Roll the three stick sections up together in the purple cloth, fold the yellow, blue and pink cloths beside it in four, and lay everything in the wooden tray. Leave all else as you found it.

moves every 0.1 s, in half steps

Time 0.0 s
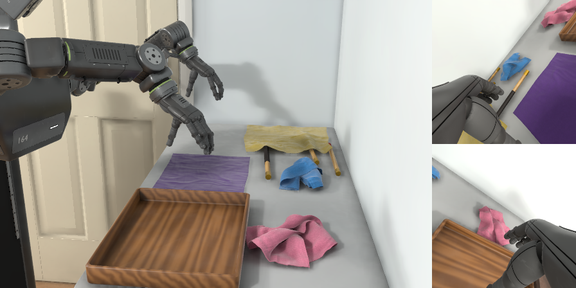C519 R485595510500600500592500461081t513490603i518589604m503590605r489590602l476588586e402542474 L489593619500600500408500539081t513510603i518411604m503410605r489410602l476412586e426578684

R496498498 L496498498
R498496499 L498494499
R498486499e502490501 L498486499e500486500
R498474499e502476501 L498474499e500474500
R496458500e502460501 L496458500e500458500
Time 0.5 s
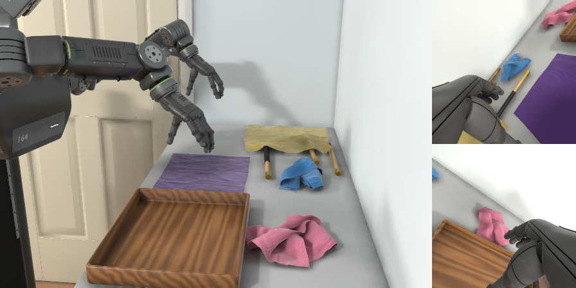C519 R485594510500600500592500461081t513490603i518589604m503590605r489590602l476588586e402541474 L490592619500600500408500539081t513510603i518411604m503410605r489410602l476412586e426576684

R496446500e502450501 L496444500e500446500
R496434498e499442502 L496432500e503436499
R496432498e501442503 L496432498e503434499
R498436499e501444503 L496436498e503438499
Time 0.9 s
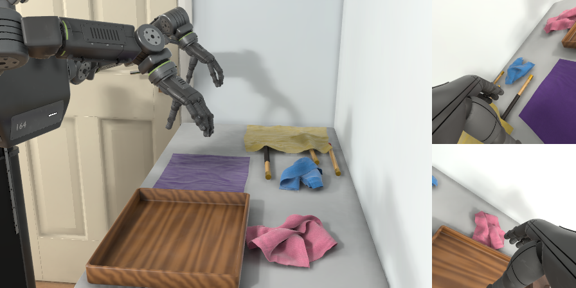C519 R485584510500600500592500461081t513490603i518589604m503590605r489590602l476588586e402532474 L489581619500600500408500539081t513510603i518411604m503410605r489410602l476412586e426567684

R498444499e502448501 L496444498e501444498
R498446499e502448501 L498446499e500446500
R496446500e502448501 L498446499e500444500
R496446500e502448501 L498446499e500444500
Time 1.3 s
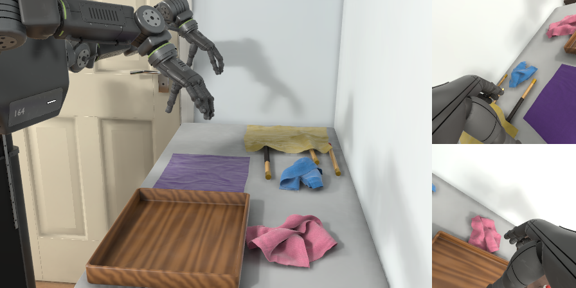C519 R485576510500600500592500461081t513490603i518589604m503590605r489590602l476588586e402523474 L490573619500600500408500539081t513510603i518411604m503410605r489410602l476412586e426558684

R496446500e502448501 L496444498e500444500
R496448498e503450499 L496446498e500446500
R496444498e502448501 L496444500e500444500
R496446498e502448501 L496446500e500444500
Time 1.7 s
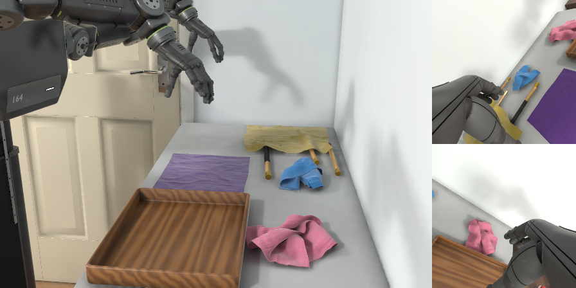C519 R485566510500600500592500461081t513490603i518589604m503590605r489590602l476588586e402514474 L490564619500600500408500539081t513510603i518411604m503410605r489410602l476412586e426549684

R498446499e502448501 L496448500e500446500
R498446499e502448501 L496444498e501444498
R498446499e502448501 L498444499e501444498
R496446498e502448501 L498444499e501444498
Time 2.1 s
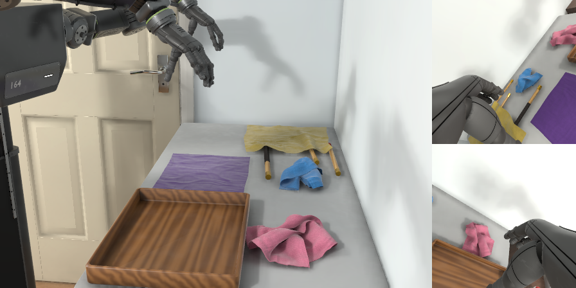C519 R485557510500600500592500461081t513490603i518589604m503590605r489590602l476588586e402505474 L489555619500600500408500539081t513510603i518411604m503410605r489410602l476412586e426540684

R496452498e503450499 L496452498e500448500
R496462500e503456499 L496462498e499456502
R496476500e504470500 L496476498e499470502
hold
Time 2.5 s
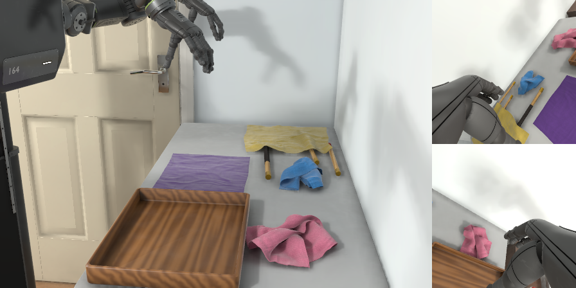C519 R485551510500600500592500461081t513490603i518589604m503590605r489590602l476588586e402498474 L489549619500600500408500539081t513510603i518411604m503410605r489410602l476412586e426533684

hold
hold
hold
hold
B503501502
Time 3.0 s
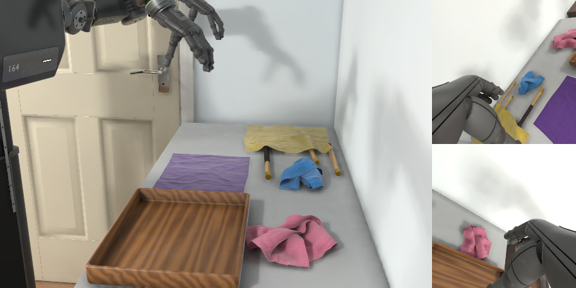C519 R485550510500600500592500461081t513490603i518589604m503590605r489590602l476588586e402497474 L490548619500600500408500539081t513510603i518411604m503410605r489410602l476412586e426533684

B511503508
B522505516
B532507523
B540509529
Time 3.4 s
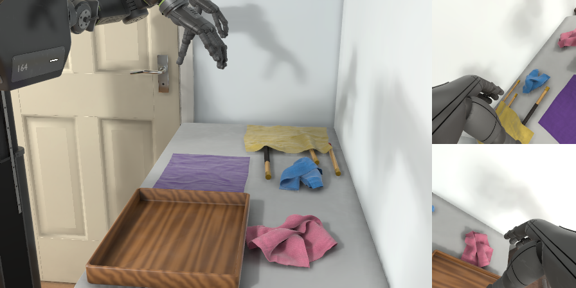C519 R494550514500600500594500465081t513490603i518589604m503590605r489590602l476588586e415497474 L495547623500600500406500535081t513510603i518411604m503410605r489410602l476412586e430532686

B547512534
B551513537
B552513538
B551513538
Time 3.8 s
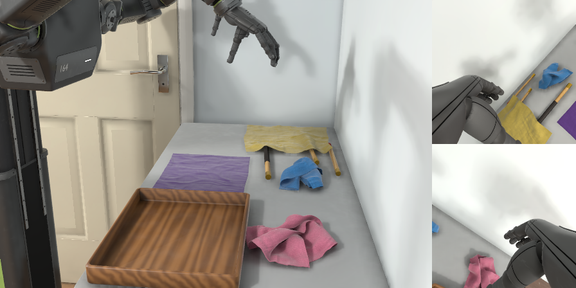C519 R523551526499600500597501475081t513490603i518589604m503590605r489590602l476588586e446497478 L512548635500600500403500525081t513510603i518411604m503410605r489410602l476412586e439533690

B549513536
B545511532
B539509528
B531507522
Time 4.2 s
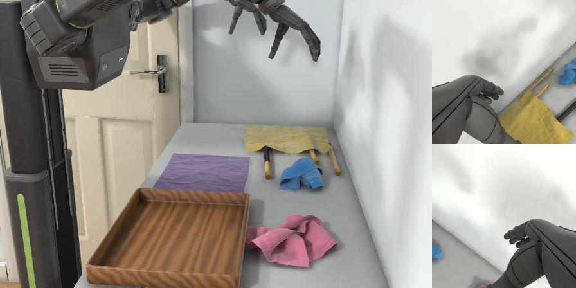C519 R547550541499600500599501485081t513490603i518589604m503590605r489590602l476588586e475497485 L525548648500600499401500516081t513510603i518411604m503410605r489410602l476412586e447533695

B521505515
B510503507
hold
hold
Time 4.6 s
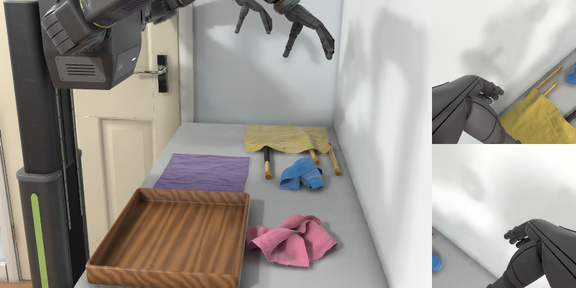C519 R553550545500600500599500487081t513490603i518589604m503590605r489590602l476588586e483497487 L528548651500600499401500513081t513510603i518411604m503410605r489410602l476412586e449533697

hold
hold
hold
hold
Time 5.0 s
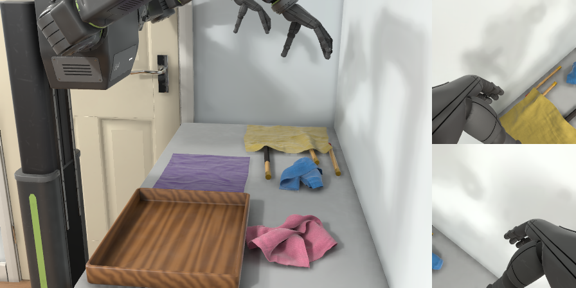C519 R552550545500600500599500487081t513490603i518589604m503590605r489590602l476588586e483497488 L528548651500600500401500513081t513510603i518411604m503410605r489410602l476412586e449533697

hold
hold
hold
hold
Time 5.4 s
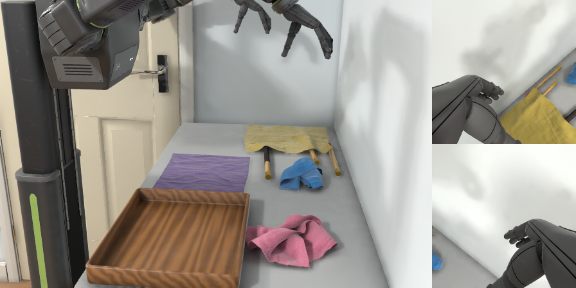C519 R553550545500600500599500487081t513490603i518589604m503590605r489590602l476588586e483497488 L528548651500600500401500513081t513510603i518411604m503410605r489410602l476412586e449533697

hold
hold
L498500499
L499506502500498500500
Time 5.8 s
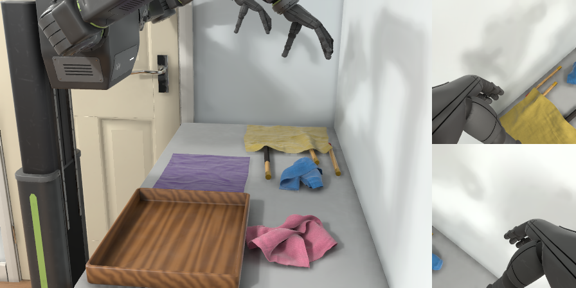C519 R553550545500600500599500487081t513490603i518589604m503590605r489590602l476588586e483497488 L528548651500600500401500513081t513510603i518411604m503410605r489410602l476412586e449533697

L502518505497494501500
L506534510496488503500
Re502502501 L511552513495484504500e501528498
L516568513495480504500e504540497
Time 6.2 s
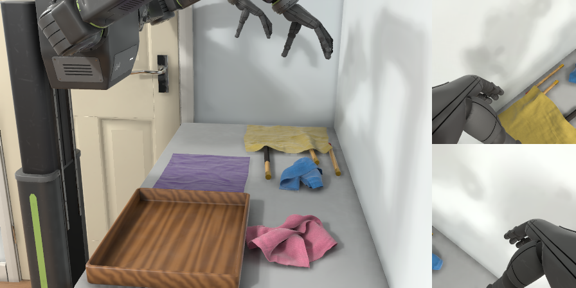C519 R553550545500600500599500487081t513490603i518589604m503590605r489590602l476588586e483497488 L529553653498600498400499508081t513510603i518411604m503410605r489410602l476412586e449535697

L518584509493478505500e505550496
L521600500493478505500e508554493
L521612486492480507500e518560487
L522618471495484506500e524562483
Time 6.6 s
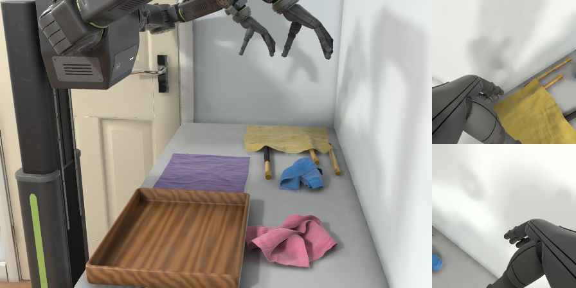C519 R553550545500600500599500487081t513490603i518589604m503590605r489590602l476588586e483497488 L533569654495600493400495496081t513510603i518411604m503410605r489410602l476412586e450544696

L521622452495488506500e534562477
L519622433497492505500e542564472
L518620414e549562467
L515612402500502500500e557556460
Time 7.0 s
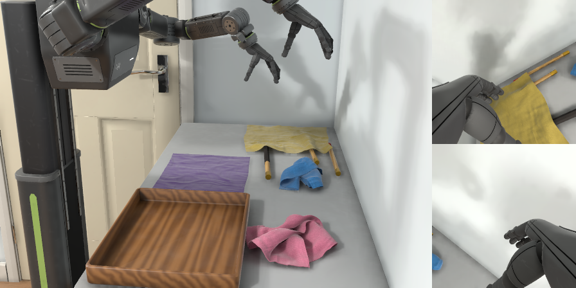C519 R553550545500600500599500487081t513490603i518589604m503590605r489590602l476588586e483497488 L537589645492599490401491490081t513510603i518411604m503410605r489410602l476412586e456554692

L512602391504508497500e560548459
L507588388505512494500e562540456
L501576390506514492500e562530456
L498564397506516492500e558520458
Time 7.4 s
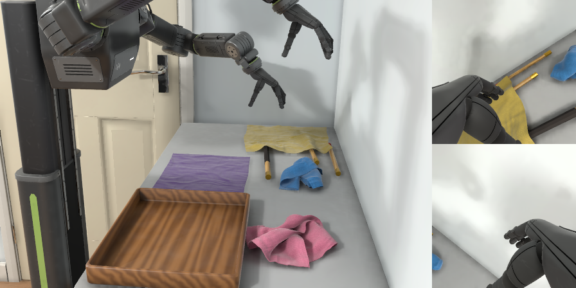C519 R553550545500600500599500487081t513490603i518589604m503590605r489590602l476588586e483497488 L539604627494600493400493495081t513510603i518411604m503410605r489410602l476412586e466561685

L495552407506518492500e554514461
L493542419507518490500e547508466
L491532435506514492500e540504471
L493522453505512494500e530500477
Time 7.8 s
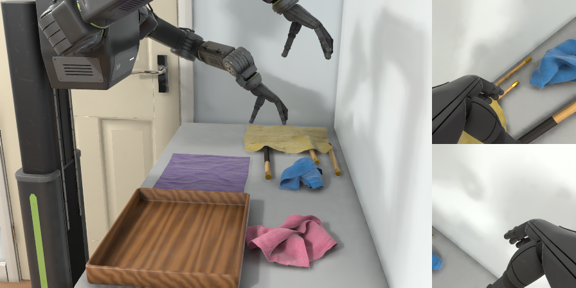C519 R553550545500600500599500487081t513490603i518589604m503590605r489590602l476588586e483497488 L539612614498600498400498504081t513510603i518411604m503410605r489410602l476412586e474563679

L493514469505508496500e522500484
hold
hold
L497500496
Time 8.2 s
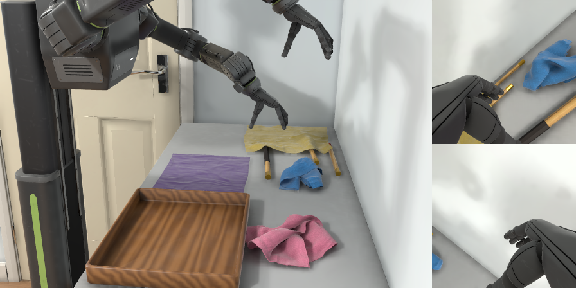C519 R553550545500600500599500487081t513490603i518589604m503590605r489590602l476588586e483497488 L539615610500600500400500507081t513510603i518411604m503410605r489410602l476412586e477563678

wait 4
L496498498
L495496497
hold
hold
hold
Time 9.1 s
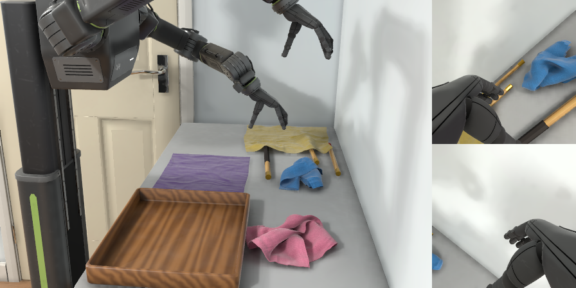C519 R553550545500600500599500487081t513490603i518589604m503590605r489590602l476588586e483497488 L538614610500600500400500507081t513510603i518411604m503410605r489410602l476412586e477563678

L498520499t500499500i500501500m500502500r500502500l500501501
L499544497t500493501i500507501m500507500r500507500l500505503
L499562497t500489501i500512501m500512500r500512500l500509504
L501568498t500486501i500514501m500512500r500512500l501509504
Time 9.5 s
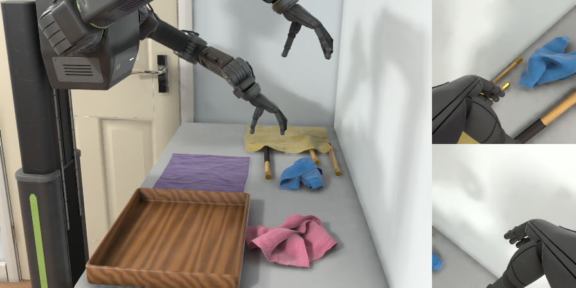C519 R553550545500600500599500487081t513490603i518589604m503590605r489590602l476588586e483497488 L538620610500600500400500507074t513504604i518418605m503417605r490417602l476417588e477565677

L499570497t500487500i500512500m500512500r500512500l501508503
L500566496t500496500i500501500m500501500r500506500l500505502
L499548497t501481499i500509500m500506500r500507500l500507501
L499524497t500496500i500503500r500503500
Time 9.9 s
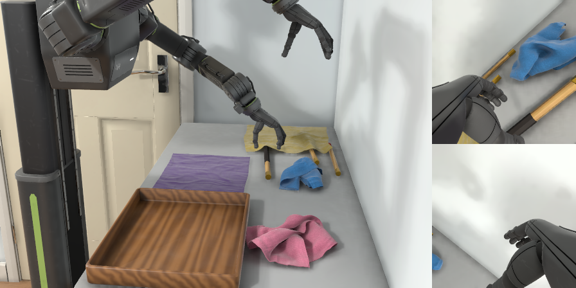C519 R553550545500600500599500487081t513490603i518589604m503590605r489590602l476588586e483497488 L539631609500600500400500507054t513492605i518427606m503425605r490428602l477426592e476570674

Lr500503500
Lm500503500
Lr500501500
hold
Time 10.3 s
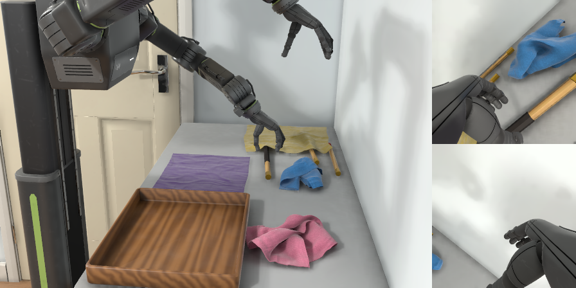C519 R553550545500600500599500487081t513490603i518589604m503590605r489590602l476588586e483497488 L539632609500600500400500507046t513490605i518431606m503431605r490430602l477429591e476571674

L498504499t500496500i500505500m500505500r500505500l500505500
L498516499t500495500m500505500
L498528499i500505500
L498534499t500490498i500505499m500503499r500502500
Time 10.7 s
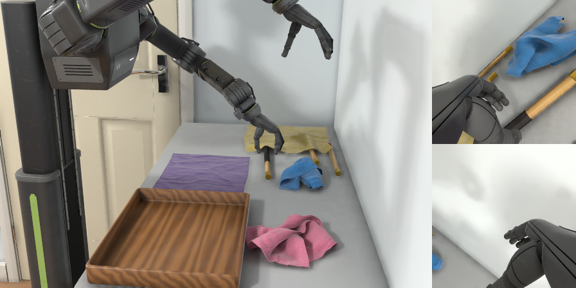C519 R553550545500600500599500487081t513490603i518589604m503590605r489590602l476588586e483497488 L539635610500600500400500507037t513485605i518436606m504436605r490435602l477434591e475571673

L498538499t500499500i500501500m500501500
L496538498
L496532498e502508492
hold
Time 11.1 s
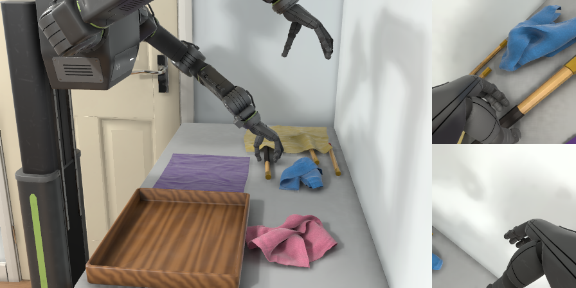C519 R553550545500600500599500487081t513490603i518589604m503590605r489590602l476588586e483497488 L539641609500600500400500507035t513484604i518436606m504436605r490436602l477434591e475574672

hold
L498500499
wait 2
Lt500495500i500506500m500505500r500505500l500506500
hold
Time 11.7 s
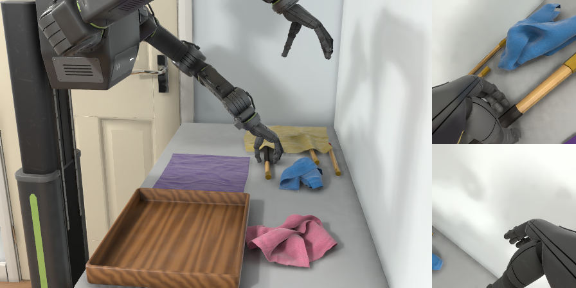C519 R553550545500600500599500487081t513490603i518589604m503590605r489590602l476588586e483497488 L539641609500600500400500507034t513484605i518437606m504437605r490436602l477435591e475574672

Li500506500m500505500r500505500l500506500
Lt500496500i500506500m500505500r500505500l500505500
Lt500496500i500506500m500505500r500505500l500505500
Lt500496500i500506500m500505500r500505500l500505500
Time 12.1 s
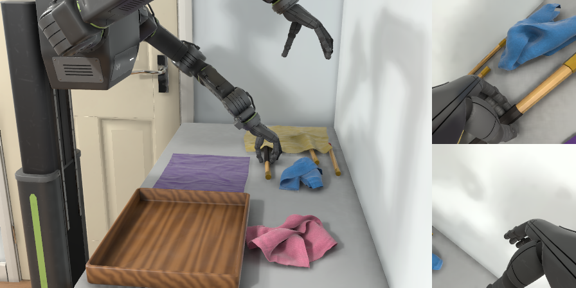C519 R553550545500600500599500487081t513490603i518589604m503590605r489590602l476588586e483497488 L539641609500600500400500507020t513478605i518446606m504445605r490444602l477443591e475574672

Lt500496500i500506500m500505500r500505500l500505500
Lt500496500i500506500m500505500r500505500l500505500
Lt499500500i500501500m500505500r500505500l500505500
Li500501499r500505500l500505500
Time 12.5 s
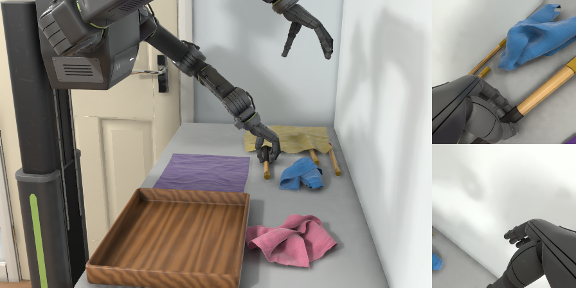C519 R553550545500600500599500487081t513490603i518589604m503590605r489590602l476588586e483497488 L539641609500600500400500507016t513478605i518449606m504449606r490450602l477449591e475574672

Lt500490497i500507498m500501499r500507500l500506500
Lt502481494i499511496m500502498r500502499
Lt502475491i499513495m500503497r500503499
Lm500504498r501504498
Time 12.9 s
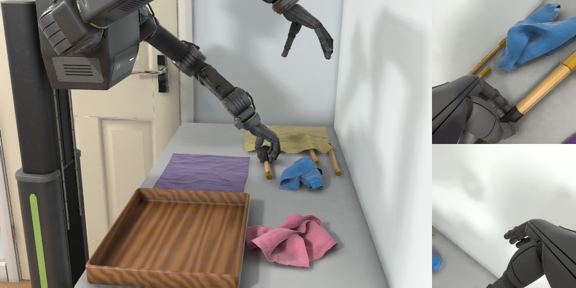C519 R553550545500600500599500487081t513490603i518589604m503590605r489590602l476588586e483497488 L539641609500600500400500507013t513475604i517450606m503450605r489451603l476454592e475574672

Lt502478492r501504499
Li500514495
hold
hold
L497498485
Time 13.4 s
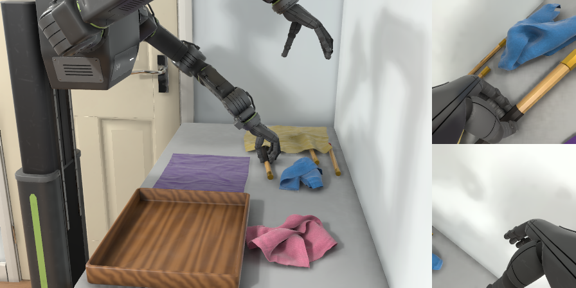C519 R553550545500600500599500487081t513490603i518589604m503590605r489590602l476588586e483497488 L539641609500600500400500507012t514475604i519450606m503450605r490451603l476455591e475574672

L495498470
L495496459
L495494457
L495494457
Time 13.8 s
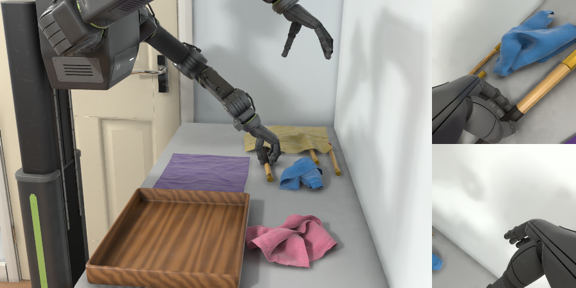C519 R553550545500600500599500487081t513490603i518589604m503590605r489590602l476588586e483497488 L539641605500600500400500507012t514475604i519450606m503450605r490451603l476455591e477576668

L494492461
L490488463
L485484468
L477476470
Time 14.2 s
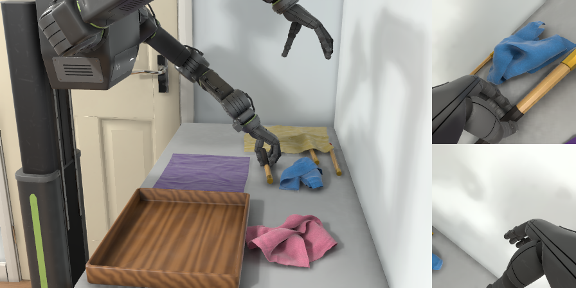C519 R553550545500600500599500487081t513490603i518589604m503590605r489590602l476588586e483497488 L538640598500600500400500507012t514475604i519450606m503450605r490451603l476455591e478578665

L471470473t500479493r500505498
L463462476
L461460480
L471470487
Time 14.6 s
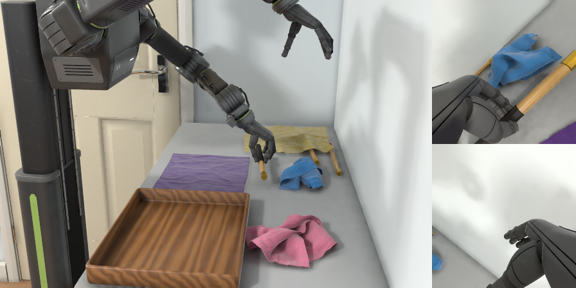C519 R553550545500600500599500487081t513490603i518589604m503590605r489590602l476588586e483497488 L533635594500600500400500507013t514475605i519450606m503450605r489452603l476455591e478578665

L483482493
hold
hold
hold
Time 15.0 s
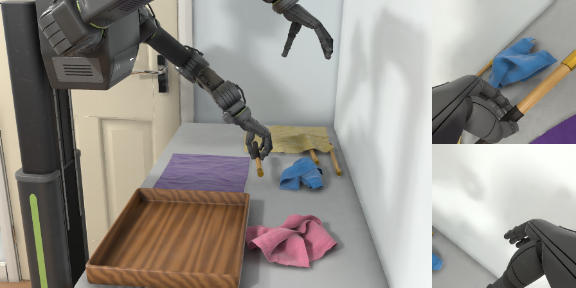C519 R553550545500600500599500487081t513490603i518589604m503590605r489590602l476588586e483497488 L531632593500600500400500507013t514476605i519450606m503450605r489452603l476455591e478578665

L461498493498504499500t500478492i498514494m500503499
L424498490498506499500e482504513
L398498487500508500500e476506517
L394498487500508500500
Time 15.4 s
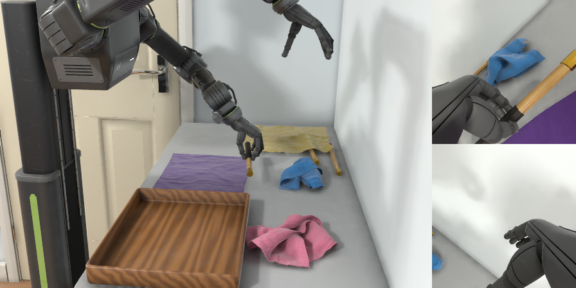C519 R553550545500600500599500487081t513490603i518589604m503590605r489590602l476588586e483497488 L522632592500600500400500510013t514476605i519451606m503450605r489452603l476455591e476579667

L400498488500508500500
L407500487500508500500e485504508
L420498485499510502500e542460502
L430498483497510501500e606406479
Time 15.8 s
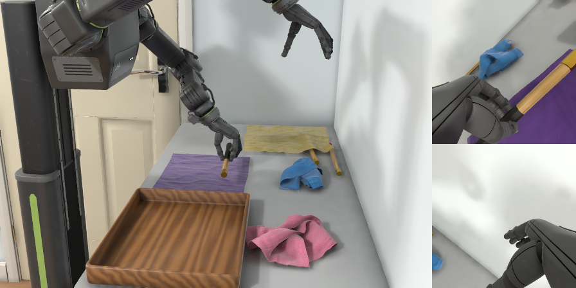C519 R553550545500600500599500487081t513490603i518589604m503590605r489590602l476588586e483497488 L506632589501600500401501515013t513476605i518451606m503450605r489452603l476455591e474579668

L434504488e657360442
L434514497500504504500e678332381
L443524513504502502500e661336336
L460530524e612378342
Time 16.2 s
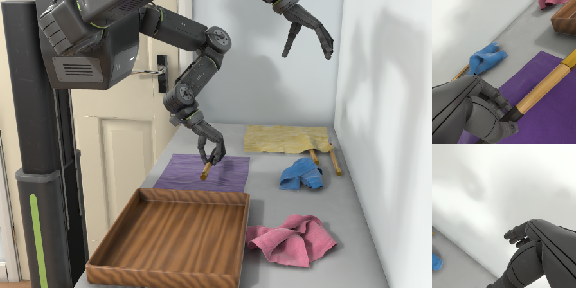C519 R553550545500600500599500487081t513490603i518589604m503590605r489590602l476588586e483497488 L495634586499600497402500519013t513476605i518451606m503450605r489452603l476455591e500557654

L476530524507500499500e559434391
L487526516
L492522507
L496518503
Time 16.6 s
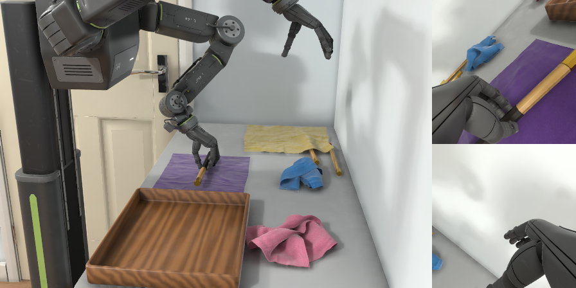C519 R553550545500600500599500487081t513490603i518589604m503590605r489590602l476588586e483497488 L492639590500600500402500519013t513476605i518451606m503450605r489452603l476455591e507550640

L498512499
hold
Lt499479492i498515494m501502499r501505497
hold
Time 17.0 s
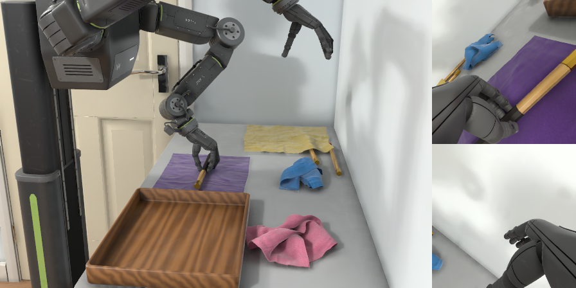C519 R553550545500600500599500487081t513490603i518589604m503590605r489590602l476588586e483497488 L492640590500600500402500519013t513476605i518451606m503450605r489452602l476455591e506551640

hold
L497500501t500483495i500512496m500502500r500503499
Lt500493499i501505499m500501500r500501500
Lt500501500i501500500m499500500r500499500
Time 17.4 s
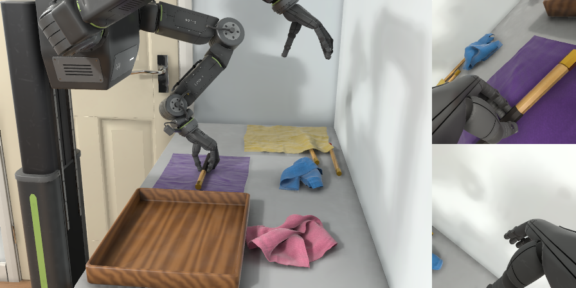C519 R553550545500600500599500487081t513490603i518589604m503590605r489590602l476588586e483497488 L492641590500600500402500519013t513476605i517450606m504450605r490452602l476455591e506551640

Lt500501500i500499500m500499500r500499500l500498500
Lt500501500i499498500m500498500r500498500l500497500
Lt500501500i499497500m500497500r500497500l500496500
Lt500504499i500494499m500494499r500494500l500494500
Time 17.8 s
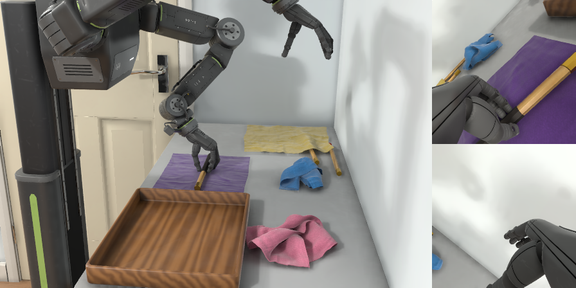C519 R553550545500600500599500487081t513490603i518589604m503590605r489590602l476588586e483497488 L492641590500600500402500519018t513478605i517448606m504448605r490450602l476452591e506551640

Lt500507499i500490499m500491500r500490500l500489500
Lt500505499m500492500r500490500l500489501
Lt500502500i500495500l500490500
Ll501493500
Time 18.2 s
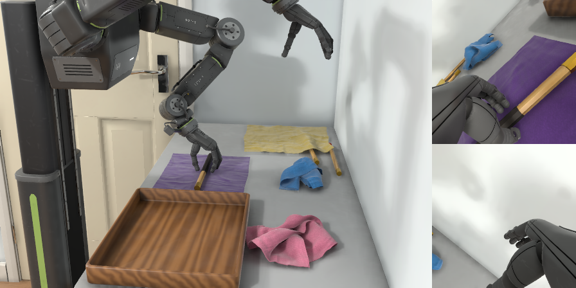C519 R553550545500600500599500487081t513490603i518589604m503590605r489590602l476588586e483497488 L492641590500600500402500519032t513484604i517439605m504439605r490439602l476440592e506551640

Li501500500
hold
hold
L497480501
L499460502501502503500e508460506
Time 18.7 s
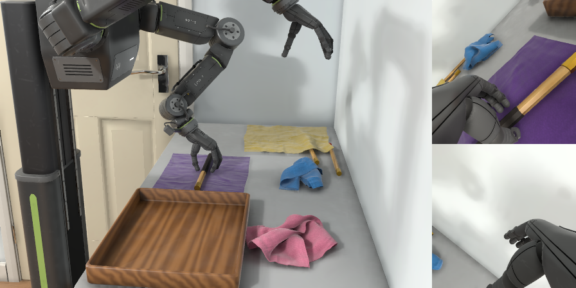C519 R553550545500600500599500487081t513490603i518589604m503590605r489590602l476588586e483497488 L492640590500600500402500519032t513483604i518439605m504439605r490438602l477436592e506551640

L499444502e511446506
L502442501e509444500
L500458500e506460501
Le503478499
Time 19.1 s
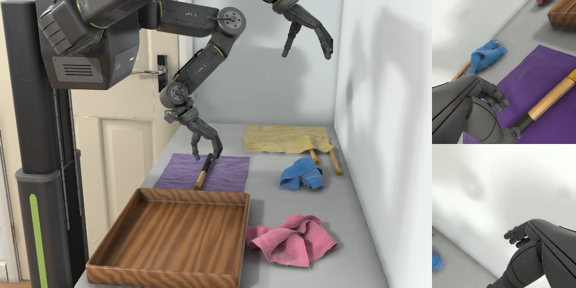C519 R553550545500600500599500487081t513490603i518589604m503590605r489590602l476588586e483497488 L492631590498600500402498519032t513483604i518439605m504439605r490438602l477436592e508543641

hold
hold
hold
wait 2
L537492520499496497500t500503500i500497500m500497500r500497500l500497500
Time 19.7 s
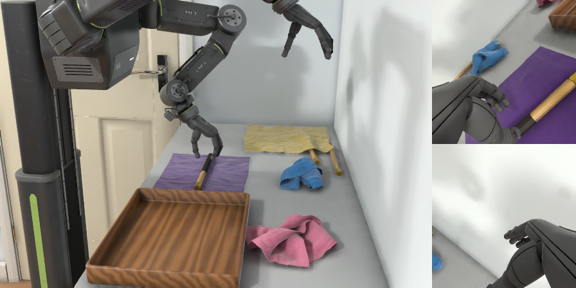C519 R553550545500600500599500487081t513490603i518589604m503590605r489590602l476588586e483497488 L492631590498600500402498519032t513483604i518439605m504439605r490438602l477436592e508542641

L576486540499494497500e479460579
L608480557499492497500r500497500e461456617
L619480562499492497500e447470626
L621482561501492498500e440490620
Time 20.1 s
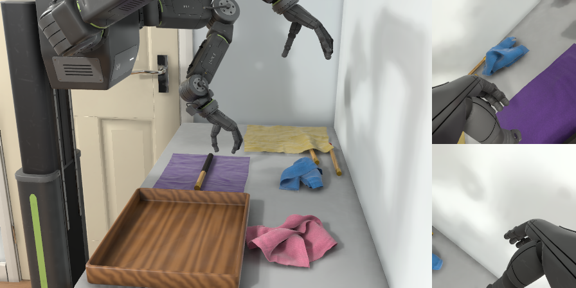C519 R553550545500600500599500487081t513490603i518589604m503590605r489590602l476588586e483497487 L509628598499600500401499515037t513486604i518436605m504436605r490435602l477433592e503536655

L621484559501492498500e441502600
L619486553501494498500e444518581
L616488550501494498500e455520560
L614490546501492498500e465528540
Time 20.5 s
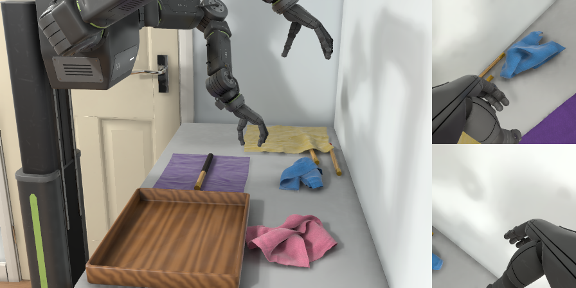C519 R553550545500600500599500487081t513490603i518589604m503590605r489590602l476588586e483497488 L526626606499600500401499512037t513486604i518436605m504436605r490435602l477433592e494538670

L611494542501492498500e484518517
L611498538499492497500e502508496
L614500533e518496478
L618502528498496499500e531490462
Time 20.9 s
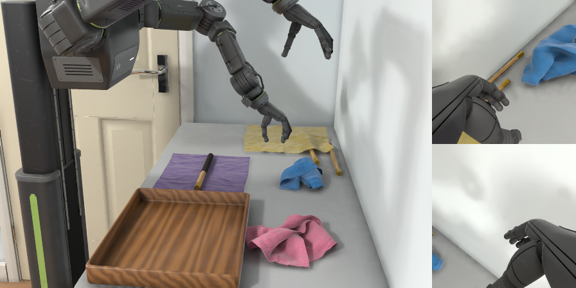C519 R553550545500600500599500487081t513490603i518589604m503590605r489590602l476588586e483497488 L547626614500600500400500508037t513486604i518436605m504436605r490435602l477433592e492539671

L619502526500496500500e536496453
L617504523501494498500e530512455
L609504521501494498500e530520452
L591508516
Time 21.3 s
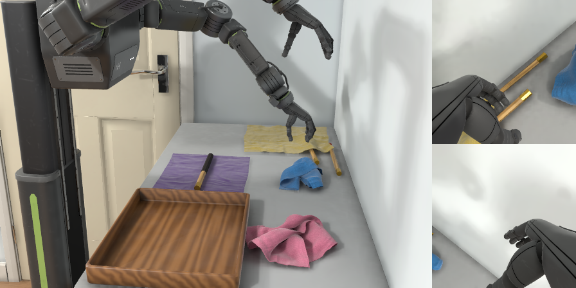C519 R553550545500600500599500487081t513490603i518589604m503590605r489590602l476588586e483497488 L566627619499600500400499505037t513486604i518436605m504436605r490435602l477433592e497540665

L573510511501496498500
L552516505
L536524501
L522532500
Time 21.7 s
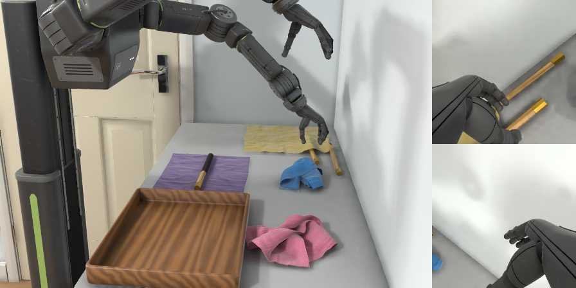C519 R553550545500600500599500487081t513490603i518589604m503590605r489590602l476588586e483497487 L576630620500600500400500504037t513486604i518436605m504436605r490435602l477433592e501543658

L513536500
L507528499
hold
hold
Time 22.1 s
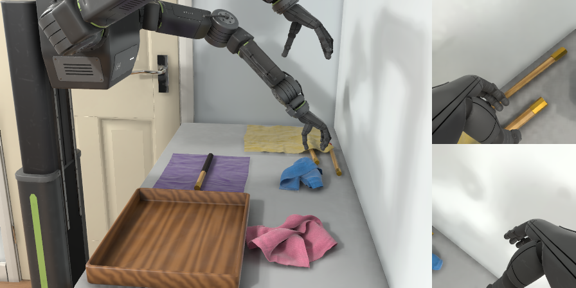C519 R553550545500600500599500487081t513490603i518589604m503590605r489590602l476588586e483497488 L577634620500600500400500504037t513486604i518436605m504436605r490435602l477433592e502546655

hold
hold
L497512501t500497500i500501500r500503500l500503500
L498526504t500491499i500504500m500502500
L500538504t500497500i500501500m500501500
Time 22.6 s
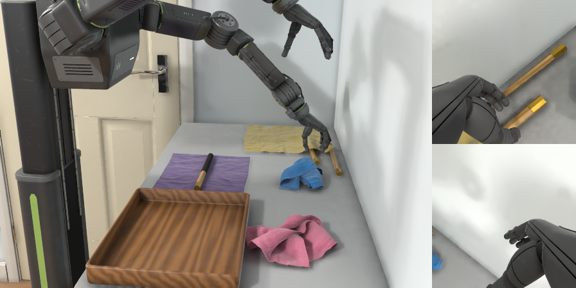C519 R553550545500600500599500487081t513490603i518589604m503590605r489590602l476588586e483497487 L578637621500600500400500504031t513481604i518438605m504436605r490437602l477436592e502548654

L502538505t501491498i500505499m500503499
L500528504t500503500i499500500m500502500
Lm500501500
Li500498500
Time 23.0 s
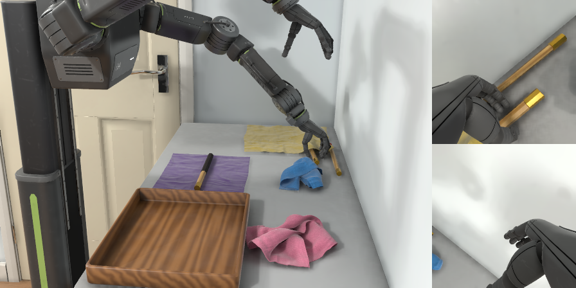C519 R553550545500600500599500487081t513490603i518589604m503590605r489590602l476588586e483497487 L578641621500600500400500504031t513482604i517439605m504438605r490438602l477436592e502552652

Lt500502501
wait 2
Lt500495500i500503500m500504500r500505500l500504500
hold
Lt500495500i500503500m500504500r500505500l500505500
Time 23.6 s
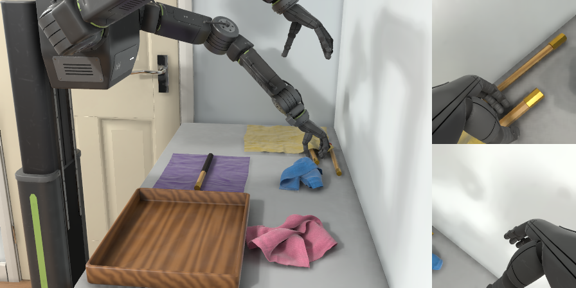C519 R553550545500600500599500487081t513490603i518589604m503590605r489590602l476588586e483497487 L578641621500600500400500504027t513480605i518440605m504441605r490441602l477439592e502552652

Lt500495500i500503500m500504500r500505500l500505500
Lt500496500i500503500m500504500r500505500l500505500
Lt500496500i500503500m500504500r500505500l500505500
Lt500496500i500503500m500504500r500505500l500505500
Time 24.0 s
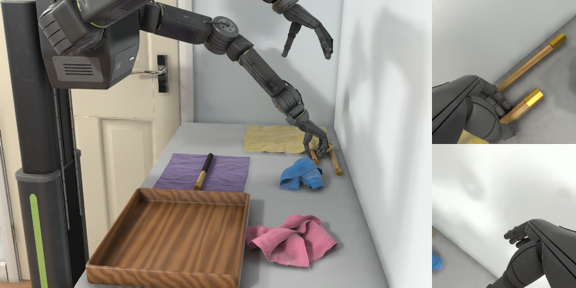C519 R553550545500600500599500487081t513490603i518589604m503590605r489590602l476588586e483497487 L578641621500600500400500504020t513476605i518443605m504445605r490446602l477444592e502552652

Lt500495500i500503501m500504501r500505500l500505500
Lt500495500i500503501m500504501r500505500l500505500
Lt500499500i500504500m500505500r500500499l500505500
Li500506499m500506499r500499500l500505500
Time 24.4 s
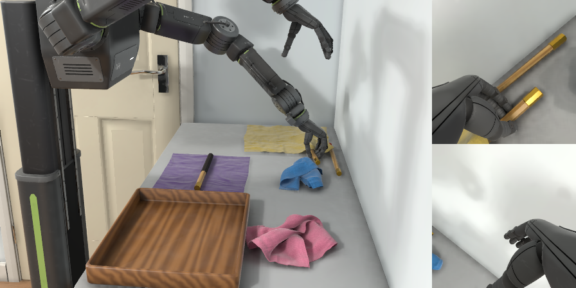C519 R553550545500600500599500487081t513490603i518589604m503590605r489590602l476588586e483497488 L578641621500600500400500504013t513474605i518447606m504449606r489451602l477451592e502552652

Li500506499m500501499l500505500
Li500505500l500504500
Lt500490498i500502500m500503499r500501500l500501500
Lt502478493i499507497m500507498r500503499
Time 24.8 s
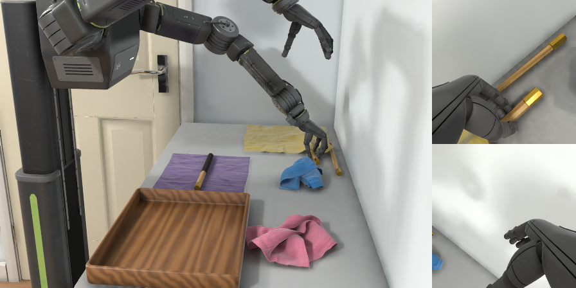C519 R553550545500600500599500487081t513490603i518589604m503590605r489590602l476588586e483497487 L578641621500600500400500504012t513475605i518450606m504450605r489449603l476455592e502552652

Lt504468485i499514493m500510496r501505498
Lt504467483i499516492m500511494
Li499518492m501513494
Lt502470485i499520492
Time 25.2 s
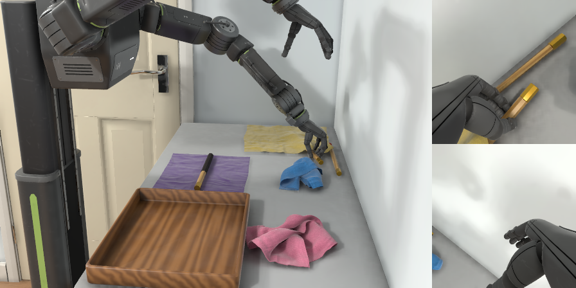C519 R553550545500600500599500487081t513490603i518589604m503590605r489590602l476588586e483497487 L578641621500600500400500504008t515470604i516448605m503451605r490452601l476455592e502552652

Li500520491r500501500
Lt500471485r500501500
hold
Lt498468484i492516493m499511495r500503499
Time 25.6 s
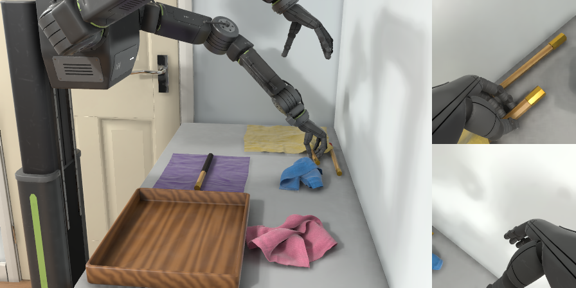C519 R553550545500600500599500487081t513490603i518589604m503590605r489590602l476588586e483497487 L578641621500600500400500504009t515473605i526452604m505452606r490452602l476455592e502552652

hold
L497492492497500501500
L497484485493500501500
L497476476488500501500
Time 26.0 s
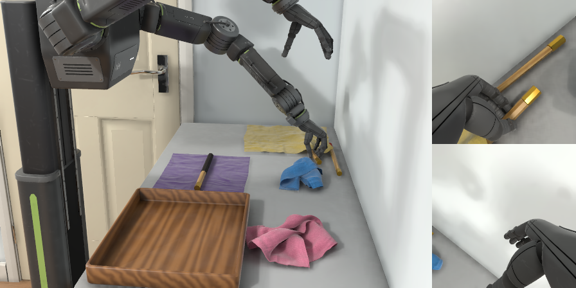C519 R553550545500600500599500487081t513490603i518589604m503590605r489590602l476588586e483497487 L578641621500600500400500504009t513472605i518450605m502452606r490453601l476455592e502551652

L495472470488500501500e504484500
L495470466488500501500e506484497
L494472463488500501500e504486497
L494476463488500501500t502468484i499517492r500504498e505492494
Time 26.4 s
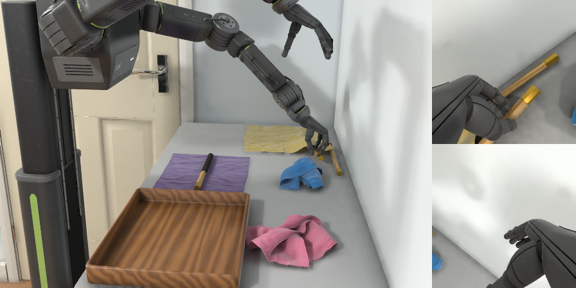C519 R553550545500600500599500487081t513490603i518589604m503590605r489590602l476588586e483497488 L578637615499600492400500504009t513472605i518450605m502452606r490453601l476455592e503549652

L494478463e504492493
L494480461494500499500e506496489
L493482458496500500500e508498484
L494484456496500500500e507498483
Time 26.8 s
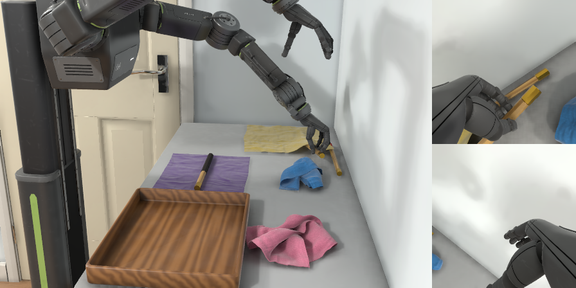C519 R553550545500600500599500487081t513490603i518589604m503590605r489590602l476588586e483497488 L578633609499599488400500504009t513472605i520450605m502452606r489453601l476455592e503548652

L495484454496500500500e508500480
L495486454496500500500e509500478
L495486454496500500500
L495488454i497517492m502512494
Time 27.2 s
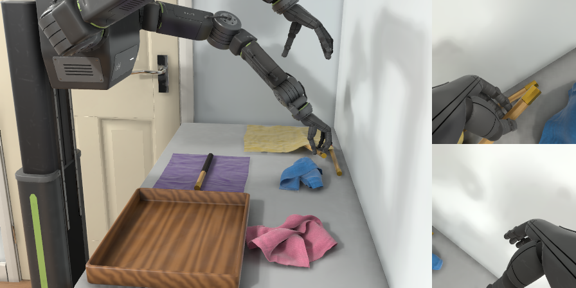C519 R553550545500600500599500487081t513490603i518589604m503590605r489590602l476588586e483497488 L577632602499599486400500503009t513472605i520450605m502452606r489453601l476455592e504547649

L493488453
L493490453
L493490453503500499500
L493492453
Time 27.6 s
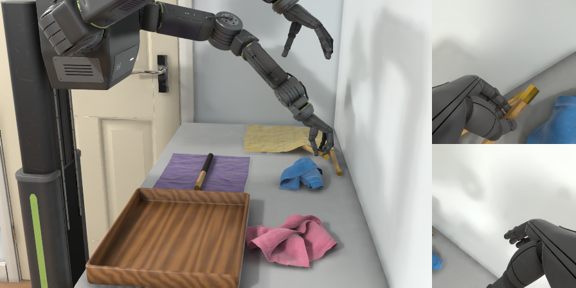C519 R553550545500600500599500487081t513490603i518589604m503590605r489590602l476588586e483497488 L577630594499599485400500504009t513472605i517450605m502452606r489454601l476455592e506548646

L493492453
L493492453503502499500
L492492451
L492492451e509496462
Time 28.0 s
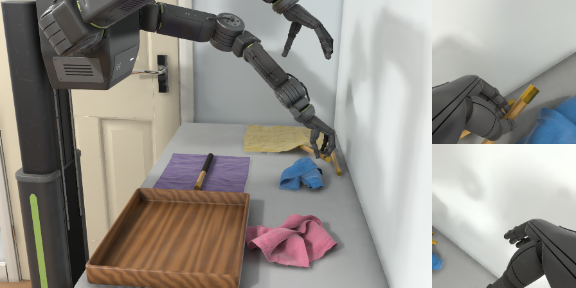C519 R553550545500600500599500487081t513490603i518589604m503590605r489590602l476588586e483497488 L576629586499599486400500504009t513472605i517450605m502452606r489454601l476455592e507548641

L492494451
L494494452503502499500
L494496452t501468485r501503499
L493496462
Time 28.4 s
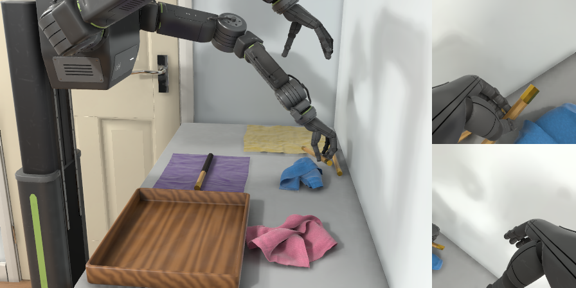C519 R553550545500600500599500487081t513490603i518589604m503590605r489590602l476588586e483497488 L576628579499599487400500505009t513472605i517450605m502452606r489454601l476455592e508548635

hold
L496498491
hold
hold
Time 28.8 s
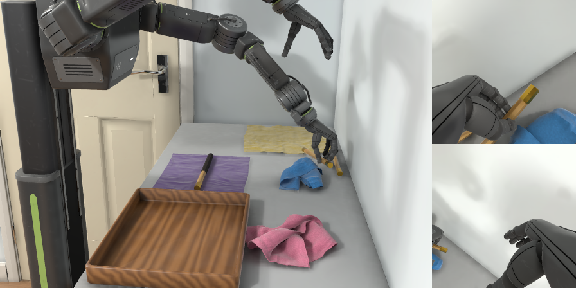C519 R553550545500600500599500487081t513490603i518589604m503590605r489590602l476588586e483497487 L575628576500599488400500505009t513472605i517450605m502452606r490454601l476455592e509548633

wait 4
L496498503
Lt500468485i499517493
hold
hold
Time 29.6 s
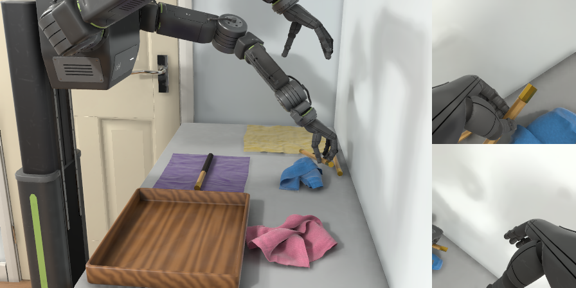C519 R553550545500600500599500487081t513490603i518589604m503590605r489590602l476588586e483497487 L575628576500599488400500505008t513472605i515450605m502452606r490454601l476455592e508548633

hold
R497492501 L496492500
R497480501e504484502 L496480500e501482494
R497462501e504466502 L498462499t499469485e502464492
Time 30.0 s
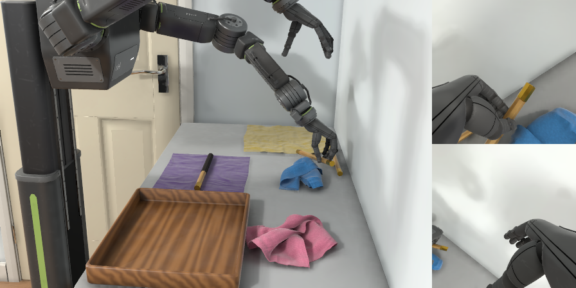C519 R553549545500600500599500487081t513490603i518589604m503590605r489590602l476588586e483496488 L575628576500599488400500505008t513471605i513449605m502452606r490455600l476455592e509548634

R496444498e502450501 L497442501e501446494
R496432498e501442503 L497430501e502438496
R496432498e501442503 L496428500e501438498
R497434501e501444503 L497434501i504518492m502513493r500501500e500442496
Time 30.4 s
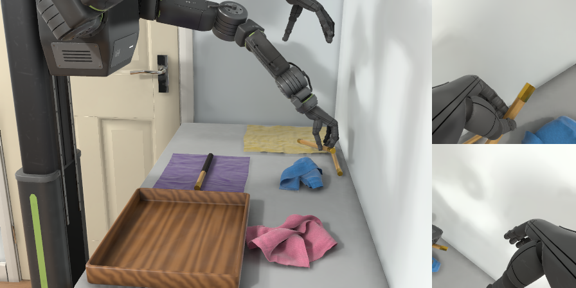C519 R553539545500600500599500487081t513490603i518589604m503590605r489590602l476588586e482487487 L575618576500599488400500505008t512471605i513449605m502452606r490455600l476455592e509538634

R497440501e503446504 L497440501e500446496
R497442501e503446504 L497442501e501448494
R496444500e504448502 L496444498t500468484i495516493m501512493r500504498e501448494
R496450500e504450502 L496448498t503467484i493513495e500450491
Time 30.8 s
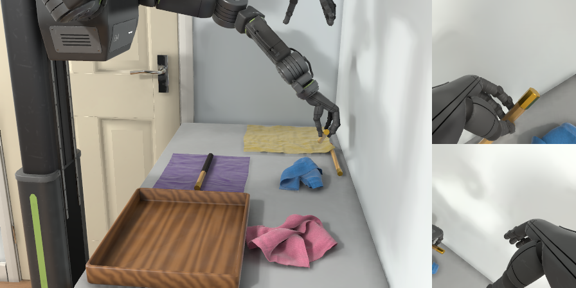C519 R553530545500600500599500487081t513490603i518589604m503590605r489590602l476588586e482478488 L575608576500599488400500505008t509473605i523454604m503451606r490452602l476455592e509528634

R496462498e506456501 L496462500e499460488
Lt506467484m502514493
L497490501
hold
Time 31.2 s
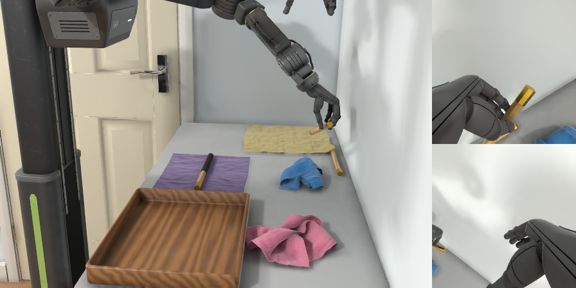C519 R553525545500600500599500487081t513490603i518589604m503590605r489590602l476588586e483472487 L575604576500599488400500505009t509472605i518451605m501451606r489454601l476455592e509523633

hold
Lt505468485i499516493r501503499
hold
hold
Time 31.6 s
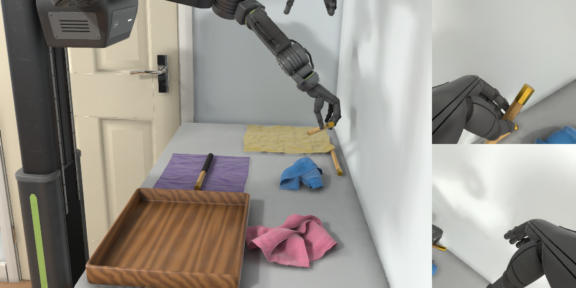C519 R553525545500600500599500487081t513490603i518589604m503590605r489590602l476588586e483472487 L575603576500599488400500505008t510472605i517451605m501451606r490454601l476455592e509523633

Le496520503
R497498501 Le490544511
Le479566518
Lt505468484e474576516
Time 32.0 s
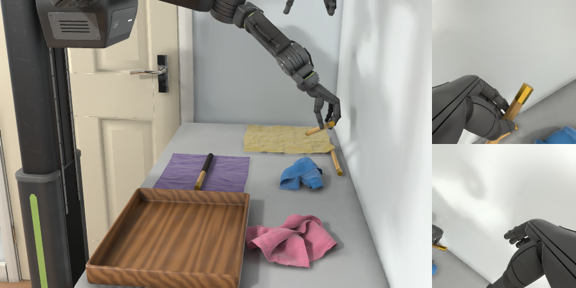C519 R553525545500600500599500487081t513490603i518589604m503590605r489590602l476588586e483472487 L575603575499599488400500505008t510472605i516451605m501451606r490455601l476455592e507528635

Le470580509
L498498504e467582503
Le465580493
Le463578485
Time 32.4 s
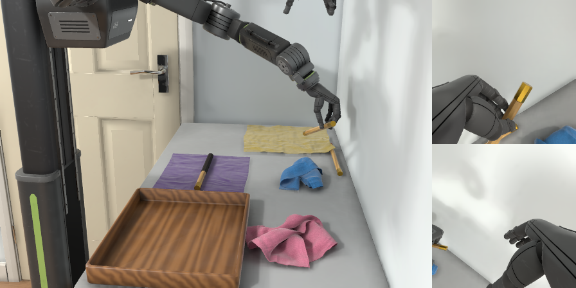C519 R553525545500600500599500487081t513490603i518589604m503590605r489590602l476588586e483472487 L575603575499599488400500506008t511472605i516450605m501452606r490455601l476455592e502541637

Le460576477
L498498504500498500500t504469485i500518492m503514493l500501500e459574467
Le458570460
Li501517492r500500501e458564451
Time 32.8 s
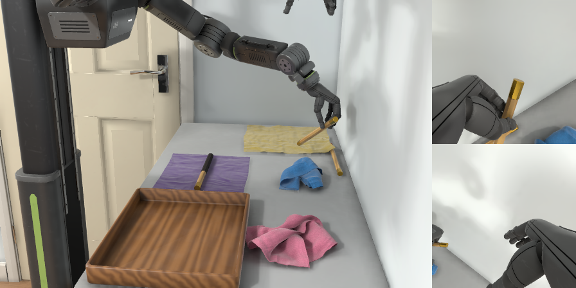C519 R553525545500600500599500487081t513490603i518589604m503590605r489590602l476588586e483472487 L575603575499599487400500506007t513471604i513450605m502452605r490457600l476455592e495553633

Le457560444
L486502502503498499500t498472486m502514493e455554447
L460504499507500499500t502479488i503514495m501502500r500502499l500501500e458544480
L432506496510500498500i503515494r500502499e463534514
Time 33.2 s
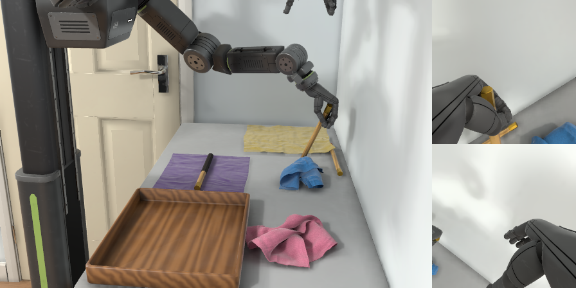C519 R553525545500600500599500487081t513490603i518589604m503590605r489590602l476588586e483472488 L573603575499599489400499505000t514458601i515452604m504463601r490456601l476456592e488562626

L414508496513502498500t502482490
L406510494513502498500
L406512494514504498500t502483490i496515493m500502499
L405512491513504500500l501502500
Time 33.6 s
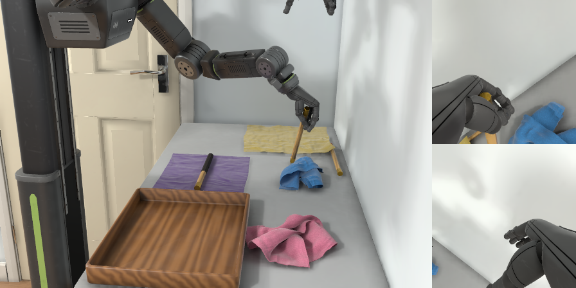C519 R553525545500600500599500487081t513490603i518589604m503590605r489590602l476588586e483472488 L561605575500600495400501506000t514455600i520454605m504462602r490457600l476457592e481568631

L407512492513504500500i497516493
L407512492513504500500
L407514492513504500500m500502499l501502499
L407512487513504498500m500503499l501502499e399556452
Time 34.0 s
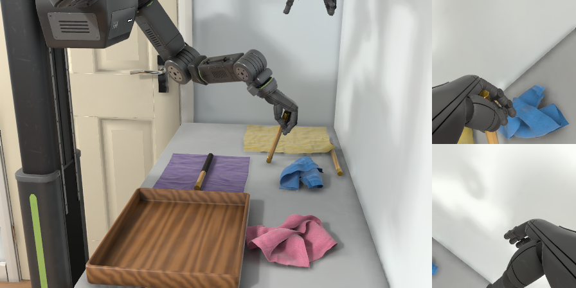C519 R553525545500600500599500487081t513490603i518589604m503590605r489590602l476588586e483472488 L545608574501600503400500509000t514450597i521462602m504462602r490457600l477458592e473573634

L408516495513502500500i496506498e361568416
L406518498513500500500t502489493i496505498l501499500e350562408
L407522505513500500500i496506497e372540438
L409520502i497509495m500503499e397524468
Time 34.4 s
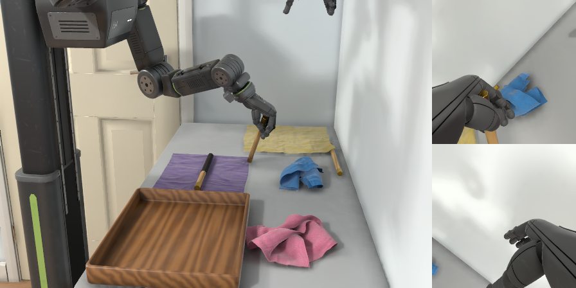C519 R553525544500600500599500487081t513490603i518589604m503590605r489590602l476588586e483472488 L530610572501599510401500510000t512450597i518462602m504463601r490457600l476458592e452582622

L411520501507502499500l501501499e413514488
L411520501506502501500
L412522499506502501500i497506497
L411522498t502490493i497505498m500503499
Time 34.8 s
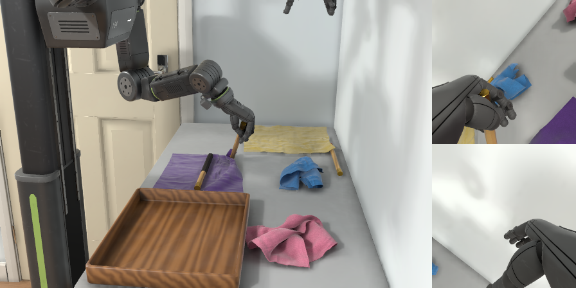C519 R553525545500600500599500487081t513490603i518589604m503590605r489590602l476588586e483472488 L517613573502599513401500511000t514449597i520463601m504463602r490457600l476458591e438584621

L411522498504500500500
L411522498504502500500e427496509
L412524499505502498500i496507497
L414524500505502498500i496507496e425490506
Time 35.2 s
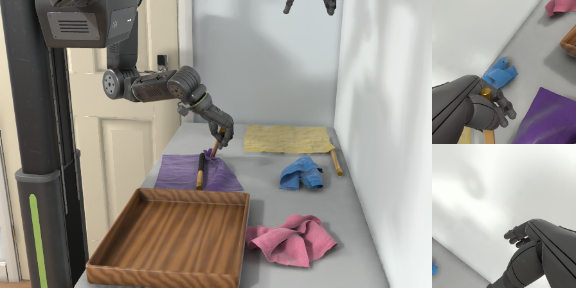C519 R553525545500600500599500487081t513490603i518589604m503590605r489590602l476588586e483472488 L501617572502599516401500512000t513448596i520462602m504464602r490457600l476458591e426584623

L413526502505502498500e416486497
L413526502506502501500t503492495i497506496e418482498
L413528502t502497499i497502499m500501500r500499501l501500500
L425524501504500500500
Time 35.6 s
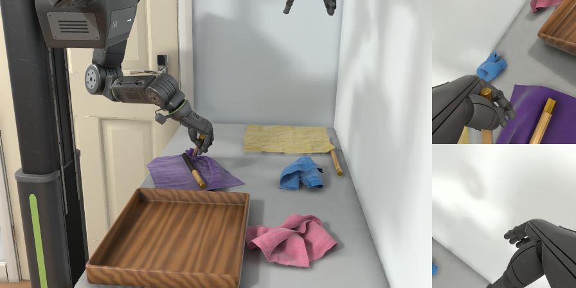C519 R553525545500600500599500487081t513490603i518589604m503590605r489590602l476588586e483472488 L489621572503598519401500513000t514448596i520464601m504464602r490457600l476458591e413581624

L450516501t501504503i497499501m500498501
Lt501504503
L491502500i499502499
hold
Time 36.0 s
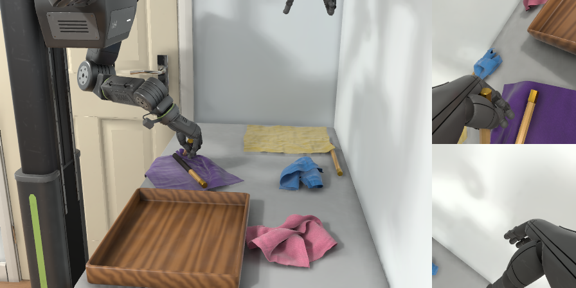C519 R553525545500600500599500487081t513490603i518589604m503590605r489590602l476588586e483472488 L481624572503598521401500513000t512448597i518461603m504465601r490456601l476457592e408580625

hold
hold
Lt502503502
R494500503502500501500
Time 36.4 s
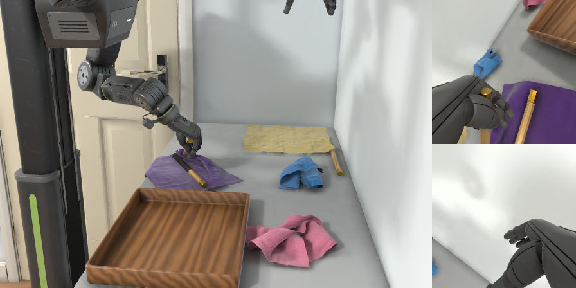C519 R553525545500600500599500487081t513490603i518589604m503590605r489590602l476588586e483472488 L481624572503598521401500513000t512448598i518461603m504465601r490456601l476457592e408580625

R490510511511500506500
R479526523524502515500
R465540536539504525500e505528482
R450550553556508536500e506538476
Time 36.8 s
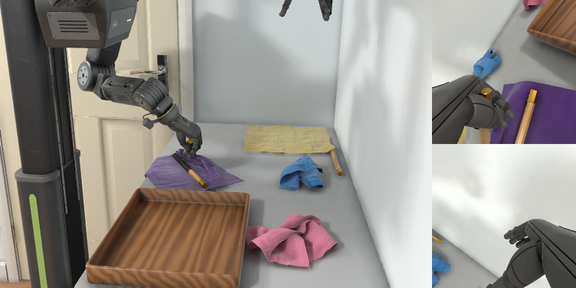C519 R550529548493599511599508487081t513490603i518589604m503590605r489590602l476588586e483475486 L481624572503598521401500513000t512448598i518461603m504465601r490456601l476457592e408580625

R436552566572514547500e506550467
R425546578589522558500e506566458
R421530585602532569500e501578451
R424508584614542580500e497590446
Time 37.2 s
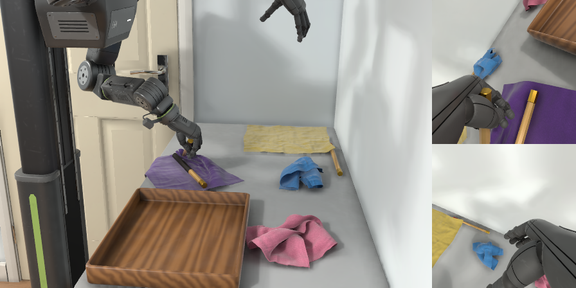C519 R540536559472584547592537488081t513490603i518589604m503590605r489590602l476588586e484484480 L481624572503598521401500513000t512448598i518461603m504465601r490456601l476457592e408580625

R439482574622554591500e488598442
R461458552628568601500e477604436
R494446520628580613500e468612436
R528448481626590625500e456612434
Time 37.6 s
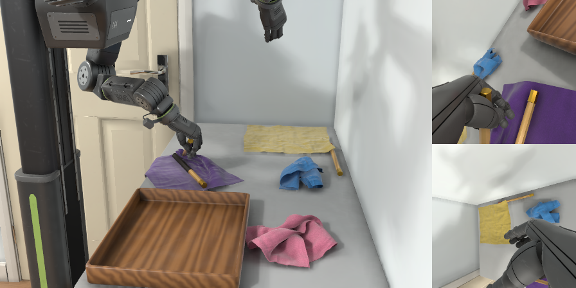C519 R530531572468517593559581505081t513490603i518589604m503590605r489590602l476588586e482499470 L481624572503598521401500513000t512448598i518461603m504465601r490456601l476457592e408580625

R559470436623598637500e447608438
R578506394616604645500e431606437
R582556360607608653500e422600441
R569608335600608658500e415592446
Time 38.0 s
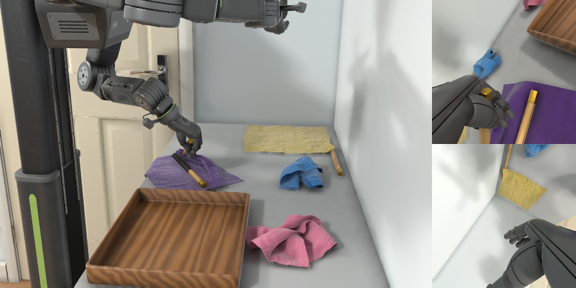C519 R542524562535453581504587549081t513490603i518589604m503590605r489590602l476588586e472516460 L481624572503598521401500513000t512448598i518461603m504465601r490456601l476457592e408580625

R539656326591606663500
R496692331579600663500
R448712346570592663500e404550459
R402712367561584659500e405534461
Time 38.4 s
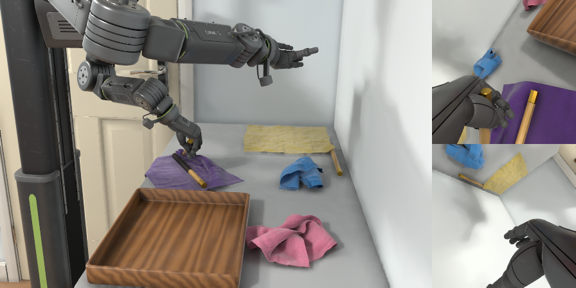C519 R550555529599504515485536592081t513490603i518589604m503590605r489590602l476588586e457527452 L481624572503598521401500513000t512448598i518461603m504465601r490456601l476457592e408580625

R365698395554576650500e411522467
R338672422547566642500e417514472
R325640446541558632500e426506477
R325606467534548620500e435500482
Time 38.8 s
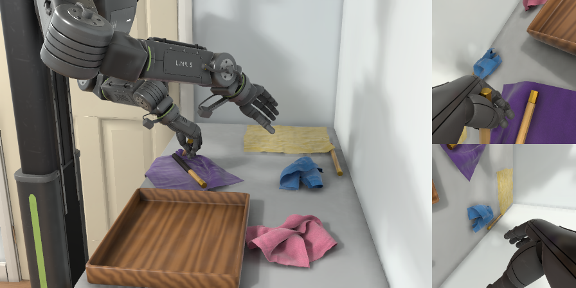C519 R526587512565576492509504600081t513490603i518589604m503590605r489590602l476588586e443531447 L481624572503598521401500513000t512448598i518461603m504465601r490456601l476457592e408580625

R338574483529538603500e445494485
R357548493524530587500e455492487
R381528499519524571500e464492490
R411514501514516555500e474494493
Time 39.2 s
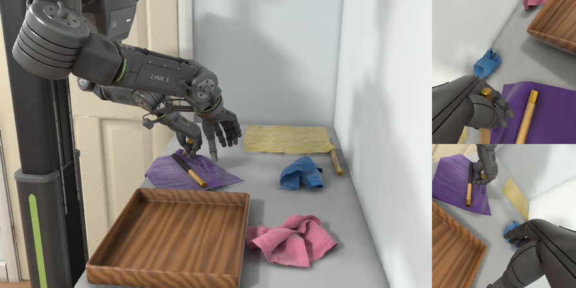C519 R500598509516599497528499596081t513490603i518589604m503590605r489590602l476588586e435530445 L481624572503598521401500513000t512448598i518461603m504465601r490456601l476457592e408580625

R442506503508510536500
hold
hold
R496498503501500503500
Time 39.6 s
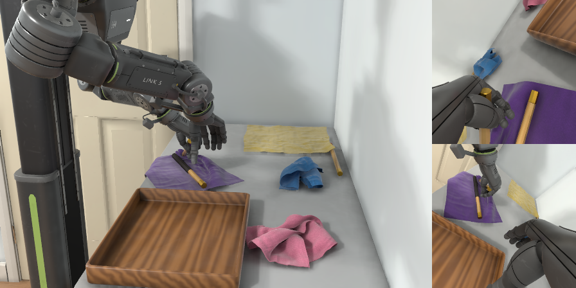C519 R492599509501600500532500595081t513490603i518589604m503590605r489590602l476588586e433529444 L481624572503598521401500513000t512448598i518461603m504465601r490456601l476457592e408580625

hold
hold
hold
R498500504504498497500 L508500502500502500500
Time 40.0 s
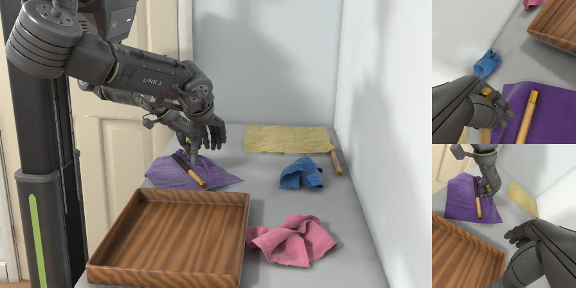C519 R492599509500600500532500595081t513490603i518589604m503590605r489590602l476588586e433529444 L481624572503598521401500513000t512448598i518461603m504465601r490456601l476457592e408580625

R499500506506496497500 L521500500500504500500
R499500506511494497500 L530500500
R499498506511492497500 L533500497500504500500
R499498506513490498500 L533502497500504500500
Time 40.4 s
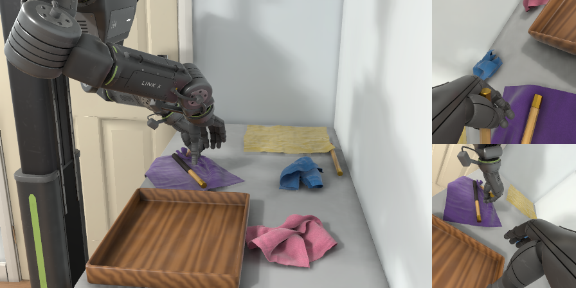C519 R492599510501600505529495595081t513490603i518589604m503590605r489590602l476588586e432529444 L485624571503598521401500515000t512448598i518461603m504465601r490456601l476457591e411581624

R499498506511490497500 L533500497500504500500
R498500508513492498500 L532500499500504500500
R498498508513492498500 L532500499500504500500
R498498508513492498500 L532502499498504499500
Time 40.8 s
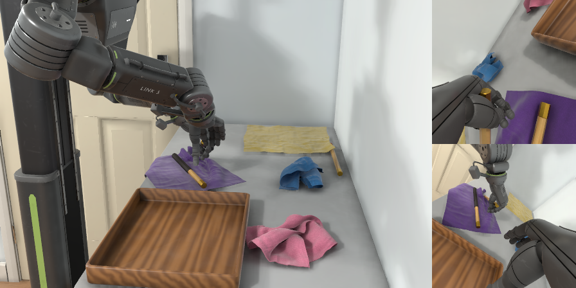C519 R492599511502599512524488596081t513490603i518589604m503590605r489590602l476588586e432530444 L491624571503598521402500517000t512448598i518461603m504465601r490456601l477457591e416582623

R499498506511490497500 L533500497498506499500
R499500506511490497500 L533500497
R498500508511492497500 L533500497500504500500
R499500506511492497500 L533502497500504500500
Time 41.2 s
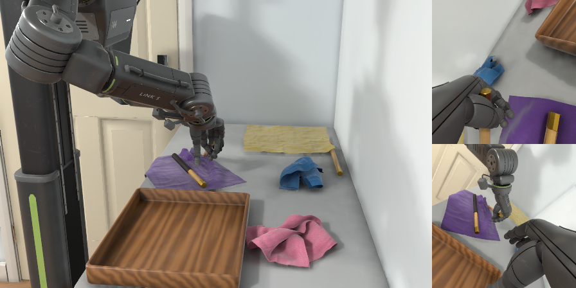C519 R492599512503598518519481596081t513490603i518589604m503590605r489590602l476588586e432531445 L497625570504598521402500520000t512448598i518461603m504465601r490456601l477457591e420583622

R498498508511492497500 L530500498500504500500
R499498506508494497500 L521500500
hold
hold
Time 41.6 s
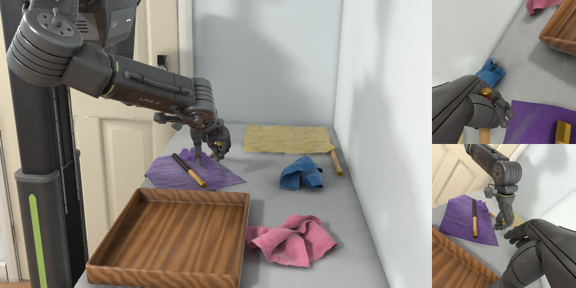C519 R492599513504597524515476596081t513490603i518589604m503590605r489590602l476588586e432533445 L501625570504598521402499522000t512448598i518461603m504465601r490456601l477457591e424584621

hold
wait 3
R498498504 L501500503
R495498504
hold
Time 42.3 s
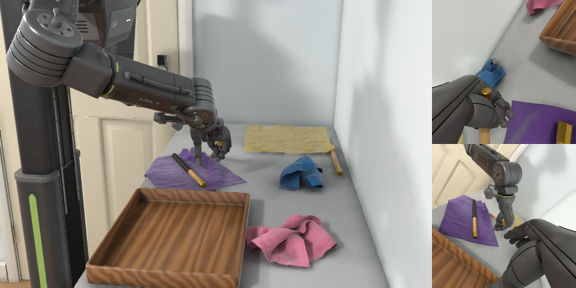C519 R492599513504597524515476596081t513490603i518589604m503590605r489590602l476588586e432533445 L501625570504598521402500522000t512448598i518461603m504465601r490456601l477457591e424584621

hold
hold
hold
L516500504504504497500
L532502503508508497500
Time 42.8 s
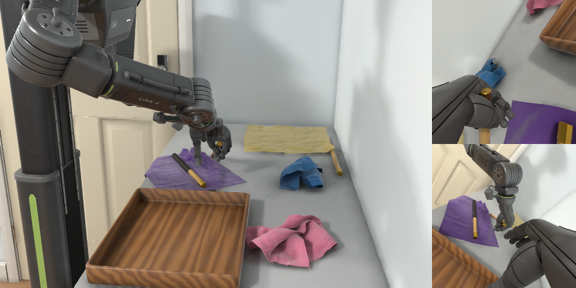C519 R492599513504597524515476596081t513490603i518589604m503590605r489590602l476588586e432533445 L501625570504598521402500522000t512448598i518461603m504465601r490456601l477457591e424584621

L546504504511510497500
L548506503514510496500
L548508503514510496500
L548508503514512496500e550502499
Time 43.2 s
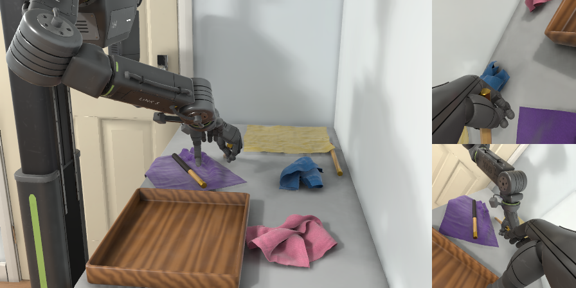C519 R492599513504597524515476596081t513490603i518589604m503590605r489590602l476588586e432533445 L509626570507596527404500527000t512448598i518461603m504465601r490456601l477457591e431584620

L546508504512512495500
L546510504512512495500
L546514504512510495500
L546518504511508497500
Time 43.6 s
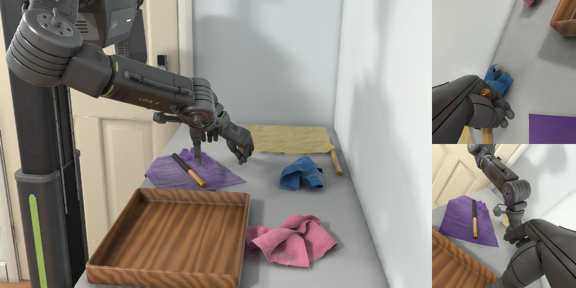C519 R492599513504597524515476596081t513490603i518589604m503590605r489590602l476588586e432533445 L518628571512593534406500534000t512448598i518461603m504465601r490456601l477457591e439584620

R499500502 L546522502509506496500
L548526503509506496500t502500500i499504499m500498502
L546528502509506496500t503497498i499506498m500499501r500501500
L542528502509506496500t503495497i499507497m500500501
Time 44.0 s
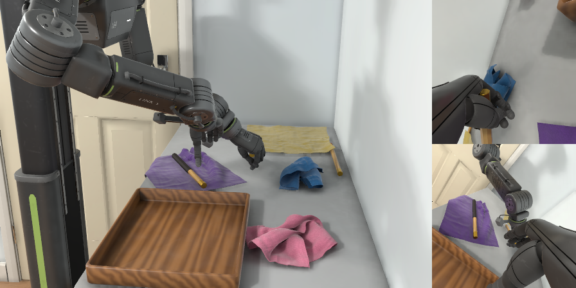C519 R492599513504597524515476596081t513490603i518589604m503590605r489590602l476588586e432533445 L525632571515591538407500536000t512449598i518461603m504465601r490456601l477457591e446583618

L532528503509506496500t503492495i499509495m500501500r500502499
L523524503509506496500t504490493i498510494r500502499
L515520501506506497500t504488492i499510494m500501499
L508518502504504497500t504495497i500506498m500499501
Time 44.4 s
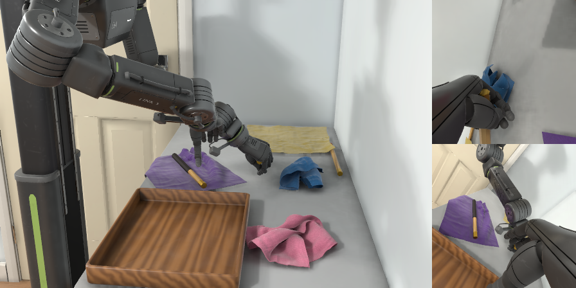C519 R492599513504597524515476596081t513490603i518589604m503590605r489590602l476588586e432533445 L531637571518588543408499540000t511447597i517463602m504466602r490458601l477457591e450583616

L504516502t503503502i500500501m500498501r500499501
L502514501501500498500t503504503m500497502
L500512500m500498502
L500510500503500499500t502503502
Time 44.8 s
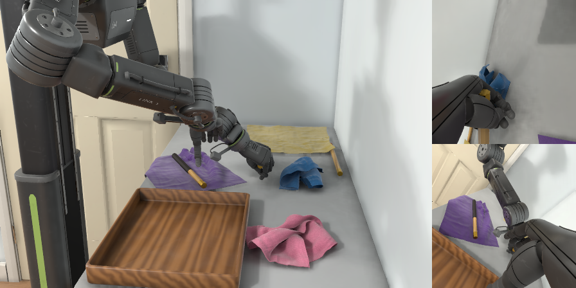C519 R492599513504597524515476596081t513490603i518589604m503590605r489590602l476588586e432533445 L532639571519588544409500540000t512448598i518460604m504466602r490458601l477457591e451582615

L499506502
Li499504498
hold
Lt502504502i499503499m500496501l500499500
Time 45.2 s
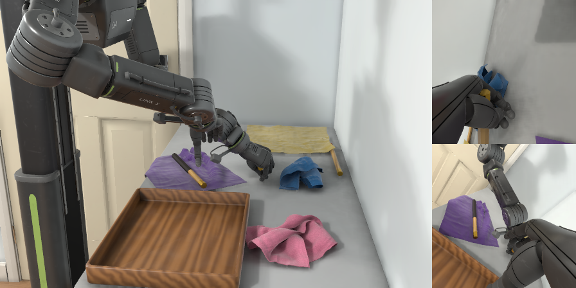C519 R492599513504597524515476596081t513490603i518589604m503590605r489590602l476588586e432533445 L532640571519587545409500540000t512448598i518461604m504466602r490457602l477457591e451582614

L497500501
Lt502503502
Lt501505502m500496502
Lt501511505i499499500m499492503r499497500l500497500
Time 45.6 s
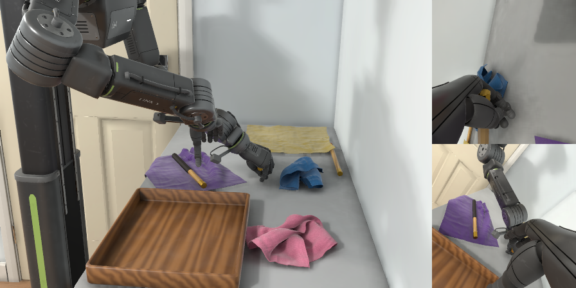C519 R492599513504597524515476596081t513490603i518589604m503590605r489590602l476588586e432533445 L532640571519587545409500541000t512448597i518460604m504465601r490457602l477457591e451582614

Lt500519507i500494501m499489504r499495501l499494500
Lt500521507i500492501m499486504r500494501l500494500
Lm499488504l500495500
Lm499487505r500498500
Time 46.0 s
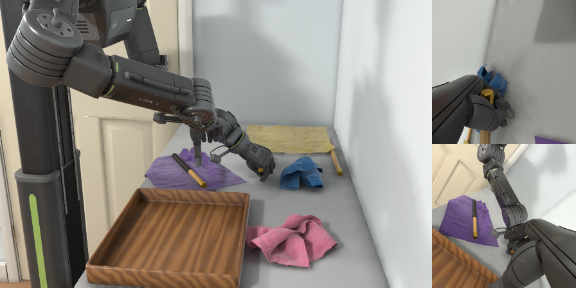C519 R492599513504597524515476596081t513490603i518589604m503590605r489590602l476588586e432533445 L532640571519587545409500541000t512450597i518460603m504465599r490452602l477451591e451582614

hold
Lt500520508i501491502m499487506
Lt500523508i501488502m498484506r500497500l500497500
Lt499524508
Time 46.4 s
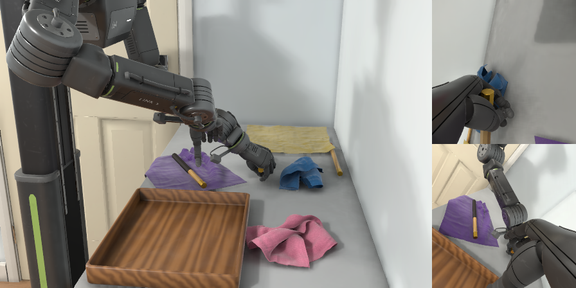C519 R492599513504597524515476596081t513490603i518589604m503590605r489590602l476588586e432533445 L532640571519587545409499541000t512450597i518459601m504464598r489450602l477448591e451582614

Li502488504m498486506
Lt499524507m498485506
Lt498524507
Li502489504
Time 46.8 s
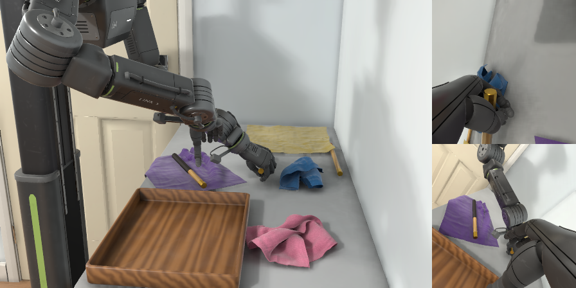C519 R492599513504597524515476596081t513490603i518589604m503590605r489590602l476588586e432533445 L532640571519587545409499541000t513452597i519459602m504462598r490448602l477446591e451582614

Li503489504
Lt497523507i503488505
Lt496525506i503486505m498485507r500497500l500497500
Lt496525506i503487504m499485506
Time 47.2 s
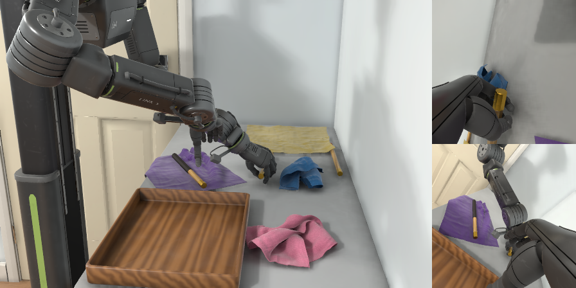C519 R492599513504597524515476596081t513490603i518589604m503590605r489590602l476588586e432533445 L532640571519587545409500541008t510470602i521448607m502450604r489447602l477445591e451582614

Lt498512502i500495501
Lt501504501i499497500m501497501
Lt501503501i498496499m501497501r500497500l500497500
Lt502502501i498496498
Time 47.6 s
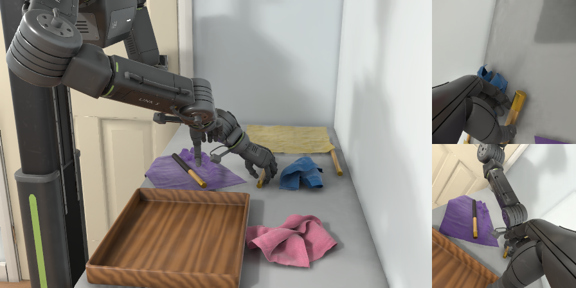C519 R492599513504597524515476596081t513490603i518589604m503590605r489590602l476588586e432533445 L532640571519587545409499541021t510478604i520444606m503444605r489444602l477442591e451582614

Li498498498
Li499499500
Lt501503500i499498500m500497500r500497500l500497500
Lt501502500
Lt501505500i499496500m500495500r500495500l500495500
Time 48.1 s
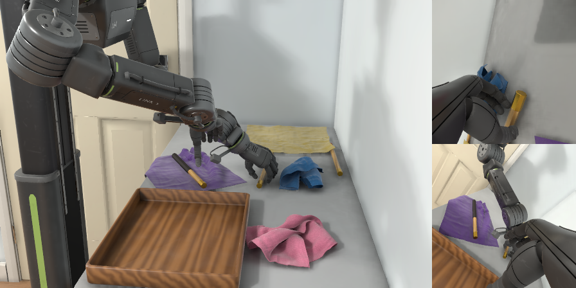C519 R492599513504597524515476596081t513490603i518589604m503590605r489590602l476588586e432533445 L532640571519587545409500541026t512480604i518441605m503441605r489441602l477439591e451582614

hold
hold
hold
Lt500503501i500497500m500497500r500497500l500497500
hold
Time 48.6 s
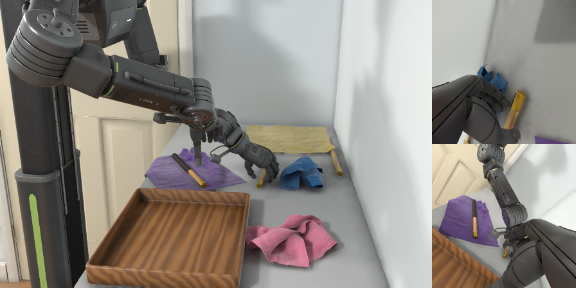C519 R492599513504597524515476596081t513490603i518589604m503590605r489590602l476588586e432533445 L532640571519587545409500541036t512485604i518437606m503437605r489436602l476434591e451582614

hold
hold
Lt501503500i500497500m500497500r500497500l500497500
hold
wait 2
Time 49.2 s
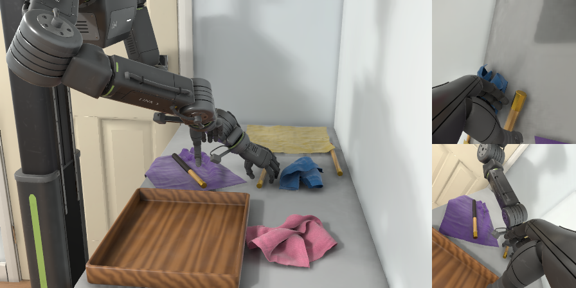C519 R492599513504597524515476596081t513490603i518589604m503590605r489590602l476588586e432533445 L532640571519587545409499541044t513489605i518433606m503433605r489432602l476430591e451582614

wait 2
L498472499493494501500
L495448497486490504500
L492434498483486507500
L489438503480484508500t500497500i500503500m500503500r500503500l500503500
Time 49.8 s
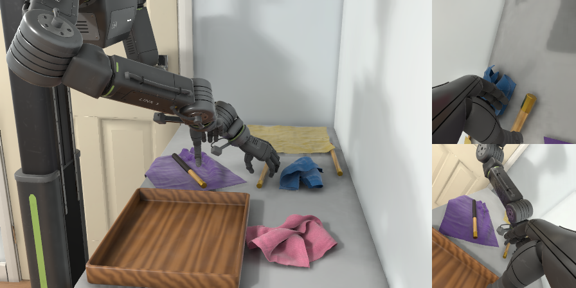C519 R492599513504597524515476596081t513490603i518589604m503590605r489590602l476588586e432533445 L531634570516590541407500537044t513489605i518433606m503432605r489432602l476430591e450583615

L484452514481478506500t500492499i500504500m500502500
L475464530480474503500t500497500i500502500r500502500
L463474553480470503500t500492499i500505499m500503500e456508529
L449480575481468501500t500502500i500500499m500501500e440508545
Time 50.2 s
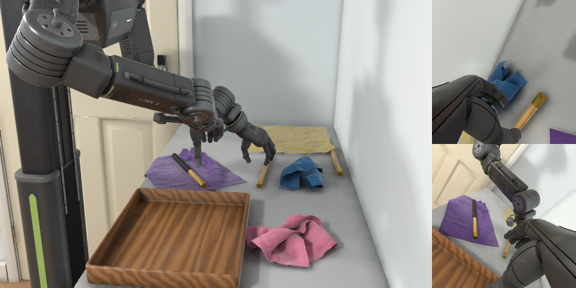C519 R492599513504597524515476596081t513490603i518589604m503590605r489590602l476588586e432533445 L527628574509595532403501524036t513484605i518436606m503435605r489435602l476433591e444584617

L439482595481466501500i500499500
L430484608481466501500
L425486617481466501500
L423490617483466502500
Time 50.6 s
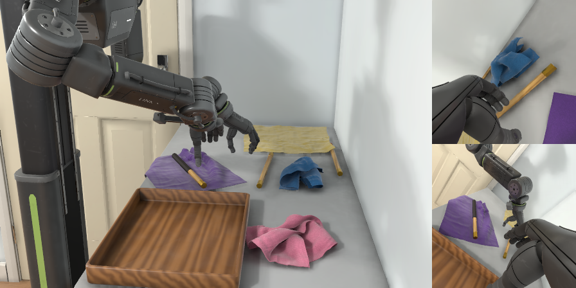C519 R492599513504597524515476596081t513490603i518589604m503590605r489590602l476588586e432533445 L517625589503598521400502505037t513486604i518435605m503436605r489435602l476433591e431584627

L426492610483468502500
L431496602483468502500
L438498587486472502500
L442500576489476499500
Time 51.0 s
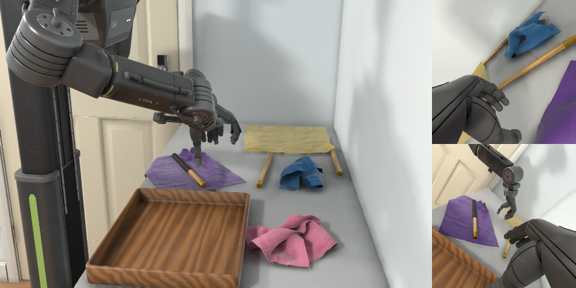C519 R492599513504597524515476596081t513490603i518589604m503590605r489590602l476588586e432533445 L506624604499599512401500489038t513486604i518435605m503436605r489435602l476433591e416581636

L447502567492480498500e439474538
L449506563494480499500
L451508560494482499500
L452512556494482499500
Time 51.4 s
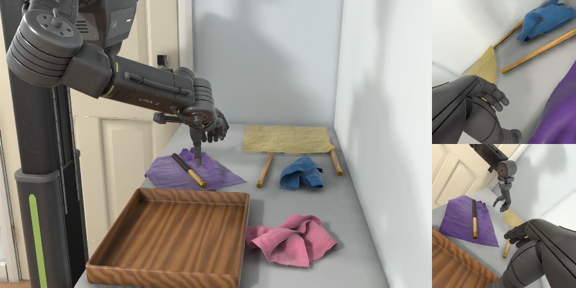C519 R492599513504597524515476596081t513490603i518589604m503590605r489590602l476588586e432533445 L497625616498600506403500476038t513486604i518435605m503436605r489435602l476433591e406577641

L454514553495482497500
L456518549495482497500
L456520545494482499500
L461520540494482499500
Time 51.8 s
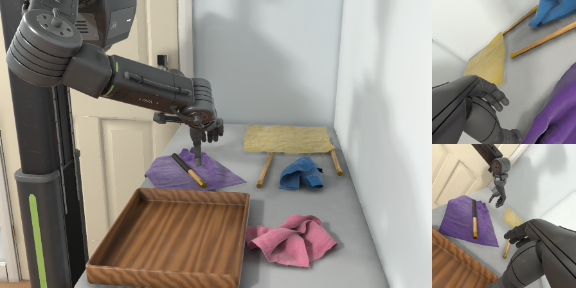C519 R492599513504597524515476596081t513490603i518589604m503590605r489590602l476588586e432533445 L489628623499600503406500466038t513486604i518435605m503436605r489435602l476433591e398572643

L472514528
L485508515498492499500
hold
hold
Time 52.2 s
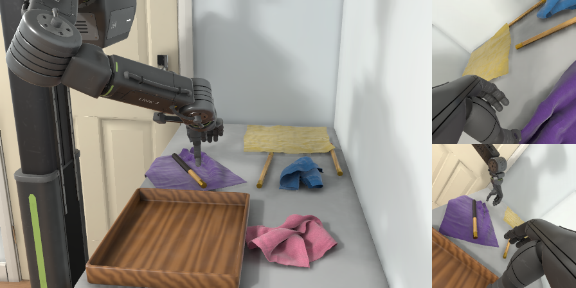C519 R492599513504597524515476596081t513490603i518589604m503590605r489590602l476588586e432533445 L486629627500600501408500461038t513486604i518435605m503436605r489435602l476433591e395570643

L497500501
hold
L495506497498496499500t500495500i500505500m500505500r500505500l501505500e504500502
L492518489498488499500t500492499i500505499m500502499e506504497
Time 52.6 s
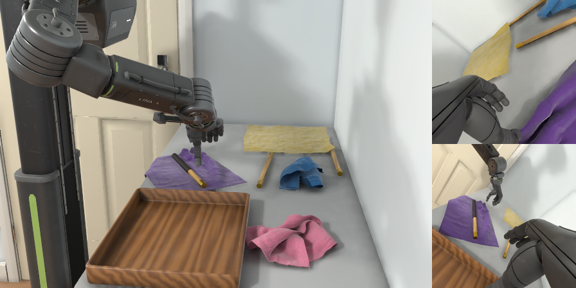C519 R492599513504597524515476596081t513490603i518589604m503590605r489590602l476588586e432533445 L486630626500600500409500459034t513484604i518437606m503438605r489437602l477436591e395570643

L492528485500482500500t500498500i500502500m500502500r500502500l500503500e509510487
L492532485500478500500t500496500i500503500m500501500r500502500l500501500e509512478
L493532487500480500500t501487497i499508499m500505500l500501500e509512482
L495528493t500499500i500501500m500501500e512508495
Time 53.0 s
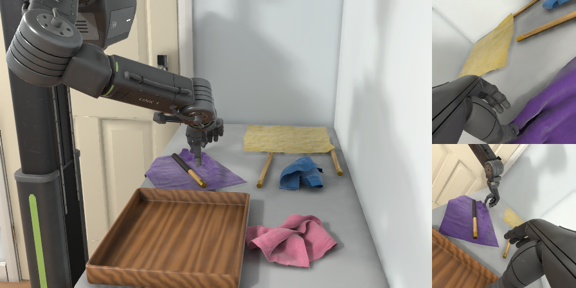C519 R492599513504597524515476596081t513490603i518589604m503590605r489590602l476588586e432533445 L485634624500600500413500450025t513478604i518442605m503440605r489439602l477438591e396572641

L496528498t500503500i500499500m500501500e511506506
L497526501
L498524504
L498520504
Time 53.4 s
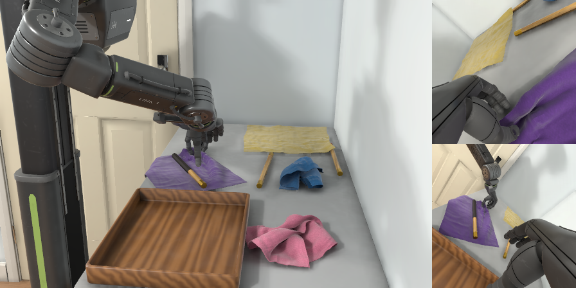C519 R492599513504597524515476596081t513490603i518589604m503590605r489590602l476588586e432533445 L484639624499600500415500448027t513480604i518441605m503440605r489440602l477438591e398572641

L499516502
hold
hold
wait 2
Lr500503500l500503500
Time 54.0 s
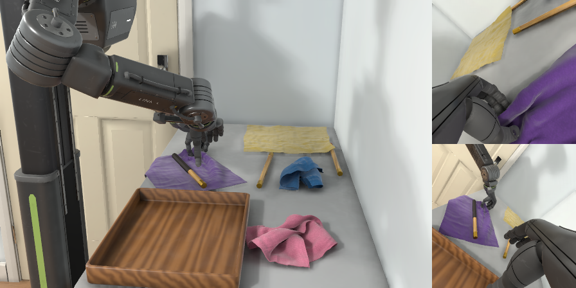C519 R492599513504597524515476596081t513490603i518589604m503590605r489590602l476588586e432533445 L484641624499600500414500448027t513481604i518441605m503440605r489440602l477438591e398573640

Lt500496500i500502500m500501500r500506500l500506500
Lt500499500m500502500r500502500l500502500
Lt500498500i500501500m500501500r500503500l500503500
Lt500493499i500504500m500502500r500503500l500503500
Lt501487497i500507498m500503499
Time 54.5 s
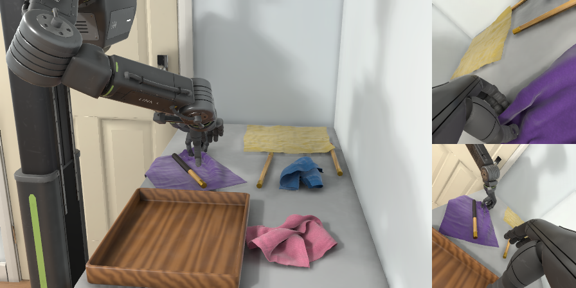C519 R492599513504597524515476596081t513490603i518589604m503590605r489590602l476588586e432533445 L484641624499600500414500448023t513478604i518443605m503442605r489445602l477443592e398573640

Lt501487497i500508498m500504499
Lt501490497i500506498m500505499r500503500l500503500
Li500504500
Lt500497499m500503500r500503500l500503500
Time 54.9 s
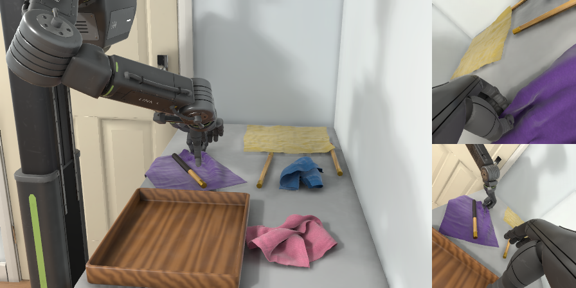C519 R492599513504597524515476596081t513490603i518589604m503590605r489590602l476588586e432533445 L484641624499600500414500448002t514464600i518451603m503448604r489449602l477447592e398573640

Lt500498500i500502500m500502500l500502500
Lt500497500i500503499m500503500r500503500l500502500
Ll500502500
Lt500497499i500504499m500502500r500503500l500503500
Lt500496499m500502500
Lr500502500l500502500
Li499505499m500502500
Lt500495499r500502500l500502500
Lt500495498m500502499
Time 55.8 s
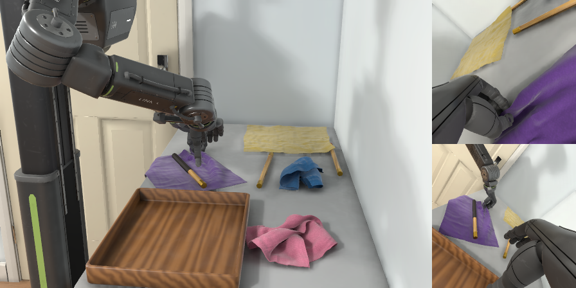C519 R492599513504597524515476596081t513490603i518589604m503590605r489590602l476588586e432533445 L484641624499600500414500448000t514463602i517452605m503452604r489454603l477453592e398573640

Lt500494498i500506498m500502499r500502500l500502500
Li500507498
hold
Lt501494498
Lm500502500r500501500l500501500
L510496507500504500500
L519492515500510500500t501493498
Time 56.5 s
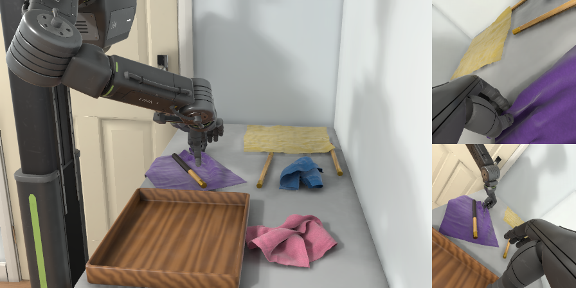C519 R492599513504597524515476596081t513490603i518589604m503590605r489590602l476588586e432533445 L485641624499600500414500449000t513463602i518453605m503454604r489457603l477455592e398573641

L528490519500514500500t501493497i499507497
L532490521500516500500t501492497m501502499r500501500l500501500
L534490518500516500500i499508497
L535490516500516500500
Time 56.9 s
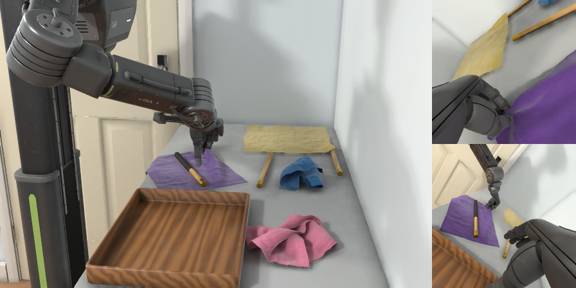C519 R492599513504597524515476596081t513490603i518589604m503590605r489590602l476588586e432533445 L490639627499600500410500456000t513463602i517452605m504454604r489457603l477456592e402573646

L536492510498514499500
L535494507498514499500
L535498502498516499500
L537500499500518500500
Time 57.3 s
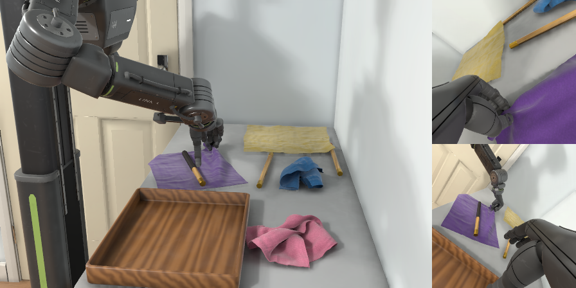C519 R492599513504597524515476596081t513490603i518589604m503590605r489590602l476588586e432533445 L496639628499600500406500465000t513463602i517452605m504454604r489458603l477456592e407574651

L538500497500520500500
L539498495501520498500e544500528
L539498495500520500500e544500528
L539500495500520500500e546500524
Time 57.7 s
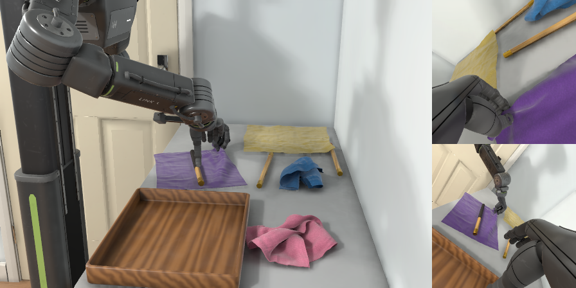C519 R492599513504597524515476596081t513490603i518589604m503590605r489590602l476588586e432533445 L503639627500600501403500475000t513463602i517452605m504454604r489458603l477456592e414574655

L541498495500520500500e546500520
L541498495498520499500e547500518
L542498493498520499500e547500518
L542500493498518499500e546500515
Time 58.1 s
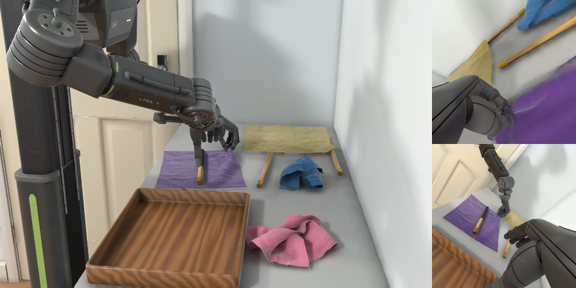C519 R492599513504597524515476596081t513490603i518589604m503590605r489590602l476588586e432533445 L510639626500600500401500487000t513463602i517452605m504454604r489458603l477456592e422574658

L530498495500512500500
hold
L504498500
R497498501
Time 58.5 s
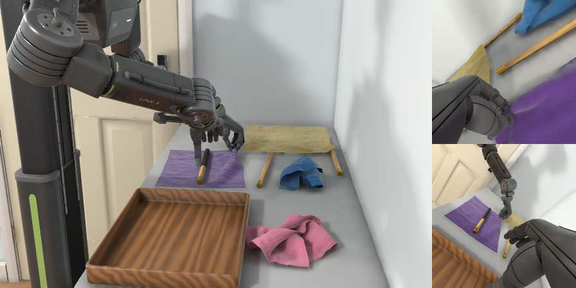C519 R492599513504597524515476596081t513490603i518589604m503590605r489590602l476588586e432533445 L513639626499600500400499491000t513463602i517452605m504454604r489458603l477456592e426574659

hold
hold
L503502499500506500500
L508506497500512500500
L511508497500516500500
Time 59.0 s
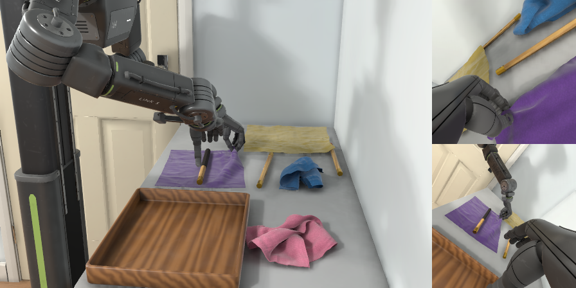C519 R492599513504597524515476596081t513490603i518589604m503590605r489590602l476588586e432533445 L514639625499600501400499493000t513463602i517452605m504454604r489458603l477456592e427574660

L512508495498516499500
L512508495498516499500
L512508495498514499500
L506506497500512500500
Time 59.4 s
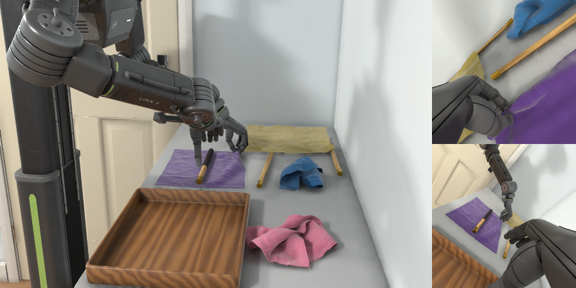C519 R492599513504597524515476596081t513490603i518589604m503590605r489590602l476588586e432533445 L516640624500600500400500502000t513463602i517452605m504454604r489458603l477456592e430573662

hold
hold
hold
hold
Lt500496499i500506498m500501500r500498500l500498500
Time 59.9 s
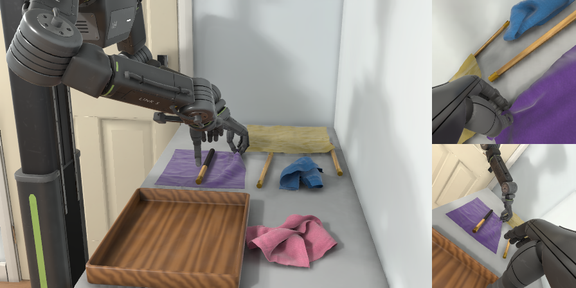C519 R492599513504597524515476596081t513490603i518589604m503590605r489590602l476588586e432533445 L516641624500600500400500505000t513463602i517452605m504454604r489458603l477456592e432573662

Lt500504501i500501500m500497501r500494500l500494500
Lt499509502i500497500m499495501r500492500l500492500
Lt500510502i500496500r500492500
Ll500495500
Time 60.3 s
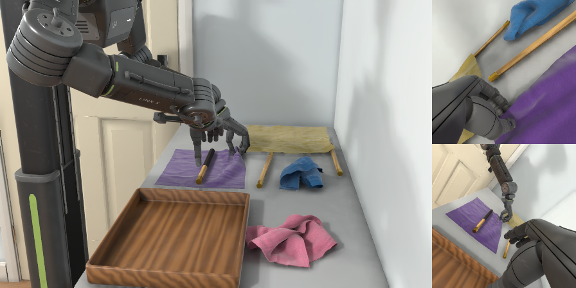C519 R492599513504597524515476596081t513490603i518589604m503590605r489590602l476588586e432533445 L516641624500600500400500505009t513471604i517450605m503449605r489450602l477449592e432573662

Lt500505500i500497500m500498500r500497500l500496500
Lt500504500i500497500m500497500r500497500l500496500
hold
hold
Lt500503500i500497500m500497500r500497500l500497500
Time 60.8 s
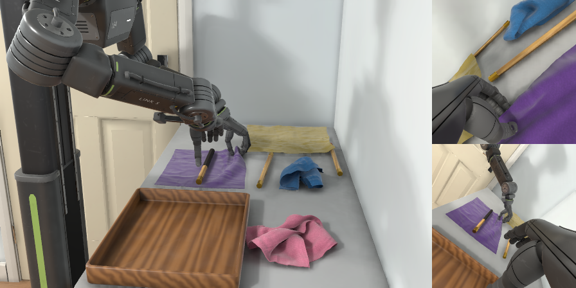C519 R492599513504597524515476596081t513490603i518589604m503590605r489590602l476588586e432533445 L516641624500600500400500505016t513475604i517446605m503446605r489446602l477444592e432573662

Lt500503500i500497500m500497500r500497500l500497500
Lr500497500
hold
Lt500503500i500497500m500497500r500497500l500497500
Lm500497500r500497500l500497500
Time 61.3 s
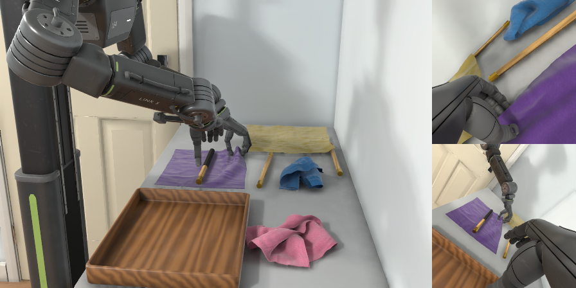C519 R492599513504597524515476596081t513490603i518589604m503590605r489590602l476588586e432533445 L516641624500600500400500505022t513478604i517443605m503443605r489443602l477441592e432573662

hold
hold
Lt500503500i500497500m500497500r500497500l500497500
Lt500504500i500497500m500497500l500497500
hold
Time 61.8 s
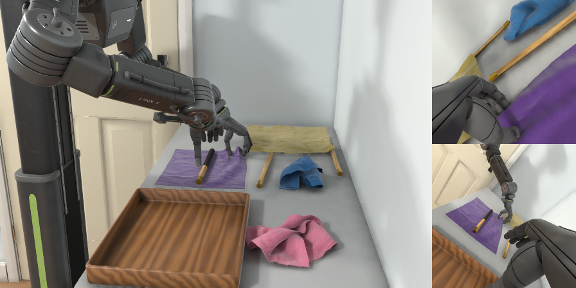C519 R492599513504597524515476596081t513490603i518589604m503590605r489590602l476588586e432533445 L516641624500600500400500505031t512482604i517439605m503439605r489438603l477437592e432573662

hold
hold
hold
L499476502
L499452502
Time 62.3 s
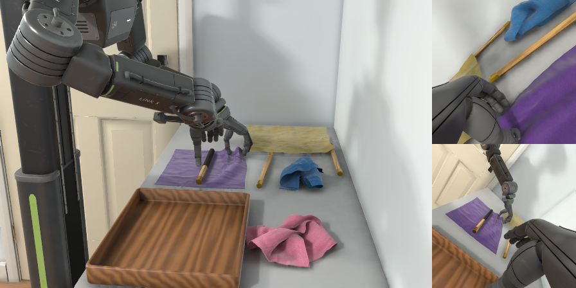C519 R492599513504597524515476596081t513490603i518589604m503590605r489590602l476588586e432533445 L516640624500600500400500505034t512484604i517438605m503438605r489437603l477436592e432573662

L500442500
L501448498t500502500i500498500m500498500r500498500l500497500
L509464487500504500500
L518476474500510500500
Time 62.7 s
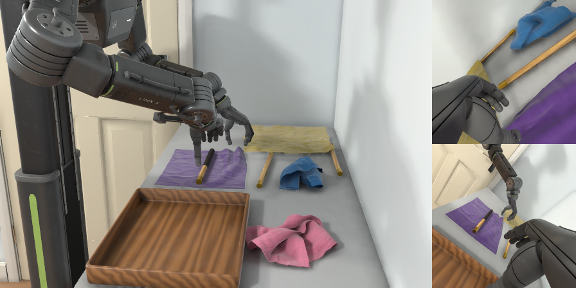C519 R492599513504597524515476596081t513490603i518589604m503590605r489590602l476588586e432533445 L517631623500600500400500506037t512486604i517436605m503436605r489436602l476433592e432571665

L533486450500514500500i500499500
L548492430500514500500
L557494413500514500500
L561494405500514500500
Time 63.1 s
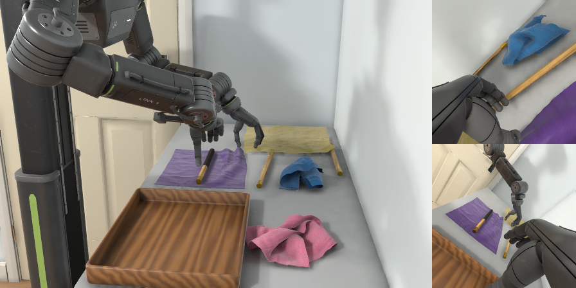C519 R492599513504597524515476596081t513490603i518589604m503590605r489590602l476588586e432533445 L525630612499600501401499514037t512486604i517436605m503436605r489436602l476433592e440574660

L559494409498516499500
L553496417498516499500
L542502432498512499500
L532508444
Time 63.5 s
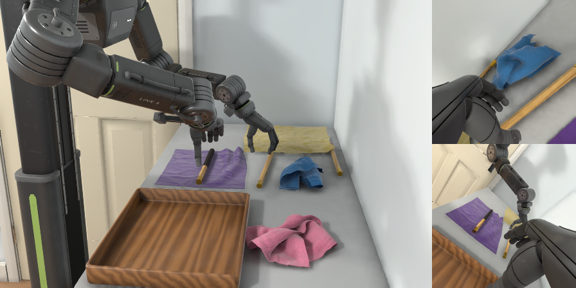C519 R492599513504597524515476596081t513490603i518589604m503590605r489590602l476588586e432533445 L534630599499600500402499522038t512486604i517436605m503436605r489435602l476433592e450577650

L524516458500504500500
L518522466500504500500
L511518479
hold
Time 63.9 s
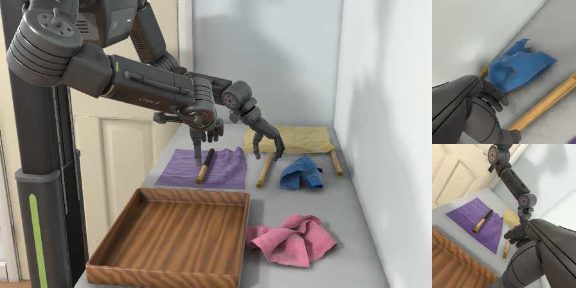C519 R492599513504597524515476596081t513490603i518589604m503590605r489590602l476588586e432533445 L537633594499600501403499524038t512486604i517436605m503436605r489435602l476433592e455578644

hold
hold
hold
L496516503t500499500i500501500m500501500r500503500l500504500
L495530504t501495500i500502500
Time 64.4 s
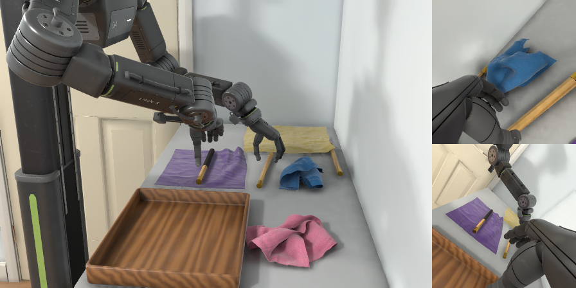C519 R492599513504597524515476596081t513490603i518589604m503590605r489590602l476588586e432533445 L537635593499600500403499524037t512486604i517436605m503436605r489437603l476435592e455578643

L495542506500498500500t500498500m500502500l500503500
L495542506t500498500i500501500l500501500
L495530506t500493499i500504499m501503499
Lt500499500i501500500m501500500
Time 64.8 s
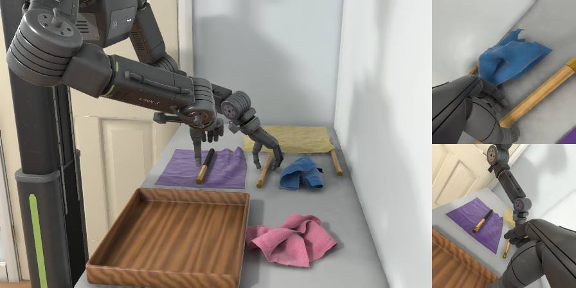C519 R492599513504597524515476596081t513490603i518589604m503590605r489590602l476588586e432533445 L537641594499600501403499523029t513481604i517439605m503439605r489438602l476437592e454579642

Lt500494500i500503500m500502500
L499500502t500502501i500500501m500501501
Lt500497500i500501500m500501500
Lt500503500
hold
Lt500498500i500502500m500503500r500504500l500503500
Lt500496500i500504500m500505500r500506500l500506500
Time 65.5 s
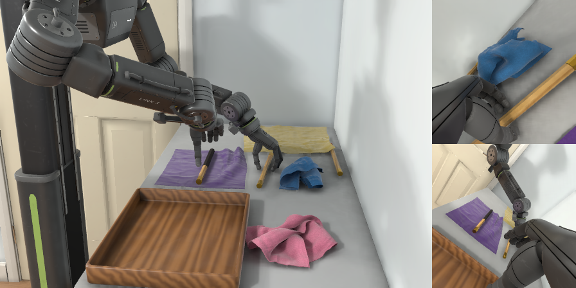C519 R492599513504597524515476596081t513490603i518589604m503590605r489590602l476588586e432533445 L537641594499600501403499523029t513481604i518440605m504440605r489438602l476437592e454579642

hold
Lt500496500i500504500m500505500r500506500l501505500
Lt500497500i500504500m500505500r500506500l501505500
Lt500497500m500505500r500506500l500505500
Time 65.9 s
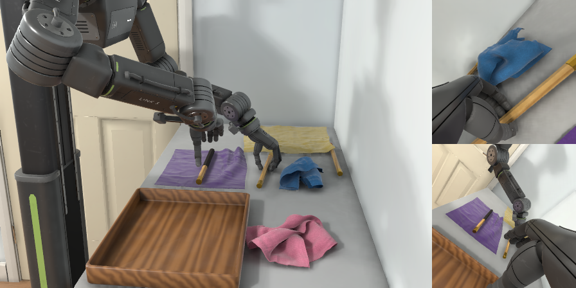C519 R492599513504597524515476596081t513490603i518589604m503590605r489590602l476588586e432533445 L537641594499600501403499523017t513475604i518445605m504446605r489447603l477444592e454579642

Lt500497500i500504500m500505500r500506500l500505500
Lt500496500i500504500m500505500r500506500l500505500
Lt500501500i500504500m500503500r500501499l500505500
Li500504500m500499500l500505500
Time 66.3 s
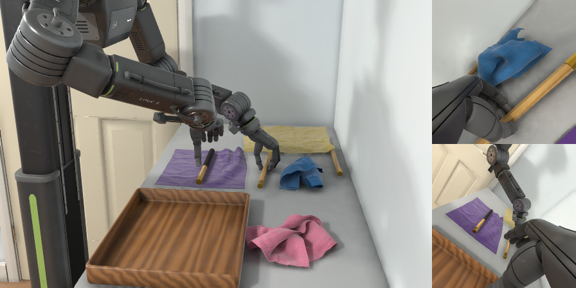C519 R492599513504597524515476596081t513490603i518589604m503590605r489590602l476588586e432533445 L537641594499600501403499523012t513475605i518449605m504450606r489451603l477450592e454579642

Li500504500l500505500
Lt500497499i499500500m500501499l500503500
Lt500491498i500502499m500504499
Lt501485496i500504498m500505498r500501500
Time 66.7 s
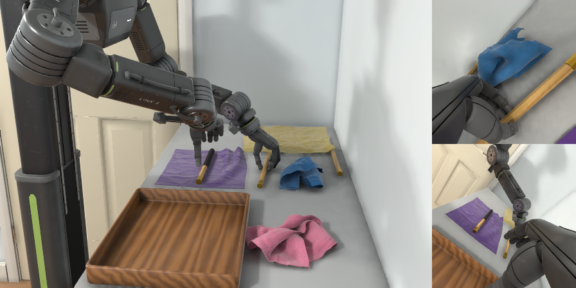C519 R492599513504597524515476596081t513490603i518589604m503590605r489590602l476588586e432533445 L537641594499600501403499523013t513476604i517450605m504450605r489451602l477455592e454579642

Lt501484495i500508497m500505498
hold
Lm500506498r501502499
Lt501486496
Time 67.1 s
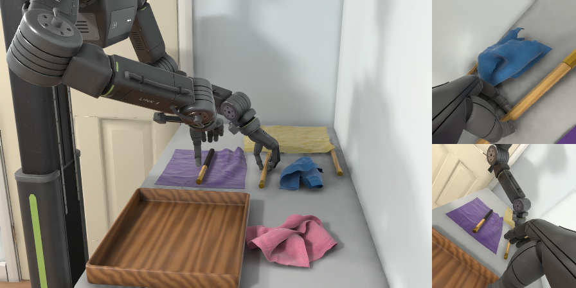C519 R492599513504597524515476596081t513490603i518589604m503590605r489590602l476588586e432533445 L537641594499600501403499523010t513473604i518450605m503451605r489451602l477455592e454579642

hold
hold
Lr499500500
L497490501
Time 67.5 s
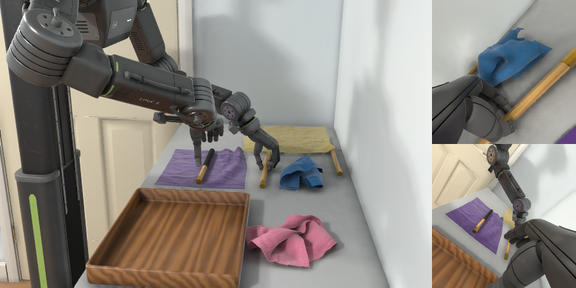C519 R492599513504597524515476596081t513490603i518589604m503590605r489590602l476588586e432533445 L537641594499600501403499523010t513473604i518450605m503451606r490452601l477455592e454579642

L496472503
L492456503
L489450503498498499500e495494522
L484452505
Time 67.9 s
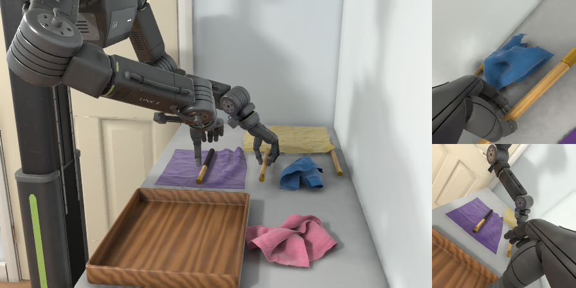C519 R492599513504597524515476596081t513490603i518589604m503590605r489590602l476588586e432533445 L536636594500600500403499523010t513473604i518450605m503451606r489451601l477455592e453579644

L481460506
L471468507
L457478509500498500500
L434482513500496500500
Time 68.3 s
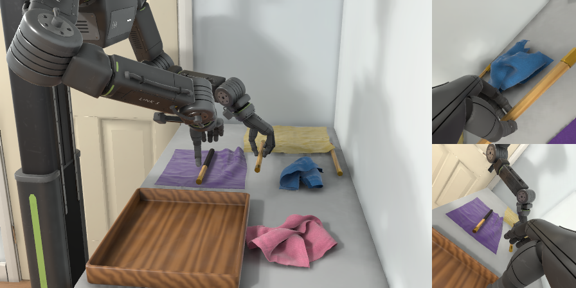C519 R492599513504597524515476596081t513490603i518589604m503590605r489590602l476588586e432533445 L532630595500600500402500522010t513473604i518450605m503451606r489451601l477455592e450578647

L409488518
L390490521500496500500
L375492523500496500500
L375492523502494501500
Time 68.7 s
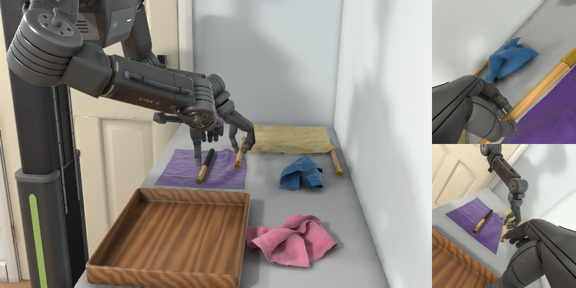C519 R492599513504597524515476596081t513490603i518589604m503590605r489590602l476588586e432533445 L516628598500600500402500520010t513473604i518450605m503451606r489451601l477455592e437578653

L381494521e408478538
L395498519500496500500
L412504517
L425510513500498500500
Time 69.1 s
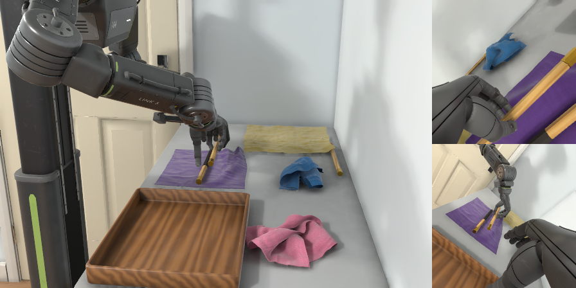C519 R492599513504597524515476596081t513490603i518589604m503590605r489590602l476588586e432533445 L498628600500600500401500517010t513473604i518450605m503451606r489451601l477455592e422574658

L434516513
L441522510500498500500
L447528511500498500500
L460526508
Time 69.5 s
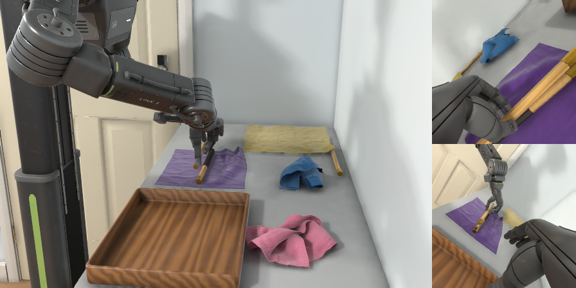C519 R492599513504597524515476596081t513490603i518589604m503590605r489590602l476588586e432533445 L489631602500600500401500516010t513473604i518450605m503451606r489451601l477455592e414571659

L475518505
hold
L495502502
Lt500487496m501507497r501501500
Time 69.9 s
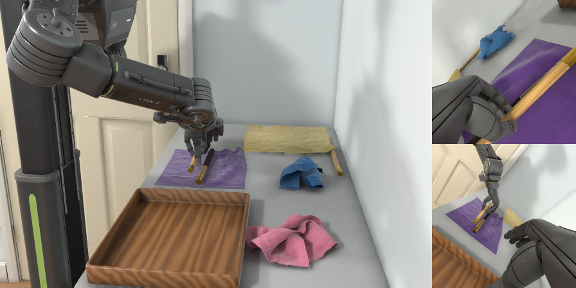C519 R492599513504597524515476596081t513490603i518589604m503590605r489590602l476588586e432533445 L485634602500600500401500516010t513473604i518450605m503451606r489451601l477455592e411570659

hold
L499500502
L496508503502500501500
L495516504503502499500
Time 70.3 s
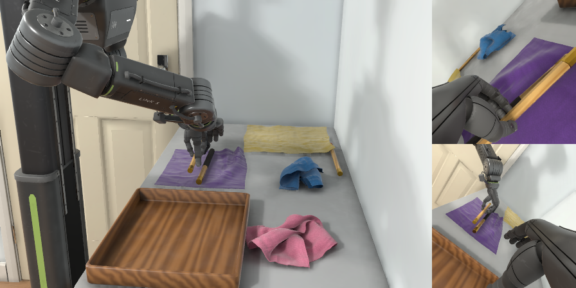C519 R492599513504597524515476596081t513490603i518589604m503590605r489590602l476588586e432533445 L485634603500600501401500516010t513474604i518450605m504451606r490452602l477455592e411570659

L495522504504504500500
L496522503
L496522503503504499500
L497520501
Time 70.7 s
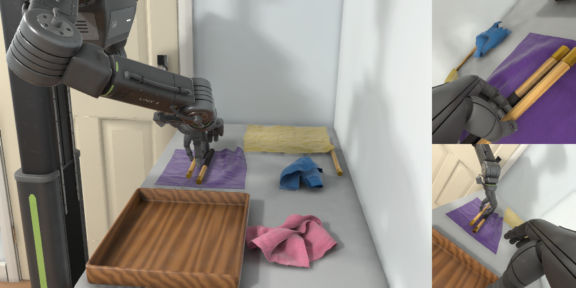C519 R492599513504597524515476596081t513490603i518589604m503590605r489590602l476588586e432533445 L485638603500600503402500518010t513474604i518450605m504451606r490452602l477455592e411571658

L497518501
L497514501
hold
hold
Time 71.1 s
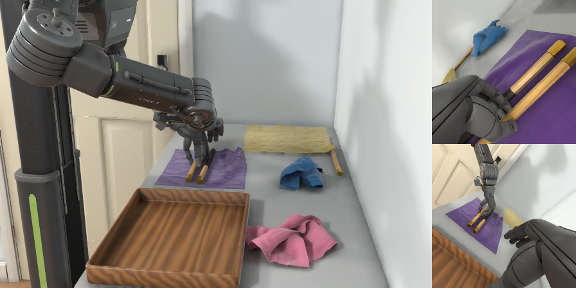C519 R492599513504597524515476596081t513490603i518589604m503590605r489590602l476588586e432533445 L484640603500600503402500518010t513474604i518451605m504451606r490452602l477455592e411571658

hold
L499500502
hold
hold
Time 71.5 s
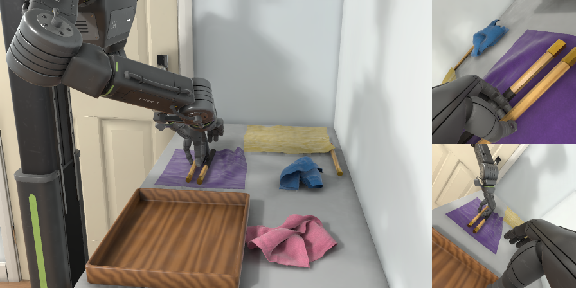C519 R492599513504597524515476596081t513490603i518589604m503590605r489590602l476588586e432533445 L484641603500600503402500518010t513474604i518451605m504451606r490452602l477455592e411571658

Lt500493498i500504498m500503498
Lt500501500i500501500m500501500
Li500499500m500499500r500499500l500499500
Lt500501500i500498500m500498500r500498500l500498500
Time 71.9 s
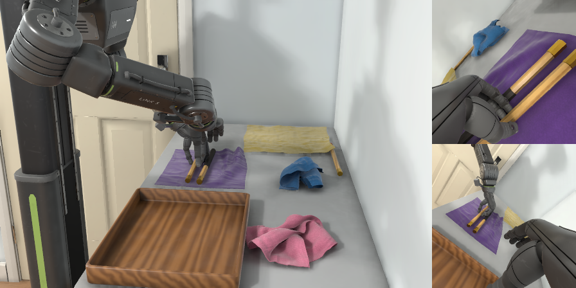C519 R492599513504597524515476596081t513490603i518589604m503590605r489590602l476588586e432533445 L484640603500600503402500518013t513476605i518450605m504450606r490452602l477454592e411571658

Lt500501500i500497500m500497500r500497500l500497500
Lt500502500i500497500m500497500r500496500l500496500
Lt500504500i500494500m500493500r500492500l500490500
Lt500503500
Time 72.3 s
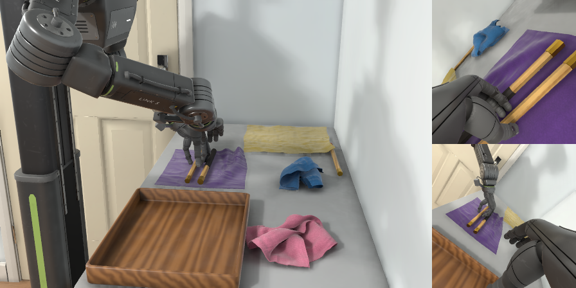C519 R492599513504597524515476596081t513490603i518589604m503590605r489590602l476588586e432533445 L484640603500600503402500518018t513477605i518446605m504447606r490447602l477449592e411571658

Lm500494500l500492500
Lm499496500l500495500
Lm499497500
hold
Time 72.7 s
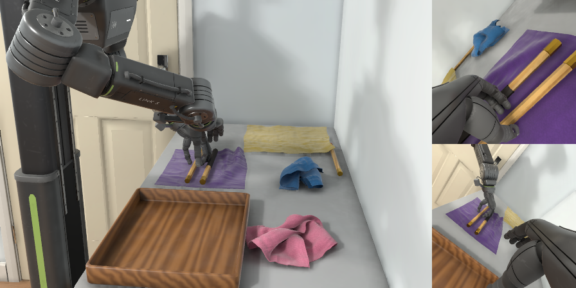C519 R492599513504597524515476596081t513490603i518589604m503590605r489590602l476588586e432533445 L484640603500600503402500518025t513479605i518443605m503441605r490442602l477441592e411571658

Lm500500499
Lm500501500
Lm500502500
hold
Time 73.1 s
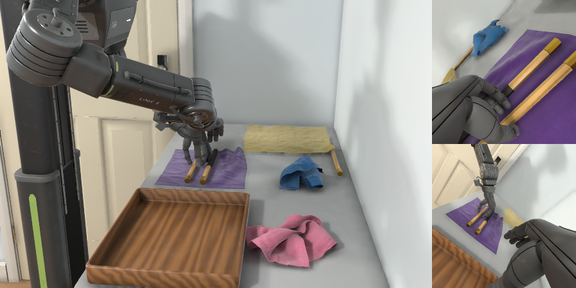C519 R492599513504597524515476596081t513490603i518589604m503590605r489590602l476588586e432533445 L484640603500600503402500518024t513479605i518443605m503442605r490442602l477440592e411571658

L499496502
L497480501e503496511
L497460501e502490517
L495446502e500488521
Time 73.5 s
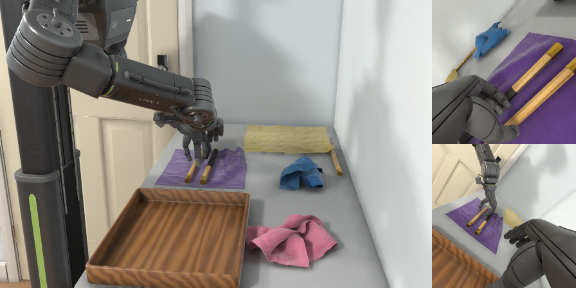C519 R492599513504597524515476596081t513490603i518589604m503590605r489590602l476588586e432533445 L484637603500600503402500518024t513479605i518443605m503442605r490442602l477440592e412571659

L495444502
L496458503
hold
hold
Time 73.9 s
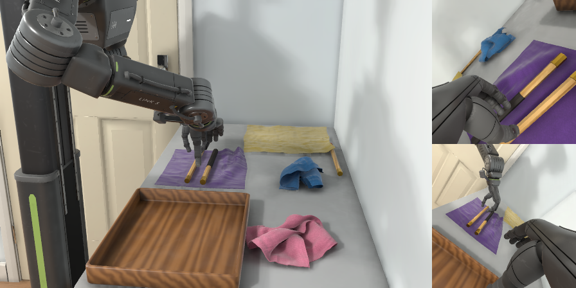C519 R492599513504597524515476596081t513490603i518589604m503590605r489590602l476588586e432533445 L484630603500600503402500518024t513479605i518443605m503442605r490442602l477440592e411569661

hold
hold
L532482508500498500500t500502500i499497500m500497500r500497500l500497500
L568464513t500508500i499491500m500491500r500491500l500492500
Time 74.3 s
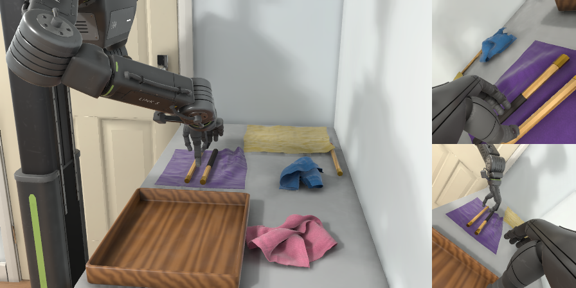C519 R492599513504597524515476596081t513490603i518589604m503590605r489590602l476588586e432533445 L486629604500600503402500518026t513480605i518441605m503441605r490441602l477439592e412569661

L596450519498496499500t500513500i500486500m500486500r500487501l500486500
L605448519497496501500t500517500i500483500m500483500r500483500l500484499
L610448519497494501500t500519500i500482500m500482500r500482500l500484496
L610450519i500487500
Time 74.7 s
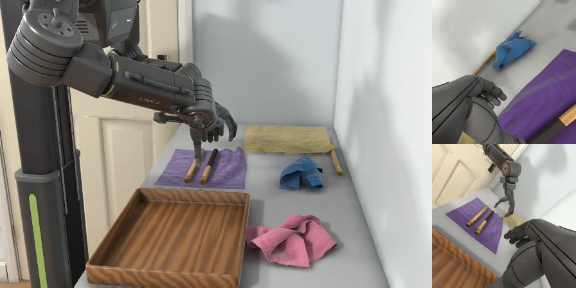C519 R492599513504597524515476596081t513490603i518589604m503590605r489590602l476588586e432533445 L501622606500600502401500516060t513497605i518424605m503424605r490424602l476422591e424572663

L611452520498496499500r500492500l500494497e594506497
L612456518498496499500l500498499e595502496
L615458517498494499500
L617462518l501501501
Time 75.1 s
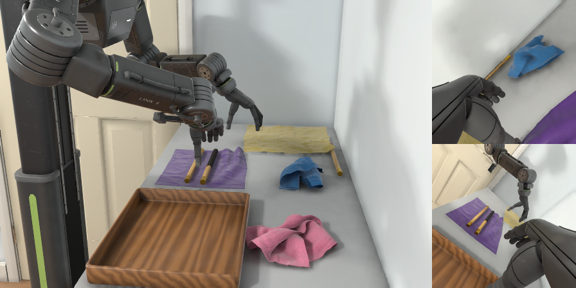C519 R492599513504597524515476596081t513490603i518589604m503590605r489590602l476588586e432533445 L522614610500600501401499513075t513505605i518416605m503417605r490416602l476417588e440573662

L618466517498496499500l501501500
L618468517l500499500
L619470515
L620470516
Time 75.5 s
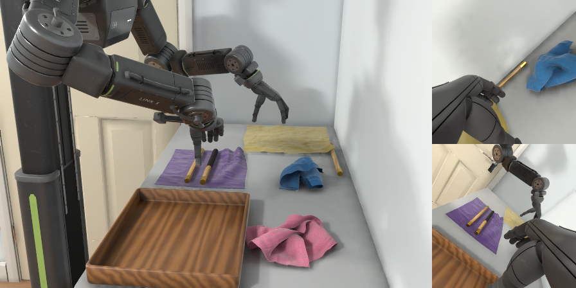C519 R492599513504597524515476596081t513490603i518589604m503590605r489590602l476588586e432533445 L542609612499600501401499512075t513505605i518416605m503417605r490416602l477417588e455572658

L623472515
L625474516498498499500
L626478514
L626480514
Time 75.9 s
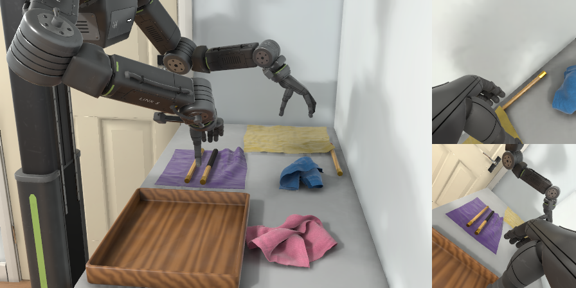C519 R492599513504597524515476596081t513490603i518589604m503590605r489590602l476588586e432533445 L563605615499600500401499511075t513505605i518416605m503417605r490416602l477417588e471568652

L629482513
L622484512
L588488508
hold
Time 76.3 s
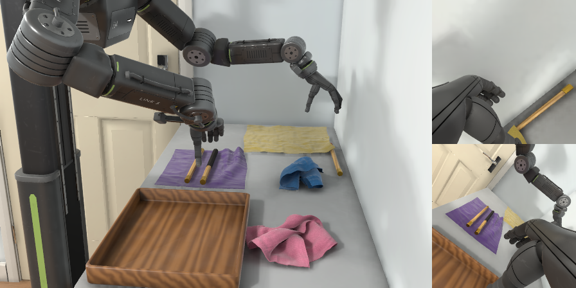C519 R492599513504597524515476596081t513490603i518589604m503590605r489590602l476588586e432533445 L582603617499600500401499511075t513505605i518416605m503417605r490416602l477417588e486560643

hold
hold
hold
hold
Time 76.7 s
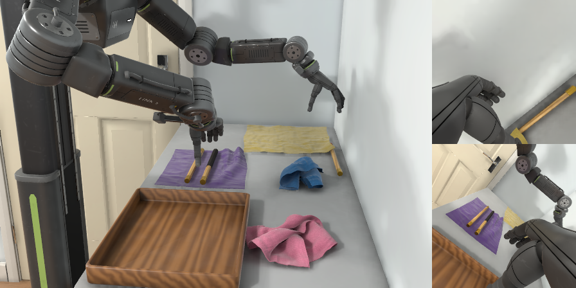C519 R492599513504597524515476596081t513490603i518589604m503590605r489590602l476588586e432532445 L582603617500600500401500511075t513505605i518416605m503417605r490416602l477417588e487559642

L499502502
R499498502 L499506502
Re501506498 L497512501e503512499
Re500512496 L496522503e503522499
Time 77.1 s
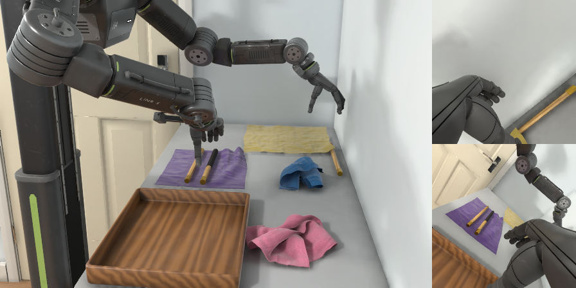C519 R492599513504597524515476596081t513490603i518589604m503590605r489590602l476588586e432533445 L583604617500600500401500511075t513505605i518416605m503417605r490416602l477417588e487559642

R497498501e498518495 L496530503e503532499
Re497522494 L499536502e503538499
Re495526493 L497542501e503544499
Re495528493 L497548501e503548499
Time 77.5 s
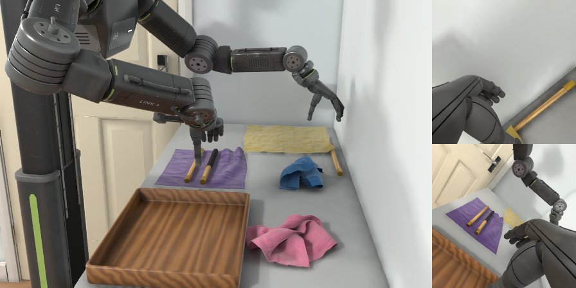C519 R492599513504597524515476596081t513490603i518589604m503590605r489590602l476588586e431536444 L583610617500600500401500511075t513505605i518416605m503417605r490416602l477417588e487565642

Re495530493 L497550501e504550497
Re495532493 L497552501e504552497
Re495532493 L497552501e504554497
Re496532495 L497550501e504552497
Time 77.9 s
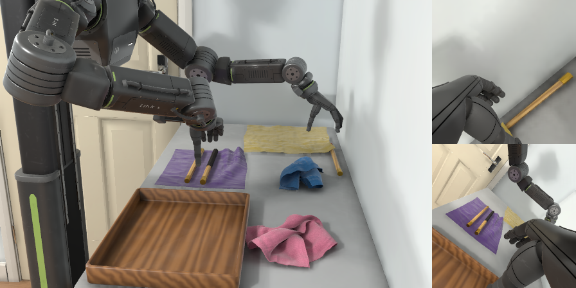C519 R492599513504597524515476596081t513490603i518589604m503590605r489590602l476588586e430540443 L582620617500600500401500511075t513505605i518416605m503417605r490416602l477417588e487574642

Re496532495 L499546502e504546497
Re497528496 L499540502e504540497
Re499524497 L497532501e504534497
R499500502 L497524501e502526496
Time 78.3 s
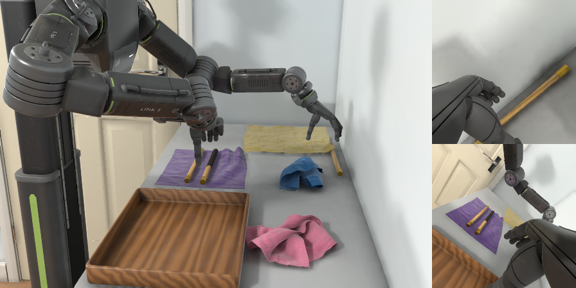C519 R492599513504597524515476596081t513490603i518589604m503590605r489590602l476588586e429545442 L583626617500600500401500511075t513505605i518416605m503417605r490416602l477417588e488581642

L497516501e502518496
Le502508496
hold
R497500501
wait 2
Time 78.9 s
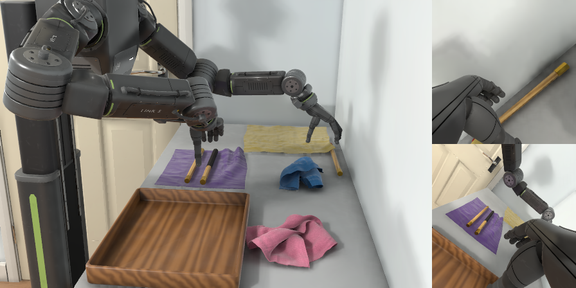C519 R492599513504597524515476596081t513490603i518589604m503590605r489590602l476588586e429546442 L583628617500600500401500511075t513505605i518416605m503417605r490416602l477417588e487584642

L504514500
L509528500
L512536499
L510538498
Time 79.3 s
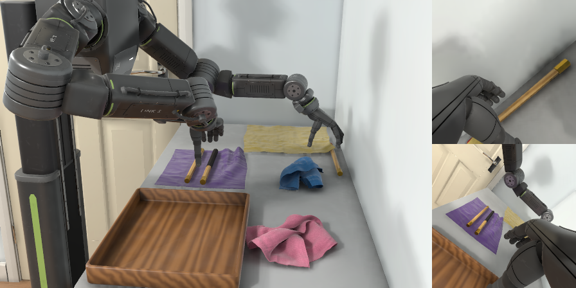C519 R492599513504597524515476596081t513490603i518589604m503590605r489590602l476588586e429546442 L584632617500600500401500511075t513505605i518416605m503417605r490416602l477417588e489583640

L508534497
L505530498
L504526500
L503524499
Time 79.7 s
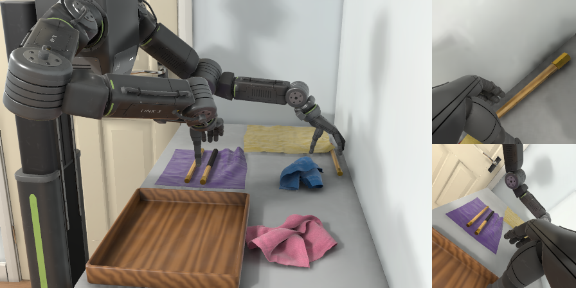C519 R492599513504597524515476596081t513490603i518589604m503590605r489590602l476588586e429546442 L586637616500600500401500511075t513505605i518416605m503417605r490416602l477417588e490583637

L500524500
L499520502
L497518501
L497514501
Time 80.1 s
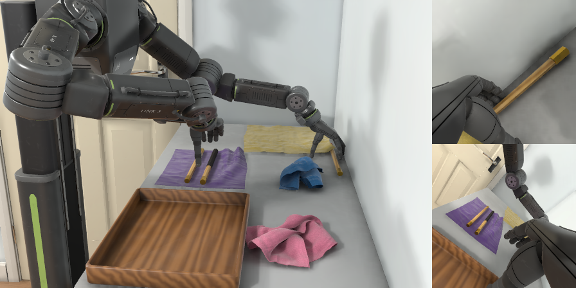C519 R492599513504597524515476596081t513490603i518589604m503590605r489590602l476588586e429546442 L586640616500600500401500511075t513505605i518416605m503417605r490416602l477417588e491582635

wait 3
Lt500498500i500503500m501502500r500502500l500502501
Li500502500m501501500r500503500
Lt500492501i500504501m500503500
Lt500486501i500507501m500505500
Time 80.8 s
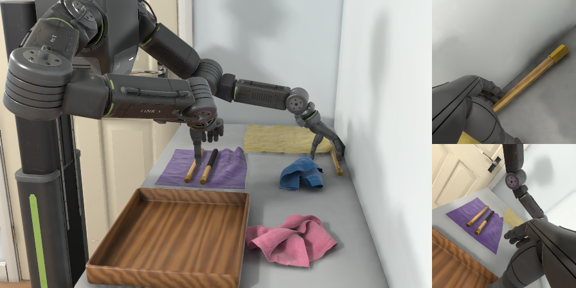C519 R492599513504597524515476596081t513490603i518589604m503590605r489590602l476588586e429546442 L586641616500600500401500511071t513502605i518419605m503417605r490418602l477418589e491583635

Lt500489501i500506501r500504500l500503501
Lt500488500i500507500m500505500
Lt500490500i500506500m500504500
Lt500491499m500504500r500504500l500502501
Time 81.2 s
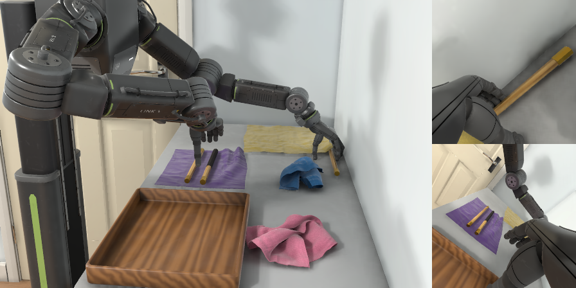C519 R492599513504597524515476596081t513490603i518589604m503590605r489590602l476588586e429546442 L586641616500600500401500511055t513492606i518425606m503423605r490422602l477423591e491582635

L499502502t500492499i500505500m500505500
Lt501492498i500505499m500505500r500506500l500503500
Lt501490498i500510499m500508500
Lt500496499i500507499m500505500
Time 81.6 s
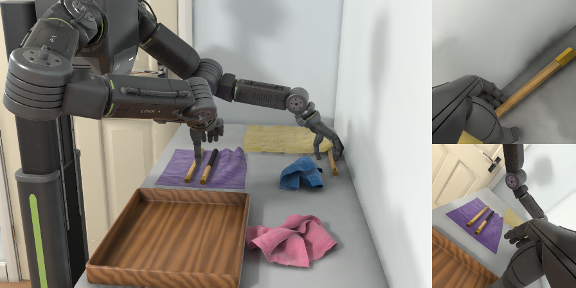C519 R492599513504597524515476596081t513490603i518589604m503590605r489590602l476588586e429546442 L586641616500600500401500511038t513481604i517431605m503429605r490427602l477427592e491582635

Lt499508500i500501500r500504500l499503500
hold
hold
Li500497500
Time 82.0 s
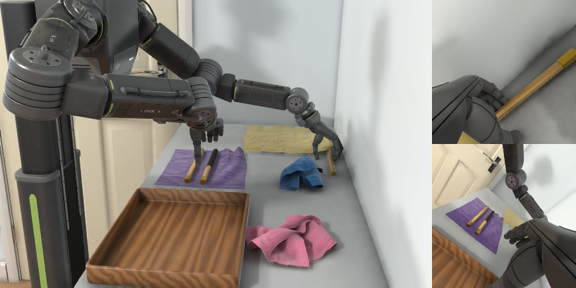C519 R492599513504597524515476596081t513490603i518589604m503590605r489590602l476588586e429546442 L586641616500600500401500511042t512487604i517434605m503432605r490431602l477430592e491583635

hold
hold
L499498502
Li500498500
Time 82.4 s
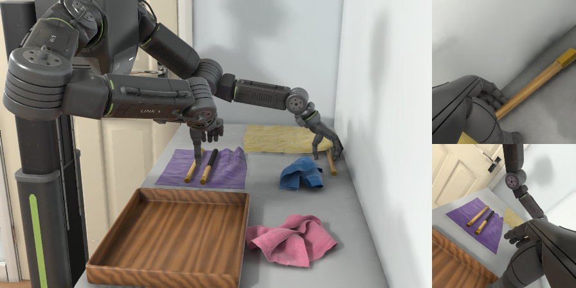C519 R492599513504597524515476596081t513490603i518589604m503590605r489590602l476588586e429546442 L586641616500600500401500511044t512489604i517433605m503432605r490431602l476430592e491583635

hold
hold
hold
hold
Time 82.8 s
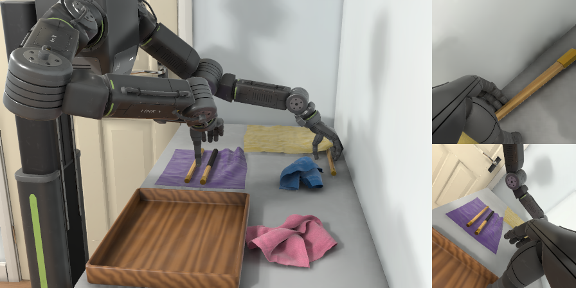C519 R492599513504597524515476596081t513490603i518589604m503590605r489590602l476588586e429546442 L586641616500600500401500511044t512489604i518431605m503432605r490431602l476430592e491582635

Li500501500
hold
hold
hold
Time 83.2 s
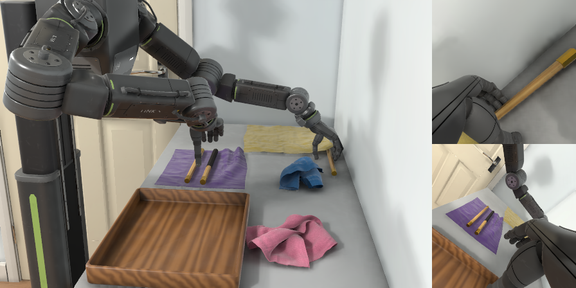C519 R492599513504597524515476596081t513490603i518589604m503590605r489590602l476588586e429546442 L586641616500600500401500511044t512489604i518432605m503432605r490431602l476430592e491582635

hold
hold
hold
hold
Lt500496500i500504500m500504500r500504500l500504500
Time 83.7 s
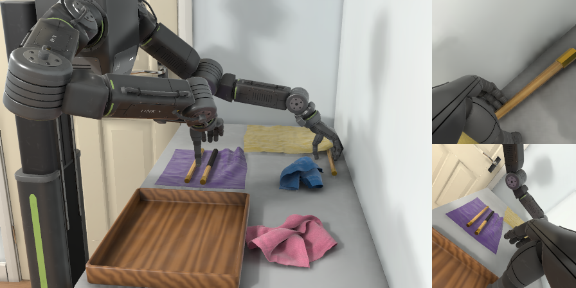C519 R492599513504597524515476596081t513490603i518589604m503590605r489590602l476588586e429546442 L586641616500600500401500511044t512489604i518432605m503432605r490431602l476430592e491582635

Lt500495500i500505500m500505500r500505500l500505500
Li500505500l500505500
Lt500496500i500505500m500504500r500505500l500505500
L497500501t500497500i500505500m500504500r500505500l500505500
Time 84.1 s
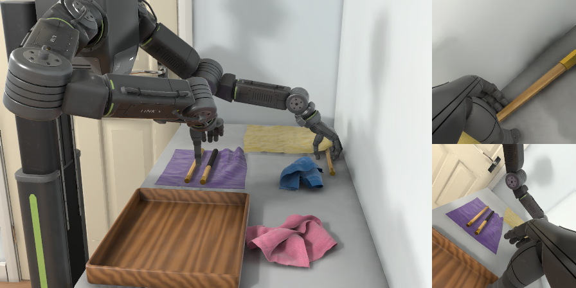C519 R492599513504597524515476596081t513490603i518589604m503590605r489590602l476588586e429546442 L586641616500600500401500511034t512484604i517437605m503437605r490436602l476436592e491582635

Lt500497500i500504500m500504500r500505500l500505500
Lt500497500i500504500m500504500r500505500l500505500
Lt500497500i500504500m500504500r500505500l501505500
Lt500496500i500505500m500504500r500505500l501505500
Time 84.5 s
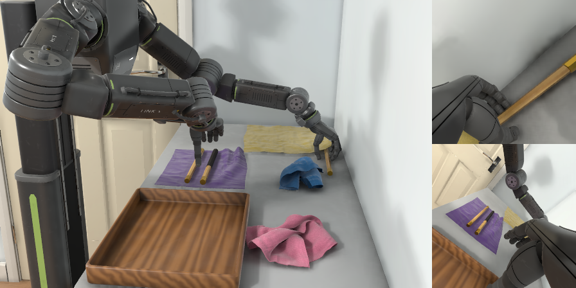C519 R492599513504597524515476596081t513490603i518589604m503590605r489590602l476588586e429546442 L586641616500600500401500511026t512481604i517442605m503442605r490443602l477442592e491582635

Li500505500m500504500r500505500l500505500
Lt500496500i500505500m500504500r500505500l500505500
Lt500496500i500505500m500504500r500505500l500505500
Lt500496500i500505500m500504500r500505500l500505500
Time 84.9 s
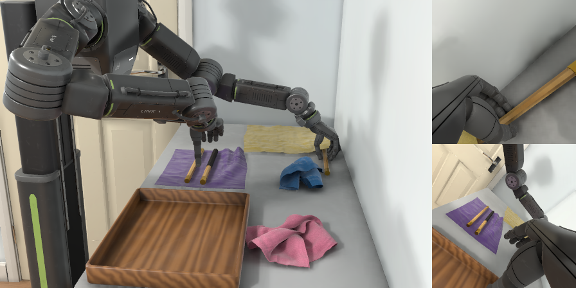C519 R492599513504597524515476596081t513490603i518589604m503590605r489590602l476588586e429546442 L586641616500600500401500511017t513477604i517447605m503447605r490448602l477448592e491582635

Lt500496500i500505500m500504500r500505500l500505500
Lt500501500i500506500m500505500r500501500l500505500
Li500506500m500505500l500505500
Li500506500m500503500
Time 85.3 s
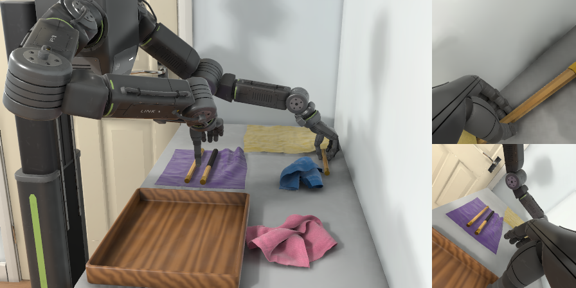C519 R492599513504597524515476596081t513490603i518589604m503590605r489590602l476588586e429546442 L586641616500600500401500511012t512477605i518452606m503452605r490451603l477454592e491582635

Lt500497500m500501500r500501499
Lt501490498i500503498m500500499
Lt501484496i500505497m500502499r500502499l500501500
Lt502482495i499507496m500504498
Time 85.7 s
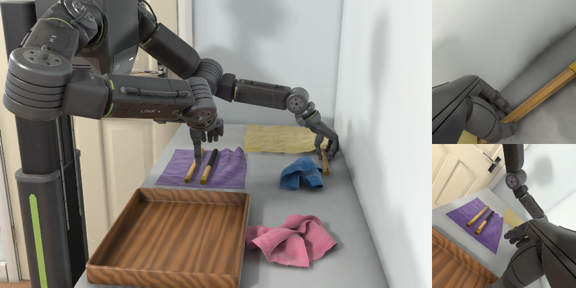C519 R492599513504597524515476596081t513490603i518589604m503590605r489590602l476588586e429546442 L586641616500600500401500511010t513475604i518453606m503452605r490452602l477456592e491582635

Lt501485495i499509496
Lt501485495i499510496m500506497l500501500
Lm501505498
hold
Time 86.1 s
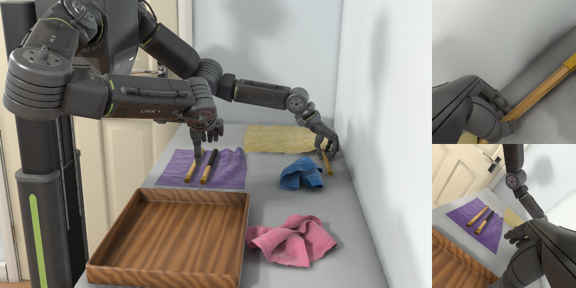C519 R492599513504597524515476596081t513490603i518589604m503590605r489590602l476588586e429546442 L586641616500600500401500511009t513474604i517453605m503452605r490452602l476457592e491582635

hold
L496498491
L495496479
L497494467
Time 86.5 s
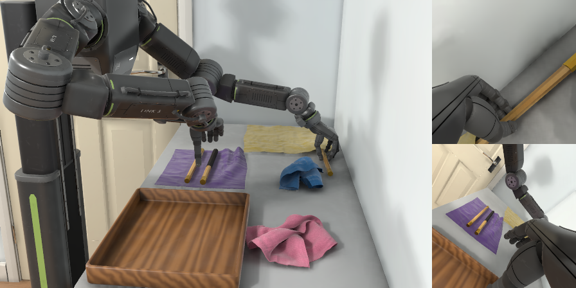C519 R492599513504597524515476596081t513490603i518589604m503590605r489590602l476588586e429546442 L586641615500600500401500511009t513474604i517453605m504452605r490452602l476457592e491583634

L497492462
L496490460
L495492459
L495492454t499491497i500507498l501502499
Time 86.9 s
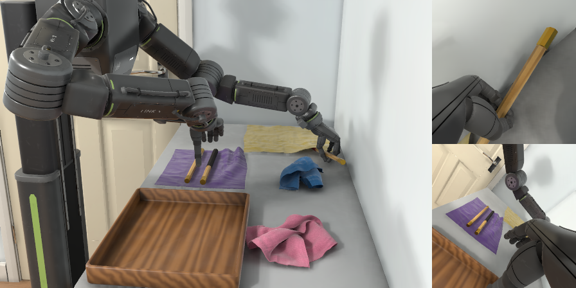C519 R492599513504597524515476596081t513490603i518589604m503590605r489590602l476588586e429546442 L585640608500600500401500511000t513466602i517458604m504457603r490453601l476457592e491583631

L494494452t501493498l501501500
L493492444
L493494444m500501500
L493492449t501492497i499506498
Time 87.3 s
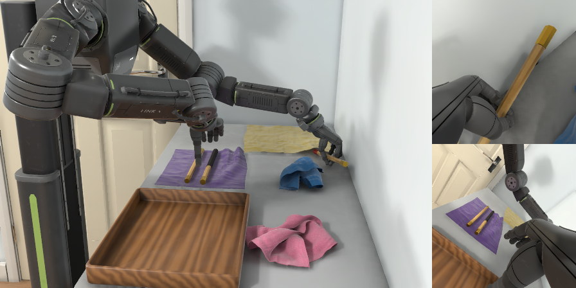C519 R492599513504597524515476596081t513490603i518589604m503590605r489590602l476588586e429546442 L585640599500600500401500511000t513465602i518458604m504457603r490453601l477458592e492583627

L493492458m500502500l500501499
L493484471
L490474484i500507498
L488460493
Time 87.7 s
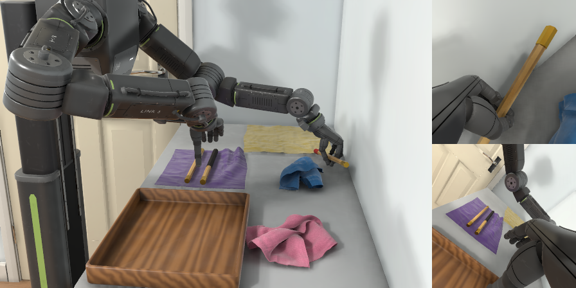C519 R492599513504597524515476596081t513490603i518589604m503590605r489590602l476588586e429546442 L584638594500600500401500511000t513465602i517458605m504458604r490453601l477458591e491584624

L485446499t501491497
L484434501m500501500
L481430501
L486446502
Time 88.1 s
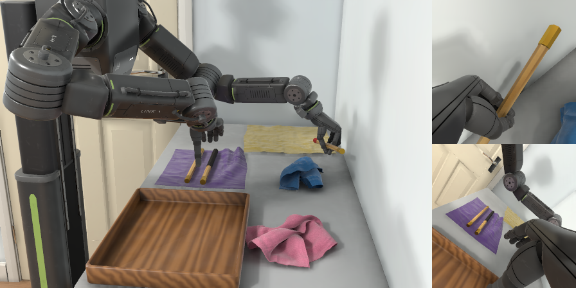C519 R492599513504597524515476596081t513490603i518589604m503590605r489590602l476588586e429546442 L582627593500600500401500511000t513466603i518458605m504459604r490453601l476458591e490585628

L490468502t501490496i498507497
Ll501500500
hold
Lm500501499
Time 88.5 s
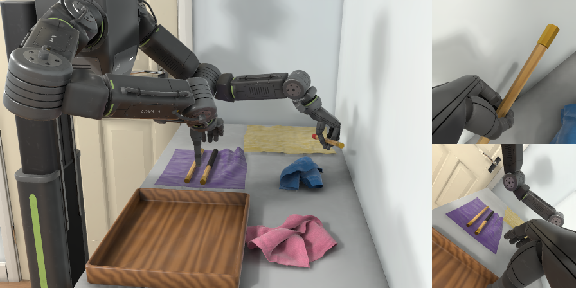C519 R492599513504597524515476596081t513490603i518589604m503590605r489590602l476588586e429546442 L581624593500600500401500511000t513465602i517458605m504459604r490453601l477457592e490585629

hold
L499496502
R497500501e504496502 L499488502e504486502
Re505490503 L499478502e504476502
Re507482504 L499466502l500501500e502464501
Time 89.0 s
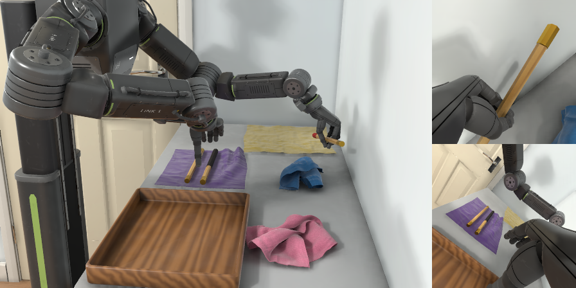C519 R492599513504597524515476596081t513490603i518589604m503590605r489590602l476588586e429545442 L581623593500600500401500511000t513465602i517458605m504459603r490453601l477457592e490583629

Re509478505 L496460503e501458498
Re509478505 L496458503e501456498
R498498504e509480505 L496462503e501460498
Re507484504 L499470502l500501500e501468498
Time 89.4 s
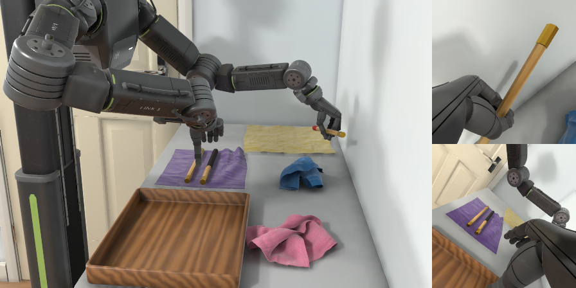C519 R492599513504597524515476596081t513490603i518589604m503590605r489590602l476588586e430541442 L581616593500600500401500511000t513465602i517458605m504459603r490453601l476458592e490577630

L499482502e502480496
hold
Lt501490496
Ll500501499
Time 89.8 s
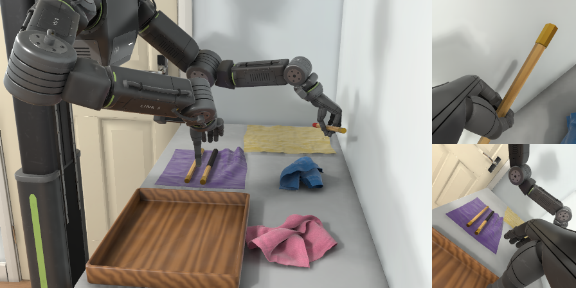C519 R492599513504597524515476596081t513490603i518589604m503590605r489590602l476588586e430540443 L581615593500600500401500511000t513465602i517458605m504459603r490453601l476458592e490575629

hold
hold
hold
R500498500 Ll501500500 B499501500
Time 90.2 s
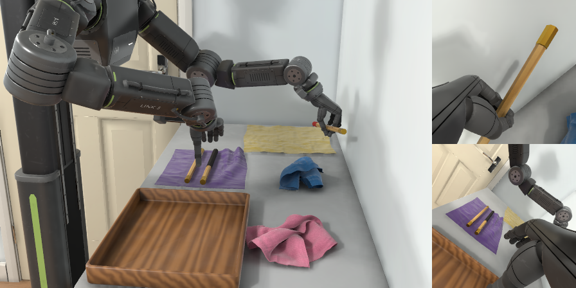C519 R492599513504597524515476596081t513490603i518589604m503590605r489590602l476588586e430540443 L581614593500600500401500511000t513465602i517458605m504459603r490453601l476458591e490575629

R502498496 B498502500
R504498493 B496503500
R507498490 B495504500
R509498487 B494506501
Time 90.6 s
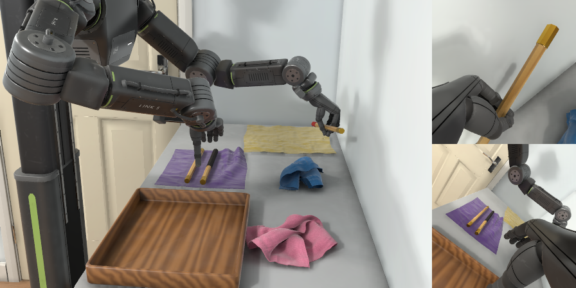C519 R492599513504597524515476596081t513490603i518589604m503590605r489590602l476588586e429540444 L580614595500600500401500511000t513465602i517458605m504459603r490453601l476458592e489575631

R513498484 B493507501
R516500482 B492507500
R517498480 B491508500
R520498474 Lt500490496 B490509501
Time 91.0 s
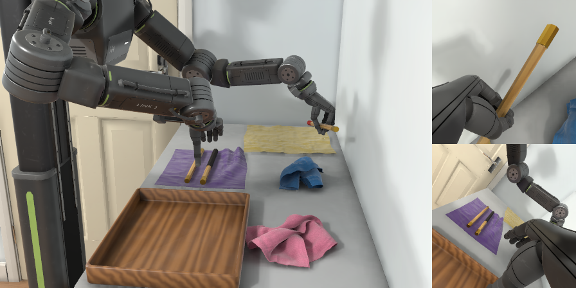C519 R492599514504597524515476596081t513490603i518589604m503590605r489590602l476588586e427540448 L577615598500600500401500511000t513465602i517458605m504459603r490453601l476458592e486575634

R521498473 B489510501
R523498474 B488510500
R524498472 Li500506498l500501500 B488510500
R525498470 B488511501
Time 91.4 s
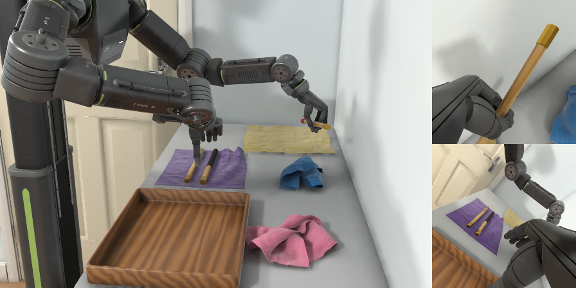C519 R491599514504597524515476596081t513490603i518589604m503590605r489590602l476588586e424541453 L573614604500600500401500511000t512465602i517457605m504459603r490453601l476458592e481575639

R526498468 L497498501 B487511501
R527500467 Li500507497 B487511501
R526498468498502499500 B488511501
R524498467 B488511501
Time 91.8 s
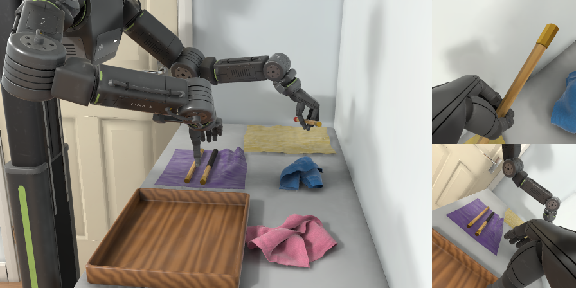C519 R492599514504597524515476596081t513490603i518589604m503590605r489590602l476588586e422542459 L568614609500600500401500510000t512465602i517458605m504459603r490453601l476458592e476575645

R525500470 Lt501489496i500506498 B488511500
R524500472 B488510500
R521498473 Lt501490496 B489509501
R520498474 B490509501
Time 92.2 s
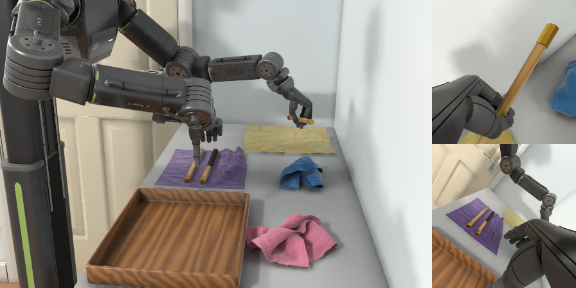C519 R491599514504597524515476596081t513490603i518589604m503590605r489590602l476588586e420543465 L563614615500600500401500510000t513465602i518457606m504459603r490453601l476458592e472575650

R517498475 B491508500
R518498478 B492507500
R515498481 Ll501502500 B493506501
R513498484 B495505501
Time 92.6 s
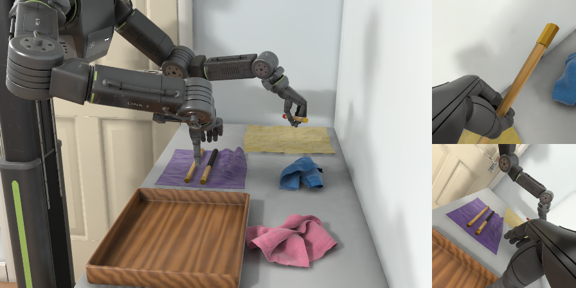C519 R492599514504597524515476596081t513490603i518589604m503590605r489590602l476588586e419544469 L560614618500600500400500510000t513465602i518457606m504459603r490453601l476458592e469575654

R508498489 B496504500
R506500492 B497503500
R503500495
hold
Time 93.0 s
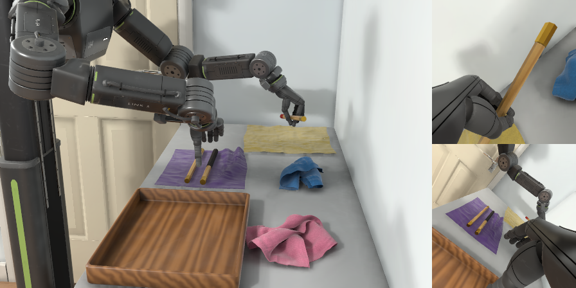C519 R492599513504597523515476596081t513490603i518589604m503590605r489590602l476588586e419545471 L559614620500600500400500510000t513465602i518457606m504459603r490453601l476458592e467575655

hold
Ll501503499
hold
hold
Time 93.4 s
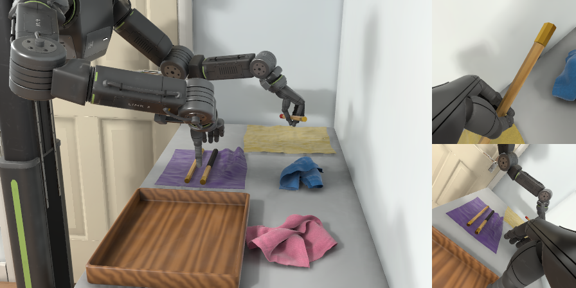C519 R492600513504597523515476596081t513490603i518589604m503590605r489590602l476588586e419545471 L559614620500600500400500510000t513465602i518457606m504459603r490453601l476459592e467575655

L461498493503502499500
L425500483505506498500
L395500476508508497500
L387500475508510497500
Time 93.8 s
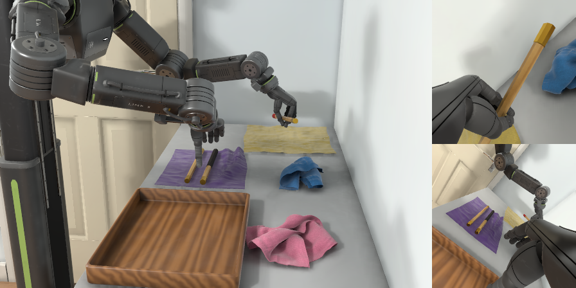C519 R492600513504597523515476596081t513490603i518589604m503590605r489590602l476588586e419545471 L550615617501600503401500512000t513465602i518457606m504459603r490453601l476460592e462580658

L387502475507510499500
L390506474507510499500
L394508478509510500500
L396508479509510500500
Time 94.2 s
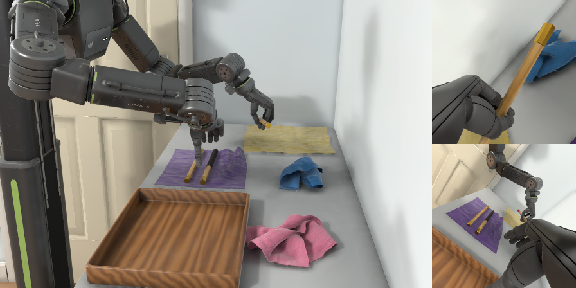C519 R492599513504597523515476596081t513490603i518589604m503590605r489590602l476588586e419545471 L533615613502600507402501518000t513465602i518457606m504459603r490453601l476460592e451586662

L400508479509510500500i499508497l502501499e453522521
L407504476508510497500e497484557
L410506478508510497500e553434593
L413510481508510497500e593390603
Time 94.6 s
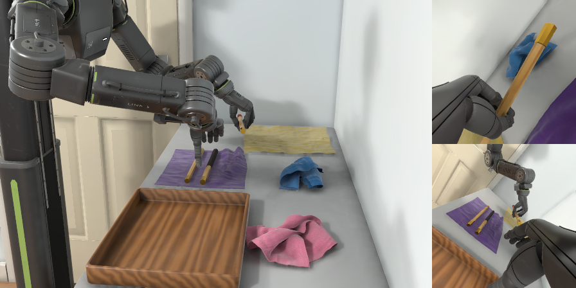C519 R492599513504597523515476596081t513490603i518589604m503590605r489590602l476588586e419545471 L517616608505599512403502523000t513465602i518457606m504459603r490453601l477459592e449586670

L414516491506508501500e603376583
L416518497e597376551
L418518498503502504500e591384521
L420518497503502504500e587390494
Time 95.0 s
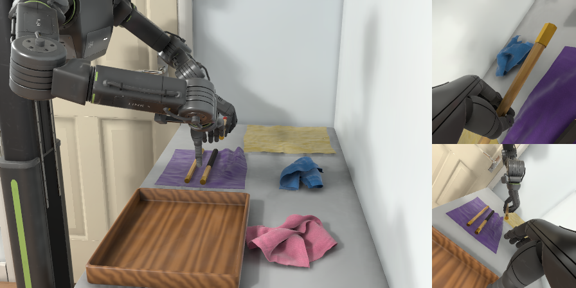C519 R492599513504597523515476596081t513490603i518589604m503590605r489590602l476588586e419545471 L504619606506599515404502527000t513465602i518457606m504459603r490453601l477459592e465567681

L426520495e583396471
L430522495503502504500e580402451
L434522497502502501500e573408434
L436524498504502502500e564416421
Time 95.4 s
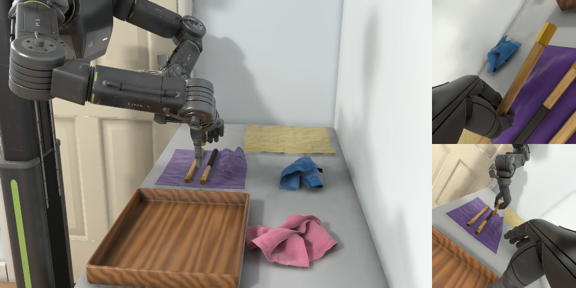C519 R492600513504597523515476596081t513490603i518589604m503590605r489590602l476588586e419545471 L492622604505599516404501528000t513465602i518457606m504459603r490453601l477459592e477551675

L437524499502504501500e555424409
L440526498504504502500e544438399
L444526500e533450398
L451526499503502499500e523462399
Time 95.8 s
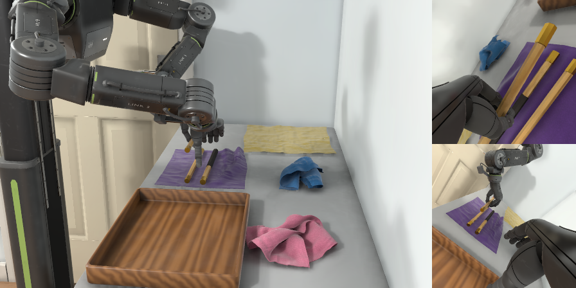C519 R492600513504597523515476596081t513490603i518589604m503590605r489590602l476588586e419545471 L482627604506598517405500530000t513465602i518457606m504459603r490453601l477459592e485541660

L468518501e515472429
L483508502
L492502503502500501500
hold
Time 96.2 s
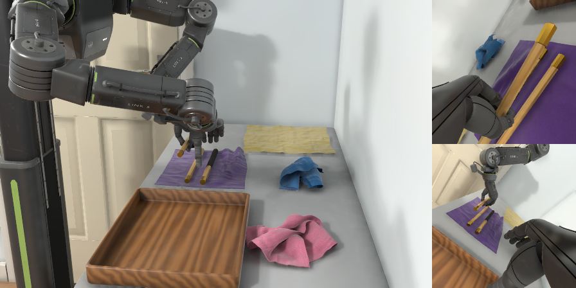C519 R492600513504597523515476596081t513490603i518589604m503590605r489590602l476588586e419545471 L478629604506598518405501530000t513465602i518457606m504459603r490453601l477459592e487538651

hold
hold
L496516498
L493532496
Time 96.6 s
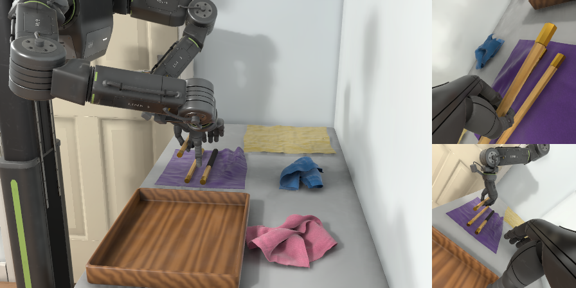C519 R492599513504597523515476596081t513490603i518589604m503590605r489590602l476588586e419545471 L478630603506598518405500530000t513465602i518457606m504459603r490453601l477459592e487538650

L491542495t501489496i499507498e490542497
L491540495e486550506
L495536497e487540507
L497532501
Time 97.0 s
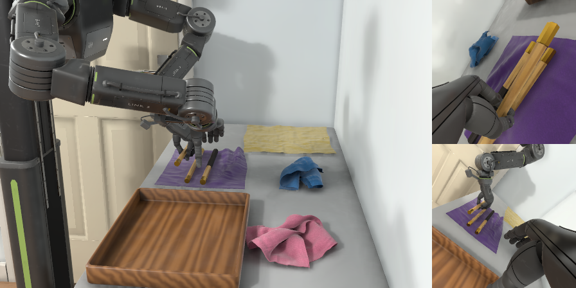C519 R492599513504597523515476596081t513490603i518589604m503590605r489590602l476588586e419545471 L477636602506598518405500530000t513466603i518457606m504459603r490453601l477459592e485545650

L497526501
L496522503e491524509
Le494518511
hold
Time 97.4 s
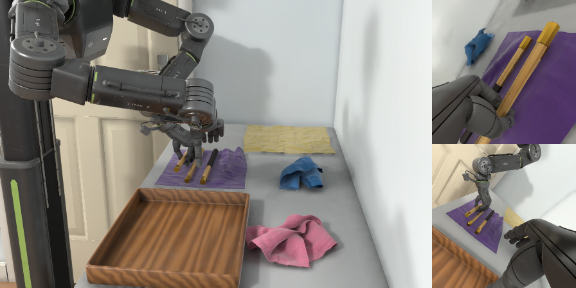C519 R492600513504597523515476596081t513490603i518589604m503590605r489590602l476588586e419545471 L477640602506598518405500531000t513466603i518457606m504459603r490453601l477459592e484549651

hold
hold
hold
L499500502t501494498i499504499l501500500
Lt499500500i500499500m500501500l500500501
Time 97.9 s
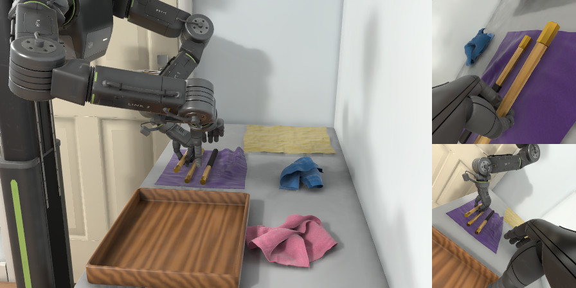C519 R492599513504597523515476596081t513490603i518589604m503590605r489590602l476588586e419545471 L477641602506598518405500531000t513466603i518457606m504459603r490453601l477459592e484550651

Lt500501500m500499500r500499500l500499500
Lt500502500i500499500m500498500r500498500
Lt500501500l500499500
Lt500501500i500499500m500498500r500498500l500498500
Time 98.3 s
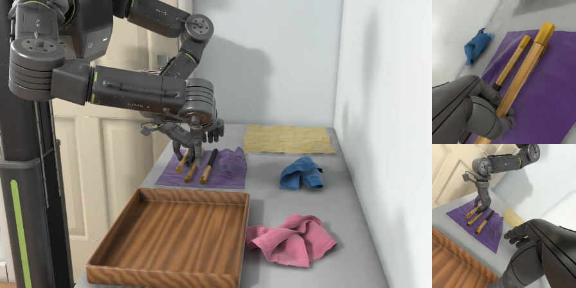C519 R492599513504597523515476596081t513490603i518589604m503590605r489590602l476588586e419545471 L477641602506598518405500531000t513468603i518455606m504458603r490451601l477458592e484550651

Lt500503500i500497500m500496500r500497500l500496500
Lm500497500r500499500
hold
Lr500501500
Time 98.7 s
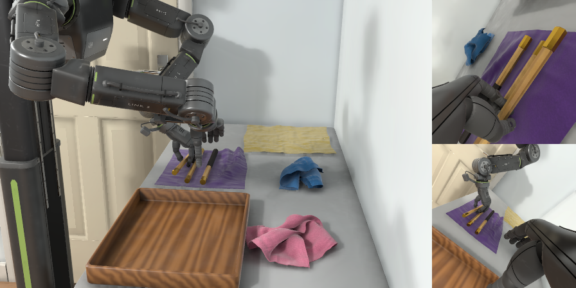C519 R492600513504597523515476596081t513490603i518589604m503590605r489590602l476588586e419545471 L477641602506598518405500531004t513470603i518453606m504454603r490450601l477454592e484550651

Lt500505501i500494500m500494501r500498500l500495500
Lt500506501i500493499m500492501r500497501l500492500
Lt499506501i499494499m500491501
Lt499504501i499498500m499493502l500494500
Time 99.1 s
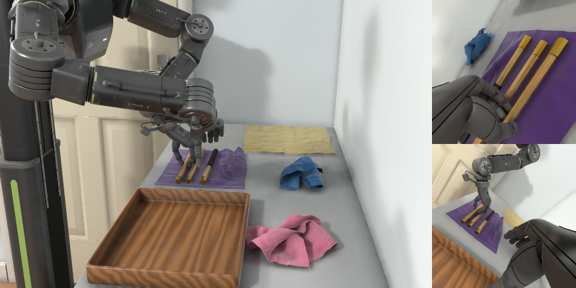C519 R492599513504597523515476596081t513490603i518589604m503590605r489590602l476588586e419545471 L477641602506598518405500531016t513476604i518447605m504448604r490447602l477447592e484550651

Lt500504500i500497500m499492501r500496500l500494500
Lt500502500i500498500m499493501
Lt500503500i500496500m500492501r500495500l500495500
Lt500501500m500494501
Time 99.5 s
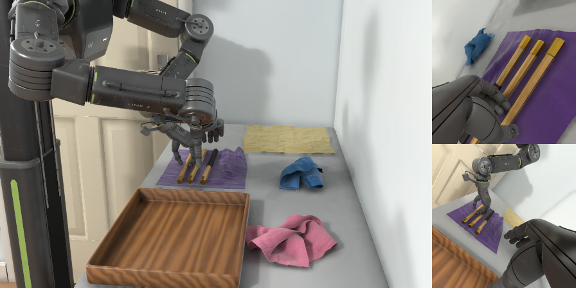C519 R492600513504597523515476596081t513490603i518589604m503590605r489590602l476588586e419545471 L477641602506598518405500531024t513479604i518444605m503440605r490443602l477442592e484550651

hold
hold
Li500499500
Lm500500501
hold
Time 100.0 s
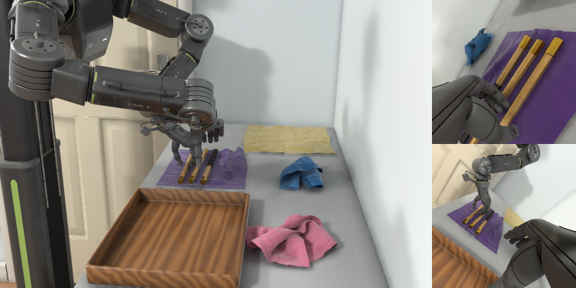C519 R492599513504597523515476596081t513490603i518589604m503590605r489590602l476588586e419545471 L477641602506598518405500531027t513480604i518441605m503438606r490441602l477440592e484550651

Lm501501500
L499498502m501501500
L498486504497498501500m501502500
L497472505493496501500
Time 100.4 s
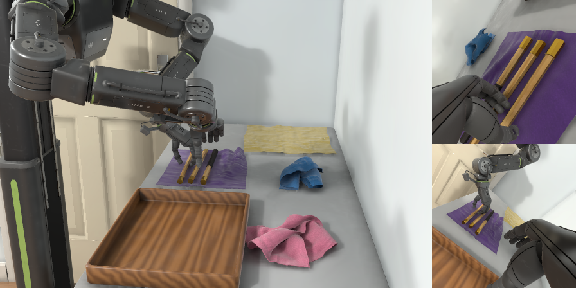C519 R492600513504597523515476596081t513490603i518589604m503590605r489590602l476588586e419545471 L477640602506598518405500530026t513480604i518441605m504440606r490441602l477440592e484550652

L496460507490492502500e509472518
L496456507489492503500e511462513
L496454507489492503500e512456507
L497456505492492503500e512456507
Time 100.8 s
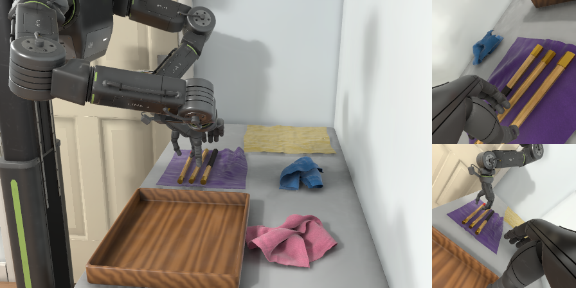C519 R492599513504597523515476596081t513490603i518589604m503590605r489590602l476588586e419545471 L477633603504599512403500526026t513480604i518441605m504441606r490441602l477440592e485544654

L498468504495494502500e507470504
Le504484502
hold
hold
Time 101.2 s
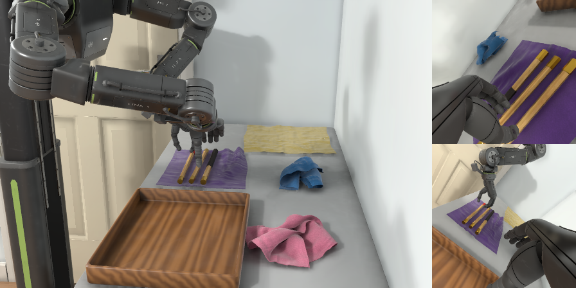C519 R492600513504597523515476596081t513490603i518589604m503590605r489590602l476588586e419545471 L477630603503599510403500524026t513480604i518441605m504441606r490441602l477440592e486541655

hold
hold
hold
R499500502e504494505 L498502504e497496496
Re508488506 Le496492495
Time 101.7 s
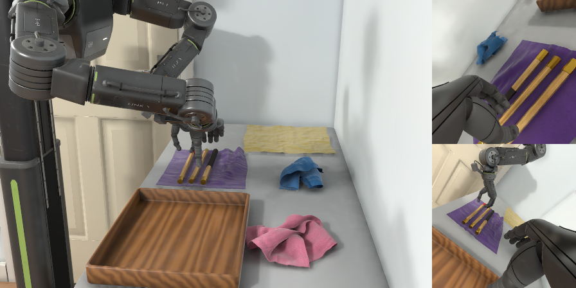C519 R492600513504597523515476596081t513490603i518589604m503590605r489590602l476588586e419545471 L477630603503599510403500524026t513480604i518441605m504441606r490441602l477440592e486541654

R498500504e509480509 Le494488495
Re509478509 Le492486494
Re510474512 L497500501e491484491
Re511474513 Le489484490
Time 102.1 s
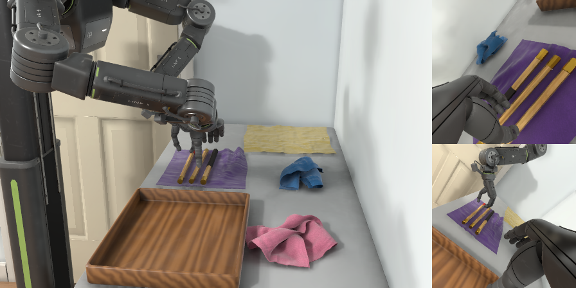C519 R492600513504597524515476596081t513490603i518589604m503590605r489590602l476588586e420541472 L477630603503599510403500524026t513480604i518441605m504441606r490441602l477440592e485539653

Re511472513 Le488482489
Re511474513 Le489482492
R497498501e511474513 Le489482492
Re511478513 L498498504e489484494
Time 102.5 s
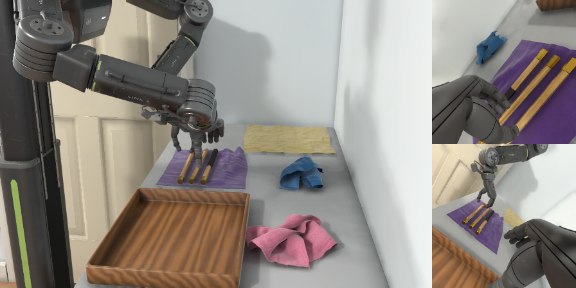C519 R492600513504597524515476596081t513490603i518589604m503590605r489590602l476588586e421536474 L477630603503599510403500524026t513480604i518441605m504441606r490441602l477440592e483536651

Re510482512 Le489486494
R498498504
R498496504e505492507 L497498501e495492497
Re504496505 Le498494499
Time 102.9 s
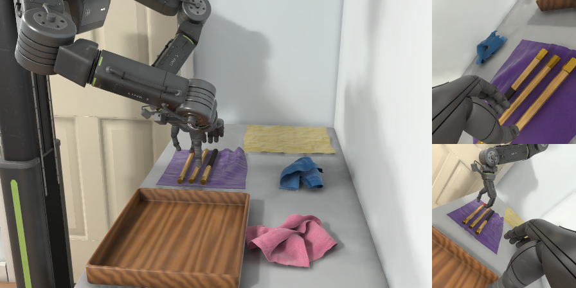C519 R492600513504597524515476596081t513490603i518589604m503590605r489590602l476588586e422534476 L477630603503599510403500524026t513480604i518441605m504441606r490441602l477440592e481534651

hold
hold
hold
L492498537496496500500i500501500m499502499l500501500e493508548
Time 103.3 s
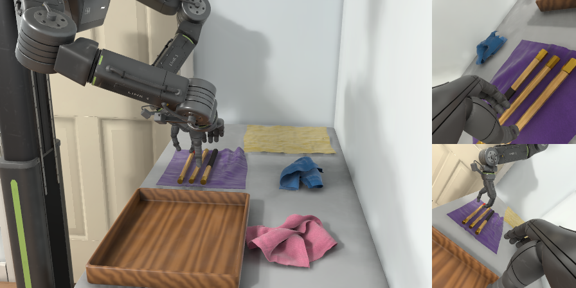C519 R492600513504597523515476596081t513490603i518589604m503590605r489590602l476588586e422533476 L477630603503599510403500524026t513480604i518441605m504441606r490441602l477440592e481534650

L485498567492492503500t500494499i500504499m499503499e479516595
L480498589487488502500t500499500i500502499m500502499e464522628
L479500591487486502500t500494499i500504499m500502499e454522631
L481500580487486502500t500502501i500498501m500499501e449518618
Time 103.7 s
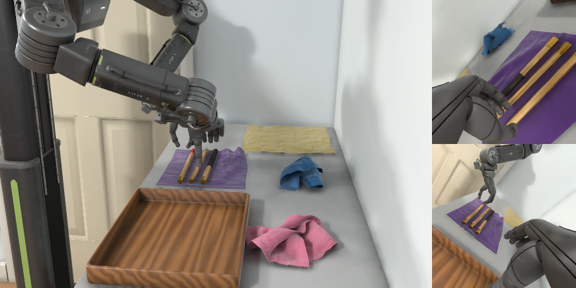C519 R492599513504597523515476596081t513490603i518589604m503590605r489590602l476588586e422533476 L474630613501600506402500520021t513477604i518444605m503443605r490441602l477440592e477537667

L484502566488486501500i500498501m500499501e448516599
L486510552e450518578
L488520541496494500500e454520557
L489532530e456528540
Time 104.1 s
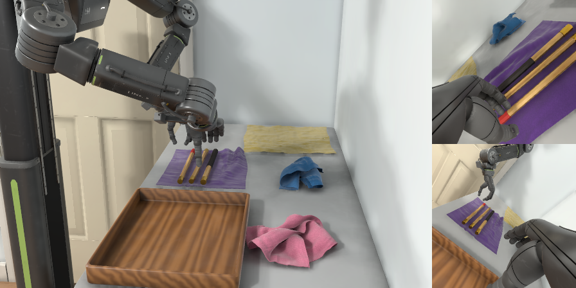C519 R492599513504597523515476596081t513490603i518589604m503590605r489590602l476588586e422534476 L472631623500600500401500513023t513478605i518442605m503442606r490441602l477440592e468540682

L491538522e459530526
L493530514e472524515
L495518509
hold
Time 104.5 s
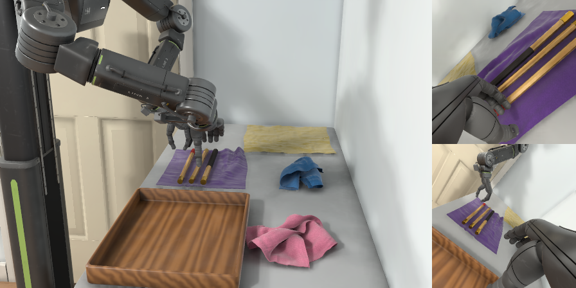C519 R492599513504597523515476596081t513490603i518589604m503590605r489590602l476588586e422534476 L470636626500600500401500512023t513478605i518442605m503442606r490441602l477440592e463544685

hold
hold
hold
R495502504499500502500
R488508510498500508500
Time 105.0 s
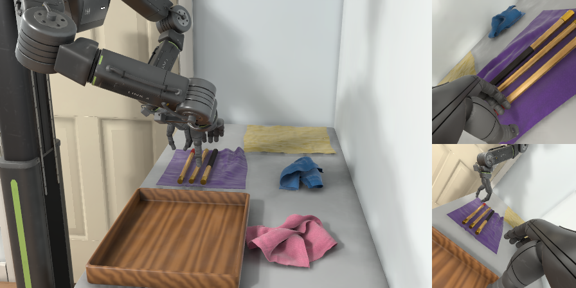C519 R492600513503597523515477596081t513490603i518589604m503590605r489590602l476588586e422534476 L470637626500600500401500512023t513478605i518442605m503442606r490441602l477440592e463544685

R479520518493500517500
R467532528490502528500
R458544537484504539500
R445554544478506547500e519522519
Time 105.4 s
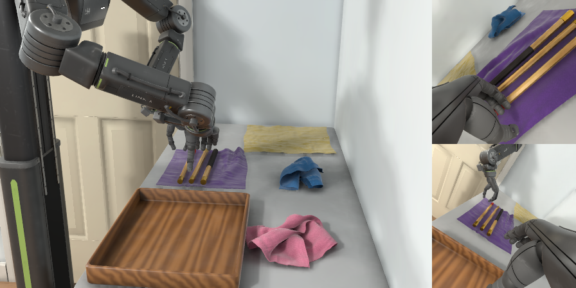C519 R488604517491598518518483597081t513490603i518589604m503590605r489590602l476588586e424535477 L470637626500600500401500512023t513478605i518442605m503442606r490441602l477440592e463544685

R436562548469508554500e521528525
R428568555459510557500e524532528
R426568556450514557500e527532530
R424568555442518555500e530532534
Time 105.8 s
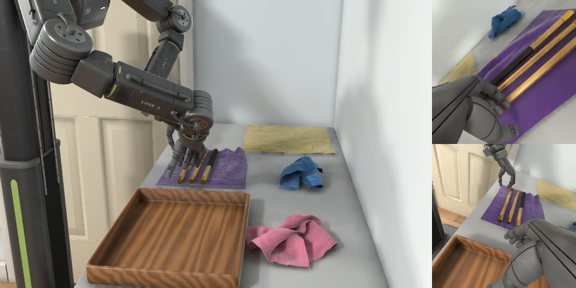C519 R474617525457590497525515596081t513490603i518589604m503590605r489590602l476588586e427539481 L470637626500600500401500512023t513478605i518442605m503442606r490441602l477440592e463544685

R426568556435524547500e530534538
R432566557427530536500e530536543
R439562556420534523500e530536545
R449558559419538507500e531536548
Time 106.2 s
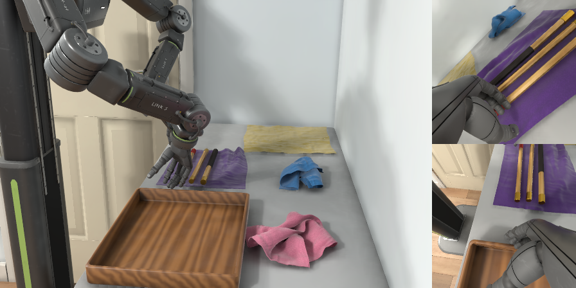C519 R465625532439576475532552580081t513490603i518589604m503590605r492585602l476588586e432545487 L470637626500600500401500512023t513478605i518442605m503442606r490441602l477440592e463544685

R451564558421542495500r498505500e529538552
R460568558427546480500r496514499e529540556
R469564558438550467500r497526499e527540560
R479556566451552456500r495543499e525538560
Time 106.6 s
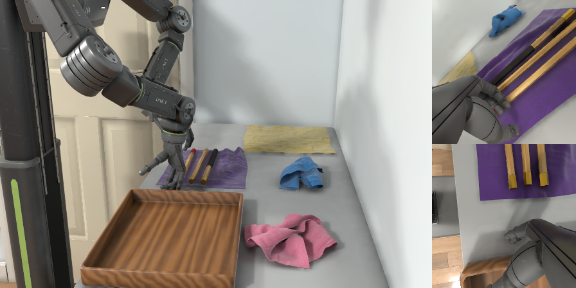C519 R460633544440569459559572536081t513490603i518589604m503590605r490547598l476588586e437549495 L470637627500600500401500512023t513478605i518442605m503442606r490441602l477440592e463544685

R489544578467552447500r496553499e521536559
R502530587482550439500r498543495e519530558
R508518597497546437500i503511497m501506500r501505498e519526555
R513508600508542437500i503516495m501508499r503500500e518522552
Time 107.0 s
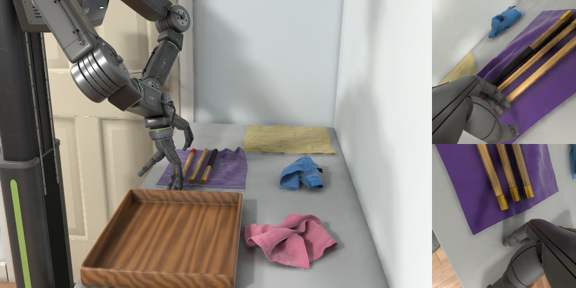C519 R461637558457584466587548509080t513489603i514579607m503586606r488598600l476588586e440554504 L470637626500600500401500512023t513478605i518442605m503442606r490441602l477440592e463544685

R516498599520540440500i504518495m501508499r502492502e516518547
R514488593527536444500i505514495m501506499r501494502e514514541
R509478586530530450500i503504499m501500500e514510534
R503474576531524458500i501498501m500498500r500498501e509508530
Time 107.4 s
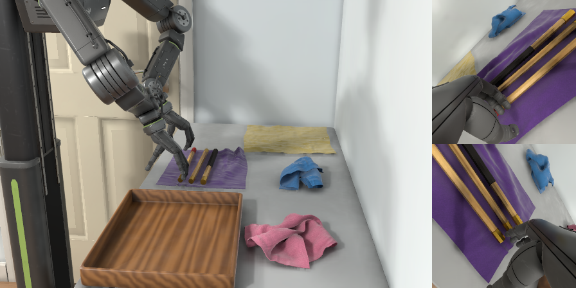C519 R464636574481597485598519495081t513489603i519593603m504592605r489591602l476588586e443557511 L470637627500600500401500512023t513478605i518442605m503442606r490441602l477440592e463544685

R501474564529520466500e508506524
R500480547525514475500i499497501e504504518
R501486532517510484500e505502512
R498492517
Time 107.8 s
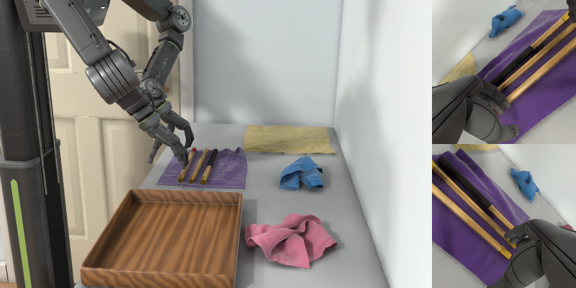C519 R465633582494600499599506489081t513489603i518589604m503590605r489590602l476588586e444558515 L470637627500600500401500512023t513478605i518442605m503442606r490441602l477440592e463544685

R498496508505502496500
hold
hold
hold
hold
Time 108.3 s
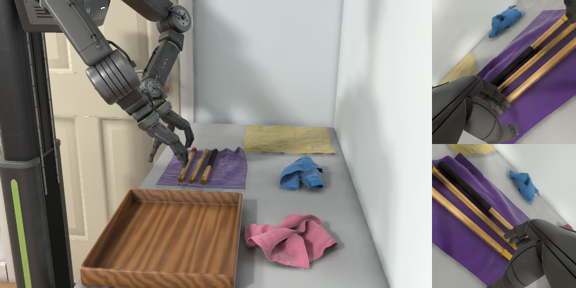C519 R465632583495600501599505488081t513489603i518590604m503590605r489590602l476588586e444558515 L470637627500600500401500512023t513478605i518442605m503442606r490441602l477440592e463544685

hold
hold
R497500496
hold
hold
R499498497
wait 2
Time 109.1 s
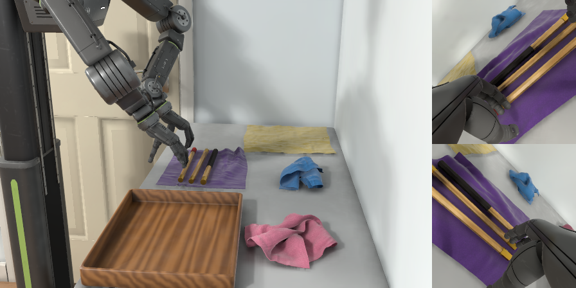C519 R465632582495600501599505488081t513489603i518590604m503590605r489590602l476588586e444558515 L470637627500600500401500512023t513478605i518442605m503442606r490441602l477440592e463544685

R498502499t500501500i500497501m500498500r500499500l500499500
Rt500506501i500489501m500492500r500493500l500495503
R498504499t500512501i500484501m500487500r500488500l500492504
R498504499t500515501i500486500m500487500r500489500
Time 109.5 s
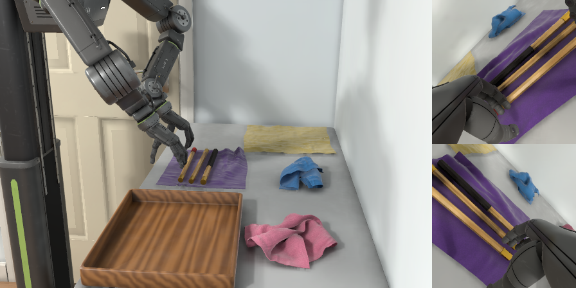C519 R465633582495600501599505488074t513495604i518579605m503583605r489584602l476584588e444558515 L470637627500600500401500512023t513478605i518442605m503442606r490441602l477440592e463544685

R498504499499500497500t500513500i500488500m500487500r500489500l501493503
R497504501t500512500i500487500m500488500r500489500l501492502
R497504501t500513500i500487500m500488500r500489500l500488502
R497504501501500498500t500513500i500489500m500488500r500489500l500485501
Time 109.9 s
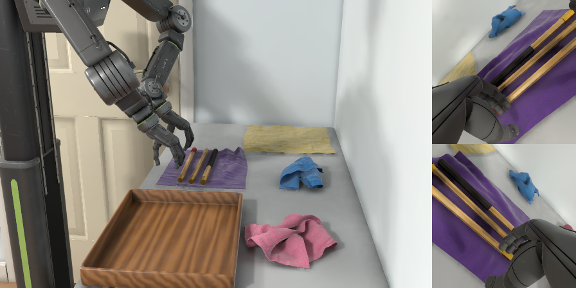C519 R465634582496600500599504488039t513513605i518562605m504566605r489569602l477570592e443559515 L470637627500600500401500512023t513478605i518442605m503442606r490441602l477440592e463544685

R498504499t500511500i500495500m500489500r500488500l500487500
R498504499t500503500i500497500m500495500r500495500l500496500
R498504499499500497500t500503500m500497500r500494500l500496500
R498504499t500502499i500497500
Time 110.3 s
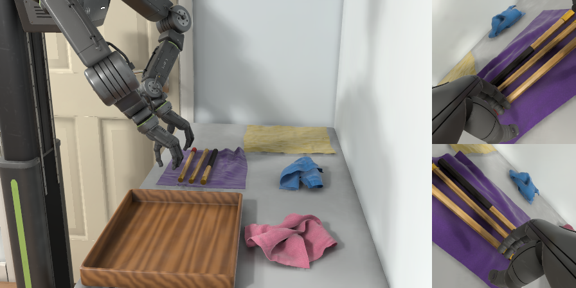C519 R465634582497600500599503488026t513520605i518557605m504558605r489560603l477561592e443559515 L470637627500600500401500512023t513478605i518442605m503442606r490441602l477440592e463544685

R498504499t501513496i500492498m500497499
R496504498t500502500i500499500m500499500
R496504498501500498500t501510498i500496499m500497499
R496504498t499494502i500505501m500501501
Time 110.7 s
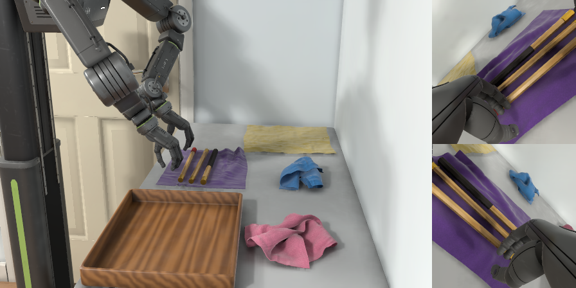C519 R465635582498600500599502488016t513526603i518554605m504556605r489558602l477560592e442559516 L470637627500600500401500512023t513478605i518442605m503442606r490441602l477440592e463544685

R498504499499500497500
R498504499i500504501
R497504501499500497500
R498506499t500499500
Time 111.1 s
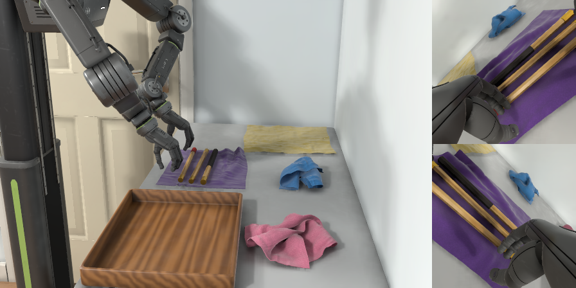C519 R465636582499600500599501488023t512522604i518557605m504557605r489558602l477560592e442560516 L470637627500600500401500512023t513478605i518442605m503442606r490441602l477440592e463544685

hold
R498504499501500498500
hold
hold
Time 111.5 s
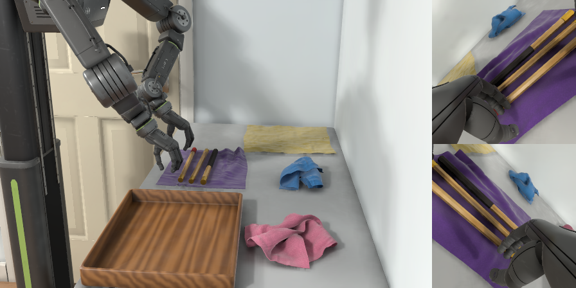C519 R465637582500600500599500488023t512522604i518557605m504557605r489558602l477560592e442560516 L470637627500600500401500512023t513478605i518442605m503442606r490441602l477440592e463544685

hold
R498508499 L498506499
R498514499 L498514499e488512501
R498520499 L498518499e483518502
R498518499 L498518499e479518505
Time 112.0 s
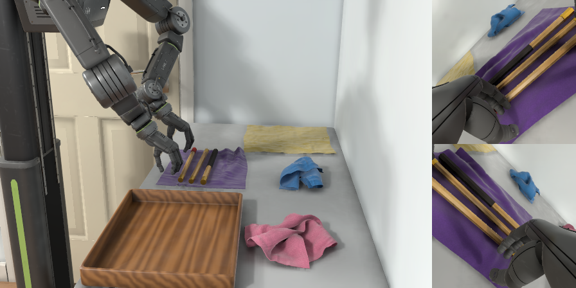C519 R465639582500600500599500488023t512522604i518557605m504557605r489558602l477560592e441561517 L470638626500600500401500512023t513478605i518442605m503442606r490441602l477440592e461546685

R498516499 L498516499e482516504
R497514501 L498514499e484514505
R498512499 L497512501e484512505
R498508499 L498508499e486510506
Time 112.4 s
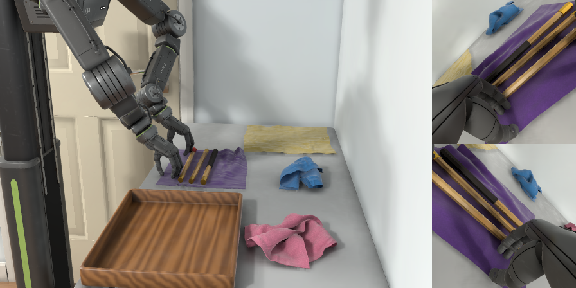C519 R465641582500600500599500488023t512522604i518557605m504557605r489558602l477560592e441562518 L470641626500600500401500512023t513478605i518442605m503442606r490441602l477440592e459548686

R498504499
R498502499 L498502499
hold
hold
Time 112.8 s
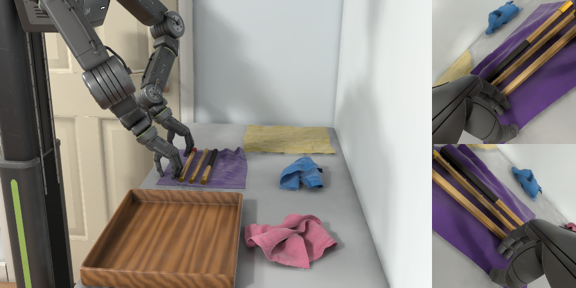C519 R465642582500600500599500488023t512522604i518557605m504557605r489558602l477560592e440562518 L470642626500600500401500512023t513478605i518442605m503442606r490441602l477440592e457549686

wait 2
L498500499m500500499
Lt500501500
L497500496
hold
Lm500500501
Rm499500500 L498500499
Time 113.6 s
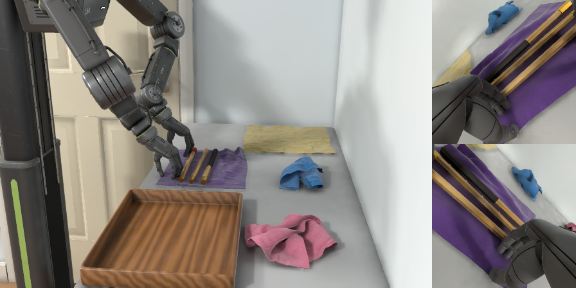C519 R465642582500600500599500488023t512521604i518557605m504557605r489558602l477560592e440562518 L470642626500600500401500512024t512479605i518442605m503442605r490441602l477440592e457549686

Rt501500501
Rt501503500i500498500m500499500r500495500l500495500 Lt500497500i500502500r500505500l500504500
Rt501507498i500496499m500498499r500494500l500493500 L500500500t501493498i500504499m500502499r500507500l500506500
Rt501512497i500493498m501496499r500494500 Lt501488497i500507498m500503499
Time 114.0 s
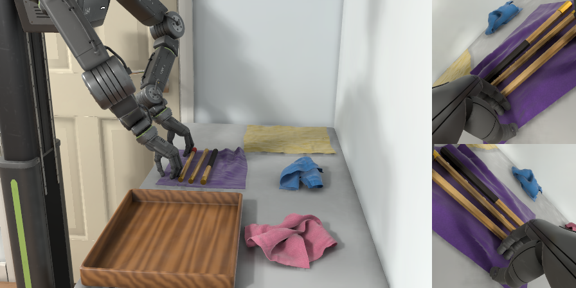C519 R465642582500600500599500488020t513524604i518556605m503556605r489554603l477556592e440562518 L470642626500600500401500512021t513477604i518444605m503443605r490445602l476444592e457549686

Rt501509497l500496500 Lm500503499l500504500
Rt500505499i500497499 Lt500495499
R500500500t500503499i500498500r500498500 Lt500496499i500502500m500502500r500501500
Rt500503500m500499500 Lt499508503i500496502m500500501r500497500l500496500
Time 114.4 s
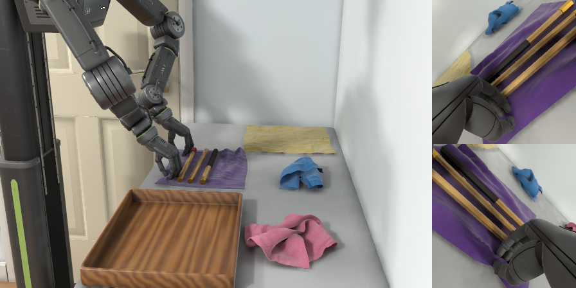C519 R465642582500600500599500488007t513532602i518550604m504553604r489550603l476552592e440562518 L470642626500600500401500512007t513467602i518450604m503446604r490449602l476447592e457549686

R501500498t500503499i500498500m500498500l500499500 L501500498t500504501i500497501r500502500l500501500
R501500498t500503500i500497500r500499500l500498500 Lt499507502i500498501m500501500r500498500l500498499
R501500498t500503500m500498500r500498500 Lt500500501m499500500r500504500l501504499
R501500498t500502500i500498500m500498500l500498500 L501500498t500495499i500503500m500501500
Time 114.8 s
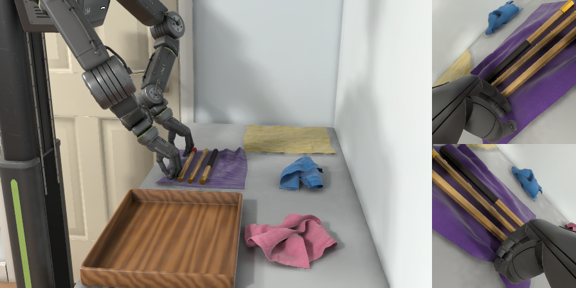C519 R466642582500600500599500488002t514536602i518548604m504551604r489548603l476550592e441562518 L471642626500600500401500512013t513473604i518448605m503447605r490449602l477447591e457549686

Rt500503499i500497499m500497500r500497500l501498500 Lt501490497i500504498m500502499
Rt500502500l501498500 L500500500t501489496i500506498m500503499r500502500l500502500
Rt500499500i500499500m500499500l500498500 Lt501493498i500504499
Rt499500500i500498500m500499500 Lt500500501i500500501m500500501
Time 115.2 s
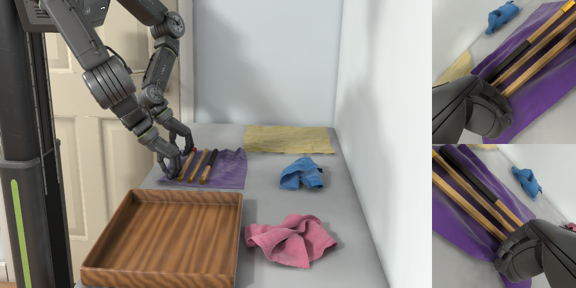C519 R466642582500600500599500488000t514536602i518548604m504549604r489546603l477548592e441562518 L471642626500600500401500512000t514463601i518452603m503449604r490452602l477450591e457549686

R500500500t500503499i499497500m500498500r500499500l500499500 Lt499509503i500496502r500498500l500498500
L501498498t499506502i500497501r500501500l500501500
Rl500499500 Lt500499500i500501500m500501500r500502500l500502500
Rt500502500r500498499l500498500 Lt500503501i500500501m500501500r500499500l500499500
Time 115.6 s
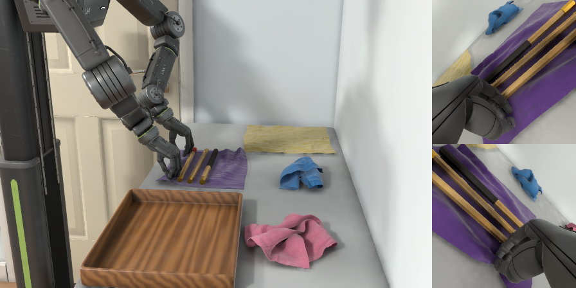C519 R466642582500600500599500488000t513535602i517546605m504548604r489545603l477547592e441562518 L471642626500600500401500512005t513467603i518451605m503449605r490452602l477451591e457549686

Rt500500501i500499499 L498500499
Rt500501500 L498500499t499503501i500501500m500502500r500499500l500499500
Rt501504499i500497499m500499500r500499500 Lt500498499m500501500r500504500l500504500
Lt500492498i500503499
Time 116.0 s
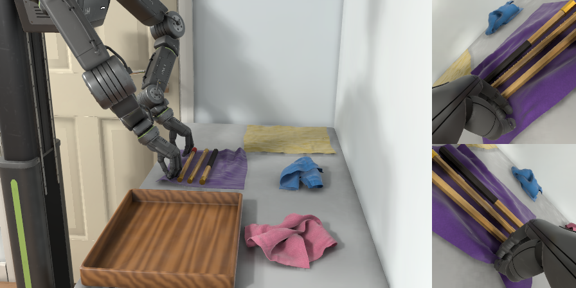C519 R466642582500600500599500488000t513535603i517547604m504548604r489544602l477545592e441562518 L471642626500600500401500512006t513470604i517452605m503451605r490451603l477450591e457549686

R501500498 Lt501488496i500505498m500502499
Rt501505498i500496499m500498500l500499500 Lt501491497
Rt501507498i500495499 L501500498r500501500l500501500
Rm500498499r500499500 Lt500506503i500499501m500500501r500498500l500498500
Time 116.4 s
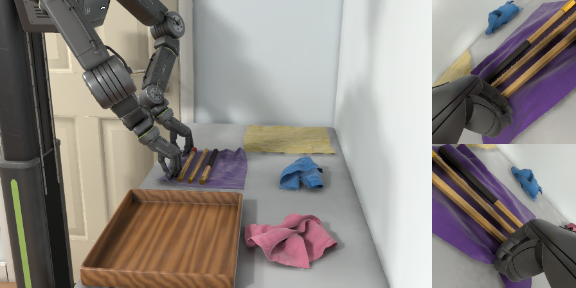C519 R466642582500600500599500488000t513535603i517546605m504546605r489543602l477544592e441562518 L472642626500600500401500512000t513462602i518454604m503453604r490455602l477453591e457549686

Rt501508497 Lt500505502i500498501m500499501r500501500l500501500
Rt501507497l500499500 Lt501500500i500501500m500500501
Rt501505498i500496499m500499500r500499500 Lt500501500i500499500m500499500r500501500l500501500
Rt500504499 Lt500497499i500501500m500501500r500502500l500502500
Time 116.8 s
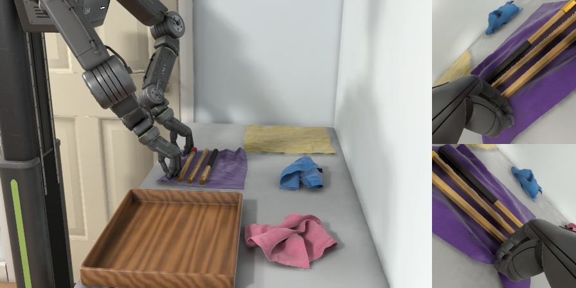C519 R466642582500600500599500488000t513535603i518546605m504545604r489542602l476544592e441562518 L472642626500600500401500512000t513465603i518454604m503453604r490456602l477454591e458549686

Ri500497499 Lt500494498i500503499
Rt501506498i500496499 Lt499502502i500500501m500501501r500503500
R500502500t501508497i499495498m500499500 Lt500501502i500503501m500504501r500506500l500505500
Rt501509497r500499500 L500500500t500500502
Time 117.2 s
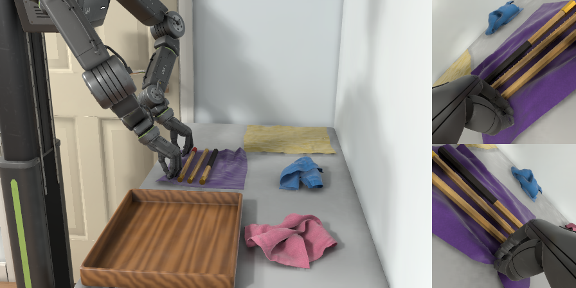C519 R466642582500600500599500488000t513535603i518545605m504545604r489542602l476543592e441562518 L472642626500600500401500512000t513465604i518455606m503455605r490460603l476457592e458549686

Rl500499500 L500500500t500496500i500505499m500505500
Lt500495500i500506499m500505500
Ri500494498m500498499 Lt500494499m500505499
Lt501494498i499504499m500501499
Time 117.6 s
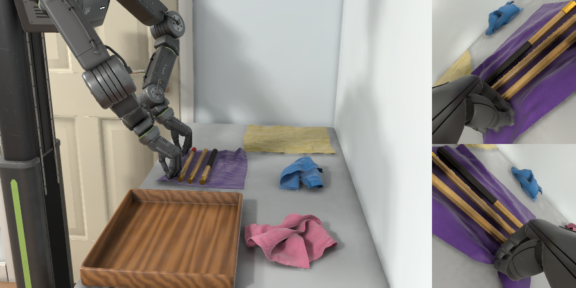C519 R467642582500600500599500488000t513535603i517546605m504545604r489541602l476543592e441562518 L472642626500600500401500512000t512464606i518457606m503460606r490462603l477460591e458549686

Lt501487496i499508497m500503498
Lt502483494i499510496m501504498
Li499510496
hold
hold
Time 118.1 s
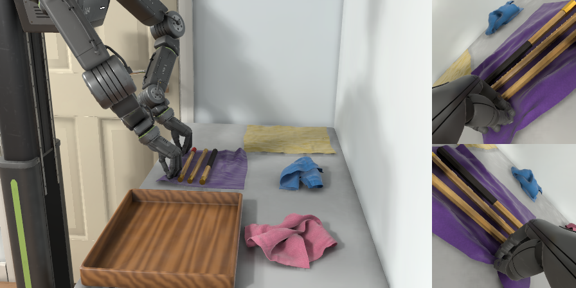C519 R467642582500600500599500488000t513535604i518546605m504545604r489541602l476542592e441562518 L472642626500600500401500512000t512461605i519457606m504460605r490462603l477460591e458549686

hold
R503496499501500503500 L503494499501500503500
R505490498499500506500 L505488498501500507500t502487495
R510484498500500509500e517484493 L511482497500500509500
R511480497502500510500t501509497e520482492 L511480497502500510500
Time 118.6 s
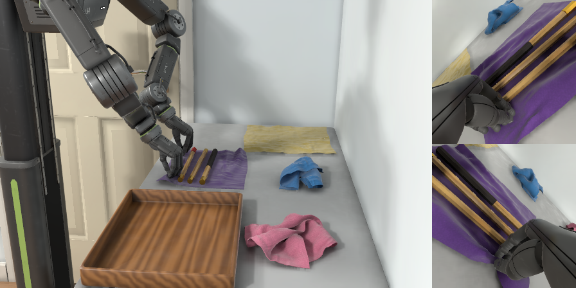C519 R467641582497600500599503488000t513535603i518546605m504545604r489541602l476542592e442561518 L473641626497600500401497512000t513460605i519456606m504460605r490462603l477460591e459548686

R513478498502500510500 L510478498502500510500
R510480498502500510500 L510480498502500510500
R507484499r500499500 L507486499t500503500i499502499m499498500r500496500l500496500
Ri500493497 L504492497
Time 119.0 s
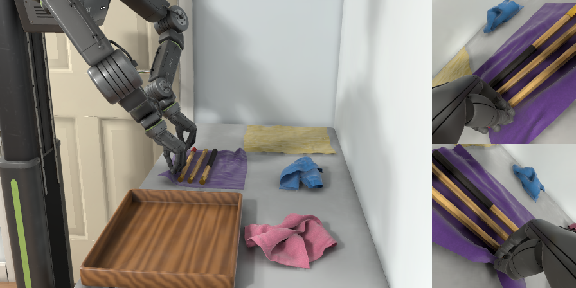C519 R469638582492600501599508488000t513536604i518546605m504545604r489541602l476542592e445558516 L474638626492600500401492512000t513461605i519456606m504460605r490462603l477460591e461545687

Rl501499500 Lt500500499l500497500
Lt500497499i499504499
Lm501500500
hold
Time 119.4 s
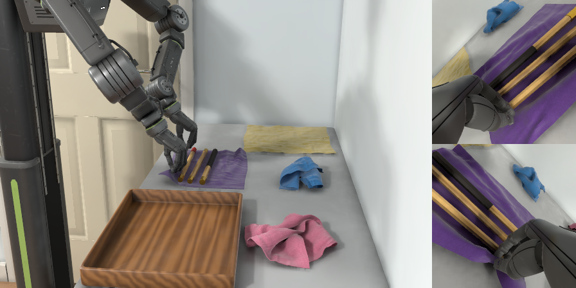C519 R469637582491600501599509488000t513536604i519546605m504545604r489540602l477542592e445558516 L475637626491600500401491512000t512463605i518456606m503459605r490458603l477456591e461544687

Lt500498499i499503499
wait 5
Li500502499
hold
hold
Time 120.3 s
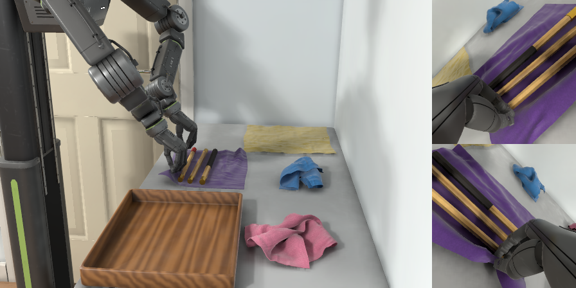C519 R469637582491600501599509488000t513536604i519546605m504545604r489540602l477541592e445558516 L475637626491600500401491512000t512465605i518458605m504459605r490458603l477456591e461544687

Lt500497499i500501500
hold
hold
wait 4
R494504499499500497500 L495498506499500497500
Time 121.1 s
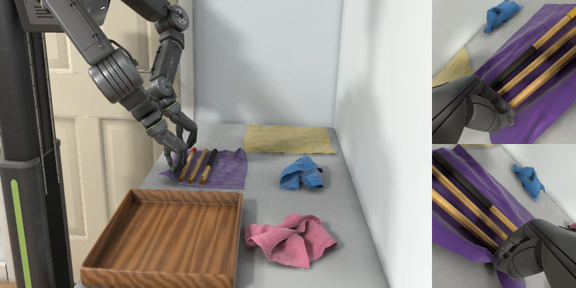C519 R469637582491600501599509488000t513536604i519546605m504545604r489540602l477541592e445558516 L475637626491600500401491512000t512464605i518457606m504459605r490458603l477456591e461544687

R488508501500500496500 L492498511500500496500t500500499i500499500m500498500r499497500l500498501
R484512501499500493500 L489498517499500493500t500508500i501491501m499490501r499490500l499493501
R481512501499500493500 L490498519499500493500t499516500i501486501m499487501r500487500l500487500
R482512500499500493500 L490496519500500491500t500516500i501486500m500485500r500485500
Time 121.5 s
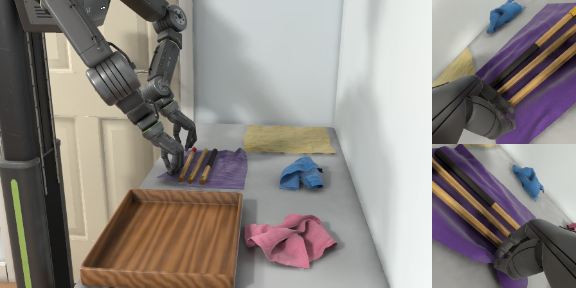C519 R467639582495600501599505488000t513536604i519546605m504545604r489540602l477541592e443559517 L474637628495600500401495512012t512473605i519449607m503449606r489448602l476448592e459544689

R484512501499500493500 L491496518500500491500t500511500i500486500m500490500r501491500l501490500
R483514502499500493500 L489498517499500493500i499494499r500495500l501494500
R483512502500500491500 L489498517499500493500i499497499
R487508502 L492498511
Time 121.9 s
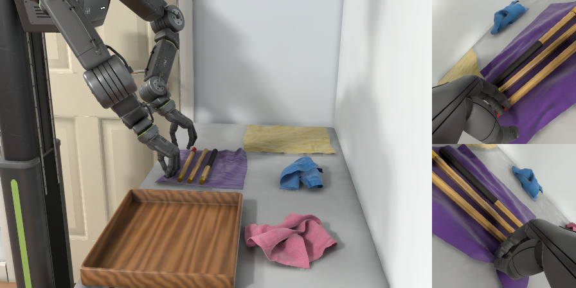C519 R465641582499600500599501488000t513536604i519546605m504545604r489540602l477541592e441561518 L472637631499600500401499512027t512481604i518441606m503442605r489441603l477440592e457544692

R491504500 L495498506t501499500i499501499
hold
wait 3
L497500501
Rt500505498i499495498m500499500r500502500l499502500 L496500503
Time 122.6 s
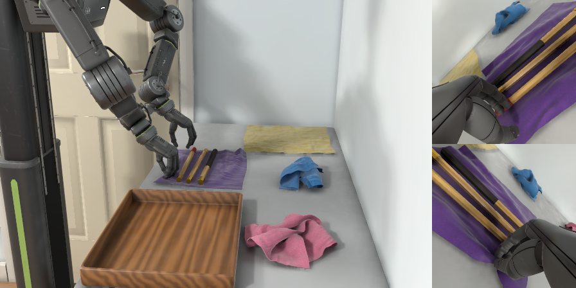C519 R465642583500600500599500488000t513536604i519546605m504545604r489540602l477541592e440562518 L472637632500600500401500512026t513480604i517442605m503442605r489441603l477440592e456544692

Rt500497500i499500500m500503501r500507500l500505500 L495500504
R496500498t500494501i499502500m500504501r500508500l500508500 L495500504
Rt500489501i499507500m500509501r500511500l500511500 L495500504e504496500
R496500500t500493501i500504500m500505501r500505500l500505500 L495500504
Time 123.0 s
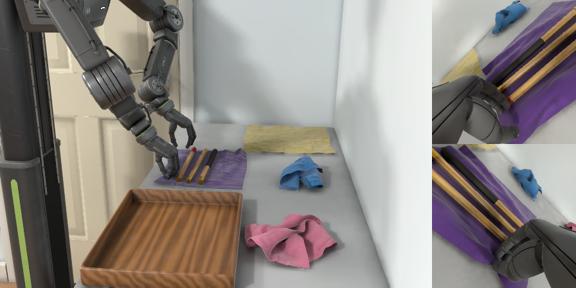C519 R465642582500600500599500488002t513533604i518547605m504547605r489546602l477547592e440562518 L472637633500600500401500512026t513480604i517442605m503442605r489441603l477440592e456544693

Rt500492500i500508500m500508500r500508500l500506500 L497500505
Rt500498500i500504500m500503500r500503500 L497500505
R496500500t500494500i500507500m500508500r500507500l500507500 L497500505
Rt500496500i500504500m500505500l500506500 L495500504
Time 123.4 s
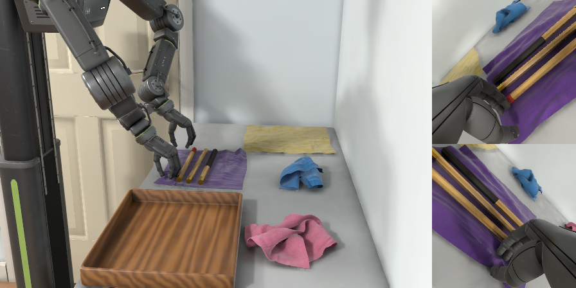C519 R464642583500600500599500488017t513525604i518554605m504554605r489554602l477554592e440562518 L471637634500600500401500512026t513480604i517442605m503442605r489441603l477440592e456544693

Ri500504500 L495500504
hold
hold
hold
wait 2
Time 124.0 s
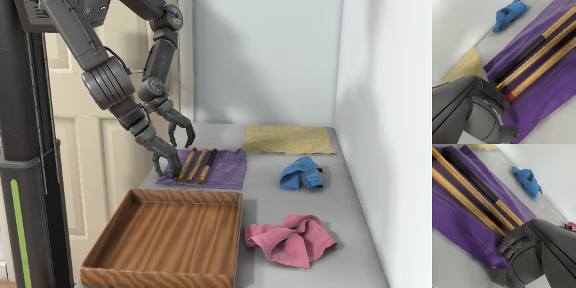C519 R464642583500600500599500488025t513521604i518559605m504559605r489558602l477559592e440562518 L471637634500600500401500512026t513480604i517442605m503442605r489441603l477440592e456544693

R499486497
R498474495i500500501m499500501
R498468490i500499500m500499500e510486485
R498474487t500499500i500499500m500499500r500501500l500501500
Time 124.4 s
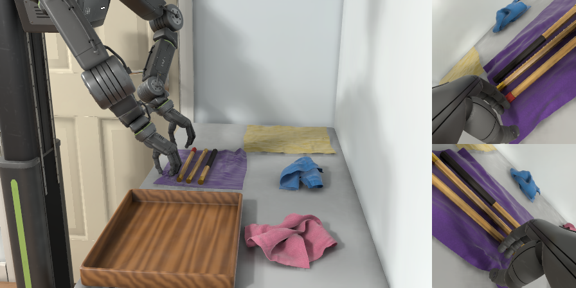C519 R464639582500600500599500488025t513521604i518559606m503559606r489558602l477559592e441561517 L471637634500600500401500512026t513480604i517442605m503442605r489441603l477440592e456544693

R499484481m500500499
R497492476i500501500
R497496467m500501500
R496498460
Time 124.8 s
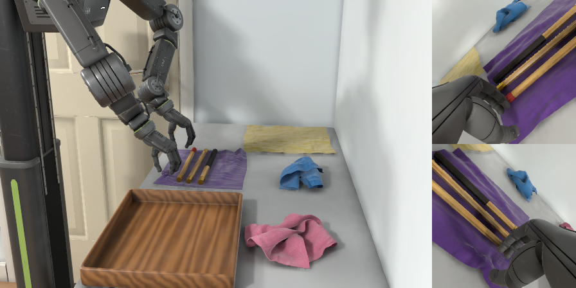C519 R464637579500600500599500488026t512520604i518559605m503559605r489559602l477560592e441559513 L471637634500600500401500512026t513480604i517442605m503442605r489441603l477440592e456544693

R496498469
R497500480
hold
hold
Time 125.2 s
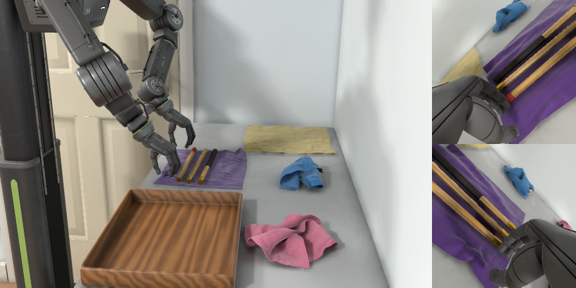C519 R464637575500600500599500488026t512520604i518559605m503559605r489559602l477560592e440558510 L471637634500600500401500512026t513480604i517442605m503442605r489441603l477440592e456544693

hold
R494506499 L497504501
R492514498 L495510502
R492520498 L494516503
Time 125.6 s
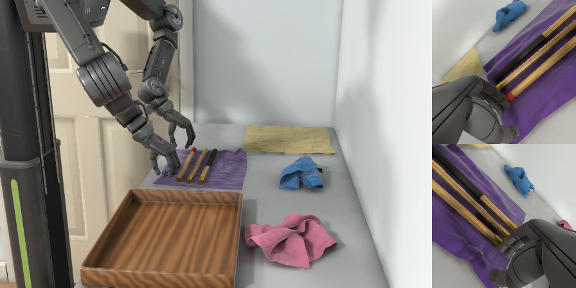C519 R463638574500600500599500488026t512520604i518559605m503559605r489559602l477560592e439559510 L471638635500600500401500512026t513480604i517442605m503442605r489441603l477440592e455544693

R494520499 L494516503
R496518500e502504510 L496516503
R496514500 L497514501
R498514499 L498512499
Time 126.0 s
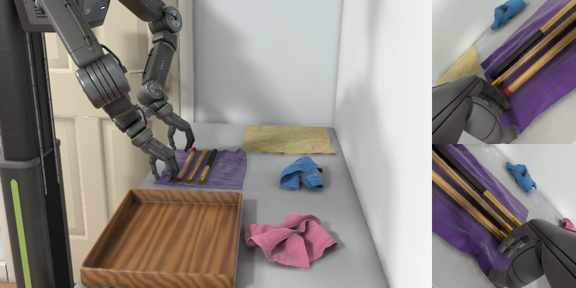C519 R463641574500600500599500488026t512520604i518559605m503559605r489559602l477560592e439560511 L470640635500600500401500512026t513480604i517442605m503442605r489441603l477440592e455545692

R498510499 L498512499
R498508499
hold
hold
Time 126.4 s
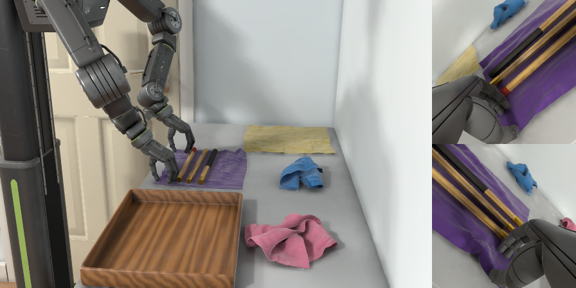C519 R463642574500600501599500488026t512521604i518559605m503559605r489559602l477560592e439560512 L470642635500600500401500512025t513480604i517442605m503442605r489441603l477440592e455546692

hold
Rt501502500i500499500r500496500l500496500 Lt500497500i500501500m500501500r500504500l500504500
R499504497t501509498i500495499m500498499r500495500l500495500 L500504500t501490498i500505499m500502499r500506500l500506500
Rt502516496i500492498m500496499 Lt501484496i500508498m500504499
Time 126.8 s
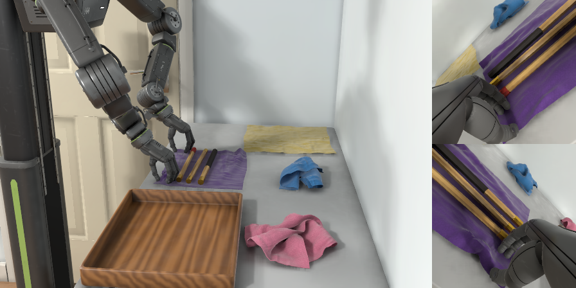C519 R463642574500600501599500488020t513525603i517557605m503558605r489556602l477557592e439560512 L470642635500600500401500512019t513475604i517444605m503443605r489445603l477444592e455546692

Rt502517495i500491498m500495499r500497500 Lt501484495i500509498m500505499
Rt501511497r500498500l500499500 Lt501492498i500505499r500502500l500502500
R498502499i500496500m500497500r500497500l500498500 Lt500499500r500502500l500502500
Rt500501500r500497500l500497500 Lt500503502i500500501m500500501r500503500l500503500
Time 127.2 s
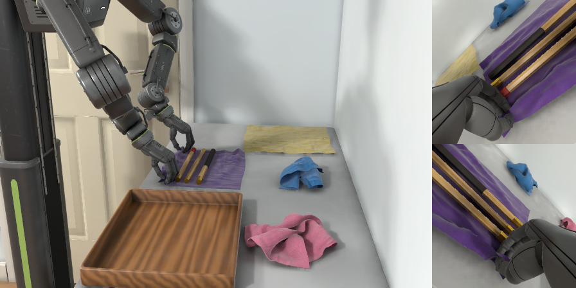C519 R463642574500600500599500488002t514537600i518550604m503553604r489552602l477554592e439560512 L471642635500600500401500512003t514465601i517450603m503448604r489448603l477447592e455546692

Rt500500501r500497500l500497500 L498500499m500500501l500503500
R501502498t500499501m500499500r500497500l500497500 Lr500503500
Rt500500501 Lt500499500i500501500m500501500l500502500
R501502498t500503499i500497499m500498500r500498500l500498500 L500500500t500497499i500502499m500502500r500502500l500502500
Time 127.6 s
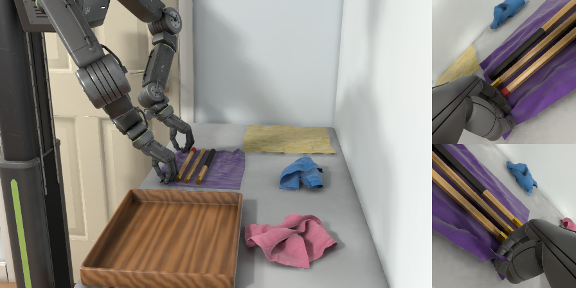C519 R463642574500600501599500488002t514535602i517549604m503552604r489549602l476551592e439560512 L471642635500600500401500512004t514466602i517450604m503449604r489451603l477450592e455546692

Rt500502500i500498500 L500500500t500499500i500501500
Rt501507497i500496499m500497500r500499500l500498500 L500500500t500495498i500504499m500502500
R501502498t501508497i500496499r500499500 L501500498t500492497i500505499m500503500r500501500l500501500
Ri500495499m500498500r500499500 Lt501491497i500505499
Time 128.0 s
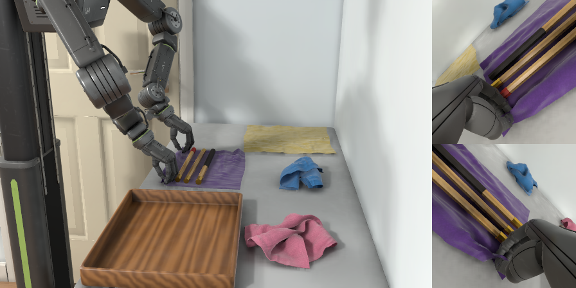C519 R464642574500600500599500488000t514537601i518548604m503549604r489548602l476549592e439560512 L471642635500600500401500512000t514464601i517452604m503451604r489452603l477451592e455546692

R501502498t501508497m500498500r500499500 L501500498r500502500l500501500
R501502498r500498500l501499500 Lt501492497i500506498m500502499l500502500
R501502498t501509497i499494499m500498500l501498500 Lt501491497i500507498m500503499r500502500l500502500
R501502498r500498500 L501502498
R501502498i499494498m500498499 L503502499l500501500
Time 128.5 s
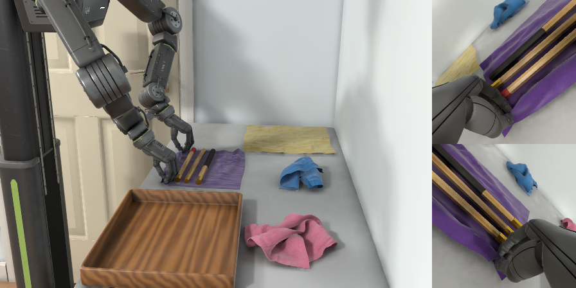C519 R464642574500600501599500488000t512537602i517547604m503548604r489546602l477547592e439560512 L472642635500600500401500512000t514463602i518452604m503454604r489455603l477453592e455546692

Rt502510496i500493498m500497499r500498500l500498500 Lt501490496i499508498r500502500l500501500
R502504496 Lm500502500
R504504497 L503502499l500501500
Rt502511496 Lt501489495i500508497m500503499l500502500
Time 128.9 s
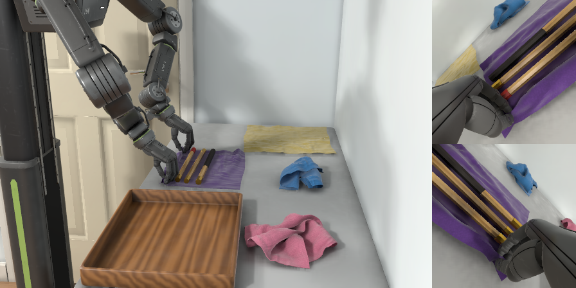C519 R464642574500600501599500488000t512537602i518546604m503547604r489544602l477546592e439559511 L472642635500600500401500512000t514464602i517453605m503454604r489456603l477454592e455546692

Rr500499500 Lt501488495r500501500
Li500508497
Ri499493497m500497499l500499500
Rt502511495
hold
R499502497 L500500500
R502494496498500504500 L502494501501500503500
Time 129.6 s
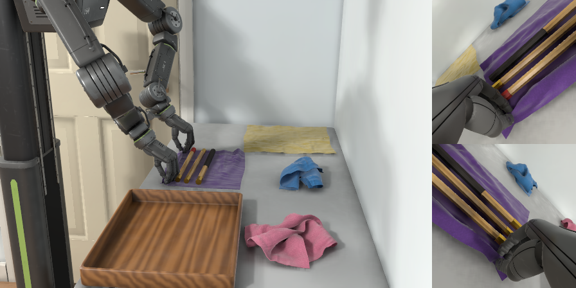C519 R465642574500600501599500488000t512537602i518546604m503547604r489543602l477545592e440559512 L472642635500600500401500512000t514464602i518453605m503455604r489457603l477456592e455546692

R504486497499500506500 L504484500500500504500
R506478497501500507500 L507478499501500507500
R508476497501500507500 L507474499501500507500i499509497e515476506
R511476497501500507500 L509476500501500507500
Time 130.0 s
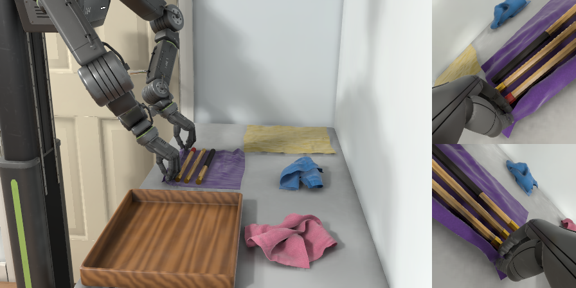C519 R466640574497600500599503488000t512537602i518546604m503547604r489543602l477545592e441558510 L473640635497600500401497512000t514463602i518453605m503455604r489457603l477456592e456543693

R513478498501500507500 L512478499501500507500
R516482495502500510500 L514482498502500510500t501488495m500503499r500501500
R518484496502500513500 L517484498502500513500
R521486495502500514500e523478494 L520486497503500515500l500501500
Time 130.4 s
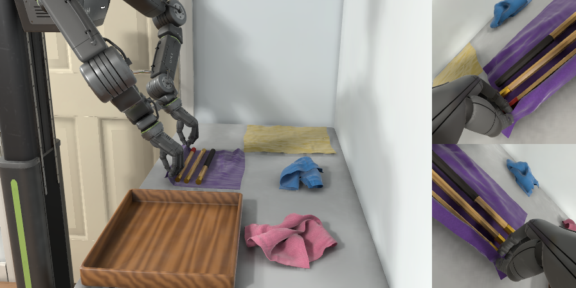C519 R468636573491600501599509488000t512537602i518546604m503547604r489543602l477545592e443555509 L476636635491600501401491512000t513463603i517453605m503455604r489458603l477456592e459540693

R523484494502500514500 L522486496503500515500
R525486495502500514500 L527486496502500514500
R528488494503500515500 L530488495502500514500m501503499
R530492495502500517500 L530490495502500514500
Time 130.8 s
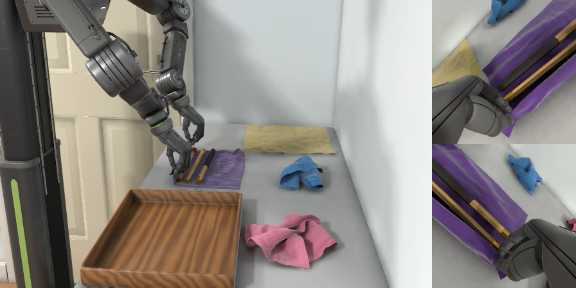C519 R472634573483598502598517488000t512537602i518546604m503547604r489543602l477545592e446552508 L480634634482598502402482512000t513463603i517453605m503455604r489458603l477457592e462536693

R530494495502500517500 L530492495503500515500
R530496495502500517500 L529496497502500517500
R530496495502500517500 L530498495504500518500t501487495
R530498495502500517500 L530500495503500520500e533480472
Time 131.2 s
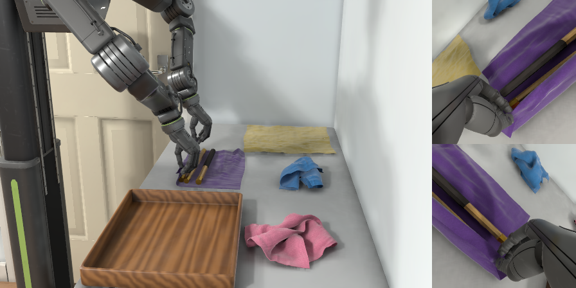C519 R476634572474597503596526489000t512537602i518546604m503547604r489543602l477545592e449549508 L484633634475597503404474512000t513463603i517453605m504456604r489458603l477457592e466533690

R531498493501500519500 L530500495503500520500i500510496e534478470
R531500493501500519500 L531500496503500520500r500501500l500501500e532480469
R532502494503500520500 L532500494501500519500e527486471
R534502495503500520500 L534500495504500518500e521494473
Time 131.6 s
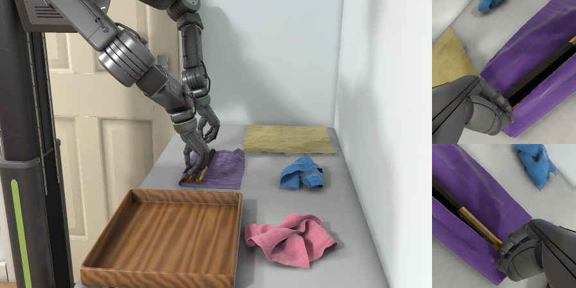C519 R481634572464593504593536489000t512537602i518546604m503547604r489543602l477545592e453547510 L489634633464593504408464511000t514463603i518453605m504455604r489459603l477457592e471530686

R534502495503500520500 L532502494503500520500e517500473
R535502494501500519500 L534502495503500520500e519498467
R532502494502500517500 L532502494501500519500e520496466
R522502496 L525500495e517496473
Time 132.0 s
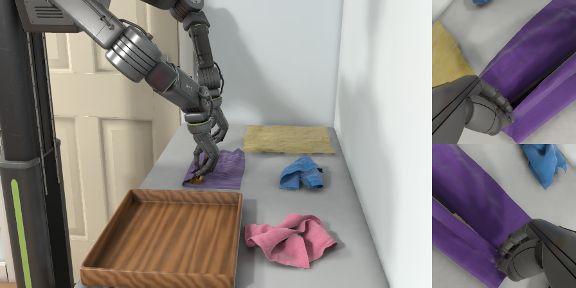C519 R487634571454589505588547489000t512538602i518546604m503547604r489543602l477545592e456545514 L494634633454588505412453510000t514463603i518453605m504455604r489459603l477458592e474530681

hold
hold
hold
R498498499
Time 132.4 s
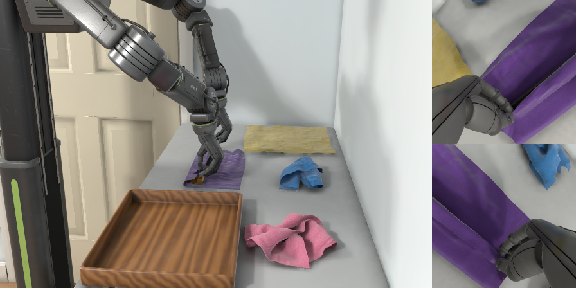C519 R489634571451587506586550490000t512538602i518546604m503547604r489543602l477545592e456545515 L497634632450587506414450510000t514463603i518453605m504455604r489459603l477458592e475529679

hold
R504500497501500503500 L503500499501500503500
R511500497502500505500 L510502498502500505500
R518500496500500509500e512494520 L517502498501500507500
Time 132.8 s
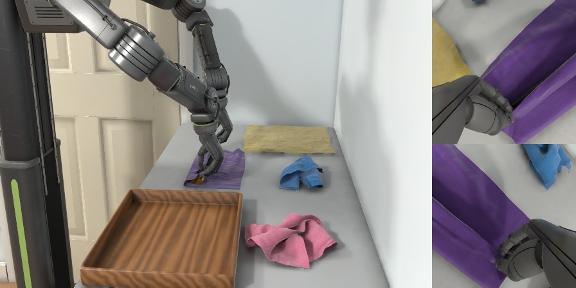C519 R490634571450586506586551490000t512538602i518546604m503547604r489543602l477545592e457545515 L497634632449586506415449510000t514463603i518453605m504455604r489459603l477458592e476530679

R522502496502500510500e515494524 L522502496502500510500
R525504495502500510500 L524502497502500510500
R524504497502500510500 L522504496502500510500
R522504496502500510500 L522504496502500510500
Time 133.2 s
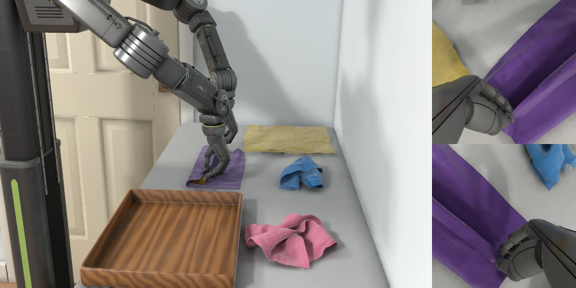C519 R494635570445583507582556490000t512538602i518546604m503547604r489543602l477545592e459545519 L501635632445583506418444510000t514463603i518453605m504455604r489459603l477458592e477531675

R520504497502500510500 L520506497502500510500
R518506496502500510500 L517506498502500510500
R517508498502500510500 L515508497502500510500
R515510497502500510500 L515508497502500510500
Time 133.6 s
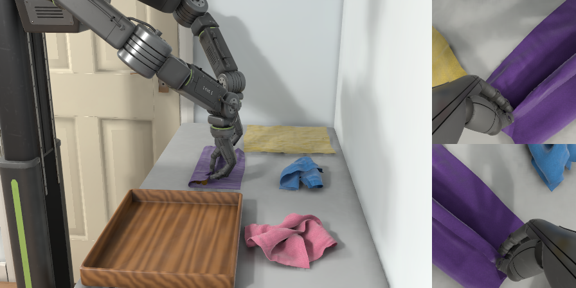C519 R497636570440579507579561491000t512538602i518546604m503547604r489543602l477545592e460546524 L505636631440579507421439509000t514463603i518453605m504455604r489459603l477458592e477533671

R515510497502500510500 L515510497502500510500
R514512496500500509500 L515512497502500510500
R513514498500500509500 L513514498502500510500
R508512497501500507500 L510512498501500507500
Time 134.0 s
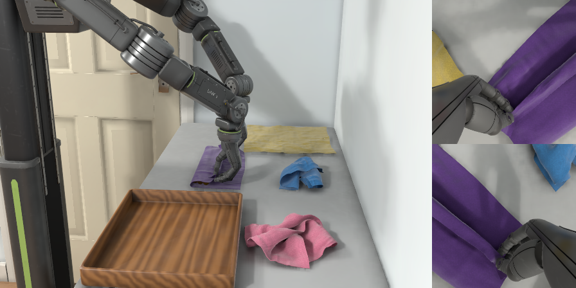C519 R500638570436576508576565491000t512538602i518546604m503547604r489543602l477545592e460547530 L507637631436576507424435509000t514463603i518453605m504455604r489459603l477458592e477537666

hold
hold
hold
hold
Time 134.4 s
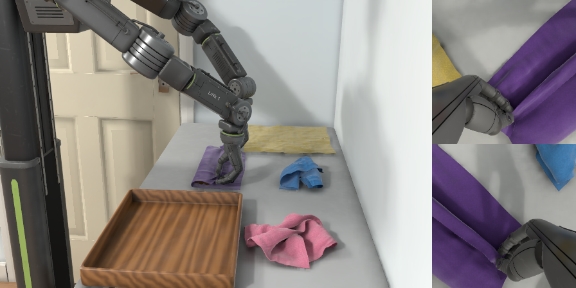C519 R501639569434574508574567491000t512538602i518546604m503547604r489543602l477545592e460548533 L508639631434574507426433509000t514463603i518453606m504455604r489459603l477458592e477538664

R498498499
hold
hold
L496496500
hold
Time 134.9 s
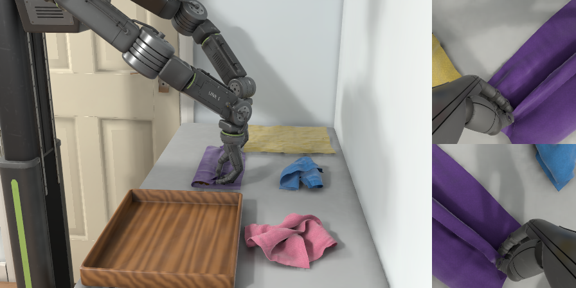C519 R501639570434574508574567491000t512538602i518546604m503547604r489543602l477545592e460548533 L508639631434574508426433509000t514463603i518453606m504455604r489459603l477458592e477538664

hold
hold
hold
Rt502509497i499494498 Lt500489495i499510496l500499500
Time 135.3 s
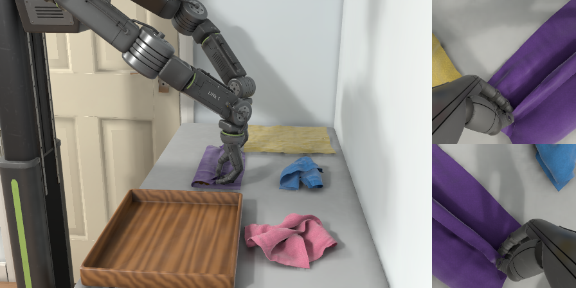C519 R501639570434574508574567491000t512538602i518546604m503547604r489543602l477545592e460548533 L508639631434574508426433509000t514463603i518453606m504455604r489459603l477458592e477538664

Rt502503499i500497499m501499500r500502500l500502500 L498498499t500496498i499506498m500501500r500497500l500496500
Rt501494502i500502500m500502501r500506500l499506500 Lt499506501i499499500m500496501r500492500l500490500
Rt501491503i500503501m500503501r500507500l500507500 Lt499509502i499497500m500495501r500490500l500493500
Rt501490503i500503501m500503501 Lt499509502m500495500r500493500l500495500
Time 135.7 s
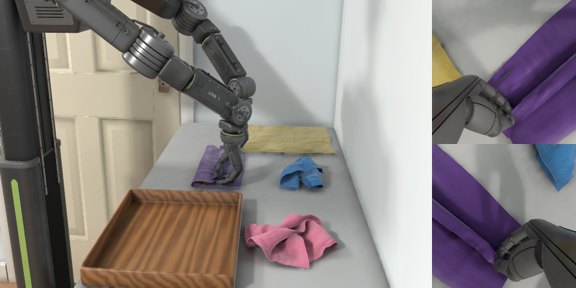C519 R501639570434574508574567491000t512535603i518548605m503548605r489547602l477548592e460548533 L508639631434574508426433509000t514465603i518453605m504453605r489455602l477452592e477538664

Rt500494501m500502500 Lt499506501l500497500
Rt500498500i500501500 Lt500502500
Rl500501500
Rt500498500i500502500m500502500r500502500l500503500 Lt500502500i500498500m500498500r500497500l500497500
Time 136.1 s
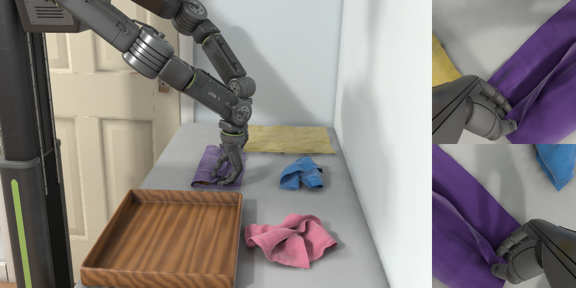C519 R501639569434574508574567491010t513528605i518550606m503550605r489551602l477552592e460548533 L508639631434574508426433509010t513472604i518450606m504450605r489450602l477448592e477538664

Ri500502500 L498498499
R498498499
Rm500501500
Rt500497500i500503500m500503500r500503500l500502500 Lt500502500i500497500m500497500r500498500l500498500
Lt500502500
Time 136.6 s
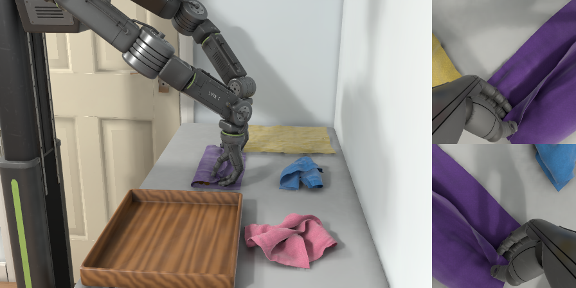C519 R501639569434574508574567491016t512525605i518553606m503553605r489554602l477555592e460548533 L508639631434574508426433509015t513474605i518447605m504447605r489446602l476444592e477538664

Rt500498500 Lt500502500i500498500m500498500
hold
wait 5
R496496500
hold
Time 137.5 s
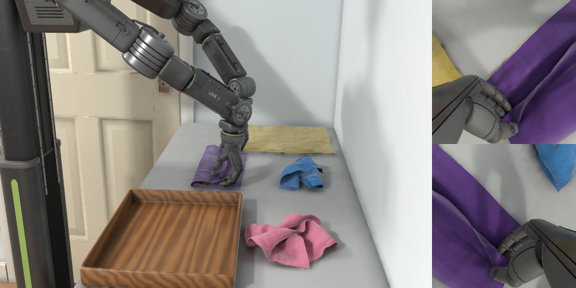C519 R501639570434574508574567491018t512524605i518555606m503555605r489555602l477556592e460548533 L508639631434574508426433509018t513476605i518445605m504446605r489445603l476444592e477538664

hold
hold
R508484497498500495500t500498500i500502500m500502500r500502500l500502500 L508484497498500495500t500502500i500498500m500497500r500498500l500497500
R516470495499500488500t500492500i500507500m500508500r500507500l500508500 L518470496499500488500t500508500i500492500m500492500r500492500l500492500
R521462495498500483500t500489500i500511500m500511500r500511500l500511500 L521462495499500484500t500511500i500489500m500489500r500490500l500489500e514464516
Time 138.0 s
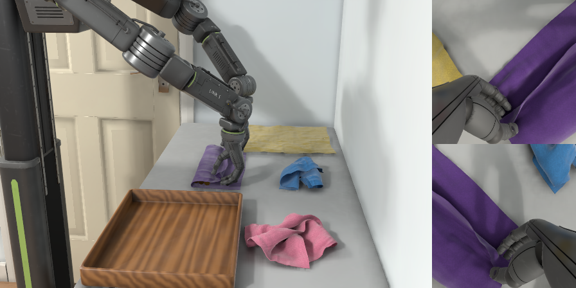C519 R502638569435575507575566491020t512523605i518556606m503556605r489556602l477557592e461547531 L509638631435575507425434509020t512477605i518444605m504444605r489444603l476442592e477537665

R514464496499500481500t500499500i500501500m500501500r500501500l500501500 L515462497499500481500t500501500i500499500m500499500r500499500l500499500e513460523
R504470502497500476500t500497500i500503500m500502500r500503500l500502500 L504468497497500476500t500503500i500497500m500497500r500497500l501498500e512458529
R493474505497502471500t500494500i500506500m500506500r500506500l500506500 L491474495495500470500t500507500i500494500m500494500r500493500l501494500e506462537
R483478511495500466500t500486500i500514500m500514500r500513500l500513499 L480478492495500466500t500514500i500486500m500486500r500487500l500487499e497472544
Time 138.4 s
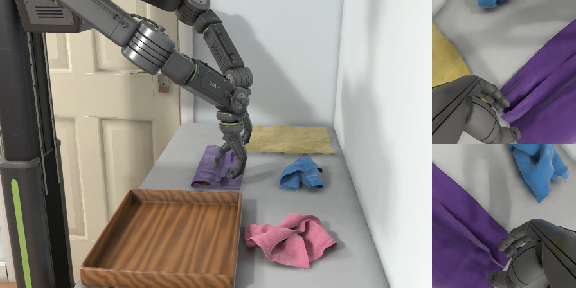C519 R505633569444583506582556490032t512517605i518562606m503561605r489562602l477563592e461543524 L512633630444582507418443509032t512483605i518438606m504438605r489438603l477436592e479530670

R476480517496500464500t500483500i500517500m500517500r500516500l501514498e496484460 L470480489494500465500t500518500i500483500m500483500r500483499l500485497e487488547
R468484522496500464500t500485500i500514500m500514500r500514500l501510497 L465482484494500463500t500514500i500486500m500486500r500486499l500488497e480500546
R465486524496500464500 L460486481494500463500m500492500
R462490525496500464500l500504498 L460488481494500463500
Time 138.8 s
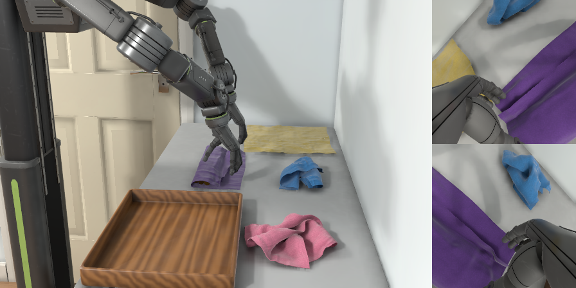C519 R501630572464593504593536489071t512498605i518581606m503581605r489581603l478578590e460541517 L508630628464593505408463511070t512502605i518419606m503419605r489419602l477419589e477528678

R462494525496500464500 L458492480493500462500
R463500523496500464500 L460498481493500462500
R463508523496500464500 L459508483493500462500
R463518523496500464500 L456518484494500463500
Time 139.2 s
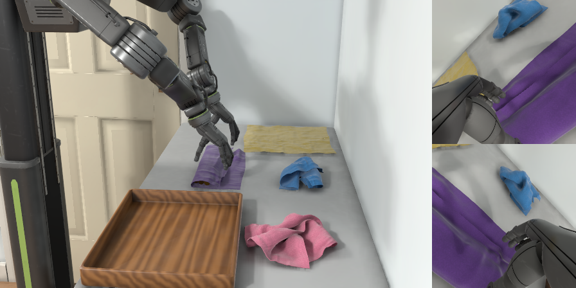C519 R497630576481598502597519488073t512496605i518582606m503582605r489582602l477580590e457545516 L502630625481598502403481512072t512503605i518418606m503419605r489418602l477419589e471534683

R463526523496500464500 L458524485495500466500e468552501
R473522517498500474500 L468520488495500475500e479538498
R484512510
hold
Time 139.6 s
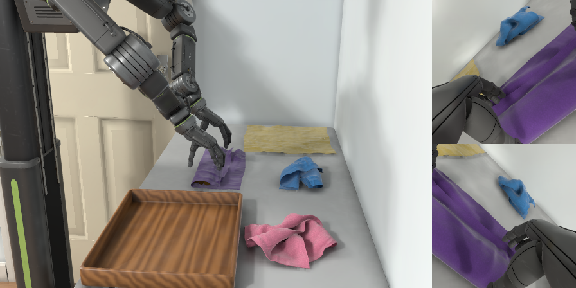C519 R492633579499600500599501488073t512497605i518582606m503582605r489582602l477580590e453551518 L497633623499600500401499512072t512503605i518418606m503418605r489418602l477419589e467540683

hold
hold
hold
R484500501e502498501 L486500502
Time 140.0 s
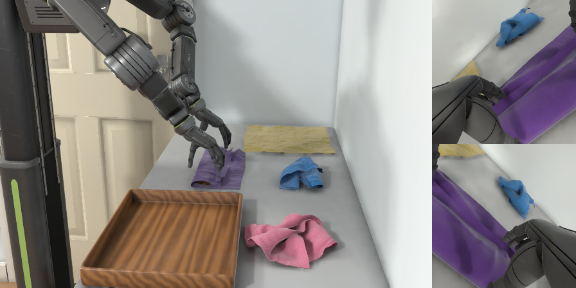C519 R492634579500600500599500488073t512497605i518582606m503582605r489582602l477581589e453551518 L497633623500600499401500512072t512503605i518418606m503418605r489418602l477419589e467540683

R471502503 L473502504
R467504503 L466504505
R469506504 L469506504
R478508502 L477508501
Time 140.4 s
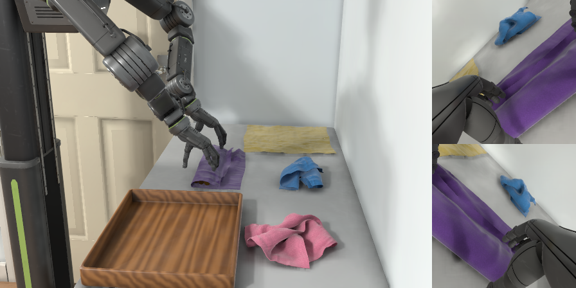C519 R487634580500600500599500488073t512497605i518582606m503582605r489582602l477581589e453552518 L493634624500600499401500512072t512503605i518418606m503418605r489418602l477419589e465541685

R487510500 L487510500
R491514500 L491514500
R494514499 L494514499
R496510500 L496510500
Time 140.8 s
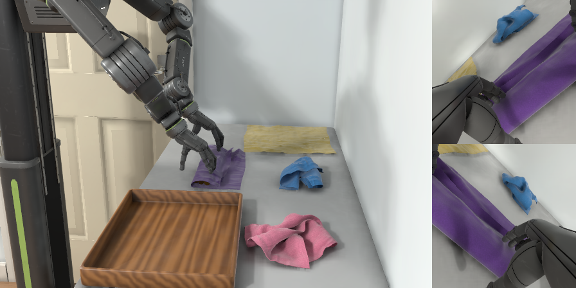C519 R486636580500600500599500488073t512497605i518582606m503582605r489582602l477581589e451553519 L491636624500600499401500512072t512503605i518418606m503418605r489418602l477419589e464543684

hold
hold
R498500499 L498500499
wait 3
R491500500 L491500500
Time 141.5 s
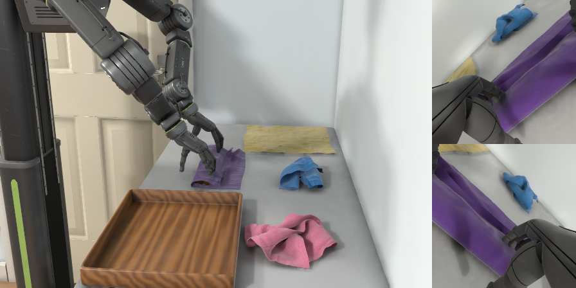C519 R486637580500600500599500488073t512497605i518582606m503582605r489582602l477581589e451553519 L491637624500600499401500512072t512503605i518418606m503418605r489418602l477419589e464544684

R486500502 L486500502
R479500500 L480500503
R478500502 L478500502
R477500501 L477500501
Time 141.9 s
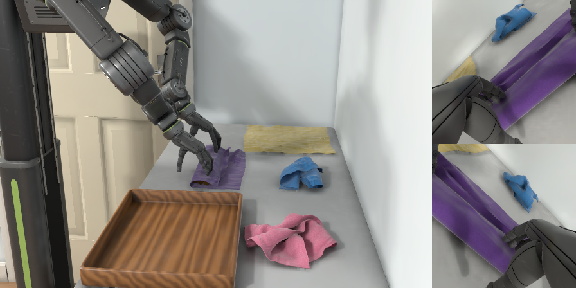C519 R483637580500600500599500488073t512497605i518582606m503582605r489582602l477581589e450554519 L489637624500600499401500512072t512503605i518418606m504418605r489418602l477419589e463544685

R476500503 L477500501
R477502501 L477500501e498502499
R478502502 L477500501
R478500502e499500502 L477500501
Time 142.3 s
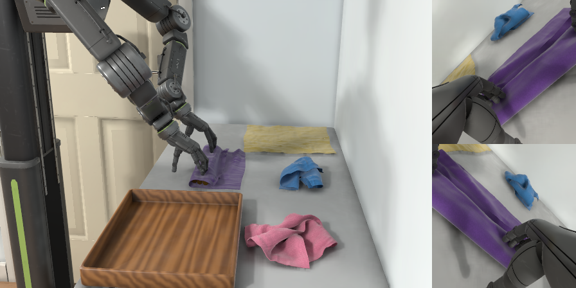C519 R480638580500600500599500488073t512497605i518582606m503582605r489582602l477581589e449555518 L486637624500600499401500512072t512503605i518418606m504418605r489418602l477419589e462545685

R478500502 L478500502
hold
hold
R496500500
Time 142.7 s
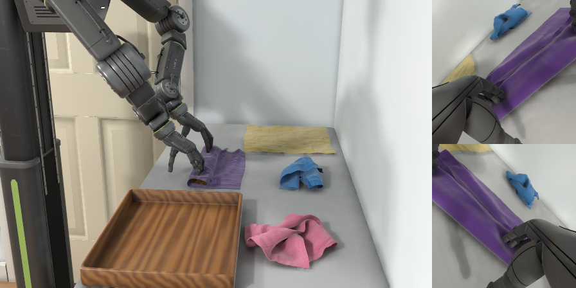C519 R477638581500600500599500488073t512497605i518582606m503582605r489582602l477581589e449555518 L483638625500600499401500512072t512503605i518418606m504418605r489418602l477419589e461545686

hold
hold
hold
hold
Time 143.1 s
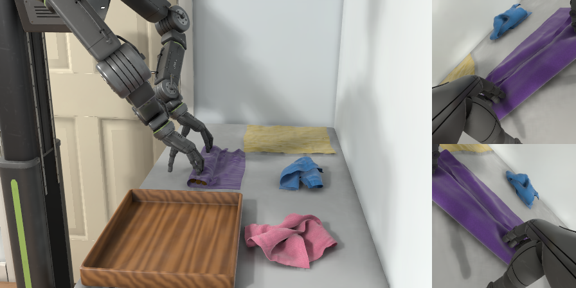C519 R477638581500600500599500488073t512497605i518582606m503582605r489582602l477581589e449555519 L483638625500600499401500512072t512503605i518418606m504418605r489418602l477419589e461545686

R498500499
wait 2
Rm501500500
R500494500 L498494499
R503486499 L501484498
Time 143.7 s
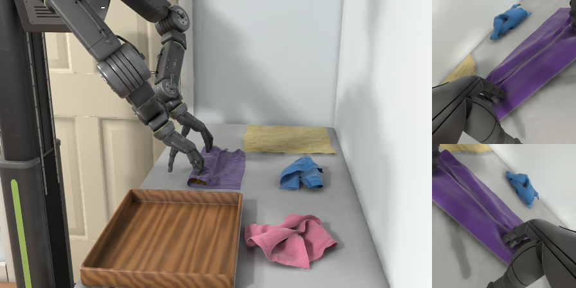C519 R477638581500600500599500488073t512497605i518582606m504582605r489582602l477581589e449555519 L483637625499600499401500512072t512503605i518418606m504418605r489418602l477419589e462545686

R505478498 L505478498
R511478497 L510478498
R520484497m499500500 L520484497
R535492494 L535490494
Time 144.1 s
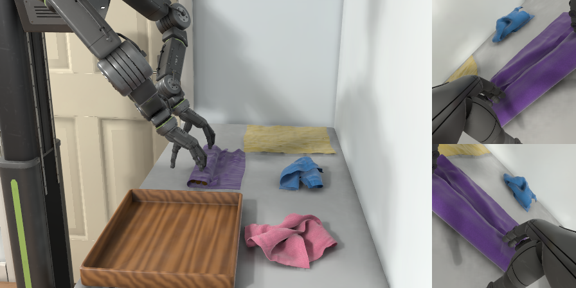C519 R479635581500600500599500488073t512497605i518582606m504582605r489582602l477581589e450554517 L484634625499600499401500512072t512503605i518418606m504418605r489418602l477419589e462543687

R547498493e518486505 L547496493
R554500492e519486508 L552502491e521492482
R547504493e516488508 L547504493e519494481
R530508495 L532508494501500498500e514498482
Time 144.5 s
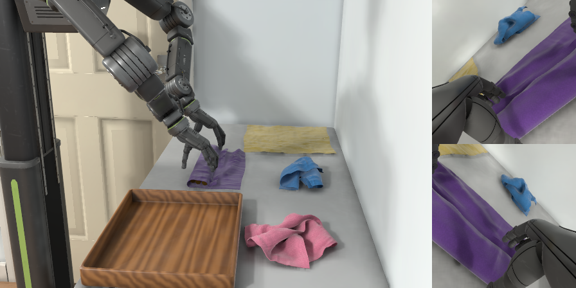C519 R488635580500600500599500488073t512497605i518582606m503582605r489582602l477581589e452552518 L493635623499600499401499512072t512503605i518418606m504418605r489418602l477419589e465542684

R515512497 L517512498
R505516498 L505516498
R503520499 L502520501
R501522498 L498522499
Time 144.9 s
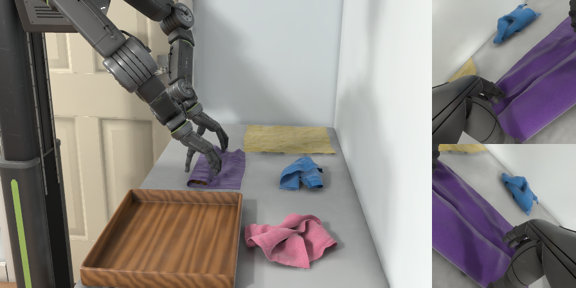C519 R490637580500600500599500488073t512497605i518582606m503582605r489582602l477581589e452553520 L495637623500600500401500512072t512503605i518418606m504418605r489418602l477419589e465543682

R498522499 L498522499
R498522499 L498522499
R498518499 L500518500
hold
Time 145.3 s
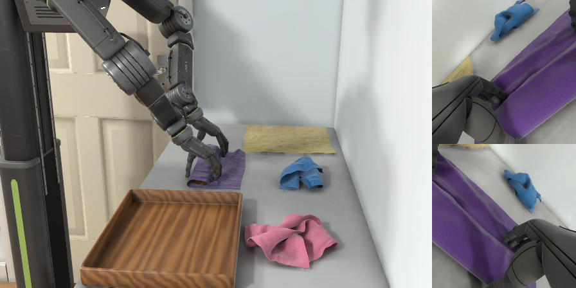C519 R490641579500600500599500488073t512497605i518582606m503582605r489582602l477581589e451554521 L495641623500600500401500512072t512503605i518418606m504418605r489418602l477419589e465545681

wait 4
Rm501500500
hold
L499500497
hold
hold
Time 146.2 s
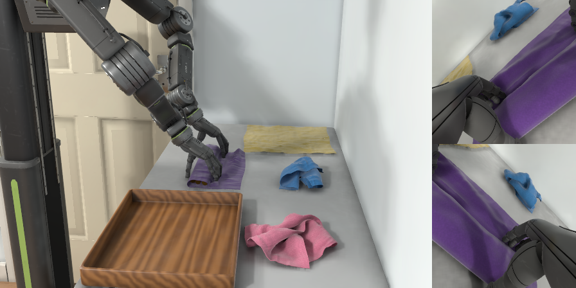C519 R490642579500600500599500488073t512497605i518582606m504582605r489582602l477581589e451555522 L495642623500600500401500512072t512503605i518418606m503418605r489418602l477419589e465546680

L498498499
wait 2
R496500500t500503499i500497499m500495500r500496500l500495502 L496498500t500496500i500503500m500505500r500506500l500505502
hold
Rt500503499i500497499m500495500r500496500l500495502 Li500503500m500505500r500506500l500505502
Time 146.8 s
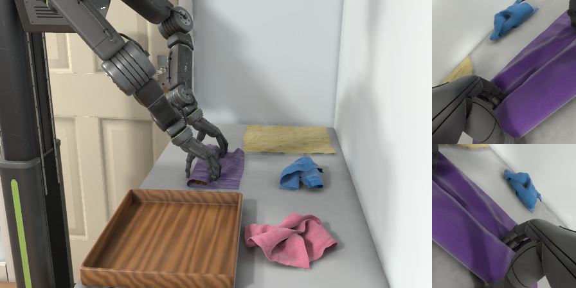C519 R490642579500600500599500488067t512499604i518579605m504579605r489579602l477576591e451555522 L495641623500600500401500512065t512499605i518421606m504422605r489423602l477424591e464546681

R496500500t500505500i500495500m500495500r500496500l500495501 Lt500497500i500503500m500505500r500506500l500505501
Rt500506500i500493500m500494500r500496500l500495500 Lt500497500i500503500m500505500r500506500l500505500
Rt500507500i500493500r500496500l500496500 Lm500505500r500506500
Rt500506500i500494500m500495500r500496500l499500499 Lt500497500i500503500m500505500r500505500l499503500
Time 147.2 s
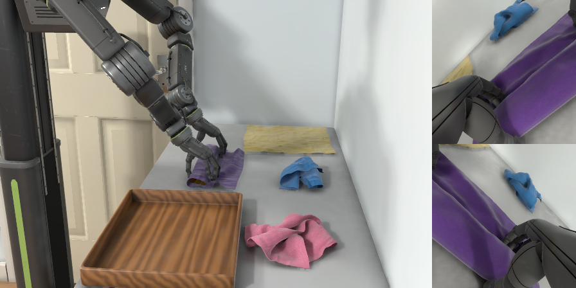C519 R489642580500600500599500488055t512506604i518572605m504574605r489574602l478568593e451555522 L495641623500600500401500512058t513497605i518424606m504428605r489430602l477430592e464546681

Rt500506500i500494500m500495500r500495500l499502498 Lm500505500r500505500l499504500
Rt500506500i500494500 Lt500497500i500503500m500505500r500505500l500505500
Ri500495500m500495500r500495500 Lt500497500i500503500m500505500r500505500
Rt500505500i500495500m500496500r500495500l500498499 Lt500497500m500505500r500505500l500505500
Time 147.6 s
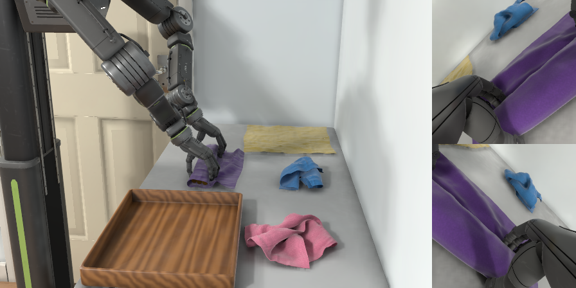C519 R489642580500600500599500488047t512509604i518568605m504569605r489570602l477570591e451555522 L495641623500600500401500512051t513494605i518427606m504434605r489434602l477435592e464546681

Ri500495500m500496500r500495500l500495500 Lt500497500i500503500m500505500r500505500l500505500
Rt501501500i500495500m500496500r500495500l500494500 Li500503500m500505500l500505500
Rm500496500r500495500l500494500 Lm500505500r500505500l500505500
Rt501501500i500495500m500496500r500494500l500495500 Lt500501500i500503500m500506500r500505500l500505500
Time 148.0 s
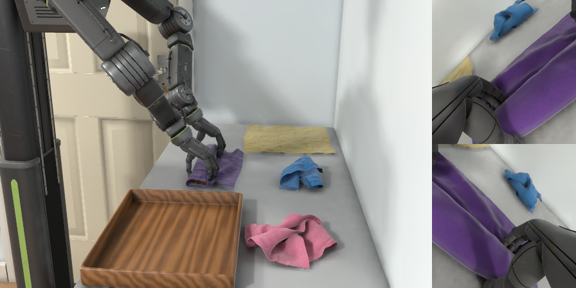C519 R489642580500600500599500488047t512506604i518565605m504566605r489567603l477563591e451555522 L495641623500600500401500512050t513497605i517430606m504437606r489437602l477441592e464546681

Ri500495500m500496500l500495500 Li500504500r500505500l500505500
Rt500502500i500495500m500496500r501494499l500495500 Lm500507500r500506500l500505500
Ri500495500m500496500r501494499l500495500 Lt500499500i500505500m500507499r501506500l500505500
Ri500494500m500496501r500494499l500495500 Lt500499500i500505500m500507499r501506500l500505500
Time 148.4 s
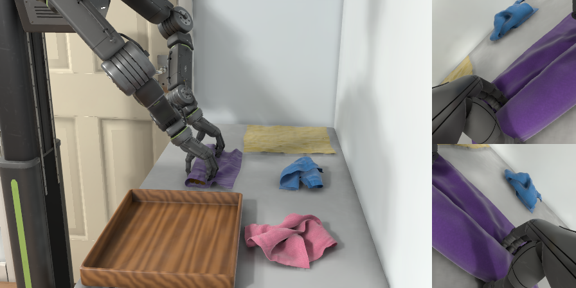C519 R489642580500600500599500488047t512503604i518562606m504562605r490563602l477558592e451555521 L495641623500600500401500512050t513501604i517435606m504441606r489441603l477447592e464546681

Rt500503501i500494500m500496501r500499500l500495500 Lt500499500i500506500m500507499r500507499l500505500
Ri500494499m500495500l500495500 Li500507499m500507499r500507499l500505500
Rt500503500i499493499m500494499l500495500 Li500507499m500507499r500507499l500505500
Rt501502500i499493499m500494499l500495500 Lt500498501i500506500m500505499r500507499l500506500
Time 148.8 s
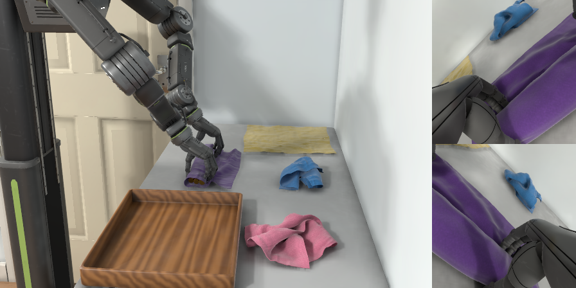C519 R489642580500600500599500488046t512500604i518558606m504559605r489562602l477554592e451555522 L495641623500600500401500512048t513504604i517443605m503444606r489445603l476453592e464546681

Rm500494500l500494500 Li500504500m500502499r500502499l500506500
Rt501502501i500493500l500499500 Lt500497500i500504500l501506500
Ri500493500m500494500 Lt500497501i500505500
Rt500502500i500492499m500493499 Li500505500l501504499
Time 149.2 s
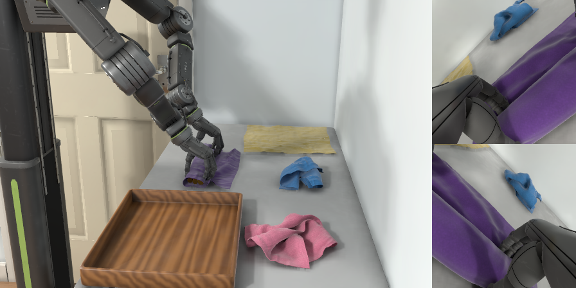C519 R489641580500600500599500488047t512497604i518555606m504556606r489562602l477552592e451555522 L495641623500600500401500512048t513507604i517446605m503446605r489446602l476457593e465545681

Rt500502500i500491499m500493499l500501500 Li500506500l501503499
Rt500502500i500491499m500493499 Lt500496501i500507500
Rt500505501i500495499m500498499r500499500l500499500 Lt500497501i500508499
Rt500511501i499493497m500496498 Li500510499
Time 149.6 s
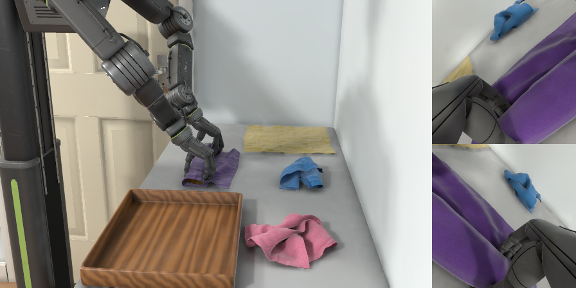C519 R489641579500600500599500488046t512494604i518552607m504553606r489562602l477552592e451555521 L495641623500600500401500512049t513509603i518450607m503446605r489447602l477459592e465545681

Rt500517502i499491497m500496498r500498499 Lt500493502i500507498m500501500l500496500
Rt501518501i499490496m500495498r500498499l500499500 Lt500487502i499508497m500503499r501501500l500495500
Lt500481503i499511496m500504499
Rt501516501 Lt500480503i499510496m500504499l500499500
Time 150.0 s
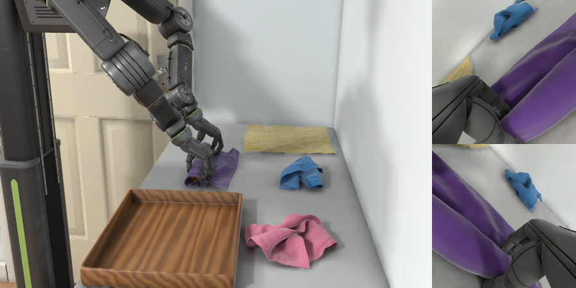C519 R489642580500600500599500488026t513508605i517544603m504549604r490560602l477551592e451555522 L495641623500600500401500512035t513502605i517458605m503449605r490447602l477455592e464546681

Rt500510499i500494499m500496499l500498500 Lt500487500i500505497m500503499r500501500l500501500
Rt500510499i500492500m500494500 Li500505497
Rt500510499m500493500
Rt501511499i499490498m500493500l500498499 Lt500487500i499506497m500502500r500501500l500501500
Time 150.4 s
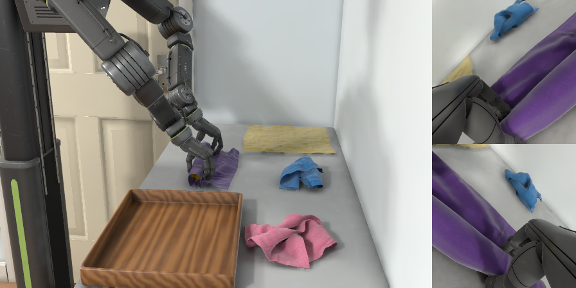C519 R489642580500600500599500488021t513510604i518544606m504543604r490560602l477550592e451555521 L495641623500600500401500512033t513500605i518458605m503451604r490448602l477456592e464546681

Rt501513499i499489496m500494500 Lt500486500i499507497m500503500
Ri499487495 L498500499
Lt500485500i499509497m500504500r500501500l500501500
Rt501516499m500497499 Lt500485500i499510496m500504500
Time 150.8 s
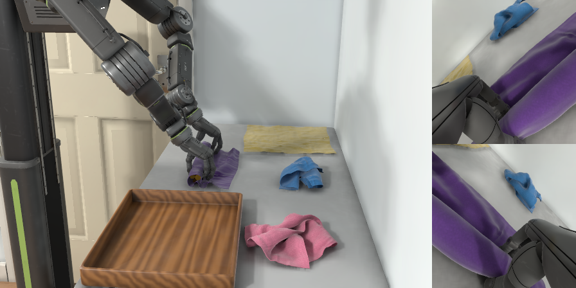C519 R489642579500600500599500488021t513508604i519544606m504540605r490560602l477549591e451555521 L495641623500600500401500512029t513498604i517459605m503454604r490449602l477457592e464546681

Lt500484500
Rt500517498 Lm500503500r500501500l500501500
Lt500484500
Rm500497498
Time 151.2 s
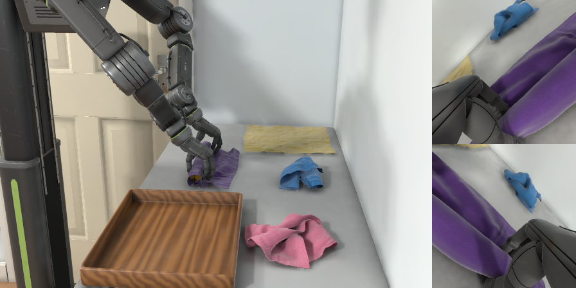C519 R489642579500600500599500488020t513509604i519543606m503539605r490560602l477549591e451555522 L495641623500600500401500512027t513497604i517458605m503457605r490450602l476458592e464546681

Rm500497499 Lm500503499r500501500l501501500
hold
hold
Lr500501500l500501499
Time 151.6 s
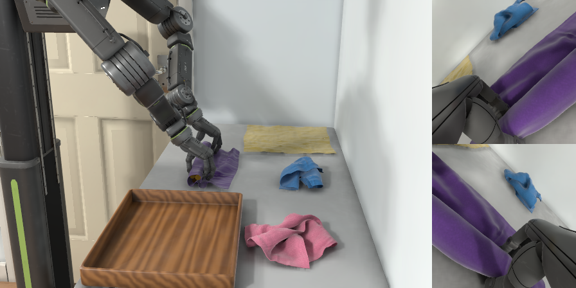C519 R489642579500600500599500488020t513509604i519543606m503538605r490560602l477549591e451555522 L495641623500600500401500512027t513497604i517458605m503457605r490451602l477458592e464546681

R498500499501500503500 L498500499500500504500
R498500499502500513500 L500500500501500512500
R500500500502500522500 L501500498502500522500r500501500
R503500499504500527500e520480501 L501498498504500527500e528474485
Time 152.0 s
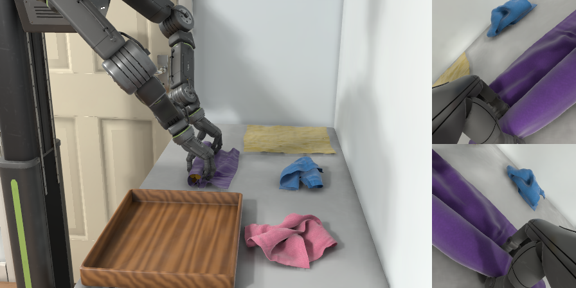C519 R489642580493600501599507488019t513509604i519543606m503538605r490560602l477549591e452554521 L495642623493600500401493512027t513497604i517458605m503457605r490452602l477459591e466545680

R503500499505500530500 L501498498505500530500
R503500499504500531500m501497499 L503498499504500531500r500501500
R501500498504500531500 L503498499504500531500t500483499m501504499
R501500498504498531500 L503498499504502531500
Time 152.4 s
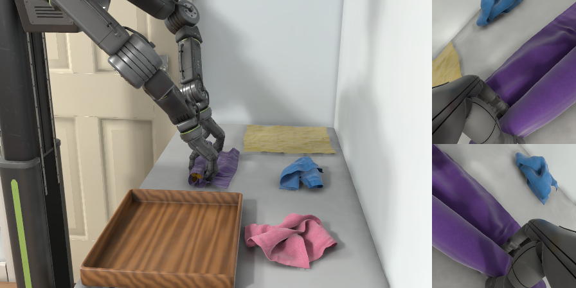C519 R489641580476597503596524488019t512509604i519543606m504537605r490560601l477549591e455551522 L495641623476597502404476511025t513496604i517458605m503457605r490453602l477459591e470540678

R501500498504498531500 L501498498504502531500t500483499r500501500
R501500498504500531500 L500498500504500531500m500505498
R501500498505500530500 L502498501505500530500
R501500498505500530500 L503498499505500530500t500484499r500501500
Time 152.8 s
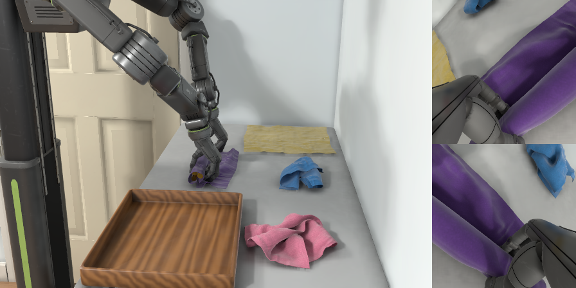C519 R489641580461592504591539489018t513509604i519543606m504537605r490558601l477549591e457549523 L495641623462592504408461511025t513495604i517457606m503457606r490454602l477459591e474537674

R501500498505500530500 L503498499505500530500
R501498498505500530500r500501501 L501496498505500530500e508502477
R501498498506500528500 L500496500505500530500t500484499m501506498r500501500
R501500498506500528500t501516499 L498498499505500530500
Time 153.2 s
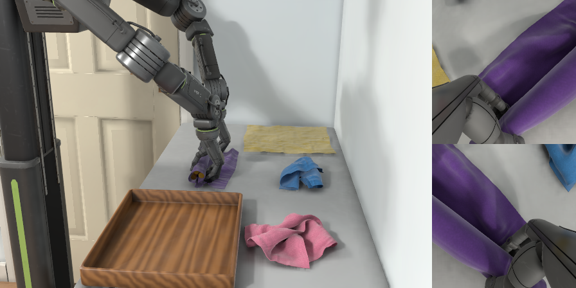C519 R489641580445583507582556490018t513510604i519543606m504536604r490556601l477549591e458548526 L495641623445583507417445510024t513494604i517457606m503457606r490455602l477459591e476536670

R498500499504500527500r500501501 L498498499503500529500
R498500499504500527500 L498498499503500529500t500484499
R498500499504500527500r500501501 L500498500503500529500r500501500
R498502499504500527500 L500498500503500529500
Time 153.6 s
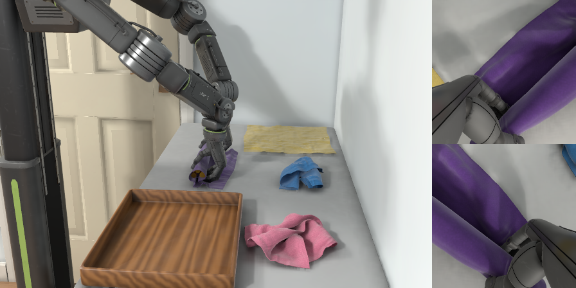C519 R490640580433574508573568491018t513509604i520543606m504536604r490554601l477549591e459549531 L495640623433573508427432509024t513494604i517457606m504457606r490455602l477459591e476538666

R496502498503500524500r500501501 L498498499503500524500
R495502497502500517500 L496498498501500516500r500501499
Rr500502501 L496498498
Rr500502501
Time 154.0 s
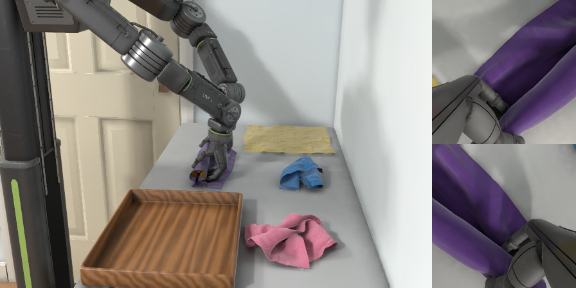C519 R490640580426567508566574491018t512509604i520543606m504536604r490552601l477550591e459550536 L495640623426567508433426508024t513494604i517457606m504457606r490455602l477459591e476540663

R494500499502500501500
Rt501517498r499502501
hold
hold
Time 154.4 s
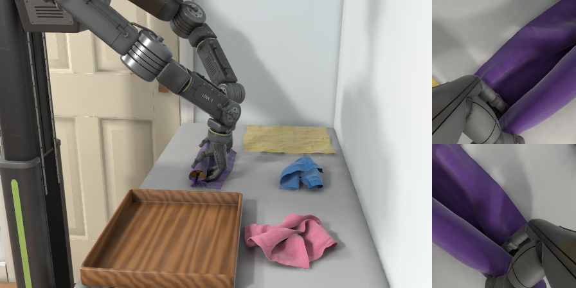C519 R489640580426567509566575492017t513510604i520544606m504536604r490551601l477550591e459550537 L495640623426567508433426508024t513494604i517457606m504457606r490455602l477459591e476541663

R498500499501500498500t501512499i498495498m499506501r500506502l500504501 L500498500t500487500i501504499m500499499r500495501l498494502
R501500498t500503500i499512501m499523503r500512502l499516502 L501496498501500498500t500495500i502486502m499484501r499483502l498483503
R502498496499500493500t500494501i499527500m499536501r499523501l499524500 L503496499500500496500t499502500i501472500m500470500r500473501l499470501
R504496497498500490500t500490501i501528499m500530501r499524501l500520499 L503496499500500491500t499505500i500471498r500478500l500474499
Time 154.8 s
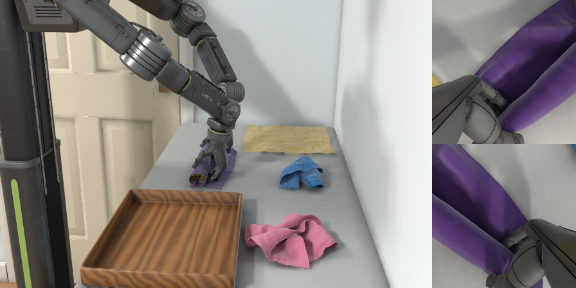C519 R489639580428568509568573492032t513510604i518556606m503552605r489559602l476568593e459550536 L495639623428568508432427508033t513493604i518446607m503447605r490441603l474437594e476540663

R504500497498500486500i498528497m500526500r500523500l500513498e506490480 L504500500498500486500i498471496m500474499r500481499
R506504497498500483500i498526496m501523500r500520499l501506499 L507504499498500483500t500503500i498473495m500476499r500481499l502490497
R509508496498500483500t500499500i498525496m501524499r501519499 L509504500496500482500i499475496m500474498r500480498
R507508495498500483500i499524497m501525498r500518498 L509506500497500485500i499476496m500473497r500481498
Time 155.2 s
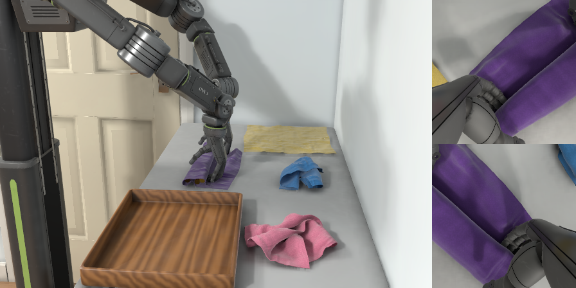C519 R490638580435576508575565490054t512503605i517570603m504568604r490572602l477576591e460547532 L495637623435576508425435508054t513497604i517430603m504431603r490428601l477423591e477537666

R505508496499500484500i499523497m500523498r500517498 L506506501497502485500i500477497m500475497r500483498e504488514
R505508496498500486500i500522497m500521498 L504508500498502487500i500479497m500478498r500485498
R505510496499500488500i500521497m500519499r499513499l500502499 L504510502498500487500i501482498m500482499
R505510496499500488500r499510500 L504510500497500489500i502484499m500485501r499491499
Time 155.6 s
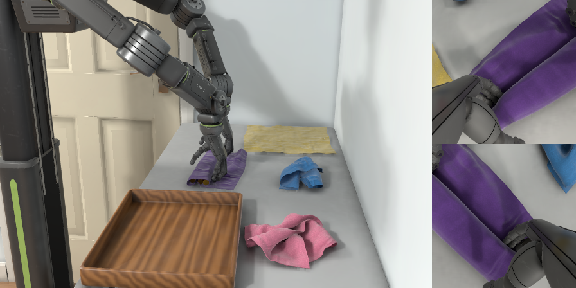C519 R491637580443582507581557490063t512503605i516578604m504580603r490582601l477575591e461546528 L496637623443582507418443510065t513497604i516421602m504419602r490417600l477423591e477535668

R504510497500498491500i501517498m500513501r499507500 L502510501497500492500r499495500
R502510496500498491500i502515498m500511501r499504500 L502510501497500492500i502488499m500490502r499498501
R502510496499500493500i502512498m500508501r500501500 L502510501499500493500i502489499m500492502r500501501
R502510496499500493500i502511498m500506502r500498501 L502508501499500493500i502491499m500494502r500504502
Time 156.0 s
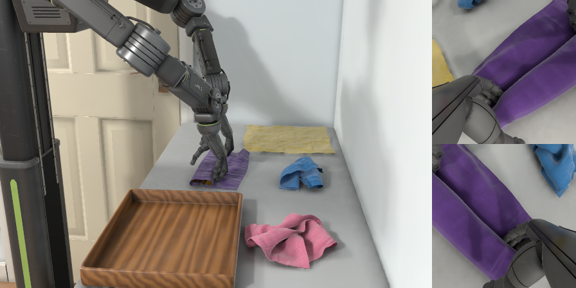C519 R491637579449586506585551490067t512503605i517581605m504583604r489586601l478575592e460545525 L497637623450586506414449510066t513497604i517419604m504418604r489415601l477423591e477534671

R504510497499500493500i502509498m499505502r500494501 L502508501498500495500i502493500m500495502r500507501
R502508496499500493500i502508498m499504501r500492501 L500506500498500495500i501494499m500496501r500508501
R501508498498500495500i502506499m499504501r500493500 L500506500498500495500i501496499m500497501
R499506497498500495500i501504499m499503501r500495500 L500504500498500495500i501497499m500497500
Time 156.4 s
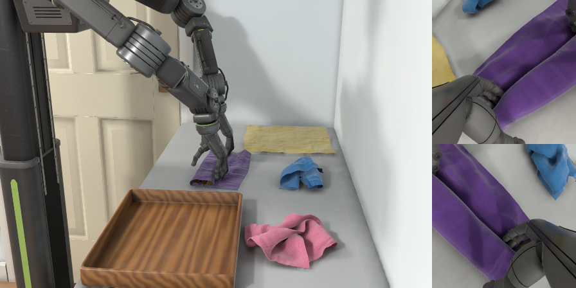C519 R492637579454588506588547490066t512503605i518583605m504580606r489578602l478575592e460545524 L498637623454588505412453511066t513497604i518418605m504419606r489423602l477423591e477534672

R499504497498500495500i501502499m499502500 L500504500498500495500i501498500m500498501
R499502497498500495500i501501499m499502500 L500502500501500494500i500499500m499499500r500501500
R498502499498500495500i501500500m499501500 L498500499501500494500i500501500m499500500
R498500499499500493500i500498500 L498500499499500493500i500502500m499500500
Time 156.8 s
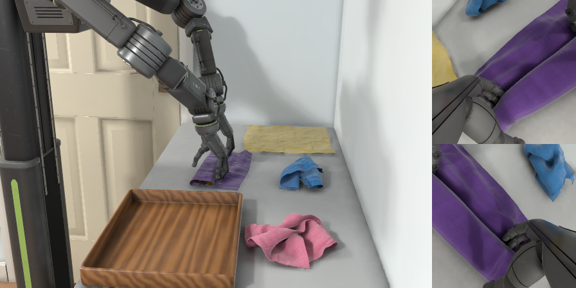C519 R493637579457590505589544489066t512503605i519583604m503579606r489576602l478575591e460546524 L498637623457590505411457511065t513497604i519419605m503420606r489424602l477423591e476534673

R498498499499500493500i499494501m499500500 L498498499i500503500m500501500
R498498499499500493500i499494501m500499500 L498496499498500495500i499504500m500502500
Ri499495501m501498500 L498496499498500495500i499504500m500503499
R498498499500500496500m501497500 L498498499500500496500m500503499
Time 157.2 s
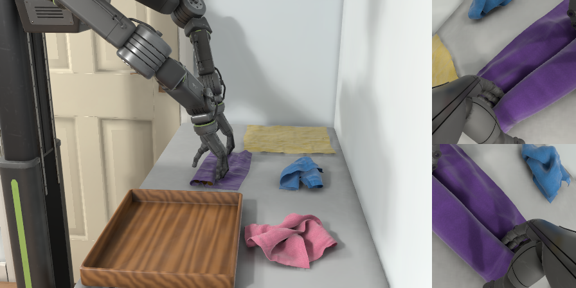C519 R493637579460591505591541489062t512503605i518577605m503579606r489576602l478576591e460546523 L498637623459591504409459511062t513497604i518423605m503422606r489424602l477423591e476534674

Rm501497499 Li500502500
Ri500499500 Lm500501500
hold
hold
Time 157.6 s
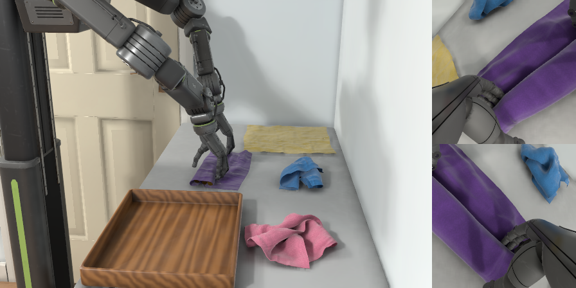C519 R493637579461592505591540489060t512503605i518576605m504576605r489576602l477576591e459546523 L498637623460592505409460511060t513497604i518424605m503424605r489424602l477423591e475534674

R503502499498500490500 L507500499498500490500e501500498
R507504499499500481500 L517502498497500480500
R510504498497500476500 L522504496496500473500
R510504498496500473500e495506502 L520504497496500473500
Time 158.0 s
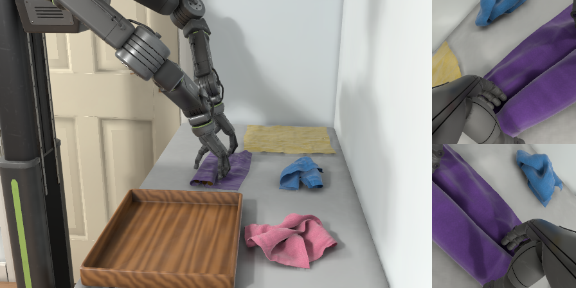C519 R495638579469595504594531489060t512503605i518576605m504576605r489576602l477576591e459546522 L502637622470595503405470512060t513497604i518424605m503424605r489424602l477423591e475535675

R508502497496500473500e495506502 L515504497496500473500
R505502498496500473500 L511502497496500473500
R503502499498500474500 L508502497498500474500
R501500498498500474500 L505502498497500476500
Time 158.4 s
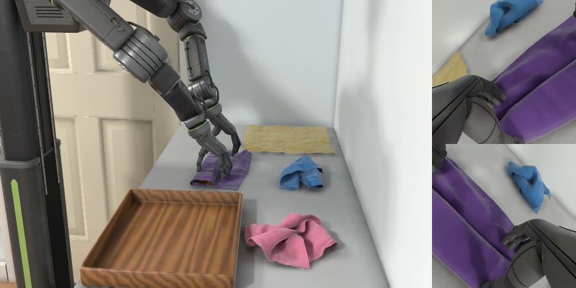C519 R496638579484599502598516488060t512503605i518576605m504576605r489576602l477576591e458548522 L504638622484599502402484512060t513497604i518424605m503424605r489424602l477423591e472538676

R499500497497500476500 L503502499497500476500
R501500498497500476500 L505500498497500476500
R505498498496500478500 L507498499496500478500
R510498498498500478500 L511496497496500478500
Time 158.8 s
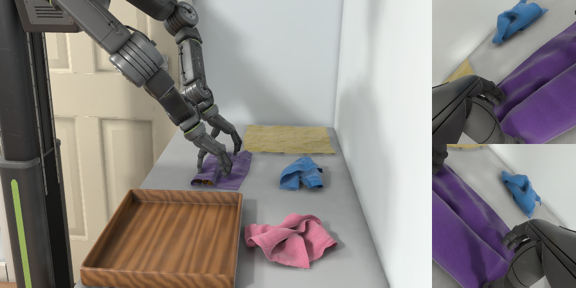C519 R498638578497600500599503488060t512503605i518576605m504576605r489576602l477576591e456550522 L506638622497600500401497512060t513497604i518424605m503424605r489424602l477423591e469542678

R517494498499500481500 L515494497497500480500
R520494497499500481500e501502507 L515494497497500480500e495510497
R522494496499500481500e502502510 L518494496497498480500
R524494497499500481500e503502511 L518494496498498483500
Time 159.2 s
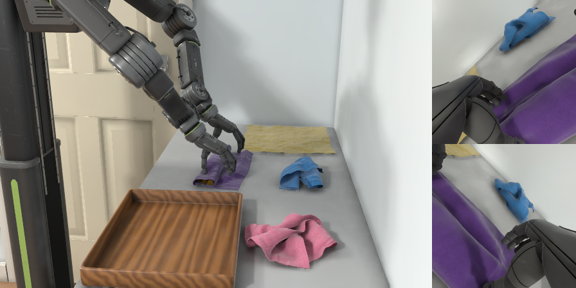C519 R501638578506600499599494488060t512503605i518576605m504576605r489576602l477576591e455551523 L509637622506600499401507512061t513498604i518424605m503424605r489424602l477423591e468543678

R524494497498500486500 L520494497498500486500
R524496497 L520496497
R524496497498500495500 L520498497
R523498494 L520498497499500497500
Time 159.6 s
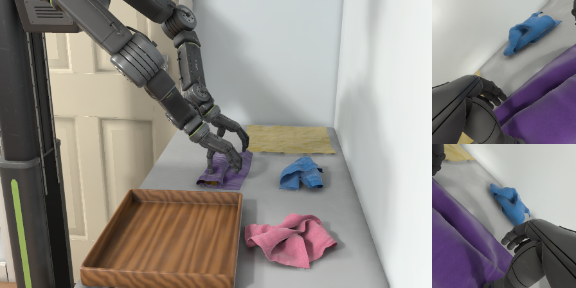C519 R506637578512599498599487488060t512503605i518576605m504576605r489576602l477576591e456551524 L513637621513599498402513512061t513497604i518424605m503424605r489424602l477423591e468544677

R523498494 L520498497499500497500
R523498494500500496500 L520496497
R522498496t501500499 L520496497500500496500
R522498496 L518496496
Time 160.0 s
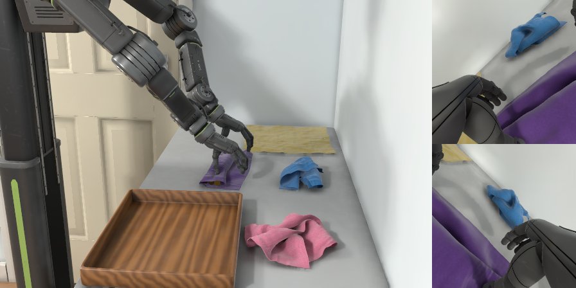C519 R510637577514599498598486488060t512503604i518576605m504576605r489576602l477576591e456551525 L517637621514599498402514512061t513497604i518424605m503424605r489424602l477423591e468544676

R522498496499500497500t501500500 L518498496
R522498496 L518498496499500497500
L513500498
R507500499t500501500
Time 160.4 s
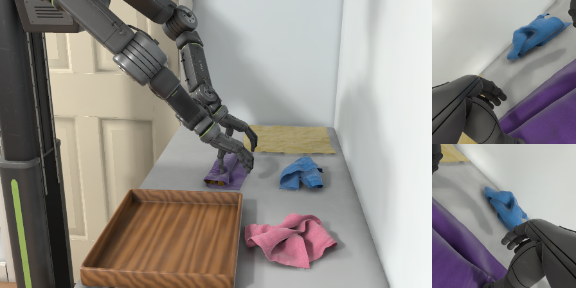C519 R513636577515599498598485488061t512502604i518576605m504576605r489576602l477576591e457550526 L520636620515599498402515512061t513497604i518424605m503424605r489424602l477423591e469545675

R501500498501500498500
hold
Rt501502500 L498498499
hold
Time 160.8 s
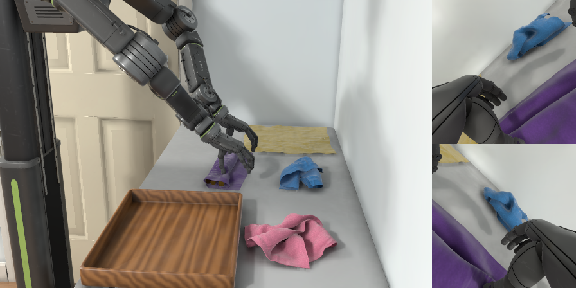C519 R514636577515599498598485488060t512503604i518576605m504576605r489576602l477576591e457550526 L520637620515599498402516512061t513497604i518424605m503424605r489424602l477423591e469545675

hold
Rt501501501
hold
R498498499 L498494499
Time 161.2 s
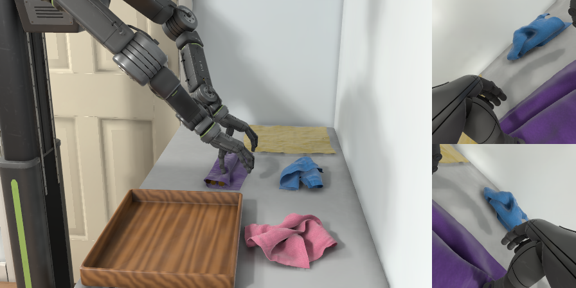C519 R514636577515599498598485488060t512503605i518576605m504576605r489576602l477576591e457550526 L520636620515599498402516512060t513497604i518424605m503424605r489424602l477423591e469545675

R498486499 L497482501
R496476500e509486491 L497472501e509480509
R496472500t501500500 L496470500
R490478502t500499499 L492476498
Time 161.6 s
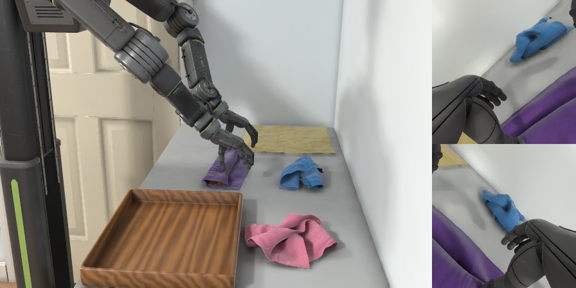C519 R514633577515599498598485488059t513504605i518576605m504576605r489576602l477576591e458549525 L519633620515599498402516512060t513497604i518424605m503424605r489424602l477423591e469542676

R478486502 L481486501
R465494502 L473492504
R457500505 L464498504
R457504505 L465504502
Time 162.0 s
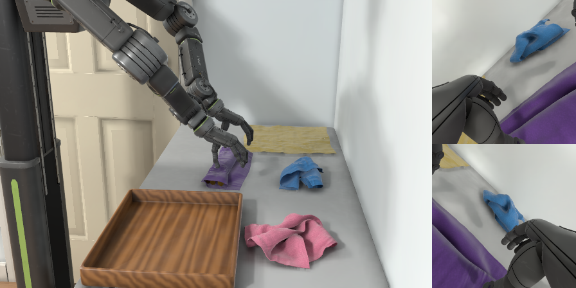C519 R508632577515599498598485488060t513503604i518576605m504576605r489576602l477577591e457548522 L515632621516599498402516512060t513497604i518424605m503424605r489424602l477423591e469542678

R466512505 L474512502
R478520502 L484522501
R488526501e497512514 L493526501
R496524500 L496524500
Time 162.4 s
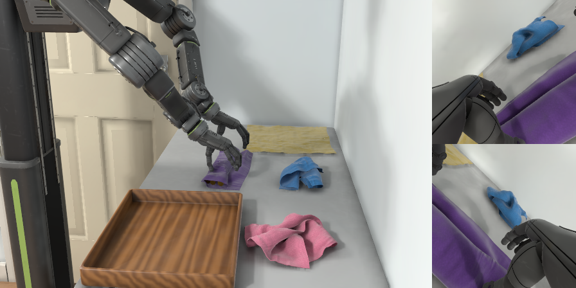C519 R505635578515599498598485488060t513503604i518576605m504576605r489576602l477577591e455551523 L513635621516599498402516512060t513497604i518424605m503424605r489424602l477423591e467544678

R504516497 L501516498
R511508497 L510506498
R521502495 L518500496e511496483
R527500496 L525500495
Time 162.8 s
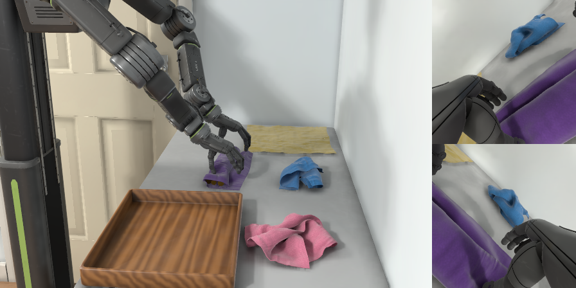C519 R507637577515599498598485489060t513503604i518576605m504576605r489576602l477577591e455551524 L515637621515599498402516512061t513497604i518424605m503424605r489424602l477423591e467545677

R532498494 L530500495
R532498494t500500501 L530500495
R532500494t500501501 L527498496
R528500494 L524498497
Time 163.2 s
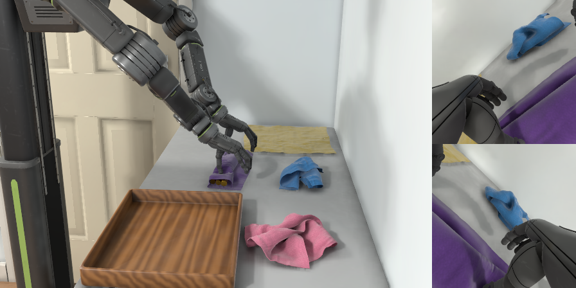C519 R513636577515599499598485488062t512501604i518576605m504576605r489576602l477577591e457550526 L520637620515599498402515512061t513498604i518424605m503424605r489424602l477423591e469544674

R527502496 L524500497
R525504495 L525500495
R525504495t501502500 L525502495t500499500
R524502497t501501500 L524502497
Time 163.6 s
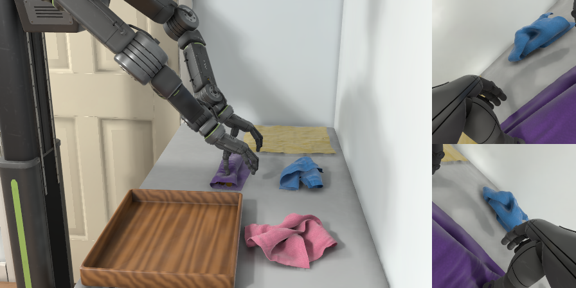C519 R517637576515599498598485488060t512503605i518576605m504576605r489576602l477577591e457550528 L524636619515599498402515512060t513497604i518424605m503424605r489424602l477423591e470544672

R524498497 L522502498t500499501
R522496496 L522498498
R522496496e510494516 L521496495
R521498495 L521498495
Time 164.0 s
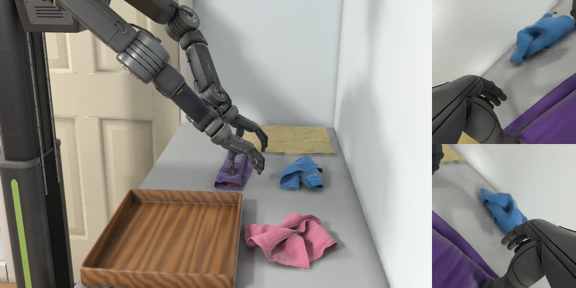C519 R521637576515599498598485488060t513503605i518576605m504576605r489576602l477577591e458550530 L527636619515599498402515512060t513497605i518424605m503424605r489424602l477423591e471544671

R522498496 L521500495
R520498497 L520500497
R515500497t500501500 Lt500499499
L507502499
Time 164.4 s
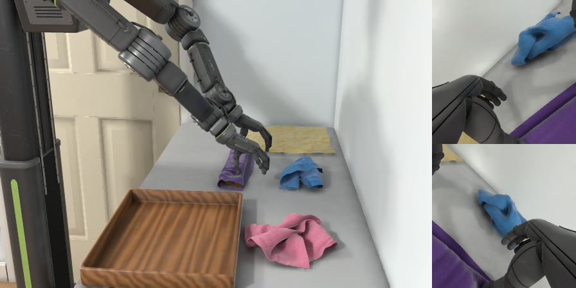C519 R524636575515599498598485488060t513503605i518576605m504576605r489576602l477577591e459549532 L531636619515599498402515512061t512498605i518424605m503424605r489424602l477423591e472544669

hold
R498502499 Lt500499500
hold
Rt500501500
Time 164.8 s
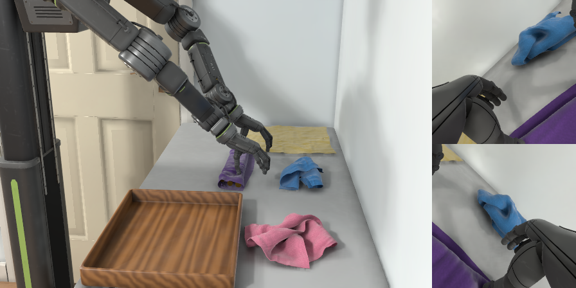C519 R525636575515599499598485488060t513503604i518576605m504576605r489576602l477577591e459549532 L531636619515599498402515512061t513498604i518424605m503424605r489424602l477423591e472544668

hold
Lt500498501
R498496499499500497500 L498496499e504496497
R498482499 L497482501500500496500e506488505
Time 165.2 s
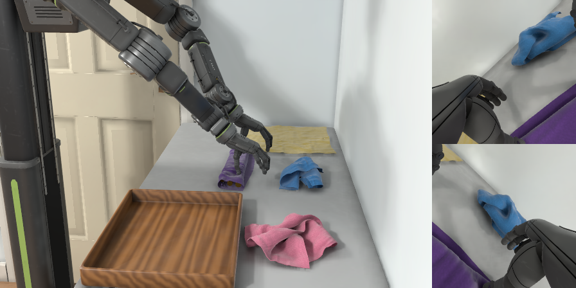C519 R525636575515599498598485488060t513503604i518576605m504576605r489576602l477577591e459549532 L531636619515599498402515512060t513497605i518424605m503424605r489424602l477423591e472544668

R496472498498500495500 L496474500
R494468499499500493500 L496470500499500493500
R484476501 L484474501t500501500
R469484504500500496500 L469484504498500495500
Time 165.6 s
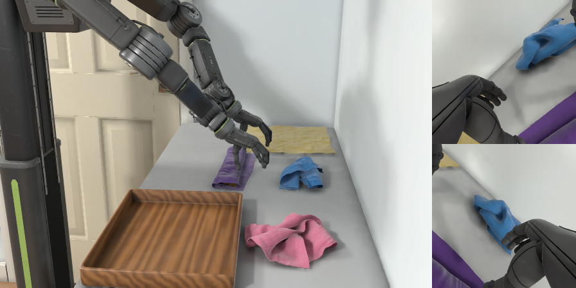C519 R524632575518598498598482489060t513504604i518576605m504576605r489576602l477577591e460547528 L530632619518598497402518512059t513496605i518424605m503424605r489424602l477423591e472542671

R454492505500500496500t500499500 L454492505500500496500
R447498506e491506482 L447498506500500496500
R452504506499500497500e492508489 L452504506
R465514502e493510501 L466512505
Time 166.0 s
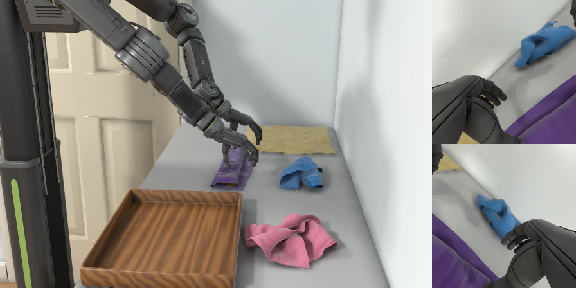C519 R517632576520598498597480489060t513503604i518576605m504576605r489576602l477577591e458548525 L523631620520598497403520512060t513497605i518424605m503424605r489424602l477423591e470543676

R479522500e493514510 L481520501
R491526500e492514516 L491526500
R497522501e495512518 L496524498
R504514497 L504516497
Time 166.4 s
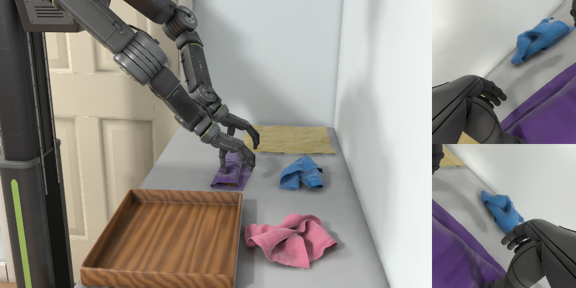C519 R515636576520598497597480489060t513503604i518576605m504576605r489576602l477577591e457550527 L521636620520598497403520512060t513497605i518424605m503424605r489424602l477423591e468545675

R511506497 L510506498
R520500497 L520500497
R527498496 L528498494
R531498496 L532498494
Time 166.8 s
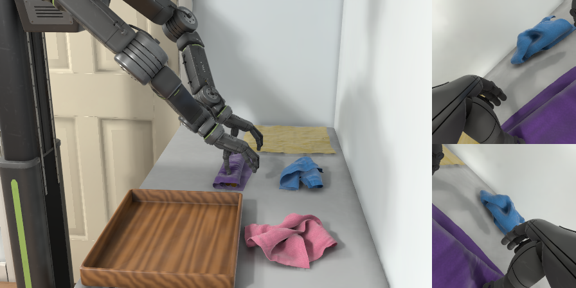C519 R518636576520598497597480489061t512502604i518576605m504576605r489576602l477577591e457550528 L525636619520598497403520512060t512497605i518424605m503424605r489424602l477423591e469545673

R532500494 L532498494
R531500493t500501500 L531500496t500500499e512498477
R530502495 L530500495
R527500496 L527500496
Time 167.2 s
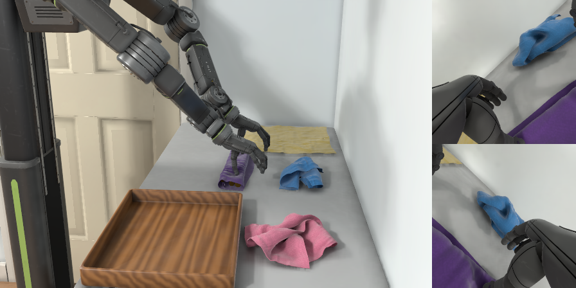C519 R524636575520598497597480489060t512503604i518576605m504576605r489576602l477577591e458550531 L530636619520598497403520512060t513497604i518424605m503424605r489424602l477423591e470545670

R527498496 L527498496
R525498495 L525498495
R528498494 L525500495
R528500494 L529500497t500500501
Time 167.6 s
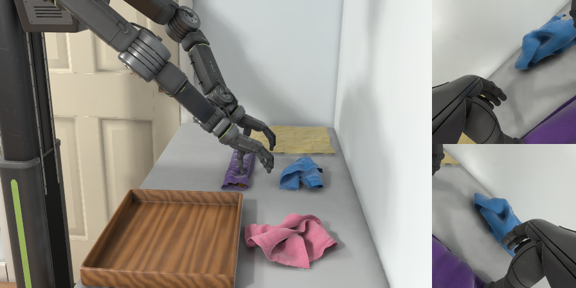C519 R528636575520598498597480489061t512502604i518576605m504576605r489576602l477577591e459550533 L534635618520598497403520512060t512497604i518424605m503424605r489424602l477423591e472545667

R531500493 L530502495
R530502495 L530502495
R524502497 L524502497
Rt501500500
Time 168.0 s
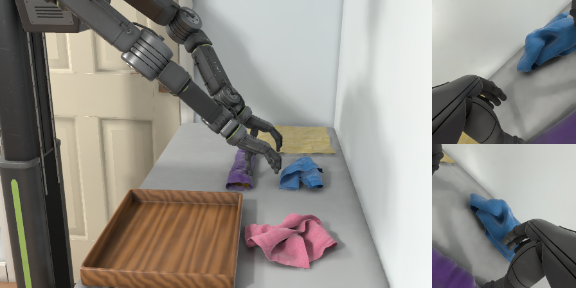C519 R533636574520598498597480489060t512503604i518576605m504576605r489576602l477577591e459550537 L540636618520598497403520512060t512497605i518424605m503424605r489424602l477423591e472545664

hold
R498496499 L498496499
hold
hold
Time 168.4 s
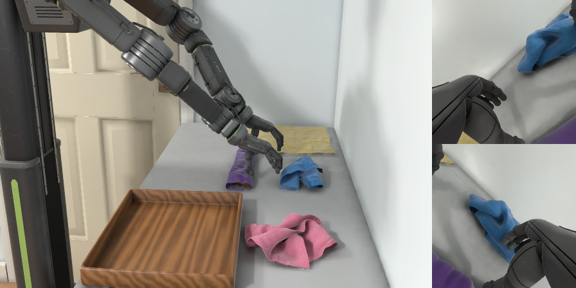C519 R533636574520598497597480489060t513503604i518576605m504576605r489576602l477577591e459550538 L540636618520598497403521512060t512497605i518424605m503424605r489424602l477423591e472545663

R498486499e510488494 L498486499
R498474499 L498474499
R498468499501500503500t499500500 L498468499501500503500e514474512
R496472498 L498472499e514474507
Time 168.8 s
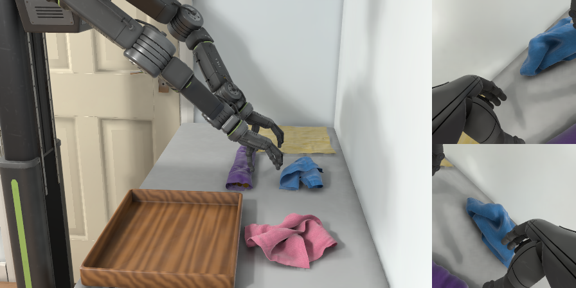C519 R534633574520598498597480489060t513503604i518576605m504576605r489576602l477577591e461547535 L540632618520598497403520512060t512497605i518424605m503424605r489424602l477423591e473543665

R489480499 L490482502
R479490500501500503500 L480490503501500503500
R464496504 L464494504
R450498505 L450496505
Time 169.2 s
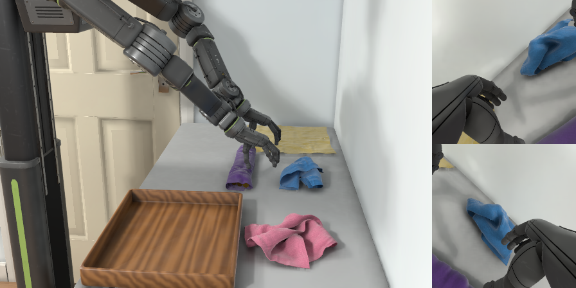C519 R531631574518598498598481488060t512503604i518576605m504576605r489576602l477577591e461546532 L538631618519598498402519512060t512497605i518424605m503424605r489424602l477423591e474541667

R433498508 L433498508499500502500
R426498508501500503500e490504468 L426500508
R441500505 L442500508
R467500503
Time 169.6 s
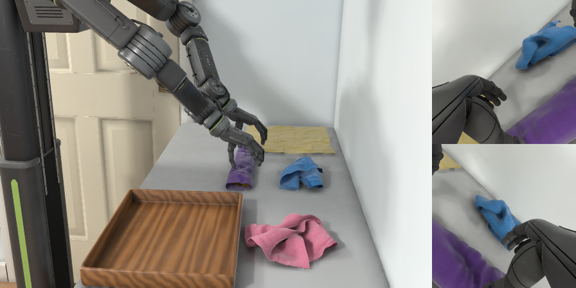C519 R520631576517598498598482488060t512503604i518576605m504576605r489576602l477577591e460547526 L526631619518598497402518512060t512497605i518424605m503424605r489424602l477423591e471541674

R487500500
L496500500
hold
hold
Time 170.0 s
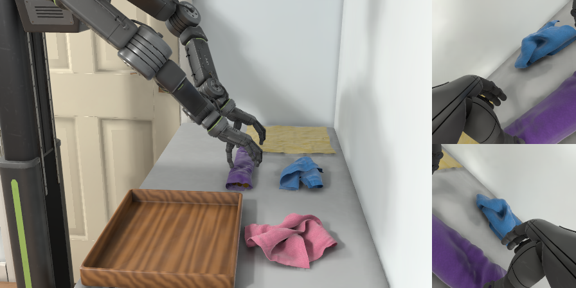C519 R519631576517599498598483488060t512503604i518576605m504576605r489576602l477577591e459547526 L526631619518598497402518512060t512497605i518424605m503424605r489424602l477423591e471541675

R497508501 L496508498
R497518501499500497500 L496518498
R498526499 L498526499e500514479
R499526497 L500524500501500498500
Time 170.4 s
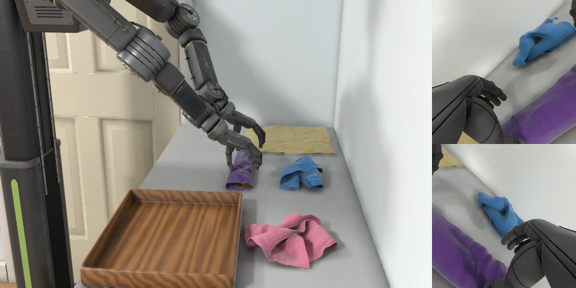C519 R519634576518598498598482488060t512503604i518576605m504576605r489576602l477577591e459548527 L526633619518598497402518512060t512497605i518424605m503424605r489424602l477423591e471543673

R499520497499500497500 L501518498
R500514500 L501512498
R505508498 L505508498499500497500
R510504498499500497500 L508502497
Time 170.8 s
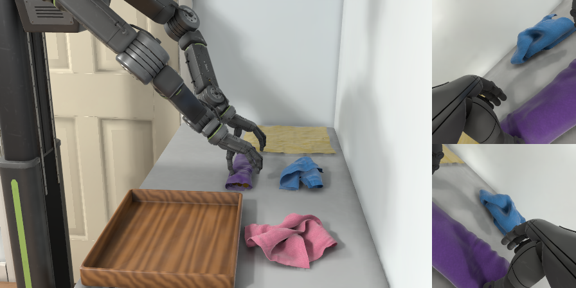C519 R520637576519598498598481488060t512503604i518576605m504576605r489576602l477577591e458550529 L526636619519598497403519512060t512497605i518424605m503424605r489424602l477423591e470544671

R517500498 L515500497499500497500
R522498496 L522498496
R527498496501500498500t501500500 L527498496
R528498494 L530498495499500497500
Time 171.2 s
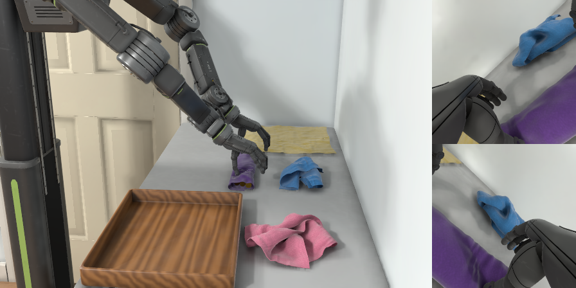C519 R524636575519598498597480488060t512503604i518576605m504576605r489576602l477577591e458550531 L530636619519598497403520512061t512498605i518424605m503424605r489424602l477423591e471545669

R528500494500500496500 L529500497
R525500495 L527502496500500496500
R524500497 L524502497t501499499
R522500496 L522502496
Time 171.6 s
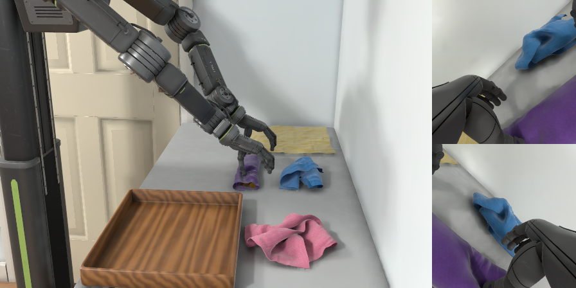C519 R528637575521598498597479488059t513504604i518576605m504576605r489576602l477577591e458550534 L535636618521598497403521512060t512496604i518424605m503424605r489424602l477423591e471545667

R522500496499500497500 L522500498
R520498497 L522498498500500496500t501500500
R520496497500500496500 L520498497
R518498496 L520498497
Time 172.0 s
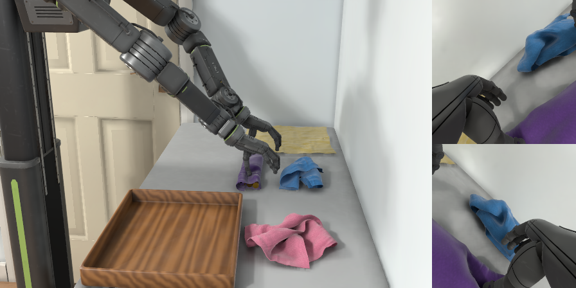C519 R532636574522598497597478489060t513503604i518576605m504576605r489576602l477577591e459550537 L539636618522597497403522512060t513497604i518424605m503424605r489424602l477423591e472546664

R521498495 L522500496e507500474
R521500495499500497500 L522500496499500497500
R522500496t500500501 L522500496t500500501
R520500497499500497500 L520500497
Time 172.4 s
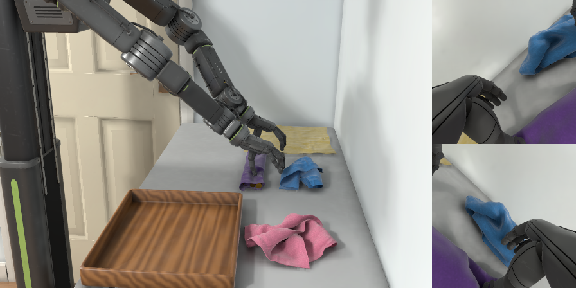C519 R536636574523597497597477489059t513504605i518576605m504576605r489576602l477577591e459550540 L543636617523597497403523512059t513496604i518424605m503424605r489424602l477423591e473546661

R513500498 L515500497
Rt500498500
Lt499499500
hold
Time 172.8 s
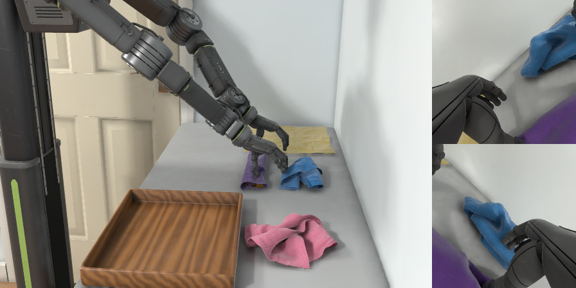C519 R537636574523597497597477489060t513503605i518576605m504576605r489576602l477577591e459551542 L544635617523597497403523512061t513498605i518424605m503424605r489424602l477423591e473546660

hold
hold
Rt499499499
hold
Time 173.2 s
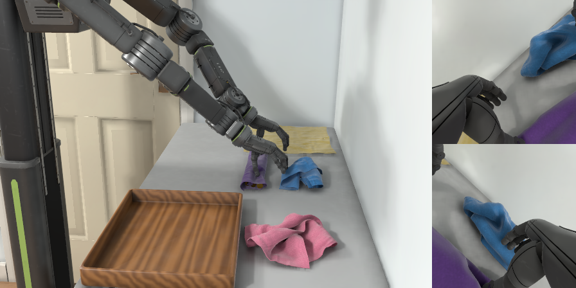C519 R537636574523597497596476489061t513502605i518576605m504576605r489576602l477577591e459551542 L544636617523597497403523512060t513497605i518424605m503424605r489424602l477423591e473546659

R498486499e511488492 L498488499
R498470499501500503500t500501500 L498472499502500501500
R498462499500500504500 L498464499501500503500
R498464499501500507500 L497464501502500505500
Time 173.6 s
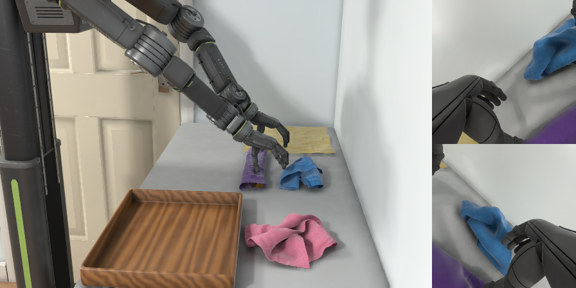C519 R538632574522597497597478489060t512503604i518576605m504576605r489576602l477577591e461548538 L544632617522597497403522512060t512497605i518424605m503424605r489424602l477423591e474544662

R491474500502500510500 L491474500502500510500
R484484501502500513500 L483484502502500513500
R467494503503500515500 L466494505502500517500
R450498505502500517500 L448498504502500517500e508476520
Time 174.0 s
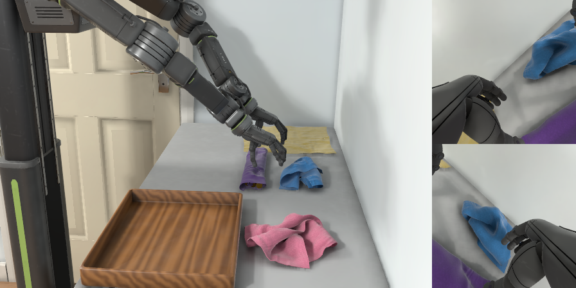C519 R535630574515599498598485488060t512503604i518576605m504576605r489576602l477577591e462545534 L541630618515599498402515512060t512497605i518424605m503424605r489424602l477423591e476540665

R431500507501500519500 L430500508501500519500e503478529
R418500509501500519500 L418500509502500517500e500480534
R433500508502500514500 L430500508502500514500
R457500505
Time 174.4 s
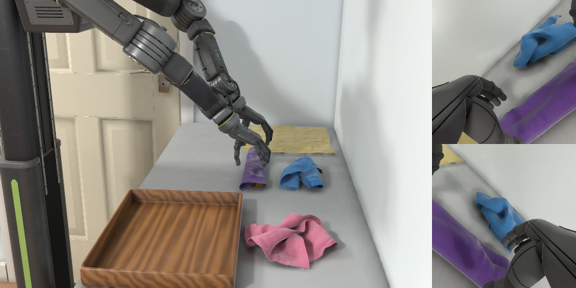C519 R523630575506600499599494488060t512503604i518576605m504576605r489576602l477577591e462544528 L529630619506600499401506512060t512497605i518424605m503424605r489424602l477423591e476537670

hold
hold
hold
hold
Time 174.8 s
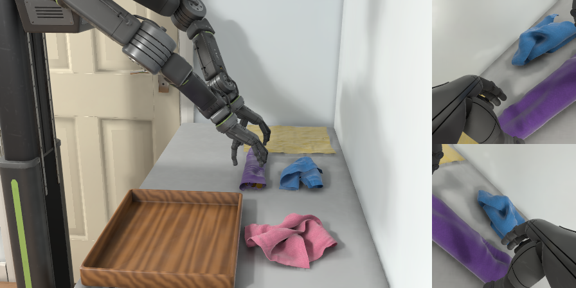C519 R522630575505600499599495488060t512503604i518576605m504576605r489576602l477577591e462544527 L529630619505600499401505512060t512497605i518424605m503424605r489424602l477423591e476536671

R503502499502500501500t500496500i500504500m500504500r500504500l499504498 L503502499t500505500i500496500m500496500r500496500l500497499
R509506500501500503500t500491500i500509500m500509500r500509500l500507497 L507504499501500503500t500509500i500491500m500491500r500491500l500493497
R513510500 L511508497
R516510499500500504500l499506497 L513510498500500504500
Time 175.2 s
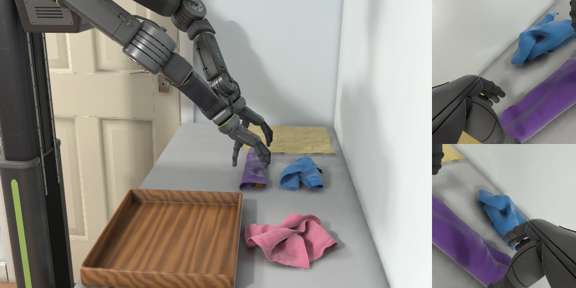C519 R524632576504600499599496488076t512495604i518584605m504584605r489584602l477582589e462544528 L530631619504600499401504512077t512505605i518416605m503416605r489416602l477417588e476536670

R514512498502500505500 L511512497500500504500
R512512499 L510514498502500505500
R507512499500500504500 L505514498
R504512497501500503500 L503514499501500503500
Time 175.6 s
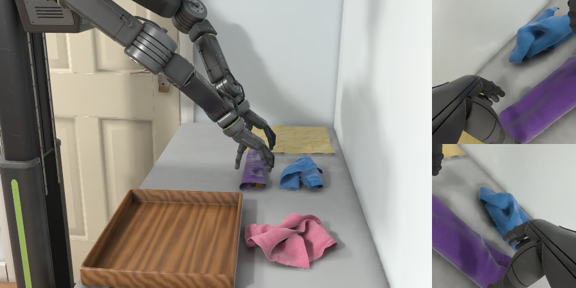C519 R526634576501600500599499488078t512494604i518585605m504584605r489585602l477582589e462545531 L532634619501600500401501512078t512506605i518415605m503415605r489415602l477416588e477537667

R501514498501500503500 L500514500501500503500
R500516500 L498516499
R498518499 L498518499
R498518499 L498518499
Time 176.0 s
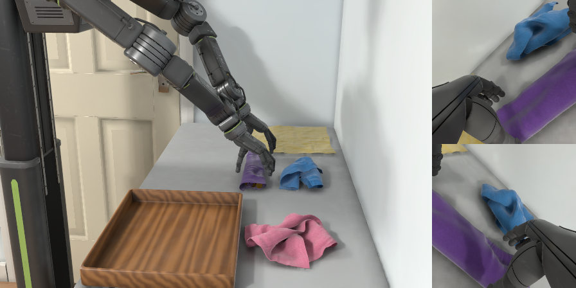C519 R526637576500600500599500488078t512494604i518585605m504584605r489585602l477582589e461547534 L532637619500600500401500512078t512506605i518415605m503415605r489415602l477416588e476539665

R496518498 L498518499
R497518501 L496518498
R496520498 L496520498
R496520498 L496522500
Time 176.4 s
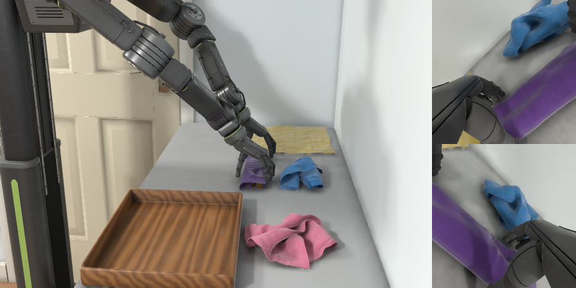C519 R526640576500600500599500488078t512494604i518585605m504584605r489585602l477582589e460549537 L532640619500600500401500512078t512506605i518415605m503415605r489415602l477416588e475542663

R496514500
hold
R498502499
L498500499
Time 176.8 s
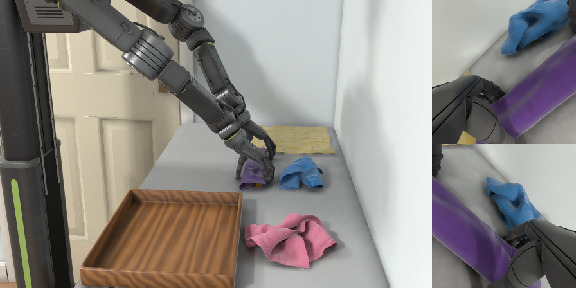C519 R526642576500600500599500488078t512494604i518585605m504584605r489585602l477582589e459550539 L532641619500600500401500512078t512506605i518415605m503415605r489415602l477416588e475543662

hold
hold
hold
Rt500506500i500495500m500494500r500495500l500495502 Lt500496500i500506500m500505500r500505500l500504502
hold
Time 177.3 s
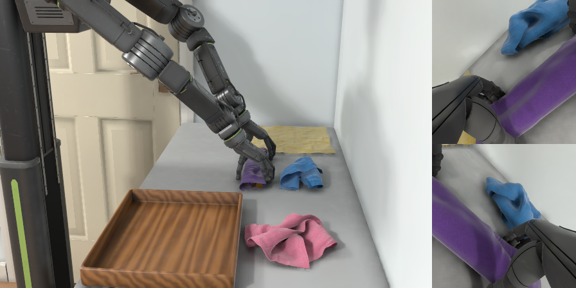C519 R526642576500600500599500488073t512497605i518582606m504582605r489583602l477578590e459550539 L532642619500600500401500512073t512504605i518419605m503417605r489417602l477418589e474543661

Ri500495500r500495500l500495502 Lt500496500i500506500m500505500r500505500l500504502
Rt500505500i500496500m500494501r500495500l500495501 Lt500497500i500506500m500505500r500505500l500504502
Rt500505500i500495500m500494500r500495500l499496500 Lt500496500i500506500m500505500r500505500l500504502
Rt500506500r500495500l499497500 Li500506500m500505500r500505500l500504501
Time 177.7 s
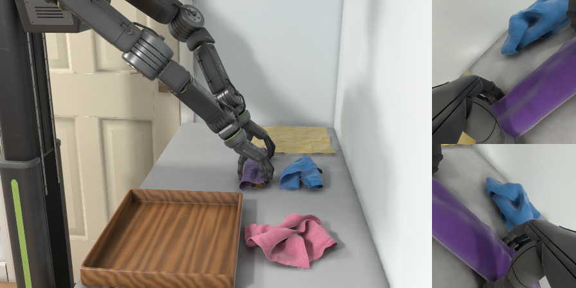C519 R526642576500600500599500488060t512503604i518576605m504576605r489576602l478570593e459550539 L532642619500600500401500512062t512499605i518426605m503422605r489424602l477423591e474543661

Rt500505500i500496500m500495500r500495500l499500499 Lt500497500i500506500m500505500r500505500l500504501
Rt500505500i500496500m500495500r500495500l499502498 Lt500497499i500506500m500505500r500505500l500505500
Rt500505500i500495500m500495500r500495500 Lt500497499i500505500m500505500r500505500l499502500
Rt500505500i500496500m500495500r500495500 Lt500496500i500505500m500505500r500505500l499500499
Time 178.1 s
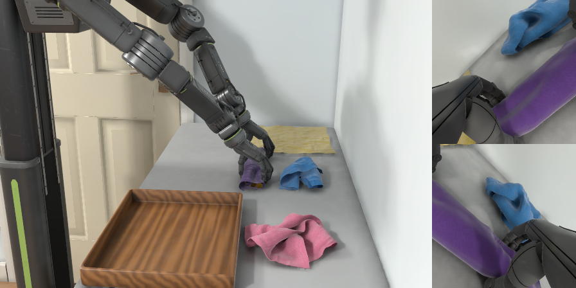C519 R526642576500600500599500488050t512509604i518571605m504570605r489570602l477570592e459550539 L532642619500600500401500512053t512495604i518432605m503427605r490429602l478432593e474543661

Rt500505500i500495500m500495500r500495500l500506499 Lt500494500i500505500m500505500r500505500l499498498
Rt500505500i500495500m500495500r500495500 Lt500494500i500505500m500505500r500505500
Ri500495500r500495500 Li500505500m500505500r500505500
Rt501500500i500495500m500495500r500495500 Lt500494500m500505500r500505500l499502499
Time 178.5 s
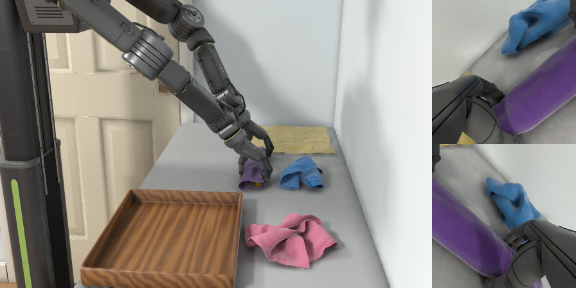C519 R526642576500600500599500488044t512510605i518567605m504566605r489567602l477576591e459550539 L532642619500600500401500512045t512492604i518435605m503433605r489434602l477430591e474543661

Ri500495500m500495500r500495500 Lt500494500i500505500m500505500r500505500l500505500
Rt500499500i500495500m500495500r500495500 Lt500494500i500505500m500505500r500505500l500506500
Ri500495500m500495500r500495500 Li500505500m500504500r500505500l500506500
Ri500495500m500495500r500495500 Li500505500m500504500r500506500l500506500
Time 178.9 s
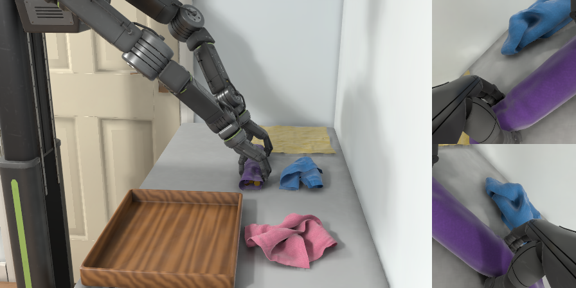C519 R526642576500600500599500488041t513509605i518563606m504561605r489561602l477576591e459550539 L532642619500600500401500512035t512487604i518440605m503439605r489440602l477437591e474543661

Ri500494500m500495500r500495500 Lt500495500i500505500m500504500r500506500l500506500
Ri500494500m500495500r500495500 Lt500495500i500506500m500504500r500506500l500506500
Ri500494500m500495500r500495500 Li500506500m500505500r500506500l500505500
Ri500493500m500495500r500495500 Lt500494500i500507500m500505500r500507499l500505500
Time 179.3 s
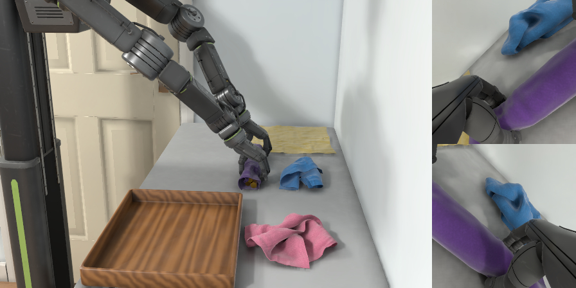C519 R526642576500600500599500488036t513509605i518558606m504556605r489556602l477575591e459550539 L532641619500600500401500512032t512487605i518443606m503443605r489443603l477443591e475543661

Ri500493500m500495500r500495500 Lt500498500i500508499m500505500r500507499l500505500
Ri500493500m500494500r500494500 Li500508499m500505500r500502499l500505500
Ri500492499m500494500r500494500 Li500508499m500505500l500505500
Ri500492499m500494499r500494500 Lm500505500l500505500
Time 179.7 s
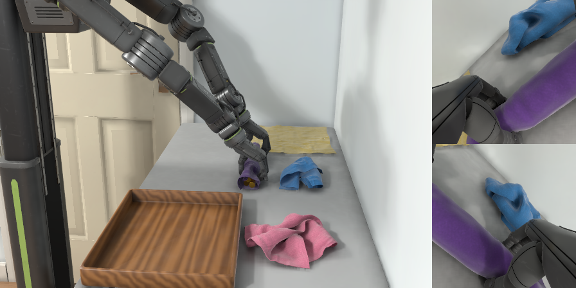C519 R526642576500600500599500488031t513507605i518551606m504550606r489550603l477575591e459550539 L532641619500600500401500512029t512490605i518449606m503448606r489446602l477448592e475543661

Ri500492499m500493499r500493499 Li500508500m500506500l500505500
Rt500502500i500493500r500493499 Li499508499m500506499l500505500
Ri500493499m500494499r500493499 Li499510498m500507499l500506500
Rt500503500i500492498m500494499r501493499 Lt500494500i499506498m500507499l500506500
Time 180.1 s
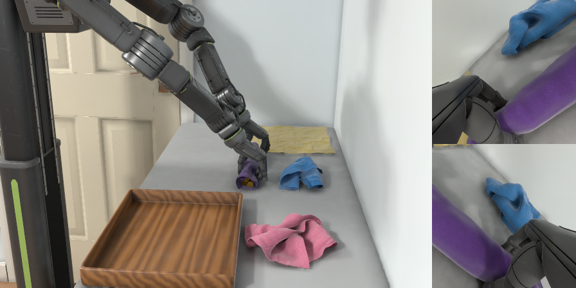C519 R526642576500600500599500488030t513503604i518545606m504545606r489545603l477575591e459550539 L532641619500600500401500512029t512494605i518452607m503453606r489446602l476453592e475543661

Ri500492497m500494499r501498499 Lt500494500m500507499l501507500
Rt500504500m500494499 Lm500507499l501507499
Rt500505500i499497499m500498500r500498499l500499500 Lt500493500i500503499m501507499
Rt500511500i499497499m500500499r500499500 Lt500490500i500504499m501502499r500501500
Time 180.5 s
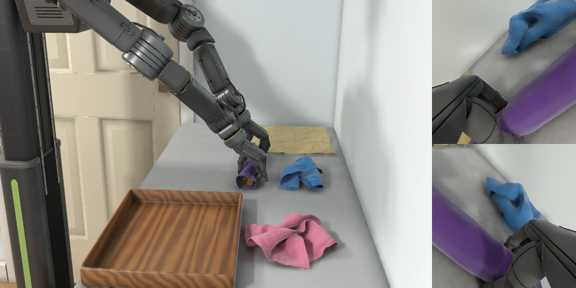C519 R526642576500600500599500488025t512504604i518542605m504540605r490543602l477575592e459550539 L532641619500600500401500512026t513495605i518455606m503457606r489446602l475459592e475543661

Rt501517500i499494498m500499499r500499499 Lt501483499i500507498m501503498
Rt501521498i499490496m500496498r500498499l500499500 Lt501477497i499510496m500504497r501502499
Rt501519498i499489496m500495499 Lt501477497i499512496m500506498r501502499
Rm500495499r500499500l500498500
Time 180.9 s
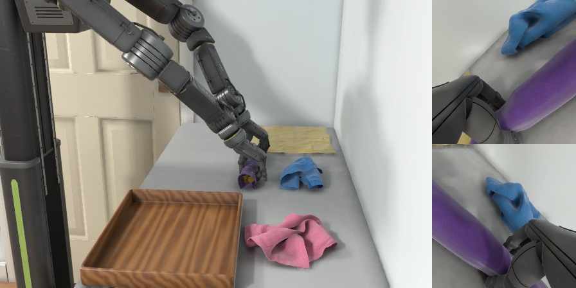C519 R526642575500600500599500488016t512511604i520543606m504536603r489541601l477573592e459550539 L532641619500600500401500512019t513490605i518456606m503461605r490448601l476460592e474543661

Rt501517498i497488495 Lt501479497m501505499
Rt501517498 Lt501479497i498514495
Rl500499500
hold
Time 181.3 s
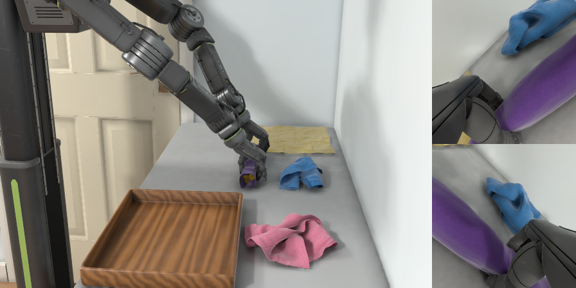C519 R526642576500600500599500488014t512513604i515542605m503535604r490541601l477572592e459550539 L532641619500600500401500512018t512489604i517455606m504462605r490448601l476460592e474543661

Rl500499500
Rl500499500
Rl500499500
Rl500499500
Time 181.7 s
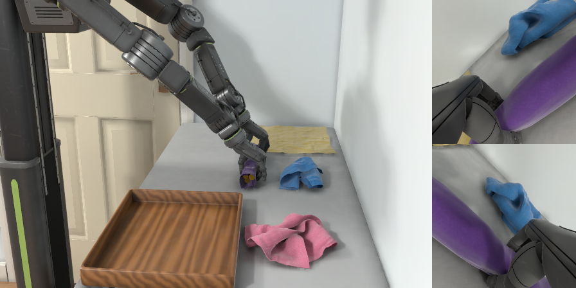C519 R526642576500600500599500488014t512513604i515542605m503535604r490541601l477570592e459550539 L532641618500600499401500512018t512489604i517455606m504462605r490448601l476460592e474543661

Rl500499500
Rl500499500
Rl500499500
Rl500499500
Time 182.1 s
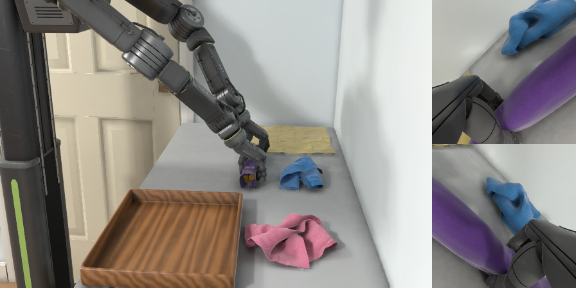C519 R526642576500600500599500488014t512512604i515542605m503535604r490541601l477569592e459550539 L532641619500600500401500512018t512489604i517455606m504462605r490448601l476460592e474543661

Rl500499500
Rl500499500
R498498499l500499500 L497498501
R498492499l500499500 L497494501
R496488498l500499500e509488496 L497488501
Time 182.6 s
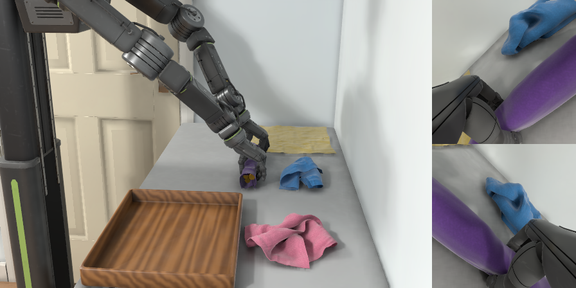C519 R526642576500600500599500488014t512512604i515542605m503535604r490541601l477568592e459550539 L532641619500600500401500512018t512489604i517454606m504462605r490448601l476460592e474543662

R496482498l500499500e510486489 L497482501
R496478498l500499500 L496478500
R494476499l500499500 L496474500
R494474499l500498500 L496472500l501500500e511478508
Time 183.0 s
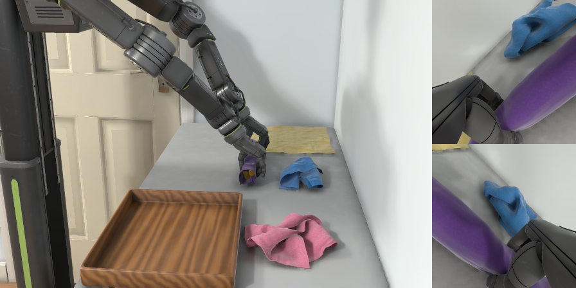C519 R526638576500600500599500488014t512513604i515542605m503535604r490541601l477567592e461548536 L532638619500600500401500512018t512489604i517454606m504462605r490448601l476460592e475541664

R496472500 L496470500
R495470497 L494470499
R492468498l500498500 L492468498
R487466495 L487466495
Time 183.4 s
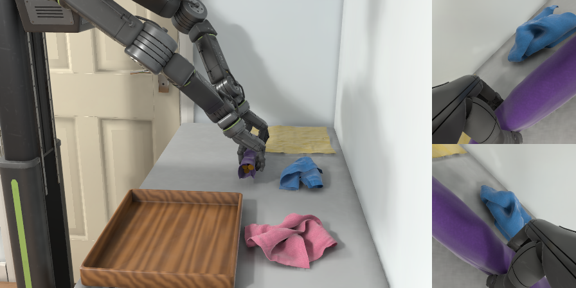C519 R525634576500600500599500488014t512513604i515542605m503535604r490541601l477564592e462545532 L531633619500600500401500512018t512489604i517454606m504462605r490448601l476460592e477537666

R481464492 L481462492
R474460489l500499500 L476460490
R469458486l500499500 L469458486
R464454483e504472450 L465454484e507472517
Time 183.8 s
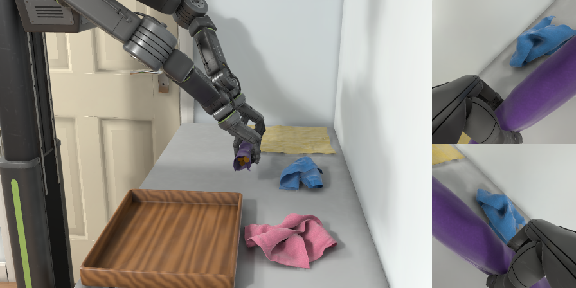C519 R522628574500600500599500488014t512513604i515543605m503535604r490541601l476563592e463542525 L528627617500600500401500512018t512489604i517454606m504462605r490448601l476460592e477534670

R460452481l500499500e502470449 L462452482e507472517
R462454482l500499500e502472454 L462454482e506474514
R473468486 L473468488
Rl501499500
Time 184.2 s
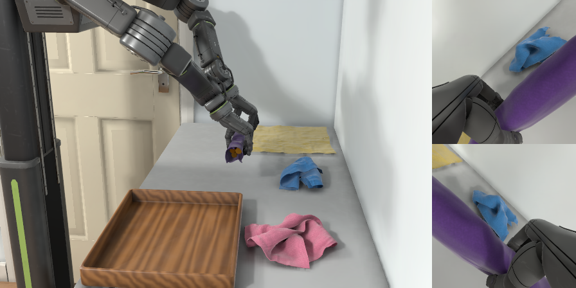C519 R516621571500600500599500488014t512513604i515543605m503535604r490541601l476562592e463538517 L522621614500600500401500512018t512489604i517454606m504462605r490448601l476460592e478530673

hold
hold
Rl500499500
hold
hold
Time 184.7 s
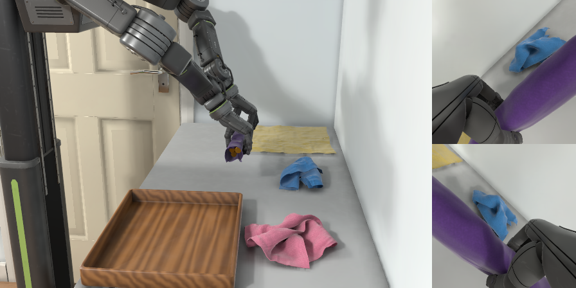C519 R516621571500600500599500488014t512513604i515543605m503535604r490541601l477561592e463537516 L522620614500600500401500512018t512489604i517454606m504462605r490448601l476460592e478530673

B500496500
Rl500499500 B500485500
B500472500
L496496491 B500459500
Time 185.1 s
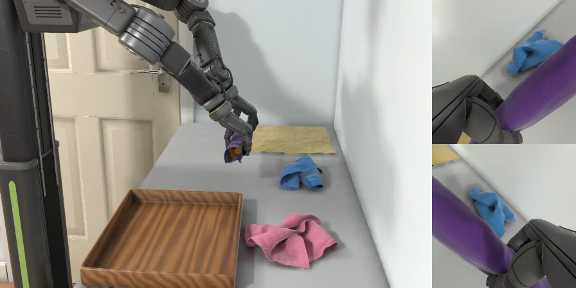C519 R516621567500600499599500488014t512513604i515543605m503535604r490541601l477560592e462537510 L522621610500600499401500512018t512489604i517454606m504462605r490448601l476460592e477530667

Rl500499500 B500450499
R496498491 B500443499
B500439500
B500439500
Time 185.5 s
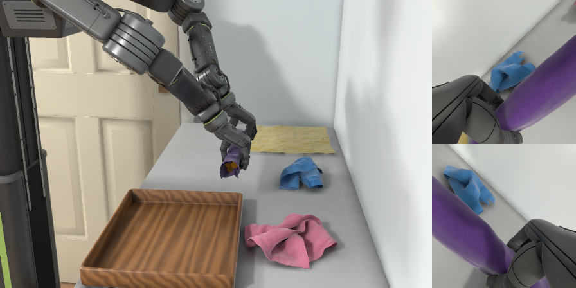C519 R513621541500600500599500488014t512513604i515543605m503535604r490541601l477560592e459537487 L519620585500600500401500512018t513489604i517454606m504462605r490448601l476460592e475530644

Rl500499500 B500443500
B500450500
B500460500
B500471499
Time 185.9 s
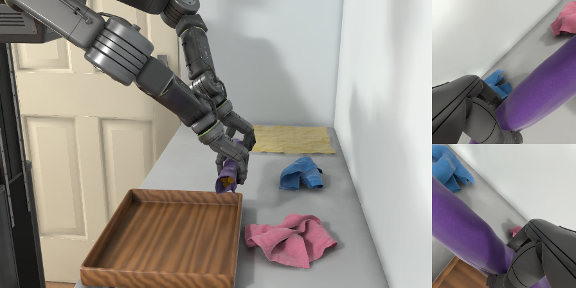C519 R510621520500600501599500488014t512513604i515543605m503535604r490541601l477559592e457537466 L516620563500600500401500512018t513489604i517454606m504462605r490448601l476460592e472530623

Rl500499500 B500484499
hold
hold
hold
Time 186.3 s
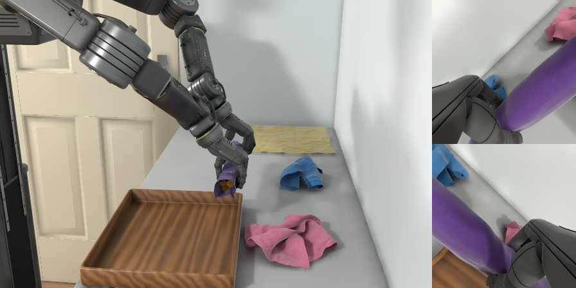C519 R510621516500600500599500488014t512513604i515543605m503535604r490541601l477558592e456537462 L516620559500600500401500512018t513489604i517454606m504462605r490448601l476460592e472529619

Rl500499500
hold
hold
hold
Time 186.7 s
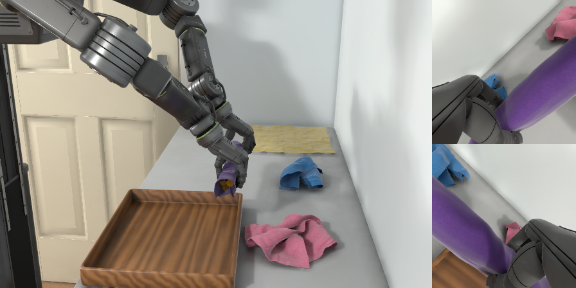C519 R510621516500600500599500488014t512513604i515543605m503535604r490541601l476557592e456537462 L516620559500600500401500513018t513489604i517454606m504462605r490448601l476460592e472530619

hold
Rl500499500
L497498501
R491498477 L491498477
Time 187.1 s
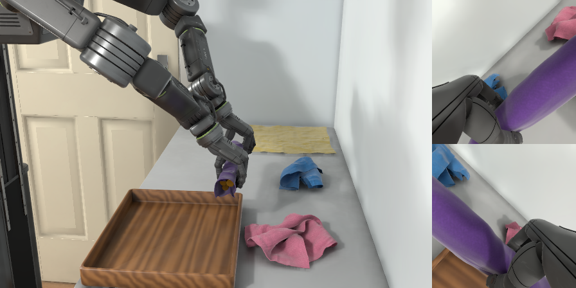C519 R510621516500600500599500488014t512513604i515543605m503535604r490541601l476557592e456537461 L516620560500600500401500512018t513489604i517454606m504462605r490448601l476460592e472530619

R483498450 L483498450
R475500428l501499500 L475500428
R471500417e473486436 L471500417e509518439
R470500414e471482435 L470500414e510516433
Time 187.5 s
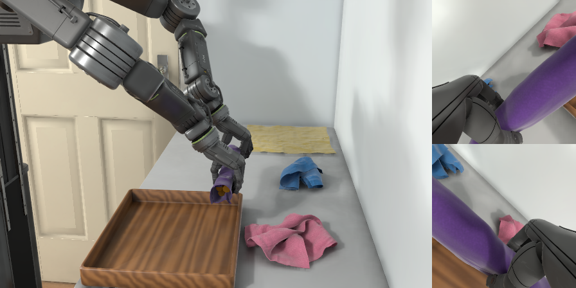C519 R507621507500600500599500488014t512513604i515543605m503535604r490541601l477556592e453536453 L513621550500600500401500513018t512489604i517454606m504462605r490448601l476460592e473532612

R473498414e469480439 L472498415e509516430
R474500416e466482439 L471500417e505518430
R474500416e464482443 L471498417e502518431
R474500416 L471498417e499518429
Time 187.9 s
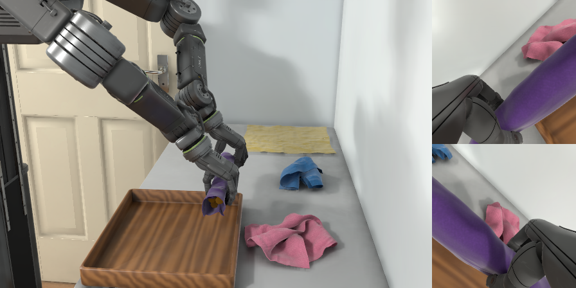C519 R503621493500600500599500488014t512513604i515543605m503535604r490541601l477556592e447533443 L509621536500600500401500512018t513489604i517454606m504462605r490448601l476460592e474535602

R472500415 L472498415e495518427
R472498415 L472500415500500500500e493518424
R471498417 L471500417e490518425
R473498418 L473500418e487518421
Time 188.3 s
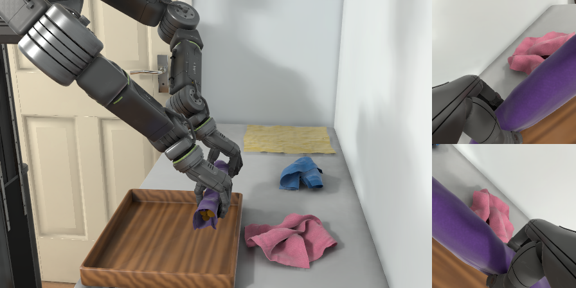C519 R499621479500600500599500488014t512513604i515543605m503535604r490541601l477556592e441530434 L505621522500600500401500512018t512489604i517454606m504462605r490448601l476460592e473538590

R472500420 L472500420e483516425
R480500440 L478500439e485512442
R486500466 L486498466500500500500
hold
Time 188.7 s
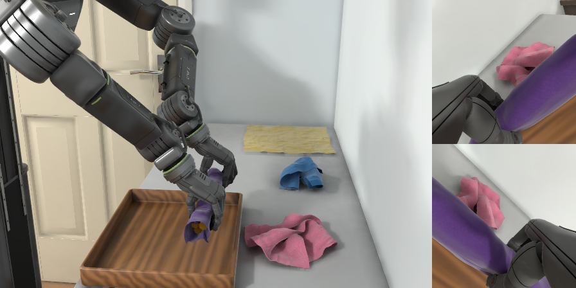C519 R496622468500600501599500488014t512513604i515543605m503535604r490541601l477556592e435527428 L502621511500600500401500512018t512489604i517454606m504462605r490448601l476460592e471540580

hold
hold
hold
hold
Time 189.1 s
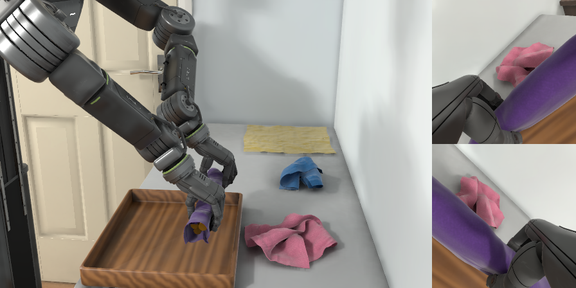C519 R496622468500600500599500488014t512513604i515543605m503535604r490541601l477556592e435527428 L502621511500600500401500512018t512489604i517454606m504462605r490448601l476460592e471540580

R498496504 L496498503
L497498505
hold
hold
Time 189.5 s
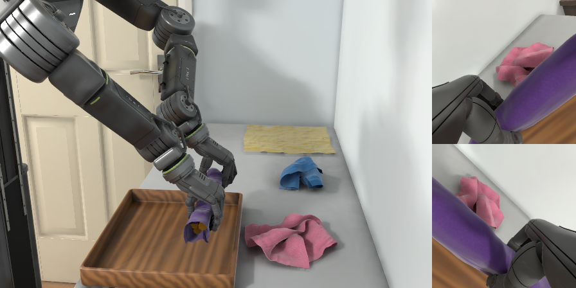C519 R496621468500600500599500488014t512513604i515543605m503535604r490541601l477556592e435527428 L502621511500600500401500512018t512489604i517454606m504462605r490448601l476460592e471540580

hold
hold
R495516502 L495516502
R493534501 L494534503
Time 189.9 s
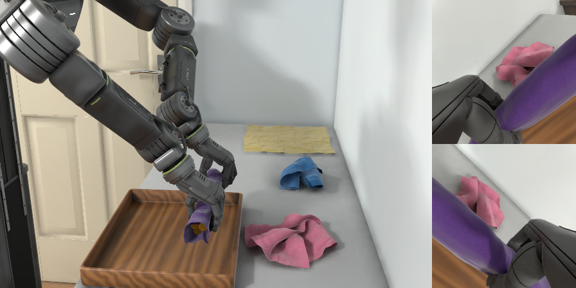C519 R496623468500600500599500488014t512513604i515543605m503535604r490541601l477556592e435528428 L501622511500600500401500512018t512489604i517454606m504462605r490448601l476460592e471540580

R492548503 L491548504
R494548503 L491550504
R494544503 L494544503
R495538502 L494538503
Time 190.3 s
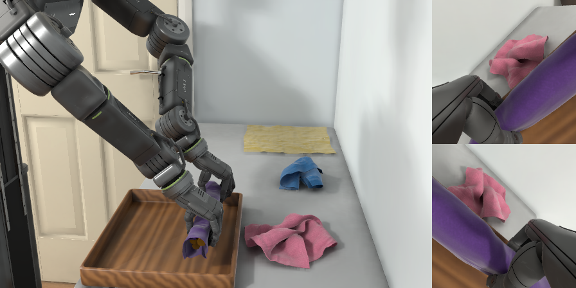C519 R495631468500600500599500488014t512513604i515543605m503535604r490541601l477556592e435533431 L500630511500600501401500512018t513489604i517454606m504462605r490448601l476460592e467545577

R495534502 L495532502
R495528502 L496528503e477526492
R496526503 L496526503e476528494
R496522503 L498524504e476526494
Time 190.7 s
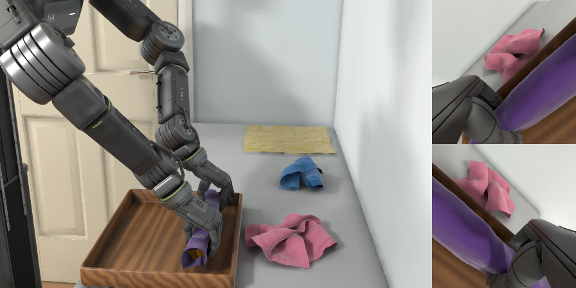C519 R494636468500600500599500488014t512513604i515543605m503535604r490541601l477556592e435537433 L500635511500600501401500512018t513489604i517454606m504462605r490448601l476460592e464549576

R497520501 L496520503e479522493
R497516501 L496518503e480520494
R499512502 L498512504e484518496
R498508504 L498510504e488516498
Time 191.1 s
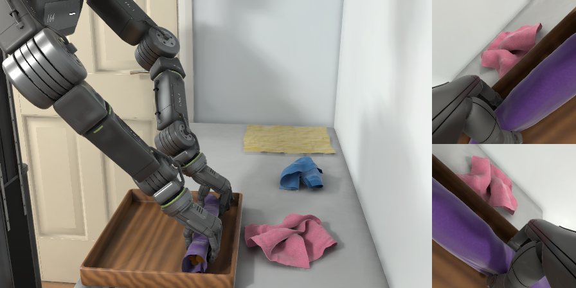C519 R494639468500600500599500488014t512513604i515543605m503535604r490541601l477556592e435539435 L500638511500600501401500512018t513489604i517454606m504462605r490448601l476460592e461552575

hold
L498502504
hold
R497498501
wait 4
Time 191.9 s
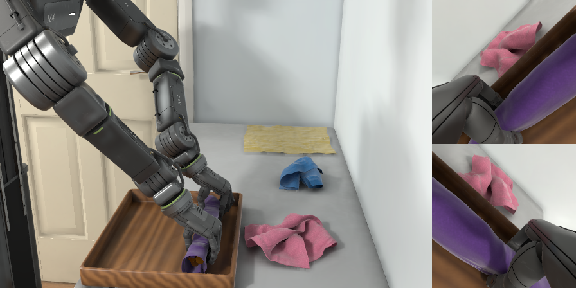C519 R494639468500600500599500488014t512513604i515543605m503535604r490541601l477556592e435540435 L500639511500600500401500512018t513489604i517454606m504462605r490448601l476460592e460553575

Rt501511499i502495498m500508502r499507502l500503501 Lt501485498i500505498m499495500r499494501l498493502
Rt500499501i503512502m498526504r498522503l498514501 Lt500498500i501485501m499476502r499487502l496478503
Rt500490501i502532501m499537503r498531502l500520499 Lt500509500i501471499m499468501r500476501l500470500
R499498502t500486501i501529500m501534500r500529499l500515499 Lt500514500i500475499m500468500r500480500l502472497
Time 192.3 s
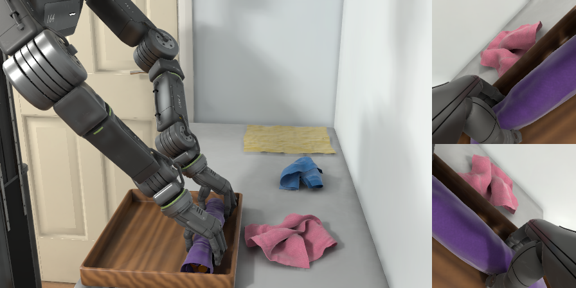C519 R494639468500600500599500488031t512512605i517554607m502557608r488559604l475568593e435540435 L500639511500600500401500512032t513487604i518442607m503443607r489436603l473441595e460553575

Rt500488500i501524498r502518498l502509498 Li500479497l503483496
Rt500495499m501509498r502509498l501504499 Lt500506500i500491499m500489499r500494499l502491498
Ri500505499r501504499l501503499 Li500496499m500493499l501493498
Rl500503499 Lm500494499l500494498
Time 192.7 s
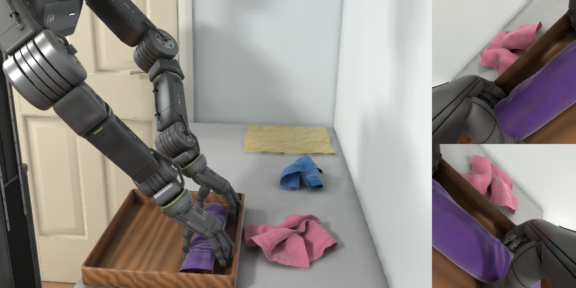C519 R494639468500600500599500488064t512501604i518578606m503577605r490578602l477578591e435540435 L500639511500600500401500512064t513500604i518422605m503423606r489422602l477424591e460553575

hold
Ll500498499
hold
hold
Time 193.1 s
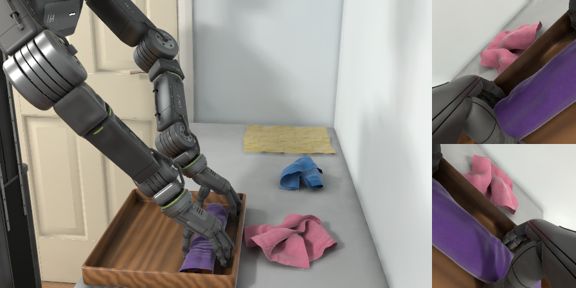C519 R494639468500600500599500488064t512501604i517578606m503577605r490578602l477579590e435540435 L500639511500600500401500512065t513500605i518422605m503420605r489422602l477424591e460553575

hold
hold
Lm500501500
hold
Lm500502500
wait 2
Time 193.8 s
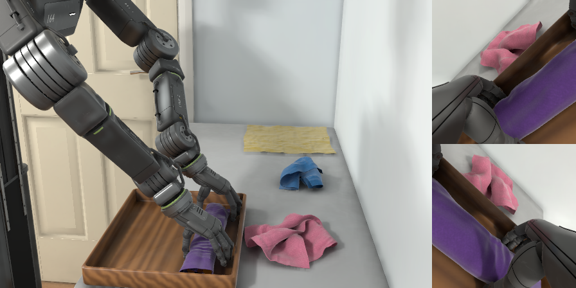C519 R494639468500600500599500488064t512501604i517578606m503577605r490578602l477579590e435540435 L500639511500600500401500512065t513500605i518422605m503422605r489422602l477424591e460553575

R495494502499500488500 L494494503498500490500e491510504
R492490503498500478500 L491490504496500478500
R487486502496500469500 L487488502496498469500
R486486504495498466500e465522493 L487486502495498466500
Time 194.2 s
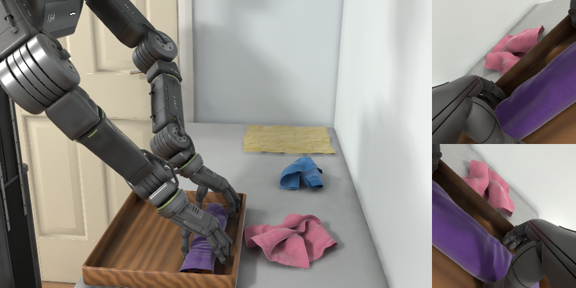C519 R494638468509600499599491488064t512501604i517578606m503577605r490578602l477579590e431541434 L500638511509600499401509512065t513500605i518422605m503422605r489422602l477424591e458555577

R486486504494498465500e469522495 L487486502495500466500
R489486503495500466500 L489486503494500465500
R490488506495500466500 L489488503494500465500
R491488504495500466500 L489488503494500468500
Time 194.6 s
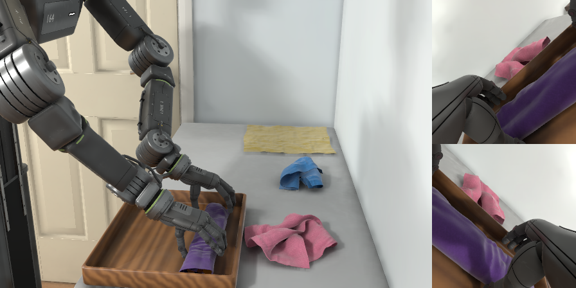C519 R493637468526597497596474489064t512501604i517578606m503577605r490578602l477579590e426545433 L499636511526597497404526512065t513500605i518422605m503422605r489422602l477424591e456558578

R489488503495500466500 L489488503494500468500
R489488503495500466500 L489490503494500468500e471522496
R489490503497500467500 L492490503495500466500e463528494
R491494504496500469500 L492494503496500469500e458530494
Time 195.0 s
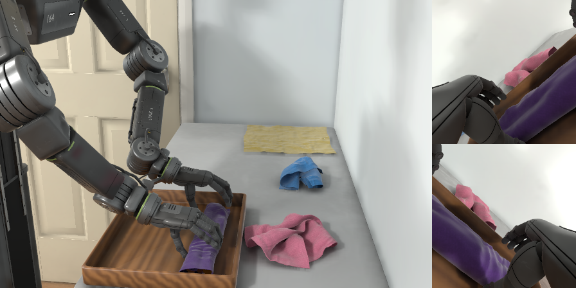C519 R492634468545589494588454490064t512501604i517578606m503577605r490578602l477579590e422549434 L498634511545589494412546510065t513500605i518422605m503422605r489422602l477424591e452561577

R495496504499500477500 L496496503496500478500
R501496503 L501498503498500487500e477516497
R506498501 L506498501
R513498500 L511500501
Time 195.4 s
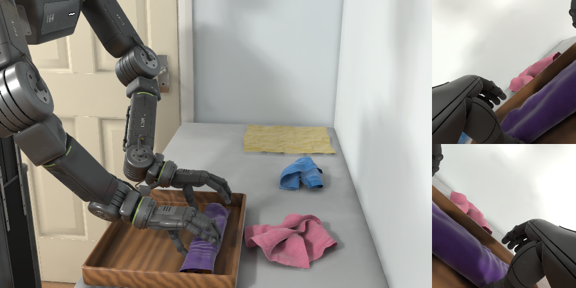C519 R492634468554584494583446490064t512501604i517578606m503577605r490578602l477579590e421551436 L498634511554584493416554510065t513500605i518422605m503422605r489422602l477424591e447564577

R518498500 L516500499e491504495
R521498500 L520498501e492504494
R524498497 L522498500e492504494
R526498498 L523498499e496500491
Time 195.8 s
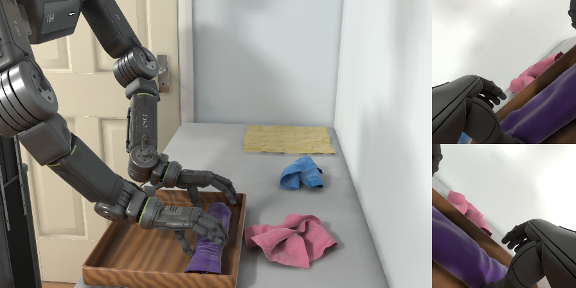C519 R496634468554584494583446490064t512501604i517578606m503577605r490578602l477579590e423551437 L501634511554584493417554510065t513500605i518422605m503422605r489422602l477424591e446564576

R521498500 L518500500t500499500e497500492
R512498499498500499500
hold
Rt501500500
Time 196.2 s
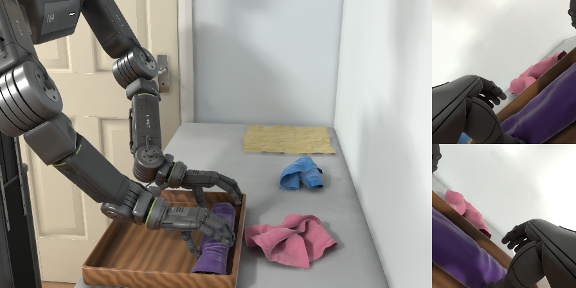C519 R498634467554584494583446490064t512501604i517578606m503577605r490578602l477579590e424551438 L504634511554584493417554510064t513499605i518422605m503422605r489422602l477424591e446565575

hold
hold
R494490503501500507500 L492490503502500505500
R486478504501500512500 L487478502502500513500
R486466504503500520500 L486466504503500520500
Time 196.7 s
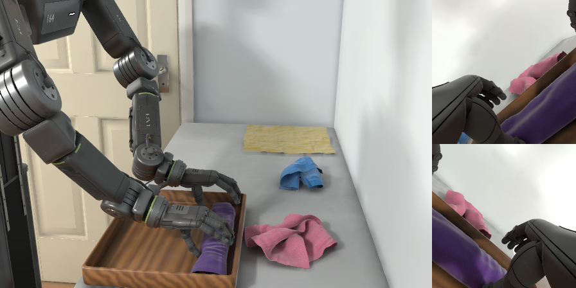C519 R498633467552585494585448490064t513501604i517578606m503577605r490578602l477579590e424550436 L503633511552585494415552510064t513499605i518422605m503422605r489422602l477424591e447564577

R487458502503500524500 L491458504503500524500
R492450503503500529500e507446461 L495450504504500527500
R494444503504500531500e510440460 L496444503503500529500
R496438503504500531500e511436463 L497438501504500531500
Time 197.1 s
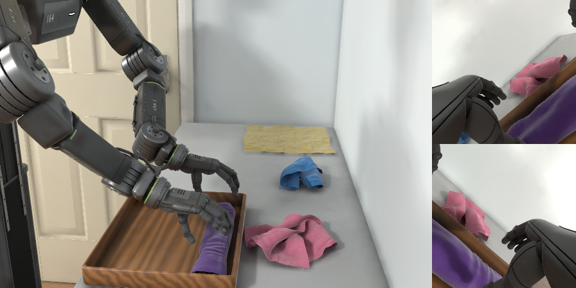C519 R496627468541591495590459489064t513501604i517578606m503577605r490578602l477579590e424542430 L501627511541591495409541511064t513499605i518422605m503422605r489422602l477424591e451563584

R496436503505498530500e509440466 L499436502503500529500
R498450504503498520500 L499452502502500522500
L499470502
R497488501500500504500
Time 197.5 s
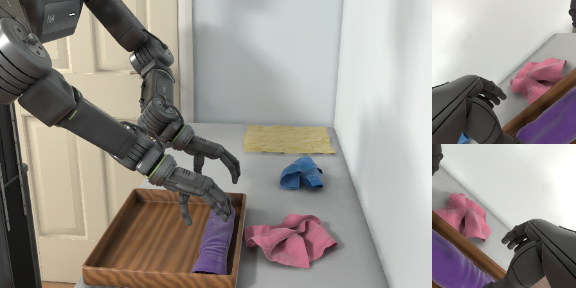C519 R495618468526596497596473489064t513501604i517578606m503577605r490578602l477579590e425534425 L501618511526597497404526511064t513499605i518422605m503422605r489422602l477424591e456560588

hold
hold
hold
B500504500
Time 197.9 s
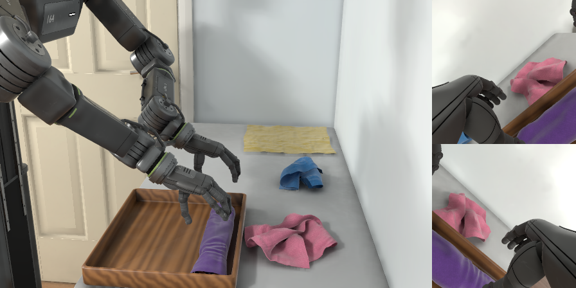C519 R495617468526597497596474489064t513501604i517578606m503577605r490578602l477579590e425534425 L501617511525597497404526511064t513499605i518422605m503422605r489422602l477424591e456560588

B500513500
B500525499
B499538499
R500496513 B499549499
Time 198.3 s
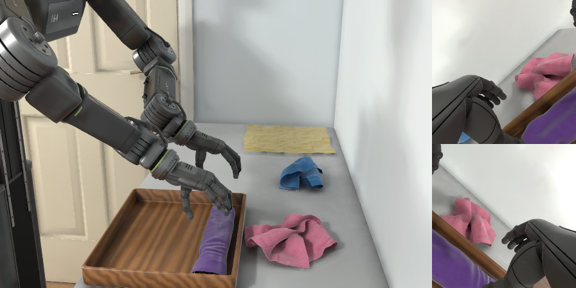C519 R496618476526597497596474488064t513501604i517578606m503577605r490578602l477579590e426534435 L502617519526597497404526511064t513499605i518422605m503422605r489422602l477424591e457560598

B499557499
B499562499
B499564499
B499563499
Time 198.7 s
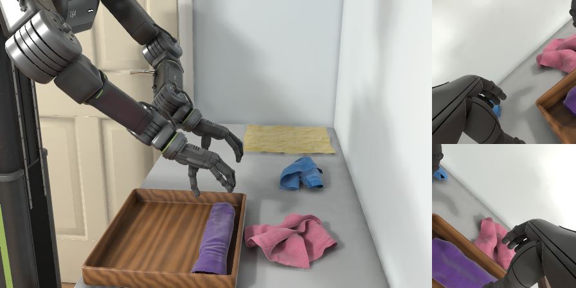C519 R498617500526597497596474488064t513501604i517578606m503577605r490578602l477579590e428534460 L504617543525597497404526511064t513499605i518422605m503422605r489422602l477424591e460560623

B499558498
B499550499
B499541499
B500529500
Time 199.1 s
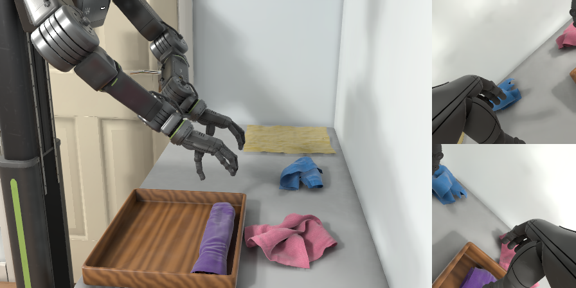C519 R501617525526597496596474488064t513501604i517578606m503577605r490578602l477579590e430534482 L507617568525597496404526512064t513499605i518422605m503422605r489422602l477424591e462560644

B500516499
hold
hold
hold
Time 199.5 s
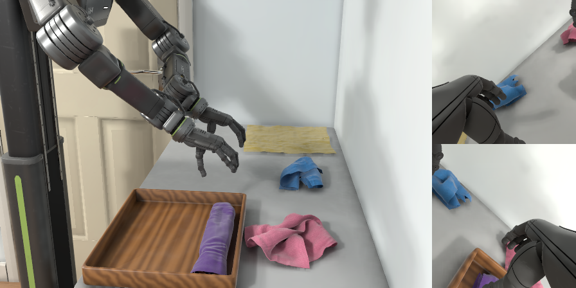C519 R501617528526597496596474488064t513501604i517578606m503577605r490578602l477579590e430534486 L507617571525597497404526512064t513499605i518422605m503422605r489422602l477424591e463560648

hold
hold
hold
hold
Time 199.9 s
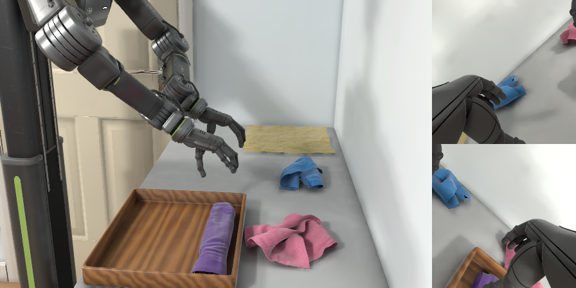C519 R501617528526597496596474488064t513501604i517578606m503577605r490578602l477579590e430534486 L507617571525597497404526512064t513499605i518422605m503422605r489422602l477424591e463560648

hold
hold
L509498534501492503500t500505500i500495500m500495500r500495500l499494498
R498498504 L522498570499484506500t500508500i500494501m500492501r500492500l500494497
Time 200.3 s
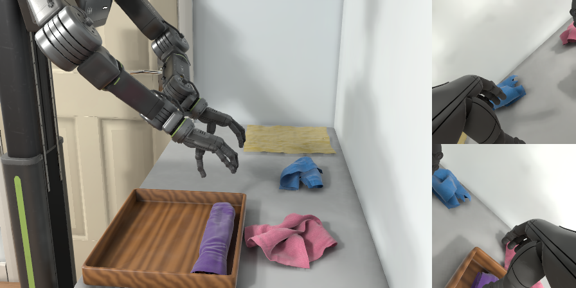C519 R501617528526597497596474488064t513501604i517578606m503577605r490578602l477579590e430534486 L507617571525597497404526512064t513499605i518422605m503422605r489422602l477424591e463560649

L530498597498478508500i500494501l500494497
L533500605499474511500i500496500m500496500l499494497e508492567
L534500604499474511500e508488563
L535500602500474509500l499495498e506486557
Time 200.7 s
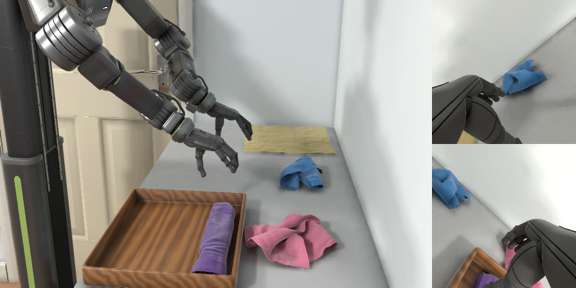C519 R501617528526597496596474488064t513501604i517578606m503577605r490578602l477579590e430534486 L512617588520598499402520498080t513507604i518415605m503414605r489414602l477418589e463559660

L535500597500474509500e502486556
L535500597500474509500e503486551
L533500596499474511500
L534500595499474511500
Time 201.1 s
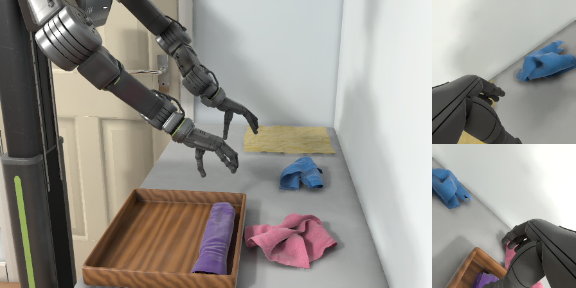C519 R501617528526597497596474488064t513501604i517578606m503577605r490578602l477579590e430534486 L518618603515599501402515484080t513507604i518414605m503414605r489414602l477415587e464557669

L535500593500474509500
L534502590502474510500
L534506590500472509500
L533510587498470508500e502486526
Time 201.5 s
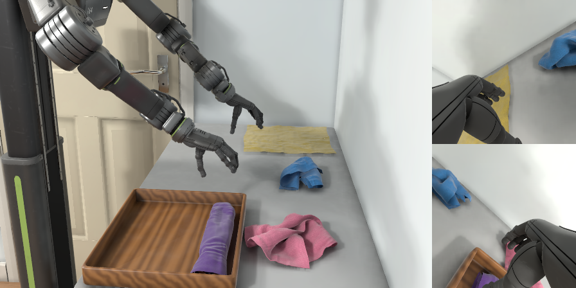C519 R501617528526597497596474488064t513501604i517578606m503577605r490578602l477579590e430534486 L524618618508600503405509469080t513507604i518414605m503414605r489414602l477415587e463555675

L532518585496470507500
L533524583496470507500
L534532581496470507500
L533536578497470505500
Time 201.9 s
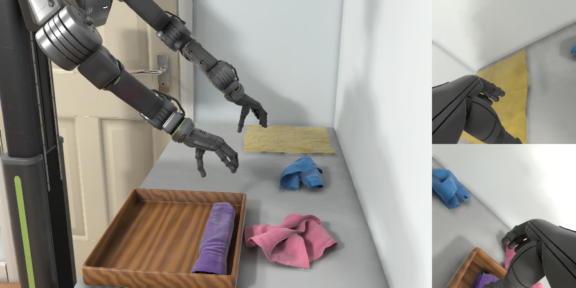C519 R501617528526597497596474488064t513501604i517578606m503577605r490578602l477579590e430534486 L528621630504600502411505455080t513507604i518414605m503414605r489414602l477415587e463553678

L533542578497470505500
L530542572497470505500
L520530551
L510514528499488502500
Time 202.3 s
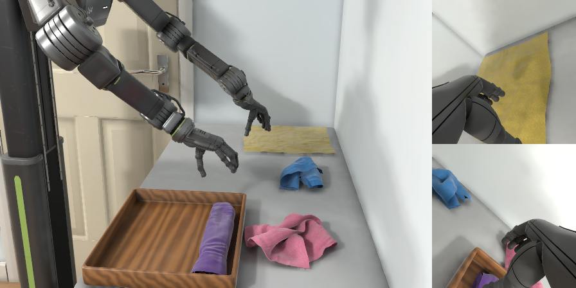C519 R501617528526597496596474488064t513501604i517578606m503577605r490578602l477579590e430534486 L534629644500600500420500440080t513507604i518414605m503414605r489414602l477415587e463554677

hold
hold
hold
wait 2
L500500500
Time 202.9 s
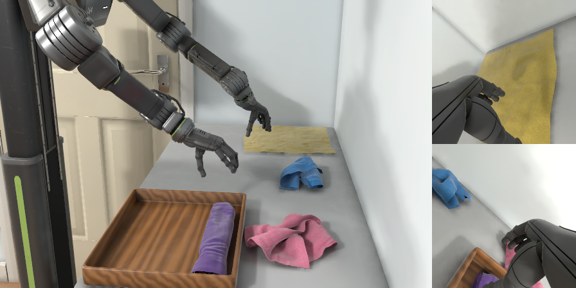C519 R501617528526597496596474488064t513501604i517578606m503577605r490578602l477579590e430534486 L535629645500600500422500438080t513507604i518414605m503414605r489414602l477415587e463554676

hold
hold
L498498499
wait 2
L500518504
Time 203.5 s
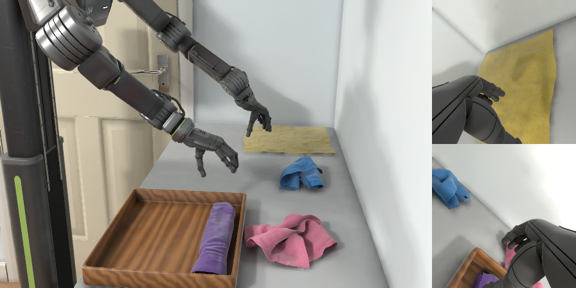C519 R501617528526597497596474488064t513501604i517578606m503577605r490578602l477579590e430534486 L535629645500600500421500438080t513507604i518414605m503414605r489414602l477415587e463554676

L501538507
L501548507
L501546507
L500538504
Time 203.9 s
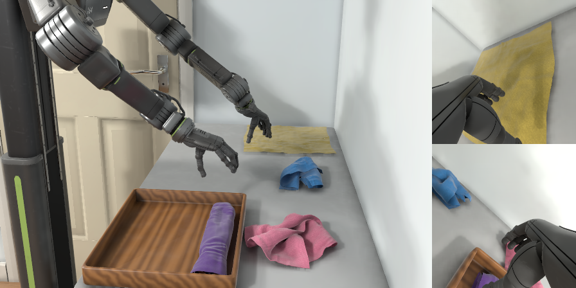C519 R501617528526597496596474488064t513501604i517578606m503577605r490578602l477579590e430534486 L535635645500600500422500438080t513507604i518414605m503414605r489414602l477415587e463556672

L498530504
L497524501
L496520503
L497516501
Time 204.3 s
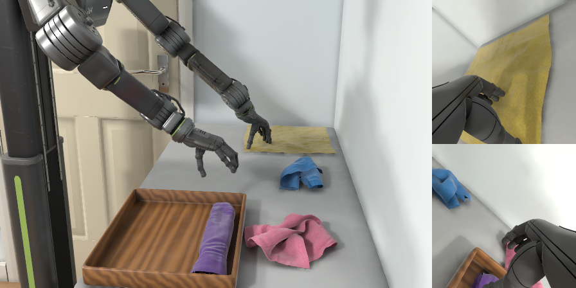C519 R501617528526597497596474488064t513501604i517578606m503577605r490578602l477579590e430534486 L536641646500600500421500438080t513507604i518414605m503414605r489414602l477415587e463557668

L497510501
hold
hold
Lm500501500
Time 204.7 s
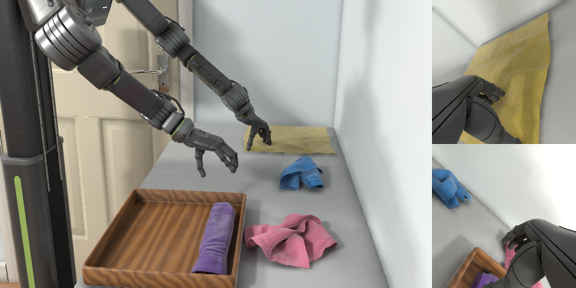C519 R501617528526597497596474488064t513501604i517578606m503577605r490578602l477579590e430534486 L536642646500600500421500438080t513507604i518414605m503414605r489414602l477415587e463558667

L499502502
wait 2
L497502501m501501501e510492498
Le516488499
hold
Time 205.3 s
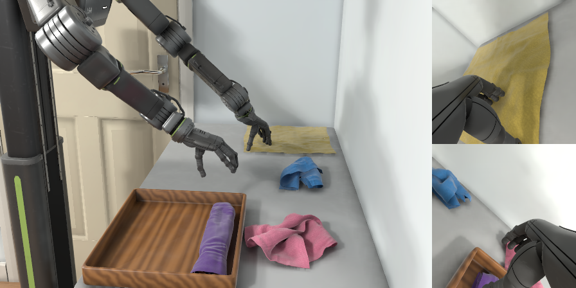C519 R501617528526597497596474488064t513501604i517578606m503577605r490578602l477579590e430534486 L536642646501600500422501438080t512507604i518414605m503414605r489414602l477415587e464557667

L490502502e513486505
L475502500e504492518
L461502497
L450502496
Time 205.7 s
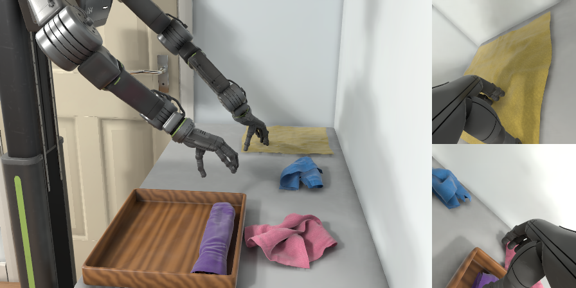C519 R501617528526597497596474488064t513501604i517578606m503577605r490578602l477579590e430534486 L533642645501600500422501438081t513507604i518414605m504413605r489414602l477415587e465555670

L446502494m500503501
L447502493
L449502489m499503501
L450502487
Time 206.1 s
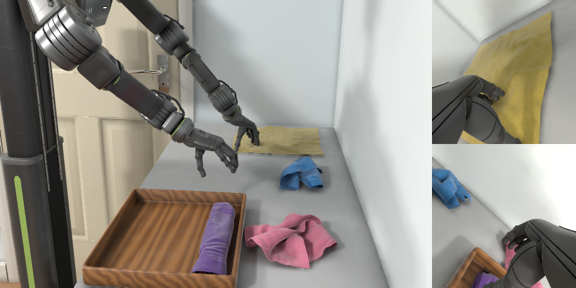C519 R501617528526597497596474488064t513501604i517578606m503577605r490578602l477579590e430534486 L524642644501600500421501438081t513507604i518414605m504413605r489414602l477415587e462556675

L452502484m499504501
L453502482
L454502480
L456502477
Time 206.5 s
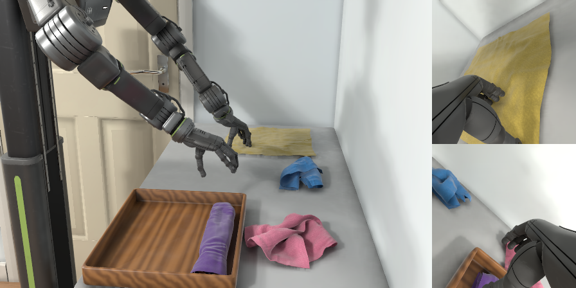C519 R501617528526597497596474488064t513501604i517578606m503577605r490578602l477579590e430534486 L517642640501600500421501438080t513507604i518414605m503414606r489414602l477415587e459558677

L456502472m500504500
L458502469
L458502464e497508489
L459502463
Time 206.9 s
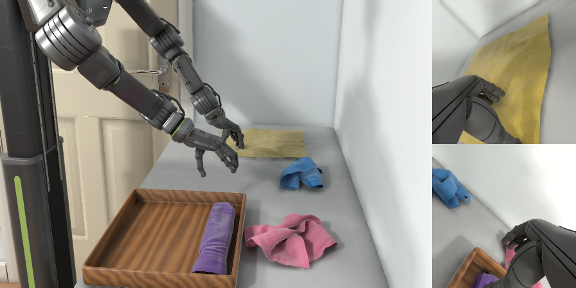C519 R501617528526597497596474488064t513501604i517578606m503577605r490578602l477579590e430534486 L512642636501600500422501438079t513507604i518414605m503416605r489414602l477415587e457559676

L457502462m500502500
L459502458m500501500
L459502458
L459502454e509502473
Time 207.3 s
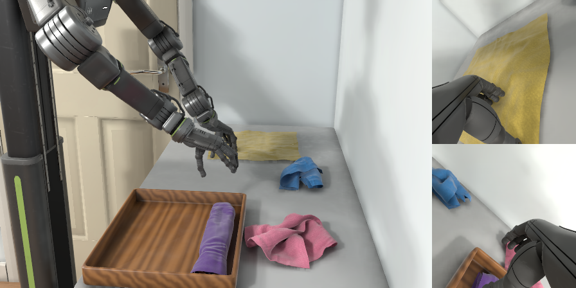C519 R501617528526597497596474488064t513501604i517578606m503577605r490578602l477579590e430534486 L505642629500600500422501438080t513507604i518414605m503415605r489414602l477415587e456561674

L460502452m500501501e543476466
L459502454e566456456
L461502459e572448450
L461502462e561452444
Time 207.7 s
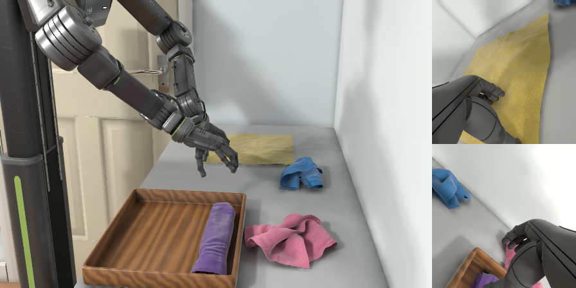C519 R501617528526597497596474488064t513501604i517578606m503577605r490578602l477579590e430534486 L499642620501600500421501438081t513507604i518414605m503413605r489414602l477415587e464556668

L462502464e549460440
L460502463e539466439
L460502463m500504501e530472439
L461502462e523478440
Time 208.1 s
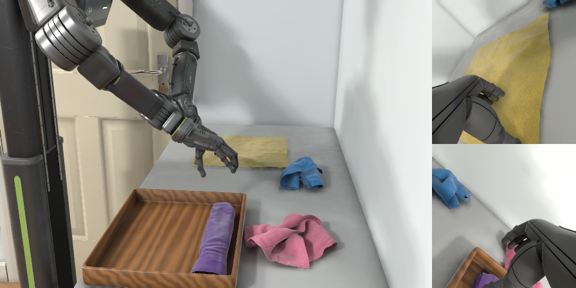C519 R501617528526597496596474488064t513501604i517578606m503577605r490578602l477579590e430534486 L493642614501600500422501438080t513507604i518414605m503413605r489414602l477415587e471551658

L463502463e515482440
L463502463e511484440
L461502462t500501500m501504501e506486442
L461502462e503488443
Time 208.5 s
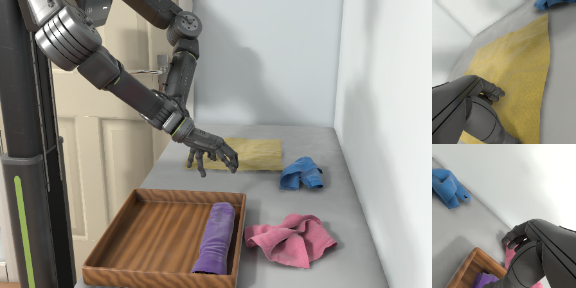C519 R501617528526597497596474488064t513501604i517578606m503577605r490578602l477579590e430534486 L489642609501600500422501438080t513507604i518414605m503414605r489414602l477415587e474548649

L461502462e498490443
L462502460t500499500i500499499m500502500r500501500l500501500e496492444
L462502460t500493502i500502501r500504500l500503502e493494444
L463502458t500487502i500505501m500503500e490494445
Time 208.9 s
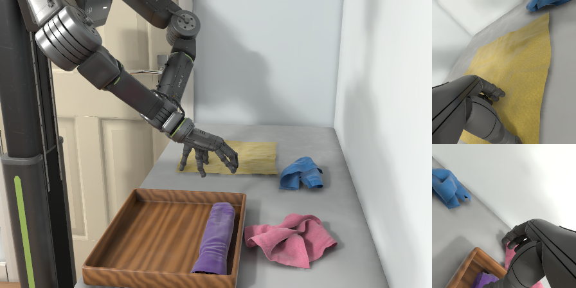C519 R501617528526597497596474488064t513501604i517578606m503577605r490578602l477579590e430534486 L483642602501600501422501438079t512506604i518415606m503414605r489415602l477416588e474546639

L463502458t500484503i499506502m500505501e488496446
L462502460t501490501r500502500l500502501e485498447
L468504465t502498500i500502500m500502500r500503500l500502501e485500456
L478504477t502505500i500499500e487502468
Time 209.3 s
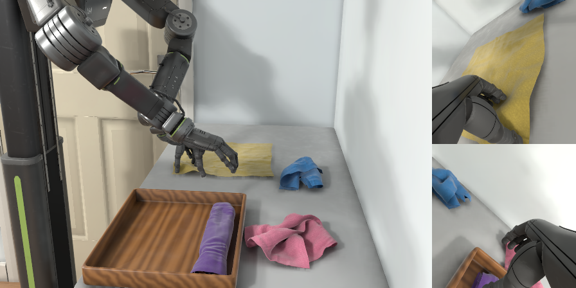C519 R501617528526597497596474488064t513501604i517578606m503577605r490578602l477579590e430534486 L477641594500600500422500438059t510492607i517421607m503418606r490420602l476419589e472545631

Lt502508499i500497499
Lt502507499m500499500r500501500l500501501
L496504503t502505499
Lt501505499i501498499
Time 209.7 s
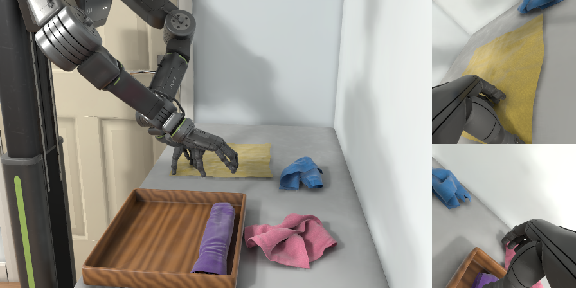C519 R501617528526597497596474488064t513501604i517578606m503577605r490578602l477579590e430534486 L477642593500600500422500438068t512499606i517420607m503418605r490421602l477422590e471545629

Lt501504499
Rt500504500i500499500m500498500r500497500l500498501 L498500504500502500500t501502499
R494496508502500505500t500509500i500493500m500492500r500492500l500493501 L499482506499506502500t501496500i500501500m500501500e515478501
R487496516502500513500t499513500i500489500m500488500r500488500l500488501 L502458513499510502500t501490501i500503500m500503500e531454501
R480494526501498519500t499513500i500489500m500488500r500488500l500489501 L505444521499514502500t500487501i500504500m500504500r500501500e541438503
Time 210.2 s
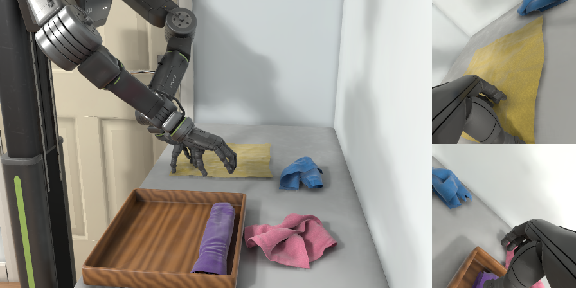C519 R500617528523597497596477487051t513508604i517572606m503571605r490571602l477572592e430534486 L477639594500600500420500440063t513497606i517423607m504419605r490421602l477422591e473543629

R475494534502498522500t500511500i500489500m500489500r500489500 L504442527500516500500i500502499r500502500l500499500e540438510
R471496546501498519500t500503500i500495500m500495500r500495500l500495500 L503450538502520501500t499505499i500491498m500503500r500505500l500505501e537450528
R466498557502500517500t500502500i500494500m500496500r500496500l500496500 L500458547501526503500t500503498i500495497m500508500r500510500l500511501e534462547
R460502572502500514500t500499500i500498500m500499500 L501466564500530504500t500500498i500498497m500512499r500512500l500511501e533470571
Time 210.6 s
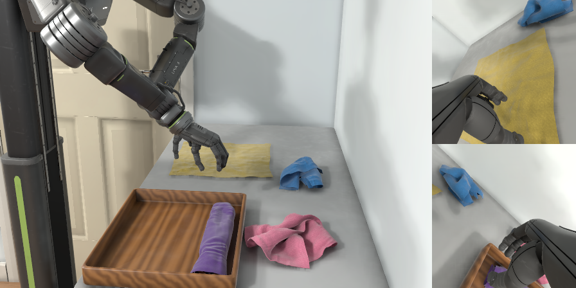C519 R496617534514599498598486488033t513517604i517563606m503561605r490562602l477564592e433533487 L477632598500600500415500447055t513491606i517424608m504422605r490424602l477424591e480534633

R455504585502500514500t500505499i500496499m500498499 L499472579498534504500t500495499m500512500r500512500l500511500e530476590
R452506597502500514500t500502500i500499500m500499500l500499500 L498476594498534504500t500490500i501506499m500512500r500507500l500505500e525480608
R455506594502500514500t500504499i500496499m500498499 L496480593498532504500t500491500i500511500m500505500r500505500l500505500e517484610
R467504566t500500501i501500500m500500501 L495486565t500497500i500512500m500505500r500504500l500502500e508490579
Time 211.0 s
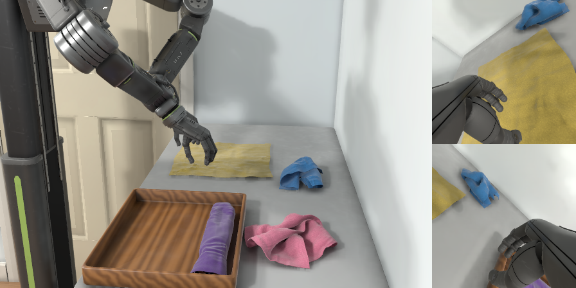C519 R488618549505600499599495488028t513519604i517559605m503559605r490560602l477562592e437537492 L477627612497600500406497466038t513485605i518429605m504438605r490437602l477437592e484530649

L496494534t500497500i500511500r500503500
Ri500502500m500501500 Lt500497500i500500499m500503500
Lt501489498i500501499m500504499
Lt500499500i500501500m500501500
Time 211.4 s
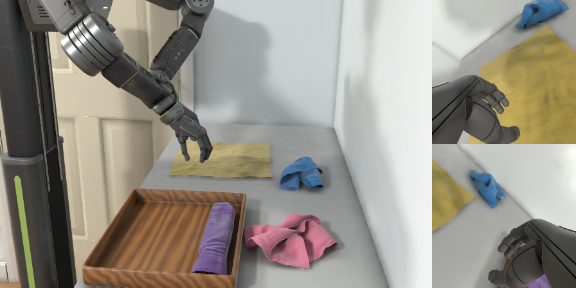C519 R486618553502600500599498488028t512519605i518560605m503560605r490560602l477562592e439538494 L477626616497600500404497471029t513480604i517436605m504441605r490440602l477438592e484529654

Lt500496499i500506500m500501500
Lt499504501i500503501m500498501
R492502519499500502500 L498498517500506500500m500499500e500500522
R481506544500500504500 L499498545500514500500e496500559
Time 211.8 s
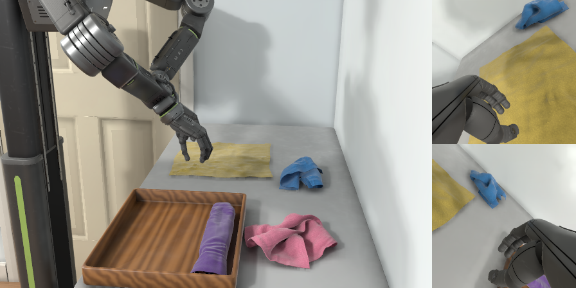C519 R486618554502600500599498488028t512519605i518560605m503560605r490560602l477562592e439538494 L477626617497600500404497471026t513479604i517440605m504441605r490440602l477438592e484529655

R472512571501500507500 L500498570499522502500e489500598
R467514589501500507500 L500500586499526502500e480500620
R466516595501500507500 L499500592497528501500e470496631
R463516596501500507500 L499498592498530499500e461492631
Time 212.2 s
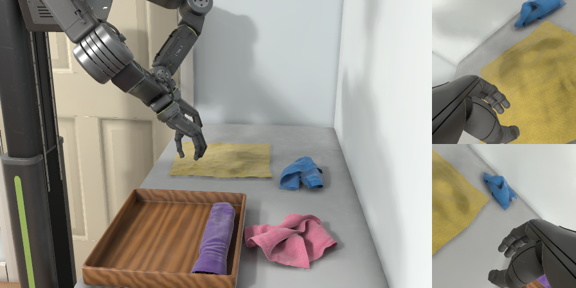C519 R481621566498600500599502488028t512519605i518560605m503560605r490560602l477562592e443544502 L477626629495600500401496484027t512481605i517440606m504441605r490440602l477438592e481529672

R464516594503500508500 L497498591498530499500e452488631
R463516591502500510500 L498498589500530500500e442486628
R464516590502500510500 L498498589499530502500e435478624
R463516591502500510500e521534576 L500498590499528502500e427476618
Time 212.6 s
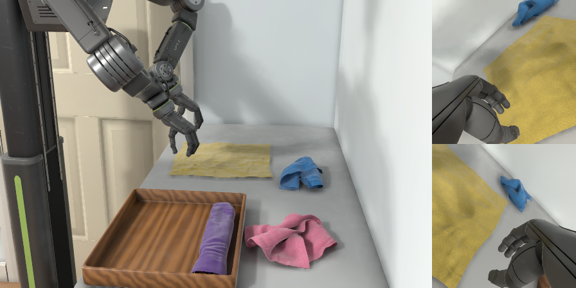C519 R475624581493600501599507488028t512519605i518560605m503560605r490560602l477562592e446551513 L477626644495600500400495501027t512481605i517440606m504441605r490440602l477438592e473527693

R471514577e524520567 L499498576500524500500e433478594
hold
R490502519 L498498521
R496500503 L498498504500502500500
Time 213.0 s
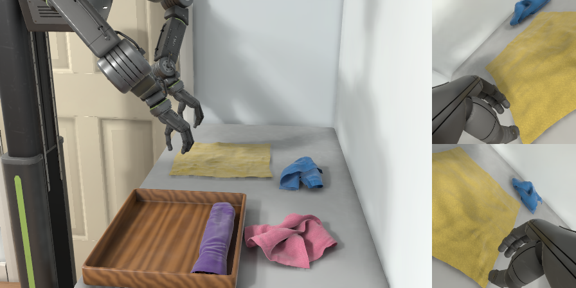C519 R471625591490600501599510488028t512519605i518560605m503560605r490560602l477562592e449554522 L477626653495600500401495512027t512481605i517440606m504441605r490440602l477438592e464524705

hold
hold
hold
hold
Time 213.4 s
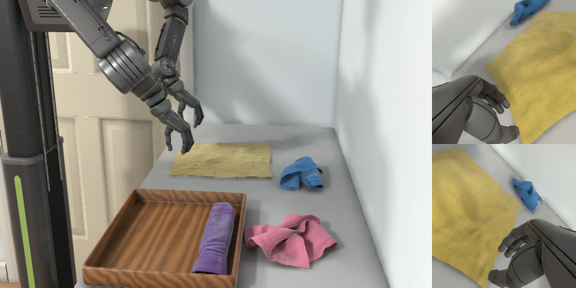C519 R471625591490599501599510488028t512519605i518560605m503560605r490560602l477562592e449554522 L477626653495600500401495512027t512481605i517440606m504441605r490440602l477438592e464524705

R496500498
hold
hold
R498496495498496490500t500501499i500499500m500499500r500499500l500499500e519482503 L498496499501496494500t500499500i500501500m500501500r500501500l500501500
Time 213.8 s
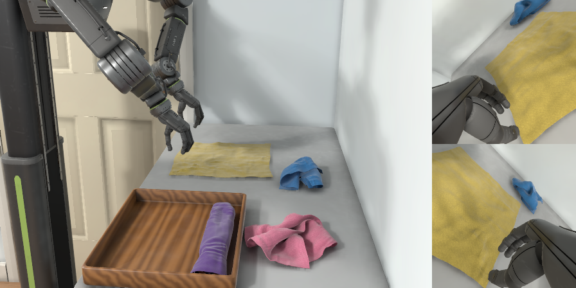C519 R471626591490599501599510488028t512519605i518560605m503560605r490560602l477562592e449554522 L477626653495600500401495512027t512481605i517440606m504441605r490440602l477438592e464524705

R499494493499492481500e553452519 L498494504499494488500e484512510
R502494492499492481500t500501500e557448521 L498494504499494488500
R502496492e541462517
hold
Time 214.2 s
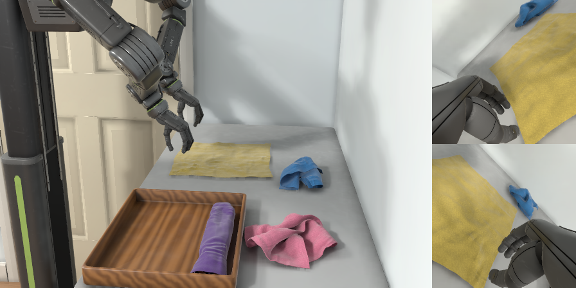C519 R472625590498600500600502491027t513520604i518559605m503559605r490559602l477561592e456547524 L477625654500600500400500509026t513480605i517441606m504442605r490441602l477439592e462526706

hold
hold
hold
hold
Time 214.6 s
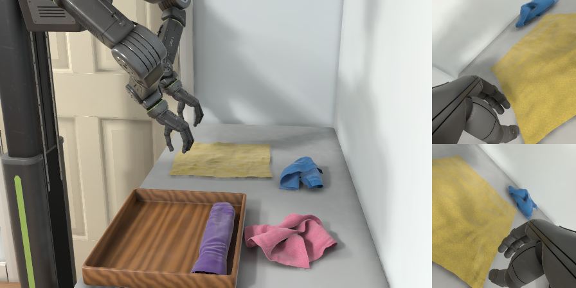C519 R472625590499600500600501492026t513520605i518559605m503559605r490559602l477561592e457546525 L477625654500600500400500509026t513480605i517441606m504442605r490441602l477439592e462526707

L498498499
L496498498
L497498496
hold
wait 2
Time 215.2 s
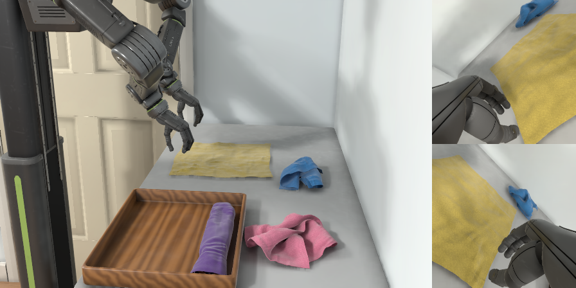C519 R472625590499600500600501492026t513520605i518559605m503559605r490559602l477561592e457546525 L477625654500600500400500509026t513480605i517441606m504442605r490441602l477439592e462526706

L498500499
R498510499e500510500 L498508499e500510500
R498526499e500526500 L498526499e500528500
R498544499e499544502 L496544498e500546500
R498556499e499554502 L498556499e501556498
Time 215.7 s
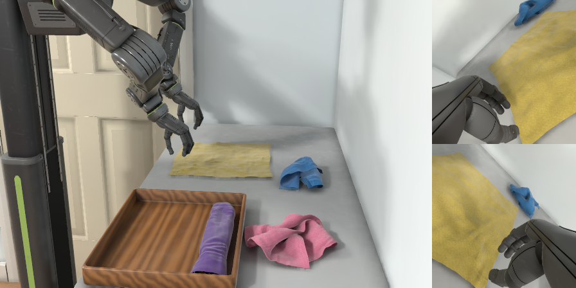C519 R472628590499600500600501492026t513520605i518559605m503559605r490559602l477561592e457550525 L477628654500600500400500509026t513480605i517441606m504442605r490441602l477439592e462530706

R498560499e499558502 L498560499e501560498
R499556497e500556500 L498554499e500556500
R497540496e503544499 L496538498e499544502
hold
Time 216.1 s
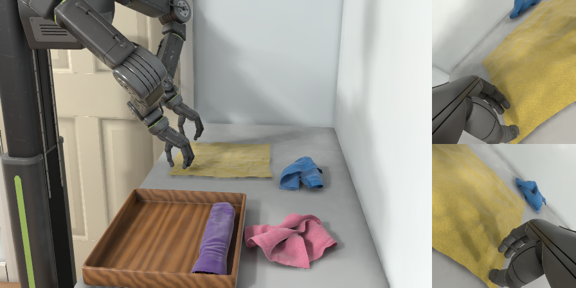C519 R472638590499600500600501492026t513520605i518559605m503559605r490559602l477561592e456559525 L477638654500600500400500509026t513480605i517441606m504442605r490441602l477439592e462539706

R496506498
hold
L498500499
R498500499
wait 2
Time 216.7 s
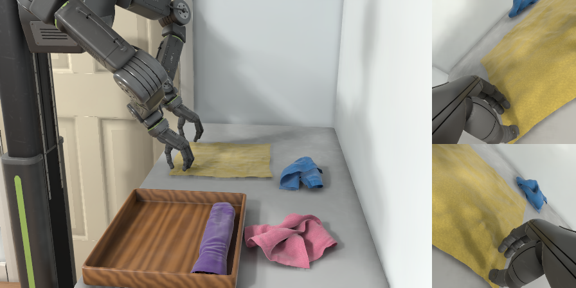C519 R472639590499600500600501492026t513520605i518559605m503559605r490559602l477561592e457560525 L477639654500600500400500509026t513480605i517441606m504442605r490441602l477439592e461540707

R498504499499500497500 L498504499
R498508499 L498508499500498500500e496510500
R497514501 L498514499e490516502
R497514501 L496514498e487518502
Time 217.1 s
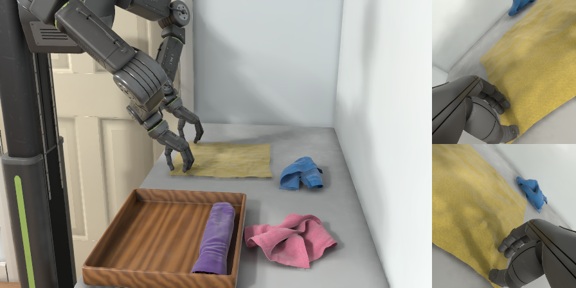C519 R472640590500600500600500492026t513520605i518559605m503559605r490559602l477561592e456561525 L477640654500600500400500508026t513480605i517441606m504442605r490441602l477439592e461541707

R497516501 L498514499e487516502
R499514502501500498500 L497514501e487516502
L497510501
R498506499 L498506499
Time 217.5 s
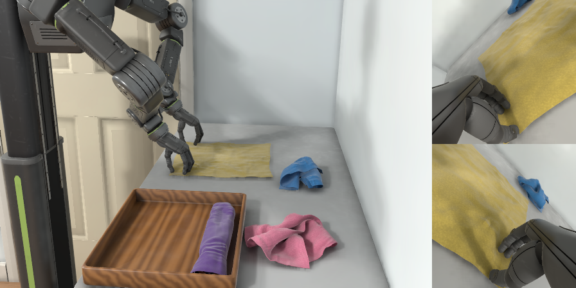C519 R472642591501600500600499492026t512520605i518559605m503559605r490559602l477561592e456562526 L477642654500600500400500508025t513479605i517441606m504442605r490441602l477439592e459543707

hold
Lt500501500
Rt501499500
hold
Rt501501500i500501500r500497500l500497500 Lt500498500i500502500r500504500l500505500
Rt501507499i500498500m500499500r500495500l500495500 Lt501491498i500505499m500502500r500506500l500506500
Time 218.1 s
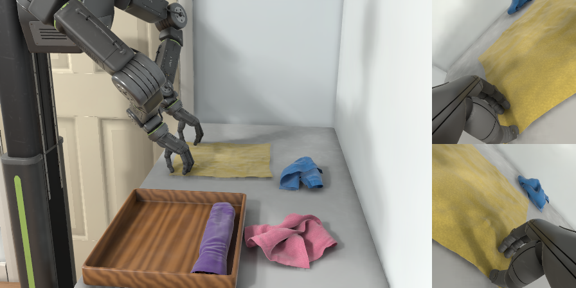C519 R472642591500600500600500492026t512520604i518559605m503559605r490558602l477560592e456562526 L477642654500600500400500508025t512480604i517442605m504442605r490443602l476441592e459543707

R501504498t502514497i500494499m500497499 Lt502484496i500508498m500504499e495506502
Rt502519495i500492498m500496499 Lt502483496i500509498m500504499l500503500
R501504498i500493498m500496499 L498504499t501488496i500507498m500503499r500502500l500502500
Rt501509497i500495499m500496500r500498500l500498500 L498502499t500494498m500502500r500502500l500503500e492506503
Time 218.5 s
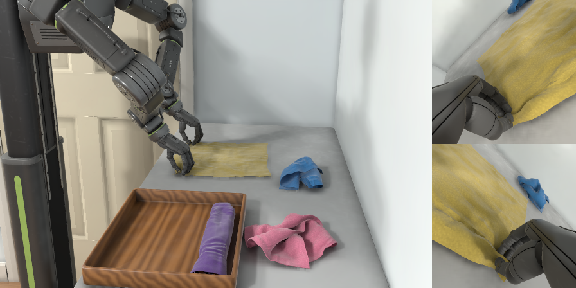C519 R473642590501600500600499492003t514538600i518552603m503554603r490554602l477556592e456562526 L477642654500600500400500508001t514463600i517451603m504447603r490447602l476446592e458544708

Rt500503499r500497500l500497500 L498502499t499501501i500501500r500503500l500503500e491506504
Rt500498502i500499501l500497500 L498500499t499505502i500499501m500500501r500503500
Rt499495502i500501501m500500501r500498500 Lt499507503i500498502l501502500
Rt499494503r500498500l500498500 Lt499506502r500502500
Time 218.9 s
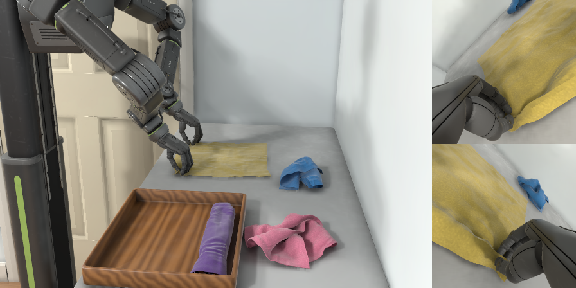C519 R472642590501600500600499492003t513536601i518551604m503552604r490551602l477553592e456562526 L477642654500600500400500508004t513466602i517451604m504448604r490450602l477449592e457545708

R499502497 Lt500505502m500499501r500501500
Rt500494502i500502501m500501501r500501500l500501500 Lt500506502i500496501r500498500l500498500
R501502498t500491502r500503500l500503500 L500502500t500506502m500499501r500496500l500497500e492506503
Rt499490503i500502502 L501502498t499506502r500496500l500496500e488508505
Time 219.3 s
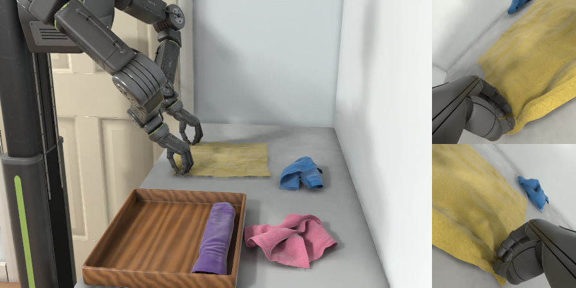C519 R473642590501600500600499492009t513531603i518552604m503552604r490552602l476554592e456562526 L478642654500600500400500508007t513468603i517450604m504448604r490449602l477447592e456545709

R501504498t499495502i500502501r500499500l501500500 Lt500505502m500498501r499500500l499500500e488508505
R501504498t500504499i500499500m500499500r500496500l500496500 L501502498t500498500i500501500m500499500r500504500l500504500
Rt501512496i500496498m500497499r500495500l500495500 L500504500t501491497i500505499m500502500
Rt501514495i500494498m500496499 Lt501487495i500507498m500503499
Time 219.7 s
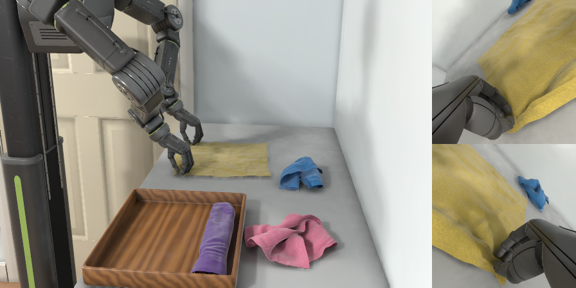C519 R473642590501600500600499492002t513536602i517550604m503551604r490549602l476551592e456562526 L478642654500600500400500508002t513465602i517452604m504449604r490451602l477450592e455545709

Rt501509497i500496499 Lr500502500
Rt500504499m500499500 L498502499t500496498i500503499l500501500
Rt501507498i500496499m500499500 Lt501495498i500504499m500501500l500501500
R499502497t501508497i500495499m500498500r500499500l500499500 Lt501495498r500501500l500501500
Rt501508496 L501502498t500509504i500498502m500501502r500498500l500498500
Rt501509496i499494498m500497499l500498500 Lt500506503i500498501m500498502r500501500l500501500
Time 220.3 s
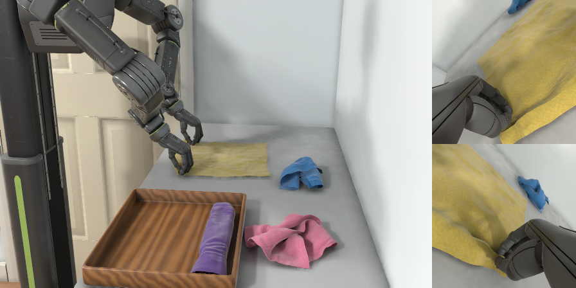C519 R473642590501600500600499492000t514539602i518549604m503549604r490547602l476549592e456562526 L478642654500600500400500508000t513462601i517453604m504451604r489453602l477451592e455545709

Ri499494498r500499500 L501502498t500508503i500497501r500498500l500498500
Li500497501m500499501l500499500
R501502498r500499500 Lt500502501m500498501r500502500l500502500
Lt501495499i500501500m499500500r500504500l500504500
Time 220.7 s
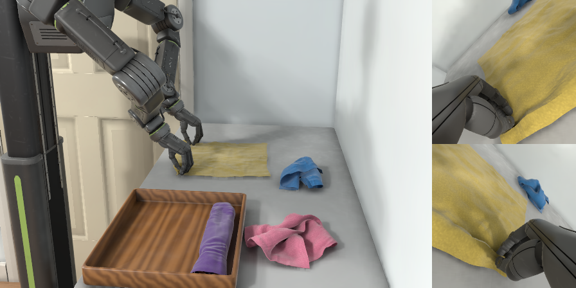C519 R473642590501600500600499492000t513539602i517549604m503548604r490546602l476548592e456562526 L478642654500600500400500508001t513466603i517453604m504452604r489451602l477450592e455545709

R502502496 L501502498t501489496i500504499m500502500
Lt502486494i500506498m500503499
Li500506498r500501500l500501500
Lt502490496r500501500l500501500
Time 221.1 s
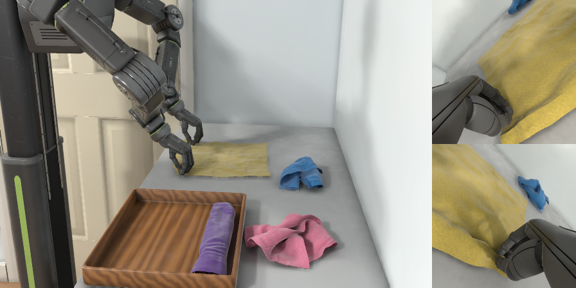C519 R474642590501600500600499492000t513539602i517549604m503548604r490546602l476548592e456562526 L479642654500600500400500508000t513461601i518455604m504454604r489456602l477454592e455545709

R501504498 Lt500507503i500498501m500499501r500501500l500502500
Lt500503503i500501501m500502501r500505500l500505500
Lm500502501l500505500
Lt500499501i500502501m500503501r500505500
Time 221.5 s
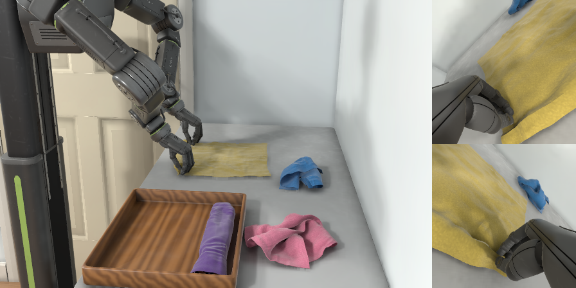C519 R474642590501600500600499492000t513539602i517549604m503548604r490546602l476548592e456562526 L479642654500600500400500508000t512463604i518455605m504455605r489459602l476458592e455545709

L498504499t501497500i500504500m500504500l501502500
Lt501496500i500504500m500504500
Li500505499m500505500
Lm500503500
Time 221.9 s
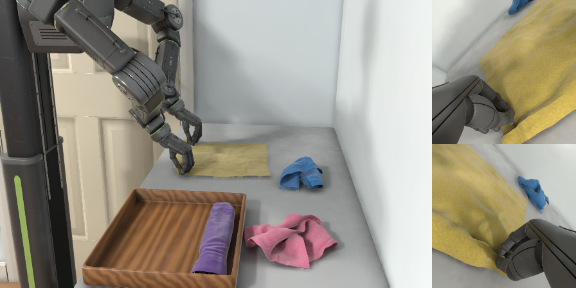C519 R474642590501600500600499492000t513539602i517549604m503548604r490546602l476548592e456562526 L479642654500600500400500508000t512463605i518456606m504459605r489462602l477460592e455545709

R499502497 Lt501491497i499506498m500502499
Lt502484494i498510496m500503498
Lt503479491i498512495m500504497
hold
Lt503481492
hold
Ri500493498
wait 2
L497494501
L496484500e488496510
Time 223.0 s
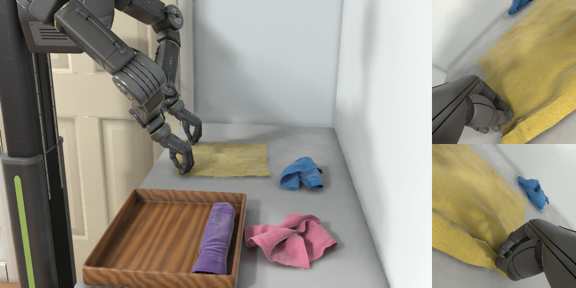C519 R474642590501600500600499492000t514538602i518549604m503548604r490546602l476548592e456562526 L479642654500600500400500508000t510460604i517457606m503459605r489462602l477460592e455545709

L494474499501500498500e484494514
Rt501510496 L492470498e480494517
L495476497
hold
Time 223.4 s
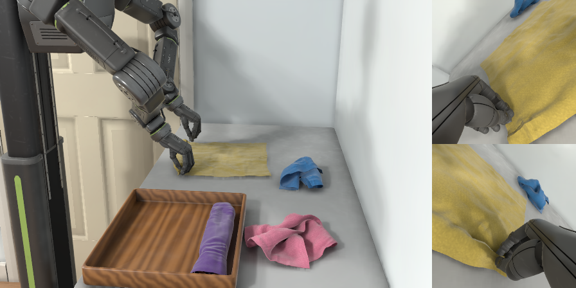C519 R474642590501600500600499492000t514539602i518549605m503548604r490546602l476548592e456562526 L478638654501600500400501508000t511460604i517456606m503459605r489462602l477460592e452544712

Rm500498500r500499500 Lt502500500i501504499m501500500r500496500l500497500
Rl500499500 Ll500496500
Lt502501500i500503499
Lt501500500
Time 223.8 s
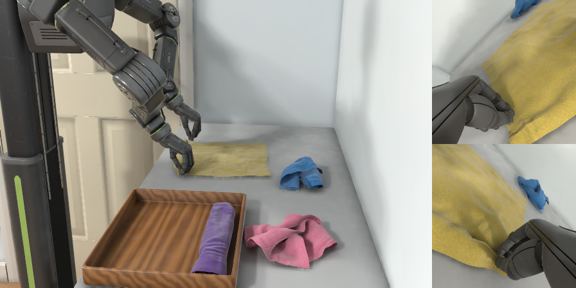C519 R474642590501600500600499492000t514539602i518549605m503547604r490545602l476547592e456562526 L478637654501600500400501508000t512463605i518457606m503458605r489458602l477457592e452544712

Rm500498499 Lt501500499i500502499
L498500499499500497500t501500499i501500500m500499500r500499500
L496500498t500506500i501494502m500494501r500494501l499494500
L492500498t500514500i501485501m500484502r500490500l499490500
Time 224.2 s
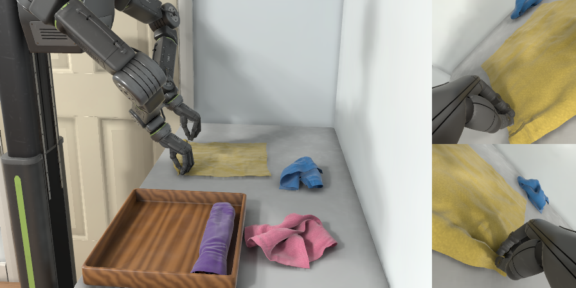C519 R474642590501600500600499492000t514539602i518549605m503547604r490545602l476547592e456562526 L478637654502600500400502508000t512465605i518457606m503457605r489457602l477455592e452544712

L490500497500500496500t501517500i501481501m500483500r500487500l499484500
L489500499i499487499m500487499r500486499l500488500
L489500499500500496500i499492499r500491500l501492500
L489500499i499498499r500494500l501495500
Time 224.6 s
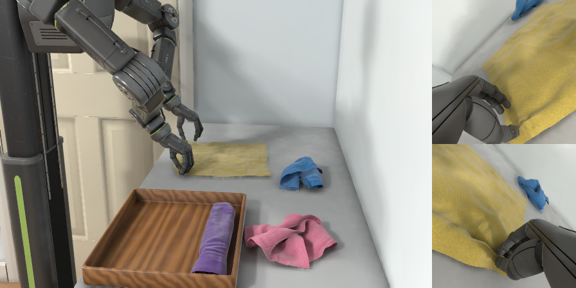C519 R474642590501600500600499492000t514539602i518549605m503547604r490545602l476547592e456562526 L477637653503600500400503508027t512480605i518441606m503441605r489443602l476441592e451545712

L489500499500500496500
L489500499
L490500497500500496500
L492500498
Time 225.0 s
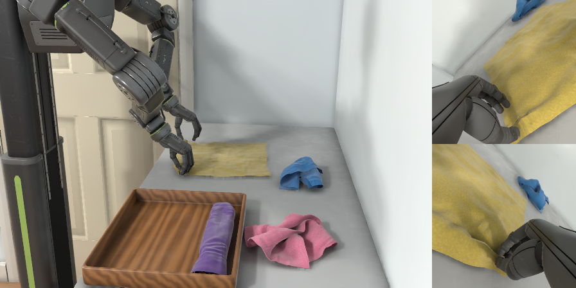C519 R474642590501600500600499492000t514539602i518549605m503547604r490545602l476547592e456562526 L475638654506600500400506508030t513482605i518440606m503440605r489439602l477437592e450546712

hold
hold
hold
L498506499
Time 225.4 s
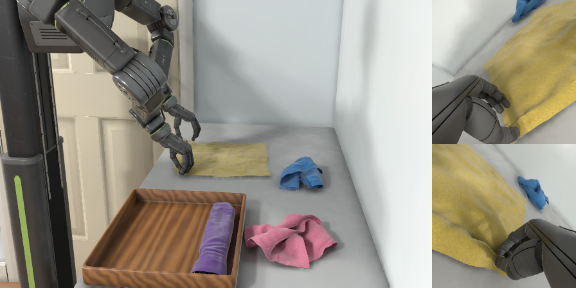C519 R474642590501600500600499492000t514539602i518549605m503547604r490545602l476547592e456562526 L475638653506600500401506508030t513482605i518440606m503440605r489439602l477437592e450546712

L498512499
L498516499
L498518499
L498518499
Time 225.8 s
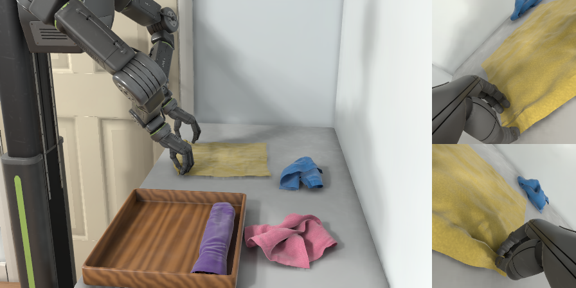C519 R474642590501600500600499492000t514539602i518549605m503547604r490545602l476547592e456562526 L475641654506600500401506508030t513482605i518440606m503440605r489439602l477437592e450547712

L497518496
hold
L498508499
Ri500492497
hold
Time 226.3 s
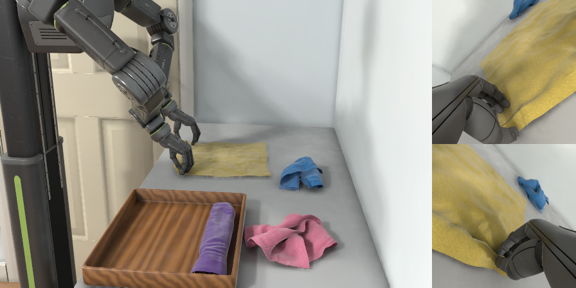C519 R474642590501600500600499492000t514539602i518549605m503547604r490545602l476547592e456562526 L474642653506600500401506508029t511481604i518440606m503440605r489439602l477437592e450548711

Lt502501501
hold
L500506500499498497500t502497500i500503500r500505500l500504500
L500508500500498496500t502492499i500505499m500502500r500507500l500507500
Lt502487497i500507498m500503499
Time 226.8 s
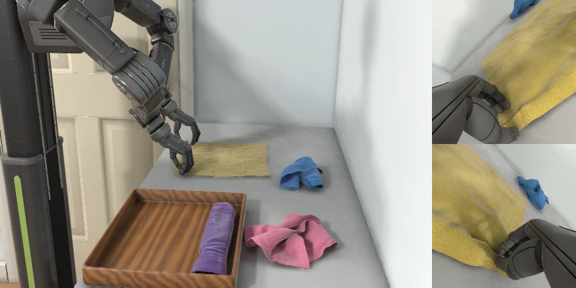C519 R474642590501600500600499492000t514539602i518549605m503547604r490545602l476547592e456562526 L474642653506600499400506508026t512481604i518443605m503440605r489444602l477442592e450548711

L500508500499500493500t503482496i499509498m500505499
Lt502487497i499505499r500502500l500502500
L500504500499500493500t501489497i500505499m500504499r500502500l500502500
Lt500494498i500504499m500504500r500503500l500503500
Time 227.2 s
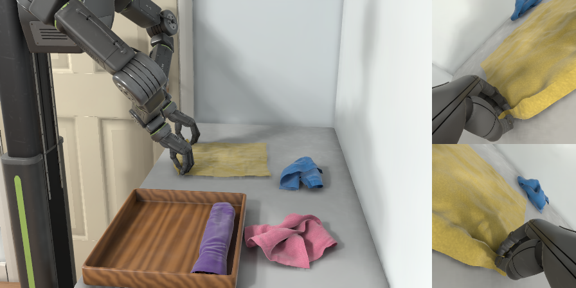C519 R474642590501600500600499492000t514539602i518549604m503547604r490545602l476547592e456562526 L475643653509600499401509508005t514465601i517450603m503445604r489447602l477444592e450549711

L498500499500500496500t500495499i500504499r500503500l500503500
L498500499500500496500t500496499i500504499m500503500r500503500l500503500
L498500499500500496500i500504499m500503500r500503500l500503500
L498500499500500496500t500495499i500505499
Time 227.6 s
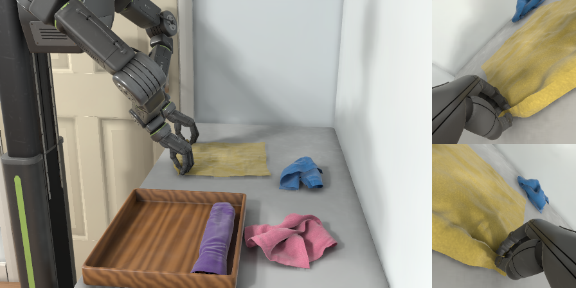C519 R474642590501600500600499492000t514539602i518549604m503547604r490545602l476547592e456562526 L475643653511599499401511508000t514463600i518451603m503448604r489450602l477448592e450550710

L500500500500500496500m500502500r500502500l500502500
L500500500500500496500t500494498i500506499m500503500r500502500l500502500
L500500500500500496500i500507498r500502500l500502500
L498502499500500496500t500493498r500502500l500502500
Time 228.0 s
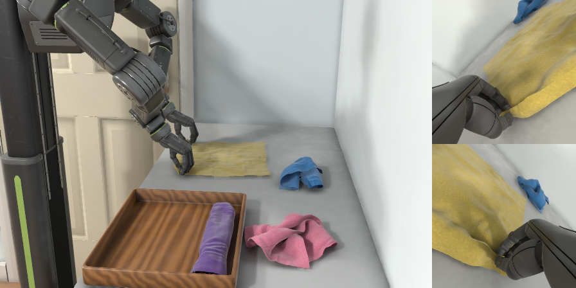C519 R474642590501600500600499492000t514539602i518549604m503547604r490545602l476547592e456562526 L475642653514599499401514508000t514463601i518452604m503451604r489453602l476451592e449550710

L498502499500500496500t501493497i499508497m500502499r500502500l500502500
L498502499500500496500t501492497i499508498
L499502497500500496500m500502500l500502500
Lr500501500
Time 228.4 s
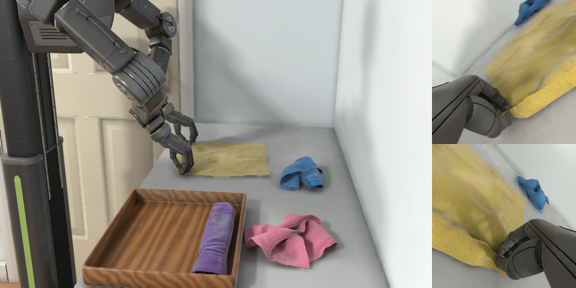C519 R474642590501600500600499492000t514539602i518549605m503547604r490545602l476547592e456562526 L475642653517599499402517508000t514463602i518452605m503453604r489454602l476453592e449551710

Li499509497r500501500
Lt501491497m500502500r500502500l501501500
L498502499
Lt501490496e506498497
Li500510497m500502499r500501500l500501500
Lt501490496
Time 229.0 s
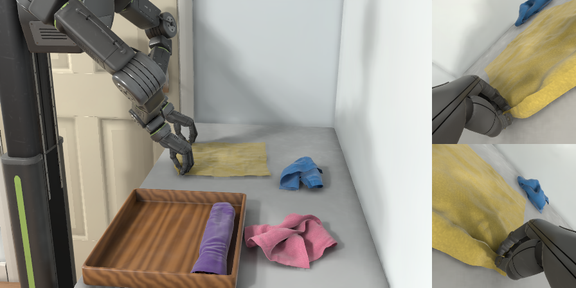C519 R474642590501600500600499492000t514539602i518549604m503547604r490545602l476547592e456562526 L475642653517599499402517508000t513462602i517451605m503454604r489457602l477454592e449551710

Li500511496
R499500497 L500500500m500502499r500501500l500501499
R501484498499500506500 L507484499502500510500
R505466498501500512500 L513464500501500519500
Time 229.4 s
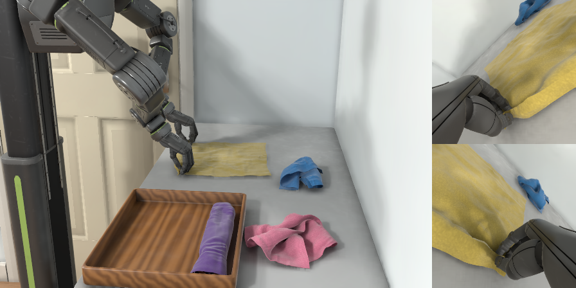C519 R474642590500600500600500492000t514539602i518549605m503547604r490545602l476547592e456561526 L475642654516599499402516508000t514462602i518452605m503454604r489457602l477456591e450550710

R512450499501500516500 L522448498502500526500t501489495
R514444498502500517500e524458481 L523442499503500529500
R517444498502500517500e524456483 L527442496502500526500
R521446495502500514500 L529444497502500522500
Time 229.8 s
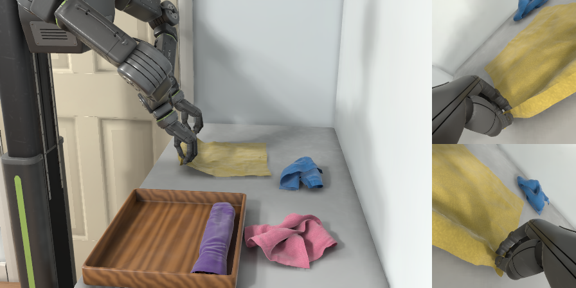C519 R477632590490599501599510492000t514539602i518549605m503546604r490545602l476547592e460555523 L480632654499600500400499508000t514462602i518452605m503454604r489458602l477456591e451542714

R527448496501500512500 L533446497502500517500
R531450496502500510500e526450493 L538450497501500516500e516456504
R536454496502500510500e530442500 L542452497502500514500
R539456495502500510500e529440501 L545456496502500514500
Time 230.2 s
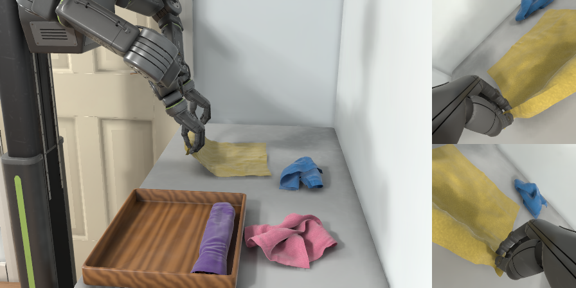C519 R482624590484599501598516492000t514539602i518549605m503546604r490545602l476547592e463548521 L486624653490600501401490508000t514462602i518452605m503454604r489458602l477456591e453535715

R543462495501500512500 L546462495502502514500
R546466495501500512500 L548466496502502514500
R546472495 L550472495502500514500
R547478493501500507500 L550476495501500512500
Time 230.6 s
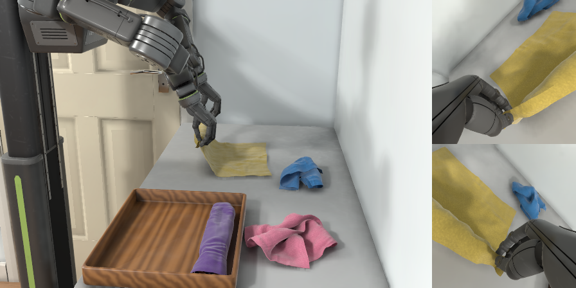C519 R489619589478598502597522492000t514539602i518549605m503546604r490545602l476547592e466541521 L494619653482598502402482508000t514462602i518452605m503454604r489458602l477456591e456530714

R548482494 L553480494502500510500
R553484494500500504500 L556482493503500508500
R556484496501500503500e511482510 L558486492503500508500
R557486494501500503500e511482513 L560488493501500507500
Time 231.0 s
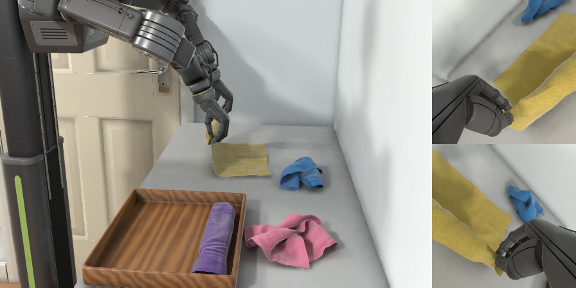C519 R498617589475597502597525492000t514539602i518549605m503546604r490545602l476547592e468538522 L503617652477597502403477508000t514462602i518452605m503454604r489458602l477456591e461528711

R560490493501500503500e510486515 L563490492500500509500
R560492493501500503500e510490516 L562492494501500507500
R543496495 L544494494502500505500
R522496496 L524496497501500503500
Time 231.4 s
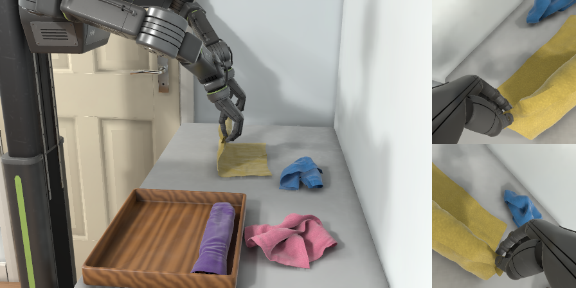C519 R507616588473596502596527492000t514539602i518549605m503546604r490545602l476547592e469536524 L512616652473596503404472508000t513462602i518452605m503454604r489458602l477456591e466527707

hold
hold
L496498498
hold
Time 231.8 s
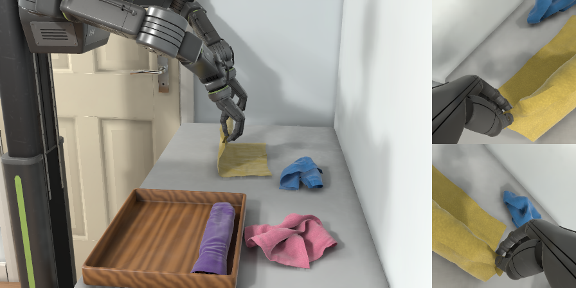C519 R508615588474596502596526492000t514539602i518549605m503546604r490545602l476547592e469536525 L513616652472596503404472508000t513462602i518452605m503454604r489458602l477456591e467527706

hold
hold
R497502496
hold
hold
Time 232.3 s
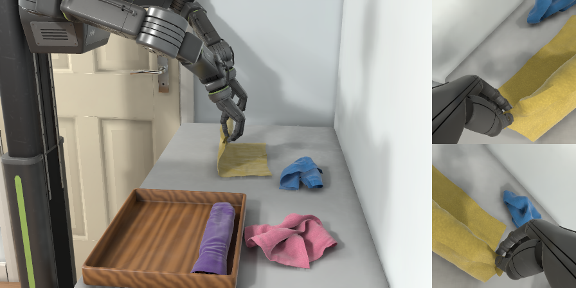C519 R508616588474596502596526492000t514539602i518549605m503546604r490545602l476547592e469536524 L513616652472596503404472508000t513462602i518452605m503454604r489458602l477456591e467527706

hold
R519506499501500503500 L517506498
R541514499 L535514498499498502500
R555520499501498503500 L548520498e530506464
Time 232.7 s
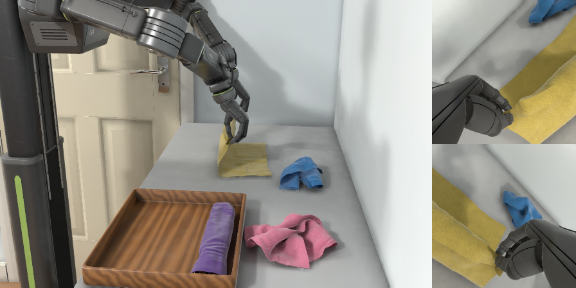C519 R510617588473596502596527492000t514539602i518549605m503546604r490545602l476547592e469536526 L515617652472596502404472508000t513462602i518452605m503454604r489458602l477456591e468527705

R558524497 L550524499501498503500
R555526499 L548526498
R551528497500498500500 L544528498502498501500
R546530499 L539530498
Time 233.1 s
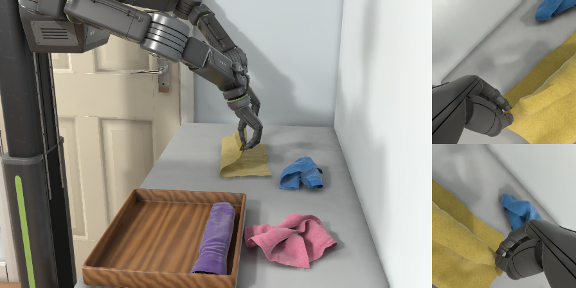C519 R521622588471596502596529493000t514539602i518549605m503546604r490545602l476547592e470539532 L524622652470595502405470506000t513462602i518452605m503454604r489458602l477456591e472529699

R543532500500498500500 L536532501500498500500
R538534500500498500500 L532534499500498500500
R534536500502498501500 L530538500499498502500
R534540500502498501500 L530540500501498503500
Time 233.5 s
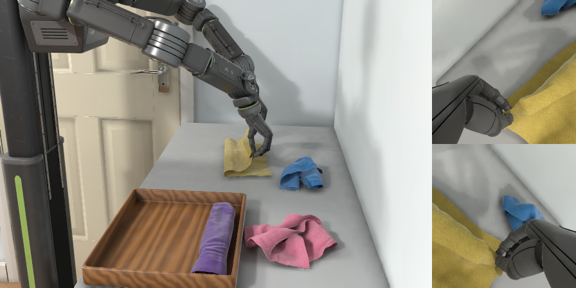C519 R528628588470595502595530495000t514539602i518549605m503546604r490545602l476547592e470544540 L530628652469595502405469506000t513462602i518452605m503454604r489458602l477456591e475533693

R533542502 L528542499
R533548502500498500500 L528546499500498500500
R529550501 L525550500
R516538499 L518538500
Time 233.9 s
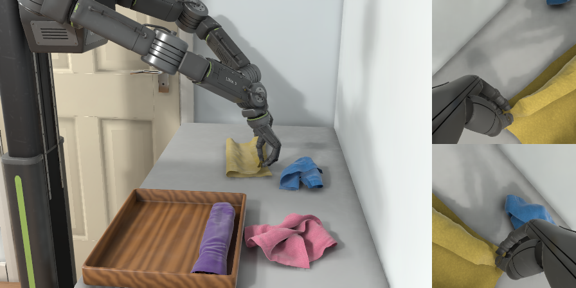C519 R534636589469595502595531496000t514539602i518549605m503546604r490545602l476547592e467550553 L535636652468595501405468505000t513462602i518452605m503454604r489458602l477456591e477539687

hold
hold
hold
hold
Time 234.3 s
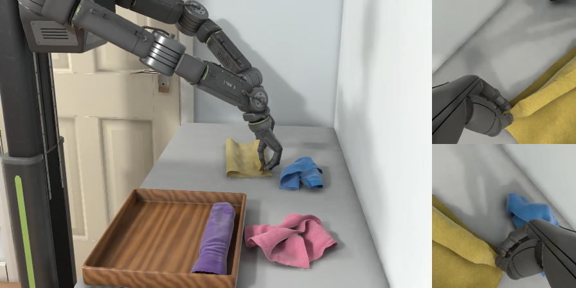C519 R534638589470595502595530496000t514539602i518549605m503546604r490545602l476547592e465552560 L536637652469595501405469505000t513462602i518452605m503454604r489458602l477456591e477541684

hold
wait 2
R495498497 L496500498
Rt500504498i499495498m501500500r500501500l500502500 L496500498t500494497i499508497m501500500r500498500l500498501
R496498498t499495501i499499500m500503501r500505500l500505500 Lt500503501i500501499m500497501r500493500l499494501
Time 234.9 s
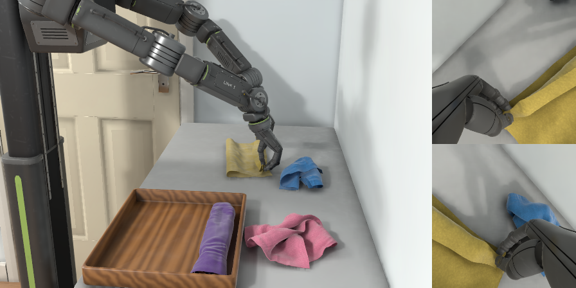C519 R534638589470595502595530495000t514539602i518549605m503546604r490545602l476547592e465552560 L536638652469595501405469505000t513463602i518452605m503454604r489458602l477455591e477541684

R496498498t499489502i499502500m500505501r500507500l500506500 L497500501t499509502i500498500m500495502r500492500l500494500
R496498500t499484503i500506501m500508501r500509500l500507500 L497502501t499514502i500493500m500491501r500490500l500492500
Rl500506500 Lt499513502r500492500l500494500
Rt500493501l501504500 Lt500507501r500495500l500494500
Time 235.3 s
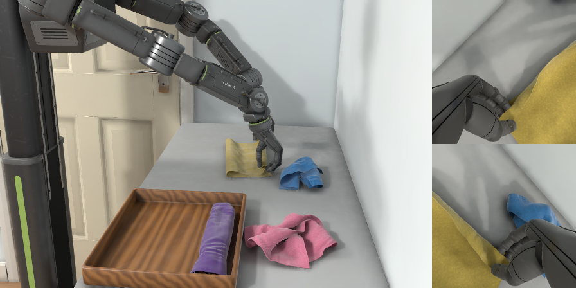C519 R535638589470595502595530496016t513526604i518554605m503554605r490554602l476554592e465553562 L536638653469595501405469505015t512474604i517447605m503447605r489447602l477447592e477542684

Rt500498500i500501500
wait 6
L496496498
hold
hold
hold
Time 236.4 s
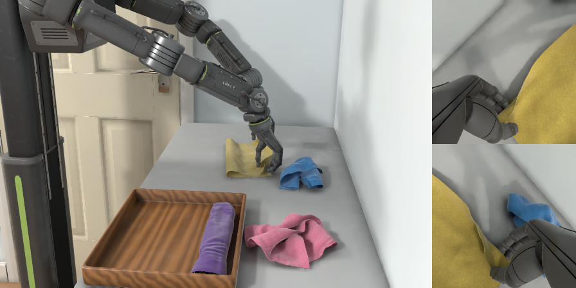C519 R535638589470595502595530495018t513524604i518555605m503555605r490555602l477556592e465553563 L536638653469595501405469505019t512477605i517445605m504445605r489445602l477444592e477542684

R497482496499500497500t500498500i500502500m500502500r500502500l500502500 L501480498500500496500t500501499i500498500m500498500r500498500l500498500
R500464496499500493500t500497500i500503500m500503500r500503500l500504500e516490431 L506464497500500491500t500502499r500497500l500497500e505476512
R496450495499500488500t500496500i500504500m500503500r500504500l500504500e517488403 L502448496500500487500t500503500i500497500m500497500r500496500l500496500e500464525
R487442495499500484500m500502500e511488397 L494442499499500484500e495460536
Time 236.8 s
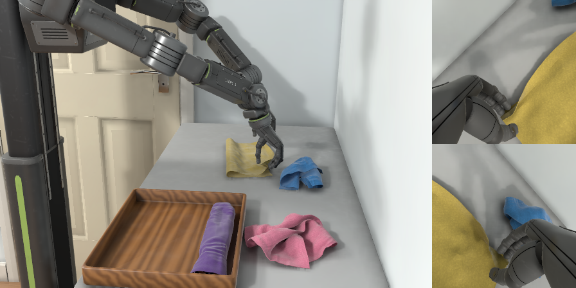C519 R535635589472596501596528495024t513522604i518557605m503557605r490558602l477559592e467551554 L537634653473596501404473505022t512478604i517443605m503443605r489442602l476441592e478538686

R480438496499500481500i500501500e505482403 L481440501499500484500
R471438496500500479500t500499500i500501500m500502500r500501500l500502500 L473440504499500481500t500502500i500498500m500498500r500499500l500498500
R463440497501500480500t500499500 L467440503499500481500r500499500
R459442497500500482500m500501500 L464442504499500481500
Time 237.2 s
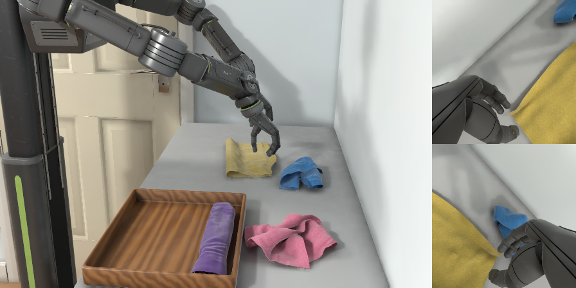C519 R533626588482598500598518495027t513520604i518559605m503559605r490560602l477561592e468548538 L535626653481598501402481505026t512480605i517441605m503441605r489441602l476439592e474532695

R454444494500500482500 L461444502498500483500
R452448493499500484500 L460448504498500483500
R463462494 L470462502
R477480497501500494500 L481478501
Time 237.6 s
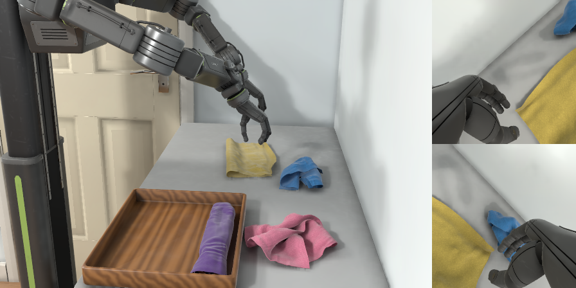C519 R526617588492600500600508495028t513519604i518559605m503560605r490560602l477562592e466546527 L529617654491600501401491505028t512481604i517440605m503440605r489440602l476438592e468529704

hold
hold
L498498499
hold
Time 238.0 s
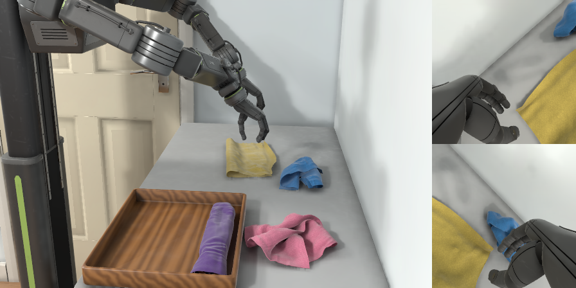C519 R525616587494600501600506495028t513519604i518559605m503560605r490560602l477562592e466545526 L528616654492600500400492505028t512481604i517440605m503440605r489440602l476438592e467529705

L496498498501500498500 B503500500
L496498498 B513499500
B526497501
B535496502
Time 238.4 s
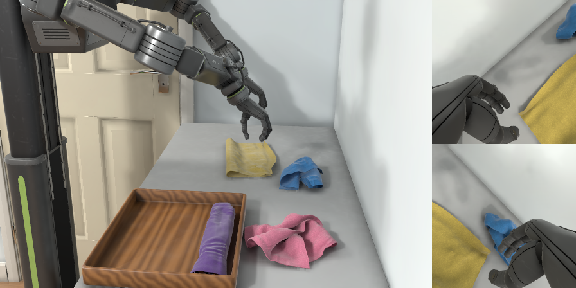C519 R527615587495600501600505495028t513519604i518559605m503560605r490560602l477562592e471546525 L530615653494600500400494505028t512481604i517440605m503440605r489440602l476438592e473529703

B538497502
B534497501
B523498500
B509499500
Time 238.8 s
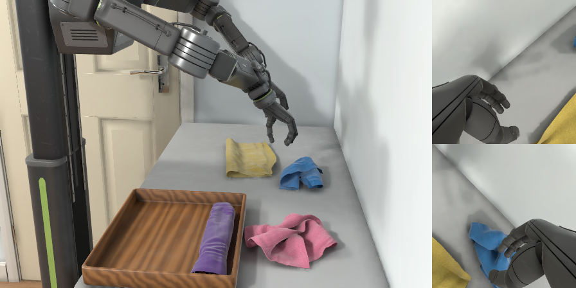C519 R545617584493600501600507495028t513519604i518559605m503560605r490560602l477562592e485545522 L548617650492600501400492504028t512481604i517440605m503440605r489440602l476438592e486529701

hold
hold
hold
hold
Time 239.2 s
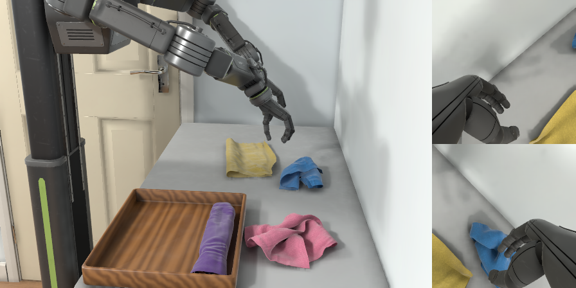C519 R542615584495600501600505495028t513519604i518559605m503560605r490560602l477562592e485545522 L545615651494600500400494504028t512481604i517440605m503440605r489440602l476438592e485529701

hold
hold
hold
hold
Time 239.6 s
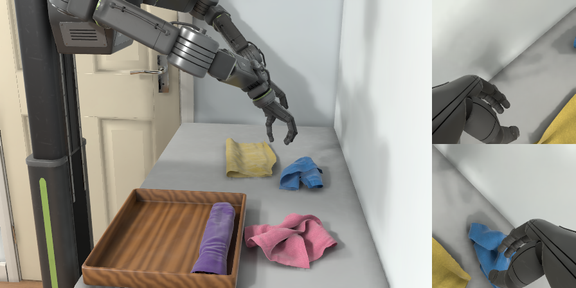C519 R544616584494600501600506495028t513519604i518559605m503560605r490560602l477562592e485545522 L547616650493600501400493504028t512481604i517440605m503440605r489440602l476438592e486529701

hold
R499498497
hold
hold
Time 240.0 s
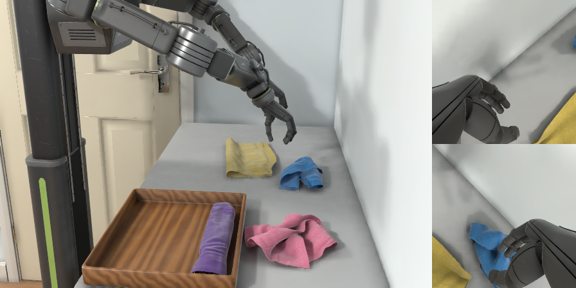C519 R544616584494600501600506495028t513519604i518559605m503560605r490560602l477562592e485545522 L547616650493600500400493504028t512481604i517440605m503440605r489440602l476438592e486529701

R493494501501486498500t500498500i500502500m500502500r500502500l500502500 L502492501499502497500
R488490505501474498500 L504486505500502496500
R485488508502464496500t500498500r500502500 L510482507501504494500
R485488512502460496500 L511482508501504494500
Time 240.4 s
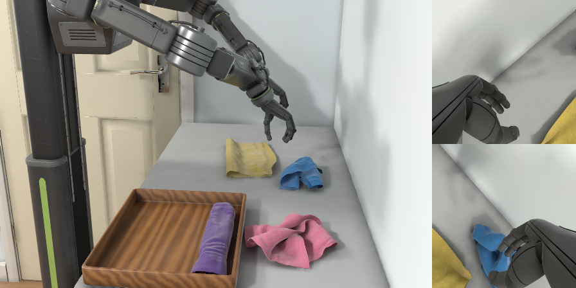C519 R543615585495600500600505506031t513518604i518561605m503561605r490562602l477564592e485545520 L548614651495600500400495505028t512481604i517440605m503440605r489440602l476438592e485529701

R486488513502458496500 L511482508499504493500
R485488515502458496500 L510482507498504495500
R484490517500458496500 L510482507498506495500
R483490516500458496500e505480491 L510482507498506495500
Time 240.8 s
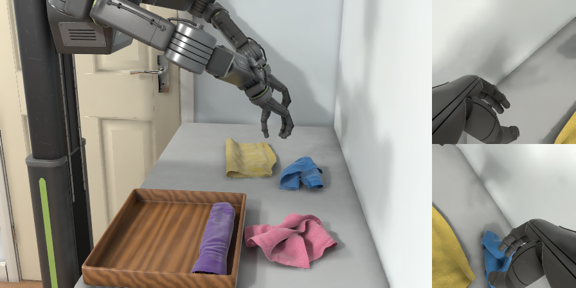C519 R541613587497600500595503530032t513517604i518561605m503562605r490562602l477564592e485543517 L550612652498600500400498508028t512481604i517440605m503440605r489440602l476438592e484528703

R482492518502458496500 L510484507499504493500
R484492518501458498500 L508484506499504493500
R483494520501460498500 L508484506501504494500
R483494520502460496500t500498500i500502500m500502500r500502500l500502500 L508484506501504494500
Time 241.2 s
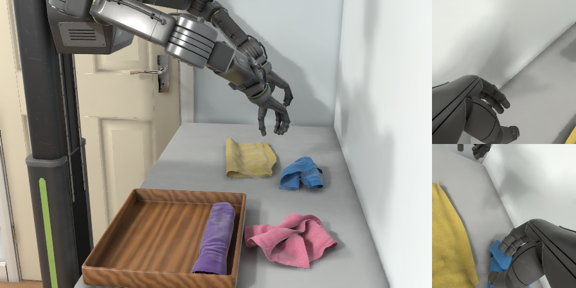C519 R538612590499600500586501551032t513517604i518561605m503562605r490562602l477564592e486539516 L552609654502600500401502511028t512481604i517440605m503440605r489440602l476438592e483527704

R482496522502460496500 L508486506499504493500
R483498523504460497500t500498500 L506486505498504495500
R483498525503460499500 L505486507498504495500
R482500526503460499500 L505486507500504496500
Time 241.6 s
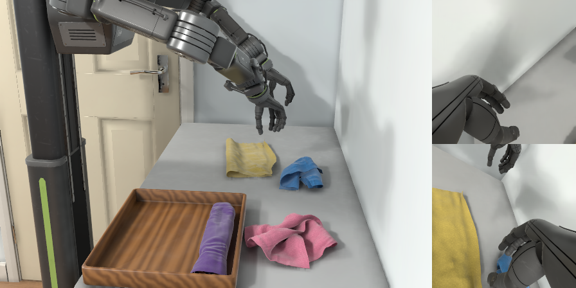C519 R536612594500600501572499570035t512516604i518563605m503564605r490564602l477566592e487537517 L553607655505600499401505513028t512481604i517440605m503440605r489440602l476438592e482526705

R481498528502460501500e518468525 L506488505500504496500
R480498530503460499500e520468531 L506488505500504496500
R481498533503460499500e520470535 L506488505500504496500
R481498533503460499500e515482532 L503488506498504495500
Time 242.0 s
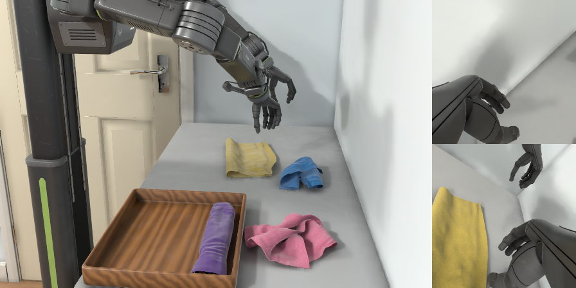C519 R533612600500600502554498584036t512515604i518563605m503564605r490564602l477566592e490532521 L555605656507600499401507515028t512481604i517440605m503440605r489440602l476438592e481526706

R481498535503460499500e509496530 L504488505498504495500
R480496539503460499500 L504488505498504495500
R479498541503460499500 L504488505500504496500
R478498543503460499500 L504488505500504496500
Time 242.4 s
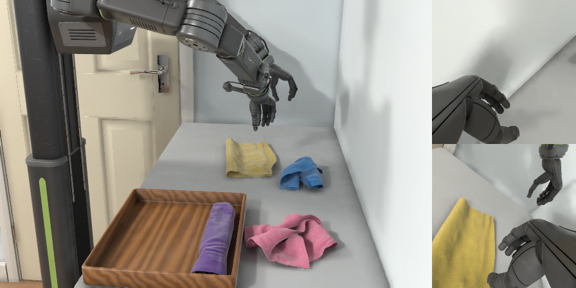C519 R530612606500600503534497594036t512515604i518563605m503564605r490564602l477566592e491533526 L556604658510599498402510517028t512481604i517440605m503440605r489440602l476438592e480525707

R478498543503460499500 L503490504500504496500
R477498544504460497500 L502490505500504496500
R478498547504460497500 L502492505498504495500
R479498545503462499500 L502492505
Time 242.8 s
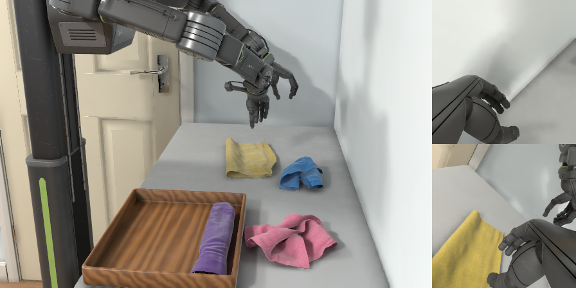C519 R527612613500600504512496599036t512515604i518563605m503564605r490564602l477566592e490539531 L557602659512599498403513520028t512481604i517440605m503440605r489440602l476438592e479525708

R483498532503472499500 L501494503499502497500
hold
hold
hold
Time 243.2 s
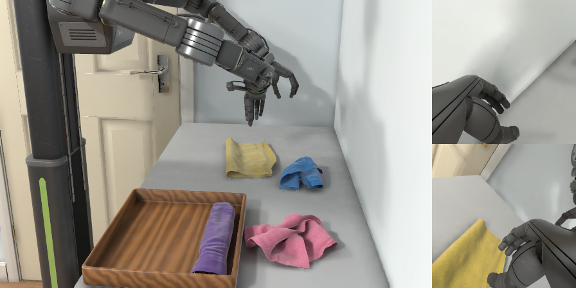C519 R525612618500600505500495600036t512515604i518563605m503564605r490564602l477566592e490542534 L558602659513599497403514520028t512481604i517440605m503440605r489440602l476438592e479525708

hold
hold
R496504498 L496502498
R498516499e502516505 L496516498e504516497
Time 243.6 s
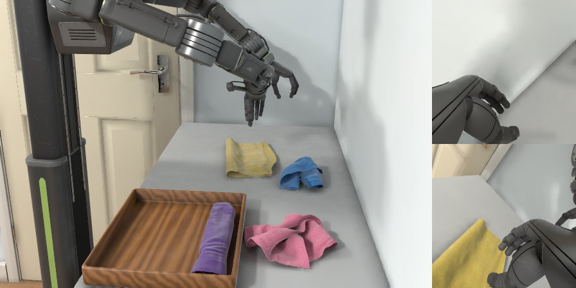C519 R525612618500600505500495600036t512515604i518563605m503564605r490564602l477566592e489542534 L558602659513599497403514520028t512481604i517440605m503440605r489440602l476438592e479525708

R496534498e502534505 L496534498e504534497
R498550499e502550505 L496550498e505550496
R498556499e500558504 L498556499e504556497
R498552499e501556503 L498550499e503554499
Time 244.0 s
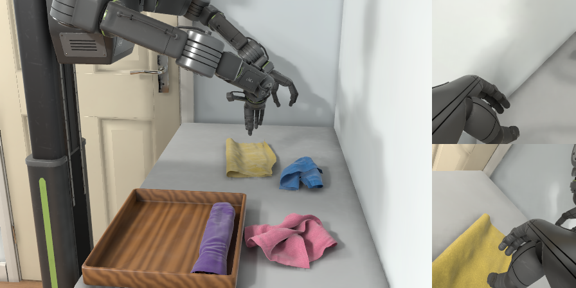C519 R525620618500600505500495600036t512515604i518563605m503564605r490564602l477566592e490549535 L557610659513599497403514520028t512481604i517440605m503440605r489440602l476438592e479531708

R496536498e502540501 L498536499e503542499
Re502522501
L497504496
hold
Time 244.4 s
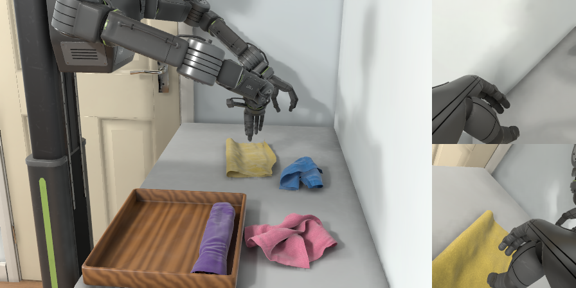C519 R525624618500600505500495600036t512515604i518563605m503564605r490564602l477566592e490553534 L558614659513599497403514520028t512481604i517440605m503440605r489440602l476438592e479536708

hold
hold
R499520502
R501542507497500501500
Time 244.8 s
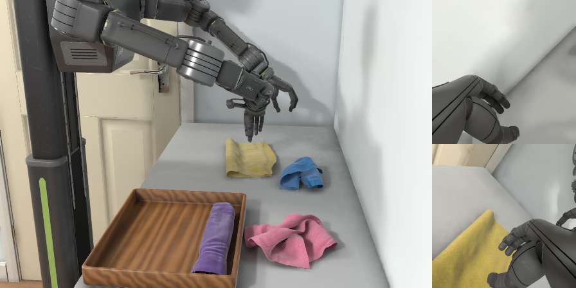C519 R525624618500600505500495600036t512515604i518563605m503564605r490564602l477566592e490554535 L558614659513599497403514520028t512481604i517440605m503440605r489440602l476438592e479536708

R501556507
R501560507496500500500
R500556504
R500552504
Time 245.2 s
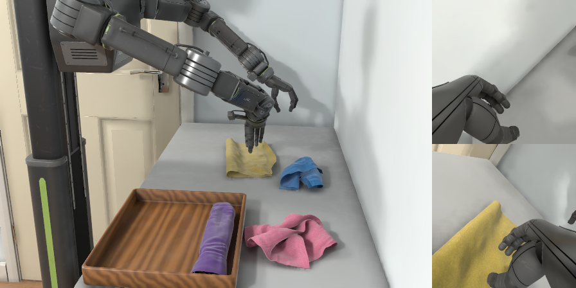C519 R526635619499600503500497600036t512515604i518563605m503564605r490564602l477566592e487560541 L558614659513599497403514520028t512481604i517440605m503440605r489440602l476438592e479536708

R498548504
R499544502
R498530499
hold
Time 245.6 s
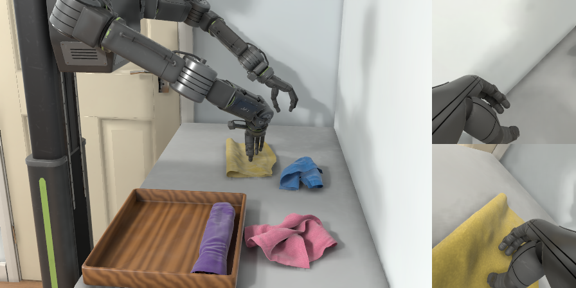C519 R526642620499600503500497600036t513515604i518563605m503564605r490564602l477566592e485565545 L558614659513599497403514520028t512481604i517440605m503440605r489440602l476438592e479536708

R496504498
hold
hold
R498504499503500499500t501504500i500497500m500499500r500495500l500496500
Rt501511498i500493499m500497499r500494500l500494500
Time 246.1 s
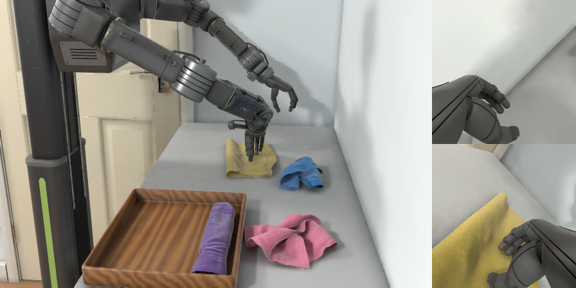C519 R526642620500600503500497600035t513515604i518563605m503564605r490563602l477565592e485566546 L557614659513599497403514520028t512481604i517440605m503440605r489440602l476438592e479536708

R496504498504500500500t502519496i499490498m500495499
R496504498504500500500t502521495i499490498m500494499r500496500l500496500
R496502498504500500500i500492498m500495499r500497500l500497500
R497500496t500509498i500493499m500495500r500496500l500496500
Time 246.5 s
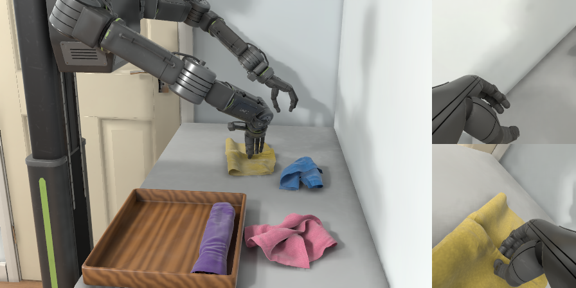C519 R526642620500600505500495600007t514535600i517552604m503557604r490557602l477559592e484567545 L558614659513599497403514520028t512481604i517440605m503440605r489440602l476438592e479536708

R497498496503500499500t500505499i500494499m500495500r500496500l500495500
R497498496504500500500t500504499i500495499m500496500r500495500l500495500
Rt500504499i500495499m500496500r500495500l500495500
R497500496504500500500t500505499i500494499m500496500r500496500l500496500
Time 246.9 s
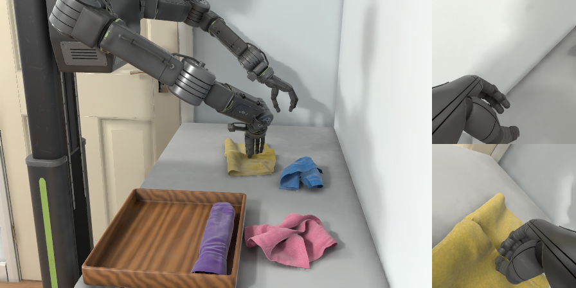C519 R526642620500600507500493600001t514538600i517549604m503553604r490551602l477553592e484567545 L558614659513599497403514520028t512481604i517440605m503440605r489440602l476438592e479536708

Rt500506498r500497500
R497500496503500499500t500507498i500493498m500496499r500497500l500497500
R496500498503500499500t500508497i500492497m500496499r500497500l500497500
hold
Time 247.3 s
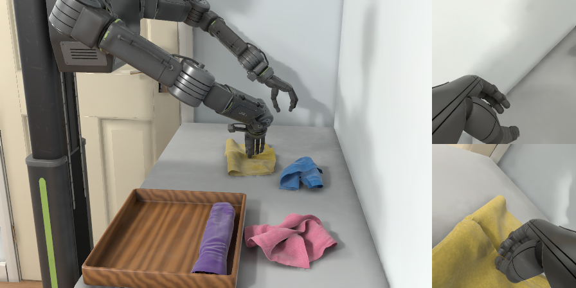C519 R526642620500600509500491600000t514538601i518549604m503550604r490548602l476549592e483568544 L558614659513599497403514520028t512481604i517440605m503440605r489440602l476438592e479536708

R496500498503500499500t500509496i499491497m500496499r500498500
R496500498503500499500
R496500498504500500500i499490497l500499500
Rt501510496r500499500
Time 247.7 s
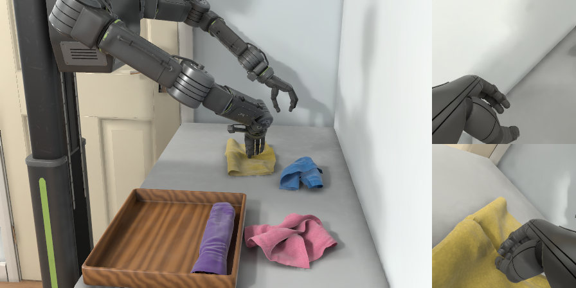C519 R526642620500599510500490599000t514538601i517549605m503549604r490546602l476548592e483568543 L558614659513599497403514520028t512481604i517440605m503440605r489440602l476438592e479536708

Rm501496499r500499500
R499500497503500499500l500499500
Ri500489496r500499500
Rt501511495m500496498r500499500
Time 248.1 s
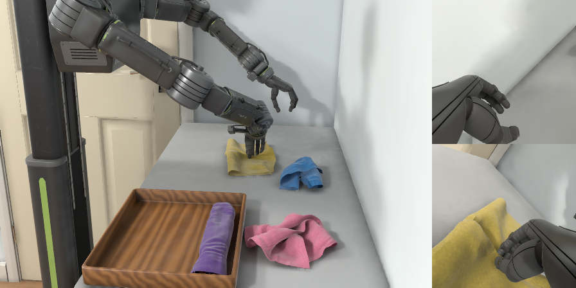C519 R526642620500599512500488599000t514538601i517549605m504549605r490545602l476547592e483569543 L558614659513599497403514520028t512481604i517440605m503440605r489440602l476438592e479536708

Rl501499500
Rr500499500
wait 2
R496484500
R496468500497500501500
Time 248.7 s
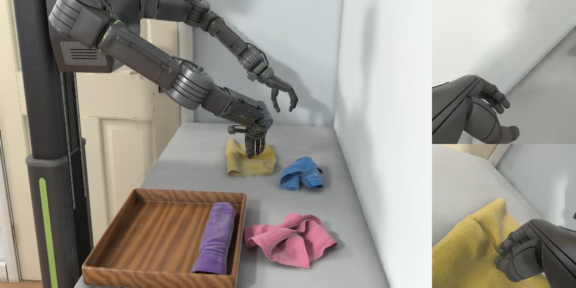C519 R527642620500599512500488599000t515538601i518549605m504548604r490544602l477546592e483569543 L558614659513599497403514520028t512481604i517440605m503440605r489440602l476438592e479536708

R497454501
R498448499497500501500
R497448501497500501500
R497446501
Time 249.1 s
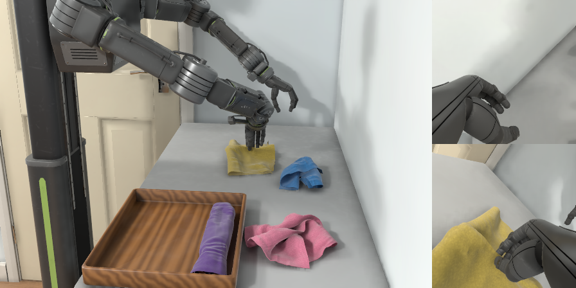C519 R526635620500599511500489599000t515538601i518549605m504548604r490544602l477546592e485564539 L558614659513599497403514520028t512481604i517440605m503440605r489440602l476438592e479536708

R497448501496500500500
R498450499
R498464499
R496478498
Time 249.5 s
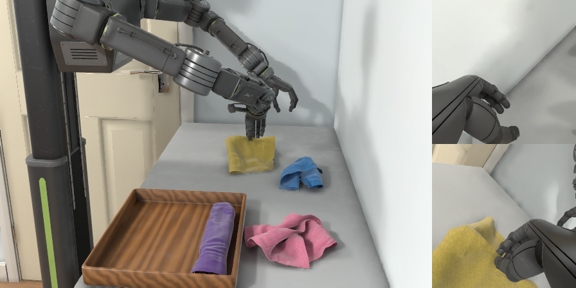C519 R527626620500600509500491600000t515538601i518549605m504548604r490544602l477546592e488559537 L558614659513599497403514520028t512481604i517440605m503440605r489440602l476438592e479536708

hold
hold
hold
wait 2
R496476498
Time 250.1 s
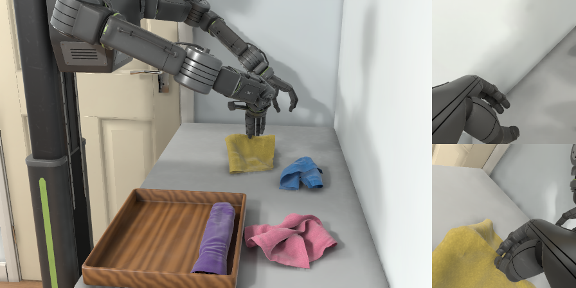C519 R526625620500600509500491600000t515538601i518549605m504548604r490544602l477546592e488558537 L558614659513599497403514520028t512481604i517440605m503440605r489440602l476438592e479536708

R496454498498500499500
R496436498
R495432497
R495434497
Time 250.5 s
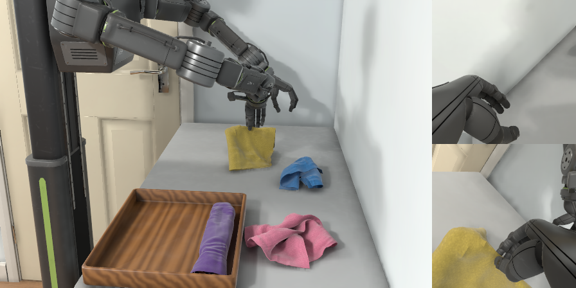C519 R526617620500600508500492600000t515538601i518549605m504548604r490544602l477546592e490553534 L558614659513599497403514520028t512481604i517440605m503440605r489440602l476438592e479536708

R494436495497500501500
R491438491e509456482
R488438485
R484440474497502501500
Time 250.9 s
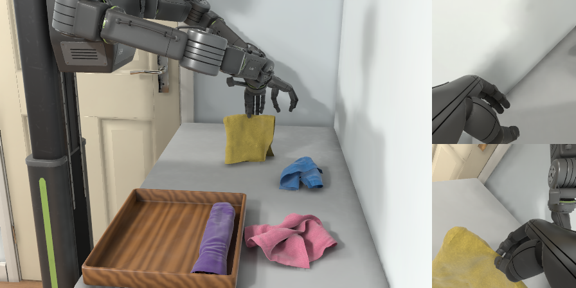C519 R525607619500600507500493600000t515538601i518549605m504548604r490544602l477546592e491546531 L558614659513599497403514520028t512481604i517440605m503440605r489440602l476438592e479536708

R480444465m500496499
R478450457
R475460453498502499500
R474470450t500512495
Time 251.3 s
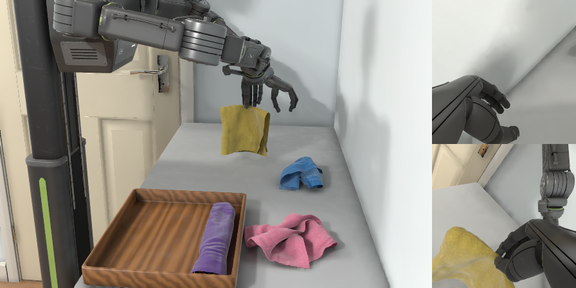C519 R523599613500600506501494600000t515538601i518549605m503547605r490544602l477546592e491540523 L558614659513599497403514520028t512481604i517440605m503440605r489440602l476438592e479536708

R472478449499502502500i499488496r500499500l500499500
R470482446499502502500e482482448
R466484444499502502500m500496498e478480443
R465488438t500513494r500499500e477480445
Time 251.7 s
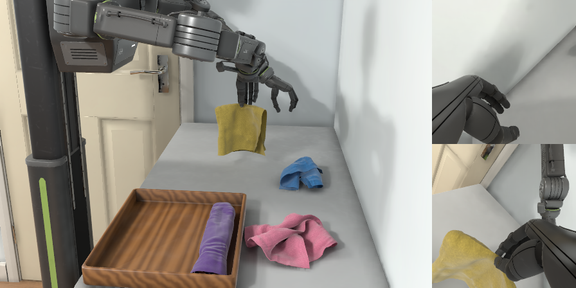C519 R518596604500600505502495600000t515538602i518549606m503547605r490543602l477545592e488537514 L558614659513599497403514520028t512481604i517440605m503440605r489440602l476438592e479536708

R462490435497502501500i499488495l500499500e471484439
R459490431497502501500e465488437
R457492428497504501500m501496498e460488434
R456494425
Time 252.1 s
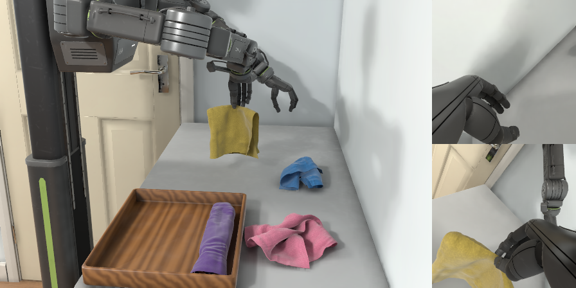C519 R513594595500600504504496600000t515538602i518549606m503547604r490543602l477544592e483534503 L558614659513599497403514520028t512481604i517440605m503440605r489440602l476438592e479536708

R456496425
R467496447
R480498469
hold
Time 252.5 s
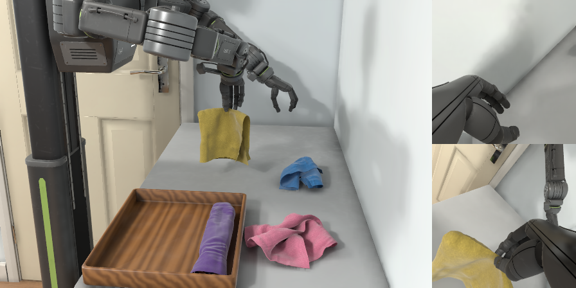C519 R507594584500600504505496600000t515538602i519549606m504547604r490543602l477544592e476533494 L557614659513599497403514520028t512481604i517440605m503440605r489440602l476438592e479536708

hold
hold
hold
hold
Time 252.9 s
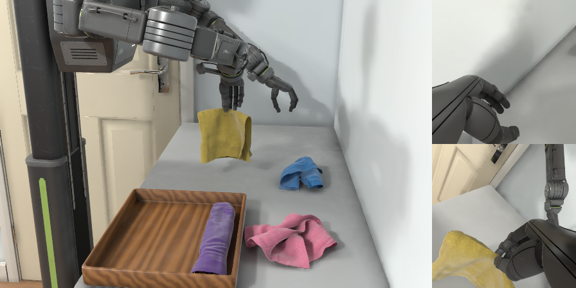C519 R507594584500600503505497600000t515538602i519549606m504547604r490543602l477544592e476533494 L558614659513599497403514520028t512481604i517440605m503440605r489440602l476438592e479536708

hold
hold
hold
hold
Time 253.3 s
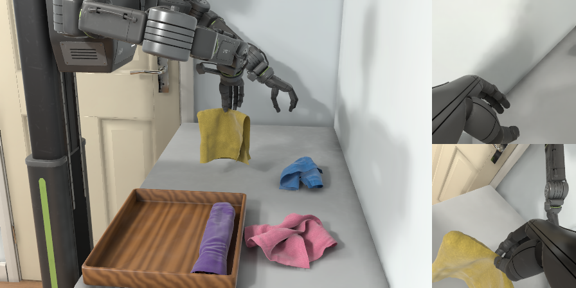C519 R507594583500600503505497600000t515538602i519549606m504547604r490543602l477544592e476533494 L558614659513599497403514520028t512481604i517440605m503440605r489440602l476438592e479536708

hold
hold
hold
hold
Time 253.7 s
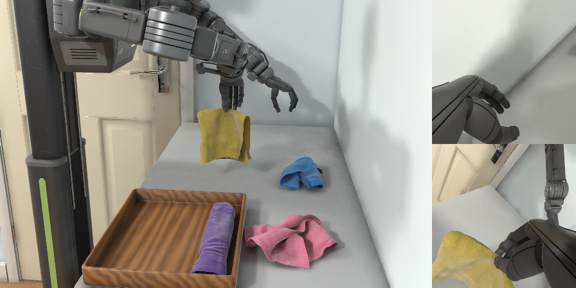C519 R507594584500600503505497600000t515538602i519549606m504547604r490543602l477544592e476533494 L558614659513599497403514520028t512481604i517440605m503440605r489440602l476438592e479536708

hold
hold
hold
hold
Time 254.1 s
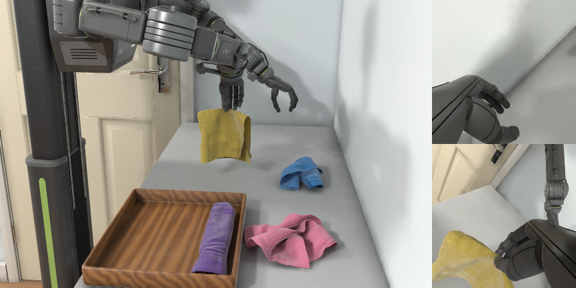C519 R507594584500600503505497600000t515538602i519549606m504547604r490543602l477544592e476533494 L558614659513599497403514520028t512481604i517440605m503440605r489440602l476438592e479536708

hold
hold
hold
hold
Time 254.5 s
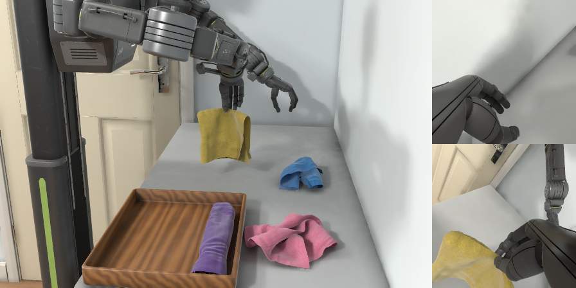C519 R507594584500600503505497600000t515538602i519549606m504547604r490543602l477544592e476533494 L558614659513599497403514520028t512481604i517440605m503440605r489440602l476438592e479536708

hold
hold
hold
hold
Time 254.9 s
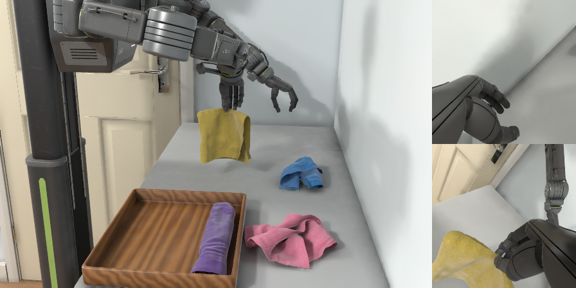C519 R507594584500600503505497600000t515538602i519549606m504547604r490543602l477544592e476533494 L558614659513599497403514520028t512481604i517440605m503440605r489440602l476438592e479536708

hold
hold
hold
hold
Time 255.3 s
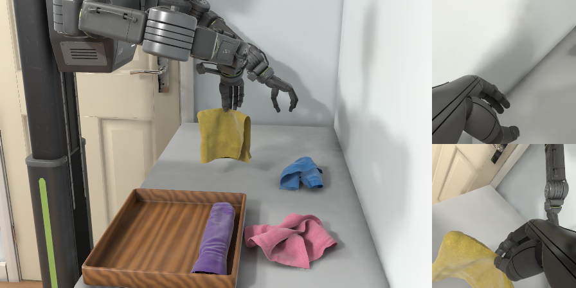C519 R507594584500600503505497600000t515538602i519549606m504547604r490543602l477544592e476533494 L558614659513599497403514520028t512481604i517440605m503440605r489440602l476438592e479536708

R488492480500502500500
R479486462
R472482447498502499500
R468480440498502499500
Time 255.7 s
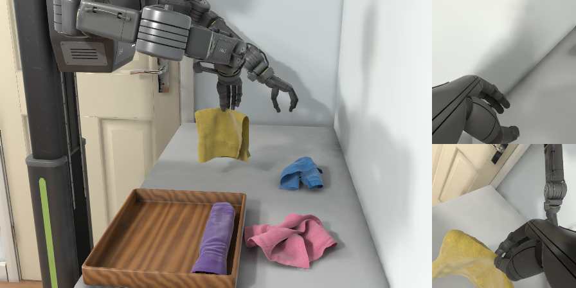C519 R505592579500600503506497600000t515538602i519549606m504547604r490543602l477544592e472532490 L558614659513599497403514520028t512481604i517440605m503440605r489440602l476438592e479536708

R467480438497502501500
R465482437497502501500e448482457
R467482438
R465484437497502501500
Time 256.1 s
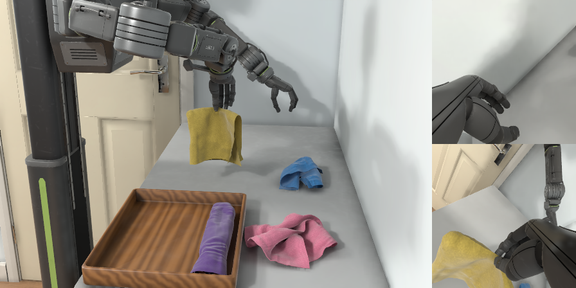C519 R500589569500600502507498600000t515538602i519549606m504547604r490543602l477544592e464530482 L558614659513599497403514520028t512481604i517440605m503440605r489440602l476438592e479536708

R465486437
R464488436497502501500
R466490435497502501500
R465492434
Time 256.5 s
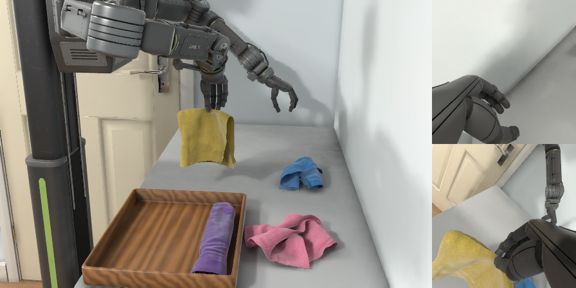C519 R495587558500600501508499600000t515538602i519549606m504547604r490543602l477544592e453529475 L558614659513599497403514520028t512481604i517440605m503440605r489440602l476438592e479536708

R465494434
R463496433499502502500
R461498432
R459498431
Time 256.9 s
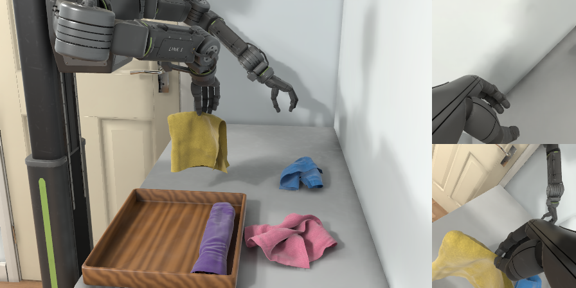C519 R490587548500600501509499600000t515538602i519549606m504547604r490543602l477544592e440529470 L558614659513599497403514520028t512481604i517440605m503440605r489440602l476438592e479536708

R458498430500502500500
R458498430
R457498428
R458498429499502502500
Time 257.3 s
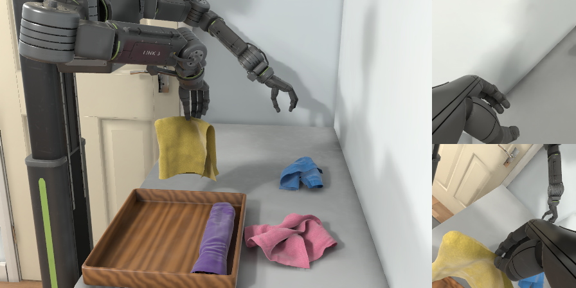C519 R483586535500600501510499600000t515538602i519549606m504547604r490543602l477544592e425529467 L557614659513599497403514520028t512481604i517440605m503440605r489440602l476438592e479536708

R461498428
R464498427
R465500425498502499500
R467500424498502499500
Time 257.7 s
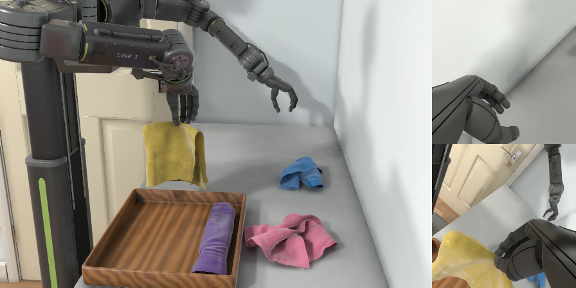C519 R477586523500600501511499599000t515538602i519549606m504547604r490543602l477544592e412529467 L558614659513599497403514520028t512481604i517440605m503440605r489440602l476438592e479536708

R470500423
R473502423
R477504420
R477508418e464506508 Le501502498
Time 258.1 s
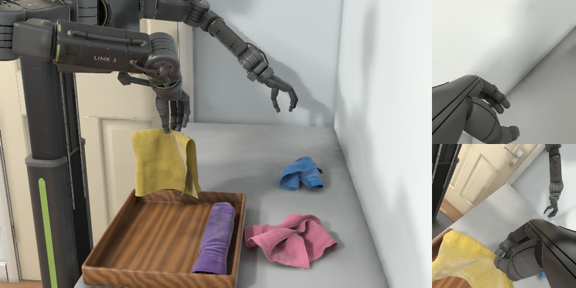C519 R473587510500600500512500599000t515538602i519549606m504547604r490543602l477544592e403528469 L557614659513599497403514520028t512481604i517440605m503440605r489440602l476438592e479536708

R477510418
R478514421
R481516424
R483520430
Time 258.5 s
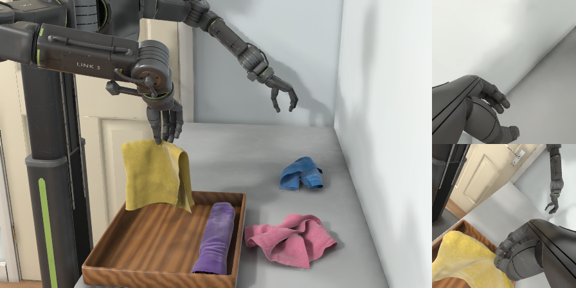C519 R470589497500600501512499599000t515538602i519549606m504547604r490543602l477544592e398529470 L557614659513599497403514520028t512481604i517440605m503440605r489440602l476438592e479537708

R485524438
R486532445
R488540453
R489546460
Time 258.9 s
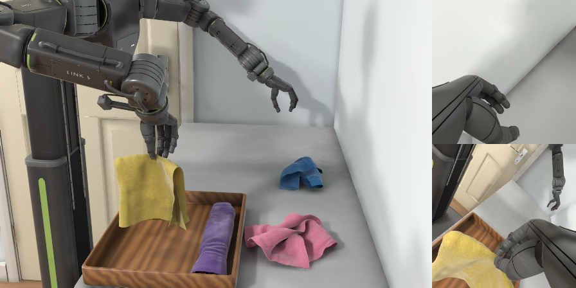C519 R468594487500600500512500599000t515538602i519549606m504547604r490543602l477544592e398529470 L558614659513599497403514520028t512481604i517440605m503440605r489440602l476438592e479537708

R492536473
hold
hold
hold
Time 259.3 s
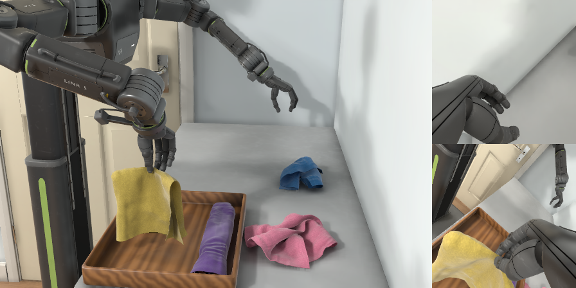C519 R467599483500600500512500599000t515538602i519549606m504547604r490543602l477544592e399529470 L558614659513599497403514520028t512481604i517440605m503440605r489440602l476438592e479537708

hold
hold
hold
R499498502
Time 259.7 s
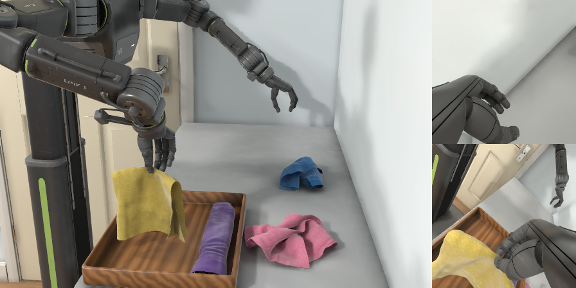C519 R467598483500600500512500599000t515538602i519549606m504547604r490543602l477544592e399529470 L558614659513599497403514520028t512481604i517440605m503440605r489440602l476438592e479537708

R500498504
hold
hold
hold
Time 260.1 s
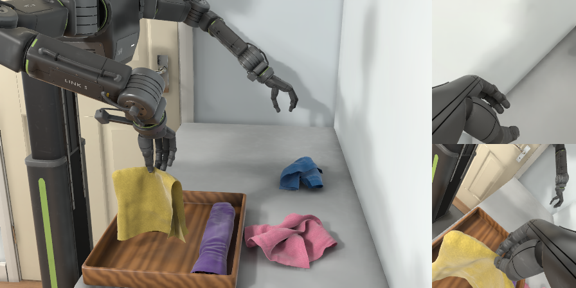C519 R467598484500600500512500599000t515538602i519549606m504547604r490543602l477544592e399529470 L558614659513599497403514520028t512481604i517440605m503440605r489440602l476438592e479537708

hold
hold
hold
hold
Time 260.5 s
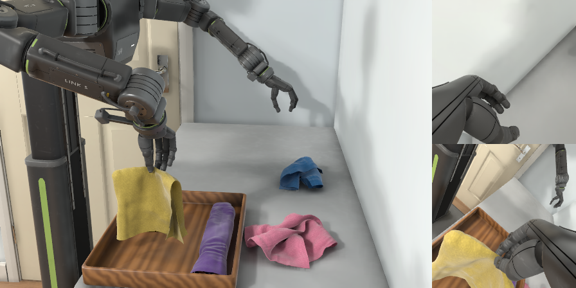C519 R467598484500600500512500599000t515538602i519549606m504547604r490543602l477544592e399529470 L558614659513599497403514520028t512481604i517440605m503440605r489440602l476438592e479537708

hold
hold
hold
hold
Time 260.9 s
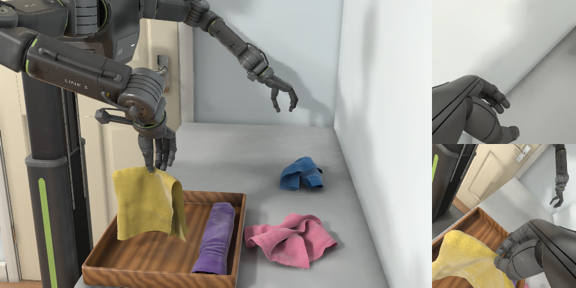C519 R467598484500600500512500599000t515538602i519549606m504547604r490543602l477544592e399529470 L558614659513599497403514520028t512481604i517440605m503440605r489440602l476438592e479537708

hold
hold
hold
R499506506
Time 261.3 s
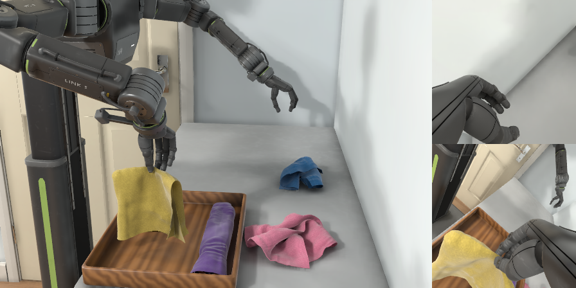C519 R467598484500600500512500599000t515538602i519549606m504547604r490543602l477544592e399529470 L558614659513599497403514520028t512481604i517440605m503440605r489440602l476438592e479537708

R500516513497500501500
R500524521495500502500
R501528528493500501500
R502530535490500502500
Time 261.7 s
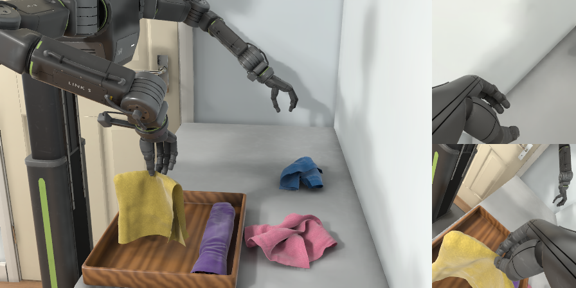C519 R467602486499600498512502599000t515538602i519549606m504547604r490543602l477544592e400529469 L558614659513599497403514520028t512481604i517440605m503440605r489440602l476438592e479537708

R503532542488500501500
R504534548486500502500
R504534552486500502500
R504532552486500502500
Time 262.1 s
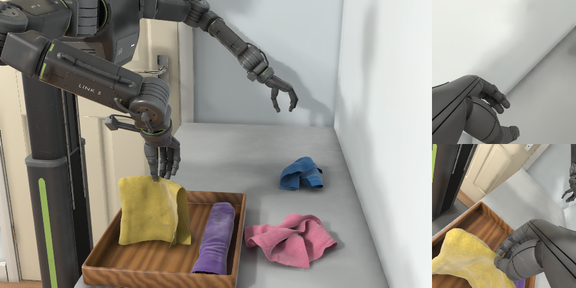C519 R468608493498599490512510599000t515538602i519549606m504547604r490543602l477544592e403529469 L557614659513599497403514520028t512481604i517440605m503440605r489440602l476438592e479537708

R504532549488500501500
R504532548488500501500
R503532547488500501500
R504530545488500501500
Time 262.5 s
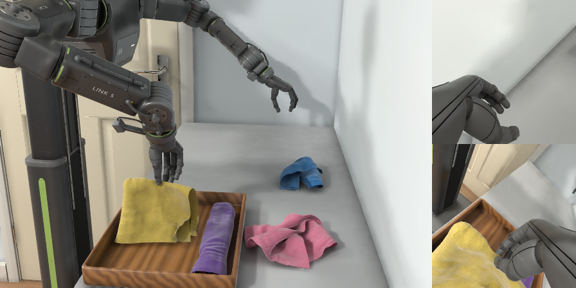C519 R469613501497598483512517598000t515538602i519549606m504547604r490543602l477544592e409530468 L558614659513599497403514520028t512481604i517440605m503440605r489440602l476438592e479537708

R503530547488500501500
R504532545488500501500
R504532545488500501500
R505534543488500501500
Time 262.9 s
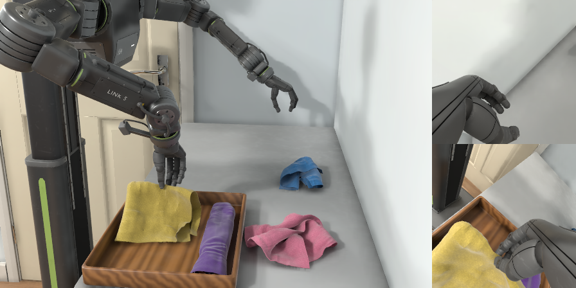C519 R470619508496597476511524596000t515538602i519549606m504547604r490543602l477544592e415532467 L558614659513599497403514520028t512481604i517440605m503440605r489440602l476438592e479537708

R505532543488500501500
R505534543488500501500
R504532540488500501500e561514505
R500524530
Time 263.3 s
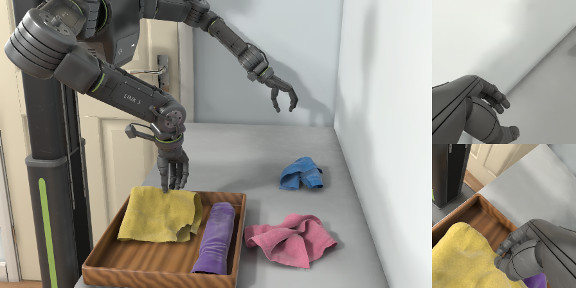C519 R471624515496595470511531595000t515538602i519549606m504547604r490543602l477544592e424535468 L558614659513599497403514520028t512481604i517440605m503440605r489440602l476438592e479537708

R501512516
hold
hold
hold
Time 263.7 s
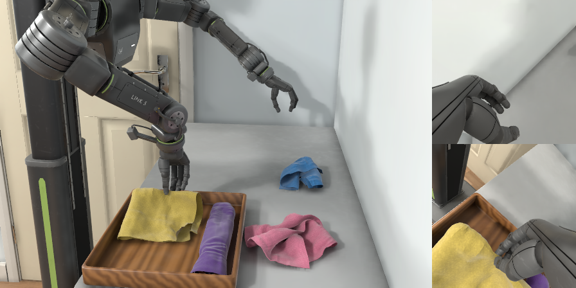C519 R471626517496595468511532594000t515538602i519549606m504547604r490543602l477544592e427535468 L558614659513599497403514520028t512481604i517440605m503440605r489440602l476438592e479537708

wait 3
R498500499
R496500498
hold
hold
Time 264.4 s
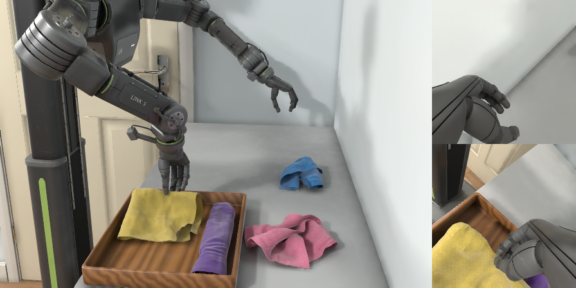C519 R471626516496595468511532594000t515538602i519549606m504547604r490543602l477544592e427535468 L558614659513599497403514520028t512481604i517440605m503440605r489440602l476438592e479537708

hold
R502508514498500499500
R503518529
R503524538497500501500
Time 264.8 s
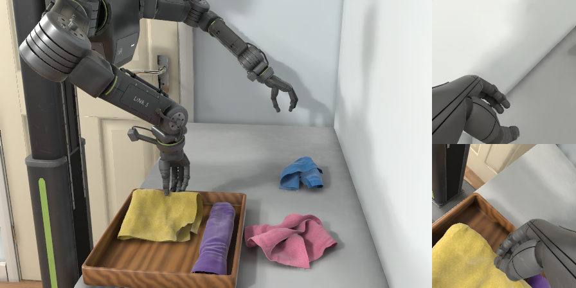C519 R471628519496594467511533594000t515538602i519549606m504547604r490543602l477544592e429536468 L557614659513599497403514520028t512481604i517440605m503440605r489440602l476438592e479537708

R504524540497500501500
R503522538
R503518538
R503514533
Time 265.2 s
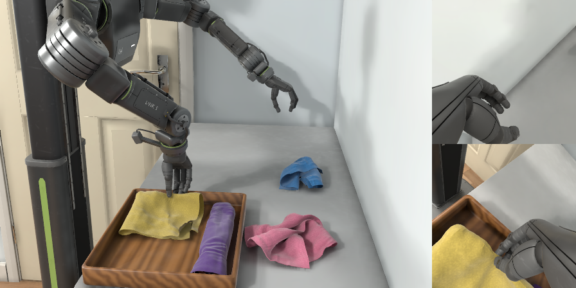C519 R472631524495594466511534593000t515538602i519549606m504547604r490543602l477544592e436539470 L558614659513599497403514520028t512481604i517440605m503440605r489440602l476438592e479537708

R500512530
R500506521
hold
R498500504
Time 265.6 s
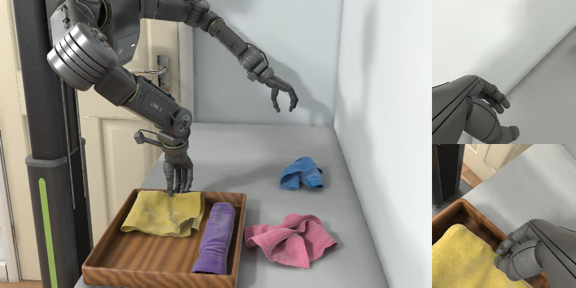C519 R473633528495594466511534593000t515538602i519549606m504547604r490543602l477544592e439541471 L558614659513599497403514520028t512481604i517440605m503440605r489440602l476438592e479537708

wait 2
Rt500511495i498489496m500496499l500501500
Rt499504499i499493498m500498500r500503500l500503500
Rt498494502i499500500m500503501r500508500l500505500
R498498499t498490503i500502500m500504501l500507500
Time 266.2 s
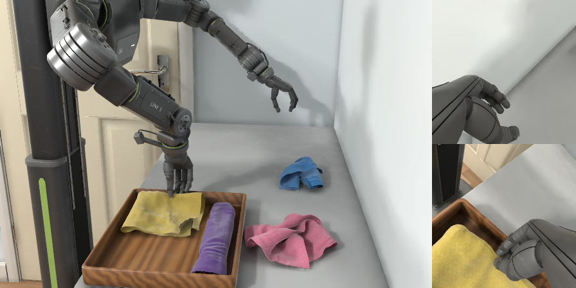C519 R472633528495594466511534593000t514535603i518548606m504548605r490547602l477547592e439541471 L558614659513599497403514520028t512481604i517440605m503440605r489440602l476438592e479537708

Rt498490502m500505500r500506500l500507500
Rm500502500
Rt500498500
hold
Rt500498500i500503500m500503500r500503500l500503500
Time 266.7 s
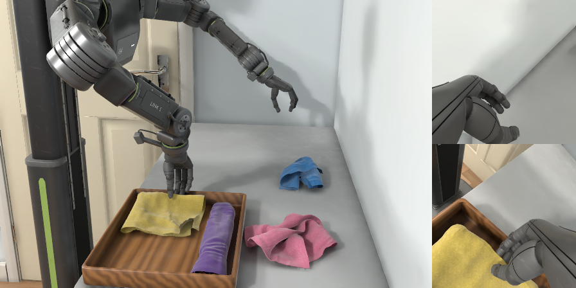C519 R472632528495594466511534593011t513527604i518551606m504551605r490551602l477553592e439540471 L558614659513599497403514520028t512481604i517440605m503440605r489440602l476438592e479537708

hold
hold
R498498499
hold
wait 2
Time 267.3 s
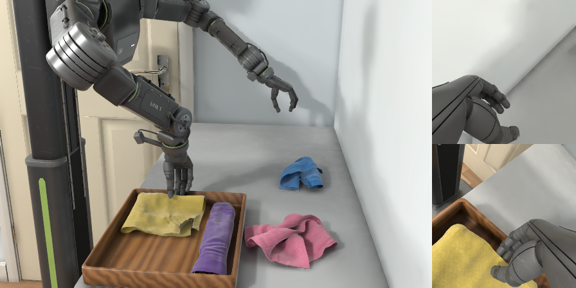C519 R473632528495594466511534593016t512525605i518554606m504554605r490554602l477556592e439540471 L558614659513599497403514520028t512481604i517440605m503440605r489440602l476438592e479537708

R498468495t500498500i500502500m500502500r500502500l500502500
R498436487498502499500
R500414479496506500500t500494500i500506500m500505500r500506500l500506500 L497498501
R503412472495510502500
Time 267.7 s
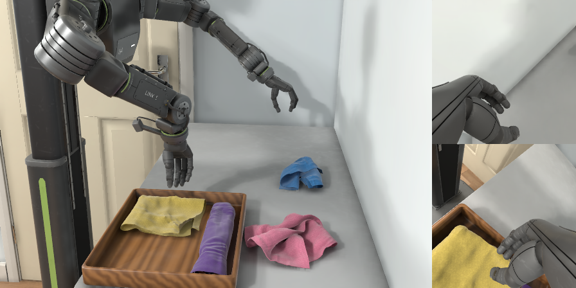C519 R473623526495594465513535593023t512522605i518557606m504557605r489558602l477560592e435537470 L558614659513599497403514520028t512481604i517440605m503440605r489440602l476438592e479537708

R509416462493514501500
R515420454493516501500
R519424442492516503500m500501500
R522432441492516503500
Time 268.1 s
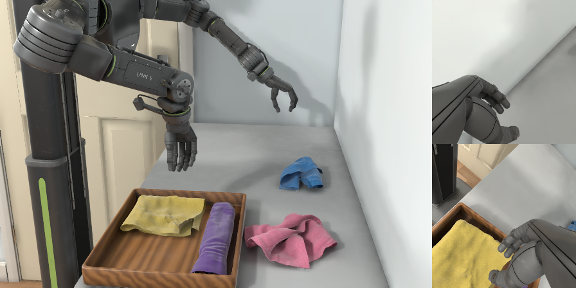C519 R475610518491592462520539590028t512519604i518560606m504559605r489560602l477562592e426532468 L558614659513599497403514520028t512481604i517440605m503440605r489440602l476438592e479537708

R515452454
hold
hold
hold
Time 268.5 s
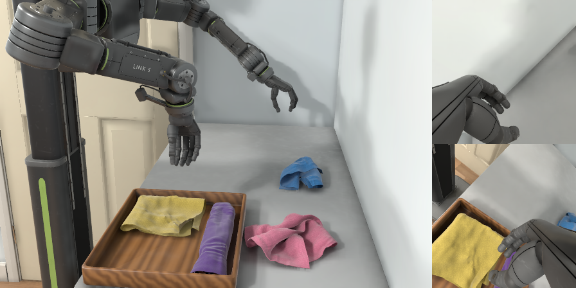C519 R477605513489591461523540588028t512519604i518560606m504560605r489560602l477562592e423531467 L557614659513599497403514520028t512481604i517440605m503440605r489440602l476438592e479537708

hold
R532500508504512497500
R564500516510522494500
R590502522515530492500
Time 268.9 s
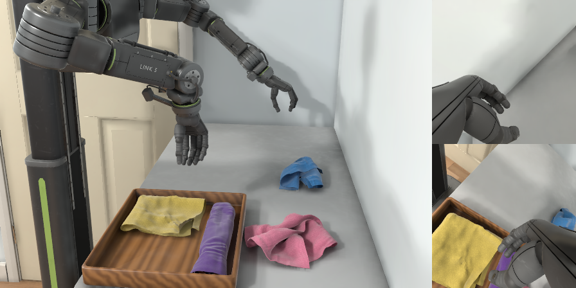C519 R483605514488593464530537588028t512519604i518560606m504560605r489560602l477562592e426531468 L557614659513599497403514520028t512481604i517440605m503440605r489440602l476438592e479537708

R598504524516532490500e573500511
R599506527516532490500
R599506527516534490500
R598508529516534490500
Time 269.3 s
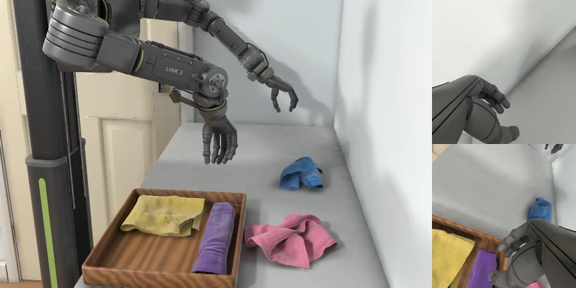C519 R497607519486596474545529584028t512519604i518560606m504560605r489560602l477562592e437531470 L558614659513599497403514520028t512481604i517440605m503440605r489440602l476438592e479536708

R597508531516534490500
R596512532515532488500
R595516534514532487500
R595520534512532486500e567514531
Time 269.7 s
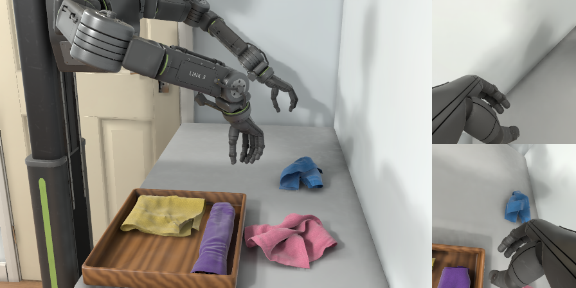C519 R515609525488598486563518575028t512519604i518560606m504560605r489560602l477562592e448534474 L558614659513599497403514520028t512481604i517440605m503440605r489440602l476438592e479536708

R592524535509532487500
R591528537509530487500
R591534537509530487500
R592538539509530487500
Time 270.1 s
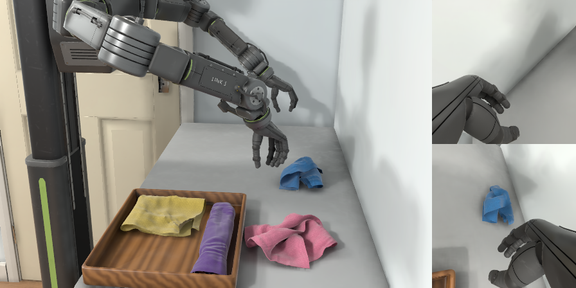C519 R531614531492599493576510564028t512519604i518560606m504560605r489560602l477562592e459537480 L558614659513599497403514520028t512481604i517440605m503440605r489440602l476438592e479537708

R591542541509532487500
R590546543509532487500
R584546542509530487500
R558534531506522489500
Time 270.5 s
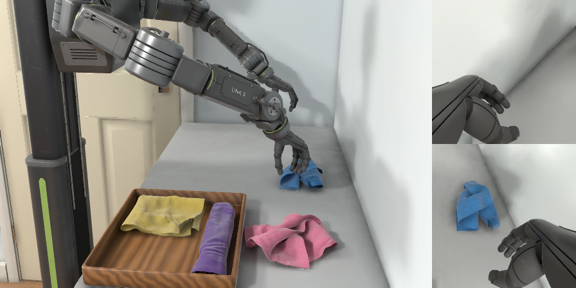C519 R544621537497600499586503552028t512519604i518560606m504560605r489560602l477562592e469544489 L558614659513599497403514520028t512481604i517440605m503440605r489440602l476438592e479537708

R532518517
hold
R500500500
hold
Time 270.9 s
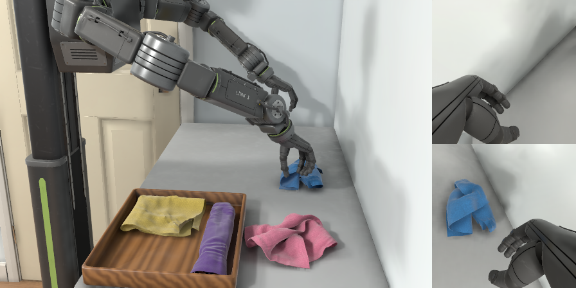C519 R548623540499600500588500547028t512519605i518560606m504560605r489560602l477562592e471546492 L557614659513599497403514520028t512481604i517440605m503440605r489440602l476438592e479537708

hold
R510502512502512496500t500496500i500504500m500504500r500504500l500504500
R519504524501526494500
R528506533502536492500
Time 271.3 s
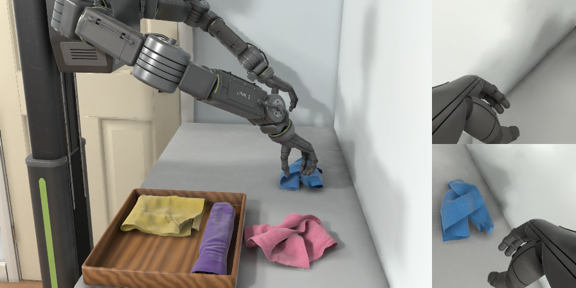C519 R550624542501600501592499540035t512516605i518563606m503563605r489564602l477565592e472547493 L558614659513599497403514520028t512481604i517440605m503440605r489440602l476438592e479537708

R531508536502540492500e521532538
R532508537503540490500
R533508536503540490500t500498500i500501500m500502500r500502500l500502500
R532510533501540489500t500496500i500504500m500504500r500504500l500504500
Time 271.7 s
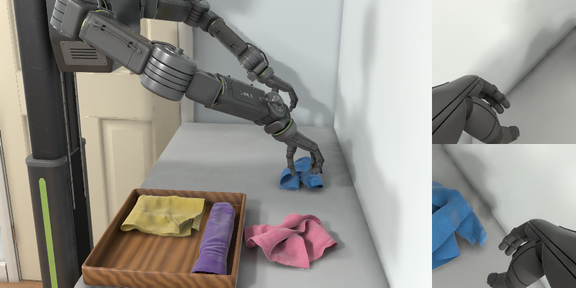C519 R556625548506600501598494518037t512515604i518564606m503565605r489565602l477567592e475553499 L558614659513599497403514520028t512481604i517440605m503440605r489440602l476438592e479536708

R531512532500540491500
R529514531500538491500
R529514531500538491500
R528516528498536490500
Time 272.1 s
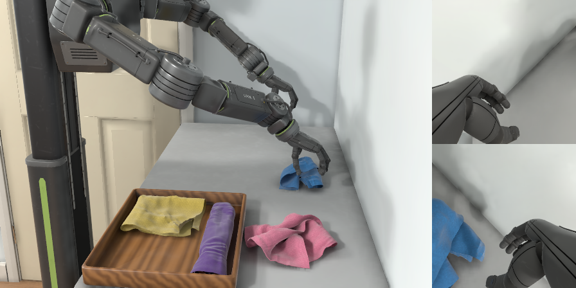C519 R561627552510600500600490499044t512512604i518568606m503568605r489568602l477570592e478559507 L558614659513599497403514520028t512481604i517440605m503440605r489440602l476438592e479537708

R526516527498534490500
R518512518499524493500
R508506511500514496500
hold
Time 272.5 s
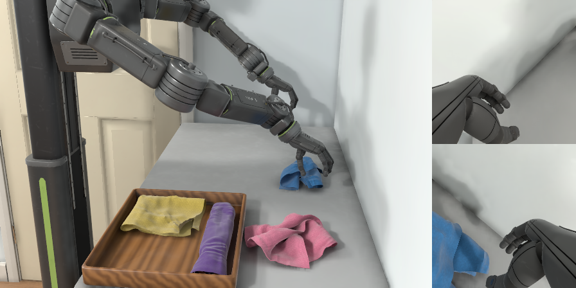C519 R565630556513599498598487484044t512512604i518568606m503568605r489568602l477570592e480563515 L558614659513599497403514520028t512481604i517440605m503440605r489440602l476438592e479536708

hold
hold
hold
hold
R501510498
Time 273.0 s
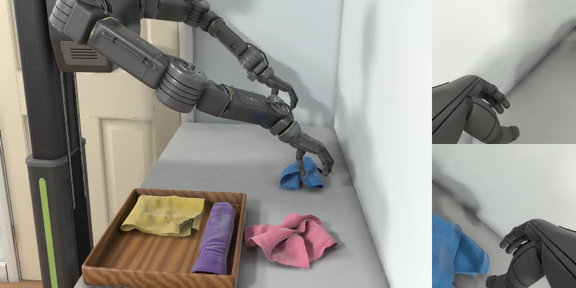C519 R565630556514599498598486483044t512512604i518568606m503568605r489568602l477570592e480563516 L558614659513599497403514520028t512481604i517440605m503440605r489440602l476438592e479536708

R501520498501500503500
R503528499502500505500
R502530501502500505500
R504532502502500505500
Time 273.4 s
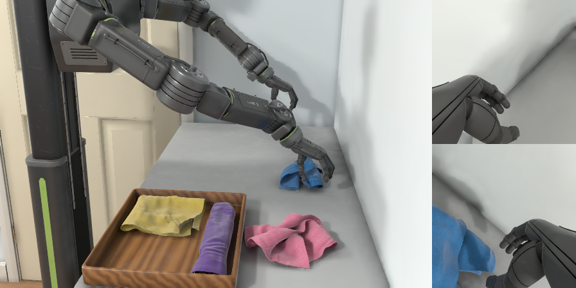C519 R565634556511599498598489483044t512512604i518568606m503568605r489568602l477570592e480565519 L558614659513599497403514520028t512481604i517440605m503440605r489440602l476438592e479536708

R502530501502500505500e509504530
R500520500
R498510499
hold
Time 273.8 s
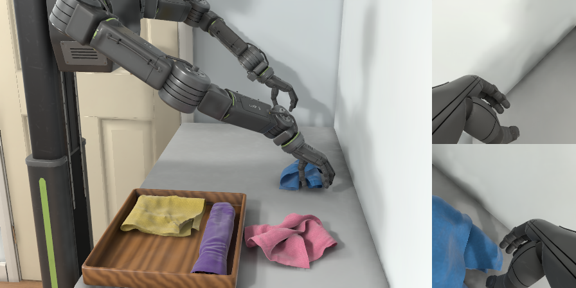C519 R566638557509600499598491483044t512512604i518568606m503568605r489568602l477570592e481565522 L558614659513599497403514520028t512481604i517440605m503440605r489440602l476438592e479536708

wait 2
Rt501501500i500498500m500498500r500498500l500498500
Rt501506500i500497500m500499500
Rt500503500m500498500r500498500l500499500
Rt500504500r500497500l500498500
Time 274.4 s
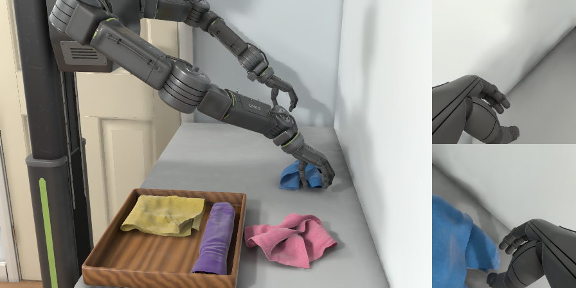C519 R566638557509600499598491483038t513515605i518565606m503566605r489566602l477568592e481565522 L558614659513599497403514520028t512481604i517440605m503440605r489440602l476438592e479536708

Rt500509498i500494499m500496499r500496500l500496500
Rt500502500i500497500m500496500
Rt500506499i500495499m500498500
Rt500497501i500501500m500499501
Rt500503500i500497500m500499500r500495500l500495500
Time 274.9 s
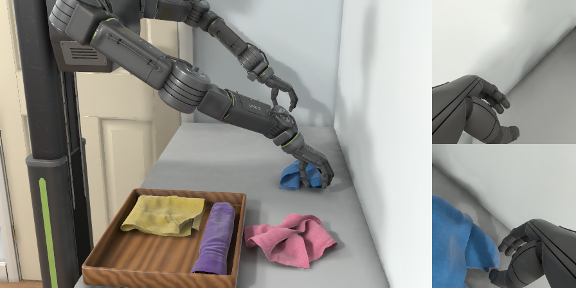C519 R566638557509600499598491483029t513520604i518560605m503563605r489562602l477564592e481565522 L558614659513599497403514520028t512481604i517440605m503440605r489440602l476438592e479536708

Rt501508498i500495499m500497499r500494500l500494500
Rt500501500i500497500m500495500r500496500l500497500
Rt500503500m500498500r500496500l500497500
Rt500508498i500496499m500497499l500497500
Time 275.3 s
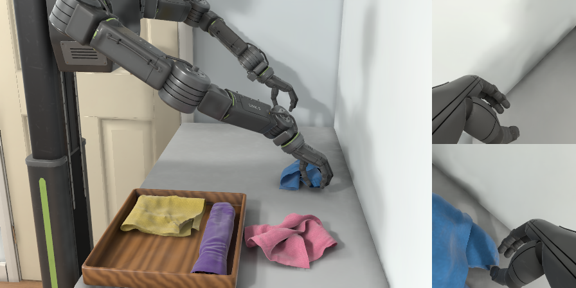C519 R566638557509600499598491483023t513523604i518558605m504559605r489557602l477559592e481565522 L558614659513599497403514520028t512481604i517440605m503440605r489440602l476438592e479536708

Rt502518495i500491498m500495499r500497500
Ri500491498m500495499r500498500l500497500
Rt501512496i500493498m500495499r500497500l500497500
Ri500495499m500496499r500496500l500496500
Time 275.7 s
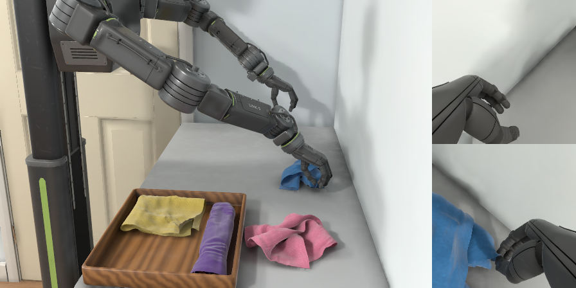C519 R566638557509600499598491483001t514538600i518550603m504554604r490554602l476555592e481565522 L558614659513599497403514520028t512481604i517440605m503440605r489440602l476438592e479536708

Rt500505498i499495499m500496499
Rr500497500l501497500
Rt501506498i499494498m500498500
Rt501507497i500493498m500498500r500498500l500498500
hold
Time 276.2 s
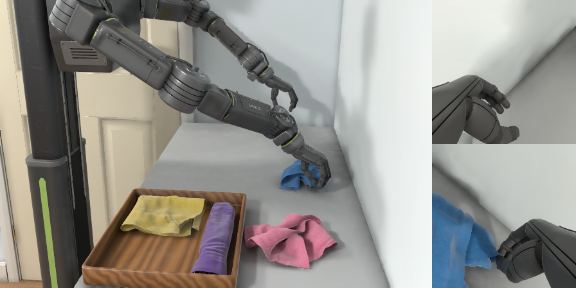C519 R566638557509600499598491483000t514539600i517549604m504549603r490549602l477551592e481565522 L558614659513599497403514520028t512481604i517440605m503440605r489440602l476438592e479536708

Rt501507497i500492498m500498500r500498500l500498500
Rt501508497
Rr500498500l500498500
Rt501509497i500491497m500498500
Rr500498500l500498500
hold
Rt501509496i499490497m500498500r500498500
Rl500499500
Rt502510496i499490497
Ri499489496r500499500l500498500
Rm500498499
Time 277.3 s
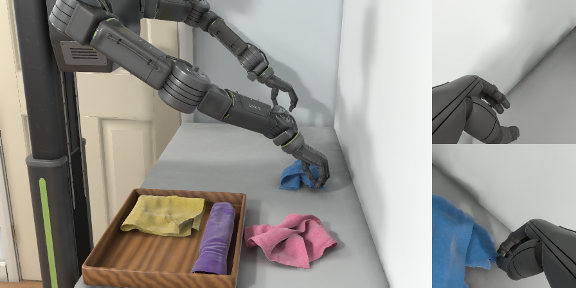C519 R566638557509600499598491483000t512540601i517549605m504546604r490545602l477547592e481565522 L558614659513599497403514520028t512481604i517440605m503440605r489440602l476438592e479536708

R495484502499500497500t502511495r500499500 L497496492499504497500t500501500i500499500m500499500r500499500l500499500
R490460506498498495500 L499492481498510495500
R485436510498496490500 L501488471497516492500
R483422511498494487500 L502486465498518490500
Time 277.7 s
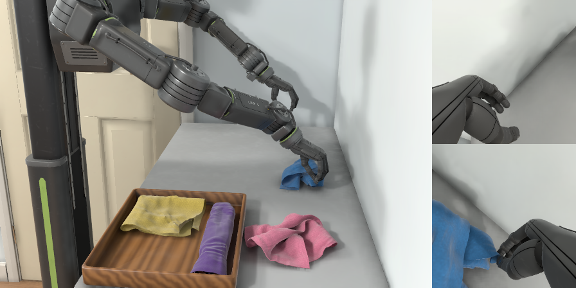C519 R565635557511599498598489483000t512540601i517549605m503546603r490544603l477545592e481564519 L558613658515599496404515523029t512482604i518440605m503440605r489439602l476438592e479537708

R482418513498494486500 L502486462497520489500
R483418511498492486500e496472460 L501486464497520489500
R482420509498492486500e495472461 L500486466496520491500t500502500i500498500m500498500r500498500l501498500
R484420505499492484500e494472461 L499486468496520491500
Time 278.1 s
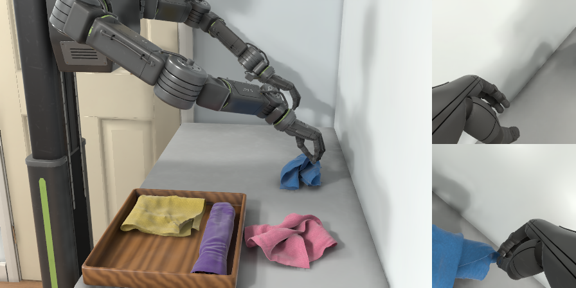C519 R563620560520598498597480488000t512540601i517549605m503546603r490544602l477545592e480560511 L559611651520598492409522535030t512482604i518439605m503439605r489439602l477437592e480537707

R482422504499492481500e491474461 L499486468496520491500
R483422502499490481500 L497486467496522491500l500499500
R483424502499490481500 L496486469497522494500
R483426502499490481500 L498488470497520494500
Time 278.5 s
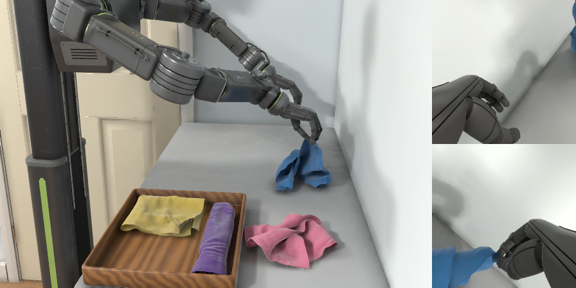C519 R561607560530595498595470493000t512540601i517549605m503546603r490544602l477545592e478556505 L559609646524596487415527545033t512483604i518438605m503437605r489437602l477435592e480537707

R483426502500490479500 L497488471495520493500
R483426502500490479500 L498486470495520493500
R484424501499490481500 L496486469495522493500
R484424501499490481500e488474471 L496486469495522493500
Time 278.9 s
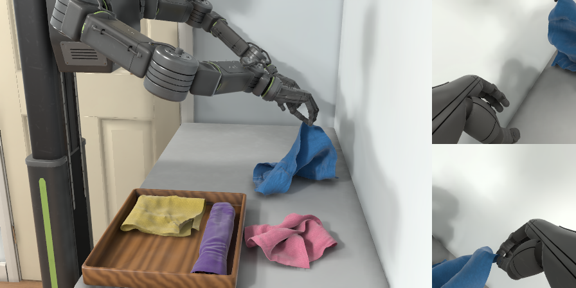C519 R559595561541591499591459498000t512540601i517549605m503546603r490544602l477545592e475553500 L559607641525595482422531554033t512483604i518437605m503437605r489437602l477435592e481537706

R484422501501490480500e491472475 L496486469495522493500t501503500i500498500m500498500r500498500l500498500
R483420498501490480500 L496486469495522493500
R481418497502490479500 L496484464495522493500
R483416493500492478500 L494482463493522492500t500501500
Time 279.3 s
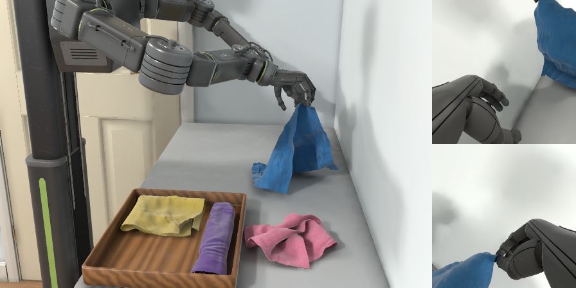C519 R557582561550586502586450503000t512540601i517549605m503546603r490544602l477545592e473549495 L559605636527593476430536562037t513486604i518436605m503436605r489435602l477433592e483536705

R481416492500492478500 L495482461492522494500
R481416492502492479500 L494484463492522494500
R481416490502490479500e481470472 L495484461494524495500
R482418491502490479500 L494484463494524495500
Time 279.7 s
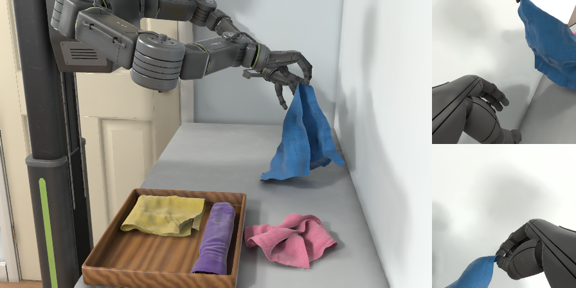C519 R554570560559580505580440506000t512541601i517549605m503546603r490544602l477545592e470545490 L559603630527591470439540568038t513486604i518436605m503436605r489435602l477433592e486535702

R482420491502490479500 L493484462494524495500t500501500i500499500m500499500r500499500l500499500
R482420491502492479500i500489496 L493486462492522494500
R484422492502492479500 L493488462492522494500
R484424492502492479500 L493488462493522496500
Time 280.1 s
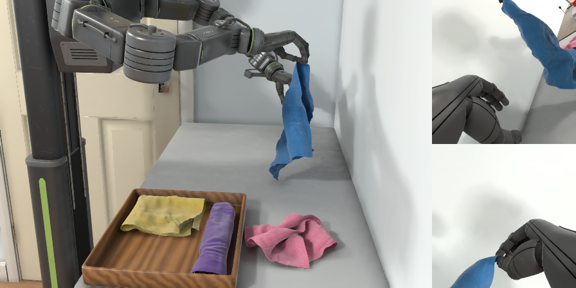C519 R552555559569572510571430510000t512541601i517548605m503546603r490544602l477545592e467541486 L558600623525589462451546574039t513487604i518435605m503435605r489435602l477433592e488534699

R486424493504492480500 L494490463493522496500
R486426493504492480500r500499500e482480482 L494490463493522496500
R488438493502492483500 L493490469493518496500
R490462497 L495494479
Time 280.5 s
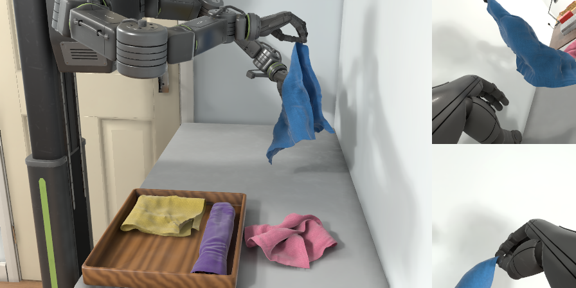C519 R550543558576563514562423511000t511541601i517547605m503546603r490543603l477545592e464538483 L557599617522587456461549578040t513487604i518435605m503435605r489434602l477433592e491534696

R494482499l500499500 L496496491498506499500
R496494500501500498500m500497499
hold
Rt501494504i500500501m500498501r500495500l500495500
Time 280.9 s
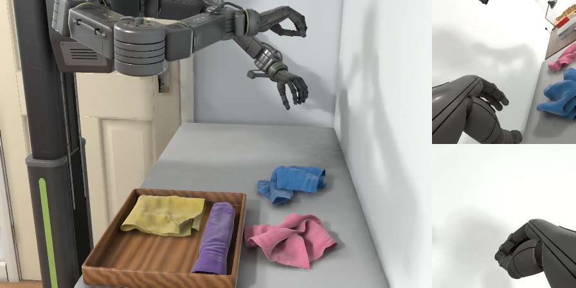C519 R550541558577562515560421512000t511543600i517544604m503546604r490543602l477544592e463538483 L557598616521586454463550578040t513487604i518435605m503435605r489434602l477433592e492534695

Rr500499500l500498500
Ri500498501m500497501l501500499
Rm501500500
Rt502503499i500496499m501498499l500502500
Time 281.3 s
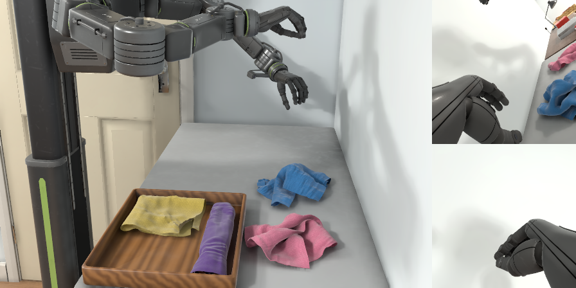C519 R550541558577562515560421512000t511539603i518545606m503545605r490541602l477542592e463538483 L557598616521586454463550578040t513487604i518435605m503435605r489434602l477433592e492534695

Rt502502499
hold
hold
R499522488499500511500t502501500i500498499r500501500
R502544479495498522500t502497501i500501500m500501500r500504500l500503500
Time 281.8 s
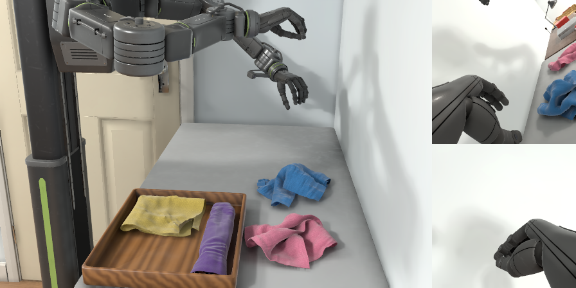C519 R550541557577562515561422512000t511539603i518545606m504545605r490542602l477544592e463538482 L557598616521586454463550578040t513487604i518435605m503435605r489434602l477433592e492534695

R502562470492498532500t501490501i500506500m499506500r500507500l500508500
R502568467493498535500t501486501i500509500m500508500r500508500l500511500
R500570466492498537500m500507500r500508500l500508500
R500572466492498537500r500506500l500505500e491482491
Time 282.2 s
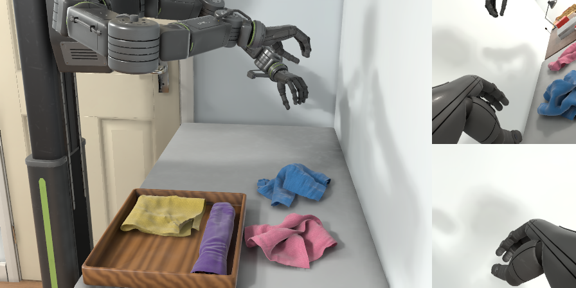C519 R550553552564576513574435516012t513528604i518552605m504552605r490550602l477554592e461536481 L557598616521586454463550578040t513487604i518435605m503435605r489434602l477433592e492534695

R499570468492498537500r500504500e499480497
R498572470492498537500e501482498
R498572470494498537500e505488503
R498572470494498537500t500497500i499502500m500503500r500503500l500503500e509486505
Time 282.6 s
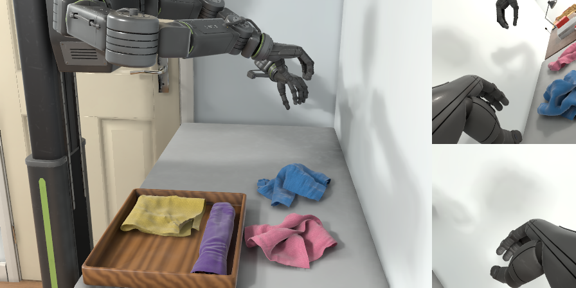C519 R550567546544589510587455520016t513525604i518554606m504553605r490554602l476555592e460534480 L557598616521586454463550578040t513487604i518435605m503435605r489434602l477433592e492534695

R498572470492498537500t500493500i499507500m500507500r500507500l500507500
R497572471492498537500
R496572473491500538500
R495572475491500538500
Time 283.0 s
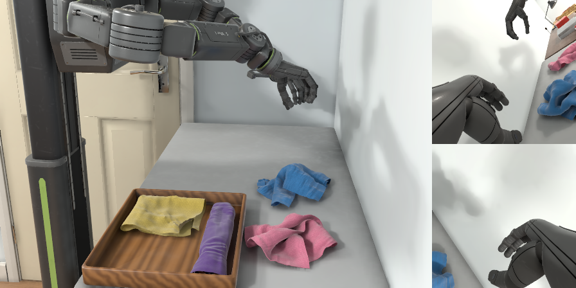C519 R549579541524597506594475522030t513518604i517561606m504560605r489561602l476562592e462532481 L557598616521586454463550578040t513487604i518435605m503435605r489434602l477433592e492534695

R493572474491500538500
R493572474491500538500
R492572476491500538500
R491574477491500538500
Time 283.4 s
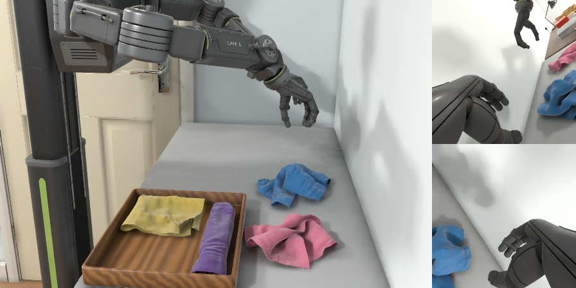C519 R548592537503600501597497523030t513518604i517561606m504560605r489561602l476562592e466532484 L557598616521586454463550578040t513487604i518435605m503435605r489434602l477433592e492534695

R490574477491500538500e533506528
R489570478490500536500
R492548485493500526500
hold
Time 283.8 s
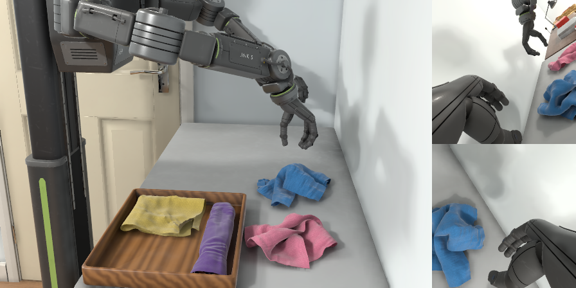C519 R547602534485599497596515522030t513518604i517561606m504560605r489561602l476562592e471534488 L557598616521586454463550578040t513487604i518435605m503435605r489434602l477433592e492534695

R496508498
hold
hold
hold
R494508499502490496500t500501500i500499500m500499500r500499500 L488506480504488502500t500495500i500505500m500505500r500504500l500504500
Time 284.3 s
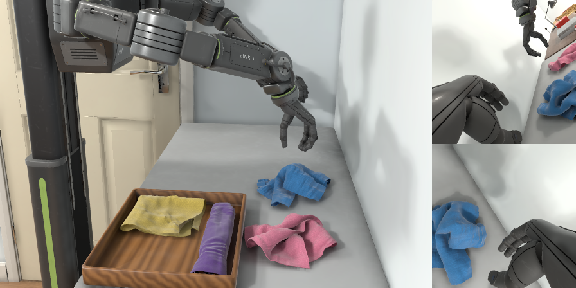C519 R546603534483598496596518522030t513518604i517561606m504560605r489561602l476562592e471534489 L557598616521586454463550578040t513487604i518435605m503435605r489434602l477433592e492534695

R492518498503478495500 L477514461506476505500i500503500m500501500l500505500
R490526497505470491500 L468522445510468507500t500498500i500502500m500501500r500502500l500501500
R491530495505468491500 L464526440511464508500t500498500i500502500m500501500r500502500l500502500
R490530497505466491500 L462528439513464509500t500492498i500505499m500503499l500501500
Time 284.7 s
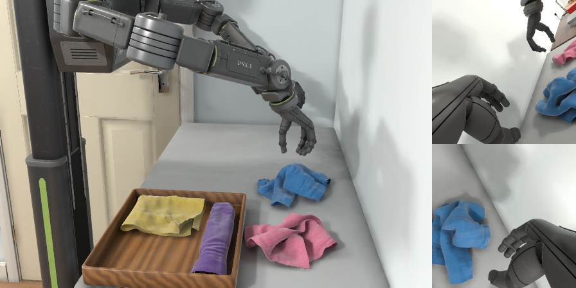C519 R546606533486599496593514534028t513519604i517560606m504559605r490560602l476562592e470536488 L554601610524589460452546575034t513483604i518438605m503436605r489438602l477436592e491540695

R490532497505466491500 L464530440513462509500t500499500i500501500m500501500e497572476
R492532498505466491500 L465530441511462508500t500493499i500504500m500502500e503568463
R492534498506466489500 L465532441510462507500t500503501i500498501m500501501
R492534498506466489500 L466532439510462507500i500499500
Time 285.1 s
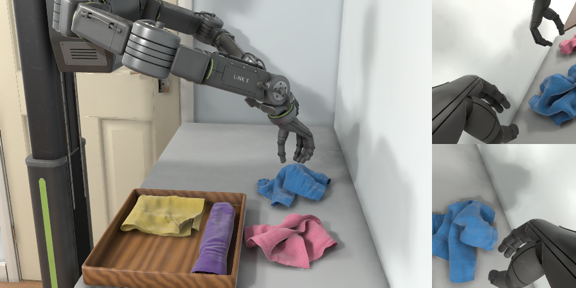C519 R545612533493600497584508553028t513519604i517560606m504559605r490560602l476562592e468540487 L548607599526593474433537565025t513478604i518442605m503439605r489439602l477437592e491551690

R492534498505466491500t500502500i500498500m500498500r500498500l500498500 L466536439511464510500t500501501i500501500m500502500r500503500l500503500
R493534501505468491500t500504500i500496500m500499500 L465538441509464509500t500498500i500503500m500501500
R493536501506468492500t500501500i500498500m500499500 L465540441508464511500t501491498i500506499m500502499
R495536502508470493500t500505499i500496499m500498500 L467544442506464510500t500497500i500501500m500501500
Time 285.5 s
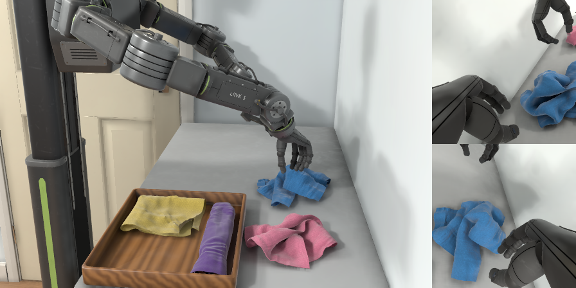C519 R544618533498600499573502568024t513522604i517557606m504558605r490558602l476560592e467545487 L543614589525596484419530551023t513478604i518443605m503441605r489442602l477440592e493561680

R495538502508470493500t500499500i501500500m500499500 L465546441505466512500t500501500m500502500
R495538502508470493500 L465548441503466511500e502546411
R493540501508470493500t500498501i500502500m500501500 L467550442503466511500
R493540501508470493500 L467552442506466510500
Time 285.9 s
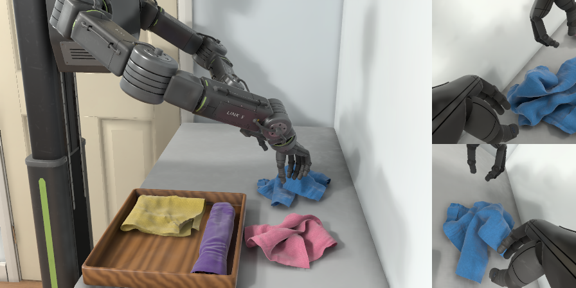C519 R544625533501600504560496580024t513521604i518557605m504557605r490558602l476560592e466553490 L538622580521597490409523535023t513478604i518443605m503442605r489442602l477440592e493569666

R493542501508472493500 L467554442506466510500
R495542502508472493500 L466556444505466512500
R497540501505472494500 L467554447503468511500
R497528501505480496500 L477538463503476508500
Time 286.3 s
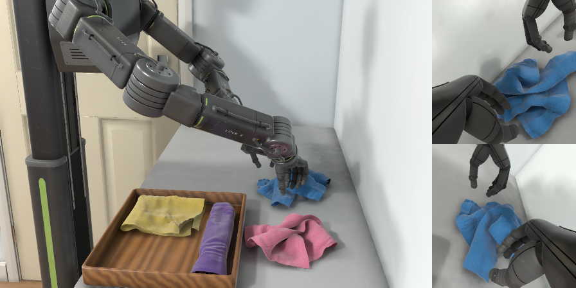C519 R543632533504600509547491588024t513521605i517558605m504558605r490558602l476560592e467560494 L533631570516599497403516517023t513479604i518443605m503442605r489442602l477440592e490576650

L485520481
hold
L497500501
hold
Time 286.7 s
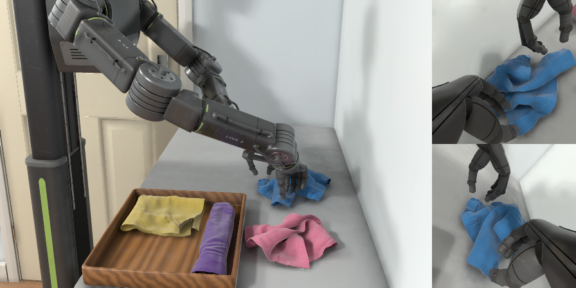C519 R543634532504599510542489590024t513521605i517558605m504558605r490558602l476560592e467562496 L531634568514599499402514512023t513479604i518443605m503442605r489442602l477440592e489578645

hold
hold
hold
R497496505 L500500504
L502500505
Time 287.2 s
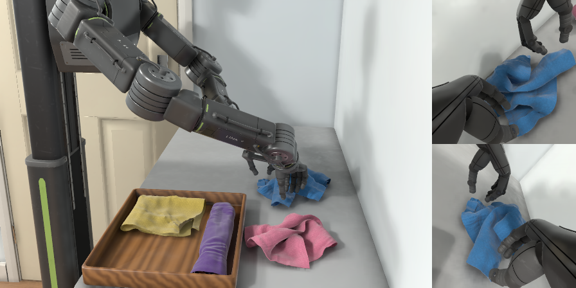C519 R543634532504599510542489590024t513521605i517558605m504558605r490558602l476560592e467562496 L531634567514599498402514512023t513479604i518443605m503442605r489442602l477440592e489578645

hold
hold
hold
R493506510500494500500r500501500 L497508501
R487514516500488500500 L498520499
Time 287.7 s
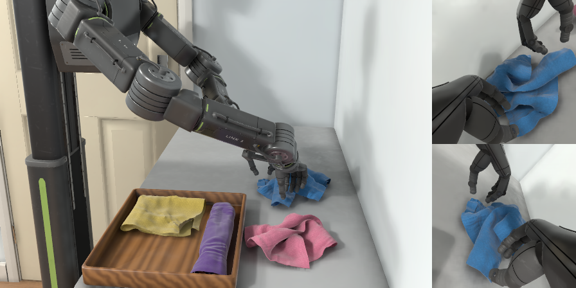C519 R543634533504599510542489590024t513521605i517558605m504558605r490558602l476560592e467562496 L532634568514599498402514512023t513479604i518443605m503442605r489442602l477440592e489578645

R484520521500482500500 L499526497501500503500
R484522521500482500500 L501528498e498500486
R488524519497486501500 L503526499500500504500
R491524518496490500500 L504524500500500504500
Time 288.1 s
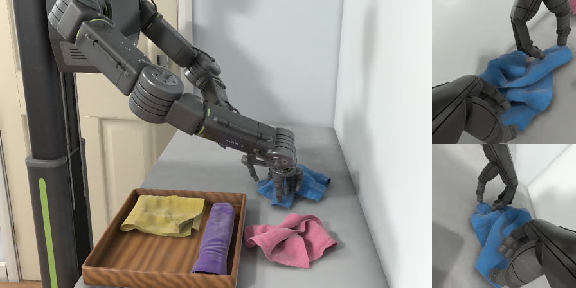C519 R541638536503599510533489594025t513521605i517558605m504558605r490559602l476560592e468564499 L532639567512599499401513512023t513479604i518443605m503442605r489442602l477440592e488579643

R493524514495492502500 L506522501499500506500
R494524511495494502500 L506518501502500505500
R495516509495496502500 L504512500500500504500
R497510505
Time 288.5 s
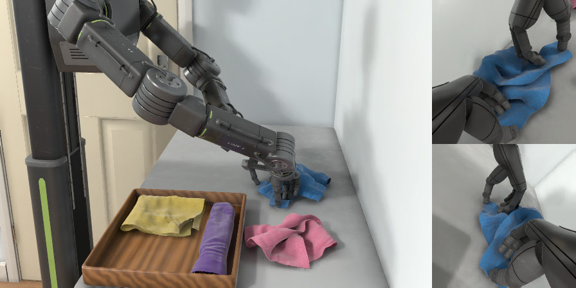C519 R540641537502600508530492595024t513521605i517558605m504558605r490559602l476560592e470566502 L533641567510600499401510512024t512479604i518443605m503442605r489442602l477440592e488579641

hold
Rt501499500
Lt501500501
Rm499501500
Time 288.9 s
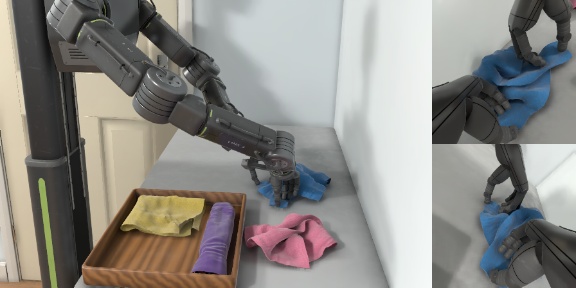C519 R540641538502600506529494595025t512521604i517558605m504558605r490559602l476560592e470565503 L533641567508600499401508512024t512479604i518443605m503442605r489442602l477440592e488579641

Rt501504499i500499500m499500500r500495500l501495500 Lt501499500i500502500m500501500r500503500l500503500
R499504502499500502500t501510498i500496499m500498500r500494500l501494500e505496503 L501508503501500503500t501491498i500506499m500503499r500507500l500507500
R501504503497500501500t502517496i500492498m500496499e508494502 L502508501502500505500t502484496i500509498m500505499
R501502503495500502500t502516496i500492498 L504508502503500508500t502482495i500509497
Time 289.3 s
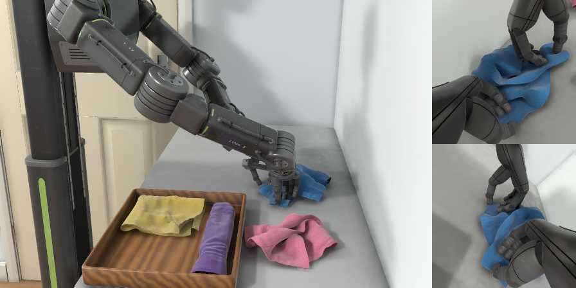C519 R540642538501600505529495596011t513531602i517553604m503555604r490553602l477555592e471565503 L533642567506600499401506512010t513470602i518449604m503446604r489448602l477446592e488578641

Ri500493498m500496499r500498500 Li500507498m500504499r500503500l500503500
R498500499500500500500t501507498i500495499m500497500r500498500l500498500 L498502504500500500500t501493498m500503500r500503500l500503500
Ri500495499m500497500r500498500l500497500 L496502503499500497500m500502500
R496500500503500499500t500505498i500495499m500497500r500498500 L496502503498500495500t500495498i499505499m500503500r500502500l500503500
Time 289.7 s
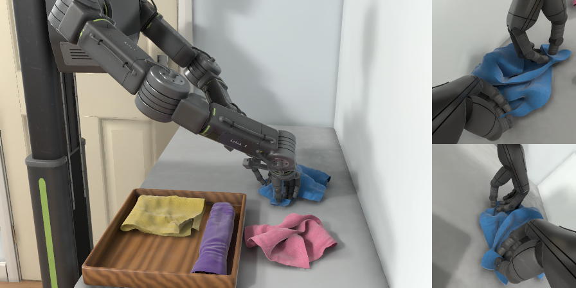C519 R540642538501600505529495596003t514536601i517551604m503552604r490551602l477553592e471564503 L534642567505600499401505512001t514464601i518452604m503449604r489451602l477449592e488578641

R497500501503500499500t500506498i500495499m500497500r500497500l500498500 L496502503498500495500t500494498r500502500
R497502501504500497500i500495499l500498500 L496502503499500493500m500503500
R497502501505500498500t500506498i500495499m500498500 Lt501493498i500506499m500503500r500502500l500502500
Rt500506498i500494499m500498500r500498500l500498500 L496502503501500494500m500504499r500502500
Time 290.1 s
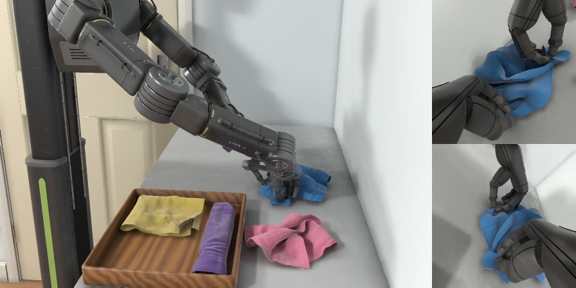C519 R540642538502600507529493595000t514538601i518549604m503550604r490549602l477550592e471565503 L534642567509600499401509512001t514464601i517452604m503450604r489453602l476451592e488579641

R498502499505500498500m500498500 L496504503501500494500t501492497i500507498l500502500
Rt500507497m500497499r500498500l500498500 L496504503499500493500t501491497m500504499r500502500l501502500
R498502499505500498500i499493498 Li500508497
R497502501505500498500l500498500 L496504503498500495500
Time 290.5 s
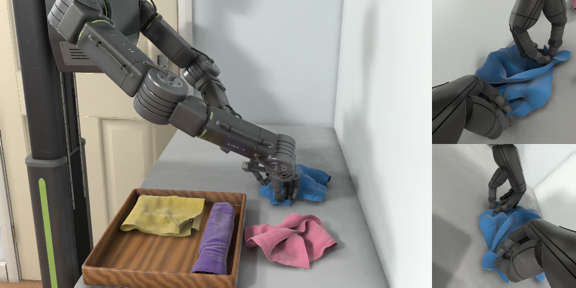C519 R540642538503599510529490595000t514538601i518549604m503548604r490546602l477548592e470566503 L533642567512599499401512512000t514464602i518453604m503451605r489455602l477454592e487579641

R497502501505500498500r500499500 L497504501498500495500m501504499r500501500l500501500
R497502501505500498500t501508497m500498500 L497504501499500493500t500490496r500501500
R498502499505500498500i500493498
R496502498505500498500 L496504503501500494500
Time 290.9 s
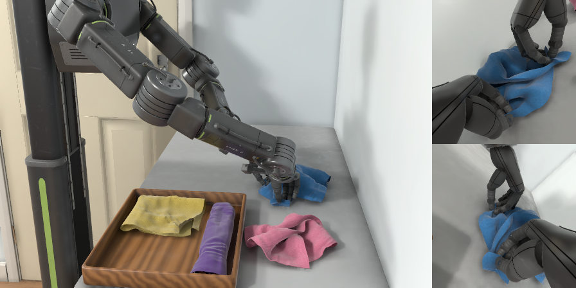C519 R540642538504599513529486595000t513538601i517549605m503548604r490546602l477547592e470567503 L534642567516599498402516512000t514464602i518453605m504452605r489456602l477455592e487580642

R498502499505500498500i500492498r500499500 L496504503500500496500m500504498r500501500
Rt501508497m501497499l500499500 Li499509497l500501500
hold
Rt501509497i499492497r500499500
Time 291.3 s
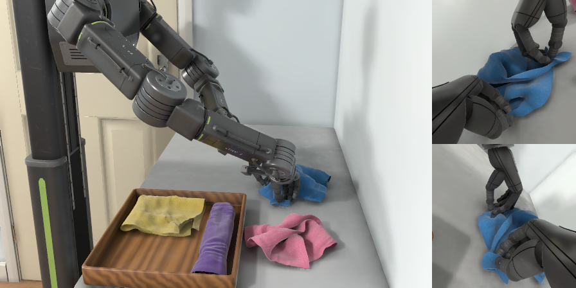C519 R540642538505599515528484595000t514538601i518549605m504547604r490545602l477546592e470567503 L533642567517598498402518512000t514464602i518453605m504452605r489457602l477455592e486580642

Ri499491497m500497499l500499500
Rt501509496
R497500501r500499500 L499502502
R497490501500504500500t501509496m500496499 L500492504500502500500
R496478500500506500500 L502480510501506498500
R496468500500508500500 L502468513499508497500
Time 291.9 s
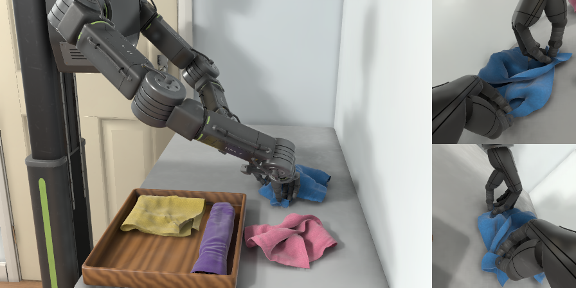C519 R540641538505599515529484594000t513538602i517549605m504547604r490544602l477546592e469567502 L533642567517598498402517512000t514464602i518453605m504452604r489457602l477456592e487580643

R495462502501508498500t501510496i500490497r500499500l500499500 L503460515499508497500m500504499
R494458503503508499500 L501460519499508497500e518480530
R495460502503508499500 L502460522499508497500
R495460502503512499500i499490496m500496498l500499500 L504462522499508497500
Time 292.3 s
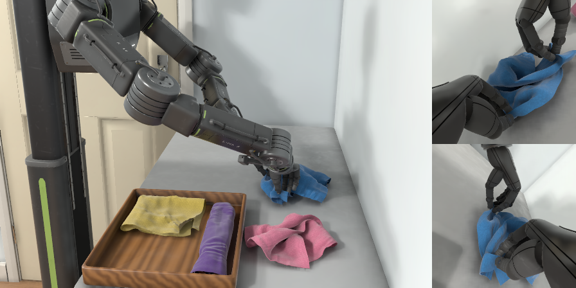C519 R540634538506599516534483592000t513538602i518548606m504547605r490543602l477545592e466564496 L534635570519598497403519517000t514464602i518453605m504453605r489457602l477456592e489577648

R495462502504514497500t501511495 L508462524498510495500r500501500
R494462503504516497500 L508462527498510495500
R492462503505516498500 L508460531498510495500
R492462503505516498500e483478473 L508462536498510495500
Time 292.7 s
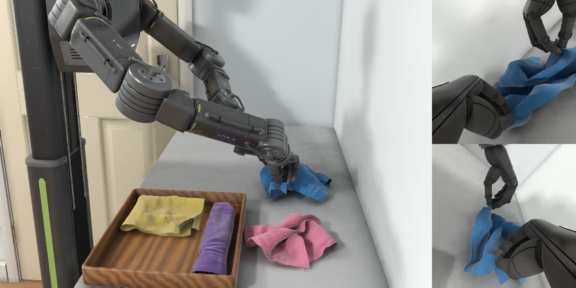C519 R539629538508598517541481589000t513538602i518548605m503546604r490543602l477544592e462561491 L536629574521598495405522522000t514464602i518453605m504453605r489458602l477456592e491575655

R492462503505516498500 L511462540498510495500
R492462503504518497500 L513464541498510495500
R491462504504518497500 L513462543498510495500
R489462503504518497500 L514464546498510495500e506472553
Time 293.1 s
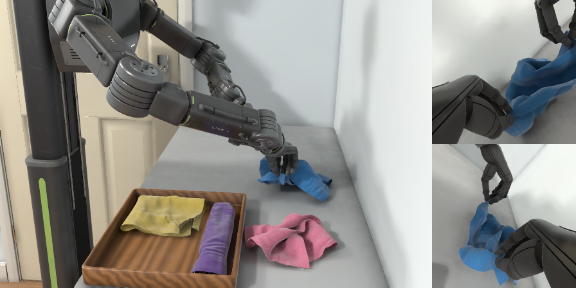C519 R538623538511598519549479585000t513538602i518548605m503546604r490543602l477544592e459557486 L538623579524597493407525527000t514464602i518453605m504453605r489458602l477456592e492571663

R489464503505516498500 L513466548499508493500e506470553
R491474504 L509474534498506495500
R494486503503506499500 L503486520
L501494507
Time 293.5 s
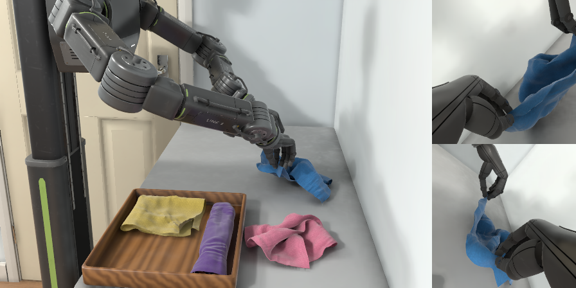C519 R537618538513597520555476580000t513538602i518548605m503546604r490543602l477544592e457554483 L540618586526596491409528531000t514464602i518453605m504453605r489458602l477456592e493568670

hold
hold
hold
hold
R499482506501502498500 L502484510499502497500
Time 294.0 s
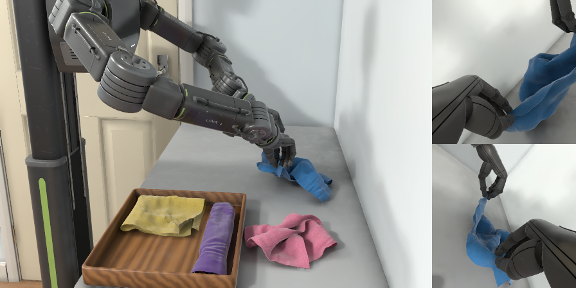C519 R537618538513597520556476579000t513538602i518548605m503546604r490543602l477544592e456554483 L540618586526596491409528531000t514464602i518453605m504453605r489458602l477456592e493567671

R502468510501506498500 L507468517497506496500
R502454513501508498500 L511456522498508495500
R502450514501508498500 L512452524498510495500
R504448514502508496500 L512450524498510495500
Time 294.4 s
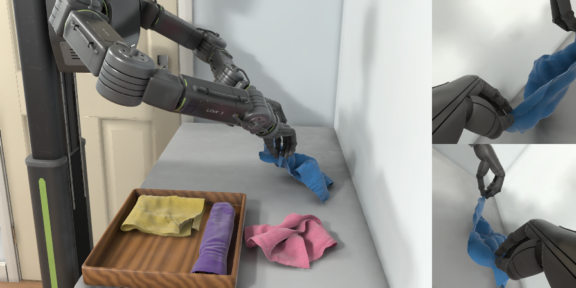C519 R538611540515597520559475577000t513538602i518548605m503546604r490543602l477544592e456551481 L542612589529595489411531535000t514464602i518453605m504453605r489458602l477456592e493564675

R504450514504510497500e506466492 L513448523498510495500
R504450514504510497500e506464492 L511448522497510494500
R504448514503510499500e505466494 L511448522497508494500
R504446514504508497500 L511448522497508494500
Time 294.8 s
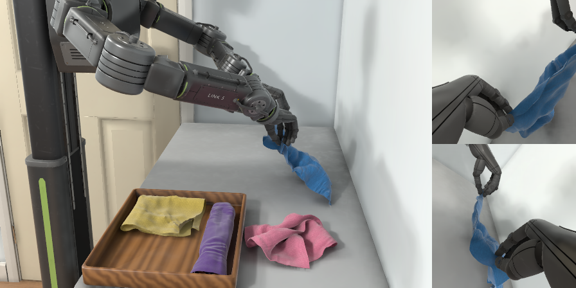C519 R539603542518596521563473573000t513538602i518548605m503546604r490543602l477544592e457545480 L544603592531594486414534539000t514464602i518453605m504453605r489458602l477456592e493560681

R506446514504508497500 L511448522497508494500
R506446514505508496500 L511448522495510493500
R506446514505510496500 L511448522496510491500
R506446514505510496500 L510446519496510491500e499466529
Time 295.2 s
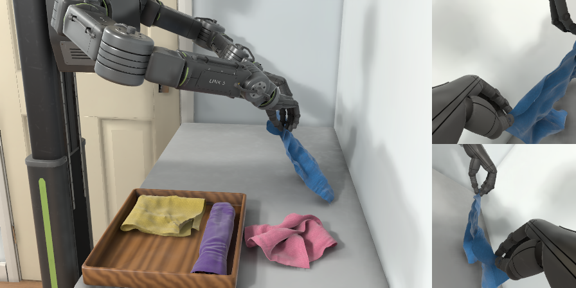C519 R540594544521595522565469569000t513538602i518548605m503546604r490543602l477544592e457541479 L546595595534592482418539543000t514464602i518453605m504453605r489458602l477456592e492555686

R509446514505510496500 L512446520496508491500
R509446514505510496500 L510446519495508493500
R509448514505508496500 L510448519495508493500
R506460510502506496500e508480502 L507462513
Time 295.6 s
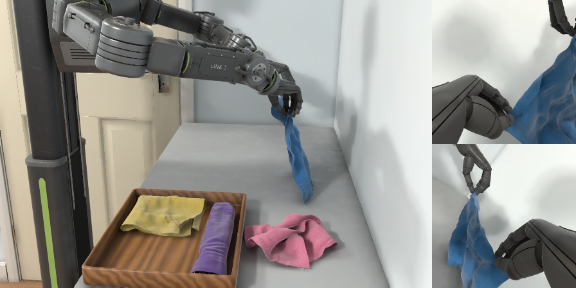C519 R542586546524594524568466565000t513538602i518548605m503546604r490543602l477544592e457537478 L549586598537590478422543545000t514464602i518453605m504453605r489458602l477456592e491550690

L503478508
hold
hold
hold
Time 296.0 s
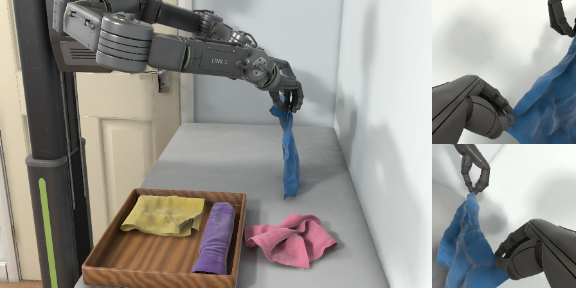C519 R543584546525594523569466564000t513538602i518548605m503546604r490543602l477544592e457535478 L549585599538590477423544546000t514464602i518453605m504453605r489458602l477456592e491548692

hold
hold
hold
hold
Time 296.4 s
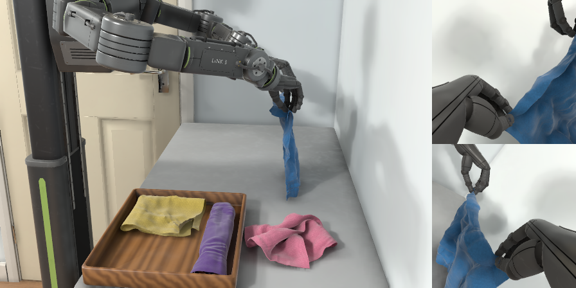C519 R543584546525594523569466564000t513538602i518548605m503546604r490543602l477544592e457535478 L549585599538590477423544546000t514464602i518453605m504453605r489458602l477456592e491548692

hold
hold
hold
hold
R500490504501508498500 L502490505502506501500
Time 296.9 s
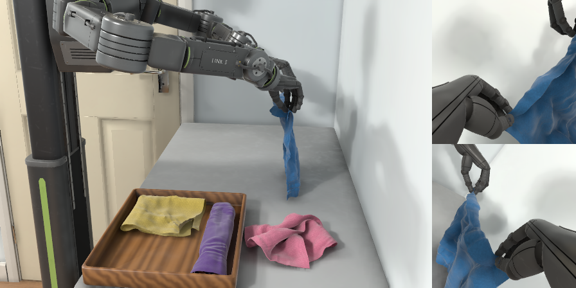C519 R543584546525594523569466564000t513538602i518548605m503546604r490543602l477544592e457535478 L549585599538590477423544546000t514464602i518453605m504453605r489458602l477456592e491548692

R503480508502518496500 L506480510502510501500
R505472512502524496500 L508472515502512501500
R506470514503526495500 L510470516502512501500
R508470515503526495500 L510468516502512501500
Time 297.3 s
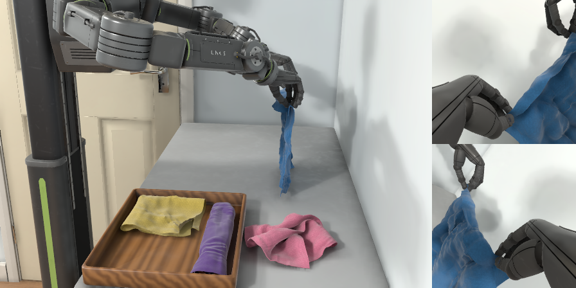C519 R544581548529593521575464556000t513538602i518548605m503546604r490543602l477544592e457535478 L550581601536590476425543550000t514464602i518453605m504453605r489458602l477456592e491545694

R506470514503528495500 L511470517501512503500
R507468513503528495500 L510470516501512503500
R508468511503528495500 L509470518501512503500
R508468511503528495500 L509468518502512501500
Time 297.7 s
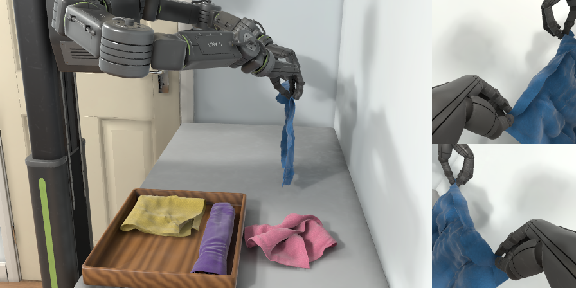C519 R545577549533593518581462545000t513538602i518548605m503546604r490543602l477544592e458538479 L552577603533591475428542555000t514464602i518453605m504453605r489458602l477456592e490539696

R508470511503526495500 L508470515502512501500
R504478509502520496500 L507478513
hold
R499494502501504498500
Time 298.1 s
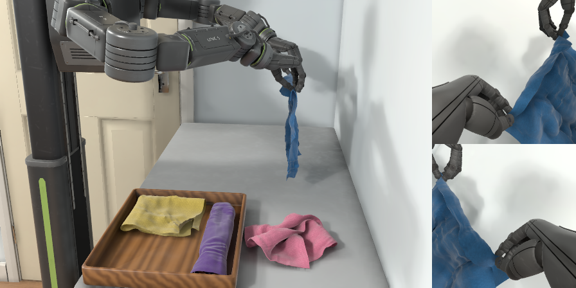C519 R547572551538591515585460533000t513538602i518548605m503546604r490543602l477544592e459540481 L554573605531591474431541560000t514464602i518453605m504453605r489458602l477456592e490535698

hold
R497498501
hold
hold
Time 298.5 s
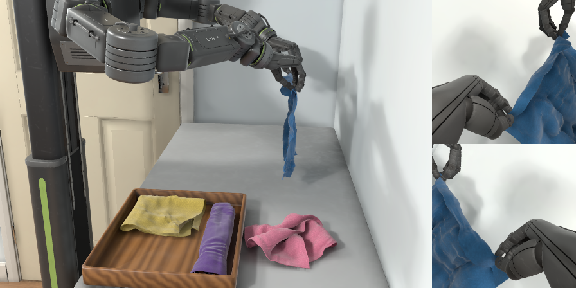C519 R547572551538591515585459533000t513538602i518548605m503546604r490543602l477544592e459540481 L554573605531591474431541560000t514464602i518453605m504453605r489458602l477456592e490535698

hold
R497500501 L496498498
R497502501 L495498497
hold
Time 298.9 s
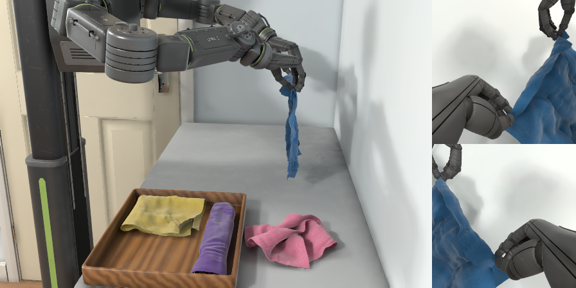C519 R547572551538591515585459533000t513538602i518548605m503546604r490543602l477544592e459540481 L554573605531591474431541560000t514464602i518453605m504453605r489458602l477456592e490535698

hold
R497498501
hold
hold
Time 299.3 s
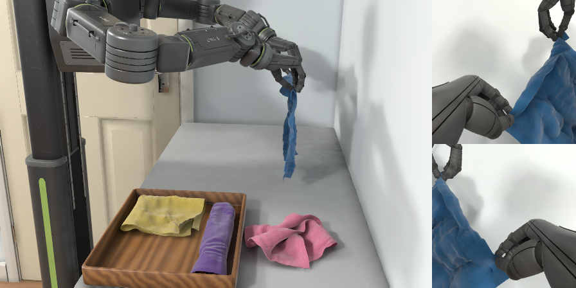C519 R547572551538591515585459533000t513538602i518548605m503546604r490543602l477544592e459540481 L553573605531591474431541560000t514464602i518453605m504453605r489458602l477456592e490535698

hold
hold
hold
hold
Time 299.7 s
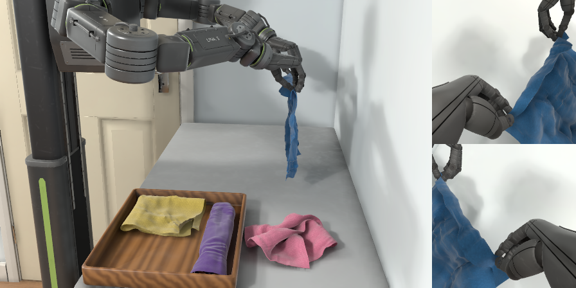C519 R547572551538591515585459533000t513538602i518548605m503546604r490543602l477544592e459540481 L553573605531591474431541560000t514464602i518453605m504453605r489458602l477456592e490535698

hold
hold
hold
hold
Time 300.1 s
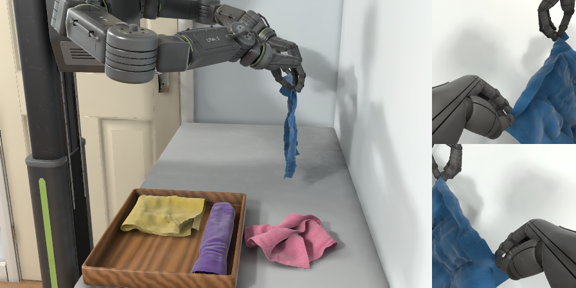C519 R547572551538591515585459533000t513538602i518548605m503546604r490543602l477544592e459540481 L553573605531591474431541560000t514464602i518453605m504453605r489458602l477456592e490535698

hold
hold
R500498500 L502500501
R518500500 L517502502498496499500
R536502501501500498500 L536504501498492499500
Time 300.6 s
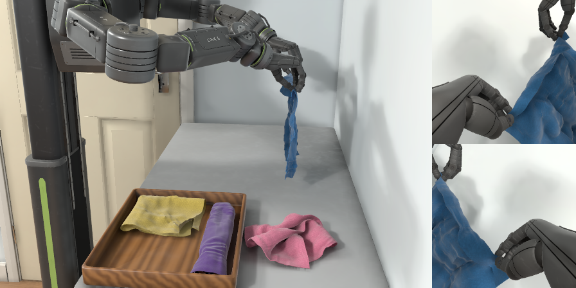C519 R547572551538591515585459533000t513538602i518548605m503546604r490543602l477544592e460540481 L554573605531591474431541559000t514464602i518453605m504453605r489458602l477456592e490536698

R546506502502500496500 L546506502497490496500e516506479
R549510501 L549508501497488496500e517506477
R543514500500500496500 L541512499497488496500
R535516498500500496500 L534516500497488496500
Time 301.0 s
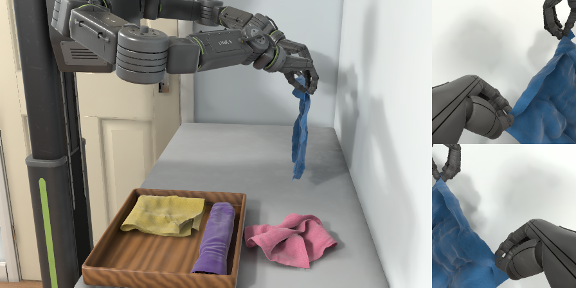C519 R556574551539591516585458532000t513538602i518548605m503546604r490543602l477544592e464542484 L562574605534590474428543555000t514464602i518453605m504453605r489458602l477456592e492537694

R526522498499502497500e517510516 L526522498499490497500
R521528500500504500500e517510516 L522530498500492500500
R516536499500506500500 L517536498502492501500
R510540498499506502500 L510540498
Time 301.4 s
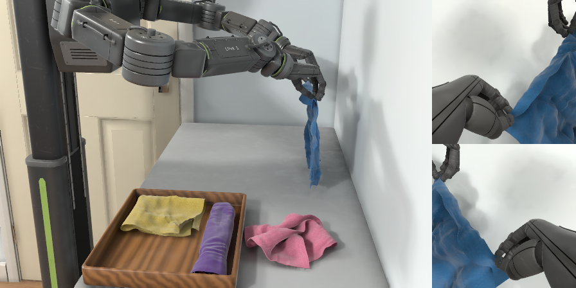C519 R560578551540590515585457532000t513538602i518548605m503546604r490543602l477544592e467543487 L566578605536590476426543551000t514464602i518453605m504453605r489458602l477456592e494540691

R497538501498506504500 L497538501501494503500
R483534502 L481534501503494504500
R463528506500504504500 L464528504503494504500
R449526507499504506500 L449526507504496505500
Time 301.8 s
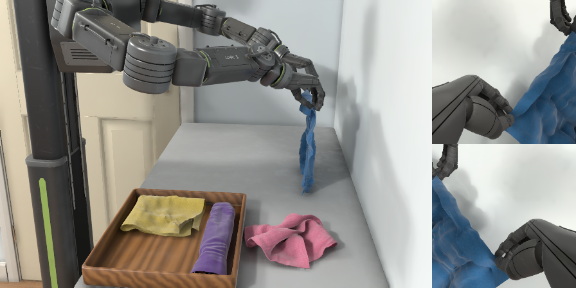C519 R559585551539591513586459529000t513538602i518548605m503546604r490543602l477544592e466547487 L565585605535591478423541549000t514464602i518453605m504453605r489458602l477456592e493544691

R439526509499504506500 L440524507504496505500
R436528509497504505500 L437526508503496506500
R439530509497504505500 L440528507t501489496
R443530509497504505500 L443532506502496505500e486512513
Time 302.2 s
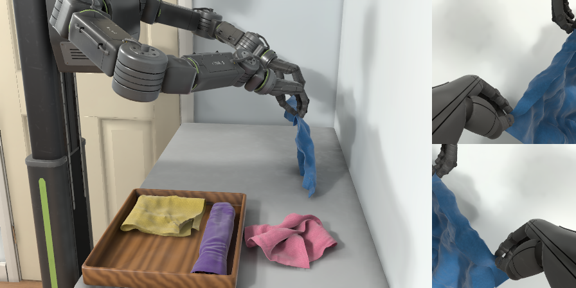C519 R549589552536593511588462527000t513538602i518548605m503546604r490543602l477544592e462550485 L556589606533592481421538548000t514464602i518453605m504453605r489458602l477456592e490547694

R446532508499504506500 L444534507503496506500
R446534508499504506500e481512492 L444534507i499510497l500501500
R444536507499502506500 L444536507503498506500m500504498
R443538509499502506500 L444538507503498506500
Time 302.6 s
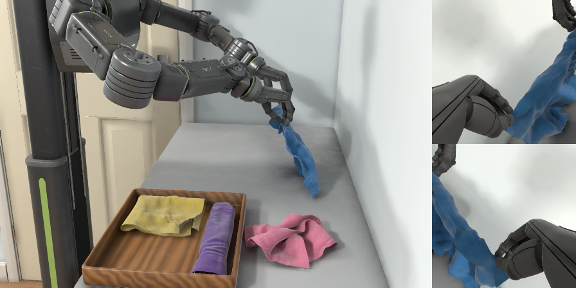C519 R540595553533594510590465526000t513538602i518548605m503546604r490543602l477544592e458553484 L547595607530594483419535547000t514464603i517453605m503453605r489458602l477456592e488549696

R446538508499502506500 L444538507503498506500t501488495i500511496m500505498r500501500l500501500
R446540508498504508500 L447538506503498506500
R449538507 L449538507504498505500
R449538507498502508500 L452538506503496506500
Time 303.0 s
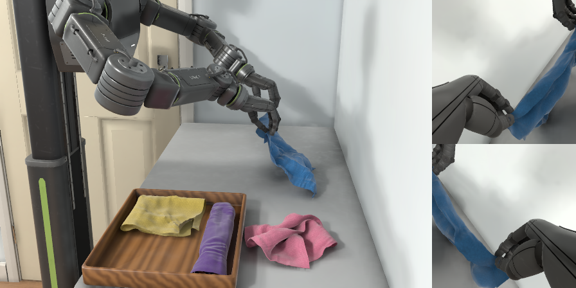C519 R532601554530595508592469524000t513538602i518548605m503546604r490543602l477544592e455556483 L538602608527595485417531546000t514464603i519453606m503455604r489459602l477457592e485553697

R451538508499502506500 L450538505
R452538506499502506500 L452538506502496505500
R453538507497504505500 L452538506503496506500
R454538505497504505500 L454538505
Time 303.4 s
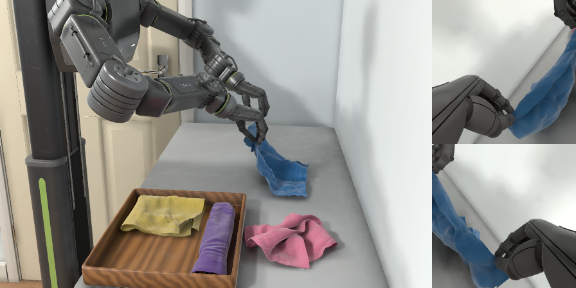C519 R525607555527596508593472524000t513538602i518548605m503546604r490543602l477544592e451559483 L531607609525596486415528545000t514464603i519453606m503455604r489459602l477457592e482557698

R455538508499504506500e490514502 L454538505503498506500
R456538506499502506500 L454538505503498506500
R456540506498502508500 L456540506503496506500e492516498
R456542506498504508500 L456542506503496506500
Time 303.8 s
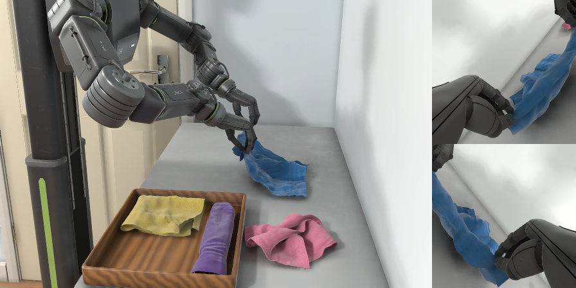C519 R517615556524597506594476522000t513538602i518548605m503546604r490543602l477544592e449562483 L523615610522597489413524544000t514464603i519453606m503455604r489459602l477457592e480560698

R456542506498504508500 L457542505503496506500
R456544506498504508500 L457544505503496506500
R456544506498504508500 L457544505503496506500
R459542505498504508500 L459542505503496506500
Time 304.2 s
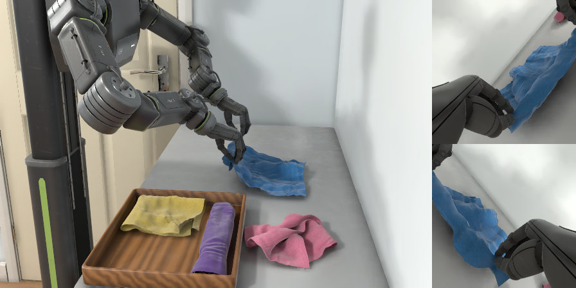C519 R510622557519598504596480520000t513539602i518548605m503546604r490543602l477544592e447565484 L516622611518598491412520542000t514464603i519453606m503455604r489459602l477457592e478564698

R470532505 L469530504
R483516502
L493506501
hold
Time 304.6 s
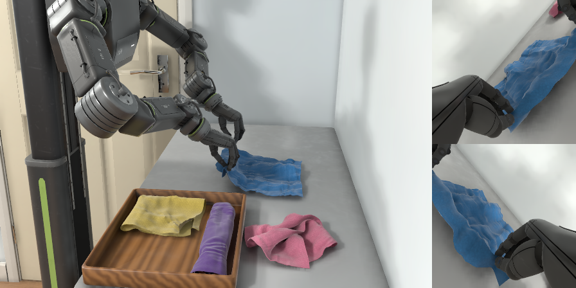C519 R506626558517598504597483519000t513539602i518548605m503546604r490543602l477544592e446567484 L513626611516598492411518541000t514464603i519453606m503455604r489459602l477457592e477566697

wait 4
R500498500
hold
hold
hold
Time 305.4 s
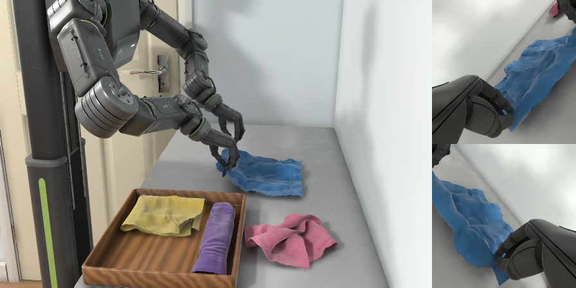C519 R506626558517599503597483519000t513539602i518548605m503546604r490543602l477544592e446567484 L513626611516598493411518541000t514464603i519453606m503455604r489459602l477457592e477566697

R510490498500502504500 L511490497502498505500
R523482499498502508500 L523482494504498509500
R535476498498504512500 L533476493505496512500
R539476498498504512500 L538476493507496513500
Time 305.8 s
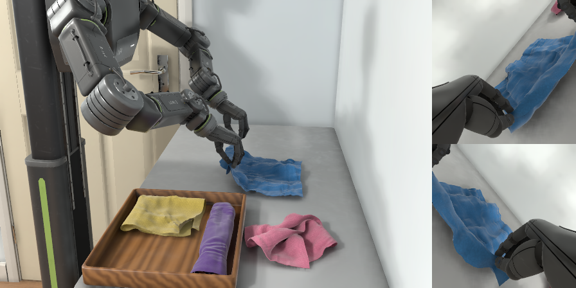C519 R510623557512599503598488518000t513539602i518548605m503546604r490543602l477544592e448566485 L516624611512599495409513540000t514464603i519453606m503455604r489459602l477457592e479564696

R542478497497504514500 L540478492505496512500e535476480
R542480497497504514500e544480512 L540480492507496513500
R543482495497506514500e544478514 L544482494506496514500
R546484495498506517500 L545484492506494514500
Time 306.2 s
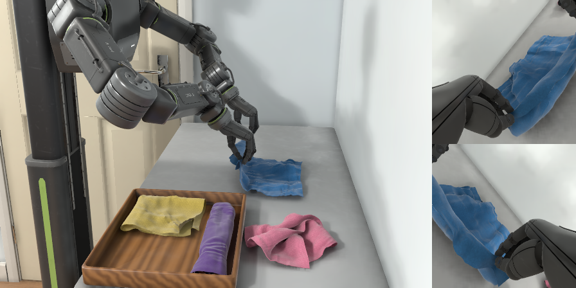C519 R516621557505600501599495516000t513539602i518548605m503546604r490543602l477544592e455563487 L522621610505600498408505539000t514464603i519453606m503455604r489459602l477457592e485561693

R548486494498508517500 L549486492505492516500
R551488493498508517500 L549488492507492517500
R553490494498508517500 L552490491507492517500
R553494494498508517500 L551492493507492517500
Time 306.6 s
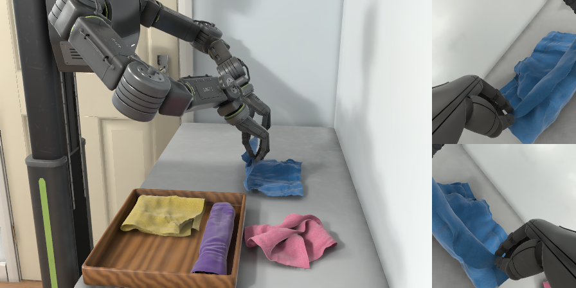C519 R525619556494600500599506511000t513539602i518548605m503546604r490543602l477544592e462561490 L532619609494600502406494534000t514464603i519453606m503455604r489459602l477457592e490558688

R553496494498508517500 L551498493505492516500
R550502495499510515500 L553502494506490514500
R551506493499510515500 L553508494506490514500
R548510494500510513500 L551510493505490512500
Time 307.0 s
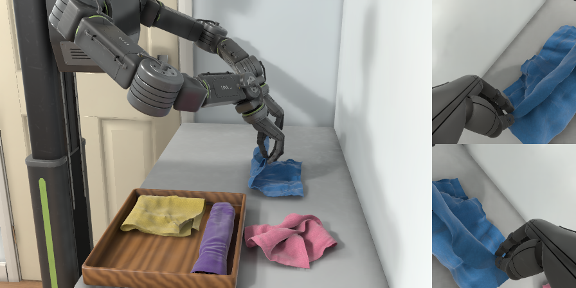C519 R534620555484599499599516506000t513539602i518548605m503546604r490543602l477544592e468560495 L540620608485599505406484529000t514464603i519453606m503455604r489459602l477457592e494556682

R536508496499506511500 L535508494503494508500
R519504499
hold
hold
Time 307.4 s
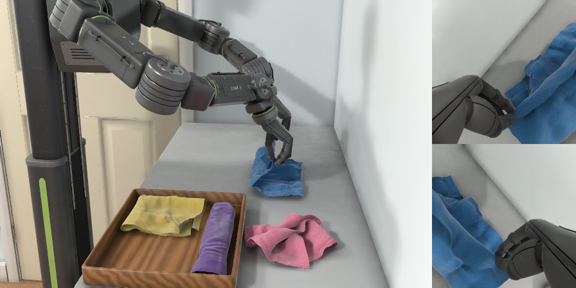C519 R537621554480598499598520504000t513539602i518548605m503546604r490543602l477544592e471559499 L544621607482598505406481527000t514464603i519453606m503455604r489459602l477457592e496557678

hold
hold
R512506495500502500500 L513506498501498503500
R523510491501504503500 L526512493502496505500
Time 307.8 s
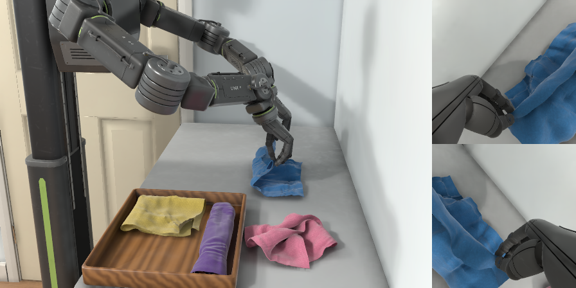C519 R538621554481598499598519503000t513539602i518548605m503546604r490543602l477544592e471560499 L544621607482598505405481527000t514464603i519453606m503455604r489459602l477457592e496557678

R533516488500506504500 L535518489502494505500
R535520489499506506500 L538520488502494505500
R535524489499506506500 L536524487502494505500
R532528490500506504500 L536528487502494505500e513504450
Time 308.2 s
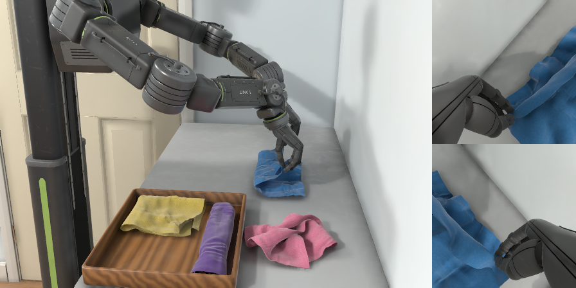C519 R544625552477597500597523500000t513539602i518548605m503546604r490543602l477544592e474560503 L551625605478597505405477523000t514464603i519453606m503455604r489459602l477457592e498558671

R532532487500508504500 L533532488501494503500
R531536489501508503500 L534536491501492503500
R529540488501508503500 L532540490501490503500
R525544491499508502500e517510541 L527544492501490503500
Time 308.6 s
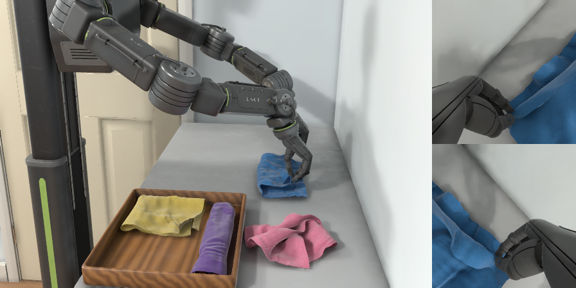C519 R549630550475597501597525496000t513539602i518548605m503546604r490543602l477544592e477562509 L556630603475597505405475519000t514464603i519453606m503455604r489459602l477457592e499559663

R520546492500508500500e516510538 L523546491500492500500
R514542494498508499500e513512536 L516544495501494498500
R506530497 L509530496501496498500
hold
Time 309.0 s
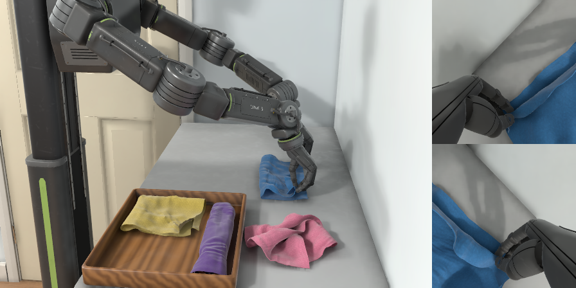C519 R552638549474597502596526492000t513539602i518548606m503546604r490543602l477544592e479564514 L560638602475597504405474515000t514464603i519453606m503455604r489459602l477457592e499562656

hold
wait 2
Rt501509496i499491496m500497499 Lt500489496i498509496m500502499
Rt500502499i499495498m500499500r500503500l500503500 Lt499496499i498505498m501500500r500497500l500497500
Rt499492502i499501500m500504501r500508500l500508500 Lt499506501i499498499m500494501r500490500l500491500
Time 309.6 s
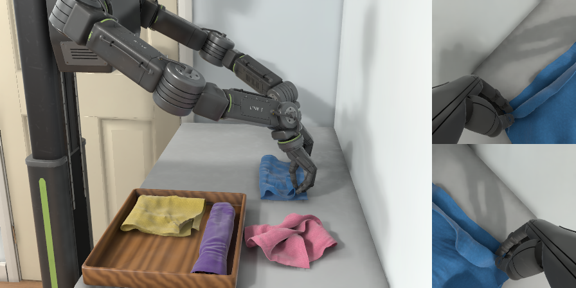C519 R552638549474597502596526492000t513538602i518549605m503546604r490544602l477545592e478564514 L560638602475597504404474515000t514464603i518453606m503454604r489458602l477456592e499563655

Rt499488503i500503500m500506501l500507500 Lt499509502i500496500m500494501l500491500
Rt499487503m500506501r500507500 Lt499510502i500495500m500493501r500492500
Rt500493501i500503500l500504500 Lt499506501i500496500m500497500l500496500
Rt500498500i500501500m500501500 Lt500502500i500499500m500499500
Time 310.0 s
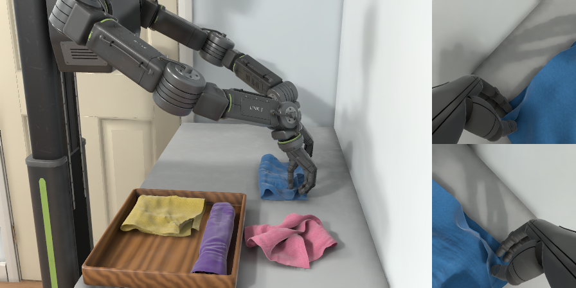C519 R552638549474597502596526492013t512527605i518551605m503552605r490552602l477552592e478564514 L560638602475597504404474515012t513473605i518448605m503448605r489449602l477448592e499563655

hold
Rt500498500i500503500m500503500r500503500l500504500 Lt500503500i500497500m500497500r500497500l500496500
Lt500503500
hold
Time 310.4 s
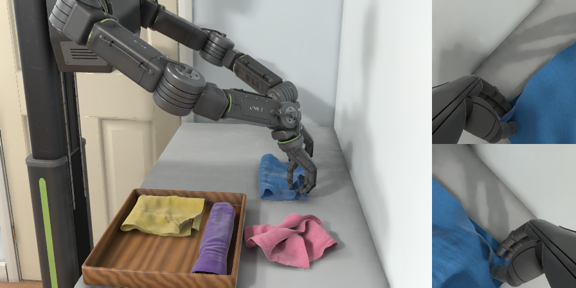C519 R552638549474597502596526492017t512525605i518554605m503554605r490554602l476556592e478564514 L560638602475597504404474515017t513475604i518446605m503446605r489446602l476444592e499563655

hold
Rt500499500
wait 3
R507482499501500498500t500498500i500502500m500502500r500502500l500502500 L504482500499500497500t500502500i500498500m500498500r500498500l500498500
R513464498500500496500t500497500r500503500 L511464501t500503500i500497500m500497500r500496500l500497500
R508450497500494491500t500496500i500504500m500503500r500504500l500504500 L509448505497504492500t500504500i500497500m500497500l500496500
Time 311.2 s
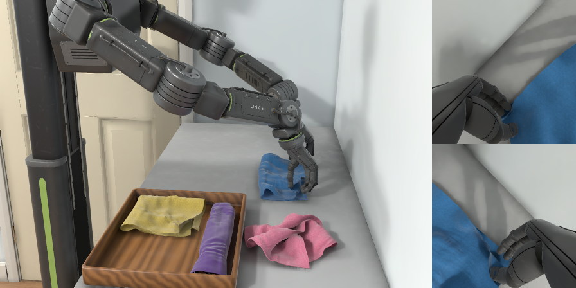C519 R553636549475597502597525492021t512523605i518556605m503556606r490556602l476558592e479563514 L561636602476597504404475515021t512477604i518444605m503444605r489444602l476442592e499562655

R497444496499488488500 L500442509497508489500i500498500m500498500
R485440494500484487500 L489440517497510485500
R479440493498482486500t500498500i500502500m500502500r500501500 L482440522497512485500t500502500i500498500m500498500r500498500
R471442494501482485500t500498500i500502500m500503500r500502500l501502500 L474444527497512485500t500501500
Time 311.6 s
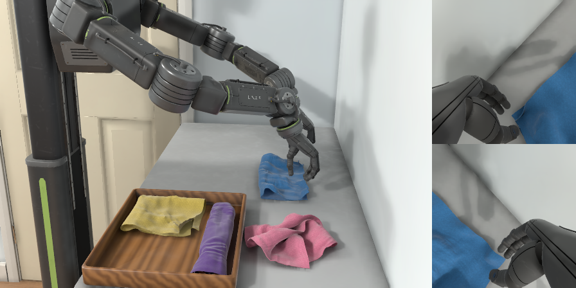C519 R553628548481598501598519498026t512520604i518559605m503558606r490559602l476561592e476560507 L561628604482598504404481519025t512480604i518442605m503442605r489441602l476439592e499559664

R467448494501482485500 L472446528496512486500e492476568
R461452493501482485500 L465450532496512486500e488476570
R456456493500482487500 L463456532496512486500
R464468495 L469468524
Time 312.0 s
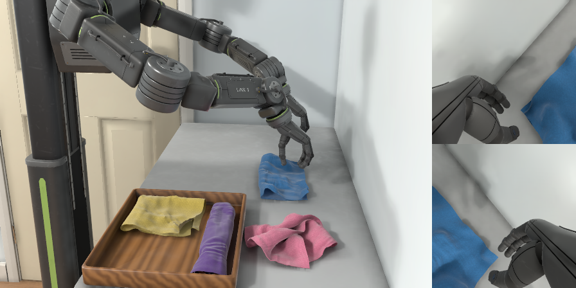C519 R548619547491600499599509509030t512519604i518560605m503561606r490561602l477563592e471558497 L556619609492600503404491527028t512481604i518440605m503440605r489440602l476439592e497555677

hold
R491494500501498498500
hold
hold
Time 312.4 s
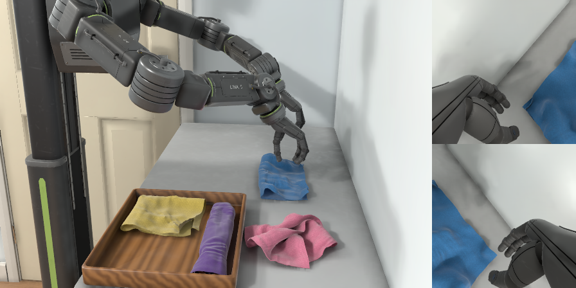C519 R545617547493600499599507512030t512519604i518560605m503561606r490561602l477563592e469557495 L554617610494600502404493529028t512481604i518440605m503440605r489440602l476439592e496554680

hold
R497496510501488498500t501498500i500501500m500501500r500501500l500501500e506490501 L498494504499504497500
R498494517501476498500 L498488508498506495500
R499494524502466496500 L499486511498508495500
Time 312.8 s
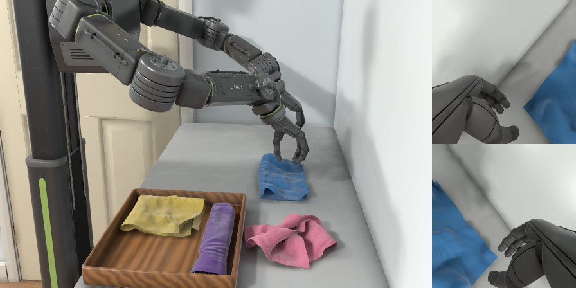C519 R545616548494600499598506517032t513517604i518561605m503562606r489562602l477563592e469556494 L554616611494600502405494530028t512481604i518440605m503440605r489440602l476439592e496554681

R498496526502462496500 L498484512498508495500
R499496527502460496500 L498484512498508495500
R499496527502460496500 L499482511497508494500
R499496527502462496500 L500484513497508494500
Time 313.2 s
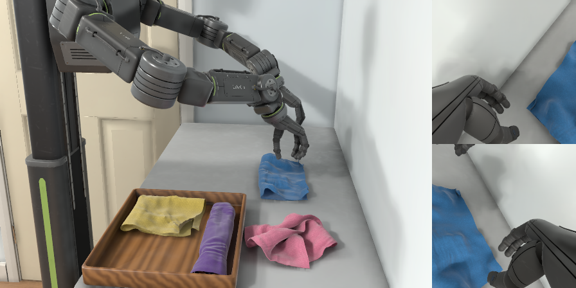C519 R545616552496600499592504538032t513517604i518561605m503562606r489562602l477563592e470555495 L554614612498600501406498535028t512481604i518440605m503440605r489440602l476439592e495553684

R497496528502462496500 L500484513497508494500
R497496528502462496500 L498484512498508495500
R497496528503462495500 L498482512498508495500
R499496529503460495500 L499482511498508495500
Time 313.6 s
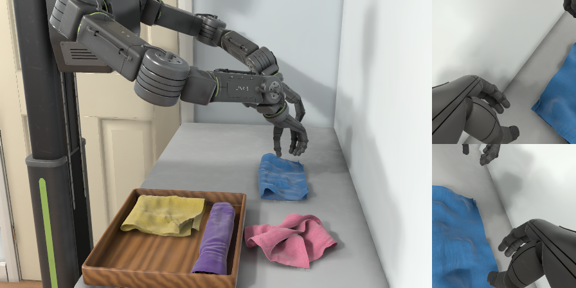C519 R545616556498600499582502557032t513517604i518561605m503562606r489562602l477563592e472555496 L555612615501600500408501539028t512481604i518440605m503440605r489440602l476439592e493551687

R499498527502460496500t500499500i500501500m500501500r500501500l500501500 L499484511498508495500
R499498527504460497500 L498484512498508495500
R499498529503462499500 L498484512497508494500
R499498529503460499500 L499484511497508494500
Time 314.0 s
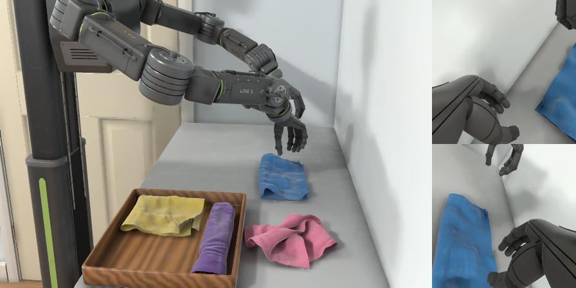C519 R546615561500600500567500574034t513516604i518562605m503563606r489563602l477564592e474555499 L555609616504600498410505543028t512481604i518440605m503440605r489440602l476439592e492550690

R499500529503460499500 L498484512496508495500
R499500529503460499500 L498484512496508495500
R500500530503460499500 L498484512497508496500
R500500530501460498500 L499484511498508495500
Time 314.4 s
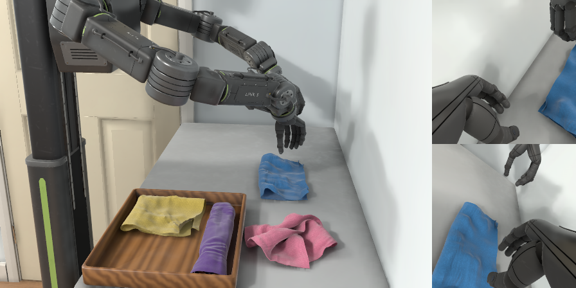C519 R546616565500600502551499586034t513516604i518562605m503563606r489563602l477564592e476556503 L555607618507600496412508546028t512481604i518440605m503440605r489440602l476439592e490549693

R500500530501460498500 L499484511498508495500
R500502530501460498500 L498484512497508494500
R499502529503460499500 L498482512497508494500
R499502527503460499500e524504549 L498482512497508494500
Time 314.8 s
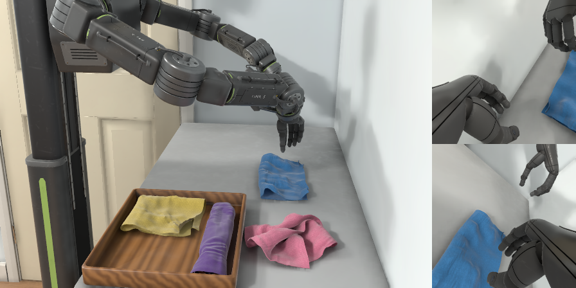C519 R546616570500600502530498595034t513516604i518562605m503563606r489563602l477564592e480558510 L555604620510599494414511550028t512481604i518440605m503440605r489440602l476439592e488548696

R499502527503462499500e524500549 L499484511498508495500
R500500521503474499500 L498488508497506496500
R499498511501486498500
hold
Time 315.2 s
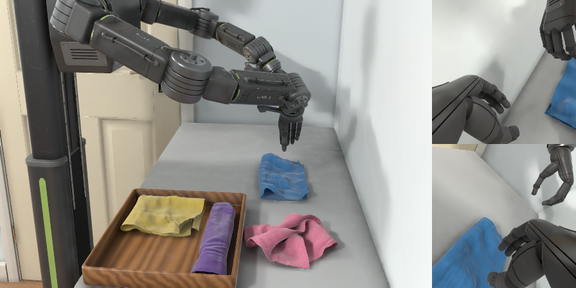C519 R547617575500600504511496599034t513516604i518562605m503563606r489563602l477564592e483558516 L555602622512599492417514554028t512481604i518440605m503440605r489440602l476439592e487547698

R496498498
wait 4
R496500498
hold
hold
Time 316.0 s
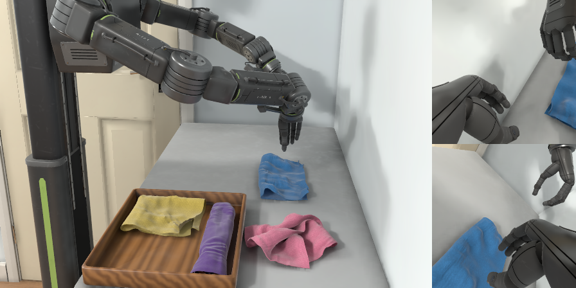C519 R546617574500600504510496599034t513516604i518562605m503563606r489563602l477564592e483558515 L555602622512599492417514554028t512481604i518440605m503440605r489440602l476439592e487546698

hold
L498500499
R498508499e502510505 L498508499e505506496
R498524499e502526505 L498526499e505522496
R498544499e502544505 L496542498e505540496
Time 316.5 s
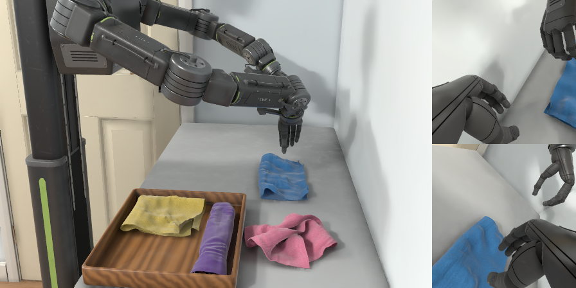C519 R546619574500600504510496599034t513516604i518562605m503563606r489563602l477564592e483559516 L555605622512599492417514554028t512481604i518440605m503440605r489440602l476439592e487547698

R498554499e502554505 L498552499e504554497
R498552499e503554504 L498552499e502556496
R496540498e503544504 L498540499e502544496
hold
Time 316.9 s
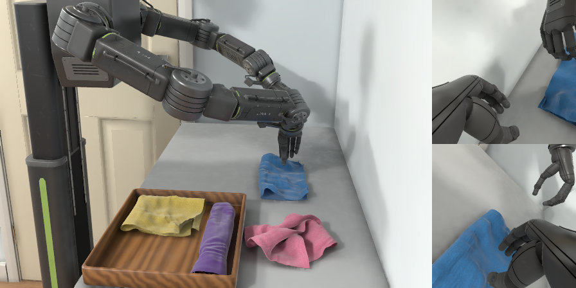C519 R547627574500600504510496599034t513516604i518562605m503563606r489563602l477564592e483568516 L556613622512599492417514554028t512481604i518440605m503440605r489440602l476439592e487556698

hold
hold
hold
hold
R498514499t500498500i500502500m500502500r500502500l500503500
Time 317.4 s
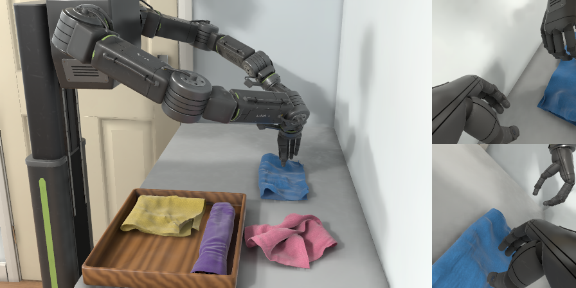C519 R546628574500600504510496599034t513516604i518562605m503563606r489563602l477564592e483569516 L556613622512599492417514554028t512481604i518440605m503440605r489440602l476439592e487557698

R498530499
R496540500
R496542500
R496542500
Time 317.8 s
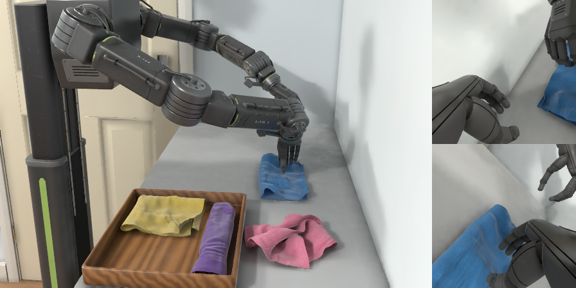C519 R546634574500600504510496599038t513514604i518564605m503565606r489565602l477567592e482572518 L556613622512599492417514554028t512481604i518440605m503440605r489440602l476439592e487557698

R498542499
R498540499
R496538500
R496526498
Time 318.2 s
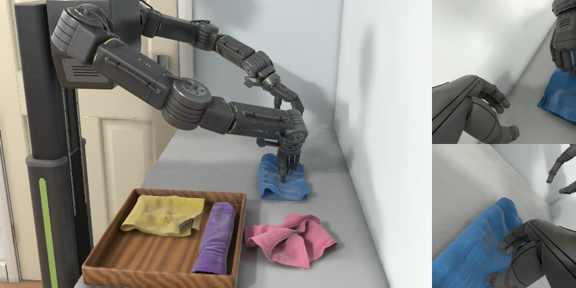C519 R547640574500600504510496599038t513514604i518564605m503565606r489565602l477567592e482575521 L556613622512599492417514554028t512481604i518440605m503440605r489440602l476439592e487557698

hold
hold
hold
hold
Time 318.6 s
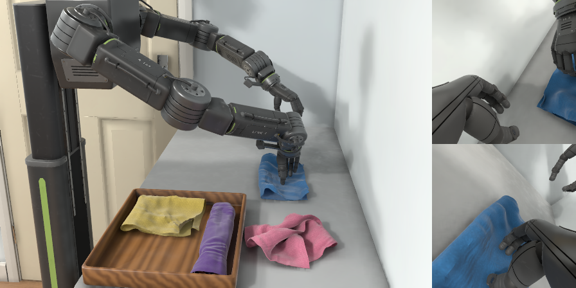C519 R546641574500600503510497599038t513514604i518564605m503565606r489565602l477567592e482575522 L555613622512599492417514554028t512481604i518440605m503440605r489440602l476439592e487557697

Rt500504500i500498500m500498500r500495500l500496500
R496506498503500499500t501510499i500494499m501497499r500494500l500493500
R496506498504500500500t501518496i500491498m501495498
Rt502522495i499489498m500494498r500496500l500495500
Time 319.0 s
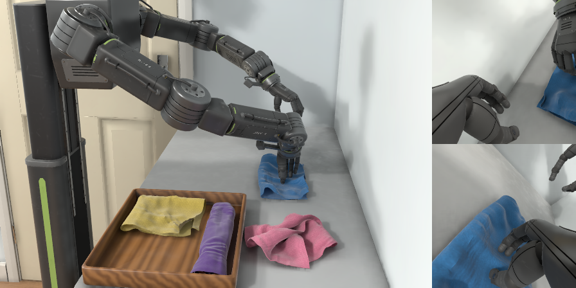C519 R546642574500600504510496599022t513525602i518557604m504561604r489559602l477561592e482575522 L555613622512599492417514554028t512481604i518440605m503440605r489440602l476439592e487557697

R496504500504500500500t502518495i499491498m500494499r500497500l500497500
R496502498504500500500i500493499m500494500r500496500l500496500
R496500498505500498500t500506499i500494499m500495500r500496500l500496500
Rr500496500l500496500
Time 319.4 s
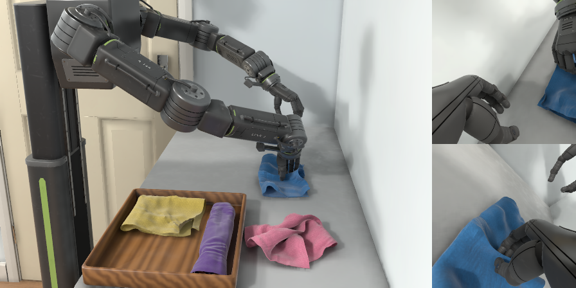C519 R546642574501600507510493599006t514536600i517552604m503555604r489555602l477556592e481576522 L555613622512599492417515554028t512481604i518440605m503440605r489440602l476439592e487557698

Rt500505499i500494499m500495500r500496500l500496500
R496500498503500499500t500506498i500493498r500496500l500496500
R496502498504500500500m500496499
Rt500507498i500492498m500496499r500497500l500497500
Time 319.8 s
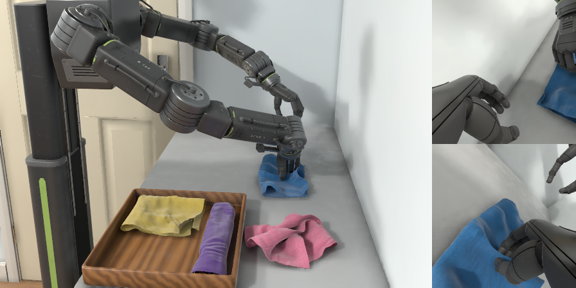C519 R546642574501600509510491599004t514536601i517551604m503553604r489551603l477552592e481577522 L555613622512599492417514554028t512481604i518440605m503440605r489440602l476439592e487557698

Rt500508497m500496499
R496502498503500499500i500492498m500496499
Rt500509497i500491498m500495499r500497499l500498500
R497502496504500500500
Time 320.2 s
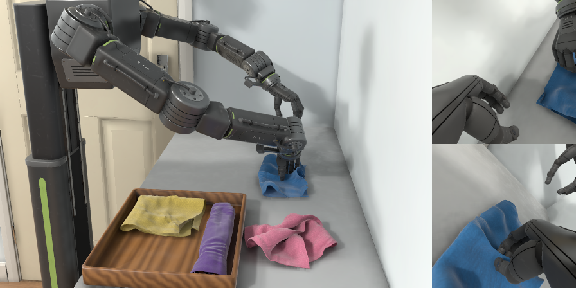C519 R547642574501599510510490599003t514536601i518550604m503552605r489550603l477550592e481577522 L555613622512599492417514554028t512481604i518440605m503440605r489440602l476439592e487557698

Rt501510496i499491497m500495498
Rt501511496i499490497m500494498r500497500l500498500
R496504498503500499500
R496504498503500499500
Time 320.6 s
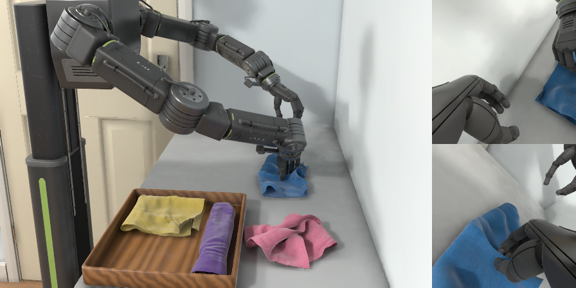C519 R546642574501599512510488599002t514536602i517550605m503551605r489547603l477548592e481577522 L555613622512599492417514554028t512481604i518440605m503440605r489440602l476439592e487557697

R496504498503500499500t501512495i500489496m501494498r500498500l500499500
R496504498503500499500r500498499
Rl500499500
hold
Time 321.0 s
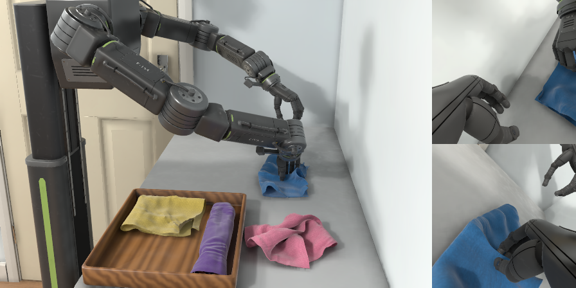C519 R547642574502599514510486598001t515536602i518550605m504550605r489546602l476547592e480578522 L555613622512599492417514554028t512481604i518440605m503440605r489440602l476439592e487557697

hold
R496488498
R496472500497500501500
R497456501
R497446501497500501500t500513494m500495498r500498500e508472477
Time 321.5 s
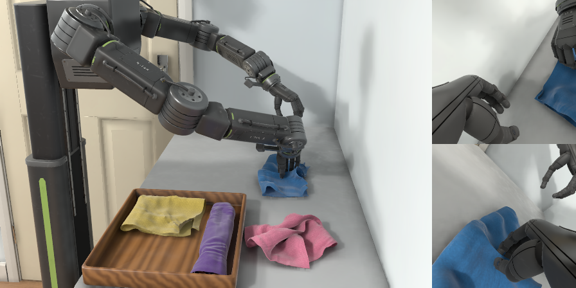C519 R546639574501599513510487599000t515536602i518550605m504548604r489545602l476546592e480577520 L556613622512599492417514554028t512481604i518440605m503440605r489440602l476439592e487557698

R497442501497500501500l500499500
R497442501497500501500
R497442501497500501500
R497440501497500501500
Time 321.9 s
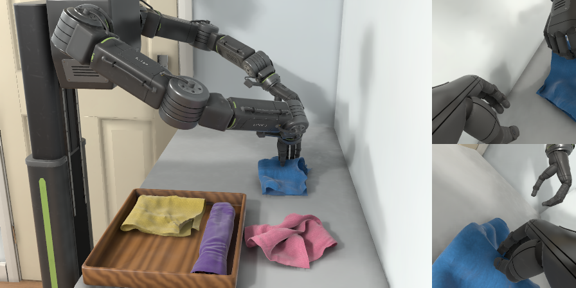C519 R546629575501599511510489599000t515536602i518550605m504548604r489544602l476546592e481572515 L556613622512599492417514554028t512481604i518440605m503440605r489440602l476439592e487557698

R496438498497500501500i499489496
R495434497
R493430496497500501500
R491428495
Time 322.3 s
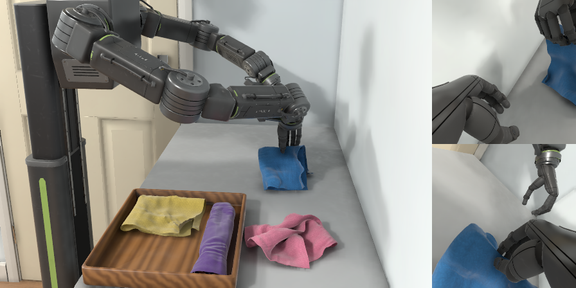C519 R546619574501600510510490599000t515536602i518550605m503548604r489544602l476545592e481567512 L556613622512599492417514554028t512481604i518440605m503440605r489440602l476439592e487557698

R489432494e505464478
R489436492498500499500
R485442490
R482446486497500501500
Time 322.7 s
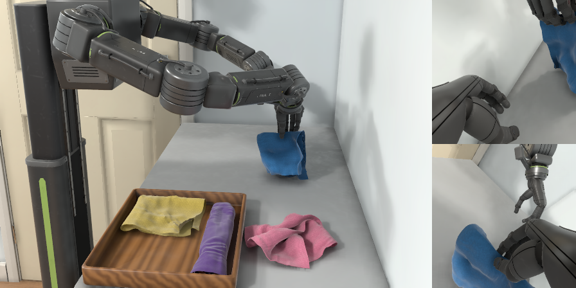C519 R545610573501600509510491599000t515536602i518550605m503548604r489544602l476545592e481562507 L556613622512599492417514554028t512481604i518440605m503440605r489440602l476439592e487557698

R480450483497500501500
R476454476497502501500
R472458472497502501500
R469462468497502501500
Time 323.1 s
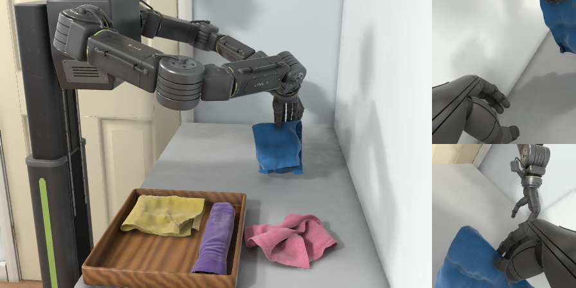C519 R542601570501600507511493599000t515536602i518550605m503548604r489544602l476545592e479558502 L556613622512599492417514554028t512481604i518440605m503440605r489440602l476439592e487557698

R465466464
R465470464497500501500
R474480473497500501500
R483488484
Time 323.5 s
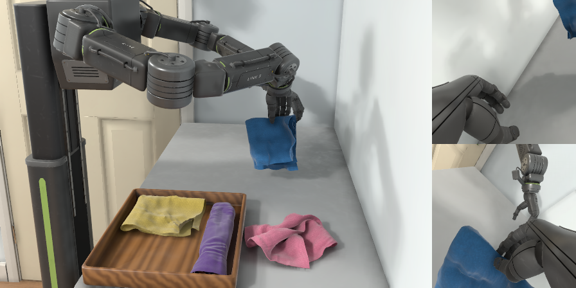C519 R537596564501600506512494599000t515536602i518550605m503548604r489544602l476545592e475556496 L555613622512599492417514554028t512481604i518440605m503440605r489440602l476439592e487557698

hold
hold
hold
hold
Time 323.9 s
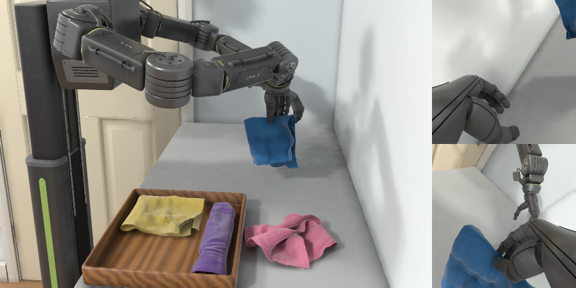C519 R536596563501600505512495599000t515536602i518550605m503548604r489544602l476545592e475556495 L556613622512599492417514554028t512481604i518440605m503440605r489440602l476439592e487557698

hold
hold
hold
hold
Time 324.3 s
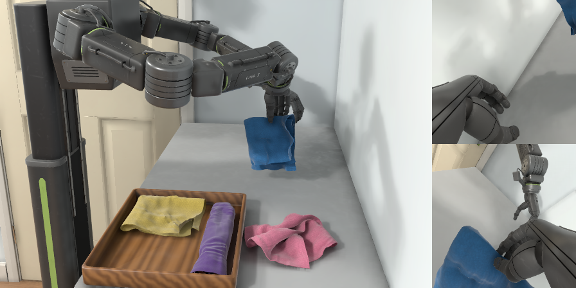C519 R536596563501600505512495599000t515536602i518550605m503548604r489544602l476545592e475556495 L556613622512599492417514554028t512481604i518440605m503440605r489440602l476439592e487557698

hold
hold
hold
hold
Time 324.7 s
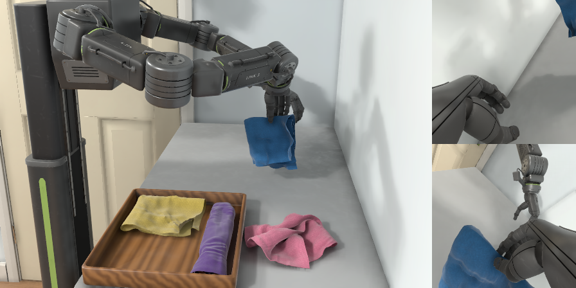C519 R536596563501600505512495599000t515536602i518550605m503548604r489544602l476545592e475556495 L556613622512599492417514554028t512481604i518440605m503440605r489440602l476439592e487557698

hold
hold
hold
hold
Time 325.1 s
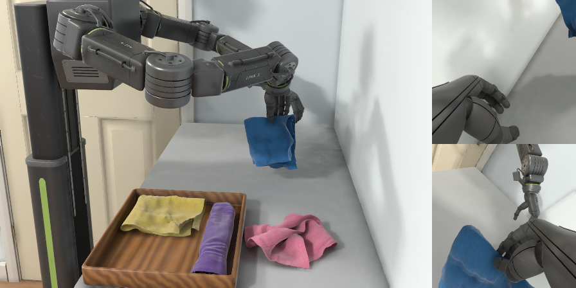C519 R536596563501600505512495599000t515536602i518550605m503548604r489544602l476545592e475556495 L556613622512599492417514554028t512481604i518440605m503440605r489440602l476439592e487557698

hold
hold
hold
hold
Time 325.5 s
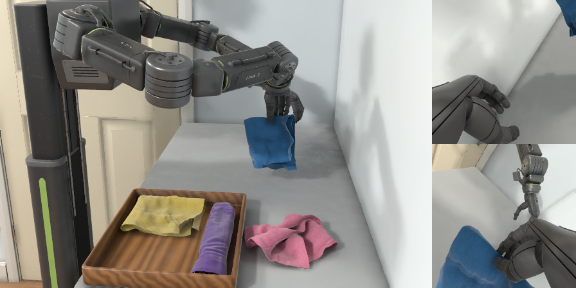C519 R536596563501600505512495599000t515536602i518550605m503548604r489544602l476545592e475556495 L556613622512599492417514554028t512481604i518440605m503440605r489440602l476439592e487557698

hold
B500494500
B500482500
B501467501
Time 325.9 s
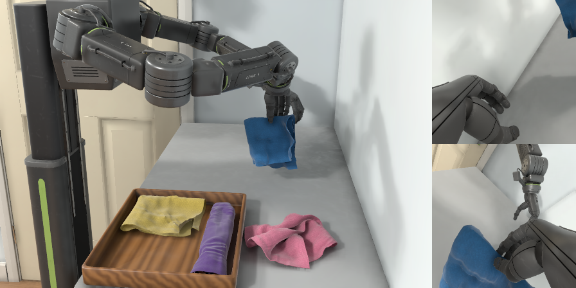C519 R536595562501600505512495599000t515536602i518550605m503548604r489544602l476545592e475556492 L555614620512599492417515554028t512481604i518440605m503440605r489440602l476439592e487557695

B501455501
B501446501
L497498494 B501441501
B502440501
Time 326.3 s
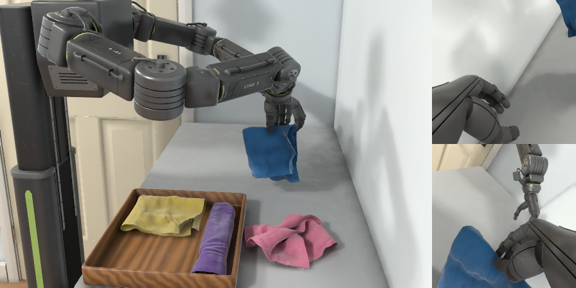C519 R533596539501600505512495599000t515536602i518550605m503548604r489544602l476545592e472556470 L553613597512599492417514554028t512481604i518440605m503440605r489440602l476439592e485557673

B502442501
B501449501
B501458501
B501471501
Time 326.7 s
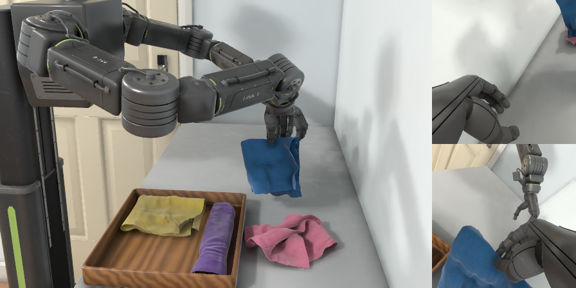C519 R531596517501600506511494599000t515536602i518550605m503548604r489544602l476545592e471556449 L551613575512599493417514553028t512481604i518440605m503440605r489440602l476439592e482557651

B500485501
hold
hold
hold
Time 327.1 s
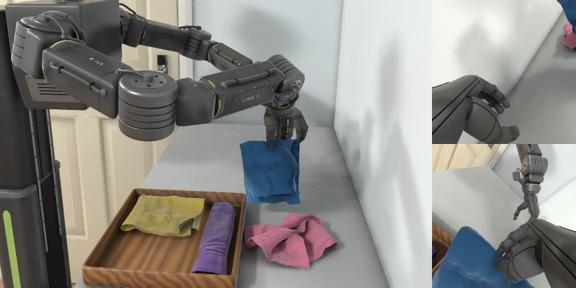C519 R531595515501600505511495599000t515536602i518550605m503548604r489544602l476545592e471555445 L550613573512599492416514553028t512481604i518440605m503440605r489440602l476439592e481557648

hold
hold
hold
hold
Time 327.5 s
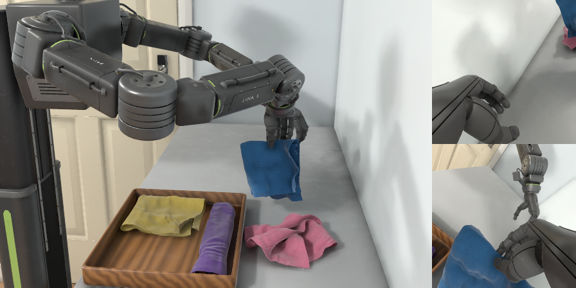C519 R531596514501600505511495599000t515536602i518550605m503548604r489544602l476545592e471556445 L550613572512599492417514553028t512481604i518440605m503440605r489440602l476439592e482557648

hold
hold
hold
hold
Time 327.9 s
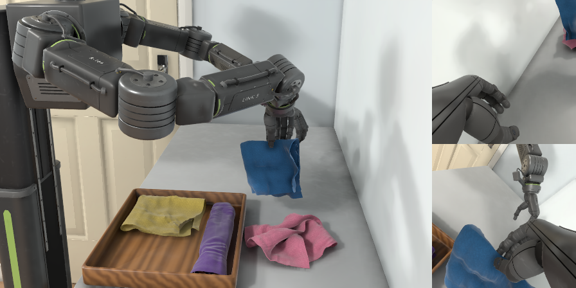C519 R531596514501600505511495599000t515536602i518550605m503548604r489544602l476545592e471556445 L550613573512599492417514553028t512481604i518440605m503440605r489440602l476439592e481557648

hold
hold
hold
hold
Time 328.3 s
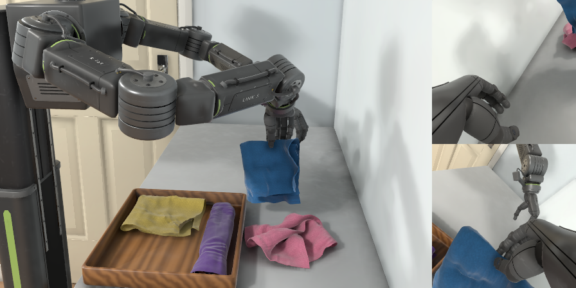C519 R531596514501600505511495599000t515536602i518550605m503548604r489544602l476545592e471556445 L550613573512599492416514553028t512481604i518440605m503440605r489440602l476439592e481557648

hold
hold
hold
hold
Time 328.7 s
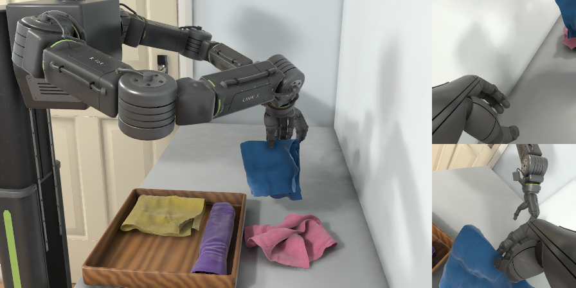C519 R531596514501600505511495599000t515536602i518550605m503548604r489544602l476545592e471556445 L550613573512599492416514553028t512481604i518440605m503440605r489440602l476439592e481557648

hold
hold
hold
hold
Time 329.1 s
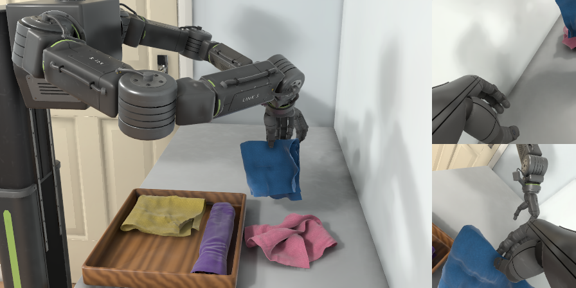C519 R531596514501600505511495599000t515536602i518550605m503548604r489544602l476545592e471556445 L550613573512599492417514553028t512481604i518440605m503440605r489440602l476439592e481557648

hold
hold
hold
hold
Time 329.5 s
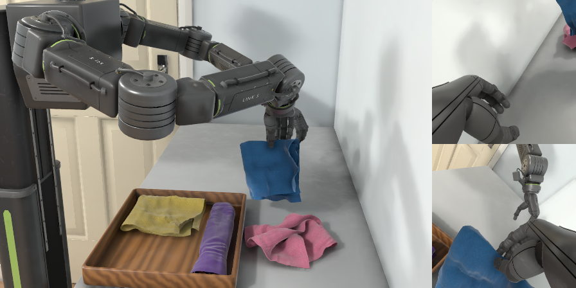C519 R531596514501600505511495599000t515536602i518550605m503548604r489544602l476545592e471556445 L550613573512599492417514553028t512481604i518440605m503440605r489440602l476439592e481557648

hold
hold
hold
R479494484
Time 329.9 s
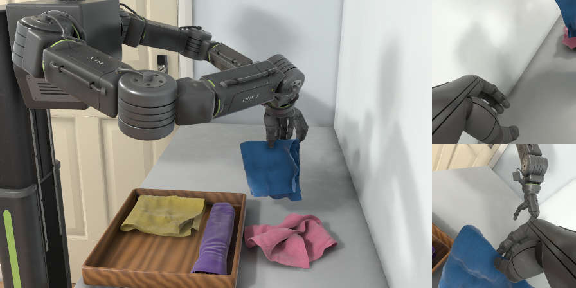C519 R531596514501600505511495599000t515536602i518550605m503548604r489544602l476545592e471556445 L550613573512599492416514553028t512481604i518440605m503440605r489440602l476439592e481557648

R461490471
R447488459
R443488454
R441490453499500502500
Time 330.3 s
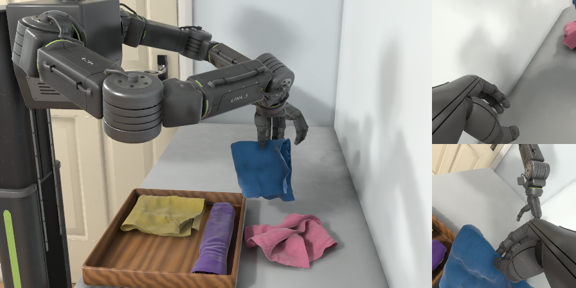C519 R525594509501600505511495599000t515536602i518550605m503548604r489544602l476545592e465555439 L550613573512599492417514553028t512481604i518440605m503440605r489440602l476439592e481557648

R441490453
R440490455497502501500
R439490457
R439492457
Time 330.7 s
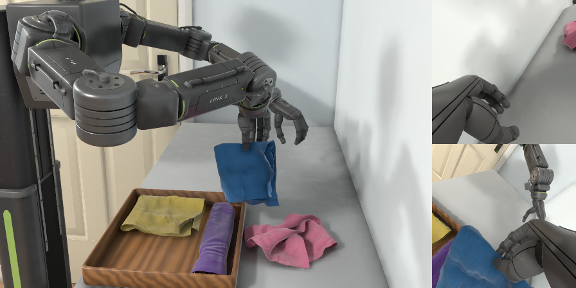C519 R515593501501600504512496599000t515536602i518550605m503548604r489544602l476545592e456554431 L550613572512599492417514553028t512481604i518440605m503440605r489440602l476439592e482557648

R439494457
R441496458
R441496458499500502500
R441496458
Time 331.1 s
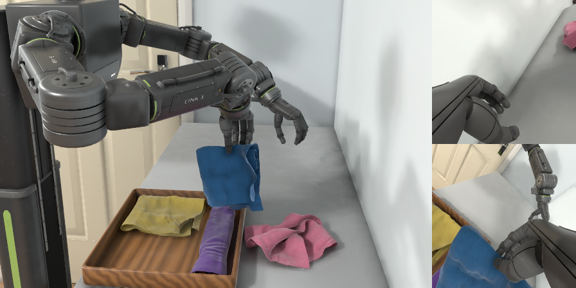C519 R506592494501600504512496599000t515536602i518550605m503548604r489544602l476545592e445552425 L550613572512599492417514553028t512481604i518440605m503440605r489440602l476439592e482557648

R439498457
R438498459497500501500
R438500459
R437500460
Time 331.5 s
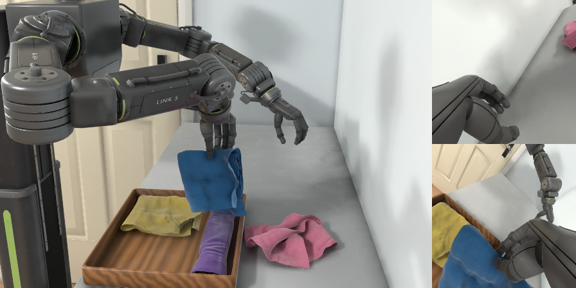C519 R496592487501600503512497599000t515536602i518550605m503548604r489544602l476545592e434549420 L550613572512599492417514553028t512481604i518440605m503440605r489440602l476439592e482557648

R438500459497500501500
R437500460
R439500461
R439502461497498501500
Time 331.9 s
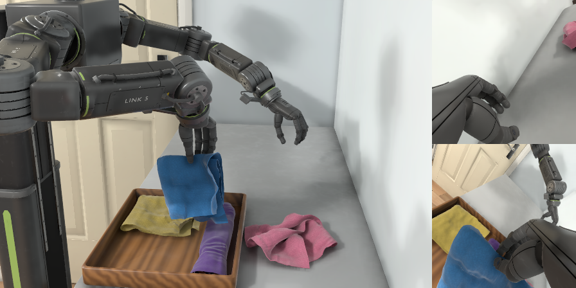C519 R486592480501600502513498599000t515536602i518550605m503548604r489544602l476545592e422545418 L550613572512599492417514553028t512481604i518440605m503440605r489440602l476439592e482557648

R439502461
R439502461496500503500
R441504462
R439510461
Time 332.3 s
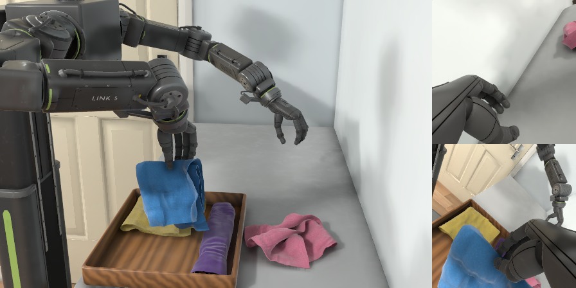C519 R477593473500600500512500599000t515536602i518550605m503548604r489544602l476545592e411539417 L550613572512599492417514553028t512481604i518440605m503440605r489440602l476439592e482557648

R438518463
R443530463
R449542469
R465556472
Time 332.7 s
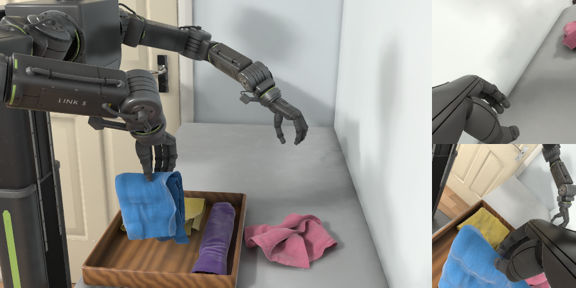C519 R468597467500600500512500599000t515536602i518550605m503548604r489544602l476545592e401534418 L550613572512599492417514553028t512481604i518440605m503440605r489440602l476439592e482557648

R477562479
R489548487
hold
hold
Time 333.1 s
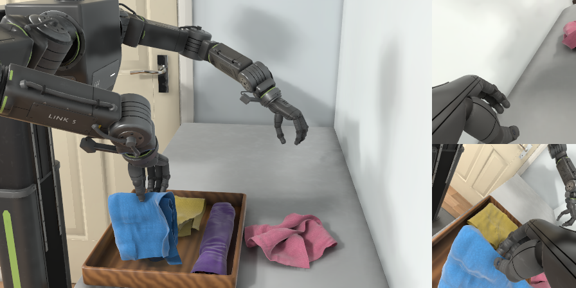C519 R465605464500600500512500599000t515536602i518550605m503548604r489544602l476545592e401534418 L550613572512599492416514553028t512481604i518440605m503440605r489440602l476439592e482557648

hold
hold
hold
hold
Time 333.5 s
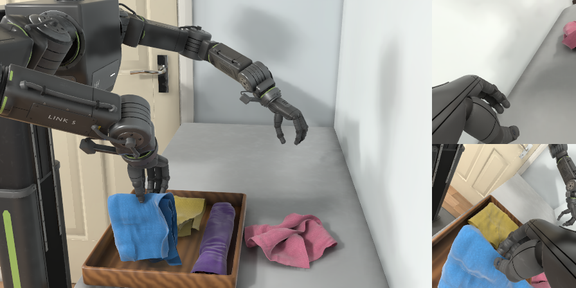C519 R465606464500600500512500599000t515536602i518550605m503548604r489544602l476545592e401534418 L550613572512599492417514553028t512481604i518440605m503440605r489440602l476439592e482557648

R499498502
R500498504
hold
hold
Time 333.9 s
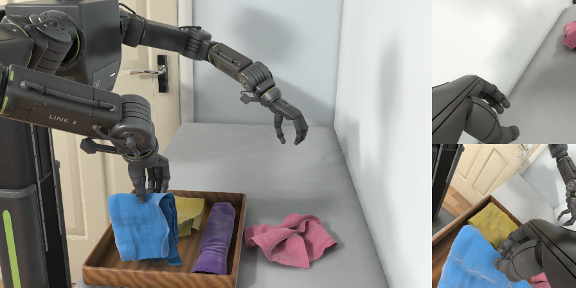C519 R465605464500600500512500599000t515536602i518550605m503548604r489544602l476545592e401534418 L550613572512599492416514553028t512481604i518440605m503440605r489440602l476439592e482557648

hold
hold
hold
hold
R496500486496500500500
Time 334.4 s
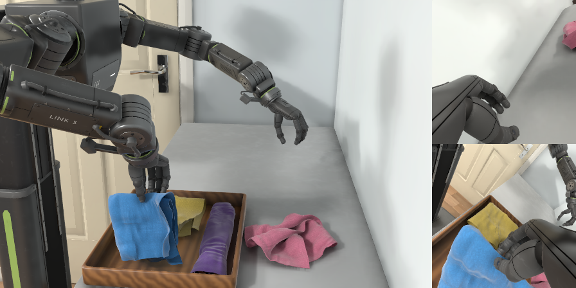C519 R465605464500600500512500599000t515536602i518550605m503548604r489544602l476545592e401534418 L550613572512599492417514553028t512481604i518440605m503440605r489440602l476439592e482557648

R493502474493500501500e495504502
R493506469488500501500
R494512477488500501500
R497522489486500502500
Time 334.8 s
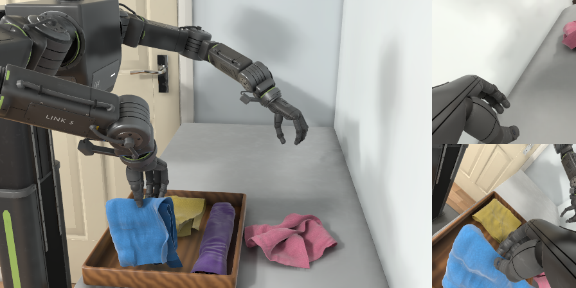C519 R465607460499600495512505599000t515536602i518550605m503548604r489544602l476545592e400534418 L550613572512599492417514553028t512481604i518440605m503440605r489440602l476439592e482557648

R498530499483500502500
R502534514483500502500
R503532529486500502500
R504528545488500501500
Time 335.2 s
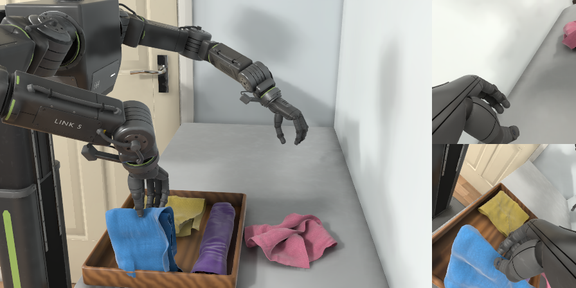C519 R465612461498599487512514598000t515536602i518549605m503548604r489544602l476545592e403536418 L550613572512599492416514553028t512481604i518440605m503440605r489440602l476439592e482557648

R504524552488500501500
R504524556488500501500
R505524555490500502500
R504524552491498500500
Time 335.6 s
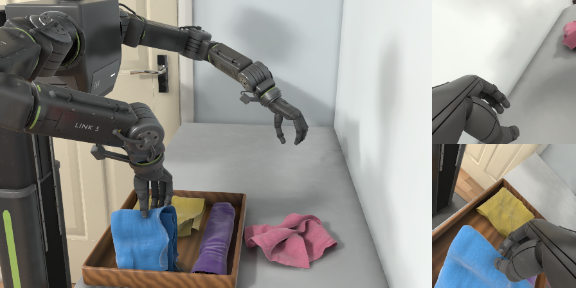C519 R466616468497598481512519597000t515536602i518549605m503548604r489544602l476545592e410541417 L550613572512599492417514553028t512481604i518440605m503440605r489440602l476439592e482557648

R505524550491500500500
R504526549491500500500
R504526549493500501500
R504526549493500501500
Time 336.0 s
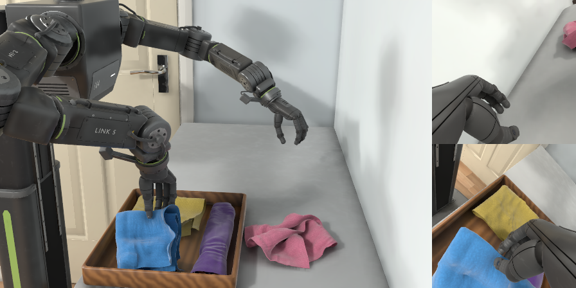C519 R467621477497597475512525596000t515536602i518549605m503548604r489544602l476545592e417547417 L550613572512599492416514553028t512481604i518440605m503440605r489440602l476439592e482557648

R504524548
R504524548494500499500
R504524545494500499500
R504526545494500499500
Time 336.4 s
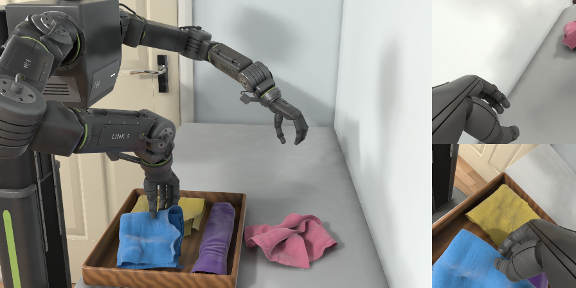C519 R468625484497596472512528595000t515536602i518549605m503548604r489544602l476545592e425554419 L550613572512599492416514553028t512481604i518440605m503440605r489440602l476439592e482557648

R504526545495500502500e550536517
R505524543496500500500
R503524542496500500500
R504524540
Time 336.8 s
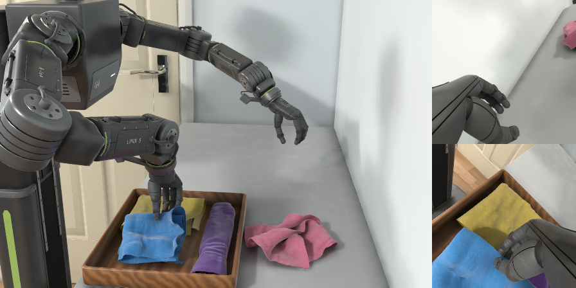C519 R469629491496595469512531594000t515536602i518549605m503548604r489544602l476545592e432560422 L550613572512599492416514553028t512481604i518440605m503440605r489440602l476439592e482557648

R503522538497500501500
R501514528
hold
hold
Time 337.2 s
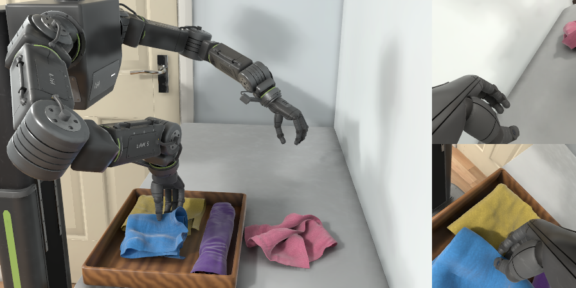C519 R469632496496595468511532594000t515536602i518549605m503548604r489544602l476545592e437564425 L550613572512599492416514553028t512481604i518440605m503440605r489440602l476439592e482557648

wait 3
R498500499
hold
hold
R496488486503500499500
R495476475505500498500
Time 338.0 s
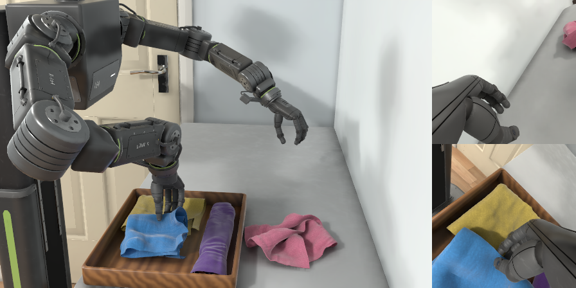C519 R469632496496595468511532594000t515536602i518549605m504548604r489544602l476545592e436564425 L550613572512599492416514553028t512481604i518440605m503440605r489440602l476439592e482557648

R494466465508500497500
R494464461507500499500
R492462460507500499500
R492460460507500499500
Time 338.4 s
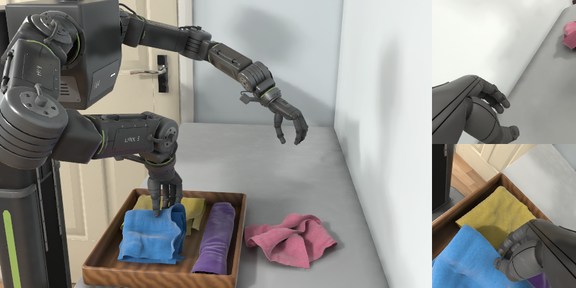C519 R469627490497596472512528595000t515536602i518549605m503548604r489544602l476545592e429557421 L550613572512599492417514553028t512481604i518440605m503440605r489440602l476439592e482557648

R492458460507500499500
R495458459507500499500
R493456458507500499500
R493454458507500499500
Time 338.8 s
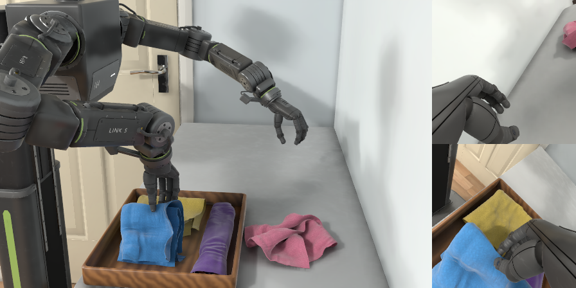C519 R468620483497597476512524596000t515536602i518549605m503548604r489544602l476545592e421550418 L550613572512599492417514553028t512481604i518440605m503440605r489440602l476439592e482557648

R495452459507500499500
R495452459507500499500
R495454457507500499500
R495454459507500499500
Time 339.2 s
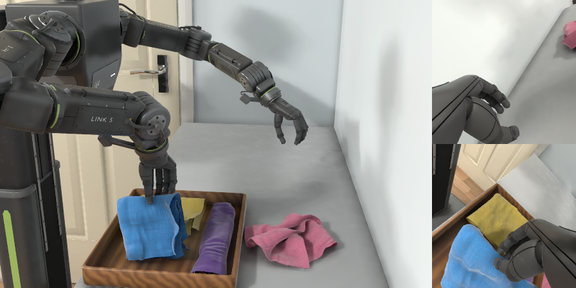C519 R467613477498598480512520597000t515536602i518549605m503548604r489544602l476545592e413543417 L550613572512599492417514553028t512481604i518440605m503440605r489440602l476439592e482557648

R496450460507500499500
R495448461
R497446462504500500500
R497448462
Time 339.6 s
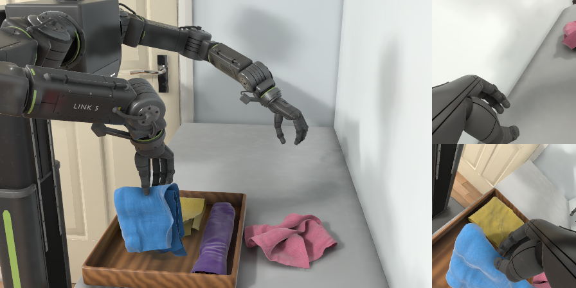C519 R467604469498599484512516598000t515536602i518549605m503548604r489544602l476545592e406537417 L550613572512599492417514553028t512481604i518440605m503440605r489440602l476439592e482557648

R495454461504500500500
R495462459
R493472453
R491482448
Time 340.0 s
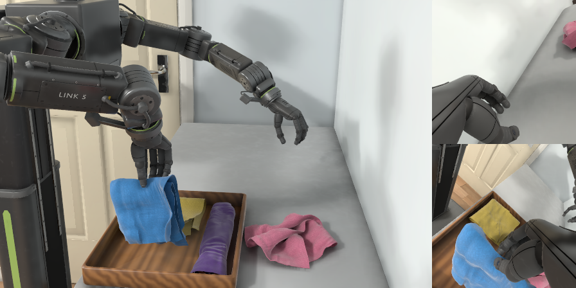C519 R466598464498599486512514598000t515536602i518549605m503548604r489544602l476545592e401534418 L550613572512599492417514553028t512481604i518440605m503440605r489440602l476439592e482557648

R490490441
R491492436497500501500
R489494431
R489496431
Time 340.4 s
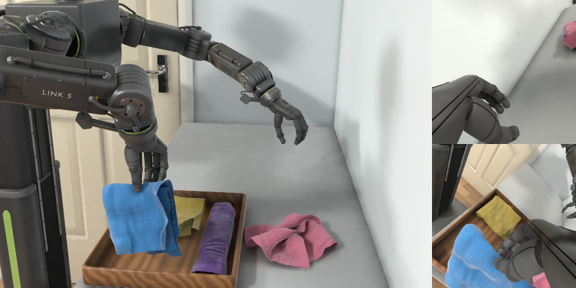C519 R465596454498599486512514598000t515536602i518549605m503548604r489544602l476545592e396531419 L550613572512599492417514553028t512481604i518440605m503440605r489440602l476439592e482557648

R488504428496500500500e482500504
R488510428494500499500
R489520431493500501500
R490526438493500501500
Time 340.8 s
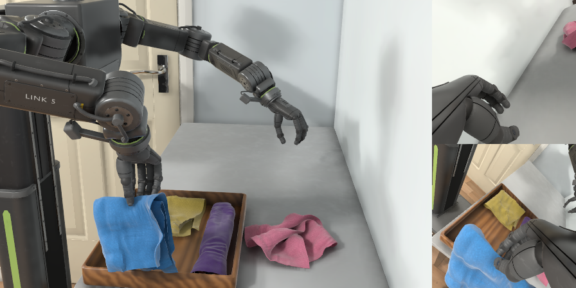C519 R464597442498599484512516598000t515536602i518549605m503548604r489544602l476545592e394531420 L550613572512599492417514553028t512481604i518440605m503440605r489440602l476439592e482557648

R490532454
R493536471495500502500
R492542485
R493542492496500500500
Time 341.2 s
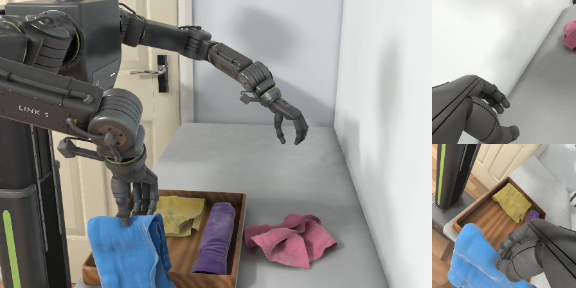C519 R463602434497598481512519597000t515536602i518549605m503548604r489544602l476545592e394531420 L550613572512599492416514553028t512481604i518440605m503440605r489440602l476439592e482557648

R495532497
hold
hold
R497500501
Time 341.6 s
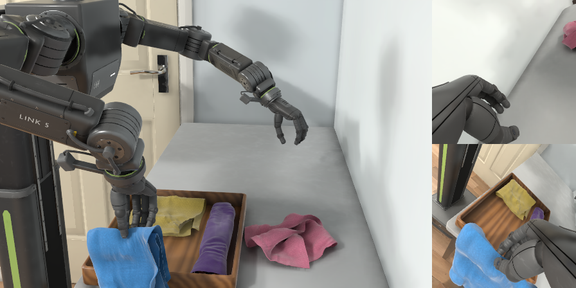C519 R462607433498598480512520597000t515536602i518549605m503548604r489544602l476545592e395532419 L550613572512599492417514553028t512481604i518440605m503440605r489440602l476439592e482557648

hold
hold
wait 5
R500502521497500501500
R503508538
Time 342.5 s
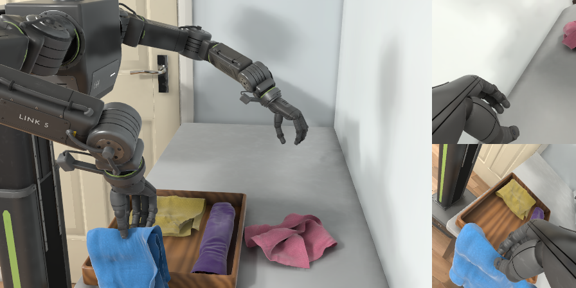C519 R462607433498598480512520597000t515536602i518549605m503548604r489544602l476545592e395532419 L550613572512599492416514553028t512481604i518440605m503440605r489440602l476439592e482557648

R503510554496500500500
R503512558496500500500
R503512563
R503510563496500500500
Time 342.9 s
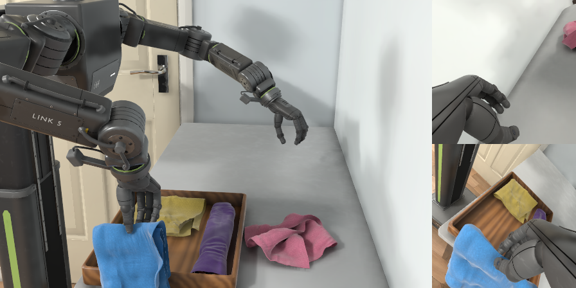C519 R463609442497597477512523597000t515536602i518549605m503548604r489544602l476545592e397533419 L550613572512599492416514553028t512481604i518440605m503440605r489440602l476439592e482557648

R504510565
R506510566496500500500
R507510569
R507508569496500500500
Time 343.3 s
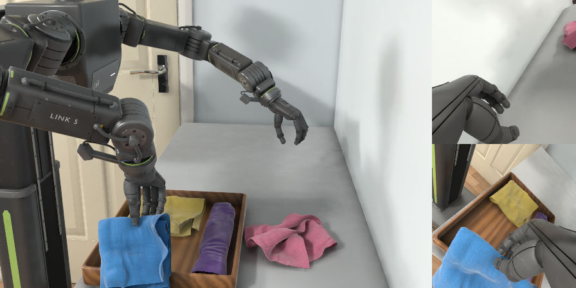C519 R464611453497597475512526596000t515536602i518549605m503548604r489544602l476545592e401535418 L550613572512599492416514553028t512481604i518440605m503440605r489440602l476439592e482557648

R507508569
R506510566496500500500
R504514561
R504516556497500501500
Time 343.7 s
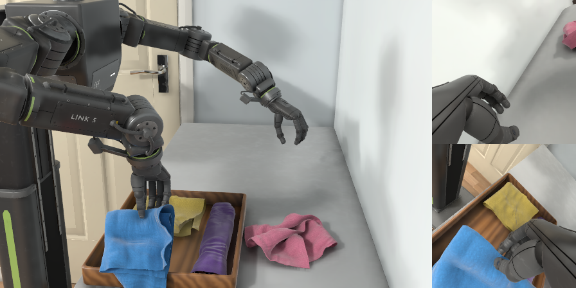C519 R465613463497596472512528595000t515536602i518549605m503548604r489544602l476545592e407539417 L550613572512599492416514553028t512481604i518440605m503440605r489440602l476439592e482557648

R504520552497500501500
R505522550496500500500
R504526548
R503528542
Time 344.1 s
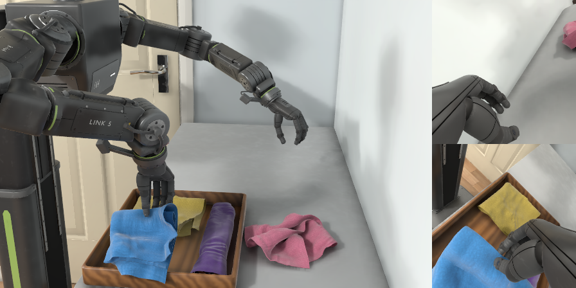C519 R466617471496595470511530595000t515536602i518549605m503548604r489544602l476545592e414544417 L550613572512599492416514553028t512481604i518440605m503440605r489440602l476439592e482557648

R501520528498500499500
hold
hold
hold
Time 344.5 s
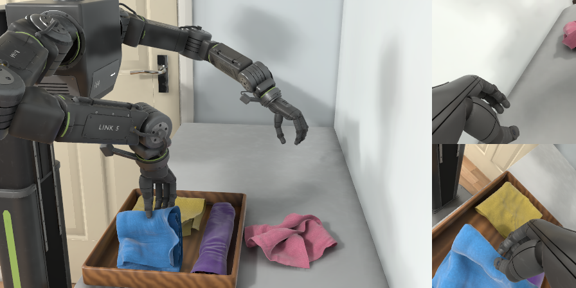C519 R467620475496595470512531595000t515536602i518549605m503548604r489544602l476545592e417547417 L550613572512599492416514553028t512481604i518440605m503440605r489440602l476439592e482557648

hold
hold
R499500502
hold
hold
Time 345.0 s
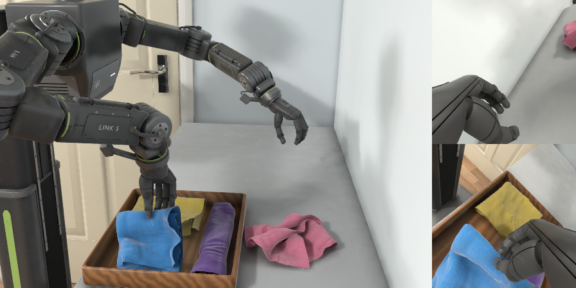C519 R467620475497595470512531595000t515536602i518549605m503548604r489544602l476545592e418547417 L550613572512599492416514553028t512481604i518440605m503440605r489440602l476439592e482557648

hold
R499508511
R499518520497500501500
R501528528
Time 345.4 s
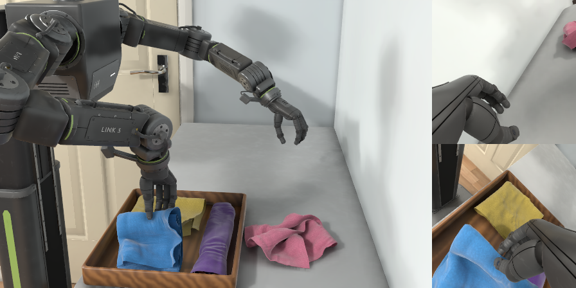C519 R467622477496595469511531594000t515536602i518549605m503548604r489544602l476545592e419548418 L550613572512599492417514553028t512481604i518440605m503440605r489440602l476439592e482557648

R502530530
R504532531498500499500
R501532532498500499500
R501532532
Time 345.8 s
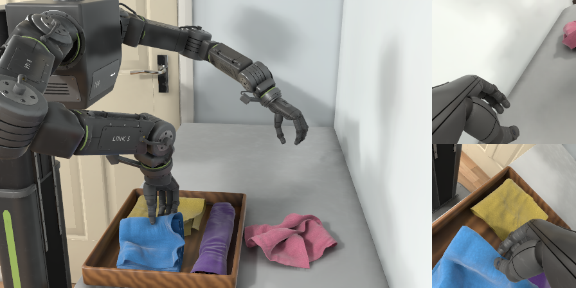C519 R467627482496595468511532594000t515536602i518549605m503548604r489544602l476545592e424553419 L550613572512599492417514553028t512481604i518440605m503440605r489440602l476439592e482557648

R501532532
R503532533
R502532530
R501522523
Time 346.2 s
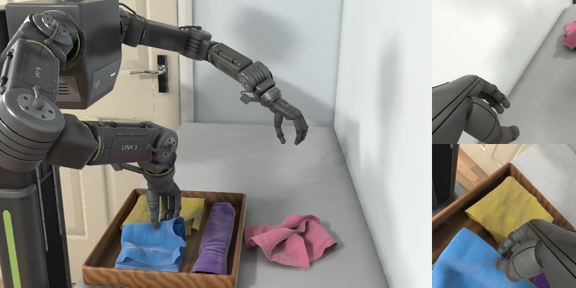C519 R468632486496595468511532594000t515536602i518549605m503548604r489544602l476545592e429559421 L550613572512599492416514553028t512481604i518440605m503440605r489440602l476439592e482557648

R500512513
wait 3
Rt500512495
Rt500510496i499490497m500497499
R498498499t500509496i499491497
Rt499505498i499493498m500498500r500501500l500502500
Rt499498501i499498499m500501500r500505500l500505500
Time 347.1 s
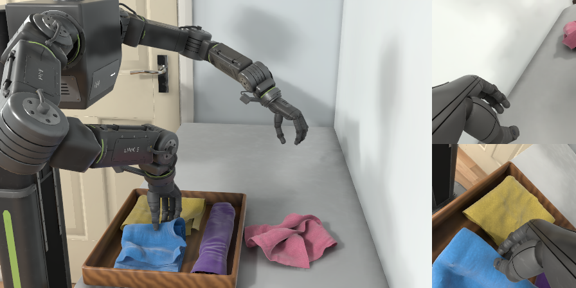C519 R468633488496595468511532594000t514536602i518549605m503548605r489544602l476546592e430560422 L550613572512599492416514553028t512481604i518440605m503440605r489440602l476439592e482557648

Rt498493502i500501500m500503501r501507500l501505499
Rt498492502i500502500m500503500l500505500
Rt499493501i500503500l500504500
Ri500503500m500502500r500503500l500504500
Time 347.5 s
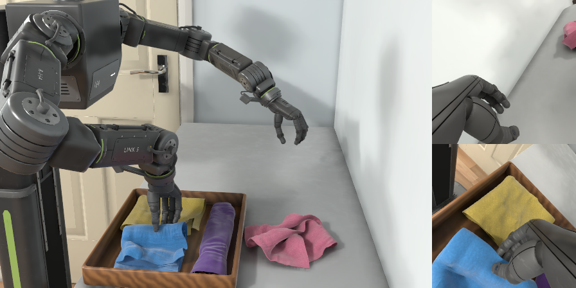C519 R468633488496595468511532594010t513528604i518551605m503550605r490551602l477552592e430560422 L550613572512599492416514553028t512481604i518440605m503440605r489440602l476439592e482557648

Rt500497500i500503500m500503500r500503500l500504500
R498498499t500498500
hold
hold
hold
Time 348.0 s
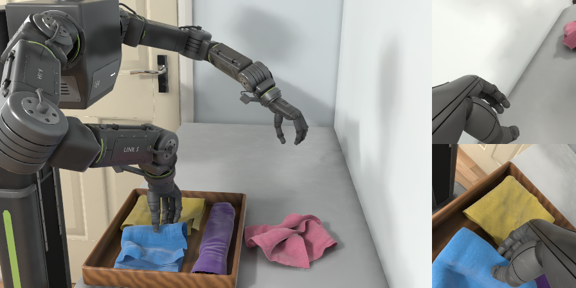C519 R468633487496595468511532594016t512525604i518553605m503553605r490554602l477555592e430560422 L550613572512599492416514553028t512481604i518440605m503440605r489440602l476439592e482557648

R497482501t500498500i500502500m500502500r500502500l500502500
R498464499
R498450499t500498500
R500446496t500497500i500503500m500503500r500503500l500503500
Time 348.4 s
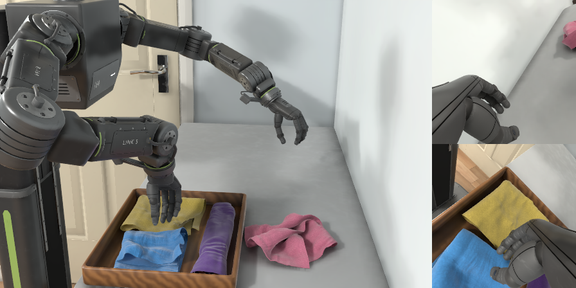C519 R468628487496595468512532594019t512523604i518555605m503555605r490556602l477557592e429558421 L550613572512599492417514553028t512481604i518440605m503440605r489440602l476439592e482557648

R502444492500506500500t500495500i500504500m500505500r500504500l500505500
R505444487499512502500i500504500m500504500r500504500
R509442478497516501500
R513444471497518501500
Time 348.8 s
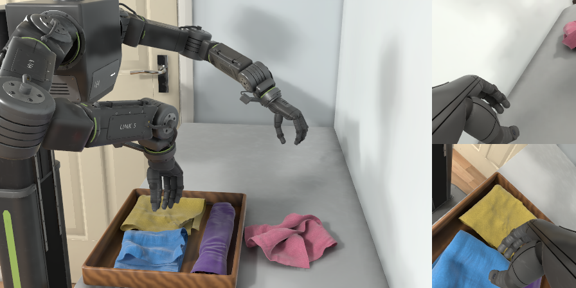C519 R469619485494594468517533593028t512519604i518559605m503559605r490560602l476562592e427554420 L550613572512599492416514553028t512481604i518440605m503440605r489440602l476439592e482557648

R520442461497518501500
R524442454497518501500
R529442445498518499500
R530444443498518499500
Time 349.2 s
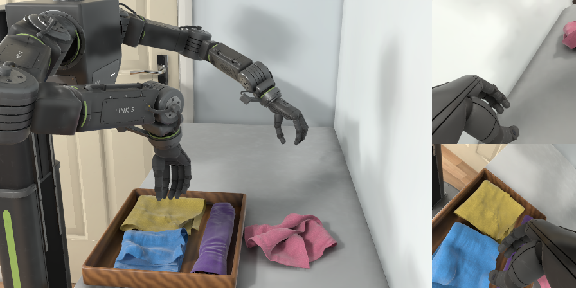C519 R474609477491594467527534590028t512519604i518560605m503560605r490560602l476562592e423548418 L550613572512599492417514553028t512481604i518440605m503440605r489440602l476439592e482557648

R521460457
hold
hold
R499498497500502500500
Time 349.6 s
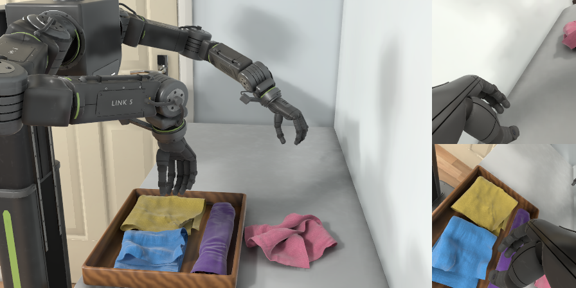C519 R476605473489594468530534589028t512519604i518560605m503560605r490560602l476562592e420545418 L550613572512599492416514553028t512481604i518440605m503440605r489440602l476439592e482557648

hold
hold
R522498489503510499500 L498496487500506500500
R547498475504518497500 L495492475502510501500
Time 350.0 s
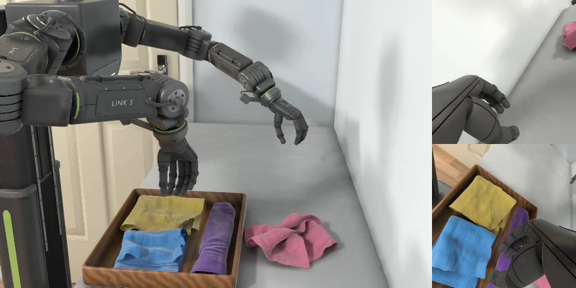C519 R477605472488594469533533588028t512519604i518560605m503560605r490560602l476562592e420545417 L550613572512599492417514554028t512481604i518440605m503440605r489440602l476439592e482557648

R570498466506526497500 L494490463501514503500
R576500463507530495500 L495490459503516504500
R578500464507530495500e529508504 L495490457503516504500
R579498465507530495500e529508504 L494490456504516502500
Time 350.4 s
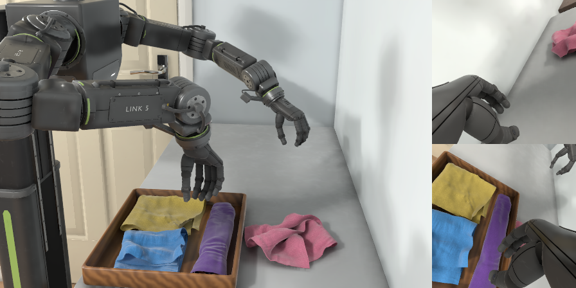C519 R488606467486596474546529584028t512519604i518560605m503560605r490560602l476562592e424547418 L550612566510599493421512561028t512481604i518440605m503440605r489440602l476439592e485556644

R579498469507530495500e537506506 L494490456502516501500
R580498472508532493500e538512509 L495490454501516503500
R584500474506530492500e540516510 L495494454503516504500
R583500476506530492500e545516513 L494492452503516504500
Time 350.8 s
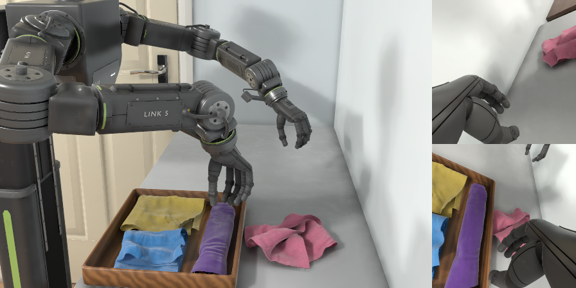C519 R504606461484597482562524575028t512519604i518560605m503560605r490560602l476562592e430549419 L549610557507600493428510568028t512481604i518440605m503440605r489440602l476439592e489556639

R585502477505528491500 L495494450504516505500
R585502479505528491500 L495494450504514505500
R585506479505528491500 L494494447504514505500
R587506480505528491500 L496494448505514503500
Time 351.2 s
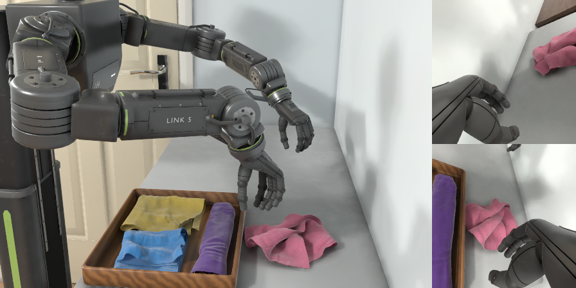C519 R516606458486598487573519566028t512519604i518560605m503560605r490560602l476562592e438551422 L549610550505600495433507574028t512481604i518440605m503440605r489440602l476439592e493555633

R589508481505528491500 L495494445504516502500
R584508486505526491500 L496496448503516504500
R561506491504518493500 L495496461
R533502497502510496500
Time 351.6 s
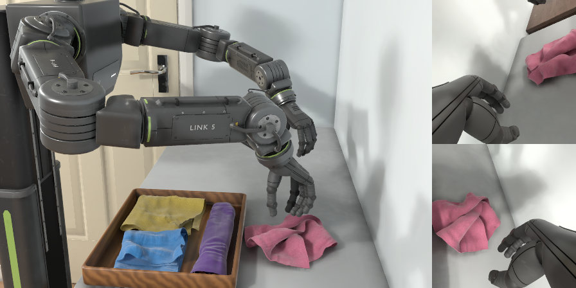C519 R531608455488599492582514555028t512519604i518560605m503560605r490560602l476562592e446554426 L548609541502600497439504579028t512481604i518440605m503440605r489440602l476439592e496555625

hold
hold
hold
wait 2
L499500502
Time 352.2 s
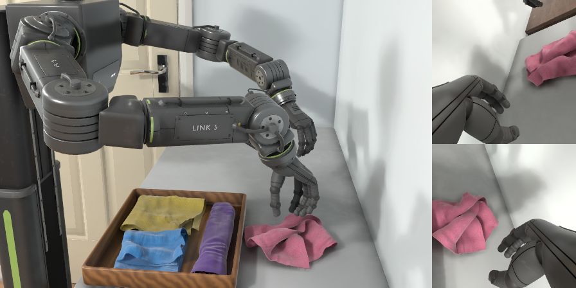C519 R532608455488599493583514554028t512519604i518560605m503560605r490560602l476562592e447555426 L548609540502600497440504580028t512481604i518440605m503440605r489440602l476439592e496555625

L500500504
hold
hold
hold
hold
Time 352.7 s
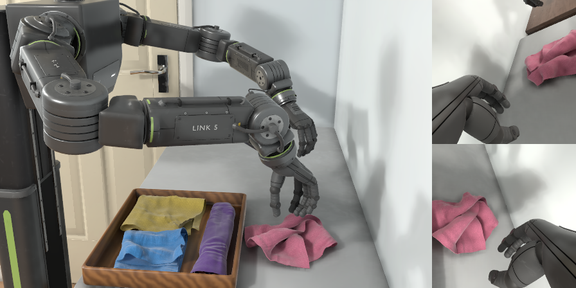C519 R532608456488599493583514554028t512519604i518560605m503560605r490560602l476562592e447555426 L548609540502600497440504580028t512481604i518440605m503440605r489440602l476439592e496555625

R505504507502486496500t501503500i500498500r500499500l500499500 L483500477500514500500t500496500i500504500m500504500r500504500l500503500e506496485
R510508515505474494500t501508499i500496500m500498500 L466502453498526499500t501495500i500502500m500501500e509502471
R517512520507464490500t500503500i500499500m500499500 L453506435497536496500t500498500m500501500r500503500e511506461
R517514523509460491500t500499500 L448508427496540498500t500498500i500501500m500501500r500502500
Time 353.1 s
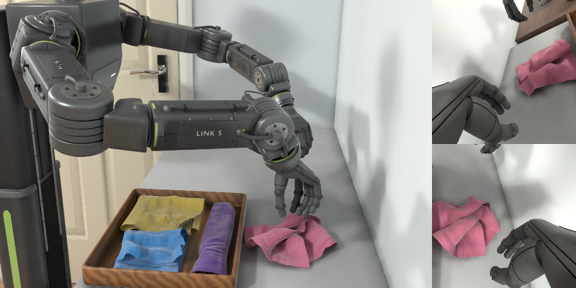C519 R534609458492600494575510565022t513524604i518557605m503558605r490559602l476561592e448556428 L544610533502600496451505587022t513477604i518442605m503442605r489443602l476442592e497555621

R517516523507460490500 L446510426496540498500t501492498i500505499m500503499
R517516523507460490500t500498500i500499500r500498500l500498500 L445510428496542498500t500497500i500504500m500505500r500503500l501503500
R516518522509460491500i500499500m500499500 L445512428496540498500t500501500i500500501m500500501r500503500
R515522524511462492500r500499500 L445516428496540498500t500498500i500501500m500501500
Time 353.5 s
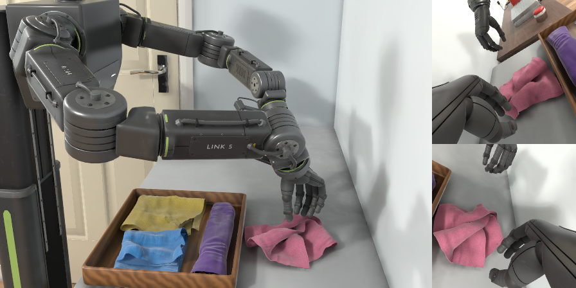C519 R537613461498600498558503581024t513521604i518557605m503558605r490558602l476560592e453560431 L535612521502600494472506596017t513474604i518445606m503445605r489446602l477444592e499557614

R515524524511462492500 L447518429497538501500t500501501i500501500m500502500
R515526524510464494500 L446522431499538502500t500497499i500503499m500502499l500501500
R515528524510464494500 L445526433500538500500t500491497i500506498m500503499
R513526523510466494500 L448526436500538500500t500499500i500501500m500500501
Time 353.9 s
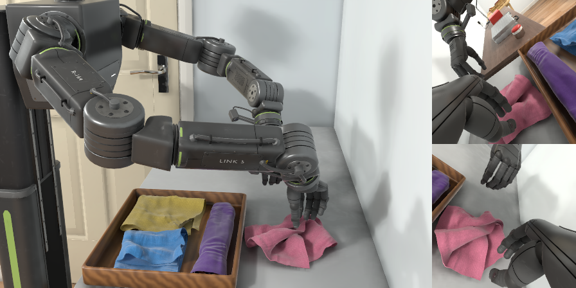C519 R540617465501600504540496591024t513521604i518557605m503557605r490558602l476559592e458564437 L527616509500600494494506600008t513469603i518450604m503447604r489447602l477445592e499561604

R509520518507476495500 L461518455498528499500t500494499i500502500m500501500
R503510511504486497500 Lt501491497i500504499m500503499
Lt500505501i500498501m500501500
Li500497501
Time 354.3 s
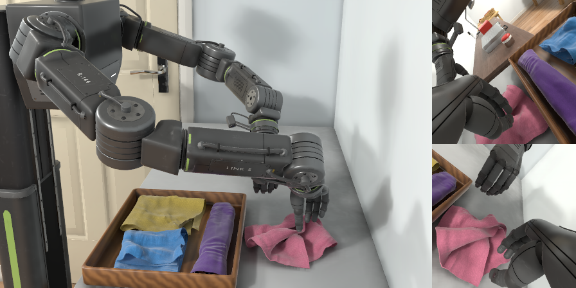C519 R541619466502600507532493594024t513521604i518557605m503557605r490558602l476559592e462566441 L523618504500600493504507600005t513467602i518450605m503449605r489447602l477445592e498564598

Lt499510503
Lm500499500
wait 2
R496496503
hold
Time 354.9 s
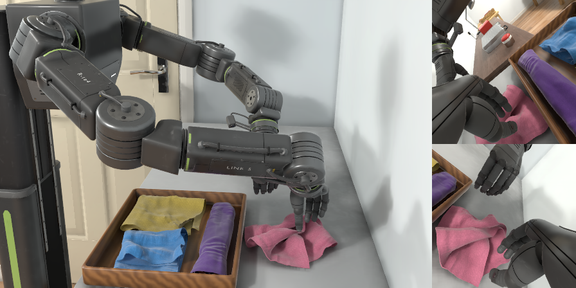C519 R541619466502600507532493594024t513521604i518557605m503557605r490558602l476559592e462566441 L523618504500600493504507600014t513474605i518447605m503447605r489447602l477445592e498564598

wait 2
R498498504 L496500503
R498508504e505504503 L496510503e502504496
R498524504e505520503 L496526503e502520496
R496540503e505538503 L499540502e500538496
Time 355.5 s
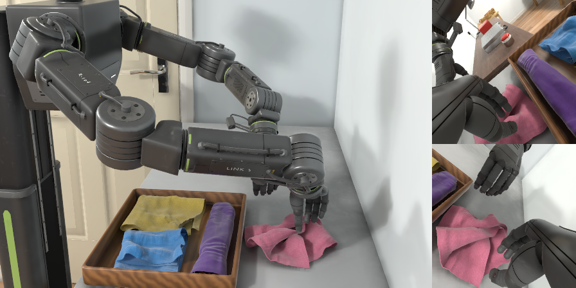C519 R541621466502600507532493594024t513521604i518557605m503557605r490558602l476559592e462566440 L523620504500600493503507600014t513474605i518447605m503447605r489447602l477445592e498565598

R496546503e504548505 L499546502e500550496
R499540502e504544505 L499540502e500544496
hold
hold
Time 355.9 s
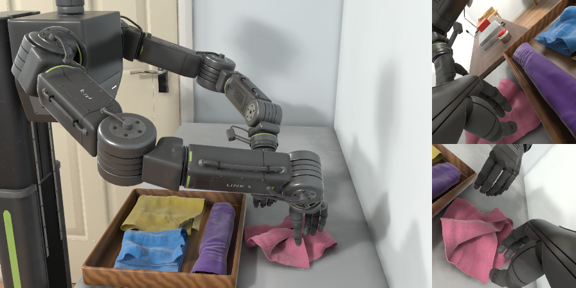C519 R541628466502600507532493594024t513521604i518557605m503557605r490558602l476559592e462573440 L523627504500600493503507600014t513474605i518447605m503447605r489447602l477445592e498572598

R496500503
hold
hold
hold
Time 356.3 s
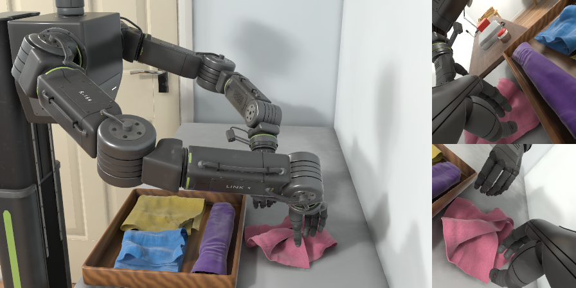C519 R541628466502600507532493594024t513521604i518557605m503557605r490558602l476559592e462573440 L523627504500600493503507600014t513474605i518447605m503447605r489447602l477445592e499572598

R499508506500498500500 L497510496t500503500i500497500m500497500r500497500l500496500
R497516510498496499500 L496520491502502501500t500505500i500495500m500495500r500495500l500495500
R497524510497494501500 L493530487502504501500
R497528510497494501500 L493532487
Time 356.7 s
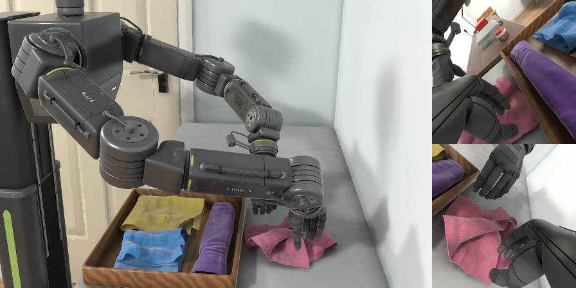C519 R541631467502600506530494595024t513521604i518557605m503557605r490558602l476559592e463574441 L523630503499600494505506600023t512478605i518443605m503443605r489442602l477441592e498573596

R498530508497494501500 L494534490503504499500
R499530511 L494534490
R500532509498496499500 L495538493
R498534508 L494538495
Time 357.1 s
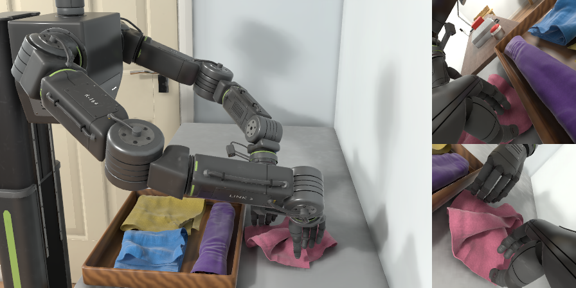C519 R541636468502600505528495596024t513521604i518557605m503557605r490558602l476559592e464577444 L523636501499600495506505600024t512479604i518442605m503442605r489442602l477441592e497577592

R498538508 L496538495
R497538505 L495538497500500500500
R497526505 L496526498
R498514504
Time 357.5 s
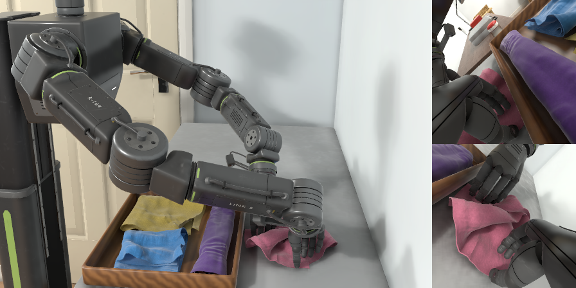C519 R541641469502600505527495596024t513521604i518557605m503557605r490558602l476559592e466579447 L522641500499600495506505600024t512479604i518442605m503442605r489442602l477441592e495580590

Rt500503500i500498500m500499500r500495500l501496500 L496508503
Rt501510498i500494498m500498499r500494500l501495500
Rt502516496i499491498m500496499
Rm500496499l500497500 Lt502500500
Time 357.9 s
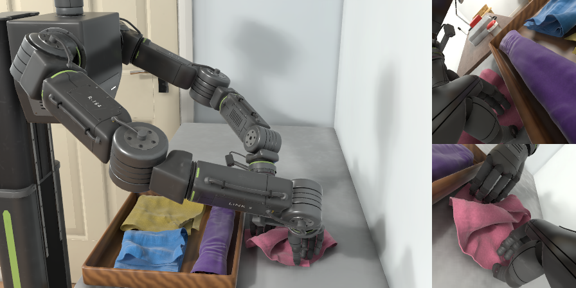C519 R541642469502600505527495596013t513528603i518552604m503556604r490553602l477555592e466579448 L522641500500600495506505600024t511479604i518442605m503442605r489442602l477441592e495580589

Rt501506499i500497500r500498500l500498500
Rt500499501m500499501r500498500l500497500
Rt499495502i500501501r500497500l500497500 Lt502500501
Rt499495502l500497500
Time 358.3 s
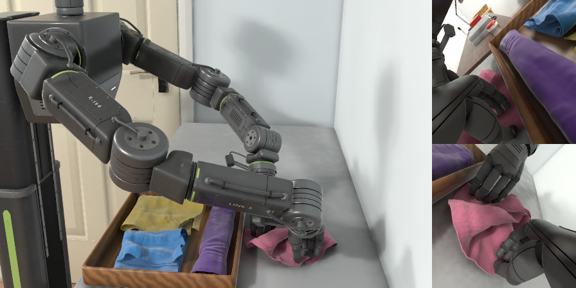C519 R541642469502600505527494596006t513532602i517549604m503553604r490550602l477551592e466579448 L522641500500600495506505600024t512479604i518442605m503442605r489442602l477441592e495580589

Rt499495502i500502501r500498500
R497502501l500498500 Lt503500501
Rt500496501r500499500
Rm500500501 Lt502499500r500502500l500501500
Rt500495501i500502500r500501500l500502500 Li500501500m500501500r500501500
Rt500494502i500504501m500502501r500505500l500506500
Rt500494502i500505501m500503501r500508500l500507500
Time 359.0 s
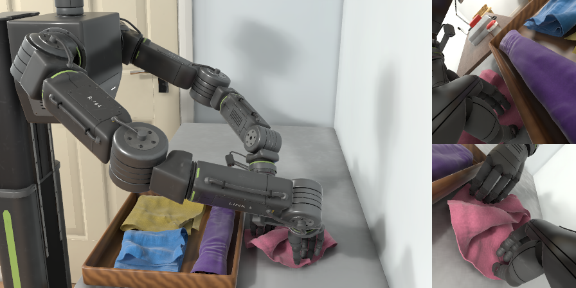C519 R541642469502600505527494596010t513529603i517551605m503553604r490548602l477550592e466579448 L522641500500600495506505600023t512479604i518443605m503443605r489443602l477441592e495580589

Rt499494502l500507500
Rt499493501i500503500m500503501 Lt502499500
Rt499492501i500503500
Rt499491501m500503501
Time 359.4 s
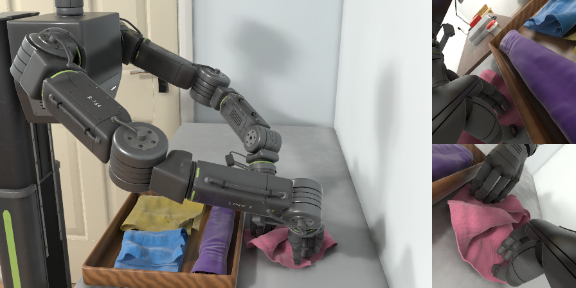C519 R541642469502600505527495596016t513527604i517555605m503555605r490556602l477558592e466579448 L522641500500600495506505600022t512478604i518443605m503443605r489443602l477441592e495580589

Rt500493501i501500500m500501500r500499500l500498500 Lt502498500i500501500m500501500r500501500l500501500
Rt500497501r500497500l500497500 Lt501493499i500504499r500506500l500505500
Rt501506499i500496499m500498500r500494500l500494500 Lt502486497i500507498m500503499
Rt501514496i499492498m500496499 Lt502482494i500510497m500505498l500505500
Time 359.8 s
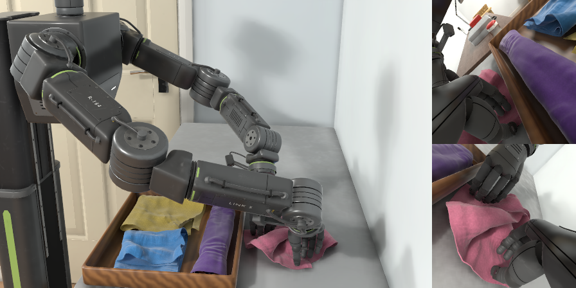C519 R541642469502600505527495596018t513525604i518555605m503555605r490554602l477556592e466579448 L522641500500600495506505600018t512475604i518446605m503444605r489446603l477444592e495580589

Rt502518494i499491497m500495498 Lr500503500
R497504501502500501500i500493498m500496499 Lt501492497m500504499l500503500
Rt501508497i500495499m500497500r500499500l500499500 L498500504497500501500r500502500
R497502501504500500500l500499500 L498500504496500500500t500497500i499503500l500502500
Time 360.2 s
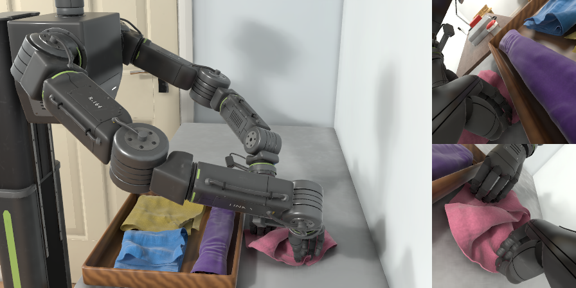C519 R541642469502600506527494596001t513537601i518550604m503551603r490550602l477552592e466579448 L522642500499600495506505600000t514461599i518453603m503449603r489450602l477448592e494580590

Rm500497500r500498500l500498500 L500500504496500500500t501496499i499504499m500502500r500502500
R497502501505500498500t501508497i499494498m500496500r500498500l500498500 L500500504496500500500t501495499i499505499m500503500l500502500
Rr500498500l500498500 L498502504496500500500i500505499r500502500l500502500
R496502500503500499500t501509497i500493498r500498500 L498502504496500500500t501495498i500506499m500503500r500502500l500502500
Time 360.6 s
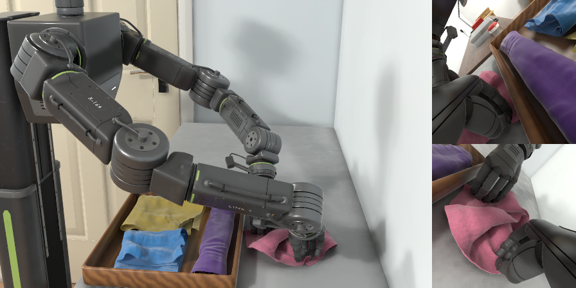C519 R541642469503600509527491596000t513537601i517549604m503550604r490548602l477549592e466580448 L522642500499600492506508599000t514461600i517453604m503451604r489452603l477451592e494581591

R496502500503500499500m500497499l500498500 L498502504496500500500t501494498m500503500r500503500l500502500
R496502500504500500500t502510496 L498502504495500502500i500507498l500502500
R496504500504500500500i499491497m500496499r500499500 L498502504495500502500t501493497m500503499l500502500
R496502503504500500500i499491497 L498502504495500502500i500507497m501503499r500502500l500502500
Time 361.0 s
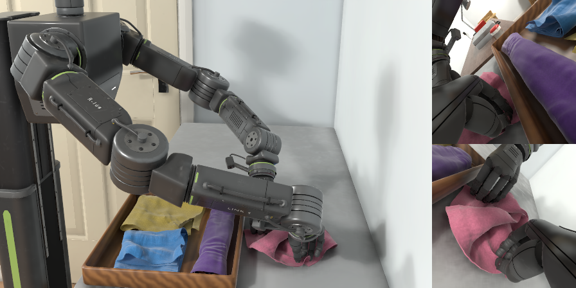C519 R541642469503599511527489596000t513537601i518550605m503549604r490546602l476548592e466580448 L522642500499599489506511599000t514460601i518454604m503452604r489455603l477453592e494582592

R497502501504500497500 L498502504494500499500t501492497i499507497m501503499
R497502501504500497500r500499500 L498502504494500499500
R497502501504500497500l500499500 L498502504494500499500m500503499
R497502501504500500500t502511496 L498502504493500501500i500508497l500501500
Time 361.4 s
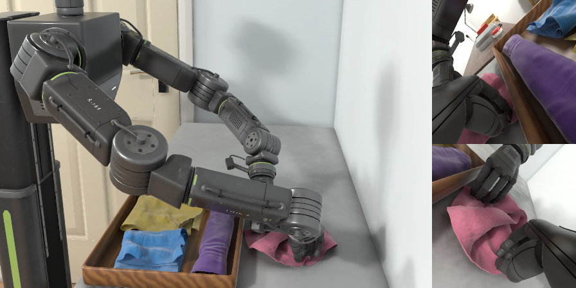C519 R541642469504599513527486595000t513537602i517550605m503549604r490546602l476547592e466581448 L522642500499599486506514599000t513460601i517454604m504453604r489456603l476454592e493584593

R497502501504500500500
Rm501496499 Lm500503499r500501500
Ri500490497r500499500 L499502502t501492496
Rt502511495l501499500
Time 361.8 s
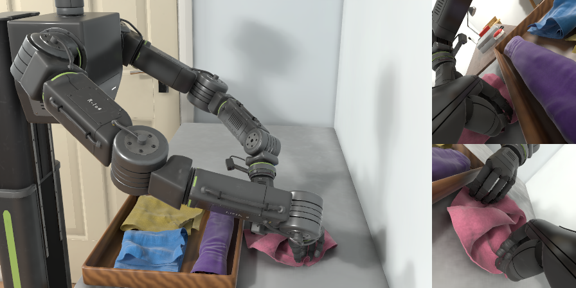C519 R541642469505599515527484595000t513537602i517550605m504549604r490545602l476547592e466581449 L522642500499599483506517598000t513460601i518454604m503454604r489457603l476455592e493584594

Rm500495498
Ri499489496r500499500
hold
R497498501 L499498502
R497490501t502512495 L501490503
R498482499497500501500 L503482504503500499500
R498474499 L503476504
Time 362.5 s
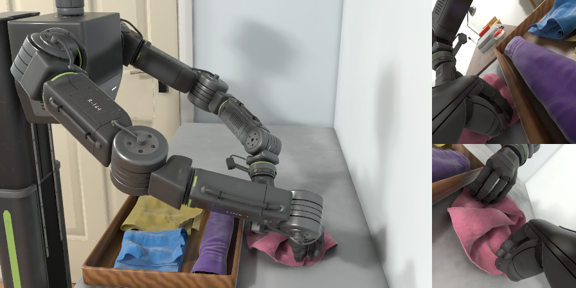C519 R541641469504599515527484595000t513537602i517550605m503548604r490544602l477546592e466581448 L523641500499599484506517598000t513459600i518454604m503454604r489457603l476455592e493584594

R498468499497500501500 L503474504504500500500
R498468499 L503472504504500500500
R498474499 L503476504e511480497
R497484501
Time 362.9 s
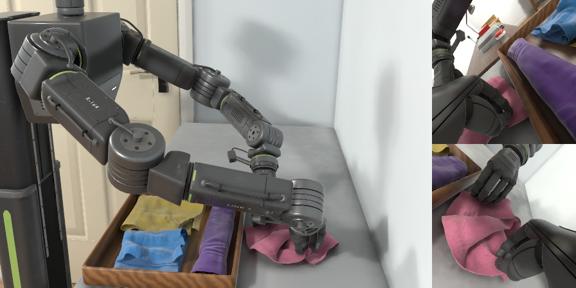C519 R542636468504599514527486595000t513537602i517550605m503549605r490544602l477546592e465579446 L523637500499599486506514599000t513459600i518454604m504455604r489457603l476455592e495581594

hold
hold
hold
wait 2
L497496501503500499500t502494498i499507498
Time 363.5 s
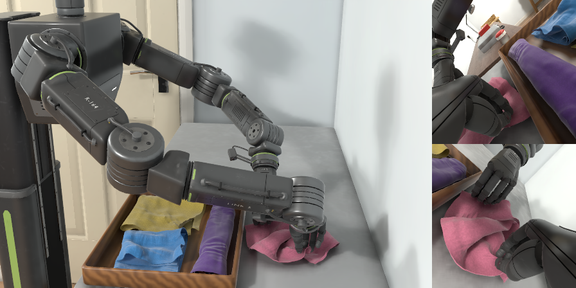C519 R542636468504599514527486595000t513537602i517550605m503549605r490544602l477546592e465579446 L524636500499599486506514599000t513459600i518454604m504455604r489457603l476455592e495580594

L496496498t501502501i499502499m500498501r500496500l500496500
L496494495504500500500t500511503i500496500m500494501r500492500l500492500
L496494495504500500500t500512504i500496501m500494502l501494500
L496492495505500498500t500515503i500492501m500491501r500490500l500492500
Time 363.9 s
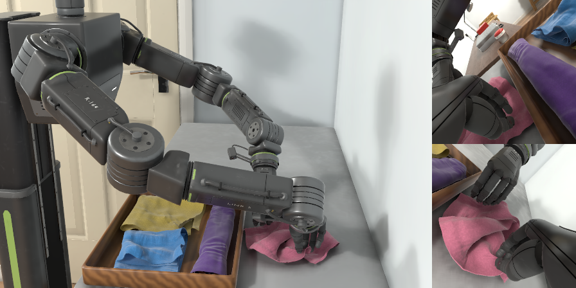C519 R542636468504599514527485595000t513537602i517550605m503549605r490544602l477546592e465579446 L523636500499599488506512599003t513467603i518451605m503450605r489451603l477449592e496579593

L497492496505500498500t500507502i500496501m500497501r500496500l500496500
L497492496t500509500i500492500m500493500r500492500l500493500
L496492498504500500500t500502500i500499500m500499500r500499500l500498500
L495494497504500500500t500506500i500494500m500494500r500494500l500493500
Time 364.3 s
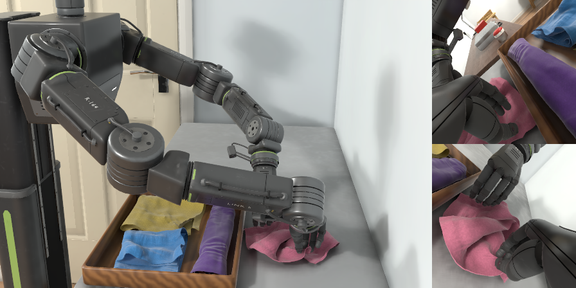C519 R542636468504599514527485595000t513537602i517550605m503549605r490544602l477546592e465579446 L523635499499600491506509599020t513477605i518444605m503444605r489444603l477443592e496577591

L495494497504500500500t500502500i500499500m500499500r500499500l500498500
L496494495505500498500t500507500i500493500m500493500r500493500l500493500
L497494496505500498500t500508500i500492500m500492500r500492499l500492500
L496494498
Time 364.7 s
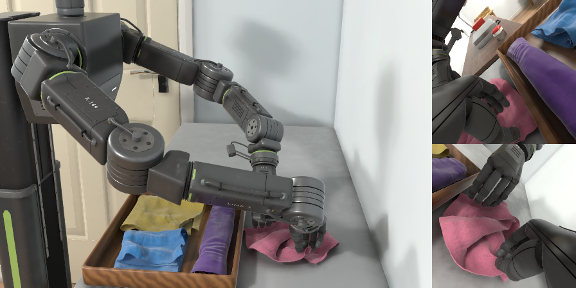C519 R542636468504599514527485595000t513537602i517550605m503549605r490544602l477546592e465579446 L523634498500600494506506600035t513484605i518437606m503437605r489436602l476435592e497576590

Lm500496500
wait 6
L496498503
hold
hold
hold
L497508501t500499500i500501500m500501500r501501500l500501500
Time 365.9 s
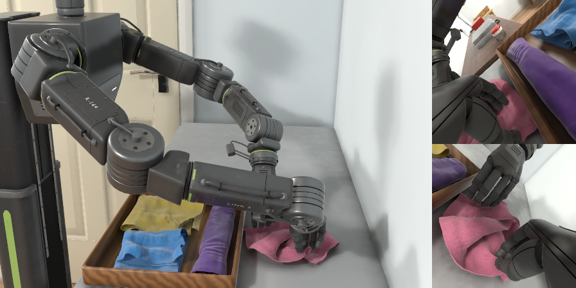C519 R542636468504599514527485595000t513537602i517550605m503549605r490544602l477546592e465579446 L523634498500600495506505600040t513487605i518434606m503434605r489434602l476432592e497576590

L496520498
L496530495
L496532495
L496532495
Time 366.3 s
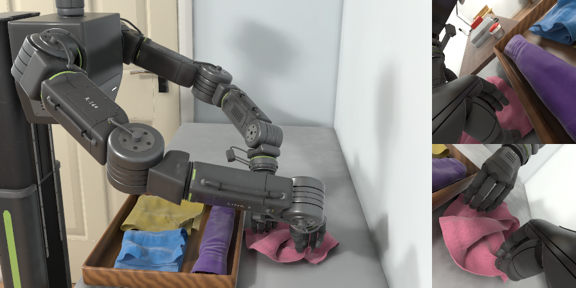C519 R542636468504599514527486595000t513537602i517550605m503549605r490544602l477546592e465579446 L522637497500600495506505600038t513486605i518435606m503435605r490435602l476433592e495578588

L496530495
L496522498
L497512501500500500500
hold
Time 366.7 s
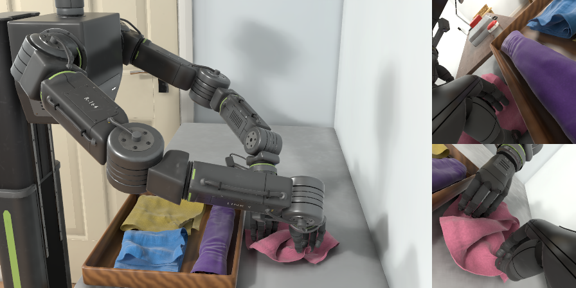C519 R541636468504599514527486595000t513537602i517550605m503549605r490544602l477546592e465579446 L522641496500600495506505600038t512486604i518435606m503435605r490435602l476433592e494580586

R499498502
hold
hold
L497506501497500501500t500497500i500502500m500501500r500505500l500504500
Lt501489498i500506499m500503499r500506500l500506500
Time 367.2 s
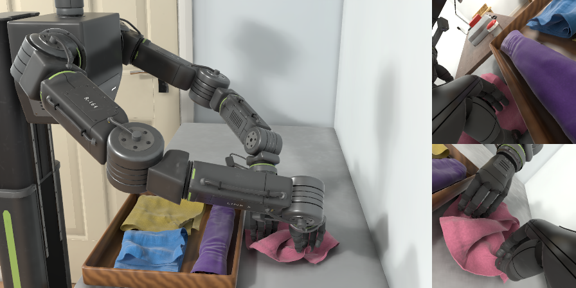C519 R541636468504599514527485595000t513537602i517550605m503549605r490544602l477546592e465579446 L522641496500600496506504600038t513486604i518435606m503435605r490435602l476434592e494580586

L496506503495500502500t501482496i500510498m500505498
Lt502480496i500510498m500506499r500504500l501504500
L496504503496500500500t502485496i500508498m500506499r500504500l501504500
L496502503496500500500t501491498i500506499m500505500r500505500l500505500
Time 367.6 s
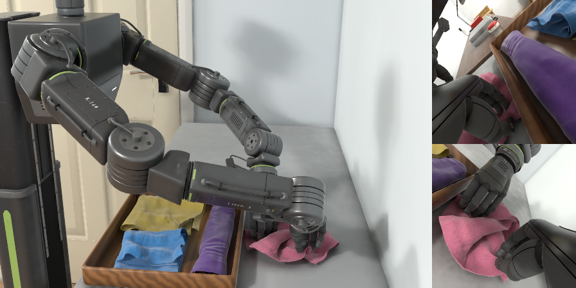C519 R542636468504599514527485595000t513537602i517550605m503549605r490544602l477546592e465579446 L522642496499600493506507600011t514467601i518446604m503441604r490442602l477440592e494581586

L498500504496500500500i500506500m500505500r500505500l500505500
L498500504496500500500
L498500504496500500500i500504500m500504500r500504500l500504499
L498502504496500500500t499499501r500504500l500504499
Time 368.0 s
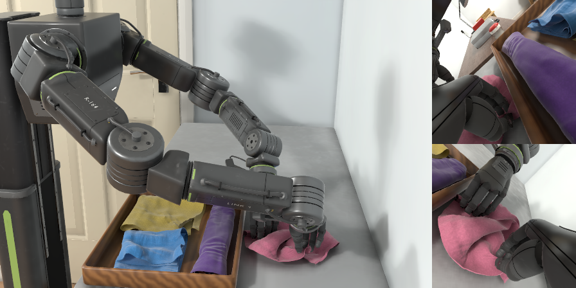C519 R541636468504599514527486595000t513537602i517550605m503549605r490544602l477546592e465579446 L522642496499600491506509599004t514464600i518450604m503446604r490447602l477445592e494582587

Lt499500501i500502500
L497502505496500500500m500502500r500503500l500503500
Lt499499500i500502499m500502500
Lt500498500i500503499m500503500r500502500l500502500
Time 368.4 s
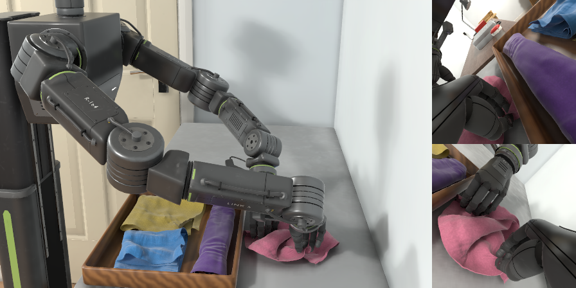C519 R541636468504599514527485595000t513537602i517550605m503549605r490544602l477546592e465579446 L522642496499599489506511599002t514464601i518450604m503448604r490451602l477449591e493582588

L498502504497500501500t500493497i499506498m500504499
Li499507498r500502500
L498502504496500500500t500492497m500503499l500501500
Li500508498
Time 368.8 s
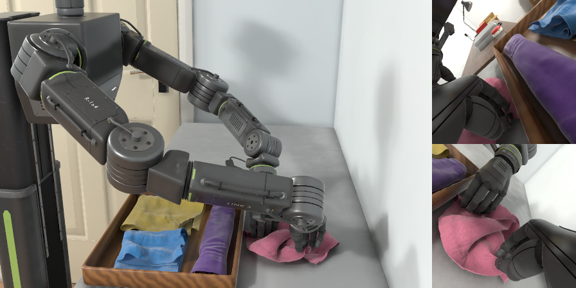C519 R541636468504599514527485595000t513537602i517550605m503549605r490544602l477546592e465579446 L522642496499599487506513599000t514463601i517450604m503450604r490452602l477450591e493583588

L498502504496500500500m500503499l500501500
Lt501492497r500501500l500501500
L498502504496500500500t501491496i500509497m500503499r500502500l500502500
hold
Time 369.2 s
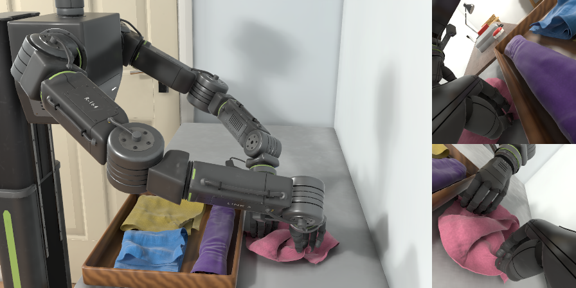C519 R541636468504599514527485595000t513537602i517550605m503549605r490544602l477546592e465579446 L522642496499599485506515599000t514463601i518451604m503452603r490453602l476452591e493584589

L498502504496500500500
hold
hold
Lm500502500
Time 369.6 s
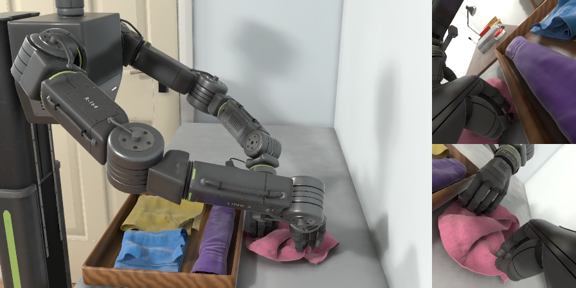C519 R541636468504599514527486595000t513537602i517550605m503549605r490544602l477546592e465579446 L522642496499599483506517598000t514463601i518451604m503452603r490454602l476453591e492585590

Lt500490496
hold
Li499509497m501502499r500501500l500501500
hold
R499494502500502500500 L500496504
R499486502500508500500e495490488 L505484507
R497478501500512500500 L508470511500498500500
R496474503501514498500 L511462513500496500500i500510497e513476514
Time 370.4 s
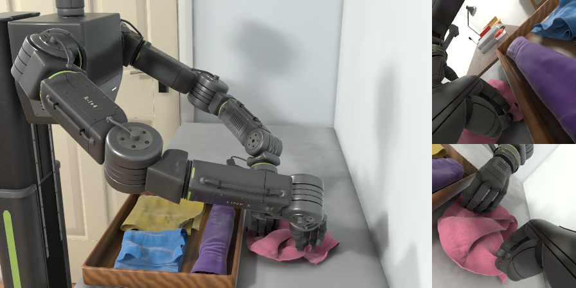C519 R542634468504599514530486594000t513537602i517550605m503549605r490544602l477546592e464578444 L523640497499599483506517598000t514463601i517451605m504453604r490455602l476454591e493584591

R494472503501514498500 L510458515e514474516
R495472502503514499500 L511460517500496500500m500503500e514474516
R496474503503514499500 L513462518500494500500t501490496r500501500
R496474503503516499500 L513462518497492501500
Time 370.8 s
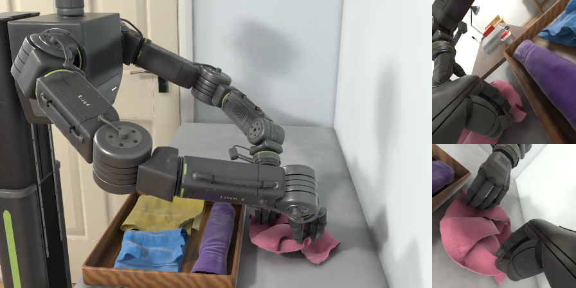C519 R541630468506599514537484591000t513537602i517550605m503549605r490544602l477546592e460576440 L525634499499599483503517599000t514463602i518451605m504453604r490455602l476454591e496579594

R495474502501518498500 L514464521497488501500t501489496m500503499l501501500
R494474503501520498500 L513464523497488501500i499510496r500501500
R492474503504520497500 L513464527498486499500t500489495
R493474505504518497500 L515466528498488499500t500488495i499511496r500502500l500501500
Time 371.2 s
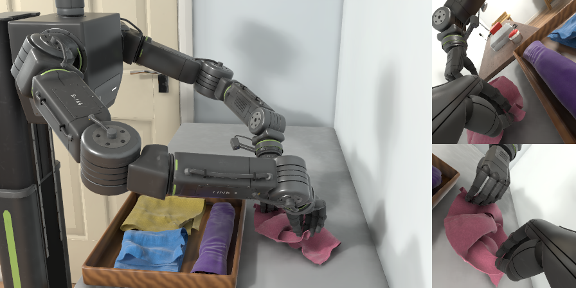C519 R541626468508599515547483587000t513537602i517550605m503549605r490544602l477546592e456575436 L528628502500598482497518598000t514462602i518451605m504454605r490456602l477455591e497576599

R492474503504518497500 L516466531498488499500m500504498
R493474505503518499500 L517466532498488499500
R491474504503520499500 L516468533498486499500l500501500
R491474504503520499500 L517468536497486501500i498512496
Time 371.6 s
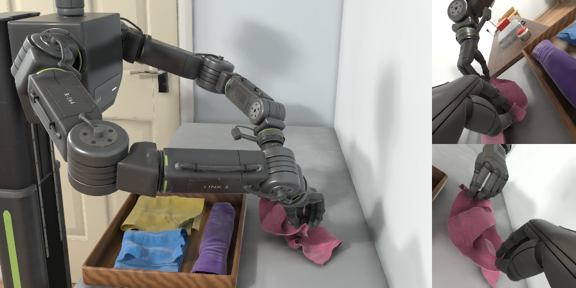C519 R540622468510598515556481581000t513537602i517550605m503549605r490544602l477546592e452573432 L531623507502598481490519598000t514462602i519451605m504454604r490457602l477456591e498573605

R490474506501520498500 L516468538497486501500
R488474505501518498500 L517470541497486501500
R490474506501518498500 L517472541498488499500
R488474505504518497500 L518472543498488499500e500480534
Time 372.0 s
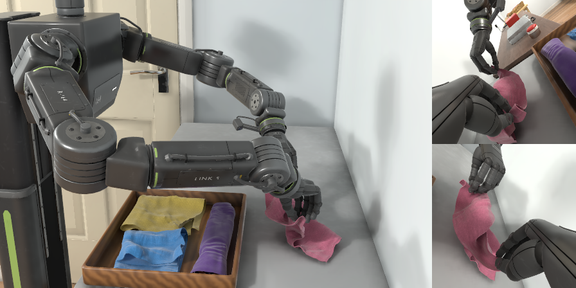C519 R539619469513598515563481575000t513537602i517550605m503549605r490544602l477546592e448571429 L533619512503598480483520596000t514463602i517451606m504454604r490458602l477456591e498571611

R491478504504516497500 L514476537500490500500
hold
hold
L500498504
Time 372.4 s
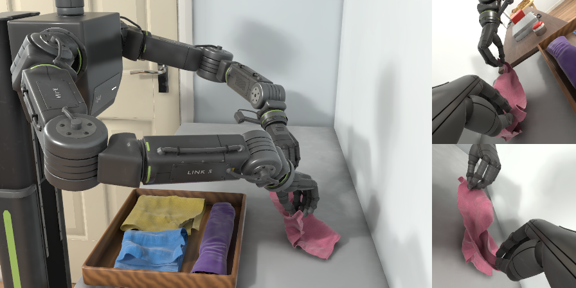C519 R538616469515598515569479569000t513537602i517550605m503549605r490544602l477546592e445569427 L536615517504598480478520595000t514463602i517451606m504454604r490458602l477456591e498568615

hold
hold
L498496504
R496488503e504488500 L498488504e501490498
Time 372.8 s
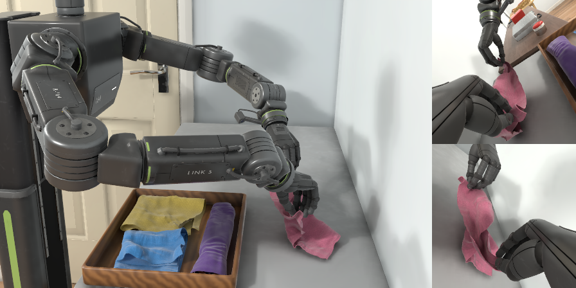C519 R538616469515598515569479569000t513537602i517550605m503549605r490544602l477546592e445569427 L536616517504598480478520595000t514463602i517451606m504454604r490458602l477456591e498568615

R496472503e504472500 L499472502e501474498
R498452504e504456500 L497454501e501458498
R498438504e504448502 L497438501e500448500
R498434504e504444502 L496434503e500444500
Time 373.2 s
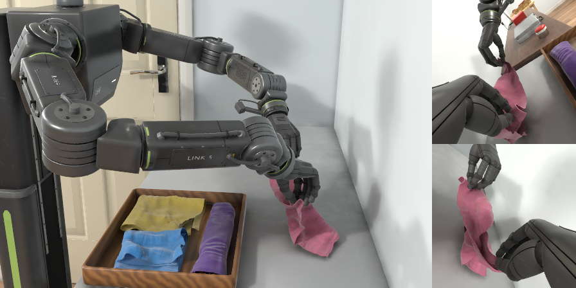C519 R538608469515598515569479569000t513537602i517550605m503549605r490544602l477546592e445563427 L536608517504598480478520595000t514463602i517451606m504454604r490458602l477456591e498562615

R497436501e504444502 L498436504e500444500
R499442502e504446502 L498442504e500446500
R499452502e504452505 L499452502e499452497
R498468504e504464505 L497470501e499462497
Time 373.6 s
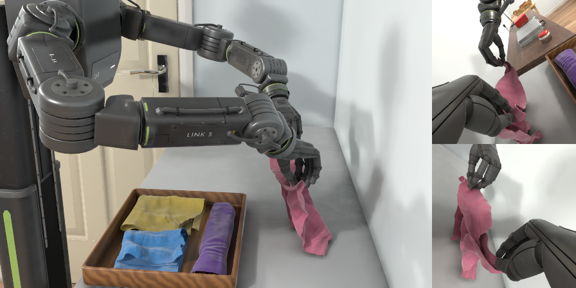C519 R538599469515598515569479569000t513537602i517550605m503549605r490544602l477546592e445554427 L536599517504598480478520595000t514463602i517451606m504454604r490458602l477456591e498553615

hold
hold
hold
hold
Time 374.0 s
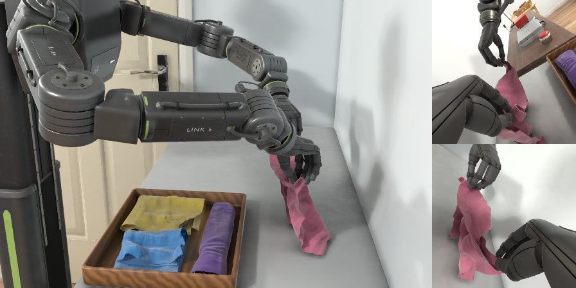C519 R538598469515598515569479569000t513537602i517550605m503549605r490544602l477546592e445552427 L536598517504598480478520595000t514463602i517451606m504454604r490458602l477456591e498551615

hold
hold
hold
R499484511501506498500 L504484514498496499500
R503472520502510496500 L513472523496494498500
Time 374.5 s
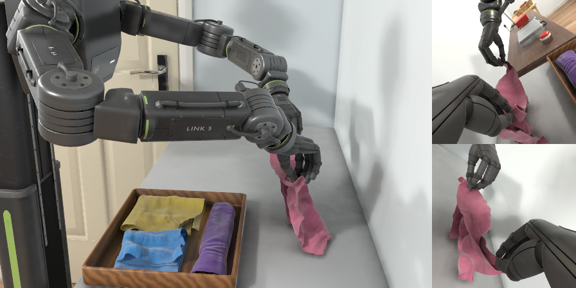C519 R538598470515598515569478569000t513537602i517550605m503549605r490544602l477546592e445552427 L536598518504598480477520595000t514463602i517451606m504454604r490458602l477456591e498550615

R503462529503514495500 L517460532496492498500
R504458531503516495500 L516458533496490498500
R504458531504516493500 L518458534496490498500
R504458531505516494500 L517460532496490498500
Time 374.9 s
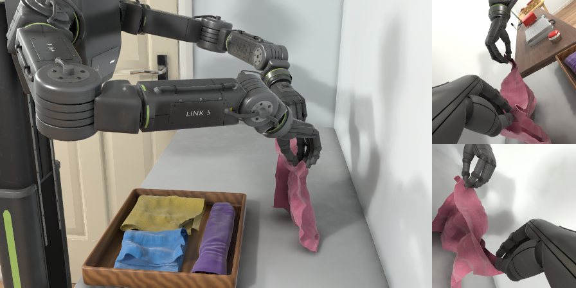C519 R539591475520597516575475562000t513537602i517550605m503549605r490544602l477546592e445549426 L540591523507597478472523593000t514463602i517451606m504454604r490458602l477456591e497548620

R504460531505514494500 L517462532496490498500
R504460531505514494500 L515462532496492498500
R504464531503514495500 L514464534496492498500
R504464531503514495500 L512464533496492498500
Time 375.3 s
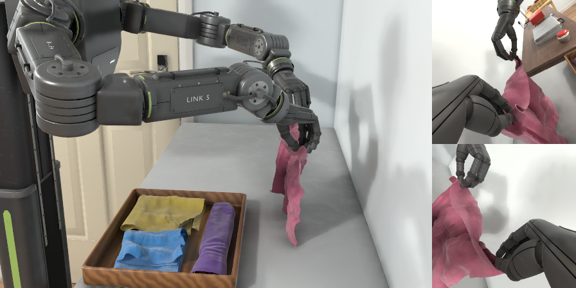C519 R540585479524596516579471555000t513537602i517550605m503549605r490544602l477546592e445548426 L543585528509597476468525591000t514463602i517451606m504454604r490458602l477456591e496545625

R503464533504512493500 L512466533496492498500
R501466532504512493500 L512466533496492498500
R502466530504512493500 L512466533496492500500
R502468530503512495500 L510466532494492499500
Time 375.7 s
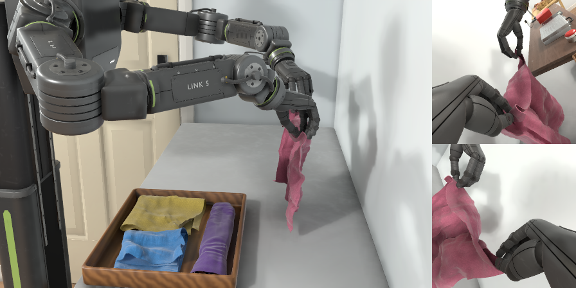C519 R541579484528594516581467548000t513537602i517550605m503549605r490544602l477546592e446547426 L545579533510596475464527589000t514463602i517451606m504454604r490458602l477456591e495543629

R502468530503512495500 L510468532
R502470530503512495500 L510470532495494497500
R502470530503512495500 L509470534496492498500
R503472529503512495500 L507472531496492498500e491486522
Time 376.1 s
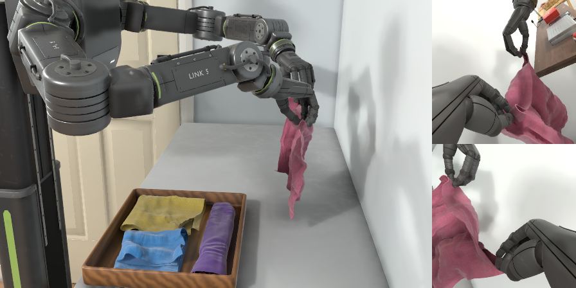C519 R542575489532593516583464542000t513537602i517550605m503549605r490544602l477546592e448548427 L547575538513595473461530587000t514463602i517451606m504454604r490458602l477456591e493542633

R500478521 L504480522e494486515
L501488512498498499500
R497496505501502498500
hold
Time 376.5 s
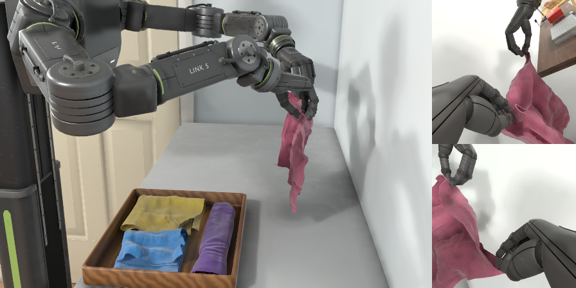C519 R542573491534593516584463539000t513537602i517550605m503549605r490544602l477546592e449548428 L548573540513595472460531586000t514463602i517451606m504454604r490458602l477456591e492540635

hold
R497498501
hold
hold
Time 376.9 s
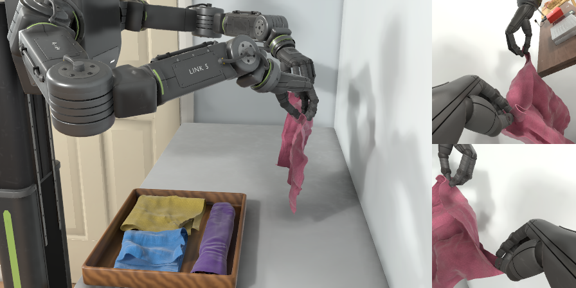C519 R542573491534593516584463539000t513537602i517550605m503549605r490544602l477546592e449548428 L548573540513595472460531586000t514463602i517451606m504454604r490458602l477456591e492540635

hold
hold
hold
hold
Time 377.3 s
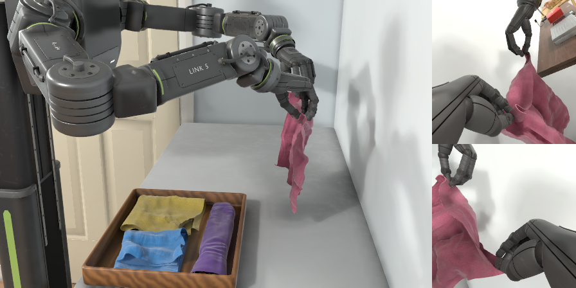C519 R542573491534593516584463539000t513537602i517550605m503549605r490544602l477546592e449548428 L548573540513595472460531586000t514463602i517451606m504454604r490458602l477456591e492540635

hold
hold
hold
hold
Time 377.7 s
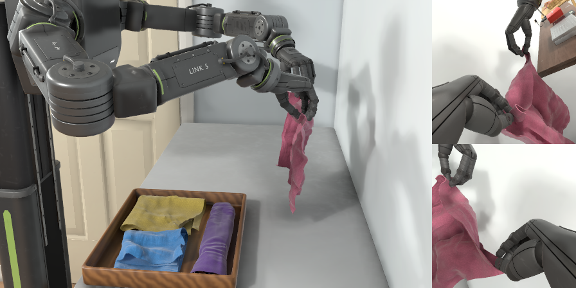C519 R542573491534593516584463539000t513537602i517550605m503549605r490544602l477546592e449548428 L548573540513595472460531586000t514463602i517451606m504454604r490458602l477456591e492540635

hold
hold
hold
hold
hold
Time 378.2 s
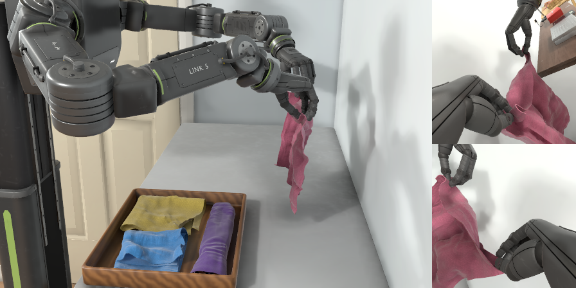C519 R542573491534593516584463539000t513537602i517550605m503549605r490544602l477546592e449548428 L548573540513595472460531586000t514463602i517451606m504454604r490458602l477456591e492540635

hold
hold
B500505500
B500516500
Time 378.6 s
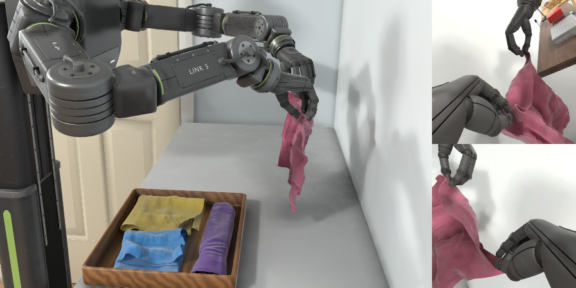C519 R542573491534593516584463539000t513537602i517550605m503549605r490544602l477546592e449548429 L548573541513595472460531586000t514463602i517451606m504454604r490458602l477456591e492540636

B500531499
B500543498
B500553498
B500558499
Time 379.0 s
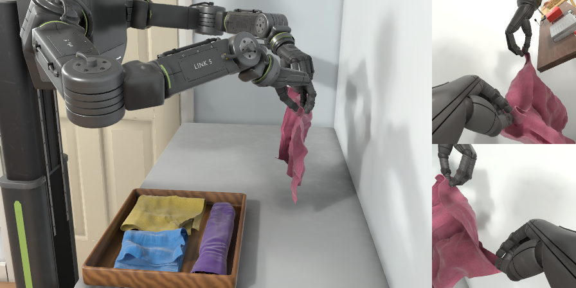C519 R544573508534593516584463539000t513537602i517550605m503549605r490544602l477546592e451548445 L550573557513595472460531586000t514463602i517451606m504454604r490458602l477456591e494540653

B500559499
B501554499
B501546499
B500535499
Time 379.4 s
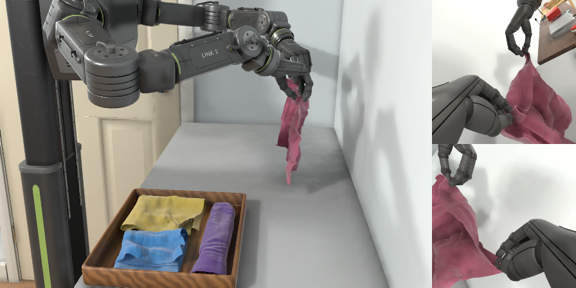C519 R546573529534593515584463539000t513537602i517550605m503549605r490544602l477546592e453548468 L552573578513595472460531586000t514463602i517451606m504454604r490458602l477456591e498540675

B500522499
hold
hold
hold
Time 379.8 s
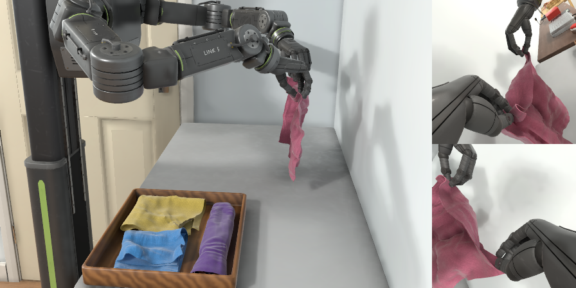C519 R547573536534593515584463539000t513537602i517550605m503549605r490544602l477546592e454548473 L553573586513595471460531586000t514463602i517451606m504454604r490458602l477456591e499540680

hold
L498500508
hold
hold
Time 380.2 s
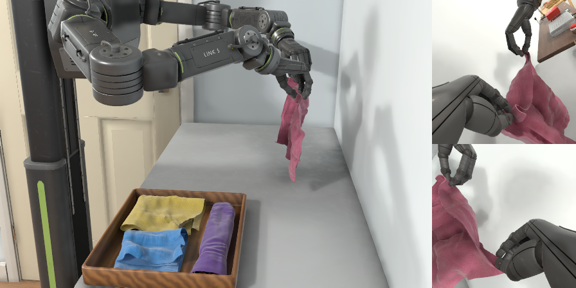C519 R547573535534593515584463538000t513537602i517550605m503549605r490544602l477546592e454548473 L553573585513595472460531586000t514463602i517451606m504454604r490458602l477456591e499540680

hold
hold
hold
hold
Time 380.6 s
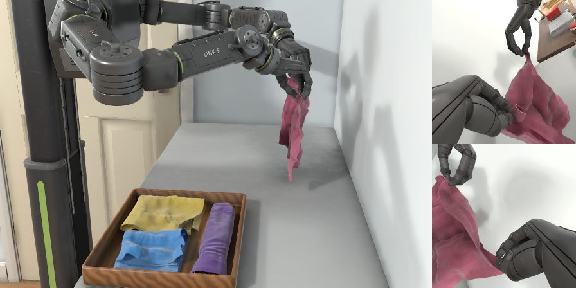C519 R547573535534593515584463538000t513537602i517550605m503549605r490544602l477546592e454548473 L553573585513595472460531586000t514463602i517451606m504454604r490458602l477456591e499540680

hold
hold
hold
hold
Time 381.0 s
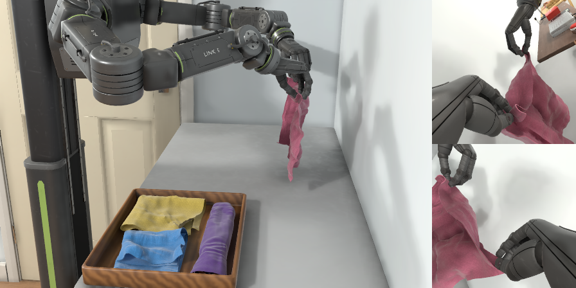C519 R547573535534593515584463538000t513537602i517550605m503549605r490544602l477546592e454548473 L553573585513595472460531586000t514463602i517451606m504454604r490458602l477456591e499540680

hold
hold
hold
hold
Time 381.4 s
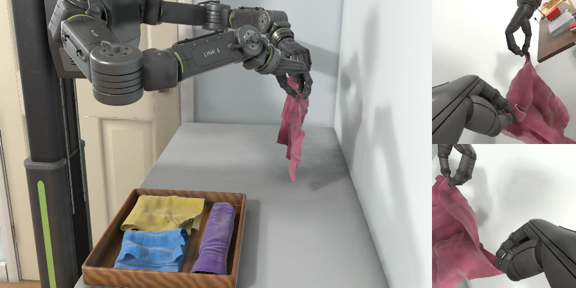C519 R547573535534593515584463538000t513537602i517550605m503549605r490544602l477546592e454548473 L553573585513595472460531586000t514463602i517451606m504454604r490458602l477456591e499540680

hold
hold
hold
hold
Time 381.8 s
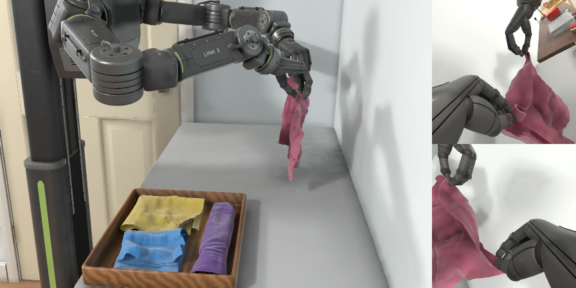C519 R547573535534593515584463538000t513537602i517550605m503549605r490544602l477546592e454548473 L553573585513595472460531586000t514463602i517451606m504454604r490458602l477456591e499540680

hold
hold
R513498509501500498500 L513498509498500499500
R529496518502502496500 L529496518496498498500
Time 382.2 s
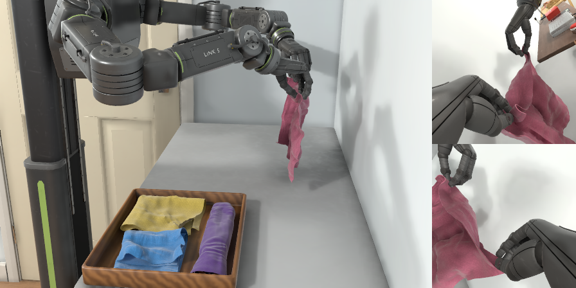C519 R548573535534593515584463538000t513537602i517550605m503549605r490544602l477546592e454548474 L554573585513595472460531586000t514463602i517451606m504454604r490458602l477456591e499540680

R543496522503502495500 L542496524495498497500
R546496524503502495500 L547498527495498497500
R546496524502502492500 L548498525495498497500
R544496523502502492500 L548498525495498497500
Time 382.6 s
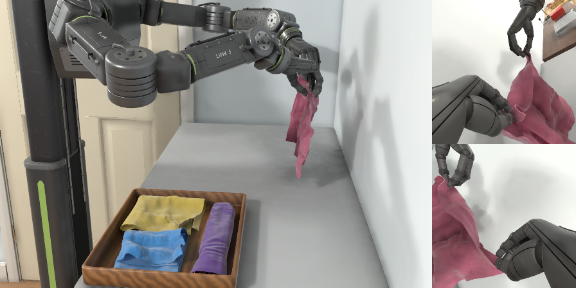C519 R555573539537592517584460537000t513537602i517550605m503549605r490544602l477546592e460550478 L561572589515594469460534585000t514463602i517451606m504454604r490458602l477456591e499542680

R544498523502502492500 L546498524495496497500
R545500521503502495500 L547500522495498497500
R549504523503504495500 L549502523495498497500
R551508522503504495500 L553510523
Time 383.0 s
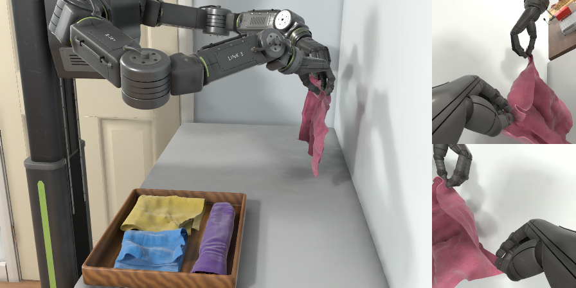C519 R562573542539590517583457536000t513537602i517550605m503549605r490544602l477546592e466552483 L568572592516593467459537584000t513463602i517451606m504454604r490458602l477456591e500544677

R553516523501504494500 L555518524496498498500
R551524522500504496500 L555524524497500496500
R542528520500504496500 L545530521497500496500
R529530513500506496500 L532530517497500496500
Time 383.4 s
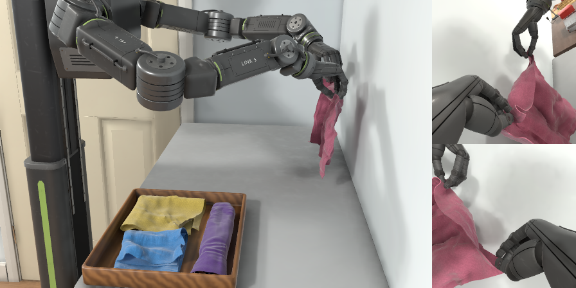C519 R572576547542589517582454533000t513537602i517550605m503549605r490544602l477546592e472555490 L579576597517592465460539583000t513463602i517451606m504454604r490458602l477456591e501548672

R507528508501506498500 L508528511
R486524506499504502500 L487524507502500501500
R461524506497504505500 L465522506505500503500e491500522
R443522506496504507500 L446522508507502504500
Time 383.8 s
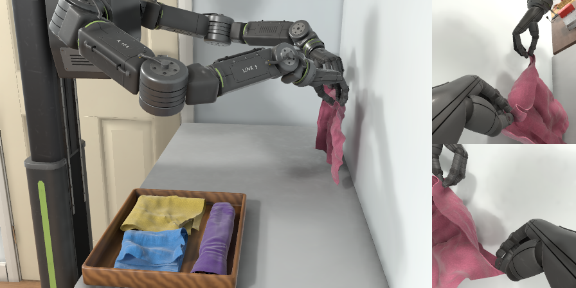C519 R572581548542589516584455531000t513537602i517550605m503549605r490544602l477546592e472558491 L579581598517592465460539583000t513463602i517451606m504454604r490458602l477456591e500550672

R430522508498504508500 L435522509508502502500
R427522509498504508500 L430522508507502504500
R429522510498504508500e470512480 L432522509507502504500
R432520509e472510481 L435520509507502504500
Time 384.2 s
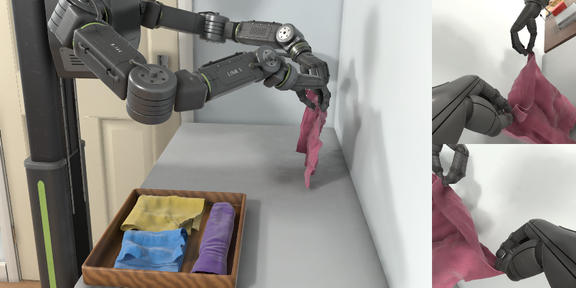C519 R561585549539591513586459530000t513537602i517550605m503549605r490544602l477546592e466561487 L568585599515594469460535585000t513463602i517451606m504454604r490458602l477456591e497549681

R434518510499504506500e474508482 L437518508507504504500
R435520509499504506500 L438518506505504503500
R434518510499502506500 L438518506505504503500
R433520508497502505500 L437518508505504503500
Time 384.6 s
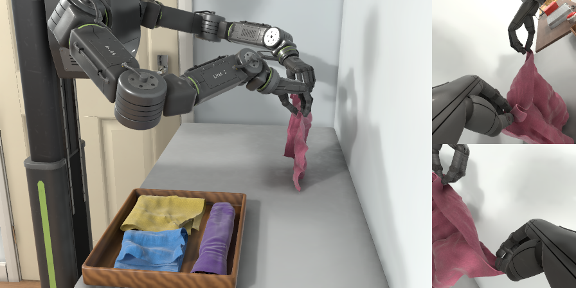C519 R550588550536592512588462528000t513537602i517550605m503548605r490544602l477546592e461563484 L559588601513595472461531587000t514463602i517451606m504454604r490458602l477456591e493549686

R434520510496502507500 L437518508505504503500e484492526
R435522509496504507500 L437520508505504503500
R436522509499504506500 L440522507505504503500
R436526509499502506500 L440526507505504503500
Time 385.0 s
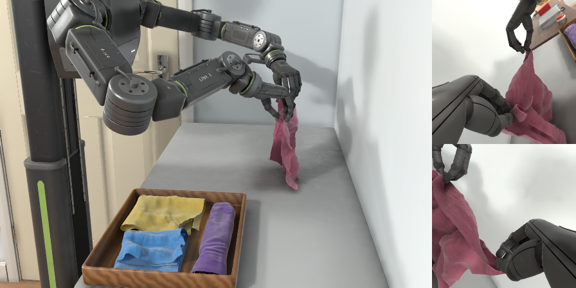C519 R540592552533594510590465527000t513537602i517550605m503548605r490544602l477546592e456565482 L549592602512596474462528588000t514463602i517451606m504454604r490458602l477456591e490548691

R437528508499502506500 L442528508507502504500
R437530508499502506500 L443530506505502503500
R439532509499502506500 L443532506505504503500
R439534509498504508500 L443534506505504503500
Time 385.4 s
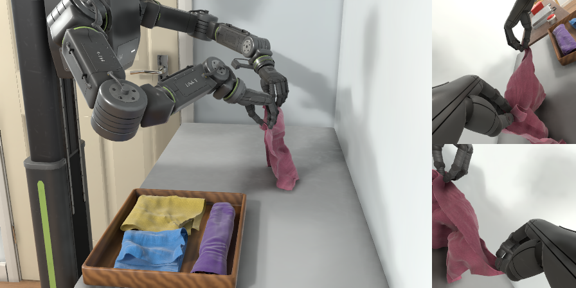C519 R531596553531595509591468526000t513537602i517550605m503548605r490544602l477546592e451568481 L541596603510597477463525590000t514463602i517451606m504454604r490458602l477456591e486549695

R442536508 L447534506505504503500
R444536507499504506500 L450536505505502503500
R449538507499502506500 L452538506508502502500
R451538508498502508500e480510499 L454538505508504502500
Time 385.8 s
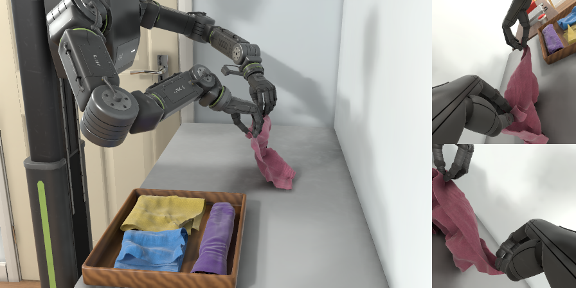C519 R521603554527596508593472525000t513537602i517550605m503548605r490544602l477546592e447571480 L531603604508598480464521591000t514463602i517451606m504454604r490458602l477456591e484550697

R453540507496502507500e482510500 L455540504
R454542505499504506500e481512501 L457542505505504503500
R457544505499504506500 L460544504505504503500
R460546504499504506500 L461544505505504503500
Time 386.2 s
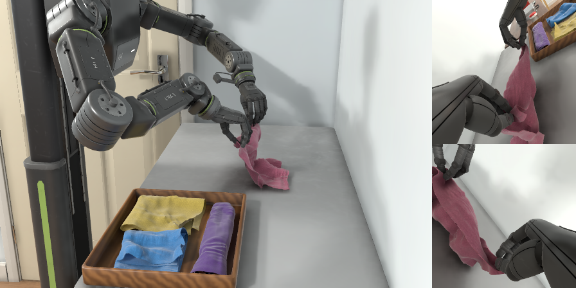C519 R513610555524597506594475523000t513537602i517550605m503548605r490544602l477546592e444573480 L524610605506598484466517592000t514463602i517451606m504454604r490458602l477456591e482552698

R461546505497502505500 L464546504505504503500
R465546506497502505500 L467546503505502503500
R475532505 L476532503
hold
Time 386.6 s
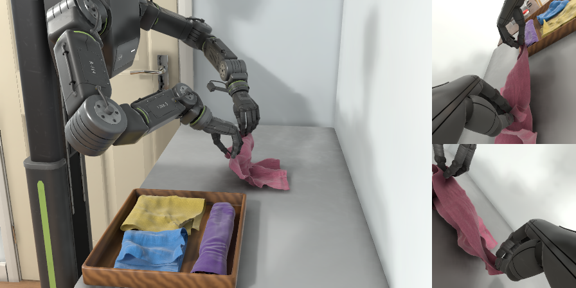C519 R508617556521598505595479522000t513537602i517550605m503548605r490544602l477546592e440576481 L519617605504599486467514593000t514463602i517451606m504454604r490458602l477456591e481555698

hold
hold
L498500499
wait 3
R499500497 L498500499
hold
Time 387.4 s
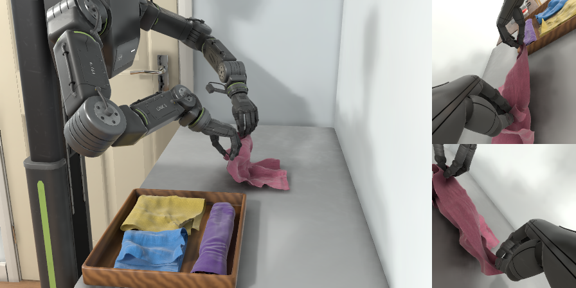C519 R507618556521598504595479522000t513537602i517550605m503548605r490544602l477546592e440576481 L519618605504599487467514593000t514463602i517451606m504454604r490458602l477456591e480556698

hold
L498498499
hold
L498498499
hold
R498488499499496502500 L498488499
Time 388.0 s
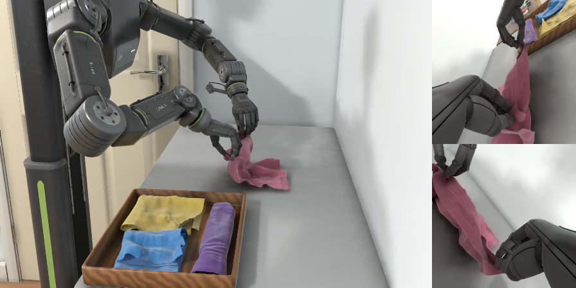C519 R507618555521598504595479522000t513537602i517550605m503548605r490544602l477546592e440576481 L519618605504599487467514593000t514463602i517451606m504454604r490458602l477456591e481556697

R500470500500488504500 L497470501499498497500
R504454500499482506500 L497454501
R504442500499478506500 L496444500496496498500e499476511
R504438500498476508500 L496440500496496498500e497474514
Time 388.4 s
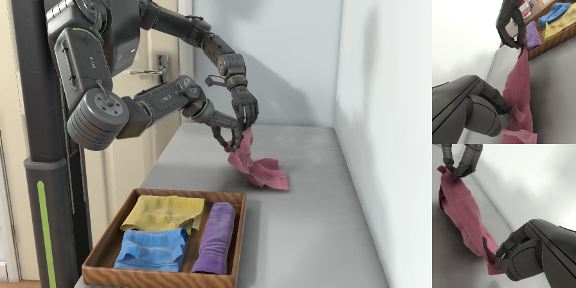C519 R508612556517598505594482530000t513537602i517550605m503548605r490544602l477546592e442572479 L519612605506599486466515593000t514463602i517451606m504454604r490458602l477456591e480554699

R503436499498476508500 L495438502496496500500e497472514
R502436501496476507500 L495436502
R499434502497478505500 L493434501500498500500
R497434501497482505500 L491432500
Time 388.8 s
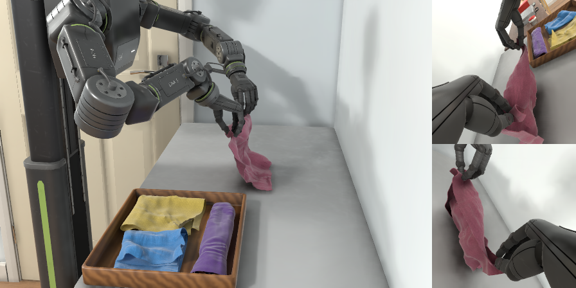C519 R508601556512599506589486544000t513537602i517550605m503548605r490544602l477546592e446565476 L518601605506599485465517592000t514463602i517451606m504454604r490457602l477456591e480549701

R496432500498482504500 L488432501504500500500
R494432499498484504500 L486432502
R494432499498484504500e517456489 L486434502504500502500
R493436501498486504500 L484436501
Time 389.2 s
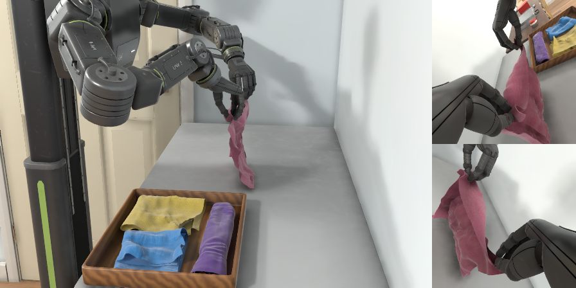C519 R508590556510599506585489552000t513537602i517550605m503548604r490544602l477546592e449558474 L516590605506599487464515592000t514463602i517451606m504454604r490457602l477456591e480545702

R493438501499488502500 L486438502502500501500
R493440501500490500500 L486440502
R494442499500490500500 L486442502
R495444502500490500500 L486444502
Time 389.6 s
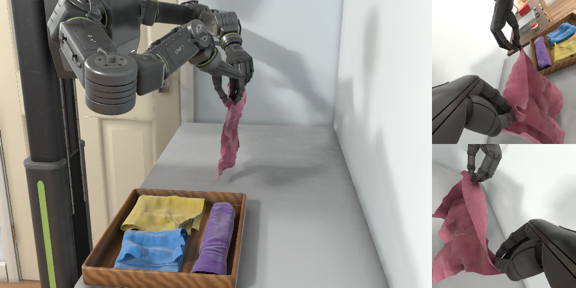C519 R507580556509599506581489557000t513537602i517550605m503548604r490544602l477546592e451553473 L514580606505599487464514592000t514463602i517451606m504454604r490457602l477456591e479541703

R495446502500492500500 L486446502
R495456502500494500500 L487456502
R496472500 L492472503
hold
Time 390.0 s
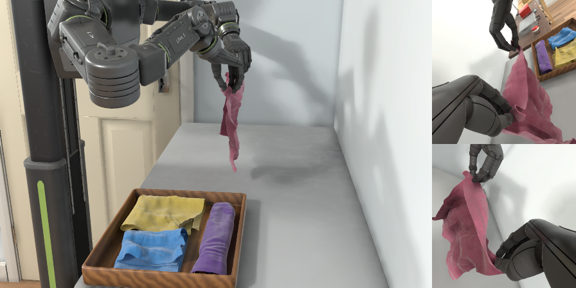C519 R506574556509599506579489560000t513537602i517550605m503548604r490544602l477546592e452549473 L513574606505599487464514592000t514463602i517451606m504454604r490457602l477456591e479538704

hold
R498498499
hold
hold
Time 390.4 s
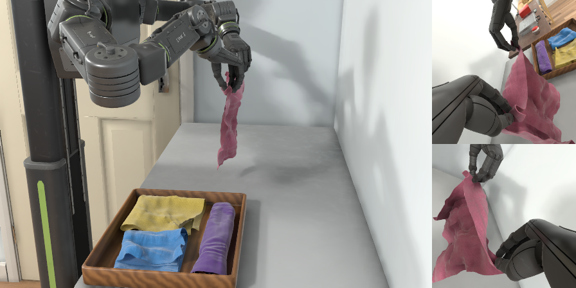C519 R507573556509599506579489560000t513537602i517550605m503548604r490544602l477546592e452549473 L513573606505599487465514592000t514463602i517451606m504454604r490457602l477456591e479538704

hold
hold
hold
hold
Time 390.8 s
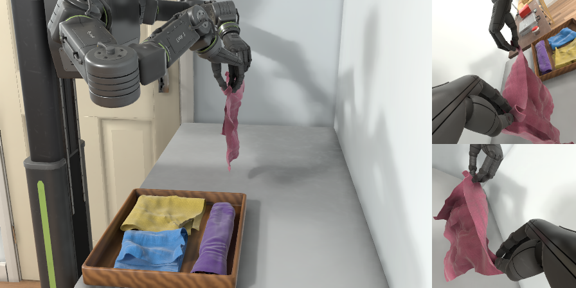C519 R507573556509599506579489560000t513537602i517550605m503548604r490544602l477546592e452549473 L513573606505599487465514592000t514463602i517451606m504454604r490457602l477456591e479538704

hold
hold
hold
hold
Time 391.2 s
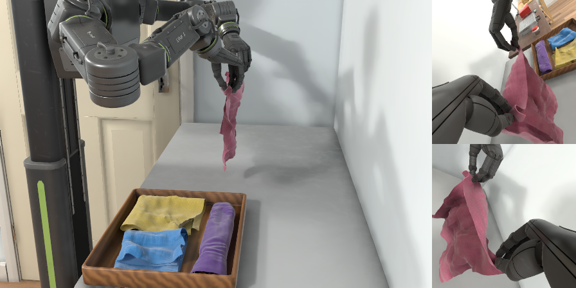C519 R507573556509599506580489560000t513537602i517550605m503548604r490544602l477546592e452549473 L513573606505599487465514592000t514463602i517451606m504454604r490457602l477456591e479538704

hold
hold
hold
hold
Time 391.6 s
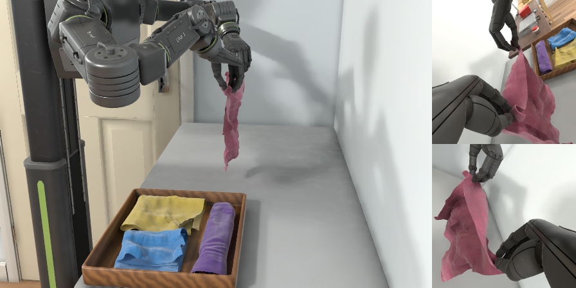C519 R507573556509599506579489560000t513537602i517550605m503548604r490544602l477546592e452549473 L513573606505599487465514592000t514463602i517451606m504454604r490457602l477456591e479538704

hold
hold
hold
hold
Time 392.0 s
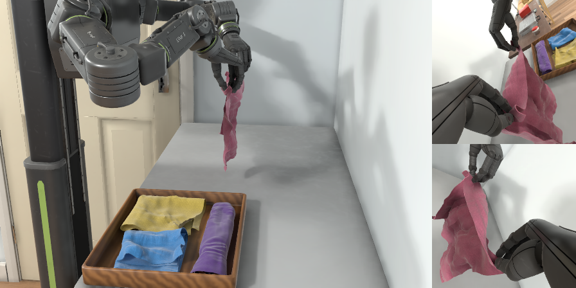C519 R507573556509599506579489560000t513537602i517550605m503548604r490544602l477546592e452549473 L513573606505599487465514592000t514463602i517451606m504454604r490457602l477456591e479538704

hold
hold
hold
hold
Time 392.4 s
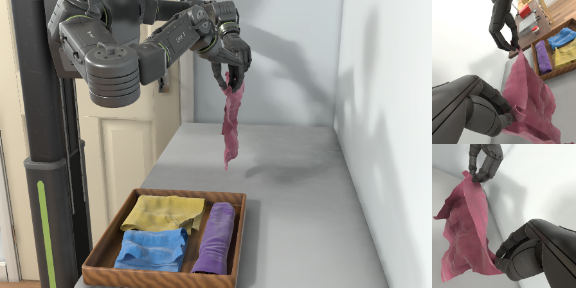C519 R507573556509599506579489560000t513537602i517550605m503548604r490544602l477546592e452549473 L513573606505599487465514592000t514463602i517451606m504454604r490457602l477456591e479538704

hold
hold
hold
hold
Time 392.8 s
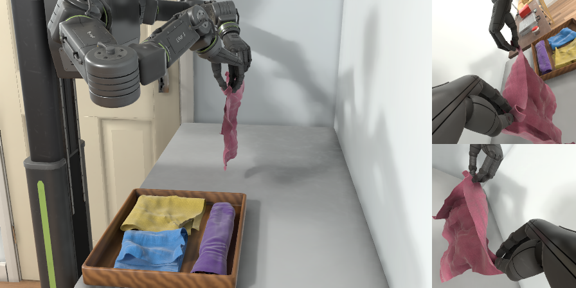C519 R507573556509599506579489560000t513537602i517550605m503548604r490544602l477546592e452549473 L513573606505599487465514592000t514463602i517451606m504454604r490457602l477456591e479538704

hold
hold
hold
hold
hold
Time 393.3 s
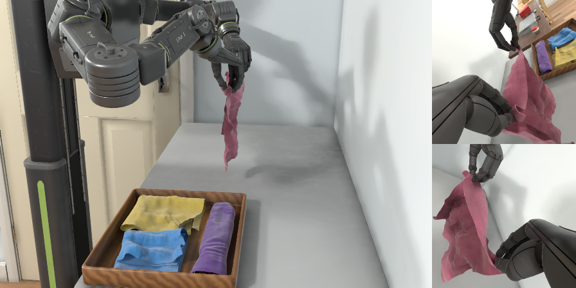C519 R507573556509599506579489560000t513537602i517550605m503548604r490544602l477546592e452549473 L513573606505599487465514592000t514463602i517451606m504454604r490457602l477456591e479538704

hold
R500500500 L498500499
R510512498 L510512498
R524526497500504500500 L522526496
R537536494 L534536495
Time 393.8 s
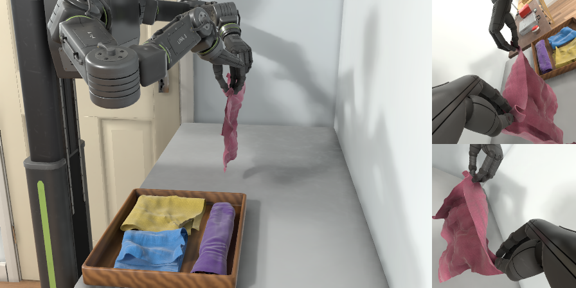C519 R507574556509599506580489560000t513537602i517550605m503548604r490544602l477546592e453550473 L513574606505599487465514592000t514463602i517451606m504454604r490457602l477456591e480539703

R544538494500506500500 L539538494
R548536494500508500500 L547534493e519512481
R553532494500510500500 L548532494500498500500e520510479
R558528492500512500500 L553528494e525506475
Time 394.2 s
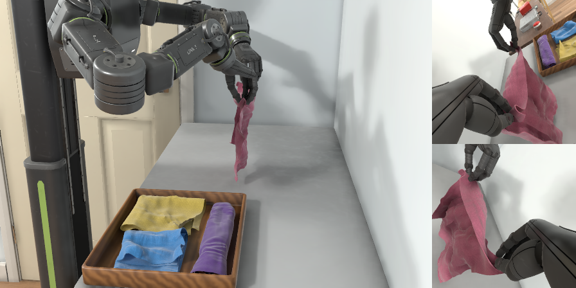C519 R516581555508599506582490556000t513537602i517550605m503548604r490544602l477546592e455553475 L522581605505599487464514592000t514463602i517451606m504454604r490457602l477456591e483541701

R561526491500512500500 L556526493
R561526491501512498500 L556524493501498498500
R561524491499512497500 L556526493
R558528492498512499500 L551528493501496498500
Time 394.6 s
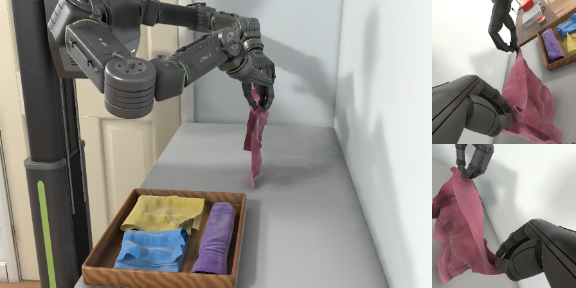C519 R527586553509599506586490550000t513537602i517550605m503548604r490544602l477546592e459556479 L531586604505599487463514592000t514463602i517451606m504454604r490457602l477456591e486543697

R556528493498512499500 L549530492
R551532493500510500500 L547530493
R551532493500510500500 L547532493
R548534494500510500500 L544534494502498501500
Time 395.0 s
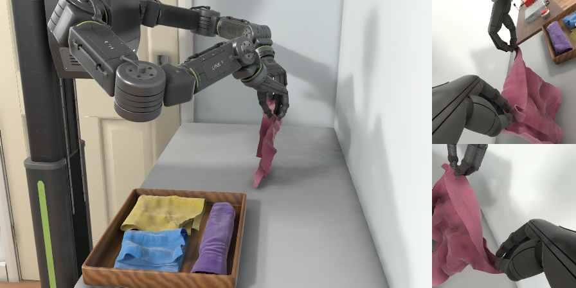C519 R535590552509600505588490546000t513537602i517550605m503548604r490544602l477546592e463559483 L539590603505599488462513592000t514463602i517451606m504454604r490457602l477456591e490546692

R548534494500510500500e524508524 L544536494
R546536495498510499500 L541536495
R545538492497508501500 L539538494503498499500
R541540495499508502500 L539540495503498499500
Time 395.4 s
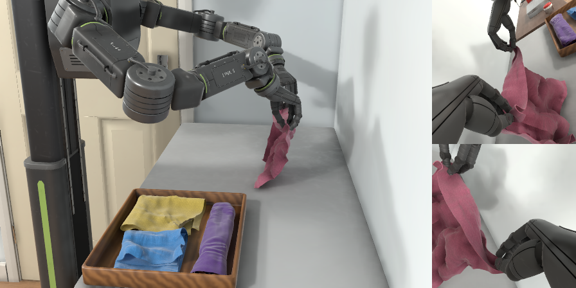C519 R544597551508600504591491540000t513537602i517550605m503548604r490544602l477546592e466560487 L547597602504599489462512591000t513463602i517451606m504454604r490457602l477456591e493548687

R541542495499510502500 L537542494504496500500
R541544495499510502500 L537542494
R541544495498510504500 L535544494504496500500
R539546494498508504500 L532546494
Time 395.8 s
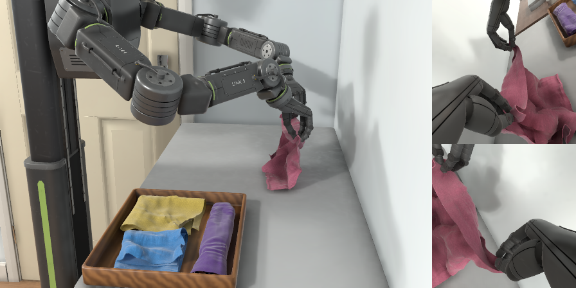C519 R551605550506600503593493536000t513537602i517550605m503548604r490544602l477546592e469563492 L554604601504599491460510591000t513463602i517451606m504454604r490457602l477456591e495552682

R539546495498508504500 L532548494504496502500
R536548496498510504500 L531548496504496502500
R534550495498510504500 L530550495504496500500
R531550496498510504500 L527552496504496500500
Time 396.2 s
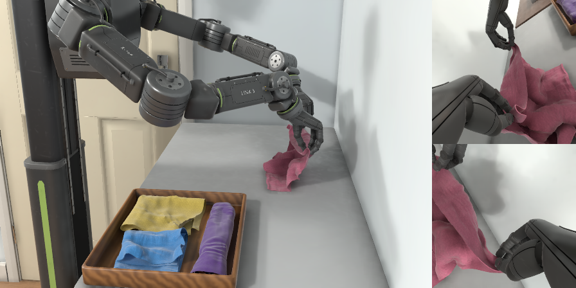C519 R558613550504600502595496531000t513537602i517550605m503548604r490544602l477546592e473565498 L559613600503600493458508590000t513463602i517451606m504454604r490457602l477456591e497556675

R530550495498508504500 L525552495504496500500
R529552497499508502500 L524552497504496500500
R527554496499508502500 L522552496504496502500
R524554497499508502500 L520552497504496502500e510516451
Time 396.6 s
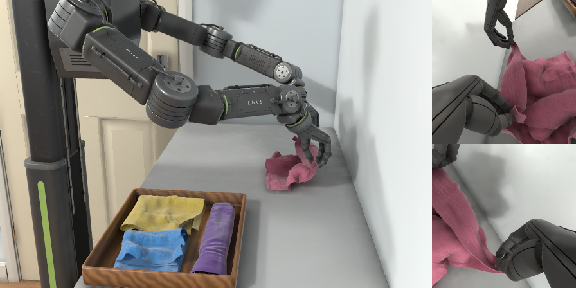C519 R563620549502600501596498527000t513537602i517550605m503548604r490544602l477546592e476568504 L563620600502600495456506590000t513463602i517451606m504454604r490457602l477456591e498560669

R522552496498508504500 L518554496504496502500e506518449
R520552497499508502500 L515552497504494500500
R517550498497508501500 L514552498503494499500
R514550498498508499500 L512550499503494499500
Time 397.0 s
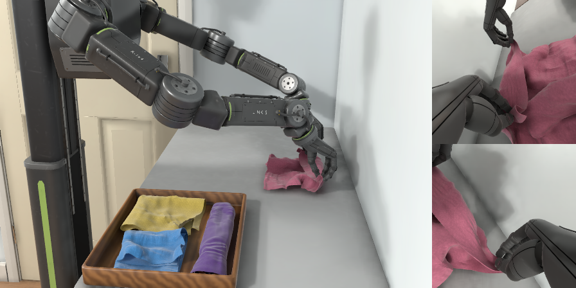C519 R567631548500600500598500522000t513537602i517550605m503548604r490544602l477546592e478570511 L567630599501600497454503589000t513463602i517451606m504454604r490457602l477456591e499563661

R512546499 L508546497501494498500
R507532499 L504534500
R503516499
L498504499
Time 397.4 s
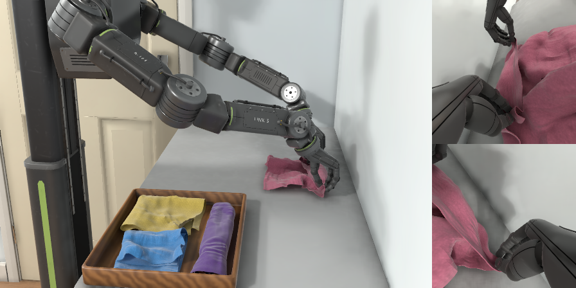C519 R569637548500600500598500520000t513537602i517550605m503548604r490544602l477546592e479572516 L569637599502600497452503587000t513463602i517451606m504454604r490457602l477456591e499566656

R498500499500502500500
hold
hold
hold
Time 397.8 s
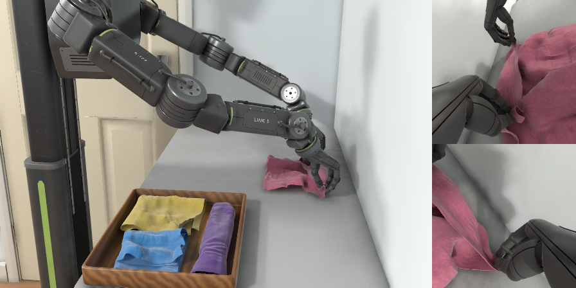C519 R569637548500600500598500519000t513537602i517550605m503548604r490544602l477546592e479572516 L569637599502600497451503587000t513463602i517451606m504454604r490458602l477456591e499566656

hold
hold
L496496500
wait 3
Rt502510496i500490497m500496499
Rt501507497i500492497 L497496501t501492497i500509497m500502499r500499500l500499500
Rt501506498m500497499 Lt500502500i500503498m500498500r500495500l499494501
Rt501503499i500495498m500498499r500501500l499501500 Lt499509502i500498500m500495501r500492500l499493500
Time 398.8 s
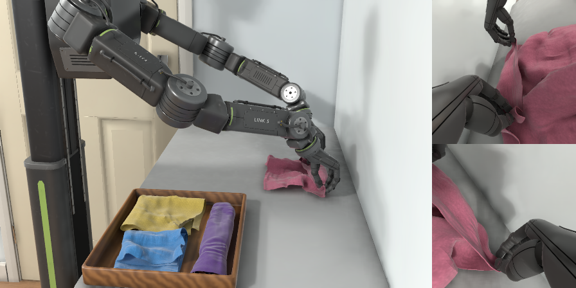C519 R569637548500600500598500519000t513537602i517549605m503548605r490544602l477546592e479572516 L569637599502600497451503587000t514463602i518451606m504454604r490457602l477456591e499566656

R497496501t500497501i501498500m500501500r500505500l499505500 L497496501t499510502m500495501r500492500l501494500
Rt500492502i501501500m500502500r500507500l500505500 Lt499510502i500497500l500495500
Rt500491502m500503500l500506500 Lt500504501l500497500
Ri500502500m500502500 L497498501l500498500
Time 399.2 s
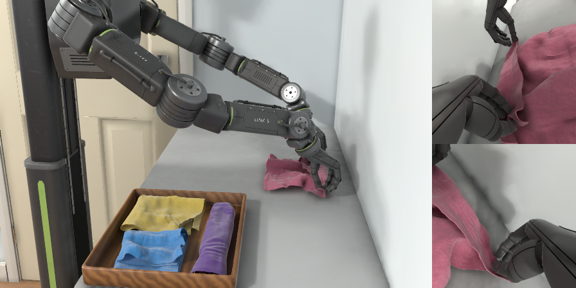C519 R569637548500600500598500519004t513532604i518549605m503549605r490549602l477550592e479572516 L569637599502600497451503587011t512473604i518449605m504449605r490449602l477448592e499566656

R498498499i500503500m500502500r500503500l500504500 Lt500501500i500497500m500497500r500498500l500497500
Rt500497500i500503500m500503500r500503500l500503500 L497498501t500502500r500497500l500497500
Rm500502500 L497496501
hold
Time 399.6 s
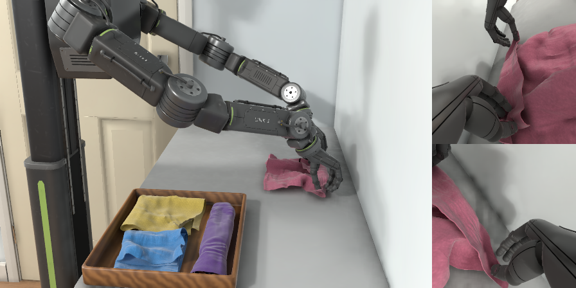C519 R569637548500600500598500519013t513527605i518552605m503552605r490553602l477554592e480571517 L569637599502600497451503587015t513475605i518447605m504447605r490446602l477445592e499566656

Rt500497500i500502500m500502500r500502500l500502500 Lt500502500i500498500m500498500r500498500l500498500
Rt500497500i500503500m500503500r500503500l500503500 Lt500503500i500497500m500497500r500497500l500497500
R497498501
hold
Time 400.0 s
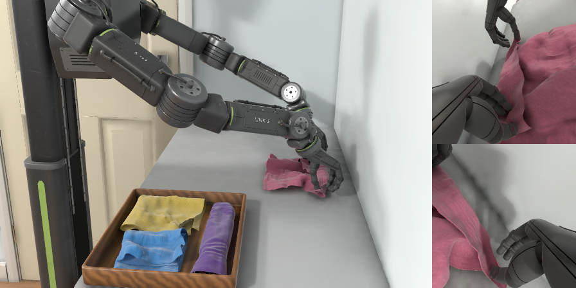C519 R570637548500600500598500519020t512523604i518555605m503556605r490556602l477557592e480571517 L569636599502600497451503587022t512478605i518444605m504444605r490443602l477442592e499566656

hold
R497496501
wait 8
R501482498t500497500i500503500m500503500r500503500l500503500 L504482500500496500500t500502500i500498500m500498500r500498500l500498500
R505466498 L510466498500492500500
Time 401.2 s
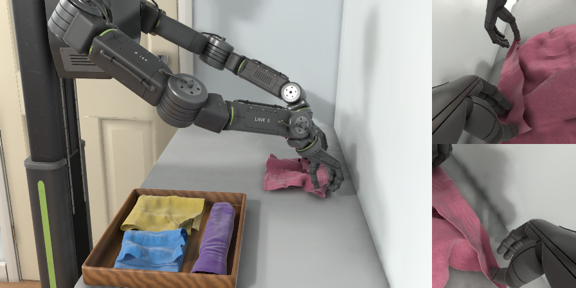C519 R570636548500600500598500519021t512523604i518556605m503556605r490557602l477558592e480571517 L569636599502600497451503587023t512478605i518443605m504443605r490442602l477441592e499566657

R506452497 L512452499500490500500
R500446496t500498500i500502500m500502500r500502500l500502500 L504446500500486500500t500502500i500498500m500498500r500498500l500498500
R487438495t500496500i500503500m500503500r500503500l500504500e498478465 L493440505502480501500t500503500i500497500m500497500r500497500l500496500
R470432498499502502500t500497500e491478452 L479432509503472504500
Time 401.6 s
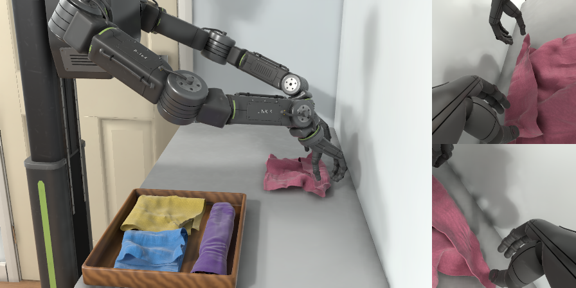C519 R571630548500600500598500519027t512520604i518559605m503559605r490560602l476561592e480569513 L571629599502600498446503584027t512480605i518441605m504441605r490440602l477439592e500561661

R446426499500504504500 L459426517504468505500
R428426500500504504500 L443424522506464505500
R413430502500504504500 L434430526506462505500e492446571
R408442504500504504500t500499500i500501500m500501500r500501500 L429440528506462505500t501502500i500499500m500499500r500499500l500499500
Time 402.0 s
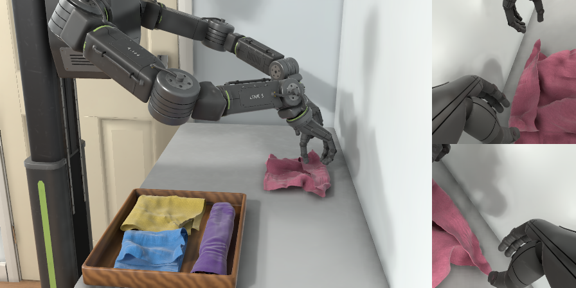C519 R561616547499600500599502517032t512517604i518561605m503561605r490562602l476564592e475566502 L564616603500600501430499571031t512483605i518439605m503439605r490438602l477436592e499552673

R410456505 L428454525503468504500
R414470505 L429466524501472503500
R416478506 L429476524501476503500
R415484507 L428482525501478503500
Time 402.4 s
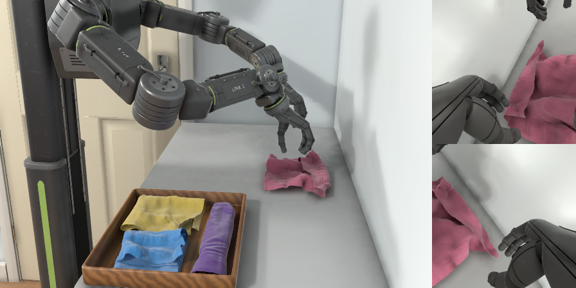C519 R547610548498600500599503516033t512517604i518562605m503562605r490563602l476564592e469566493 L552610607498600502419497558034t513484605i518438605m503438605r490437602l477435592e496549682

R414486509e465496464 L426486525499478502500
R412488508 L424488524499478502500
R412492508 L420490523500478500500
R415494507 L423494523500480500500
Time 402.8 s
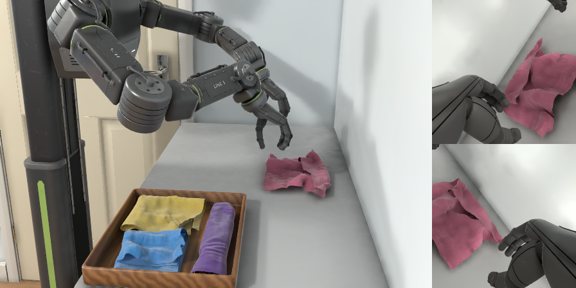C519 R533608549498600500599502516033t512517604i518562605m503562605r490563602l476564592e463566487 L540608610497600502412497548034t513484605i518438605m503438605r490437602l477435592e491549690

R437498508 L442496515500486500500
L469498508
R486500502
hold
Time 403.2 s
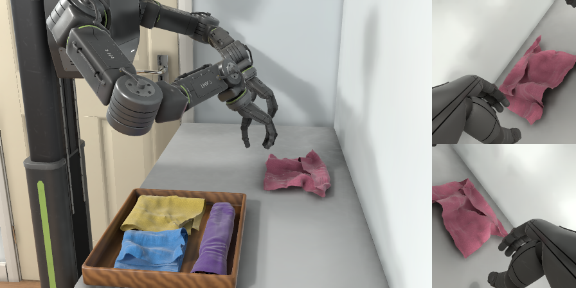C519 R525608550497600500599503516033t512517604i518562605m503562605r490563602l476564592e459566485 L533608612497600501409497542034t513484605i518438605m503438605r490437602l477435592e488550692

hold
hold
R506510510501504498500 L506510497501496498500t500499500
R518522518499506497500 L515522492499492497500e511508483
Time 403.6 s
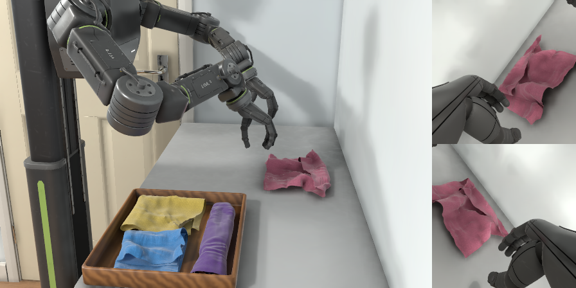C519 R525608550497600500599503515033t512517604i518562605m503562605r490563602l476564592e459566485 L533608612497600501409497542034t513484605i518438605m503438605r490437602l477435592e488550692

R525534525500508496500 L522534489499490497500
R528540524500510496500 L523540487497488496500
R526542523501510494500 L522542489498488495500
R522544523501510494500 L519544490498488495500
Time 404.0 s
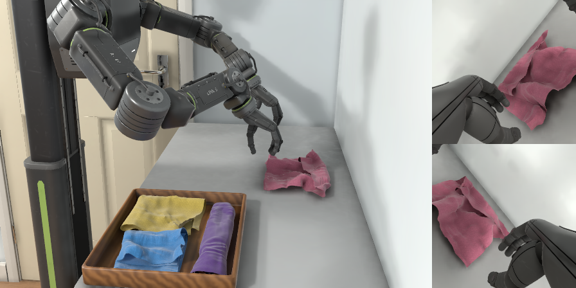C519 R530615554499600500599501510033t512517604i518562605m503562605r490563602l476564592e462570490 L537614610499600501407499536033t513483605i518438605m503438605r490437602l477435592e490553688

R518544521499510493500 L518544491498488495500
R519546519500510496500 L516546490498488495500
R518550518500510496500 L515548492498488495500
R518552518500510496500 L514550491498488495500
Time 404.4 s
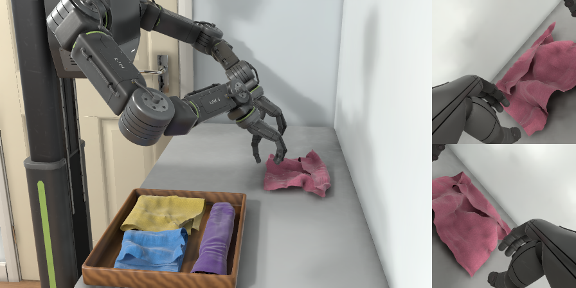C519 R534622557502600500600498505033t512517604i518562605m503562605r490563602l476564592e463575496 L541622609501600500404501530033t513483605i518438605m503438605r490437602l477435592e490559685

R515554515500508496500 L513552493498488495500
R513554514500508496500e507520531 L511554492500490496500
R511556513499508497500 L508558493499492497500
R511558510501508498500 L508560493499492497500e500530470
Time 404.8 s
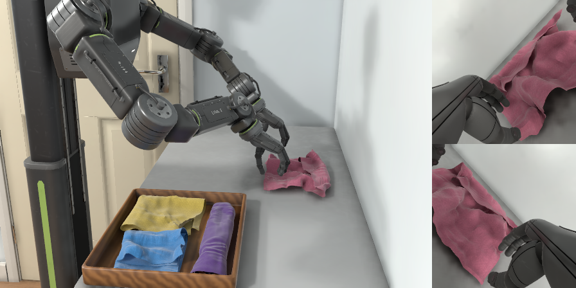C519 R537631560504600500600496500033t512517604i518562605m503562605r490563602l476564592e464579501 L543631608504600500403504524033t513483605i518438605m503438605r490437602l477435592e490564680

R509562509500508500500 L507564495499492497500e498532470
R509560509500508500500 L506562497499492497500e498530470
R505544507 L502546496
hold
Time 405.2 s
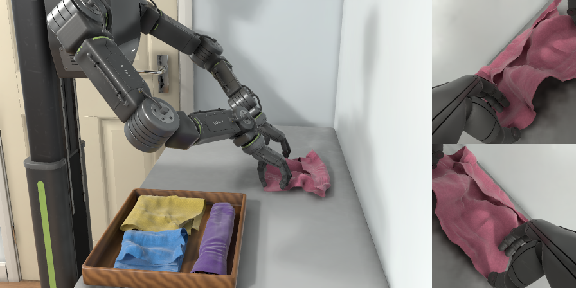C519 R538641562503600500600497496033t512517604i518562605m503562605r490563602l476564592e464583506 L545641607505600499402505520033t513483605i518438605m503438605r490437602l477435592e490569676

hold
Rt501500500
Lt500501500
hold
Rt501503500i500498500m500499500r500495500l500496500 L500504500501500498500t501498500i500501500m500501500r500505500l500505500
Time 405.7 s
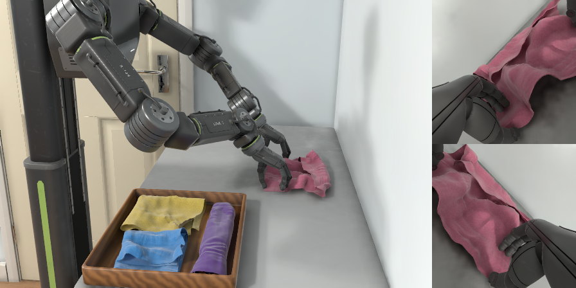C519 R538642562503600500600497495033t511517604i518562605m503562605r490563602l476564592e464583507 L544641607505600499402505519032t512483604i518438605m503438605r490437602l477435592e490569675

R498504499499500497500t502511498i500494499m500497499r500494500l500495500 Lt501492499i500504499m500503499r500506500l500506500
R498504499500500496500t503518496i499491498m500495499 L499504502500500496500t502484497i499508499m500504499
Rt502519495i499491498m500495499l501497500 Lt502480495i499509498m500505498l500503500
R498502499500500496500i500493498m500495499r500497500l501497500 Li500507499m500504499r500502500l500503500
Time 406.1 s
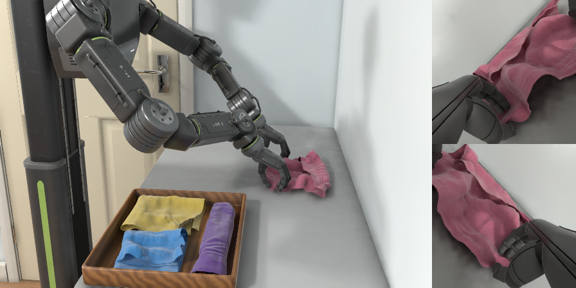C519 R538642562504600500600496495016t513529602i517556604m503559604r490557602l476559592e464583507 L544642607505600499402506519020t513475603i517443604m503441605r490443602l477441592e490570676

Rt500507498i500495499m500496499r500496500l500496500 L500500500499500497500t501490497i500506499m500505499r500504500l500504500
Rt500504500i500496500m500496500l500496500 L497498501499500497500i500505499m500504500
R496500500499500497500t500502500r500497500l500496500 L498498499500500496500m500504500r500504500l500503500
R498500499500500496500t500503499i500496499m500496500r500497500 L498498499500500496500t500497499i500504499m500503500r500503500l500503500
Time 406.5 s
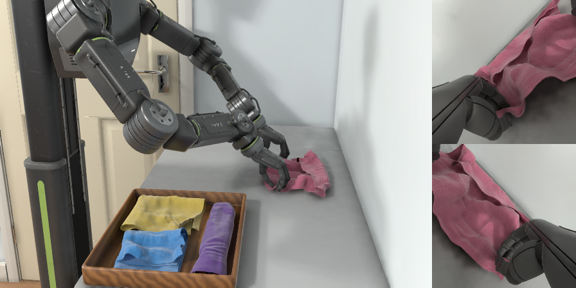C519 R538642562506600499600494495003t514537600i517551604m503555604r490553602l477555592e463584507 L545642607507600499402508519002t514462600i517449603m504446604r490447602l476445592e489570676

Rt500502500i500496499r500497500l500497500 L498500499498500495500t500500501i500503500r500503500l500503500
R498502499500500496500t500501501r500497500 Lt500498500m500502500l500503500
Rt500500501i500498500l500498500 L497500501498500495500t500499500r500502500
R496502498500500496500t500505498i500495499m501496499r500498500l500498500 Lt500495499i500505499m500503500r500502500l501502500
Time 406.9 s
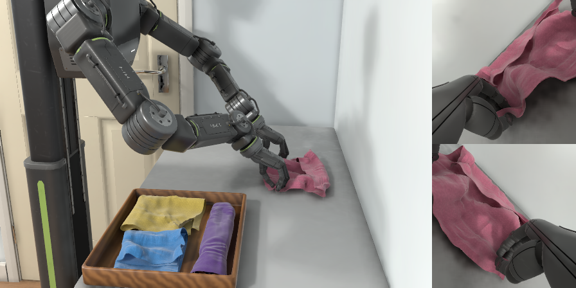C519 R539642562508600500600492495002t514537601i517550604m503553604r490550603l477552592e463584507 L545642607510600498402510519001t514462600i517450604m504448604r490449602l476448592e489571676

R496502498t500505498 L498500499500500496500t500497499r500502500
R496502498500500496500t500507497i500494498l500498500 L498500499500500496500t500494498i500506498m500503499r500502500l500502500
Ri500493498m500496499r500499500 L498500499498500495500t500493497i500507498m500503499r500502500l500502500
R496502498499500497500t500507497 Lt500492497m500503499
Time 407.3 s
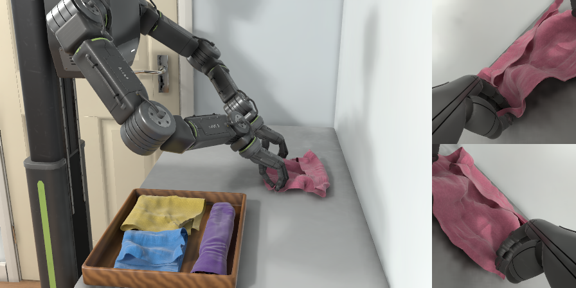C519 R539642562511599500599489495000t514538601i518549604m504551604r490548602l477550592e462584506 L545642607513599498403513519000t514462601i518450604m503450604r490452602l477450592e488571676

R496502498499500497500 L497500501498500495500
R496502498499500497500t500508497i499493498r500499500l500499500 Li499508497m500503499r500501500l500501500
R496502498500500496500 L498500499500500496500t500491497m500504499
Rm500496499 L498500499500500496500r500501500l500501500
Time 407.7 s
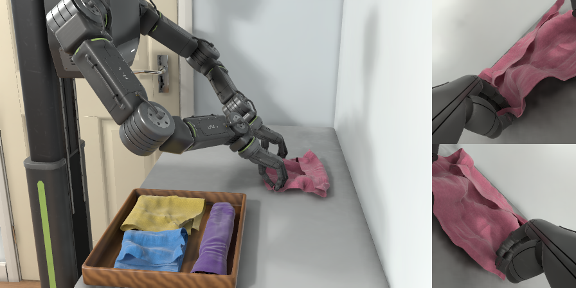C519 R538642562513599500599487495000t514538601i518549604m503551604r490547602l477549592e462585506 L545642607515599497403515519000t514462601i517450605m503450604r490453602l477452592e487572677

R497502496500500496500t501508497i499492498r500499500l500499500 L498500499498500495500i500509497
Lr500501500l500501500
R496502498497500496500t501509497m500496499r500499500 L498500499498500495500m500505499
R496504498499500497500t501510496i500492497r500499500l500499500 Lt500491496i500510497r500501500l500501500
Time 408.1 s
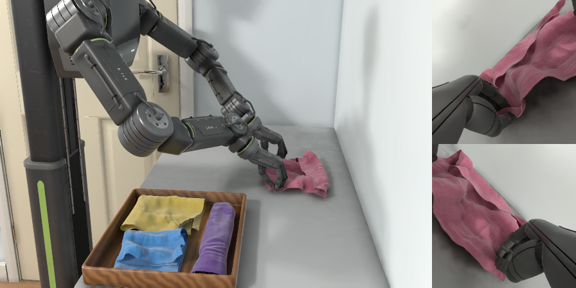C519 R538642562515599500599485495000t514537601i517549605m503550605r490546602l476548592e461585506 L545642607517598496403518519000t514462601i517450605m503450605r490454602l477453592e487573677

Rm500496499r500499500
Ri500491497m501495498r500499500l500499500 Lt500490496r500501500l500501500
Rt501510496 Li499511497m501505498
Rr500499500 Li499511496r500501500l500501500
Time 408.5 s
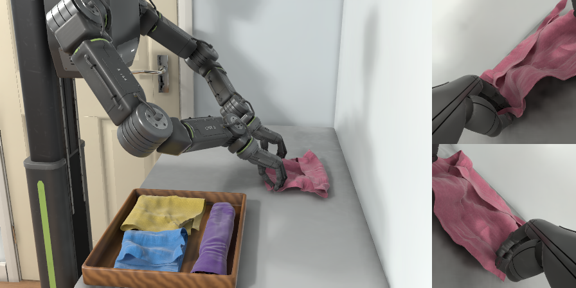C519 R538642562516599500599484495000t514538602i518549605m504549605r490545602l476547592e461585506 L545642607519598496404519519000t514462602i518450605m503451605r490455603l477454592e486573677

Rl501499500 Lt500489495r500501500
Rm500495498 Lr500501500l500501500
hold
Rt501510495
R497494496498500499500 L499492502
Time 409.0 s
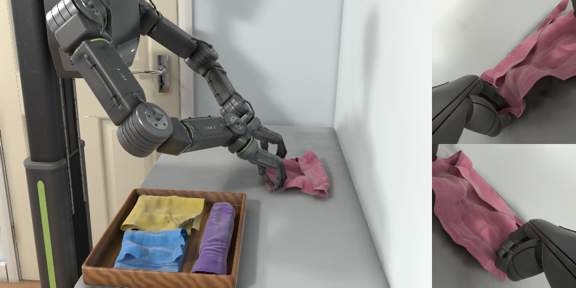C519 R538642562516599500599484495000t514538602i518549605m503549605r490544602l477546592e461585506 L545642607519598496404519519000t514462602i517450605m504451605r490456603l477455592e486573677

R497482494499498497500 L498480504500502500500
R495470493500496496500i499490497 L498466504501504498500m500506498
R495460493500494496500 L496460503501506498500
R495458493500494496500r500499500 L495458504499506497500
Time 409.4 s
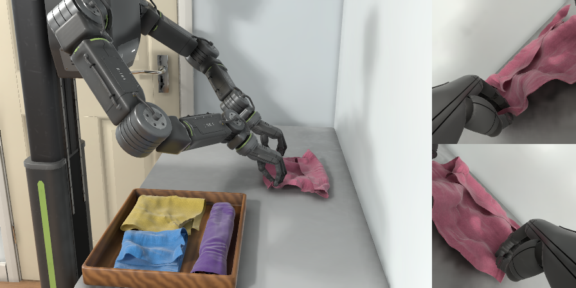C519 R538637561518598500598482497000t513539601i517548605m503548605r490544602l477546592e460584503 L545637607519598496404520521000t514462602i517450605m503452605r490456603l477455592e486571679

R495458493500494496500t501510496m500496498l500499500 L495458504499506497500i500511496r500501500
R496458491500494496500 L497458505499506497500e507474517
R496458491500494496500 L498458504500506500500
R497468494i500490496m500495498r500499500 L498468504500504500500
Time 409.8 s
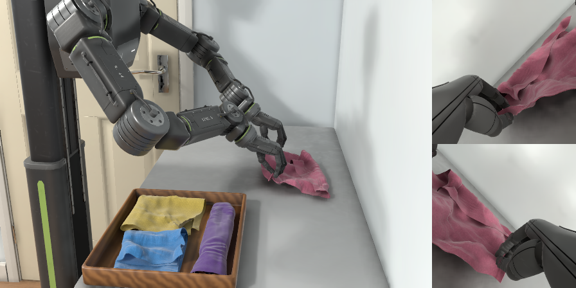C519 R538631559520598500598480501000t513540601i517548605m503548604r490543602l477545592e459582500 L544631608520598495405520524000t514462602i517450605m503452605r490457603l477455592e487567683

R496480495499496497500 Lt500488495
R496492498
Rt501510496
R497500501500500500500l500499500 Ll500501500
hold
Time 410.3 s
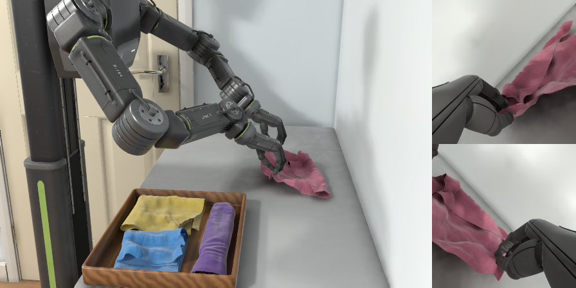C519 R538629559521598500598479502000t513540601i519548605m503547604r490543602l477544592e459581498 L544629608520598495405521525000t514462602i517450606m503452605r490457603l477455592e487566683

hold
Li500512496
R500500500t501510495i498489496
L500500500
Rr500499500
Rm501495499
hold
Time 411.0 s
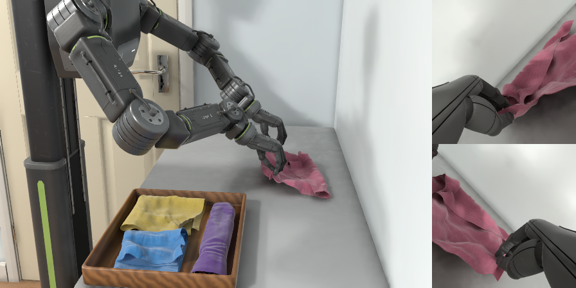C519 R538630559521598500598479502000t513541601i517548606m503546605r490542602l477544592e459581499 L545629608520598495405520525000t515462602i519450606m503452605r490457603l477456592e487566683

hold
Rl500499500
hold
R497502501
R498512499500502504500t502511495e509498505
R498524499500502509500e511500510
R500532500501504512500e511502513
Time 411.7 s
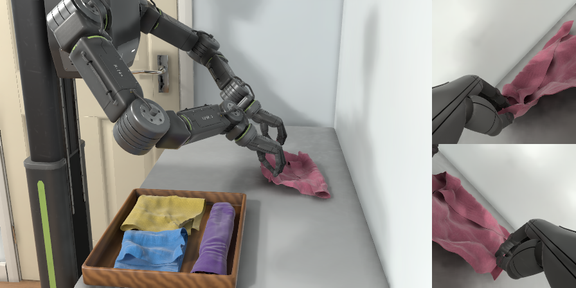C519 R538631559519598500598481501000t513541601i517548606m503546605r490542602l477543592e460581499 L545629608520598495405521525000t515462602i519450606m503452605r490457603l477456592e487566683

R500536500501504512500e510504516
R500536500501504512500i500488495r500499500
R500534500499504511500
hold
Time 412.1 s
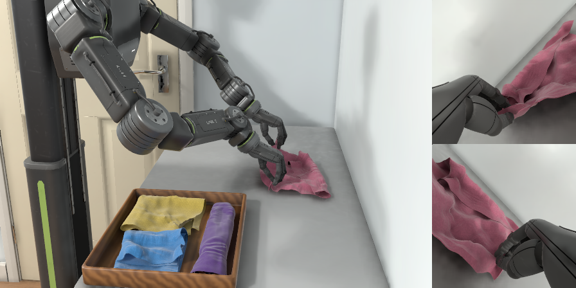C519 R538637559513599500599487499000t513540602i518548606m503546605r490541602l477543592e461582502 L545629608520598495405521525000t515462602i519450606m503452605r490457603l477456592e487566683

hold
Rm500497498
hold
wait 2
R498498499502500501500
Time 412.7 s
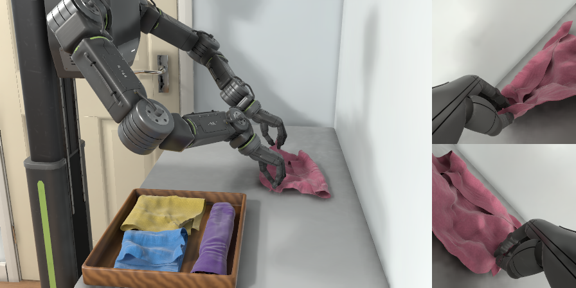C519 R538639559511599499599489498000t514541602i519547605m503542603r490541602l477543592e462582502 L545629608520598495405521525000t515462602i519450606m503452605r490457603l477456592e487566683

R498496499501500503500t501507497i498492497m500501500r500502500l500501500
Rt500495501i498499499m500506502r499508500l500505500
R497494501500500504500t499490503i498501500r500507500l500506500
R497494501t499483503i499508500m500511502r500513500l500512500
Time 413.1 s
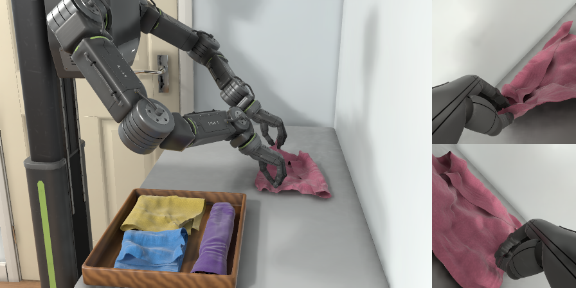C519 R538639559509600500600491498000t513538602i518547605m503547604r489546602l477546592e462582502 L545629608520598495405521525000t515462602i519450606m503452605r490457603l477456592e487566683

R497492501500500504500t500491502i500503500m500504501r500505500l500506500
Rt500490501i500507500m500507500r500508500l500508500
R496494498501500503500t500498500i500502500m500501500r500501500l500502500
R496494500501500503500t500493500i500507500m500507500r500506500l500507500
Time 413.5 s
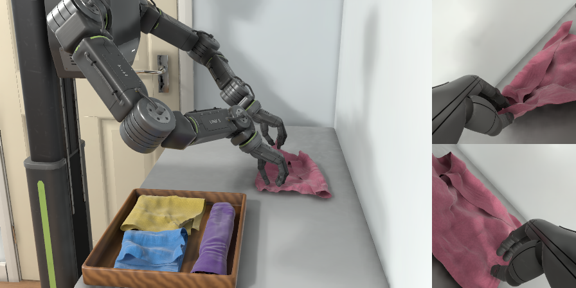C519 R538638559507600500600493498016t513525605i518553605m503554605r489555602l477555592e462581502 L545629608520598495405521525000t515462602i519450606m503452605r490457603l477456592e487566683

R496494500500500504500t500491500i500509500m500509500r500509500l500509500
hold
R498496499r500505500
hold
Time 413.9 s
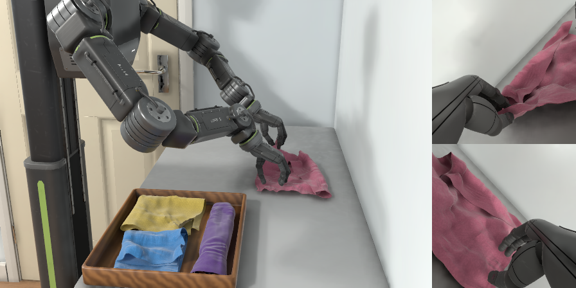C519 R537637559505600500600495498033t513517605i518562605m503562605r489563602l477564592e463581502 L545629608520598495405521525000t515462602i519450606m503452605r490457603l477456592e487566683

hold
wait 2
R486500504501502498500m500499500
R474502507501504498500
R469504507500506500500
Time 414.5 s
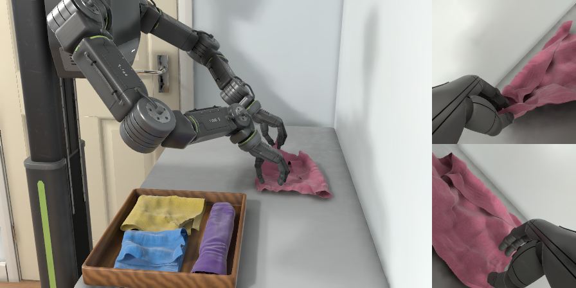C519 R536637559505600500600495498034t512516605i518562605m503562605r489563602l477564592e462582502 L545629608520598495405520525000t515462602i519450606m503452605r490457603l477456592e487566683

R472506506500506500500
R480510503
R486516502500504500500
R490522502500504500500
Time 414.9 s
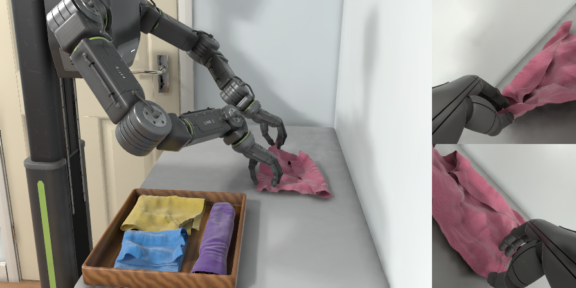C519 R532639560505600500600495495033t512516605i518562605m503562605r489563602l477564592e460583502 L545629608520598495405521525000t515462602i519450606m503452605r490457603l477456592e487566683

R493526501
R496520500
hold
hold
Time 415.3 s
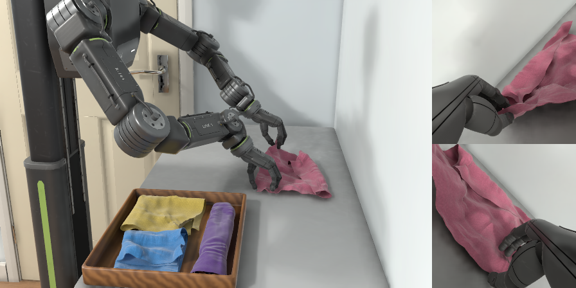C519 R532641560505600500600495493033t512517604i518562605m503562605r489563602l477564592e459584503 L544629608520598495405521525000t515462602i519450606m503452605r490457603l477456592e487566683

L498500499
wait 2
Rt501502500i500499500r500498500l500499500
R498506499499500497500t501507499i500497500m500498500r500497500l500497500
Rt501513497i500493499m500496499
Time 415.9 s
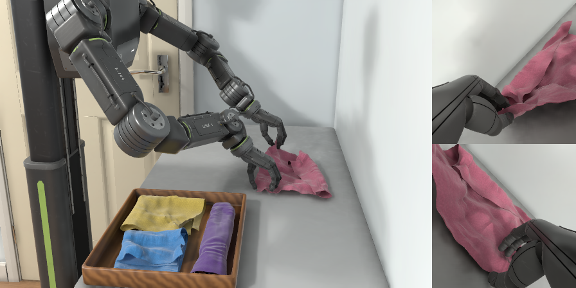C519 R532642560505600500600495493032t512517604i518561605m503561605r489561602l477563592e459584503 L544629608520598495405521525000t515462602i519450606m503452605r490457603l477456592e487566683

R498506499500500496500t501514497r500497500l500497500
Rt502516496i500492498m500495499r500495500l500495500
R498504499500500496500t501513497i500493498m500495499r500494500l500494500
Ri500494499
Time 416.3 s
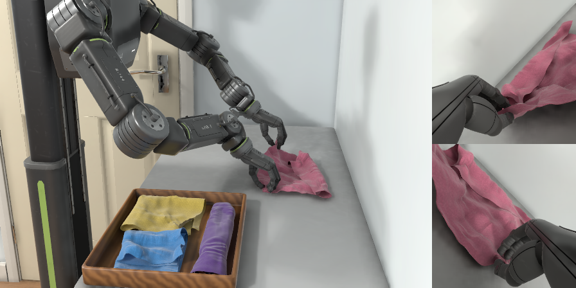C519 R532642560507600500600493493009t514533601i518553603m503556604r489556602l477558592e459585503 L545629608520598495405520525000t515462602i519450606m503452605r490457603l477456592e487566683

R496500500500500496500t500506499i500495500m500497500r500496500l500496500
R496500500498500495500t500504499i500495499m500497500r500496500l500496500
Rt501504499m500496500
R497502501500500496500t500504499i500495499m500496500r500496500l500497500
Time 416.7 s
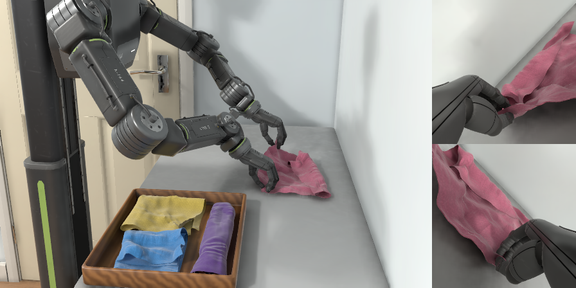C519 R532642560510600499599490493001t514537600i518550604m503552604r489551602l477553592e458585503 L544629608520598495405521525000t515462602i519450606m503452605r490457603l477456592e487566683

R497502501500500496500l500498500
R497502501500500496500t501506498i499494499m500497500l500498500
R496502500500500496500i499493498m500497499r500498500l500498500
R497502501500500496500t501507497m500496499r500498500l500498500
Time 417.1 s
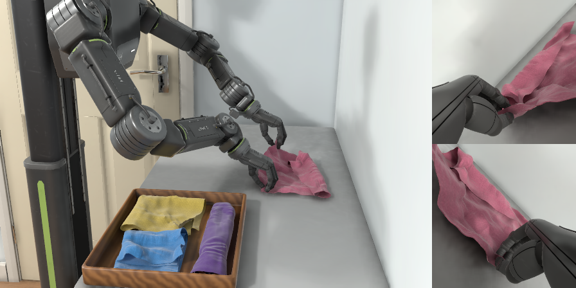C519 R532642560513599499599487493000t514537601i517550604m503550604r489548602l476550592e457586503 L544629608520598495405521525000t515462602i519450606m503452605r490457603l477456592e487566683

R498502499500500496500
R498502499500500496500t501508497e503498499
R496502498i500492498r500499500l501499500
R496502498498500495500
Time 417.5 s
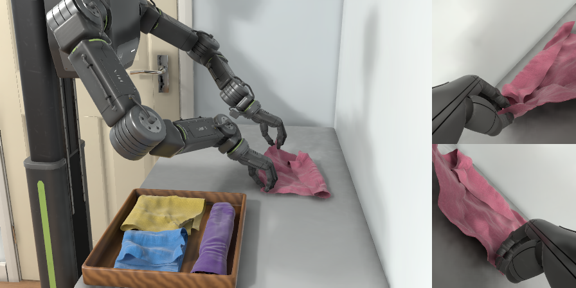C519 R532642560515599499599485493000t514538601i517550604m503550604r489547602l476549592e457586503 L544629608520598495405521525000t515462602i519450606m503452605r490457603l477456592e487566683

Rm500496499l500499500
R496502498500500496500t501509497i499491497r500499500l500498500
R496502498500500496500
R496502498500500496500m501496499r500499500
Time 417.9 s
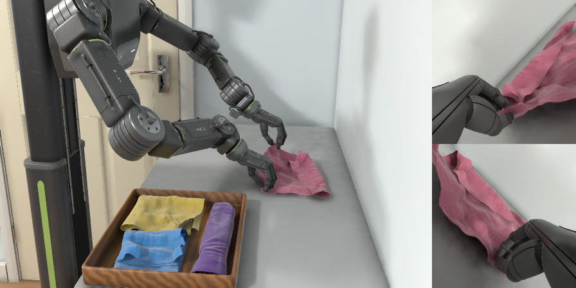C519 R532642561518598499598482494000t514538601i517550605m503549604r489546602l477547592e457586502 L544629608520598495405521525000t515462602i519450606m503452605r490457603l477456592e487566683

Rt501509496m501495499r500499500
R498504499499500497500i500490497
Rr500499500
Rt501510496m500495498l500499500
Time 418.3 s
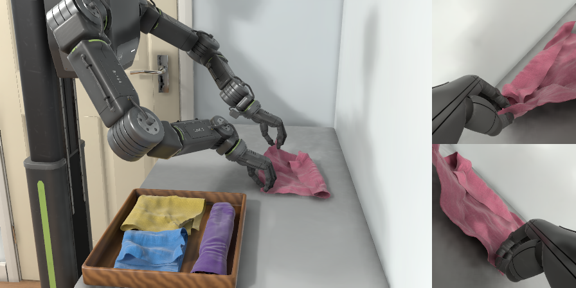C519 R532642561519598499598481494000t514538602i517550605m504549605r489545602l477546592e456586502 L544629608520598495405521525000t515462602i519450606m503452605r490457603l477456592e487566683

hold
Ri500490496r500499500
Rm500495498
R499494497i499489496 L498496499500502500500
R502480496500496500500 L498490499
R507464495499494497500 L498484499499504497500
R509454496499490497500 L497480501499504497500
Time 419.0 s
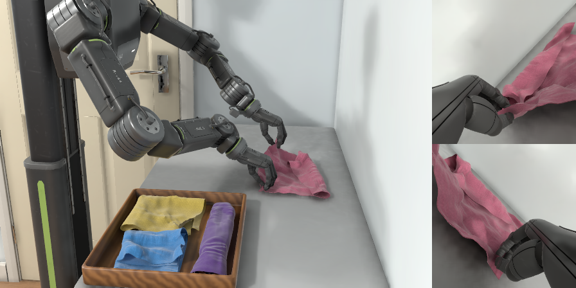C519 R532640560519598499598481495000t514538602i517550605m503548605r489544602l477546592e456586501 L544628608520598495406521526000t515462602i519450606m503452605r490457603l477456592e487565684

R509450496499490497500t501511495 L497478501499504497500
R509450496501490498500 L497476501499504497500
R512450495501490498500 L498476499499504497500
R511450497501490498500 L500476500499504497500
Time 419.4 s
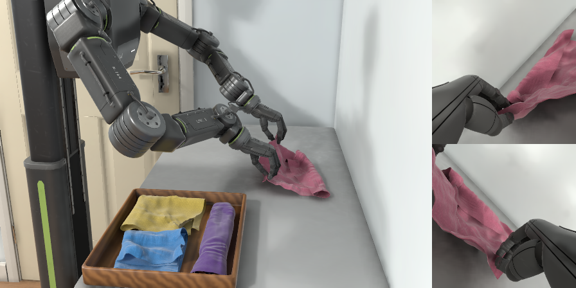C519 R534632560521598500598479501000t513538602i517550605m503548605r489544602l477546592e458582498 L544625608521597494407522528000t515462602i519450606m503452605r490457603l477456592e487564685

R511452497499492497500e514474482 L500474500499504497500
R511452497500492496500l500499500e514474482 L500472500499506497500
R511454497500492496500 L502470501
R512452495500492496500 L504470502499506497500
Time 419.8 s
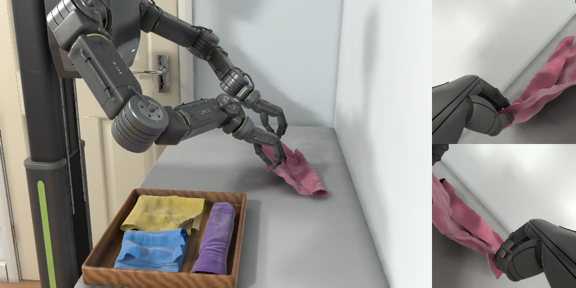C519 R536625559522597501597478505000t513538602i517550605m503548605r489544602l477545592e460578495 L545621608522597493408524530000t515462602i519450606m503452605r490457603l477456592e487562687

R512454495500494496500 L504468500
R512452495500494496500 L504468500499506497500
R512454495502492496500 L504466500
R514454496502492496500 L506464501499506497500
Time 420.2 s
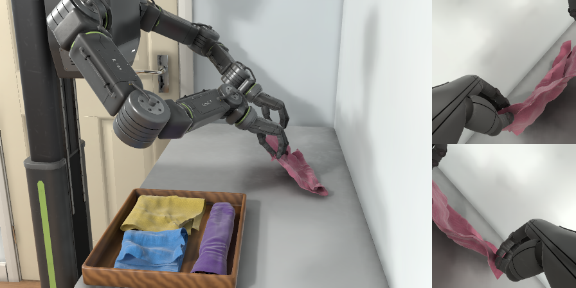C519 R539617558525597502596475509000t513538602i517550605m503548605r489544602l477545592e461575493 L546616608524597492409525533000t515462602i519450606m503452605r490457603l477456592e487559688

R511462497 L504470500
L504480500
R501488498498498499500 L502490501
hold
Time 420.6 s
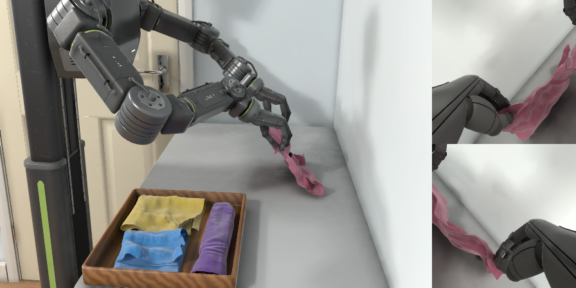C519 R540612558526597504596474511000t513538602i517550605m503548605r489544602l477545592e462573492 L547612608524597491410526534000t515462602i519450606m503452605r490457603l477456592e488558689

hold
hold
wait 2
R502480496502496496500 L501480498499504497500e504484505
R505460491503492495500 L504460497498510495500
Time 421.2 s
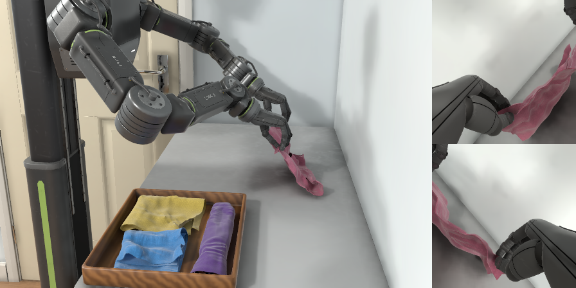C519 R540612558526597503596474512000t514538602i517550605m503548605r489544602l477545592e462573492 L547611608524597491410526535000t515462602i519450606m503452605r490457603l477456592e488557689

R508444489501490494500 L506444497497514494500
R509440487501488494500 L508440497497516494500
R508438489502488492500e505464478 L508440497497516494500
R509438487502488492500 L510438498497516494500
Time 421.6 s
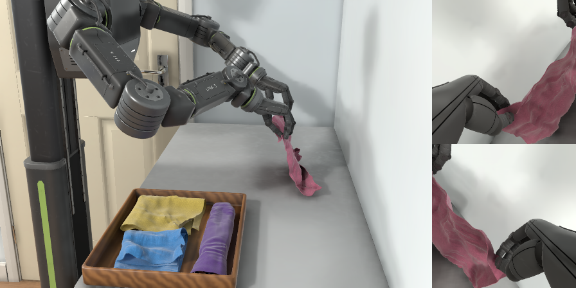C519 R542602556529595506594470518000t514538602i517550605m503548605r489544602l477545592e462568488 L549602608527596487414530541000t515462602i519450606m503452605r490457603l477456592e488552692

R511438488502488492500 L511436497497516494500
R511438488502488492500 L511436497497514494500
R513438489502488492500 L512438495497514494500
R513436489501490494500 L514438496497514494500
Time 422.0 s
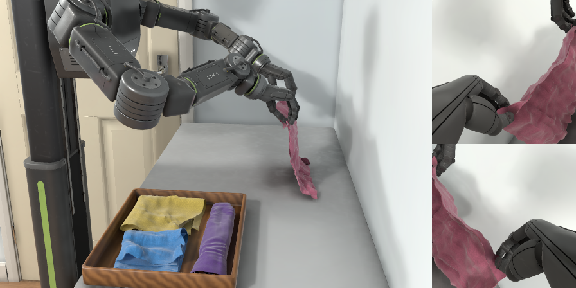C519 R545592554533594509591466524000t514538602i517550605m503548605r489544602l477545592e462562485 L551592607529594483419533548000t516462602i519450606m503453605r490457603l477456592e488547694

R513436489501490494500 L515438497497512494500r500501500e503464506
R515436490501490494500 L515436497497512494500e504464505
R515436490501490494500 L515436497497512494500e505462503
R515436490503492495500 L516436495496512495500e507462499
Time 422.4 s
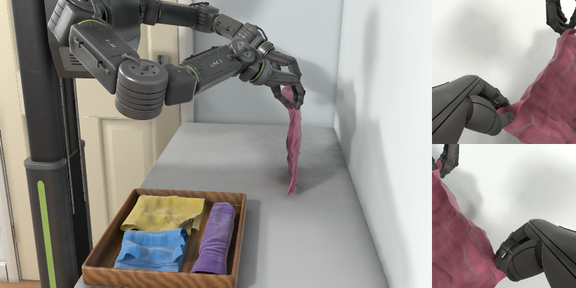C519 R547583553535593511589463528000t514538602i517550605m503548605r489544602l477545592e463557482 L554583607530593480423537552000t516461602i519450606m503453605r490458603l477456592e488541695

R516436490504492493500 L517436493496512495500t499488495
R516440490504492493500 L516440495496512495500
R510456494 L511454497
R505476496 Li498513495m500504498
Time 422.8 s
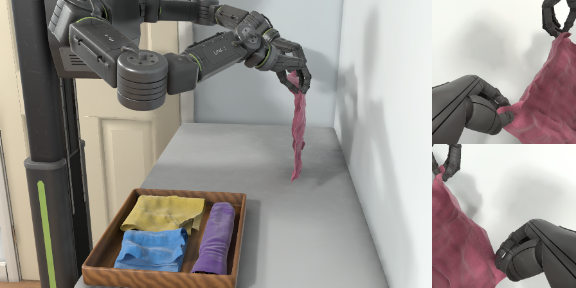C519 R550573551538591515586459532000t514538602i517550605m503548605r489544602l477545592e464552481 L557572606531592475428540557000t516461602i519450606m503454605r490458603l477456592e489535695

Ll500501500
hold
Lm501504498
hold
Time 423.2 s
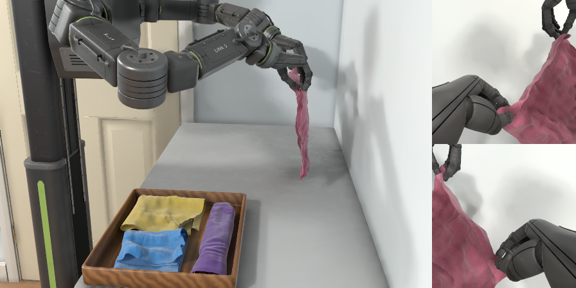C519 R551572551538591515585459532000t514538602i517550605m503548605r489544602l477545592e464552481 L557571606531591475429540557000t515461602i517449606m503454605r490458603l477457592e489535695

hold
R497498501
hold
hold
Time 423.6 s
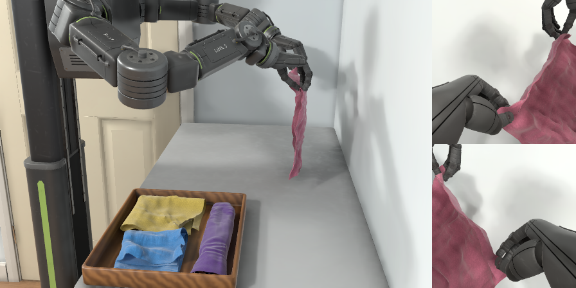C519 R551572551538591515585459532000t514538602i517550605m503548605r489544602l477545592e464552481 L557571606531591475429540557000t515461602i517449606m504454605r490458603l477457592e489535695

hold
hold
hold
hold
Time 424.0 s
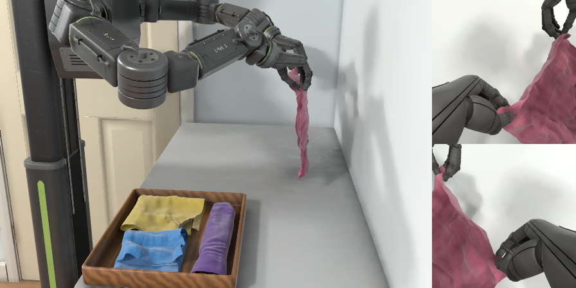C519 R551571551538591515585459532000t514538602i517550605m503548605r489544602l477545592e464552481 L557571606531591475429540557000t515461602i517449606m504454605r490458603l477457592e489535695

hold
hold
hold
hold
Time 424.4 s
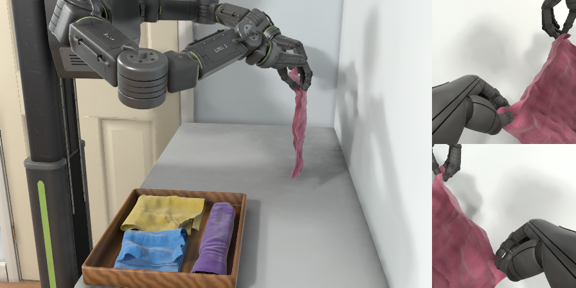C519 R551571551538591515585459532000t514538602i517550605m503548605r489544602l477545592e464552481 L557571606531591475429540557000t515461602i517449606m504454605r490458603l477457592e489535695

hold
hold
hold
hold
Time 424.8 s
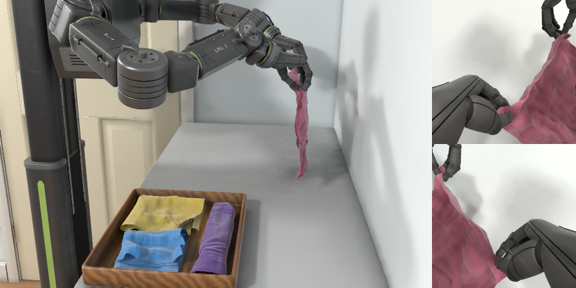C519 R551571551538591515585459532000t514538602i517550605m503548605r489544602l477545592e464552481 L557571606531591475429540557000t515461602i517449606m504454605r490458603l477457592e489535695

hold
hold
hold
hold
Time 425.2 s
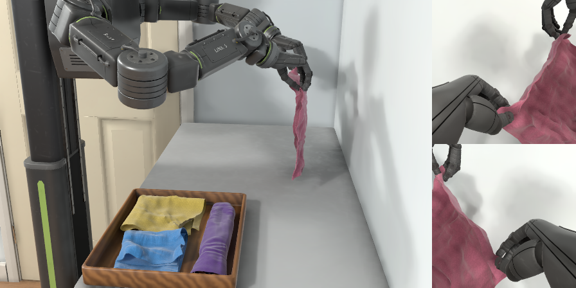C519 R551571551538591515585459532000t514538602i517550605m503548605r489544602l477545592e464552481 L557571606531591475429540557000t515461602i517449606m504454605r490458603l477457592e489535695

hold
hold
hold
hold
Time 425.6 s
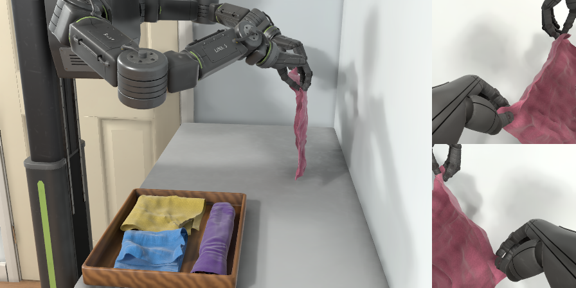C519 R551571551538591515585459532000t514538602i517550605m503548605r489544602l477545592e464552481 L557571606531591475429540557000t515461602i517449606m504454605r490458603l477457592e489535695

hold
hold
R517506498499498497500 L517506498499496497500
R536514496 L537516494497492496500
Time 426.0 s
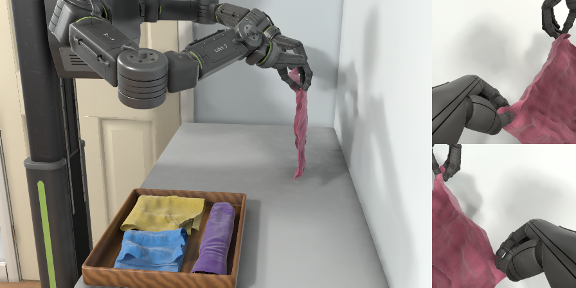C519 R551572551538591515585459532000t514538602i517550605m503548605r489544602l477545592e464552481 L557571606532591475429540557000t515461602i517449606m504454605r490458603l477457592e489535695

R548524496500500496500 L547524493496490495500
R546530495503500495500 L547528493496490495500
R539534495502502496500e516510517 L537534494499490497500
R529536497501504498500 L529538497501490498500
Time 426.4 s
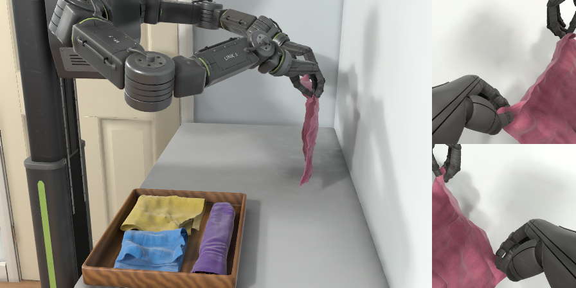C519 R558576550540590516584457532000t514538602i517550605m503548605r489544602l477545592e467554484 L565575605535590475427543553000t515461602i517449606m504454605r490458603l477457592e492539691

R520540497500506500500 L520540497
R513542498499506502500 L513542498502494501500
R499540502498506504500 L498540499501494503500
R483536502498506504500 L484536501503494504500
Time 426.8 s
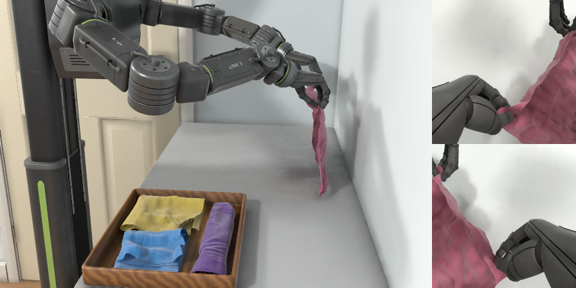C519 R562582550540590515585457530000t514538602i517550605m503548605r489544602l477545592e468557487 L569582604535591477424542550000t515461602i517449606m504454605r490458603l477457592e493544688

R463530506497506505500 L464532504503494504500
R447528506 L447526506504496505500
R437526508497504505500 L437526508504496505500e484510518
R435528509499504506500 L435526509503496506500
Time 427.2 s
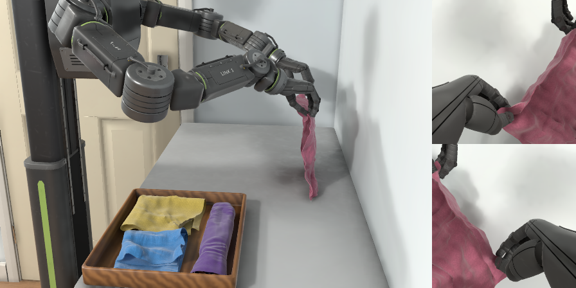C519 R556588551538592512587460528000t514538602i517550605m503548605r489544602l477545592e465560485 L563588605534592479422540548000t515461602i517449606m504454605r490458603l477457592e491547690

R438530510499504506500 L437532508503496506500
R442532508499504506500 L442532508
R443536509499502506500 L443534506503498506500
R442536508499502506500 L444536507
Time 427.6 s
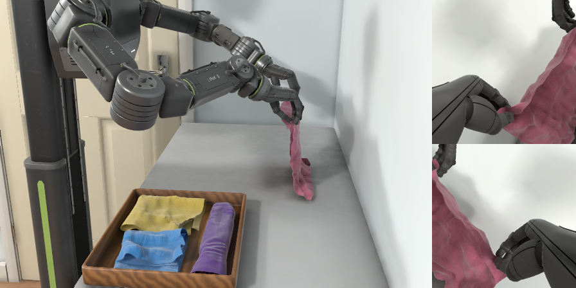C519 R545594552535593510589464526000t513538602i517550605m503548605r489544602l477545592e460563483 L552594606531593482420536547000t515461602i517450606m504454605r490458603l477457592e488549693

R443536506497502505500 L443536506503496506500
R444536507497502505500 L443536506
R444538507498504508500 L443536506503496506500
R446538508e480512496 L444538507
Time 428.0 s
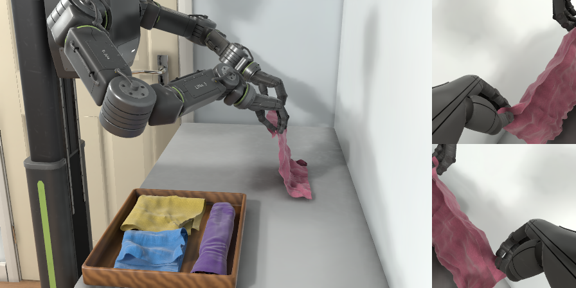C519 R536600553532594509591467525000t513538602i517550605m503548605r489544602l477545592e456567482 L543600607529594484418533546000t515461602i517450606m504454605r490458603l477457592e484553695

R446538508499504506500 L447538506503498506500
R448538509499502506500 L450538505503498506500
R449538507498502508500 L450538505503496506500e491514504
R452536506498502508500 L452538506503496506500
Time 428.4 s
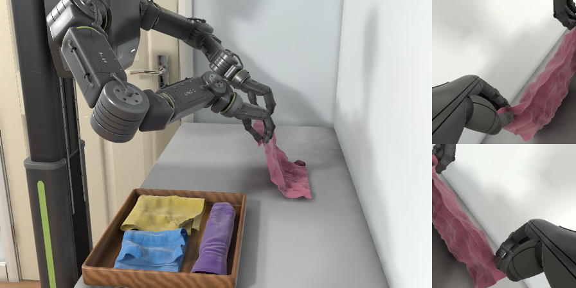C519 R528606554529595508592470524000t513538602i517550605m503548605r489544602l477545592e452569482 L535606608526596486416529546000t515461602i517450606m504454605r490458603l477457592e482556696

R452538506 L452538506503496506500
R453538507499504506500 L453538507
R453540507499504506500 L452538506504498505500
R453540507499504506500 L452538506503498506500
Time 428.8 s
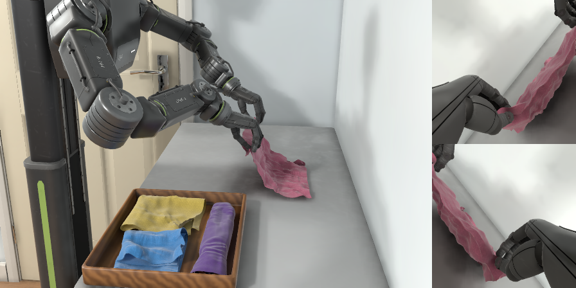C519 R520613555525597506594474523000t513538602i517550605m503548605r489544602l477545592e448572482 L527613609523597488414526545000t515461602i517450606m504454605r490458603l477457592e480559697

R452540506499504506500 L452540504503496506500
R452542506498504508500 L452542504503496506500
R453544507498504508500 L452544504503496506500
R453544507498504508500e484514505 L452546504503496508500
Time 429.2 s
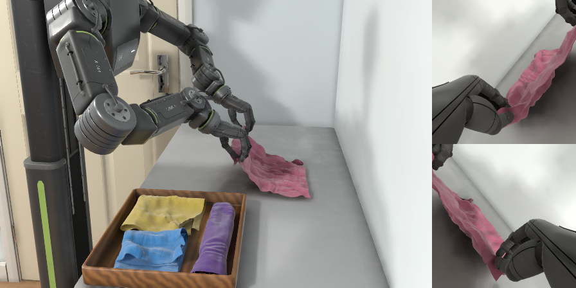C519 R513620556522598505595478521000t513538602i517550605m503548605r489544602l477545592e445575482 L519620610520598490413522543000t515461602i517450606m504454605r490458603l477457592e477562697

R453546507498504508500 L453546507503496508500
R456544506498504508500 L456544506503496506500
R466532505 L467532503504498505500
hold
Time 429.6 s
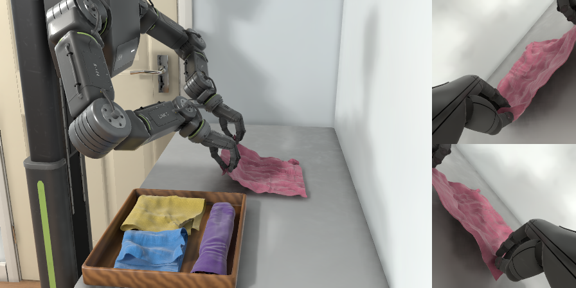C519 R506627557517598504597482519000t513538602i517550605m503548605r489544602l477545592e442578483 L512627611516598493411518542000t515461602i517450606m504454605r490458603l477457592e475566696

hold
L497500501
hold
hold
R512488499498500504500 L510488498500498504500
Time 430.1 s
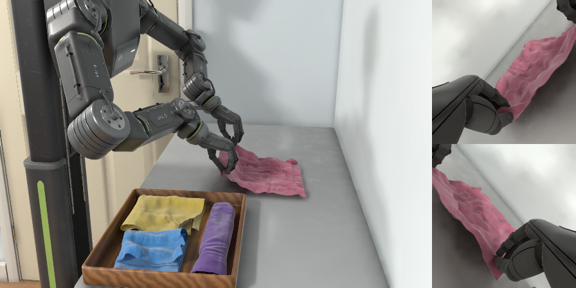C519 R505628557517598503597483519000t513538602i517550605m503548605r489544602l477545592e441578483 L512628611516599493411517542000t515461602i517450606m504454605r490458603l477457592e475566696

R524478497498502508500 L525478495503496508500e525482491
R538472497498504512500 L538472493505496512500e535476485
R541472495497504514500 L542470493507496513500e538474484
R543474495497504514500 L542472493507496513500e534476482
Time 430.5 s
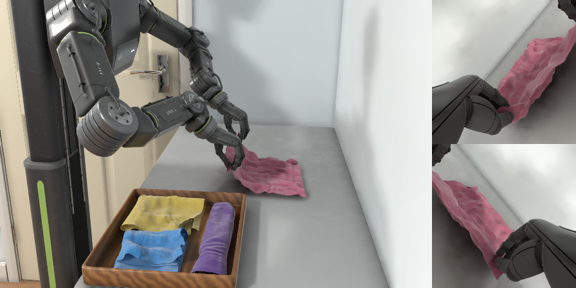C519 R510625556511599502598488517000t513538602i517550605m503548605r489544602l477545592e446577484 L517624610510599496409511540000t515461602i517450606m504454605r490458603l477457592e479563694

R543474495497504514500 L542476493507496513500e534478479
R546478495499506515500 L545478492506496514500
R548480496499506515500 L547482493506494514500
R550484495498506517500 L549484492505492516500
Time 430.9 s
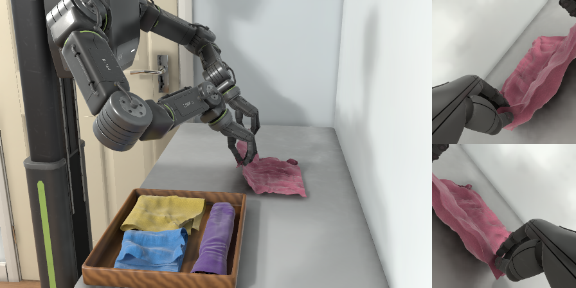C519 R517621556503600501599497515000t513538602i517550605m503548605r489544602l477545592e453574487 L524621609502600499408502538000t515461602i517450606m504454605r490458603l477457592e485560691

R551486493498508517500 L551486493507492517500
R551488493498508517500 L549488492507492517500
R551492493498508517500 L549492492507492517500
R551496493498508517500e549484528 L552496491506492514500
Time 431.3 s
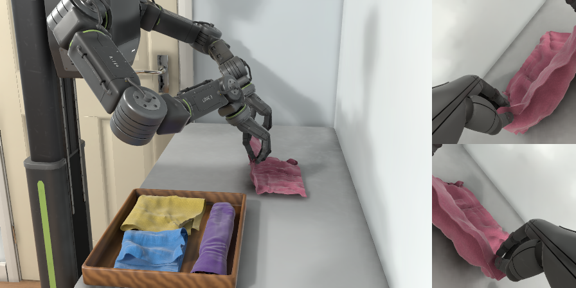C519 R525619555494600499599506511000t513538602i517550605m503548605r489544602l477545592e461573491 L531619608494600502406493534000t515461602i517450606m504454605r490458603l477457592e490558686

R551500493498510517500e551478527 L552502491506490514500
R553506494499510515500e551472527 L554506492504490514500
R551510493500510513500e546476529 L548510494504492514500
R536508496500506509500 L534508495503494508500
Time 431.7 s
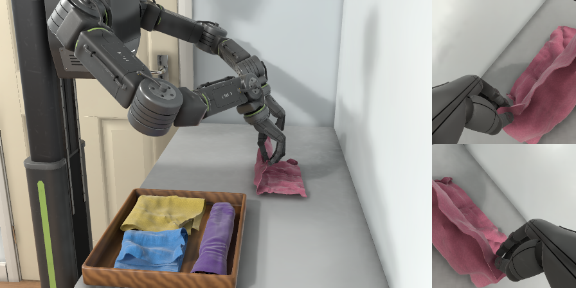C519 R534620554483599499598517505000t513538602i517550605m503548605r489544602l477545592e469569495 L541620607484599505406483528000t515461602i517450606m504454605r490458603l477457592e494557680

L517504498
hold
hold
hold
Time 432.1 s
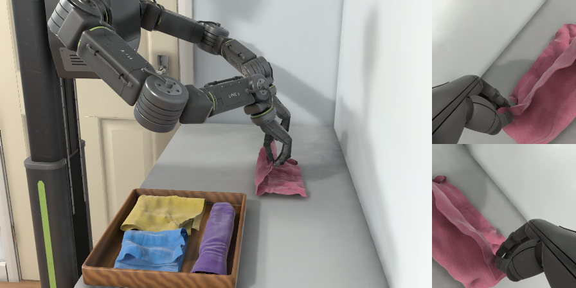C519 R537621554481598499598519504000t513538602i517550605m503548605r489544602l477545592e470568497 L543621607482598505406481527000t515461602i517450606m504454605r490458603l477457592e495557678

hold
hold
hold
R513504498499502502500 L511504497501498503500
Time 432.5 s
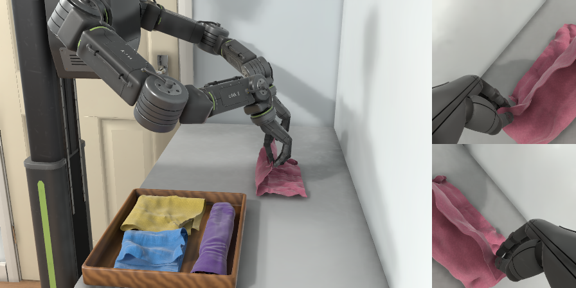C519 R537621554481598499598519504000t513538602i517550605m503548605r489544602l477545592e470568497 L543621607482598505406481527000t515461602i517450606m504454605r490458603l477457592e495557678

R526508493501504503500 L525508495501496503500
R538514493500506504500 L536514492501494503500
R541518490 L538520493501494503500
R541522490498506504500 L536524492503494504500
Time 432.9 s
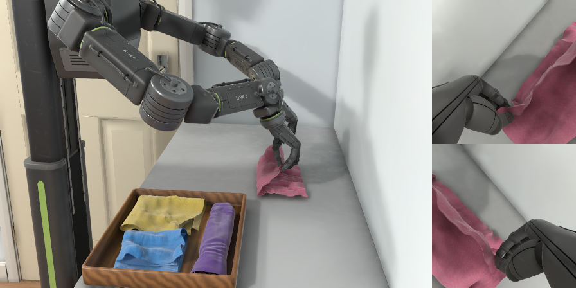C519 R542623553479598500598521501000t513538602i517550605m503548605r489544602l477545592e473568500 L548623606480598505405479525000t515461602i517450606m504454605r490458603l477457592e497558674

R539526491499506502500 L535526494503494504500e514504460
R536530492501508503500 L533530493500494504500
R535536489500508504500 L534534491500492504500
R534540491500510504500 L530540491502490505500
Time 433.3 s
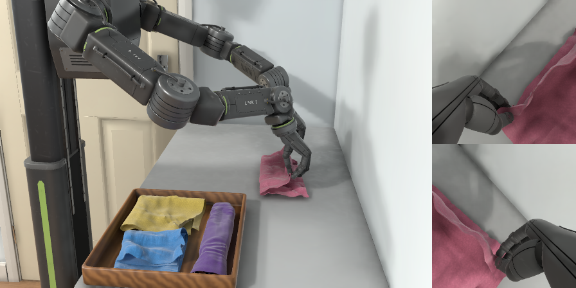C519 R549629551476597501597524497000t513538602i517550605m503548605r489544602l477545592e476569505 L555629604476597505405476520000t515461602i517450606m504454605r490458603l477457592e499559667

R530546491500510504500 L527546492502490505500
R524548492 L522548493501492503500
R517544493499506502500 L516544495500494500500
R508530497500504500500 L509530496
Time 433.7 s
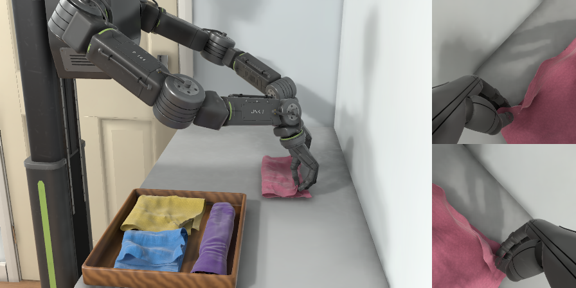C519 R553636550474597502596526493000t513538602i517550605m503548605r489544602l477545592e478571512 L559636603474596504405474516000t515461602i517450606m504454605r490458603l477457592e500563660

L503516499
hold
R498500499
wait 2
Rt501509496i500490497l500501500 Lt500490495i500512495l500499500
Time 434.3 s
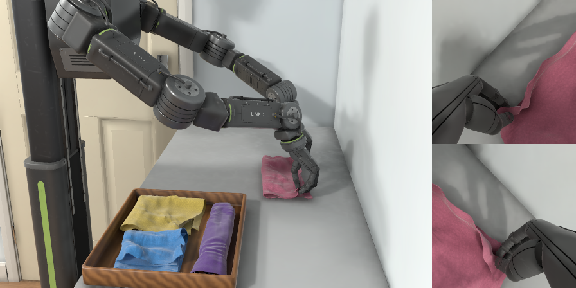C519 R554638550474597502596526492000t513538602i517550605m503548605r489544602l477545592e478571514 L559638603475597504405474515000t515461602i517450606m504454605r490458603l477457592e499564658

Rt500503499i500493498m500497499r500502500l500503500 Lt499497498i500508497m500501499r500497500l500497500
Rt499493502i501500500m500502500r500507500l500505500 Lt498508501i500501499m500496500r500493500l500494500
Rt499490503i500502500m500503500r500508500l500507500 Lt498511503i500498500m500494501r500490500l500491500
Rt499489503m500504500 Lt498512503i500498500m500494501
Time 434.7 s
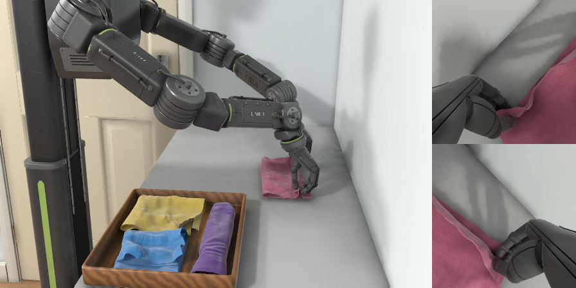C519 R554638550474597502596526492007t513531604i518550605m503550605r489550602l477551592e478571514 L559638603475597504405474515006t513469604i518450605m504450605r490450602l477450592e499564658

Rt500493501l500504500 Lm500497501l500495500
Rt500495500i500504500m500504500r500504500l500505500 Lt500506500i500496500m500496500r500496500l500495500
hold
hold
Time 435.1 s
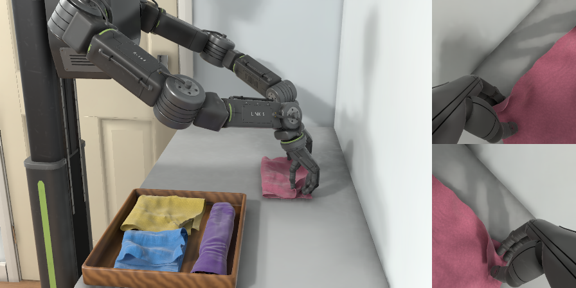C519 R554638550474597502596526492017t512525604i517554605m503554605r489554602l477556592e478571514 L559638603475597504405474515017t513476605i518446605m504446605r490446602l477444592e499564658

hold
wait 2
R505482498t500499500i500501500m500501500r500501500l500501500 L505484498i500499500m500499500r500499500l500499500
R511466497t500497500i500502500m500503500r500503500l500503500 L510468498t500503500i500497500m500497500r500497500l500497500
R507452495500496496500i500503500 L508450502500502496500
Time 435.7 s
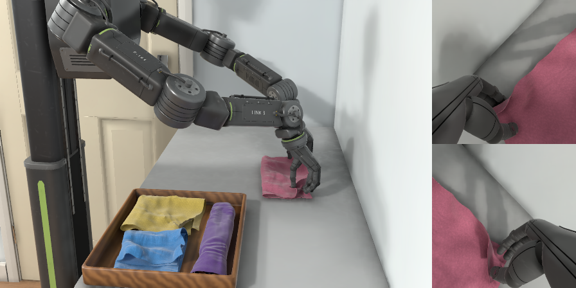C519 R555636549474597502596526492020t512524604i517556605m503556605r489556602l477557592e479571513 L560636603475597504405474515020t513477604i518444605m503444605r490444602l477443592e500563658

R497446494498492490500t500497500 L499444506498506490500
R485442490498490486500e485482451 L488440514498510487500
R477440488499488484500 L481440519497512485500
R469442486501488485500 L475442523496512486500
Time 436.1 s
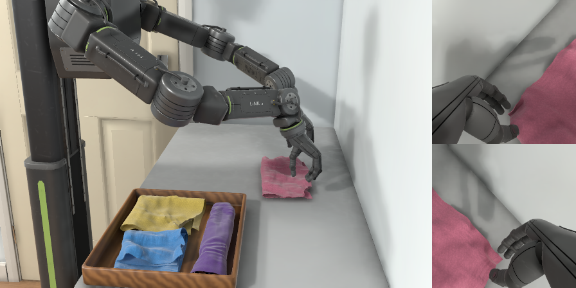C519 R554627548481598500598519496024t512521604i517558605m503558605r489558602l477559592e477568506 L560627605481598504404480520024t513479604i518442605m503442605r490442603l477441592e500559665

R465446484500488487500 L472446524496512486500e488474561
R459452483500488487500 L465450527496512486500
R456456484500488487500 L463456528496512486500
R465468489 L469468520
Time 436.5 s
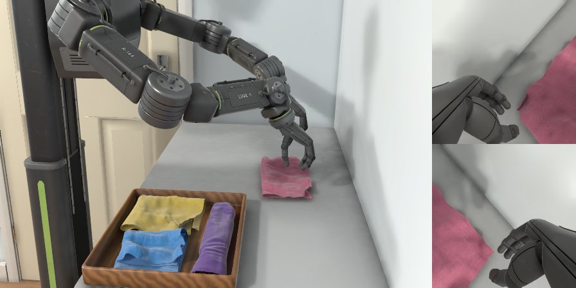C519 R549619545489599499599511503025t512521604i517558605m503558605r489558602l477559592e471566496 L555619609489599503404489527024t513479604i518442605m503442605r490442603l477441592e497555676

R479482493 L481482510498506495500
R490494497501498498500
hold
hold
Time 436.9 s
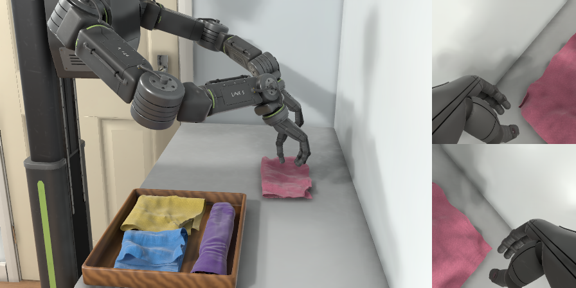C519 R546617544491600500599509505025t512521604i517558605m503558605r489558602l477559592e469566493 L553617610492600503405491529024t513479604i518442605m503442605r490442602l477441592e495555679

hold
R498498512501486498500t500496500i500504500m500504500r500504500l500505500 L499492506499502497500
R499498524501470498500 L501484512498506495500
R498500533502460496500 L501478516497510492500
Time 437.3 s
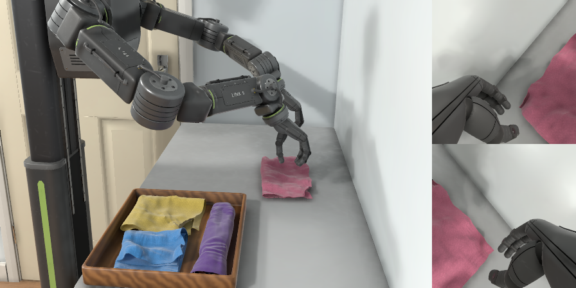C519 R546617546492600499599508512030t512518604i518561605m503560605r489561602l477563592e469566493 L553616611493600503405492530024t513479604i518442605m503442605r490442602l477441592e495554680

R499500536500454496500 L501476519497510492500
R498500538500454496500 L501476519497512492500
R498502538502454496500 L501476516497510494500
R498502538502454496500 L501478516497512494500
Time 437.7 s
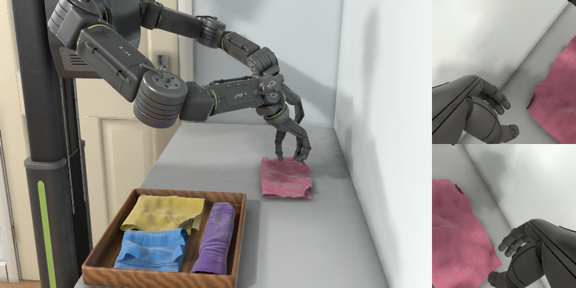C519 R547617552494600498593506537032t512517604i518562605m503562605r489562602l477564592e471565495 L554612614497600501407497536024t513479604i518442605m503442605r490442602l477441592e493553684

R499502536502454496500 L501478516496510491500
R499502536502454496500e518490514 L501478516496512491500
R498502538502454496500t500497500i500503500m500503500r500503500l500503500 L501480516497510492500
R498504538504454497500 L499480515497510494500
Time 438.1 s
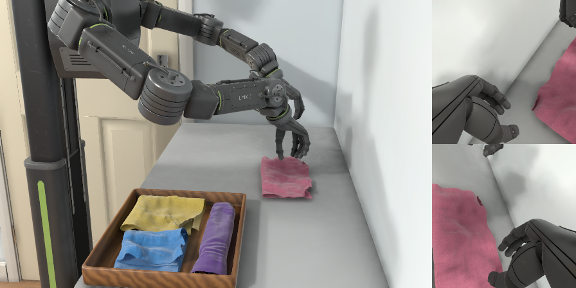C519 R547618558497600497580504560033t512517604i518562605m503562605r489562602l477565592e473564497 L555609616502600499409502542024t513479604i518442605m503442605r490442602l477441592e491551688

R498504538505454496500 L499480515497510494500
R498508538505454496500 L501478516497510494500
R498510538504454497500 L500478518497508494500
R497512539505454498500 L500478518497508494500
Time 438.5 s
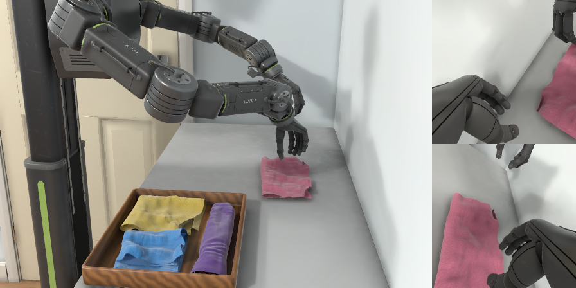C519 R547619564499600499562501579038t512514604i518565605m503564605r489565602l476567592e476564500 L555606619506600497412506547024t513479604i518442605m503442605r490442603l477441592e489549692

R500514538505454498500 L500480518497508494500
R498518538506456497500 L501482516497508494500
R499520536505456496500 L500484513497508494500
R498524533504456497500 L498488508495508493500
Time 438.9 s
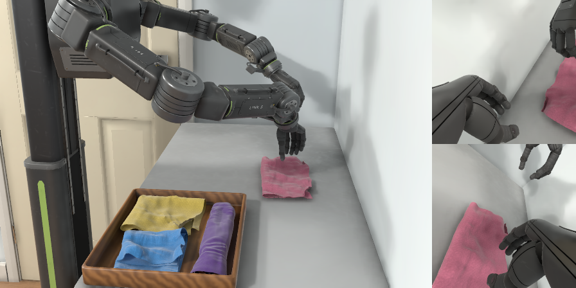C519 R547622570500600502540498592038t512514604i518565605m503565605r489565602l476567592e479566507 L556603622509599495414510551024t513479604i518442605m503442605r490442602l477441592e487548695

R499526529504456497500 L497492505497508494500
R499534527504462497500 L496494503
R499542524501470498500 L496496503499504497500
R498556521501478498500 L497498501
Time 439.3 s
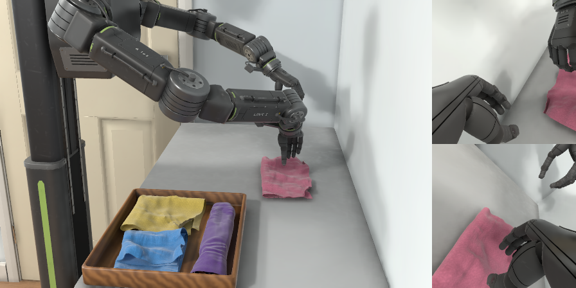C519 R547627575500600504521496598038t512514604i518565605m503565605r489565602l476567592e481569517 L556602622511599493416513553024t513479604i518442605m503442605r490442603l477441592e485547696

R498562517500482500500
R496548512500488500500
hold
hold
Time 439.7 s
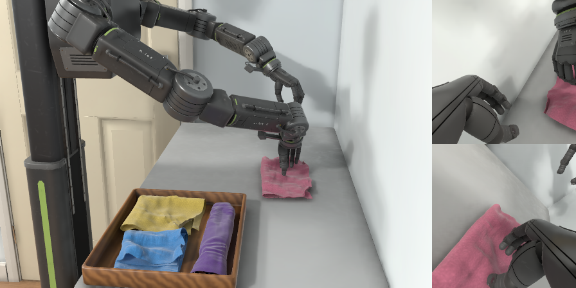C519 R547636578500600504511496599038t512514604i518565605m503565605r489565602l476567592e482571525 L556602623512599493417514554024t513479604i518442605m503442605r490442602l477441592e485547697

hold
hold
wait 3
R497496496
hold
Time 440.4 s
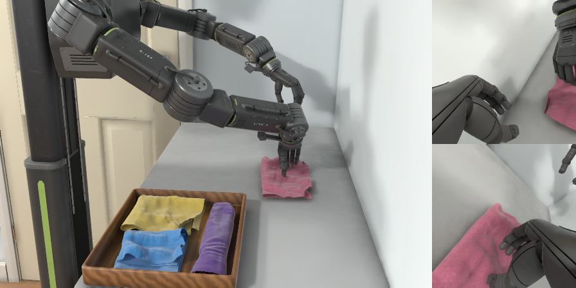C519 R547637578500600504510496599038t512514604i518565605m503565605r489565602l476567592e482571526 L556602623512599493417514554024t513479604i518442605m503442605r490442602l477441592e485547697

hold
hold
R496510498
R496522498
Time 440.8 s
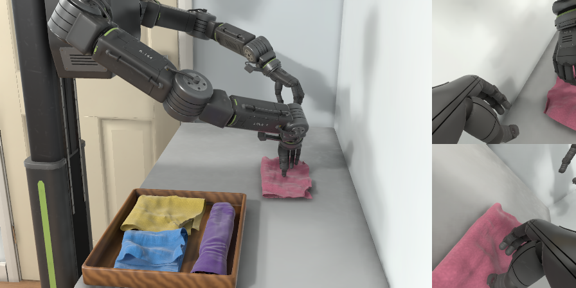C519 R547637577500600504511496599038t512514604i518565605m503565605r489565602l476567592e482571526 L556602623512599493417514554024t513479604i518442605m503442605r490442602l477441592e485547697

R496530498
R496530498
R496522498
hold
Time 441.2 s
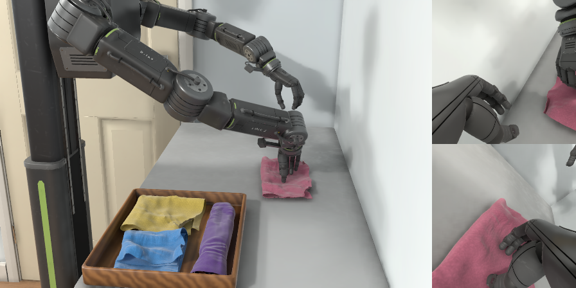C519 R547641578500600504511496599039t512513604i518565605m503565605r489565602l476567592e482572529 L556602623512599493417514554024t513479604i518442605m503442605r490442602l477441592e485547697

hold
Rt501501500
hold
hold
R495504497503500499500t501504500i500498500m500499500r500496500l500496500 L499498497
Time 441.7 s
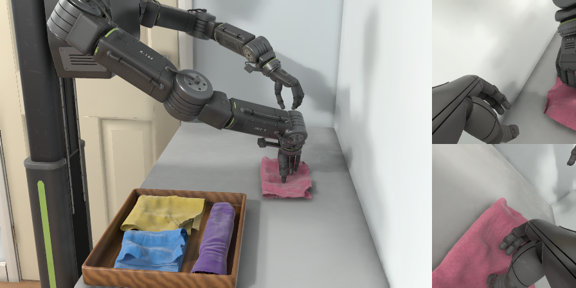C519 R547641577500600503511497599039t512514604i518565605m503565605r489565602l476567592e483572530 L555602623512599493417514554024t513479604i518442605m503442605r490442602l477441592e485547696

Rt501512499i500494499m500497500r500494500l500494500
R495504497505500498500t502520496i500490498m500495499
Rt502521495i500489498m500494499l500496500
R496504498504500500500t502517496i500491499m500494499r500496500l501496500
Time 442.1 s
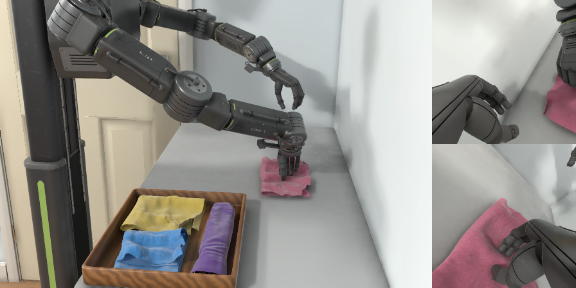C519 R547642577501600505510495599017t514529601i518556604m503560604r489559602l476561592e482573529 L556602622512599493417514554024t513479604i518442605m503442605r490442602l477441592e485547696

R496502498504500500500i500493499m500494499r500496500l501495500
Rt500508498i500492498m500495499r500495500l500495500
R495502497503500499500i499491498m500495499r500496500l500496500
R496502495503500499500t501508498i499490498r500496500l500497500
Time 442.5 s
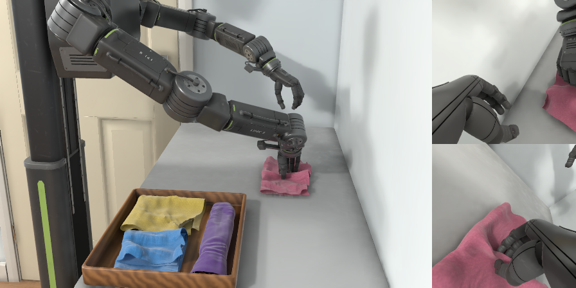C519 R547642578501600507510493599007t513534601i518554604m503555604r489554602l477555592e482573530 L556602623512599493417514554024t513479604i518442605m503442605r490442602l477441592e485547696

R497500496504500500500t502507498m500496500l500497500
Rt502507498i500494499m500497500r500497500l500497500
R495500497503500499500i500493498m500497500r500497500l500497500
R495500497503500499500t502508497m501496500r500497500l500497500
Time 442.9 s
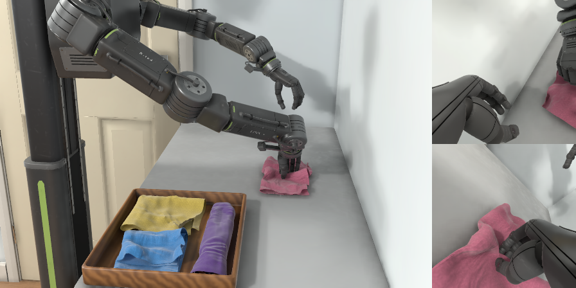C519 R547642577501600509510491599002t513536601i517550604m503552604r489551602l477552592e482573530 L556602622512599493417514554024t513479604i518442605m503442605r490442602l477441592e485547696

R495500497503500499500i500492498r500497500l500497500
R496500498503500499500t502509496m500496499
R496502498503500499500i500492498m500496499r500497500
R495502497504500500500t501510496i499491497m500496499l500499500
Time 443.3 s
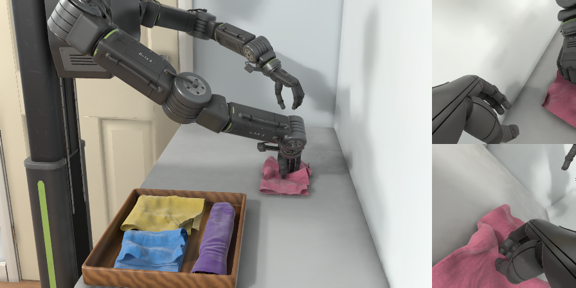C519 R547642578501599510510490599001t513536601i518549604m503551604r489548603l477549592e482573530 L556602622512599493417514554024t513479604i518442605m503442605r490442602l477441592e485547696

hold
R495502497504500500500t501511496m500495499r500498499l500499500
Rl500499500
R496502498503500499500m500495498
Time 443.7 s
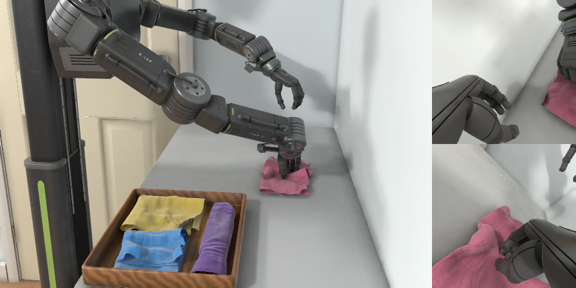C519 R547642578501599513510487599001t513536601i517549605m503550605r489547603l477548592e481574530 L556602622512599493417514554024t513479604i518442605m503442605r490442602l477441592e485547696

R495502497503500499500t502512495i500490497r500498500l500499500
hold
hold
Rm501495498l500499500
Ri500490496
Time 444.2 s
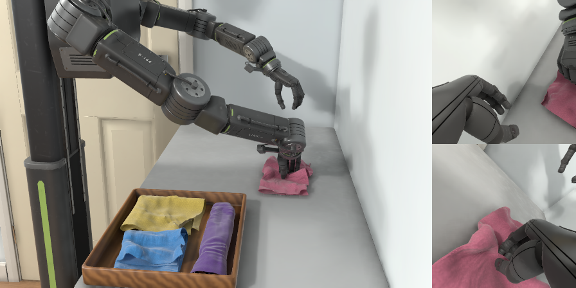C519 R547642578502599514510486598001t513536602i518549605m504550605r489546603l476547592e481574529 L556602622512599493417514554024t513479604i518442605m503442605r490442602l477441592e485547696

hold
Rm500494498
hold
R496500498
R496496498r501498499
R495490497
R495484497t501513495i499490496
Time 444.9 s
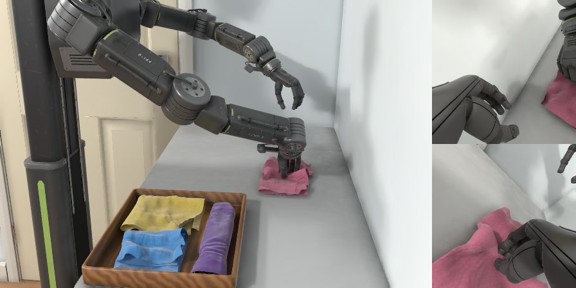C519 R547641577501599514510486598000t513536602i518549605m503549605r490545603l476546592e481574529 L556602622512599493417514554024t513479604i518442605m503442605r490442603l477441592e485547696

R495478497
R496472498
R496468498i499489496l501499500e504488480
R496466498
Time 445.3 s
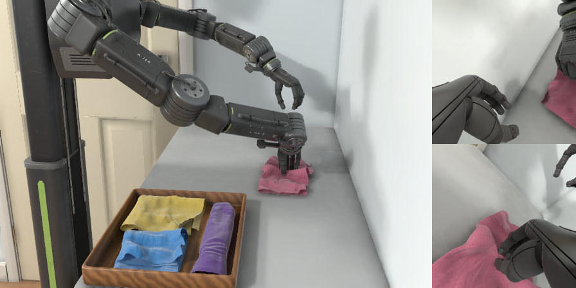C519 R547638577502599514510486599000t513536602i518549605m503550605r490545602l476546592e481573525 L556602622512599493417514554024t513479604i518442605m503442605r490442603l477441592e485547696

R496462498r500499500
R496458498t502513494
R496452498m500494497
R496448498r500499500
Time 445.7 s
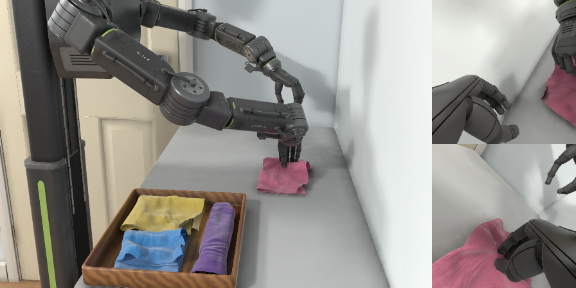C519 R547631577502599514510486599000t513536602i518549605m503550605r490545603l477545592e481571520 L556602622512599493417514554024t513479604i518442605m503442605r490442602l477441592e485547696

R495454497
hold
R496486500
hold
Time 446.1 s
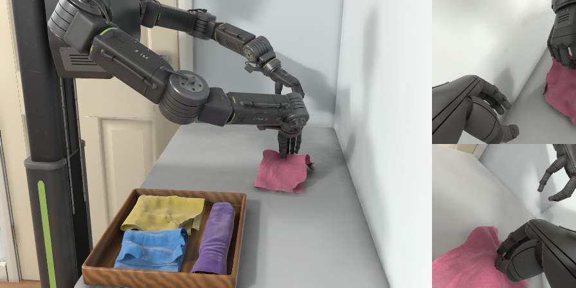C519 R547626577502599514510486599000t513536602i518549605m503549605r490544603l477545592e481570517 L556602622512599493417514554024t513479604i518442605m503442605r490442602l477441592e485547696

hold
hold
R496482498
R496468498
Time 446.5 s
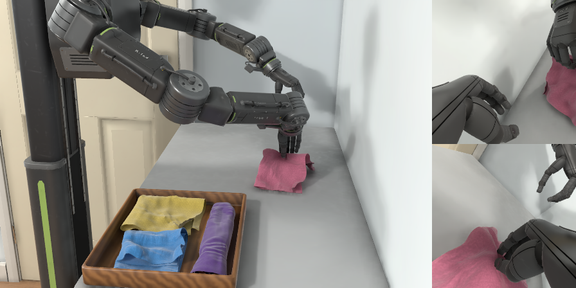C519 R547624577501599514510486598000t513536602i518549605m503549605r490544603l477545592e481570517 L556602622512599493417514554024t513479604i518442605m503442605r490442602l477441592e485547696

R496454498
R495450497
R495446497e506476480
R495446497e506476480
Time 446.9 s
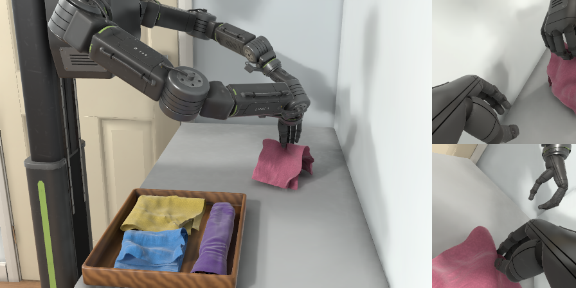C519 R547618577502599514510486598000t513536602i518549605m503549605r490544603l477545592e481567514 L556602622512599493417514554024t513479604i518442605m503442605r490442602l477441592e485547696

R494446499e507476483
R492446498
R490444497
R488444496
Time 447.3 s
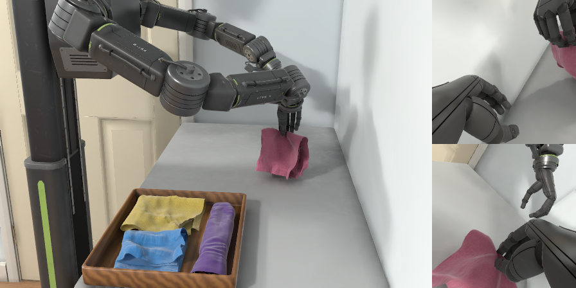C519 R546608577502599514510486598000t513536602i518549605m503549605r490544603l477545592e482563510 L556602622512599493417514554024t513479604i518442605m503442605r490442603l477441592e485547696

R488442493
R487444495
R491458495
hold
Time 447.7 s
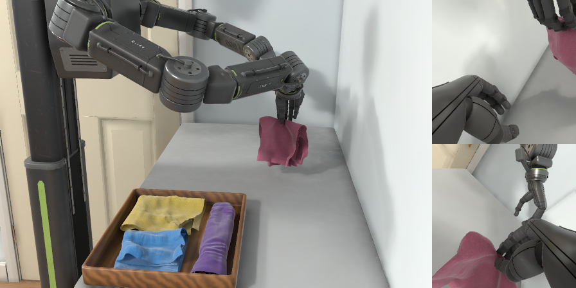C519 R544600576502599514510486598000t513536602i518549605m503549605r490544603l477545592e482560507 L556602622512599493417514554024t513479604i518442605m503442605r490442602l477441592e485547696

hold
hold
hold
hold
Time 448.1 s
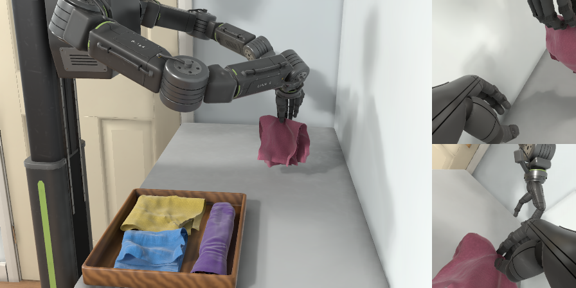C519 R544599576501599514510486598000t513536602i518549605m503549605r490544603l477545592e482560507 L556602622512599493417514554024t513479604i518442605m503442605r490442602l477441592e485547696

hold
hold
hold
hold
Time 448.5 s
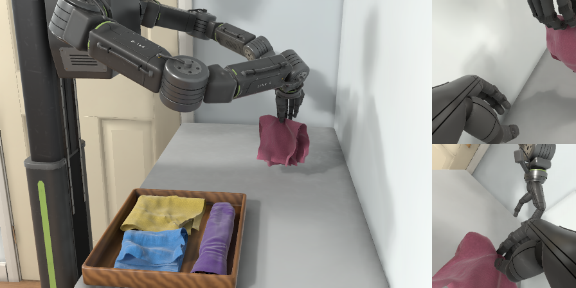C519 R544599576501599514510486598000t513536602i518549605m503549605r490544603l477545592e482560507 L556602622512599493417514554024t513479604i518442605m503442605r490442602l477441592e485547696

hold
hold
hold
hold
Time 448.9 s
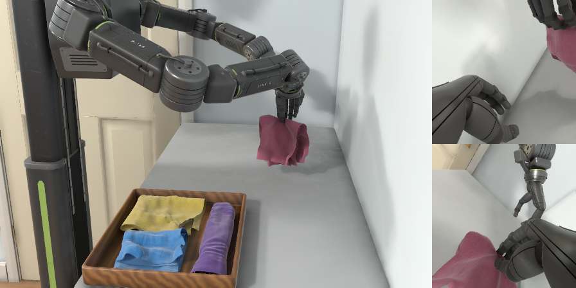C519 R544599576501599514510486598000t513536602i518549605m503549605r490544603l477545592e482560507 L556602622512599493417514554024t513479604i518442605m503442605r490442602l477441592e485547696

hold
hold
hold
hold
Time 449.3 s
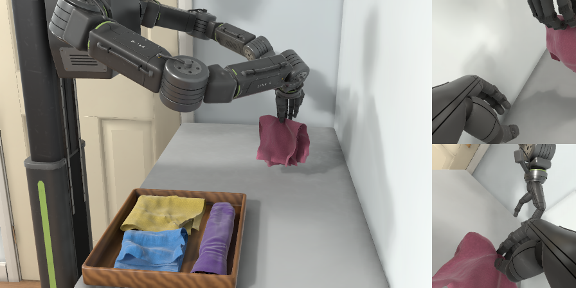C519 R544599576501599514510486598000t513536602i518549605m503549605r490544603l477545592e482560507 L556602622512599493417514554024t513479604i518442605m503442605r490442602l477441592e485547696

hold
hold
hold
hold
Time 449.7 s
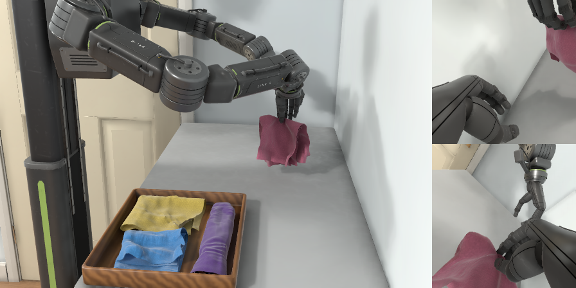C519 R544599576501599514510486598000t513536602i518549605m503549605r490544603l477545592e482560507 L556602622512599493417514554024t513479604i518442605m503442605r490442602l477441592e485547696

hold
hold
R474500493 L482500495498506499500
R455500487 L469500490496512498500
R437500483 L456502486497518496500
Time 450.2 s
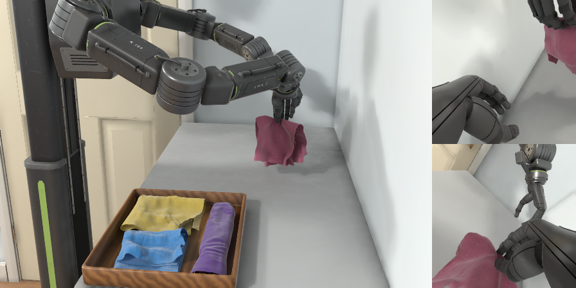C519 R542599576502599514510486598000t513536602i518549605m503549605r490544603l477545592e480561504 L554602622512599492418514556024t513479604i518442605m503442605r490442602l477441592e484548697

R433500481e465504450 L452500484497520496500
R432502480e462502451 L452502484497520496500e489492512
R432504480e462502453 L452502484496522495500
R432504480e461502455 L452504484496522495500
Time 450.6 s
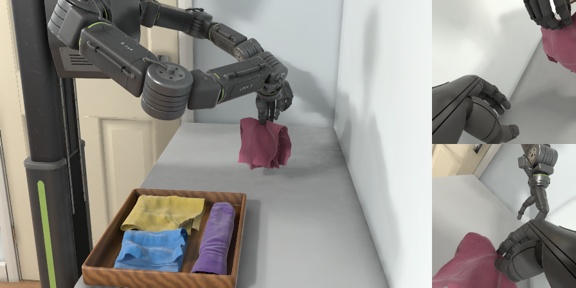C519 R530600572502599514510486598000t513536602i518549605m503549605r490544603l477545592e474561496 L546603619514598488427518566024t513479604i518442605m503442605r490442602l477441592e482547700

R433504481 L451504486497520496500
R433504481 L451504486496520498500
R433504481 L452502484496520498500
R432504478 L452502484495520497500
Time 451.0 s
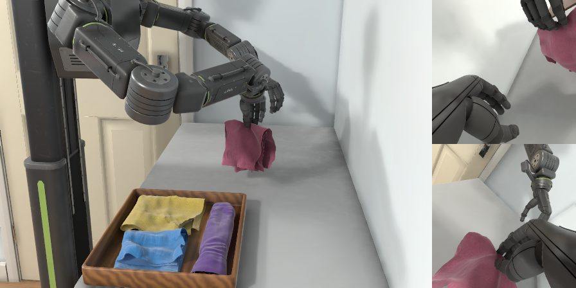C519 R521601569502599514510486598000t513536602i518549605m503549605r490544603l477545592e467562488 L539603617514598485434520572024t513479604i518442605m503442605r490442602l477441592e479547702

R432504478 L452504484495520497500
R432504478 L452504484496522498500
R434504479 L452504484496522498500
R434506479 L452504484496522498500
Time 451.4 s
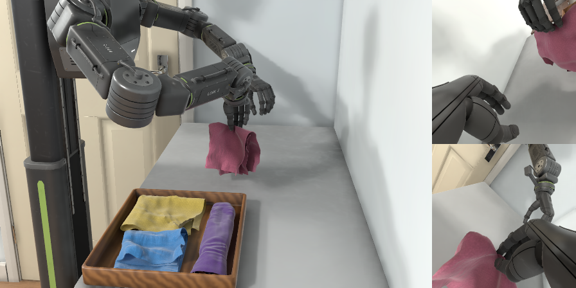C519 R510601566502599514510486598000t513536602i518549605m503549605r490544603l477545592e459561482 L532604614513597481443523579024t513479604i518442605m503442605r490442602l477441592e478546703

R434506479 L450504483496520498500
R434506479 L452506484496520498500
R434508479 L450504483496522498500
R434508479 L452506484496522498500
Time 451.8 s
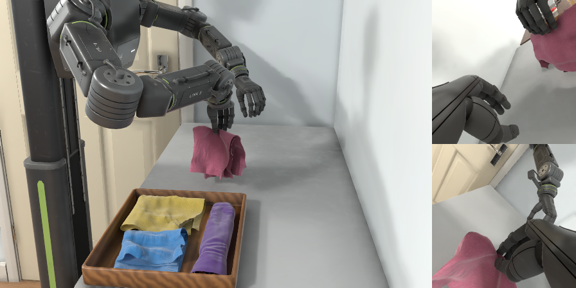C519 R498603562502599514510486598000t513536602i518549605m503549605r490544603l477545592e451560476 L523605611512597478455525585024t513479604i518442605m503442605r490442602l477441592e476546704

R434508479 L452506484496522498500
R435508477 L452506484496520500500
R435510477 L452506484496520500500
R435510477 L453504482494520499500
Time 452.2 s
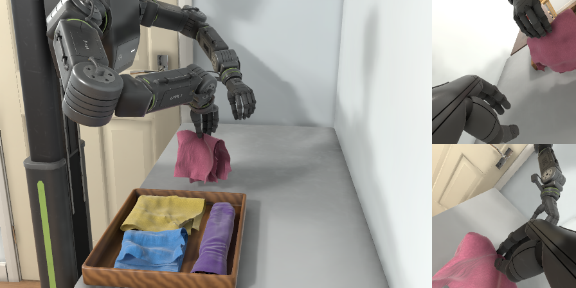C519 R489604558502599514510486598000t513536602i518549605m503549605r490544603l477545592e443557471 L517606608510596475464527589024t513479604i518442605m503442605r490442603l477441592e476546705

R435510477 L453504482495522497500
R433510476 L453506482496522498500
R437510478 L453506482496520498500e513490493
R454508485 L465504489498514499500e510492494
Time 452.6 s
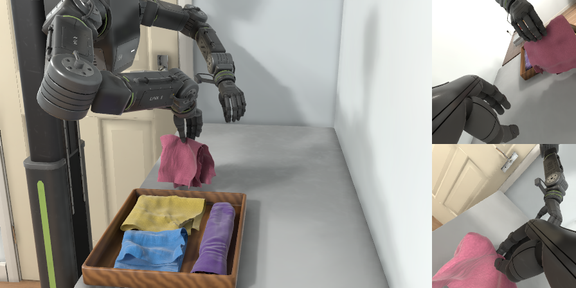C519 R478606554502599514510486598000t513536602i518549605m503549605r490544603l477545592e434553467 L508607605508595471476530592024t513479604i518442605m503442605r490442603l477441592e477545704

R475504491 L480502494498508499500
L492500498
hold
hold
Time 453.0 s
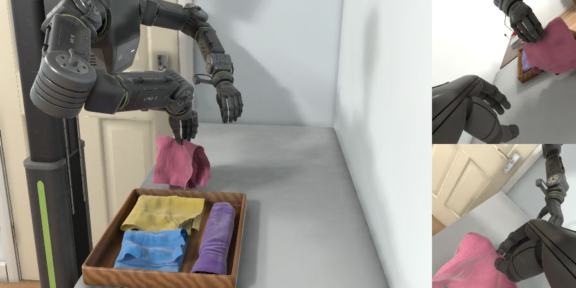C519 R476607553502599514510486598000t513536602i518549605m503549605r490544603l477545592e431552467 L507607604507595470478531593024t513479604i518442605m503442605r490442602l477441592e477545704

hold
hold
R497500501
hold
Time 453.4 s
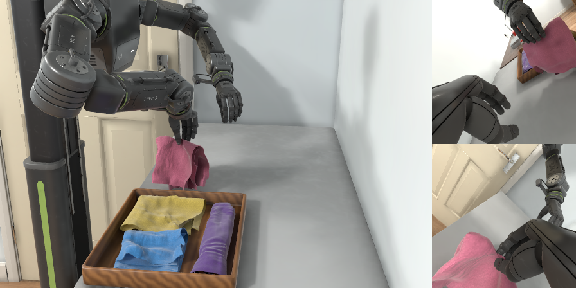C519 R476607553502599514510486598000t513536602i518549605m503549605r490544603l477545592e431552467 L507607604507595470478531593024t513479604i518442605m503442605r490442602l477441592e478544704

L497500501
hold
R497500501
hold
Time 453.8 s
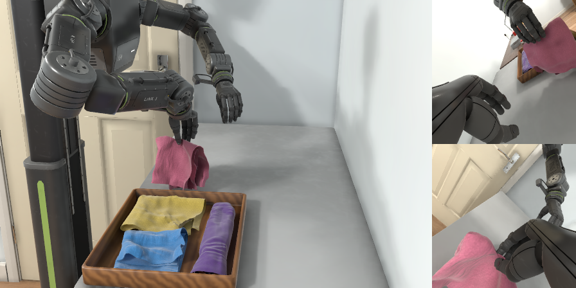C519 R476607553501599514510486598000t513536602i518549605m503549605r490544603l477545592e431552467 L507607604507595470478531593024t513479604i518442605m503442605r490442602l477441592e477545704

hold
hold
hold
hold
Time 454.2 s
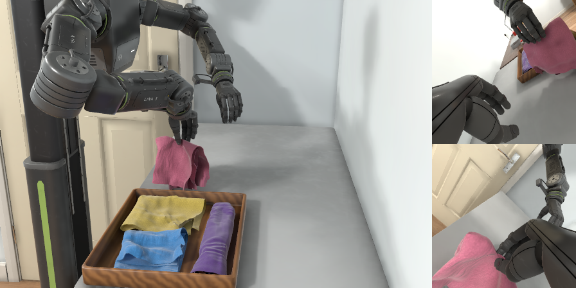C519 R476607553501599514510486598000t513536602i518549605m503549605r490544603l477545592e431552467 L507607604507595470478531593024t513479604i518442605m503442605r490442603l477441592e477545704

hold
hold
hold
hold
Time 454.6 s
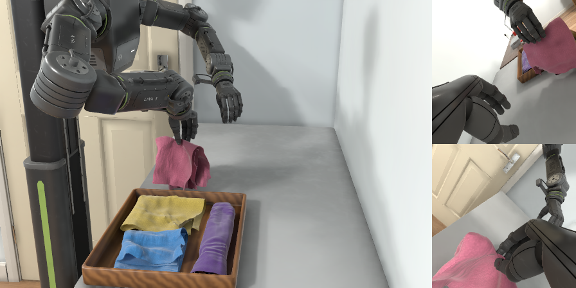C519 R476607553501599514510486598000t513536602i518549605m503549605r490544603l477545592e431552467 L507607604507595470478531593024t513479604i518442605m503442605r490442602l477441592e477545704

hold
hold
R498510499504500500500
R497520496510500498500
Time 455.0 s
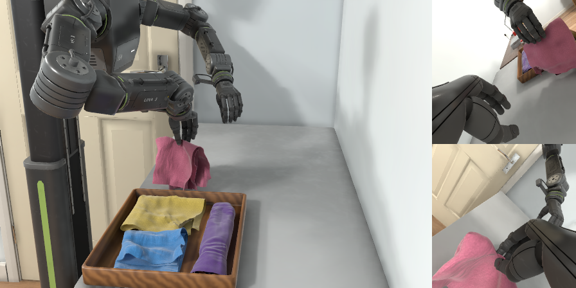C519 R476608553502599515510485598000t513536602i518549605m503549605r490544603l477545592e431552467 L507607604507595470478531593024t513479604i518442605m503442605r490442602l477441592e477545704

R496526491514500498500
R496524486514500498500
R496518478510500498500
R495512470507502499500
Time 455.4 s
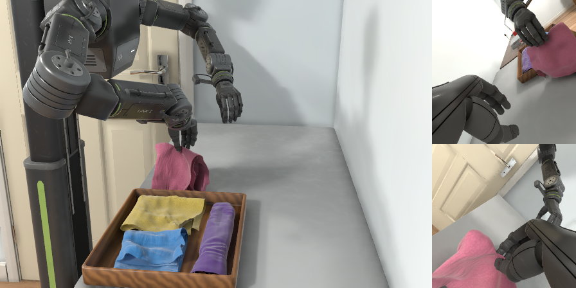C519 R476611551502598522510478597000t513536602i518549605m503549605r490544603l477545592e428552466 L507607604507595470478531593024t513479604i518442605m503442605r490442602l477441592e477545704

R493508462
R489506456503500499500
R490506450
R490506450
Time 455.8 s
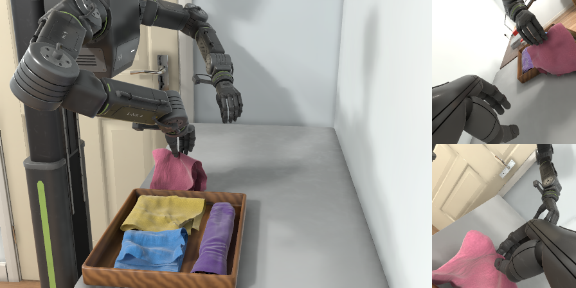C519 R475613544503597524510476597000t513536602i518549605m503549605r490544603l477545592e424548465 L507607604507595470478531593024t513479604i518442605m503442605r490442602l477441592e477545704

R491506452503500499500
R490506454
R492506455
R491506457
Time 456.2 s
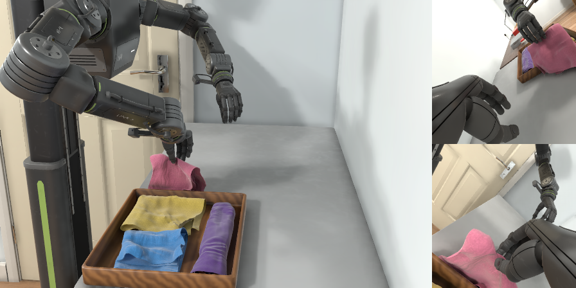C519 R474614536503597525510475596000t513536602i518549605m503549605r490544603l477545592e420544464 L507607604507595470478531593024t513479604i518442605m503442605r490442603l477441592e477545704

R493506458
R492506460502500501500
R492506460
R493506462
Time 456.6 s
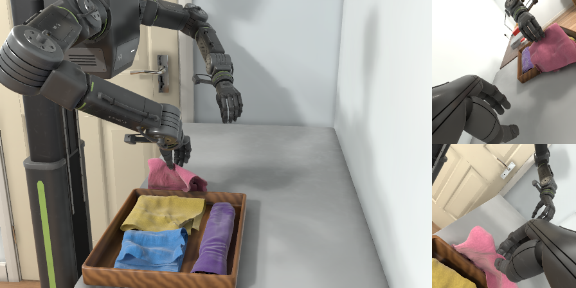C519 R473615530503597526510474596000t513536602i518549605m503549605r490544603l477545592e418541463 L507607604507595470478531593024t513479604i518442605m503442605r490442602l477441592e477545704

R493504474
hold
hold
hold
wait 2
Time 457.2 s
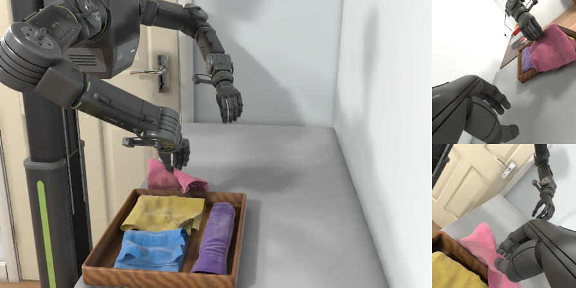C519 R472616526502597526510474596000t513536602i518549605m503549605r490544603l477545592e417539463 L507607604507595470478531593024t513479604i518442605m503442605r490442602l477441592e477545704

hold
R497502492
R496506482
R493510474
R493512471
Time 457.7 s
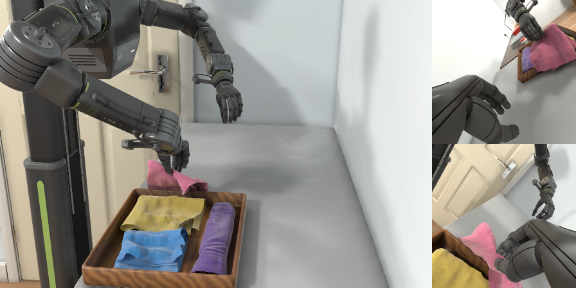C519 R472616524502597526510474596000t513536602i518549605m503549605r490544603l477545592e417539463 L507607604507595470478531593024t513479604i518442605m503442605r490442602l477441592e477545704

R493514471
R493514469
R494516468
R493516467
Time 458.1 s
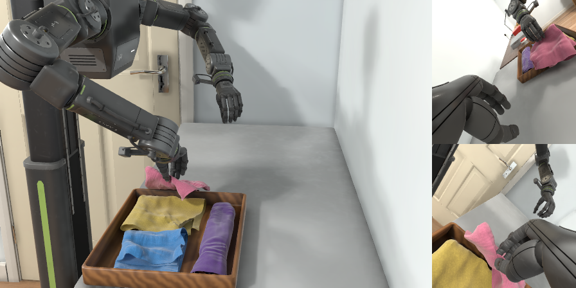C519 R471619519502597526510474596000t513536602i518549605m503549605r490544603l477545592e416538463 L507607604507595470478531593024t513479604i518442605m503442605r490442602l477441592e477545704

R493518467
R493518467
R493518467
R493518467
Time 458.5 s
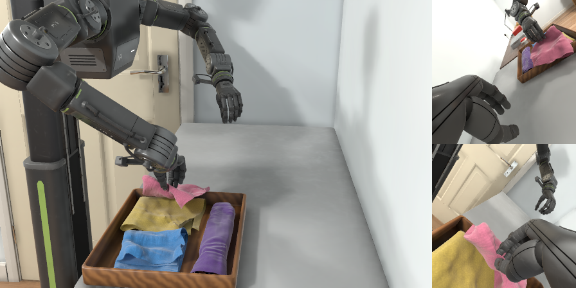C519 R470622513502597526510474596000t513536602i518549605m503549605r490544603l477545592e416538463 L507607604507595470478531593024t513479604i518442605m503442605r490442602l477441592e477545704

R494512477
hold
R497502496
hold
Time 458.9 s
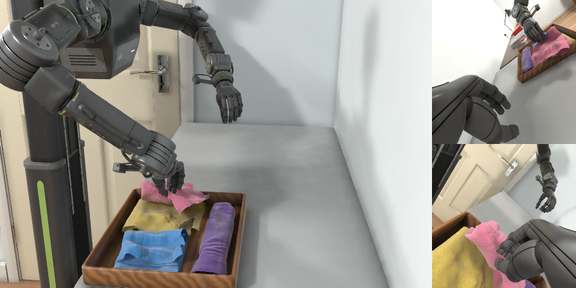C519 R470624510502597526510474596000t513536602i518549605m503549605r490544603l477545592e416539463 L507607604507595470478531593024t513479604i518442605m503442605r490442602l477441592e477545704

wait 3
R497502494
R494506486
R493510478
R493512474
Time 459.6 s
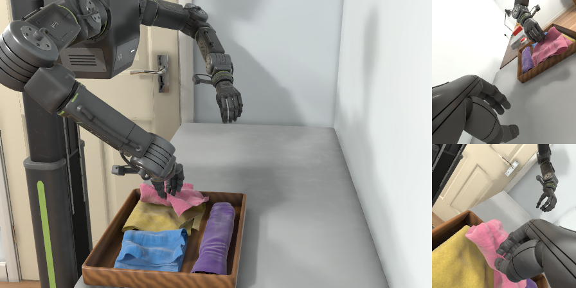C519 R469625508502597526510474596000t513536602i518549605m503549605r490544603l477545592e416539463 L507607604507595470478531593024t513479604i518442605m503442605r490442602l477441592e477545704

R492514473
R492514473
R492516473
R493516471
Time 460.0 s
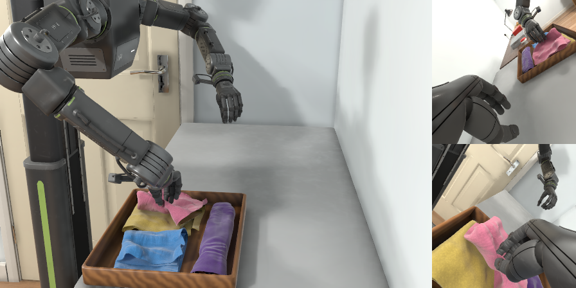C519 R468627504502597526510474596000t513536602i518549605m503549605r490544603l477545592e416539463 L507607604507595470478531593024t513479604i518442605m503442605r490442602l477441592e477545704

R493516471
R493516471
R495512479
R497506489
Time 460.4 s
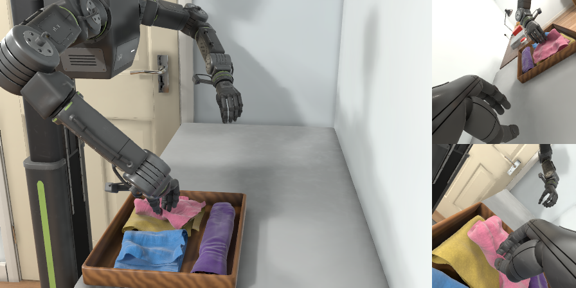C519 R468630499502597526510474596000t513536602i518549605m503549605r490544603l477545592e416541463 L507607604507595470478531593024t513479604i518442605m503442605r490442602l477441592e477545704

hold
hold
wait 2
R497498501501500498500t501512495i499489496m501494498
Rt500505499i499493498m501496499r500502500l499502500
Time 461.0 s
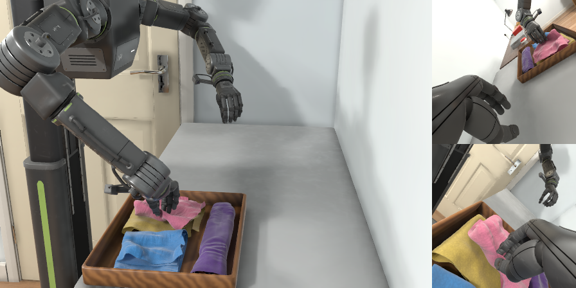C519 R468630498502597526510474596000t513536602i518549605m503549605r490544603l477545592e416541463 L507607604507595470478531593024t513479604i518442605m503442605r490442602l477441592e477545704

Rt500494502i500500499m500501500r500507500l499507500
Rt499491502i500503500m500502500r500508499l500507500
Rt500490502m500503500
Rt500494501r500503500l500503500
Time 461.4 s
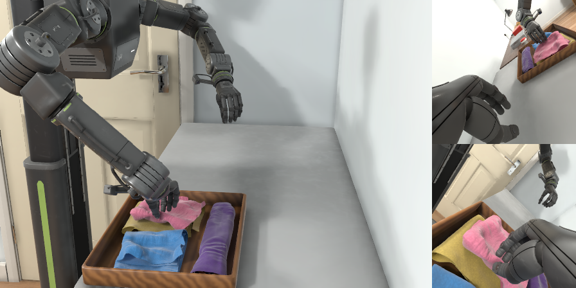C519 R467630498503596526510474596010t513529604i518551605m503551605r490551602l477552592e416541463 L507607604507595470478531593024t513479604i518442605m503442605r490442603l477441592e477545704

Rt500495500i500504500m500504500r500504500l500505500
Rt500497500
hold
hold
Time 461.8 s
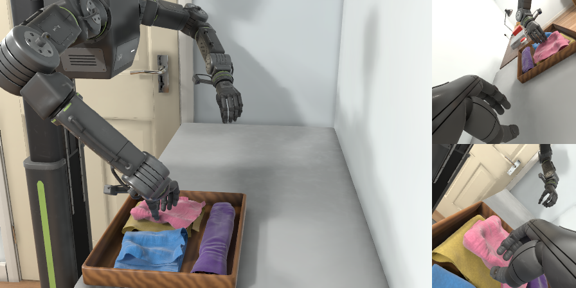C519 R467630498503596526510474596018t513524605i518555605m503555605r490555602l477557592e416541463 L507607604507595470478531593024t513479604i518442605m503442605r490442602l477441592e477545704

Rt500497500i500503500m500503500r500503500l500503500
Rt500497500
hold
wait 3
R498486499497500501500t500499500i500501500m500501500r500501500l500501500
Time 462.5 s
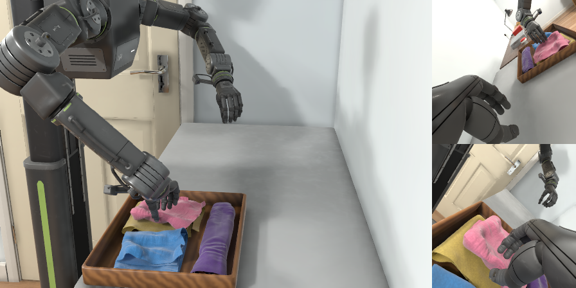C519 R467630498503596526510474596024t513521605i518557605m503557605r490558602l477559592e416541463 L507607604507595470478531593024t513479604i518442605m503442605r490442603l477441592e477545704

R499472497495500502500
R500460496491500500500m500501500
R501456498490500502500t500499500
R504456502483504502500
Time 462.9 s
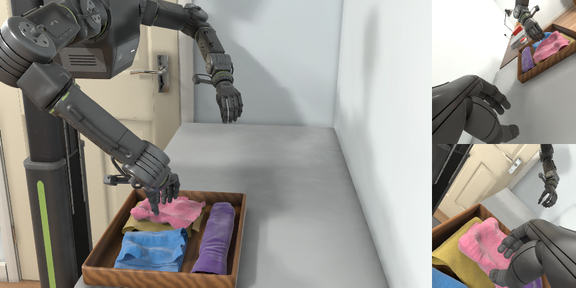C519 R468626498503597523510477597025t512521604i518558605m503558605r490559602l477560592e415536463 L507607604507595470478531593024t513479604i518442605m503442605r490442602l477441592e477545704

R505458507478506504500
R510458512470508505500
R512458515469510504500
R516458517468510506500
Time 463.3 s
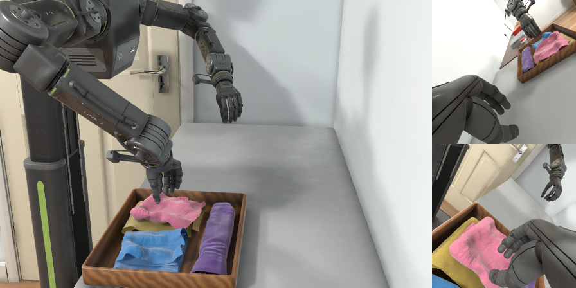C519 R469619498501600510514490599026t512520604i518558605m503558605r490559602l477560592e412530463 L507607604507595470478531593024t513479604i518442605m503442605r490442603l477441592e477545704

R518458518469510504500
R519458519468510506500
R521458520469512507500
R521458520469512508500
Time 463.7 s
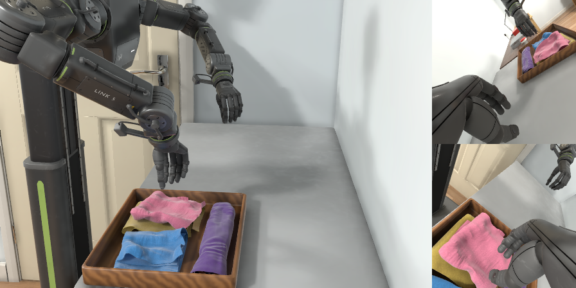C519 R472612501497599489520511597026t512520604i518558605m503558605r490559602l477560592e412527463 L507607604507595470478531593024t513479604i518442605m503442605r490442602l477441592e477545704

R522458523469512508500
R524460524469512508500
R525462522469514507500
R517472516478510504500
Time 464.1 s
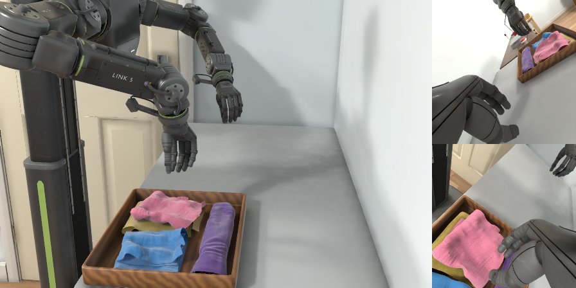C519 R476605504492596472525529592026t512520604i518558605m503558605r490559602l477560592e415531462 L507607604507595470478531593024t513479604i518442605m503442605r490442602l477441592e477545704

hold
hold
hold
hold
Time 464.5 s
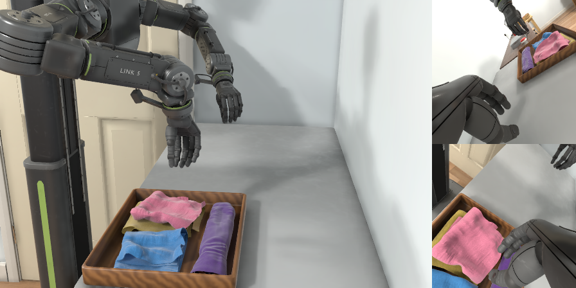C519 R477603505490594467527534590026t512520604i518558605m503558605r490559602l477560592e416533462 L507607604507595470478531593024t513479604i518442605m503442605r490442602l477441592e477545704

L511502479497506501500
L526508459496512500500
L537512443494518499500
L541514438494520499500
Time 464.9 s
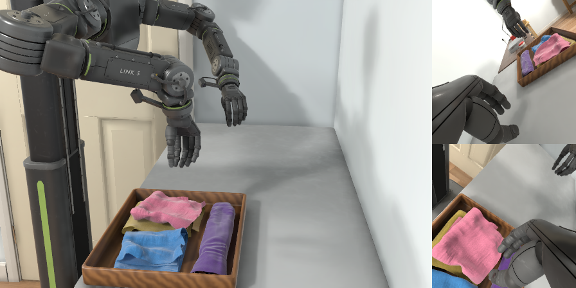C519 R477603505490594467527534590026t512520604i518558605m503558605r490559602l477560592e416533462 L510608599505595468483533593024t513479604i518442605m503442605r490442603l477441592e484544699

L541516435492520498500
L539518435491520500500
L536518435491518500500
L536520435491518500500
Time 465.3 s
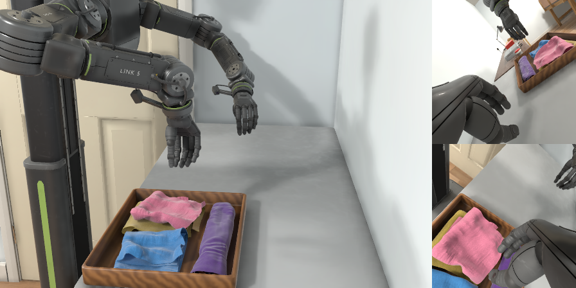C519 R477603505490594468527534590026t512520604i518558605m503558605r490559602l477560592e416533462 L518612587501593463495537593024t513479604i518442605m503442605r490442602l477441592e490552689

R499498502 L537522434492518498500
L537526434492520498500
L537528434492518498500
L534528434491518500500
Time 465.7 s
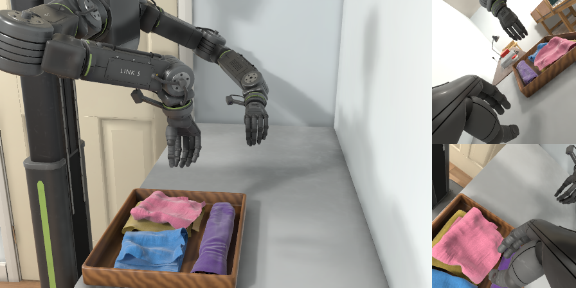C519 R477603505490594468527534590026t512520604i518558605m503558605r490559602l477560592e416533462 L524616576497591460506540591024t513479604i518442605m503442605r490442603l477441592e493563677

L534532434493518501500
L534534434493518501500
L535538433494518499500
L534542432494516499500
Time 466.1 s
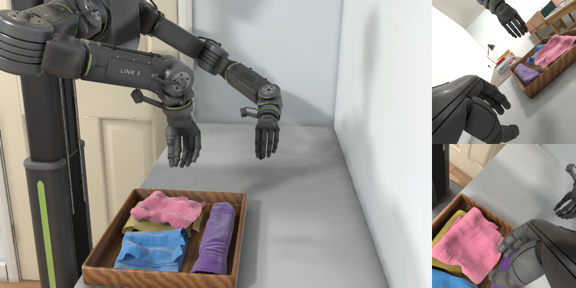C519 R477603505490594468527534590026t512520604i518558605m503558605r490559602l477560592e416533462 L531622565492590457515544588024t513479604i518442605m503442605r490442603l477441592e495571661

L534544432494516499500
L530544434496516500500
L520530454496512500500
hold
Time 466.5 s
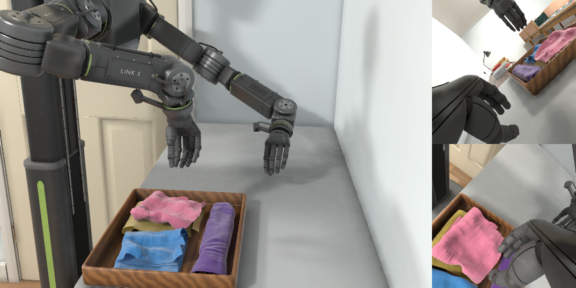C519 R477603504490594468527534590026t512520604i518558605m503558605r490559602l477560592e416533462 L535628555488588455522547585024t513479604i518442605m503442605r490442602l477441592e495574638

L501504494
hold
hold
L498500504
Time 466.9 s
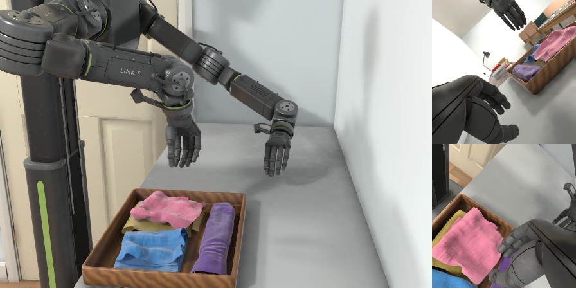C519 R477603505490594468527534590026t512520604i518558605m503558605r490559602l477560592e416533462 L536629554488588454523547585024t513479604i518442605m503442605r490442602l477441592e495573635

R499496493500502500500t500494500i500506500m500506500r500506500l500506500 L498490512504492500500t500505500i500495500m500495500r500494500l500494500
R499490481t500489500i500511500m500511500r500511500l500511500 L492470532510482498500t500511500i500489500m500489500r500489500l501491500e513488591
R498484470501504498500t500484500i500516500m500516500r500514501l501513500 L486452549514470498500t500516500i500484500m500484500r500485500l501487500e516474633
R498480465501504498500r500513500l501510499 L479444561516464499500t500514500i500487500m500487500r500487500l501489500e519454641
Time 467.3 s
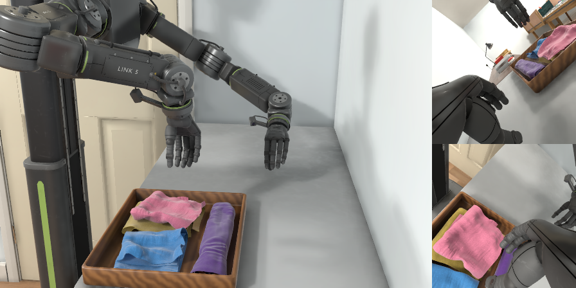C519 R477602501490594468528533590050t512508605i518571605m503571606r490571603l477573592e415531462 L535625559494591459514541590048t513491605i518430606m503430605r490430603l477429592e496572647

R498478461501506498500r500508500 L477442565515462501500m500492500e517436626
R497480458500506500500l500503499 L476442562515462501500
R498480456i500501500e486484502 L477444560515462501500i500499500l499497499
R498482456500504500500 L478448559515462501500l499498499
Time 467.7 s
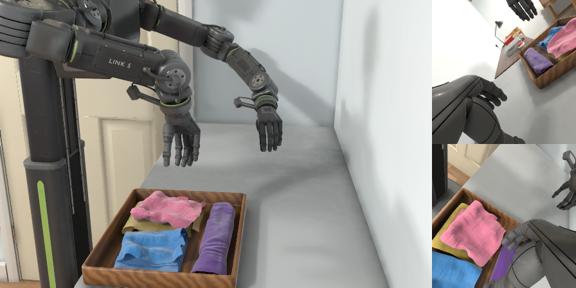C519 R477599494489594469531533589060t512503604i518575605m503575605r490576602l477576591e412526463 L532616569502595468493532594060t513497605i518425606m503425605r490425603l477424591e500559666

R500482462500504500500 L477452553512464502500e537328524
R498484465500504500500 L471460541510470503500
R499486472500504500500 L478466547509474505500
R498486470501504498500t500496500i500504500m500504500r500504500l500504498 L489468555513472505500t500504500i500495500m500495500r500495500l499494498e508322429
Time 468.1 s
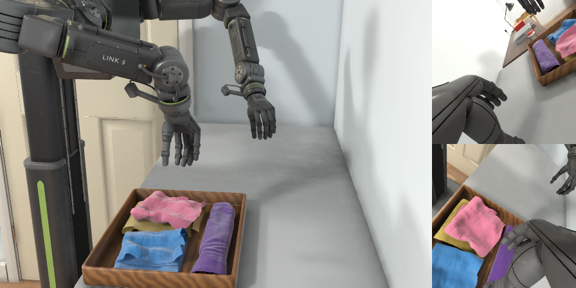C519 R478596488488595470533533589060t512503604i518575605m503575605r490576602l477577591e409524463 L529610576506596473477528593060t513497604i518425606m503425605r490424603l477426592e506527663

R499486468501504498500t500490500i500510500m500510500r500509500l500507497 L495464565515468506500t500510500i500489500m500489500r500489500l499490496e489384478
R498482465501504498500t500487499i500511500m500514500r500510500l500509496 L492462568517464507500t500513499m500486500r500488500l500491496e482422513
R499482463500504500500r500508500 L490466567514466507500i500491499m500490500r500491499l500493496e479450536
R498484465500504500500i500504499r500506500l499506497 L490478549510476507500r500495499l500494497e484470530
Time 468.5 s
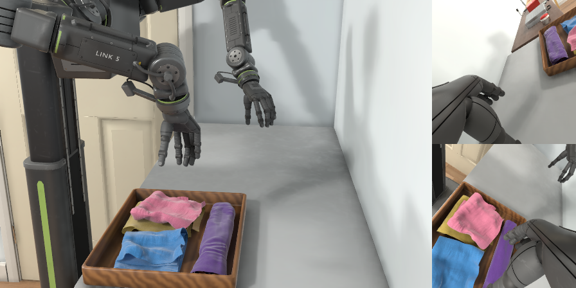C519 R478594483488595471535532588081t512491604i518587605m503588606r490586602l477585588e408521464 L528604586507598481460520589081t513509604i518414605m503412605r490413603l477416588e504511663

R499490477i500502499 Le492488516
R499494488
hold
hold
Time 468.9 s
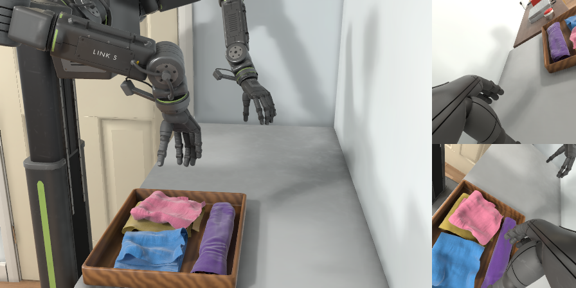C519 R478593480488595471536531588081t512490603i518589604m503590605r490590602l476588586e407521464 L527603589506598484455517588081t512510603i518411604m503410605r489410602l477412585e503509665

hold
hold
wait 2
R498498504 L498498504
hold
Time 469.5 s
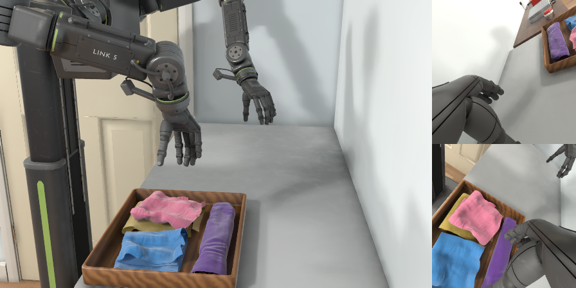C519 R478593480488595471536532588081t512490603i518589604m503590605r490590602l476588586e407521464 L527603589506598484455517588081t512510603i518411604m503410605r489410602l477412585e503509665

hold
hold
hold
hold
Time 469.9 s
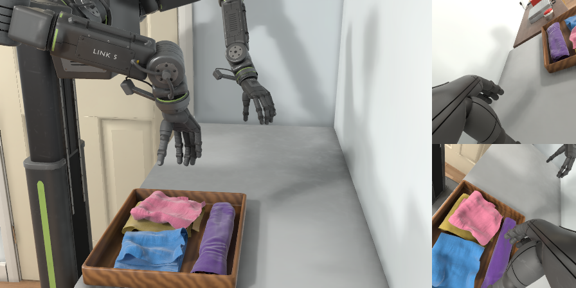C519 R478593480488595471536532588081t512490603i518589604m503590605r490590602l476588586e407521464 L527603589506598484455517588081t512510603i518411604m503410605r489410602l477412585e502509665

hold
hold
hold
hold
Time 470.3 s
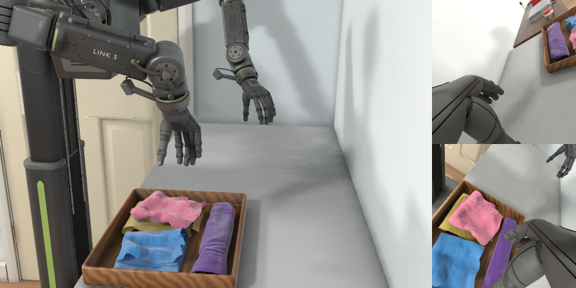C519 R478593480488595471536532588081t512490603i518589604m503590605r490590602l476588586e407521464 L527603589506598484455517588081t512510603i518411604m503410605r489410602l477412585e502509665

hold
hold
hold
hold
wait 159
done
